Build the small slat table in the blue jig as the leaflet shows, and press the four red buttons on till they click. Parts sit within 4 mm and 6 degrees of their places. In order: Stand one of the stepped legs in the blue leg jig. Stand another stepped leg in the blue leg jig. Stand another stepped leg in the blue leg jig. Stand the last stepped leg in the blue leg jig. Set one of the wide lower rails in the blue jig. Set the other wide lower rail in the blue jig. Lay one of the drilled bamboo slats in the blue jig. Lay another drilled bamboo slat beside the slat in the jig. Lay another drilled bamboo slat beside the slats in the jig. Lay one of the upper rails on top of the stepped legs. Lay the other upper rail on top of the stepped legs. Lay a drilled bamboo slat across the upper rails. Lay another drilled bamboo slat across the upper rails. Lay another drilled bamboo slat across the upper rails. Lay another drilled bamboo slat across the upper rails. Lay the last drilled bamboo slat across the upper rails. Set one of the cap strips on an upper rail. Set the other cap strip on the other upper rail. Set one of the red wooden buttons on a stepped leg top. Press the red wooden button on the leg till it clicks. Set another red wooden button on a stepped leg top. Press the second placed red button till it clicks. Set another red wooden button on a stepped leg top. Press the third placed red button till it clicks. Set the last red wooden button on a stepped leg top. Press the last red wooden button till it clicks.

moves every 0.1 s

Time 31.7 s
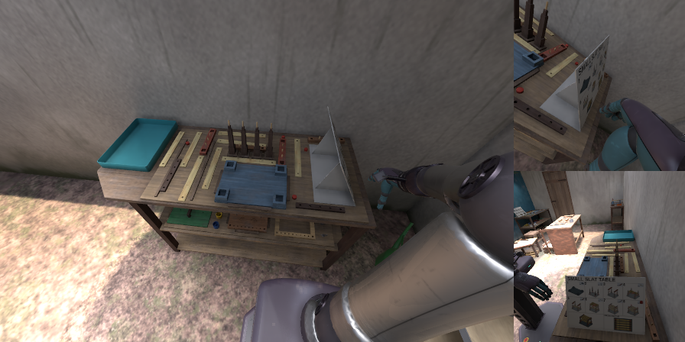C550 R606639347500600500514500599096t515488623i521606624m504606625r487607622l472604602e559532268

R500499499
R500495499
R500487499
R500476499
R500467499
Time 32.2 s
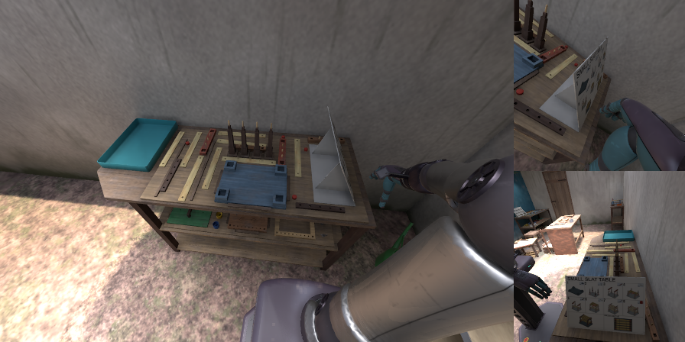C550 R605634347500600500514500599096t515488623i521606624m504606625r487607622l472604602e557532266

R500463499
R500466499
R500475499
R500486499
hold
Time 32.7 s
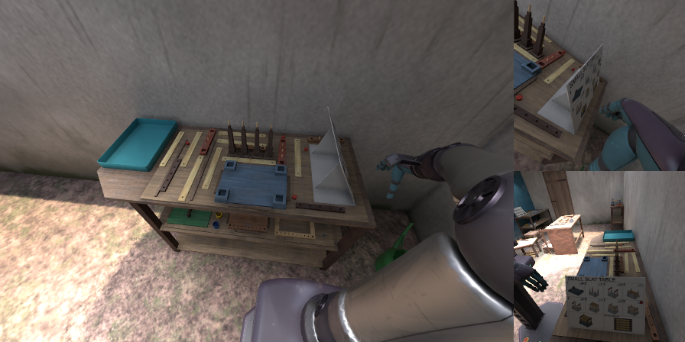C550 R606623347500600500514500599096t515488623i521606624m504606625r487607622l472604602e553531262

R500498499
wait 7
Rr500498500
Ri501500500m501500500r500475500l501490505
Ri502500500m502500500r501445484l504460505
Ri502500500r502441459l507438483
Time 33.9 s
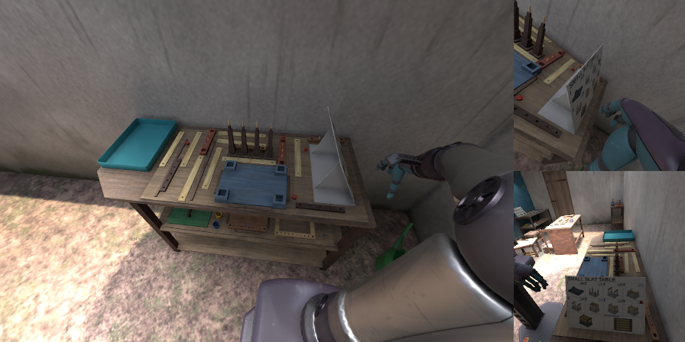C550 R606623347500600500514500599096t515488623i522605624m505606625r488578620l473590608e553531261

Rr502462446l506448457
Rr501487462l503476456
Rl500497473
Rr501500496l500500493
Rl501500498 B501501500
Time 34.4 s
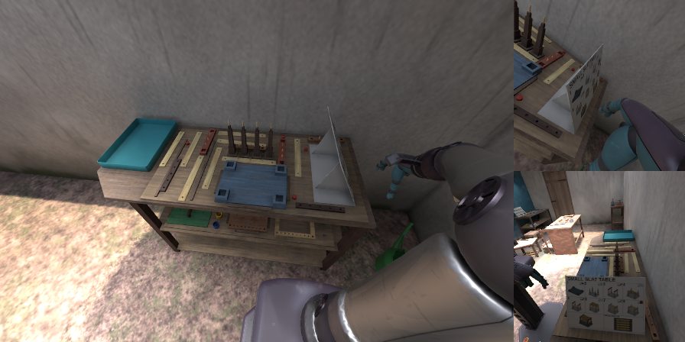C550 R606623347500600500514500599096t515488623i523606624m506606625r490540567l478539562e553531261

Rl501500498 B504506500
Rl501500498 B509515501
Rl500500499 B516526502
Rl500501499 B522536503
R497500501 B527544504
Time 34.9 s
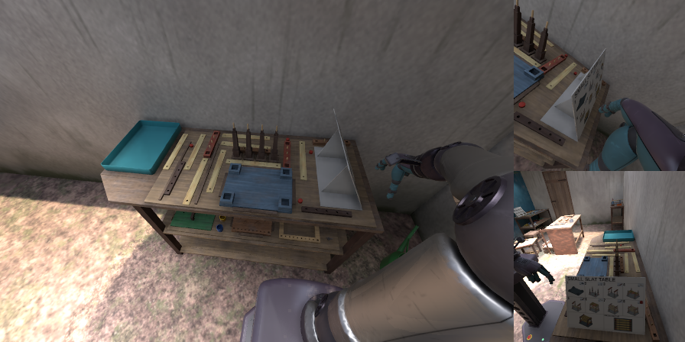C550 R605623347500600500514500599096t515488623i523606624m506606625r490540566l479539560e552531262

B531551505
B534556505
B536558504
B536559504
B536557505
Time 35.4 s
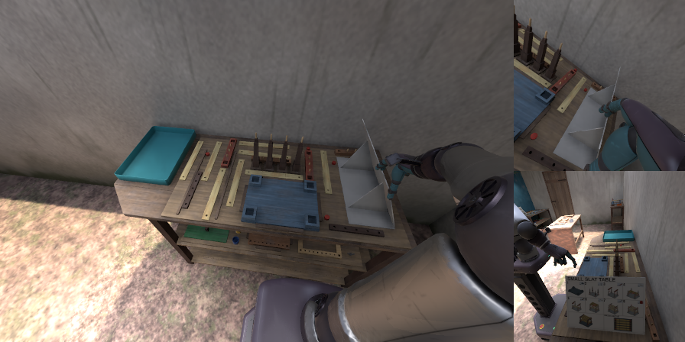C550 R606623347500600500514500599096t515488623i523606624m506606625r490540566l479539559e553531261

B533554505
B530549504
B526542503
B521534503
B515524502
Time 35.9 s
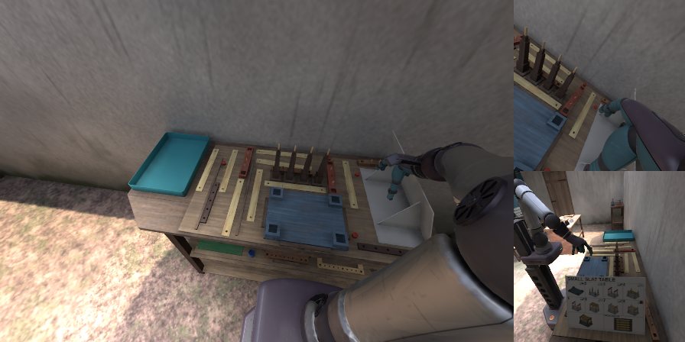C550 R606623347500600500514500599096t515488623i523606624m506606625r490540566l479539559e553531260

B508514501
hold
hold
hold
hold
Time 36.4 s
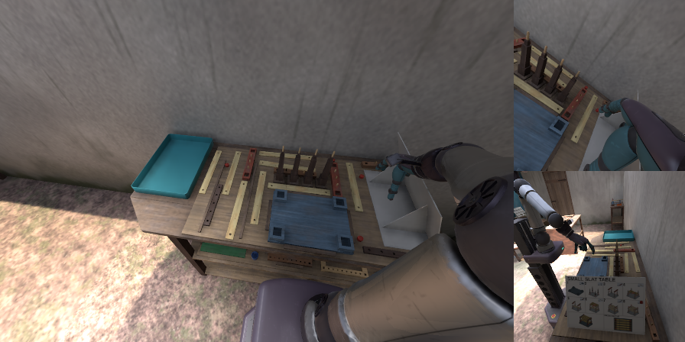C550 R606623347500600500514500599096t515488623i523606624m506606625r490540566l479539559e552531261

hold
hold
hold
hold
R500492499t500510501i500486501m500489500
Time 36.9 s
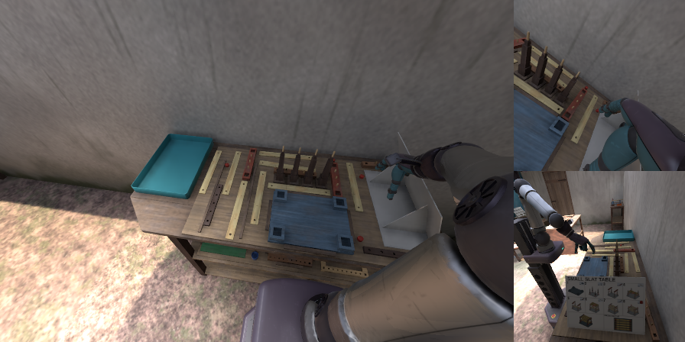C550 R606623347500600500514500599096t515488623i523605624m506606625r490540566l479539559e553531261

R499486500t500512501i500485501m500488500
R492485506t500513501i501487500m500488500
R484489513t500512500i501489500m500488500
R470496525t500513500i500488500m500488500
R459500534t500512500i500488500m500488500
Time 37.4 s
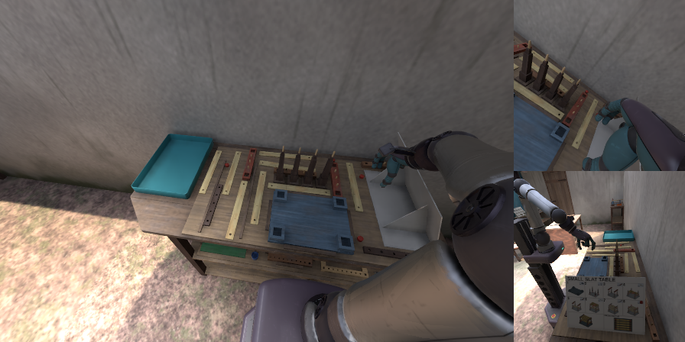C550 R600619352500600500514500599059t515509624i524581625m506585625r490540566l479539559e551531260

R449504543t500511500i500488500m501488500
R444506547t500510500i500495500m501488500
R441507550t500508500i500495500m500495500
R440507551t500502500m500496500
R439508551501499500500t500503500
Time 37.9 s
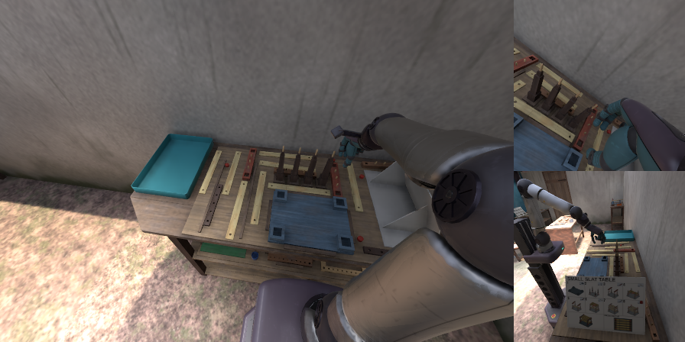C550 R576622371500600499514501599037t515520624i524572625m506573625r490540566l479539559e552531266

R440509550t500505499i500497499m500495499r500500499
R440510550t500502500i500499500m500499500
R440511550i500501500
R440512550
R441513549i500501500
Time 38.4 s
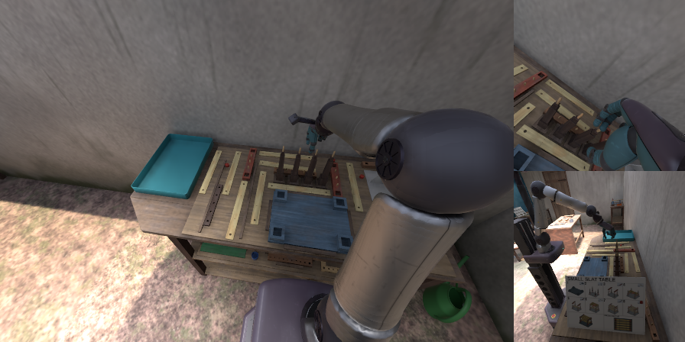C550 R551626392500600499513500599034t515522624i524572625m506571625r491540566l479539559e548535283

R443514547
R447515543
R457515535
R468515526
R482516515
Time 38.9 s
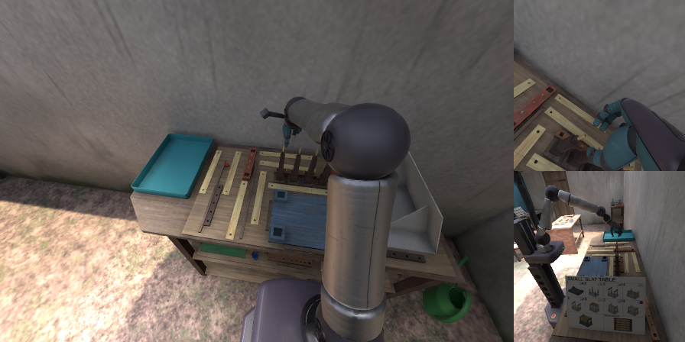C550 R532633407500600500513500599034t515522624i524572625m506571625r491540566l479539559e539543298

R492517507
R498513501
hold
hold
hold
hold
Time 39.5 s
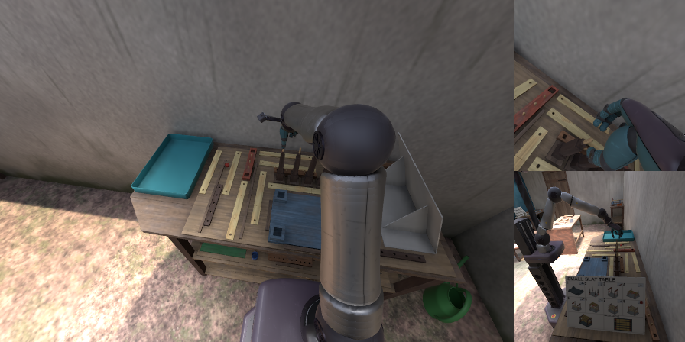C550 R531637409500600500513500599034t515522624i524572625m506571625r491540566l479539559e537545302

hold
hold
R502498498
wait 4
R502508499
R502518499
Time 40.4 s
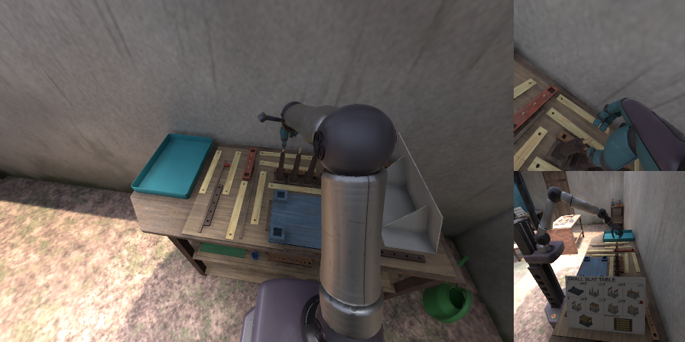C550 R531637408500600500513500599034t515522624i524572625m506571625r491540566l479539559e537545301

R502532499
R501539499
R501543499
R501540499500500501500
R500532499
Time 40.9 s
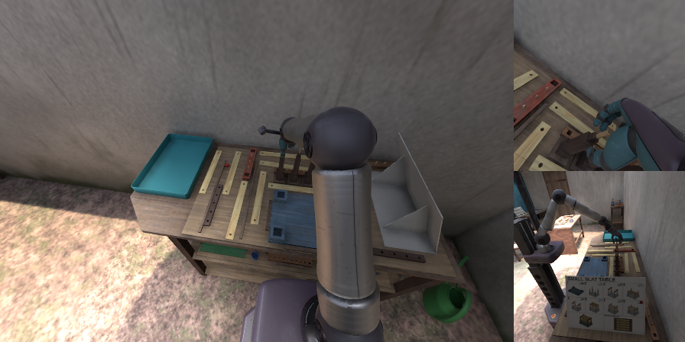C550 R532652409500600500513500599034t515522624i524572625m506571625r491540566l479539559e535550308

R501523498
R501512498
hold
hold
Rt500506500i500494500m500494500
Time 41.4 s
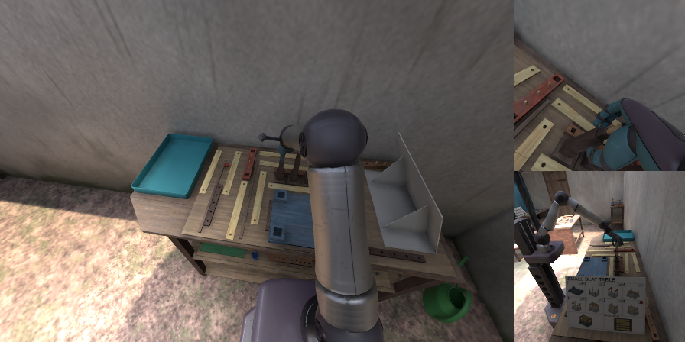C550 R532658408499600500513500599034t515522624i524572625m506571625r491540566l479539559e534552310

Rt500512500i500488500m500489500
Rt500503500i500499500m500498500
Rt501508498i499497499m500496498r500500499l500500499
Rt500503499i499498499m500497499r499500500l500499500
Rt501508498i499493499m500493499r500500499l500500499
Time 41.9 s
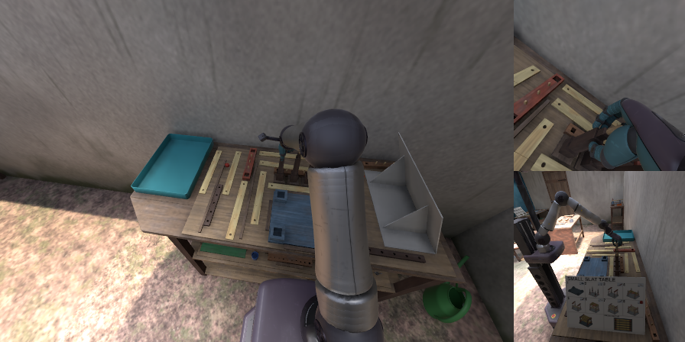C550 R532658408500600500513500599019t515531624i523565625m507565625r491540565l479539559e534552310

Rt501513497i499491499m499492498r500500497l500500497
Rt501515495i499492498m499492497l501501497
Rt501516495r500500497
Rr500500497l501501498
Rl500500498
Rr500500497l500500498
Rr500500497l500500498
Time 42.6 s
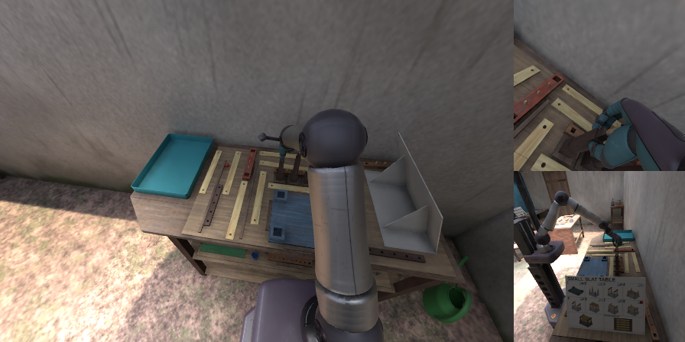C550 R532658408500600500513500599016t515531624i523563625m506562625r490540560l479540554e534552310

hold
Rr500501498l500501498
R500493499
R500482499
R500471499r499501499l500501499
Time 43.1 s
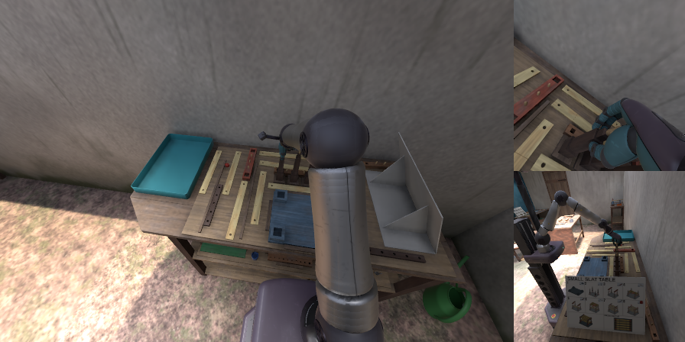C550 R531655408500600500513500599016t515531624i523563625m506562625r491541557l478541552e534552309

R501466498
R500470491
R499477481r500502499
R497484464500499500500
R495488447
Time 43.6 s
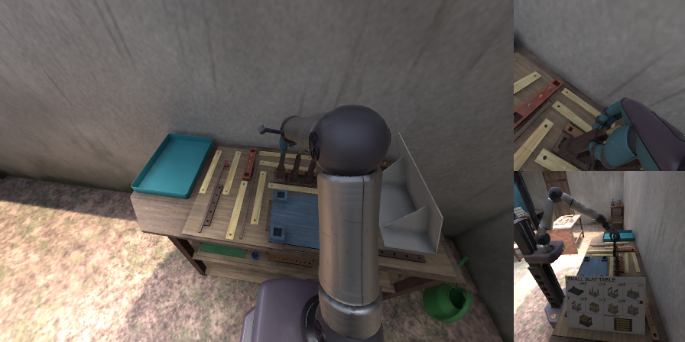C550 R531646404500600500513500599016t515531624i523563625m506562625r490543556l478542551e536545301

R494489433
R493490425
R493492422
R493493421499500500500
R493495421
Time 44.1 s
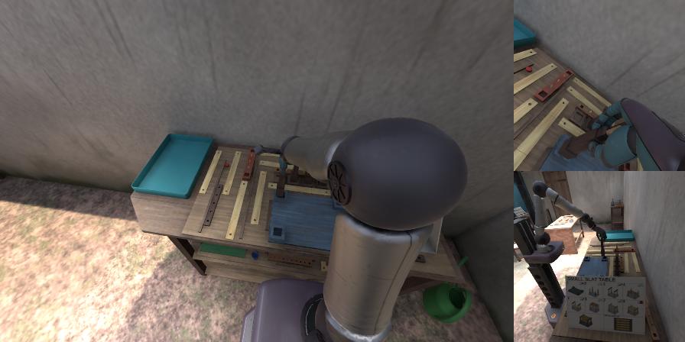C550 R528642372500600500513500599016t515531624i523563625m506562625r490543556l478542551e535535279

R493495420
R493497421499499500500
R492499422
R494502430
R495504441
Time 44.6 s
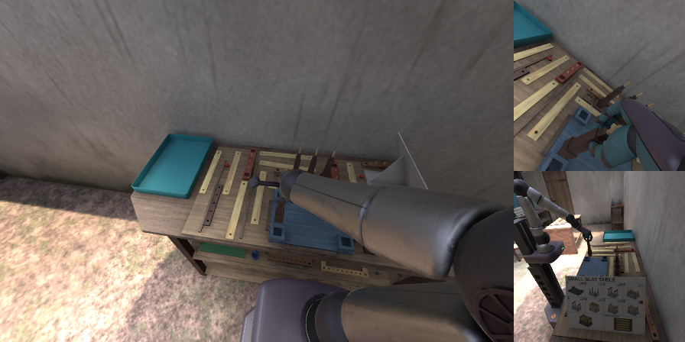C550 R525641341499600500512500599016t515531624i523563625m506562625r490543556l478542551e548530254

R497507458
R498511475
R499512488
hold
hold
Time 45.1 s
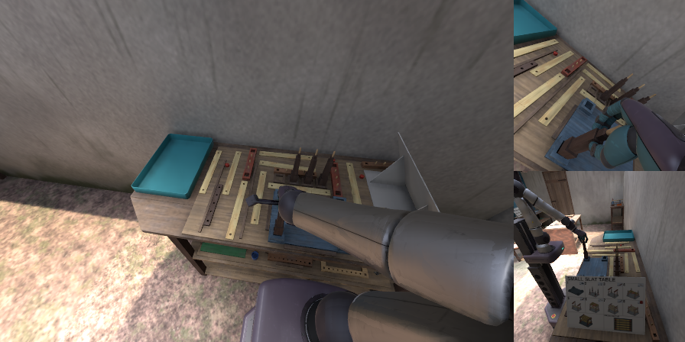C550 R525645332500600499512501599016t515531624i523563625m506562625r490543556l478542551e554531250

hold
hold
Rt500515496i500492498
hold
R501500500
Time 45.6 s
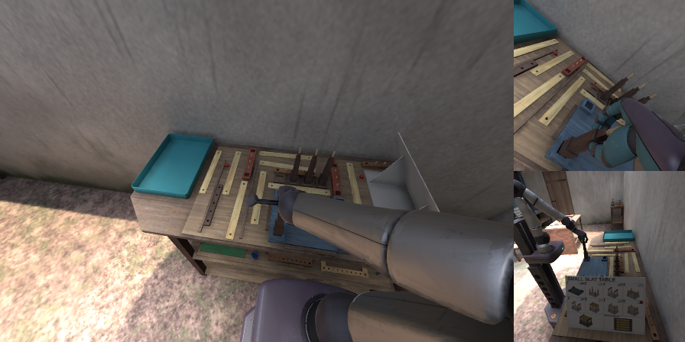C550 R525645332500600499512501599016t514531624i524562625m506562625r490543556l478542551e553531250

hold
hold
hold
hold
R500500500500501500500
R500500500500503500500
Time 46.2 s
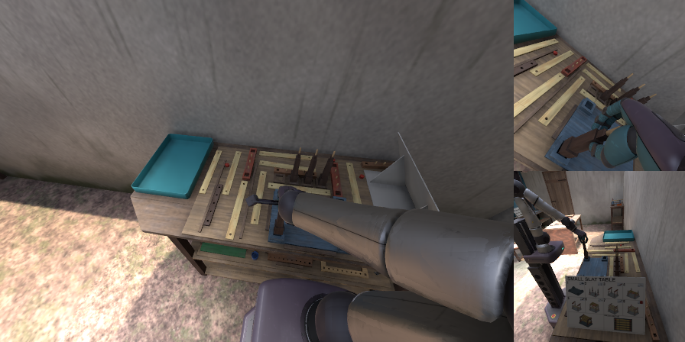C550 R525646333500600499512501599016t514531624i524562625m506562625r490543556l478542551e553531250

R500501500
R501502500t502516495
R501502500
R501503499
R501504499
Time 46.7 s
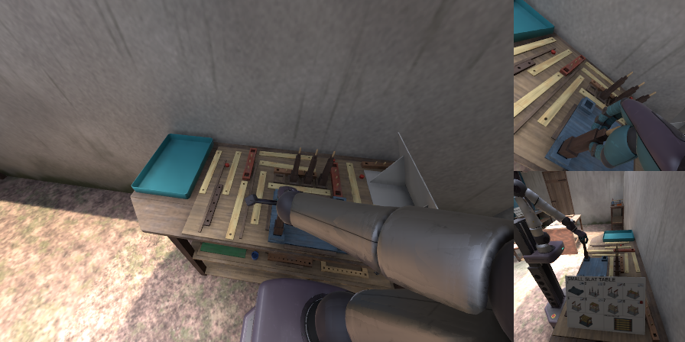C550 R524647333500600499514501599016t514531624i524562625m506562625r490543556l478542551e552530251

R501505499
R501506499
R501506499
R501506499
R501506499
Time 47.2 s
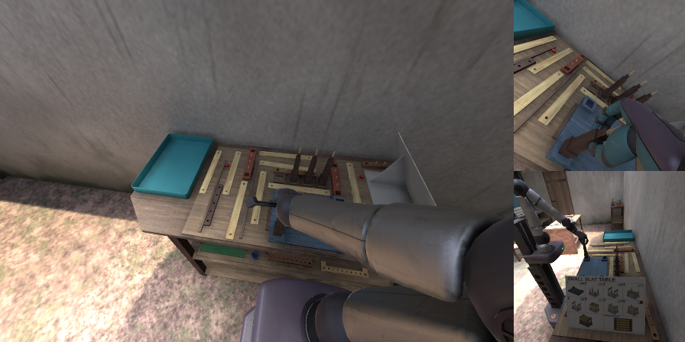C550 R525649333500600499514501599016t514531624i524562625m506562625r490543556l478542551e549530253

R501507500
R501507500
R501506500t503516495i498493498
R501506499
R501506499
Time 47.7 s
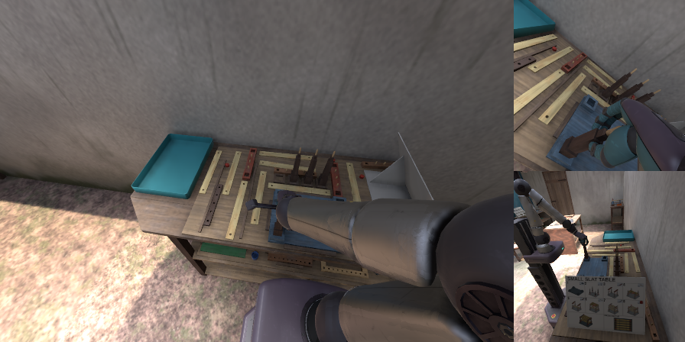C550 R525652333500600499514501599016t515531624i523563625m506562625r490543556l478542551e546530256

R501506499
R501506499
R501506499
hold
hold
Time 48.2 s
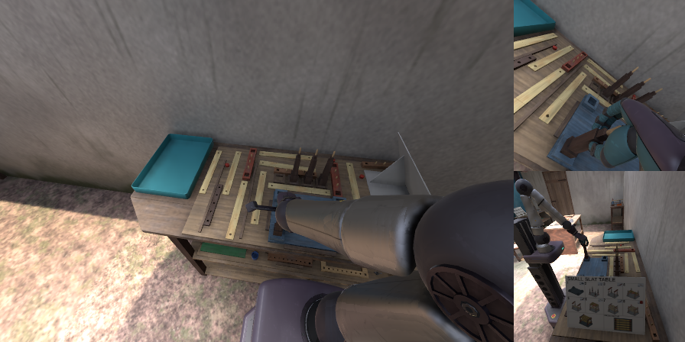C550 R525654333500600499514501599016t515531624i523563625m506562625r490543556l478542551e543530258

R501499499
Rt502515495
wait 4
Rt501511497i499494498m500494498
Rt500504499i500498499m500498499
Rt500499500i500501500m500501500
Rt500497500i500503500m500503500
Rt500495500i500505500m500505500
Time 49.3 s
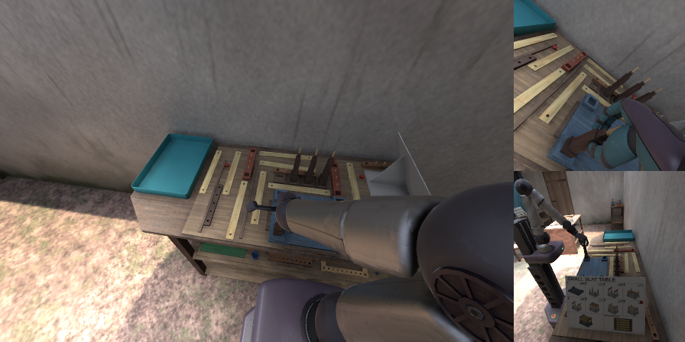C550 R525654333500600499514501599020t515529624i523564625m506564625r490543556l478542551e543530258

Rt500493500i500507500m500507500r500498504l500498504
Rt500495500i500505500m500505500l500499503
Rt500498500r500498507l501498506
R501498500t500499500i500501500m500502500r500500504l500500503
R501489500m500501500r500500502l500500503
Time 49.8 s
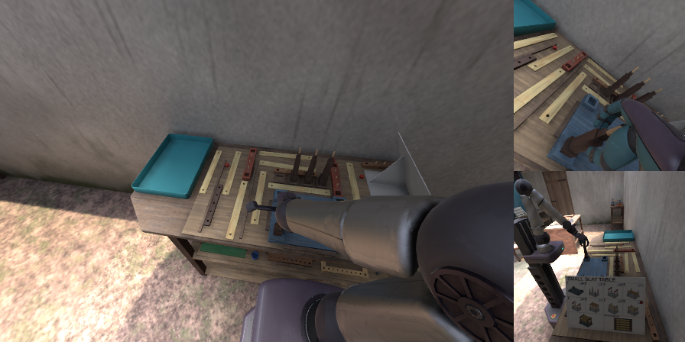C550 R525654333500600499514501599032t515523624i523571625m506570625r490541561l478540556e543530258

R501477500r500500502l500500502
R501461500
R501451499r500500502
R501450498r500500502l501500501
R501457499
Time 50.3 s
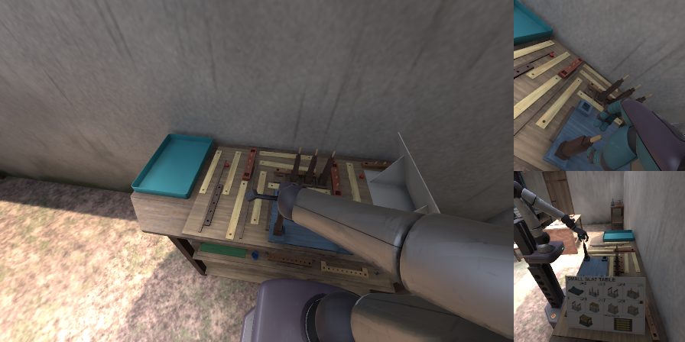C550 R525642333500600500515500599033t515523624i523571625m506571625r490541564l478540558e558531246

R503470504
R505481513l500499501
R510489527
R515493541
R520495555
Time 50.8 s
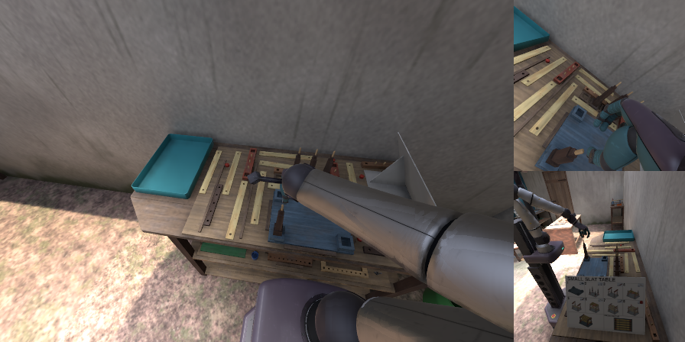C550 R527631340500600499514501599033t515523624i523571625m506571625r490541566l479539560e559532246

R524496565
R526497570
R527498573
R527499573
R527500573
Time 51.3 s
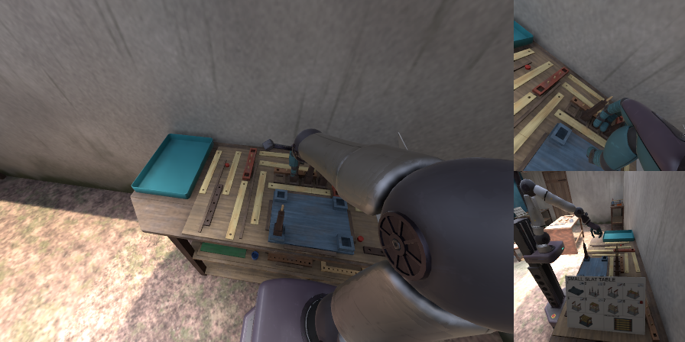C550 R535630365500600499514501599033t515523624i523571625m506571625r490541566l479539560e538532265

R528502572
R527503570
R525505566
R522506560
R518508548
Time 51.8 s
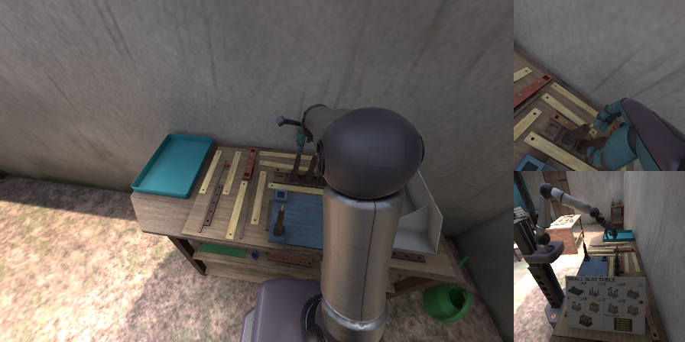C550 R546631397500600499514501599033t515523624i523571625m506571625r490541566l479539560e534540291

R514509534502500500500
R508513519
R504514508
R502512502
hold
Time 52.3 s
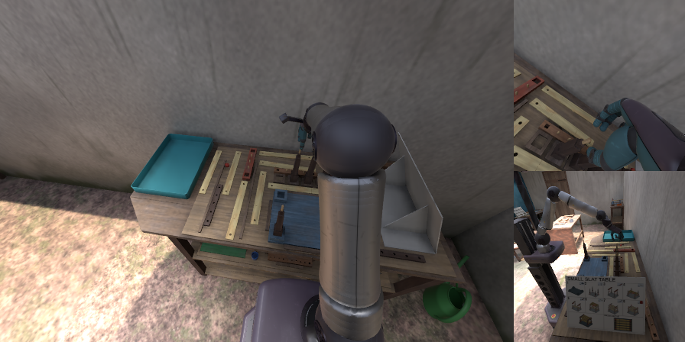C550 R549636406500600500514500599033t515523624i523571625m506571625r490541566l479539560e536544300

R501502499
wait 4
R501499498
hold
hold
R500508498
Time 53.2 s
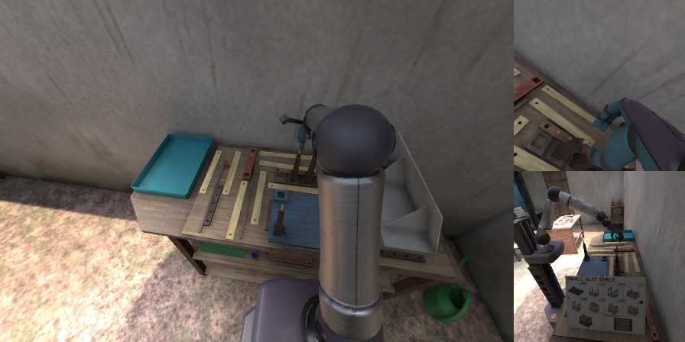C550 R549637406500600500514500599033t515523624i523571625m506571625r490541566l479539560e536545300

R500518498
R500531498
R501538499
R501541499
R501540499500500501500
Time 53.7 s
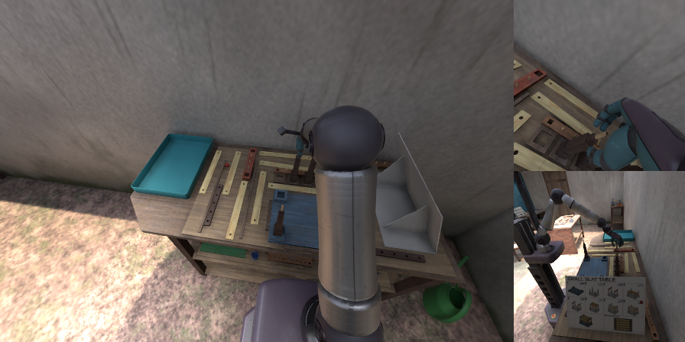C550 R549651406500600500514500599033t515523624i523571625m506571625r490541566l479539560e536548305

R501532499
R501522499
R501512498
hold
hold
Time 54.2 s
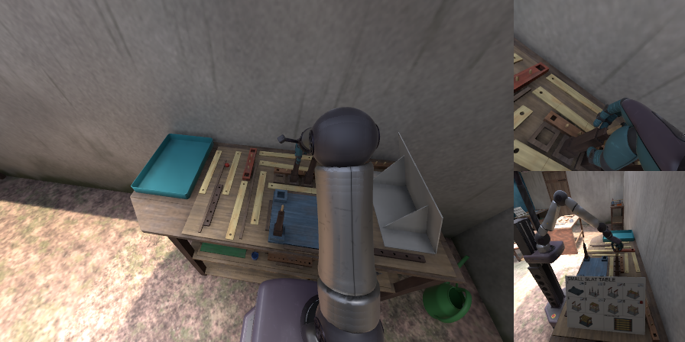C550 R549658406499600500514500599033t515523624i523571625m506571625r490541566l479539560e538551310

Rt500506500i500494500m500494500
Rt500502500i500498500m500499500
Rt501507499i500497499m500497499r500500499l500500499
Rt500504500i500495500m500495500r500499500
Ri500496500m500495500
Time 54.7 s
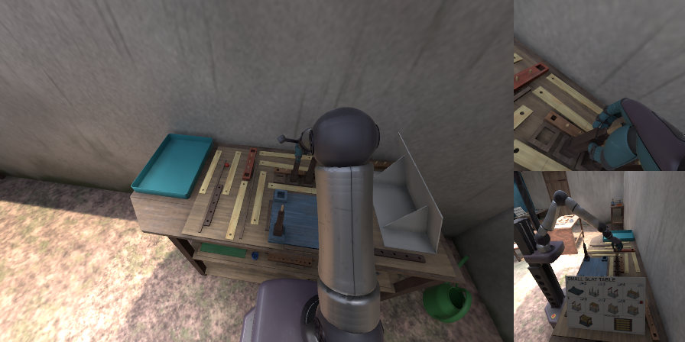C550 R549658406499600500514500599021t515529624i523565625m506566625r490540565l478539559e538551310

Rt500502500i500497500m500496500r500500501l501500500
Rt500501500i500495500m500495500
Rt500505499i500498499m500498499r500501500
Rt501511497i500495499m500496498r500500497l500500498
Rt501516495i499495498m500495497
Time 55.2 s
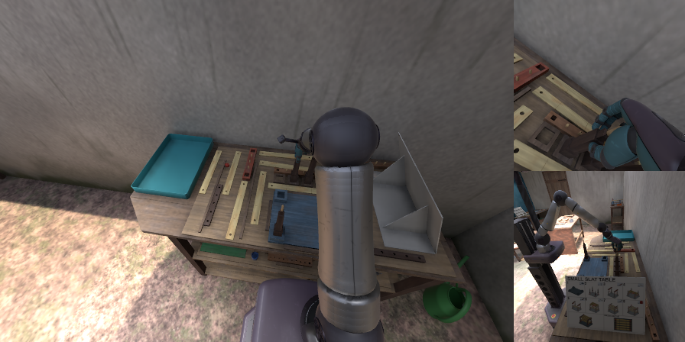C550 R549658406499600500514500599018t515530624i524563625m506563625r490541565l479539559e538551310

Ri499494498r500500497l501500497
Ri499492498m499493498r500500497l501501497
Rr500500497
Rr500500497l500500498
Rm500493497r500500497l500500498
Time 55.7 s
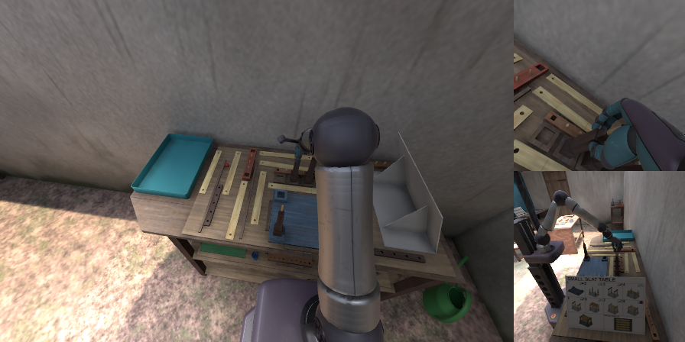C550 R549658406499600500514500599016t515531624i524562625m506563625r491540560l479539554e538551310

hold
Rr500501497l500501498
R501493499
R501483499
R501473499r499501499l500501499e492492489
R501467499e491491487
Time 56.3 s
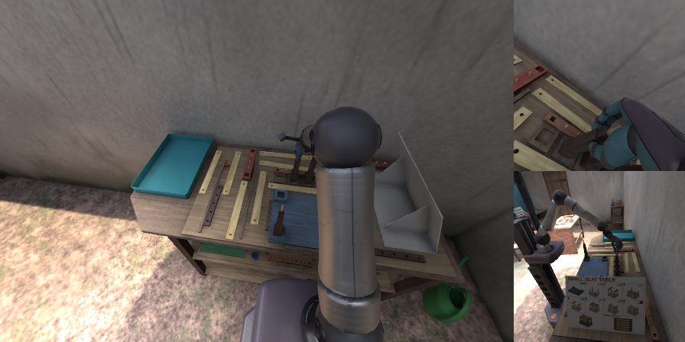C550 R549656406499600500514500599016t515531624i524562625m506563625r491541557l479540552e537550308

R503470494e495490486
R506477487r500502499l500501499e502488484
R513484474e509484478
R520489459e515480471
R526490447e520476463
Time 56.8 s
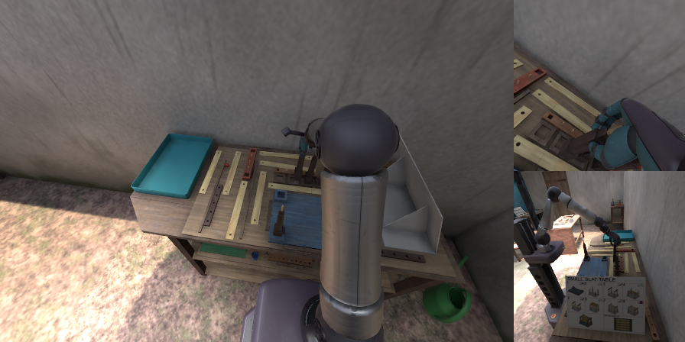C550 R552646399499600500514500599016t515531624i524562625m506563625r490543556l478542551e538544300

R530491439e523475456
R532492435e525477452
R532493433499500500500e524480450
R533493432
R533494432
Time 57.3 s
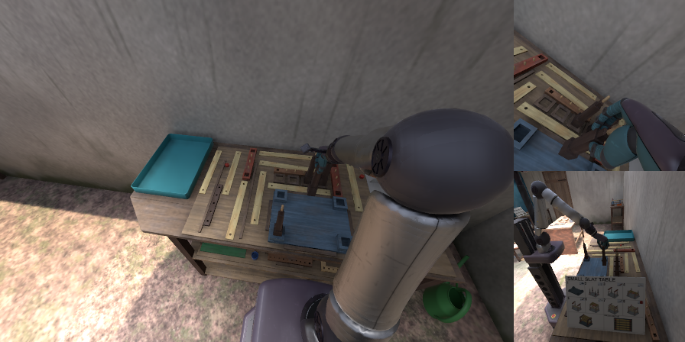C550 R565642374499600500514500599016t515531624i524562625m506563625r490543556l478542551e548534280

R533495432
R533496432
R532497432
R532498432
R532499433
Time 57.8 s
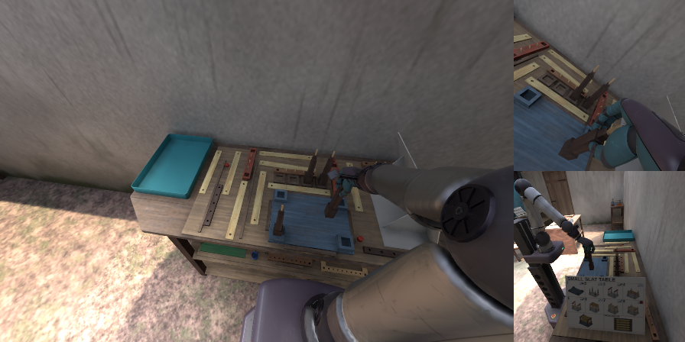C550 R577641350499600500515500599016t515531624i524562625m506563625r490543556l478542551e550531260

R531501435t502514496
R528503442
R523506453
R516509467
R510512481
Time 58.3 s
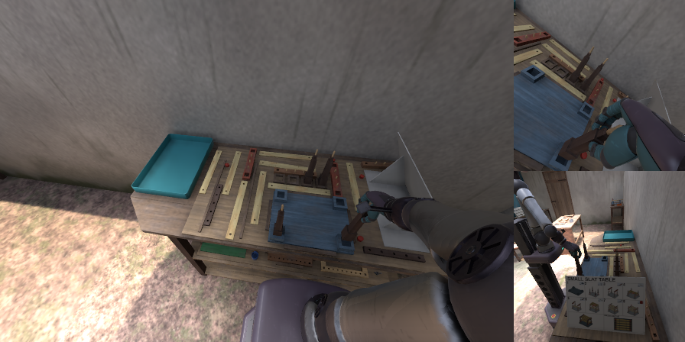C550 R589642327499600500515500599017t515531624i524562625m506563625r490543556l478542551e545530252

R505512490
hold
R501504498
hold
hold
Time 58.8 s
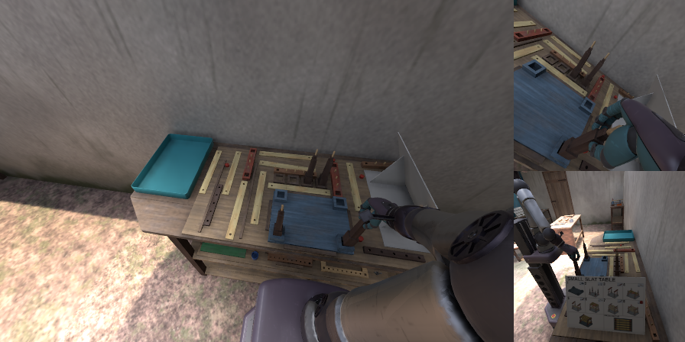C550 R591646323499600500514500599017t516531624i524562625m506562625r490543556l478542551e547530254

hold
hold
hold
hold
R500500501
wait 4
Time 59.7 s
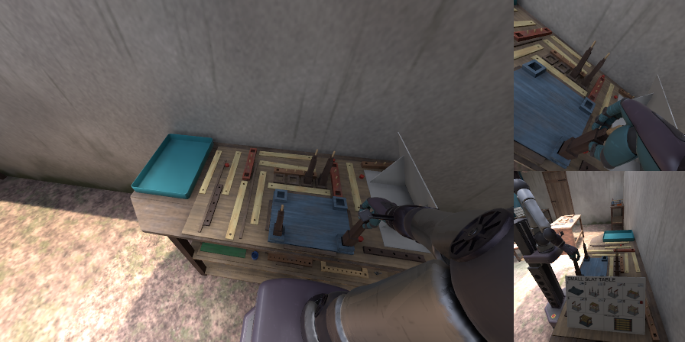C550 R591646323499600500514500599017t516531624i524562625m506562625r490543556l478542551e547530254

hold
R500500499501499500500
hold
R500501499
R501501499501500500500
R501502499
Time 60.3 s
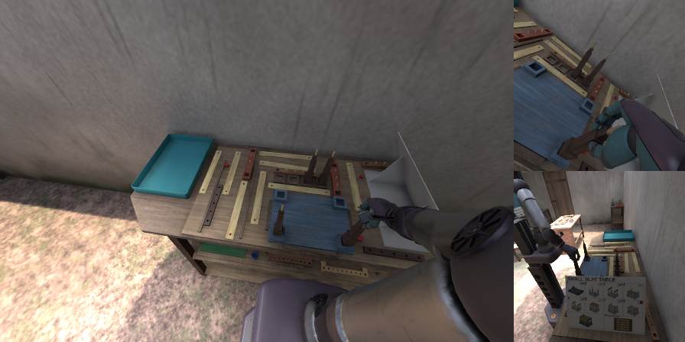C550 R591646323499600501513500599017t516531624i524562625m506562625r490543556l478542551e547530254

R501503500i498492497m500494498
R500504500
R500505500
R500506499
R500507499
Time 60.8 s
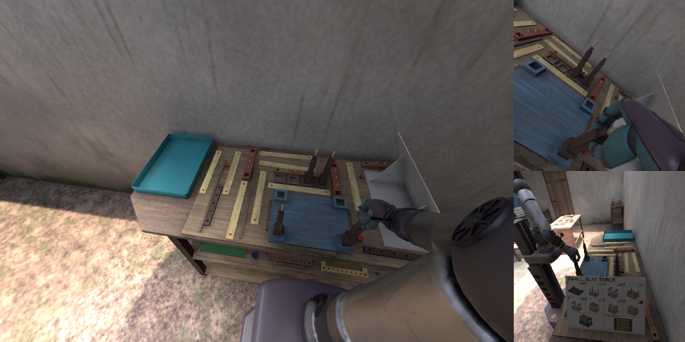C550 R591648323499600501514499599017t515531624i523562625m507562625r490543556l478542551e549530256

R500507499
R500507500
R500506500
R500506499
R500506499
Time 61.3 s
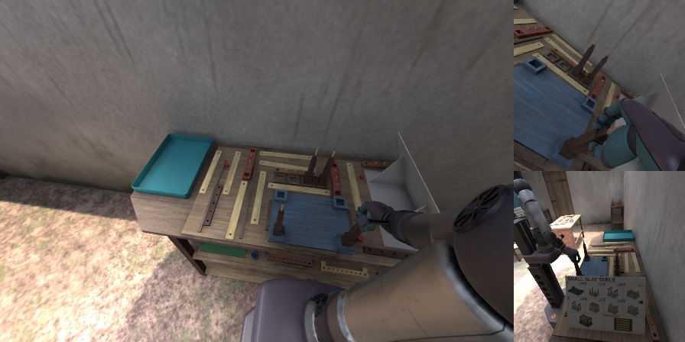C550 R591651323499600501514499599017t515531624i523562625m507562625r490543556l478542551e551530259

R500507499
R500507500
R500507500
R500506499
R500505499
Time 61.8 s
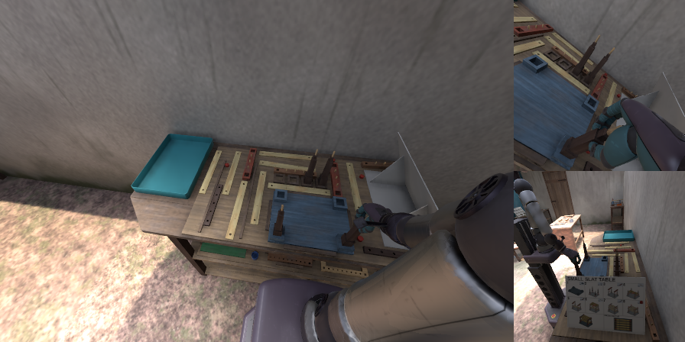C550 R591654323499600501514499599017t515531624i523562625m507562625r490543556l478542551e553531261

hold
hold
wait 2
R500499499
hold
hold
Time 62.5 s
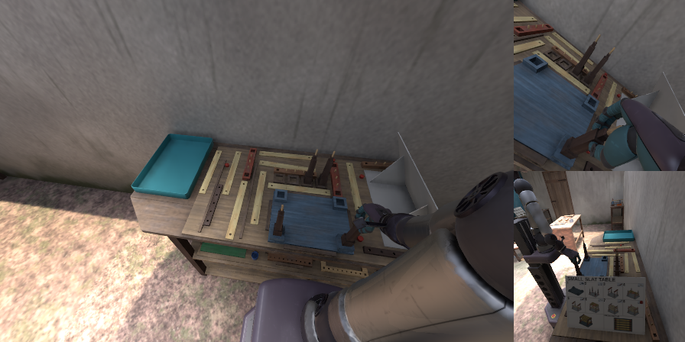C550 R591654323499600501514499599016t515531624i523562625m507562625r490543556l478542551e553531262

R500500500
Rt501513496i500493498
Rt500506499i500497499m500498499
Rt500499500i500501500m500501500
Rt500497500i499503500m500503500
Rt500496500i499504500m500504500
Rt500494500i500506500m500507500r500499502l500499501
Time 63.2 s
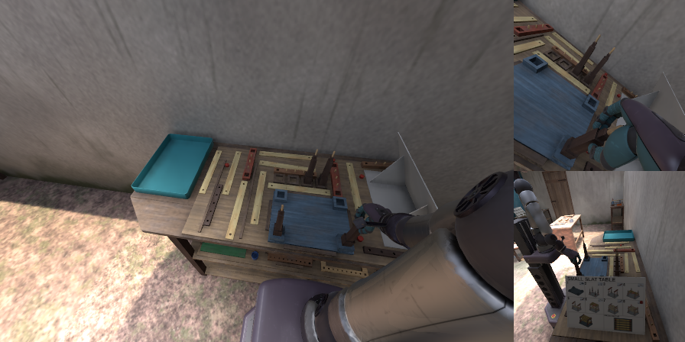C550 R591654324499600501514499599024t515527624i523566625m507566625r490543556l478542551e553531262

Rm500505500r500498506l501498505
Rt500497500i501503500r500498504l500498504
Rt500498500i501502500m500502500r500497504l501498504
R501492499r500498504l500499504
R500481499
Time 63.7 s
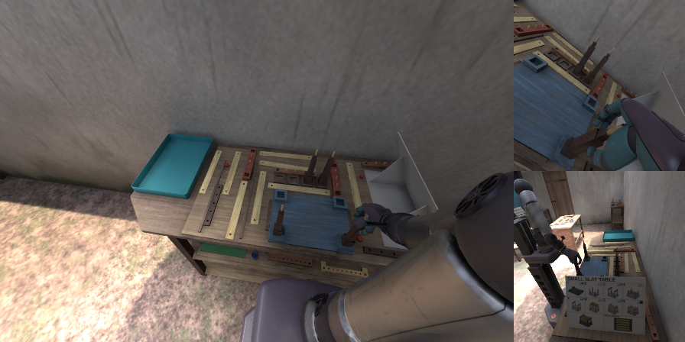C550 R591654323499600501514499599033t515523624i524571625m507571625r490540562l479539556e553531262

R500464499l500500503
R500451499r500500502
R501447499
R501453499r500501501
R499466505r500501501
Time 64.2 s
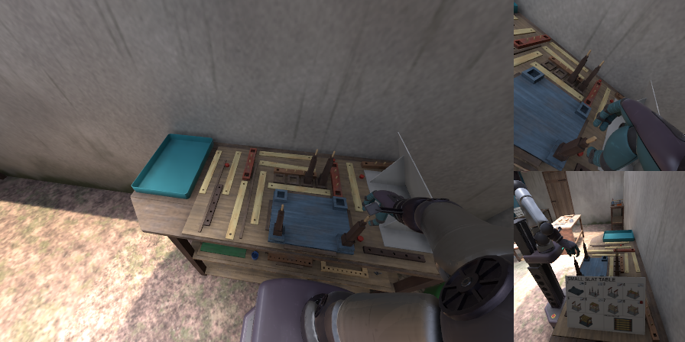C550 R591635324500600501513499599034t515522624i524571625m507572625r490540565l478539559e542531247

R496478513
R492487529
R488492545
R484495560
R481496570
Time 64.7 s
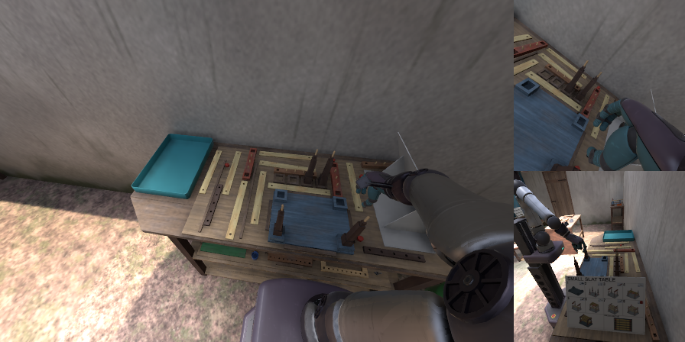C550 R587630339500600501514500599034t515522624i524571625m507572625r490540566l478539559e543531249

R479497575500500500500
R478498576
R477499577
R477500577
R477501577
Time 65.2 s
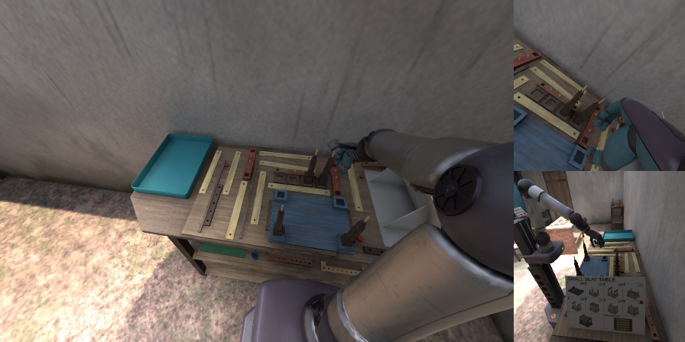C550 R578630367500600500513500599034t515522624i524571625m507572625r490540566l478539559e553532268

R478502576
R479503573
R480505569
R483507558
R487509544
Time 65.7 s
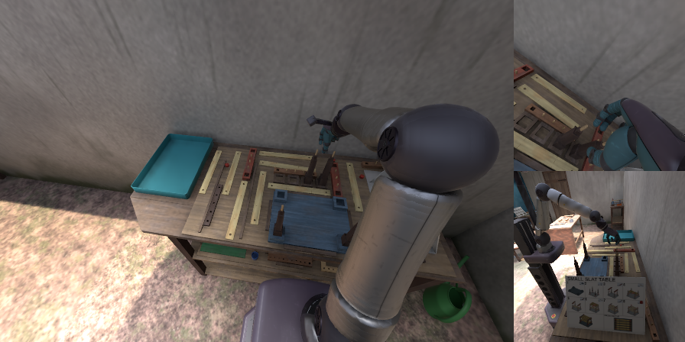C550 R568632398499600500514500599034t515522624i524571625m507572625r490540566l478539559e554539291

R492512528
R497515514
R499513504500500500500
R501508500
hold
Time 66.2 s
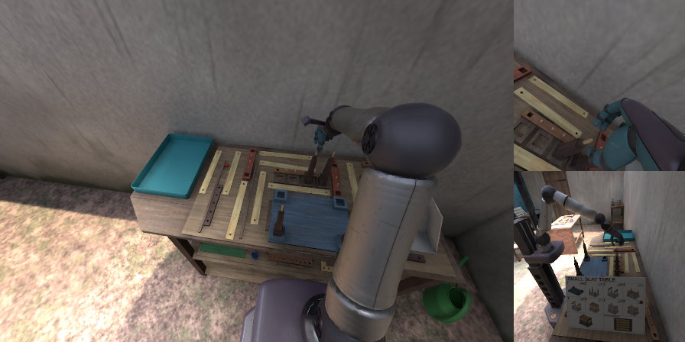C550 R567637404500600500514500599034t515522624i524571625m507572625r490540566l478539559e553543299

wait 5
R501499498
hold
hold
hold
R501508498
R501518498
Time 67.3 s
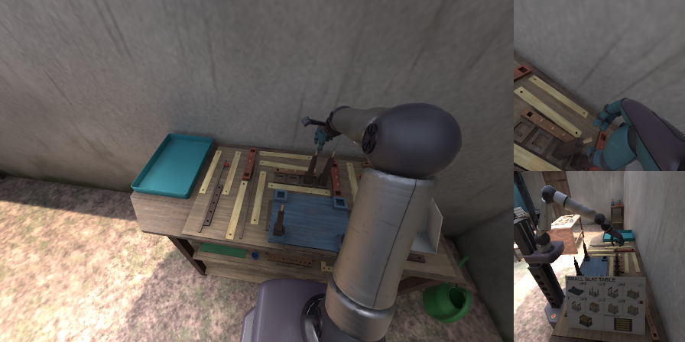C550 R567638404500600500514500599034t515522624i524571625m507572625r490540566l478539559e553543299

R501531498500501500500
R500539499
R500542499
R500541499
R501532499
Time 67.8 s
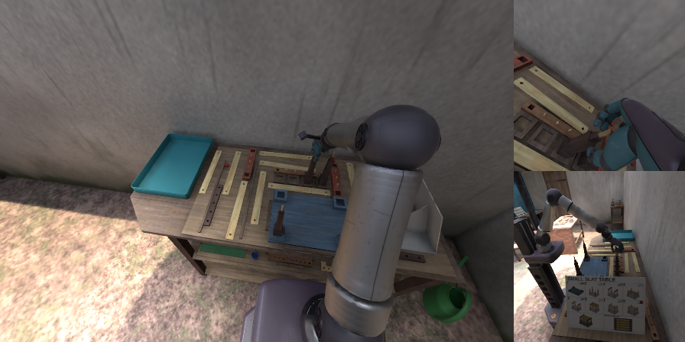C550 R567652403500600499514501599034t515522624i524571625m507572625r490540566l478539559e555547306

R501523499
R500512499
hold
hold
Rt500505500i500495500m500494500
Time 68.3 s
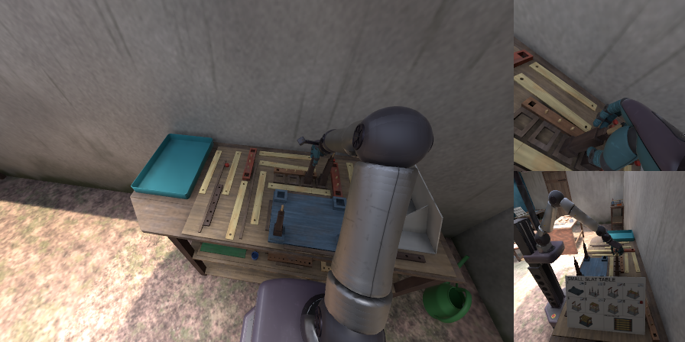C550 R567658403500600500514500599034t515523624i524571625m507572625r490540566l478539559e555550308

Rt500504500i500496500m500496500
Rt500505499i499498499m499497499r500500499
Rt500503500i500496500m500496500r499500500
Rm500495500
Rt500502501i500497501
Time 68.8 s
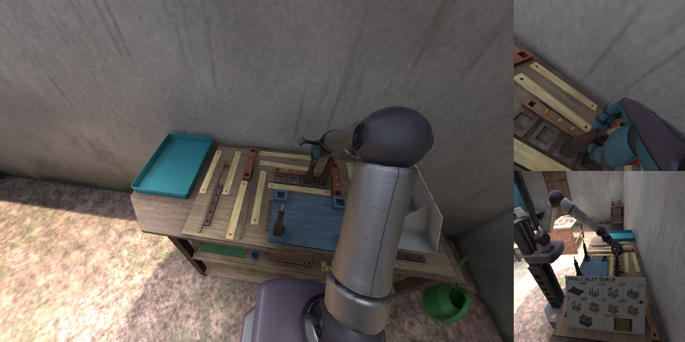C550 R567658403500600500514500599022t515528624i524565625m507565625r490540566l478539559e555550308

Rt500503500i500496500m500495500
Rt500504500i500496500r501500500
Rt500503499i500498499m500498499
Rt501510497i499497499m499497498r500500498l501500498
Rt501516495i499494498m499494497r500500497
Rr500500497l501501497
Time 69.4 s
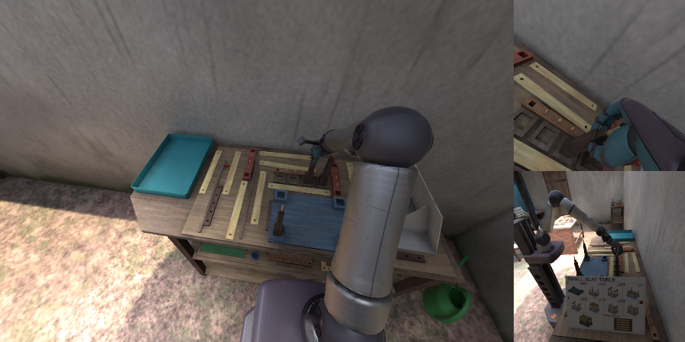C550 R567658403500600500514500599017t515531624i524563625m506562625r490540564l479539557e555550308

Ri499492498m500492497r500500497
Rr500500497l501501498
Rr500500497l500500498
Rt501515496r500500497l500500498
hold
Rr500501497l500501498
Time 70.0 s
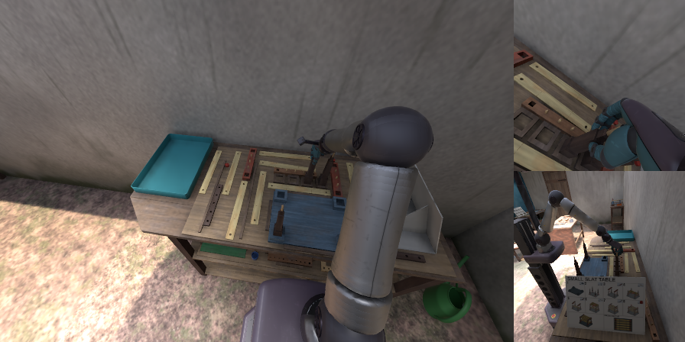C550 R567658403500600500514500599016t515530624i524562625m506562625r490540559l479540554e555550308

hold
R501494498
R501484498r500501499l500501498
R500475498
R499472498
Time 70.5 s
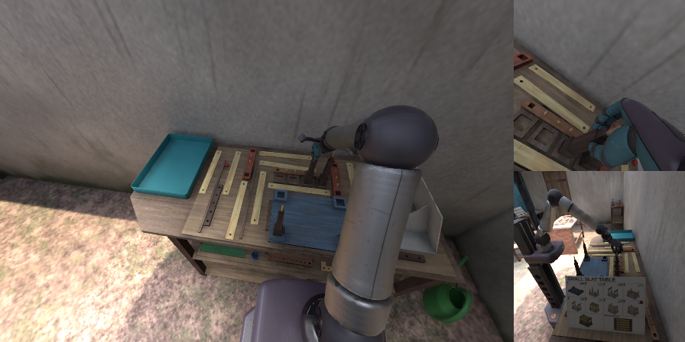C550 R567653403500600500514500599016t515530624i524562625m506562625r490542557l478542551e555548306

R494474495r499501499
R486480489
R474484480
R461486472500499500500
R451487465
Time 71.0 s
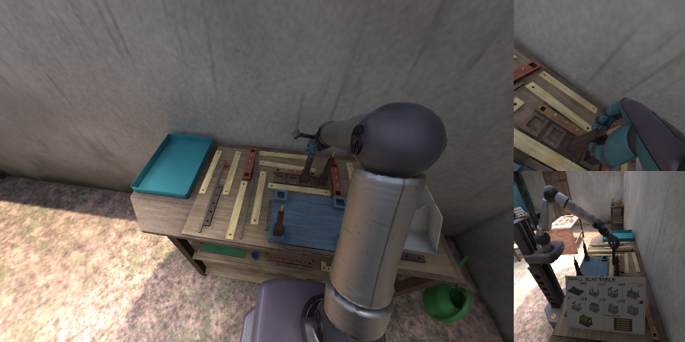C550 R560647398500600500514500599016t515530624i524562625m506562625r490542556l478542551e549543299

R445487462
R444489461
R445491461499500500500
R452495466
R462499472
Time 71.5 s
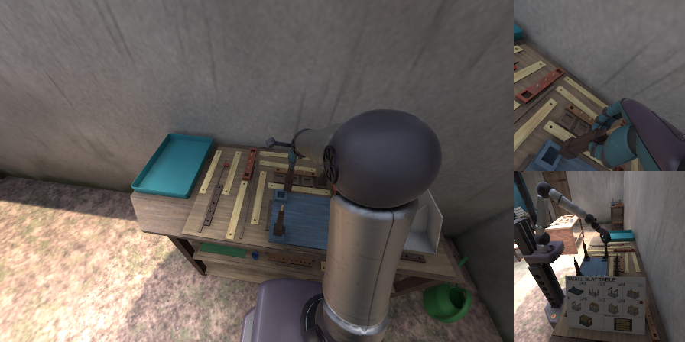C550 R538642383500600500514500599016t515531624i524562625m506562625r490542556l478542551e535537285

R474504480
R486508488
R494509494
hold
R500503498
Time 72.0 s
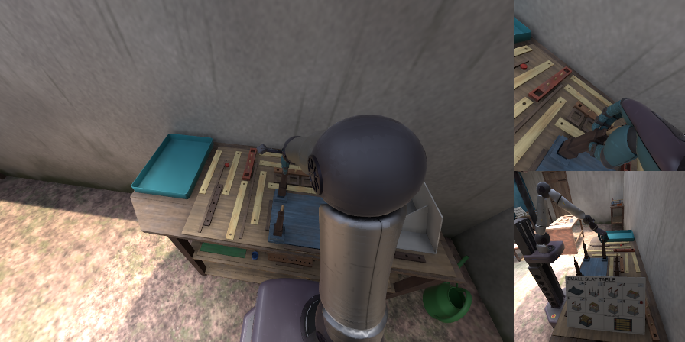C550 R531645378500600499514501599016t515530624i524562625m506562625r490542556l478542551e531537282

hold
hold
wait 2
R501501499
R501504499
R501506499
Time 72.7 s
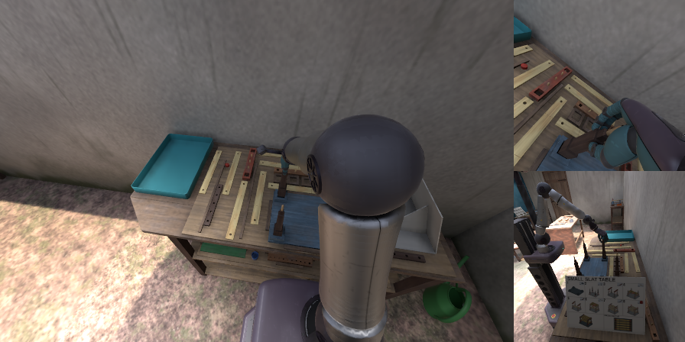C550 R531646378500600499514501599016t515530624i524562625m506562625r490542556l478542551e530537283

R501506499
R501506499
R501505498
R501506499
R501506499
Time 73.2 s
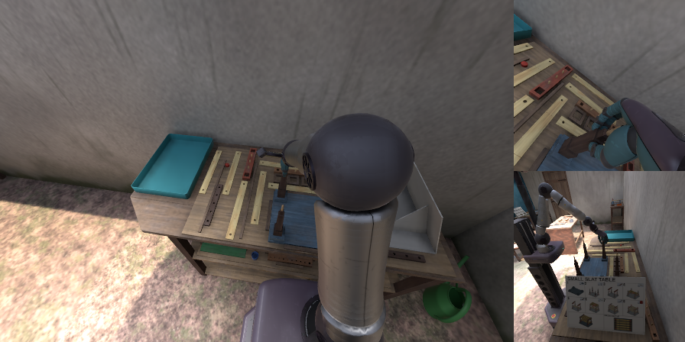C550 R531649378500600499514501599016t515530624i524562625m506562625r490542556l478542551e530538285

R501506499
R501506499
R501506498
R501506498
R501506499
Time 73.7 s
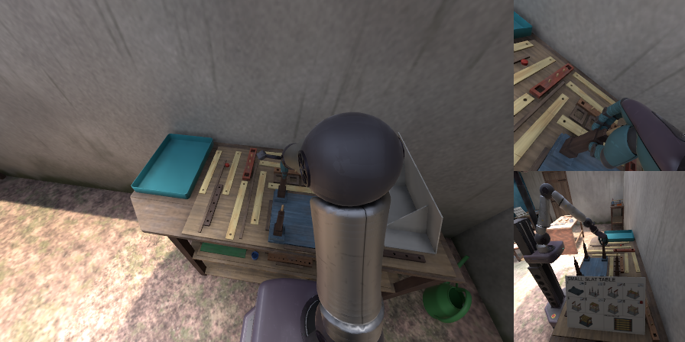C550 R531652378500600499514501599016t515530624i524562625m506562625r490542556l478542551e529539287

R500506499
R501506499
R501505499
R501503498
hold
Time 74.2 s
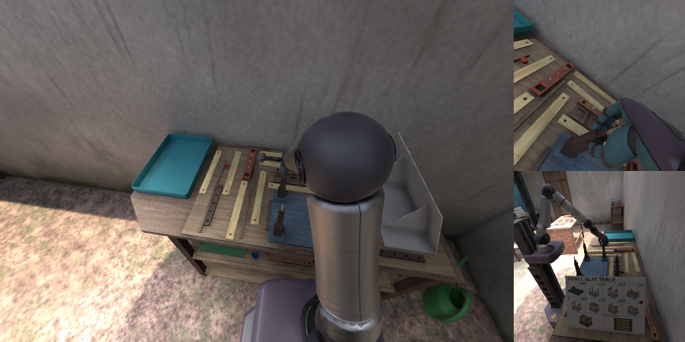C550 R531654378500600499514501599016t515531624i524562625m506562625r490542556l478542551e528540288

hold
hold
R501499499
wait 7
Rt502510497i499495498m500495498
Rt500503499i500498499m500498499
Rt500499500i500501500m500501500
Rt500497500i500504500m500504500
Rt500495500i500507500m500506500
Rt500493500i500507500m500507500r500498503l500499501
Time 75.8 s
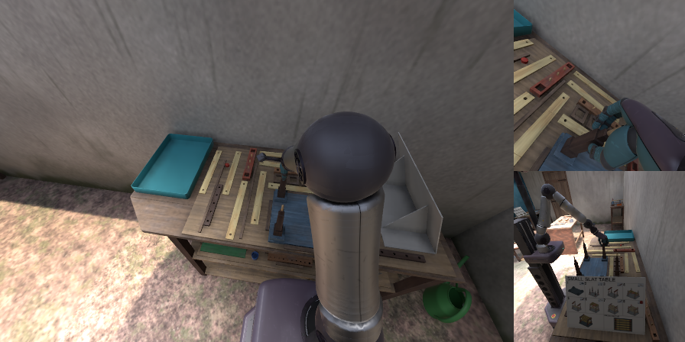C550 R531654378500600499514501599024t515527624i524566625m507566625r490542556l478542551e528540288

Rt500496500r500498506l501498505
Rr500499505l500498504
R501497499t500499500i500501500m500501500r500500503l501499506
R501488499r500500502
R501476498r500500502l501499504
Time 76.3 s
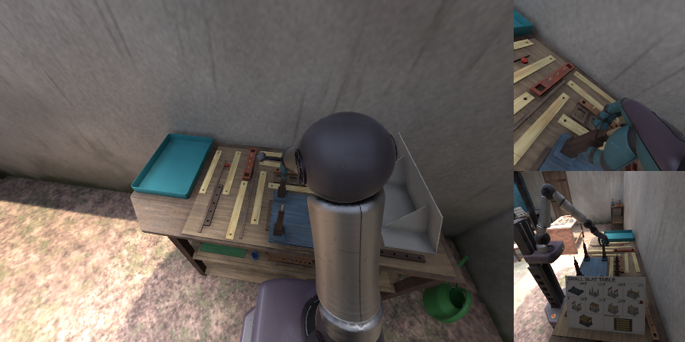C550 R531653378500600499514501599033t515523624i524571625m507571625r490540562l479539557e528539288

R501460498r500500502l500500502
R501450498r500500502
R501451499r500500502
R503460500r500500502
R511473504
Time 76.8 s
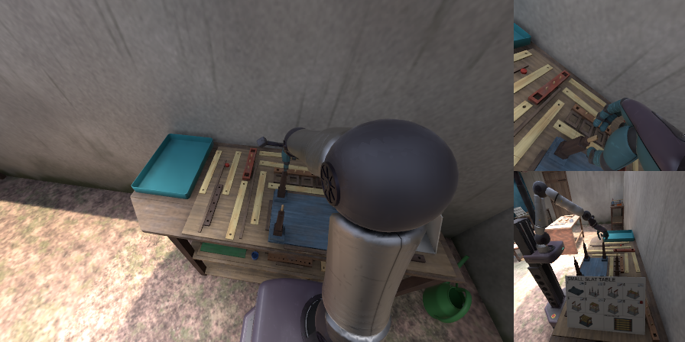C550 R531636378500600499514501599034t515522624i524571625m507571625r490540565l478539559e533535278

R523483508
R540489515
R554492520
R565494525501500500500
R571496527
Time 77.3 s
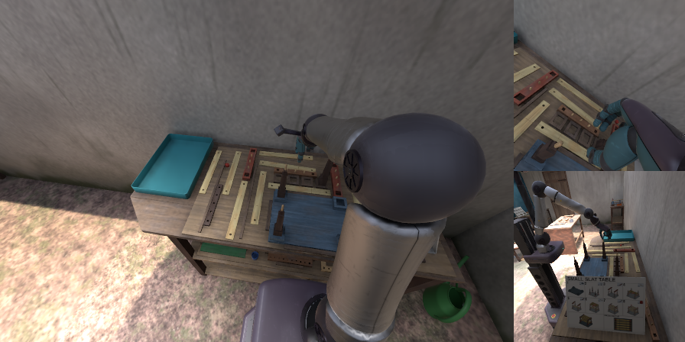C550 R546631385500600499514501599034t515522624i524571625m507571625r490540566l478539559e540535281

R573497528
R574499528
R571501527
R565503524501501500500
R552506519
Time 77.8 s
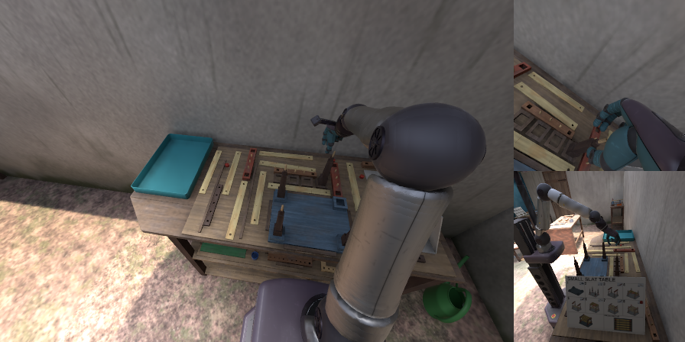C550 R575631397500600500514500599034t515522624i524571625m507571625r490540566l478539559e553540293

R538508513
R522513507
R511515503
hold
R500506499
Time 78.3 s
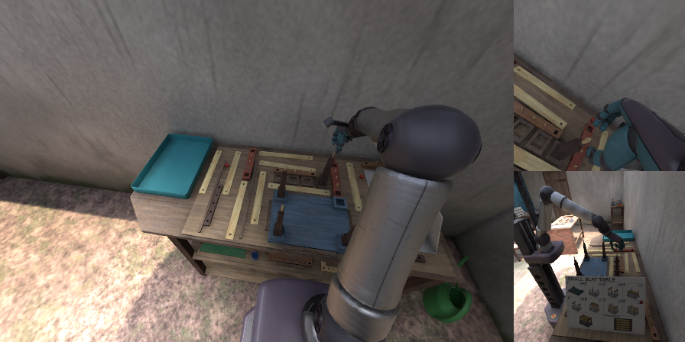C550 R585636401500600500514500599034t515522624i524571625m507571625r490540566l478539559e559544299

hold
hold
hold
R500508499
R500518500
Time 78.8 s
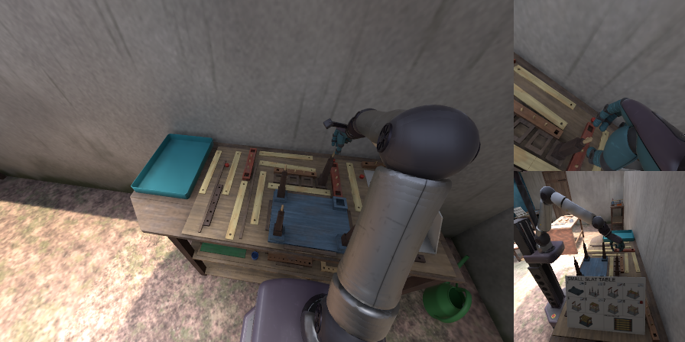C550 R585638401500600500514500599034t515522624i524571625m507571625r490540566l478539559e559544299

R500531499
R501539499
R500543499
R500540499500500500500
R500532499
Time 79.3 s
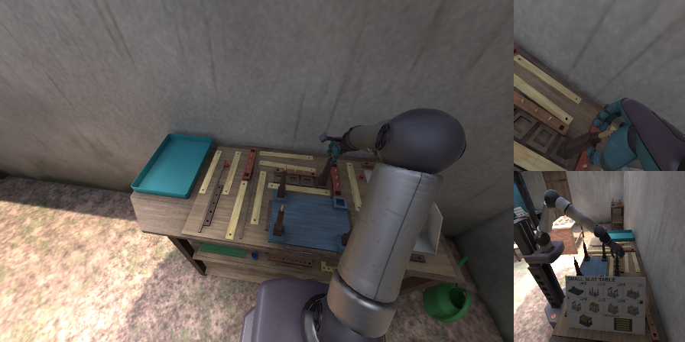C550 R584654401500600500514500599034t515522624i524571625m507571625r490540566l478539559e563548305

R500523498
R500512499
hold
hold
Rt500506500i500494500m500494500
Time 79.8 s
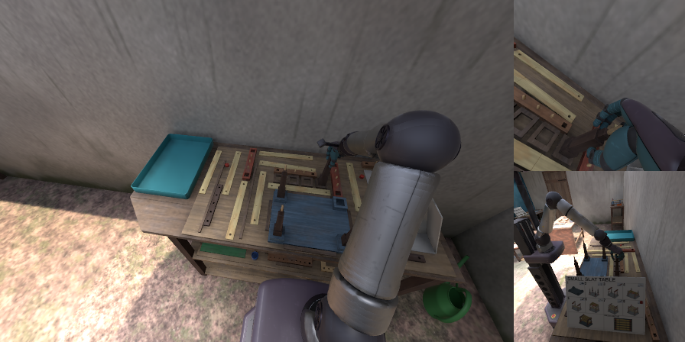C550 R584658401500600500514500599034t515522624i524571625m507571625r490540566l478539559e565551307

Rt500502500i500498500m500499500
Rt501507499i499497499m499497499r500500499l501500499
Rt500504500i500495500m500495500r501500500l501500500
Ri500496500m500496500r500500501
Rt500502501m500496501r500500501
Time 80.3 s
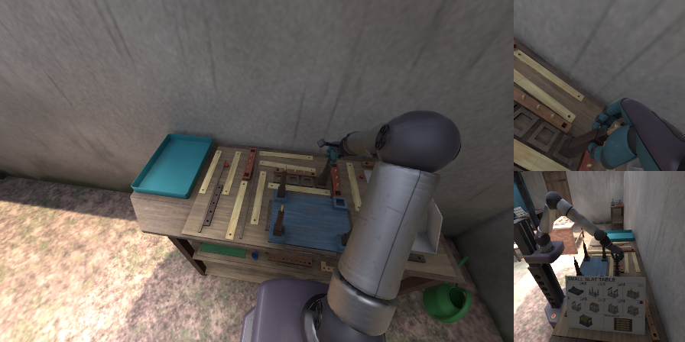C550 R584658401500600500514500599020t515529624i524564625m507564625r490540566l479539559e565551307

Rt500503500i500495500m500495500
Rt500501500i500499500m500499500
Rt500506498i499498499m500498498r500500499l500500499
Rt501513496i499496498m499496497r500500497l500500497
Rt501516495i499494498m499493497
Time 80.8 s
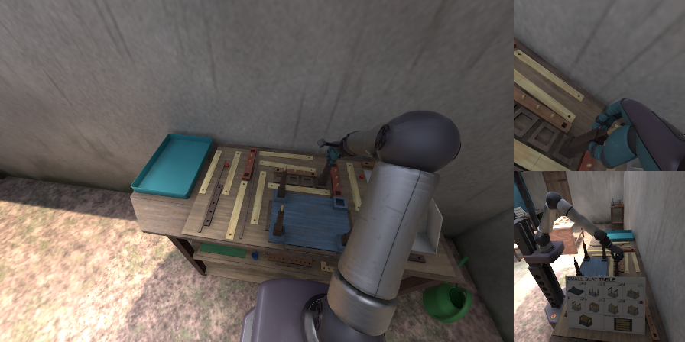C550 R584658401500600500514500599018t515531624i523563625m506563625r490540565l479539558e565551307

Rt501514496i499493498r500500497
Rr500500497l501500498
Rl501501498
Rr500500497l500501498
Rr500500497l500500498
hold
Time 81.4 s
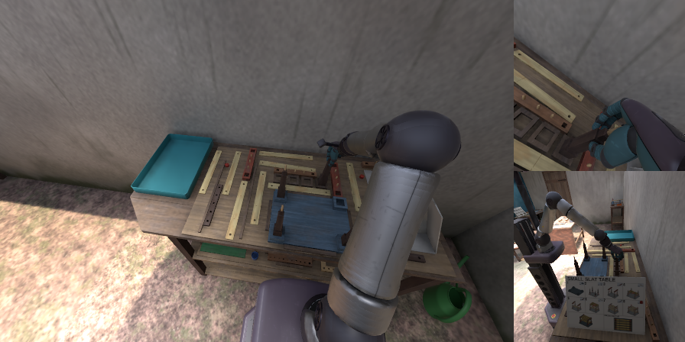C550 R584658401500600500514500599017t515531624i523563625m506563625r490540559l479540554e565551307

R501494499r500501497l500501498
R501484499
R501476498
R501474496r499501499l500501499
R503477488
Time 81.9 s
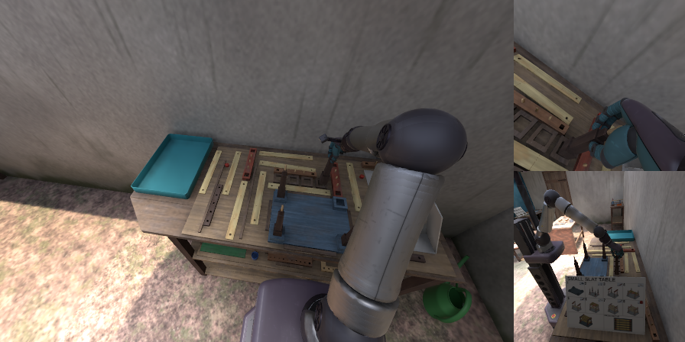C550 R585652401500600500514500599017t515531624i523563625m506563625r490541557l478542552e563548305

R508480477
R514482463500499500500r500501499l500500499
R519483449
R521484441
R522486438499499500500
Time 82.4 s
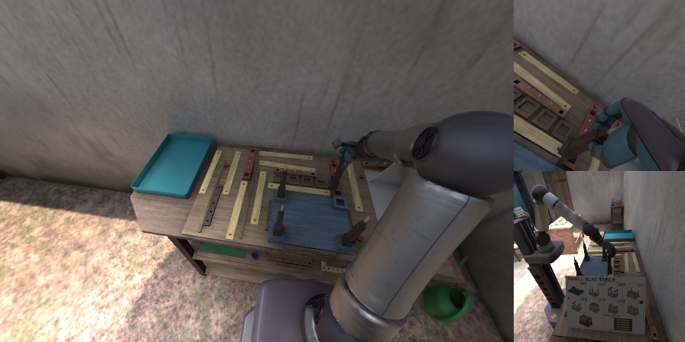C550 R591645384500600501514499599017t515531624i523563625m506563625r490542556l478542551e566541291

R520490444499499500500
R516495455
R511501468
R506507481500499500500
R503509490
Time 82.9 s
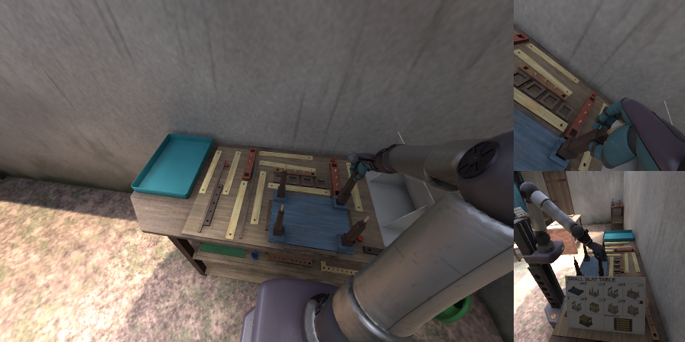C550 R597644370500600500513500599017t515531624i523563625m506563625r490542556l478542551e569537279

R501507496
R500503498
Rt500514496r500501500
hold
hold
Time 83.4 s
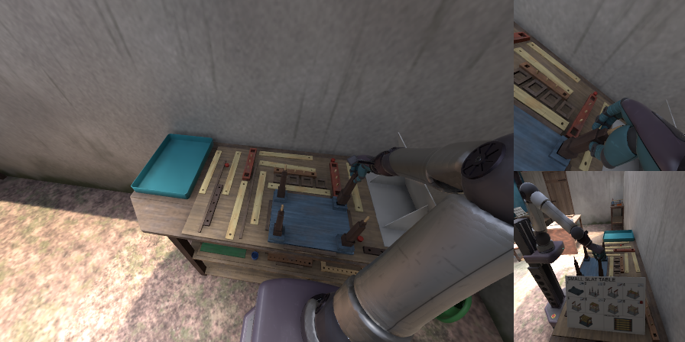C550 R597646369500600500512500599017t515531624i523563625m506563625r490543556l478542551e570537279

hold
R500501499
R500503499
R500505499
R500506499501500500500
R500506499
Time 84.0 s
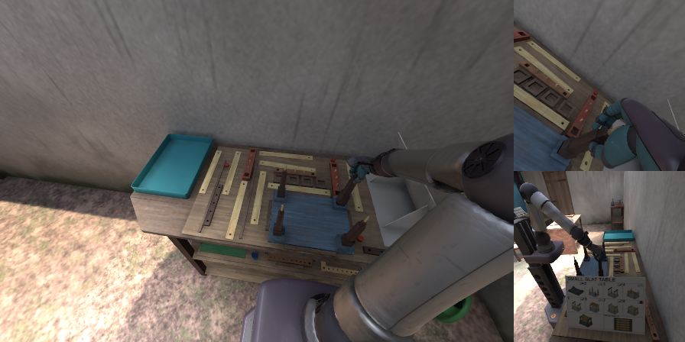C550 R597647369500600500512500599017t515531624i523563625m506563625r490543556l478542551e572538279

R500506498
R500506499
R500506499
R500506499
R500506499
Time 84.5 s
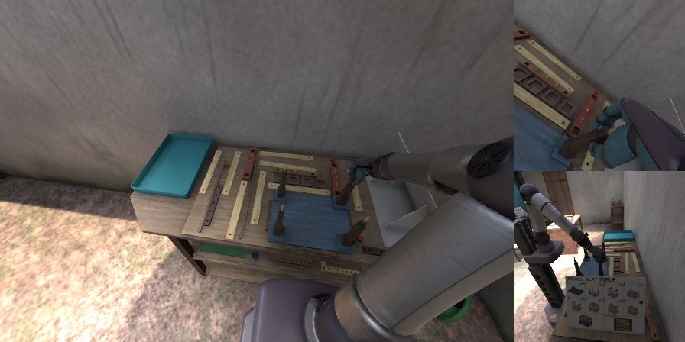C550 R597650369500600501512499599017t515531624i523563625m506563625r490543556l478542551e574539280

R500506499
R500506499
R500506499
R500506498
R500506498
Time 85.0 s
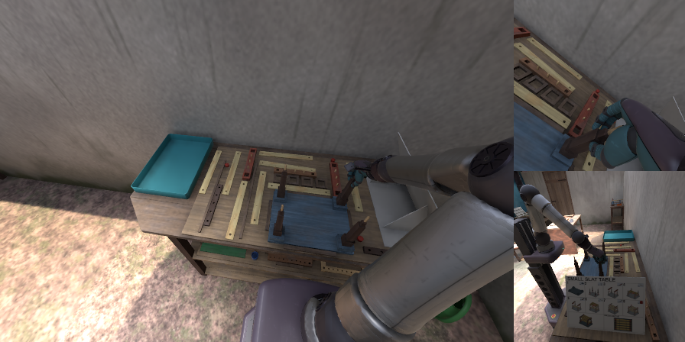C550 R597653369500600501512499599017t515531624i523563625m506563625r490543556l478542551e576540281

R500506499
R499504499
hold
hold
R500501499
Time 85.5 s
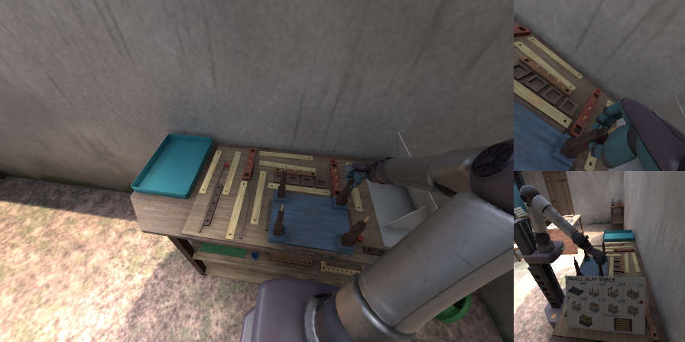C550 R597654369500600501512499599016t515531624i523563625m506563625r490543556l478542551e577540282

hold
hold
R500499499
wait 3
Rt500508498i500496499m500496499
Rt500501500i500499500m500499500
Rt500498500i500502500m500502500
Rt500496500i500504500m500504500
Rt500494500i500506500m500506500r500499501l500499501
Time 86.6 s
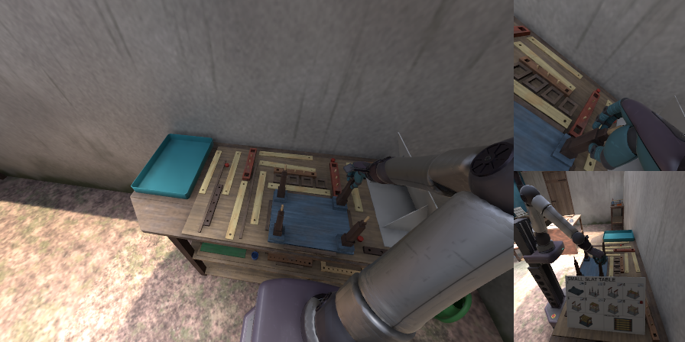C550 R597654369500600501512499599023t514528624i523566625m506566625r490543556l478542551e577540282

Ri500505500m500505500r500500503
Rr500499504l501498505
Rr500497505l501499504
R500496499t501491500i500509500m500509500r500498506l501499506
R500486499t501490500i500509500m500510500
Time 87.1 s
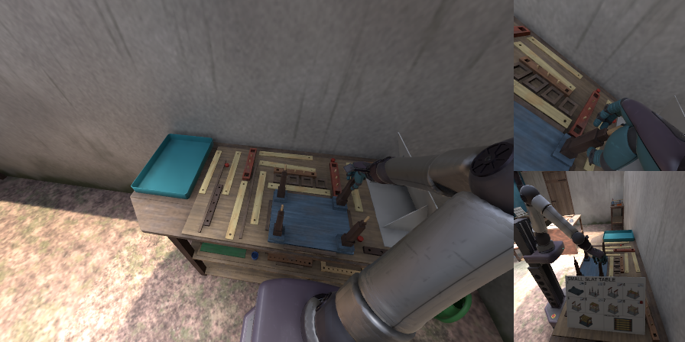C550 R597654369500600501512499599039t515520624i523574625m506574625r490540563l479540557e577540281

R500472499i500508500r500501503l500499504
R500455499r500500502l500500502
R499447498
R499448498
R500458500500502500500
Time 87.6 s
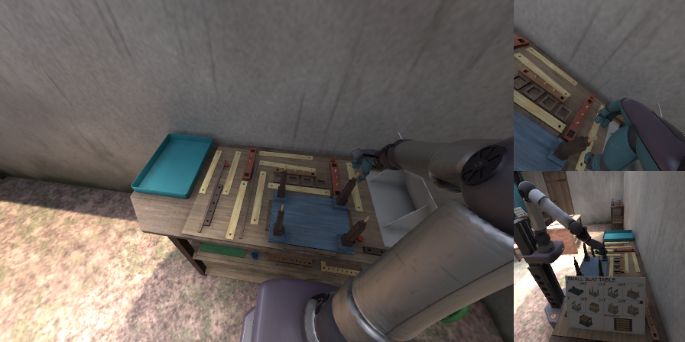C550 R597636369500600501512499599050t515514624i523579625m506580625r490540566l478539560e567535275

R502472505500508500500
R503485512499515500500
R504494520499524500500
R505499527500531500500
R505502531500537500500
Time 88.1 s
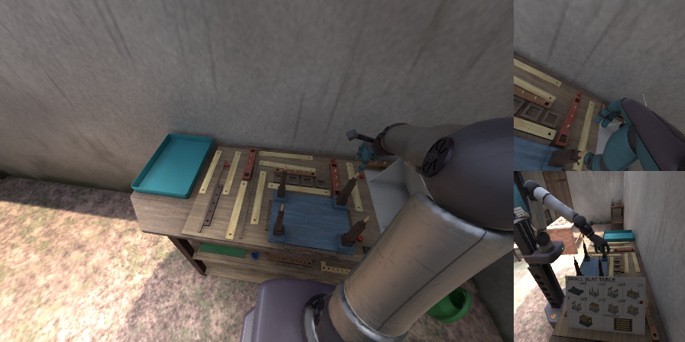C550 R599632375500600499539501592050t515514624i523579625m506580625r490540566l478539560e559535279

R506505533500540500500
R506509535500542500500
R507513536501543499500
R507519536501543499500
R507526536501543499500
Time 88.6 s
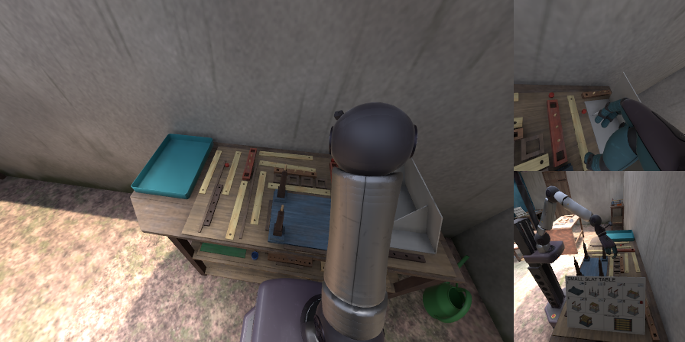C550 R601637390499600500584501555050t515514624i523579625m506580625r490540566l478539560e542544301

R507535535500543499500
R507545534500542499500
R506556532500539499500
R505566528501535500500
R505573522501528500500
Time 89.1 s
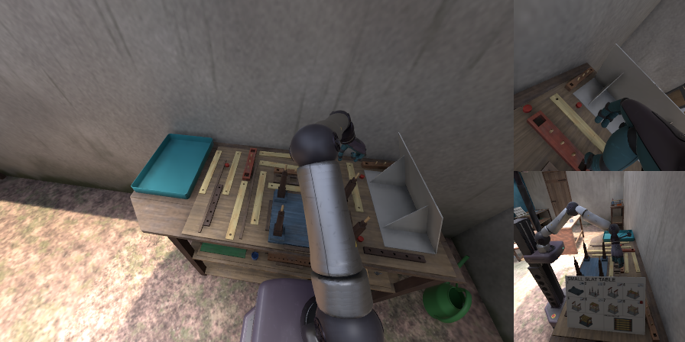C550 R603657404500600500600500502050t515514624i523579625m506580625r490540566l478539560e534571326

R505575515501521500500
R503572509500513500500
R502564504500507500500
R501549502
R501534500
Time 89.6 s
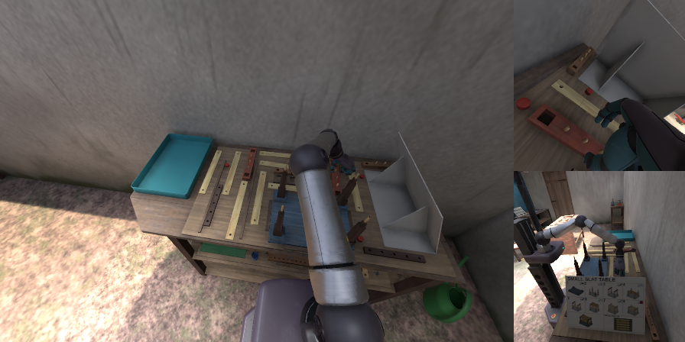C550 R604684407500600499599500486050t515514624i523579625m506580625r490540566l478539560e537594337

R501518499
hold
R500501499
hold
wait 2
R501506499500501500500
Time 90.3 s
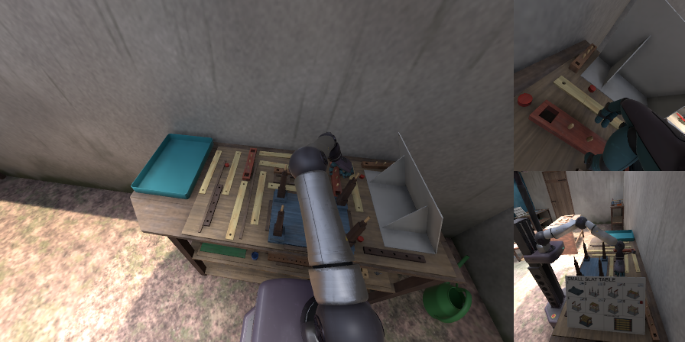C550 R604687407500600500599500487050t515514624i523579625m506580625r490540566l478539560e538597338

R502512500
R502518500
R501520500501500501500
R500518500
R500516499
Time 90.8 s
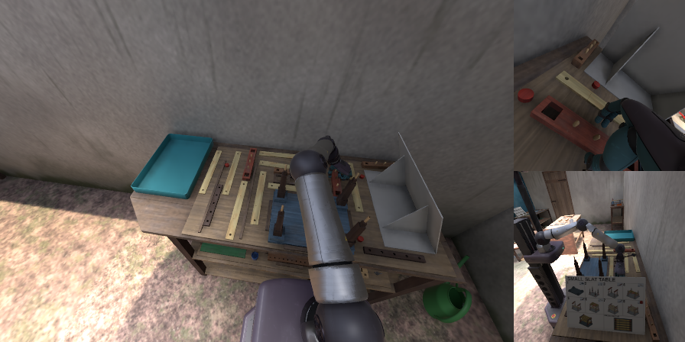C550 R604694408500600500599500486050t515514624i523579625m506580625r490540566l478539560e539601339

hold
hold
R501501498
Rt500506500i500494500m500494500
Ri500490500m500490500
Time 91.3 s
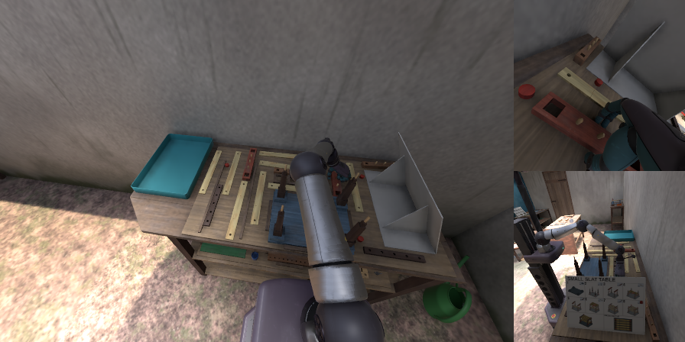C550 R604696408499600500599501486048t515515624i523578625m506579625r490540566l478539560e539603340

Ri500495500m500495500
Rt500504500i500496500m500495500
Ri500499500m500498500
Rt500511498i500494499m500494498r500500498l501500498
Rt501520495i499491498m500491497r500500497
Rt501522494i499489497m500490496l501500497
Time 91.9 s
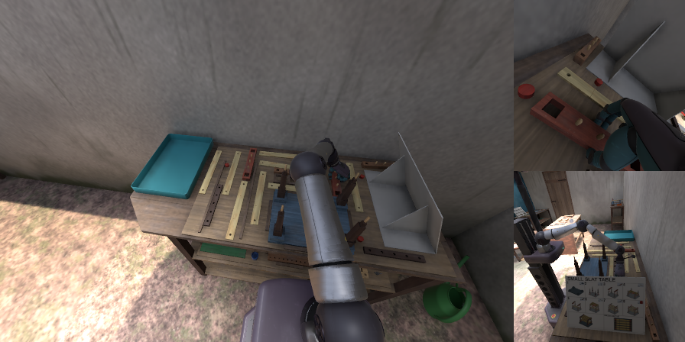C550 R604697408499600500599501486035t515521624i524571625m506571625r490540564l479539558e539603339

Rt502523494i499488497m500488496r500500497
Rr500500497l501500498
Rr500500497l500500498
Rr500500497l500500498
hold
Rr500501497l500501498
hold
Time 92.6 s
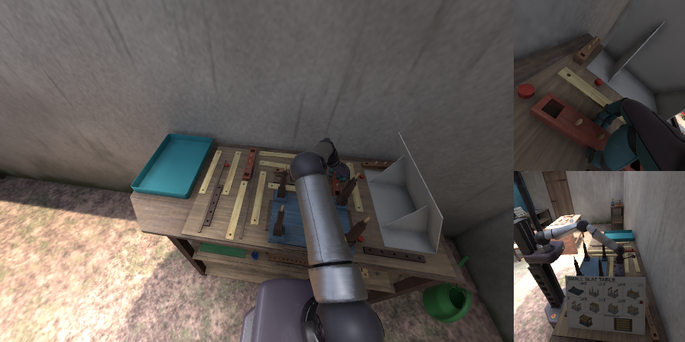C550 R604697408499600500599501486035t515521624i524571625m506571625r490540559l479540554e539603339

R500492499
R500481499r499501499l500501498
R500463499
R501445499
R501431500r500501499l500501499
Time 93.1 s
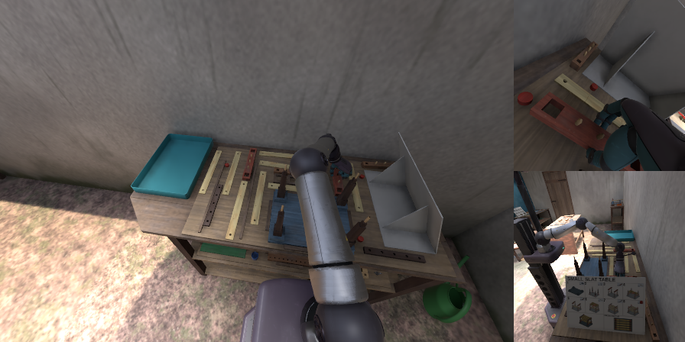C550 R604687408499600500599501486035t515521624i524571625m506571625r490542557l478541551e538597338

R501424499
R500421499
R500420498
R500420499
R501421499
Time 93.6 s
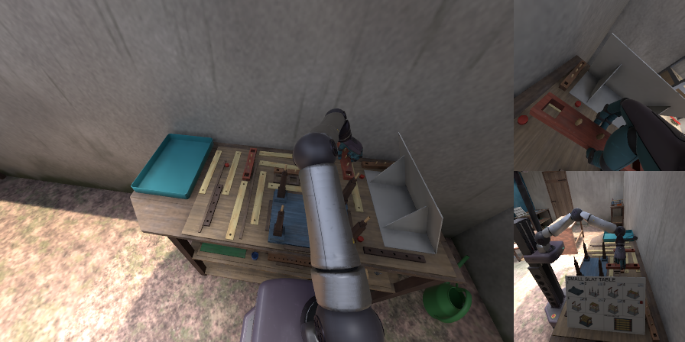C550 R604656408499600501599501486035t515521624i524571625m506571625r490542556l478542551e538580332

R501428499
R501440498
R500455494
R498470487
R496480473
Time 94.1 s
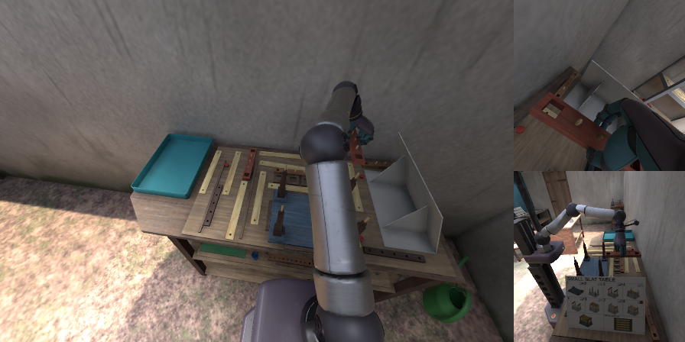C550 R604633407499600500599501486035t515521624i524571625m506571625r490542556l478542551e539571327

R493487455
R491489439e469459461
R488491428500501500500e468456453
R488492423
R488494421t503523494r500501500
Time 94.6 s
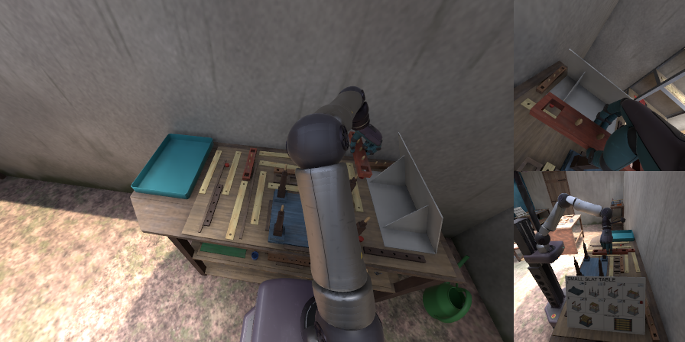C550 R601628384500600501599500485035t515521624i524571625m506571625r490542556l478542551e528554311

R488496421
R488498421
R488500427
R490504436
R493508452
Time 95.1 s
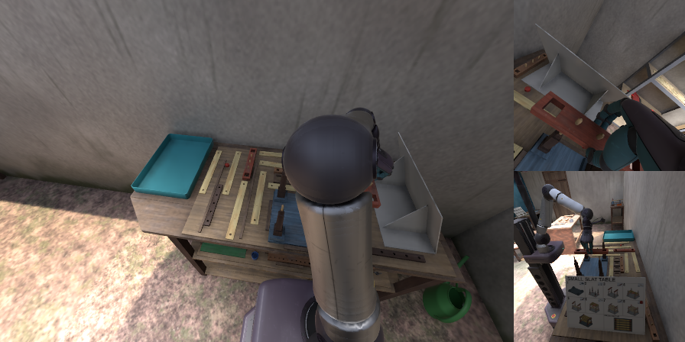C550 R596627356500600501599500485034t516521624i524571625m506571625r490543556l478542551e525540286

R496513469
R498518484
R499522493
R500526497
R501529499
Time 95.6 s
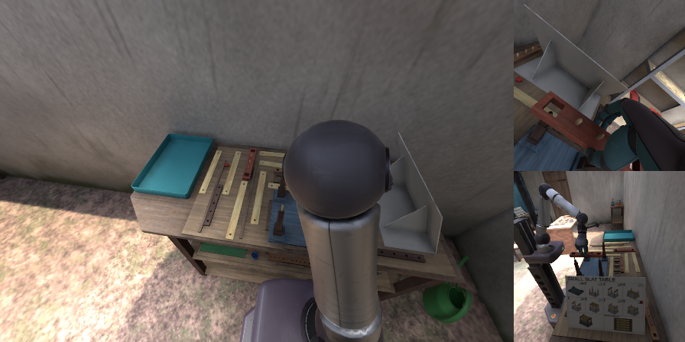C550 R595635346500600500599500485034t516521624i524571625m506571625r490543556l478542551e524539284

R501530499
R501528499
R501521498
R501512498
hold
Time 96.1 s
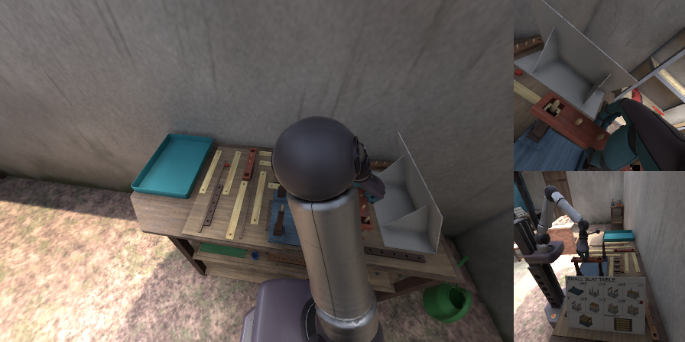C550 R595645346500600500599500485034t516521624i524571625m506571625r490543556l478542551e521543291

hold
hold
R501500499500500501500
R501501499500499501500
R501503499500498501500
R501505499
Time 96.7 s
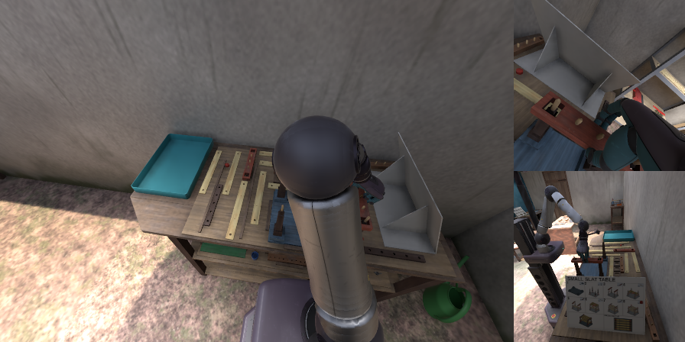C550 R595646346499600500599501486034t516521624i524571625m506571625r490543556l478542551e522543291

R501506499
R500507499
R500507499
hold
R501502498
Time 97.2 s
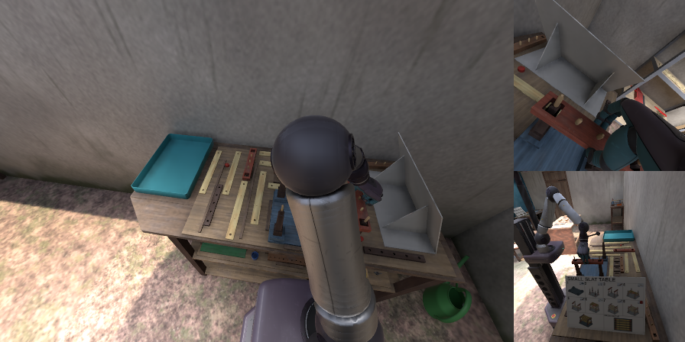C550 R595649346499600500599501487034t516521624i524571625m506571625r490543556l478542551e521544293

hold
hold
hold
R501509499
R501519499
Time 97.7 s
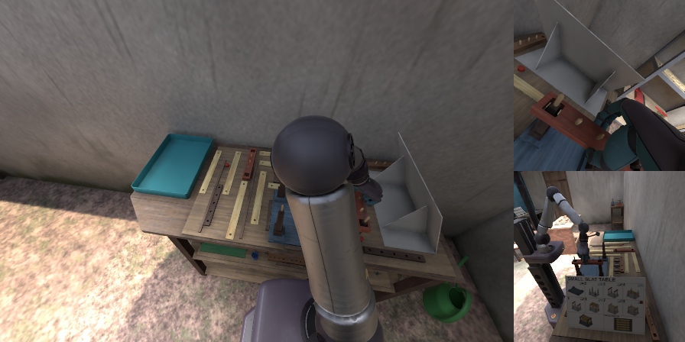C550 R595651346499600500599501487034t516521624i524571625m506571625r490543556l478542551e521544294

R501529499
R500534499
R500536499
R501537498
R501537498
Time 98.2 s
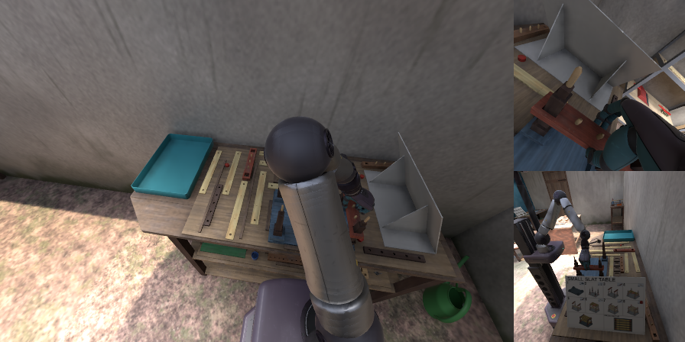C550 R595665346499600500599501487034t516521624i524571625m506571625r490543556l478542551e520551303

R501536498
R500531499
R500525499
R501515499t501523494m499489497
hold
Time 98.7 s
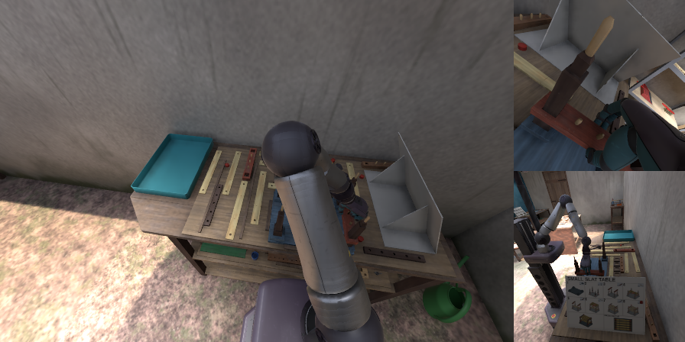C550 R595676346499600500599501487034t516521624i524571625m506571625r490543556l478542551e519559312

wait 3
Rt500512498i499494499m500494499
Rt501500500i500499500m500499500
Rt500498500i500502500m500502500
Rt500496500i500504500m500504500
R500500499t500496500i500506500m500507500r500499502l500499501
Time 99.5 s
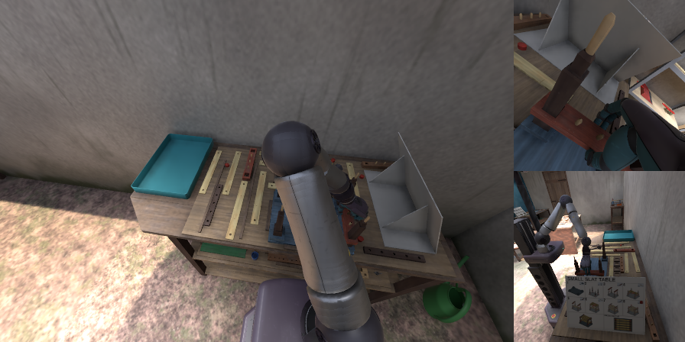C550 R595676346499600500599501487040t516518624i524573625m506573626r490543556l478542551e519559312

Rt499496500r500500504l501497503
Rt499499500r500499505l500499504
Rr500499503l501498504
R501494499r500497504l501499506
R501485499m500499500r500498504l501499504
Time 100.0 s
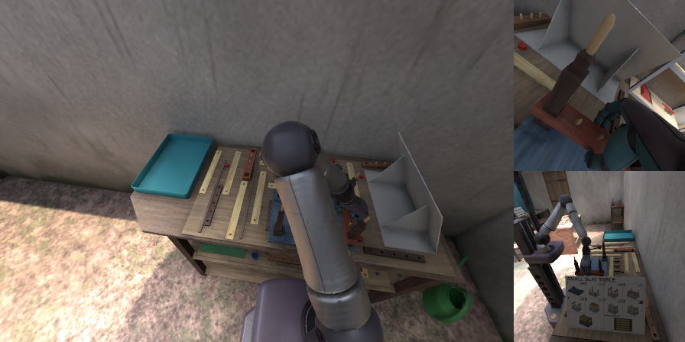C550 R595676346499600500599501487047t515516624i524577625m506578626r490540563l479539557e518559312

R501475499
R501469498r500500502l500500501
R501473498r500500502l500500501
R501482499
hold
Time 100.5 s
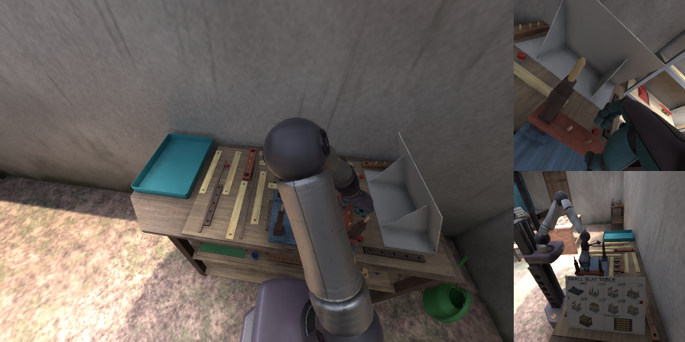C550 R595666346499600500599501487047t515516624i524577625m506578626r490540566l479539559e519553306

hold
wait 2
Rt500499500i500502500m500500499
Rt500493501i498509502m500490495
Rt500484501i495518501m499477480
Rt500477499i494523499m500470463
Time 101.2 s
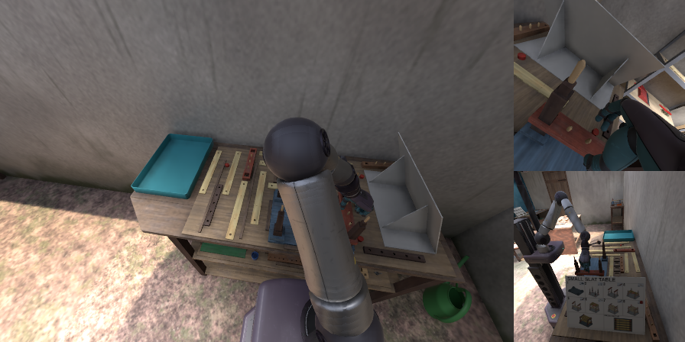C550 R595666346499600500599501487053t515509625i522587627m506566618r490540566l479539559e519553305

Rt500479498i494518497m500477461
Ri496510497m501489473
hold
Rm500499494
Rm500501496
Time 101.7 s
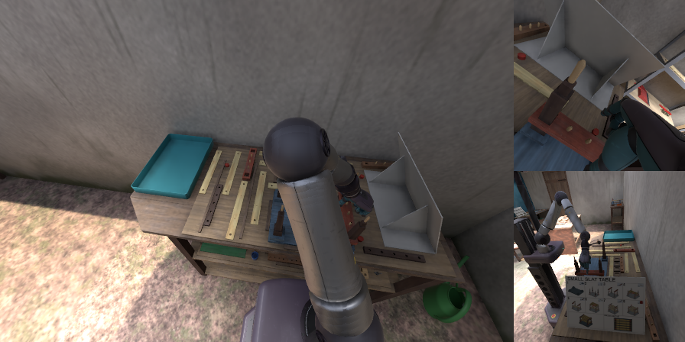C550 R595666346499600500599501487069t515488623i516602625m506543577r490540566l479539559e519553305

R500496499t500515501i499490500
R500489499t500516500i499488500
R495481502500497500500t500514498
R486476506500491500500t500509492i500489488
R474473513500482500500t501512485i501488482
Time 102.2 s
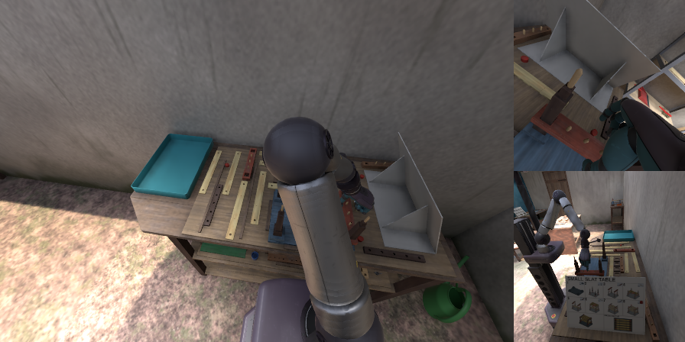C550 R593661347499600500599501490044t515506621i515587623m506544575r490540566l479539559e519550301

R460470520500473500500t500510485i501490484e498476458
R450467528500466500500t501511490i502491493e502475454
R443466533500462500500t501510496i502490499e507476455
R440467537500460500500i501489500e511480461
R439470540501459500500t501508500i500495500e515483469
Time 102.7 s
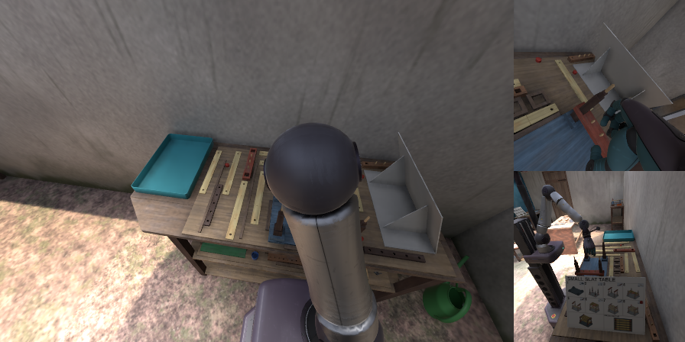C550 R576649356499600499596501529020t517522607i517570608m506544575r490540566l479539560e520540284

R440472542501459500500t500499500i500499499
R440475544501459500500t500500499i501496498m500500498r500501498l500500499
R441478547500459500500t500501500i500498500m501500500r500501500l501500500
R441481549500459500500t500503500
R442484551501460501500t500501500i500500501m500500501r500500501l500500501
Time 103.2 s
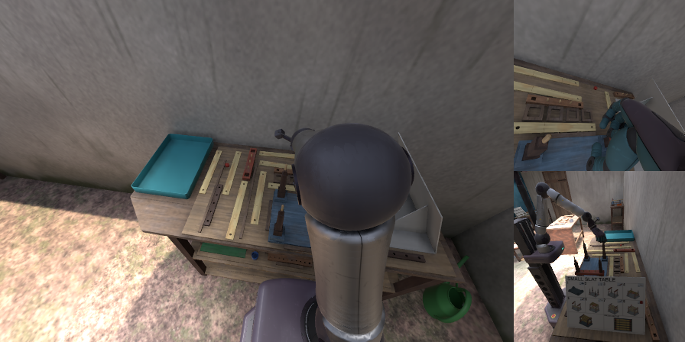C550 R548638376500600499559501581013t517526607i517565608m507544574r490541566l479539559e526537280

R443488552501460501500t500505498i501494498m500500498r500500499l500500499
R444493554501460501500t500501499i500499499m499500500r500499500l499500500
R445498555501461501500t501501500i500501500l501500500
R446503556501461501500t500499501m500500501r500500501l500500501
R448509557501462501500
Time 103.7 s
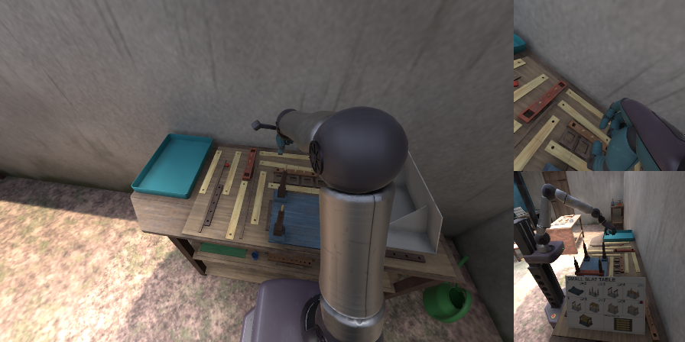C550 R524636398501600499506501600011t518528606i518565607m506544574r490540566l479539560e534541294

R450517557500463501500
R453525556500465502500
R456534554500468502500
R460542551501470502500
R465552546501474502500
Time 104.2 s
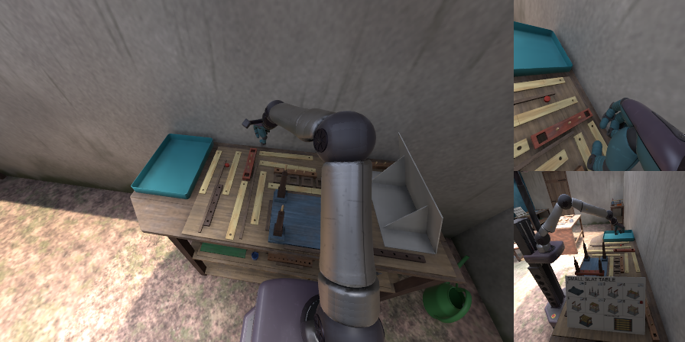C550 R504646421501600499458501591011t517528606i518565607m506544574r490540566l478539560e543560319

R471561539501477501500
R477569532500482501500
R483574524500486501500
R488576517500490501500
R493572510
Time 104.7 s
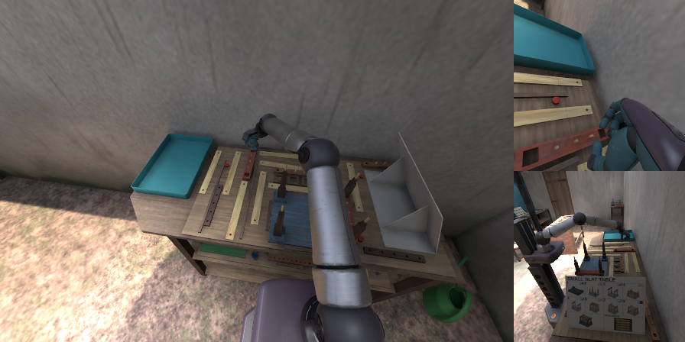C550 R493673434501600499436501577011t517528606i518565607m506544574r490540566l478539560e542591337

R496562505
R498547501501499500500
R500531499
R501516498
hold
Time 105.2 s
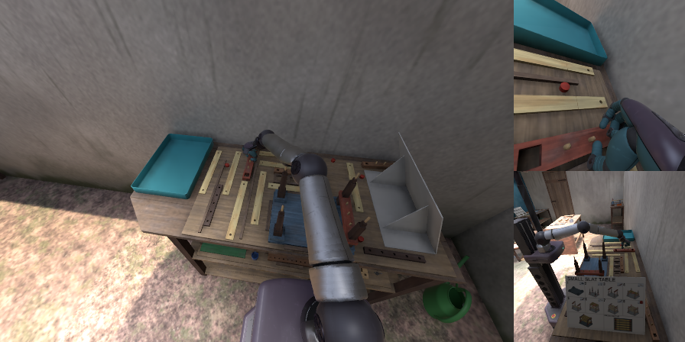C550 R492691435501600500434501575011t517528606i518565607m506544574r490540566l478539560e541605340

hold
hold
hold
R501505498
R501510497499499501500
R501514497
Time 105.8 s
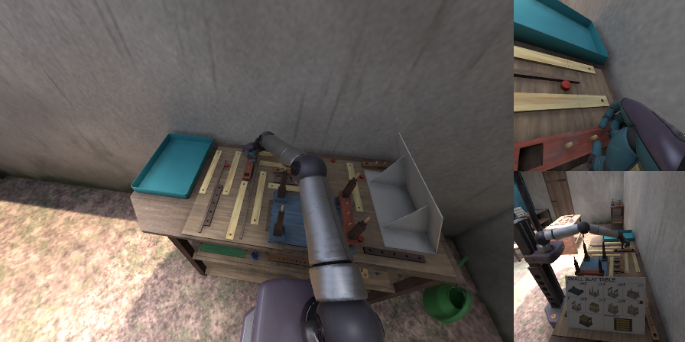C550 R492694435501600500434501575011t517528606i518565607m506544574r490540566l478539560e541607340

R501512498500500501500
R501507499
hold
hold
R501499499t500505500i500495500
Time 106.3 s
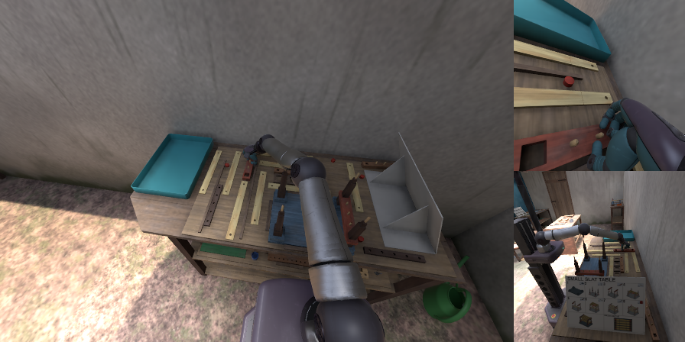C550 R492697435500600500434500575011t517528606i518565607m506544574r490540566l478539560e541609340

hold
hold
Rt500502500i500495500
Rt500502500
Rt500502500i500495500
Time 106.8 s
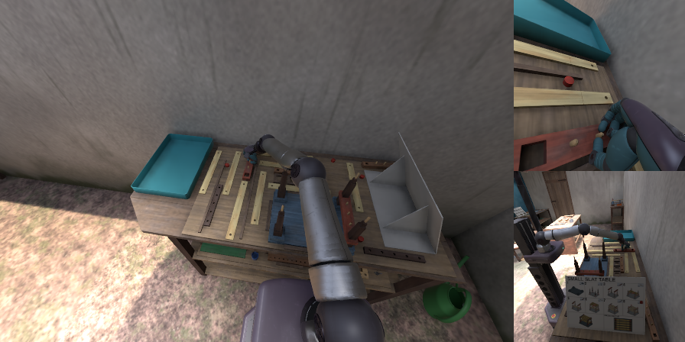C550 R493697435500600500434500575003t517533607i518559608m506544574r490540566l478539560e541609340

Rt500503500i500495500
Rt500503500i500495500
Rt500499499i500499499
Rt501501498i501498498m500500499r500500499l501500499
Rt501504497i501496497m500500497r500500497l501500497
hold
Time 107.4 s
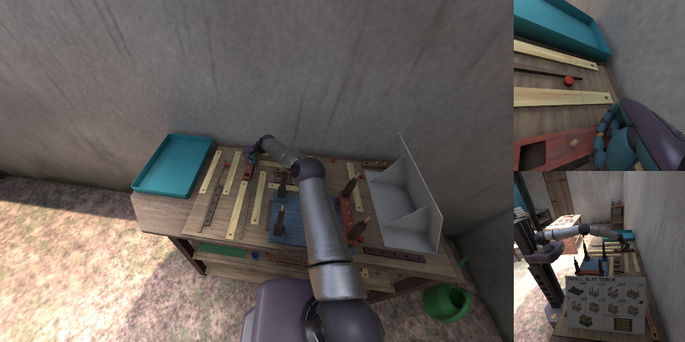C550 R493697435500600500434500575000t518535606i519554607m506544572r490540564l479539558e541609340

Rt500505498i500496498m500500497r500500497l501500497
Rm500500497r500500497l501500497
Ri501495498m500500497
Rm500500497r500500497l500500498
Rm500500497r500500497l500500498
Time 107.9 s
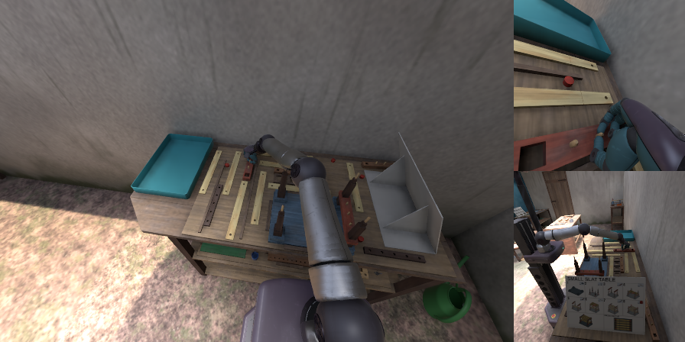C550 R493697435500600500434500575000t517535606i519554608m507544568r491540560l479539554e541609340

hold
Rm500500497r499501497l500501498
hold
hold
R501488498m500501498r500501499l500501499
R501475497
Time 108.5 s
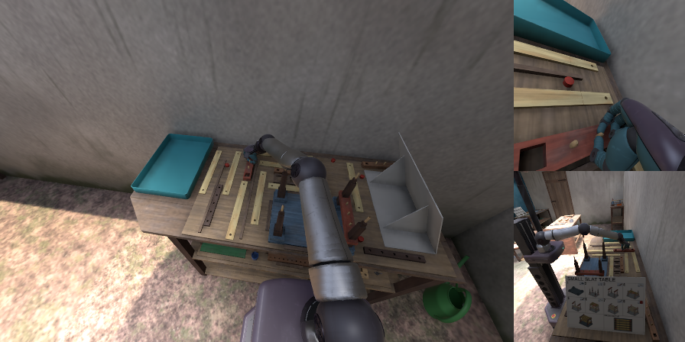C550 R492696435500600500434500575000t517535606i519554608m507544563r490541557l479541552e541609340

R503456494
R505443489t501505498r500501499l500501499
R509435481
R512433473
R516436464
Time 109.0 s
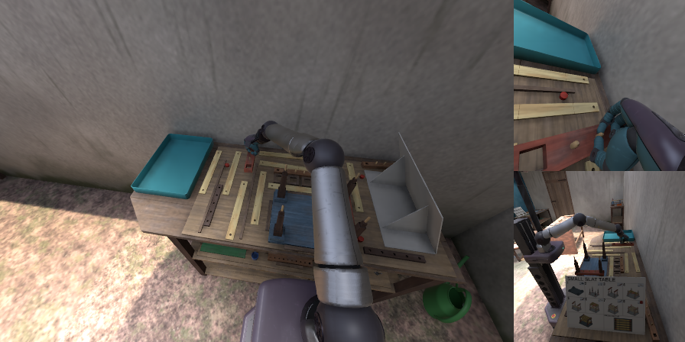C550 R495676430500600500434500575000t517536606i519554608m507545563r490542556l478542551e546588336

R518440458500500501500
R521445452
R522449448501500501500
R524453444
R525456441
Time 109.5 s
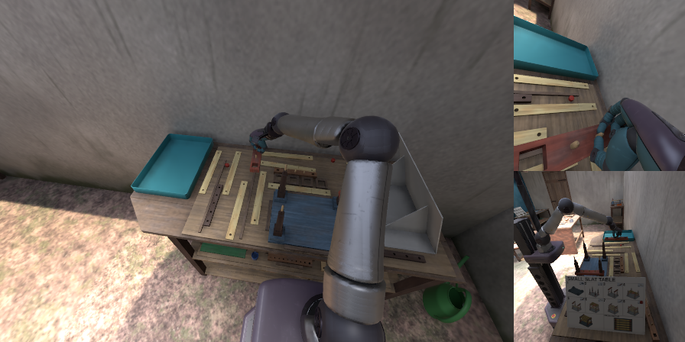C550 R503653412499600501434498575000t517536606i519554608m507545563r490542556l478542551e556562320

R526460440500500501500
R527463438
R527466437500500501500
R528468436501499501500
R528471435
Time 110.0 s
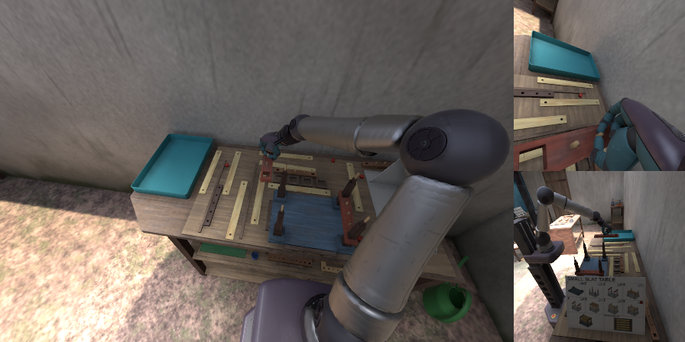C550 R515637385497600503434496575000t517536606i519554608m507545563r490542556l478542551e566544297

R528474434500500501500
R528478435500500501500
R526482438500500501500
R522489447
R517496459500500501500
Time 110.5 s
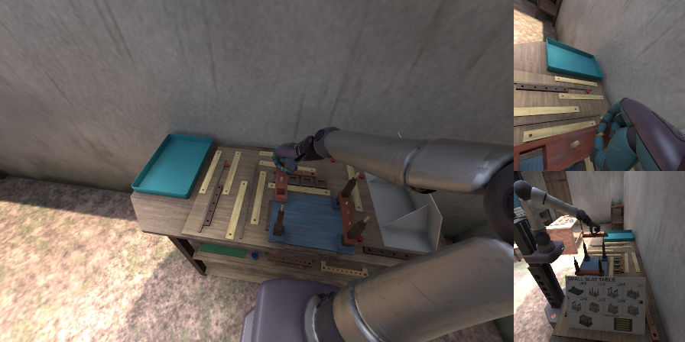C550 R526630361497600504434495575000t517536606i519554608m507545563r490542556l478542551e567534269

R511504474
R506509486
R503508494
hold
hold
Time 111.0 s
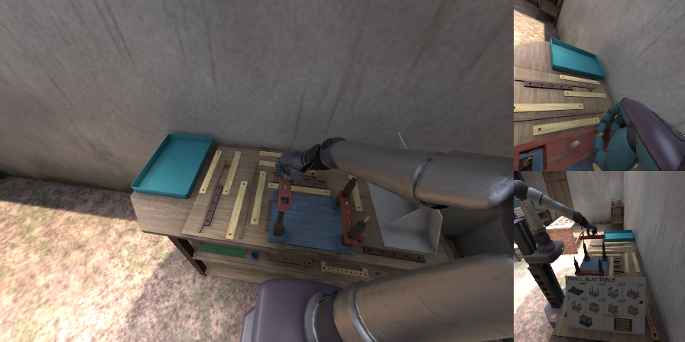C550 R528632356496600504434494575000t517536606i519554608m507545563r490542556l478542551e567533264

hold
R501504499500502500500
R501509499500503500500
R501517499500503500500
R500521499
R500524499
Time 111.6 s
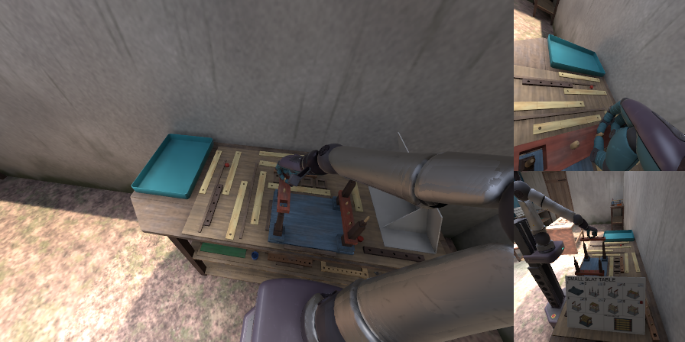C550 R528638356496600504437494577000t517536606i519554608m507545563r490542556l478542551e569534267

R500525499
R500523499
R501521499
R501514498
hold
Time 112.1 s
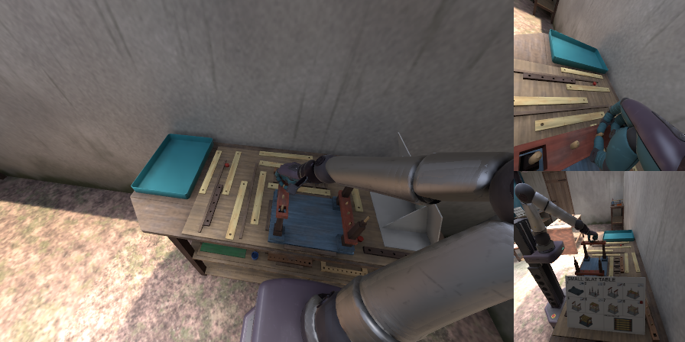C550 R528646356496600504437494577000t517536606i519554608m507545563r490542556l478542551e575537274

hold
hold
hold
R500499499501501500500
R500501499
R500503499
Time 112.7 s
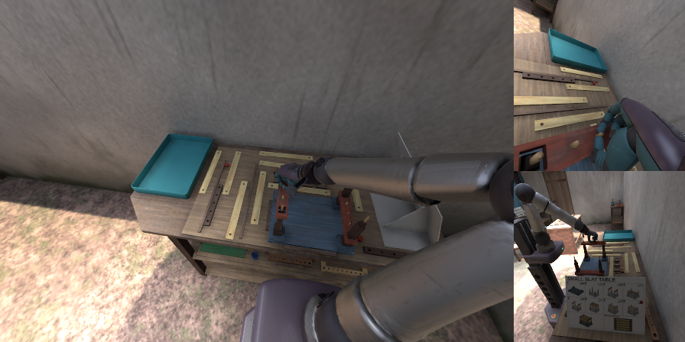C550 R528647356496600505437494578000t517536606i519554608m507545563r490542556l478542551e576538275

R500505499
R500506499
R500506499
R501505499
hold
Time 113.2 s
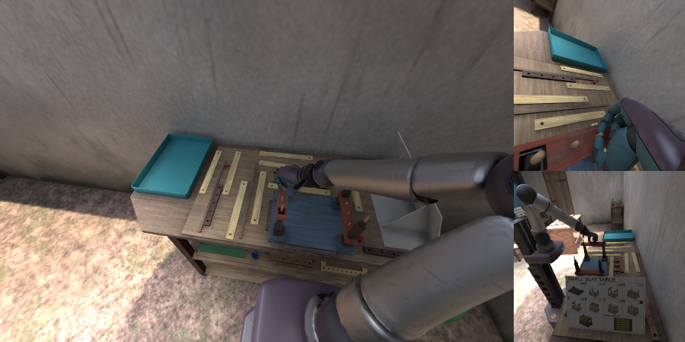C550 R528650356496600505437494578000t517536606i519554608m507545563r490542556l478542551e577539277

hold
R500500498
Rt501504499i501495497r499501500
hold
hold
hold
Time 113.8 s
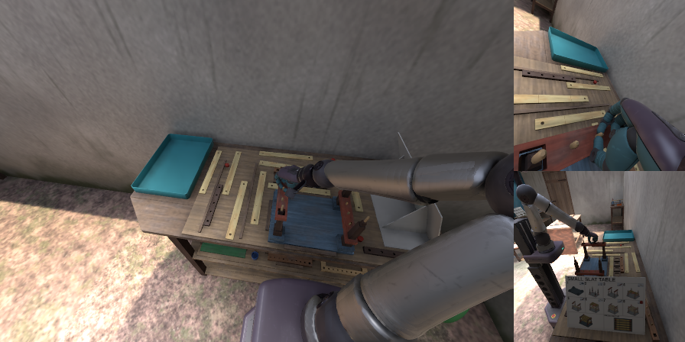C550 R528650356496600505437494578000t518535606i519554608m507545563r489543556l478542551e578539277

R500508499
R500519499
R500529499
R501534499
R501536499
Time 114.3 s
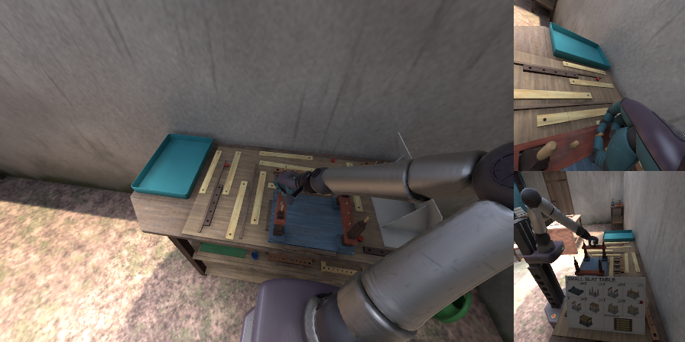C550 R528659356496600504437494578000t518535606i519554608m507545563r489543556l478542551e583543284

R500537499
R500537499
R500536498
R500531498
R500525498
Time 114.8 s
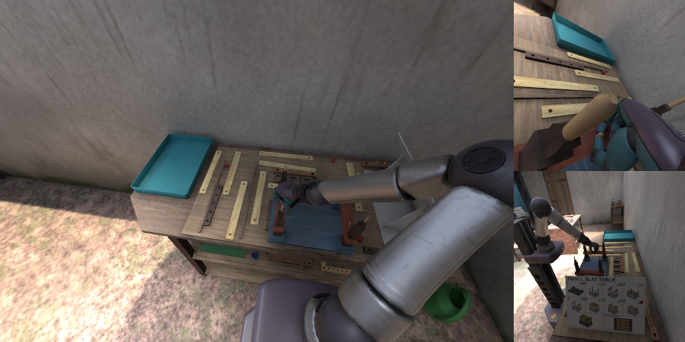C550 R528674356496600504437494578000t518535606i519554608m507545563r489543556l478542551e591555296

R500515499
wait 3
Rt501503499i501496498
Rt500501499i500499499
R500500499t500499500i500501500
Rt500497501i499503500
Rt500495501i499505500
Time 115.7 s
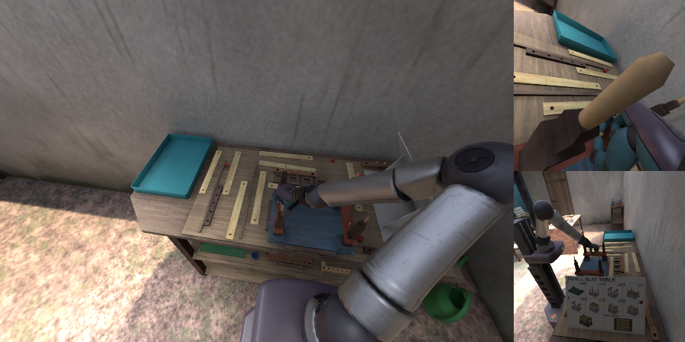C550 R528677356496600505437494578001t518534607i519555608m507545563r489543556l478542551e593559300

Rt500492501i499510500m500499505r500498503l500498504
Rt500494500i499508500m500499506r500498507l500499503
Rt500495500m500500507r500500505l501498506
R500498499i500501500m500500506r500500502l501499503
R500491499t500498500m500500505r500500502l500500502
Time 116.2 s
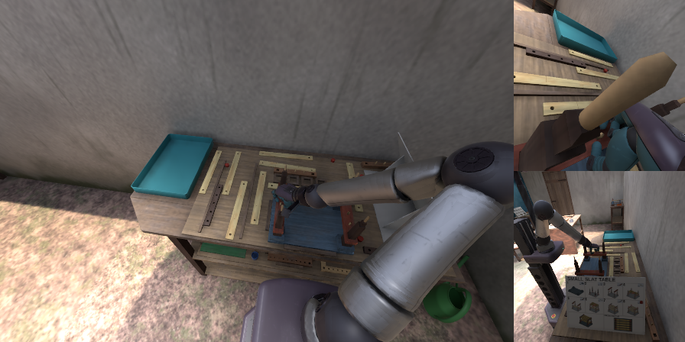C550 R528677356496600505437494578013t518526607i518565608m507544570r490542562l478539556e593559300

R500481499t499500500l500500502
R500467499t500504500r500500502
R500457499m500500501r500500502
R500450499l501500502
R500449498r500500502
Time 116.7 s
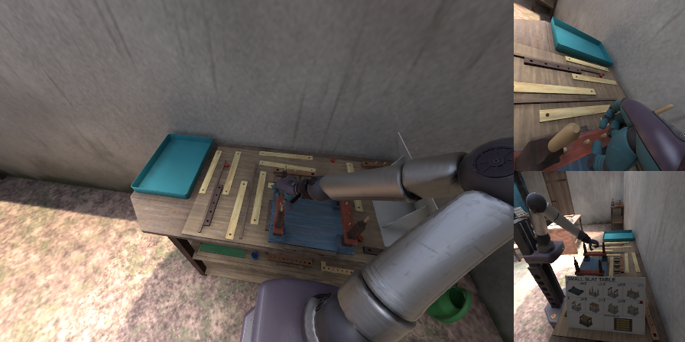C550 R528664356496600505437494578010t518529607i518565608m507544574r490541565l478539558e586548289

R500454499r500499501
R500463499
R500476499500500501500
hold
hold
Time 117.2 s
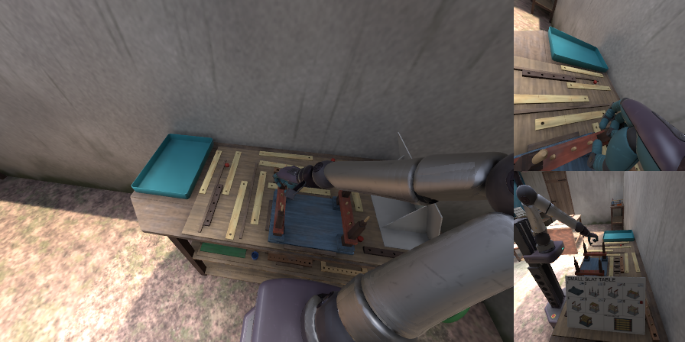C550 R528650356496600505438493578009t518530607i518565608m507544574r490540566l479539560e579540278

hold
hold
B500504500
B501517501
B502533502
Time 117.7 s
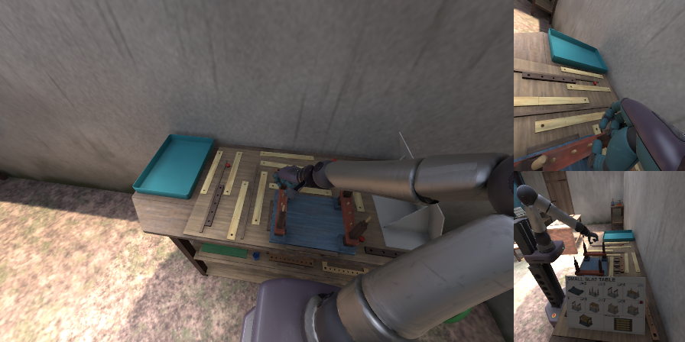C550 R527650356495600505438493578009t518530607i518565608m507544574r490540566l479539560e579540278

B503545502
B502546502
B502536502
B501518501
hold
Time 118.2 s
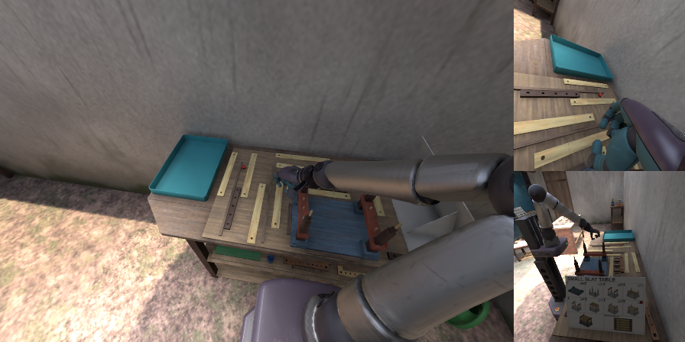C550 R529650356496600505437494578009t518530607i518565608m507544574r490540566l479539560e581539277

hold
hold
hold
hold
hold
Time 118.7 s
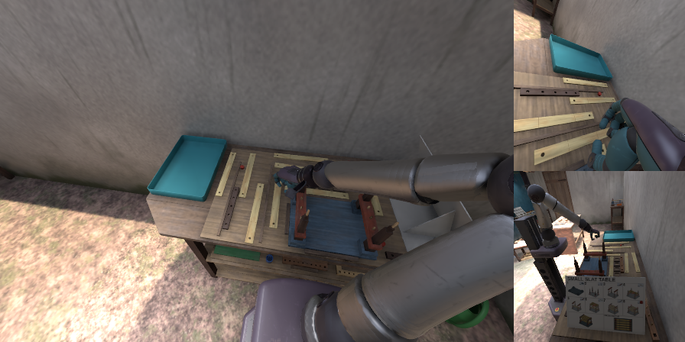C550 R528650356495600505438493578009t518530607i518565608m507544574r490540566l479539560e579540278

hold
R500492499t499496500i499503500
R499488499500499500500t498485503i497515501
R494492500500496500500t498482511i497523515
R488504501499491500500t498480516i498522517
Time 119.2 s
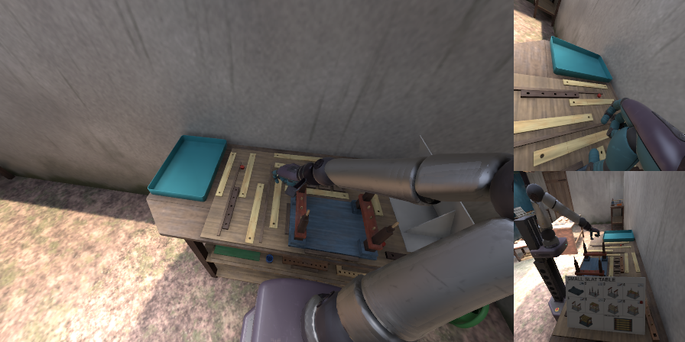C550 R527648356495600505437493577029t516517611i515578613m507544574r490540566l479539560e578539276

R478522505499484499500t500487513
R469538507499477498500t502491507
R460551509499472498500t500497502
R455559510499468498500t500498500
R453563510499467497500
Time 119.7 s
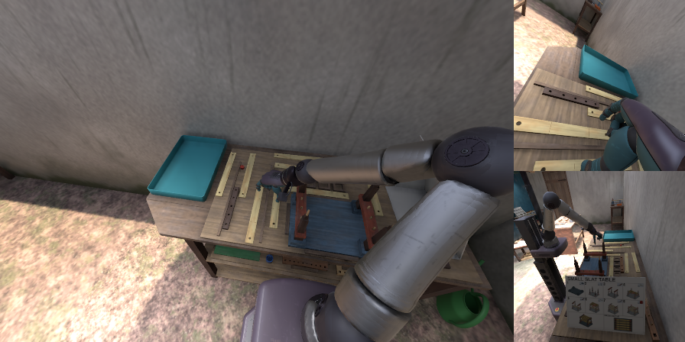C550 R512665359497600501413496550049t516503624i515591625m507544574r490540566l479539560e582551298

R454564509499468497500t499499500
R459559507500472497500t499500500
R467551505500477498500
R479540503500485499500
R489529501500492500500
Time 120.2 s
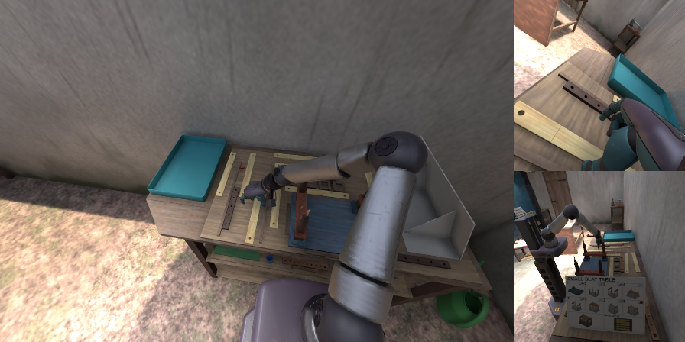C550 R498687362500600499402500517050t515503624i515591625m507544574r490540566l479539560e576572322

R497517500
R500508499501499500500
hold
hold
hold
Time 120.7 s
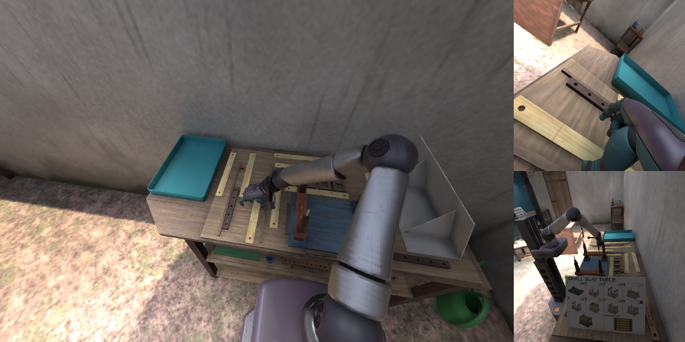C550 R498691362500600500401500516050t515503624i515591625m507544574r490540566l479539560e576576325

R501506500
R502513500
R502518500
R501518499
R497512500
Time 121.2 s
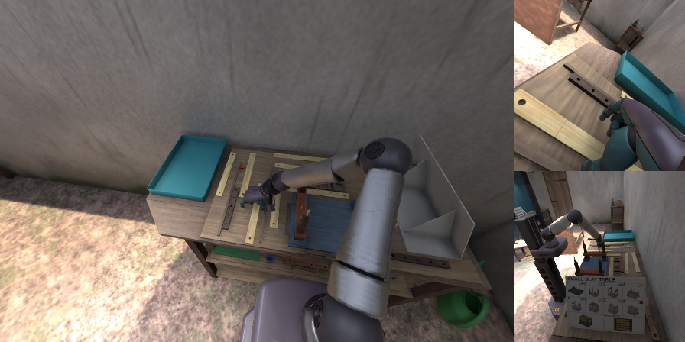C550 R498696362500600500401500516050t515503624i515591625m507544574r490540566l479539560e576580327

R492506500
R485501502
R482500502
R482499502
R484498501
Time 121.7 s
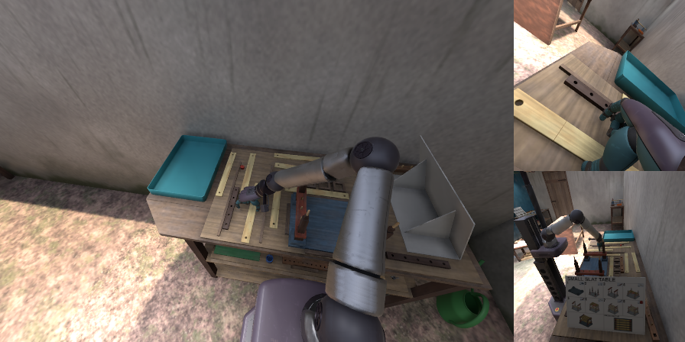C550 R492697363500600500401500516050t515502624i515591625m507544574r490540566l479539560e572581330

R490492501
R496486499t500501500i500496496
R505483495i501488483
R511485491i500492491
R515491489i500507505
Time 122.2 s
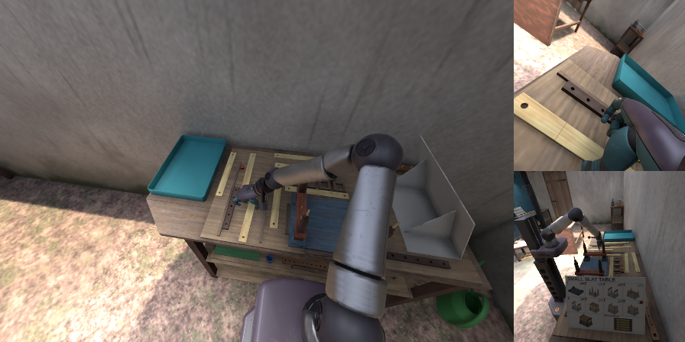C550 R492693362500600500401500516044t515503624i515581615m507544574r490540566l479539560e571578328

R514498489t500501499i499504507
R510506492t501508493i501495490
R505511495t501512484i501488485
R502510498t500511484i501493489
Rt500507489
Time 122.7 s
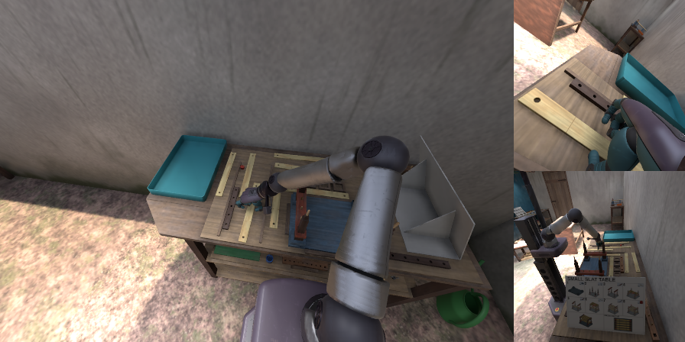C550 R495695360500600500401500516029t516516609i516576608m507544574r490540566l479539560e574579328

Rt499499501i500498499
Rt500503499i501495498m500500497r500500498l500500498
R501499499t500501499i500500499m499500500r500500501l500499500
Ri500501500r500500501
R501503499500501500500m500500502l500500501
R502510499500502500500
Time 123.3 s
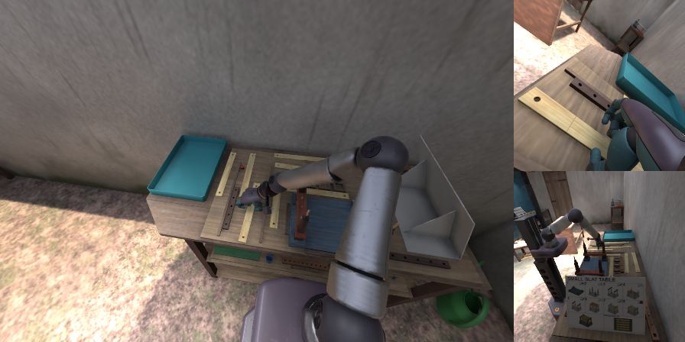C550 R495696360500600500401500516026t516518607i516575607m506544574r490540566l478539559e574579328

R502516499500503500500
R502519499
R501515499
hold
hold
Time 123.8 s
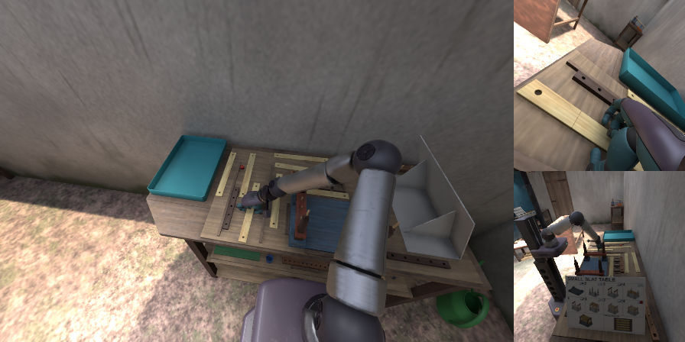C550 R495702360500600500402500518026t516518607i516575607m506544574r490540566l478539560e574584330

hold
Rt501505499i500495500
hold
hold
Ri500495500
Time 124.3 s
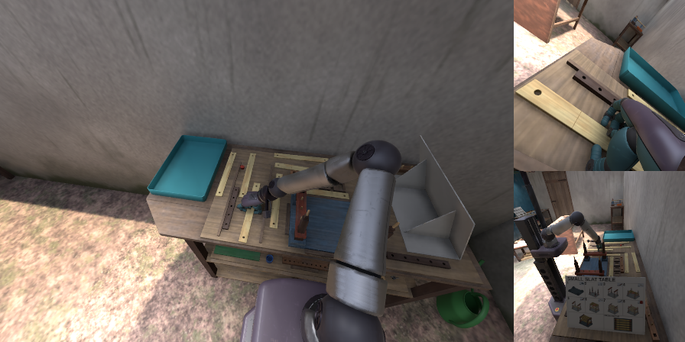C550 R495702360500600500402500518020t517522606i517571607m506544574r490540566l478539560e574584330

Rt500501500
Rt500497500i500500501
Rt499500500i500499499m500500499r500500499l501500499
Rt500503499i501496498m500500497r500500497l501500497
Rt500508498i501492497
Rm500500497r500500497
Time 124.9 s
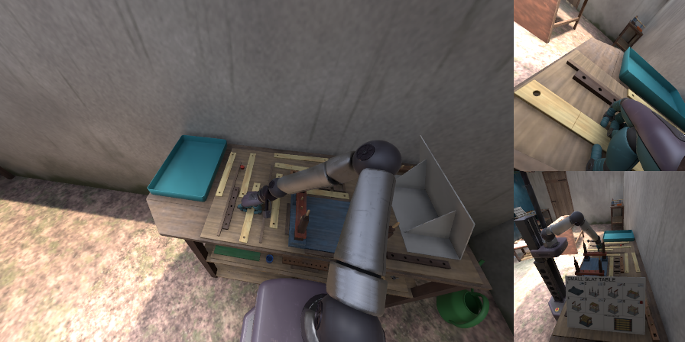C550 R495702360500600500402500518018t517523606i517568607m506544572r490540563l479539557e574584330

Ri501492498m500500497r500500497l501501497
Rm500500497
Rm500500497r500500497
Rm500500497r500501497l500500498
hold
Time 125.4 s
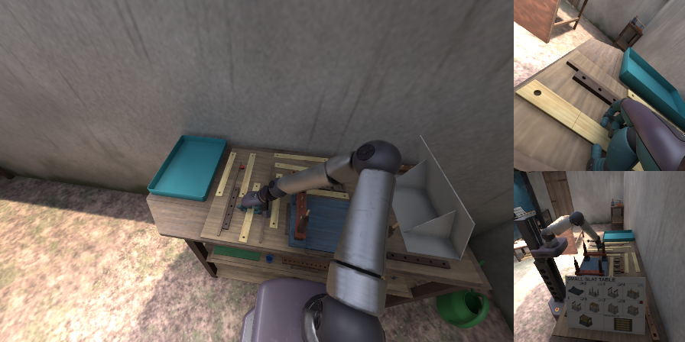C550 R495702360500600500402500518017t517524607i517568608m506544567r490540559l479540553e574584330

Rm500500497r500501497l500500498
R500498499
R500489499
R501476499m500501498r500501499l500501499
R501458499
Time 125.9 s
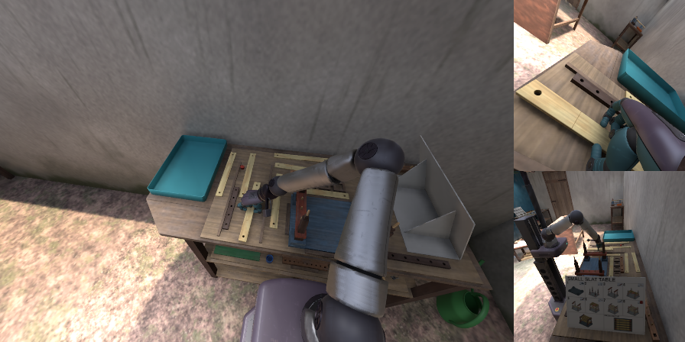C550 R495698360500600500402500518018t517524607i517568608m506544564r490541557l478541552e574582329

R502443499500501500500e498455474
R505432499500502500500r500501499l500501499e498447466
R509428499500504500500e499445459
R514426499500507500500e501446453
R520428498500510500500e502449448
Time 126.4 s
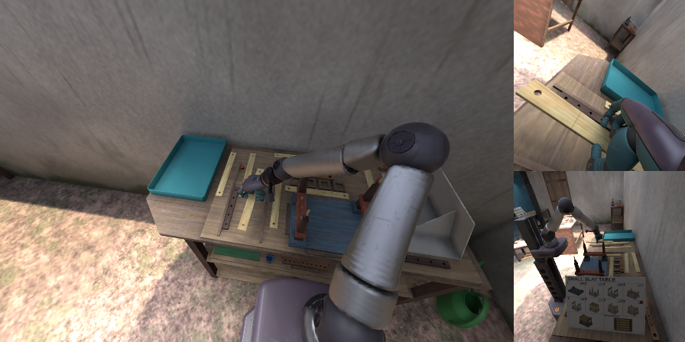C550 R498670360500600500403500524018t517524607i517568608m506545563r490542556l478542550e574561315

R526429498500513500500e502452443
R533433497499516500500e501455438
R541438497499520500500e498459434
R548443497499524501500e492462432
R555450496500527501500e486466432
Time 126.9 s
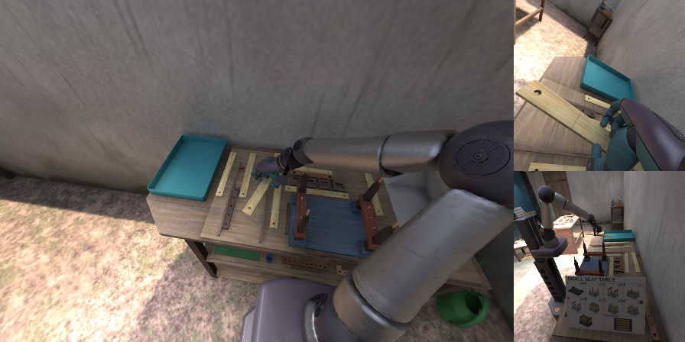C550 R513644360500600500412500548018t517524607i517568608m506545563r490542556l478542550e575543290

R560456496500530500500e479470434
R565465496500533500500e473476440
R569472497500535500500
R572481496500537500500
R574487496499537500500
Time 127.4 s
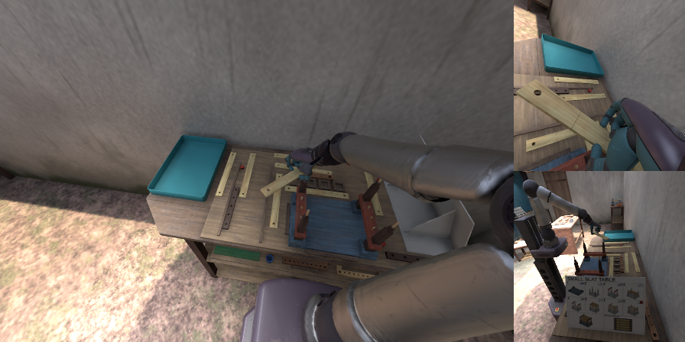C550 R540632359499600500445499583018t517524607i517568608m506545563r490542556l478542550e565533266

R575494495499538500500
R575499496500538500500
R574507496500538500500
R572512496500536499500
R562518496500531499500
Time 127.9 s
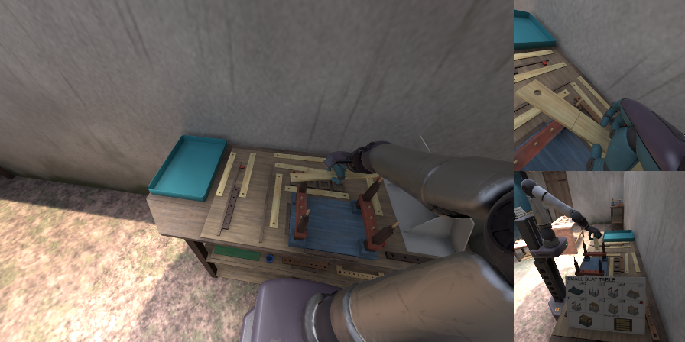C550 R568633359498600500490500600018t517524607i517568608m506545563r490542556l478542550e559531261

R550522497500525499500
R532527498500516499500
R517533499500509499500
R507544499
R502555499
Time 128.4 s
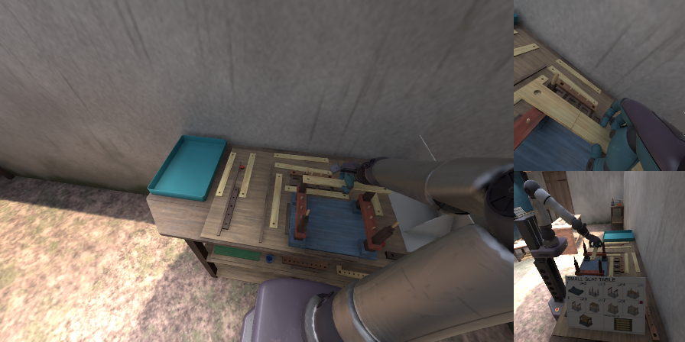C550 R581647359499600500514500599018t517524607i517568608m506545563r490542556l478542550e565533268

R500561498500500500500
R500560499
R500549499
R500536499
R499520498
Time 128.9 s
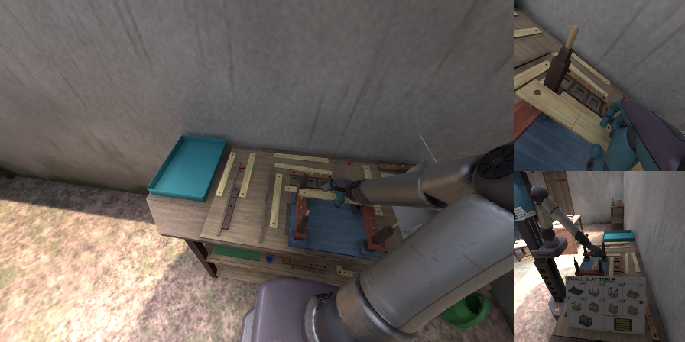C550 R581667358499600500514500599018t517524607i517568608m506545563r490542556l478542550e579541282

hold
hold
hold
R500500500
R500502500
R499504499501500499500
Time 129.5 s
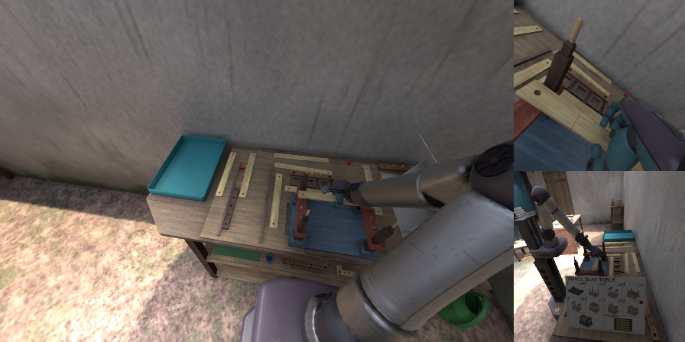C550 R581669358499600500514500599018t517524607i517568608m506545563r490542556l478542550e581543284

R499505499
R499505498
R499505499
R499506499500499500500
R499506499
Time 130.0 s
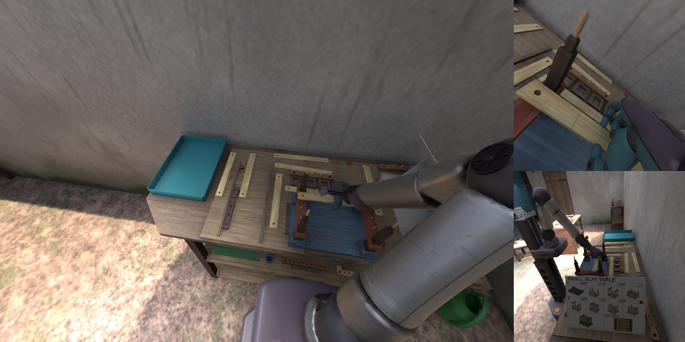C550 R581672358500600501514499599018t517524607i517568608m506545563r490542556l478542550e582544286

R500506499
R500505499
R500505499
R500505499
R500506499
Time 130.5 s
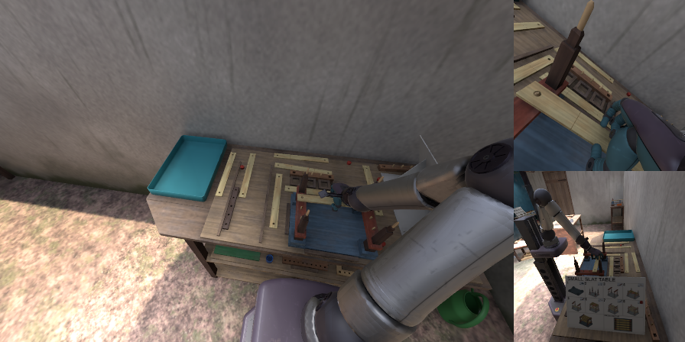C550 R581674358500600501513499599018t517524607i517568608m506545563r490542556l478542550e584546287

R500506499
R500506499
hold
hold
hold
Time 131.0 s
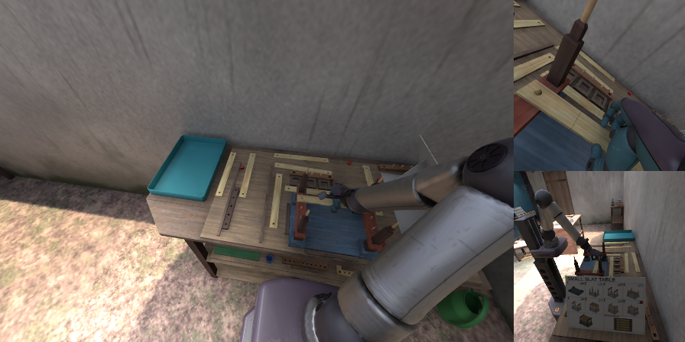C550 R581677358500600501513499599018t517524607i517568608m506545563r490542556l478542550e586547289

hold
Rt500503499i501495498
Rt501500500i500499500
Rt500498500i500502500
Rt499495500i499505500
Rt498495500i499505500
Rt499497500i499505500m500500502r500499502l500499501
Rm500499505r500497503l501497503
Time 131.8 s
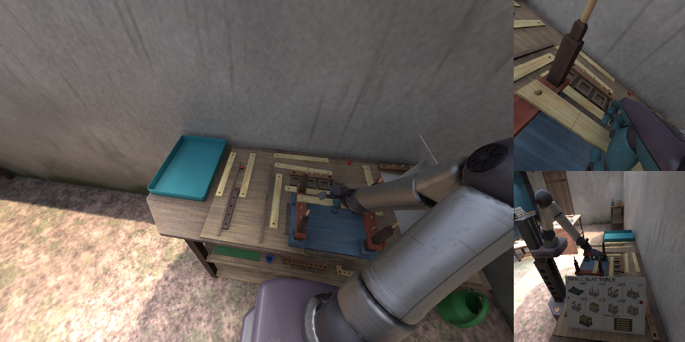C550 R581676358500600501513499599026t516519607i516574608m506545563r490542556l478542551e586547289

Ri500501499m500500506r500498506l500499504
R500493499i500501499m500500506l500499503
R500482499m500500506r500500503l501500505
R498465500m500499505r500500502l501499504
R495448501r500500502l501500504
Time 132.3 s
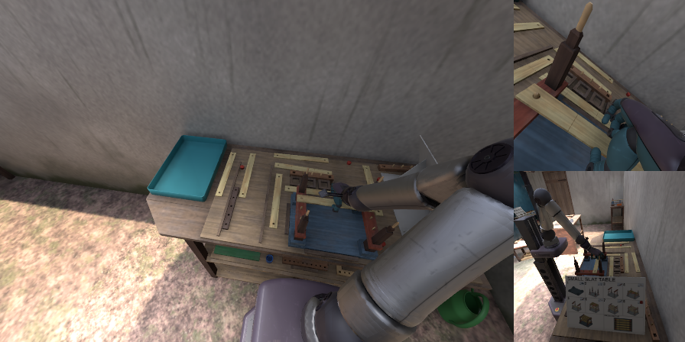C550 R581672358500600501513499599026t516519607i516576607m506544573r490540562l479539557e583544286

R489436506r500500502l500500502
R481431511r500500502
R470433518500498500500r500500502
R460439525500496500500
R450450531500493500500
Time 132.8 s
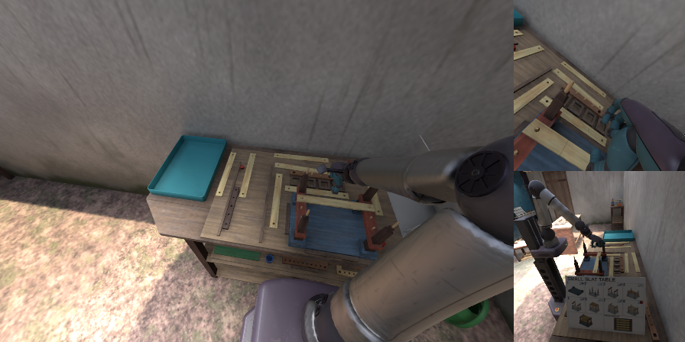C550 R572646364500600501512499599026t516519607i516576607m506543574r490540565l479539559e561533273

R443463536500490500500
R438477539500486500500
R435490541500482500500
R433501542500478501500
R433509542500474501500
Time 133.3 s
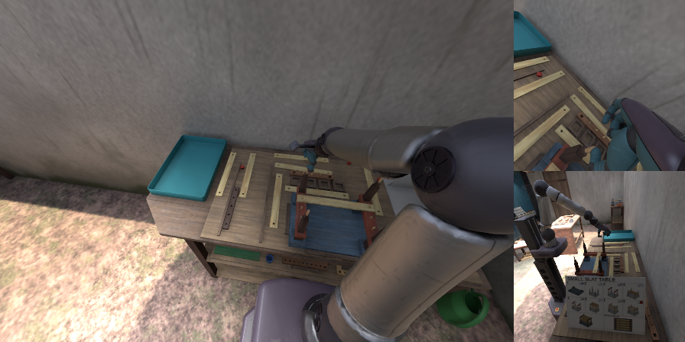C550 R547637379500600501491500600026t516519607i516576607m506543574r490540566l479539559e555534279

R435516541500470501500
R436523540500467500500
R438529539501464500500
R440534537501462500500
R443539536501461501500
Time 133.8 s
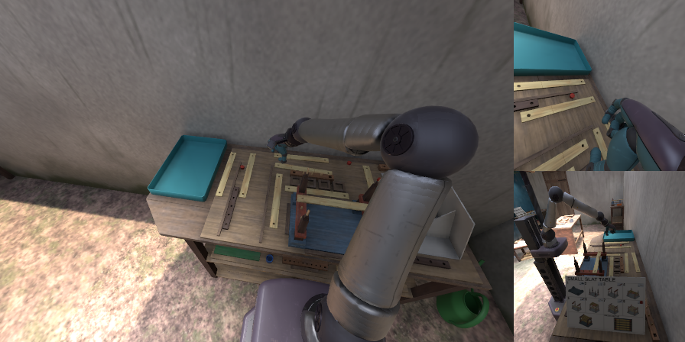C550 R520646395501600500447501585026t516519607i516576607m506543574r490540566l479539559e562547303

R446543535501460501500
R449549533501459501500
R452554531500459501500
R457560527500462501500
R463565523500466501500
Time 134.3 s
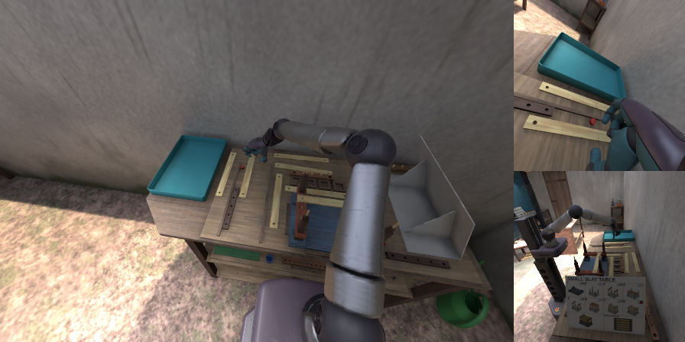C550 R499666409500600499410501543026t516519607i516576607m506543574r490540566l479539559e564578330

R471567518501472501500
R480565512501479501500
R489557507501487500500
R495544503
R499528500
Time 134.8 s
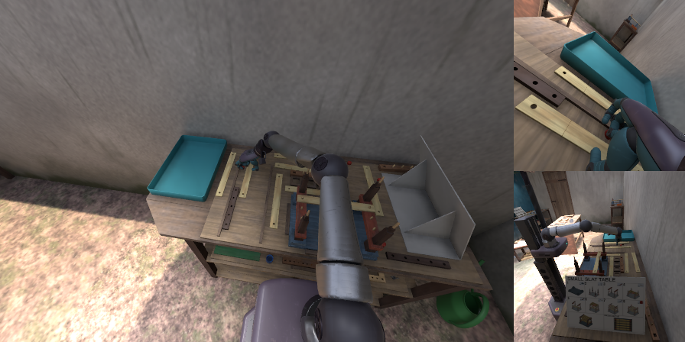C550 R490692414500600500401500515026t516519607i516576607m506543574r490540566l479539559e555606340

R500514499
hold
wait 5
R501498499
hold
hold
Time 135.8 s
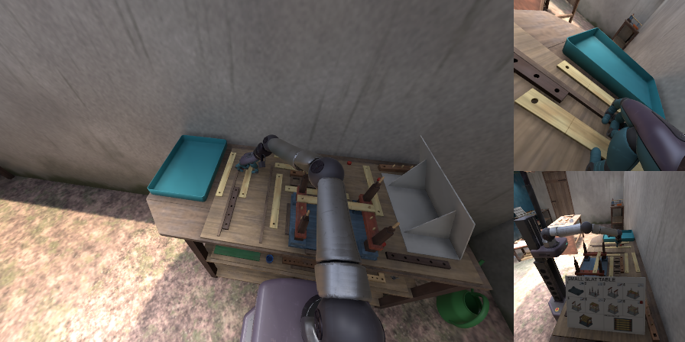C550 R490695414500600500401500515026t516519607i516576607m506543574r490540566l479539559e554609341

R502506499
R503513499
R503518499
R502517499
R501512498
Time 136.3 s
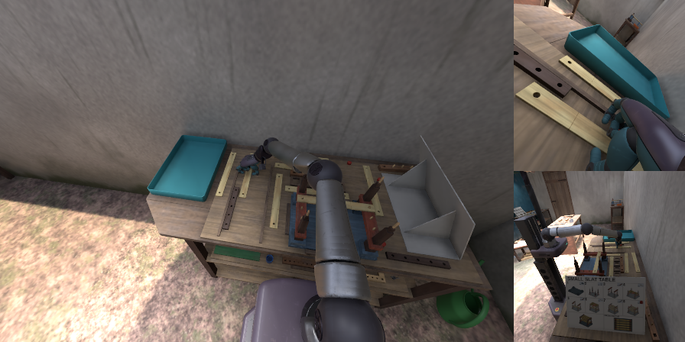C550 R490700414500600500401500515026t516519607i516576607m506543574r490540566l479539559e553613341

hold
hold
Rt501505499i501495500
hold
hold
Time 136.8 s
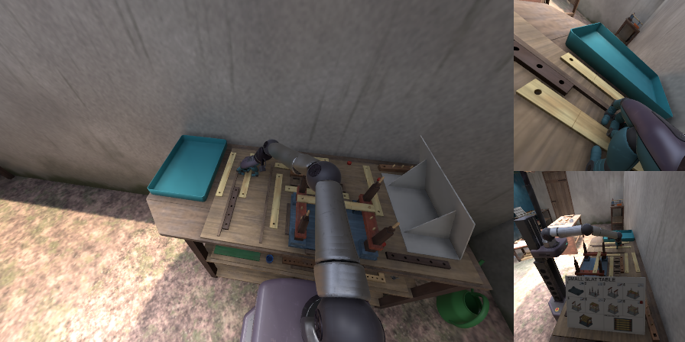C550 R491702414500600500401500515021t517522606i517572607m506543574r490540566l479539559e553614341

Ri500495500
hold
Ri500499500
Ri500499500
Rt500503499i501497498m500500498r500501498l500500499
Rt500506499i501494498m500500497r500500497l501500497
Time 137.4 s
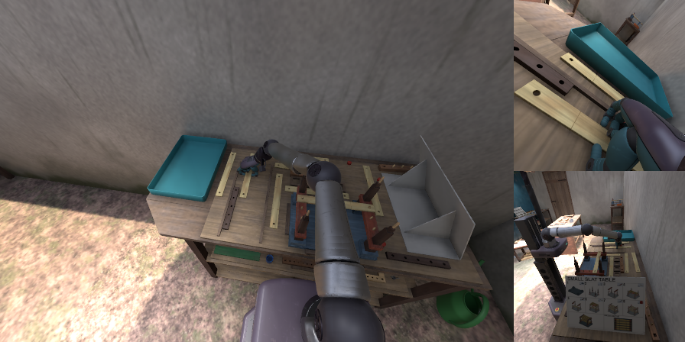C550 R491702414500600500401500515017t517524606i517569607m506544573r490540565l479539559e553614341

Rm500500497
Rt500507499i501493498m500500497r500500497
Ri501492498m500500497r500500497l500500498
Rm500500497l500500498
Rm500500497r500500497l500500498
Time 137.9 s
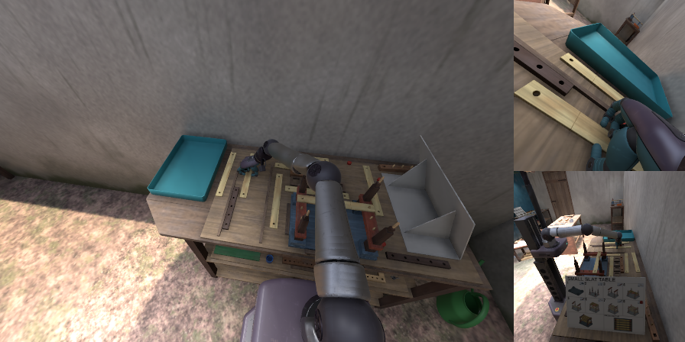C550 R490702414500600500401500515017t517524607i517568608m506544568r491540560l479539555e553614341

Rm500500497l500501498
Rm500500497r500501497l500501498
hold
R501494499m500501497l500501498
R501483499r499501499
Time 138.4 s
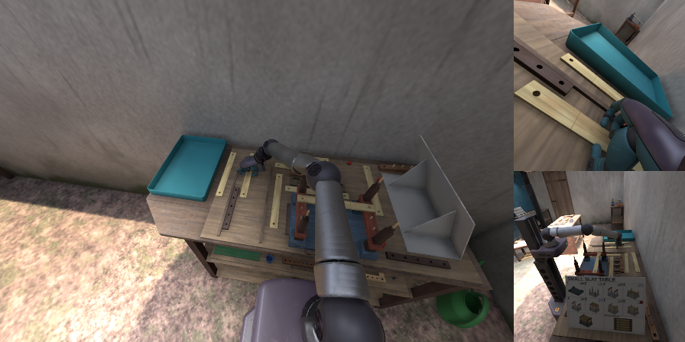C550 R491701414500600500401500515017t517524607i517568608m506544564r491541557l479541552e553613341

R502465498
R504447496500501501500
R509435493500503501500t500507497r500501499l500501499
R514429489500506501500
R520428484500510500500
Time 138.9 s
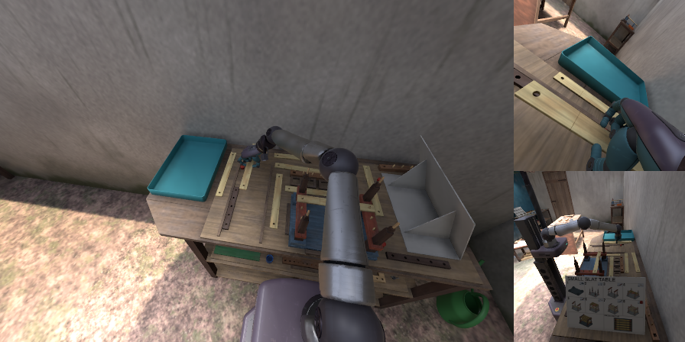C550 R493679412500600500402499519017t517524607i517568608m506545563r490542556l478542551e559598338

R525429479500513500500
R531433474500516500500
R537438470500518501500
R542444466499521501500
R546449463499523501500
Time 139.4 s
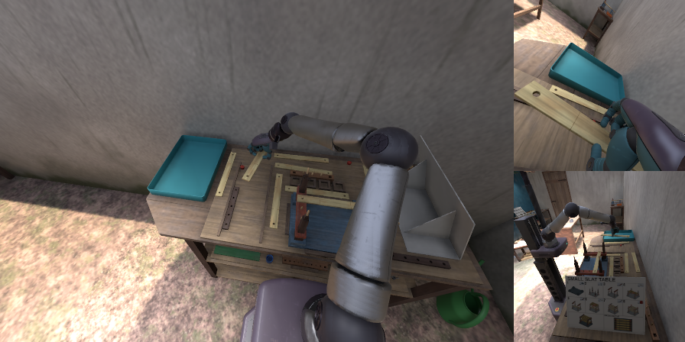C550 R507653402499600501409499542017t517524607i517568608m506545563r490542556l478542551e571570323

R549454461500525501500
R552459458500526501500
R554465456500527501500
R556471455500528501500
R557477454500529501500
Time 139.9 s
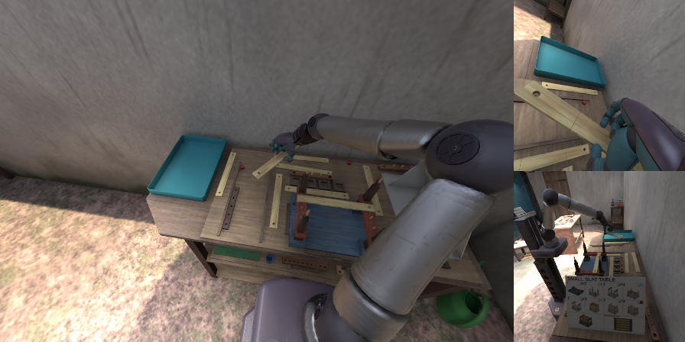C550 R529638386498600502432497573017t517524607i517568608m506545563r490542556l478542551e576547296

R559483453500530501500
R560489452500530500500
R560495451500531500500
R560502451500531500500
R560510452500531500500
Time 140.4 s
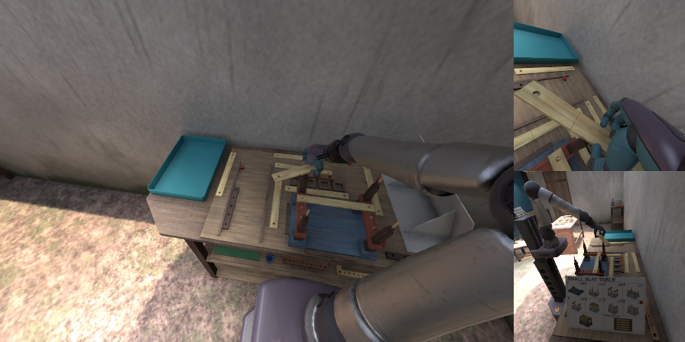C550 R553635367498600503469496595017t517524607i517568608m506545563r490542556l478542551e569534270

R558519453500529500500
R556528455500528500500
R550538459500525500500
R545548464500523500500
R535556471500518500500
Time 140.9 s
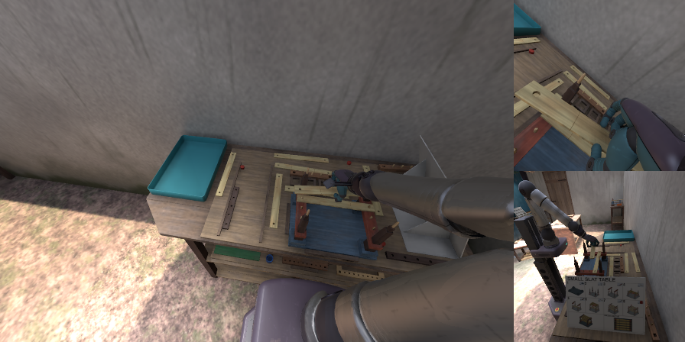C550 R573647352498600504503496600017t517524607i517568608m506545563r490542556l478542551e569533261

R525560479500513500500
R514555487
R506543493500503499500
R502528497
R500514499
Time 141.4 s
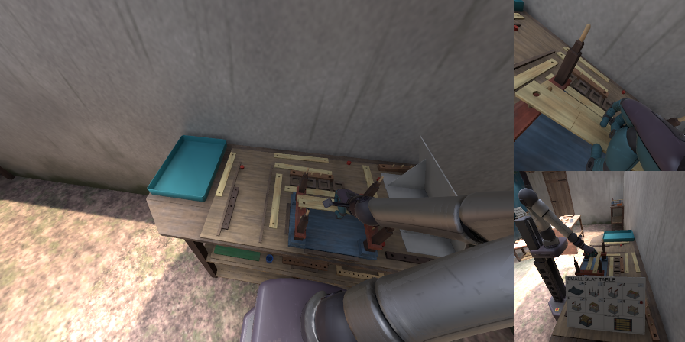C550 R580668347499600505515496599017t517524607i517568608m506545563r490542556l478542551e590543269

hold
R499501499
hold
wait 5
R499500500
hold
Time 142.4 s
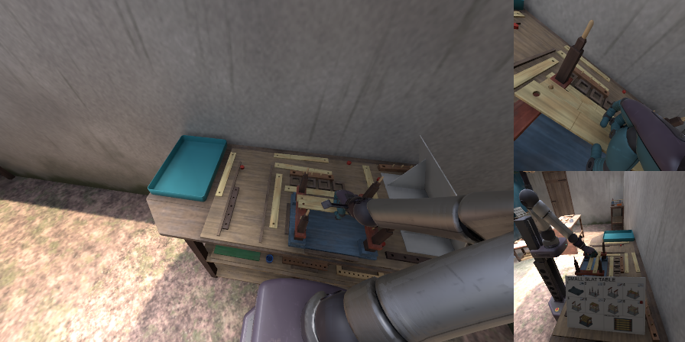C550 R580669347499600505515496599017t517524607i517568608m506545563r490542556l478542551e592545271

hold
R500499499
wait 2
R499501499
R499504499
R499506499
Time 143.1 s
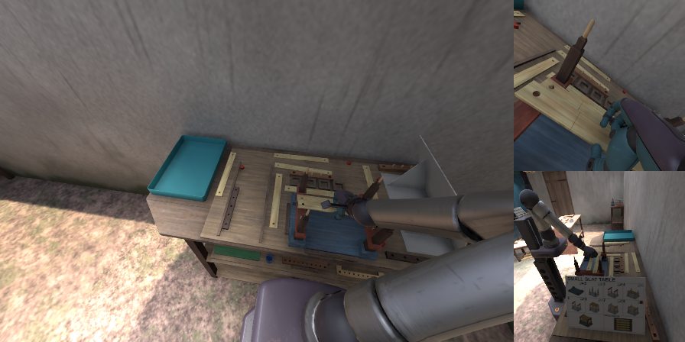C550 R580670347499600505515495599017t517524607i517568608m506545563r490542556l478542551e593545271

R499506499
R499506499
R499506498
R500507498
R500507499
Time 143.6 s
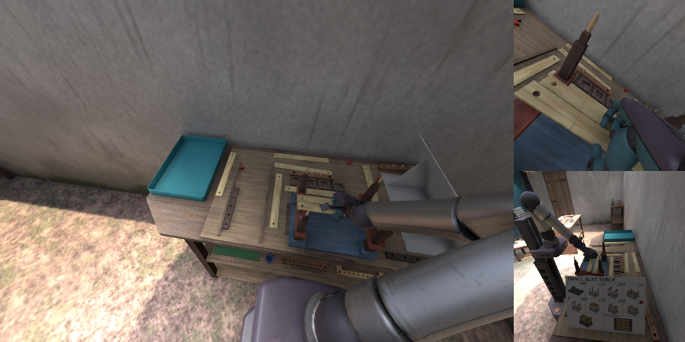C550 R579672347499600505515496599017t517524607i517568608m506545563r490542556l478542551e596547273

R500507499
R500507500
R500507499
R500507499
hold
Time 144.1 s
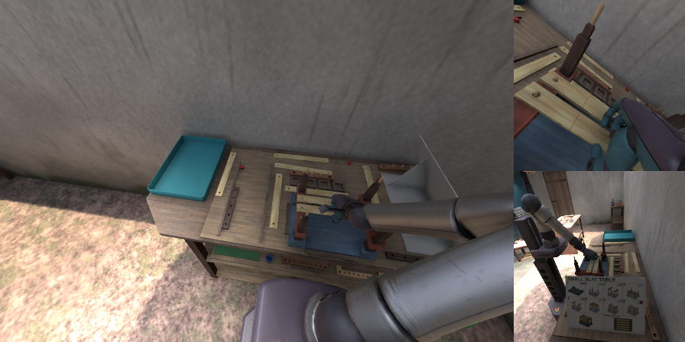C550 R579676347499600505515496599017t517524607i517568608m506545563r490542556l478542551e599550275

hold
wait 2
Rt501504499i501496499
Rt501500500i500499500
Rt500498500i500502500
Rt499495501i499505500
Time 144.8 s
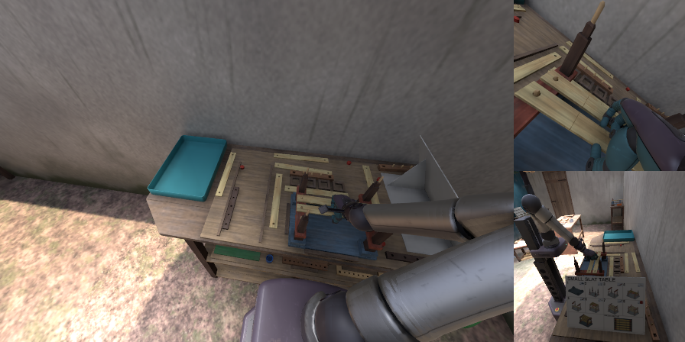C550 R579676347499600505515495599018t517524607i517568609m506545563r490542556l478542551e599551275

Rt498493501i499507500m500499503r500499502l500499501
Rt499497499i499506499m500499506r500497503l501497503
Rr500499506l500499504
Rm500500506r500499504l500499503
R500493500i499504500m500500506r500500503l501499506
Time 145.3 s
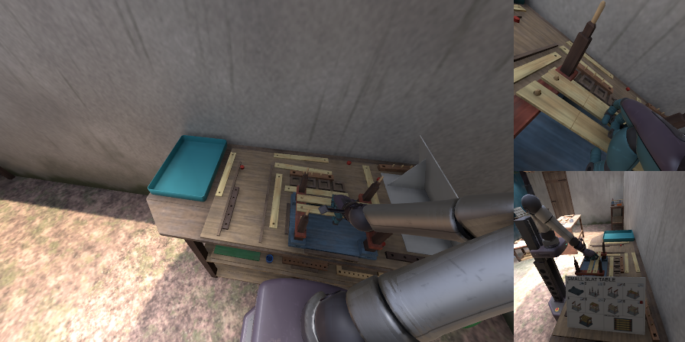C550 R579676347499600505515496599025t516519606i516574607m506543569r490540561l478540554e599551275

R500482500t500499500r500500502
R500465500i499504500r500500502
R499449499i500499500r500500502
R499435499r500500502l500500501
R499426499r500500502
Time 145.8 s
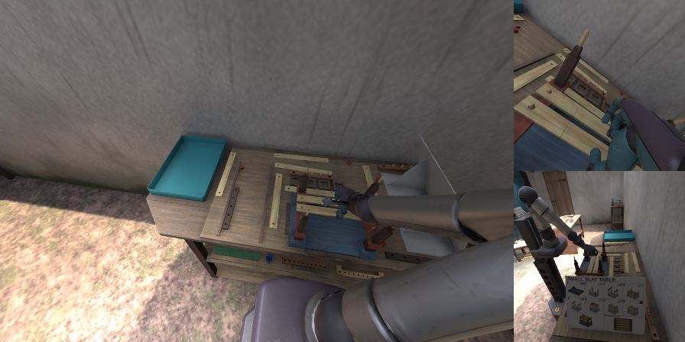C550 R579662347499600505515495599027t516518606i516576607m506543574r490540564l479539559e583539267

R499424499r500500502
R500428498e408479467
R500439498
R500452499
R503468503
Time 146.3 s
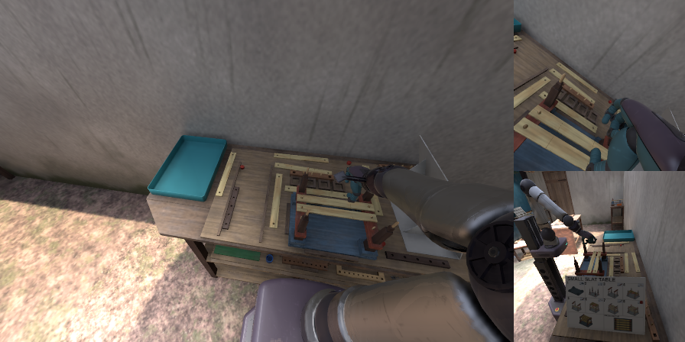C550 R580634347500600505515495599027t516518606i516576607m506543574r490540566l479539560e547530255

R511483509500500501500
R523494516500502501500
R533502522501503501500e571503499
R539506526501505500500e567507509
R543512532500509500500e556510525
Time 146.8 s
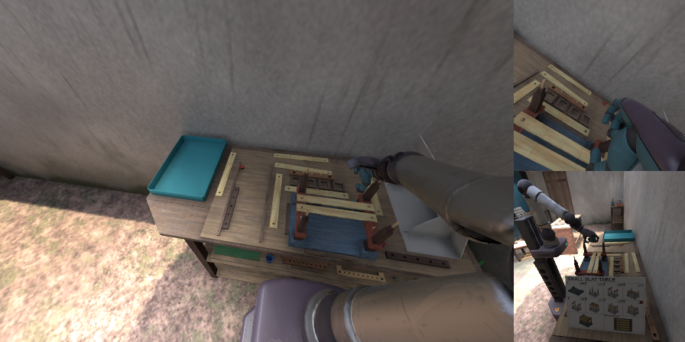C550 R587630352499600505517495598027t516518606i516576607m506543574r490540566l479539560e560531255

R549517536499514500500e547512537
R554522540499520500500e535514549
R557525541500525499500e522515558
R557528541500530499500e509517566
R555529540499534499500e498521573
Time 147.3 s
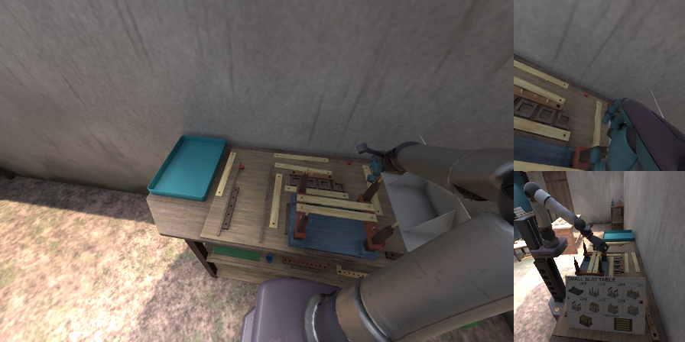C550 R607638368499600504540497592027t516518606i516576607m506543574r490540566l479539560e575537274

R554532539499538499500e486526580
R552534537499541499500e479533584
R549536536499542498500
R546537533499543498500
R543541531500543499500
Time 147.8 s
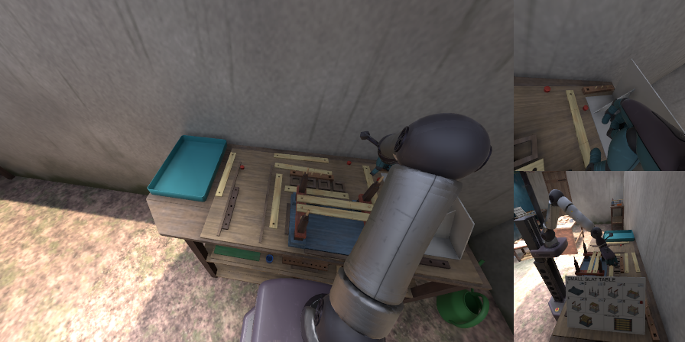C550 R630654385500600501585499553027t516518606i516576607m506543574r490540566l479539560e569551306

R541547529500543500500
R538554526500542500500
R533562523500539500500
R526567518500533500500
R517567512500524500500
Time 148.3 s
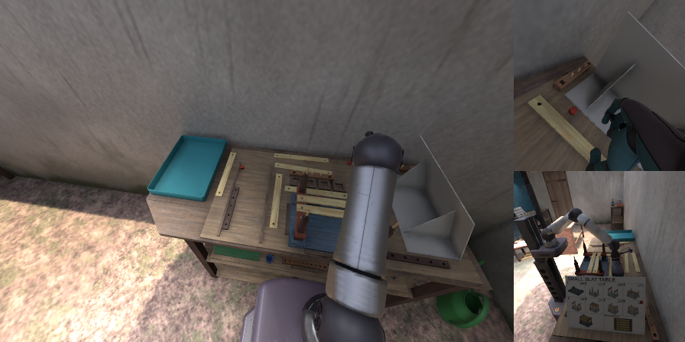C550 R644674395500600500600500503027t516518606i516576607m506543574r490540566l479539560e572582330

R511558507500515500500
R505545502
R502530500
hold
hold
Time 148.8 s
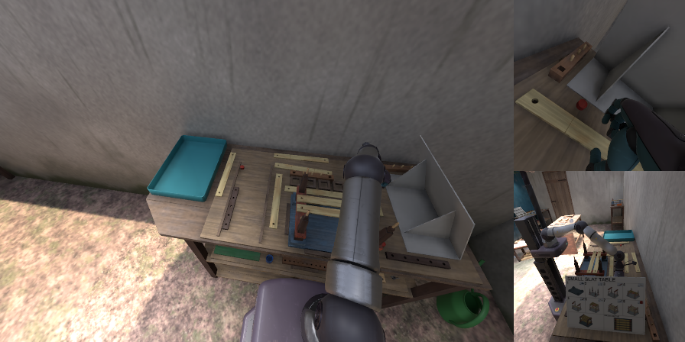C550 R647695398500600500599500485027t516518606i516576607m506543574r490540566l479539560e575601335

hold
hold
R500507500
R500514500
R500520500
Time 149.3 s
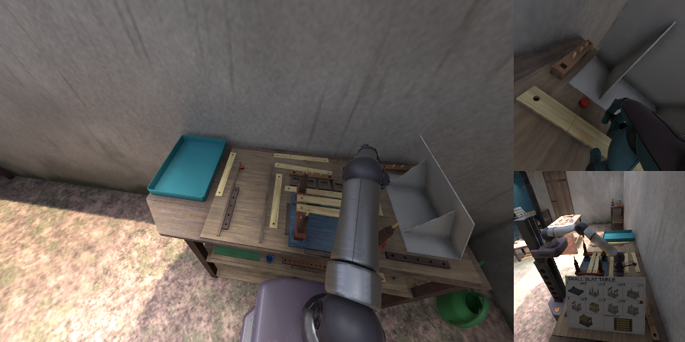C550 R648698398500600500599500486027t516518606i516576607m506543574r490540566l479539560e575603335

R500518499
R500512499
R500506499501500500500
hold
Rt501505500i501495500
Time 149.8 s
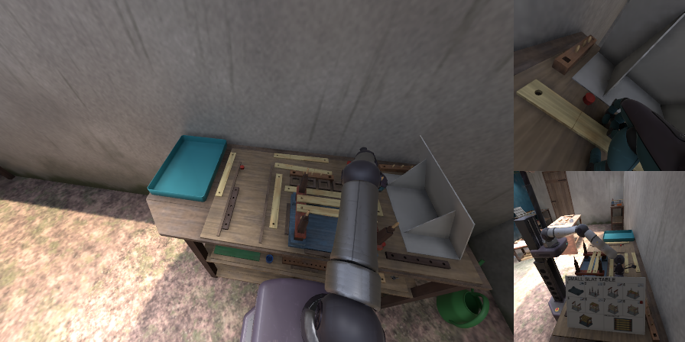C550 R648703398500600500599500486027t516518606i516576607m506543574r490540566l479539560e576607336

hold
hold
Ri500495500
Rt500501500
Ri500499500
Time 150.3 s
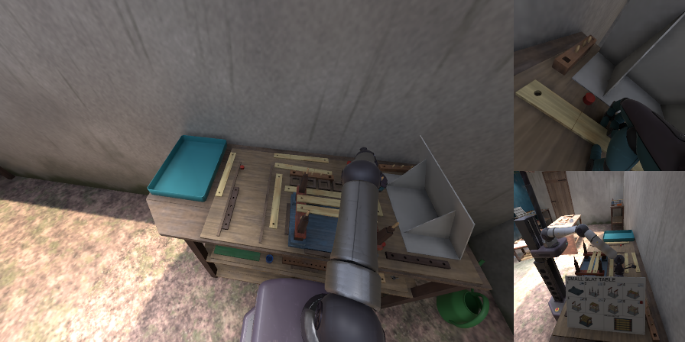C550 R648702398500600500599500486019t517522607i517569608m506543574r490540566l479539560e576607336

Rt499499500i500499500
Rt500502499i501497499m500500498r500501498l500501498
Rt500504499i501494498m500500497r500500497l501500497
Rm500500497l501500497
Rt501507498i501492498m500500497r500500497l501500497
Rm500500497r500500497
Rm500500497r500500497l500500498
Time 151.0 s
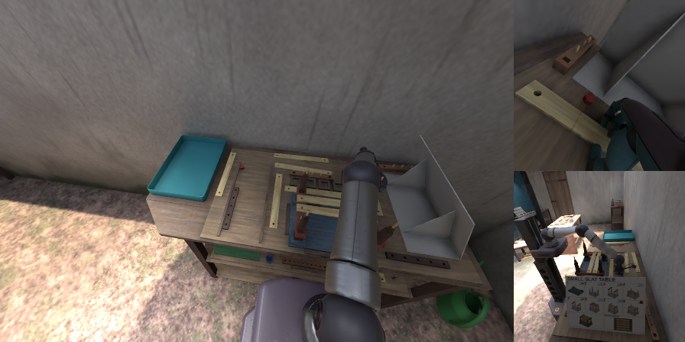C550 R648702398500600500599500486017t517523607i517568608m506544569r490540562l479539556e576606336

Ri501492497m500500497r500500497l500500498
hold
Rm500500497r500501497l500501498
hold
R499493499
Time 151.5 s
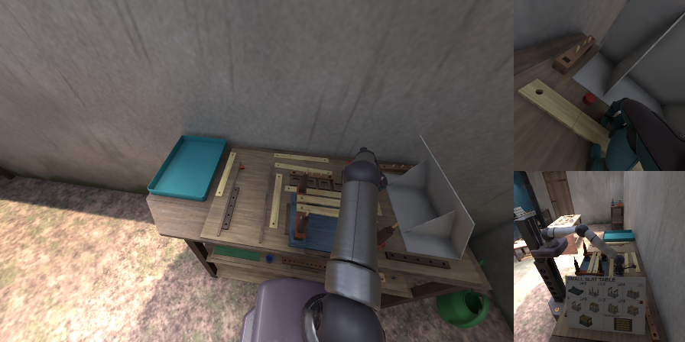C550 R648702398500600500599500486017t518524607i517568608m507544565r491541558l479540553e576606336

R499482499m500501498r499501499l500501499
R499464499e501474495
R499447498e499462492
R498434497500498500500t499506498r500501499l500501499
R495427495500497500500
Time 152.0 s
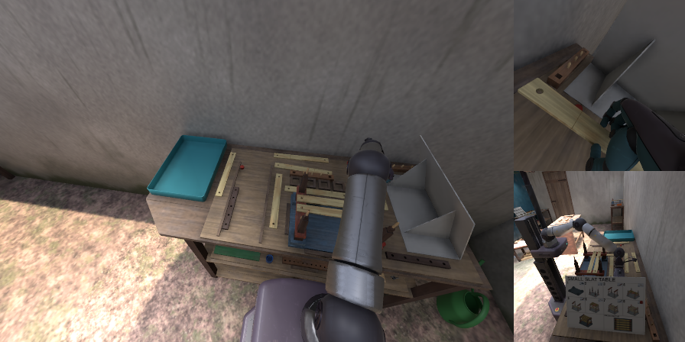C550 R647685398500600501599500487018t517524607i517568608m507545563r490542556l478542551e575595333

R491424491500494501500
R486424487500492501500
R481426482500488501500
R475430477499484501500
R469435472499480501500
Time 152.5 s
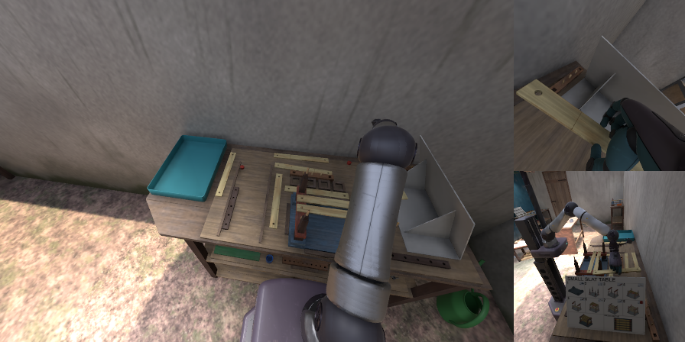C550 R641655392499600500600501502018t517524607i517568608m507545563r490542556l478542551e569569323

R463441467499477501500
R457449462500473501500
R452458457500470501500
R448468454500467502500
R445478451499465502500
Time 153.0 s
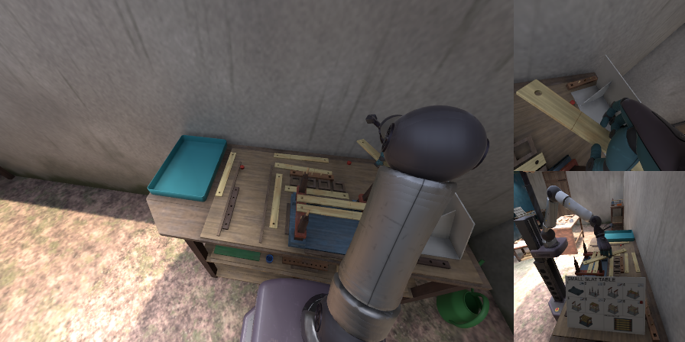C550 R622637376498600500591502541018t517524607i517568608m507545563r490542556l478542551e560543298

R444488449499464502500
R443497449499463501500
R442506449499463501500
R443514450499463501500
R445523452498465502500
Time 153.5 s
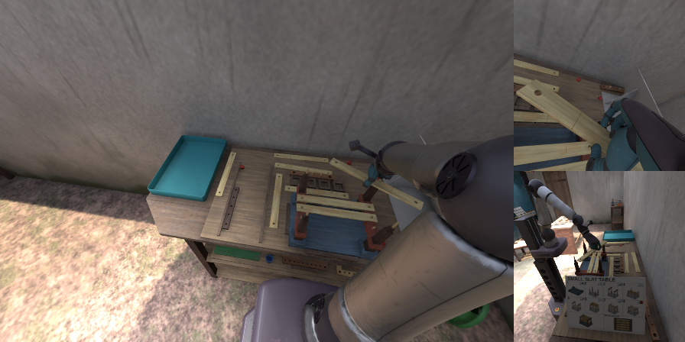C550 R599637355498600497558504581018t517524607i517568608m507545563r490542556l478542551e556532271

R449530454498467502500
R453537458498470501500
R458545462499473501500
R464551467499476501500
R472555474499481501500
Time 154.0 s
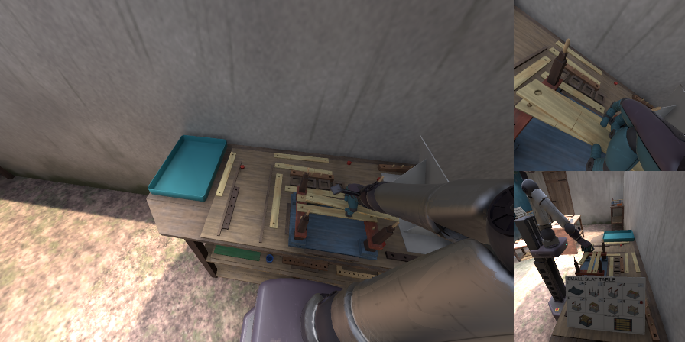C550 R583652340498600494525506597018t517524607i517568608m507545563r490542556l478542551e561532262

R481552482500487501500
R488544490500492501500
R494531496
R498517499
R499507499
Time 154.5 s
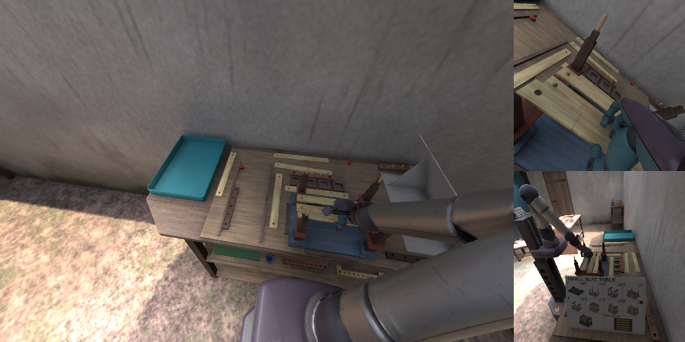C550 R577669336498600493512507599018t517524607i517568608m507545563r490542556l478542551e582539268

hold
hold
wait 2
R500502499
R500504499500501500500
R500506499
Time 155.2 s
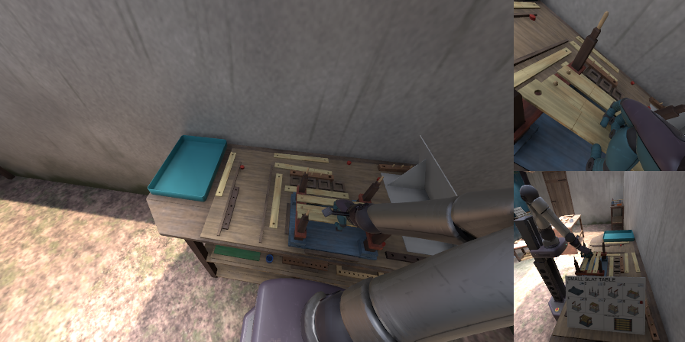C550 R577670335498600493513507599018t517524607i517568608m507545563r490542556l478542551e583539269

R500506500e504503508
R500507500
R500507500
R500507499
R500506499
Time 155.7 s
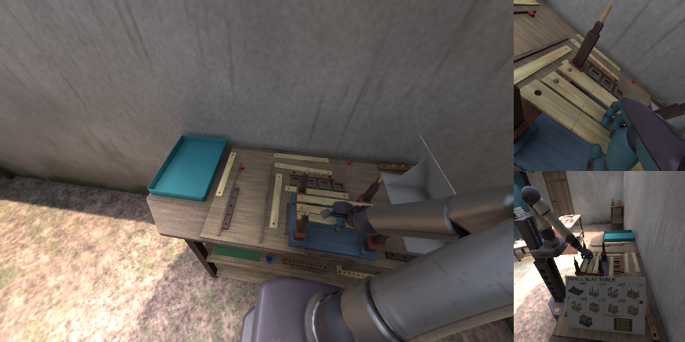C550 R577673336498600493513507599018t517524607i517568608m507545563r490542556l478542551e586541272

R500506499
R500507499
R500507499
R500506499
hold
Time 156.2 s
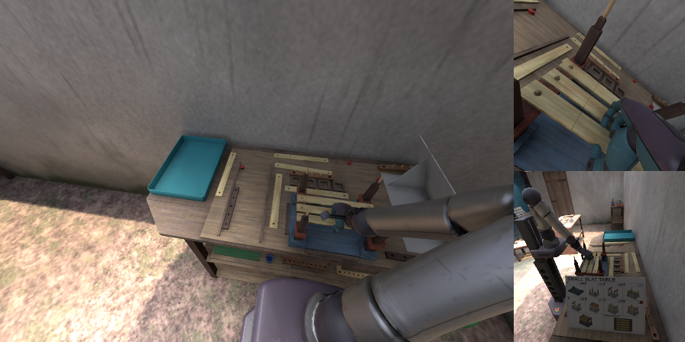C550 R577676336498600494513506599018t517523607i517568607m507545563r490542556l478542551e589543274

R500499499
hold
hold
hold
hold
Rt500507497r500501500
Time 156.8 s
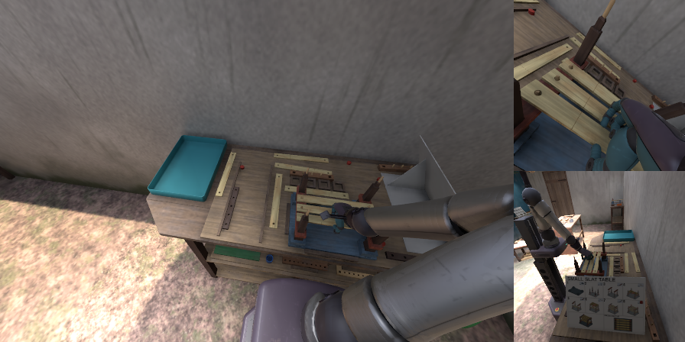C550 R577675336498600493513507599018t517523607i517568608m507545563r490542556l478542551e588543274

Rt500504498i501495499
Rt500501500i500499500r499500500
Rt500498500i500502500r500499500
Rt499495501i499504500
Rt499494500i499505500
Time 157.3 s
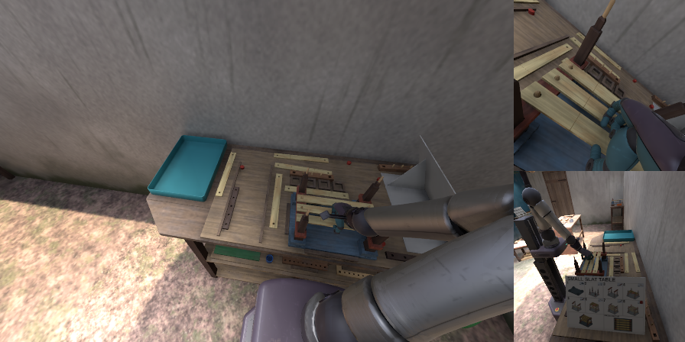C550 R577675336498600493513507599020t517522607i517569608m507545563r490542556l478542551e588543274

R500500499t499497500
Ri500504500
hold
R500497499
R500490499
R500481499i499503501
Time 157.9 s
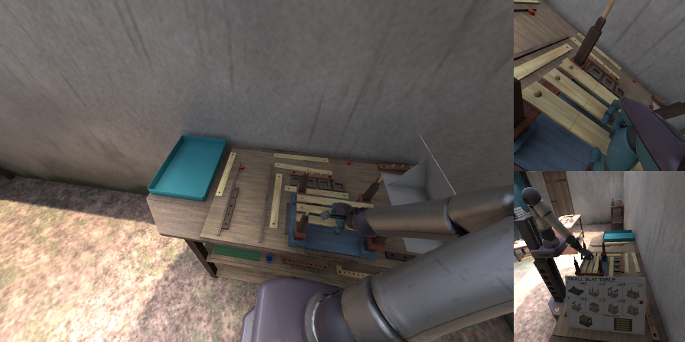C550 R577675336498600493513507599025t516518607i517573607m507545563r490542556l478542551e588542273

R500475499i499502500m500499503r500499502l500499501
R499476499t500500499i499500500m500500506r500497503l501497503
R499484499t500501499i500499500m500498507r500499506l500499504
Rm500500506l500499503
Rm500500505r500500503
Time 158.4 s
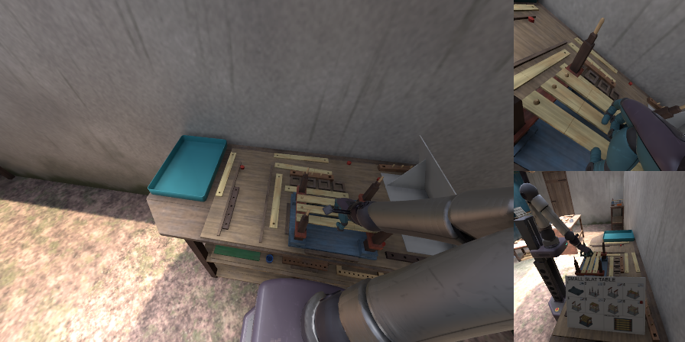C550 R578667336498600493513507599025t516519607i516575608m507543570r490540561l478540554e579537267

Rr500500502l500500503
Rm500500502r500500502
Rr500500502l501500501
Rt501499503i500502504m500500503l501499500
Rt502492511i501511513m499503518l501499500
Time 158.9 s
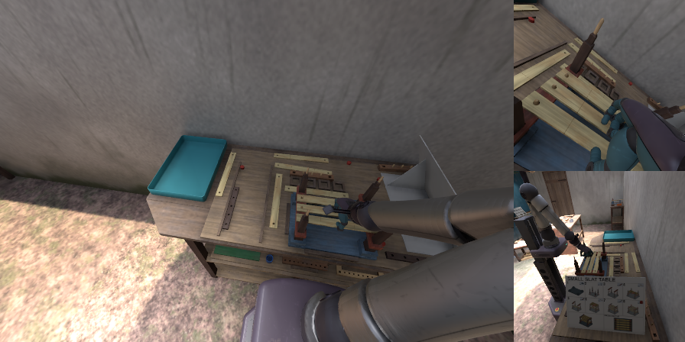C550 R577667336498600493513507599026t516519608i516576611m506543576r490540564l479539557e579537267

Rt501482516i503522516m498519539r500500501l500499501
Rt498473513i507526511m499551546l500500502
Rt499477506i505515504m501554533r500500501
Rt499487501i504505501m502543512
Rt499495499i502503499m501520500
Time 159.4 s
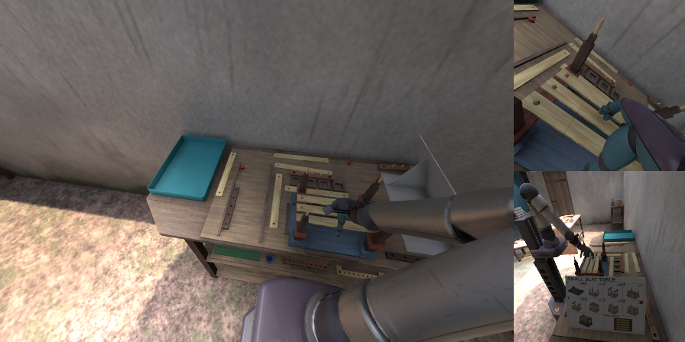C550 R577667336498600493513507599096t516489624i523603625m506601626r490540566l479539559e579537267

hold
hold
R500492500t500516501i500490500m500488500
R500486501
R500485508t500514500i500491499m500488500
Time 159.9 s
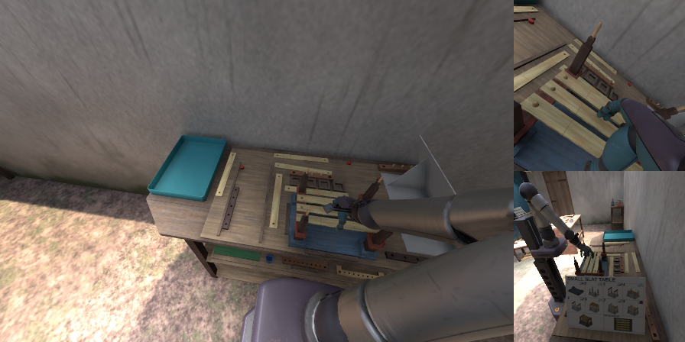C550 R577664336498600493513507599076t515503625i523593626m506595625r490540566l479539559e577536266

R500490517t500511500i501491499m500488500
R499496532t500514500i501488500m500488500
R499501545501500500500t500513500i500487500m500488500
R498505558t500505500i500489500m500489500
R498508566501501499500t500502500i500495500m500495500
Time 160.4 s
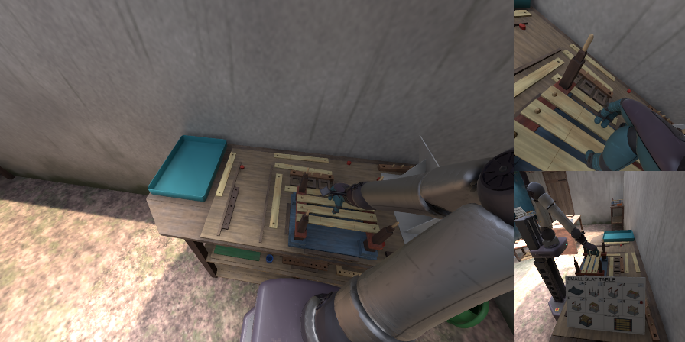C550 R577663349498600494513507599046t515517624i524578625m506579625r490540566l479539559e573537276

R497509572t500502500i500496500m500496500
R497511574t500501500i500499500m500499500
R496512574t500506499i500496499m500496499r500501499l500500499
R497514573t500501500i500499500m500499500r500501500l500500501
R497515572t500506500i500497500m500497500r500500499l500500499
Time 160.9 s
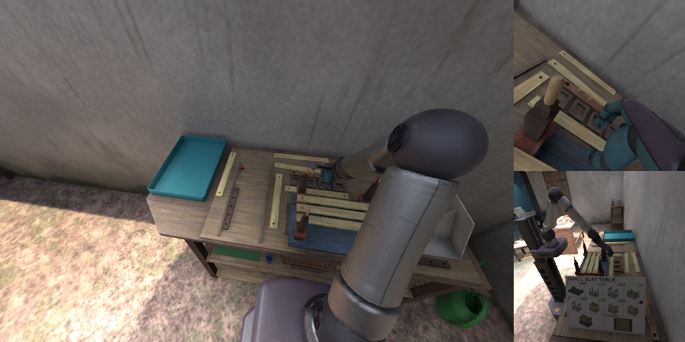C550 R576669382498600494514507599038t515520624i524573625m506574625r490540565l478539559e565546301

R497517571t500499501i500501501m500501501r500500501l500500501
R497520569501501499500
R497523565t500497500i500502500
R498526554
R499526540
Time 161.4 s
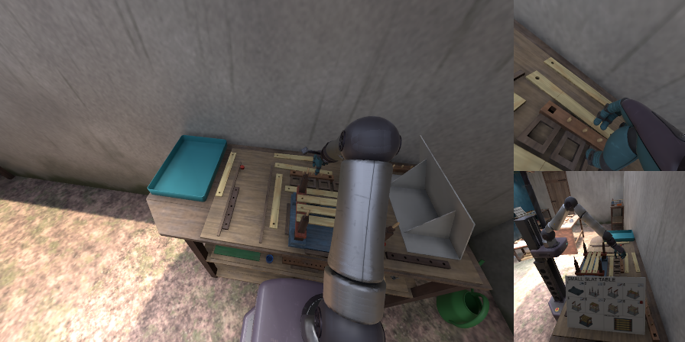C550 R574678408499600494515506599040t515520625i524574625m506574626r490540566l478539560e557562321

R500525523
R500522510
R500516503
hold
R501503499501500500500
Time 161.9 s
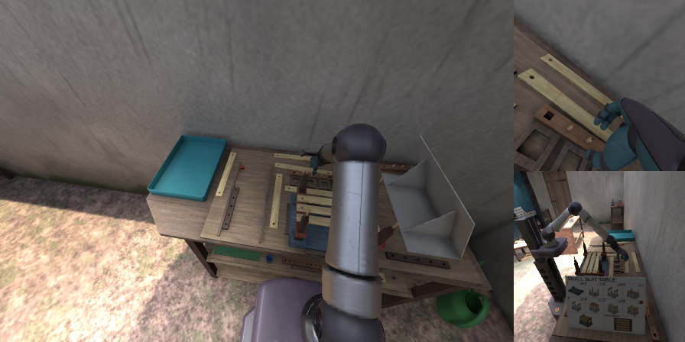C550 R574686413499600494515506599040t515519624i524574625m506574626r490540566l478539560e557570327

hold
hold
hold
R500505498
R501512498
R501519498
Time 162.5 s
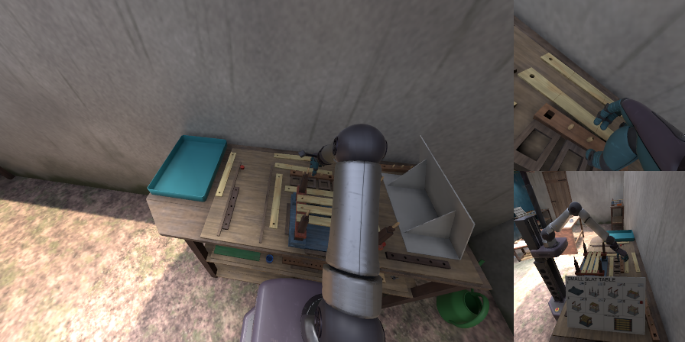C550 R574687413499600495515505599040t515519624i524574625m506574626r490540566l478539560e558571327

R501521499
R500519499
R500515499
R500510499
hold
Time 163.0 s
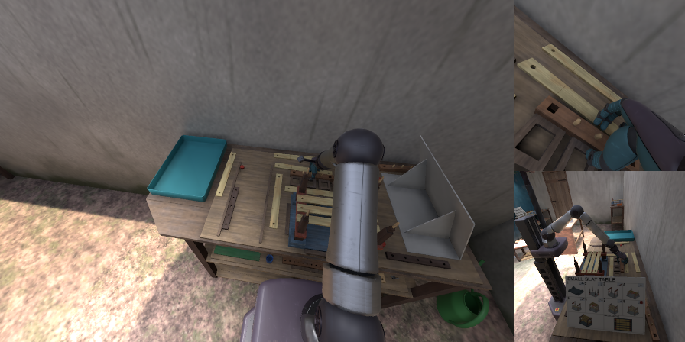C550 R574695413499600495515505599040t515519624i524574625m506574626r490540566l478539560e560576330

hold
Rt500506500i500494500m500494500
Ri500490500
Ri500495500m500494500
Rt500505500i500495500m500494500
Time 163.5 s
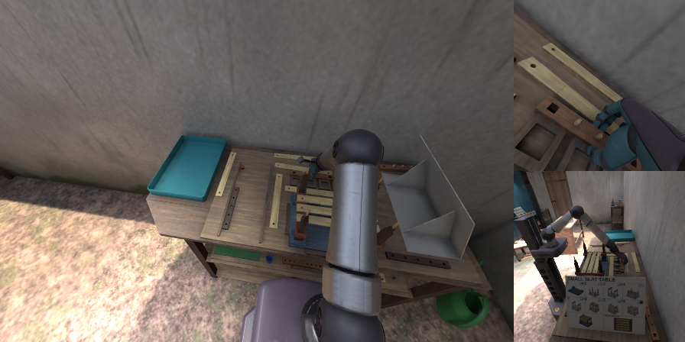C550 R574695413499600495515505599029t515524625i524568626m506569626r490540566l478539560e560576330

Rt500501500i500499500m500499500
Rt500506498i499496499m500497498r500500499l501500499
Rt501512497i499493498m500495497r500500497l501500497
Rt501516496i499491498m500493497
Ri499492498r500500497l501500497
Ri499491498m500492498r500500497l501500497
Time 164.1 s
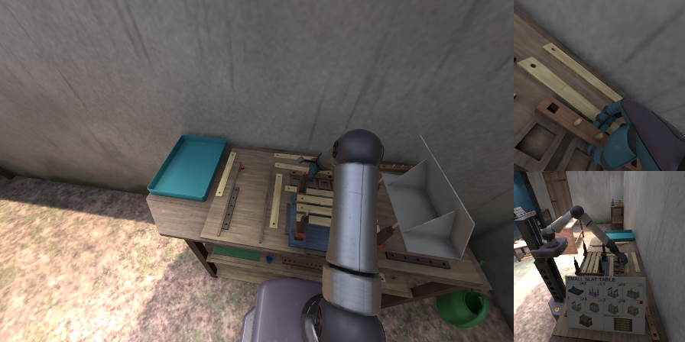C550 R574695413499600495515505599025t515526624i524567625m506567625r491540563l479539557e560576330

hold
Rr499500497l500500498
Rr499500497l500500498
hold
Rr500501498l500501498
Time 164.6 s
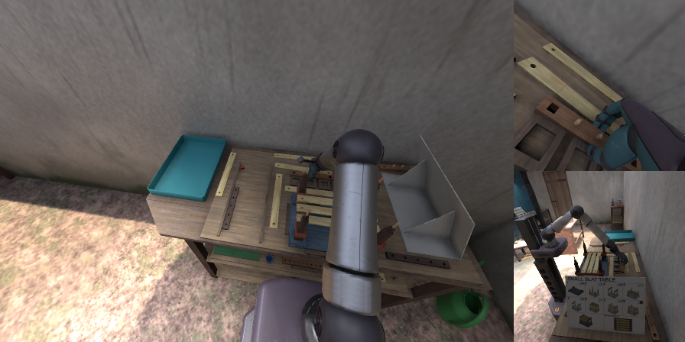C550 R574695413499600495515505599025t515526624i524566626m506567625r490540559l479539553e560576330

R501493498
R501482498
R502466496500498500500r500501499l500501499e495479488
R503450493500496500500e497469481
R507440486500492500500e507461471
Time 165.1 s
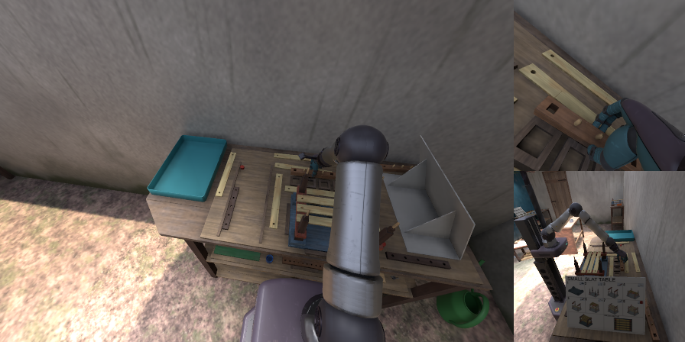C550 R574687412500600495513505599025t515526624i524566626m506567625r490541557l478541551e559570326

R512434479500488500500r500501499l500501499e520457463
R517435470500483500500e532458455
R520437464500478501500e538461450
R523441458500474501500e541467447
R525445454500471501500e540473446
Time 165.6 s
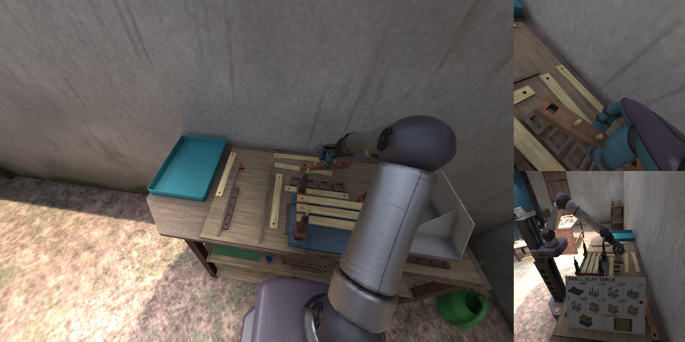C550 R581661401501600495490505599025t515526624i524566626m506566625r490542556l478542551e571554309

R527449450500469500500
R528453447500468500500
R530456445500466500500
R531459443500465501500
R532462442499464501500
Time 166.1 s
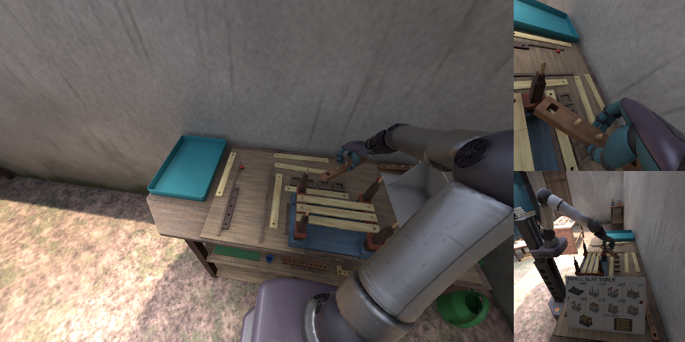C550 R592642380503600496447505585025t515526624i524566626m506566625r490542556l478542551e583546288

R532465440499463501500
R533468439499462500500
R533472438500462500500
R533475439500462500500
R532480442499464501500
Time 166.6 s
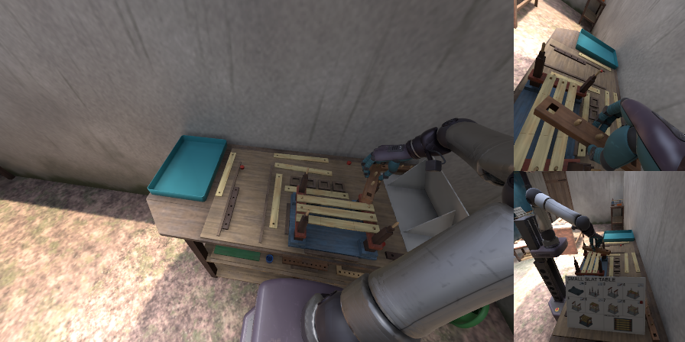C550 R606630357505600499412505547025t515526624i524566626m506567625r490542556l478542551e588544277

R527486450499469501500
R521494461499476501500
R514503474499484500500
R507511485t502515496r499501500
R502513494
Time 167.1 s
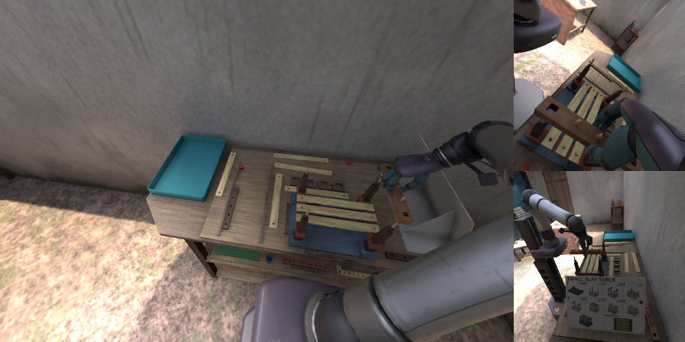C550 R615628342505600500401505516025t515526624i524566626m506566625r490542556l478542551e592545274

R500509497
hold
hold
hold
hold
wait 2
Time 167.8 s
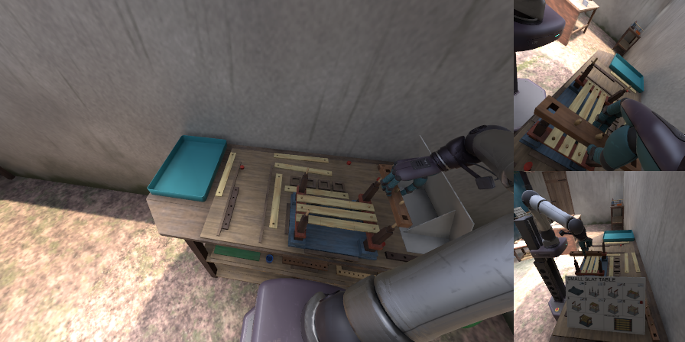C550 R615630341505600499401505515025t516526624i524566626m506566625r490543556l478542551e593546274

R498499499
hold
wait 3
R499502500
R499504500
R499508500
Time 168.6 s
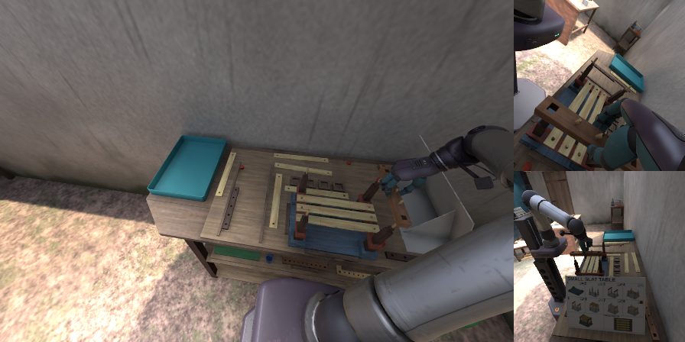C550 R615631342505600499401505515025t516526624i524566626m506566625r490543556l478542551e593546275

R500511499
R500513499
R500514499
R499514499500500500500
R499514499
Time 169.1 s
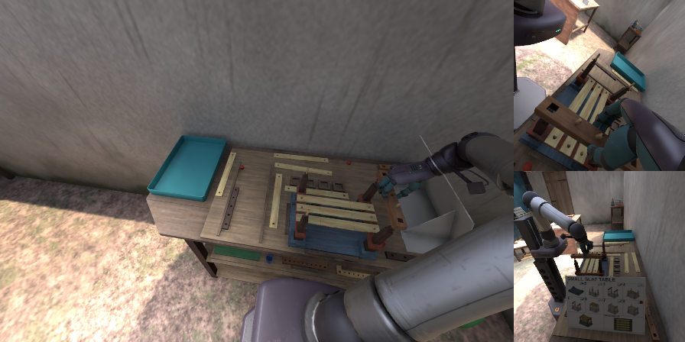C550 R615636342505600499401505515025t516526624i524566626m506566625r490543556l478542551e595548275

R499515499
R499515499
R499515499
R499514499500500500500
R499513499
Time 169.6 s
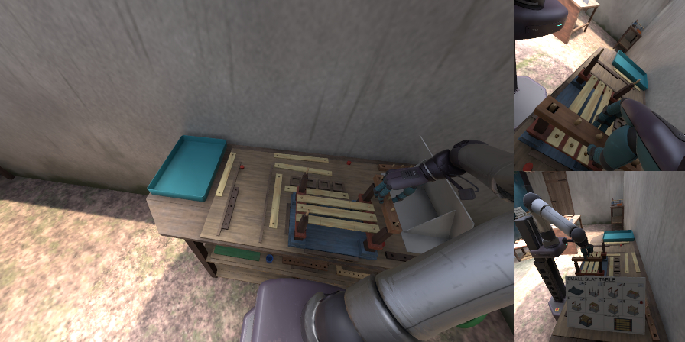C550 R615643342505600499401505515025t516526624i524566626m506566625r490543556l478542551e597550277

R499512499
R499508499
R500504499
hold
hold
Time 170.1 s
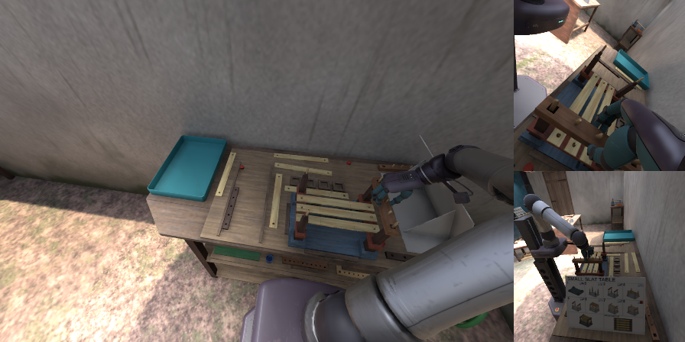C550 R615646342505600499401505515025t516526624i524566626m506566625r490543556l478542551e598551277

R499499499
hold
Rt501508498i499496499m500497499
Rt499500500i500499500m500499500
Rt500498500i500502500m500502500
Rt500496500i500504500m500504500
Rt500495500i500507500m500507500r500499502l500499501
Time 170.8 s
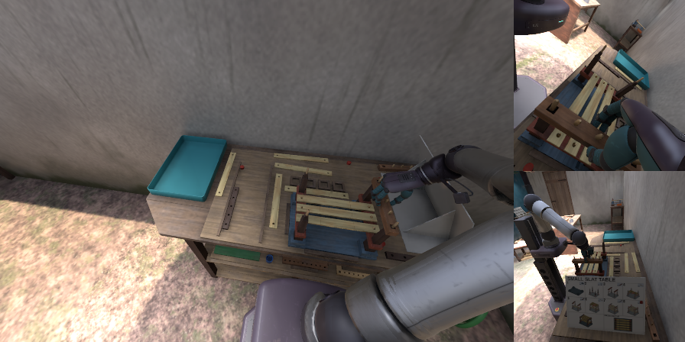C550 R615646342505600499401505515030t515523624i524568626m507568626r490543556l478542551e598551277

Ri500505500m500505500r500500504l501498505
Rt500499500r500499504l500499504
Rr501497504l501498504
R499494499r500498504l501499504
R499485499r500499505l501499504
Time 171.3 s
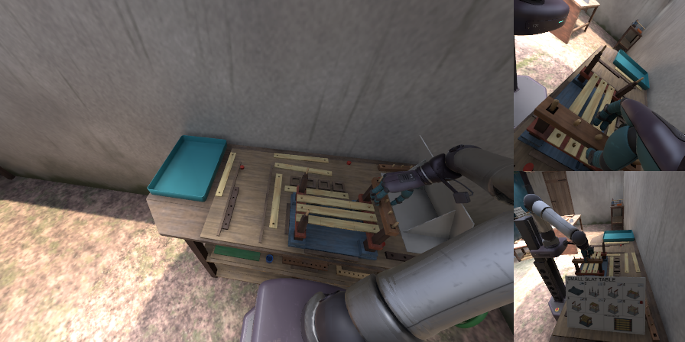C550 R615646342505600499401505515038t515520624i524573626m507573626r490540562l479539556e598551277

R500472499
R500460499l500500502
R499455499r500500501
R499457499
R499468499
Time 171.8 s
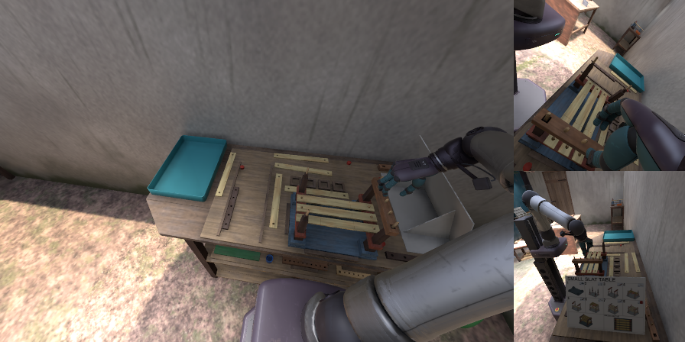C550 R615630342505600499401505515038t515520624i524573626m507573626r490540566l478539560e593546275

R499481499
hold
hold
hold
hold
B500497500
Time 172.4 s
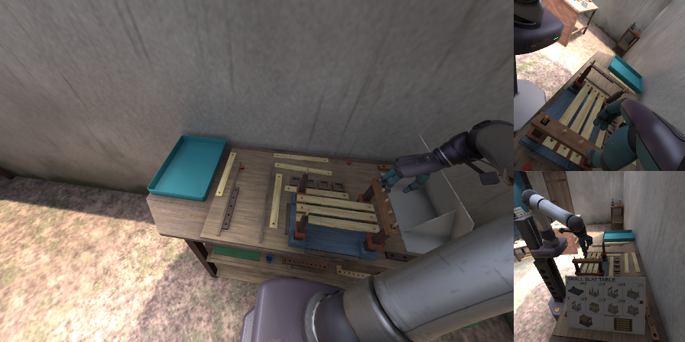C550 R615627342505600499401505515038t515520624i524573626m507573626r490540566l478539560e592546274

B500488500
B500474500
B499460500
B499449499
B499441499
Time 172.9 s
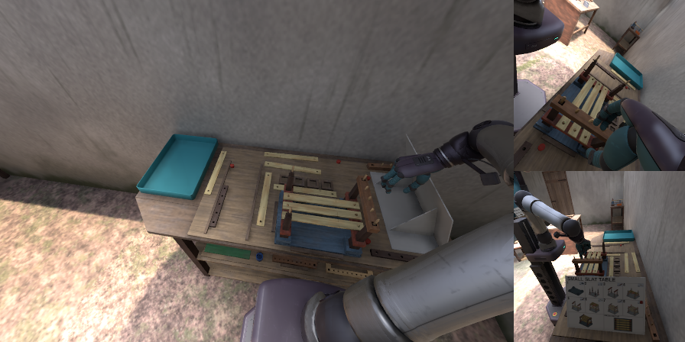C550 R615627342505600499401505515038t515520624i524573626m507573626r490540566l478539560e593546274

B499436499
B499434500
R500499499 B499435500
B499439500
B499447499
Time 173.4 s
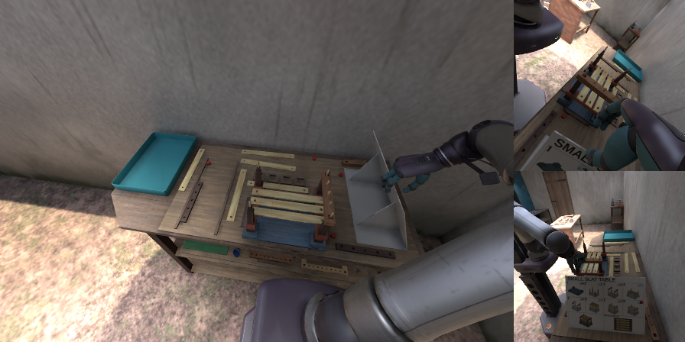C550 R615627342505600499401505515038t515520624i524573626m507573626r490540566l478539560e592546274

B499457499
B500469499
B500482500
hold
hold
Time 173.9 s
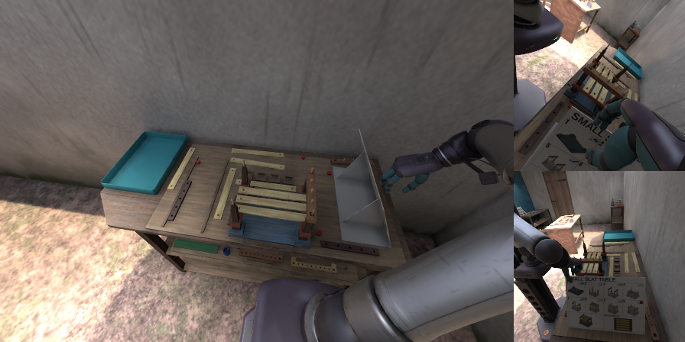C550 R614627342505600499401505515038t515520624i524573626m507573626r490540566l478539560e591545274

hold
hold
hold
hold
hold
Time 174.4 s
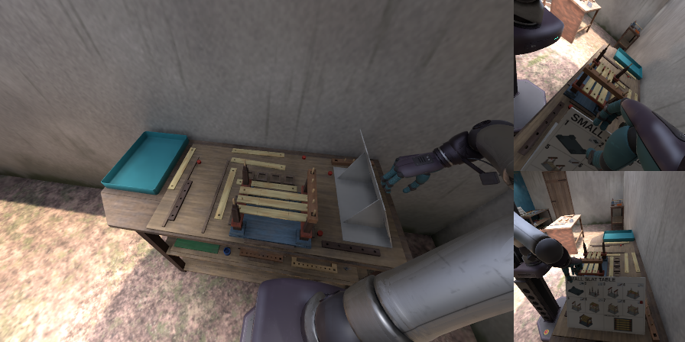C550 R615627342505600499401505515038t515520624i524573626m507573626r490540566l478539560e592546274

hold
R499490499t500499500i500501500m500501500
R499482499
R499479503501502500500
R499483509501505500500
R500490522503510500500
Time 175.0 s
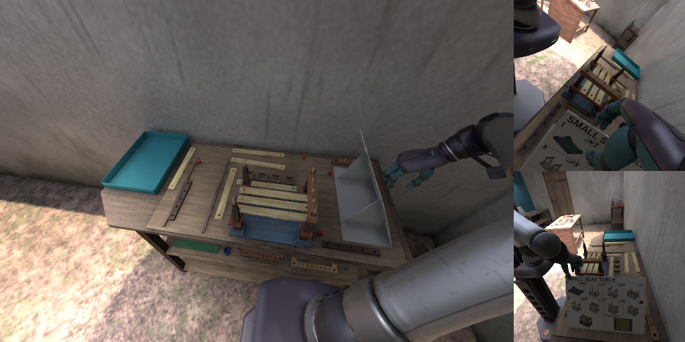C550 R615621343505600499402505517039t515520624i524574626m507574626r490540566l478539560e591545274

R500495537505516499500
R500500553507523498500
R501502565508529497500
R500503574509533497500
R500504578510535496500
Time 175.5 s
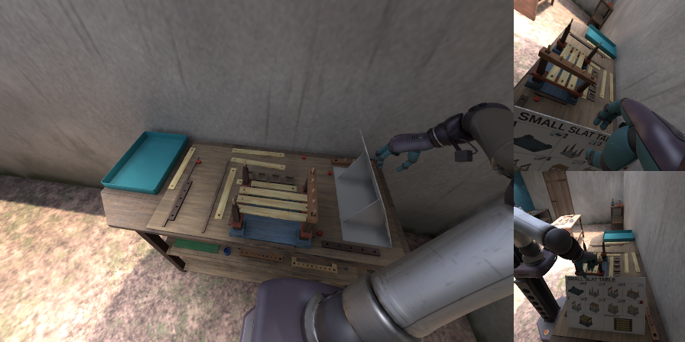C550 R615621365508600505412505547039t515520624i524574626m507574626r490540566l478539560e591547280

R500506580510536494500
R499506581510536493500
R499508581509537492500
R499508582508536492500
R499509582507536491500
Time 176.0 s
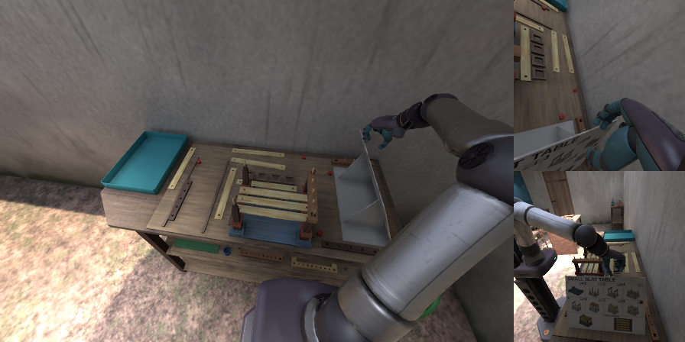C550 R615624398521597509447503585039t515520624i524574626m507574626r490540566l478539560e586550294

R500510582506536490500
R499512580505535489500
R499512577504533489500
R498512567504528490500
R497513554503523492500
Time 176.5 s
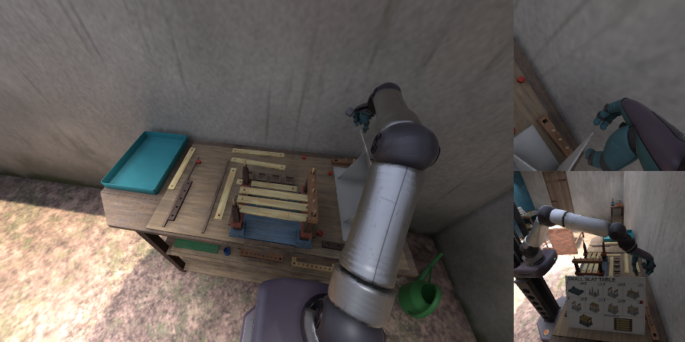C550 R616629429535594501492502600039t515520624i524574626m507574626r490540566l478539560e570565320

R497515535502515494500
R498521520501509496500
R499532508
R501546502
R501561500
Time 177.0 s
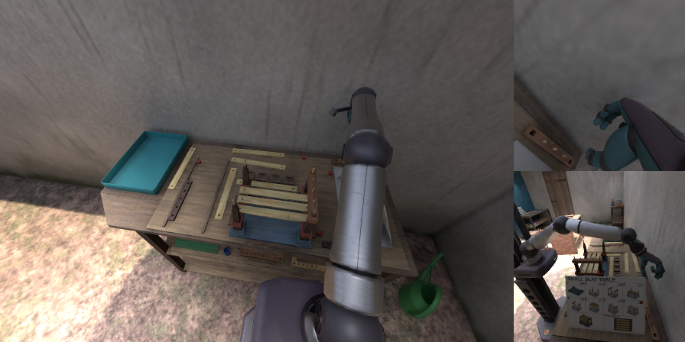C550 R615638439540592497506500600039t515520624i524574626m507574626r490540566l478539560e565579330

R501571499
R500578499
R500579498
R500574498
R500564498
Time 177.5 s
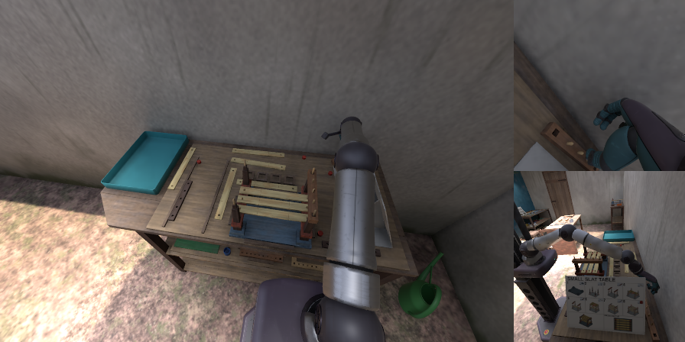C550 R615670439540591497507500600039t515520624i524574626m507574626r490540566l478539560e565591335

R500549498
R500535499
R500520499
hold
hold
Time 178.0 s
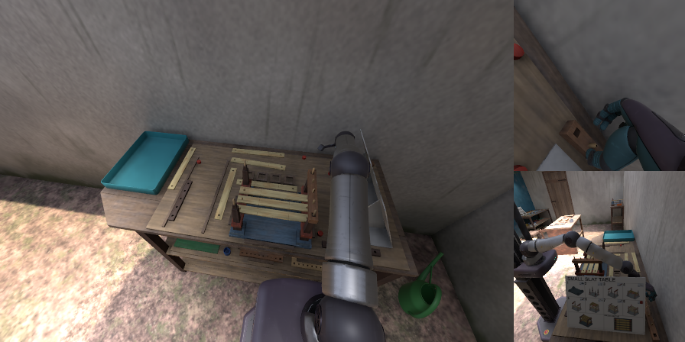C550 R615685439540591497506500600039t515520624i524574626m507574626r490540566l478539560e566600337

hold
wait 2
R500507499
R499515498
R499522498
R499523499
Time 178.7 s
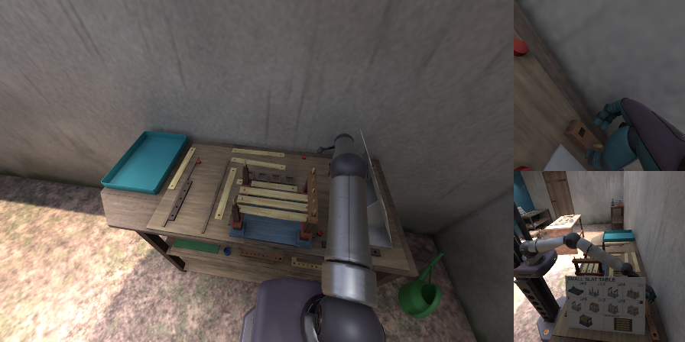C550 R615689439540591497506500600039t515520624i524574626m507574626r490540566l478539560e566602338

R500521499
R500519499
R500512499
R500506499
hold
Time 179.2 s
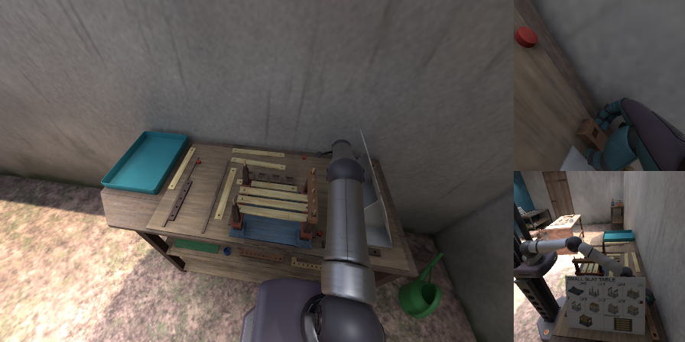C550 R615696439540591497506500600039t515520624i524574626m507574626r490540566l478539560e566608339

R500500498t500505500i500494500m500494500
hold
Rt500505500i500494500m500494500
Rt500504500i500495500m500494500
Rt500504500
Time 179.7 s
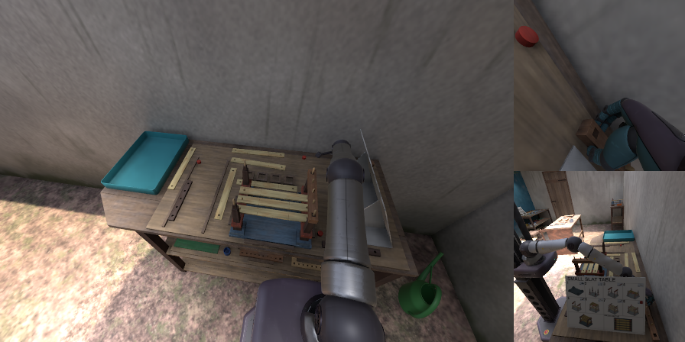C550 R615696439540591497506500600028t515524625i524568626m507568626r490540566l478539560e566608339

Rt500503499i499497499m500498499
Rt500510498i499496499m499497498r500500498l501500498
Rt501516496i499493498m499494497r500500497
Rt501516496l501500497
Rt502516495i499491497m500491497r500500497
Rt501516496r500500497l501500497
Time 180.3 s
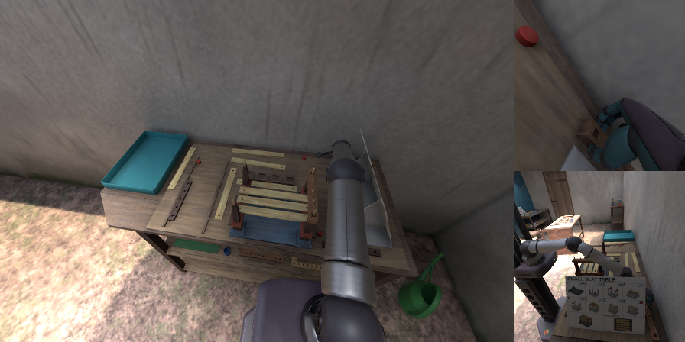C550 R615697439540591497506500600025t515526624i524566626m506567625r490540563l479539557e566608339

hold
Rm500492497r500500497l500500498
Ri499492498l500500498
hold
Rr500501498l500501498
R499499499
R492498499
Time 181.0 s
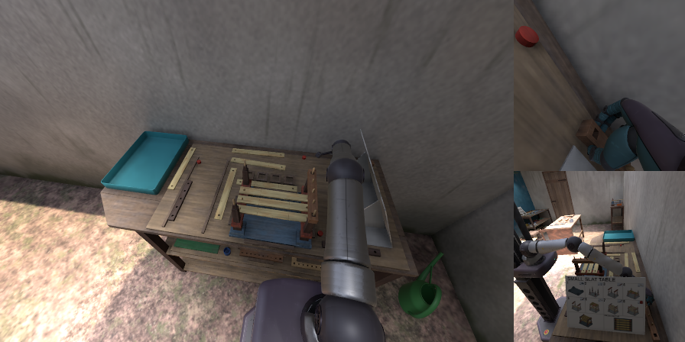C550 R615697439540591497506500600025t515526624i524566625m507566625r490541558l479540552e566608339

R484497500r500501498l500501499
R475496501
R469497502
R467498502r499502499l500501499
R465499502
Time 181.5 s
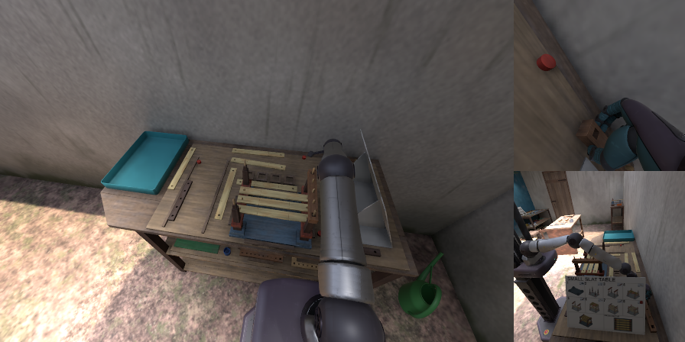C550 R604696439540591497506500600025t515526624i524566625m507566625r490542556l478541551e559605339

R465498502
R464498502
R465498501
R465499501
R465499501
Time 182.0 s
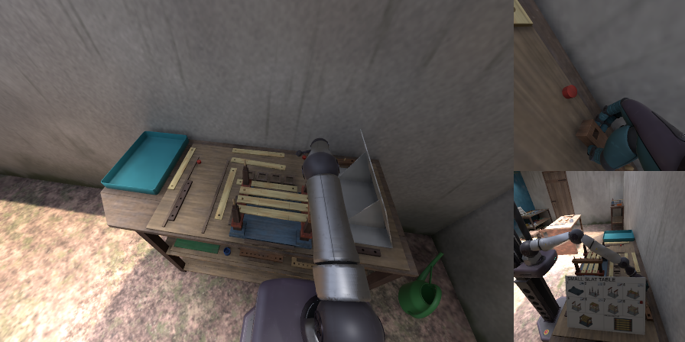C550 R590696440540591497506500600025t515526624i524566625m507566625r490543556l478542551e548603340

R466499502
R470499502
R476500501t502517495
R485501500
R492501499t502513497i499494499m499494498
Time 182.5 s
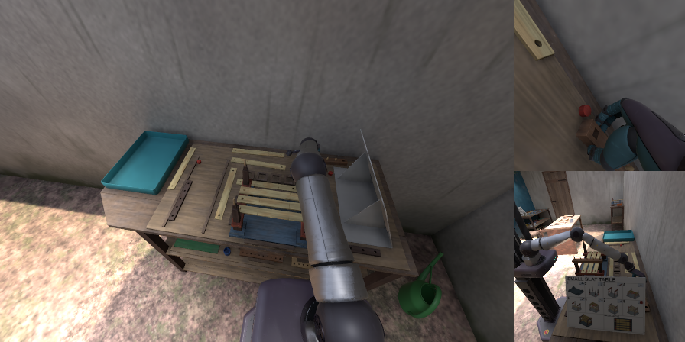C550 R579696441541591497506500600025t515526624i524566625m507566625r490543556l478542551e540604340

R498501499t500504499i500498499m500498499
Rt500499500i500501500m500501500
Rt500497500i500503500m500503500
Rt500495500i500505500m500505500
Rt500493500i500507500m500508500r500498504l501499504
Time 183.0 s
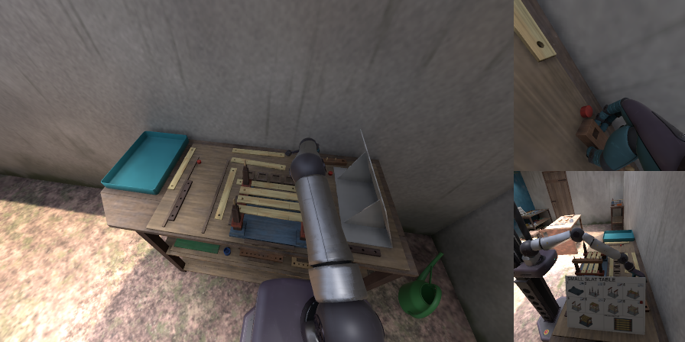C550 R579696441541591497506500600031t515523624i524569625m507569625r490543556l478542551e539604340

Rt500496500m500505500r500499504l500499503
Rr500498507l501498506
R501498498t500501500i499501500r500500504l500499502
R501491498r500500504l500500502
R501483499r500500502l500500502
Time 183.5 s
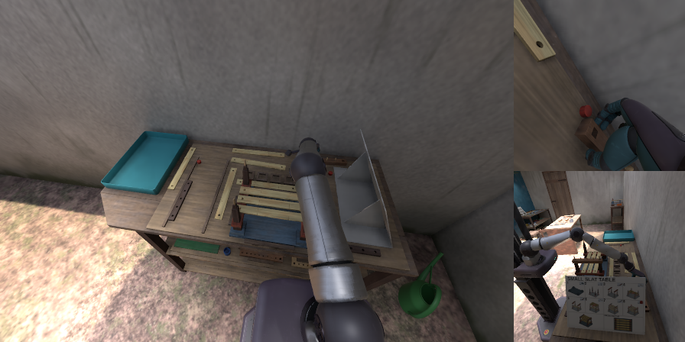C550 R579695441541591497506500600040t515519624i523574625m507574625r490541563l478540556e539604340

R500478499r500500502
R500479499r500500502
R500485499l501500501
R501491499r500499501l501500501
hold
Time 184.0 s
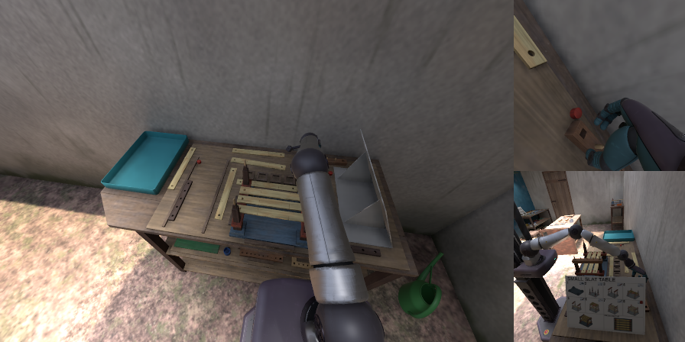C550 R579689441541591497506500600040t515519624i523574625m507574625r490541566l478540558e539599339

Rl500500501
hold
hold
hold
hold
R501499498
R502499498
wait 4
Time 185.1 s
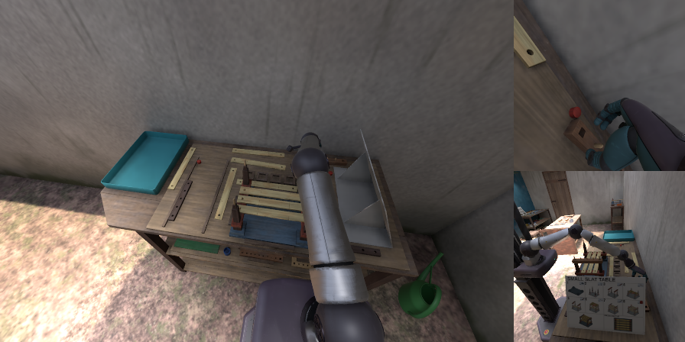C550 R579689441541591497506500600040t515519624i523574625m507574625r490540566l478540559e540598339

R500492499
R501486497
R504483491501500502500
R508487483501500505500
R517489474501500511500
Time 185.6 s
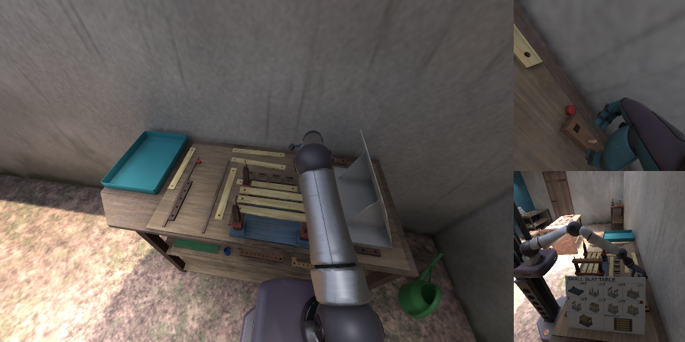C550 R580684438538593498506500600040t515519624i523574625m507574625r490540566l478540559e540593337

R523492469501500516500
R529492475501500519500
R532493487502500520500
R535494505502499520500
R537496518502499519500
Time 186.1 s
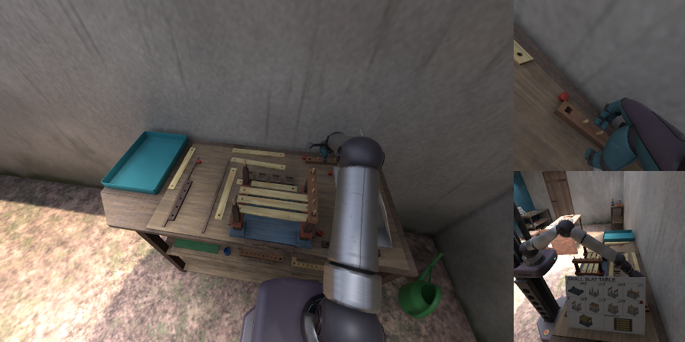C550 R591682433513599499506500600040t515519624i523574625m507574625r490540566l478540559e564583332

R533499523502499516500
R525502520501500511500
R514507512501500507500
R506511505
R501511501
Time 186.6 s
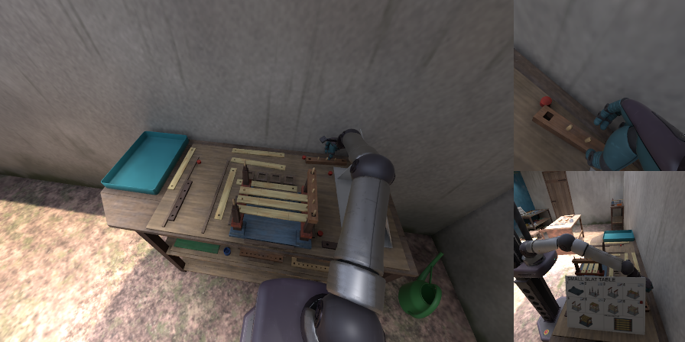C550 R598684439500600500505500600040t515519624i523574625m507574625r490540566l478540559e579598333

hold
hold
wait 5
R499499499
hold
hold
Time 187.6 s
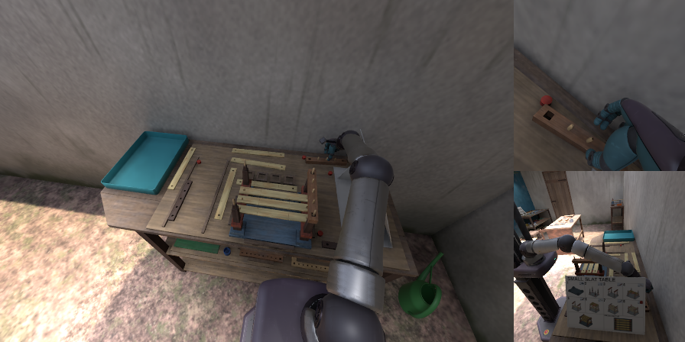C550 R598686440500600500506500600040t515519624i523574625m507574625r490540566l478540559e579599333

R499506499
R499513498
R499520498
R500521499
R500519499
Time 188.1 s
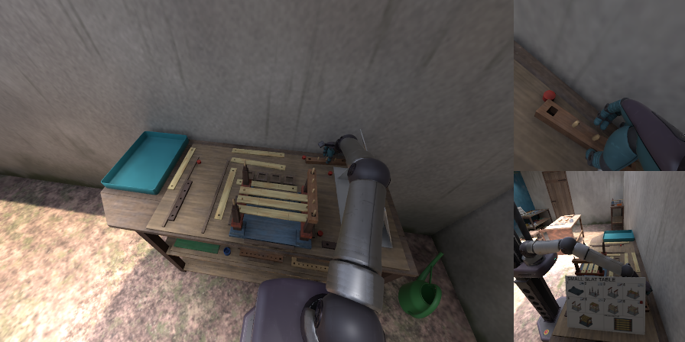C550 R598692440500600500505500600040t515519624i523574625m507574625r490540566l478540559e579603334

R500516499
hold
hold
R500501499
Rt500506500i500494500m500495500
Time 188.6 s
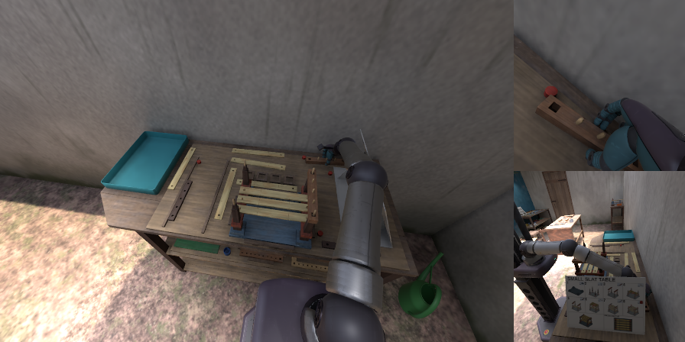C550 R598696440500600500506500600040t515520624i523574625m507574625r490540566l478540559e579606334

Rt500510500i500490500
Rt500504500i500495500m500495500
Rt500504500i500495500m500495500
Rt499500500i500498500m500499500
Rt500507499i500496499m500498499r500500499
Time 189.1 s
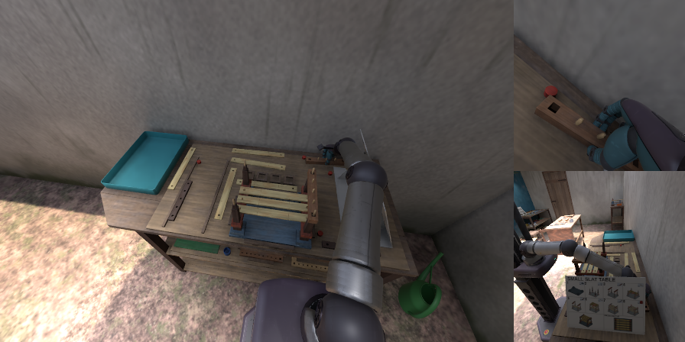C550 R598696440500600500506500600028t515525625i524567626m507568626r490540566l478540559e579606334

Rt501513497i499494498m499496498r500500497l501500498
Rt502517495i499492497m499494497
Ri499492498r500500497l501501497
Ri499490498m500493498r500500497
Rl501500498
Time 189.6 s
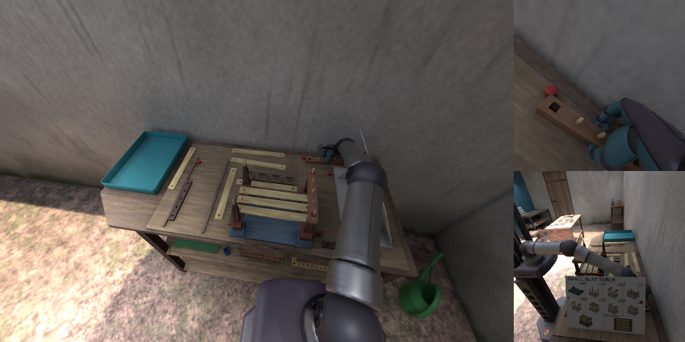C550 R598696440500600500506500600025t515527624i524567626m506568625r490540562l479540556e579606334

Rr500500497l500500498
Rl500500498
hold
Rr500501497l500501498
R500492499
R500480499
R500463499r500501499l500501498
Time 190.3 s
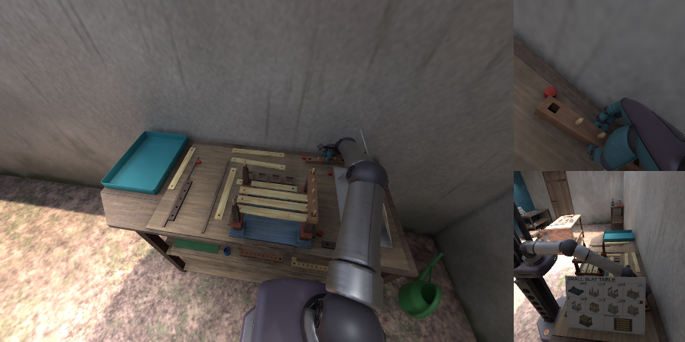C550 R598694440500600500506500600025t515527624i524567626m506567625r490541557l478541552e579605334

R500446498
R500433498
R500425498r500501499
R500421499
R500420499
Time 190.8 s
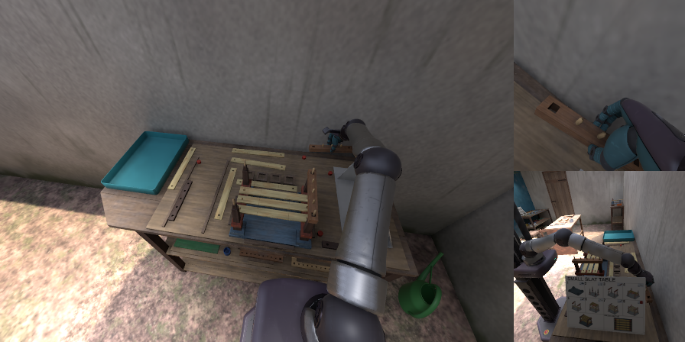C550 R598672440500600501506499600025t515527624i524567626m506567625r490542556l478542551e577589330

R500420499
R500421498
R499427498
R499437498
R496452496500499500500
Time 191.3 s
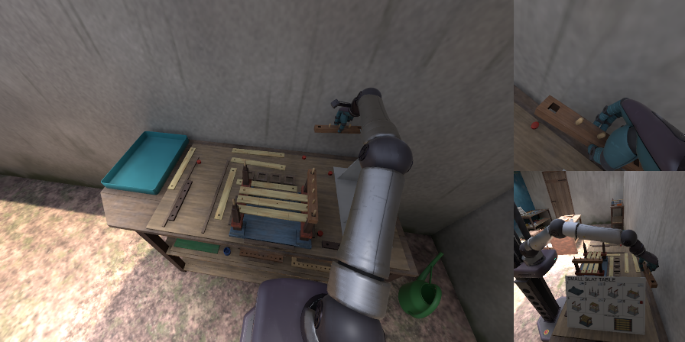C550 R598638440500600500506500600025t515527624i524567626m506567625r490542556l478542551e575578327

R491466493499497500500
R480476485500493500500
R466483475500487500500e490462479
R453486466500482500500e490453470
R444489459500479500500
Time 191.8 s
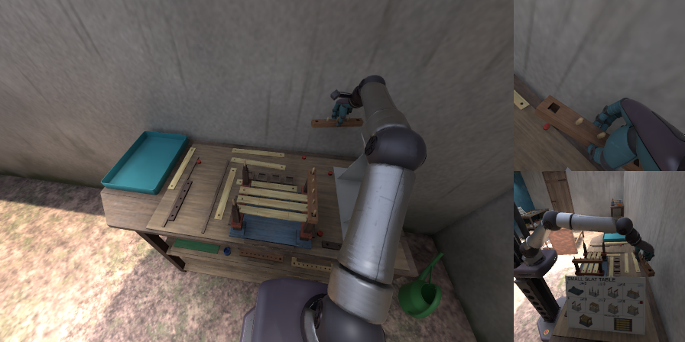C550 R591628435500600500496500600025t515527624i524567626m506567625r490542556l478542551e572566320

R439491456500477500500
R436493454500476500500
R435494454500476500500
R435495454500476500500
R435496454500476501500
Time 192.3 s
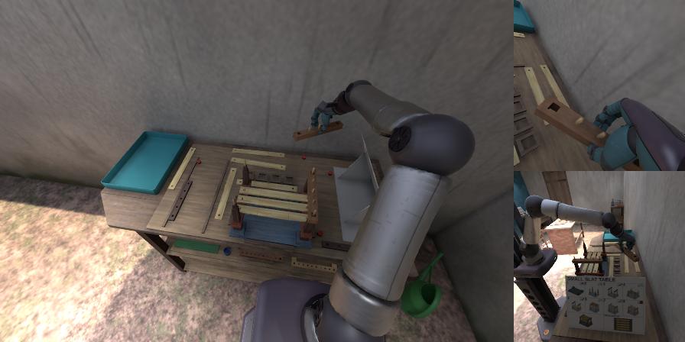C550 R564625415501600501462500592025t515527624i524567626m506567625r490542556l478542551e570551305

R436496454499475501500
R436497454499475501500
R436497454499475500500
R436498454500476500500
R436498454500476500500
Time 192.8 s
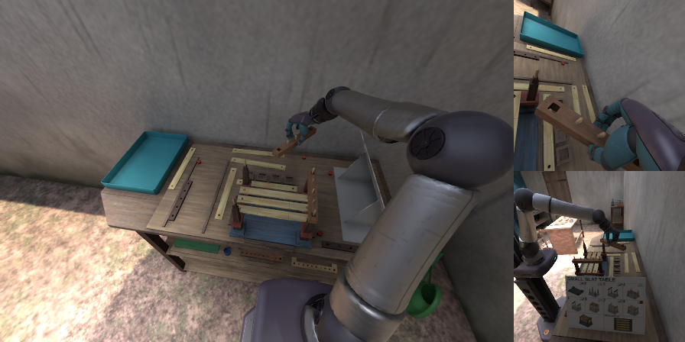C550 R537624396500600500432500573025t515527624i524567626m506567625r490542556l478542551e567543295

R436499454500476501500
R436500454500476501500
R436501454499476501500
R436501454500475500500
R437503454499476500500
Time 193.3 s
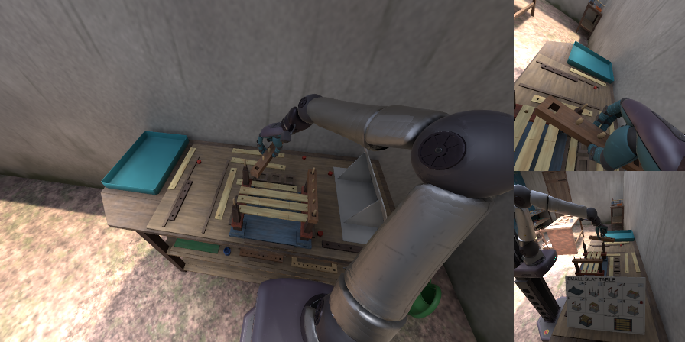C550 R511625378500600500411500546025t515527624i524567626m506567625r490542556l478542551e564540290

R438504455500476500500
R443506459500479501500
R452508465500482501500
R466510475500487501500
R481513484500492500500
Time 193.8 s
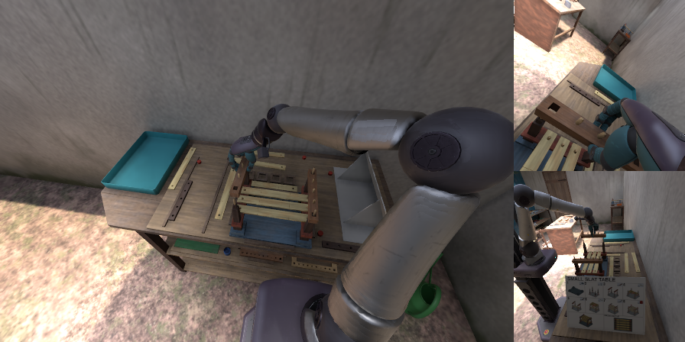C550 R489628362500600500402500519025t515527624i524567626m506567625r490542556l478542551e561540292

R492512492500496500500
R498508496
hold
hold
hold
hold
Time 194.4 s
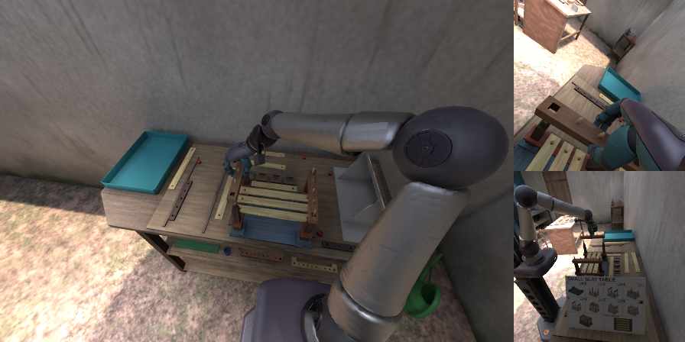C550 R487631360500600500401500516025t515527624i524567626m506567625r490542556l478542551e561541294

hold
R502499499
hold
R502499499
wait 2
R502501499499500500500
R502504500
R502508500
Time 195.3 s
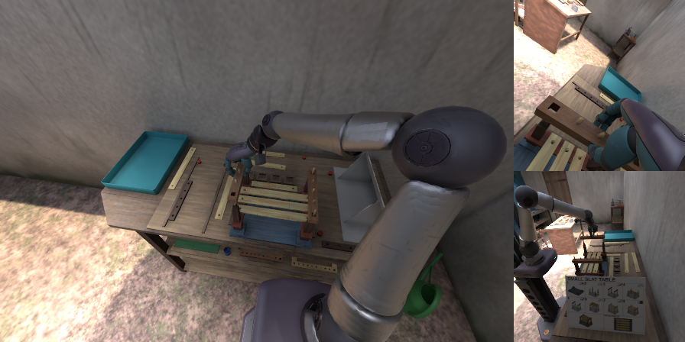C550 R488632360500600499401500516025t515527624i524567626m506567625r490542556l478542551e561541295

R501511500
R501513499
R501514498
R501514498
R501514498
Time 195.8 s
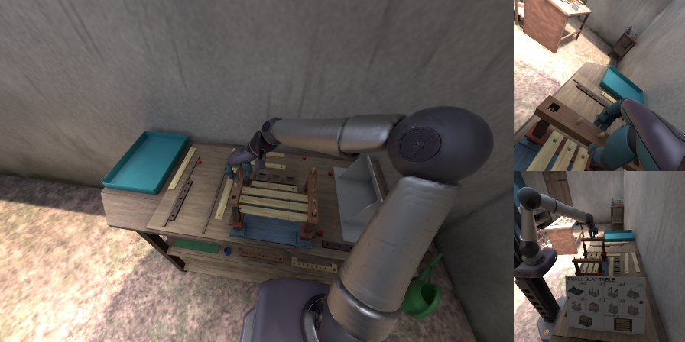C550 R488638360500600499401500516025t515527624i524567626m506567625r490542556l478542551e561543297

R501514499
R501514499
R501514499t503515496i498490497m500494498r499501500
R501514498
R501514498
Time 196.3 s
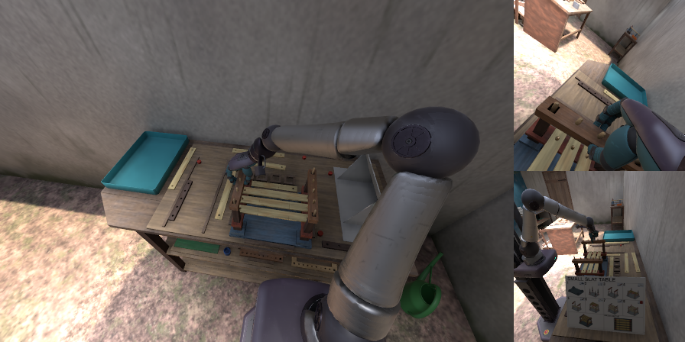C550 R488644360500600499401500516025t516527624i523567626m507567625r490543556l478542551e562545301

R501512499
R501508499
hold
hold
hold
R501499499t501512498i499492498m500495499
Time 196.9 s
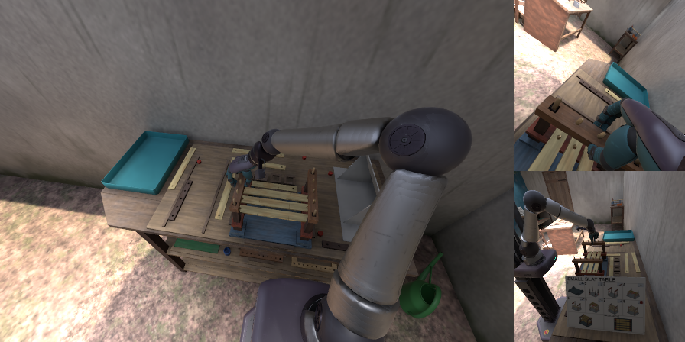C550 R488647360500600499401500516025t515527624i523567626m507567625r489543556l478542551e562547303

Rt500504499i500497499m500498499
Rt500499500i500501500m500501500
Rt500497500i500503500m500504500
Rt500496500i500505500m500505500
hold
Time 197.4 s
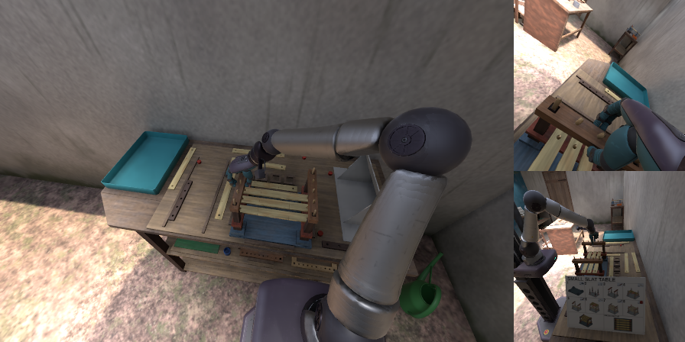C550 R488647360500600499401500516033t515523624i523571626m507571625r489543556l478542551e562547303

Ri500504500r500498502l500499502
Ri500502500r501497504l500499503
R501498498r500498507l501498506
R501492498r500499506l501499503
R501483498l501498503
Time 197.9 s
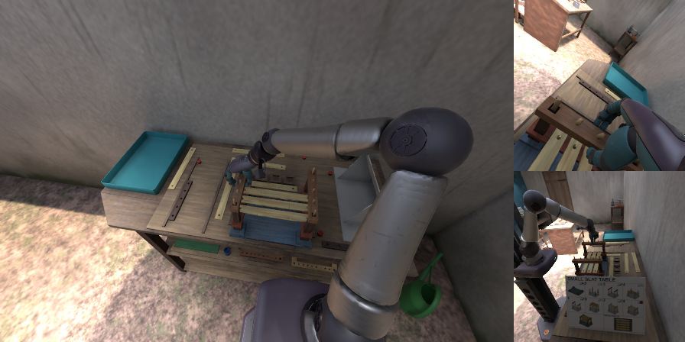C550 R488646360500600499401500516036t515521624i523573626m507573625r490540563l478540556e562546302

R501472499r500500502l501499503
R500464499r500500502
R500464499r500500502
R500468498l500500501
R501479499l500500501
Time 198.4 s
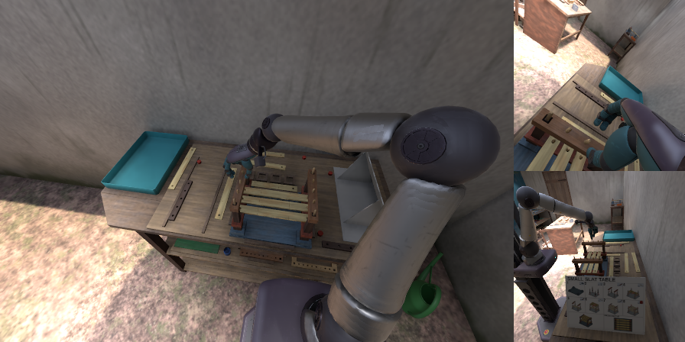C550 R487633360500600499401500516036t515521624i523573626m507573625r490540566l479539559e561542296

hold
hold
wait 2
Rt500499500
Rt500496501i500504501m499496498
Rt500486502i498515502m498483487
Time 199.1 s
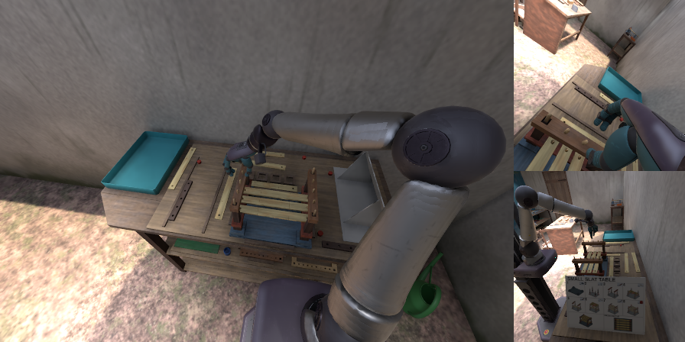C550 R488632360500600499401500516038t515520625i523574626m506572625r490540566l479539559e561541295

Rt500475500i495525500m499472467
Rt500473498i495526497m500477459
Rt500480497i494517496m501489465
Rm501497485
Rm501499494
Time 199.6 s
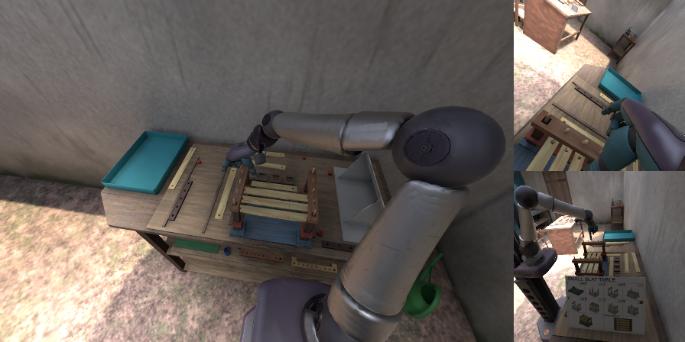C550 R488632360500600499401500516070t515489623i516605624m506543578r490540566l479539559e561541295

Rm500500497
Rm500501497 B500501500
B500508500
B500520500
B500536500
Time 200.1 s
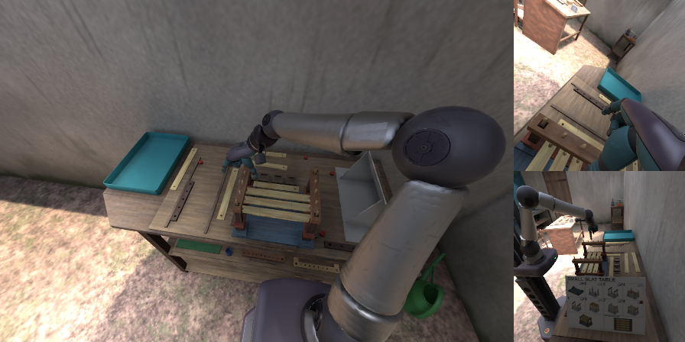C550 R487632360499600499401500516071t515488623i515605624m506544575r490540566l479539559e561542295

B501549501
B501557501
B501559501
R501499499 B500555500
B500547500
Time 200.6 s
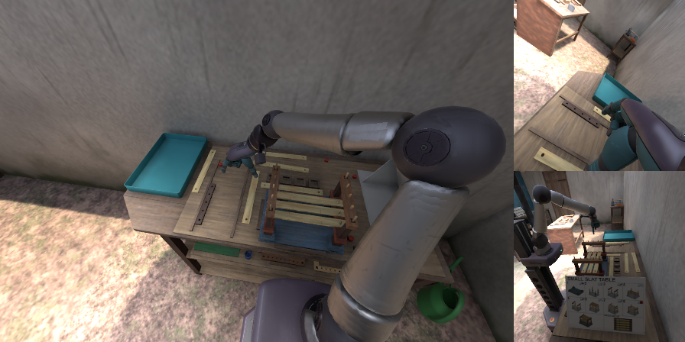C550 R488632360500600499401500516071t515488623i515605624m506544575r490540566l479539559e562541295

B500534500
R504498498500500501500 B500518500
hold
hold
hold
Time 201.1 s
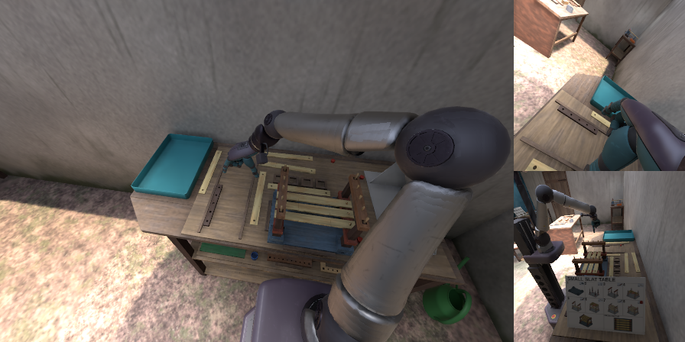C550 R488631360499600499401499516071t515488623i515605624m506544575r490540566l479539559e561541294

hold
hold
hold
hold
hold
R501492498t500509501i499485501
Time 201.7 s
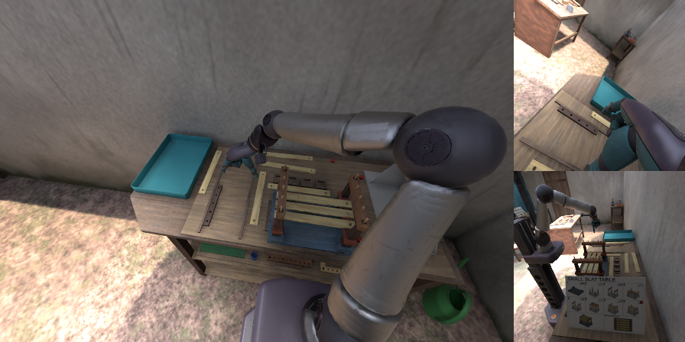C550 R488632360499600499401500516071t515488623i515605624m506544575r490540566l479539559e561541295

R501485497500501500500t500511501i499482497
R503483492500507500500t500513501i500484495
R505486486500514500500t500511496i501486483
R509490479500523500500t500511490i501489486
R513492474500531500500t501513483i501496492
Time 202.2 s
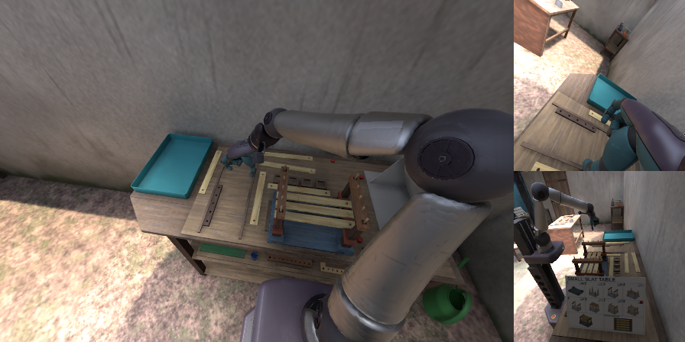C550 R489627357499600499404500528038t515507621i516578610m506544575r490540566l479539559e559537286

R517494473501537500500t501510486i501498498
R519496475501541499500t499502498i500498498
R522497482501542499500t499501504i501495498m500500498r500500498l500500499
R524499489500542500500t500500499i500499499m500500499r500500501l501500500
R527500498500541500500t500504496i500497500m500500499r500500499l500500499
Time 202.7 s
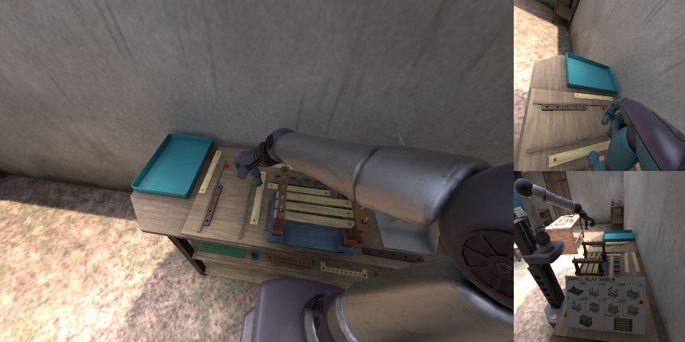C550 R495625349500600500429500571029t515515612i517574607m506544574r490540565l479539559e550530261

R529502507500539500500t501502495i500502501m500500501r500500501l500500501
R532505520500538500500t501502497
R536508532500537500500t500499500i500499500
R538513545500534500500t500500499i500501500
R540515556500530500500
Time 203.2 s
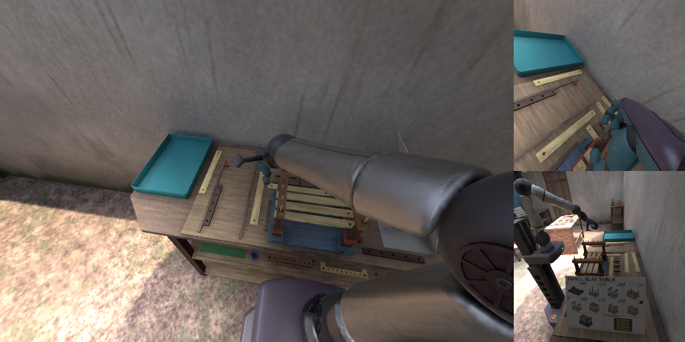C550 R509628358500600499481501598026t516517607i517574607m506544574r490540566l478539560e549531262

R539518563501525499500t500501499
R538520566501521499500
R535523567501516499500
R534525567500513499500
R532527567500510500500
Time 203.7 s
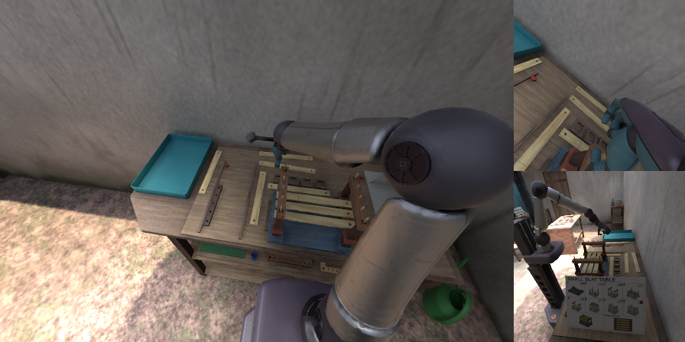C550 R523636384500600499509501600026t516518606i517576608m506544574r490540566l478539560e550537287

R531529567501508500500e508533562
R529532566501506500500
R528536564501505500500
R526541562
R524546559501502500500
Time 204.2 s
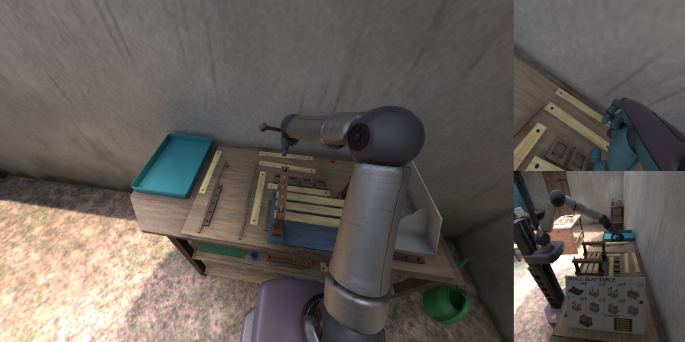C550 R534650411500600499518501598026t516518606i517576608m506544574r490540566l478539560e553552311

R521552552
R518558545501501500500
R513564532
R509568521e496551533
R505568510e493546527
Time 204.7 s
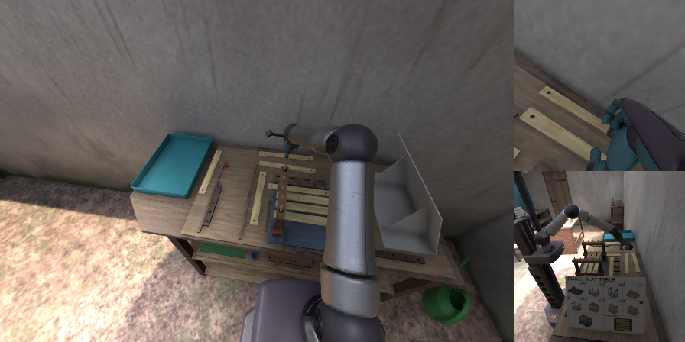C550 R540674429500600499519501598026t516519606i517576608m506544574r490540566l478539560e554573329

R503565503e489542523
R501554500e489534517
R501540499
R500524499
hold
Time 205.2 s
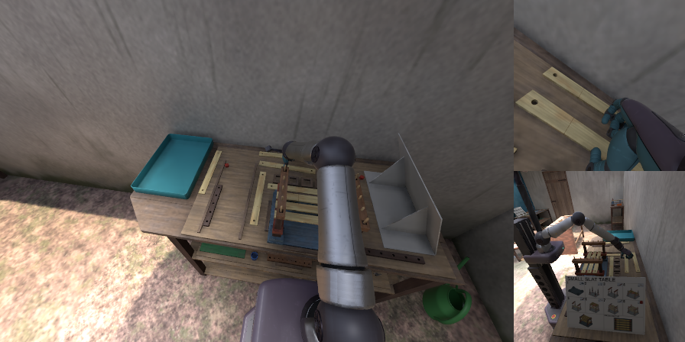C550 R541695430500600500519500598026t516518606i517576608m506544574r490540566l478539560e550586335

hold
hold
hold
R506502497
R511506496
R511511496
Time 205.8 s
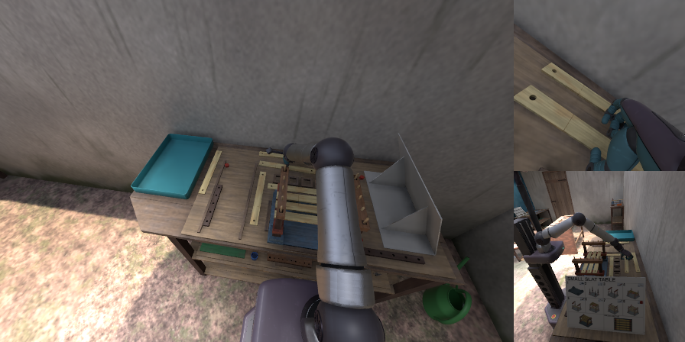C550 R542697430500600500519500598026t516518606i517576608m506544574r490540566l478539560e550587336

R507514497
R503515498
R501513499
R501509499
hold
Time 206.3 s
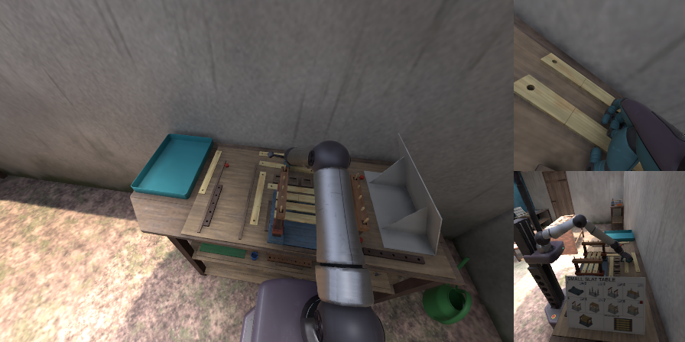C550 R543703429500600500519500598026t516518606i517576608m506544574r490540566l478539560e550591337

hold
Rt501505500i500495500
hold
Ri500495500
Ri500495500
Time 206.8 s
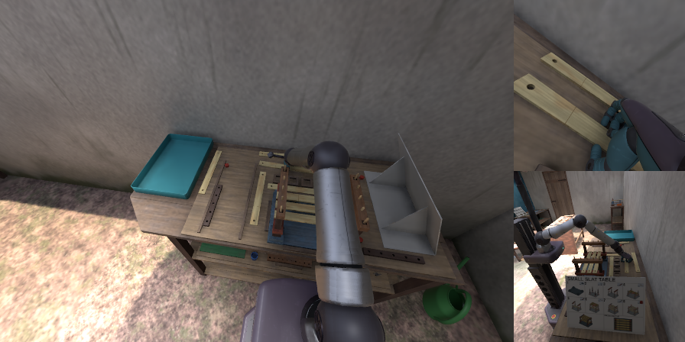C550 R543703429500600500519500598019t517523606i517571608m506544574r490540566l478539560e550591337

Ri501496500
Rt499497500i500499500
Rt500501499i501497498m500500498r500500498l501500498
Rt500505498i501494497m500500497r500500497
Rt500506498i501493497m500500497l501500497
Rt500508498i501492498m500500497r500500497l501500497
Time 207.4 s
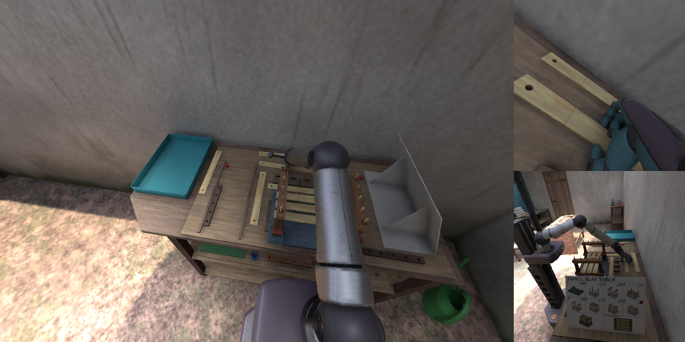C550 R543703429500600500519500598018t517523606i517568607m506544572r490540564l479539558e550591337

Rm500500497r500500497
Ri501491497m500500497r500500497l500500498
Rm500500497r500500497l500500498
Rm500500497l500500498
Rm500500497r500501497l500501498
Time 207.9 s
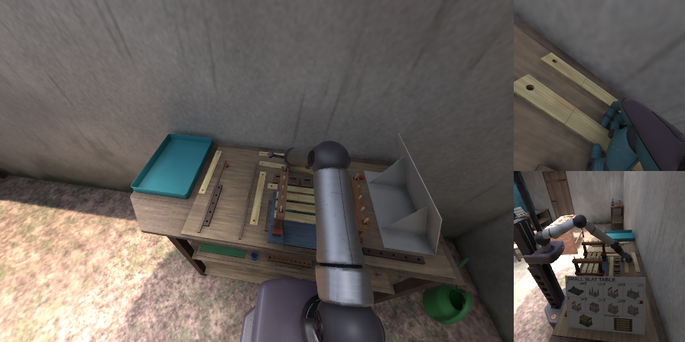C550 R543703429500600500519500598017t517524607i517568608m506544567r490540559l479539554e550591337

R501493499
R501483498m500500497l500501498
R501467497
R501452495m500501498r500501499l500501499
R503440492
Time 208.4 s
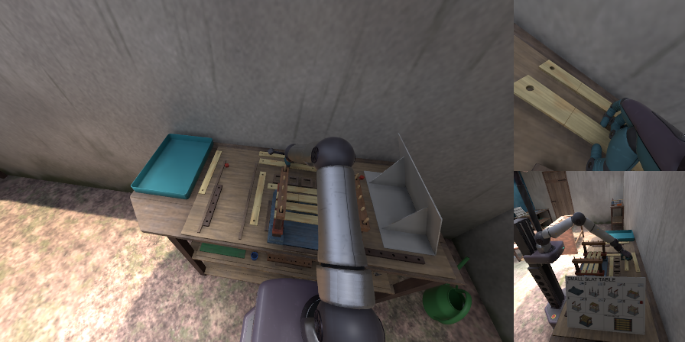C550 R544695429500600500520500598017t517524607i517568608m506544563r490541557l478541551e551585335

R505433486e519455475
R507431480r500501499l500501499e521452470
R510432473500499500500e521451465
R512435467500499501500
R513439461
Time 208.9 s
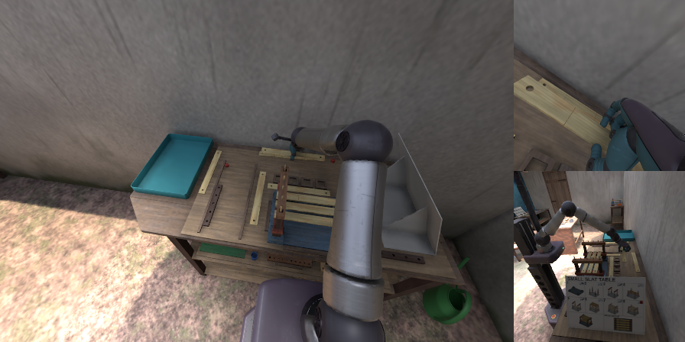C550 R546667421500600500519500598018t517524607i517568608m506545563r490542556l478542551e558564322

R515442456499499501500
R517446452499498501500
R519450448
R520455445500498501500
R520459442
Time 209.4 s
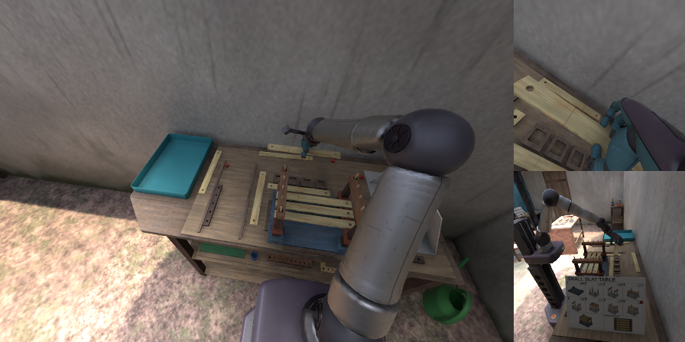C550 R553646402499600500517500599018t517524607i517568608m506545563r490542556l478542550e564546301

R521464439500498501500
R521469439
R520476442500498501500
R517484450
R514493461
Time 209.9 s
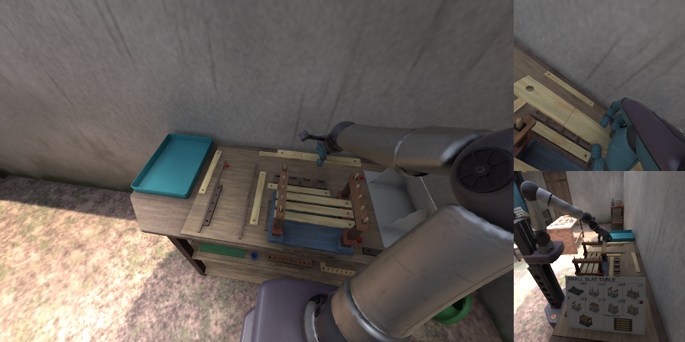C550 R561634381498600501515499599018t517524607i517568608m506545563r490542556l478542550e566535276

R510502473499499501500
R505509485
R502511493
R501509498
R501504499
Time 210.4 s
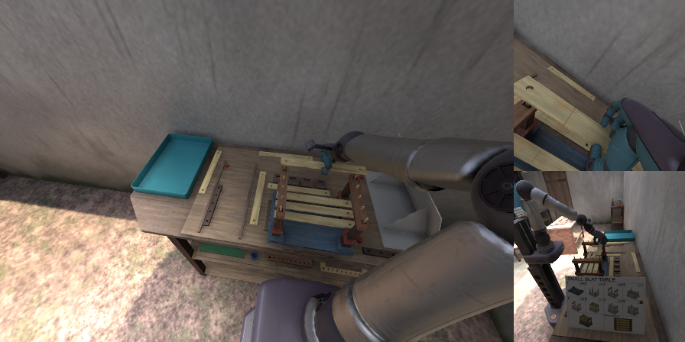C550 R564636373497600500514500599018t517524607i517568608m506545563r490542556l478542550e566534272

hold
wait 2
R500501499
R500504499
R500506499
R500507499
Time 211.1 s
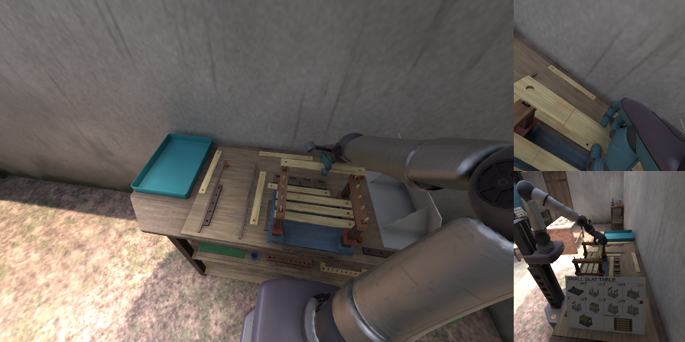C550 R564638373497600500514500599018t517524607i517568608m506545563r490542556l478542550e566534273

R500507499501500499500
R500507499
R500506499
R500507498
R500507498
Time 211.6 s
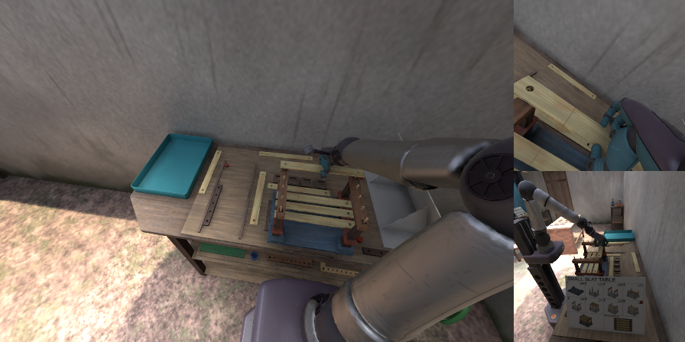C550 R564641373498600501514499599018t517524607i517568608m506545563r490542556l478542550e566535275

R500507498
R500506499
R501506499
R501507499
R500507499
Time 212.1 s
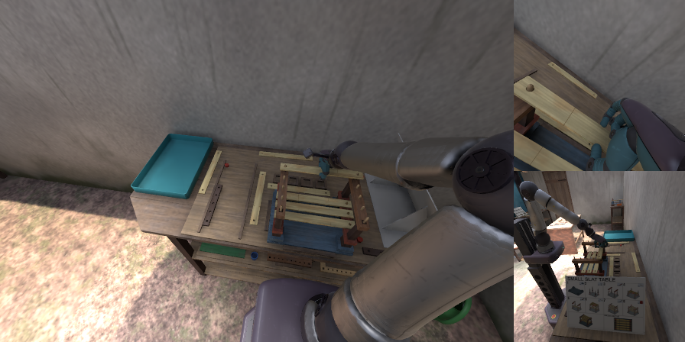C550 R564644373498600501514499599018t517524607i517568608m506545563r490542556l478542550e566535277

R500507499
R500506498
R500506498
R500504498
R501503499
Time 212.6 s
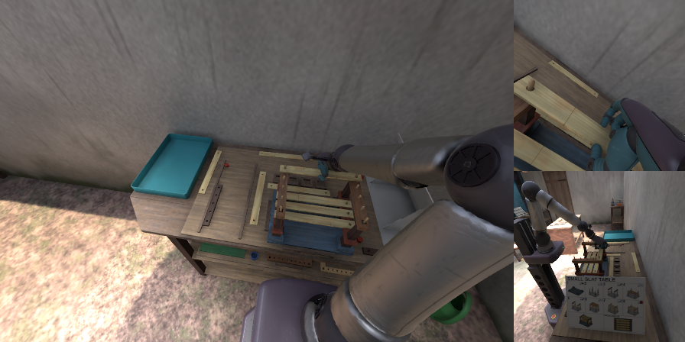C550 R564647373498600501514499599018t517524607i517568608m506545563r490542556l478542550e565536279

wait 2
R500499499
hold
Rt500504498i501494498
Rt500501500i500499500
Rt500498500i500502500
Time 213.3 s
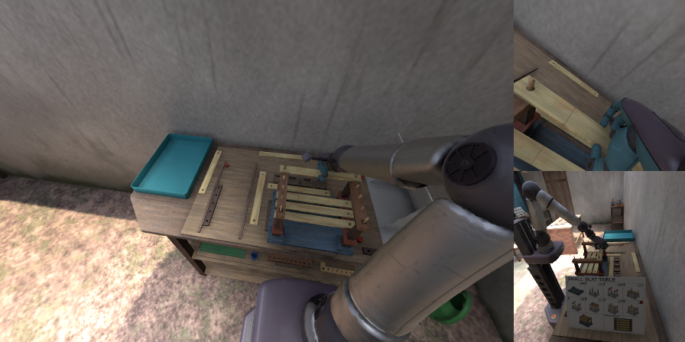C550 R564647373498600501514499599018t517524607i517569608m506545563r490542556l478542550e565536279

Rt499496501i499504500
Rt499494501i499505500
Rt500497500m500500501
Rt500499499m500499505r500498503l500499501
Rm500499506r500498506l501498505
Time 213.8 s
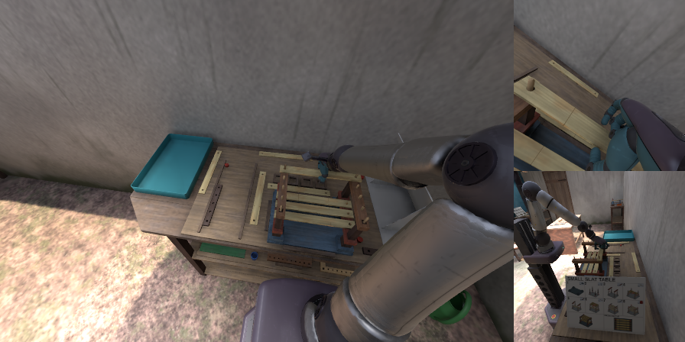C550 R564647373498600501514499599025t516519607i516574608m506544564r490542556l478542551e565536279

R500496498t499494504i499508506m500500506l501497505
R500485498t499490512i498516516m500500506l501499506e507498489
R500476499t499486516i499512515m500500505r500500502e508497483
R501471500t501490512m500500504r500500502l500500503e506496482
R499474504t503494506i501502503m500500502r500500502
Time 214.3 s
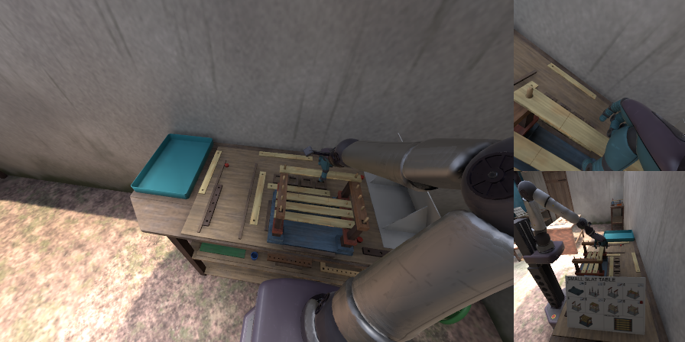C550 R564640373498600501514499599047t516504623i515588625m506544574r490540563l479539558e567535275

R496482515t500498502r500500502
R492490529r500500502l500500501
R488496546t499499500
R485500559t499500500
R482504567
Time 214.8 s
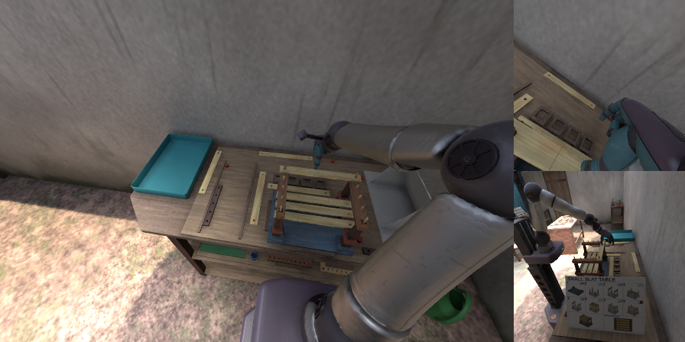C550 R560637389498600501514500599050t516503625i515591626m506544574r490540565l478539559e568538283

R481509571500500499500
R480514571
R481519571500500499500e498542563
R481524569
R482530567
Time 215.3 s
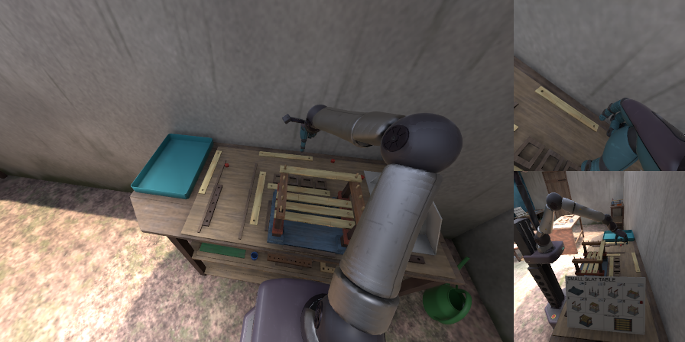C550 R551644418499600499514501599049t515503625i515591626m506544574r490540565l478539559e568553309

R483537564501499499500
R484544560
R486551554
R488558546
R491564537
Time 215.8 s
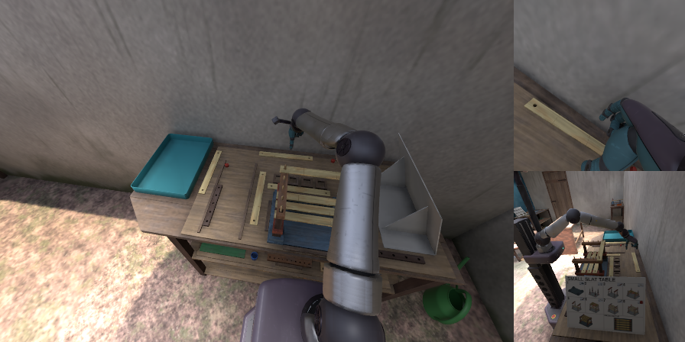C550 R545664441500600499513501599049t515503625i515591626m506544574r490540565l478539559e562577330

R493568528
R496566518
R498559510
R500545504
R500530500
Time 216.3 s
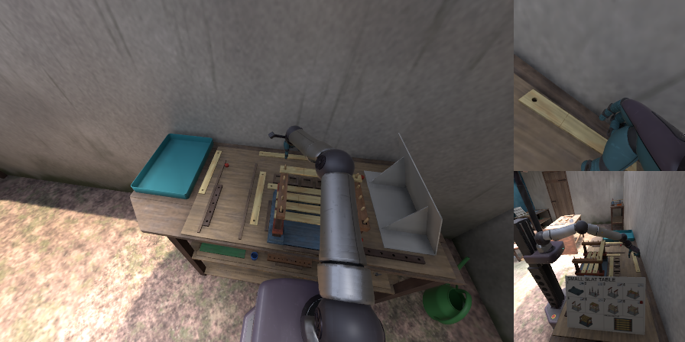C550 R543688447500600500513500599049t515503625i515591626m506544574r490540565l478539559e557600339

R501516499
hold
R501501499500500500500
hold
hold
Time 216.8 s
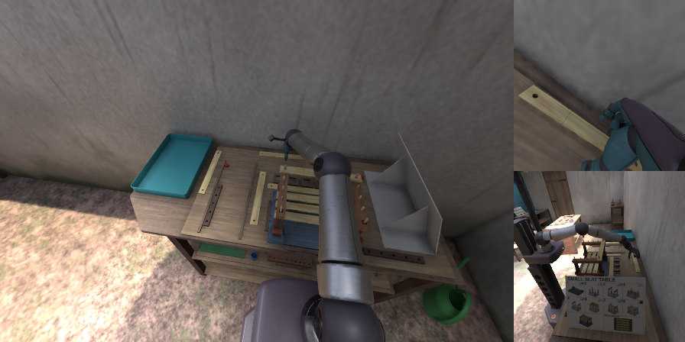C550 R543691447500600500513500599049t515503625i515591626m506544574r490540565l478539559e556602339

R501506498
R502513498e503514503
R502518498
R501517498
R500511494
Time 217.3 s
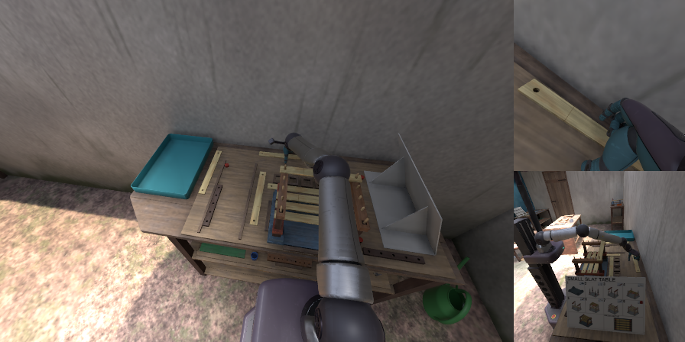C550 R543697447500600500513500599049t515503625i515591626m506544574r490540565l478539559e557606340

R498506488
R498501484
R499498482
R499492486
R500486493t500501499i500502499
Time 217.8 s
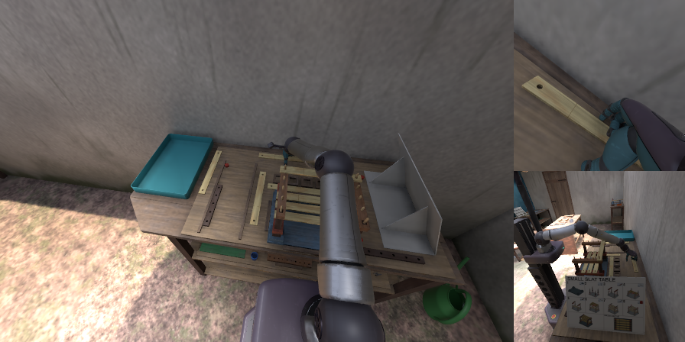C550 R542697442500600500513500599049t515503625i515591626m506544574r490540565l478539559e557600339

R498483503t501506494
R496485511t501507495i500499500
R494491515t500498500
R494498515t499496502i500495496
R496506509t500504496i500488484
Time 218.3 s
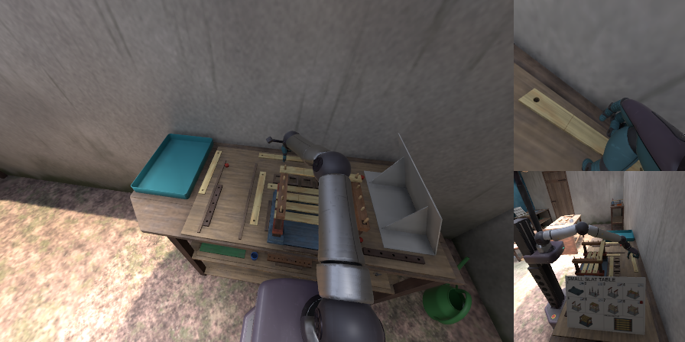C550 R540693447500600500513500599045t515505623i515587623m506544574r490540565l478539559e556602339

R499510504t501511485i501489483
R500509500t500510485i501491488
Rt500504491i501497496
Rt500502496i500498499
Rt500501499i500499499
Rt500501499
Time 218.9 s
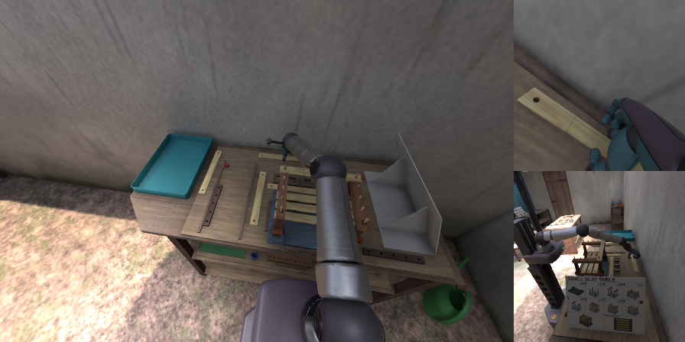C550 R540696447500600500513500599027t516518607i516575607m506544574r490540565l478539559e554606340

hold
R501503499
R501510499
R501517499
R501519499
R501515499
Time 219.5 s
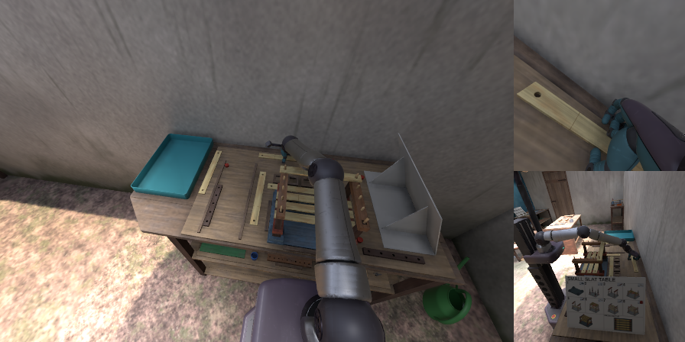C550 R540701447500600500513500599027t516518607i516575607m506544574r490540565l478539559e554610341

R501508499500501499500
hold
hold
Rt500505500i500495501
hold
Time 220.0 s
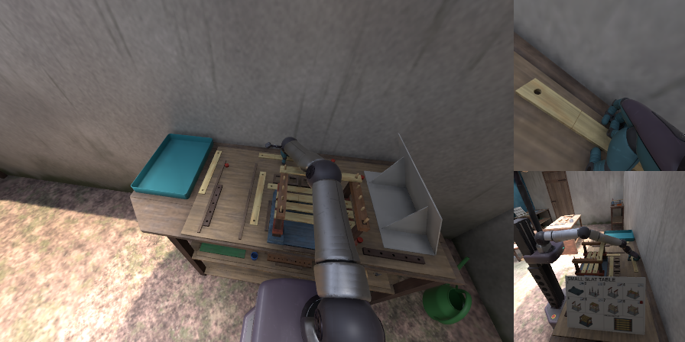C550 R540703447501600500513500599023t516520607i516573608m506544574r490540565l478539559e553612341

Ri501495500
Ri501495500
hold
Rt500497500i500499500
Rt500500499i500498498m500500499l501500499
Rt500504498i500496497m500500497r500500497l501500497
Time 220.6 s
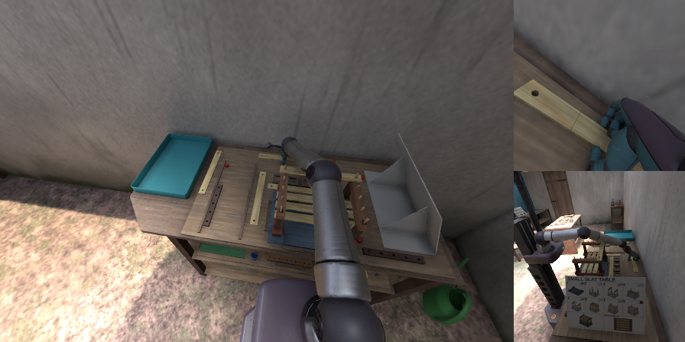C550 R540703447501600500513500599020t516521606i517568607m506544574r490540565l479539559e553612341

Rt501506498i501494497
Rm500500497r500500497
Rt500506499i501492498m500500497r500500497l500500498
Rm500500497l500500498
Rm500500497r500500497l501501498
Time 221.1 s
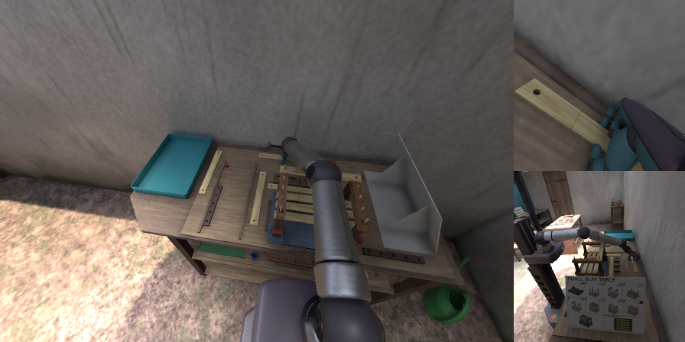C550 R540703448501600500513500599017t517523607i517568608m506544569r491540561l479539555e553612341

Rm500500497r500500497l501501498
hold
Rm500500497r499501498l500500498
R501498499
R501488499
R501476498m500501498r500501499l500501499
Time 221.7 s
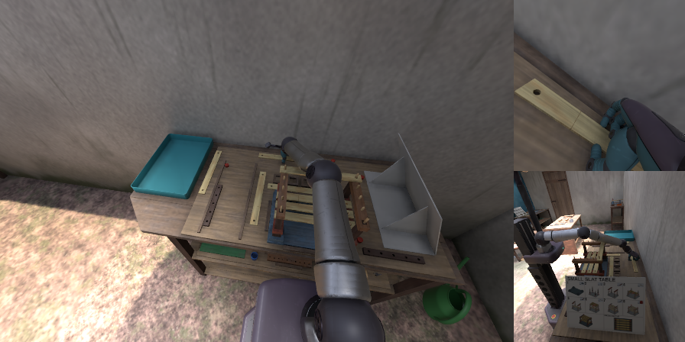C550 R540702447501600499513500599017t517523607i517568608m506544564r490541558l479540552e553612341

R501457496
R502444492
R503433487r500501499l500501499e512445487
R505430480
R506430472
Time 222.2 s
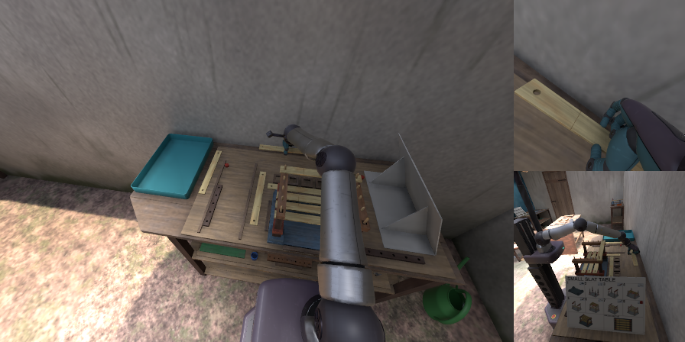C550 R541684445501600500513500599018t517523607i517568608m506545563r490542556l478542551e556592337

R508433465501500500500
R509437458
R511442452501500500500
R511448446
R513453442501500500500e511443450
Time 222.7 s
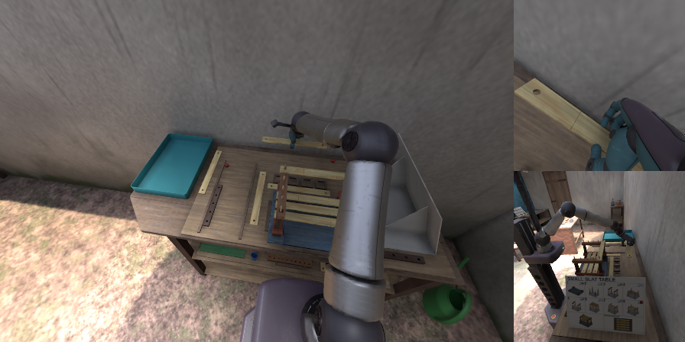C550 R545655428501600502514498599018t517523607i517568608m506545563r490542556l478542551e561564322

R513458438
R514462435501500500500
R514466433
R514470431501500500500
R515475430
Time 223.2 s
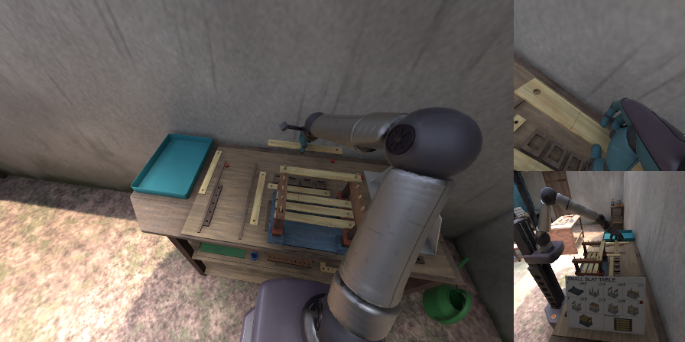C550 R550641406501600504514496599018t517523607i517568608m506545563r490542556l478542551e563544298

R515479429501500500500
R516484428501500500500
R515488428501500499500
R514493432501500499500
R512498440
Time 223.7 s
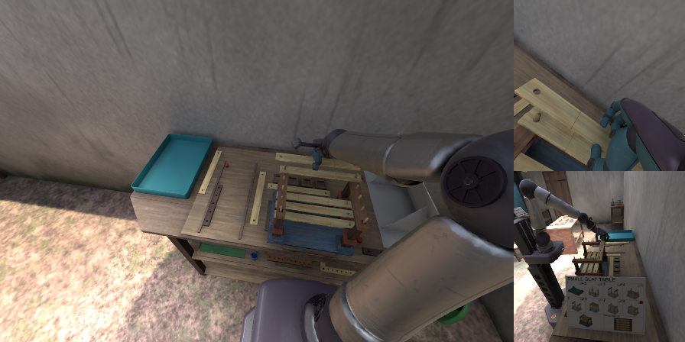C550 R557634374502600506514494599018t517523607i517568608m506545563r490542556l478542551e558533271

R510504455
R507509470
R504515484
R501518493
R500514497
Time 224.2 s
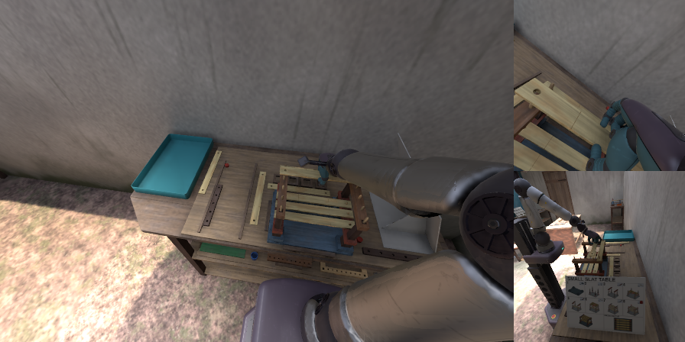C550 R560638362502600506514493599018t517523607i517568608m506545563r490542556l478542551e555531263

R500508499
hold
hold
hold
hold
R501501499
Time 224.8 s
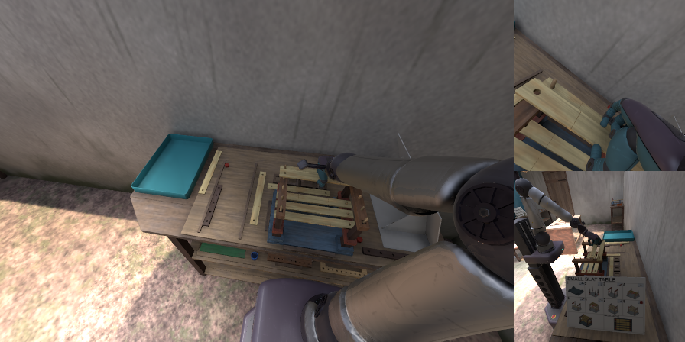C550 R560640362502600506514494599018t517523607i517568608m506545563r490542556l478542551e555531265

R501504499
R501506500
R500507500
R500506500
R500506499t499506497r499501500
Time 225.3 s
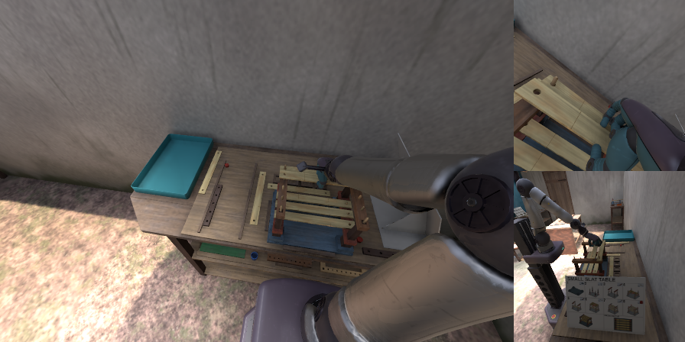C550 R560642362502600506514494599018t517523607i517568608m506545563r490542556l478542551e555532267

R501506499
R501506499
R501506499
R500506498
R500506498
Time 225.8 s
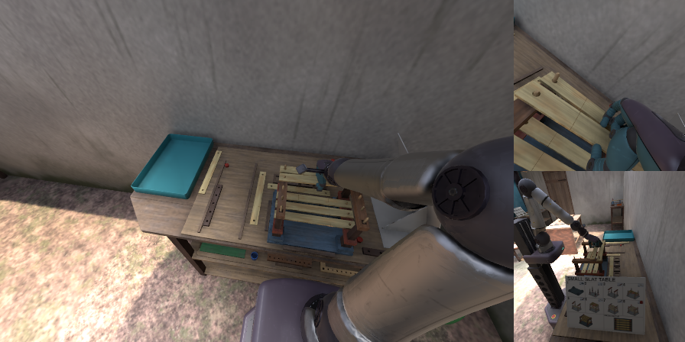C550 R560645362502600506514494599018t516524607i517568608m506545563r490543556l478542551e554532270

R500506498
R501505499
R501504499
hold
hold
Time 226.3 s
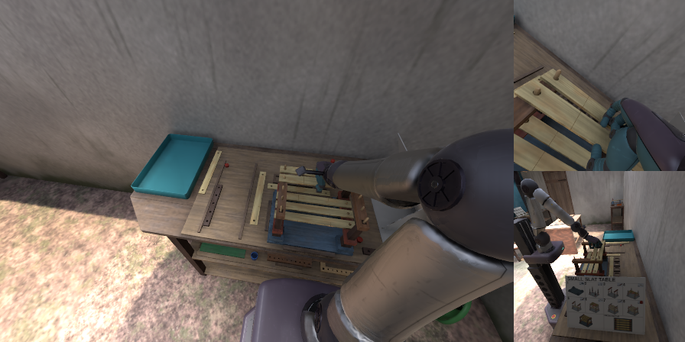C550 R560647362502600506514494599018t516524607i517568608m506545563r490543556l478542551e552532272

hold
hold
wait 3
R501501498
hold
hold
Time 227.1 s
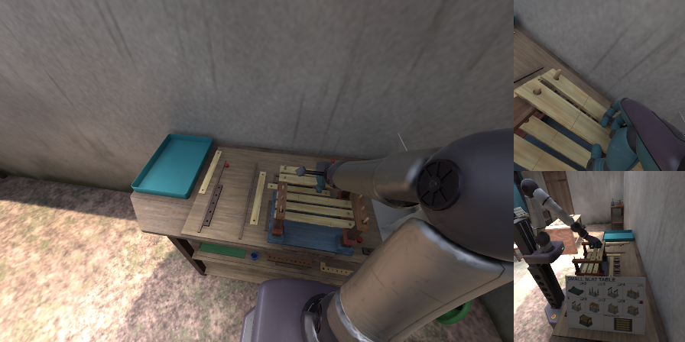C550 R560647362502600506514493599018t516524607i517568608m506545563r490543556l478542551e552532272

hold
Rt499504498i501493498
Rt500502499i501497499
Rt500499500i500501500
Rt500497500i500503500
Rt499495500i499505500
Rt499495500i499506500m500499504r500499502l500499503
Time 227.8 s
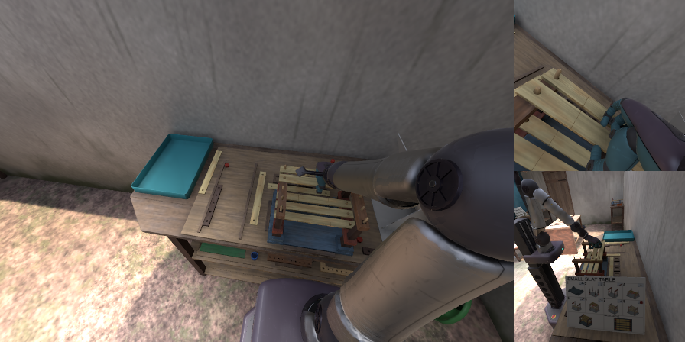C550 R560647362502600506514493599022t516521607i517570608m506545563r490543556l478542551e552532272

Rt500498500i499506500m500499506r500498506
Ri499506500m500500507r500499505l501498506
Rm500500506l500499503
R500493500m500500505r500500502l500500503
R500485500r500500502l500500502
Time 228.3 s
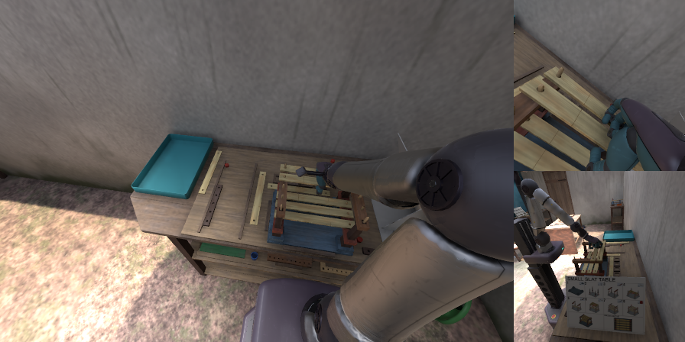C550 R560647362502600506514494599026t516519607i516576607m506544572r490541562l478540556e552532272

R501473500m500500502
R502463499i500498500r500500502
R501457499m500500501r500500502l501500501
R500459499
R498466499500499500500i500499500r500499501
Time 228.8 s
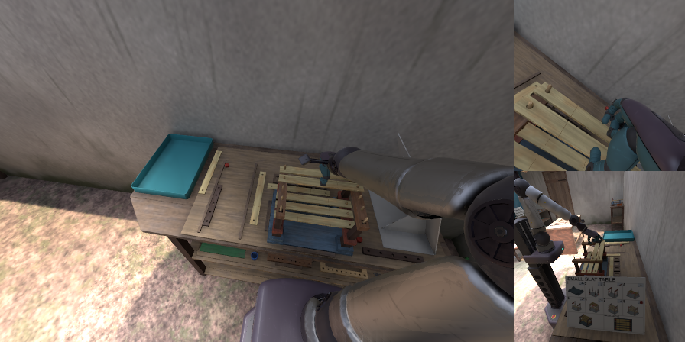C550 R560633362502600506514493599026t516519607i516575607m506544574r490541565l479540559e554531260

R499479499l500499501
Rr500499501
Rt500500499
hold
hold
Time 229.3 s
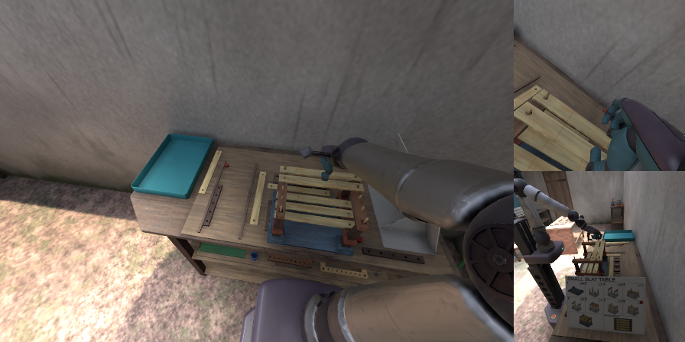C550 R560628362502600506513493599025t516519606i516575607m506544574r490540566l478539560e551530257

B500501500
B500507500
B500518500
B500530500
B499541500
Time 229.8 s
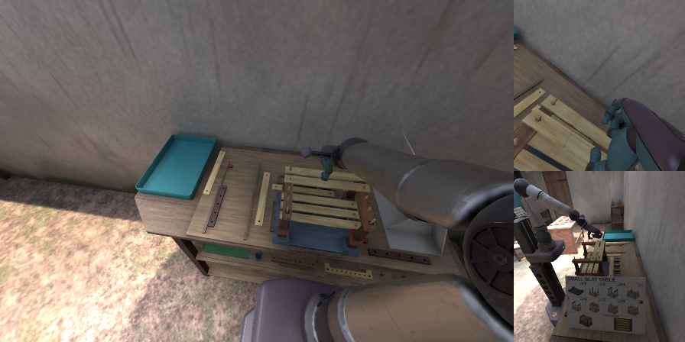C550 R560628362502600506513493599025t516519606i516575607m506544574r490540566l478539560e550531257

B499550500
B499557499
B500563499
B499568499
B499570500
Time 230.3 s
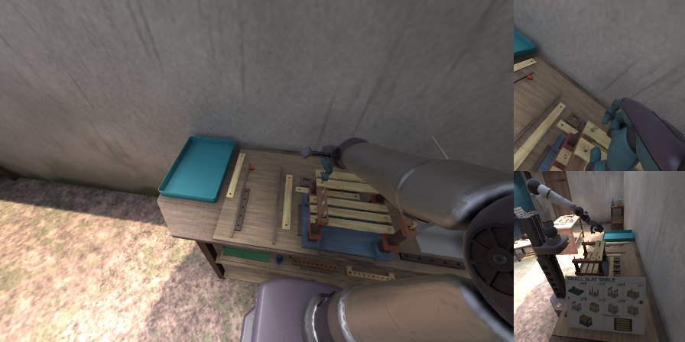C550 R560628362502600506513494599025t516519606i516575607m506544574r490540566l478539560e555530257

B499571500
B499570500
B499567499
B499562499
B500556500
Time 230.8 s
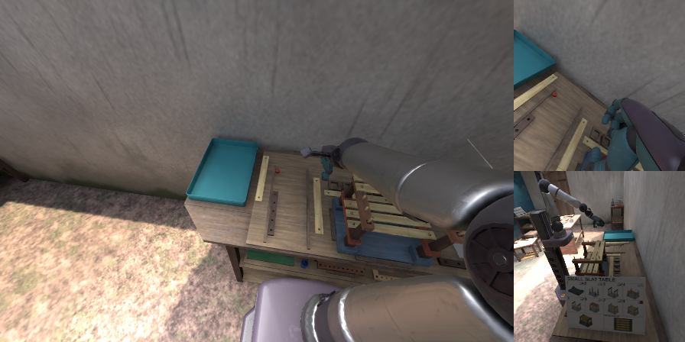C550 R560628362502600506513493599025t516519606i516575607m506544574r490540566l478539560e555530257

B500548500
B500539500
B499529500
B499518500
hold
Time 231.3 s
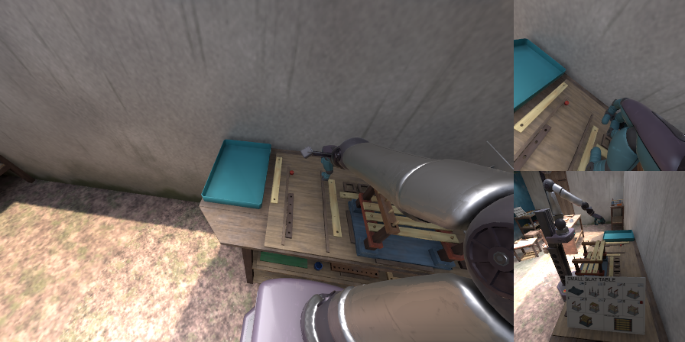C550 R561628362502600506513494599025t516519606i516575607m506544574r490540566l478539560e553530257

hold
hold
hold
hold
hold
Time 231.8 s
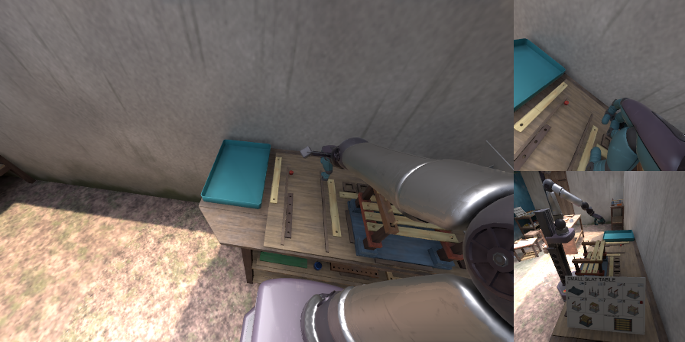C550 R560628362502600506513493599025t516519606i516575607m506544574r490540566l478539560e552530257

hold
hold
R500492499t499494505i499507506
R500487501t499490513i498515517
R498490507t498486517i499514517
R495500516499500500500t500490512i500508509
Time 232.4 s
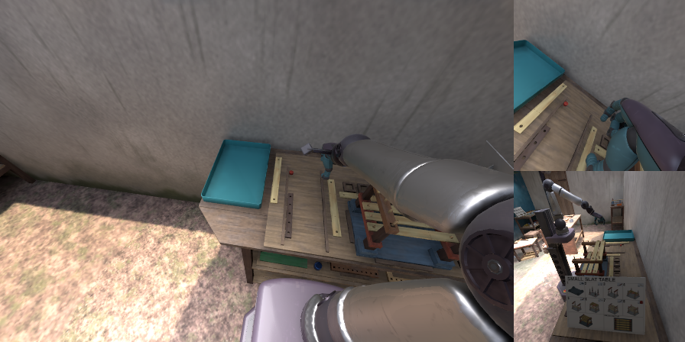C550 R560626362502600506514493599039t516512615i514587621m506544574r490540566l478539560e550530256

R491513529498500501500t502495505
R488525541497500501500t501498501
R484535552496500501500t501498501
R481542559496500501500
R479546563496500500500t498499500
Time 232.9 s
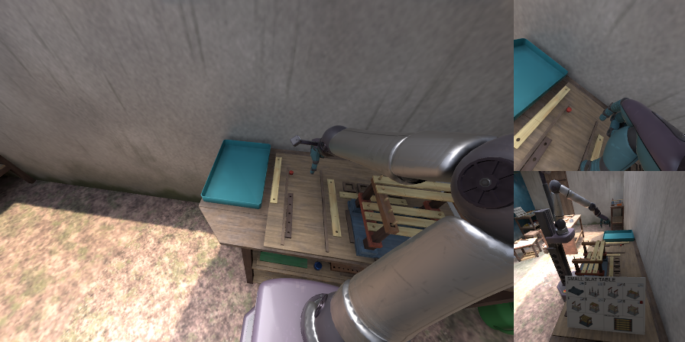C550 R554635379501600502513498599050t517502625i515591625m506544574r490540566l478539560e563535277

R479547564496500500500t498500500
R479547564496500500500
R480547563496500501500e501547574
R480548563497501501500e500553570
R481548562497501501500e498559566
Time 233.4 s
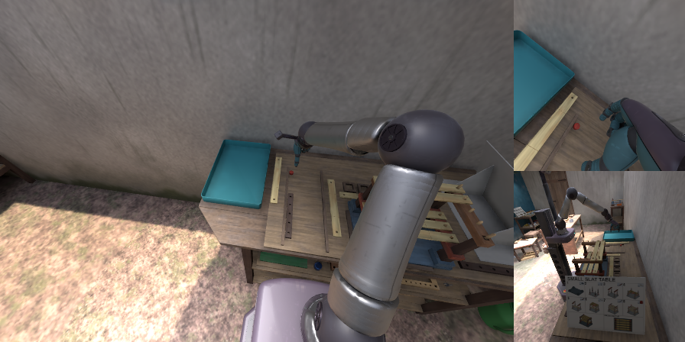C550 R545655405500600495513505599050t515502625i515591625m506544574r490540566l478539560e565552309

R481549562497501501500e494565561
R481549561496500501500
R481549560496500501500
R482548558497500501500
R484544550498500501500
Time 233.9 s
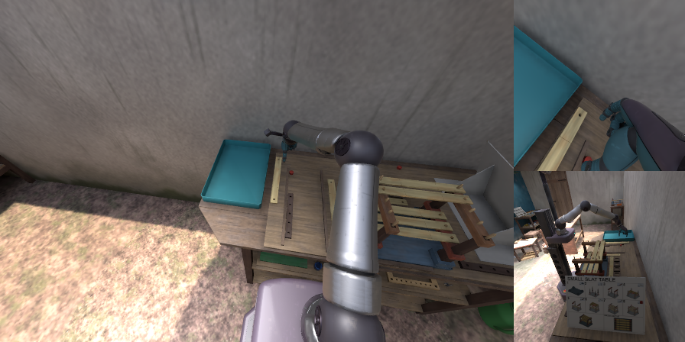C550 R536675430499599488514512598050t515502625i515591625m506544574r490540566l478539560e560581332

R488539540498500501500
R493532525
R498526513
R501517504
hold
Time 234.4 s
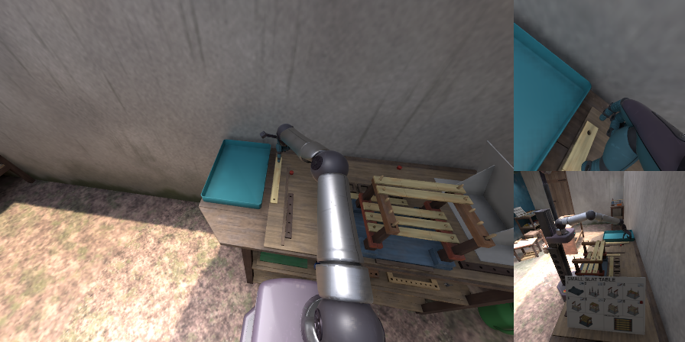C550 R533688440499599486513514598050t515502625i515591625m506544574r490540566l478539560e554602339

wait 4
R501498499
hold
hold
R500505498500500501500
R500512498
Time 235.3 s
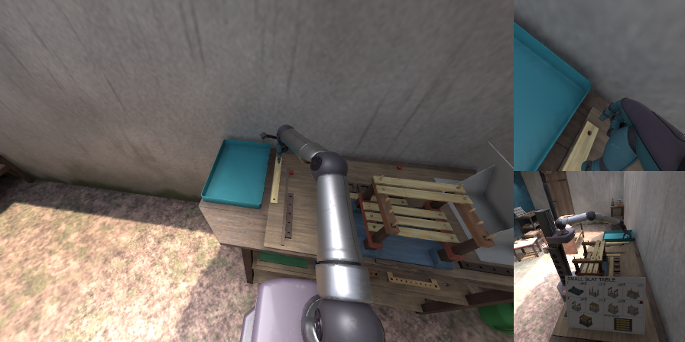C550 R533690441498599486514514598050t515502625i515591625m506544574r490540566l478539560e554602340

R501518498
R501517498
R500511494
R498505487
R497501479
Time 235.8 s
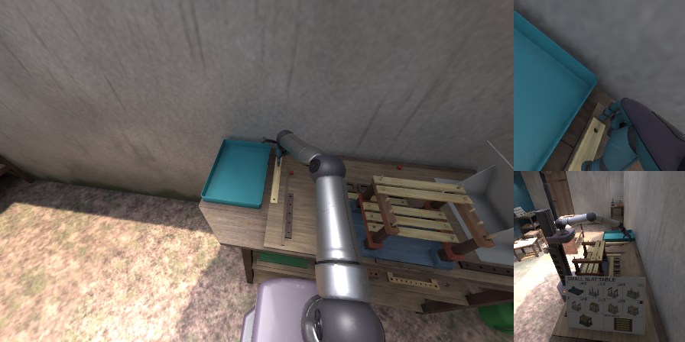C550 R532696440498599486513514598050t515502625i515591625m506544574r490540566l478539560e554605340

R497499474
R497499471e507472493
R497499470
R496499470
R496499470
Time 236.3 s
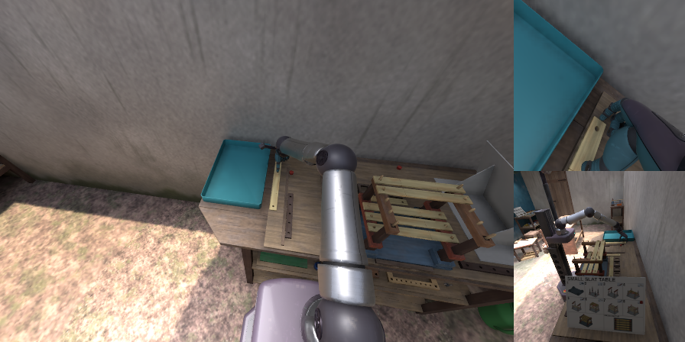C550 R531696429498599487513514598050t515502625i515591625m506544574r490540566l478539560e555593337

R496499470
R496499470
R497499470
R496499470
R496499471
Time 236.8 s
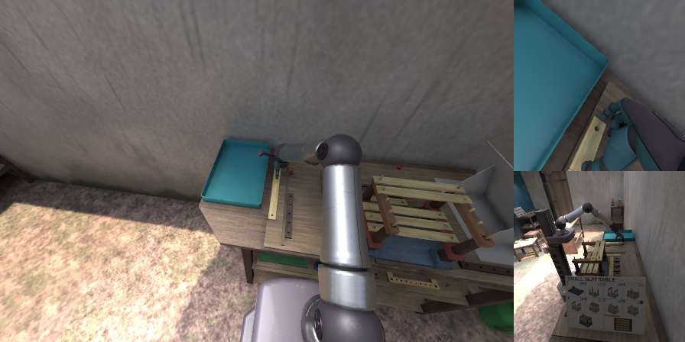C550 R529696418498599487513514598050t515502625i515591625m506544574r490540566l478539560e553582333

R496499471
R496499471
R496499470
R496499470e486483491
R497499470e485484491
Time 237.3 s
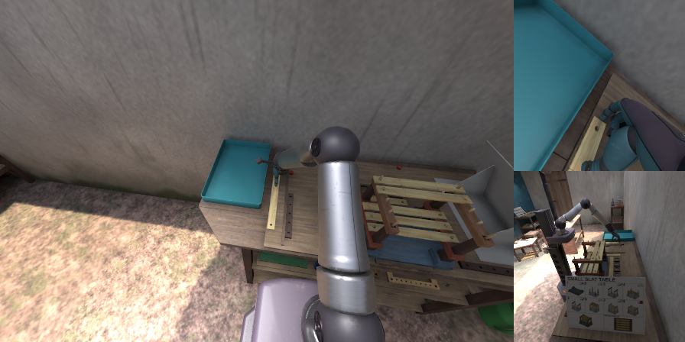C550 R528696405498599487513514598050t515502625i515591625m506544574r490540566l478539560e547574329

R497499471e483485490
R497499471e479486490
R496500470e476487489
R496500470
R496500470
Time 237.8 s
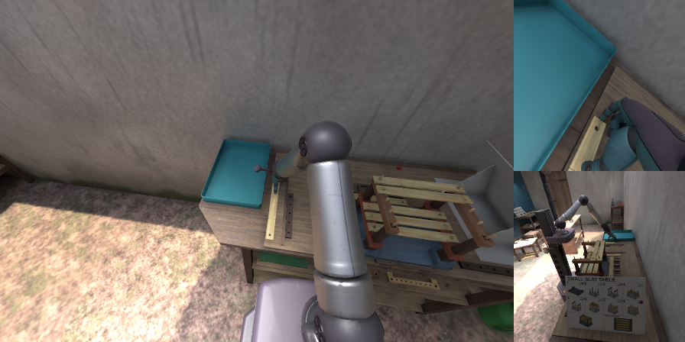C550 R526696395498599486513514598050t515502625i515591625m506544574r490540566l478539560e537567325

R496499471
R496499474
R497498478t500501499i500499500
R499488485t501507494
R500477492t501512485
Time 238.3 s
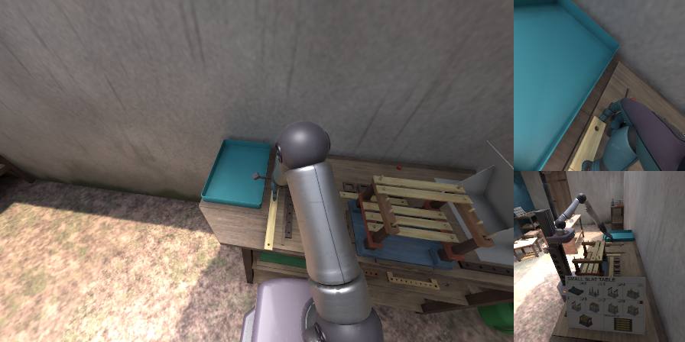C550 R525695384498599486513514598047t515505623i515591625m506544574r490540566l478539560e526564319

R501468496500501500500t501511484
R501468497500502500500t500508489i500499500
R500476493500508500500t499500502i500492496m500500499r500500499l501500499e511483487
R499485489501516500500t499499501i500496494m500499500r500501500l501500500e488489486
R497492482502526499500t500501497i501490483m500500501e467493484
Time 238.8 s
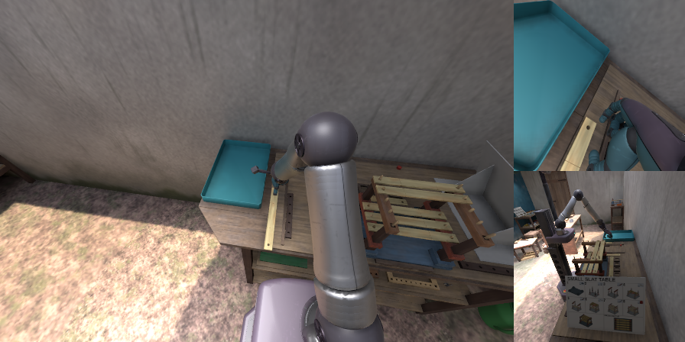C550 R525685383497599487518514597033t515516611i515585623m506544574r490540566l479539559e532556314

R496494478503533499500t501502495i501492486m500500501
R496496474503539498500i500498493
R497497473503542498500t500501499i500498498
R497499472503543497500t500503499i500499500m500500499r500500499
R496500472503543497500t500501500i500497498r500499500
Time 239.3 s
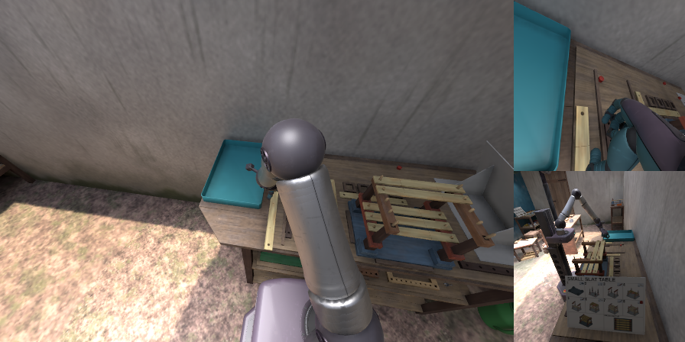C550 R523683373493600494567509573027t516518606i516577609m506544575r490541566l479539560e517555307

R495501472502543496500t500502500i500500499
R495502472502543496500t500499500i500499499e483510500
R495503472501543496500
R495505473501542497500
R496507475500539497500
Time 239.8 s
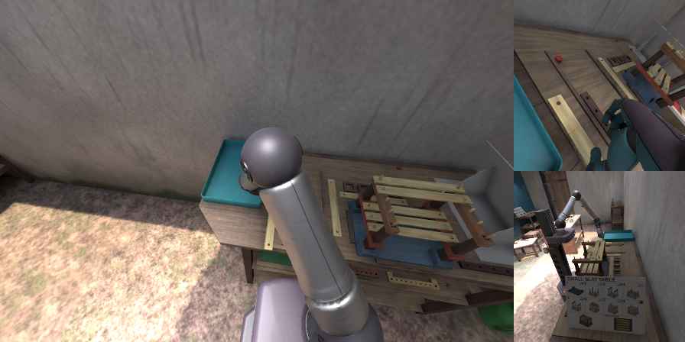C550 R521684362497600500598503521026t516519606i516575607m506544574r490540566l479539560e510558306

R496510478499533497500
R497516484499524498500
R499521489499516499500
R500525494
R501524497500504500500
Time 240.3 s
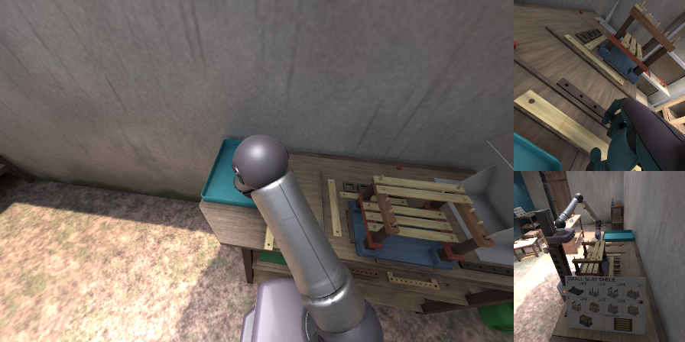C550 R520691356500600500599500487026t516518606i516575607m506544574r490540566l479539560e506565310

R501517498
hold
hold
hold
hold
R501503502
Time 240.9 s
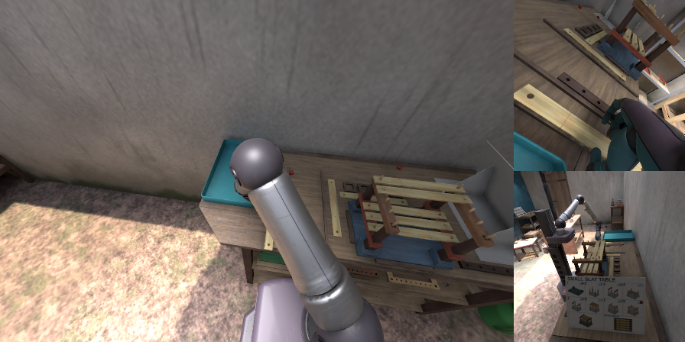C550 R520695356500600500599500486026t516518606i516575607m506544574r490540566l479539560e504569312

R501506504
R501511504
R501514502
R501515500
R500513500
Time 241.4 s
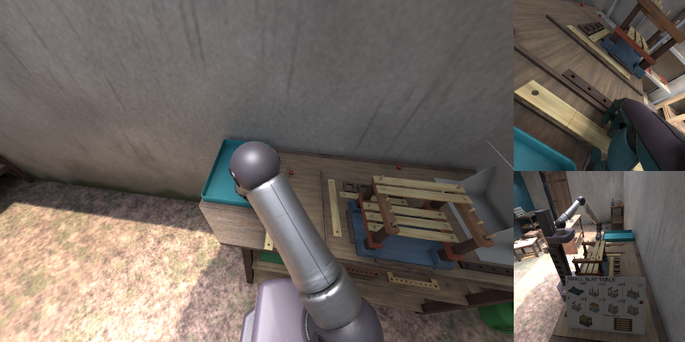C550 R520700357500600500599500486026t516518606i516575607m506544574r490540566l479539560e503572314

R500508499
R500504499500500500500
hold
Rt501504500i501495500
R501499499
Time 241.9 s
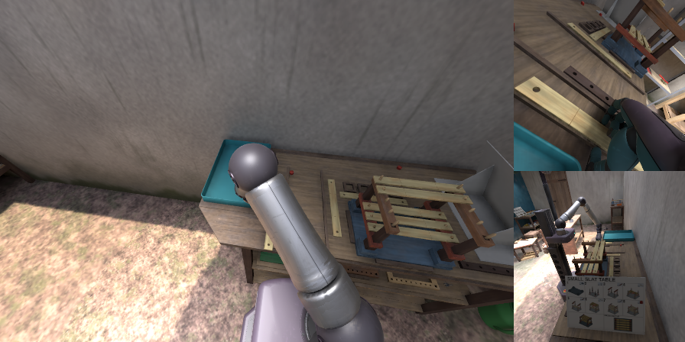C550 R520702357500600500599500486023t516520606i517573607m506544574r490540566l479539560e502574315

Ri501495500
Rt500502500i500495500
hold
Rt500502500
Rt500501500
Rt500503499i500497499m500500498r500501498l500500498
Rm500500497r500500497
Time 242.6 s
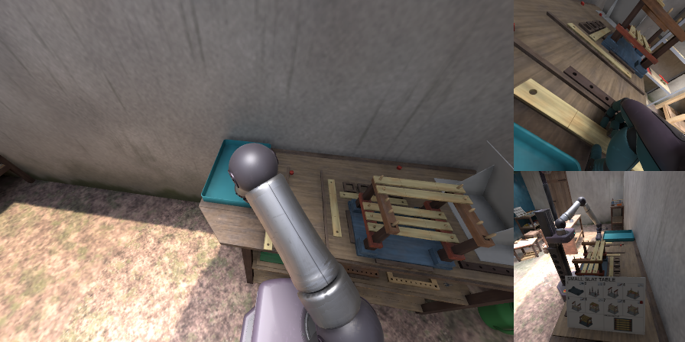C550 R520702357500600500599500486018t517523607i517568608m506544574r490540566l479539560e503574315

Rt501504499i501495498m500500497r500500497l500500497
Ri501494498m500500497r500500497
Rt500505499i501493498m500500497r500500497l501501498
Rt500505498m500500497r500500497l501501498
hold
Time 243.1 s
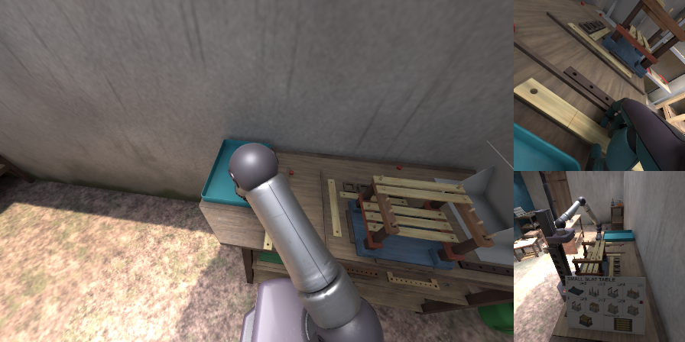C550 R520702357500600500599500486017t517524607i517568608m506544568r490540561l479540555e503574315

Rt500507498i501492497m500500497r500501497l500500498
R501494499
R501483499m500500497r500501497l500500498
R501467499e511476489
R502450499e516464482
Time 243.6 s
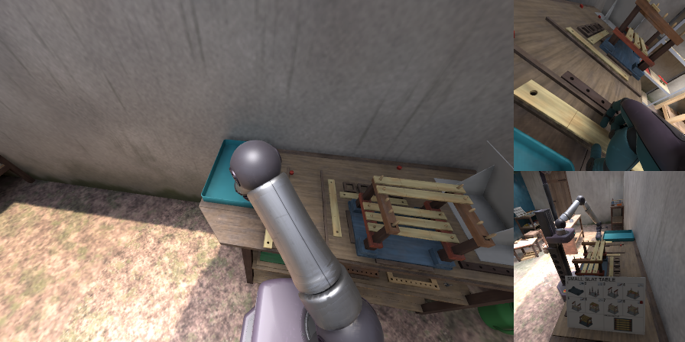C550 R520696357500600500599500486017t517524607i517568608m506544564r490541557l479540552e504571313

R506437498500498500500t500507497m500501498r500501499l500501499e521457476
R511430497500496500500
R518429496500494500500
R526430494500491500500i502491496r499501499l500501499
R535434493500488500500
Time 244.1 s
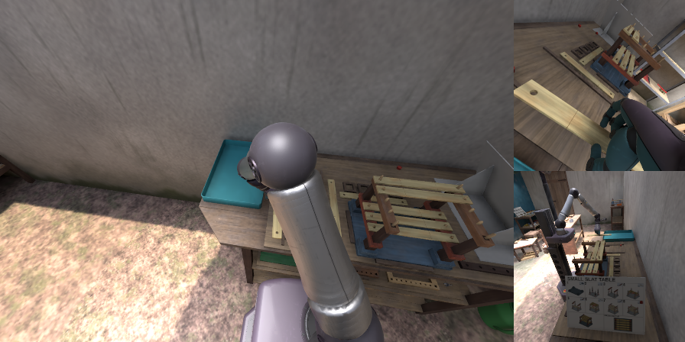C550 R526668356500600500600500494017t517524607i517568608m506545563r490542556l478541551e514552301

R542438492501486500500
R550444491501483500500
R555449490501481500500
R560455489500479500500
R564461489501478500500
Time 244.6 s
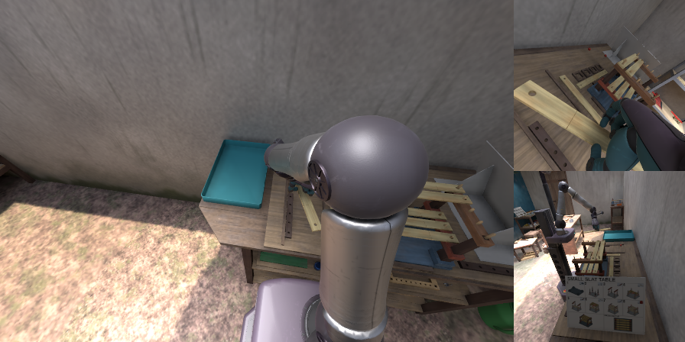C550 R547647354499600501598501519017t517524607i518568608m506545562r489542556l478542551e531537282

R566466488501477500500
R569470487501477500500
R570474487501476500500
R572478487501475500500
R570483488501475500500
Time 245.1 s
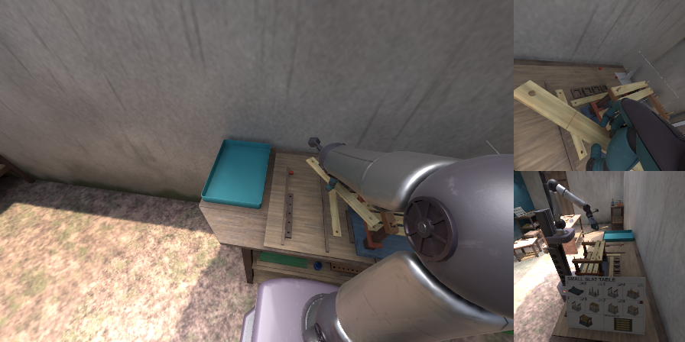C550 R575636350497600501586502551017t517524607i518568608m506545562r489542556l478542551e544531263

R565486488500477501500
R560489489500479500500
R555491490501481500500
R550493491501482500500
R547495492501483500500
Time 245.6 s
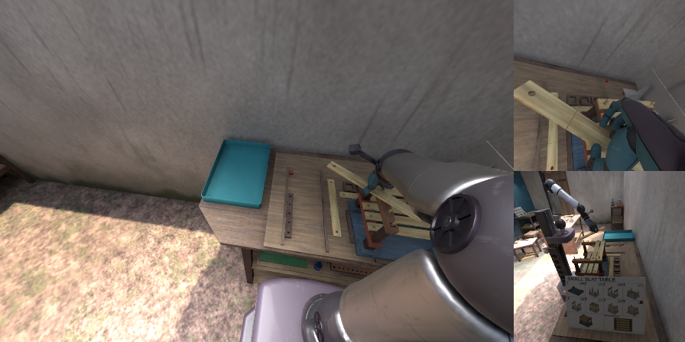C550 R598632346495600501568503573017t517524607i518568608m506545562r489542556l478542551e547530259

R546496493500484499500e514501513
R548498492500483499500e520502514
R550498492500483500500
R557499490501480500500
R563501489501478501500
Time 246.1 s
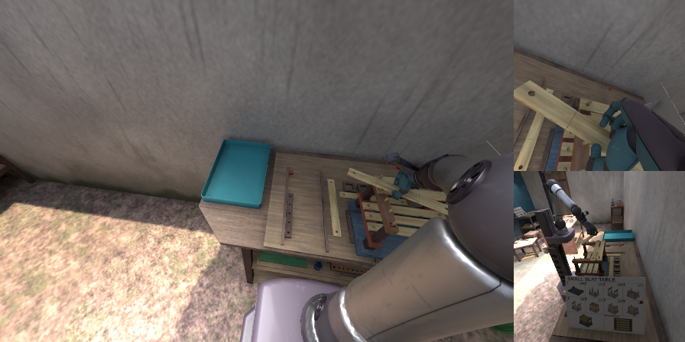C550 R616631344495600499552503586017t517524607i518568608m506545562r489542556l478542551e555531266

R569503488501475501500
R571506488501475501500
R565509489501477500500
R554512490501481500500
R538513492501486500500
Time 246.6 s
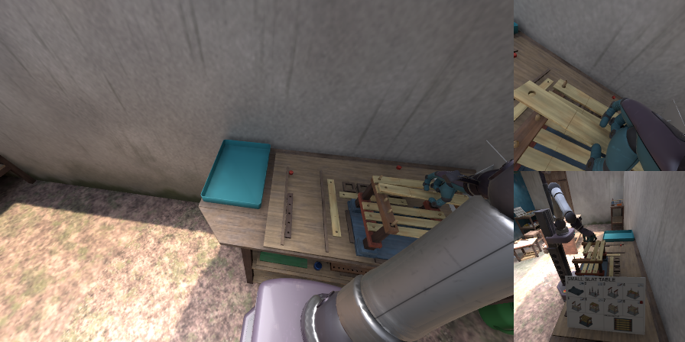C550 R644635340494600498519503598017t517524607i518568608m506545562r489542556l478542551e576538275

R522515495500491500500
R509513497
hold
hold
R499500498
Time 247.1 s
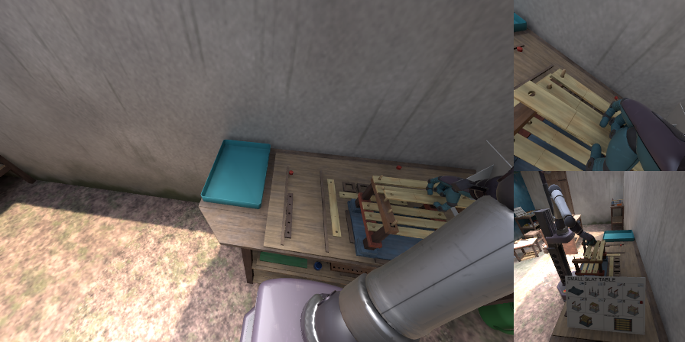C550 R648639339494600498513503599017t517524607i518568608m506545562r489542556l478542551e584542278

hold
hold
hold
hold
R498499500
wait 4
R499500499
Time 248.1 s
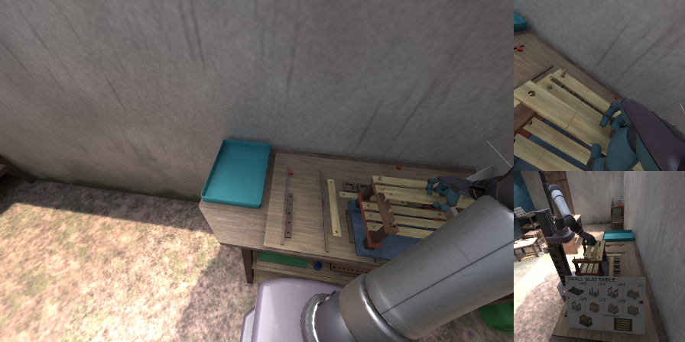C550 R648639339494600498514503599017t517524607i518568608m506545562r489542556l478542551e583542277

R499503499501501500500
R498505498501501499500
R498507498
R498506498
R499506499
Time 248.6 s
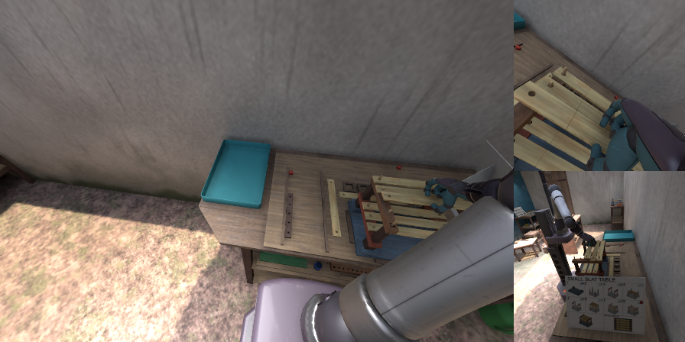C550 R648641339495600498514502599017t517524607i518568608m506545562r489542556l478542551e584542277

R500506499
R500506499
R499506499
R499506499
R499506499501500500500t501507497i501492497r500501500
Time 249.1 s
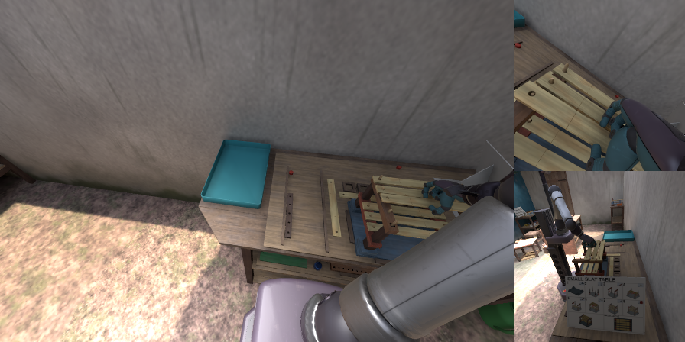C550 R648644339495600498515502599017t517524607i518568608m506545562r489542556l478542551e585543278

R499506499
R499506499
R499505499
R499504499
hold
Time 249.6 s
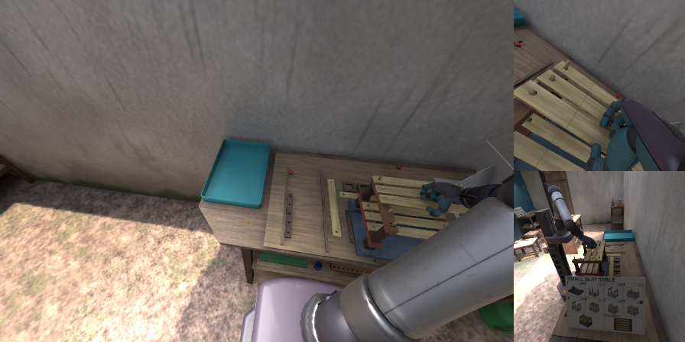C550 R648646339495600499514501599017t517524607i518568608m506545562r490543556l478542551e587543278

hold
Rt500505498i500494498
Rt500502499i500498499
Rt500499500i500501500
Rt500496500i500503500
Rt500494500i500506500
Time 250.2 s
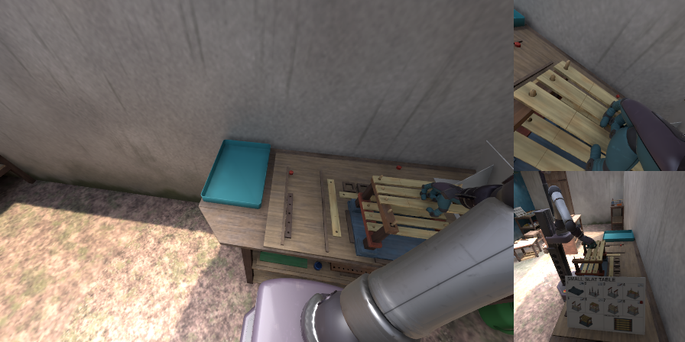C550 R648647339495600499514501599020t517521607i517569607m506545562r490543556l478542551e587543278

Rt499496499i499508500m500499505r500498503l501498504
Ri499507500m500499506r500499503l500499503
Ri498506501m500501507r500498507l501498506
R499498500t500501500m500500506r500500504l500500503
R499490500i499504501m500500505l500500503
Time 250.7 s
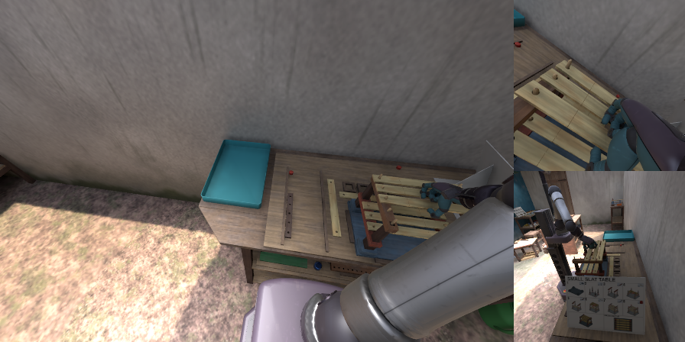C550 R648647339495600499514501599026t516519606i516575607m506544570r490541562l478540556e587543278

R500482500t500505500i500497501m500499504r500499504l501500503
R500476500t501511500i501489500l501499503
R498476499500501500500
R492479498500505500500t501507500i501489500
R486483497499510500500t500505500i500495500
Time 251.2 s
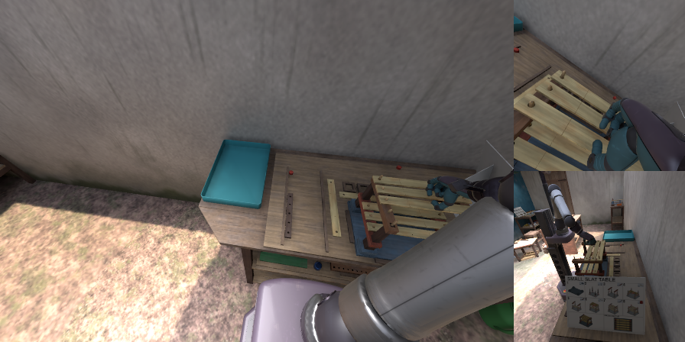C550 R646638339495600499517502598008t517530606i518563608m506543574r490540566l479539560e582541276

R477486496499516499500t499496500i500499499
R468487495498522499500t500497499i501496498m500500498r500500498l500500499
R459487494498529500500t501500500i500499500m500501500r500501500l501500500
R453487492497534500500t501503500i500499501m500500501r500500501
R454490492498533500500t500504500r500500501
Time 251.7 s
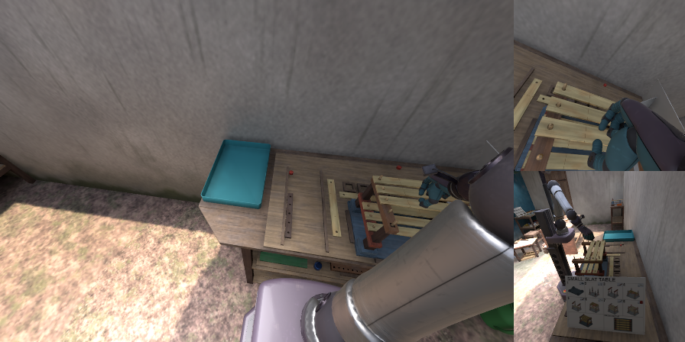C550 R634634337495600498547504588007t518530606i518561608m506544574r490540566l479539560e565534271

R458492493498530500500t500501499i500498499m500500501
R463495495499527500500t500499500i500499500
R465497495499527501500t500501499i500498499
R465499495499527501500t500504499i500496499m500500497r500500498l500500498
R465500495499527501500t500501500i500501500m500500499r500500499l500500499
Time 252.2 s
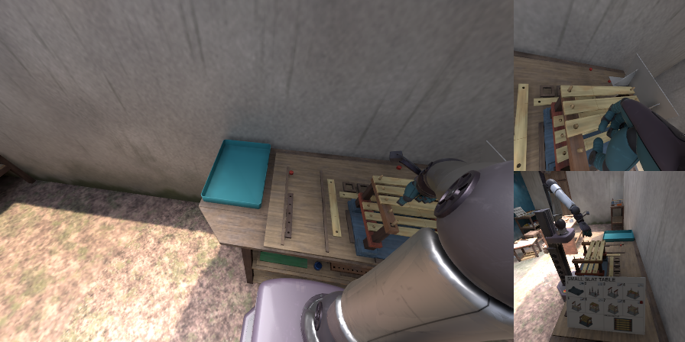C550 R617632334493600498580507560003t518533605i518558607m506544573r490540565l479539559e550531263

R463503495498528501500t500500501m500500501r500500501l499500500
R461507494498530501500m500500502r500500501l500500501
R459511494498532501500
R458518493499534501500e494500507
R458525493499533501500
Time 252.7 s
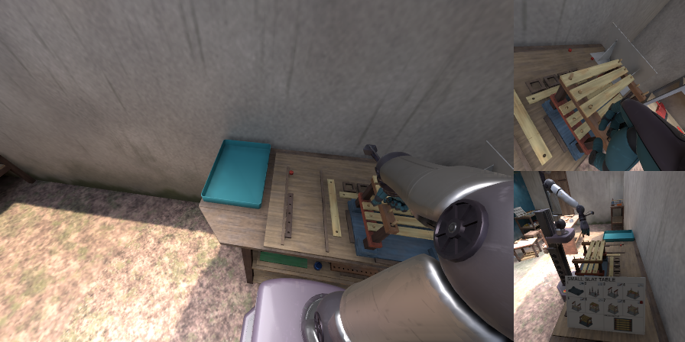C550 R600636332491600499597509521005t518533606i518561608m507543575r490540566l479539559e547530258

R460536493499531501500
R464546494499527501500
R473558495499521501500
R481566497500515501500
R489573498500509501500
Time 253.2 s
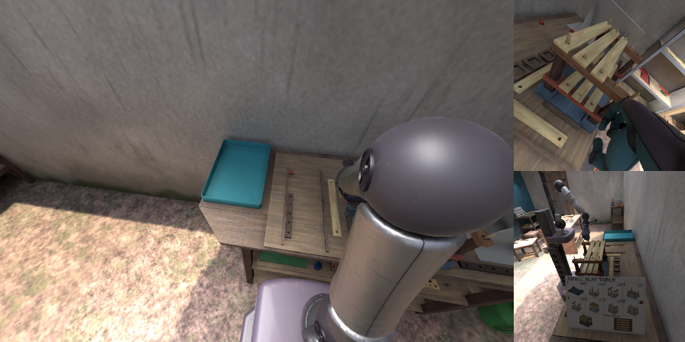C550 R588657330490600501599510489005t518533606i518561608m507543575r490540566l479539559e541533277

R495575498
R499574498
R500570498
R500561498
R500551498
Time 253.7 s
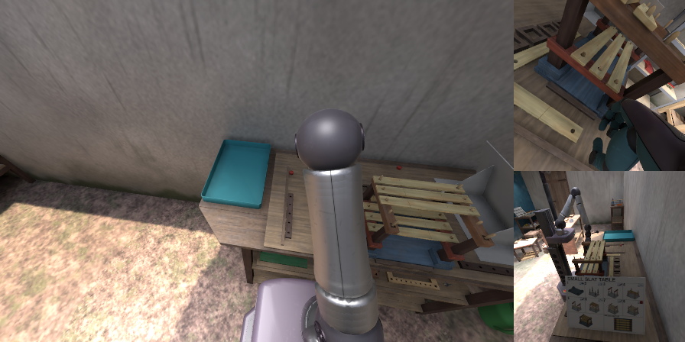C550 R587684330490599501599510486005t518533606i518561608m507543575r490540566l479539559e532551308

R501538498
R501527499
R501516499
hold
hold
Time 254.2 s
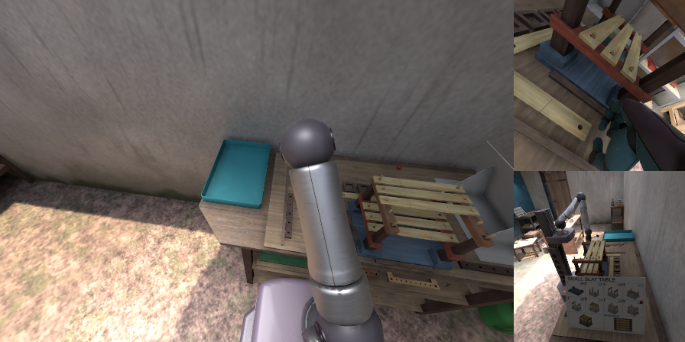C550 R587696329490599501599510487005t518533606i518561608m507543575r490540566l479539559e527562319

hold
hold
hold
hold
R502500499
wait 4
R501507500500501500500
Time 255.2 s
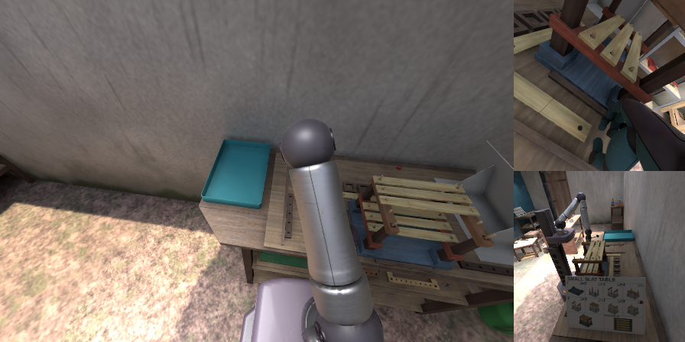C550 R587696329490599502599510487005t518533606i518561608m507543575r490540566l479539559e528562319

R501513500
R501518500
R501517500
R501512504
R502506511
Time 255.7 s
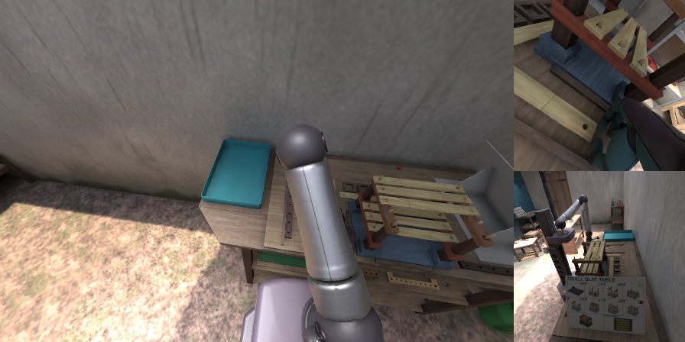C550 R588702330490599501598510486005t518533606i518561608m507543575r490540566l479539559e526569323

R503502519
R505500524
R505499526e518497502
R505499527e519498502
R505499528
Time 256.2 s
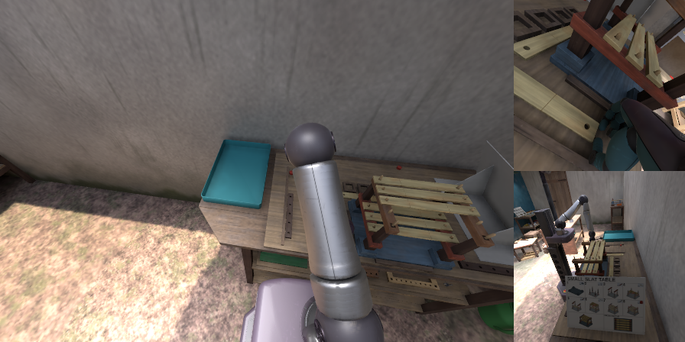C550 R589702339490599501598510486005t518533606i518561608m507543575r490540566l479539559e532568324

R505500528
R505500528
R505500527
R505499527
R505499527
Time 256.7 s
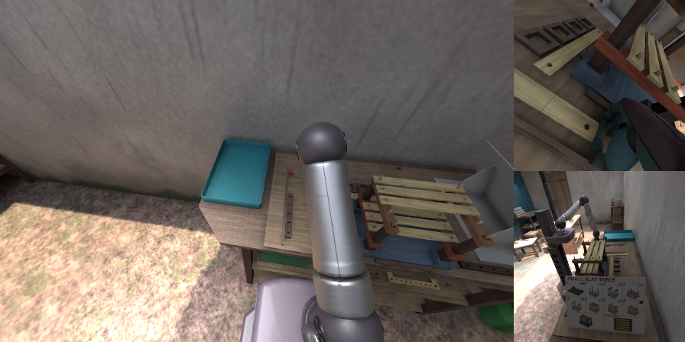C550 R590702350490599501598510486005t518533606i518561608m507543575r490540566l479539559e537569326

R505499527
R505500527
R505500527
R505500527
R505499525e512507505
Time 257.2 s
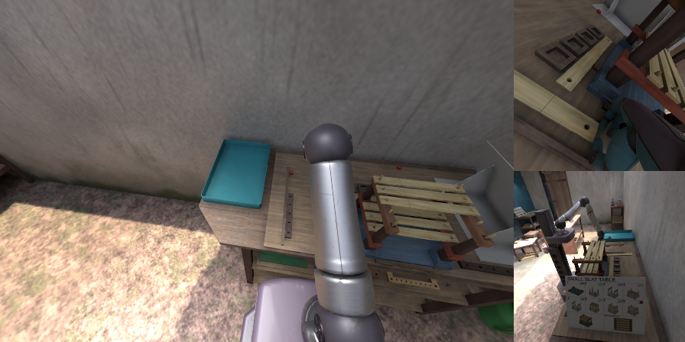C550 R592702361490599501598510486005t518533606i518561608m507543575r490540566l479539559e541572328

R504498520t499494500i499506500e511504503
R503489513t498483502i497518501
R502478508t498481510i497525514
R503468512500500498500t498479516i498520517
R505463522500500496500t502484514
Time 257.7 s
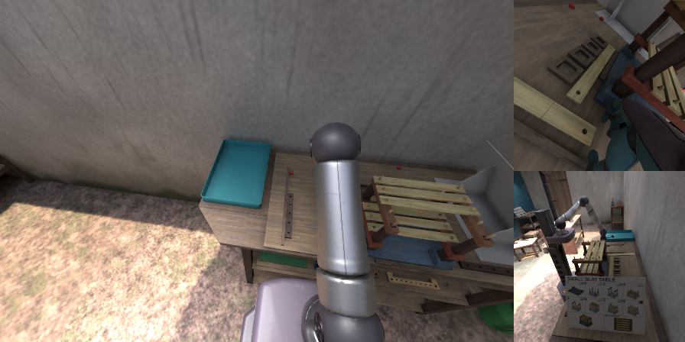C550 R593698368490599501598510486032t516516613i515583617m507543575r490540566l479539559e544569327

R509464539499500493500t500490508i500504505
R513467553498500490500i500502501
R516475564498500489500t500499501
R516482568498500488500t499500500
R515490564499500489500e505546524
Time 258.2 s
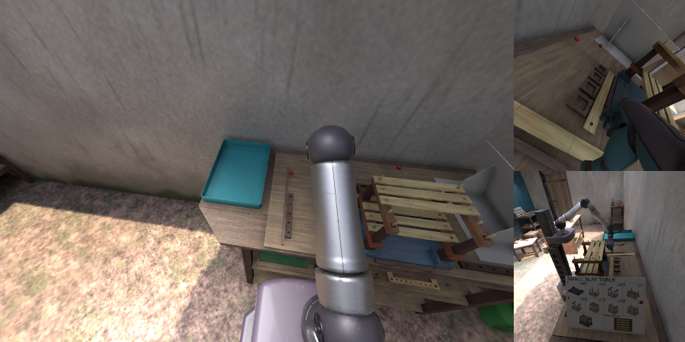C550 R598684390503600499599497486049t516503625i515591625m507543575r490540566l479539559e544575330

R513496555499500490500e508548523
R510503540500500492500
R507508526500500494500
R504514513
R502517505
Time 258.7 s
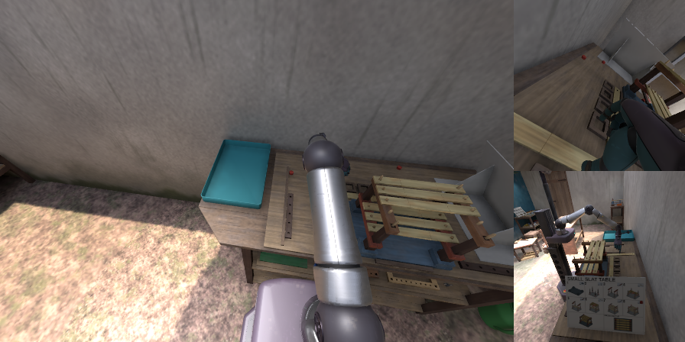C550 R602686407514599498598486486049t515503624i515591625m507543575r490540566l479539559e545591337

R501514501
hold
hold
hold
R502507499500497501500t500495500i500505500
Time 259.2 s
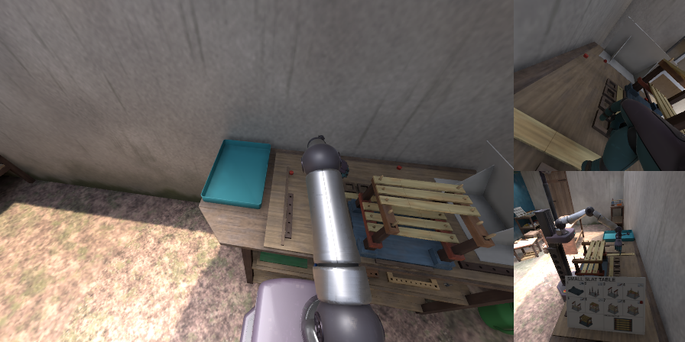C550 R602689407514599498598486486049t515503624i515591625m507543575r490540566l479539559e546594338

R504513500500495501500t500492500i500508500
R504518500500495500500
R503517499t500497500
R506512498
R511505498
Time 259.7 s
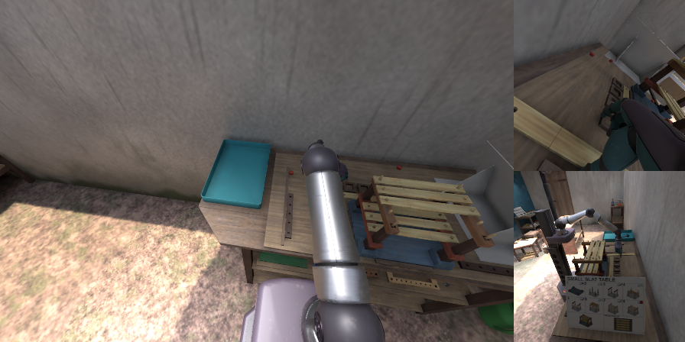C550 R604696408514599499599486490061t515495624i515599625m507543575r490540566l479539559e546597339

R516501497
R517499497
R512492497
R506486499500500502500
R496484503501500506500
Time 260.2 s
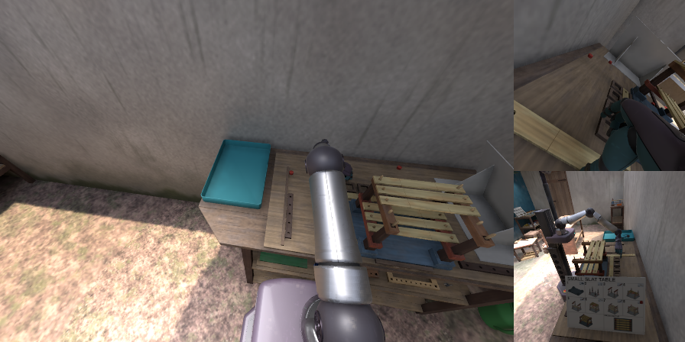C550 R609693407513599499599487490061t515495624i515599625m507543575r490540566l479539559e549597339

R489489506501500511500
R484495508502500514500
R484501508502500515500t500506500i500493500
R488507506502500511500t500510497i500487494
R493512503501500507500t500512493i500488492
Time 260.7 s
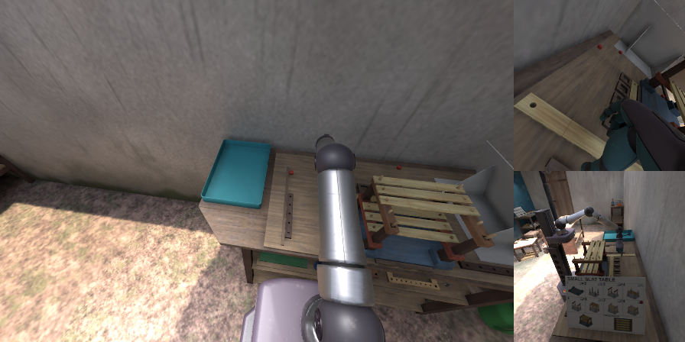C550 R602693410496600501599504490047t515503623i515587622m507543575r490540566l479539559e554593337

R498511500t500512486i501487483
R499507499t501511485i502489487
Rt501510490i501493493
Rt500503497i500499499m500500499
Rt500502498i500498499m499500500
Rt500502498
hold
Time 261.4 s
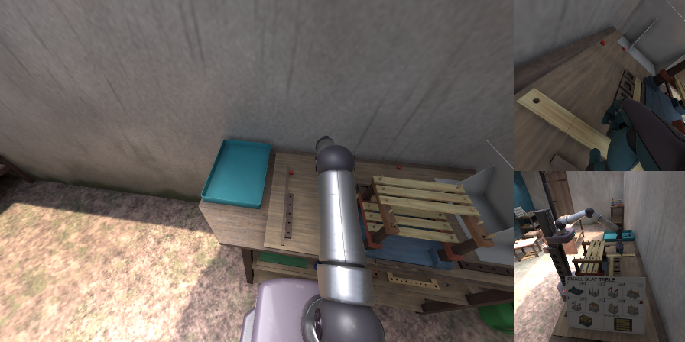C550 R602696410495600501599506490025t516519607i516574607m506543574r490540566l479539559e555595338

Ri500499500
R500504499t500503499i500496499m501500498r500500499l500500499
R500511499t500501500i500499500m501500500r500501500l500501500
R499517499i500501500r500500501l500500501
R500519499m500500501r500500501l500500501
R500514499
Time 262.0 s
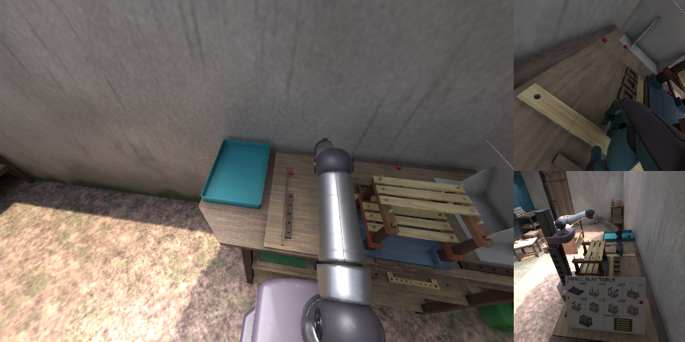C550 R602699410495600500599505490022t516521606i517573607m507543574r490540566l478539560e555598339

R500508499
hold
Rt501501500i500499500
Rt501505500i500495500
hold
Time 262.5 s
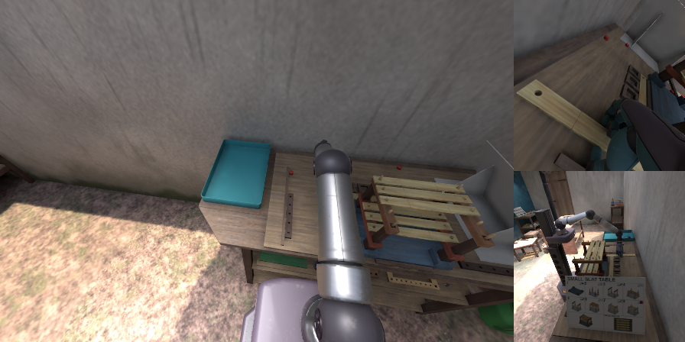C550 R601702410495600501599505490022t516521606i517573607m506543574r490540566l478539560e555600339

Ri501495500
Rt500498500i500500501
Rt500500499i500498499m500500499r500500499l501500499
Rt500504499i500495498m500500497r500500497l501500497
Rt500506498i501494497
Ri501495498m500500497r500500497l501500497
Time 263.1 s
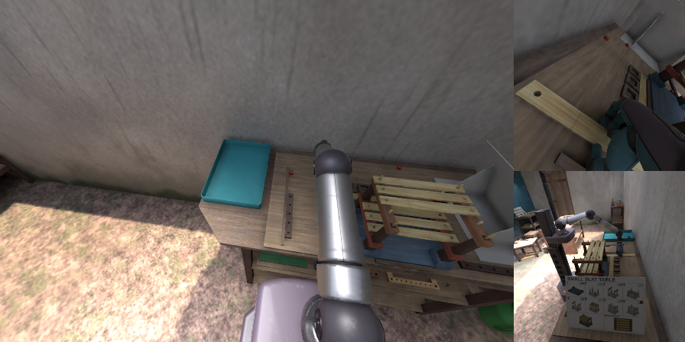C550 R601702410494600501599506490017t517524606i517569607m506543572r490540564l479539557e555600339

Rt501507498i501493498m500500497r500500497l501500497
Rm500500497r500500497
Rm500500497r500500497l500500498
Rm500500497r500500497l500500498
hold
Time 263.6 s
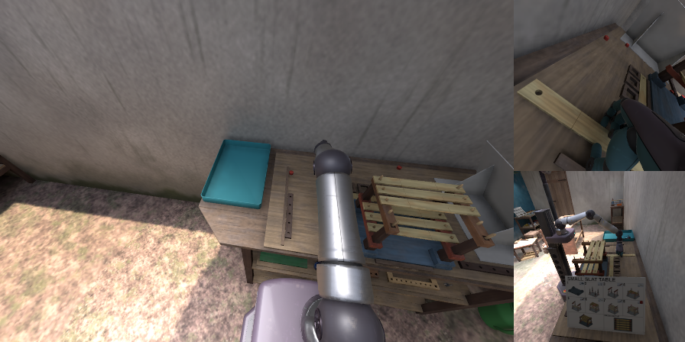C550 R601702410495600501599505490017t517524606i517569608m506544567r490540559l479539554e555600339

Rm500500497r500501497l500501498
R500498498
R500488498
R500475499t500506498m500501498r499501499l500501499
R501456500
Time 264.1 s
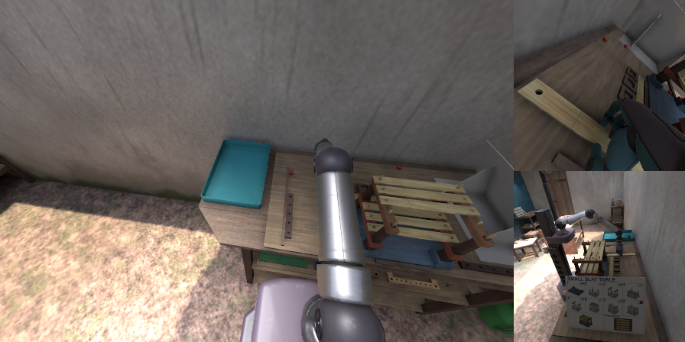C550 R601700410495600501599506490017t517524606i517569608m506544564r490541557l479540552e554598338

R501442500
R501431499r500502499l500501499e501459486
R500425499e501458484
R500423498e501459482
R501422497499499500500e500462481
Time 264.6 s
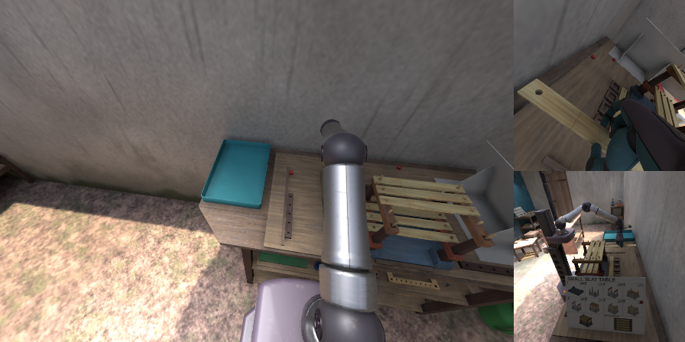C550 R601673410495600501599505490017t517524606i517569608m506545563r490543556l478542551e554581333

R504422492499496500500e501460478
R507423487500493500500e502457473
R511426478500489500500e504451465
R515430470500485500500
R520437460500480501500
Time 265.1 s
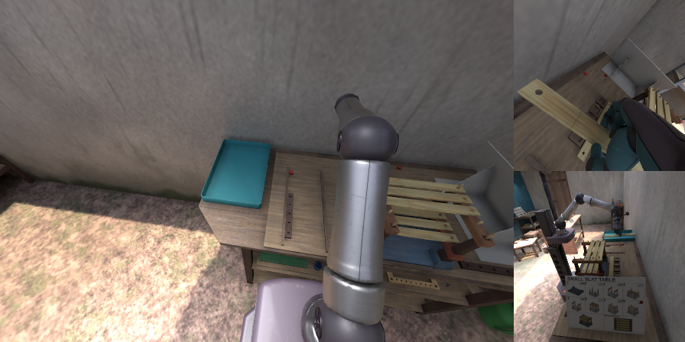C550 R604642405495600500600505501017t517524606i517569608m506545563r490543556l478542551e555562320

R524445452500476501500
R528454444500472501500
R530463439500469501500
R532472435500466501500
R533480433499465502500
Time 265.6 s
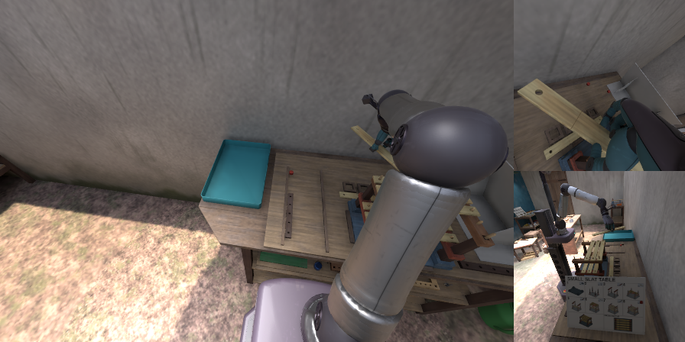C550 R617623381493600497590507544017t517524606i517569608m506545563r490543556l478542551e561541294

R534487431499464501500
R535493431499463501500
R535499430499463501500
R535504430499463501500
R535510430499464501500
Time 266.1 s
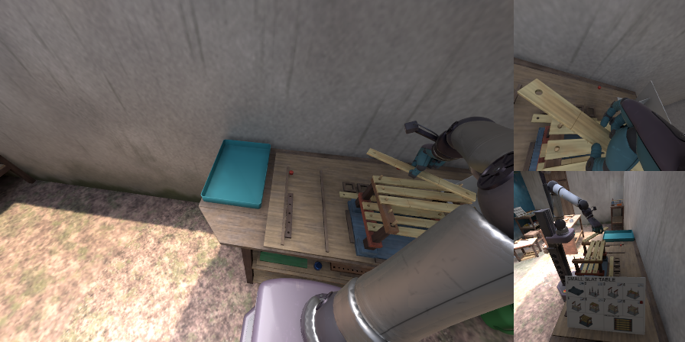C550 R630622356493600493560510579017t517524606i517569608m506545563r490543556l478542551e568535272

R534515432500464500500
R532520436500466500500
R528525443500470500500
R521529456499477500500e534511481
R514530470499484500500e530511486
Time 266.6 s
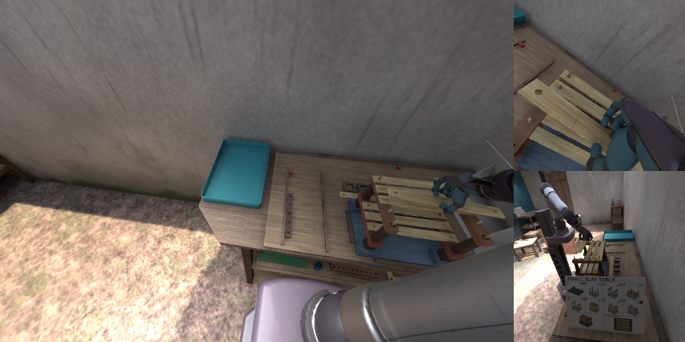C550 R643632331497599490518511598017t517524606i517569608m506545563r490543556l478542551e580537261

R507528483500491500500e523510492
R503524492
R500515497
hold
hold
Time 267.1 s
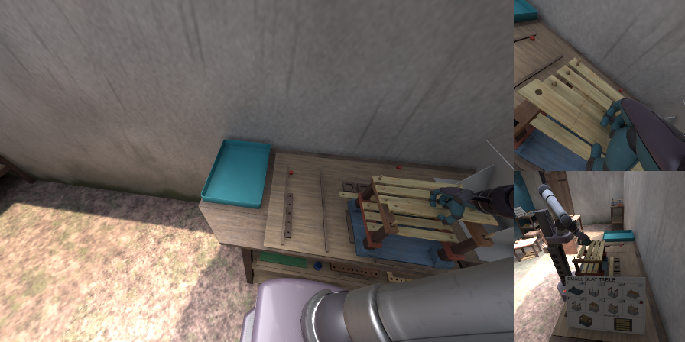C550 R645639328498599490512511599017t517524606i517569608m506545563r490543556l478542551e586540259

hold
Rt499507498
hold
hold
R498499500
hold
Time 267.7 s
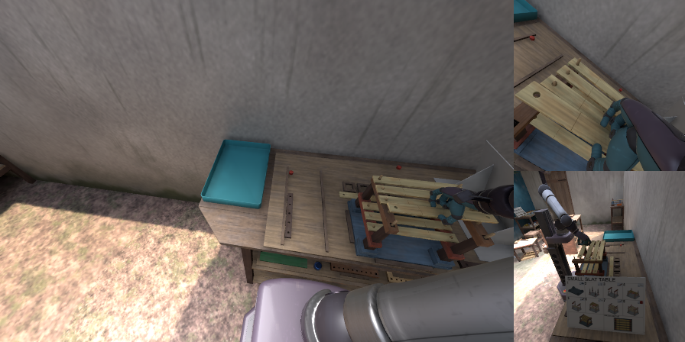C550 R645639328498599489512511599017t516524607i517569608m506545563r490543556l478542551e586540259

hold
hold
hold
R499501499500500501500
R499503499500501502500
R499504499
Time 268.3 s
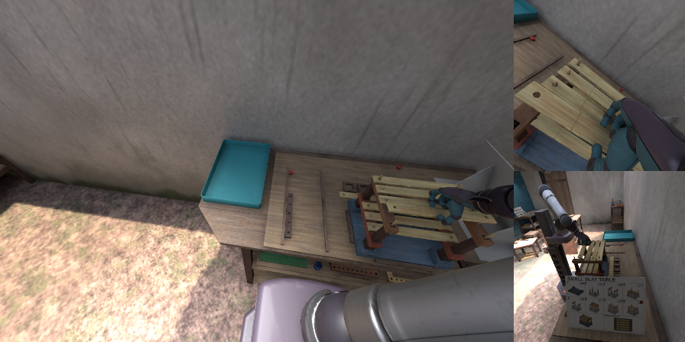C550 R644640328496599489513511599017t516524607i517569608m506545563r490543556l478542551e586540259

R500505499501502502500
R499505500
R499506499
R499506500500500500500
R499506499
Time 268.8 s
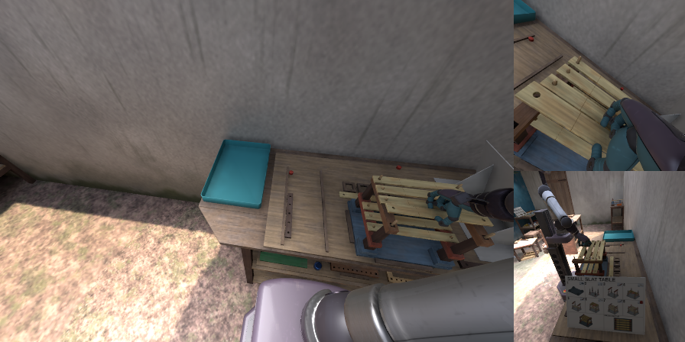C550 R644642328495599490514511598017t516524607i517569608m506545563r490543556l478542551e588541259

R499506499
R499506499
R499506499
R499506499
R499506499
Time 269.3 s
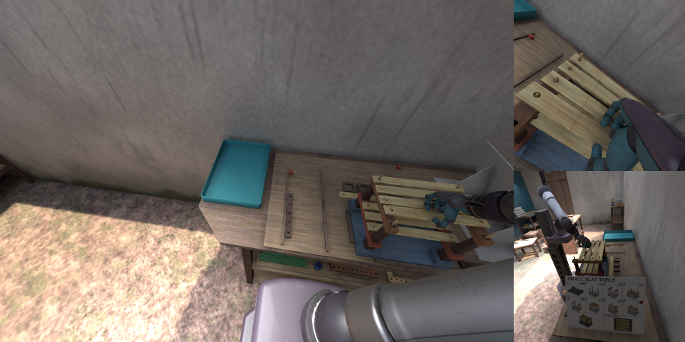C550 R644645328495599490514511598017t516524607i517569608m506545563r490543556l478542551e589542259

R499506500
R500505500
hold
R499499499
hold
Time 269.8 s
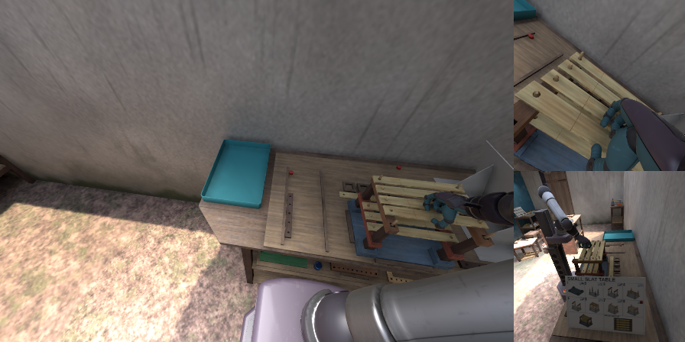C550 R644646328495599490514510599018t517524607i517568607m506545563r490543556l478542551e590542259

hold
hold
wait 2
Rt500504498i500497499
Rt501500500i500499500
Rt500498500i500502500
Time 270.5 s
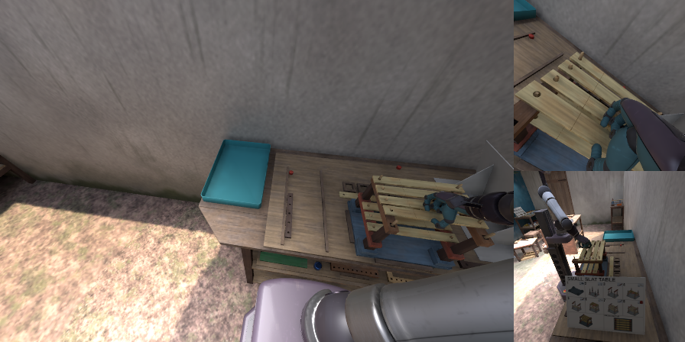C550 R644646328495599490514511598018t517524607i517569607m506545563r490543556l478542551e590542259

Rt499495500i499504500
Rt499495500i499505500
hold
R500500500i500503500
R500500500i500503500
R500495500
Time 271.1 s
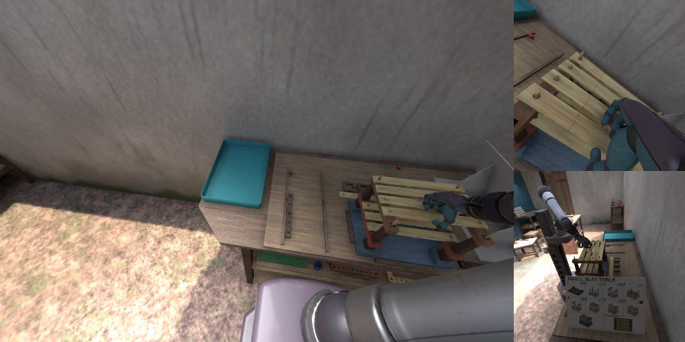C550 R644646328495599490514511598025t516519607i517573607m506545563r490543556l478542551e590542260

R499486500
R499477500t499492506i498515511m500499505r500498504l500498504
R499472499t499487514i498522518m500498507r500499504l500499503
R499473499t500479516i499521515m500498507r500498507l501498506
R500477500500501500500t501485510i500510506m500500506r500500504l501499503
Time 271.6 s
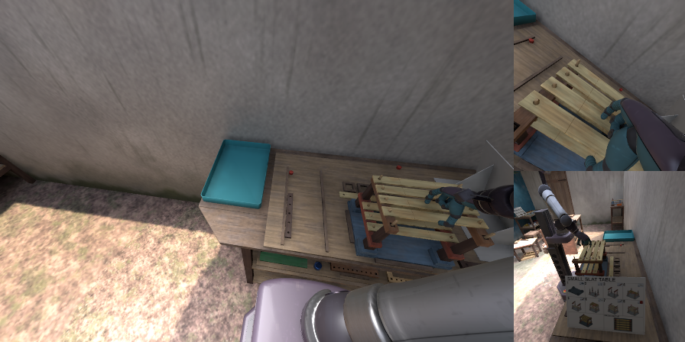C550 R644638328495599490514511598049t515505621i514597624m506543569r490541560l478540554e586540259

R502482504500504500500t502491504m500501504r500500503l500500502
R504486508500508499500t499497501m500501503r500500502l500500502
R507489513499512498500t499498500r500500502l501499502
R510489518498517497500r500500502l501499503
R513488523498521497500r500500502
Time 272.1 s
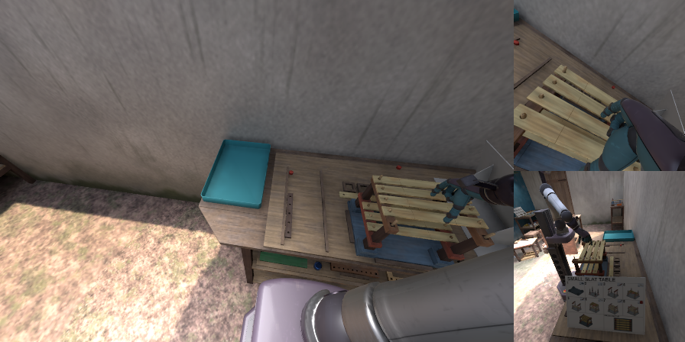C550 R647632332495599490525511596060t515496624i515598625m506543574r490541565l479539558e583538262

R515488528498526496500r500499501
R518489533497530495500
R520489538496534495500
R523492542495538495500
R525495545495540495500
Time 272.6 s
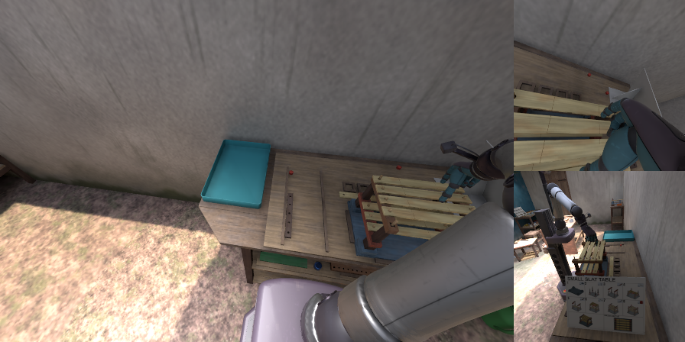C550 R653628343496599487559513580061t515495624i515598625m506543574r490540566l479539560e579539276

R526500546494541495500
R525505545494541496500
R523511542494539496500
R522516538494536497500
R519522534494532498500
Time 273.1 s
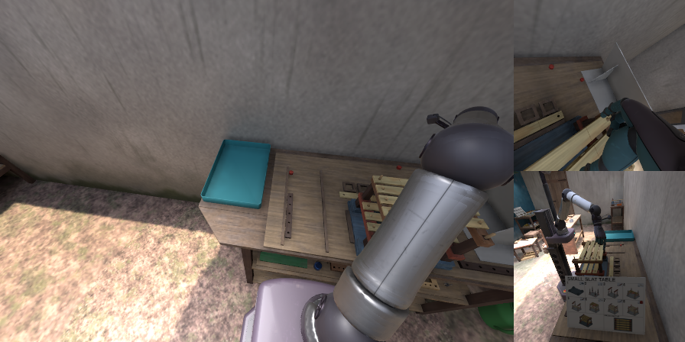C550 R664630363491598482594514530061t515495624i515598625m506543574r490540566l479539560e580553303

R518528530495528499500
R515537526496525500500
R513546523497521500500
R510556518497518500500
R508564513498513500500
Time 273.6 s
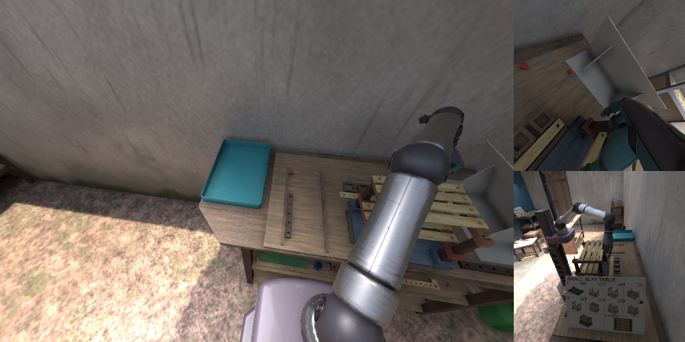C550 R670646374485597480599514494061t515495624i515598625m506543574r490540566l479539560e589579320

R505568508499509500500
R502569503
R500565501
R499560499
R499552499
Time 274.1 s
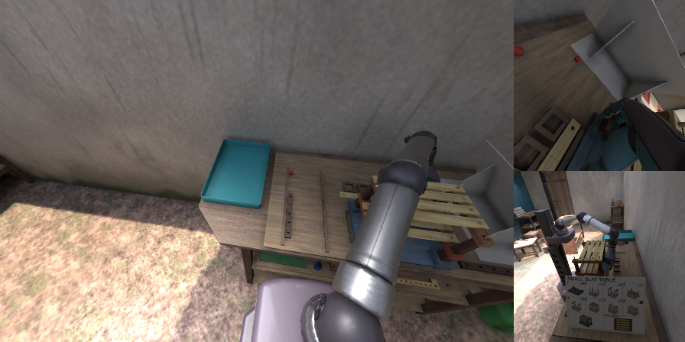C550 R671671376483596480598514486061t515495624i515598625m506543574r490540566l479539560e593597325

R499544499500500500500
R499534499
R499527499
R499518499
hold
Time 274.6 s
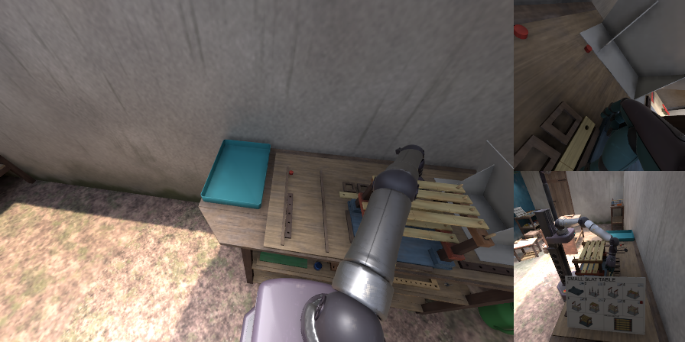C550 R671688376483596480598514486061t515495624i515598625m506543574r490540566l479539560e594606326

hold
hold
hold
R499506499
R499513500
R499519499
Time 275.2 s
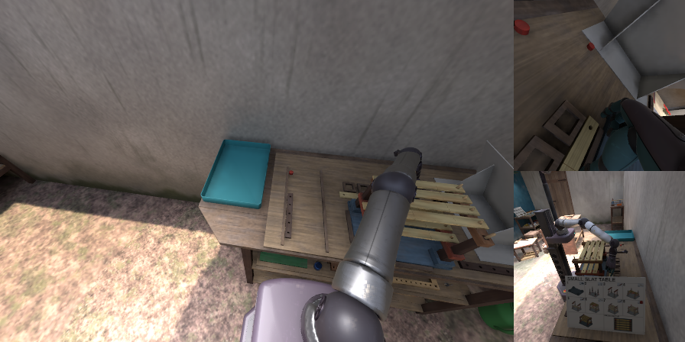C550 R671692377483596480598514486061t515495624i515598625m506543574r490540566l479539560e595608327

R499518499
R494512500
R488505501
R481501502
R476499503
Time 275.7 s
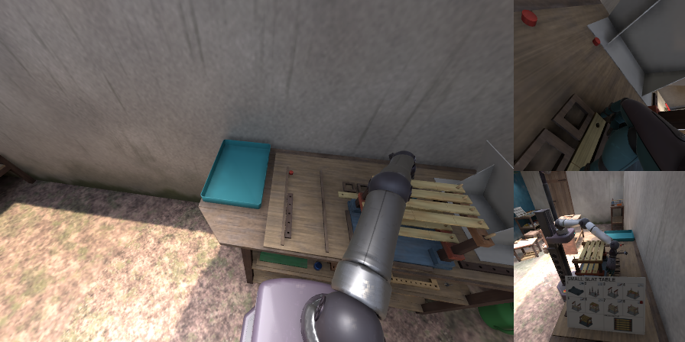C550 R668696377483596480598514486061t515495624i515599625m506543574r490540566l479539560e593609328

R473499503
R472499503
R472499503
R473499503
R476499503
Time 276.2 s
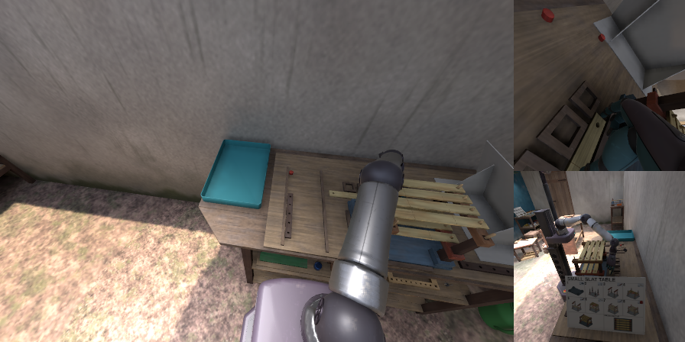C550 R658696378483596480598514486061t515495624i515599625m506543574r490540566l479539560e585602331

R480497502t499507500i500492500
R487487501t500511497i500486493
R493475500t500512492i500487491
R498456499t500513484i501488483
R499442499t501510485i502491488
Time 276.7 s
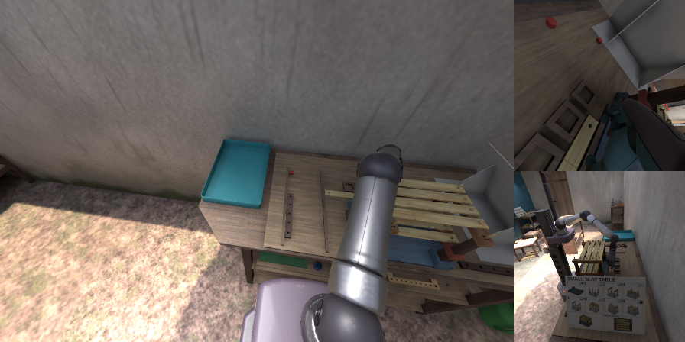C550 R653687379483596480598514486034t516512613i515579611m506543574r490540566l479539560e581595331

R500430499t500505491i501497492
R498426499500499500500t500503497i500501500
R492428500501495499500t500503499i500498500l500500499e490456484
R483434501501489499500i500498500l500501500
R470443504503479498500t500501501i500498499
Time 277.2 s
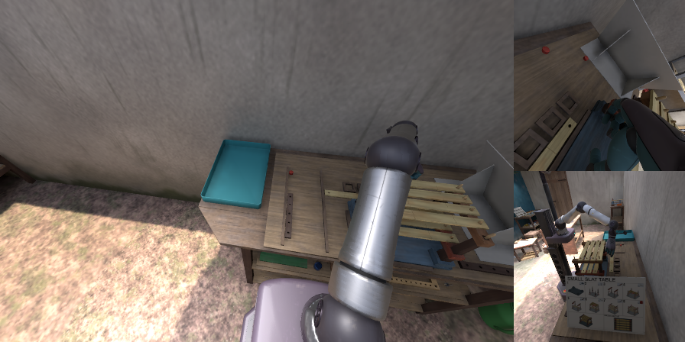C550 R651661379485597480599514491027t516518607i516576608m506543574r490540566l479539559e577577325

R459454505504471498500t500501500
R449467506505464498500t500500499
R444478506506461498500
R442489507507459498500
R442498507508459499500
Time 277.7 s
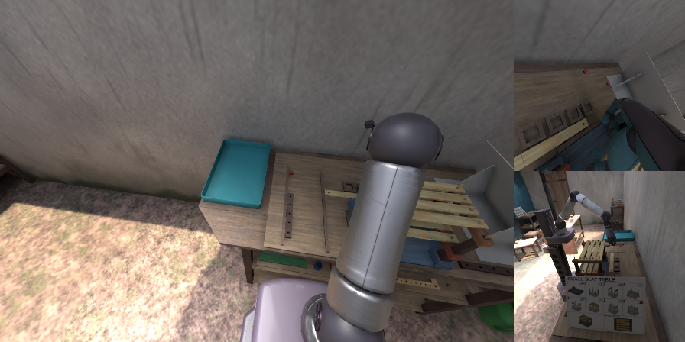C550 R630648383498599483589509544027t516518606i516576607m506543574r490540566l479540560e564555312

R443507507508458500500
R443515507507459501500
R444525506507459502500
R445535506507459503500
R449547506506462504500
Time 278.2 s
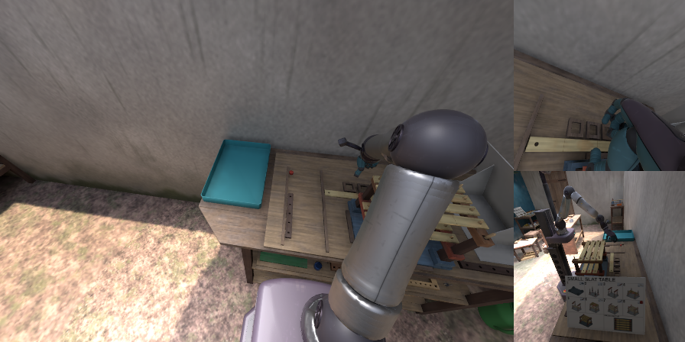C550 R607657386503600494549504587027t516518606i516576607m506543574r490540566l479540560e566547302

R454556506506465504500
R463565505505472503500
R471570503504478503500
R480569501502485503500
R488564500501491502500
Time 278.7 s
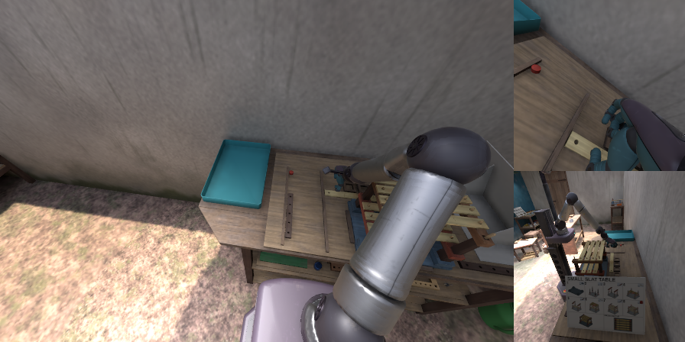C550 R593683388501600499516501599027t516518606i516576607m506543574r490540566l479540560e582558308

R495551500501496501500
R498537499
R499521499
hold
hold
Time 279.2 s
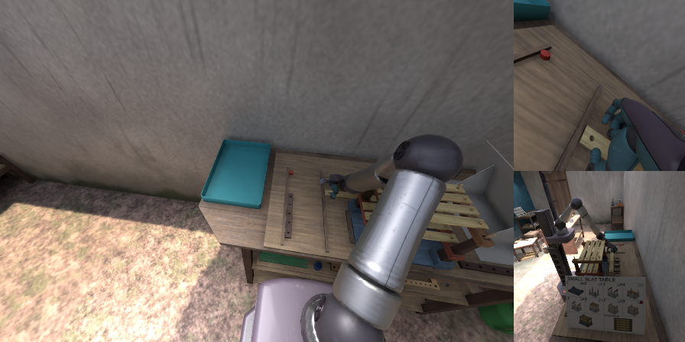C550 R592696388500600500514500599027t516518606i516576607m506543574r490540566l479540560e585568315

hold
hold
R499507499
R498514499
R498519498
R499518499
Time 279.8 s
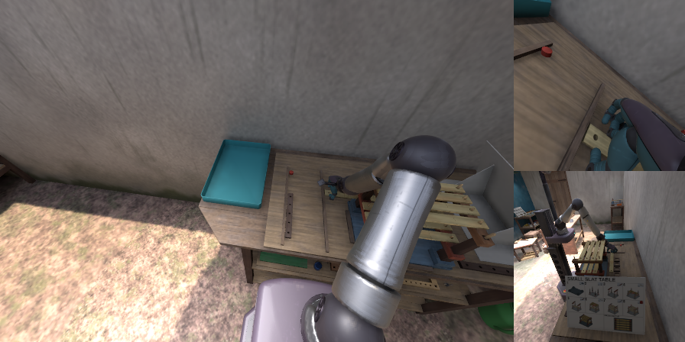C550 R592699388500600500514500599027t516518606i516576607m506543574r490540566l479540560e584570318

R499512499
R500506499
hold
Rt501504500i501495500
hold
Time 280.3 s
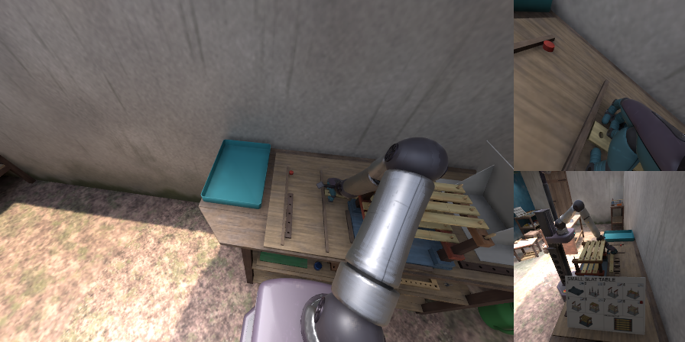C550 R591703388500600500514500599025t516519606i516575607m506543574r490540566l479540560e584573319

Rt501504500i501495500
Ri500495500
Rt500502500
Ri500499500
Rt499499499i500499499
Rt500502499i501496498m500500498r500500498l500500498
Rt500505499i501493498m500500497r500500497
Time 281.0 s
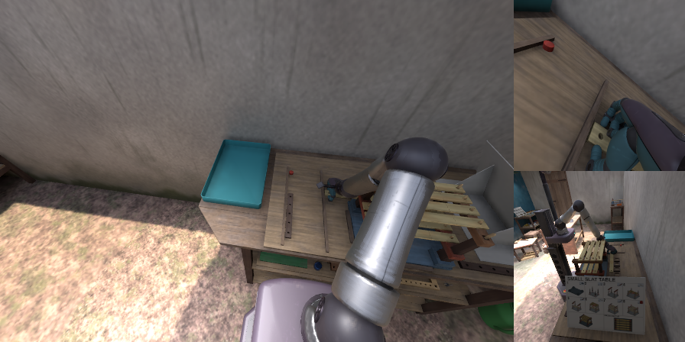C550 R592703388500600500514500599019t516522606i517568607m506543574r490540565l479540559e584573319

Ri501495498m500500497l501500497
Rt501506498i501493498m500500497r500500497
Rt501507498i501492498m500500497r500500497l501501498
Rm500500497l500500498
Rm500500497r500500497l500500498
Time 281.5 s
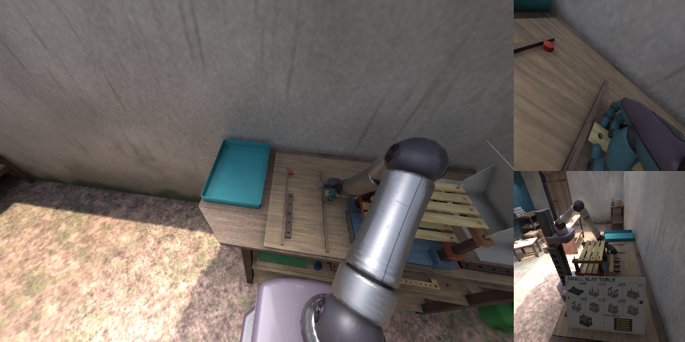C550 R592702388500600500514500599017t517524607i517568608m506544568r490540561l479540555e584573319

hold
R500498499m500500497r500501497l500501498
R500494499
R500490499
R500486499m500501498r499501499l500501498
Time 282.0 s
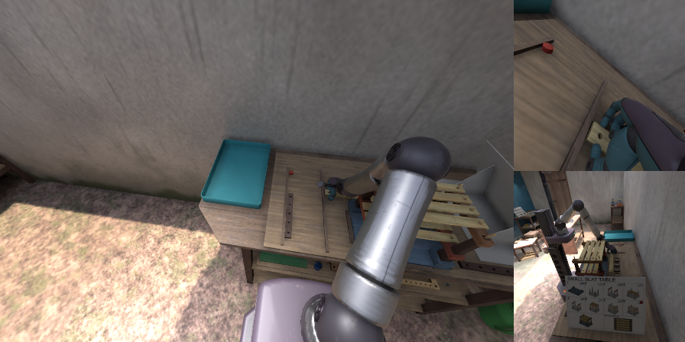C550 R592701388500600500514500599017t517524607i517568608m506544565r490541558l479541553e584572318

R495488500
R487492501
R477496503r500501499
R470498504
R466499505
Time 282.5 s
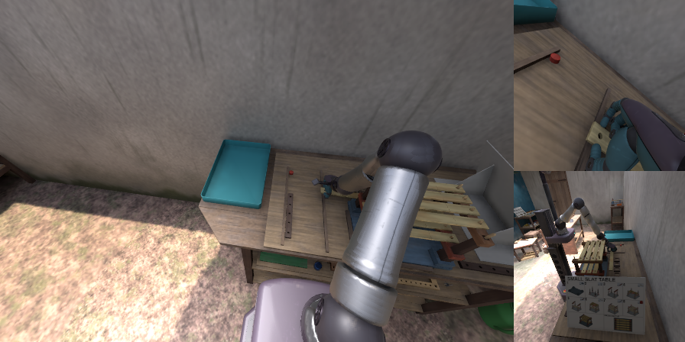C550 R584698389500600500514500599018t517524607i517568608m506545563r490542556l478542551e578569319

R463499505
R463499505
R463499505
R466499504
R470499503
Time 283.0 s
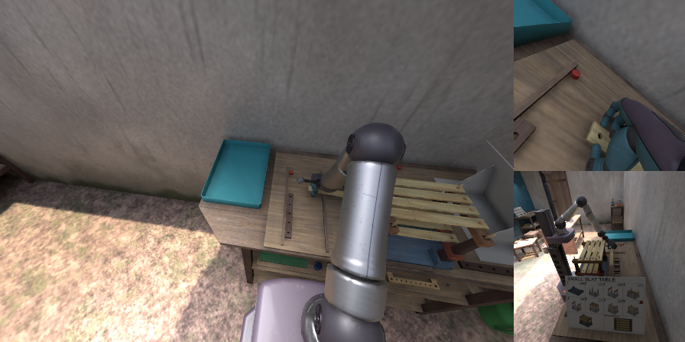C550 R570698391500600500514500599018t517524607i517568608m506545563r490542556l478542551e563568324

R478500502
R488501501
R495502500t500503499i501496499
Rt500500499i500499500
Rt500498500i500502500
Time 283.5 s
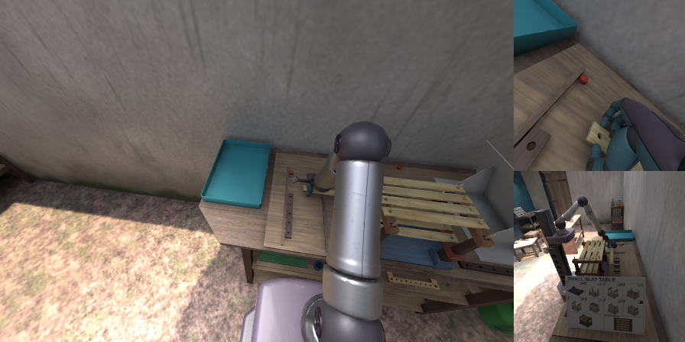C550 R565699391500600500514500599018t517523607i517568608m506545563r490542556l478542551e557568325

Rt499495501i499504500
Rt498493500i499508499m500499503r500499502l500499501
Rt499495499m500500506r500497503l500499503
Rt500499499i500503499m500499507r500499506l500499503
Rm500500506r500499504l501498505
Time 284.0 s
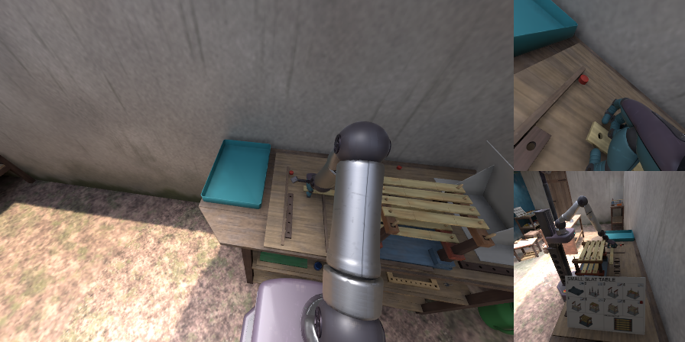C550 R565699391500600500514500599027t516517607i516576607m506544570r490540561l478540554e557568325

R501494499m500500505r500500503l500500503
R501485499r500500502l500500503
R501478499m500500502r500500502l500500502
R502476498r500500502
R509479498r500500502l501500501
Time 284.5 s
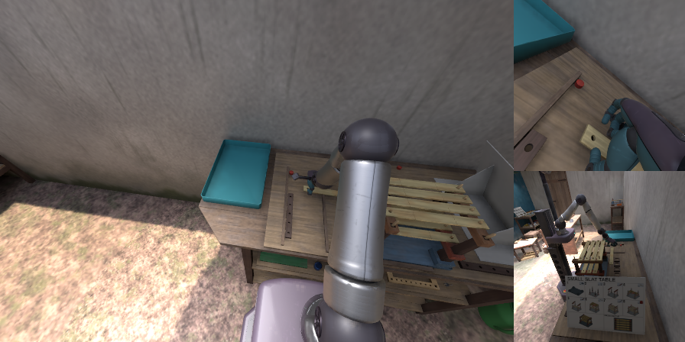C550 R566694391500600500514500599027t516518607i516575607m506544574r490540564l478540558e557564322

R520485496r500500502l501500501
R535490494
R550493491
R559495490l500499501
R561498489
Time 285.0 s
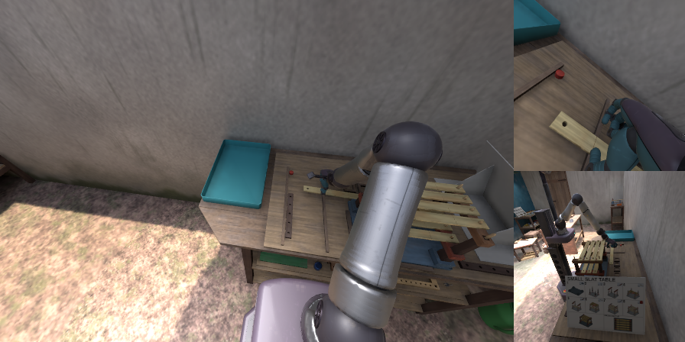C550 R580689389500600500514500599027t516518607i516575607m506544574r490540566l479539559e572562316

R553501491
R541505493
R526509495
R514513497
R505513498
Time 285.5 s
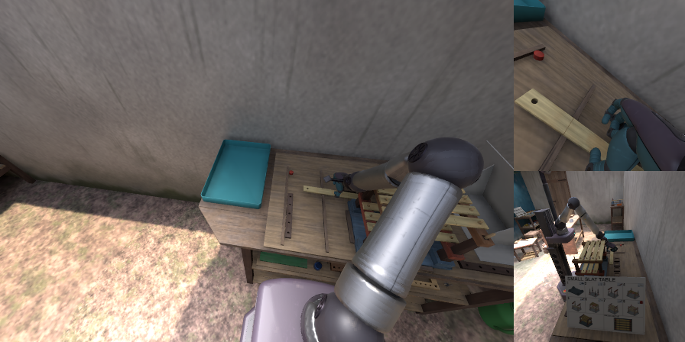C550 R596692387500600500514500599027t516518607i516575607m506544574r490540566l479539560e588566311

R501509499
hold
hold
hold
R499507498
R498514497500501500500
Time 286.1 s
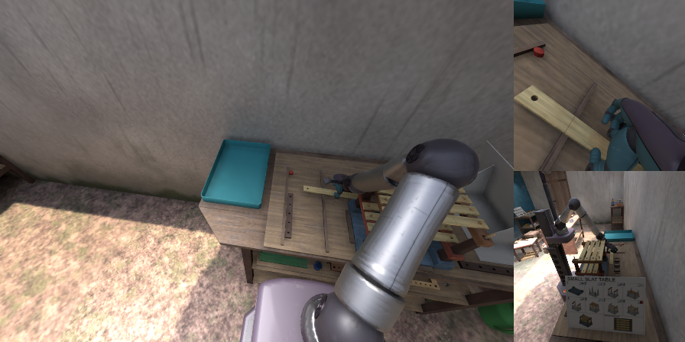C550 R596694387500600500514500599027t516518607i516575607m506544574r490540566l479539560e589568312

R497520497
R498519498
R499513498
hold
hold
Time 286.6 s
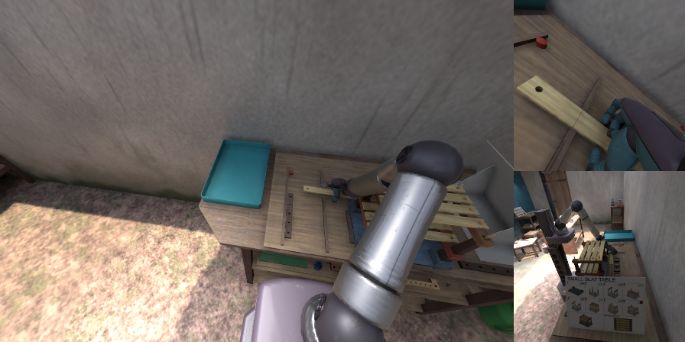C550 R596701386500600500515500599027t516518607i516575607m506544574r490540566l479539560e588572316

Rt500505500i500495500
hold
hold
Ri500495501
hold
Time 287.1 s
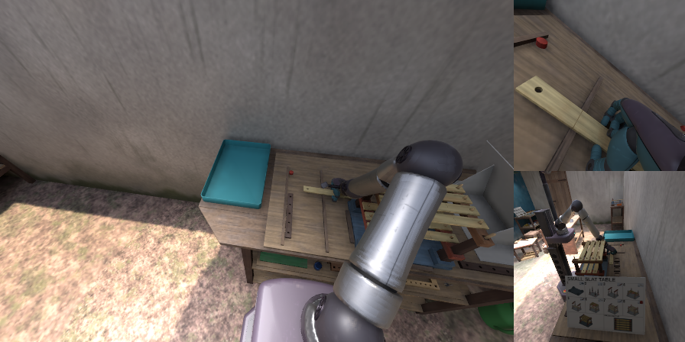C550 R595701386500600500515500599019t516523607i517570608m506544574r490540566l479539560e588572316

Rt500499500i500499500
Ri500499498l500500499
Rt500503499i501496498m500500497r500501498l501501498
Rt500506498i501494497r500500497l501500497
Ri501495498m500500497r500500497l501501497
Rt501507498i501493498m500500497r500500497
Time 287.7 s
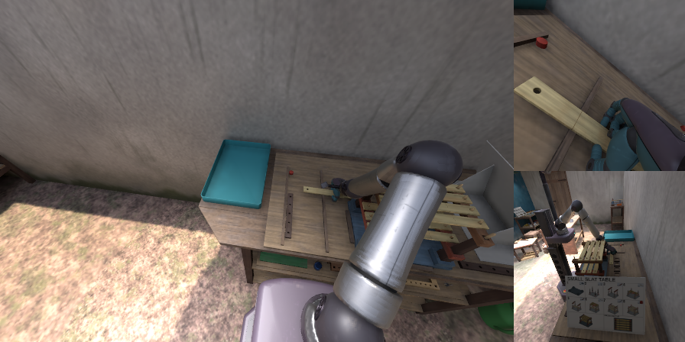C550 R595701386500600500515500599018t516523606i517568607m506544571r490540563l479539556e588572316

Rm500500497r500500497l500500498
Ri501492498m500500497r500500497l500500498
Rm500500497r500500497l500500498
hold
R500494500m500500497r500501497l500501498
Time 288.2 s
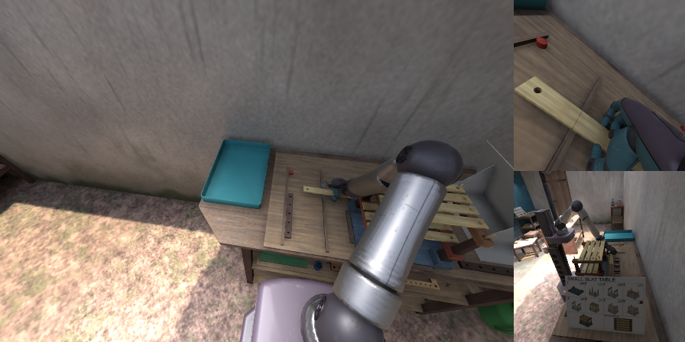C550 R595701386500600500515500599017t517524607i517568608m506544566r490540559l479540554e588572316

R500483499
R500467499
R500451499m500501498r500501499l500501499
R500438499
R500430499
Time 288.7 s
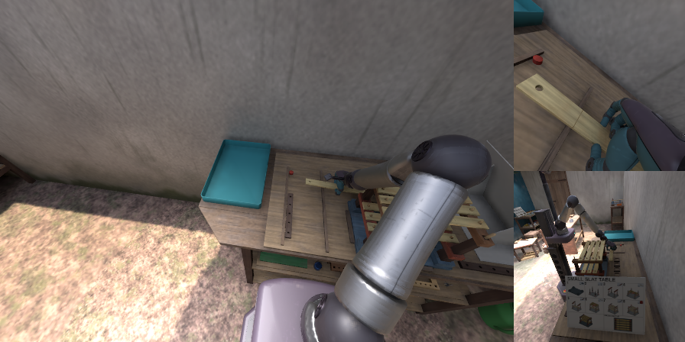C550 R595685386500600500515500599018t517524607i517568608m506545563r490541557l478541552e587563309

R500426499r499501499l500501499
R500425498
R502425495e500470453
R505426491
R510429484501500500500
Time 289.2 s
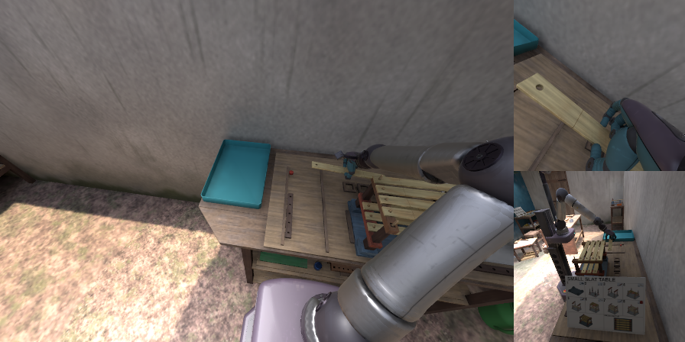C550 R597655385500600500515500599018t517524607i517568608m506545563r490542556l478542551e587549291

R515432476
R520438467501500500500
R526444459501500499500
R530453452501500499500
R534462447501500499500
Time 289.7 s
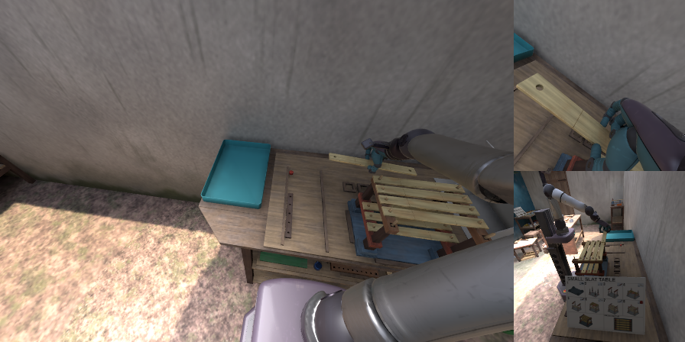C550 R606631371502600502515498599018t517524607i517568608m506545563r490542556l478542551e585540268

R536472442501500499500
R539480440502500499500
R540488438502500499500e501503446
R541493437502500499500
R541499436502500499500
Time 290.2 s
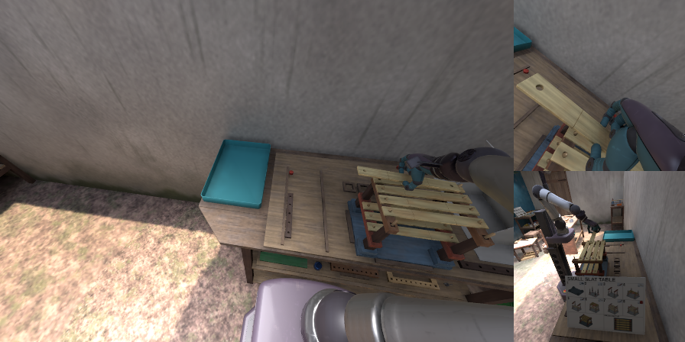C550 R622624347503600505515495599018t517524607i517568608m506545563r490542556l478542551e584539246

R541504436502500499500
R539510437e497507465
R537515440501500499500e487497485
R534518446501500498500e485493500
R529521456501500498500e493495503
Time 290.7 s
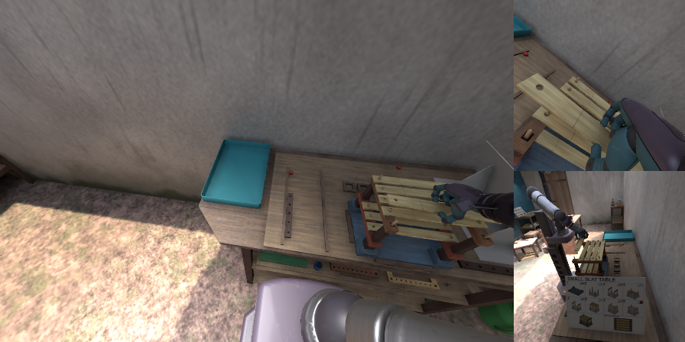C550 R638629323504600507514492599018t517524607i517568608m506545563r490542556l478542551e583541233

R522522467501500498500e501500501
R513522479e506502502
R506518490e506502504
R501511496e504501504
Re501500503
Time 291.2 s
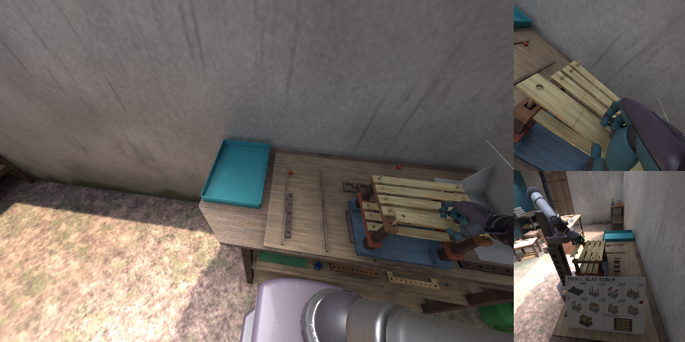C550 R643637317506600508514491599018t517524607i517568608m506545563r490542556l478542551e584541234

hold
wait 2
R499500500
R499502501500499498500
R499504501500499497500e499499503
R499505501500499496500t499506498r500501500e499498504
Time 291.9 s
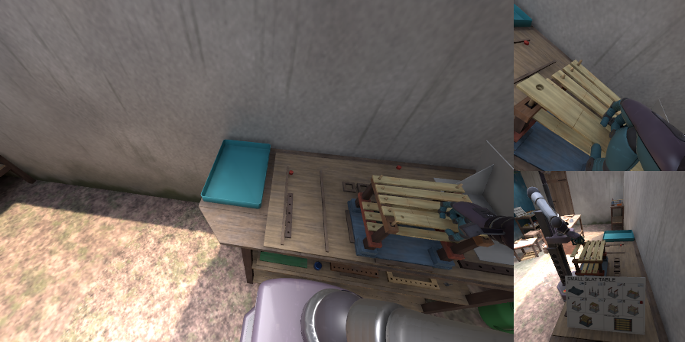C550 R643638317507599508514491599018t517524607i517568608m506545563r490542556l478542551e584541235

R499506500500499497500e499498505
R499506500e501499504
R499507500e502500504
R499506500e502500504
R499506500e502500505
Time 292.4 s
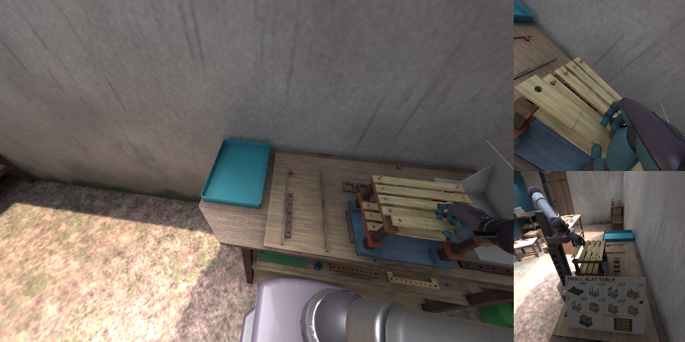C550 R643640317509599508512491599018t517524607i517568608m506545563r490543556l478542551e585541237

R499507499e502500504
R499507500e503500505
R499507500e503500504
R500506500e503500504
R500506500e503501504
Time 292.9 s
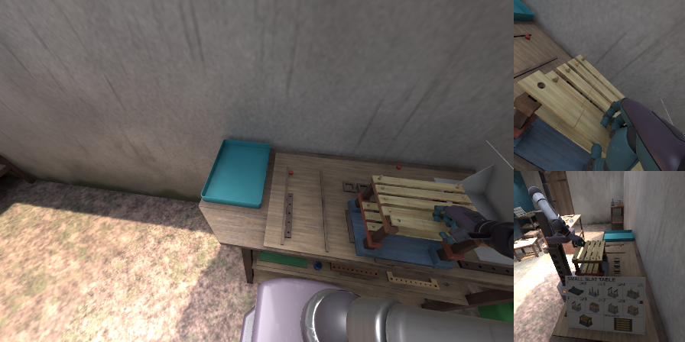C550 R643643317509599508513491599018t517524607i517568608m506545563r490543556l478542551e586541238

R500507499e503501504
R499507500e503501504
R499507499e503500504
R499507500e503500504
R499506499e503500504
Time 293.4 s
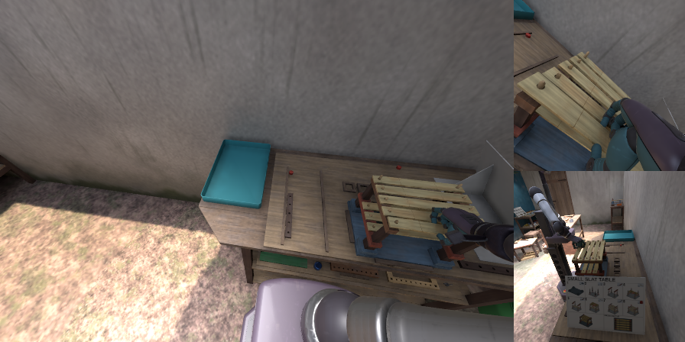C550 R643646317509599508513491599018t517524607i517568608m506545563r490543556l478542551e587541240

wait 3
Rt499505498i501493497
Rt500502499i501497499
Rt500499500i500501500
Rt500497500i500503500
Rt499494501i499505500
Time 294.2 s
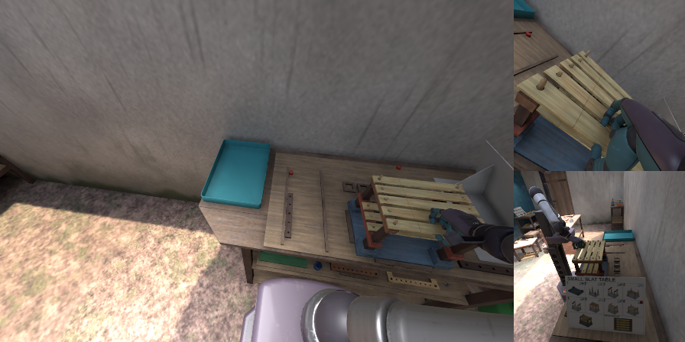C550 R643647317509599508513491599020t517523607i517570608m506545563r490543556l478542551e588542241

Rt499495500
Rt499498500
Ri500503500
R500499501
R500492501
R499483501t501505500i500496501m500499511r500497510l501497509e484491512
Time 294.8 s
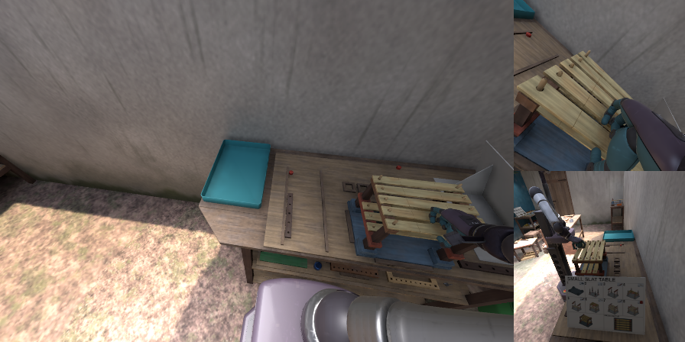C550 R643647317509599508512491599025t516519607i517574607m506545563r490543556l478542551e587541241

R494479503t501505499m500499512e478488514
R487480505i500495500e475487514
R473483511500499499500t501503500i501495500e469485516
R459485517500498499500e462484518
R445486524500495498500t500502500
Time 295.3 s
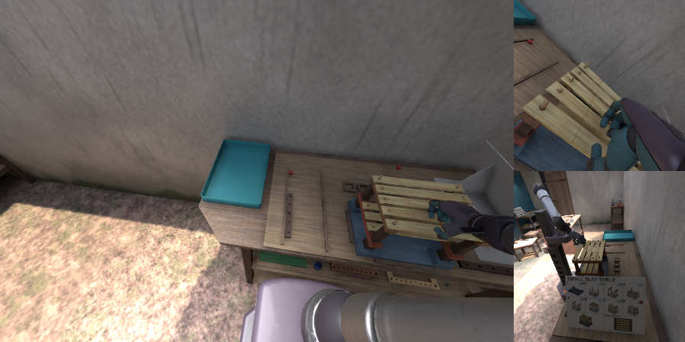C550 R636639320510599508512491599016t517525607i517567608m506544575r490540566l479539560e576536247

R435488529499493498500t500502500
R430491530499489497500t501503500
R427494531499486497500t500500499i500498499m500500499
R427498531499483496500t500501500i500499500m499500500
R427501531499480495500t500501499i500498499m500500499
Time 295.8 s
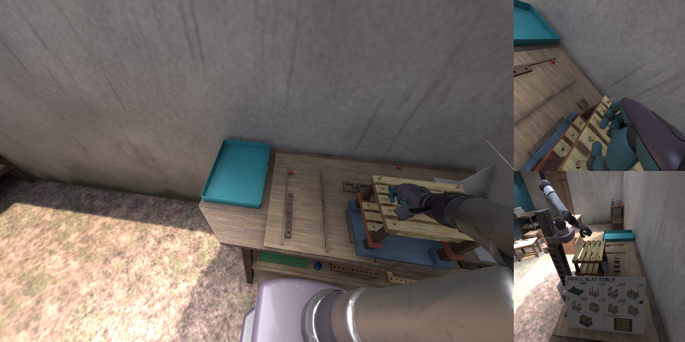C550 R609636332513599509496492600012t517527606i518565608m506544574r490540566l479539560e557531253

R428506530499477494500t500504499i500496499m500500497r500501498l500500498
R428509530500474493500t500501500i500501500m500500501r500501500l501500500
R429515529500471492500m500500501r500500501
R430520529501468491500l500500501e537504502
R432527528502466491500e565511506
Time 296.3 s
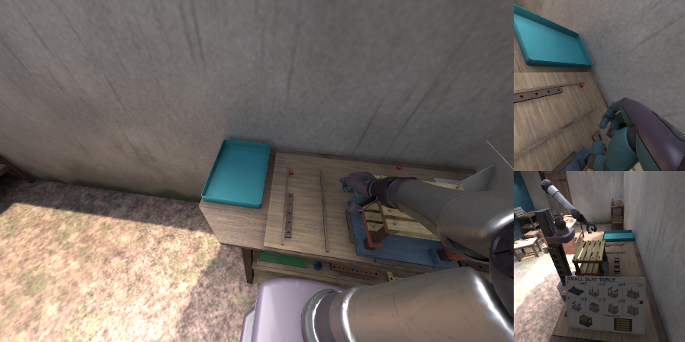C550 R580640344520597514459495591011t517529606i518566608m506544574r490540566l479539560e556531254

R436532527504465491500e583519517
R440539525505466491500e593531533
R445547523505466492500
R451556519505469493500
R459563516506472494500
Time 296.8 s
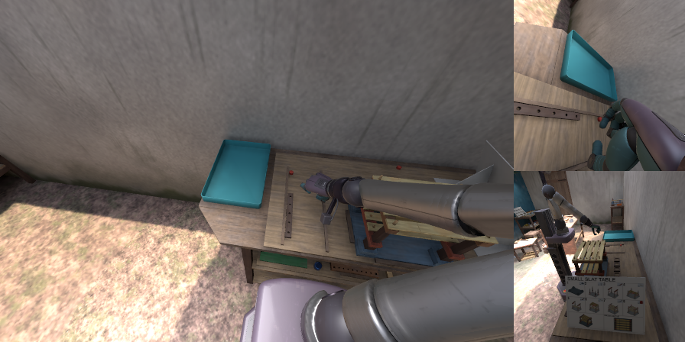C550 R555657354521593529421499562011t517529606i518566608m506544574r490540566l478539560e591543269

R467569512505477495500
R474572509504482497500e564592557
R482570505503488498500
R489565502502493499500
R494552500
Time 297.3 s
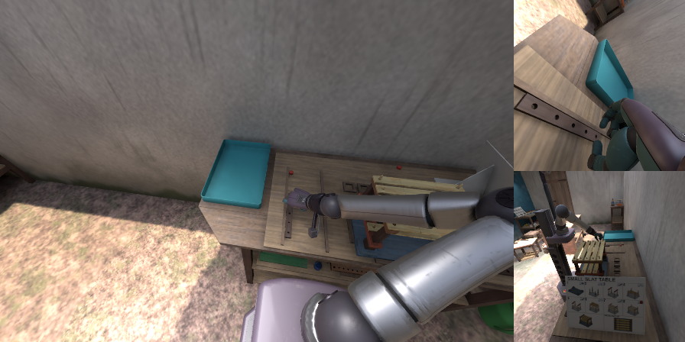C550 R544685358517590539409500540011t517529606i518566608m506544574r490540566l478539560e616578291

R497538499501498500500
R499522499
hold
R500503499
hold
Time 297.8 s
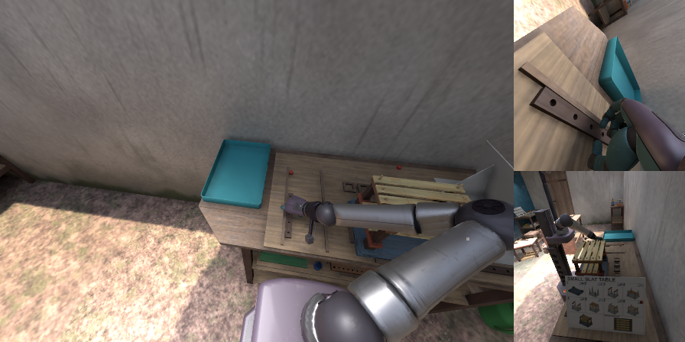C550 R544695358517590540408500539011t517529606i518566608m506544574r490540566l478539560e620591294

R500500499
hold
R500502499
R500507498
R500511498
R500513498
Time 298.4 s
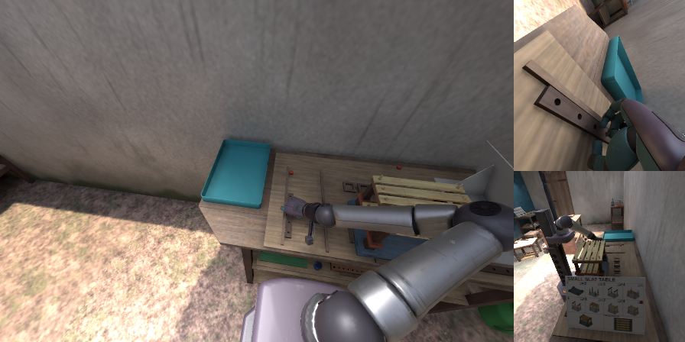C550 R544698358517590540408500539011t517529606i518566608m506544574r490540566l478539560e621593295

R502511499
R506506498
R510502498
R516502497
R518502497i500499501
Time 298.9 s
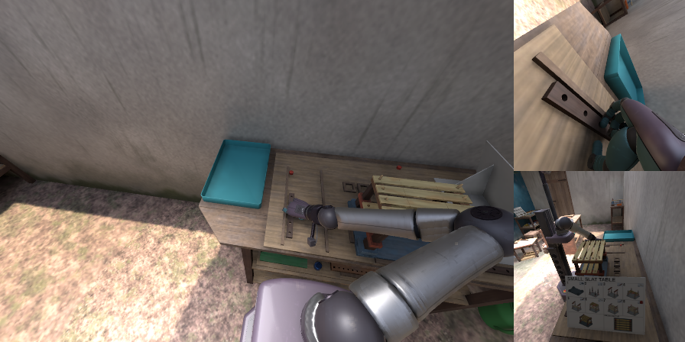C550 R547700358516590541408499539011t517529606i518567607m506544574r490540566l478539560e622596293

R517501496
R514497497
R509489498
R504482499i500498500e495478495
R500477499i500499500e493474495
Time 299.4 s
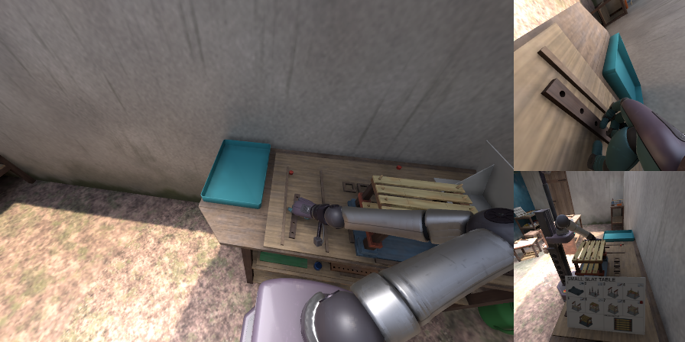C550 R551696357517590540408499539011t517528606i517565608m506544574r490540566l478539560e622591289

R499481498e492478497
R500488499e495486498
Ri500500499e497494500
hold
hold
hold
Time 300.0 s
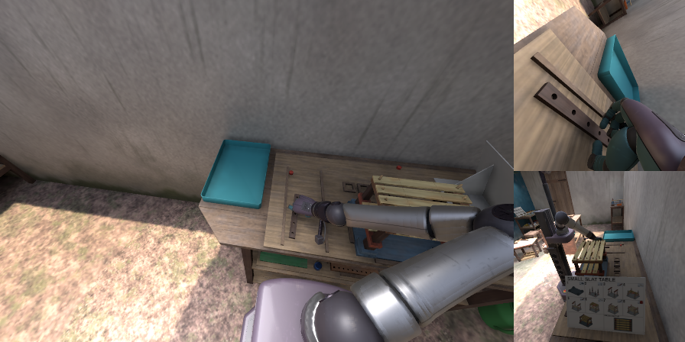C550 R551693357517590540408500539011t517529606i518565607m506544574r490540566l478539560e621585288

R499489499
R499477499
R500460499
R500449499
R500440499
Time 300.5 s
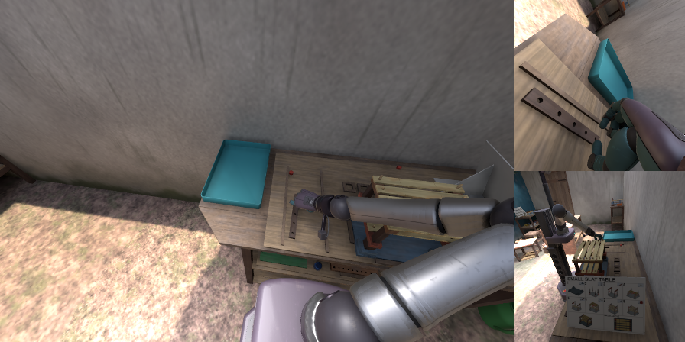C550 R551680357517590541408500539011t517529606i518565607m506544574r490540566l478539560e616573285

R499436499
R499434499e442430467
R499434499e435435464
R499434499e431442462
R499434500500500500500e430452461
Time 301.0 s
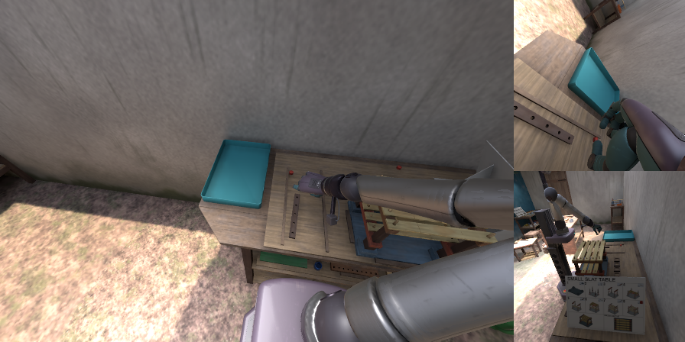C550 R551653357517590540408500539011t517529606i518565607m506544574r490540566l478539560e593545271

R500435499e431461462
R500437499
R500445499
R500456499
R501473499
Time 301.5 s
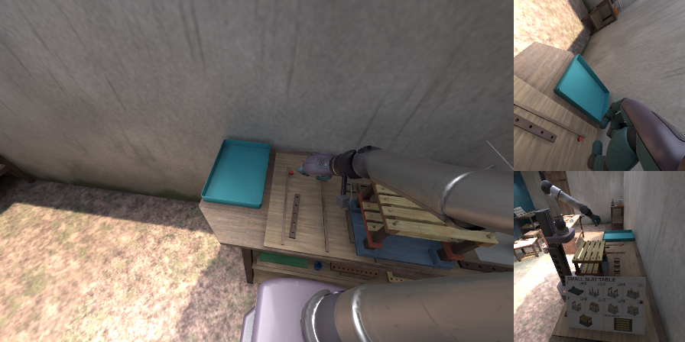C550 R551630357517590540408500539011t517529606i518565607m506544574r490540566l478539560e567532257

hold
hold
R501498500
hold
hold
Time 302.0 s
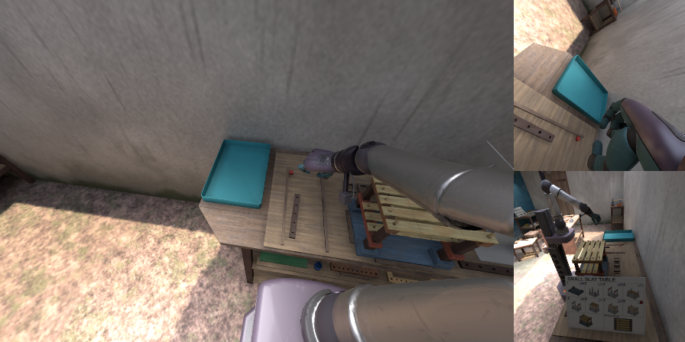C550 R551628357517590540408500539011t517529606i518565607m506544574r490540566l478539560e563532256

Rt500499501i500501502m500500501
Rt501493508i499510511m499498509
Rt501481516i499523517m498510532
Rt499470516i502534513m499540547
Rt500468509i505528505m501561539
Rt499480502i506516500m502552518
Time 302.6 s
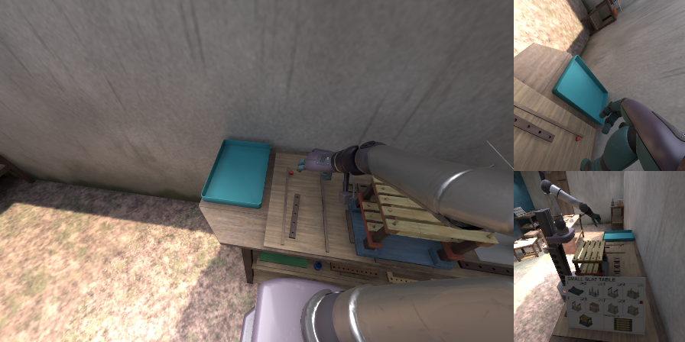C550 R551628357517590540408500539061t517505624i518595625m504565617r490540566l478539560e563532256

Rt498490499i505505500m502525504
Rt498496499i503502500m500509499
hold
Rm500503499 B500499500
B500493500
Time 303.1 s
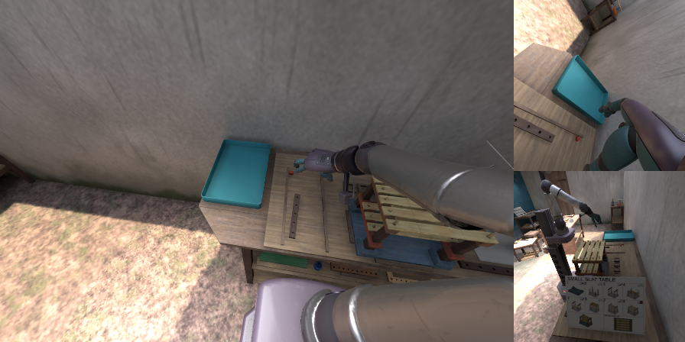C550 R551628357517590540408500539096t516488623i524606624m506606625r490540566l478539560e563532256

B500484500
B500473500
B500463500
B501455500
B501447501
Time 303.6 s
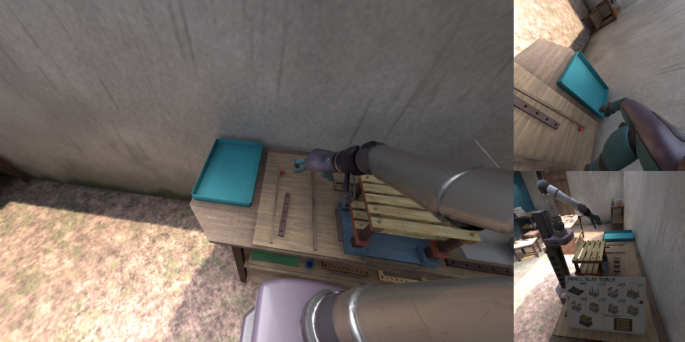C550 R552628357517590540408500539096t516488623i524606624m506606625r490540566l478539560e563532256

B501441501
B500435500
B500432500
B500428500
B501427501
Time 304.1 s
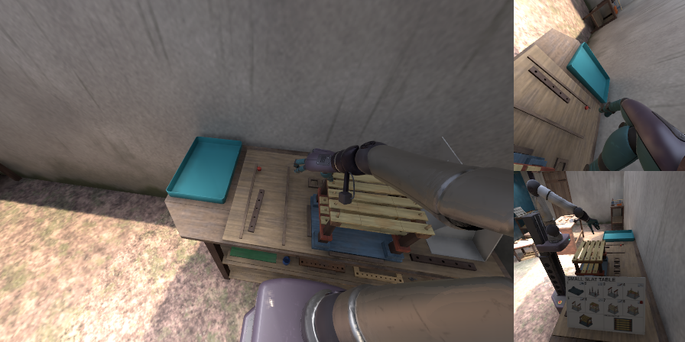C550 R552628358517590540408500539096t516488623i524606624m506606625r490540566l478539560e563532256

R501500499 B501427500
R501500499 B500429500
B500431500
B500435501
B501440501
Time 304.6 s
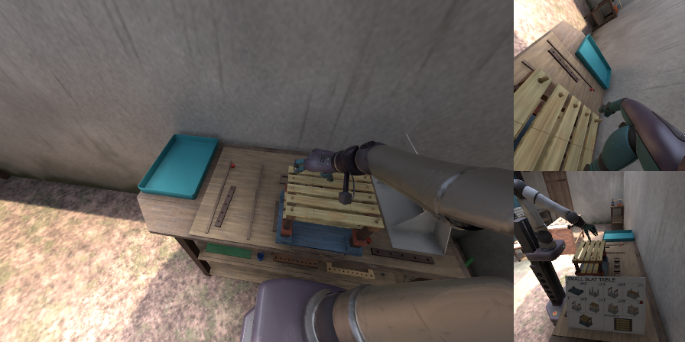C550 R551628357517590540408500539096t516488623i524606624m506606625r490540566l478539560e566532256

B500447500
B500455500
B500463500
B501472500
B501482500
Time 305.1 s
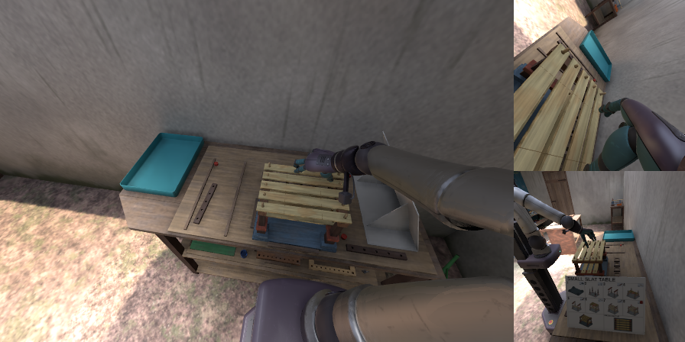C550 R551628358517590540408500539096t516488623i524606624m506606625r490540566l478539560e562532256

hold
hold
hold
hold
hold
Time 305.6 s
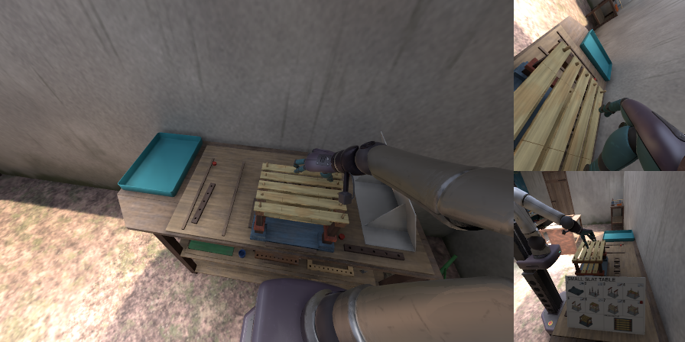C550 R552628357517590540408500539096t516488623i524606624m506606625r490540566l478539560e563532256

hold
hold
hold
R500492499t500504501i500496501m500495500
R498486499t499511501i500488501m500488500
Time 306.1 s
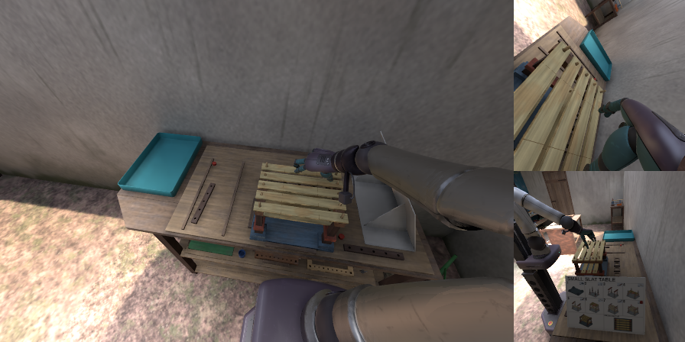C550 R551628357517590540408500539096t516489623i524605625m506605625r490540566l478539560e562532256

R489485501499500500500t499515501i500487501m500488500
R477491504498499501500t500513500i500488500m500488500
R460500508496498502500t500511500i500489500m500488500
R446506511494497503500t500513500i500489500m500488500
R435511513492497503500t500514500i500489500m500488500
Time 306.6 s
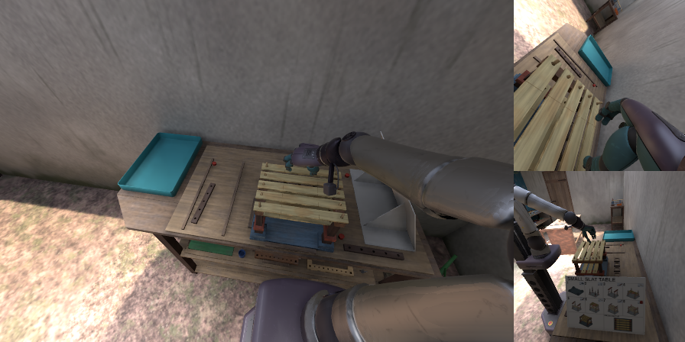C550 R541625359515592537407500537061t515509624i524584626m506585625r490540566l478539560e561531258

R428514515492497504500t500512500i500489500m500488500
R425517515492497504500t500500499i500499500m500499500
R422519515492496504500t500504499i500497499m500497499r500500498l501500499
R422522515492496503500t500502500i500496500m500496500r500500499l501500500
R421524515492496503500m500495500
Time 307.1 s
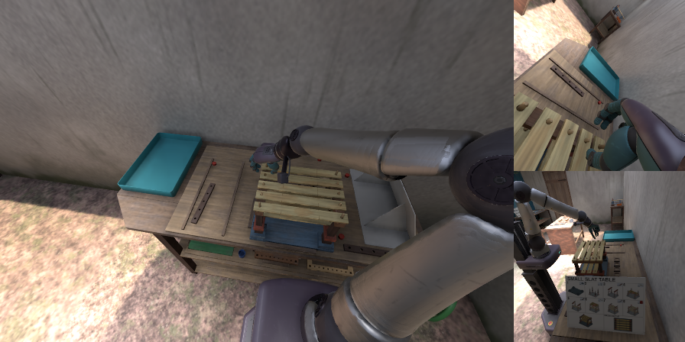C550 R507634366509597525405500532039t515520624i524574625m506574625r490540565l479539559e566536278

R422526514492496503500t500499500i500499500m500499500r500500501
R423528513492496503500t500505500i500498500m500498500r500501500l500500499
R425531513492496503500t500501500i500499500m500499500r500500501l500499500
R426534513492497503500t500504500i500497500m500498500r500500499l500500499
R428537513493497503500t500499500i500499500r500500501l500500501
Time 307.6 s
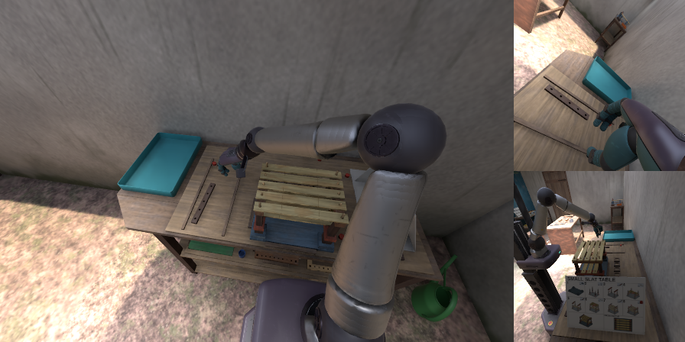C550 R476646371504599513404501528033t515523624i524571625m506572625r490540566l479539559e553545303

R430541512493497503500
R434546511493497503500i500501500
R438550511493497503500
R445556510494497502500
R451561509495498502500r500500499
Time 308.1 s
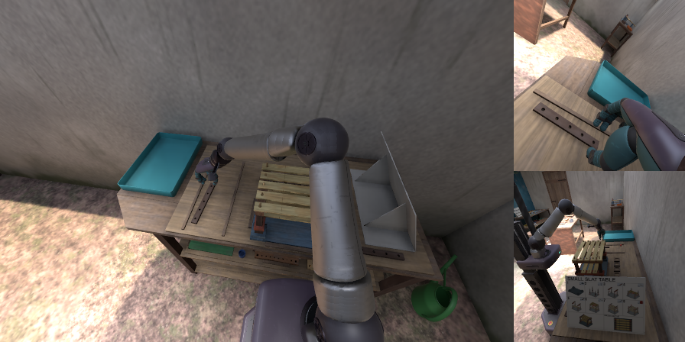C550 R450667375502600502403501524035t515522624i524572625m506572625r490540567l479539560e535564322

R463565506497498502500
R475564504498499502500
R487553502
R495539500
R499522499
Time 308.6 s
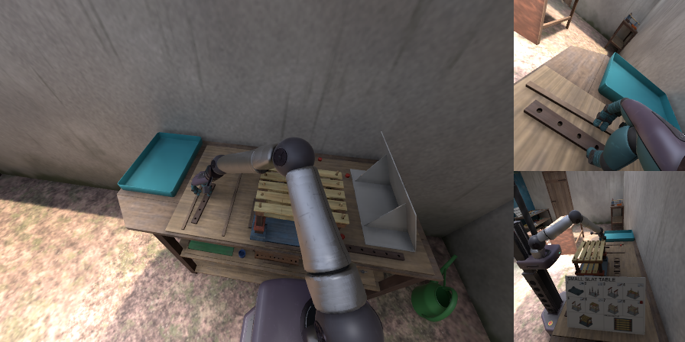C550 R441689376500600499403500522035t515522624i524572625m506572625r490540566l479539560e526584331

R500510499
hold
hold
R501499499
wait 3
R502498499
hold
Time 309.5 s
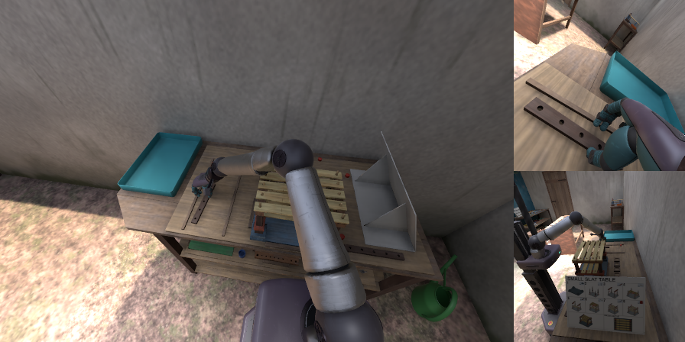C550 R441691376500600500403500522035t515522624i524572625m506572625r490540566l479539560e526586332

hold
hold
hold
R501507499
R502514499
R502519499
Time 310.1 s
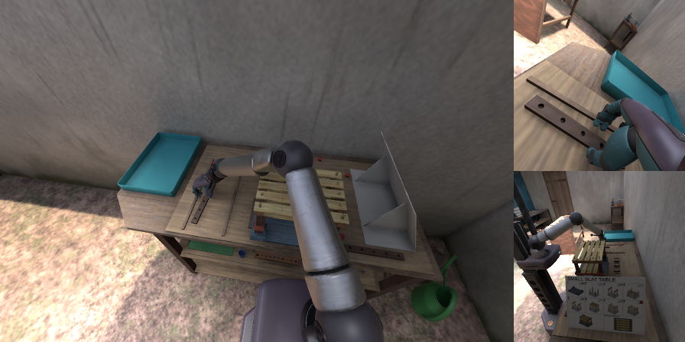C550 R441693377500600500403500522035t515522624i524572625m506572625r490540566l479539560e526587333

R501518499
R501512498
hold
hold
Rt500506500i500495500m500496500
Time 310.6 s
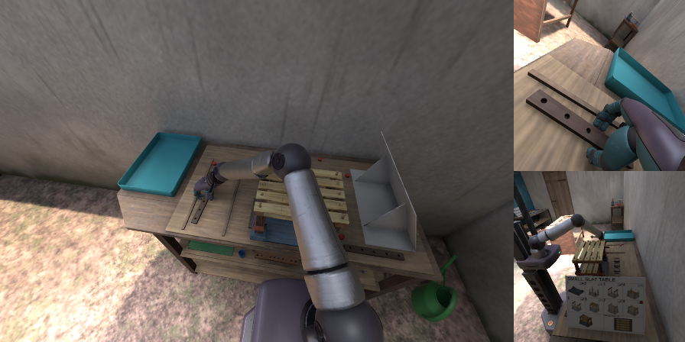C550 R442698376500600500403500522035t515522624i524572625m506571625r490540566l479539560e526590334

Rt500510500
Rt500504500i500495500m500496500
Rt500504500i500494500m500496500
Rt500498500i500499500m500495500
Rt500499500
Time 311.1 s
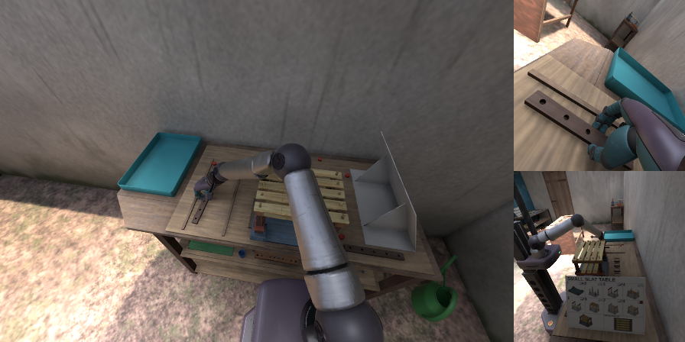C550 R442698376500600500403500522024t515526625i524566626m506565625r490540566l479539560e526590334

Rt501505499i500497499m500500499l500500499
Rt501512498i499494499m500499499r500500498l500500497
Rt501515496i499493498m500497498r500500497l501500497
Ri499493498m500495498r500500497
Ri499492498m500494498r500500497l501501497
Rr500500497
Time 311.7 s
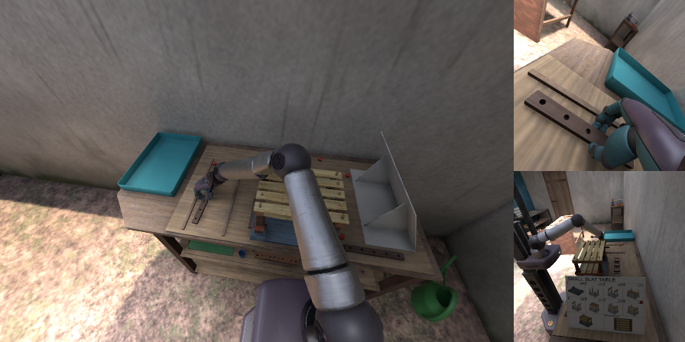C550 R442698376500600500403500522021t515529624i524565625m506566625r490540562l479539556e526590334

Rl500500498
Ri499492498r500500497l500500498
hold
R501493499
R501483499r500501498l500501498
R504468499
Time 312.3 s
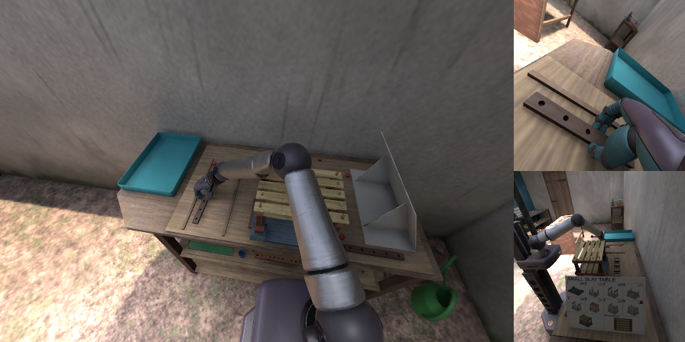C550 R442697376500600500403500522021t515529624i524565626m507566625r490540559l479540553e526589334

R509453497e507465487
R518443495t502513497r500501499l500501499e515456483
R527438493500499500500
R536438491
R542441490499499500500r499501499
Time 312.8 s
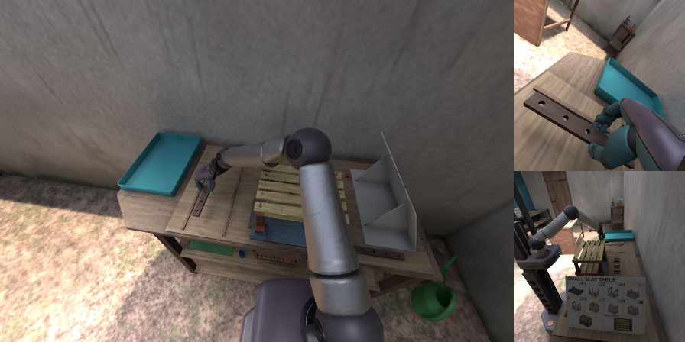C550 R449675375500600500402500522021t515529624i524565626m507566625r490542557l478542551e534572327

R547444488499499500500
R550448487499498500500
R553450487
R556453486
R558455486499499500500
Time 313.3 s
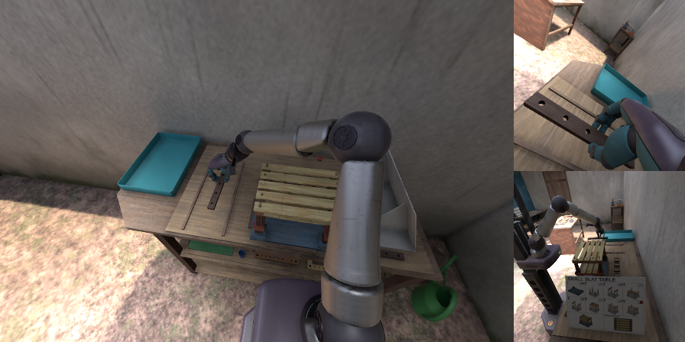C550 R469654371500600500402500520021t515529624i524565626m507566625r490542556l478542551e551556316

R559457485499499500500
R560459486499498500500
R561461486499498500500
R560465486
R558469485498498500500
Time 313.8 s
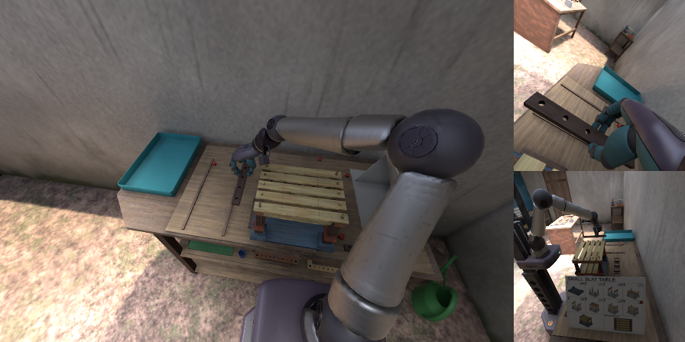C550 R491639366499600499402500518021t515529624i524565626m507566625r490542556l478542551e566545300

R551475487
R542483490e510490476
R530493493
R518503495
R508507497
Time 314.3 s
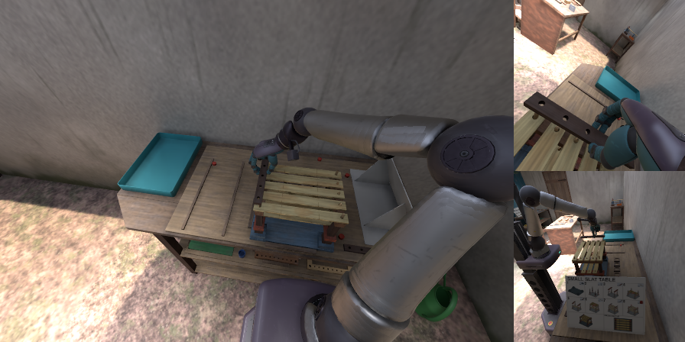C550 R509631363499600498401500517021t515529624i524565626m507566625r490542556l478542551e571542290

R503506498
hold
hold
hold
R501500499
R501502500
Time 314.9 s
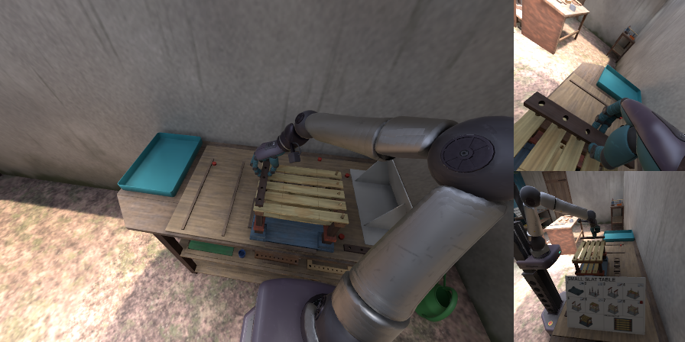C550 R510633362500600497401500517021t515529624i524565626m507566625r490542556l478542551e571542291

R501504500499500500500
R500505500
R500506500
R500506499
R501506499
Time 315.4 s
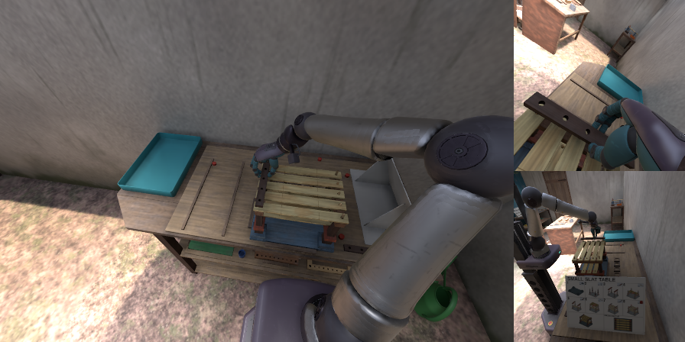C550 R510635363500600496401500517021t515529624i524565626m507566625r490542556l478542551e572543293

R501506498
R501506498
R501506498
R501506499
R500506499
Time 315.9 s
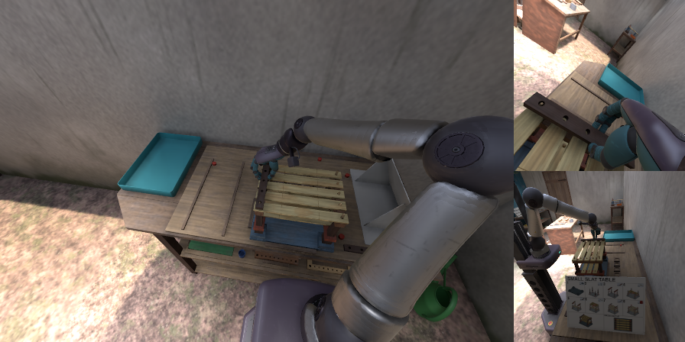C550 R510638362500600497401500517021t515529624i524565626m507566625r490542556l478542551e572544294

R500506499
R500506499
R501506499
hold
R501502498
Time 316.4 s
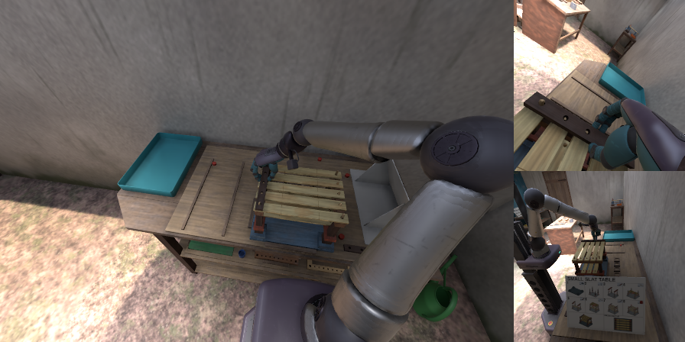C550 R510641363500600496401500517021t515529624i524565626m507566625r490542556l478542551e573545295

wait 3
Rt503512497m499495499
Rt501505499i499497499m500498500
Rt500499500i500501500m500501500
Rt500497500i500503500m500503500
Rt500496500i500505500m500505500
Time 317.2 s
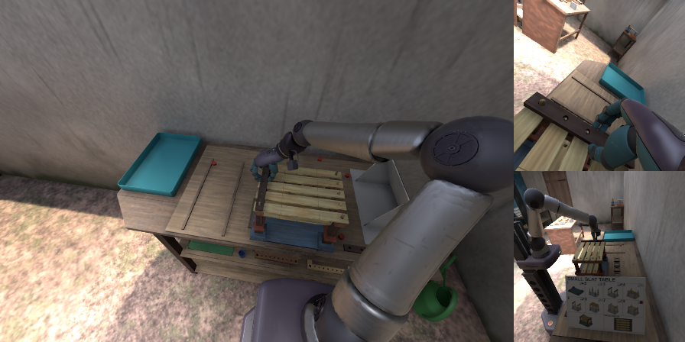C550 R510641362500600497401500517025t515527624i524566626m506567625r490542556l478542551e573545295

hold
Ri500503500m500501500r500499502l500499502
Rt500499500r500499504l501498503
Rr501497505l501498505
R501494499m500501500r500499506l500499503
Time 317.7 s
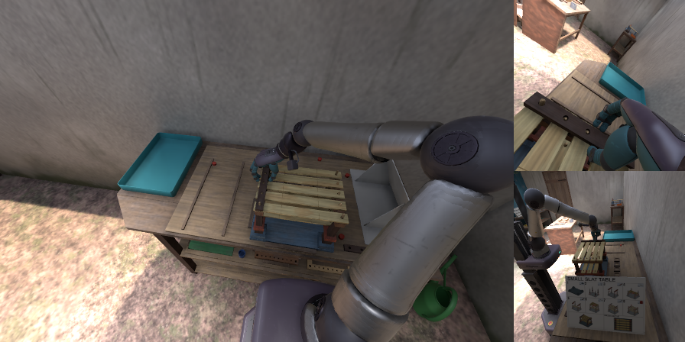C550 R510641362500600496401500517031t515524624i524571626m506570625r490541560l478540554e573545295

R501487499t500498500i500501500m500502500l500500502
R508482496500503500500r500501503l500500502
R517481491500507500500r500500502
R533482484500514500500r500500502
R546482477501521500500l501500502
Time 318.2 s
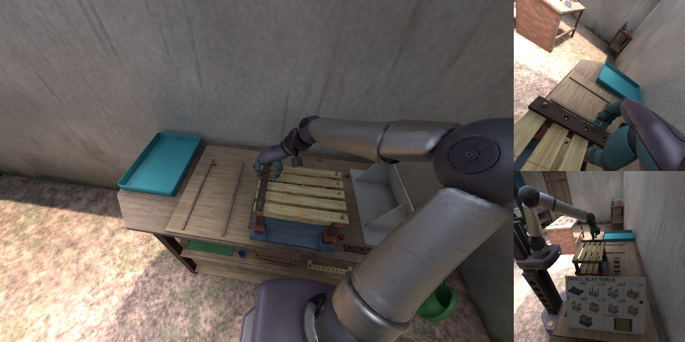C550 R514635360500600497403500523034t515522624i524572626m506572625r490540565l478539557e572541288

R559483471501526500500
R566485468501530500500
R570489466500531500500
R571492466500532500500
R571496466500532499500
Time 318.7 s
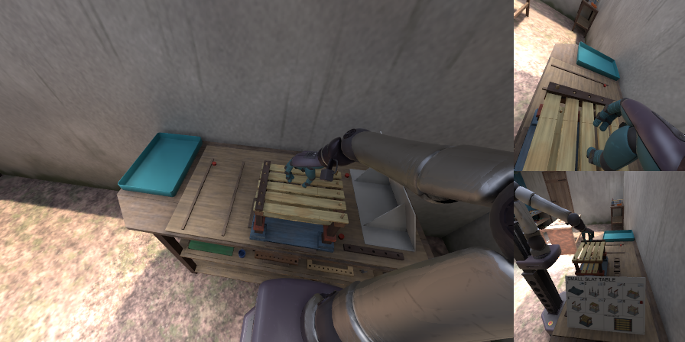C550 R540629349498600498420499560034t515522624i524572626m506572625r490540566l479539559e561532262

R571499466500532499500
R571504466500532499500
R571508466500532499500
R570514467500532499500
R569520467500531499500
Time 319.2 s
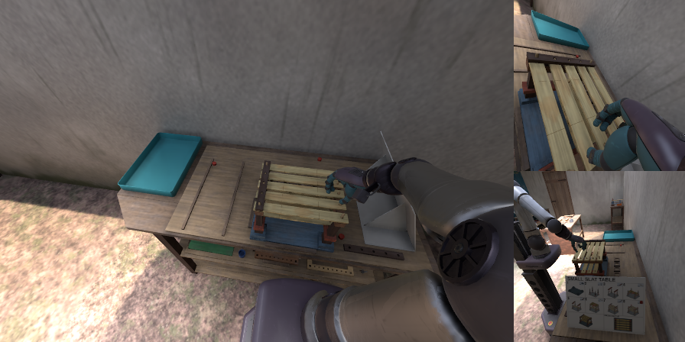C550 R567631338498600500451500587034t515522624i524572626m506572625r490540566l479539559e545530254

R566528468500530499500
R563535469500528499500
R558544472499526499500
R553551475499524499500
R545559479499520499500e573512501
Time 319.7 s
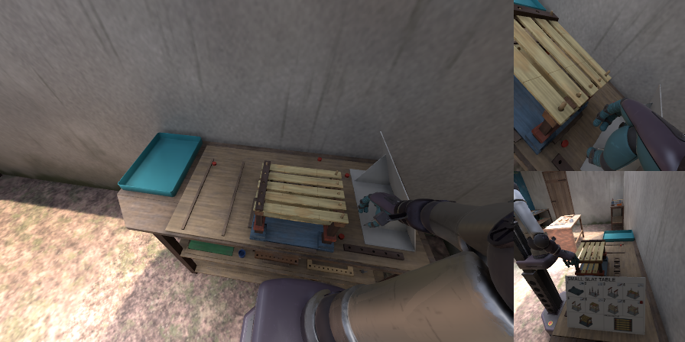C550 R595646325499600500493500600034t515522624i524572626m506572625r490540566l479539559e557531256

R539565482500517499500e586521494
R528561486500512499500e586528487
R518551490500508499500
R510540494499505499500
R505534496499504499500e550529484
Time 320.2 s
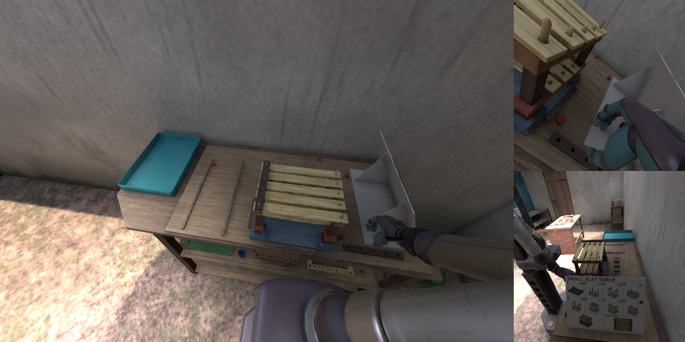C550 R607669320499600500511500599034t515522624i524572626m506572625r490540566l479539559e589541252

R504532497e536522506
R503536498500502500500
R504541499e518515558
R504541499e511516571
R503536499500501499500e504515570
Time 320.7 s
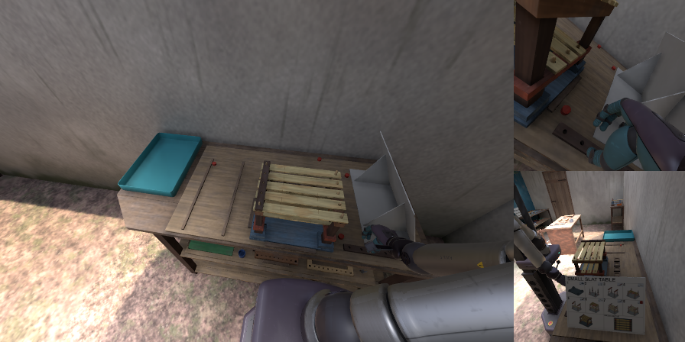C550 R608685319499600500514500599034t515522624i524572626m506572625r490540566l479539559e601550264

R502525499e500513554
R501514499
R500505498500500499500
hold
hold
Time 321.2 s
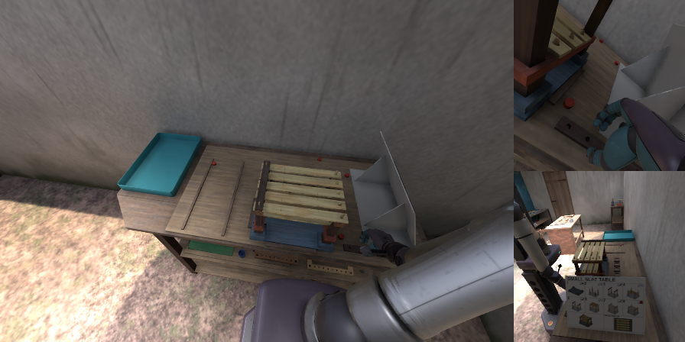C550 R609691319500600500515500599034t515522624i524572626m506572625r490540566l479539559e601553278

hold
R499500500
hold
R499503500e500503508
R498510500e499508522
R498516500e499514533
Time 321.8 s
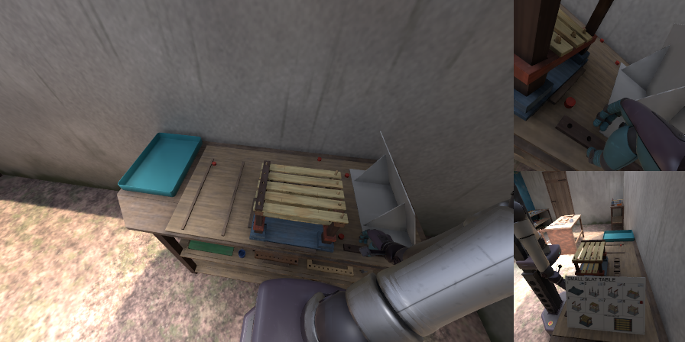C550 R609692319500600500514500599034t515522624i524572626m506572625r490540566l479539559e601554280

R498519500e500517536
R499516499e500515529
hold
R500504499
hold
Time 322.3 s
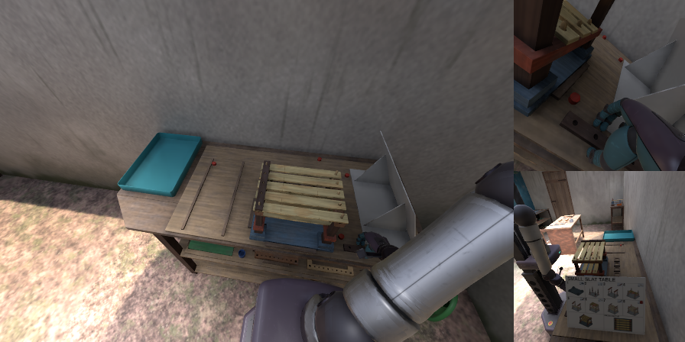C550 R608698319500600500514500599034t515522624i524572626m506572625r490540566l479539559e601559290

Rt500505500i500494500m500495500
hold
Rt500505500i500494500m500495500
Rt500504500i500495500m500495500
Rt500504500i500498500
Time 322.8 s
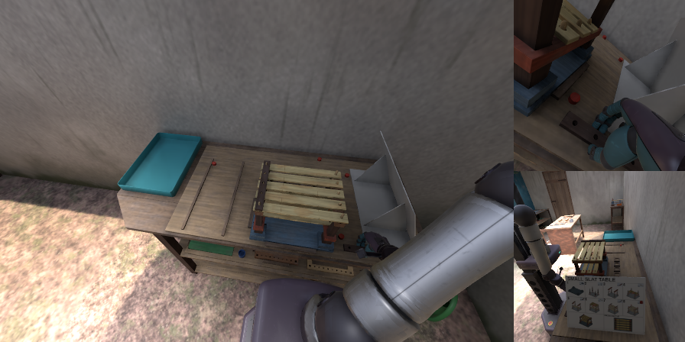C550 R608698319500600500514500599024t515527625i524565626m506565626r490540566l479539559e601559290

Rt501506499i499496499m500498499
Rt502514496i499493498m500495498r500500497l500500498
Rt502520493i498490496m499492496
Rr500500497l501500497
Rt502520494i498488496m499490496r500500497
Ri499488497l501501498
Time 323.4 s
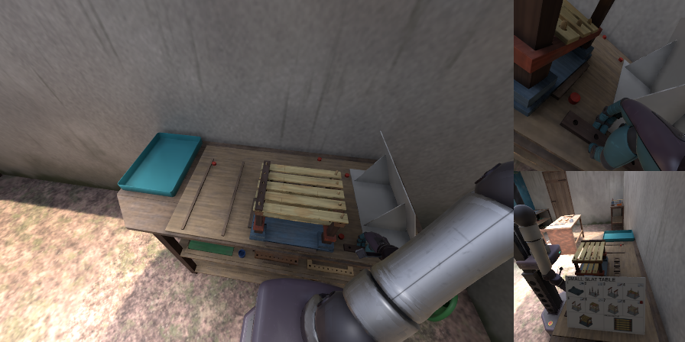C550 R608698319500600500514500599021t515529624i523564625m506565625r490540562l479540556e601559290

Rr500500497l500500498
hold
Rm500491497r500501497l500500498
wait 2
R499499499r500501498l500501498
R498500499
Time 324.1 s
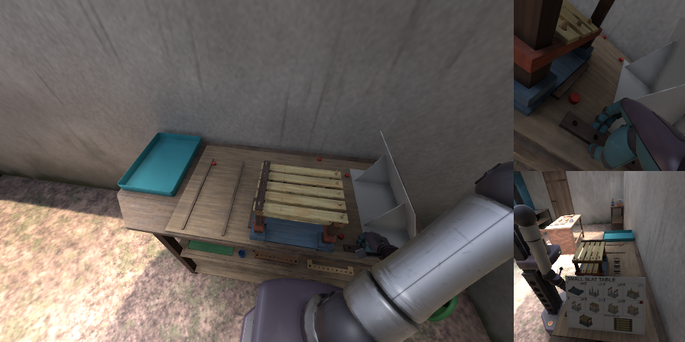C550 R608698319500600500514500599021t515528624i524564626m506564625r490541558l479540552e601559290

hold
Rt502520494r499501499l500501499
hold
hold
R500488499e488489501
R500474499e475477497
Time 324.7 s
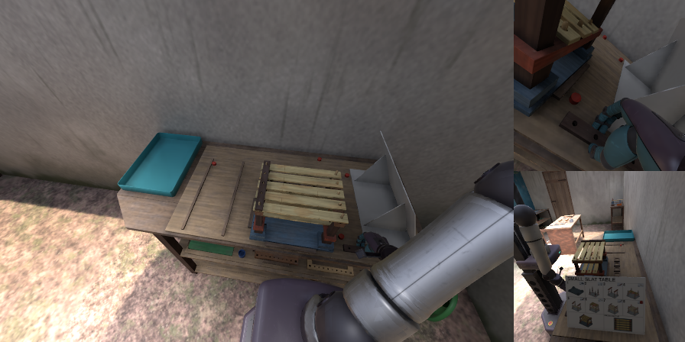C550 R608698319500600500514500599021t515528624i524564626m506564625r490542556l478542551e600558291

R499454500e461461483
R499440500e451451466
R499429499
R500425499
R500423499
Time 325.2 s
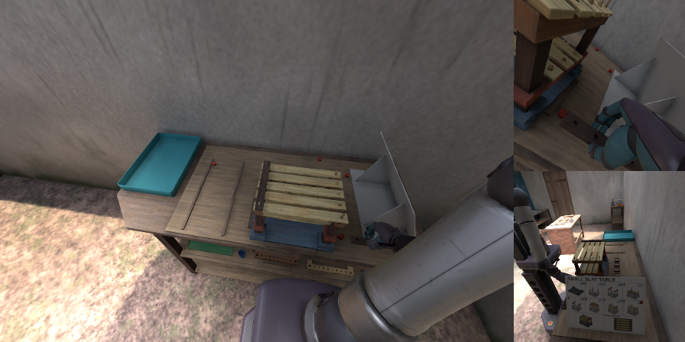C550 R608677319500600500514500599021t515528624i524564626m506564625r490542556l478542551e580540278

R500422499
R500422499
R499425498
R499434498
R499445498499501500500
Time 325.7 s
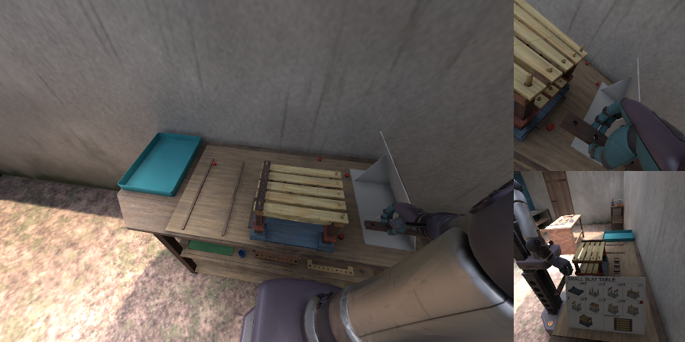C550 R608646319500600500514499599021t515528624i524564626m506564625r490542556l478542551e553531259

R498462502499504500500
R495475507499509500500
R489486515500517500500
R484491521500524500500
R482493523500526500500
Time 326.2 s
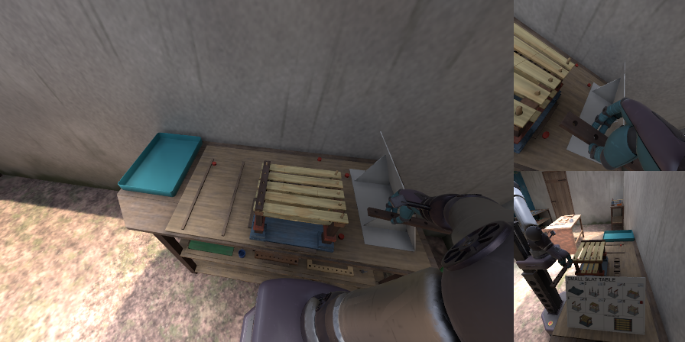C550 R605632323500600499529501596021t514528624i524564626m506564625r490542556l478542551e543530251

R483495522500525499500
R485495521500523499500
R486496520501522499500
R486497520501521500500
R486497519501521500500
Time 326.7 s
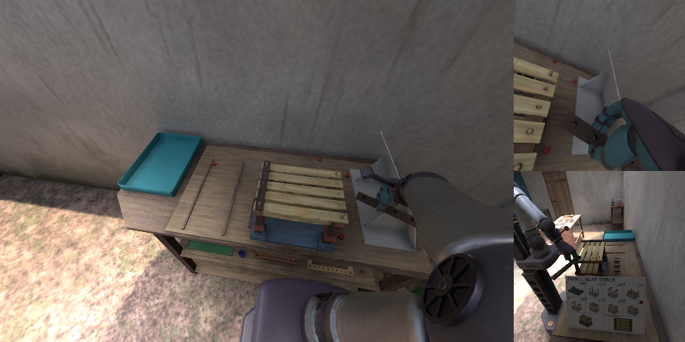C550 R599631330501600498556501583021t515528624i524564626m506564625r490542556l478542551e540531248

R486497519500522500500
R486497520500523499500
R485498522499526499500
R483497526500529499500
R481497529500532499500
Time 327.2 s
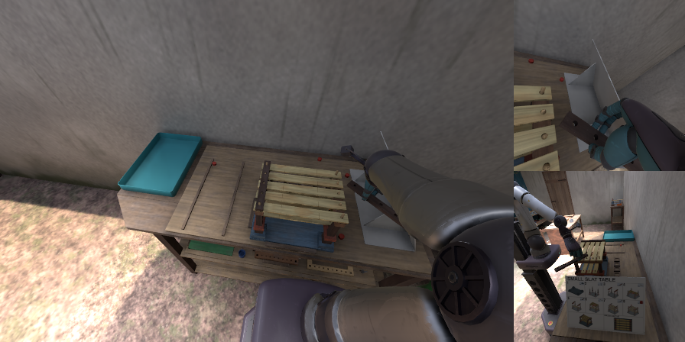C550 R592630340501600497582501557021t514528624i524564626m506564625r490542556l478542551e545530253

R478496534500536499500
R476498536500539499500
R475499537500541499500
R476502533499539499500
R479503527499533499500e530523561
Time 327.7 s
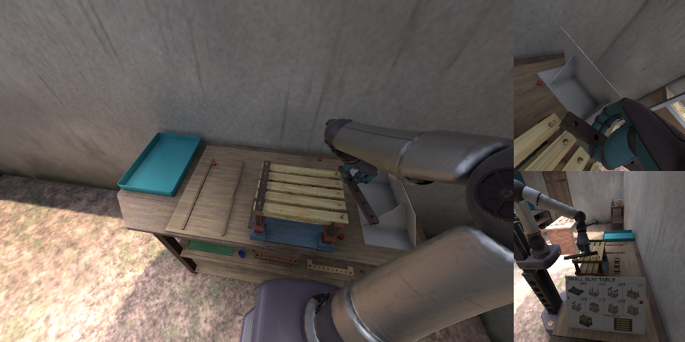C550 R582629354500600497600500508021t514528624i524564626m506564625r490542556l478542551e565534274

R484507519499525500500
R490510511499516500500
R495511505
R499508501500503500500
hold
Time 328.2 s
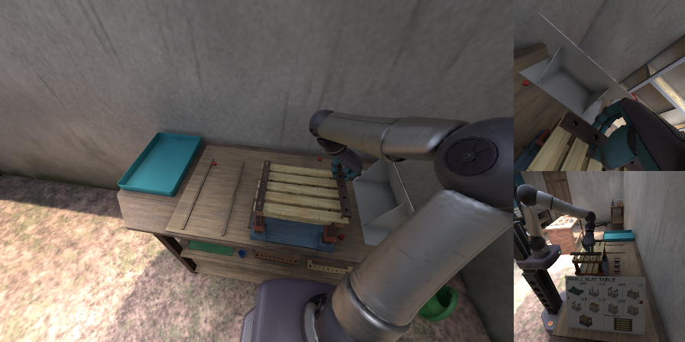C550 R577633359500600495599500485021t514528624i524564626m506564625r490542556l478542551e570540287

hold
hold
Rt503519495
hold
hold
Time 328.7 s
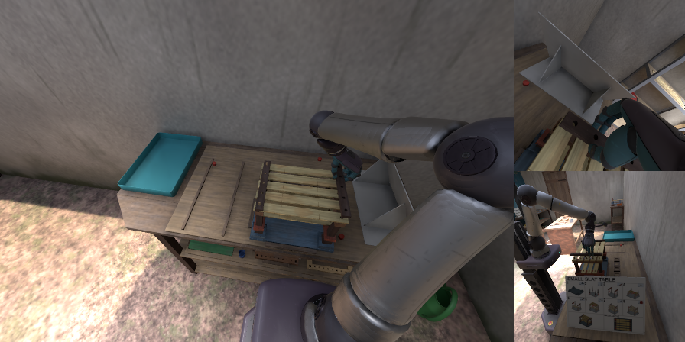C550 R577633359499600496599500485021t515528625i524564626m506564625r490542556l478542551e570540288

R501499499
Rt503518494i498490497m500492497
Rt503518495m500493497
Rt503517495i498491497
Rt502517495
hold
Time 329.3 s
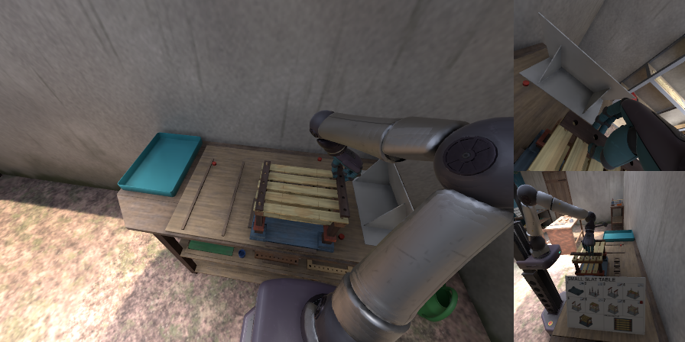C550 R577633359499600496599500485021t516528624i524564626m507564625r490542556l478542551e570540287

Rt502518494i499490497
R501502498
R501504498
R502506498501500501500t502520494i498489497m499491497
R501506498
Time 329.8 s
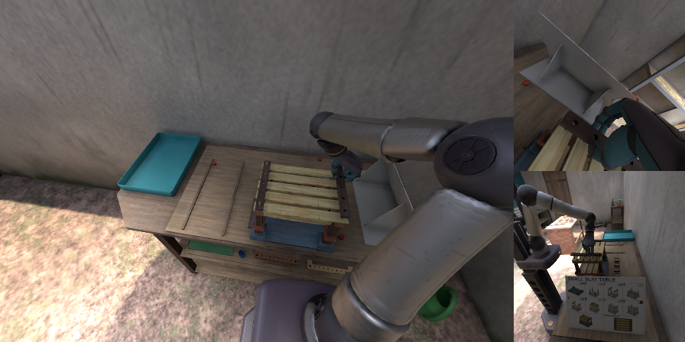C550 R577634359499600496599500485021t515528624i524564626m507564625r490542556l478542551e570540288

R501506498t502521494
R500506498
R500506499t502520494
R501506499
R501506499t501518495i499489497m500492497
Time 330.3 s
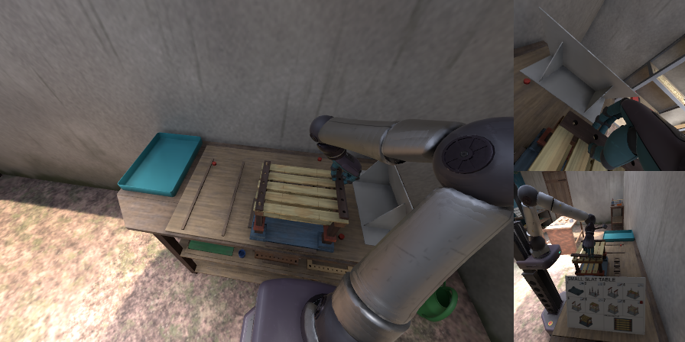C550 R578637359499600496599501485021t515528624i523564626m506564625r490542556l478542551e571541289

R501506499t501517495i499490497
R500506499m500493497
R500506499t502516495i499491497
R500506499t502515496
R500506499
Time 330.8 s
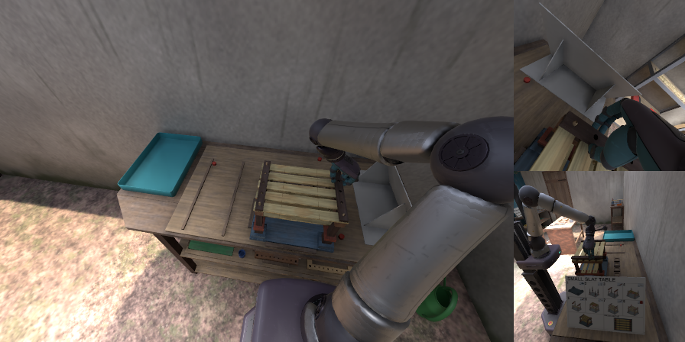C550 R578640359499600496599501485021t515528624i524564626m507564625r490542556l478542551e571542290

R500505499t502517495
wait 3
Rt501513497i499494499m500495498
Rt500504499i500498499m500498499
Rt500499500i500501500m500501500
Rt500497500i500503500m500503500
Rt500495500i500506500m500505500
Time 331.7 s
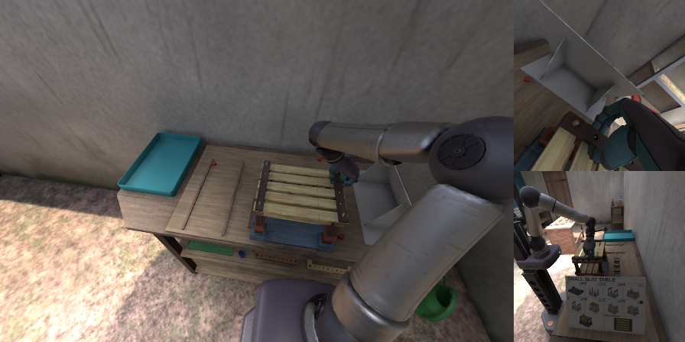C550 R578641359499600496599501485024t515526625i524565626m507565625r490542556l478542551e571542291

Rt500495500i499506500m500505500r500498503l500499501
Rt500498500i499506500r500498506l501498505
Ri499502500l500498504
R501497498t500502500i500498500m499499500r500500503l501499506
R500489498r500500502
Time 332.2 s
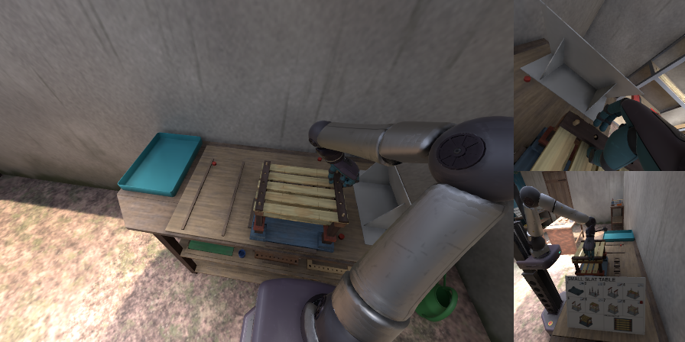C550 R578641359499600496599501485033t515523625i523571626m507571625r490540562l478540556e571542291

R501480499r500500502l501499504
R502476501500498499500l500500502
R505477505500496500500r500500502l500500501e500496492
R512483515500489500500r500500502e506500496
R522489526501482500500
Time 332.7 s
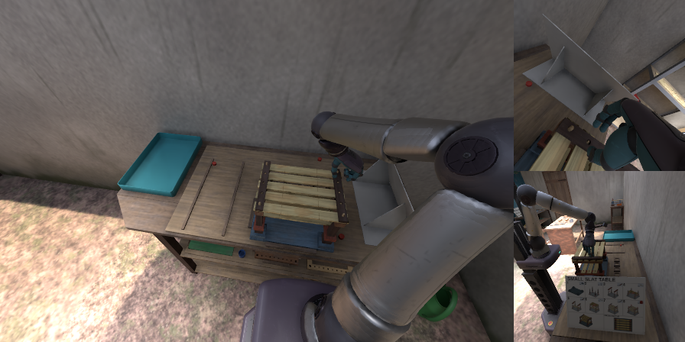C550 R579633361499600496599501489030t515524625i524569626m506569625r490540565l478539559e571540287

R532495538501474500500
R540499548501467500500
R544504553501463500500e528515509
R547510556502461500500e535520511
R546516556502461500500e540526514
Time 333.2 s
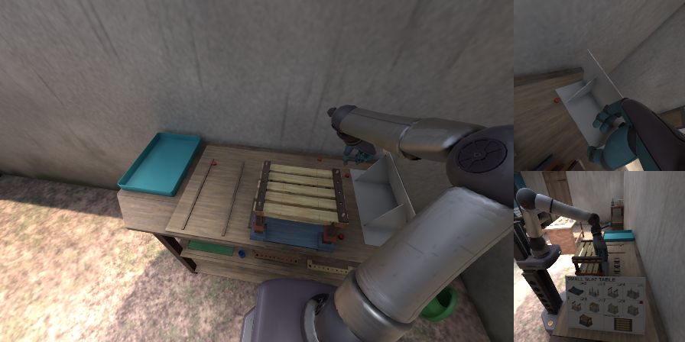C550 R594633380500600496595501533030t515524625i524569626m506569625r490540566l478539559e580545290

R546522555503462500500e542532516
R544530553502464500500e544539519
R542537550502466500500e545547520
R538545546502468501500
R534552541502471501500
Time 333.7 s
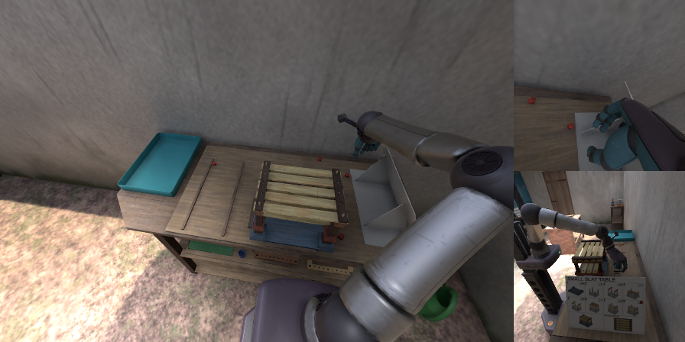C550 R611646402500600498567502574030t515524625i524569626m506569625r490540566l478539559e597561298

R529559535502475501500
R524565529502480500500e530562522
R518570522502484500500
R513572517502488500500
R508568510501492500500
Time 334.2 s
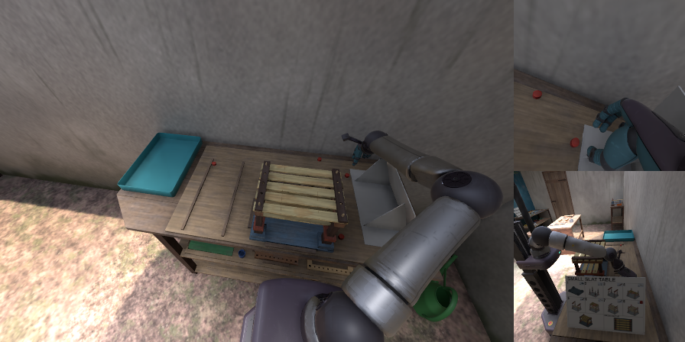C550 R620669414500600499545501590030t515524625i524569626m506569625r490540566l478539559e609585307

R504561506e505543516
R501547502
R500533500
R499518500
R499508499
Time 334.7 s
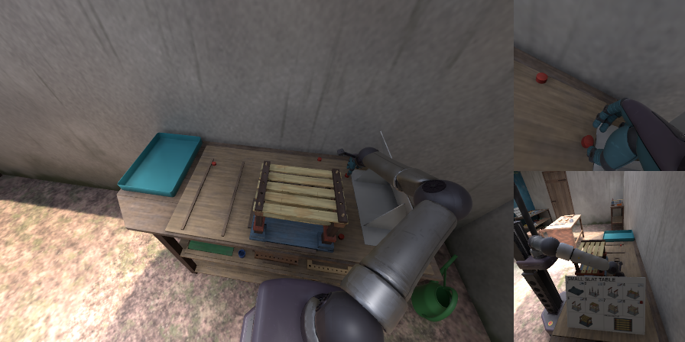C550 R622691416500600499540501592030t515524625i524569626m506569625r490540566l478539559e610597311

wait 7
R499499499
hold
hold
R499506499
R499513499501499500500
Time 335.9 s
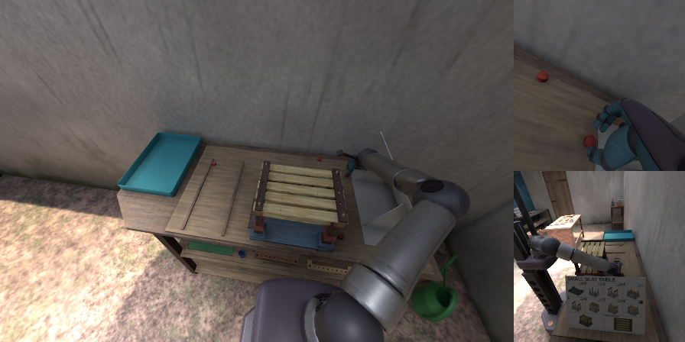C550 R621692416500600499540501592030t515524625i524569626m506569625r490540566l478539559e609598312

R499518499
R499517499
R499511499
hold
hold
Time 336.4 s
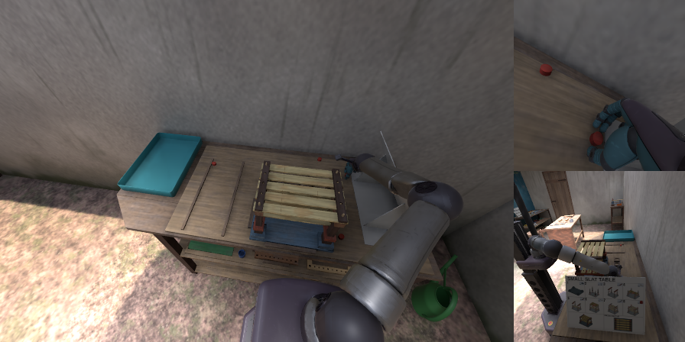C550 R621698416500600500539500592030t515524625i524569626m506569625r490540566l478539559e609601313

Rt500506500i500494500m500494500
Rm500490500
Ri500494500m500495500
Rt500505500i500494500m500495500
Rt500502499i500499499m500499499
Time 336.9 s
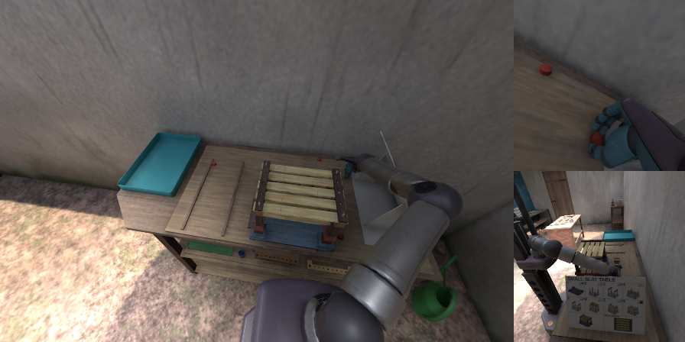C550 R621698416500600500539500592018t515529625i524562626m506563626r490540566l478539559e609601313

Rt501506498i500498499m500496498r500500499l501500499
Rt501509497i499498498m500494497r500500497l501500497
Ri499497499
Rt499508498r500500497
Rr500500497l501501498
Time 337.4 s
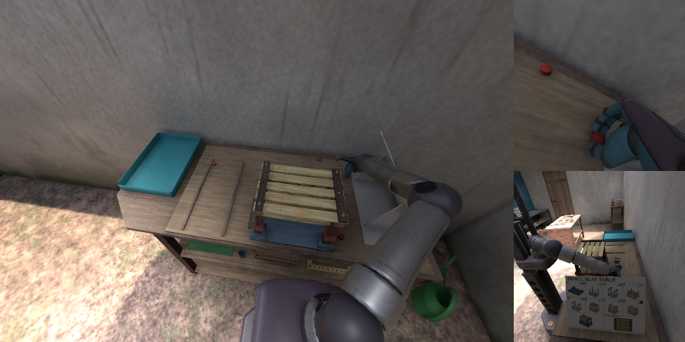C550 R621698416500600500539500592014t516531624i523560624m506562625r490540562l479539557e609601313

Rm500494498l501501498
Rr500500497l500500498
Rr500501497l500500498
hold
Rr500501498l500501498
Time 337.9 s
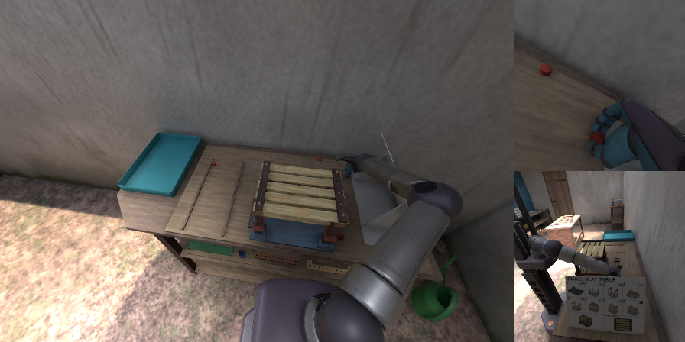C550 R621698416500600500539500592014t516531624i523560624m506562625r490541558l479540553e609601313

R499492499
R499481499
R498464497500501500500t499507498r500501499l500501499e501479492
R494448493500502500500e500466487
R488435488500504500500e496453482
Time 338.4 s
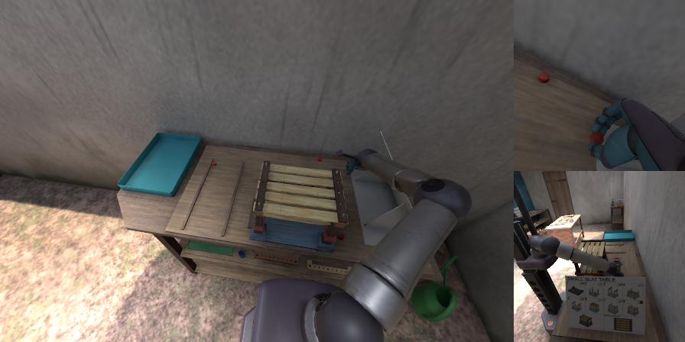C550 R620689416500600500540500592014t515531624i523560624m506562625r490542557l478542552e609595311

R482430481500506500500r500501499e491444479
R474430475500508500500e484439477
R470433469499510500500e479437474
R465437465499512500500e473438473
R462441461499513500500e469440471
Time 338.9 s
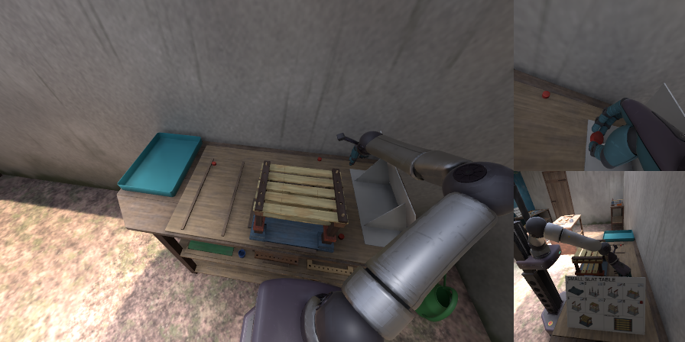C550 R611661406500600500550500587014t515531624i523559624m506562625r490543556l478542551e603570301

R459445459500514500500
R457449456500514501500
R455452454500515501500
R453455452499516501500e458456465
R453460452499516500500e457462466
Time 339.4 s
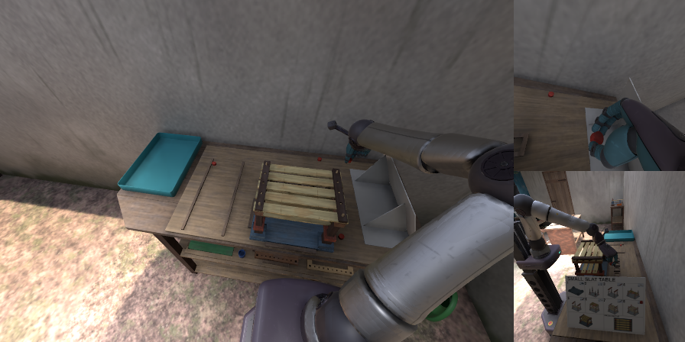C550 R594640389500600501567499575014t515531624i523559624m506562625r490543556l478542551e587547287

R454465454499516500500e459468467
R460474459499514500500
R468483468500511501500
R479495478500507501500
R488507488t498507498i500499500
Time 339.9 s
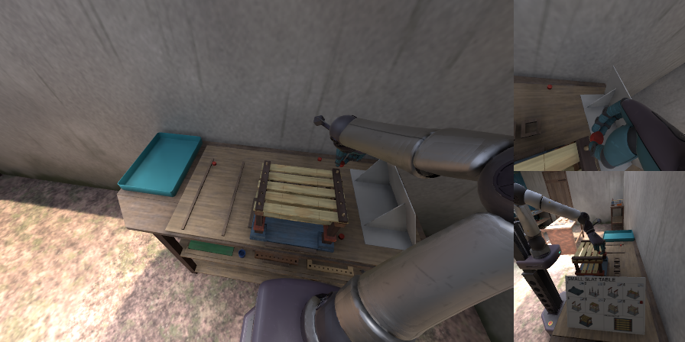C550 R579630373500600501579499561014t515531624i523559624m506562625r490543556l478542551e573537276

R495511494
hold
R500504498499500500500
hold
hold
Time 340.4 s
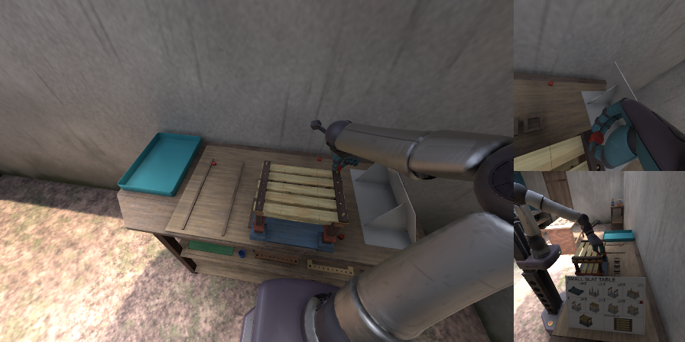C550 R578633372500600500580500560014t514531624i523559625m506562625r490543556l478542551e573537277

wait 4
R501500499
hold
hold
R501500499
R501502499501500500500
R501504499
R501506499
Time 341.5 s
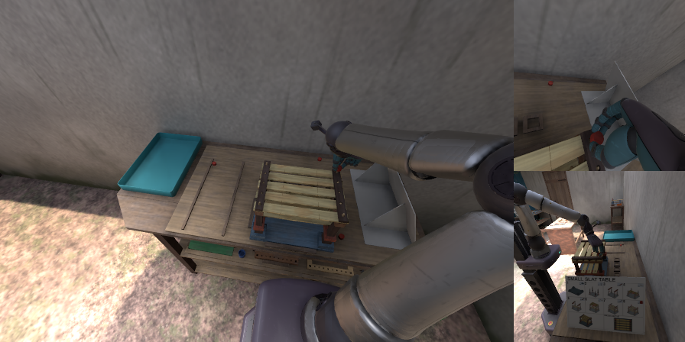C550 R578634372500600501580500560014t514531624i523559625m506562625r490543556l478542551e573537277

R500506499
R500506499
R500506498
R500506498
R500505499
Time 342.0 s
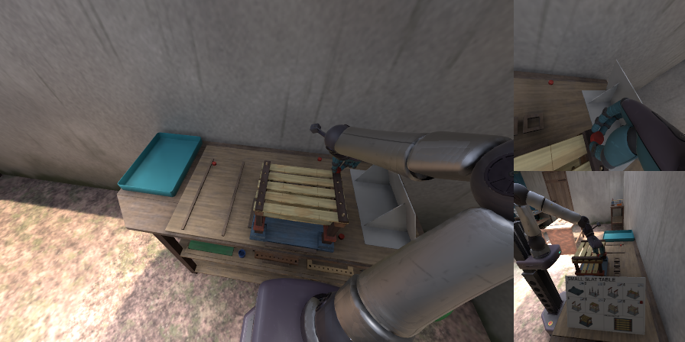C550 R578637372500600501580500560014t514531624i523559625m506562625r490543556l478542551e574538279

R500503499
hold
hold
Rt500506498i500498499
hold
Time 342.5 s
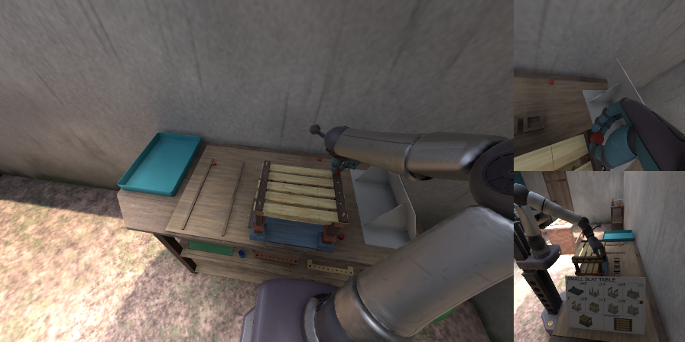C550 R578638372500600501580500560014t514531624i523559624m506562625r490543556l478542551e574538279

Rt500505499i500499500m500495498
Rt500502500i500500501m500498500
Rt500499500i500502500m500501500
Rt500497500i500504500m500503500
Rt500496500i500505500m500504500
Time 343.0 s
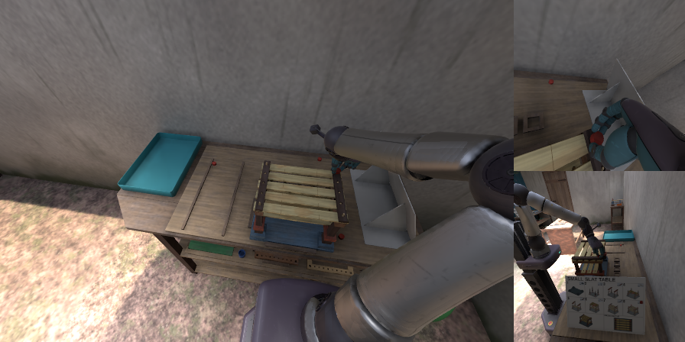C550 R578638372500600501580500560017t514530624i523560625m506563626r490543556l478542551e574538279

Rm500503500
Rt500499500i500503500m500503500r500499502l500499502
Rt501499500i500503500r500499504l501498503
Rr500497505l501498506
R500493499i500502501r500499506
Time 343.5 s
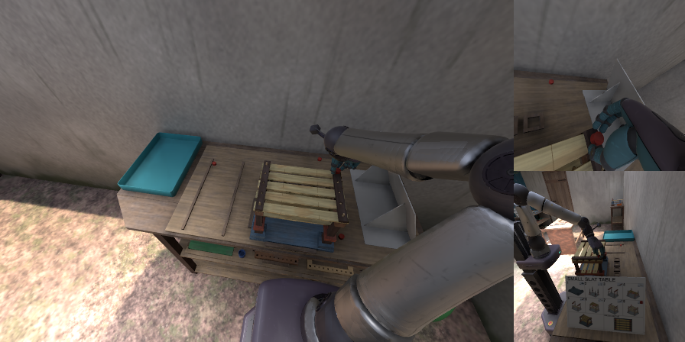C550 R578638372500600501580500560025t515527624i523566625m506568626r490542559l478540554e574538279

R501487499l500500503
R505484501499500500500r500501503l500500502
R510487503r500500502l500500502
R515492506r500500502e509503502
R517497508e511505504
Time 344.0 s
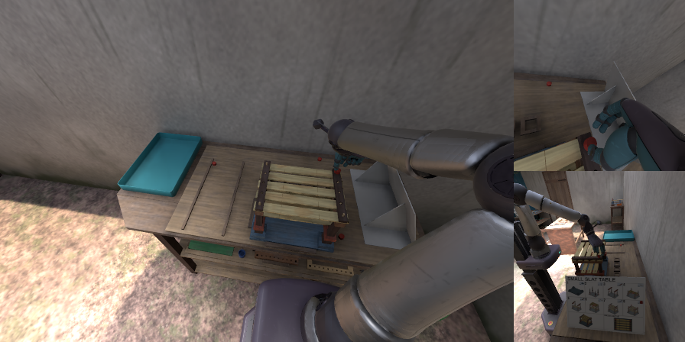C550 R580633373500600500580500560026t515526624i523568626m506568626r490541565l478539559e574538278

R514501506e510505505
R508504503e506504504
R502506500e503502504
R500507499e502502504
R500508498e502502504
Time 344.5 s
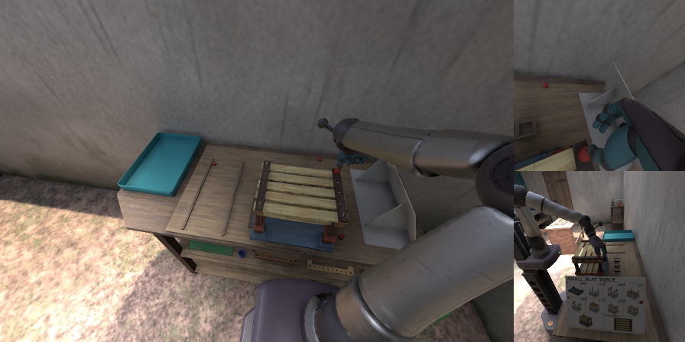C550 R584634375500600500580500560026t515527624i523567626m506568626r490541566l478539559e577539279

R500510498t500499501e502502505
Rt500498501e502502504
hold
R501509498t500496502
hold
Rt500495502
hold
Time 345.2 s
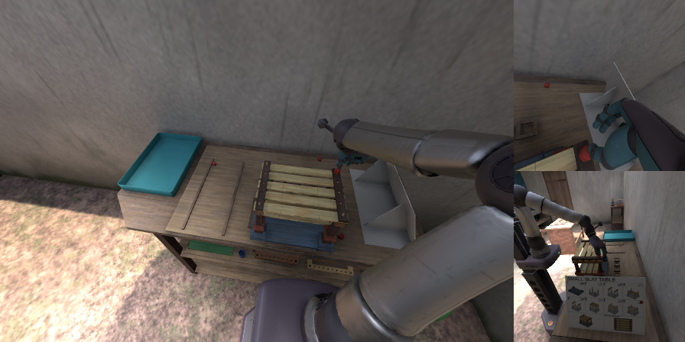C550 R584634376499600500580501561024t515528624i523567626m506568626r490541566l478539559e577540280

R500511498t501494502
R500513498
R500514498t501493502
Rt501493501
hold
Rt500492501
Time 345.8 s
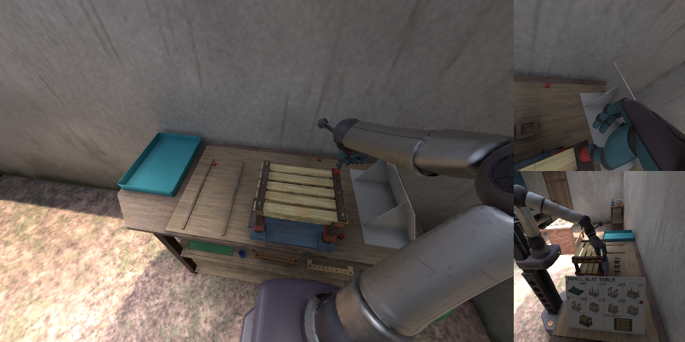C550 R584635376499600500580501561025t515528624i523567626m506568626r490541566l478539559e578540281

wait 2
Rt500492502e496500505
Re487497506
Re478495507
Re474494507
Rt500492502e473495507
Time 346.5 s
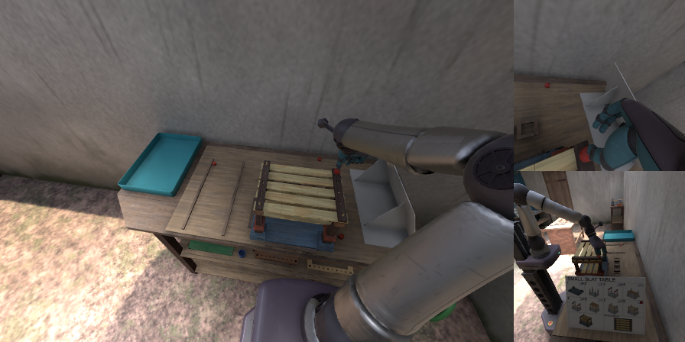C550 R584635376498600500580501561026t515526624i523567626m506568626r490541566l478539559e572538281

Re474495508
Re474496508
Re475497508
Re477499508
Rt499492502
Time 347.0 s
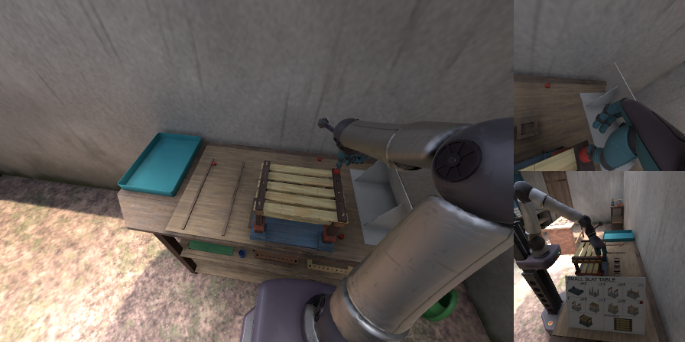C550 R584634376498600500580501561027t516526624i523567626m506568626r490541566l478539559e562536282

hold
Rt499492501
R501514497
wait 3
R500505497t499491502i500502500m500502500
R500498498
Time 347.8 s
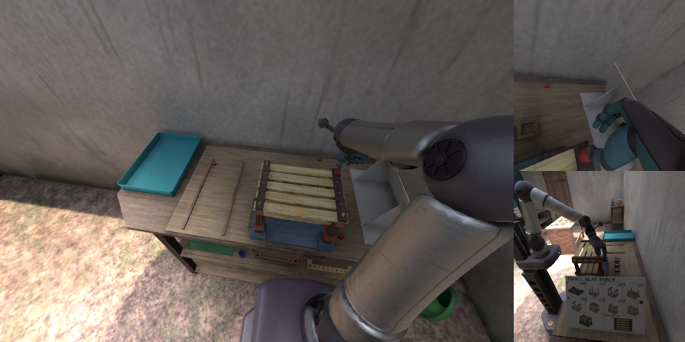C550 R584634376498600500580501560027t516525624i523568626m506568626r490541566l478539559e560536282

R501497505500499498500t498490501m500501500
R502498516501497497500
R504505534502494497500t499498500
R505512549502492498500t501506499
R507521563501491498500t501508499
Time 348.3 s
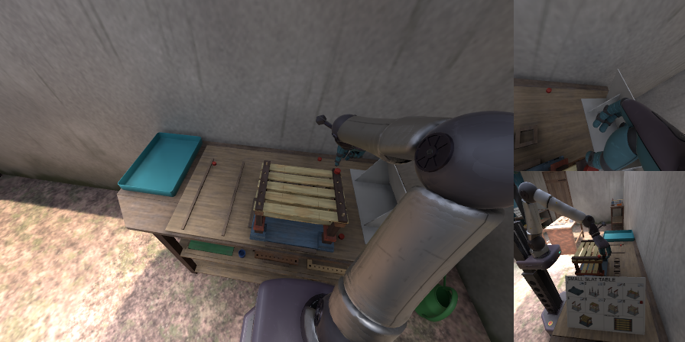C550 R585635384501600501576499564036t514518625i523569626m506569626r490541566l478539559e562538288

R508527570501491499500
R509532572502492499500
R510535572502492499500
R510538570502493499500e516555558
R510542569502494499500e515561556
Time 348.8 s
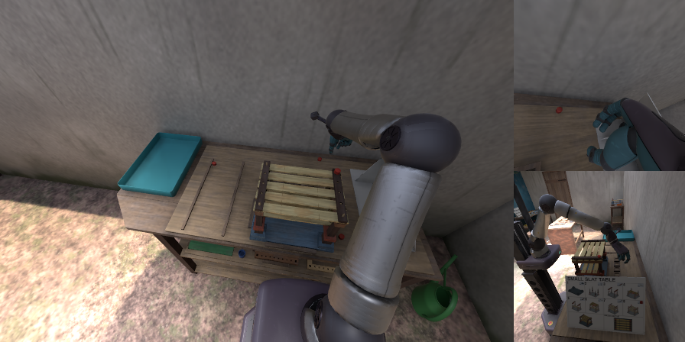C550 R587646410502600502569497572030t515524624i523569626m506569626r490541566l478539559e569555311

R509547566502495499500e512568553
R509551563502495499500
R508557556502495499500
R507563549502496499500
R506566536
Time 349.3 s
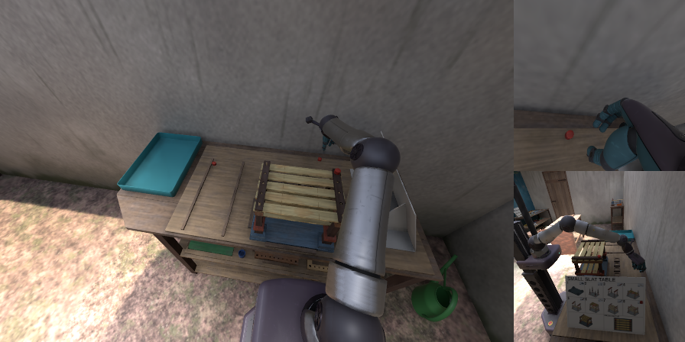C550 R591669438503600503563496578030t515524624i523569626m506569626r490541566l478539559e572585331

R504564524
R503553512
R501539505
R500522501501499500500
hold
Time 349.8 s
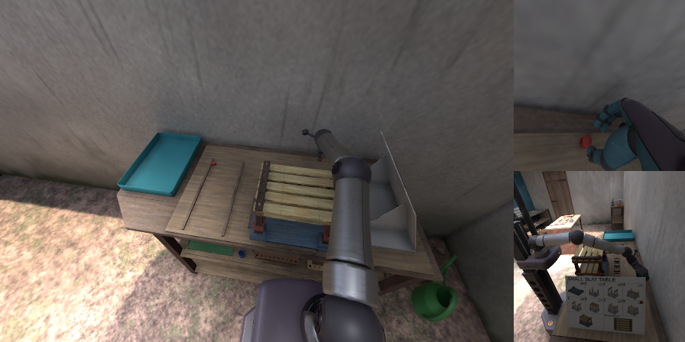C550 R591690445503600504562495578030t515524624i523569626m506569626r490541566l478539559e569605337

hold
R501500498
hold
hold
R500507498500501500500
R500515498
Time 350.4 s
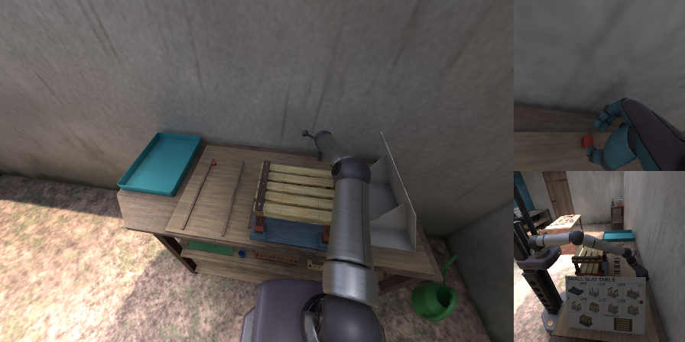C550 R591691445503600504561495579030t515524624i523569626m506569626r490541566l478539559e569606338

R500520498
R501518499
R500512498
hold
hold
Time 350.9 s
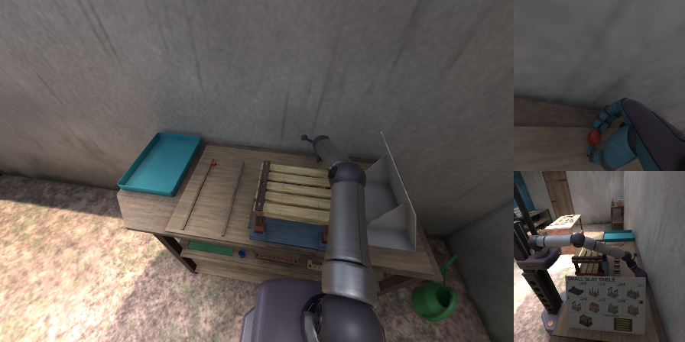C550 R591698445503600504562495578030t515524624i523569626m506569626r490541566l478539559e569611338

Rt500506500i500494500m500494500
R500499499t500510500
Rt500505500i500494500m500494500
Rt500504500i500494500m500494500
Rt500502499i500498499m500498499
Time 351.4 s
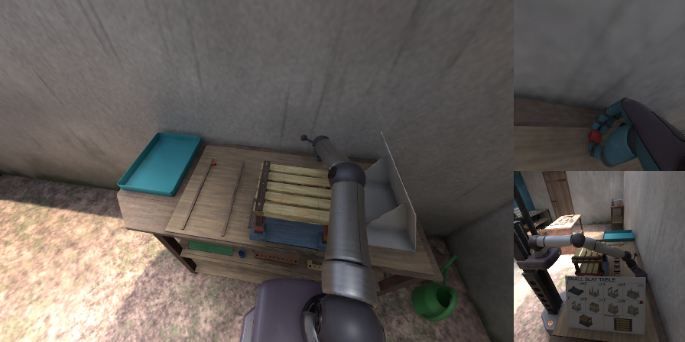C550 R591698445503600504562495578018t515530625i524563626m506562626r490541566l478539559e568611338

Rt501507498i500497499m500498499r500500499l501500499
Rt501512497i499497499m500497498r500500497l501500497
Rt501510497i499496498
Rt501509497i499494498m500495498r500500497
Ri499493498r500500497l500500498
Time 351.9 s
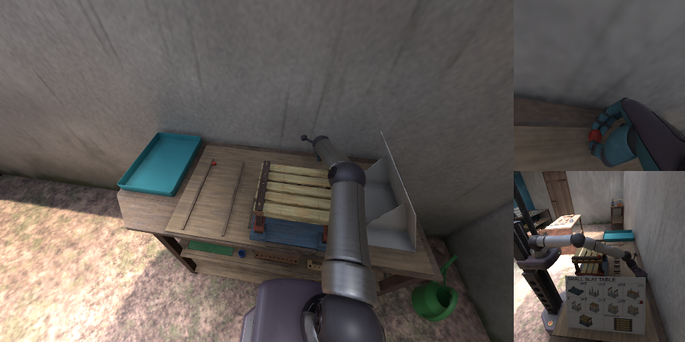C550 R591698445503600504562495578015t515533624i524563625m507562625r490541563l479540557e569611338

Rt501509498l500500498
Rr500500497l500500498
Rr500500497l500501498
R500495498
R500487498r499501498l500501498
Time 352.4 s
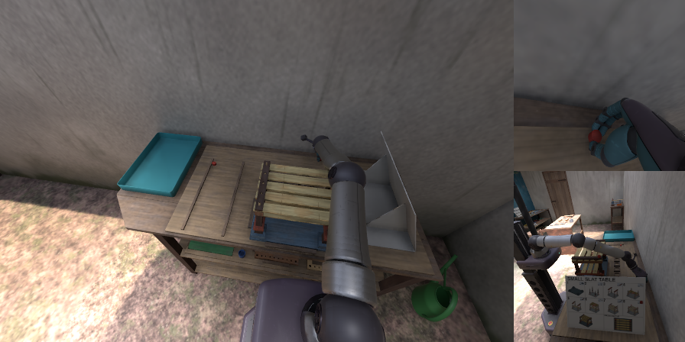C550 R591698445503600504562495578014t515532624i524562625m507561625r491540558l479540553e568611338

R495478495
R486473488e500464495
R475467479r500501499l500501499
R464462470
R457457463
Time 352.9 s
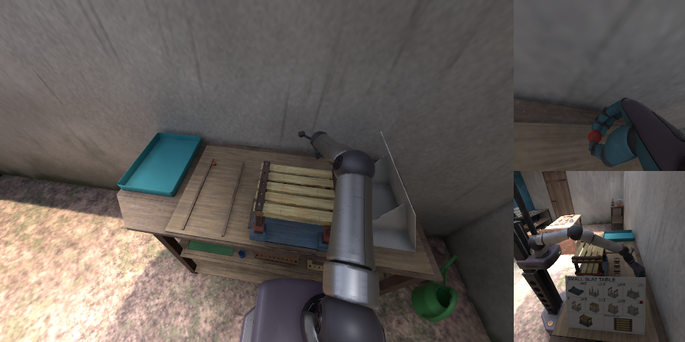C550 R586689441503600504562495578014t515532624i524562625m507561625r490542557l478541552e567595336

R452455459r500501499l500500499
R451455458
R449455458e473443472
R449456458e475448469
R449456457e477452467
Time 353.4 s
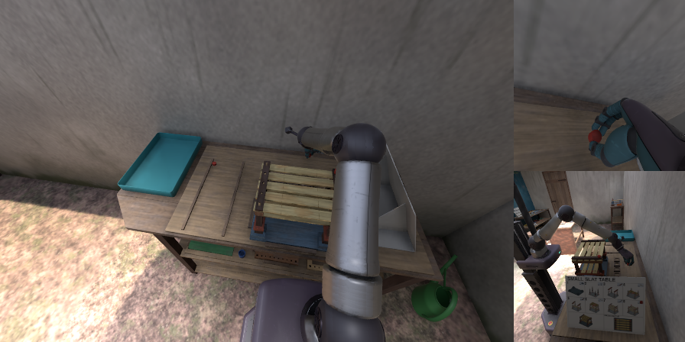C550 R567671425503600505562494578014t515532624i524562625m507561625r490543556l478542551e556568325

R449456457500500500500e477456465
R449456457e479459464
R448456458
R448456458
R448457458
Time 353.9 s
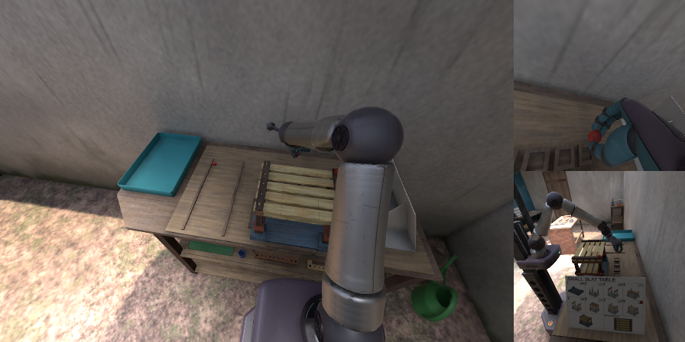C550 R545651406504600505562494578014t515532624i524562625m507561625r490543556l478542551e547550310

R448458457
R447459456
R447460456
R450463458
R454468462
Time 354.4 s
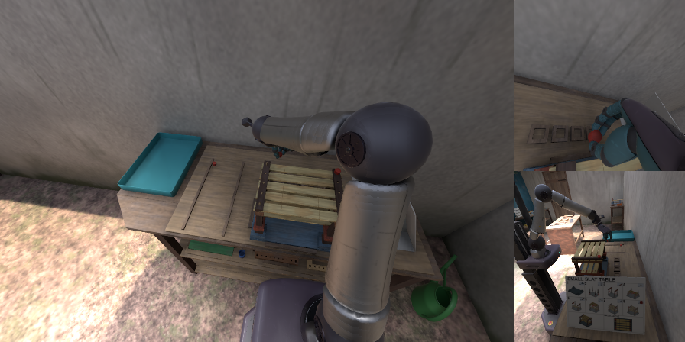C550 R525636390504600505562494578014t515532624i524562625m507561625r490543556l478542551e542540294

R463477469
R473488478
R484500486
R493511493
R498514496
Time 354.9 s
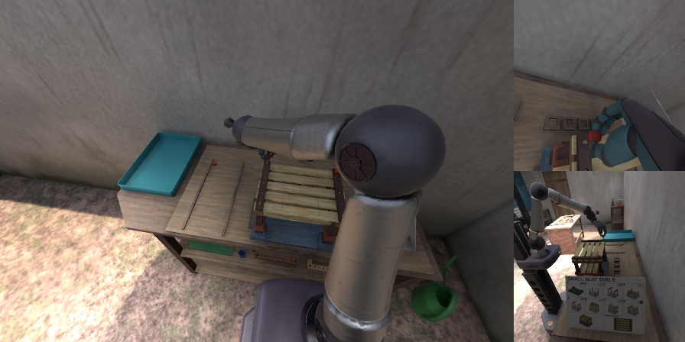C550 R513631380504600505562494578014t515532624i524562625m507561625r490543556l478542551e539538289

R500511498
hold
hold
hold
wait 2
R502499499t502510497m499497499
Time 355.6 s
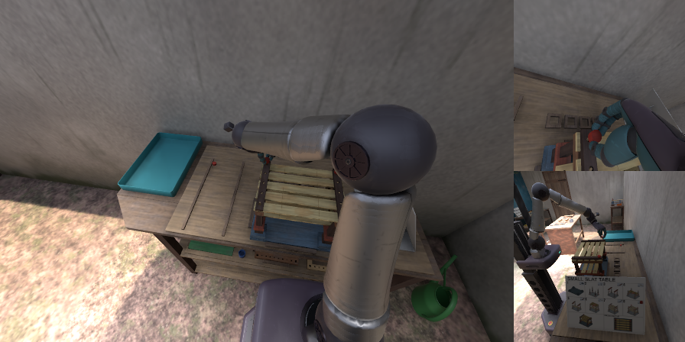C550 R512634380503600505562494578014t515532624i524562625m507561625r490543556l478542551e539539290

hold
hold
R502499499501500500500
R502501499
R501503498
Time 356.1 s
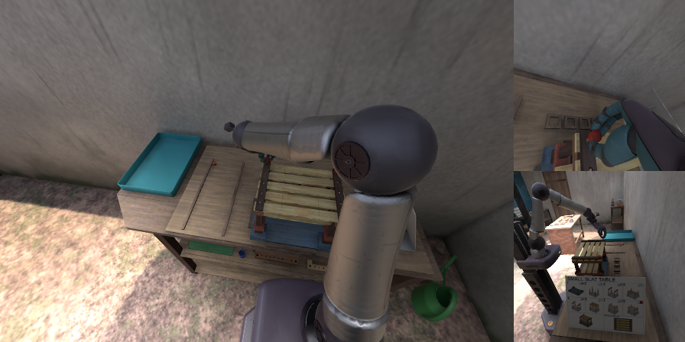C550 R513634380504600505562494578014t515533624i524563626m506561625r490543556l478542551e539539290

R501505498501500500500
R501506498
R501506499
R501506499
R501506499e502503505
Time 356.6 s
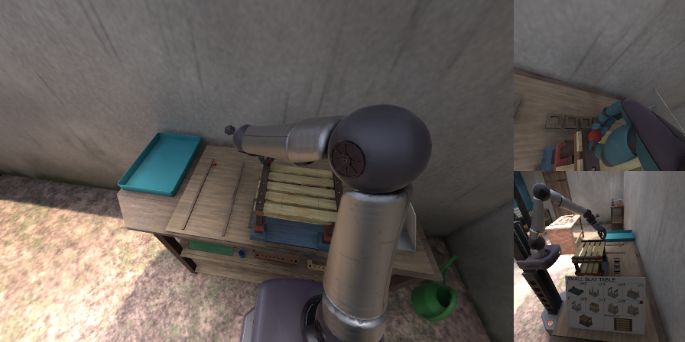C550 R513636380504600506562493578014t515533624i524563626m506561625r490543556l478542551e538539291

R501505499
hold
hold
hold
Rt501507498i499495498m500498499
Rt500502500i500498500m500499500
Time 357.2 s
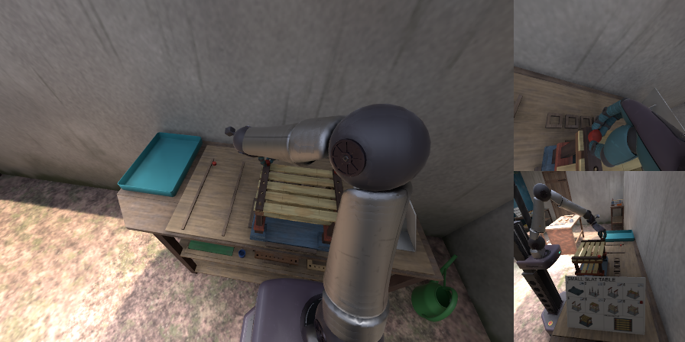C550 R513637380504600506562493578014t515533624i524563625m506561625r490543556l478542551e539539292

Rt500499500i500501500m500501500
Rt500497500i500503500m500503500
Rt500495500i500505500m500505500
hold
Rm500503500r500499502l500499502
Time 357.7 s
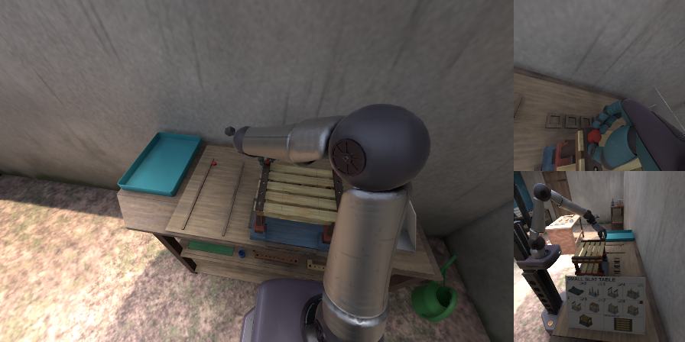C550 R513637380504600506562493578025t515527624i524568626m506566625r490543556l478542551e539539292

Rm500502500r500499504l500499503
Rt500499500r500497505l501498506
Rr500499506l501499504
R501498498r500500504l500500503
R501492499497500502500r500501503l500500502
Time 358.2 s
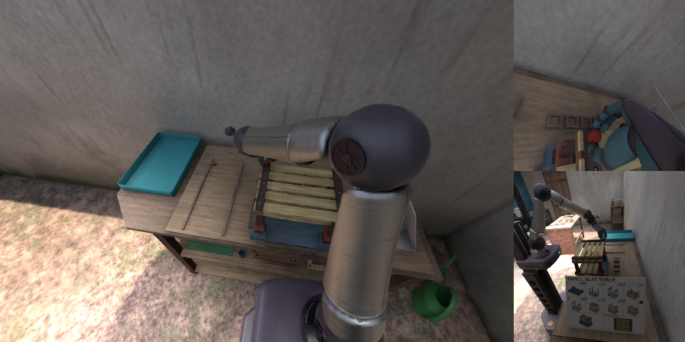C550 R513637380504600506562493578027t515526624i524568626m506568625r490541563l478540557e539539292

R502487500495500503500r500500502
R505484504495500503500r500500502l501500502
R508487508496500502500
R511492512r500500501l501500501
R512497514499500501500l500499501
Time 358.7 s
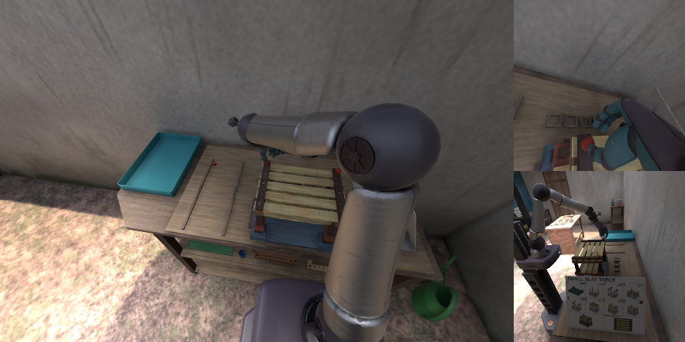C550 R515633383501600500562499578027t515526624i524568626m506568625r490541566l479540559e541539292

R510502511
R506506505
R503508501
R502509499
R502512498
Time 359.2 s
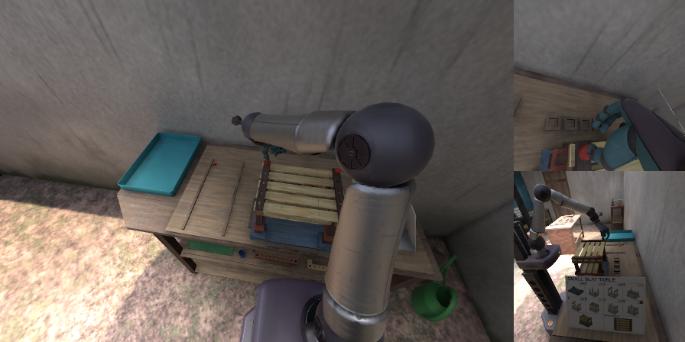C550 R516634385500600500562500579026t515527624i524568626m506568625r490541566l478539560e541540294

R502514499t500499500
R502514498
hold
Rt500498501
hold
Rt500497502
hold
R502509499
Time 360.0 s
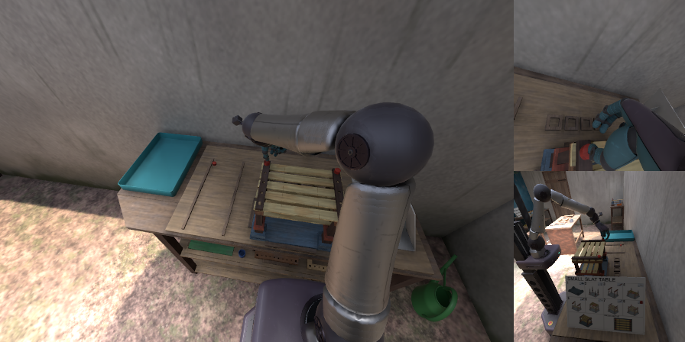C550 R516634386498600500562501579026t515527624i524568626m506568625r490541566l478539560e541540295

R502502499t500496502
R502494499
R502486498
R501483498
Rt500501500
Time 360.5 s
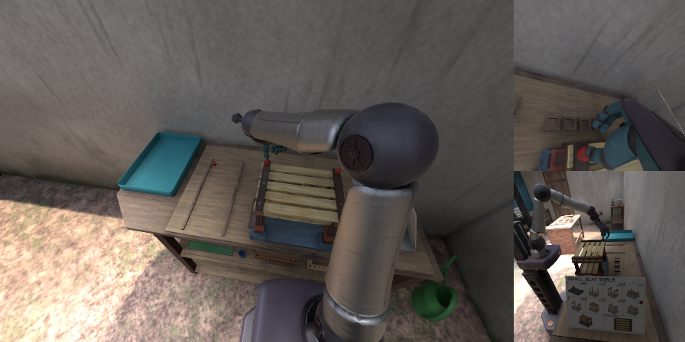C550 R517631385500600500562500578030t515523626i524568626m506568625r490541566l478539560e542540293

Rt500502499
hold
R501499499
hold
B500501500
B500508500
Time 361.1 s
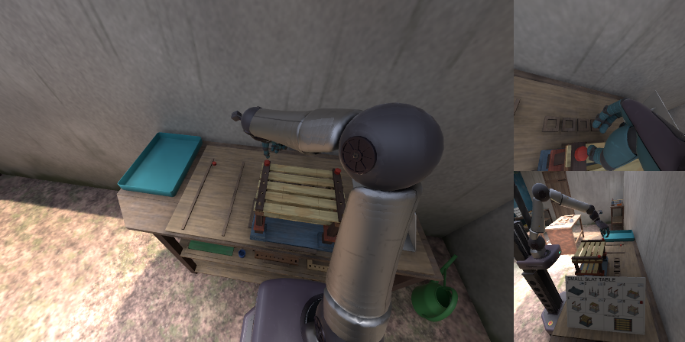C550 R516630385500600500562500578028t515525625i524568626m506568625r490541566l478539560e542539292

B500520500
B500535500
B499547500
B499556500
B499561500
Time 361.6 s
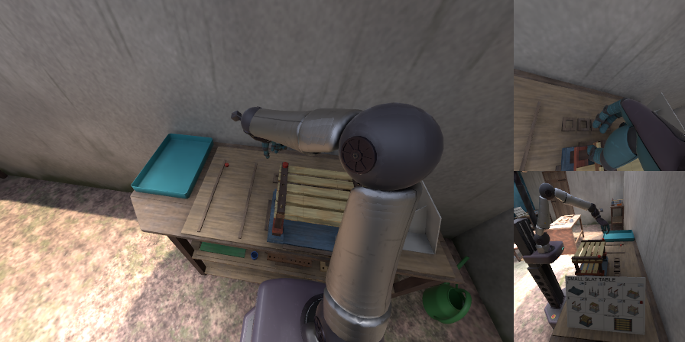C550 R516630385500600500562500578028t515525625i524568626m506568625r490541566l478539560e541539292

B500562500
B500558500
B500551500
B499541499
B499528499
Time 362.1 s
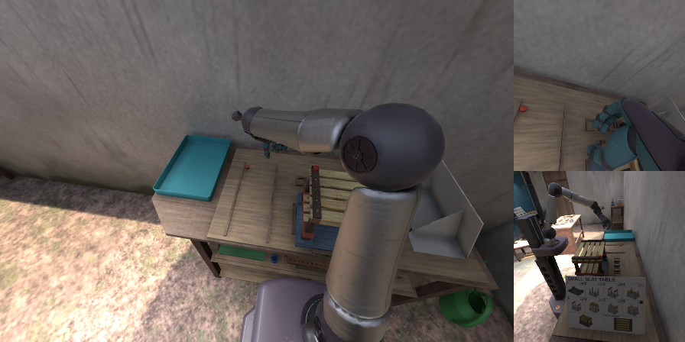C550 R517630385500600500562500578028t515525625i524568626m506568625r490541566l478539560e545539292

B500513500
hold
hold
hold
hold
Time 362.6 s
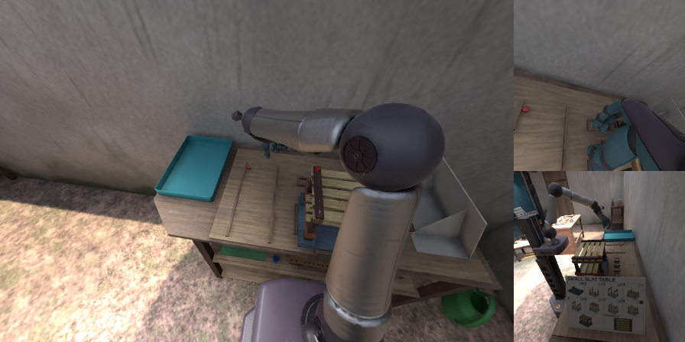C550 R517630385500600500562500578028t515525625i524568626m506568625r490541566l478539560e542539292

hold
hold
hold
R501492499t500499500i500501500m501502500
R500487500
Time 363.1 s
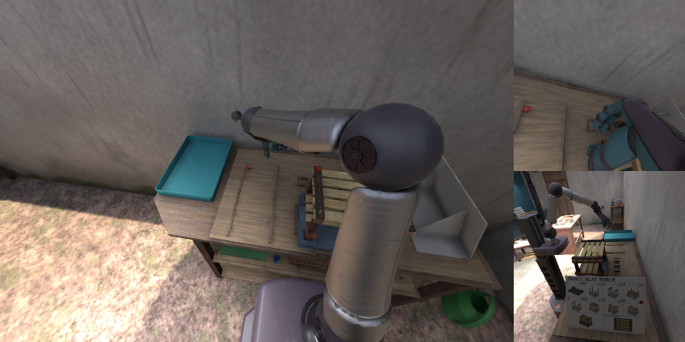C550 R517630385500600500562500578028t515525625i524568626m506568625r490541566l478539560e542539292

R497492504500499500500
R494504510500498500500
R489523521500496500500
R484538530500494500500
R479550538500493500500
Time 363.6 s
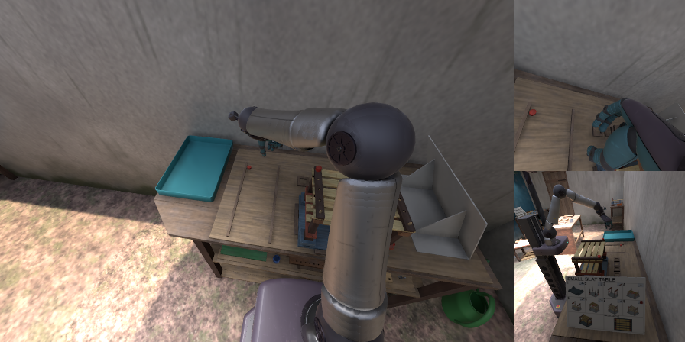C550 R512635393500600500558500581030t515524625i524569626m507570625r490541566l478539560e540543298

R476557542500492500500
R475561544501492501500
R475562544501492501500
R476563544501492501500e482556548
R475564544501492500500e482561546
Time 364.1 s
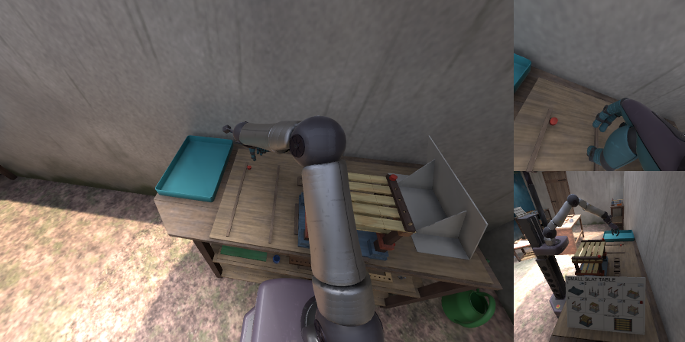C550 R502660410500600499549501587030t515524625i524569626m507570625r490541566l478539560e532560318

R476565543501492500500e483566542
R477564541501493500500
R480558536501494501500
R483550529501495501500
R489539519501496501500
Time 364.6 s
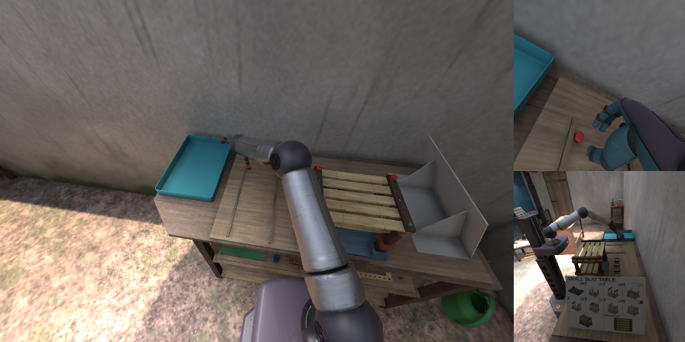C550 R493685426500600499541501591030t515524625i524569626m507570625r490541566l478539560e525587332

R495529510
R499517503
R500508500
hold
hold
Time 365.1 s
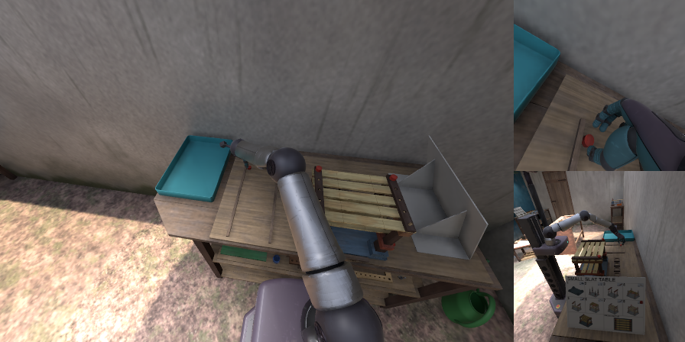C550 R492691428500600500539500592030t515524625i524569626m507570625r490541566l478539560e523595334

hold
R501506498
R501514498
R501518498
R501517499
R501511499
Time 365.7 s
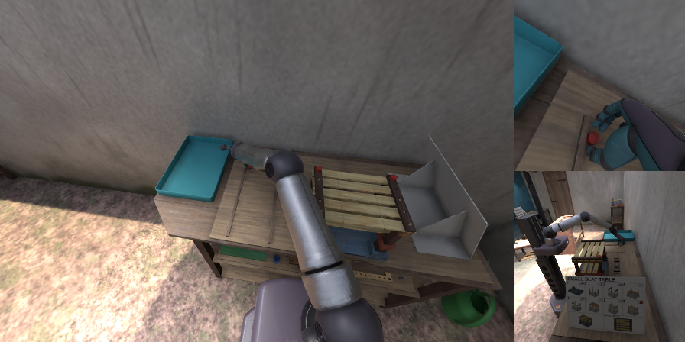C550 R492695427500600500539500592030t515524625i524569626m507570625r490541566l478539560e522598335

hold
hold
Rt500506500i500493500m500494500
Rm500490500
Rt500506500i500493500m500495500
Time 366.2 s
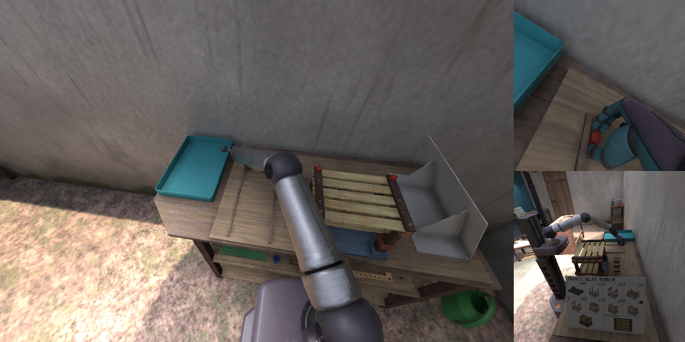C550 R492698427500600500539500592021t515528625i524564626m507565626r490541566l478539560e522599335

Rt500505500i500495500m500495500
Rt500501499i500498499m499499499
Rt500505498i499496498m499496498r500500499l501500499
Rt501510497i499495498m499495498r500500497l501500497
hold
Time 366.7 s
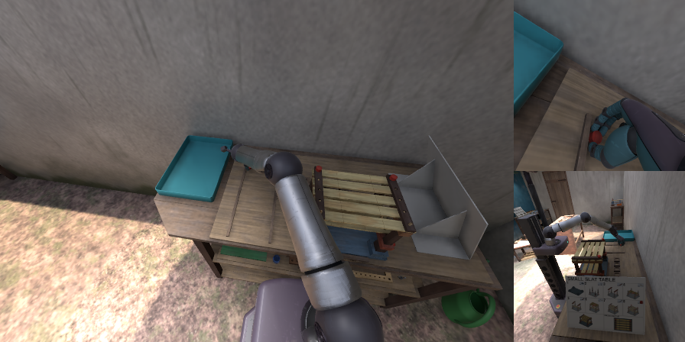C550 R492698427500600500539500592015t515531624i524560625m506561625r490541565l479539559e522599335

Rr500500497l501500497
Rr500500497l501500497
Rm500496498
Rr500500497l500500498
Rr500500497l500500498
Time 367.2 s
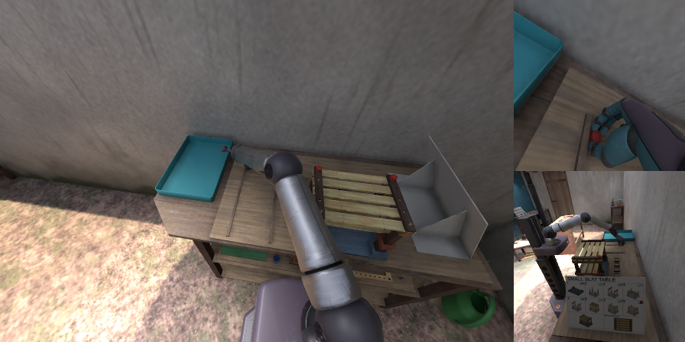C550 R492698427500600500539500592014t515531624i524560625m506561625r490540560l479539554e522599335

hold
hold
R501491498t500509498r499501498l500501499
R502483497500501500500
R506475490501504500500
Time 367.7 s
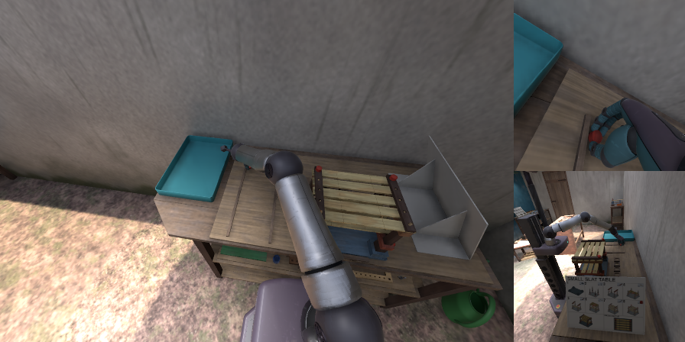C550 R492696427500600500540500592014t515532624i524560625m506561625r490541557l479540552e522597335

R512473480500507500500r500501499l500501499e506467492
R520469467500512500500e506454485
R527464457500515500500e507446480
R532460449500518500500i499495499r500502499l500501499e508442474
R533459445500520500500e509443471
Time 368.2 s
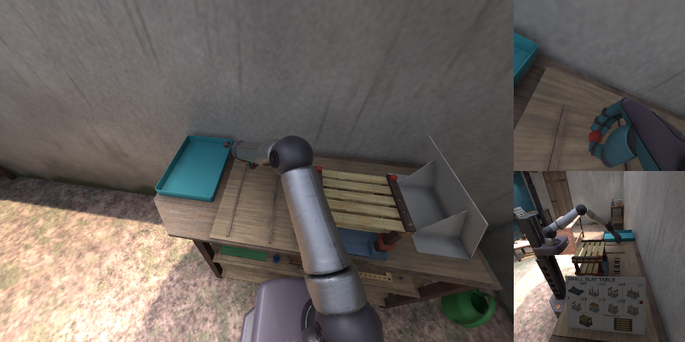C550 R499683415500600501554500584014t515532624i524560625m506561625r490542556l478541551e525578328

R535459444499521500500
R535460444499521499500
R535460443499521499500
R535460443499521499500
R535460442499521500500
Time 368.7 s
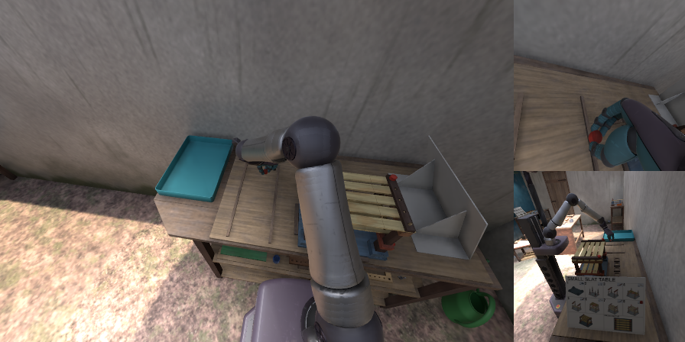C550 R514667393500600501576499565014t514532624i524560626m506561625r490543556l478542551e529557314

R536461442499521500500
R536462442499522500500
R536462442499522500500
R535462442499522500500
R535463442499521500500
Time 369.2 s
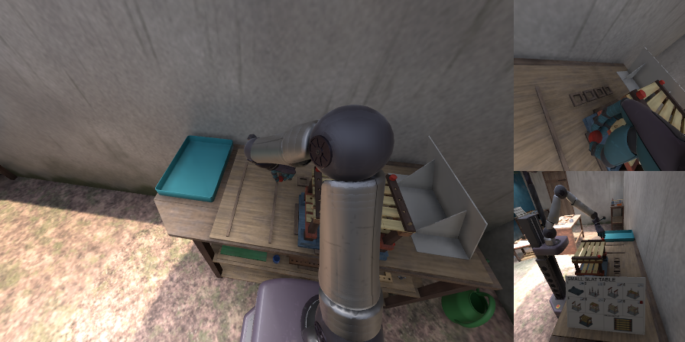C550 R527653373500600501590500543014t514532624i524560626m506561625r490543556l478542551e535542296

R536464442499521500500
R536465441499522500500
R537465441499522500500
R536466441499522500500
R535470442499521500500
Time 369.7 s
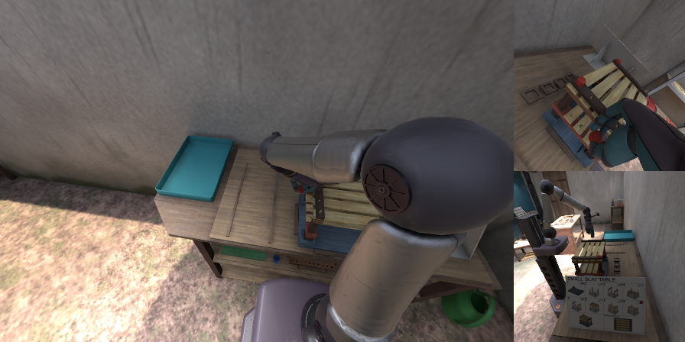C550 R543637347500600501599500511014t514532624i524560626m506561625r490543556l478542551e542533275

R534474444499521500500
R529482453499518500500
R523491463499514500500
R514502477499509500500
R508510487t502509497i498494498m501496499
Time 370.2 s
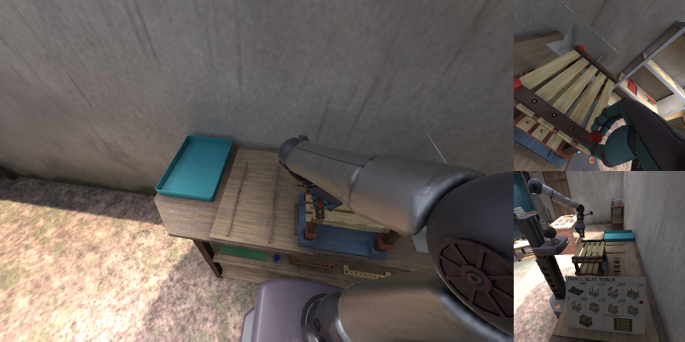C550 R554630331500600500599500488014t514532624i524560626m506561625r490543556l478542551e546530260

R503510495
hold
hold
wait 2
R501500499
R501502499499500500500
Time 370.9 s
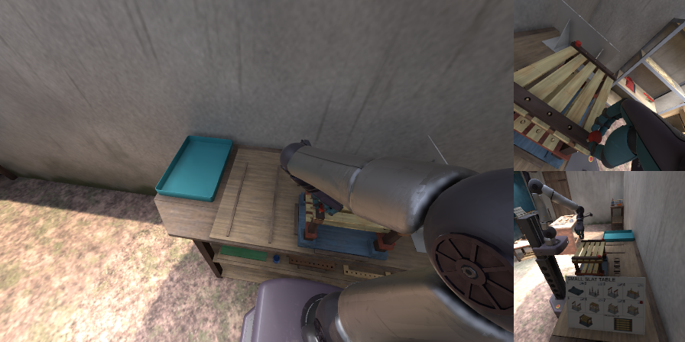C550 R555633328500600499599500486014t515531624i523560626m507561625r490543556l478542551e546530260

R501504500
R501506500
R501506500
R501506499
R501506499
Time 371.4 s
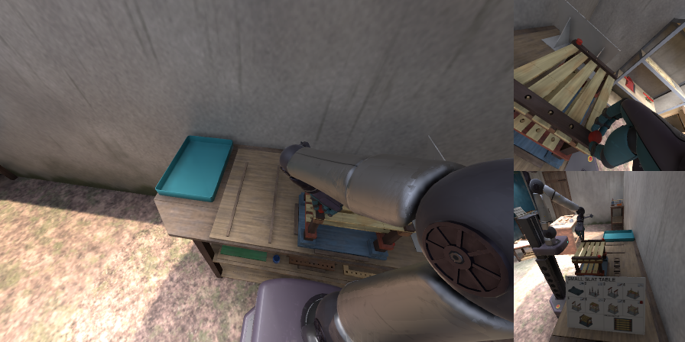C550 R555635329500600498599500486014t515531624i523560626m507561625r490543556l478542551e546531262

R501506499
R501505499
R500504499
R500502499
hold
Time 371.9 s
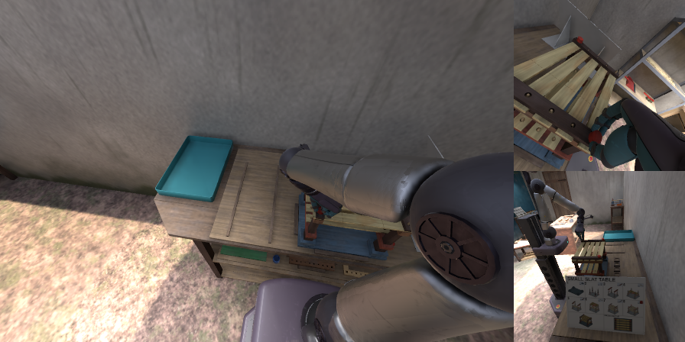C550 R555637329500600499599500486014t515531624i523560626m507561625r490543556l478542551e545531264

hold
Rt500507498i499496499m500497499
Rt500502500i500499500m500499500
Rt500499500i500501500m500501500
Rt500497500i500503500m500503500
Rt500495500i500505500m500505500
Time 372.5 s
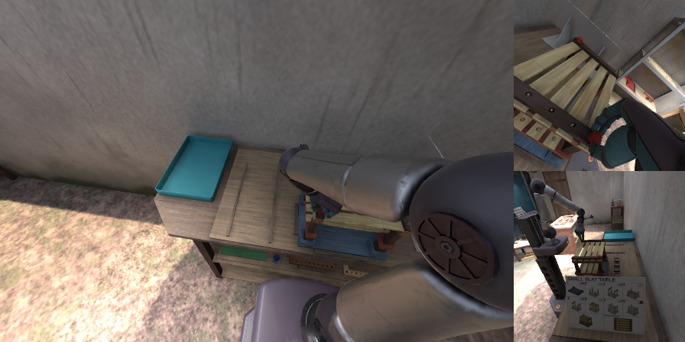C550 R555638329500600499599500486018t515530624i524562626m507563626r490543556l478542551e545531264

Rt500495500i500507500m500506500r500498504l500499504
Rt500498500i500505500m500504500l500499503
Rr500498507l501498506
R501498499r500500504l501499502
R501493499501500500500r500500504l501498503
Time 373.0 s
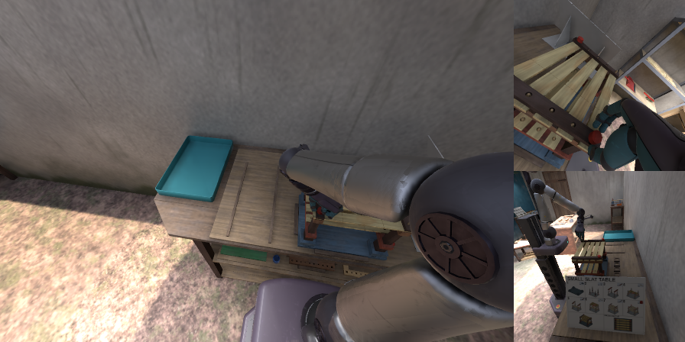C550 R555637328500600499599500486027t515526624i524568626m507568626r490541562l478540556e546531264

R502487499i500499500l501499503
R506485498r500500502
R511487497501500500500r500500502
R517492496
R519497496r500499501l500501501
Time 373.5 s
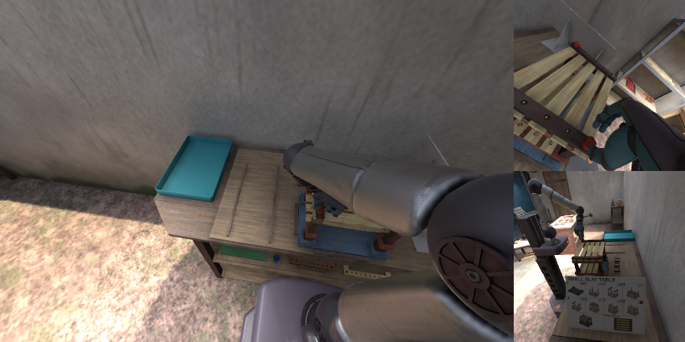C550 R557633328500600500599500486027t515526624i524567626m507568626r490541565l479539559e547530259

R515502497
R508507498
R503509499
R501510499
R501512499
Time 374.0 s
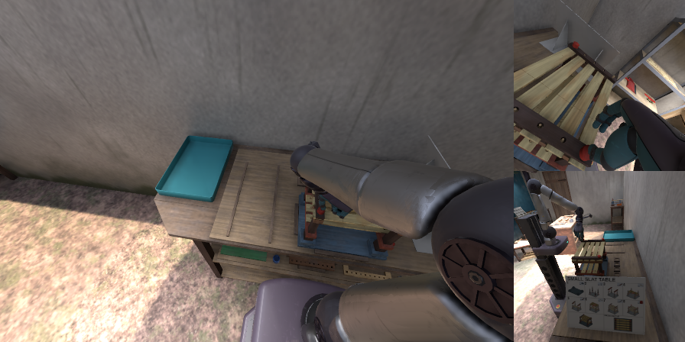C550 R561634328500600500599500486026t514527624i524567626m507568626r490540566l479539560e547530259

R501513498t500498501
R501513499
Rt501497502
Rt501496502
Rt501495502
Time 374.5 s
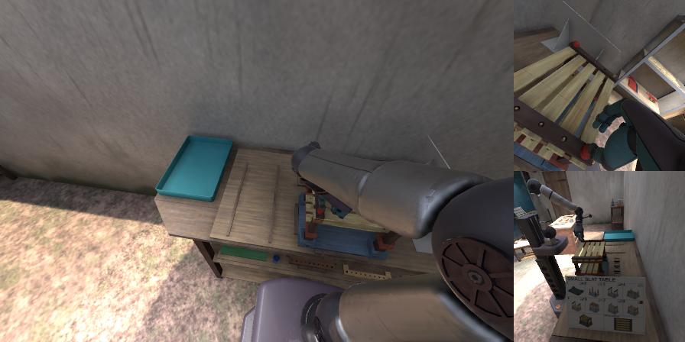C550 R561635329498600501599502486024t515529623i524567626m507568626r490540566l479539560e547530259

hold
Rt501494503
R502508498t501492503i500502500m499501500
R502501498t501491503
R508495498t501490502
R518489499499499498500t501491501
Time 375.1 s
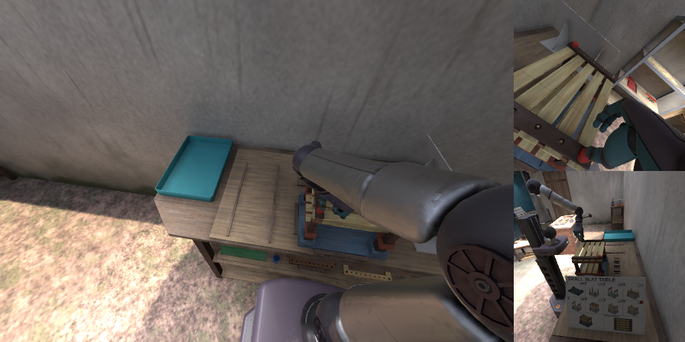C550 R562634328499600500599501486033t515521626i524569626m506569626r490540566l479539560e547530258

R535484498499497498500t501494500
R553479497500492499500t500502499
R567479496500486499500t499505499
R575481496500478499500t499505499
R578485495500470498500
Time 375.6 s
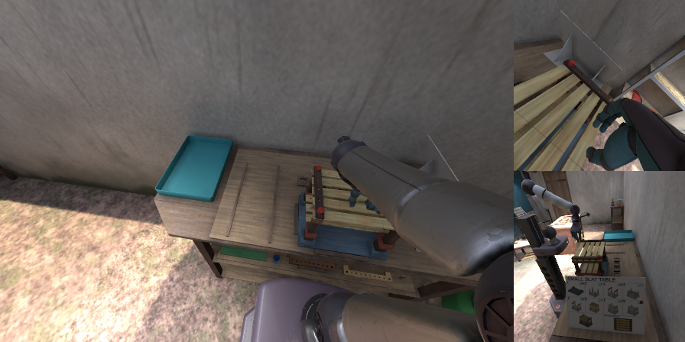C550 R585626327500600500600500503031t515523625i524569626m506569626r490540566l479539560e548530249

R576490495501463498500
R569495495501461498500
R557500496501463498500
R547502497501467498500
R537504498501471498500
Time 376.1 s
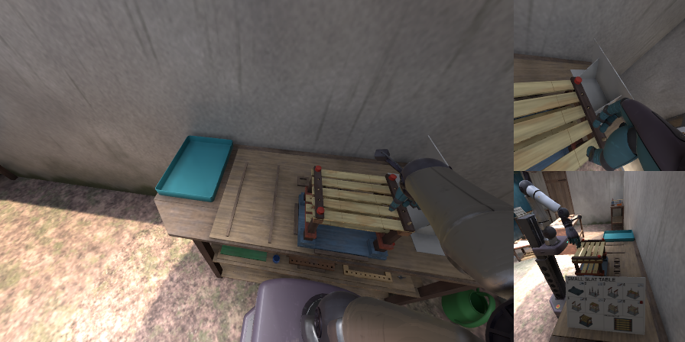C550 R609625326500600500586500551031t515524625i524569626m506569626r490540566l479539560e546531244

R530504498502477499500
R524504499502481499500
R520505498501483499500
R519506498500483499500
R518506498500483499500
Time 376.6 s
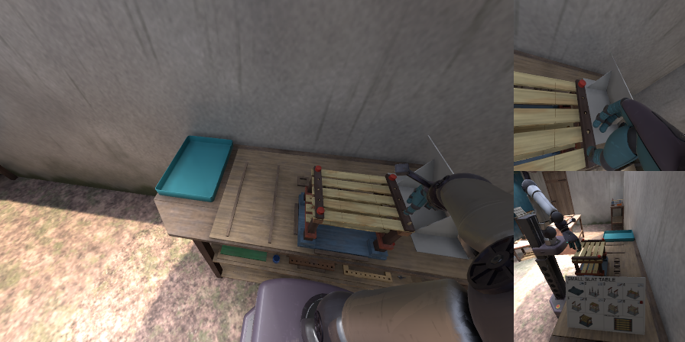C550 R618627326500600501571499571031t515524625i524569626m506569626r490540566l479539560e547530250

R518506499501483499500
R518507499501482499500
R518508499501482498500
R518509500501482499500
R520512500501479499500
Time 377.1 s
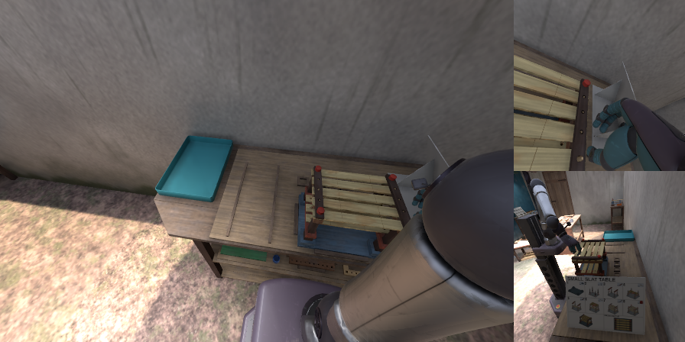C550 R626631326501600502549498587031t515524625i524569626m506569626r490540566l479539560e549531265

R526521499502472500500
R532532499502464499500
R534546498503461499500
R532557498502463499500
R525568498502470500500
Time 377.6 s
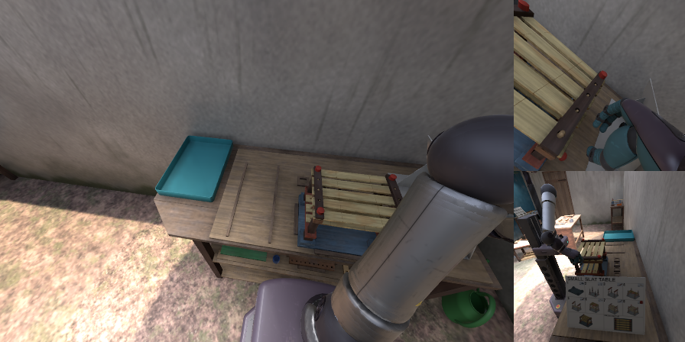C550 R638647326500600504503496600031t515524625i524569626m506569626r490540566l479539560e569540289

R517575498502478500500
R508580498
R503579498501494500500
R500575498e540544520
R499566499
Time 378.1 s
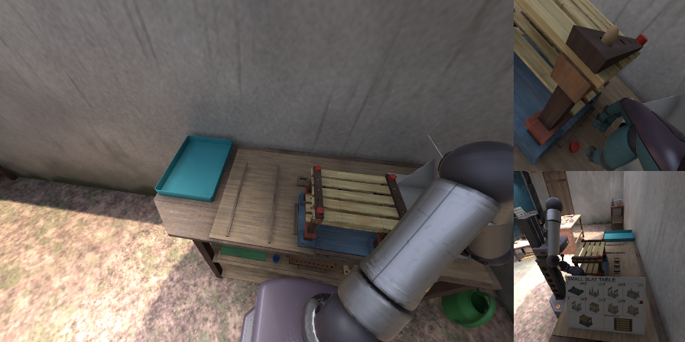C550 R641676326499600505488495599031t515524625i524569626m506569626r490540566l479539560e592559300

R499551499
R499535499
R499519498
hold
hold
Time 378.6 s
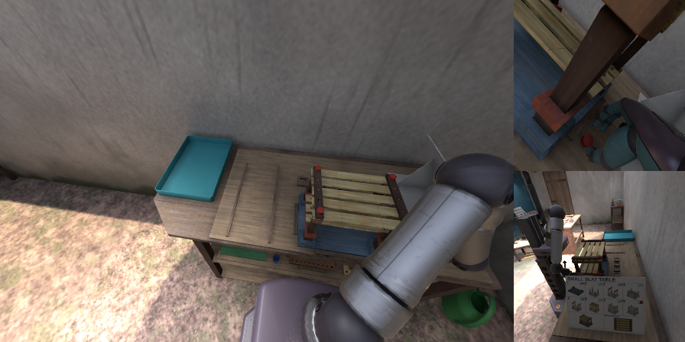C550 R641691325499600505488495599031t515524625i524569626m506569626r490540566l479539560e600569304

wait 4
R498499500
hold
hold
hold
R499506499497500499500
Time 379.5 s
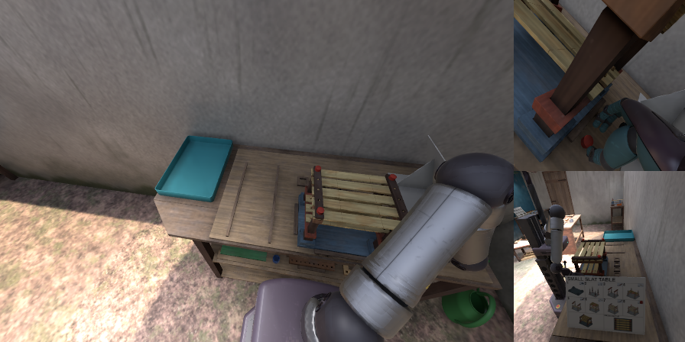C550 R641691326499600505488495599031t515524625i524569626m506569626r490540566l479539560e599569304

R499513500495500499500
R499519500495500499500
R499519500
R499514499
hold
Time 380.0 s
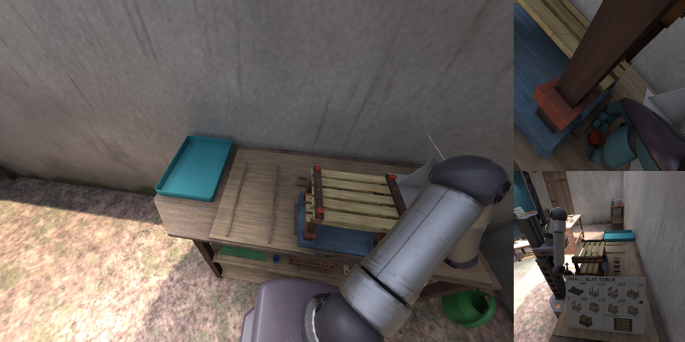C550 R641697326500600500488500599031t515524625i524569626m506569626r490540566l479539560e600572306

hold
Rt500506500i500493500m500494500
hold
Rt500506500i500493500m500494500
Rt500506500i500495500m500494500
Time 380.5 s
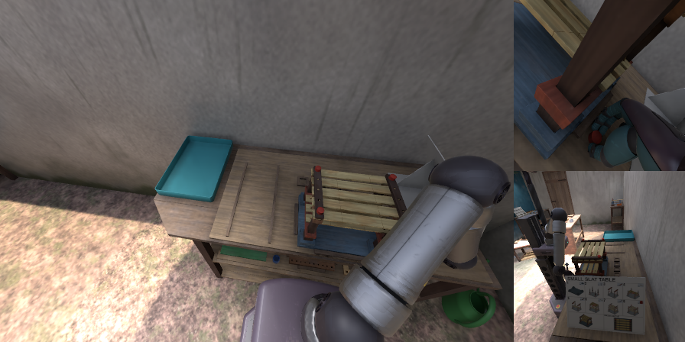C550 R641698326500600500488500599019t515529625i524563626m506563626r490540566l479539560e601573306

Rt500502499i500498499m500499499
Rt500506498i500496499m500498499r500500499l500500499
Rt501510497i499495498m500497498r500500497l500500497
hold
Rm500496499r500500497l501500497
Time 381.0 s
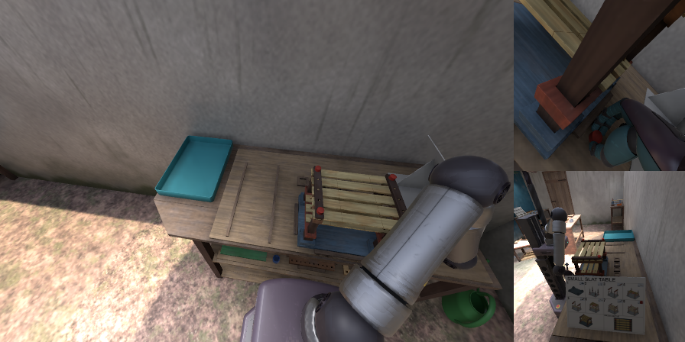C550 R641698326500600500488500599014t515532624i524561625m506561625r490540563l479539557e601573306

Ri499495499r500500497l501501498
Rl501501498
Ri499494498m500496498r500500497l500500498
Rt501509497l500500498
R500493499r500501497l500500498
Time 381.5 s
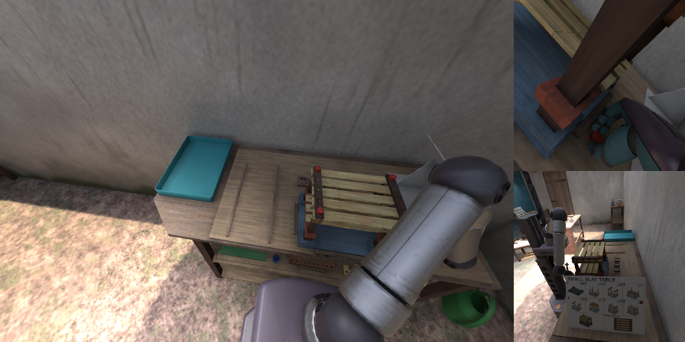C550 R641698326500600500488500599014t515531624i524560625m506561625r490540559l479540554e601573306

R500481499l500501498
R500463499t501510498l500501498e481476496
R499446499r499501498e472466493
R499432500
R499425500
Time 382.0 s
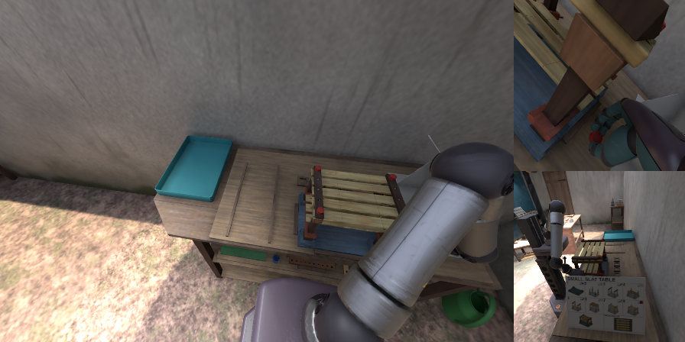C550 R641679326500600501488499599014t515532624i524560625m506561625r490542556l479541551e593563304

R498421499499498500500t502510497r500502499l500501499
R496420498499494500500e463462479
R492421496499487500500e467467479
R488424495500479501500e473474479
R484432493500470501500e481480481
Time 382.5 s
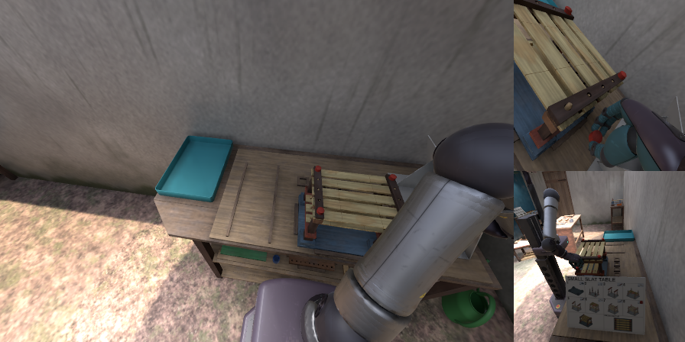C550 R639648325500600500473500596014t515532624i524561625m506561625r490543556l478542551e579547295

R481441491500464500500e488487484
R479453491500459500500
R477463491500458500500
R477472492500457501500
R477480491500457501500
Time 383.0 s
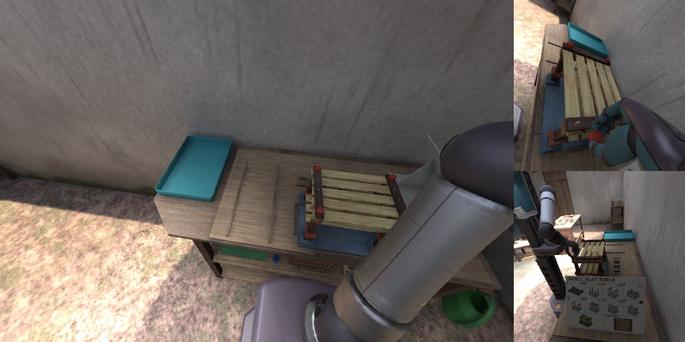C550 R631631322501600500429500571014t516532624i524561625m506561625r490543556l478542551e575543290

R478487492500457501500
R479492492500459500500
R481498493500464500500e498502506
R485503494500471501500
R489509496500480501500
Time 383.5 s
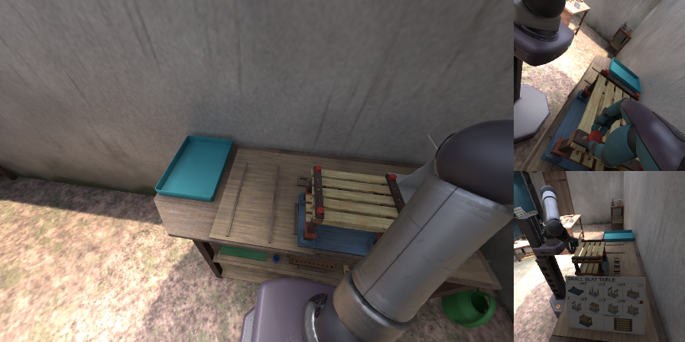C550 R623628319500600501402500520014t516532624i524561625m506561625r490543556l478542551e574543290

R494516497
R497516498
R499512498
hold
hold
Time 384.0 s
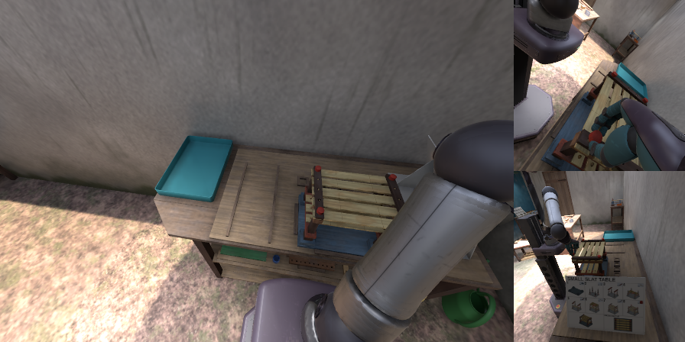C550 R622633318500600501401500514014t516532624i524561625m506561625r490543556l478542551e575544292

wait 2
R499500500
R500502500
R500504500
R500505499
R499506499
R499506498
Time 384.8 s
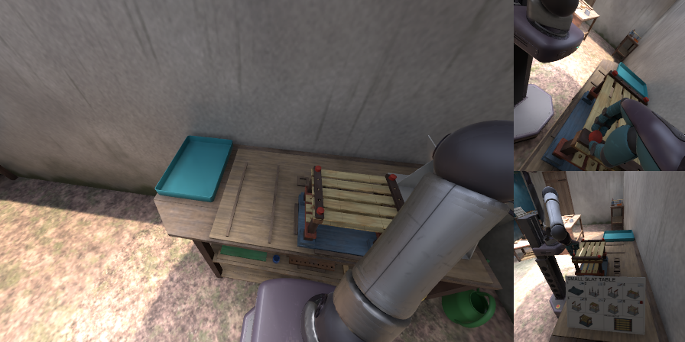C550 R622635319500600501401500514014t516532624i524561625m506561625r490543556l478542551e576545293

R499506499
R499506499
R499505499
hold
hold
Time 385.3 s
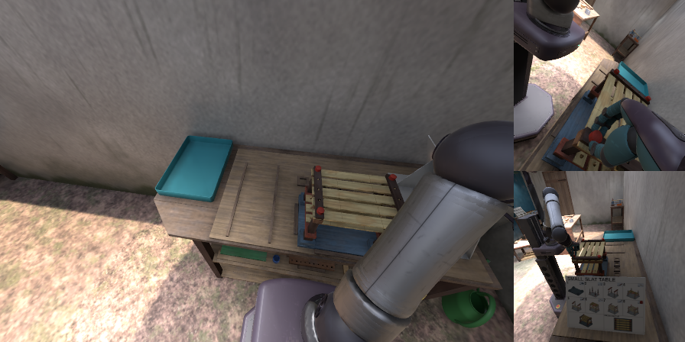C550 R622637319500600501401500514014t516532624i524561625m506561625r490543556l478542551e576545293

hold
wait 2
Rt500505499i500497499m500499500
Rt500499500i500499500m500499500
Rt500498500i500502500m500502500
Rt500496500i500504500m500504500
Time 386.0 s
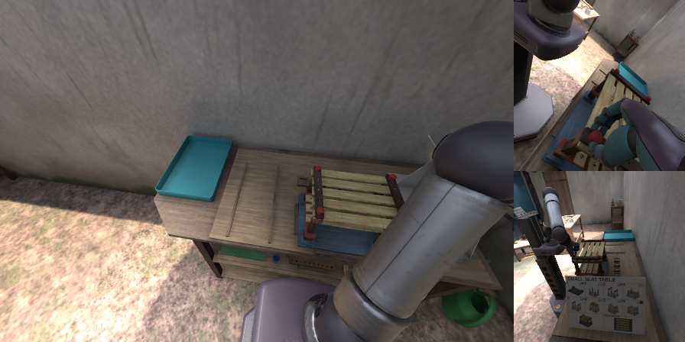C550 R622637319500600501401500514016t515531624i524561626m506561625r490543556l478542551e576545293

Rt500495500i500507500m500506500r500499502l500499501
Rt500496500m500505500r500496504l501497503
Rt500498500r500499505l500499504
Ri500501500r500499503l501498504
R500496499r500501505l500499506
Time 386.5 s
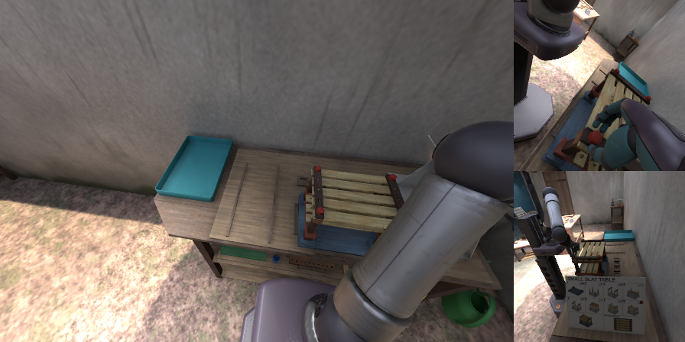C550 R622637319500600501401500514027t515526624i524568626m506568625r490541560l478540554e576545293

R500490499
R497486499499500500500
R492485500r500500502
R486489502
R482494503r500499501
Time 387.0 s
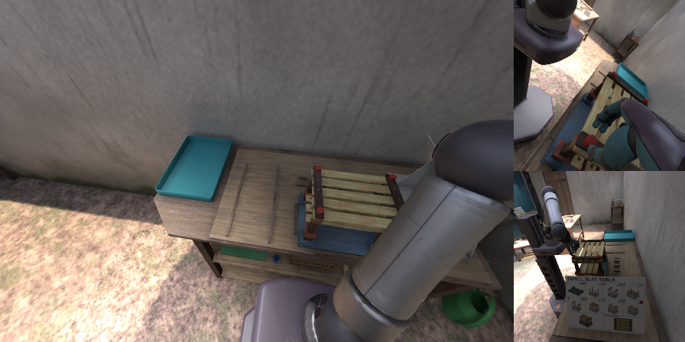C550 R620633319500600500401500514027t515526624i524568626m506568625r490541565l478539559e574543292

R483500502r500499501
R489505501
R495507500
R498509499
R499510499
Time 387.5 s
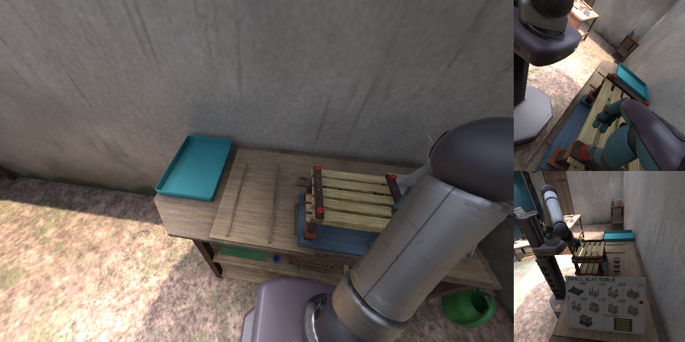C550 R616634320500600500401500514027t515526624i524568626m506568625r490540566l478539559e572542291

R499513499
R499513499e502505508
R499513499
hold
Rt500498501
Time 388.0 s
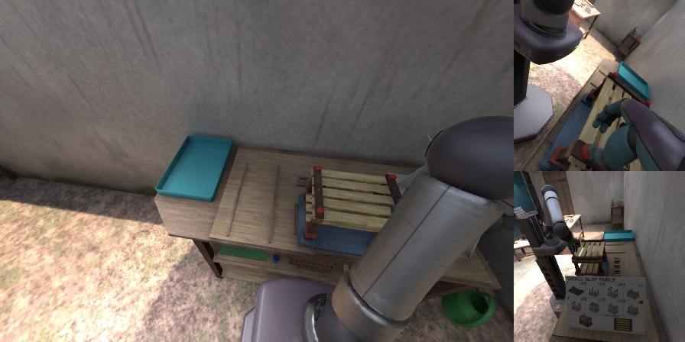C550 R616635320502600500401502514026t515527623i524568626m506568625r490540566l478539559e571542292

R499512500500500502500
Rt500498502
hold
R499511500t500490502i500507500m500507500
R499504500t501483501i500511500m500511500
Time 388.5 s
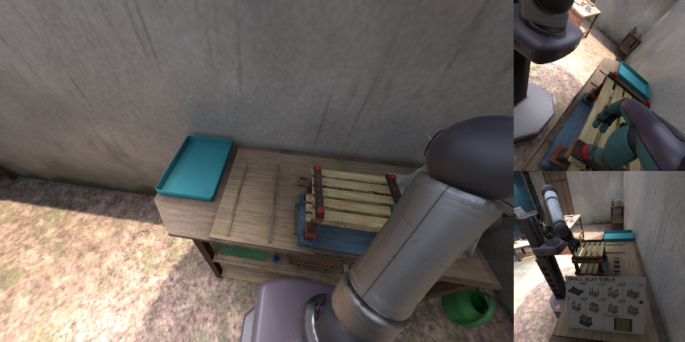C550 R616634320503600500401503515028t515526624i524570626m506569625r490540566l478539559e571542292

R499496501500501503500t501481501
R497485504500506503500t501481500
R493472507501513502500t500487500
R485458512501520501500t499501500
R480451516501525500500t499507500
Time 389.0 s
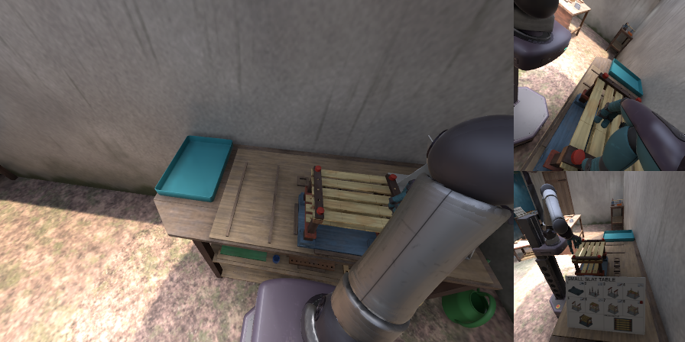C550 R613627322501600500403501526058t515506625i524579626m506579625r490540566l478539559e567540287

R479452518500527501500t500508500
R481458517500525501500
R486470513500520501500
R490481509501514500500
R494491504501508500500
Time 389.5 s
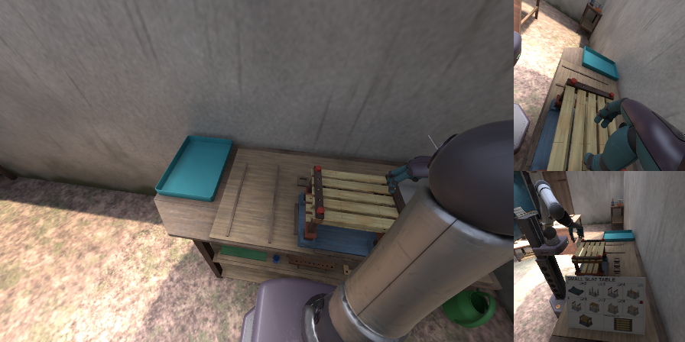C550 R606612329500600499416500555050t515513625i524579626m506579625r490540566l478539559e559534277

R497496502
hold
hold
R500500499500500500500
hold
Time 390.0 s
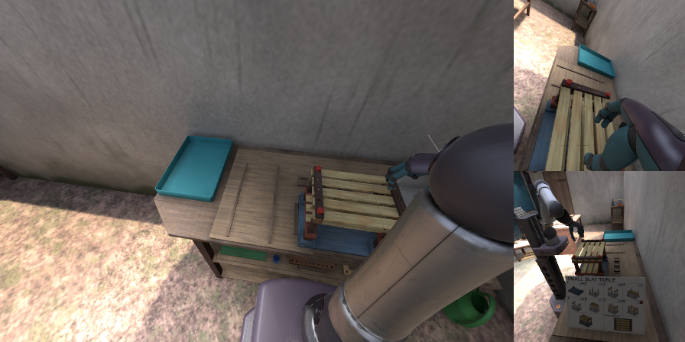C550 R606611329500600500418500558050t515513625i524579626m506579625r490540566l478539559e558534276

hold
hold
hold
hold
hold
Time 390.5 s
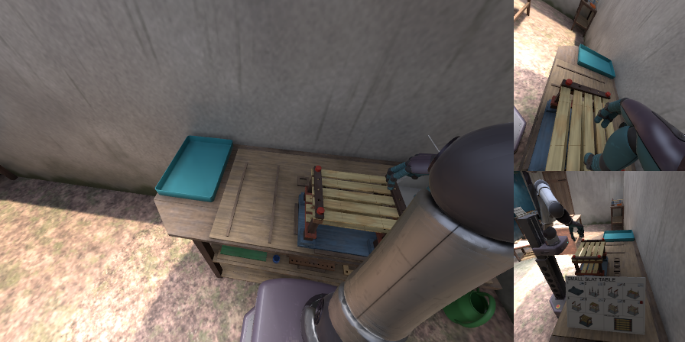C550 R606611329500600500418500558050t515513625i524579626m506579625r490540566l478539559e558534276

done
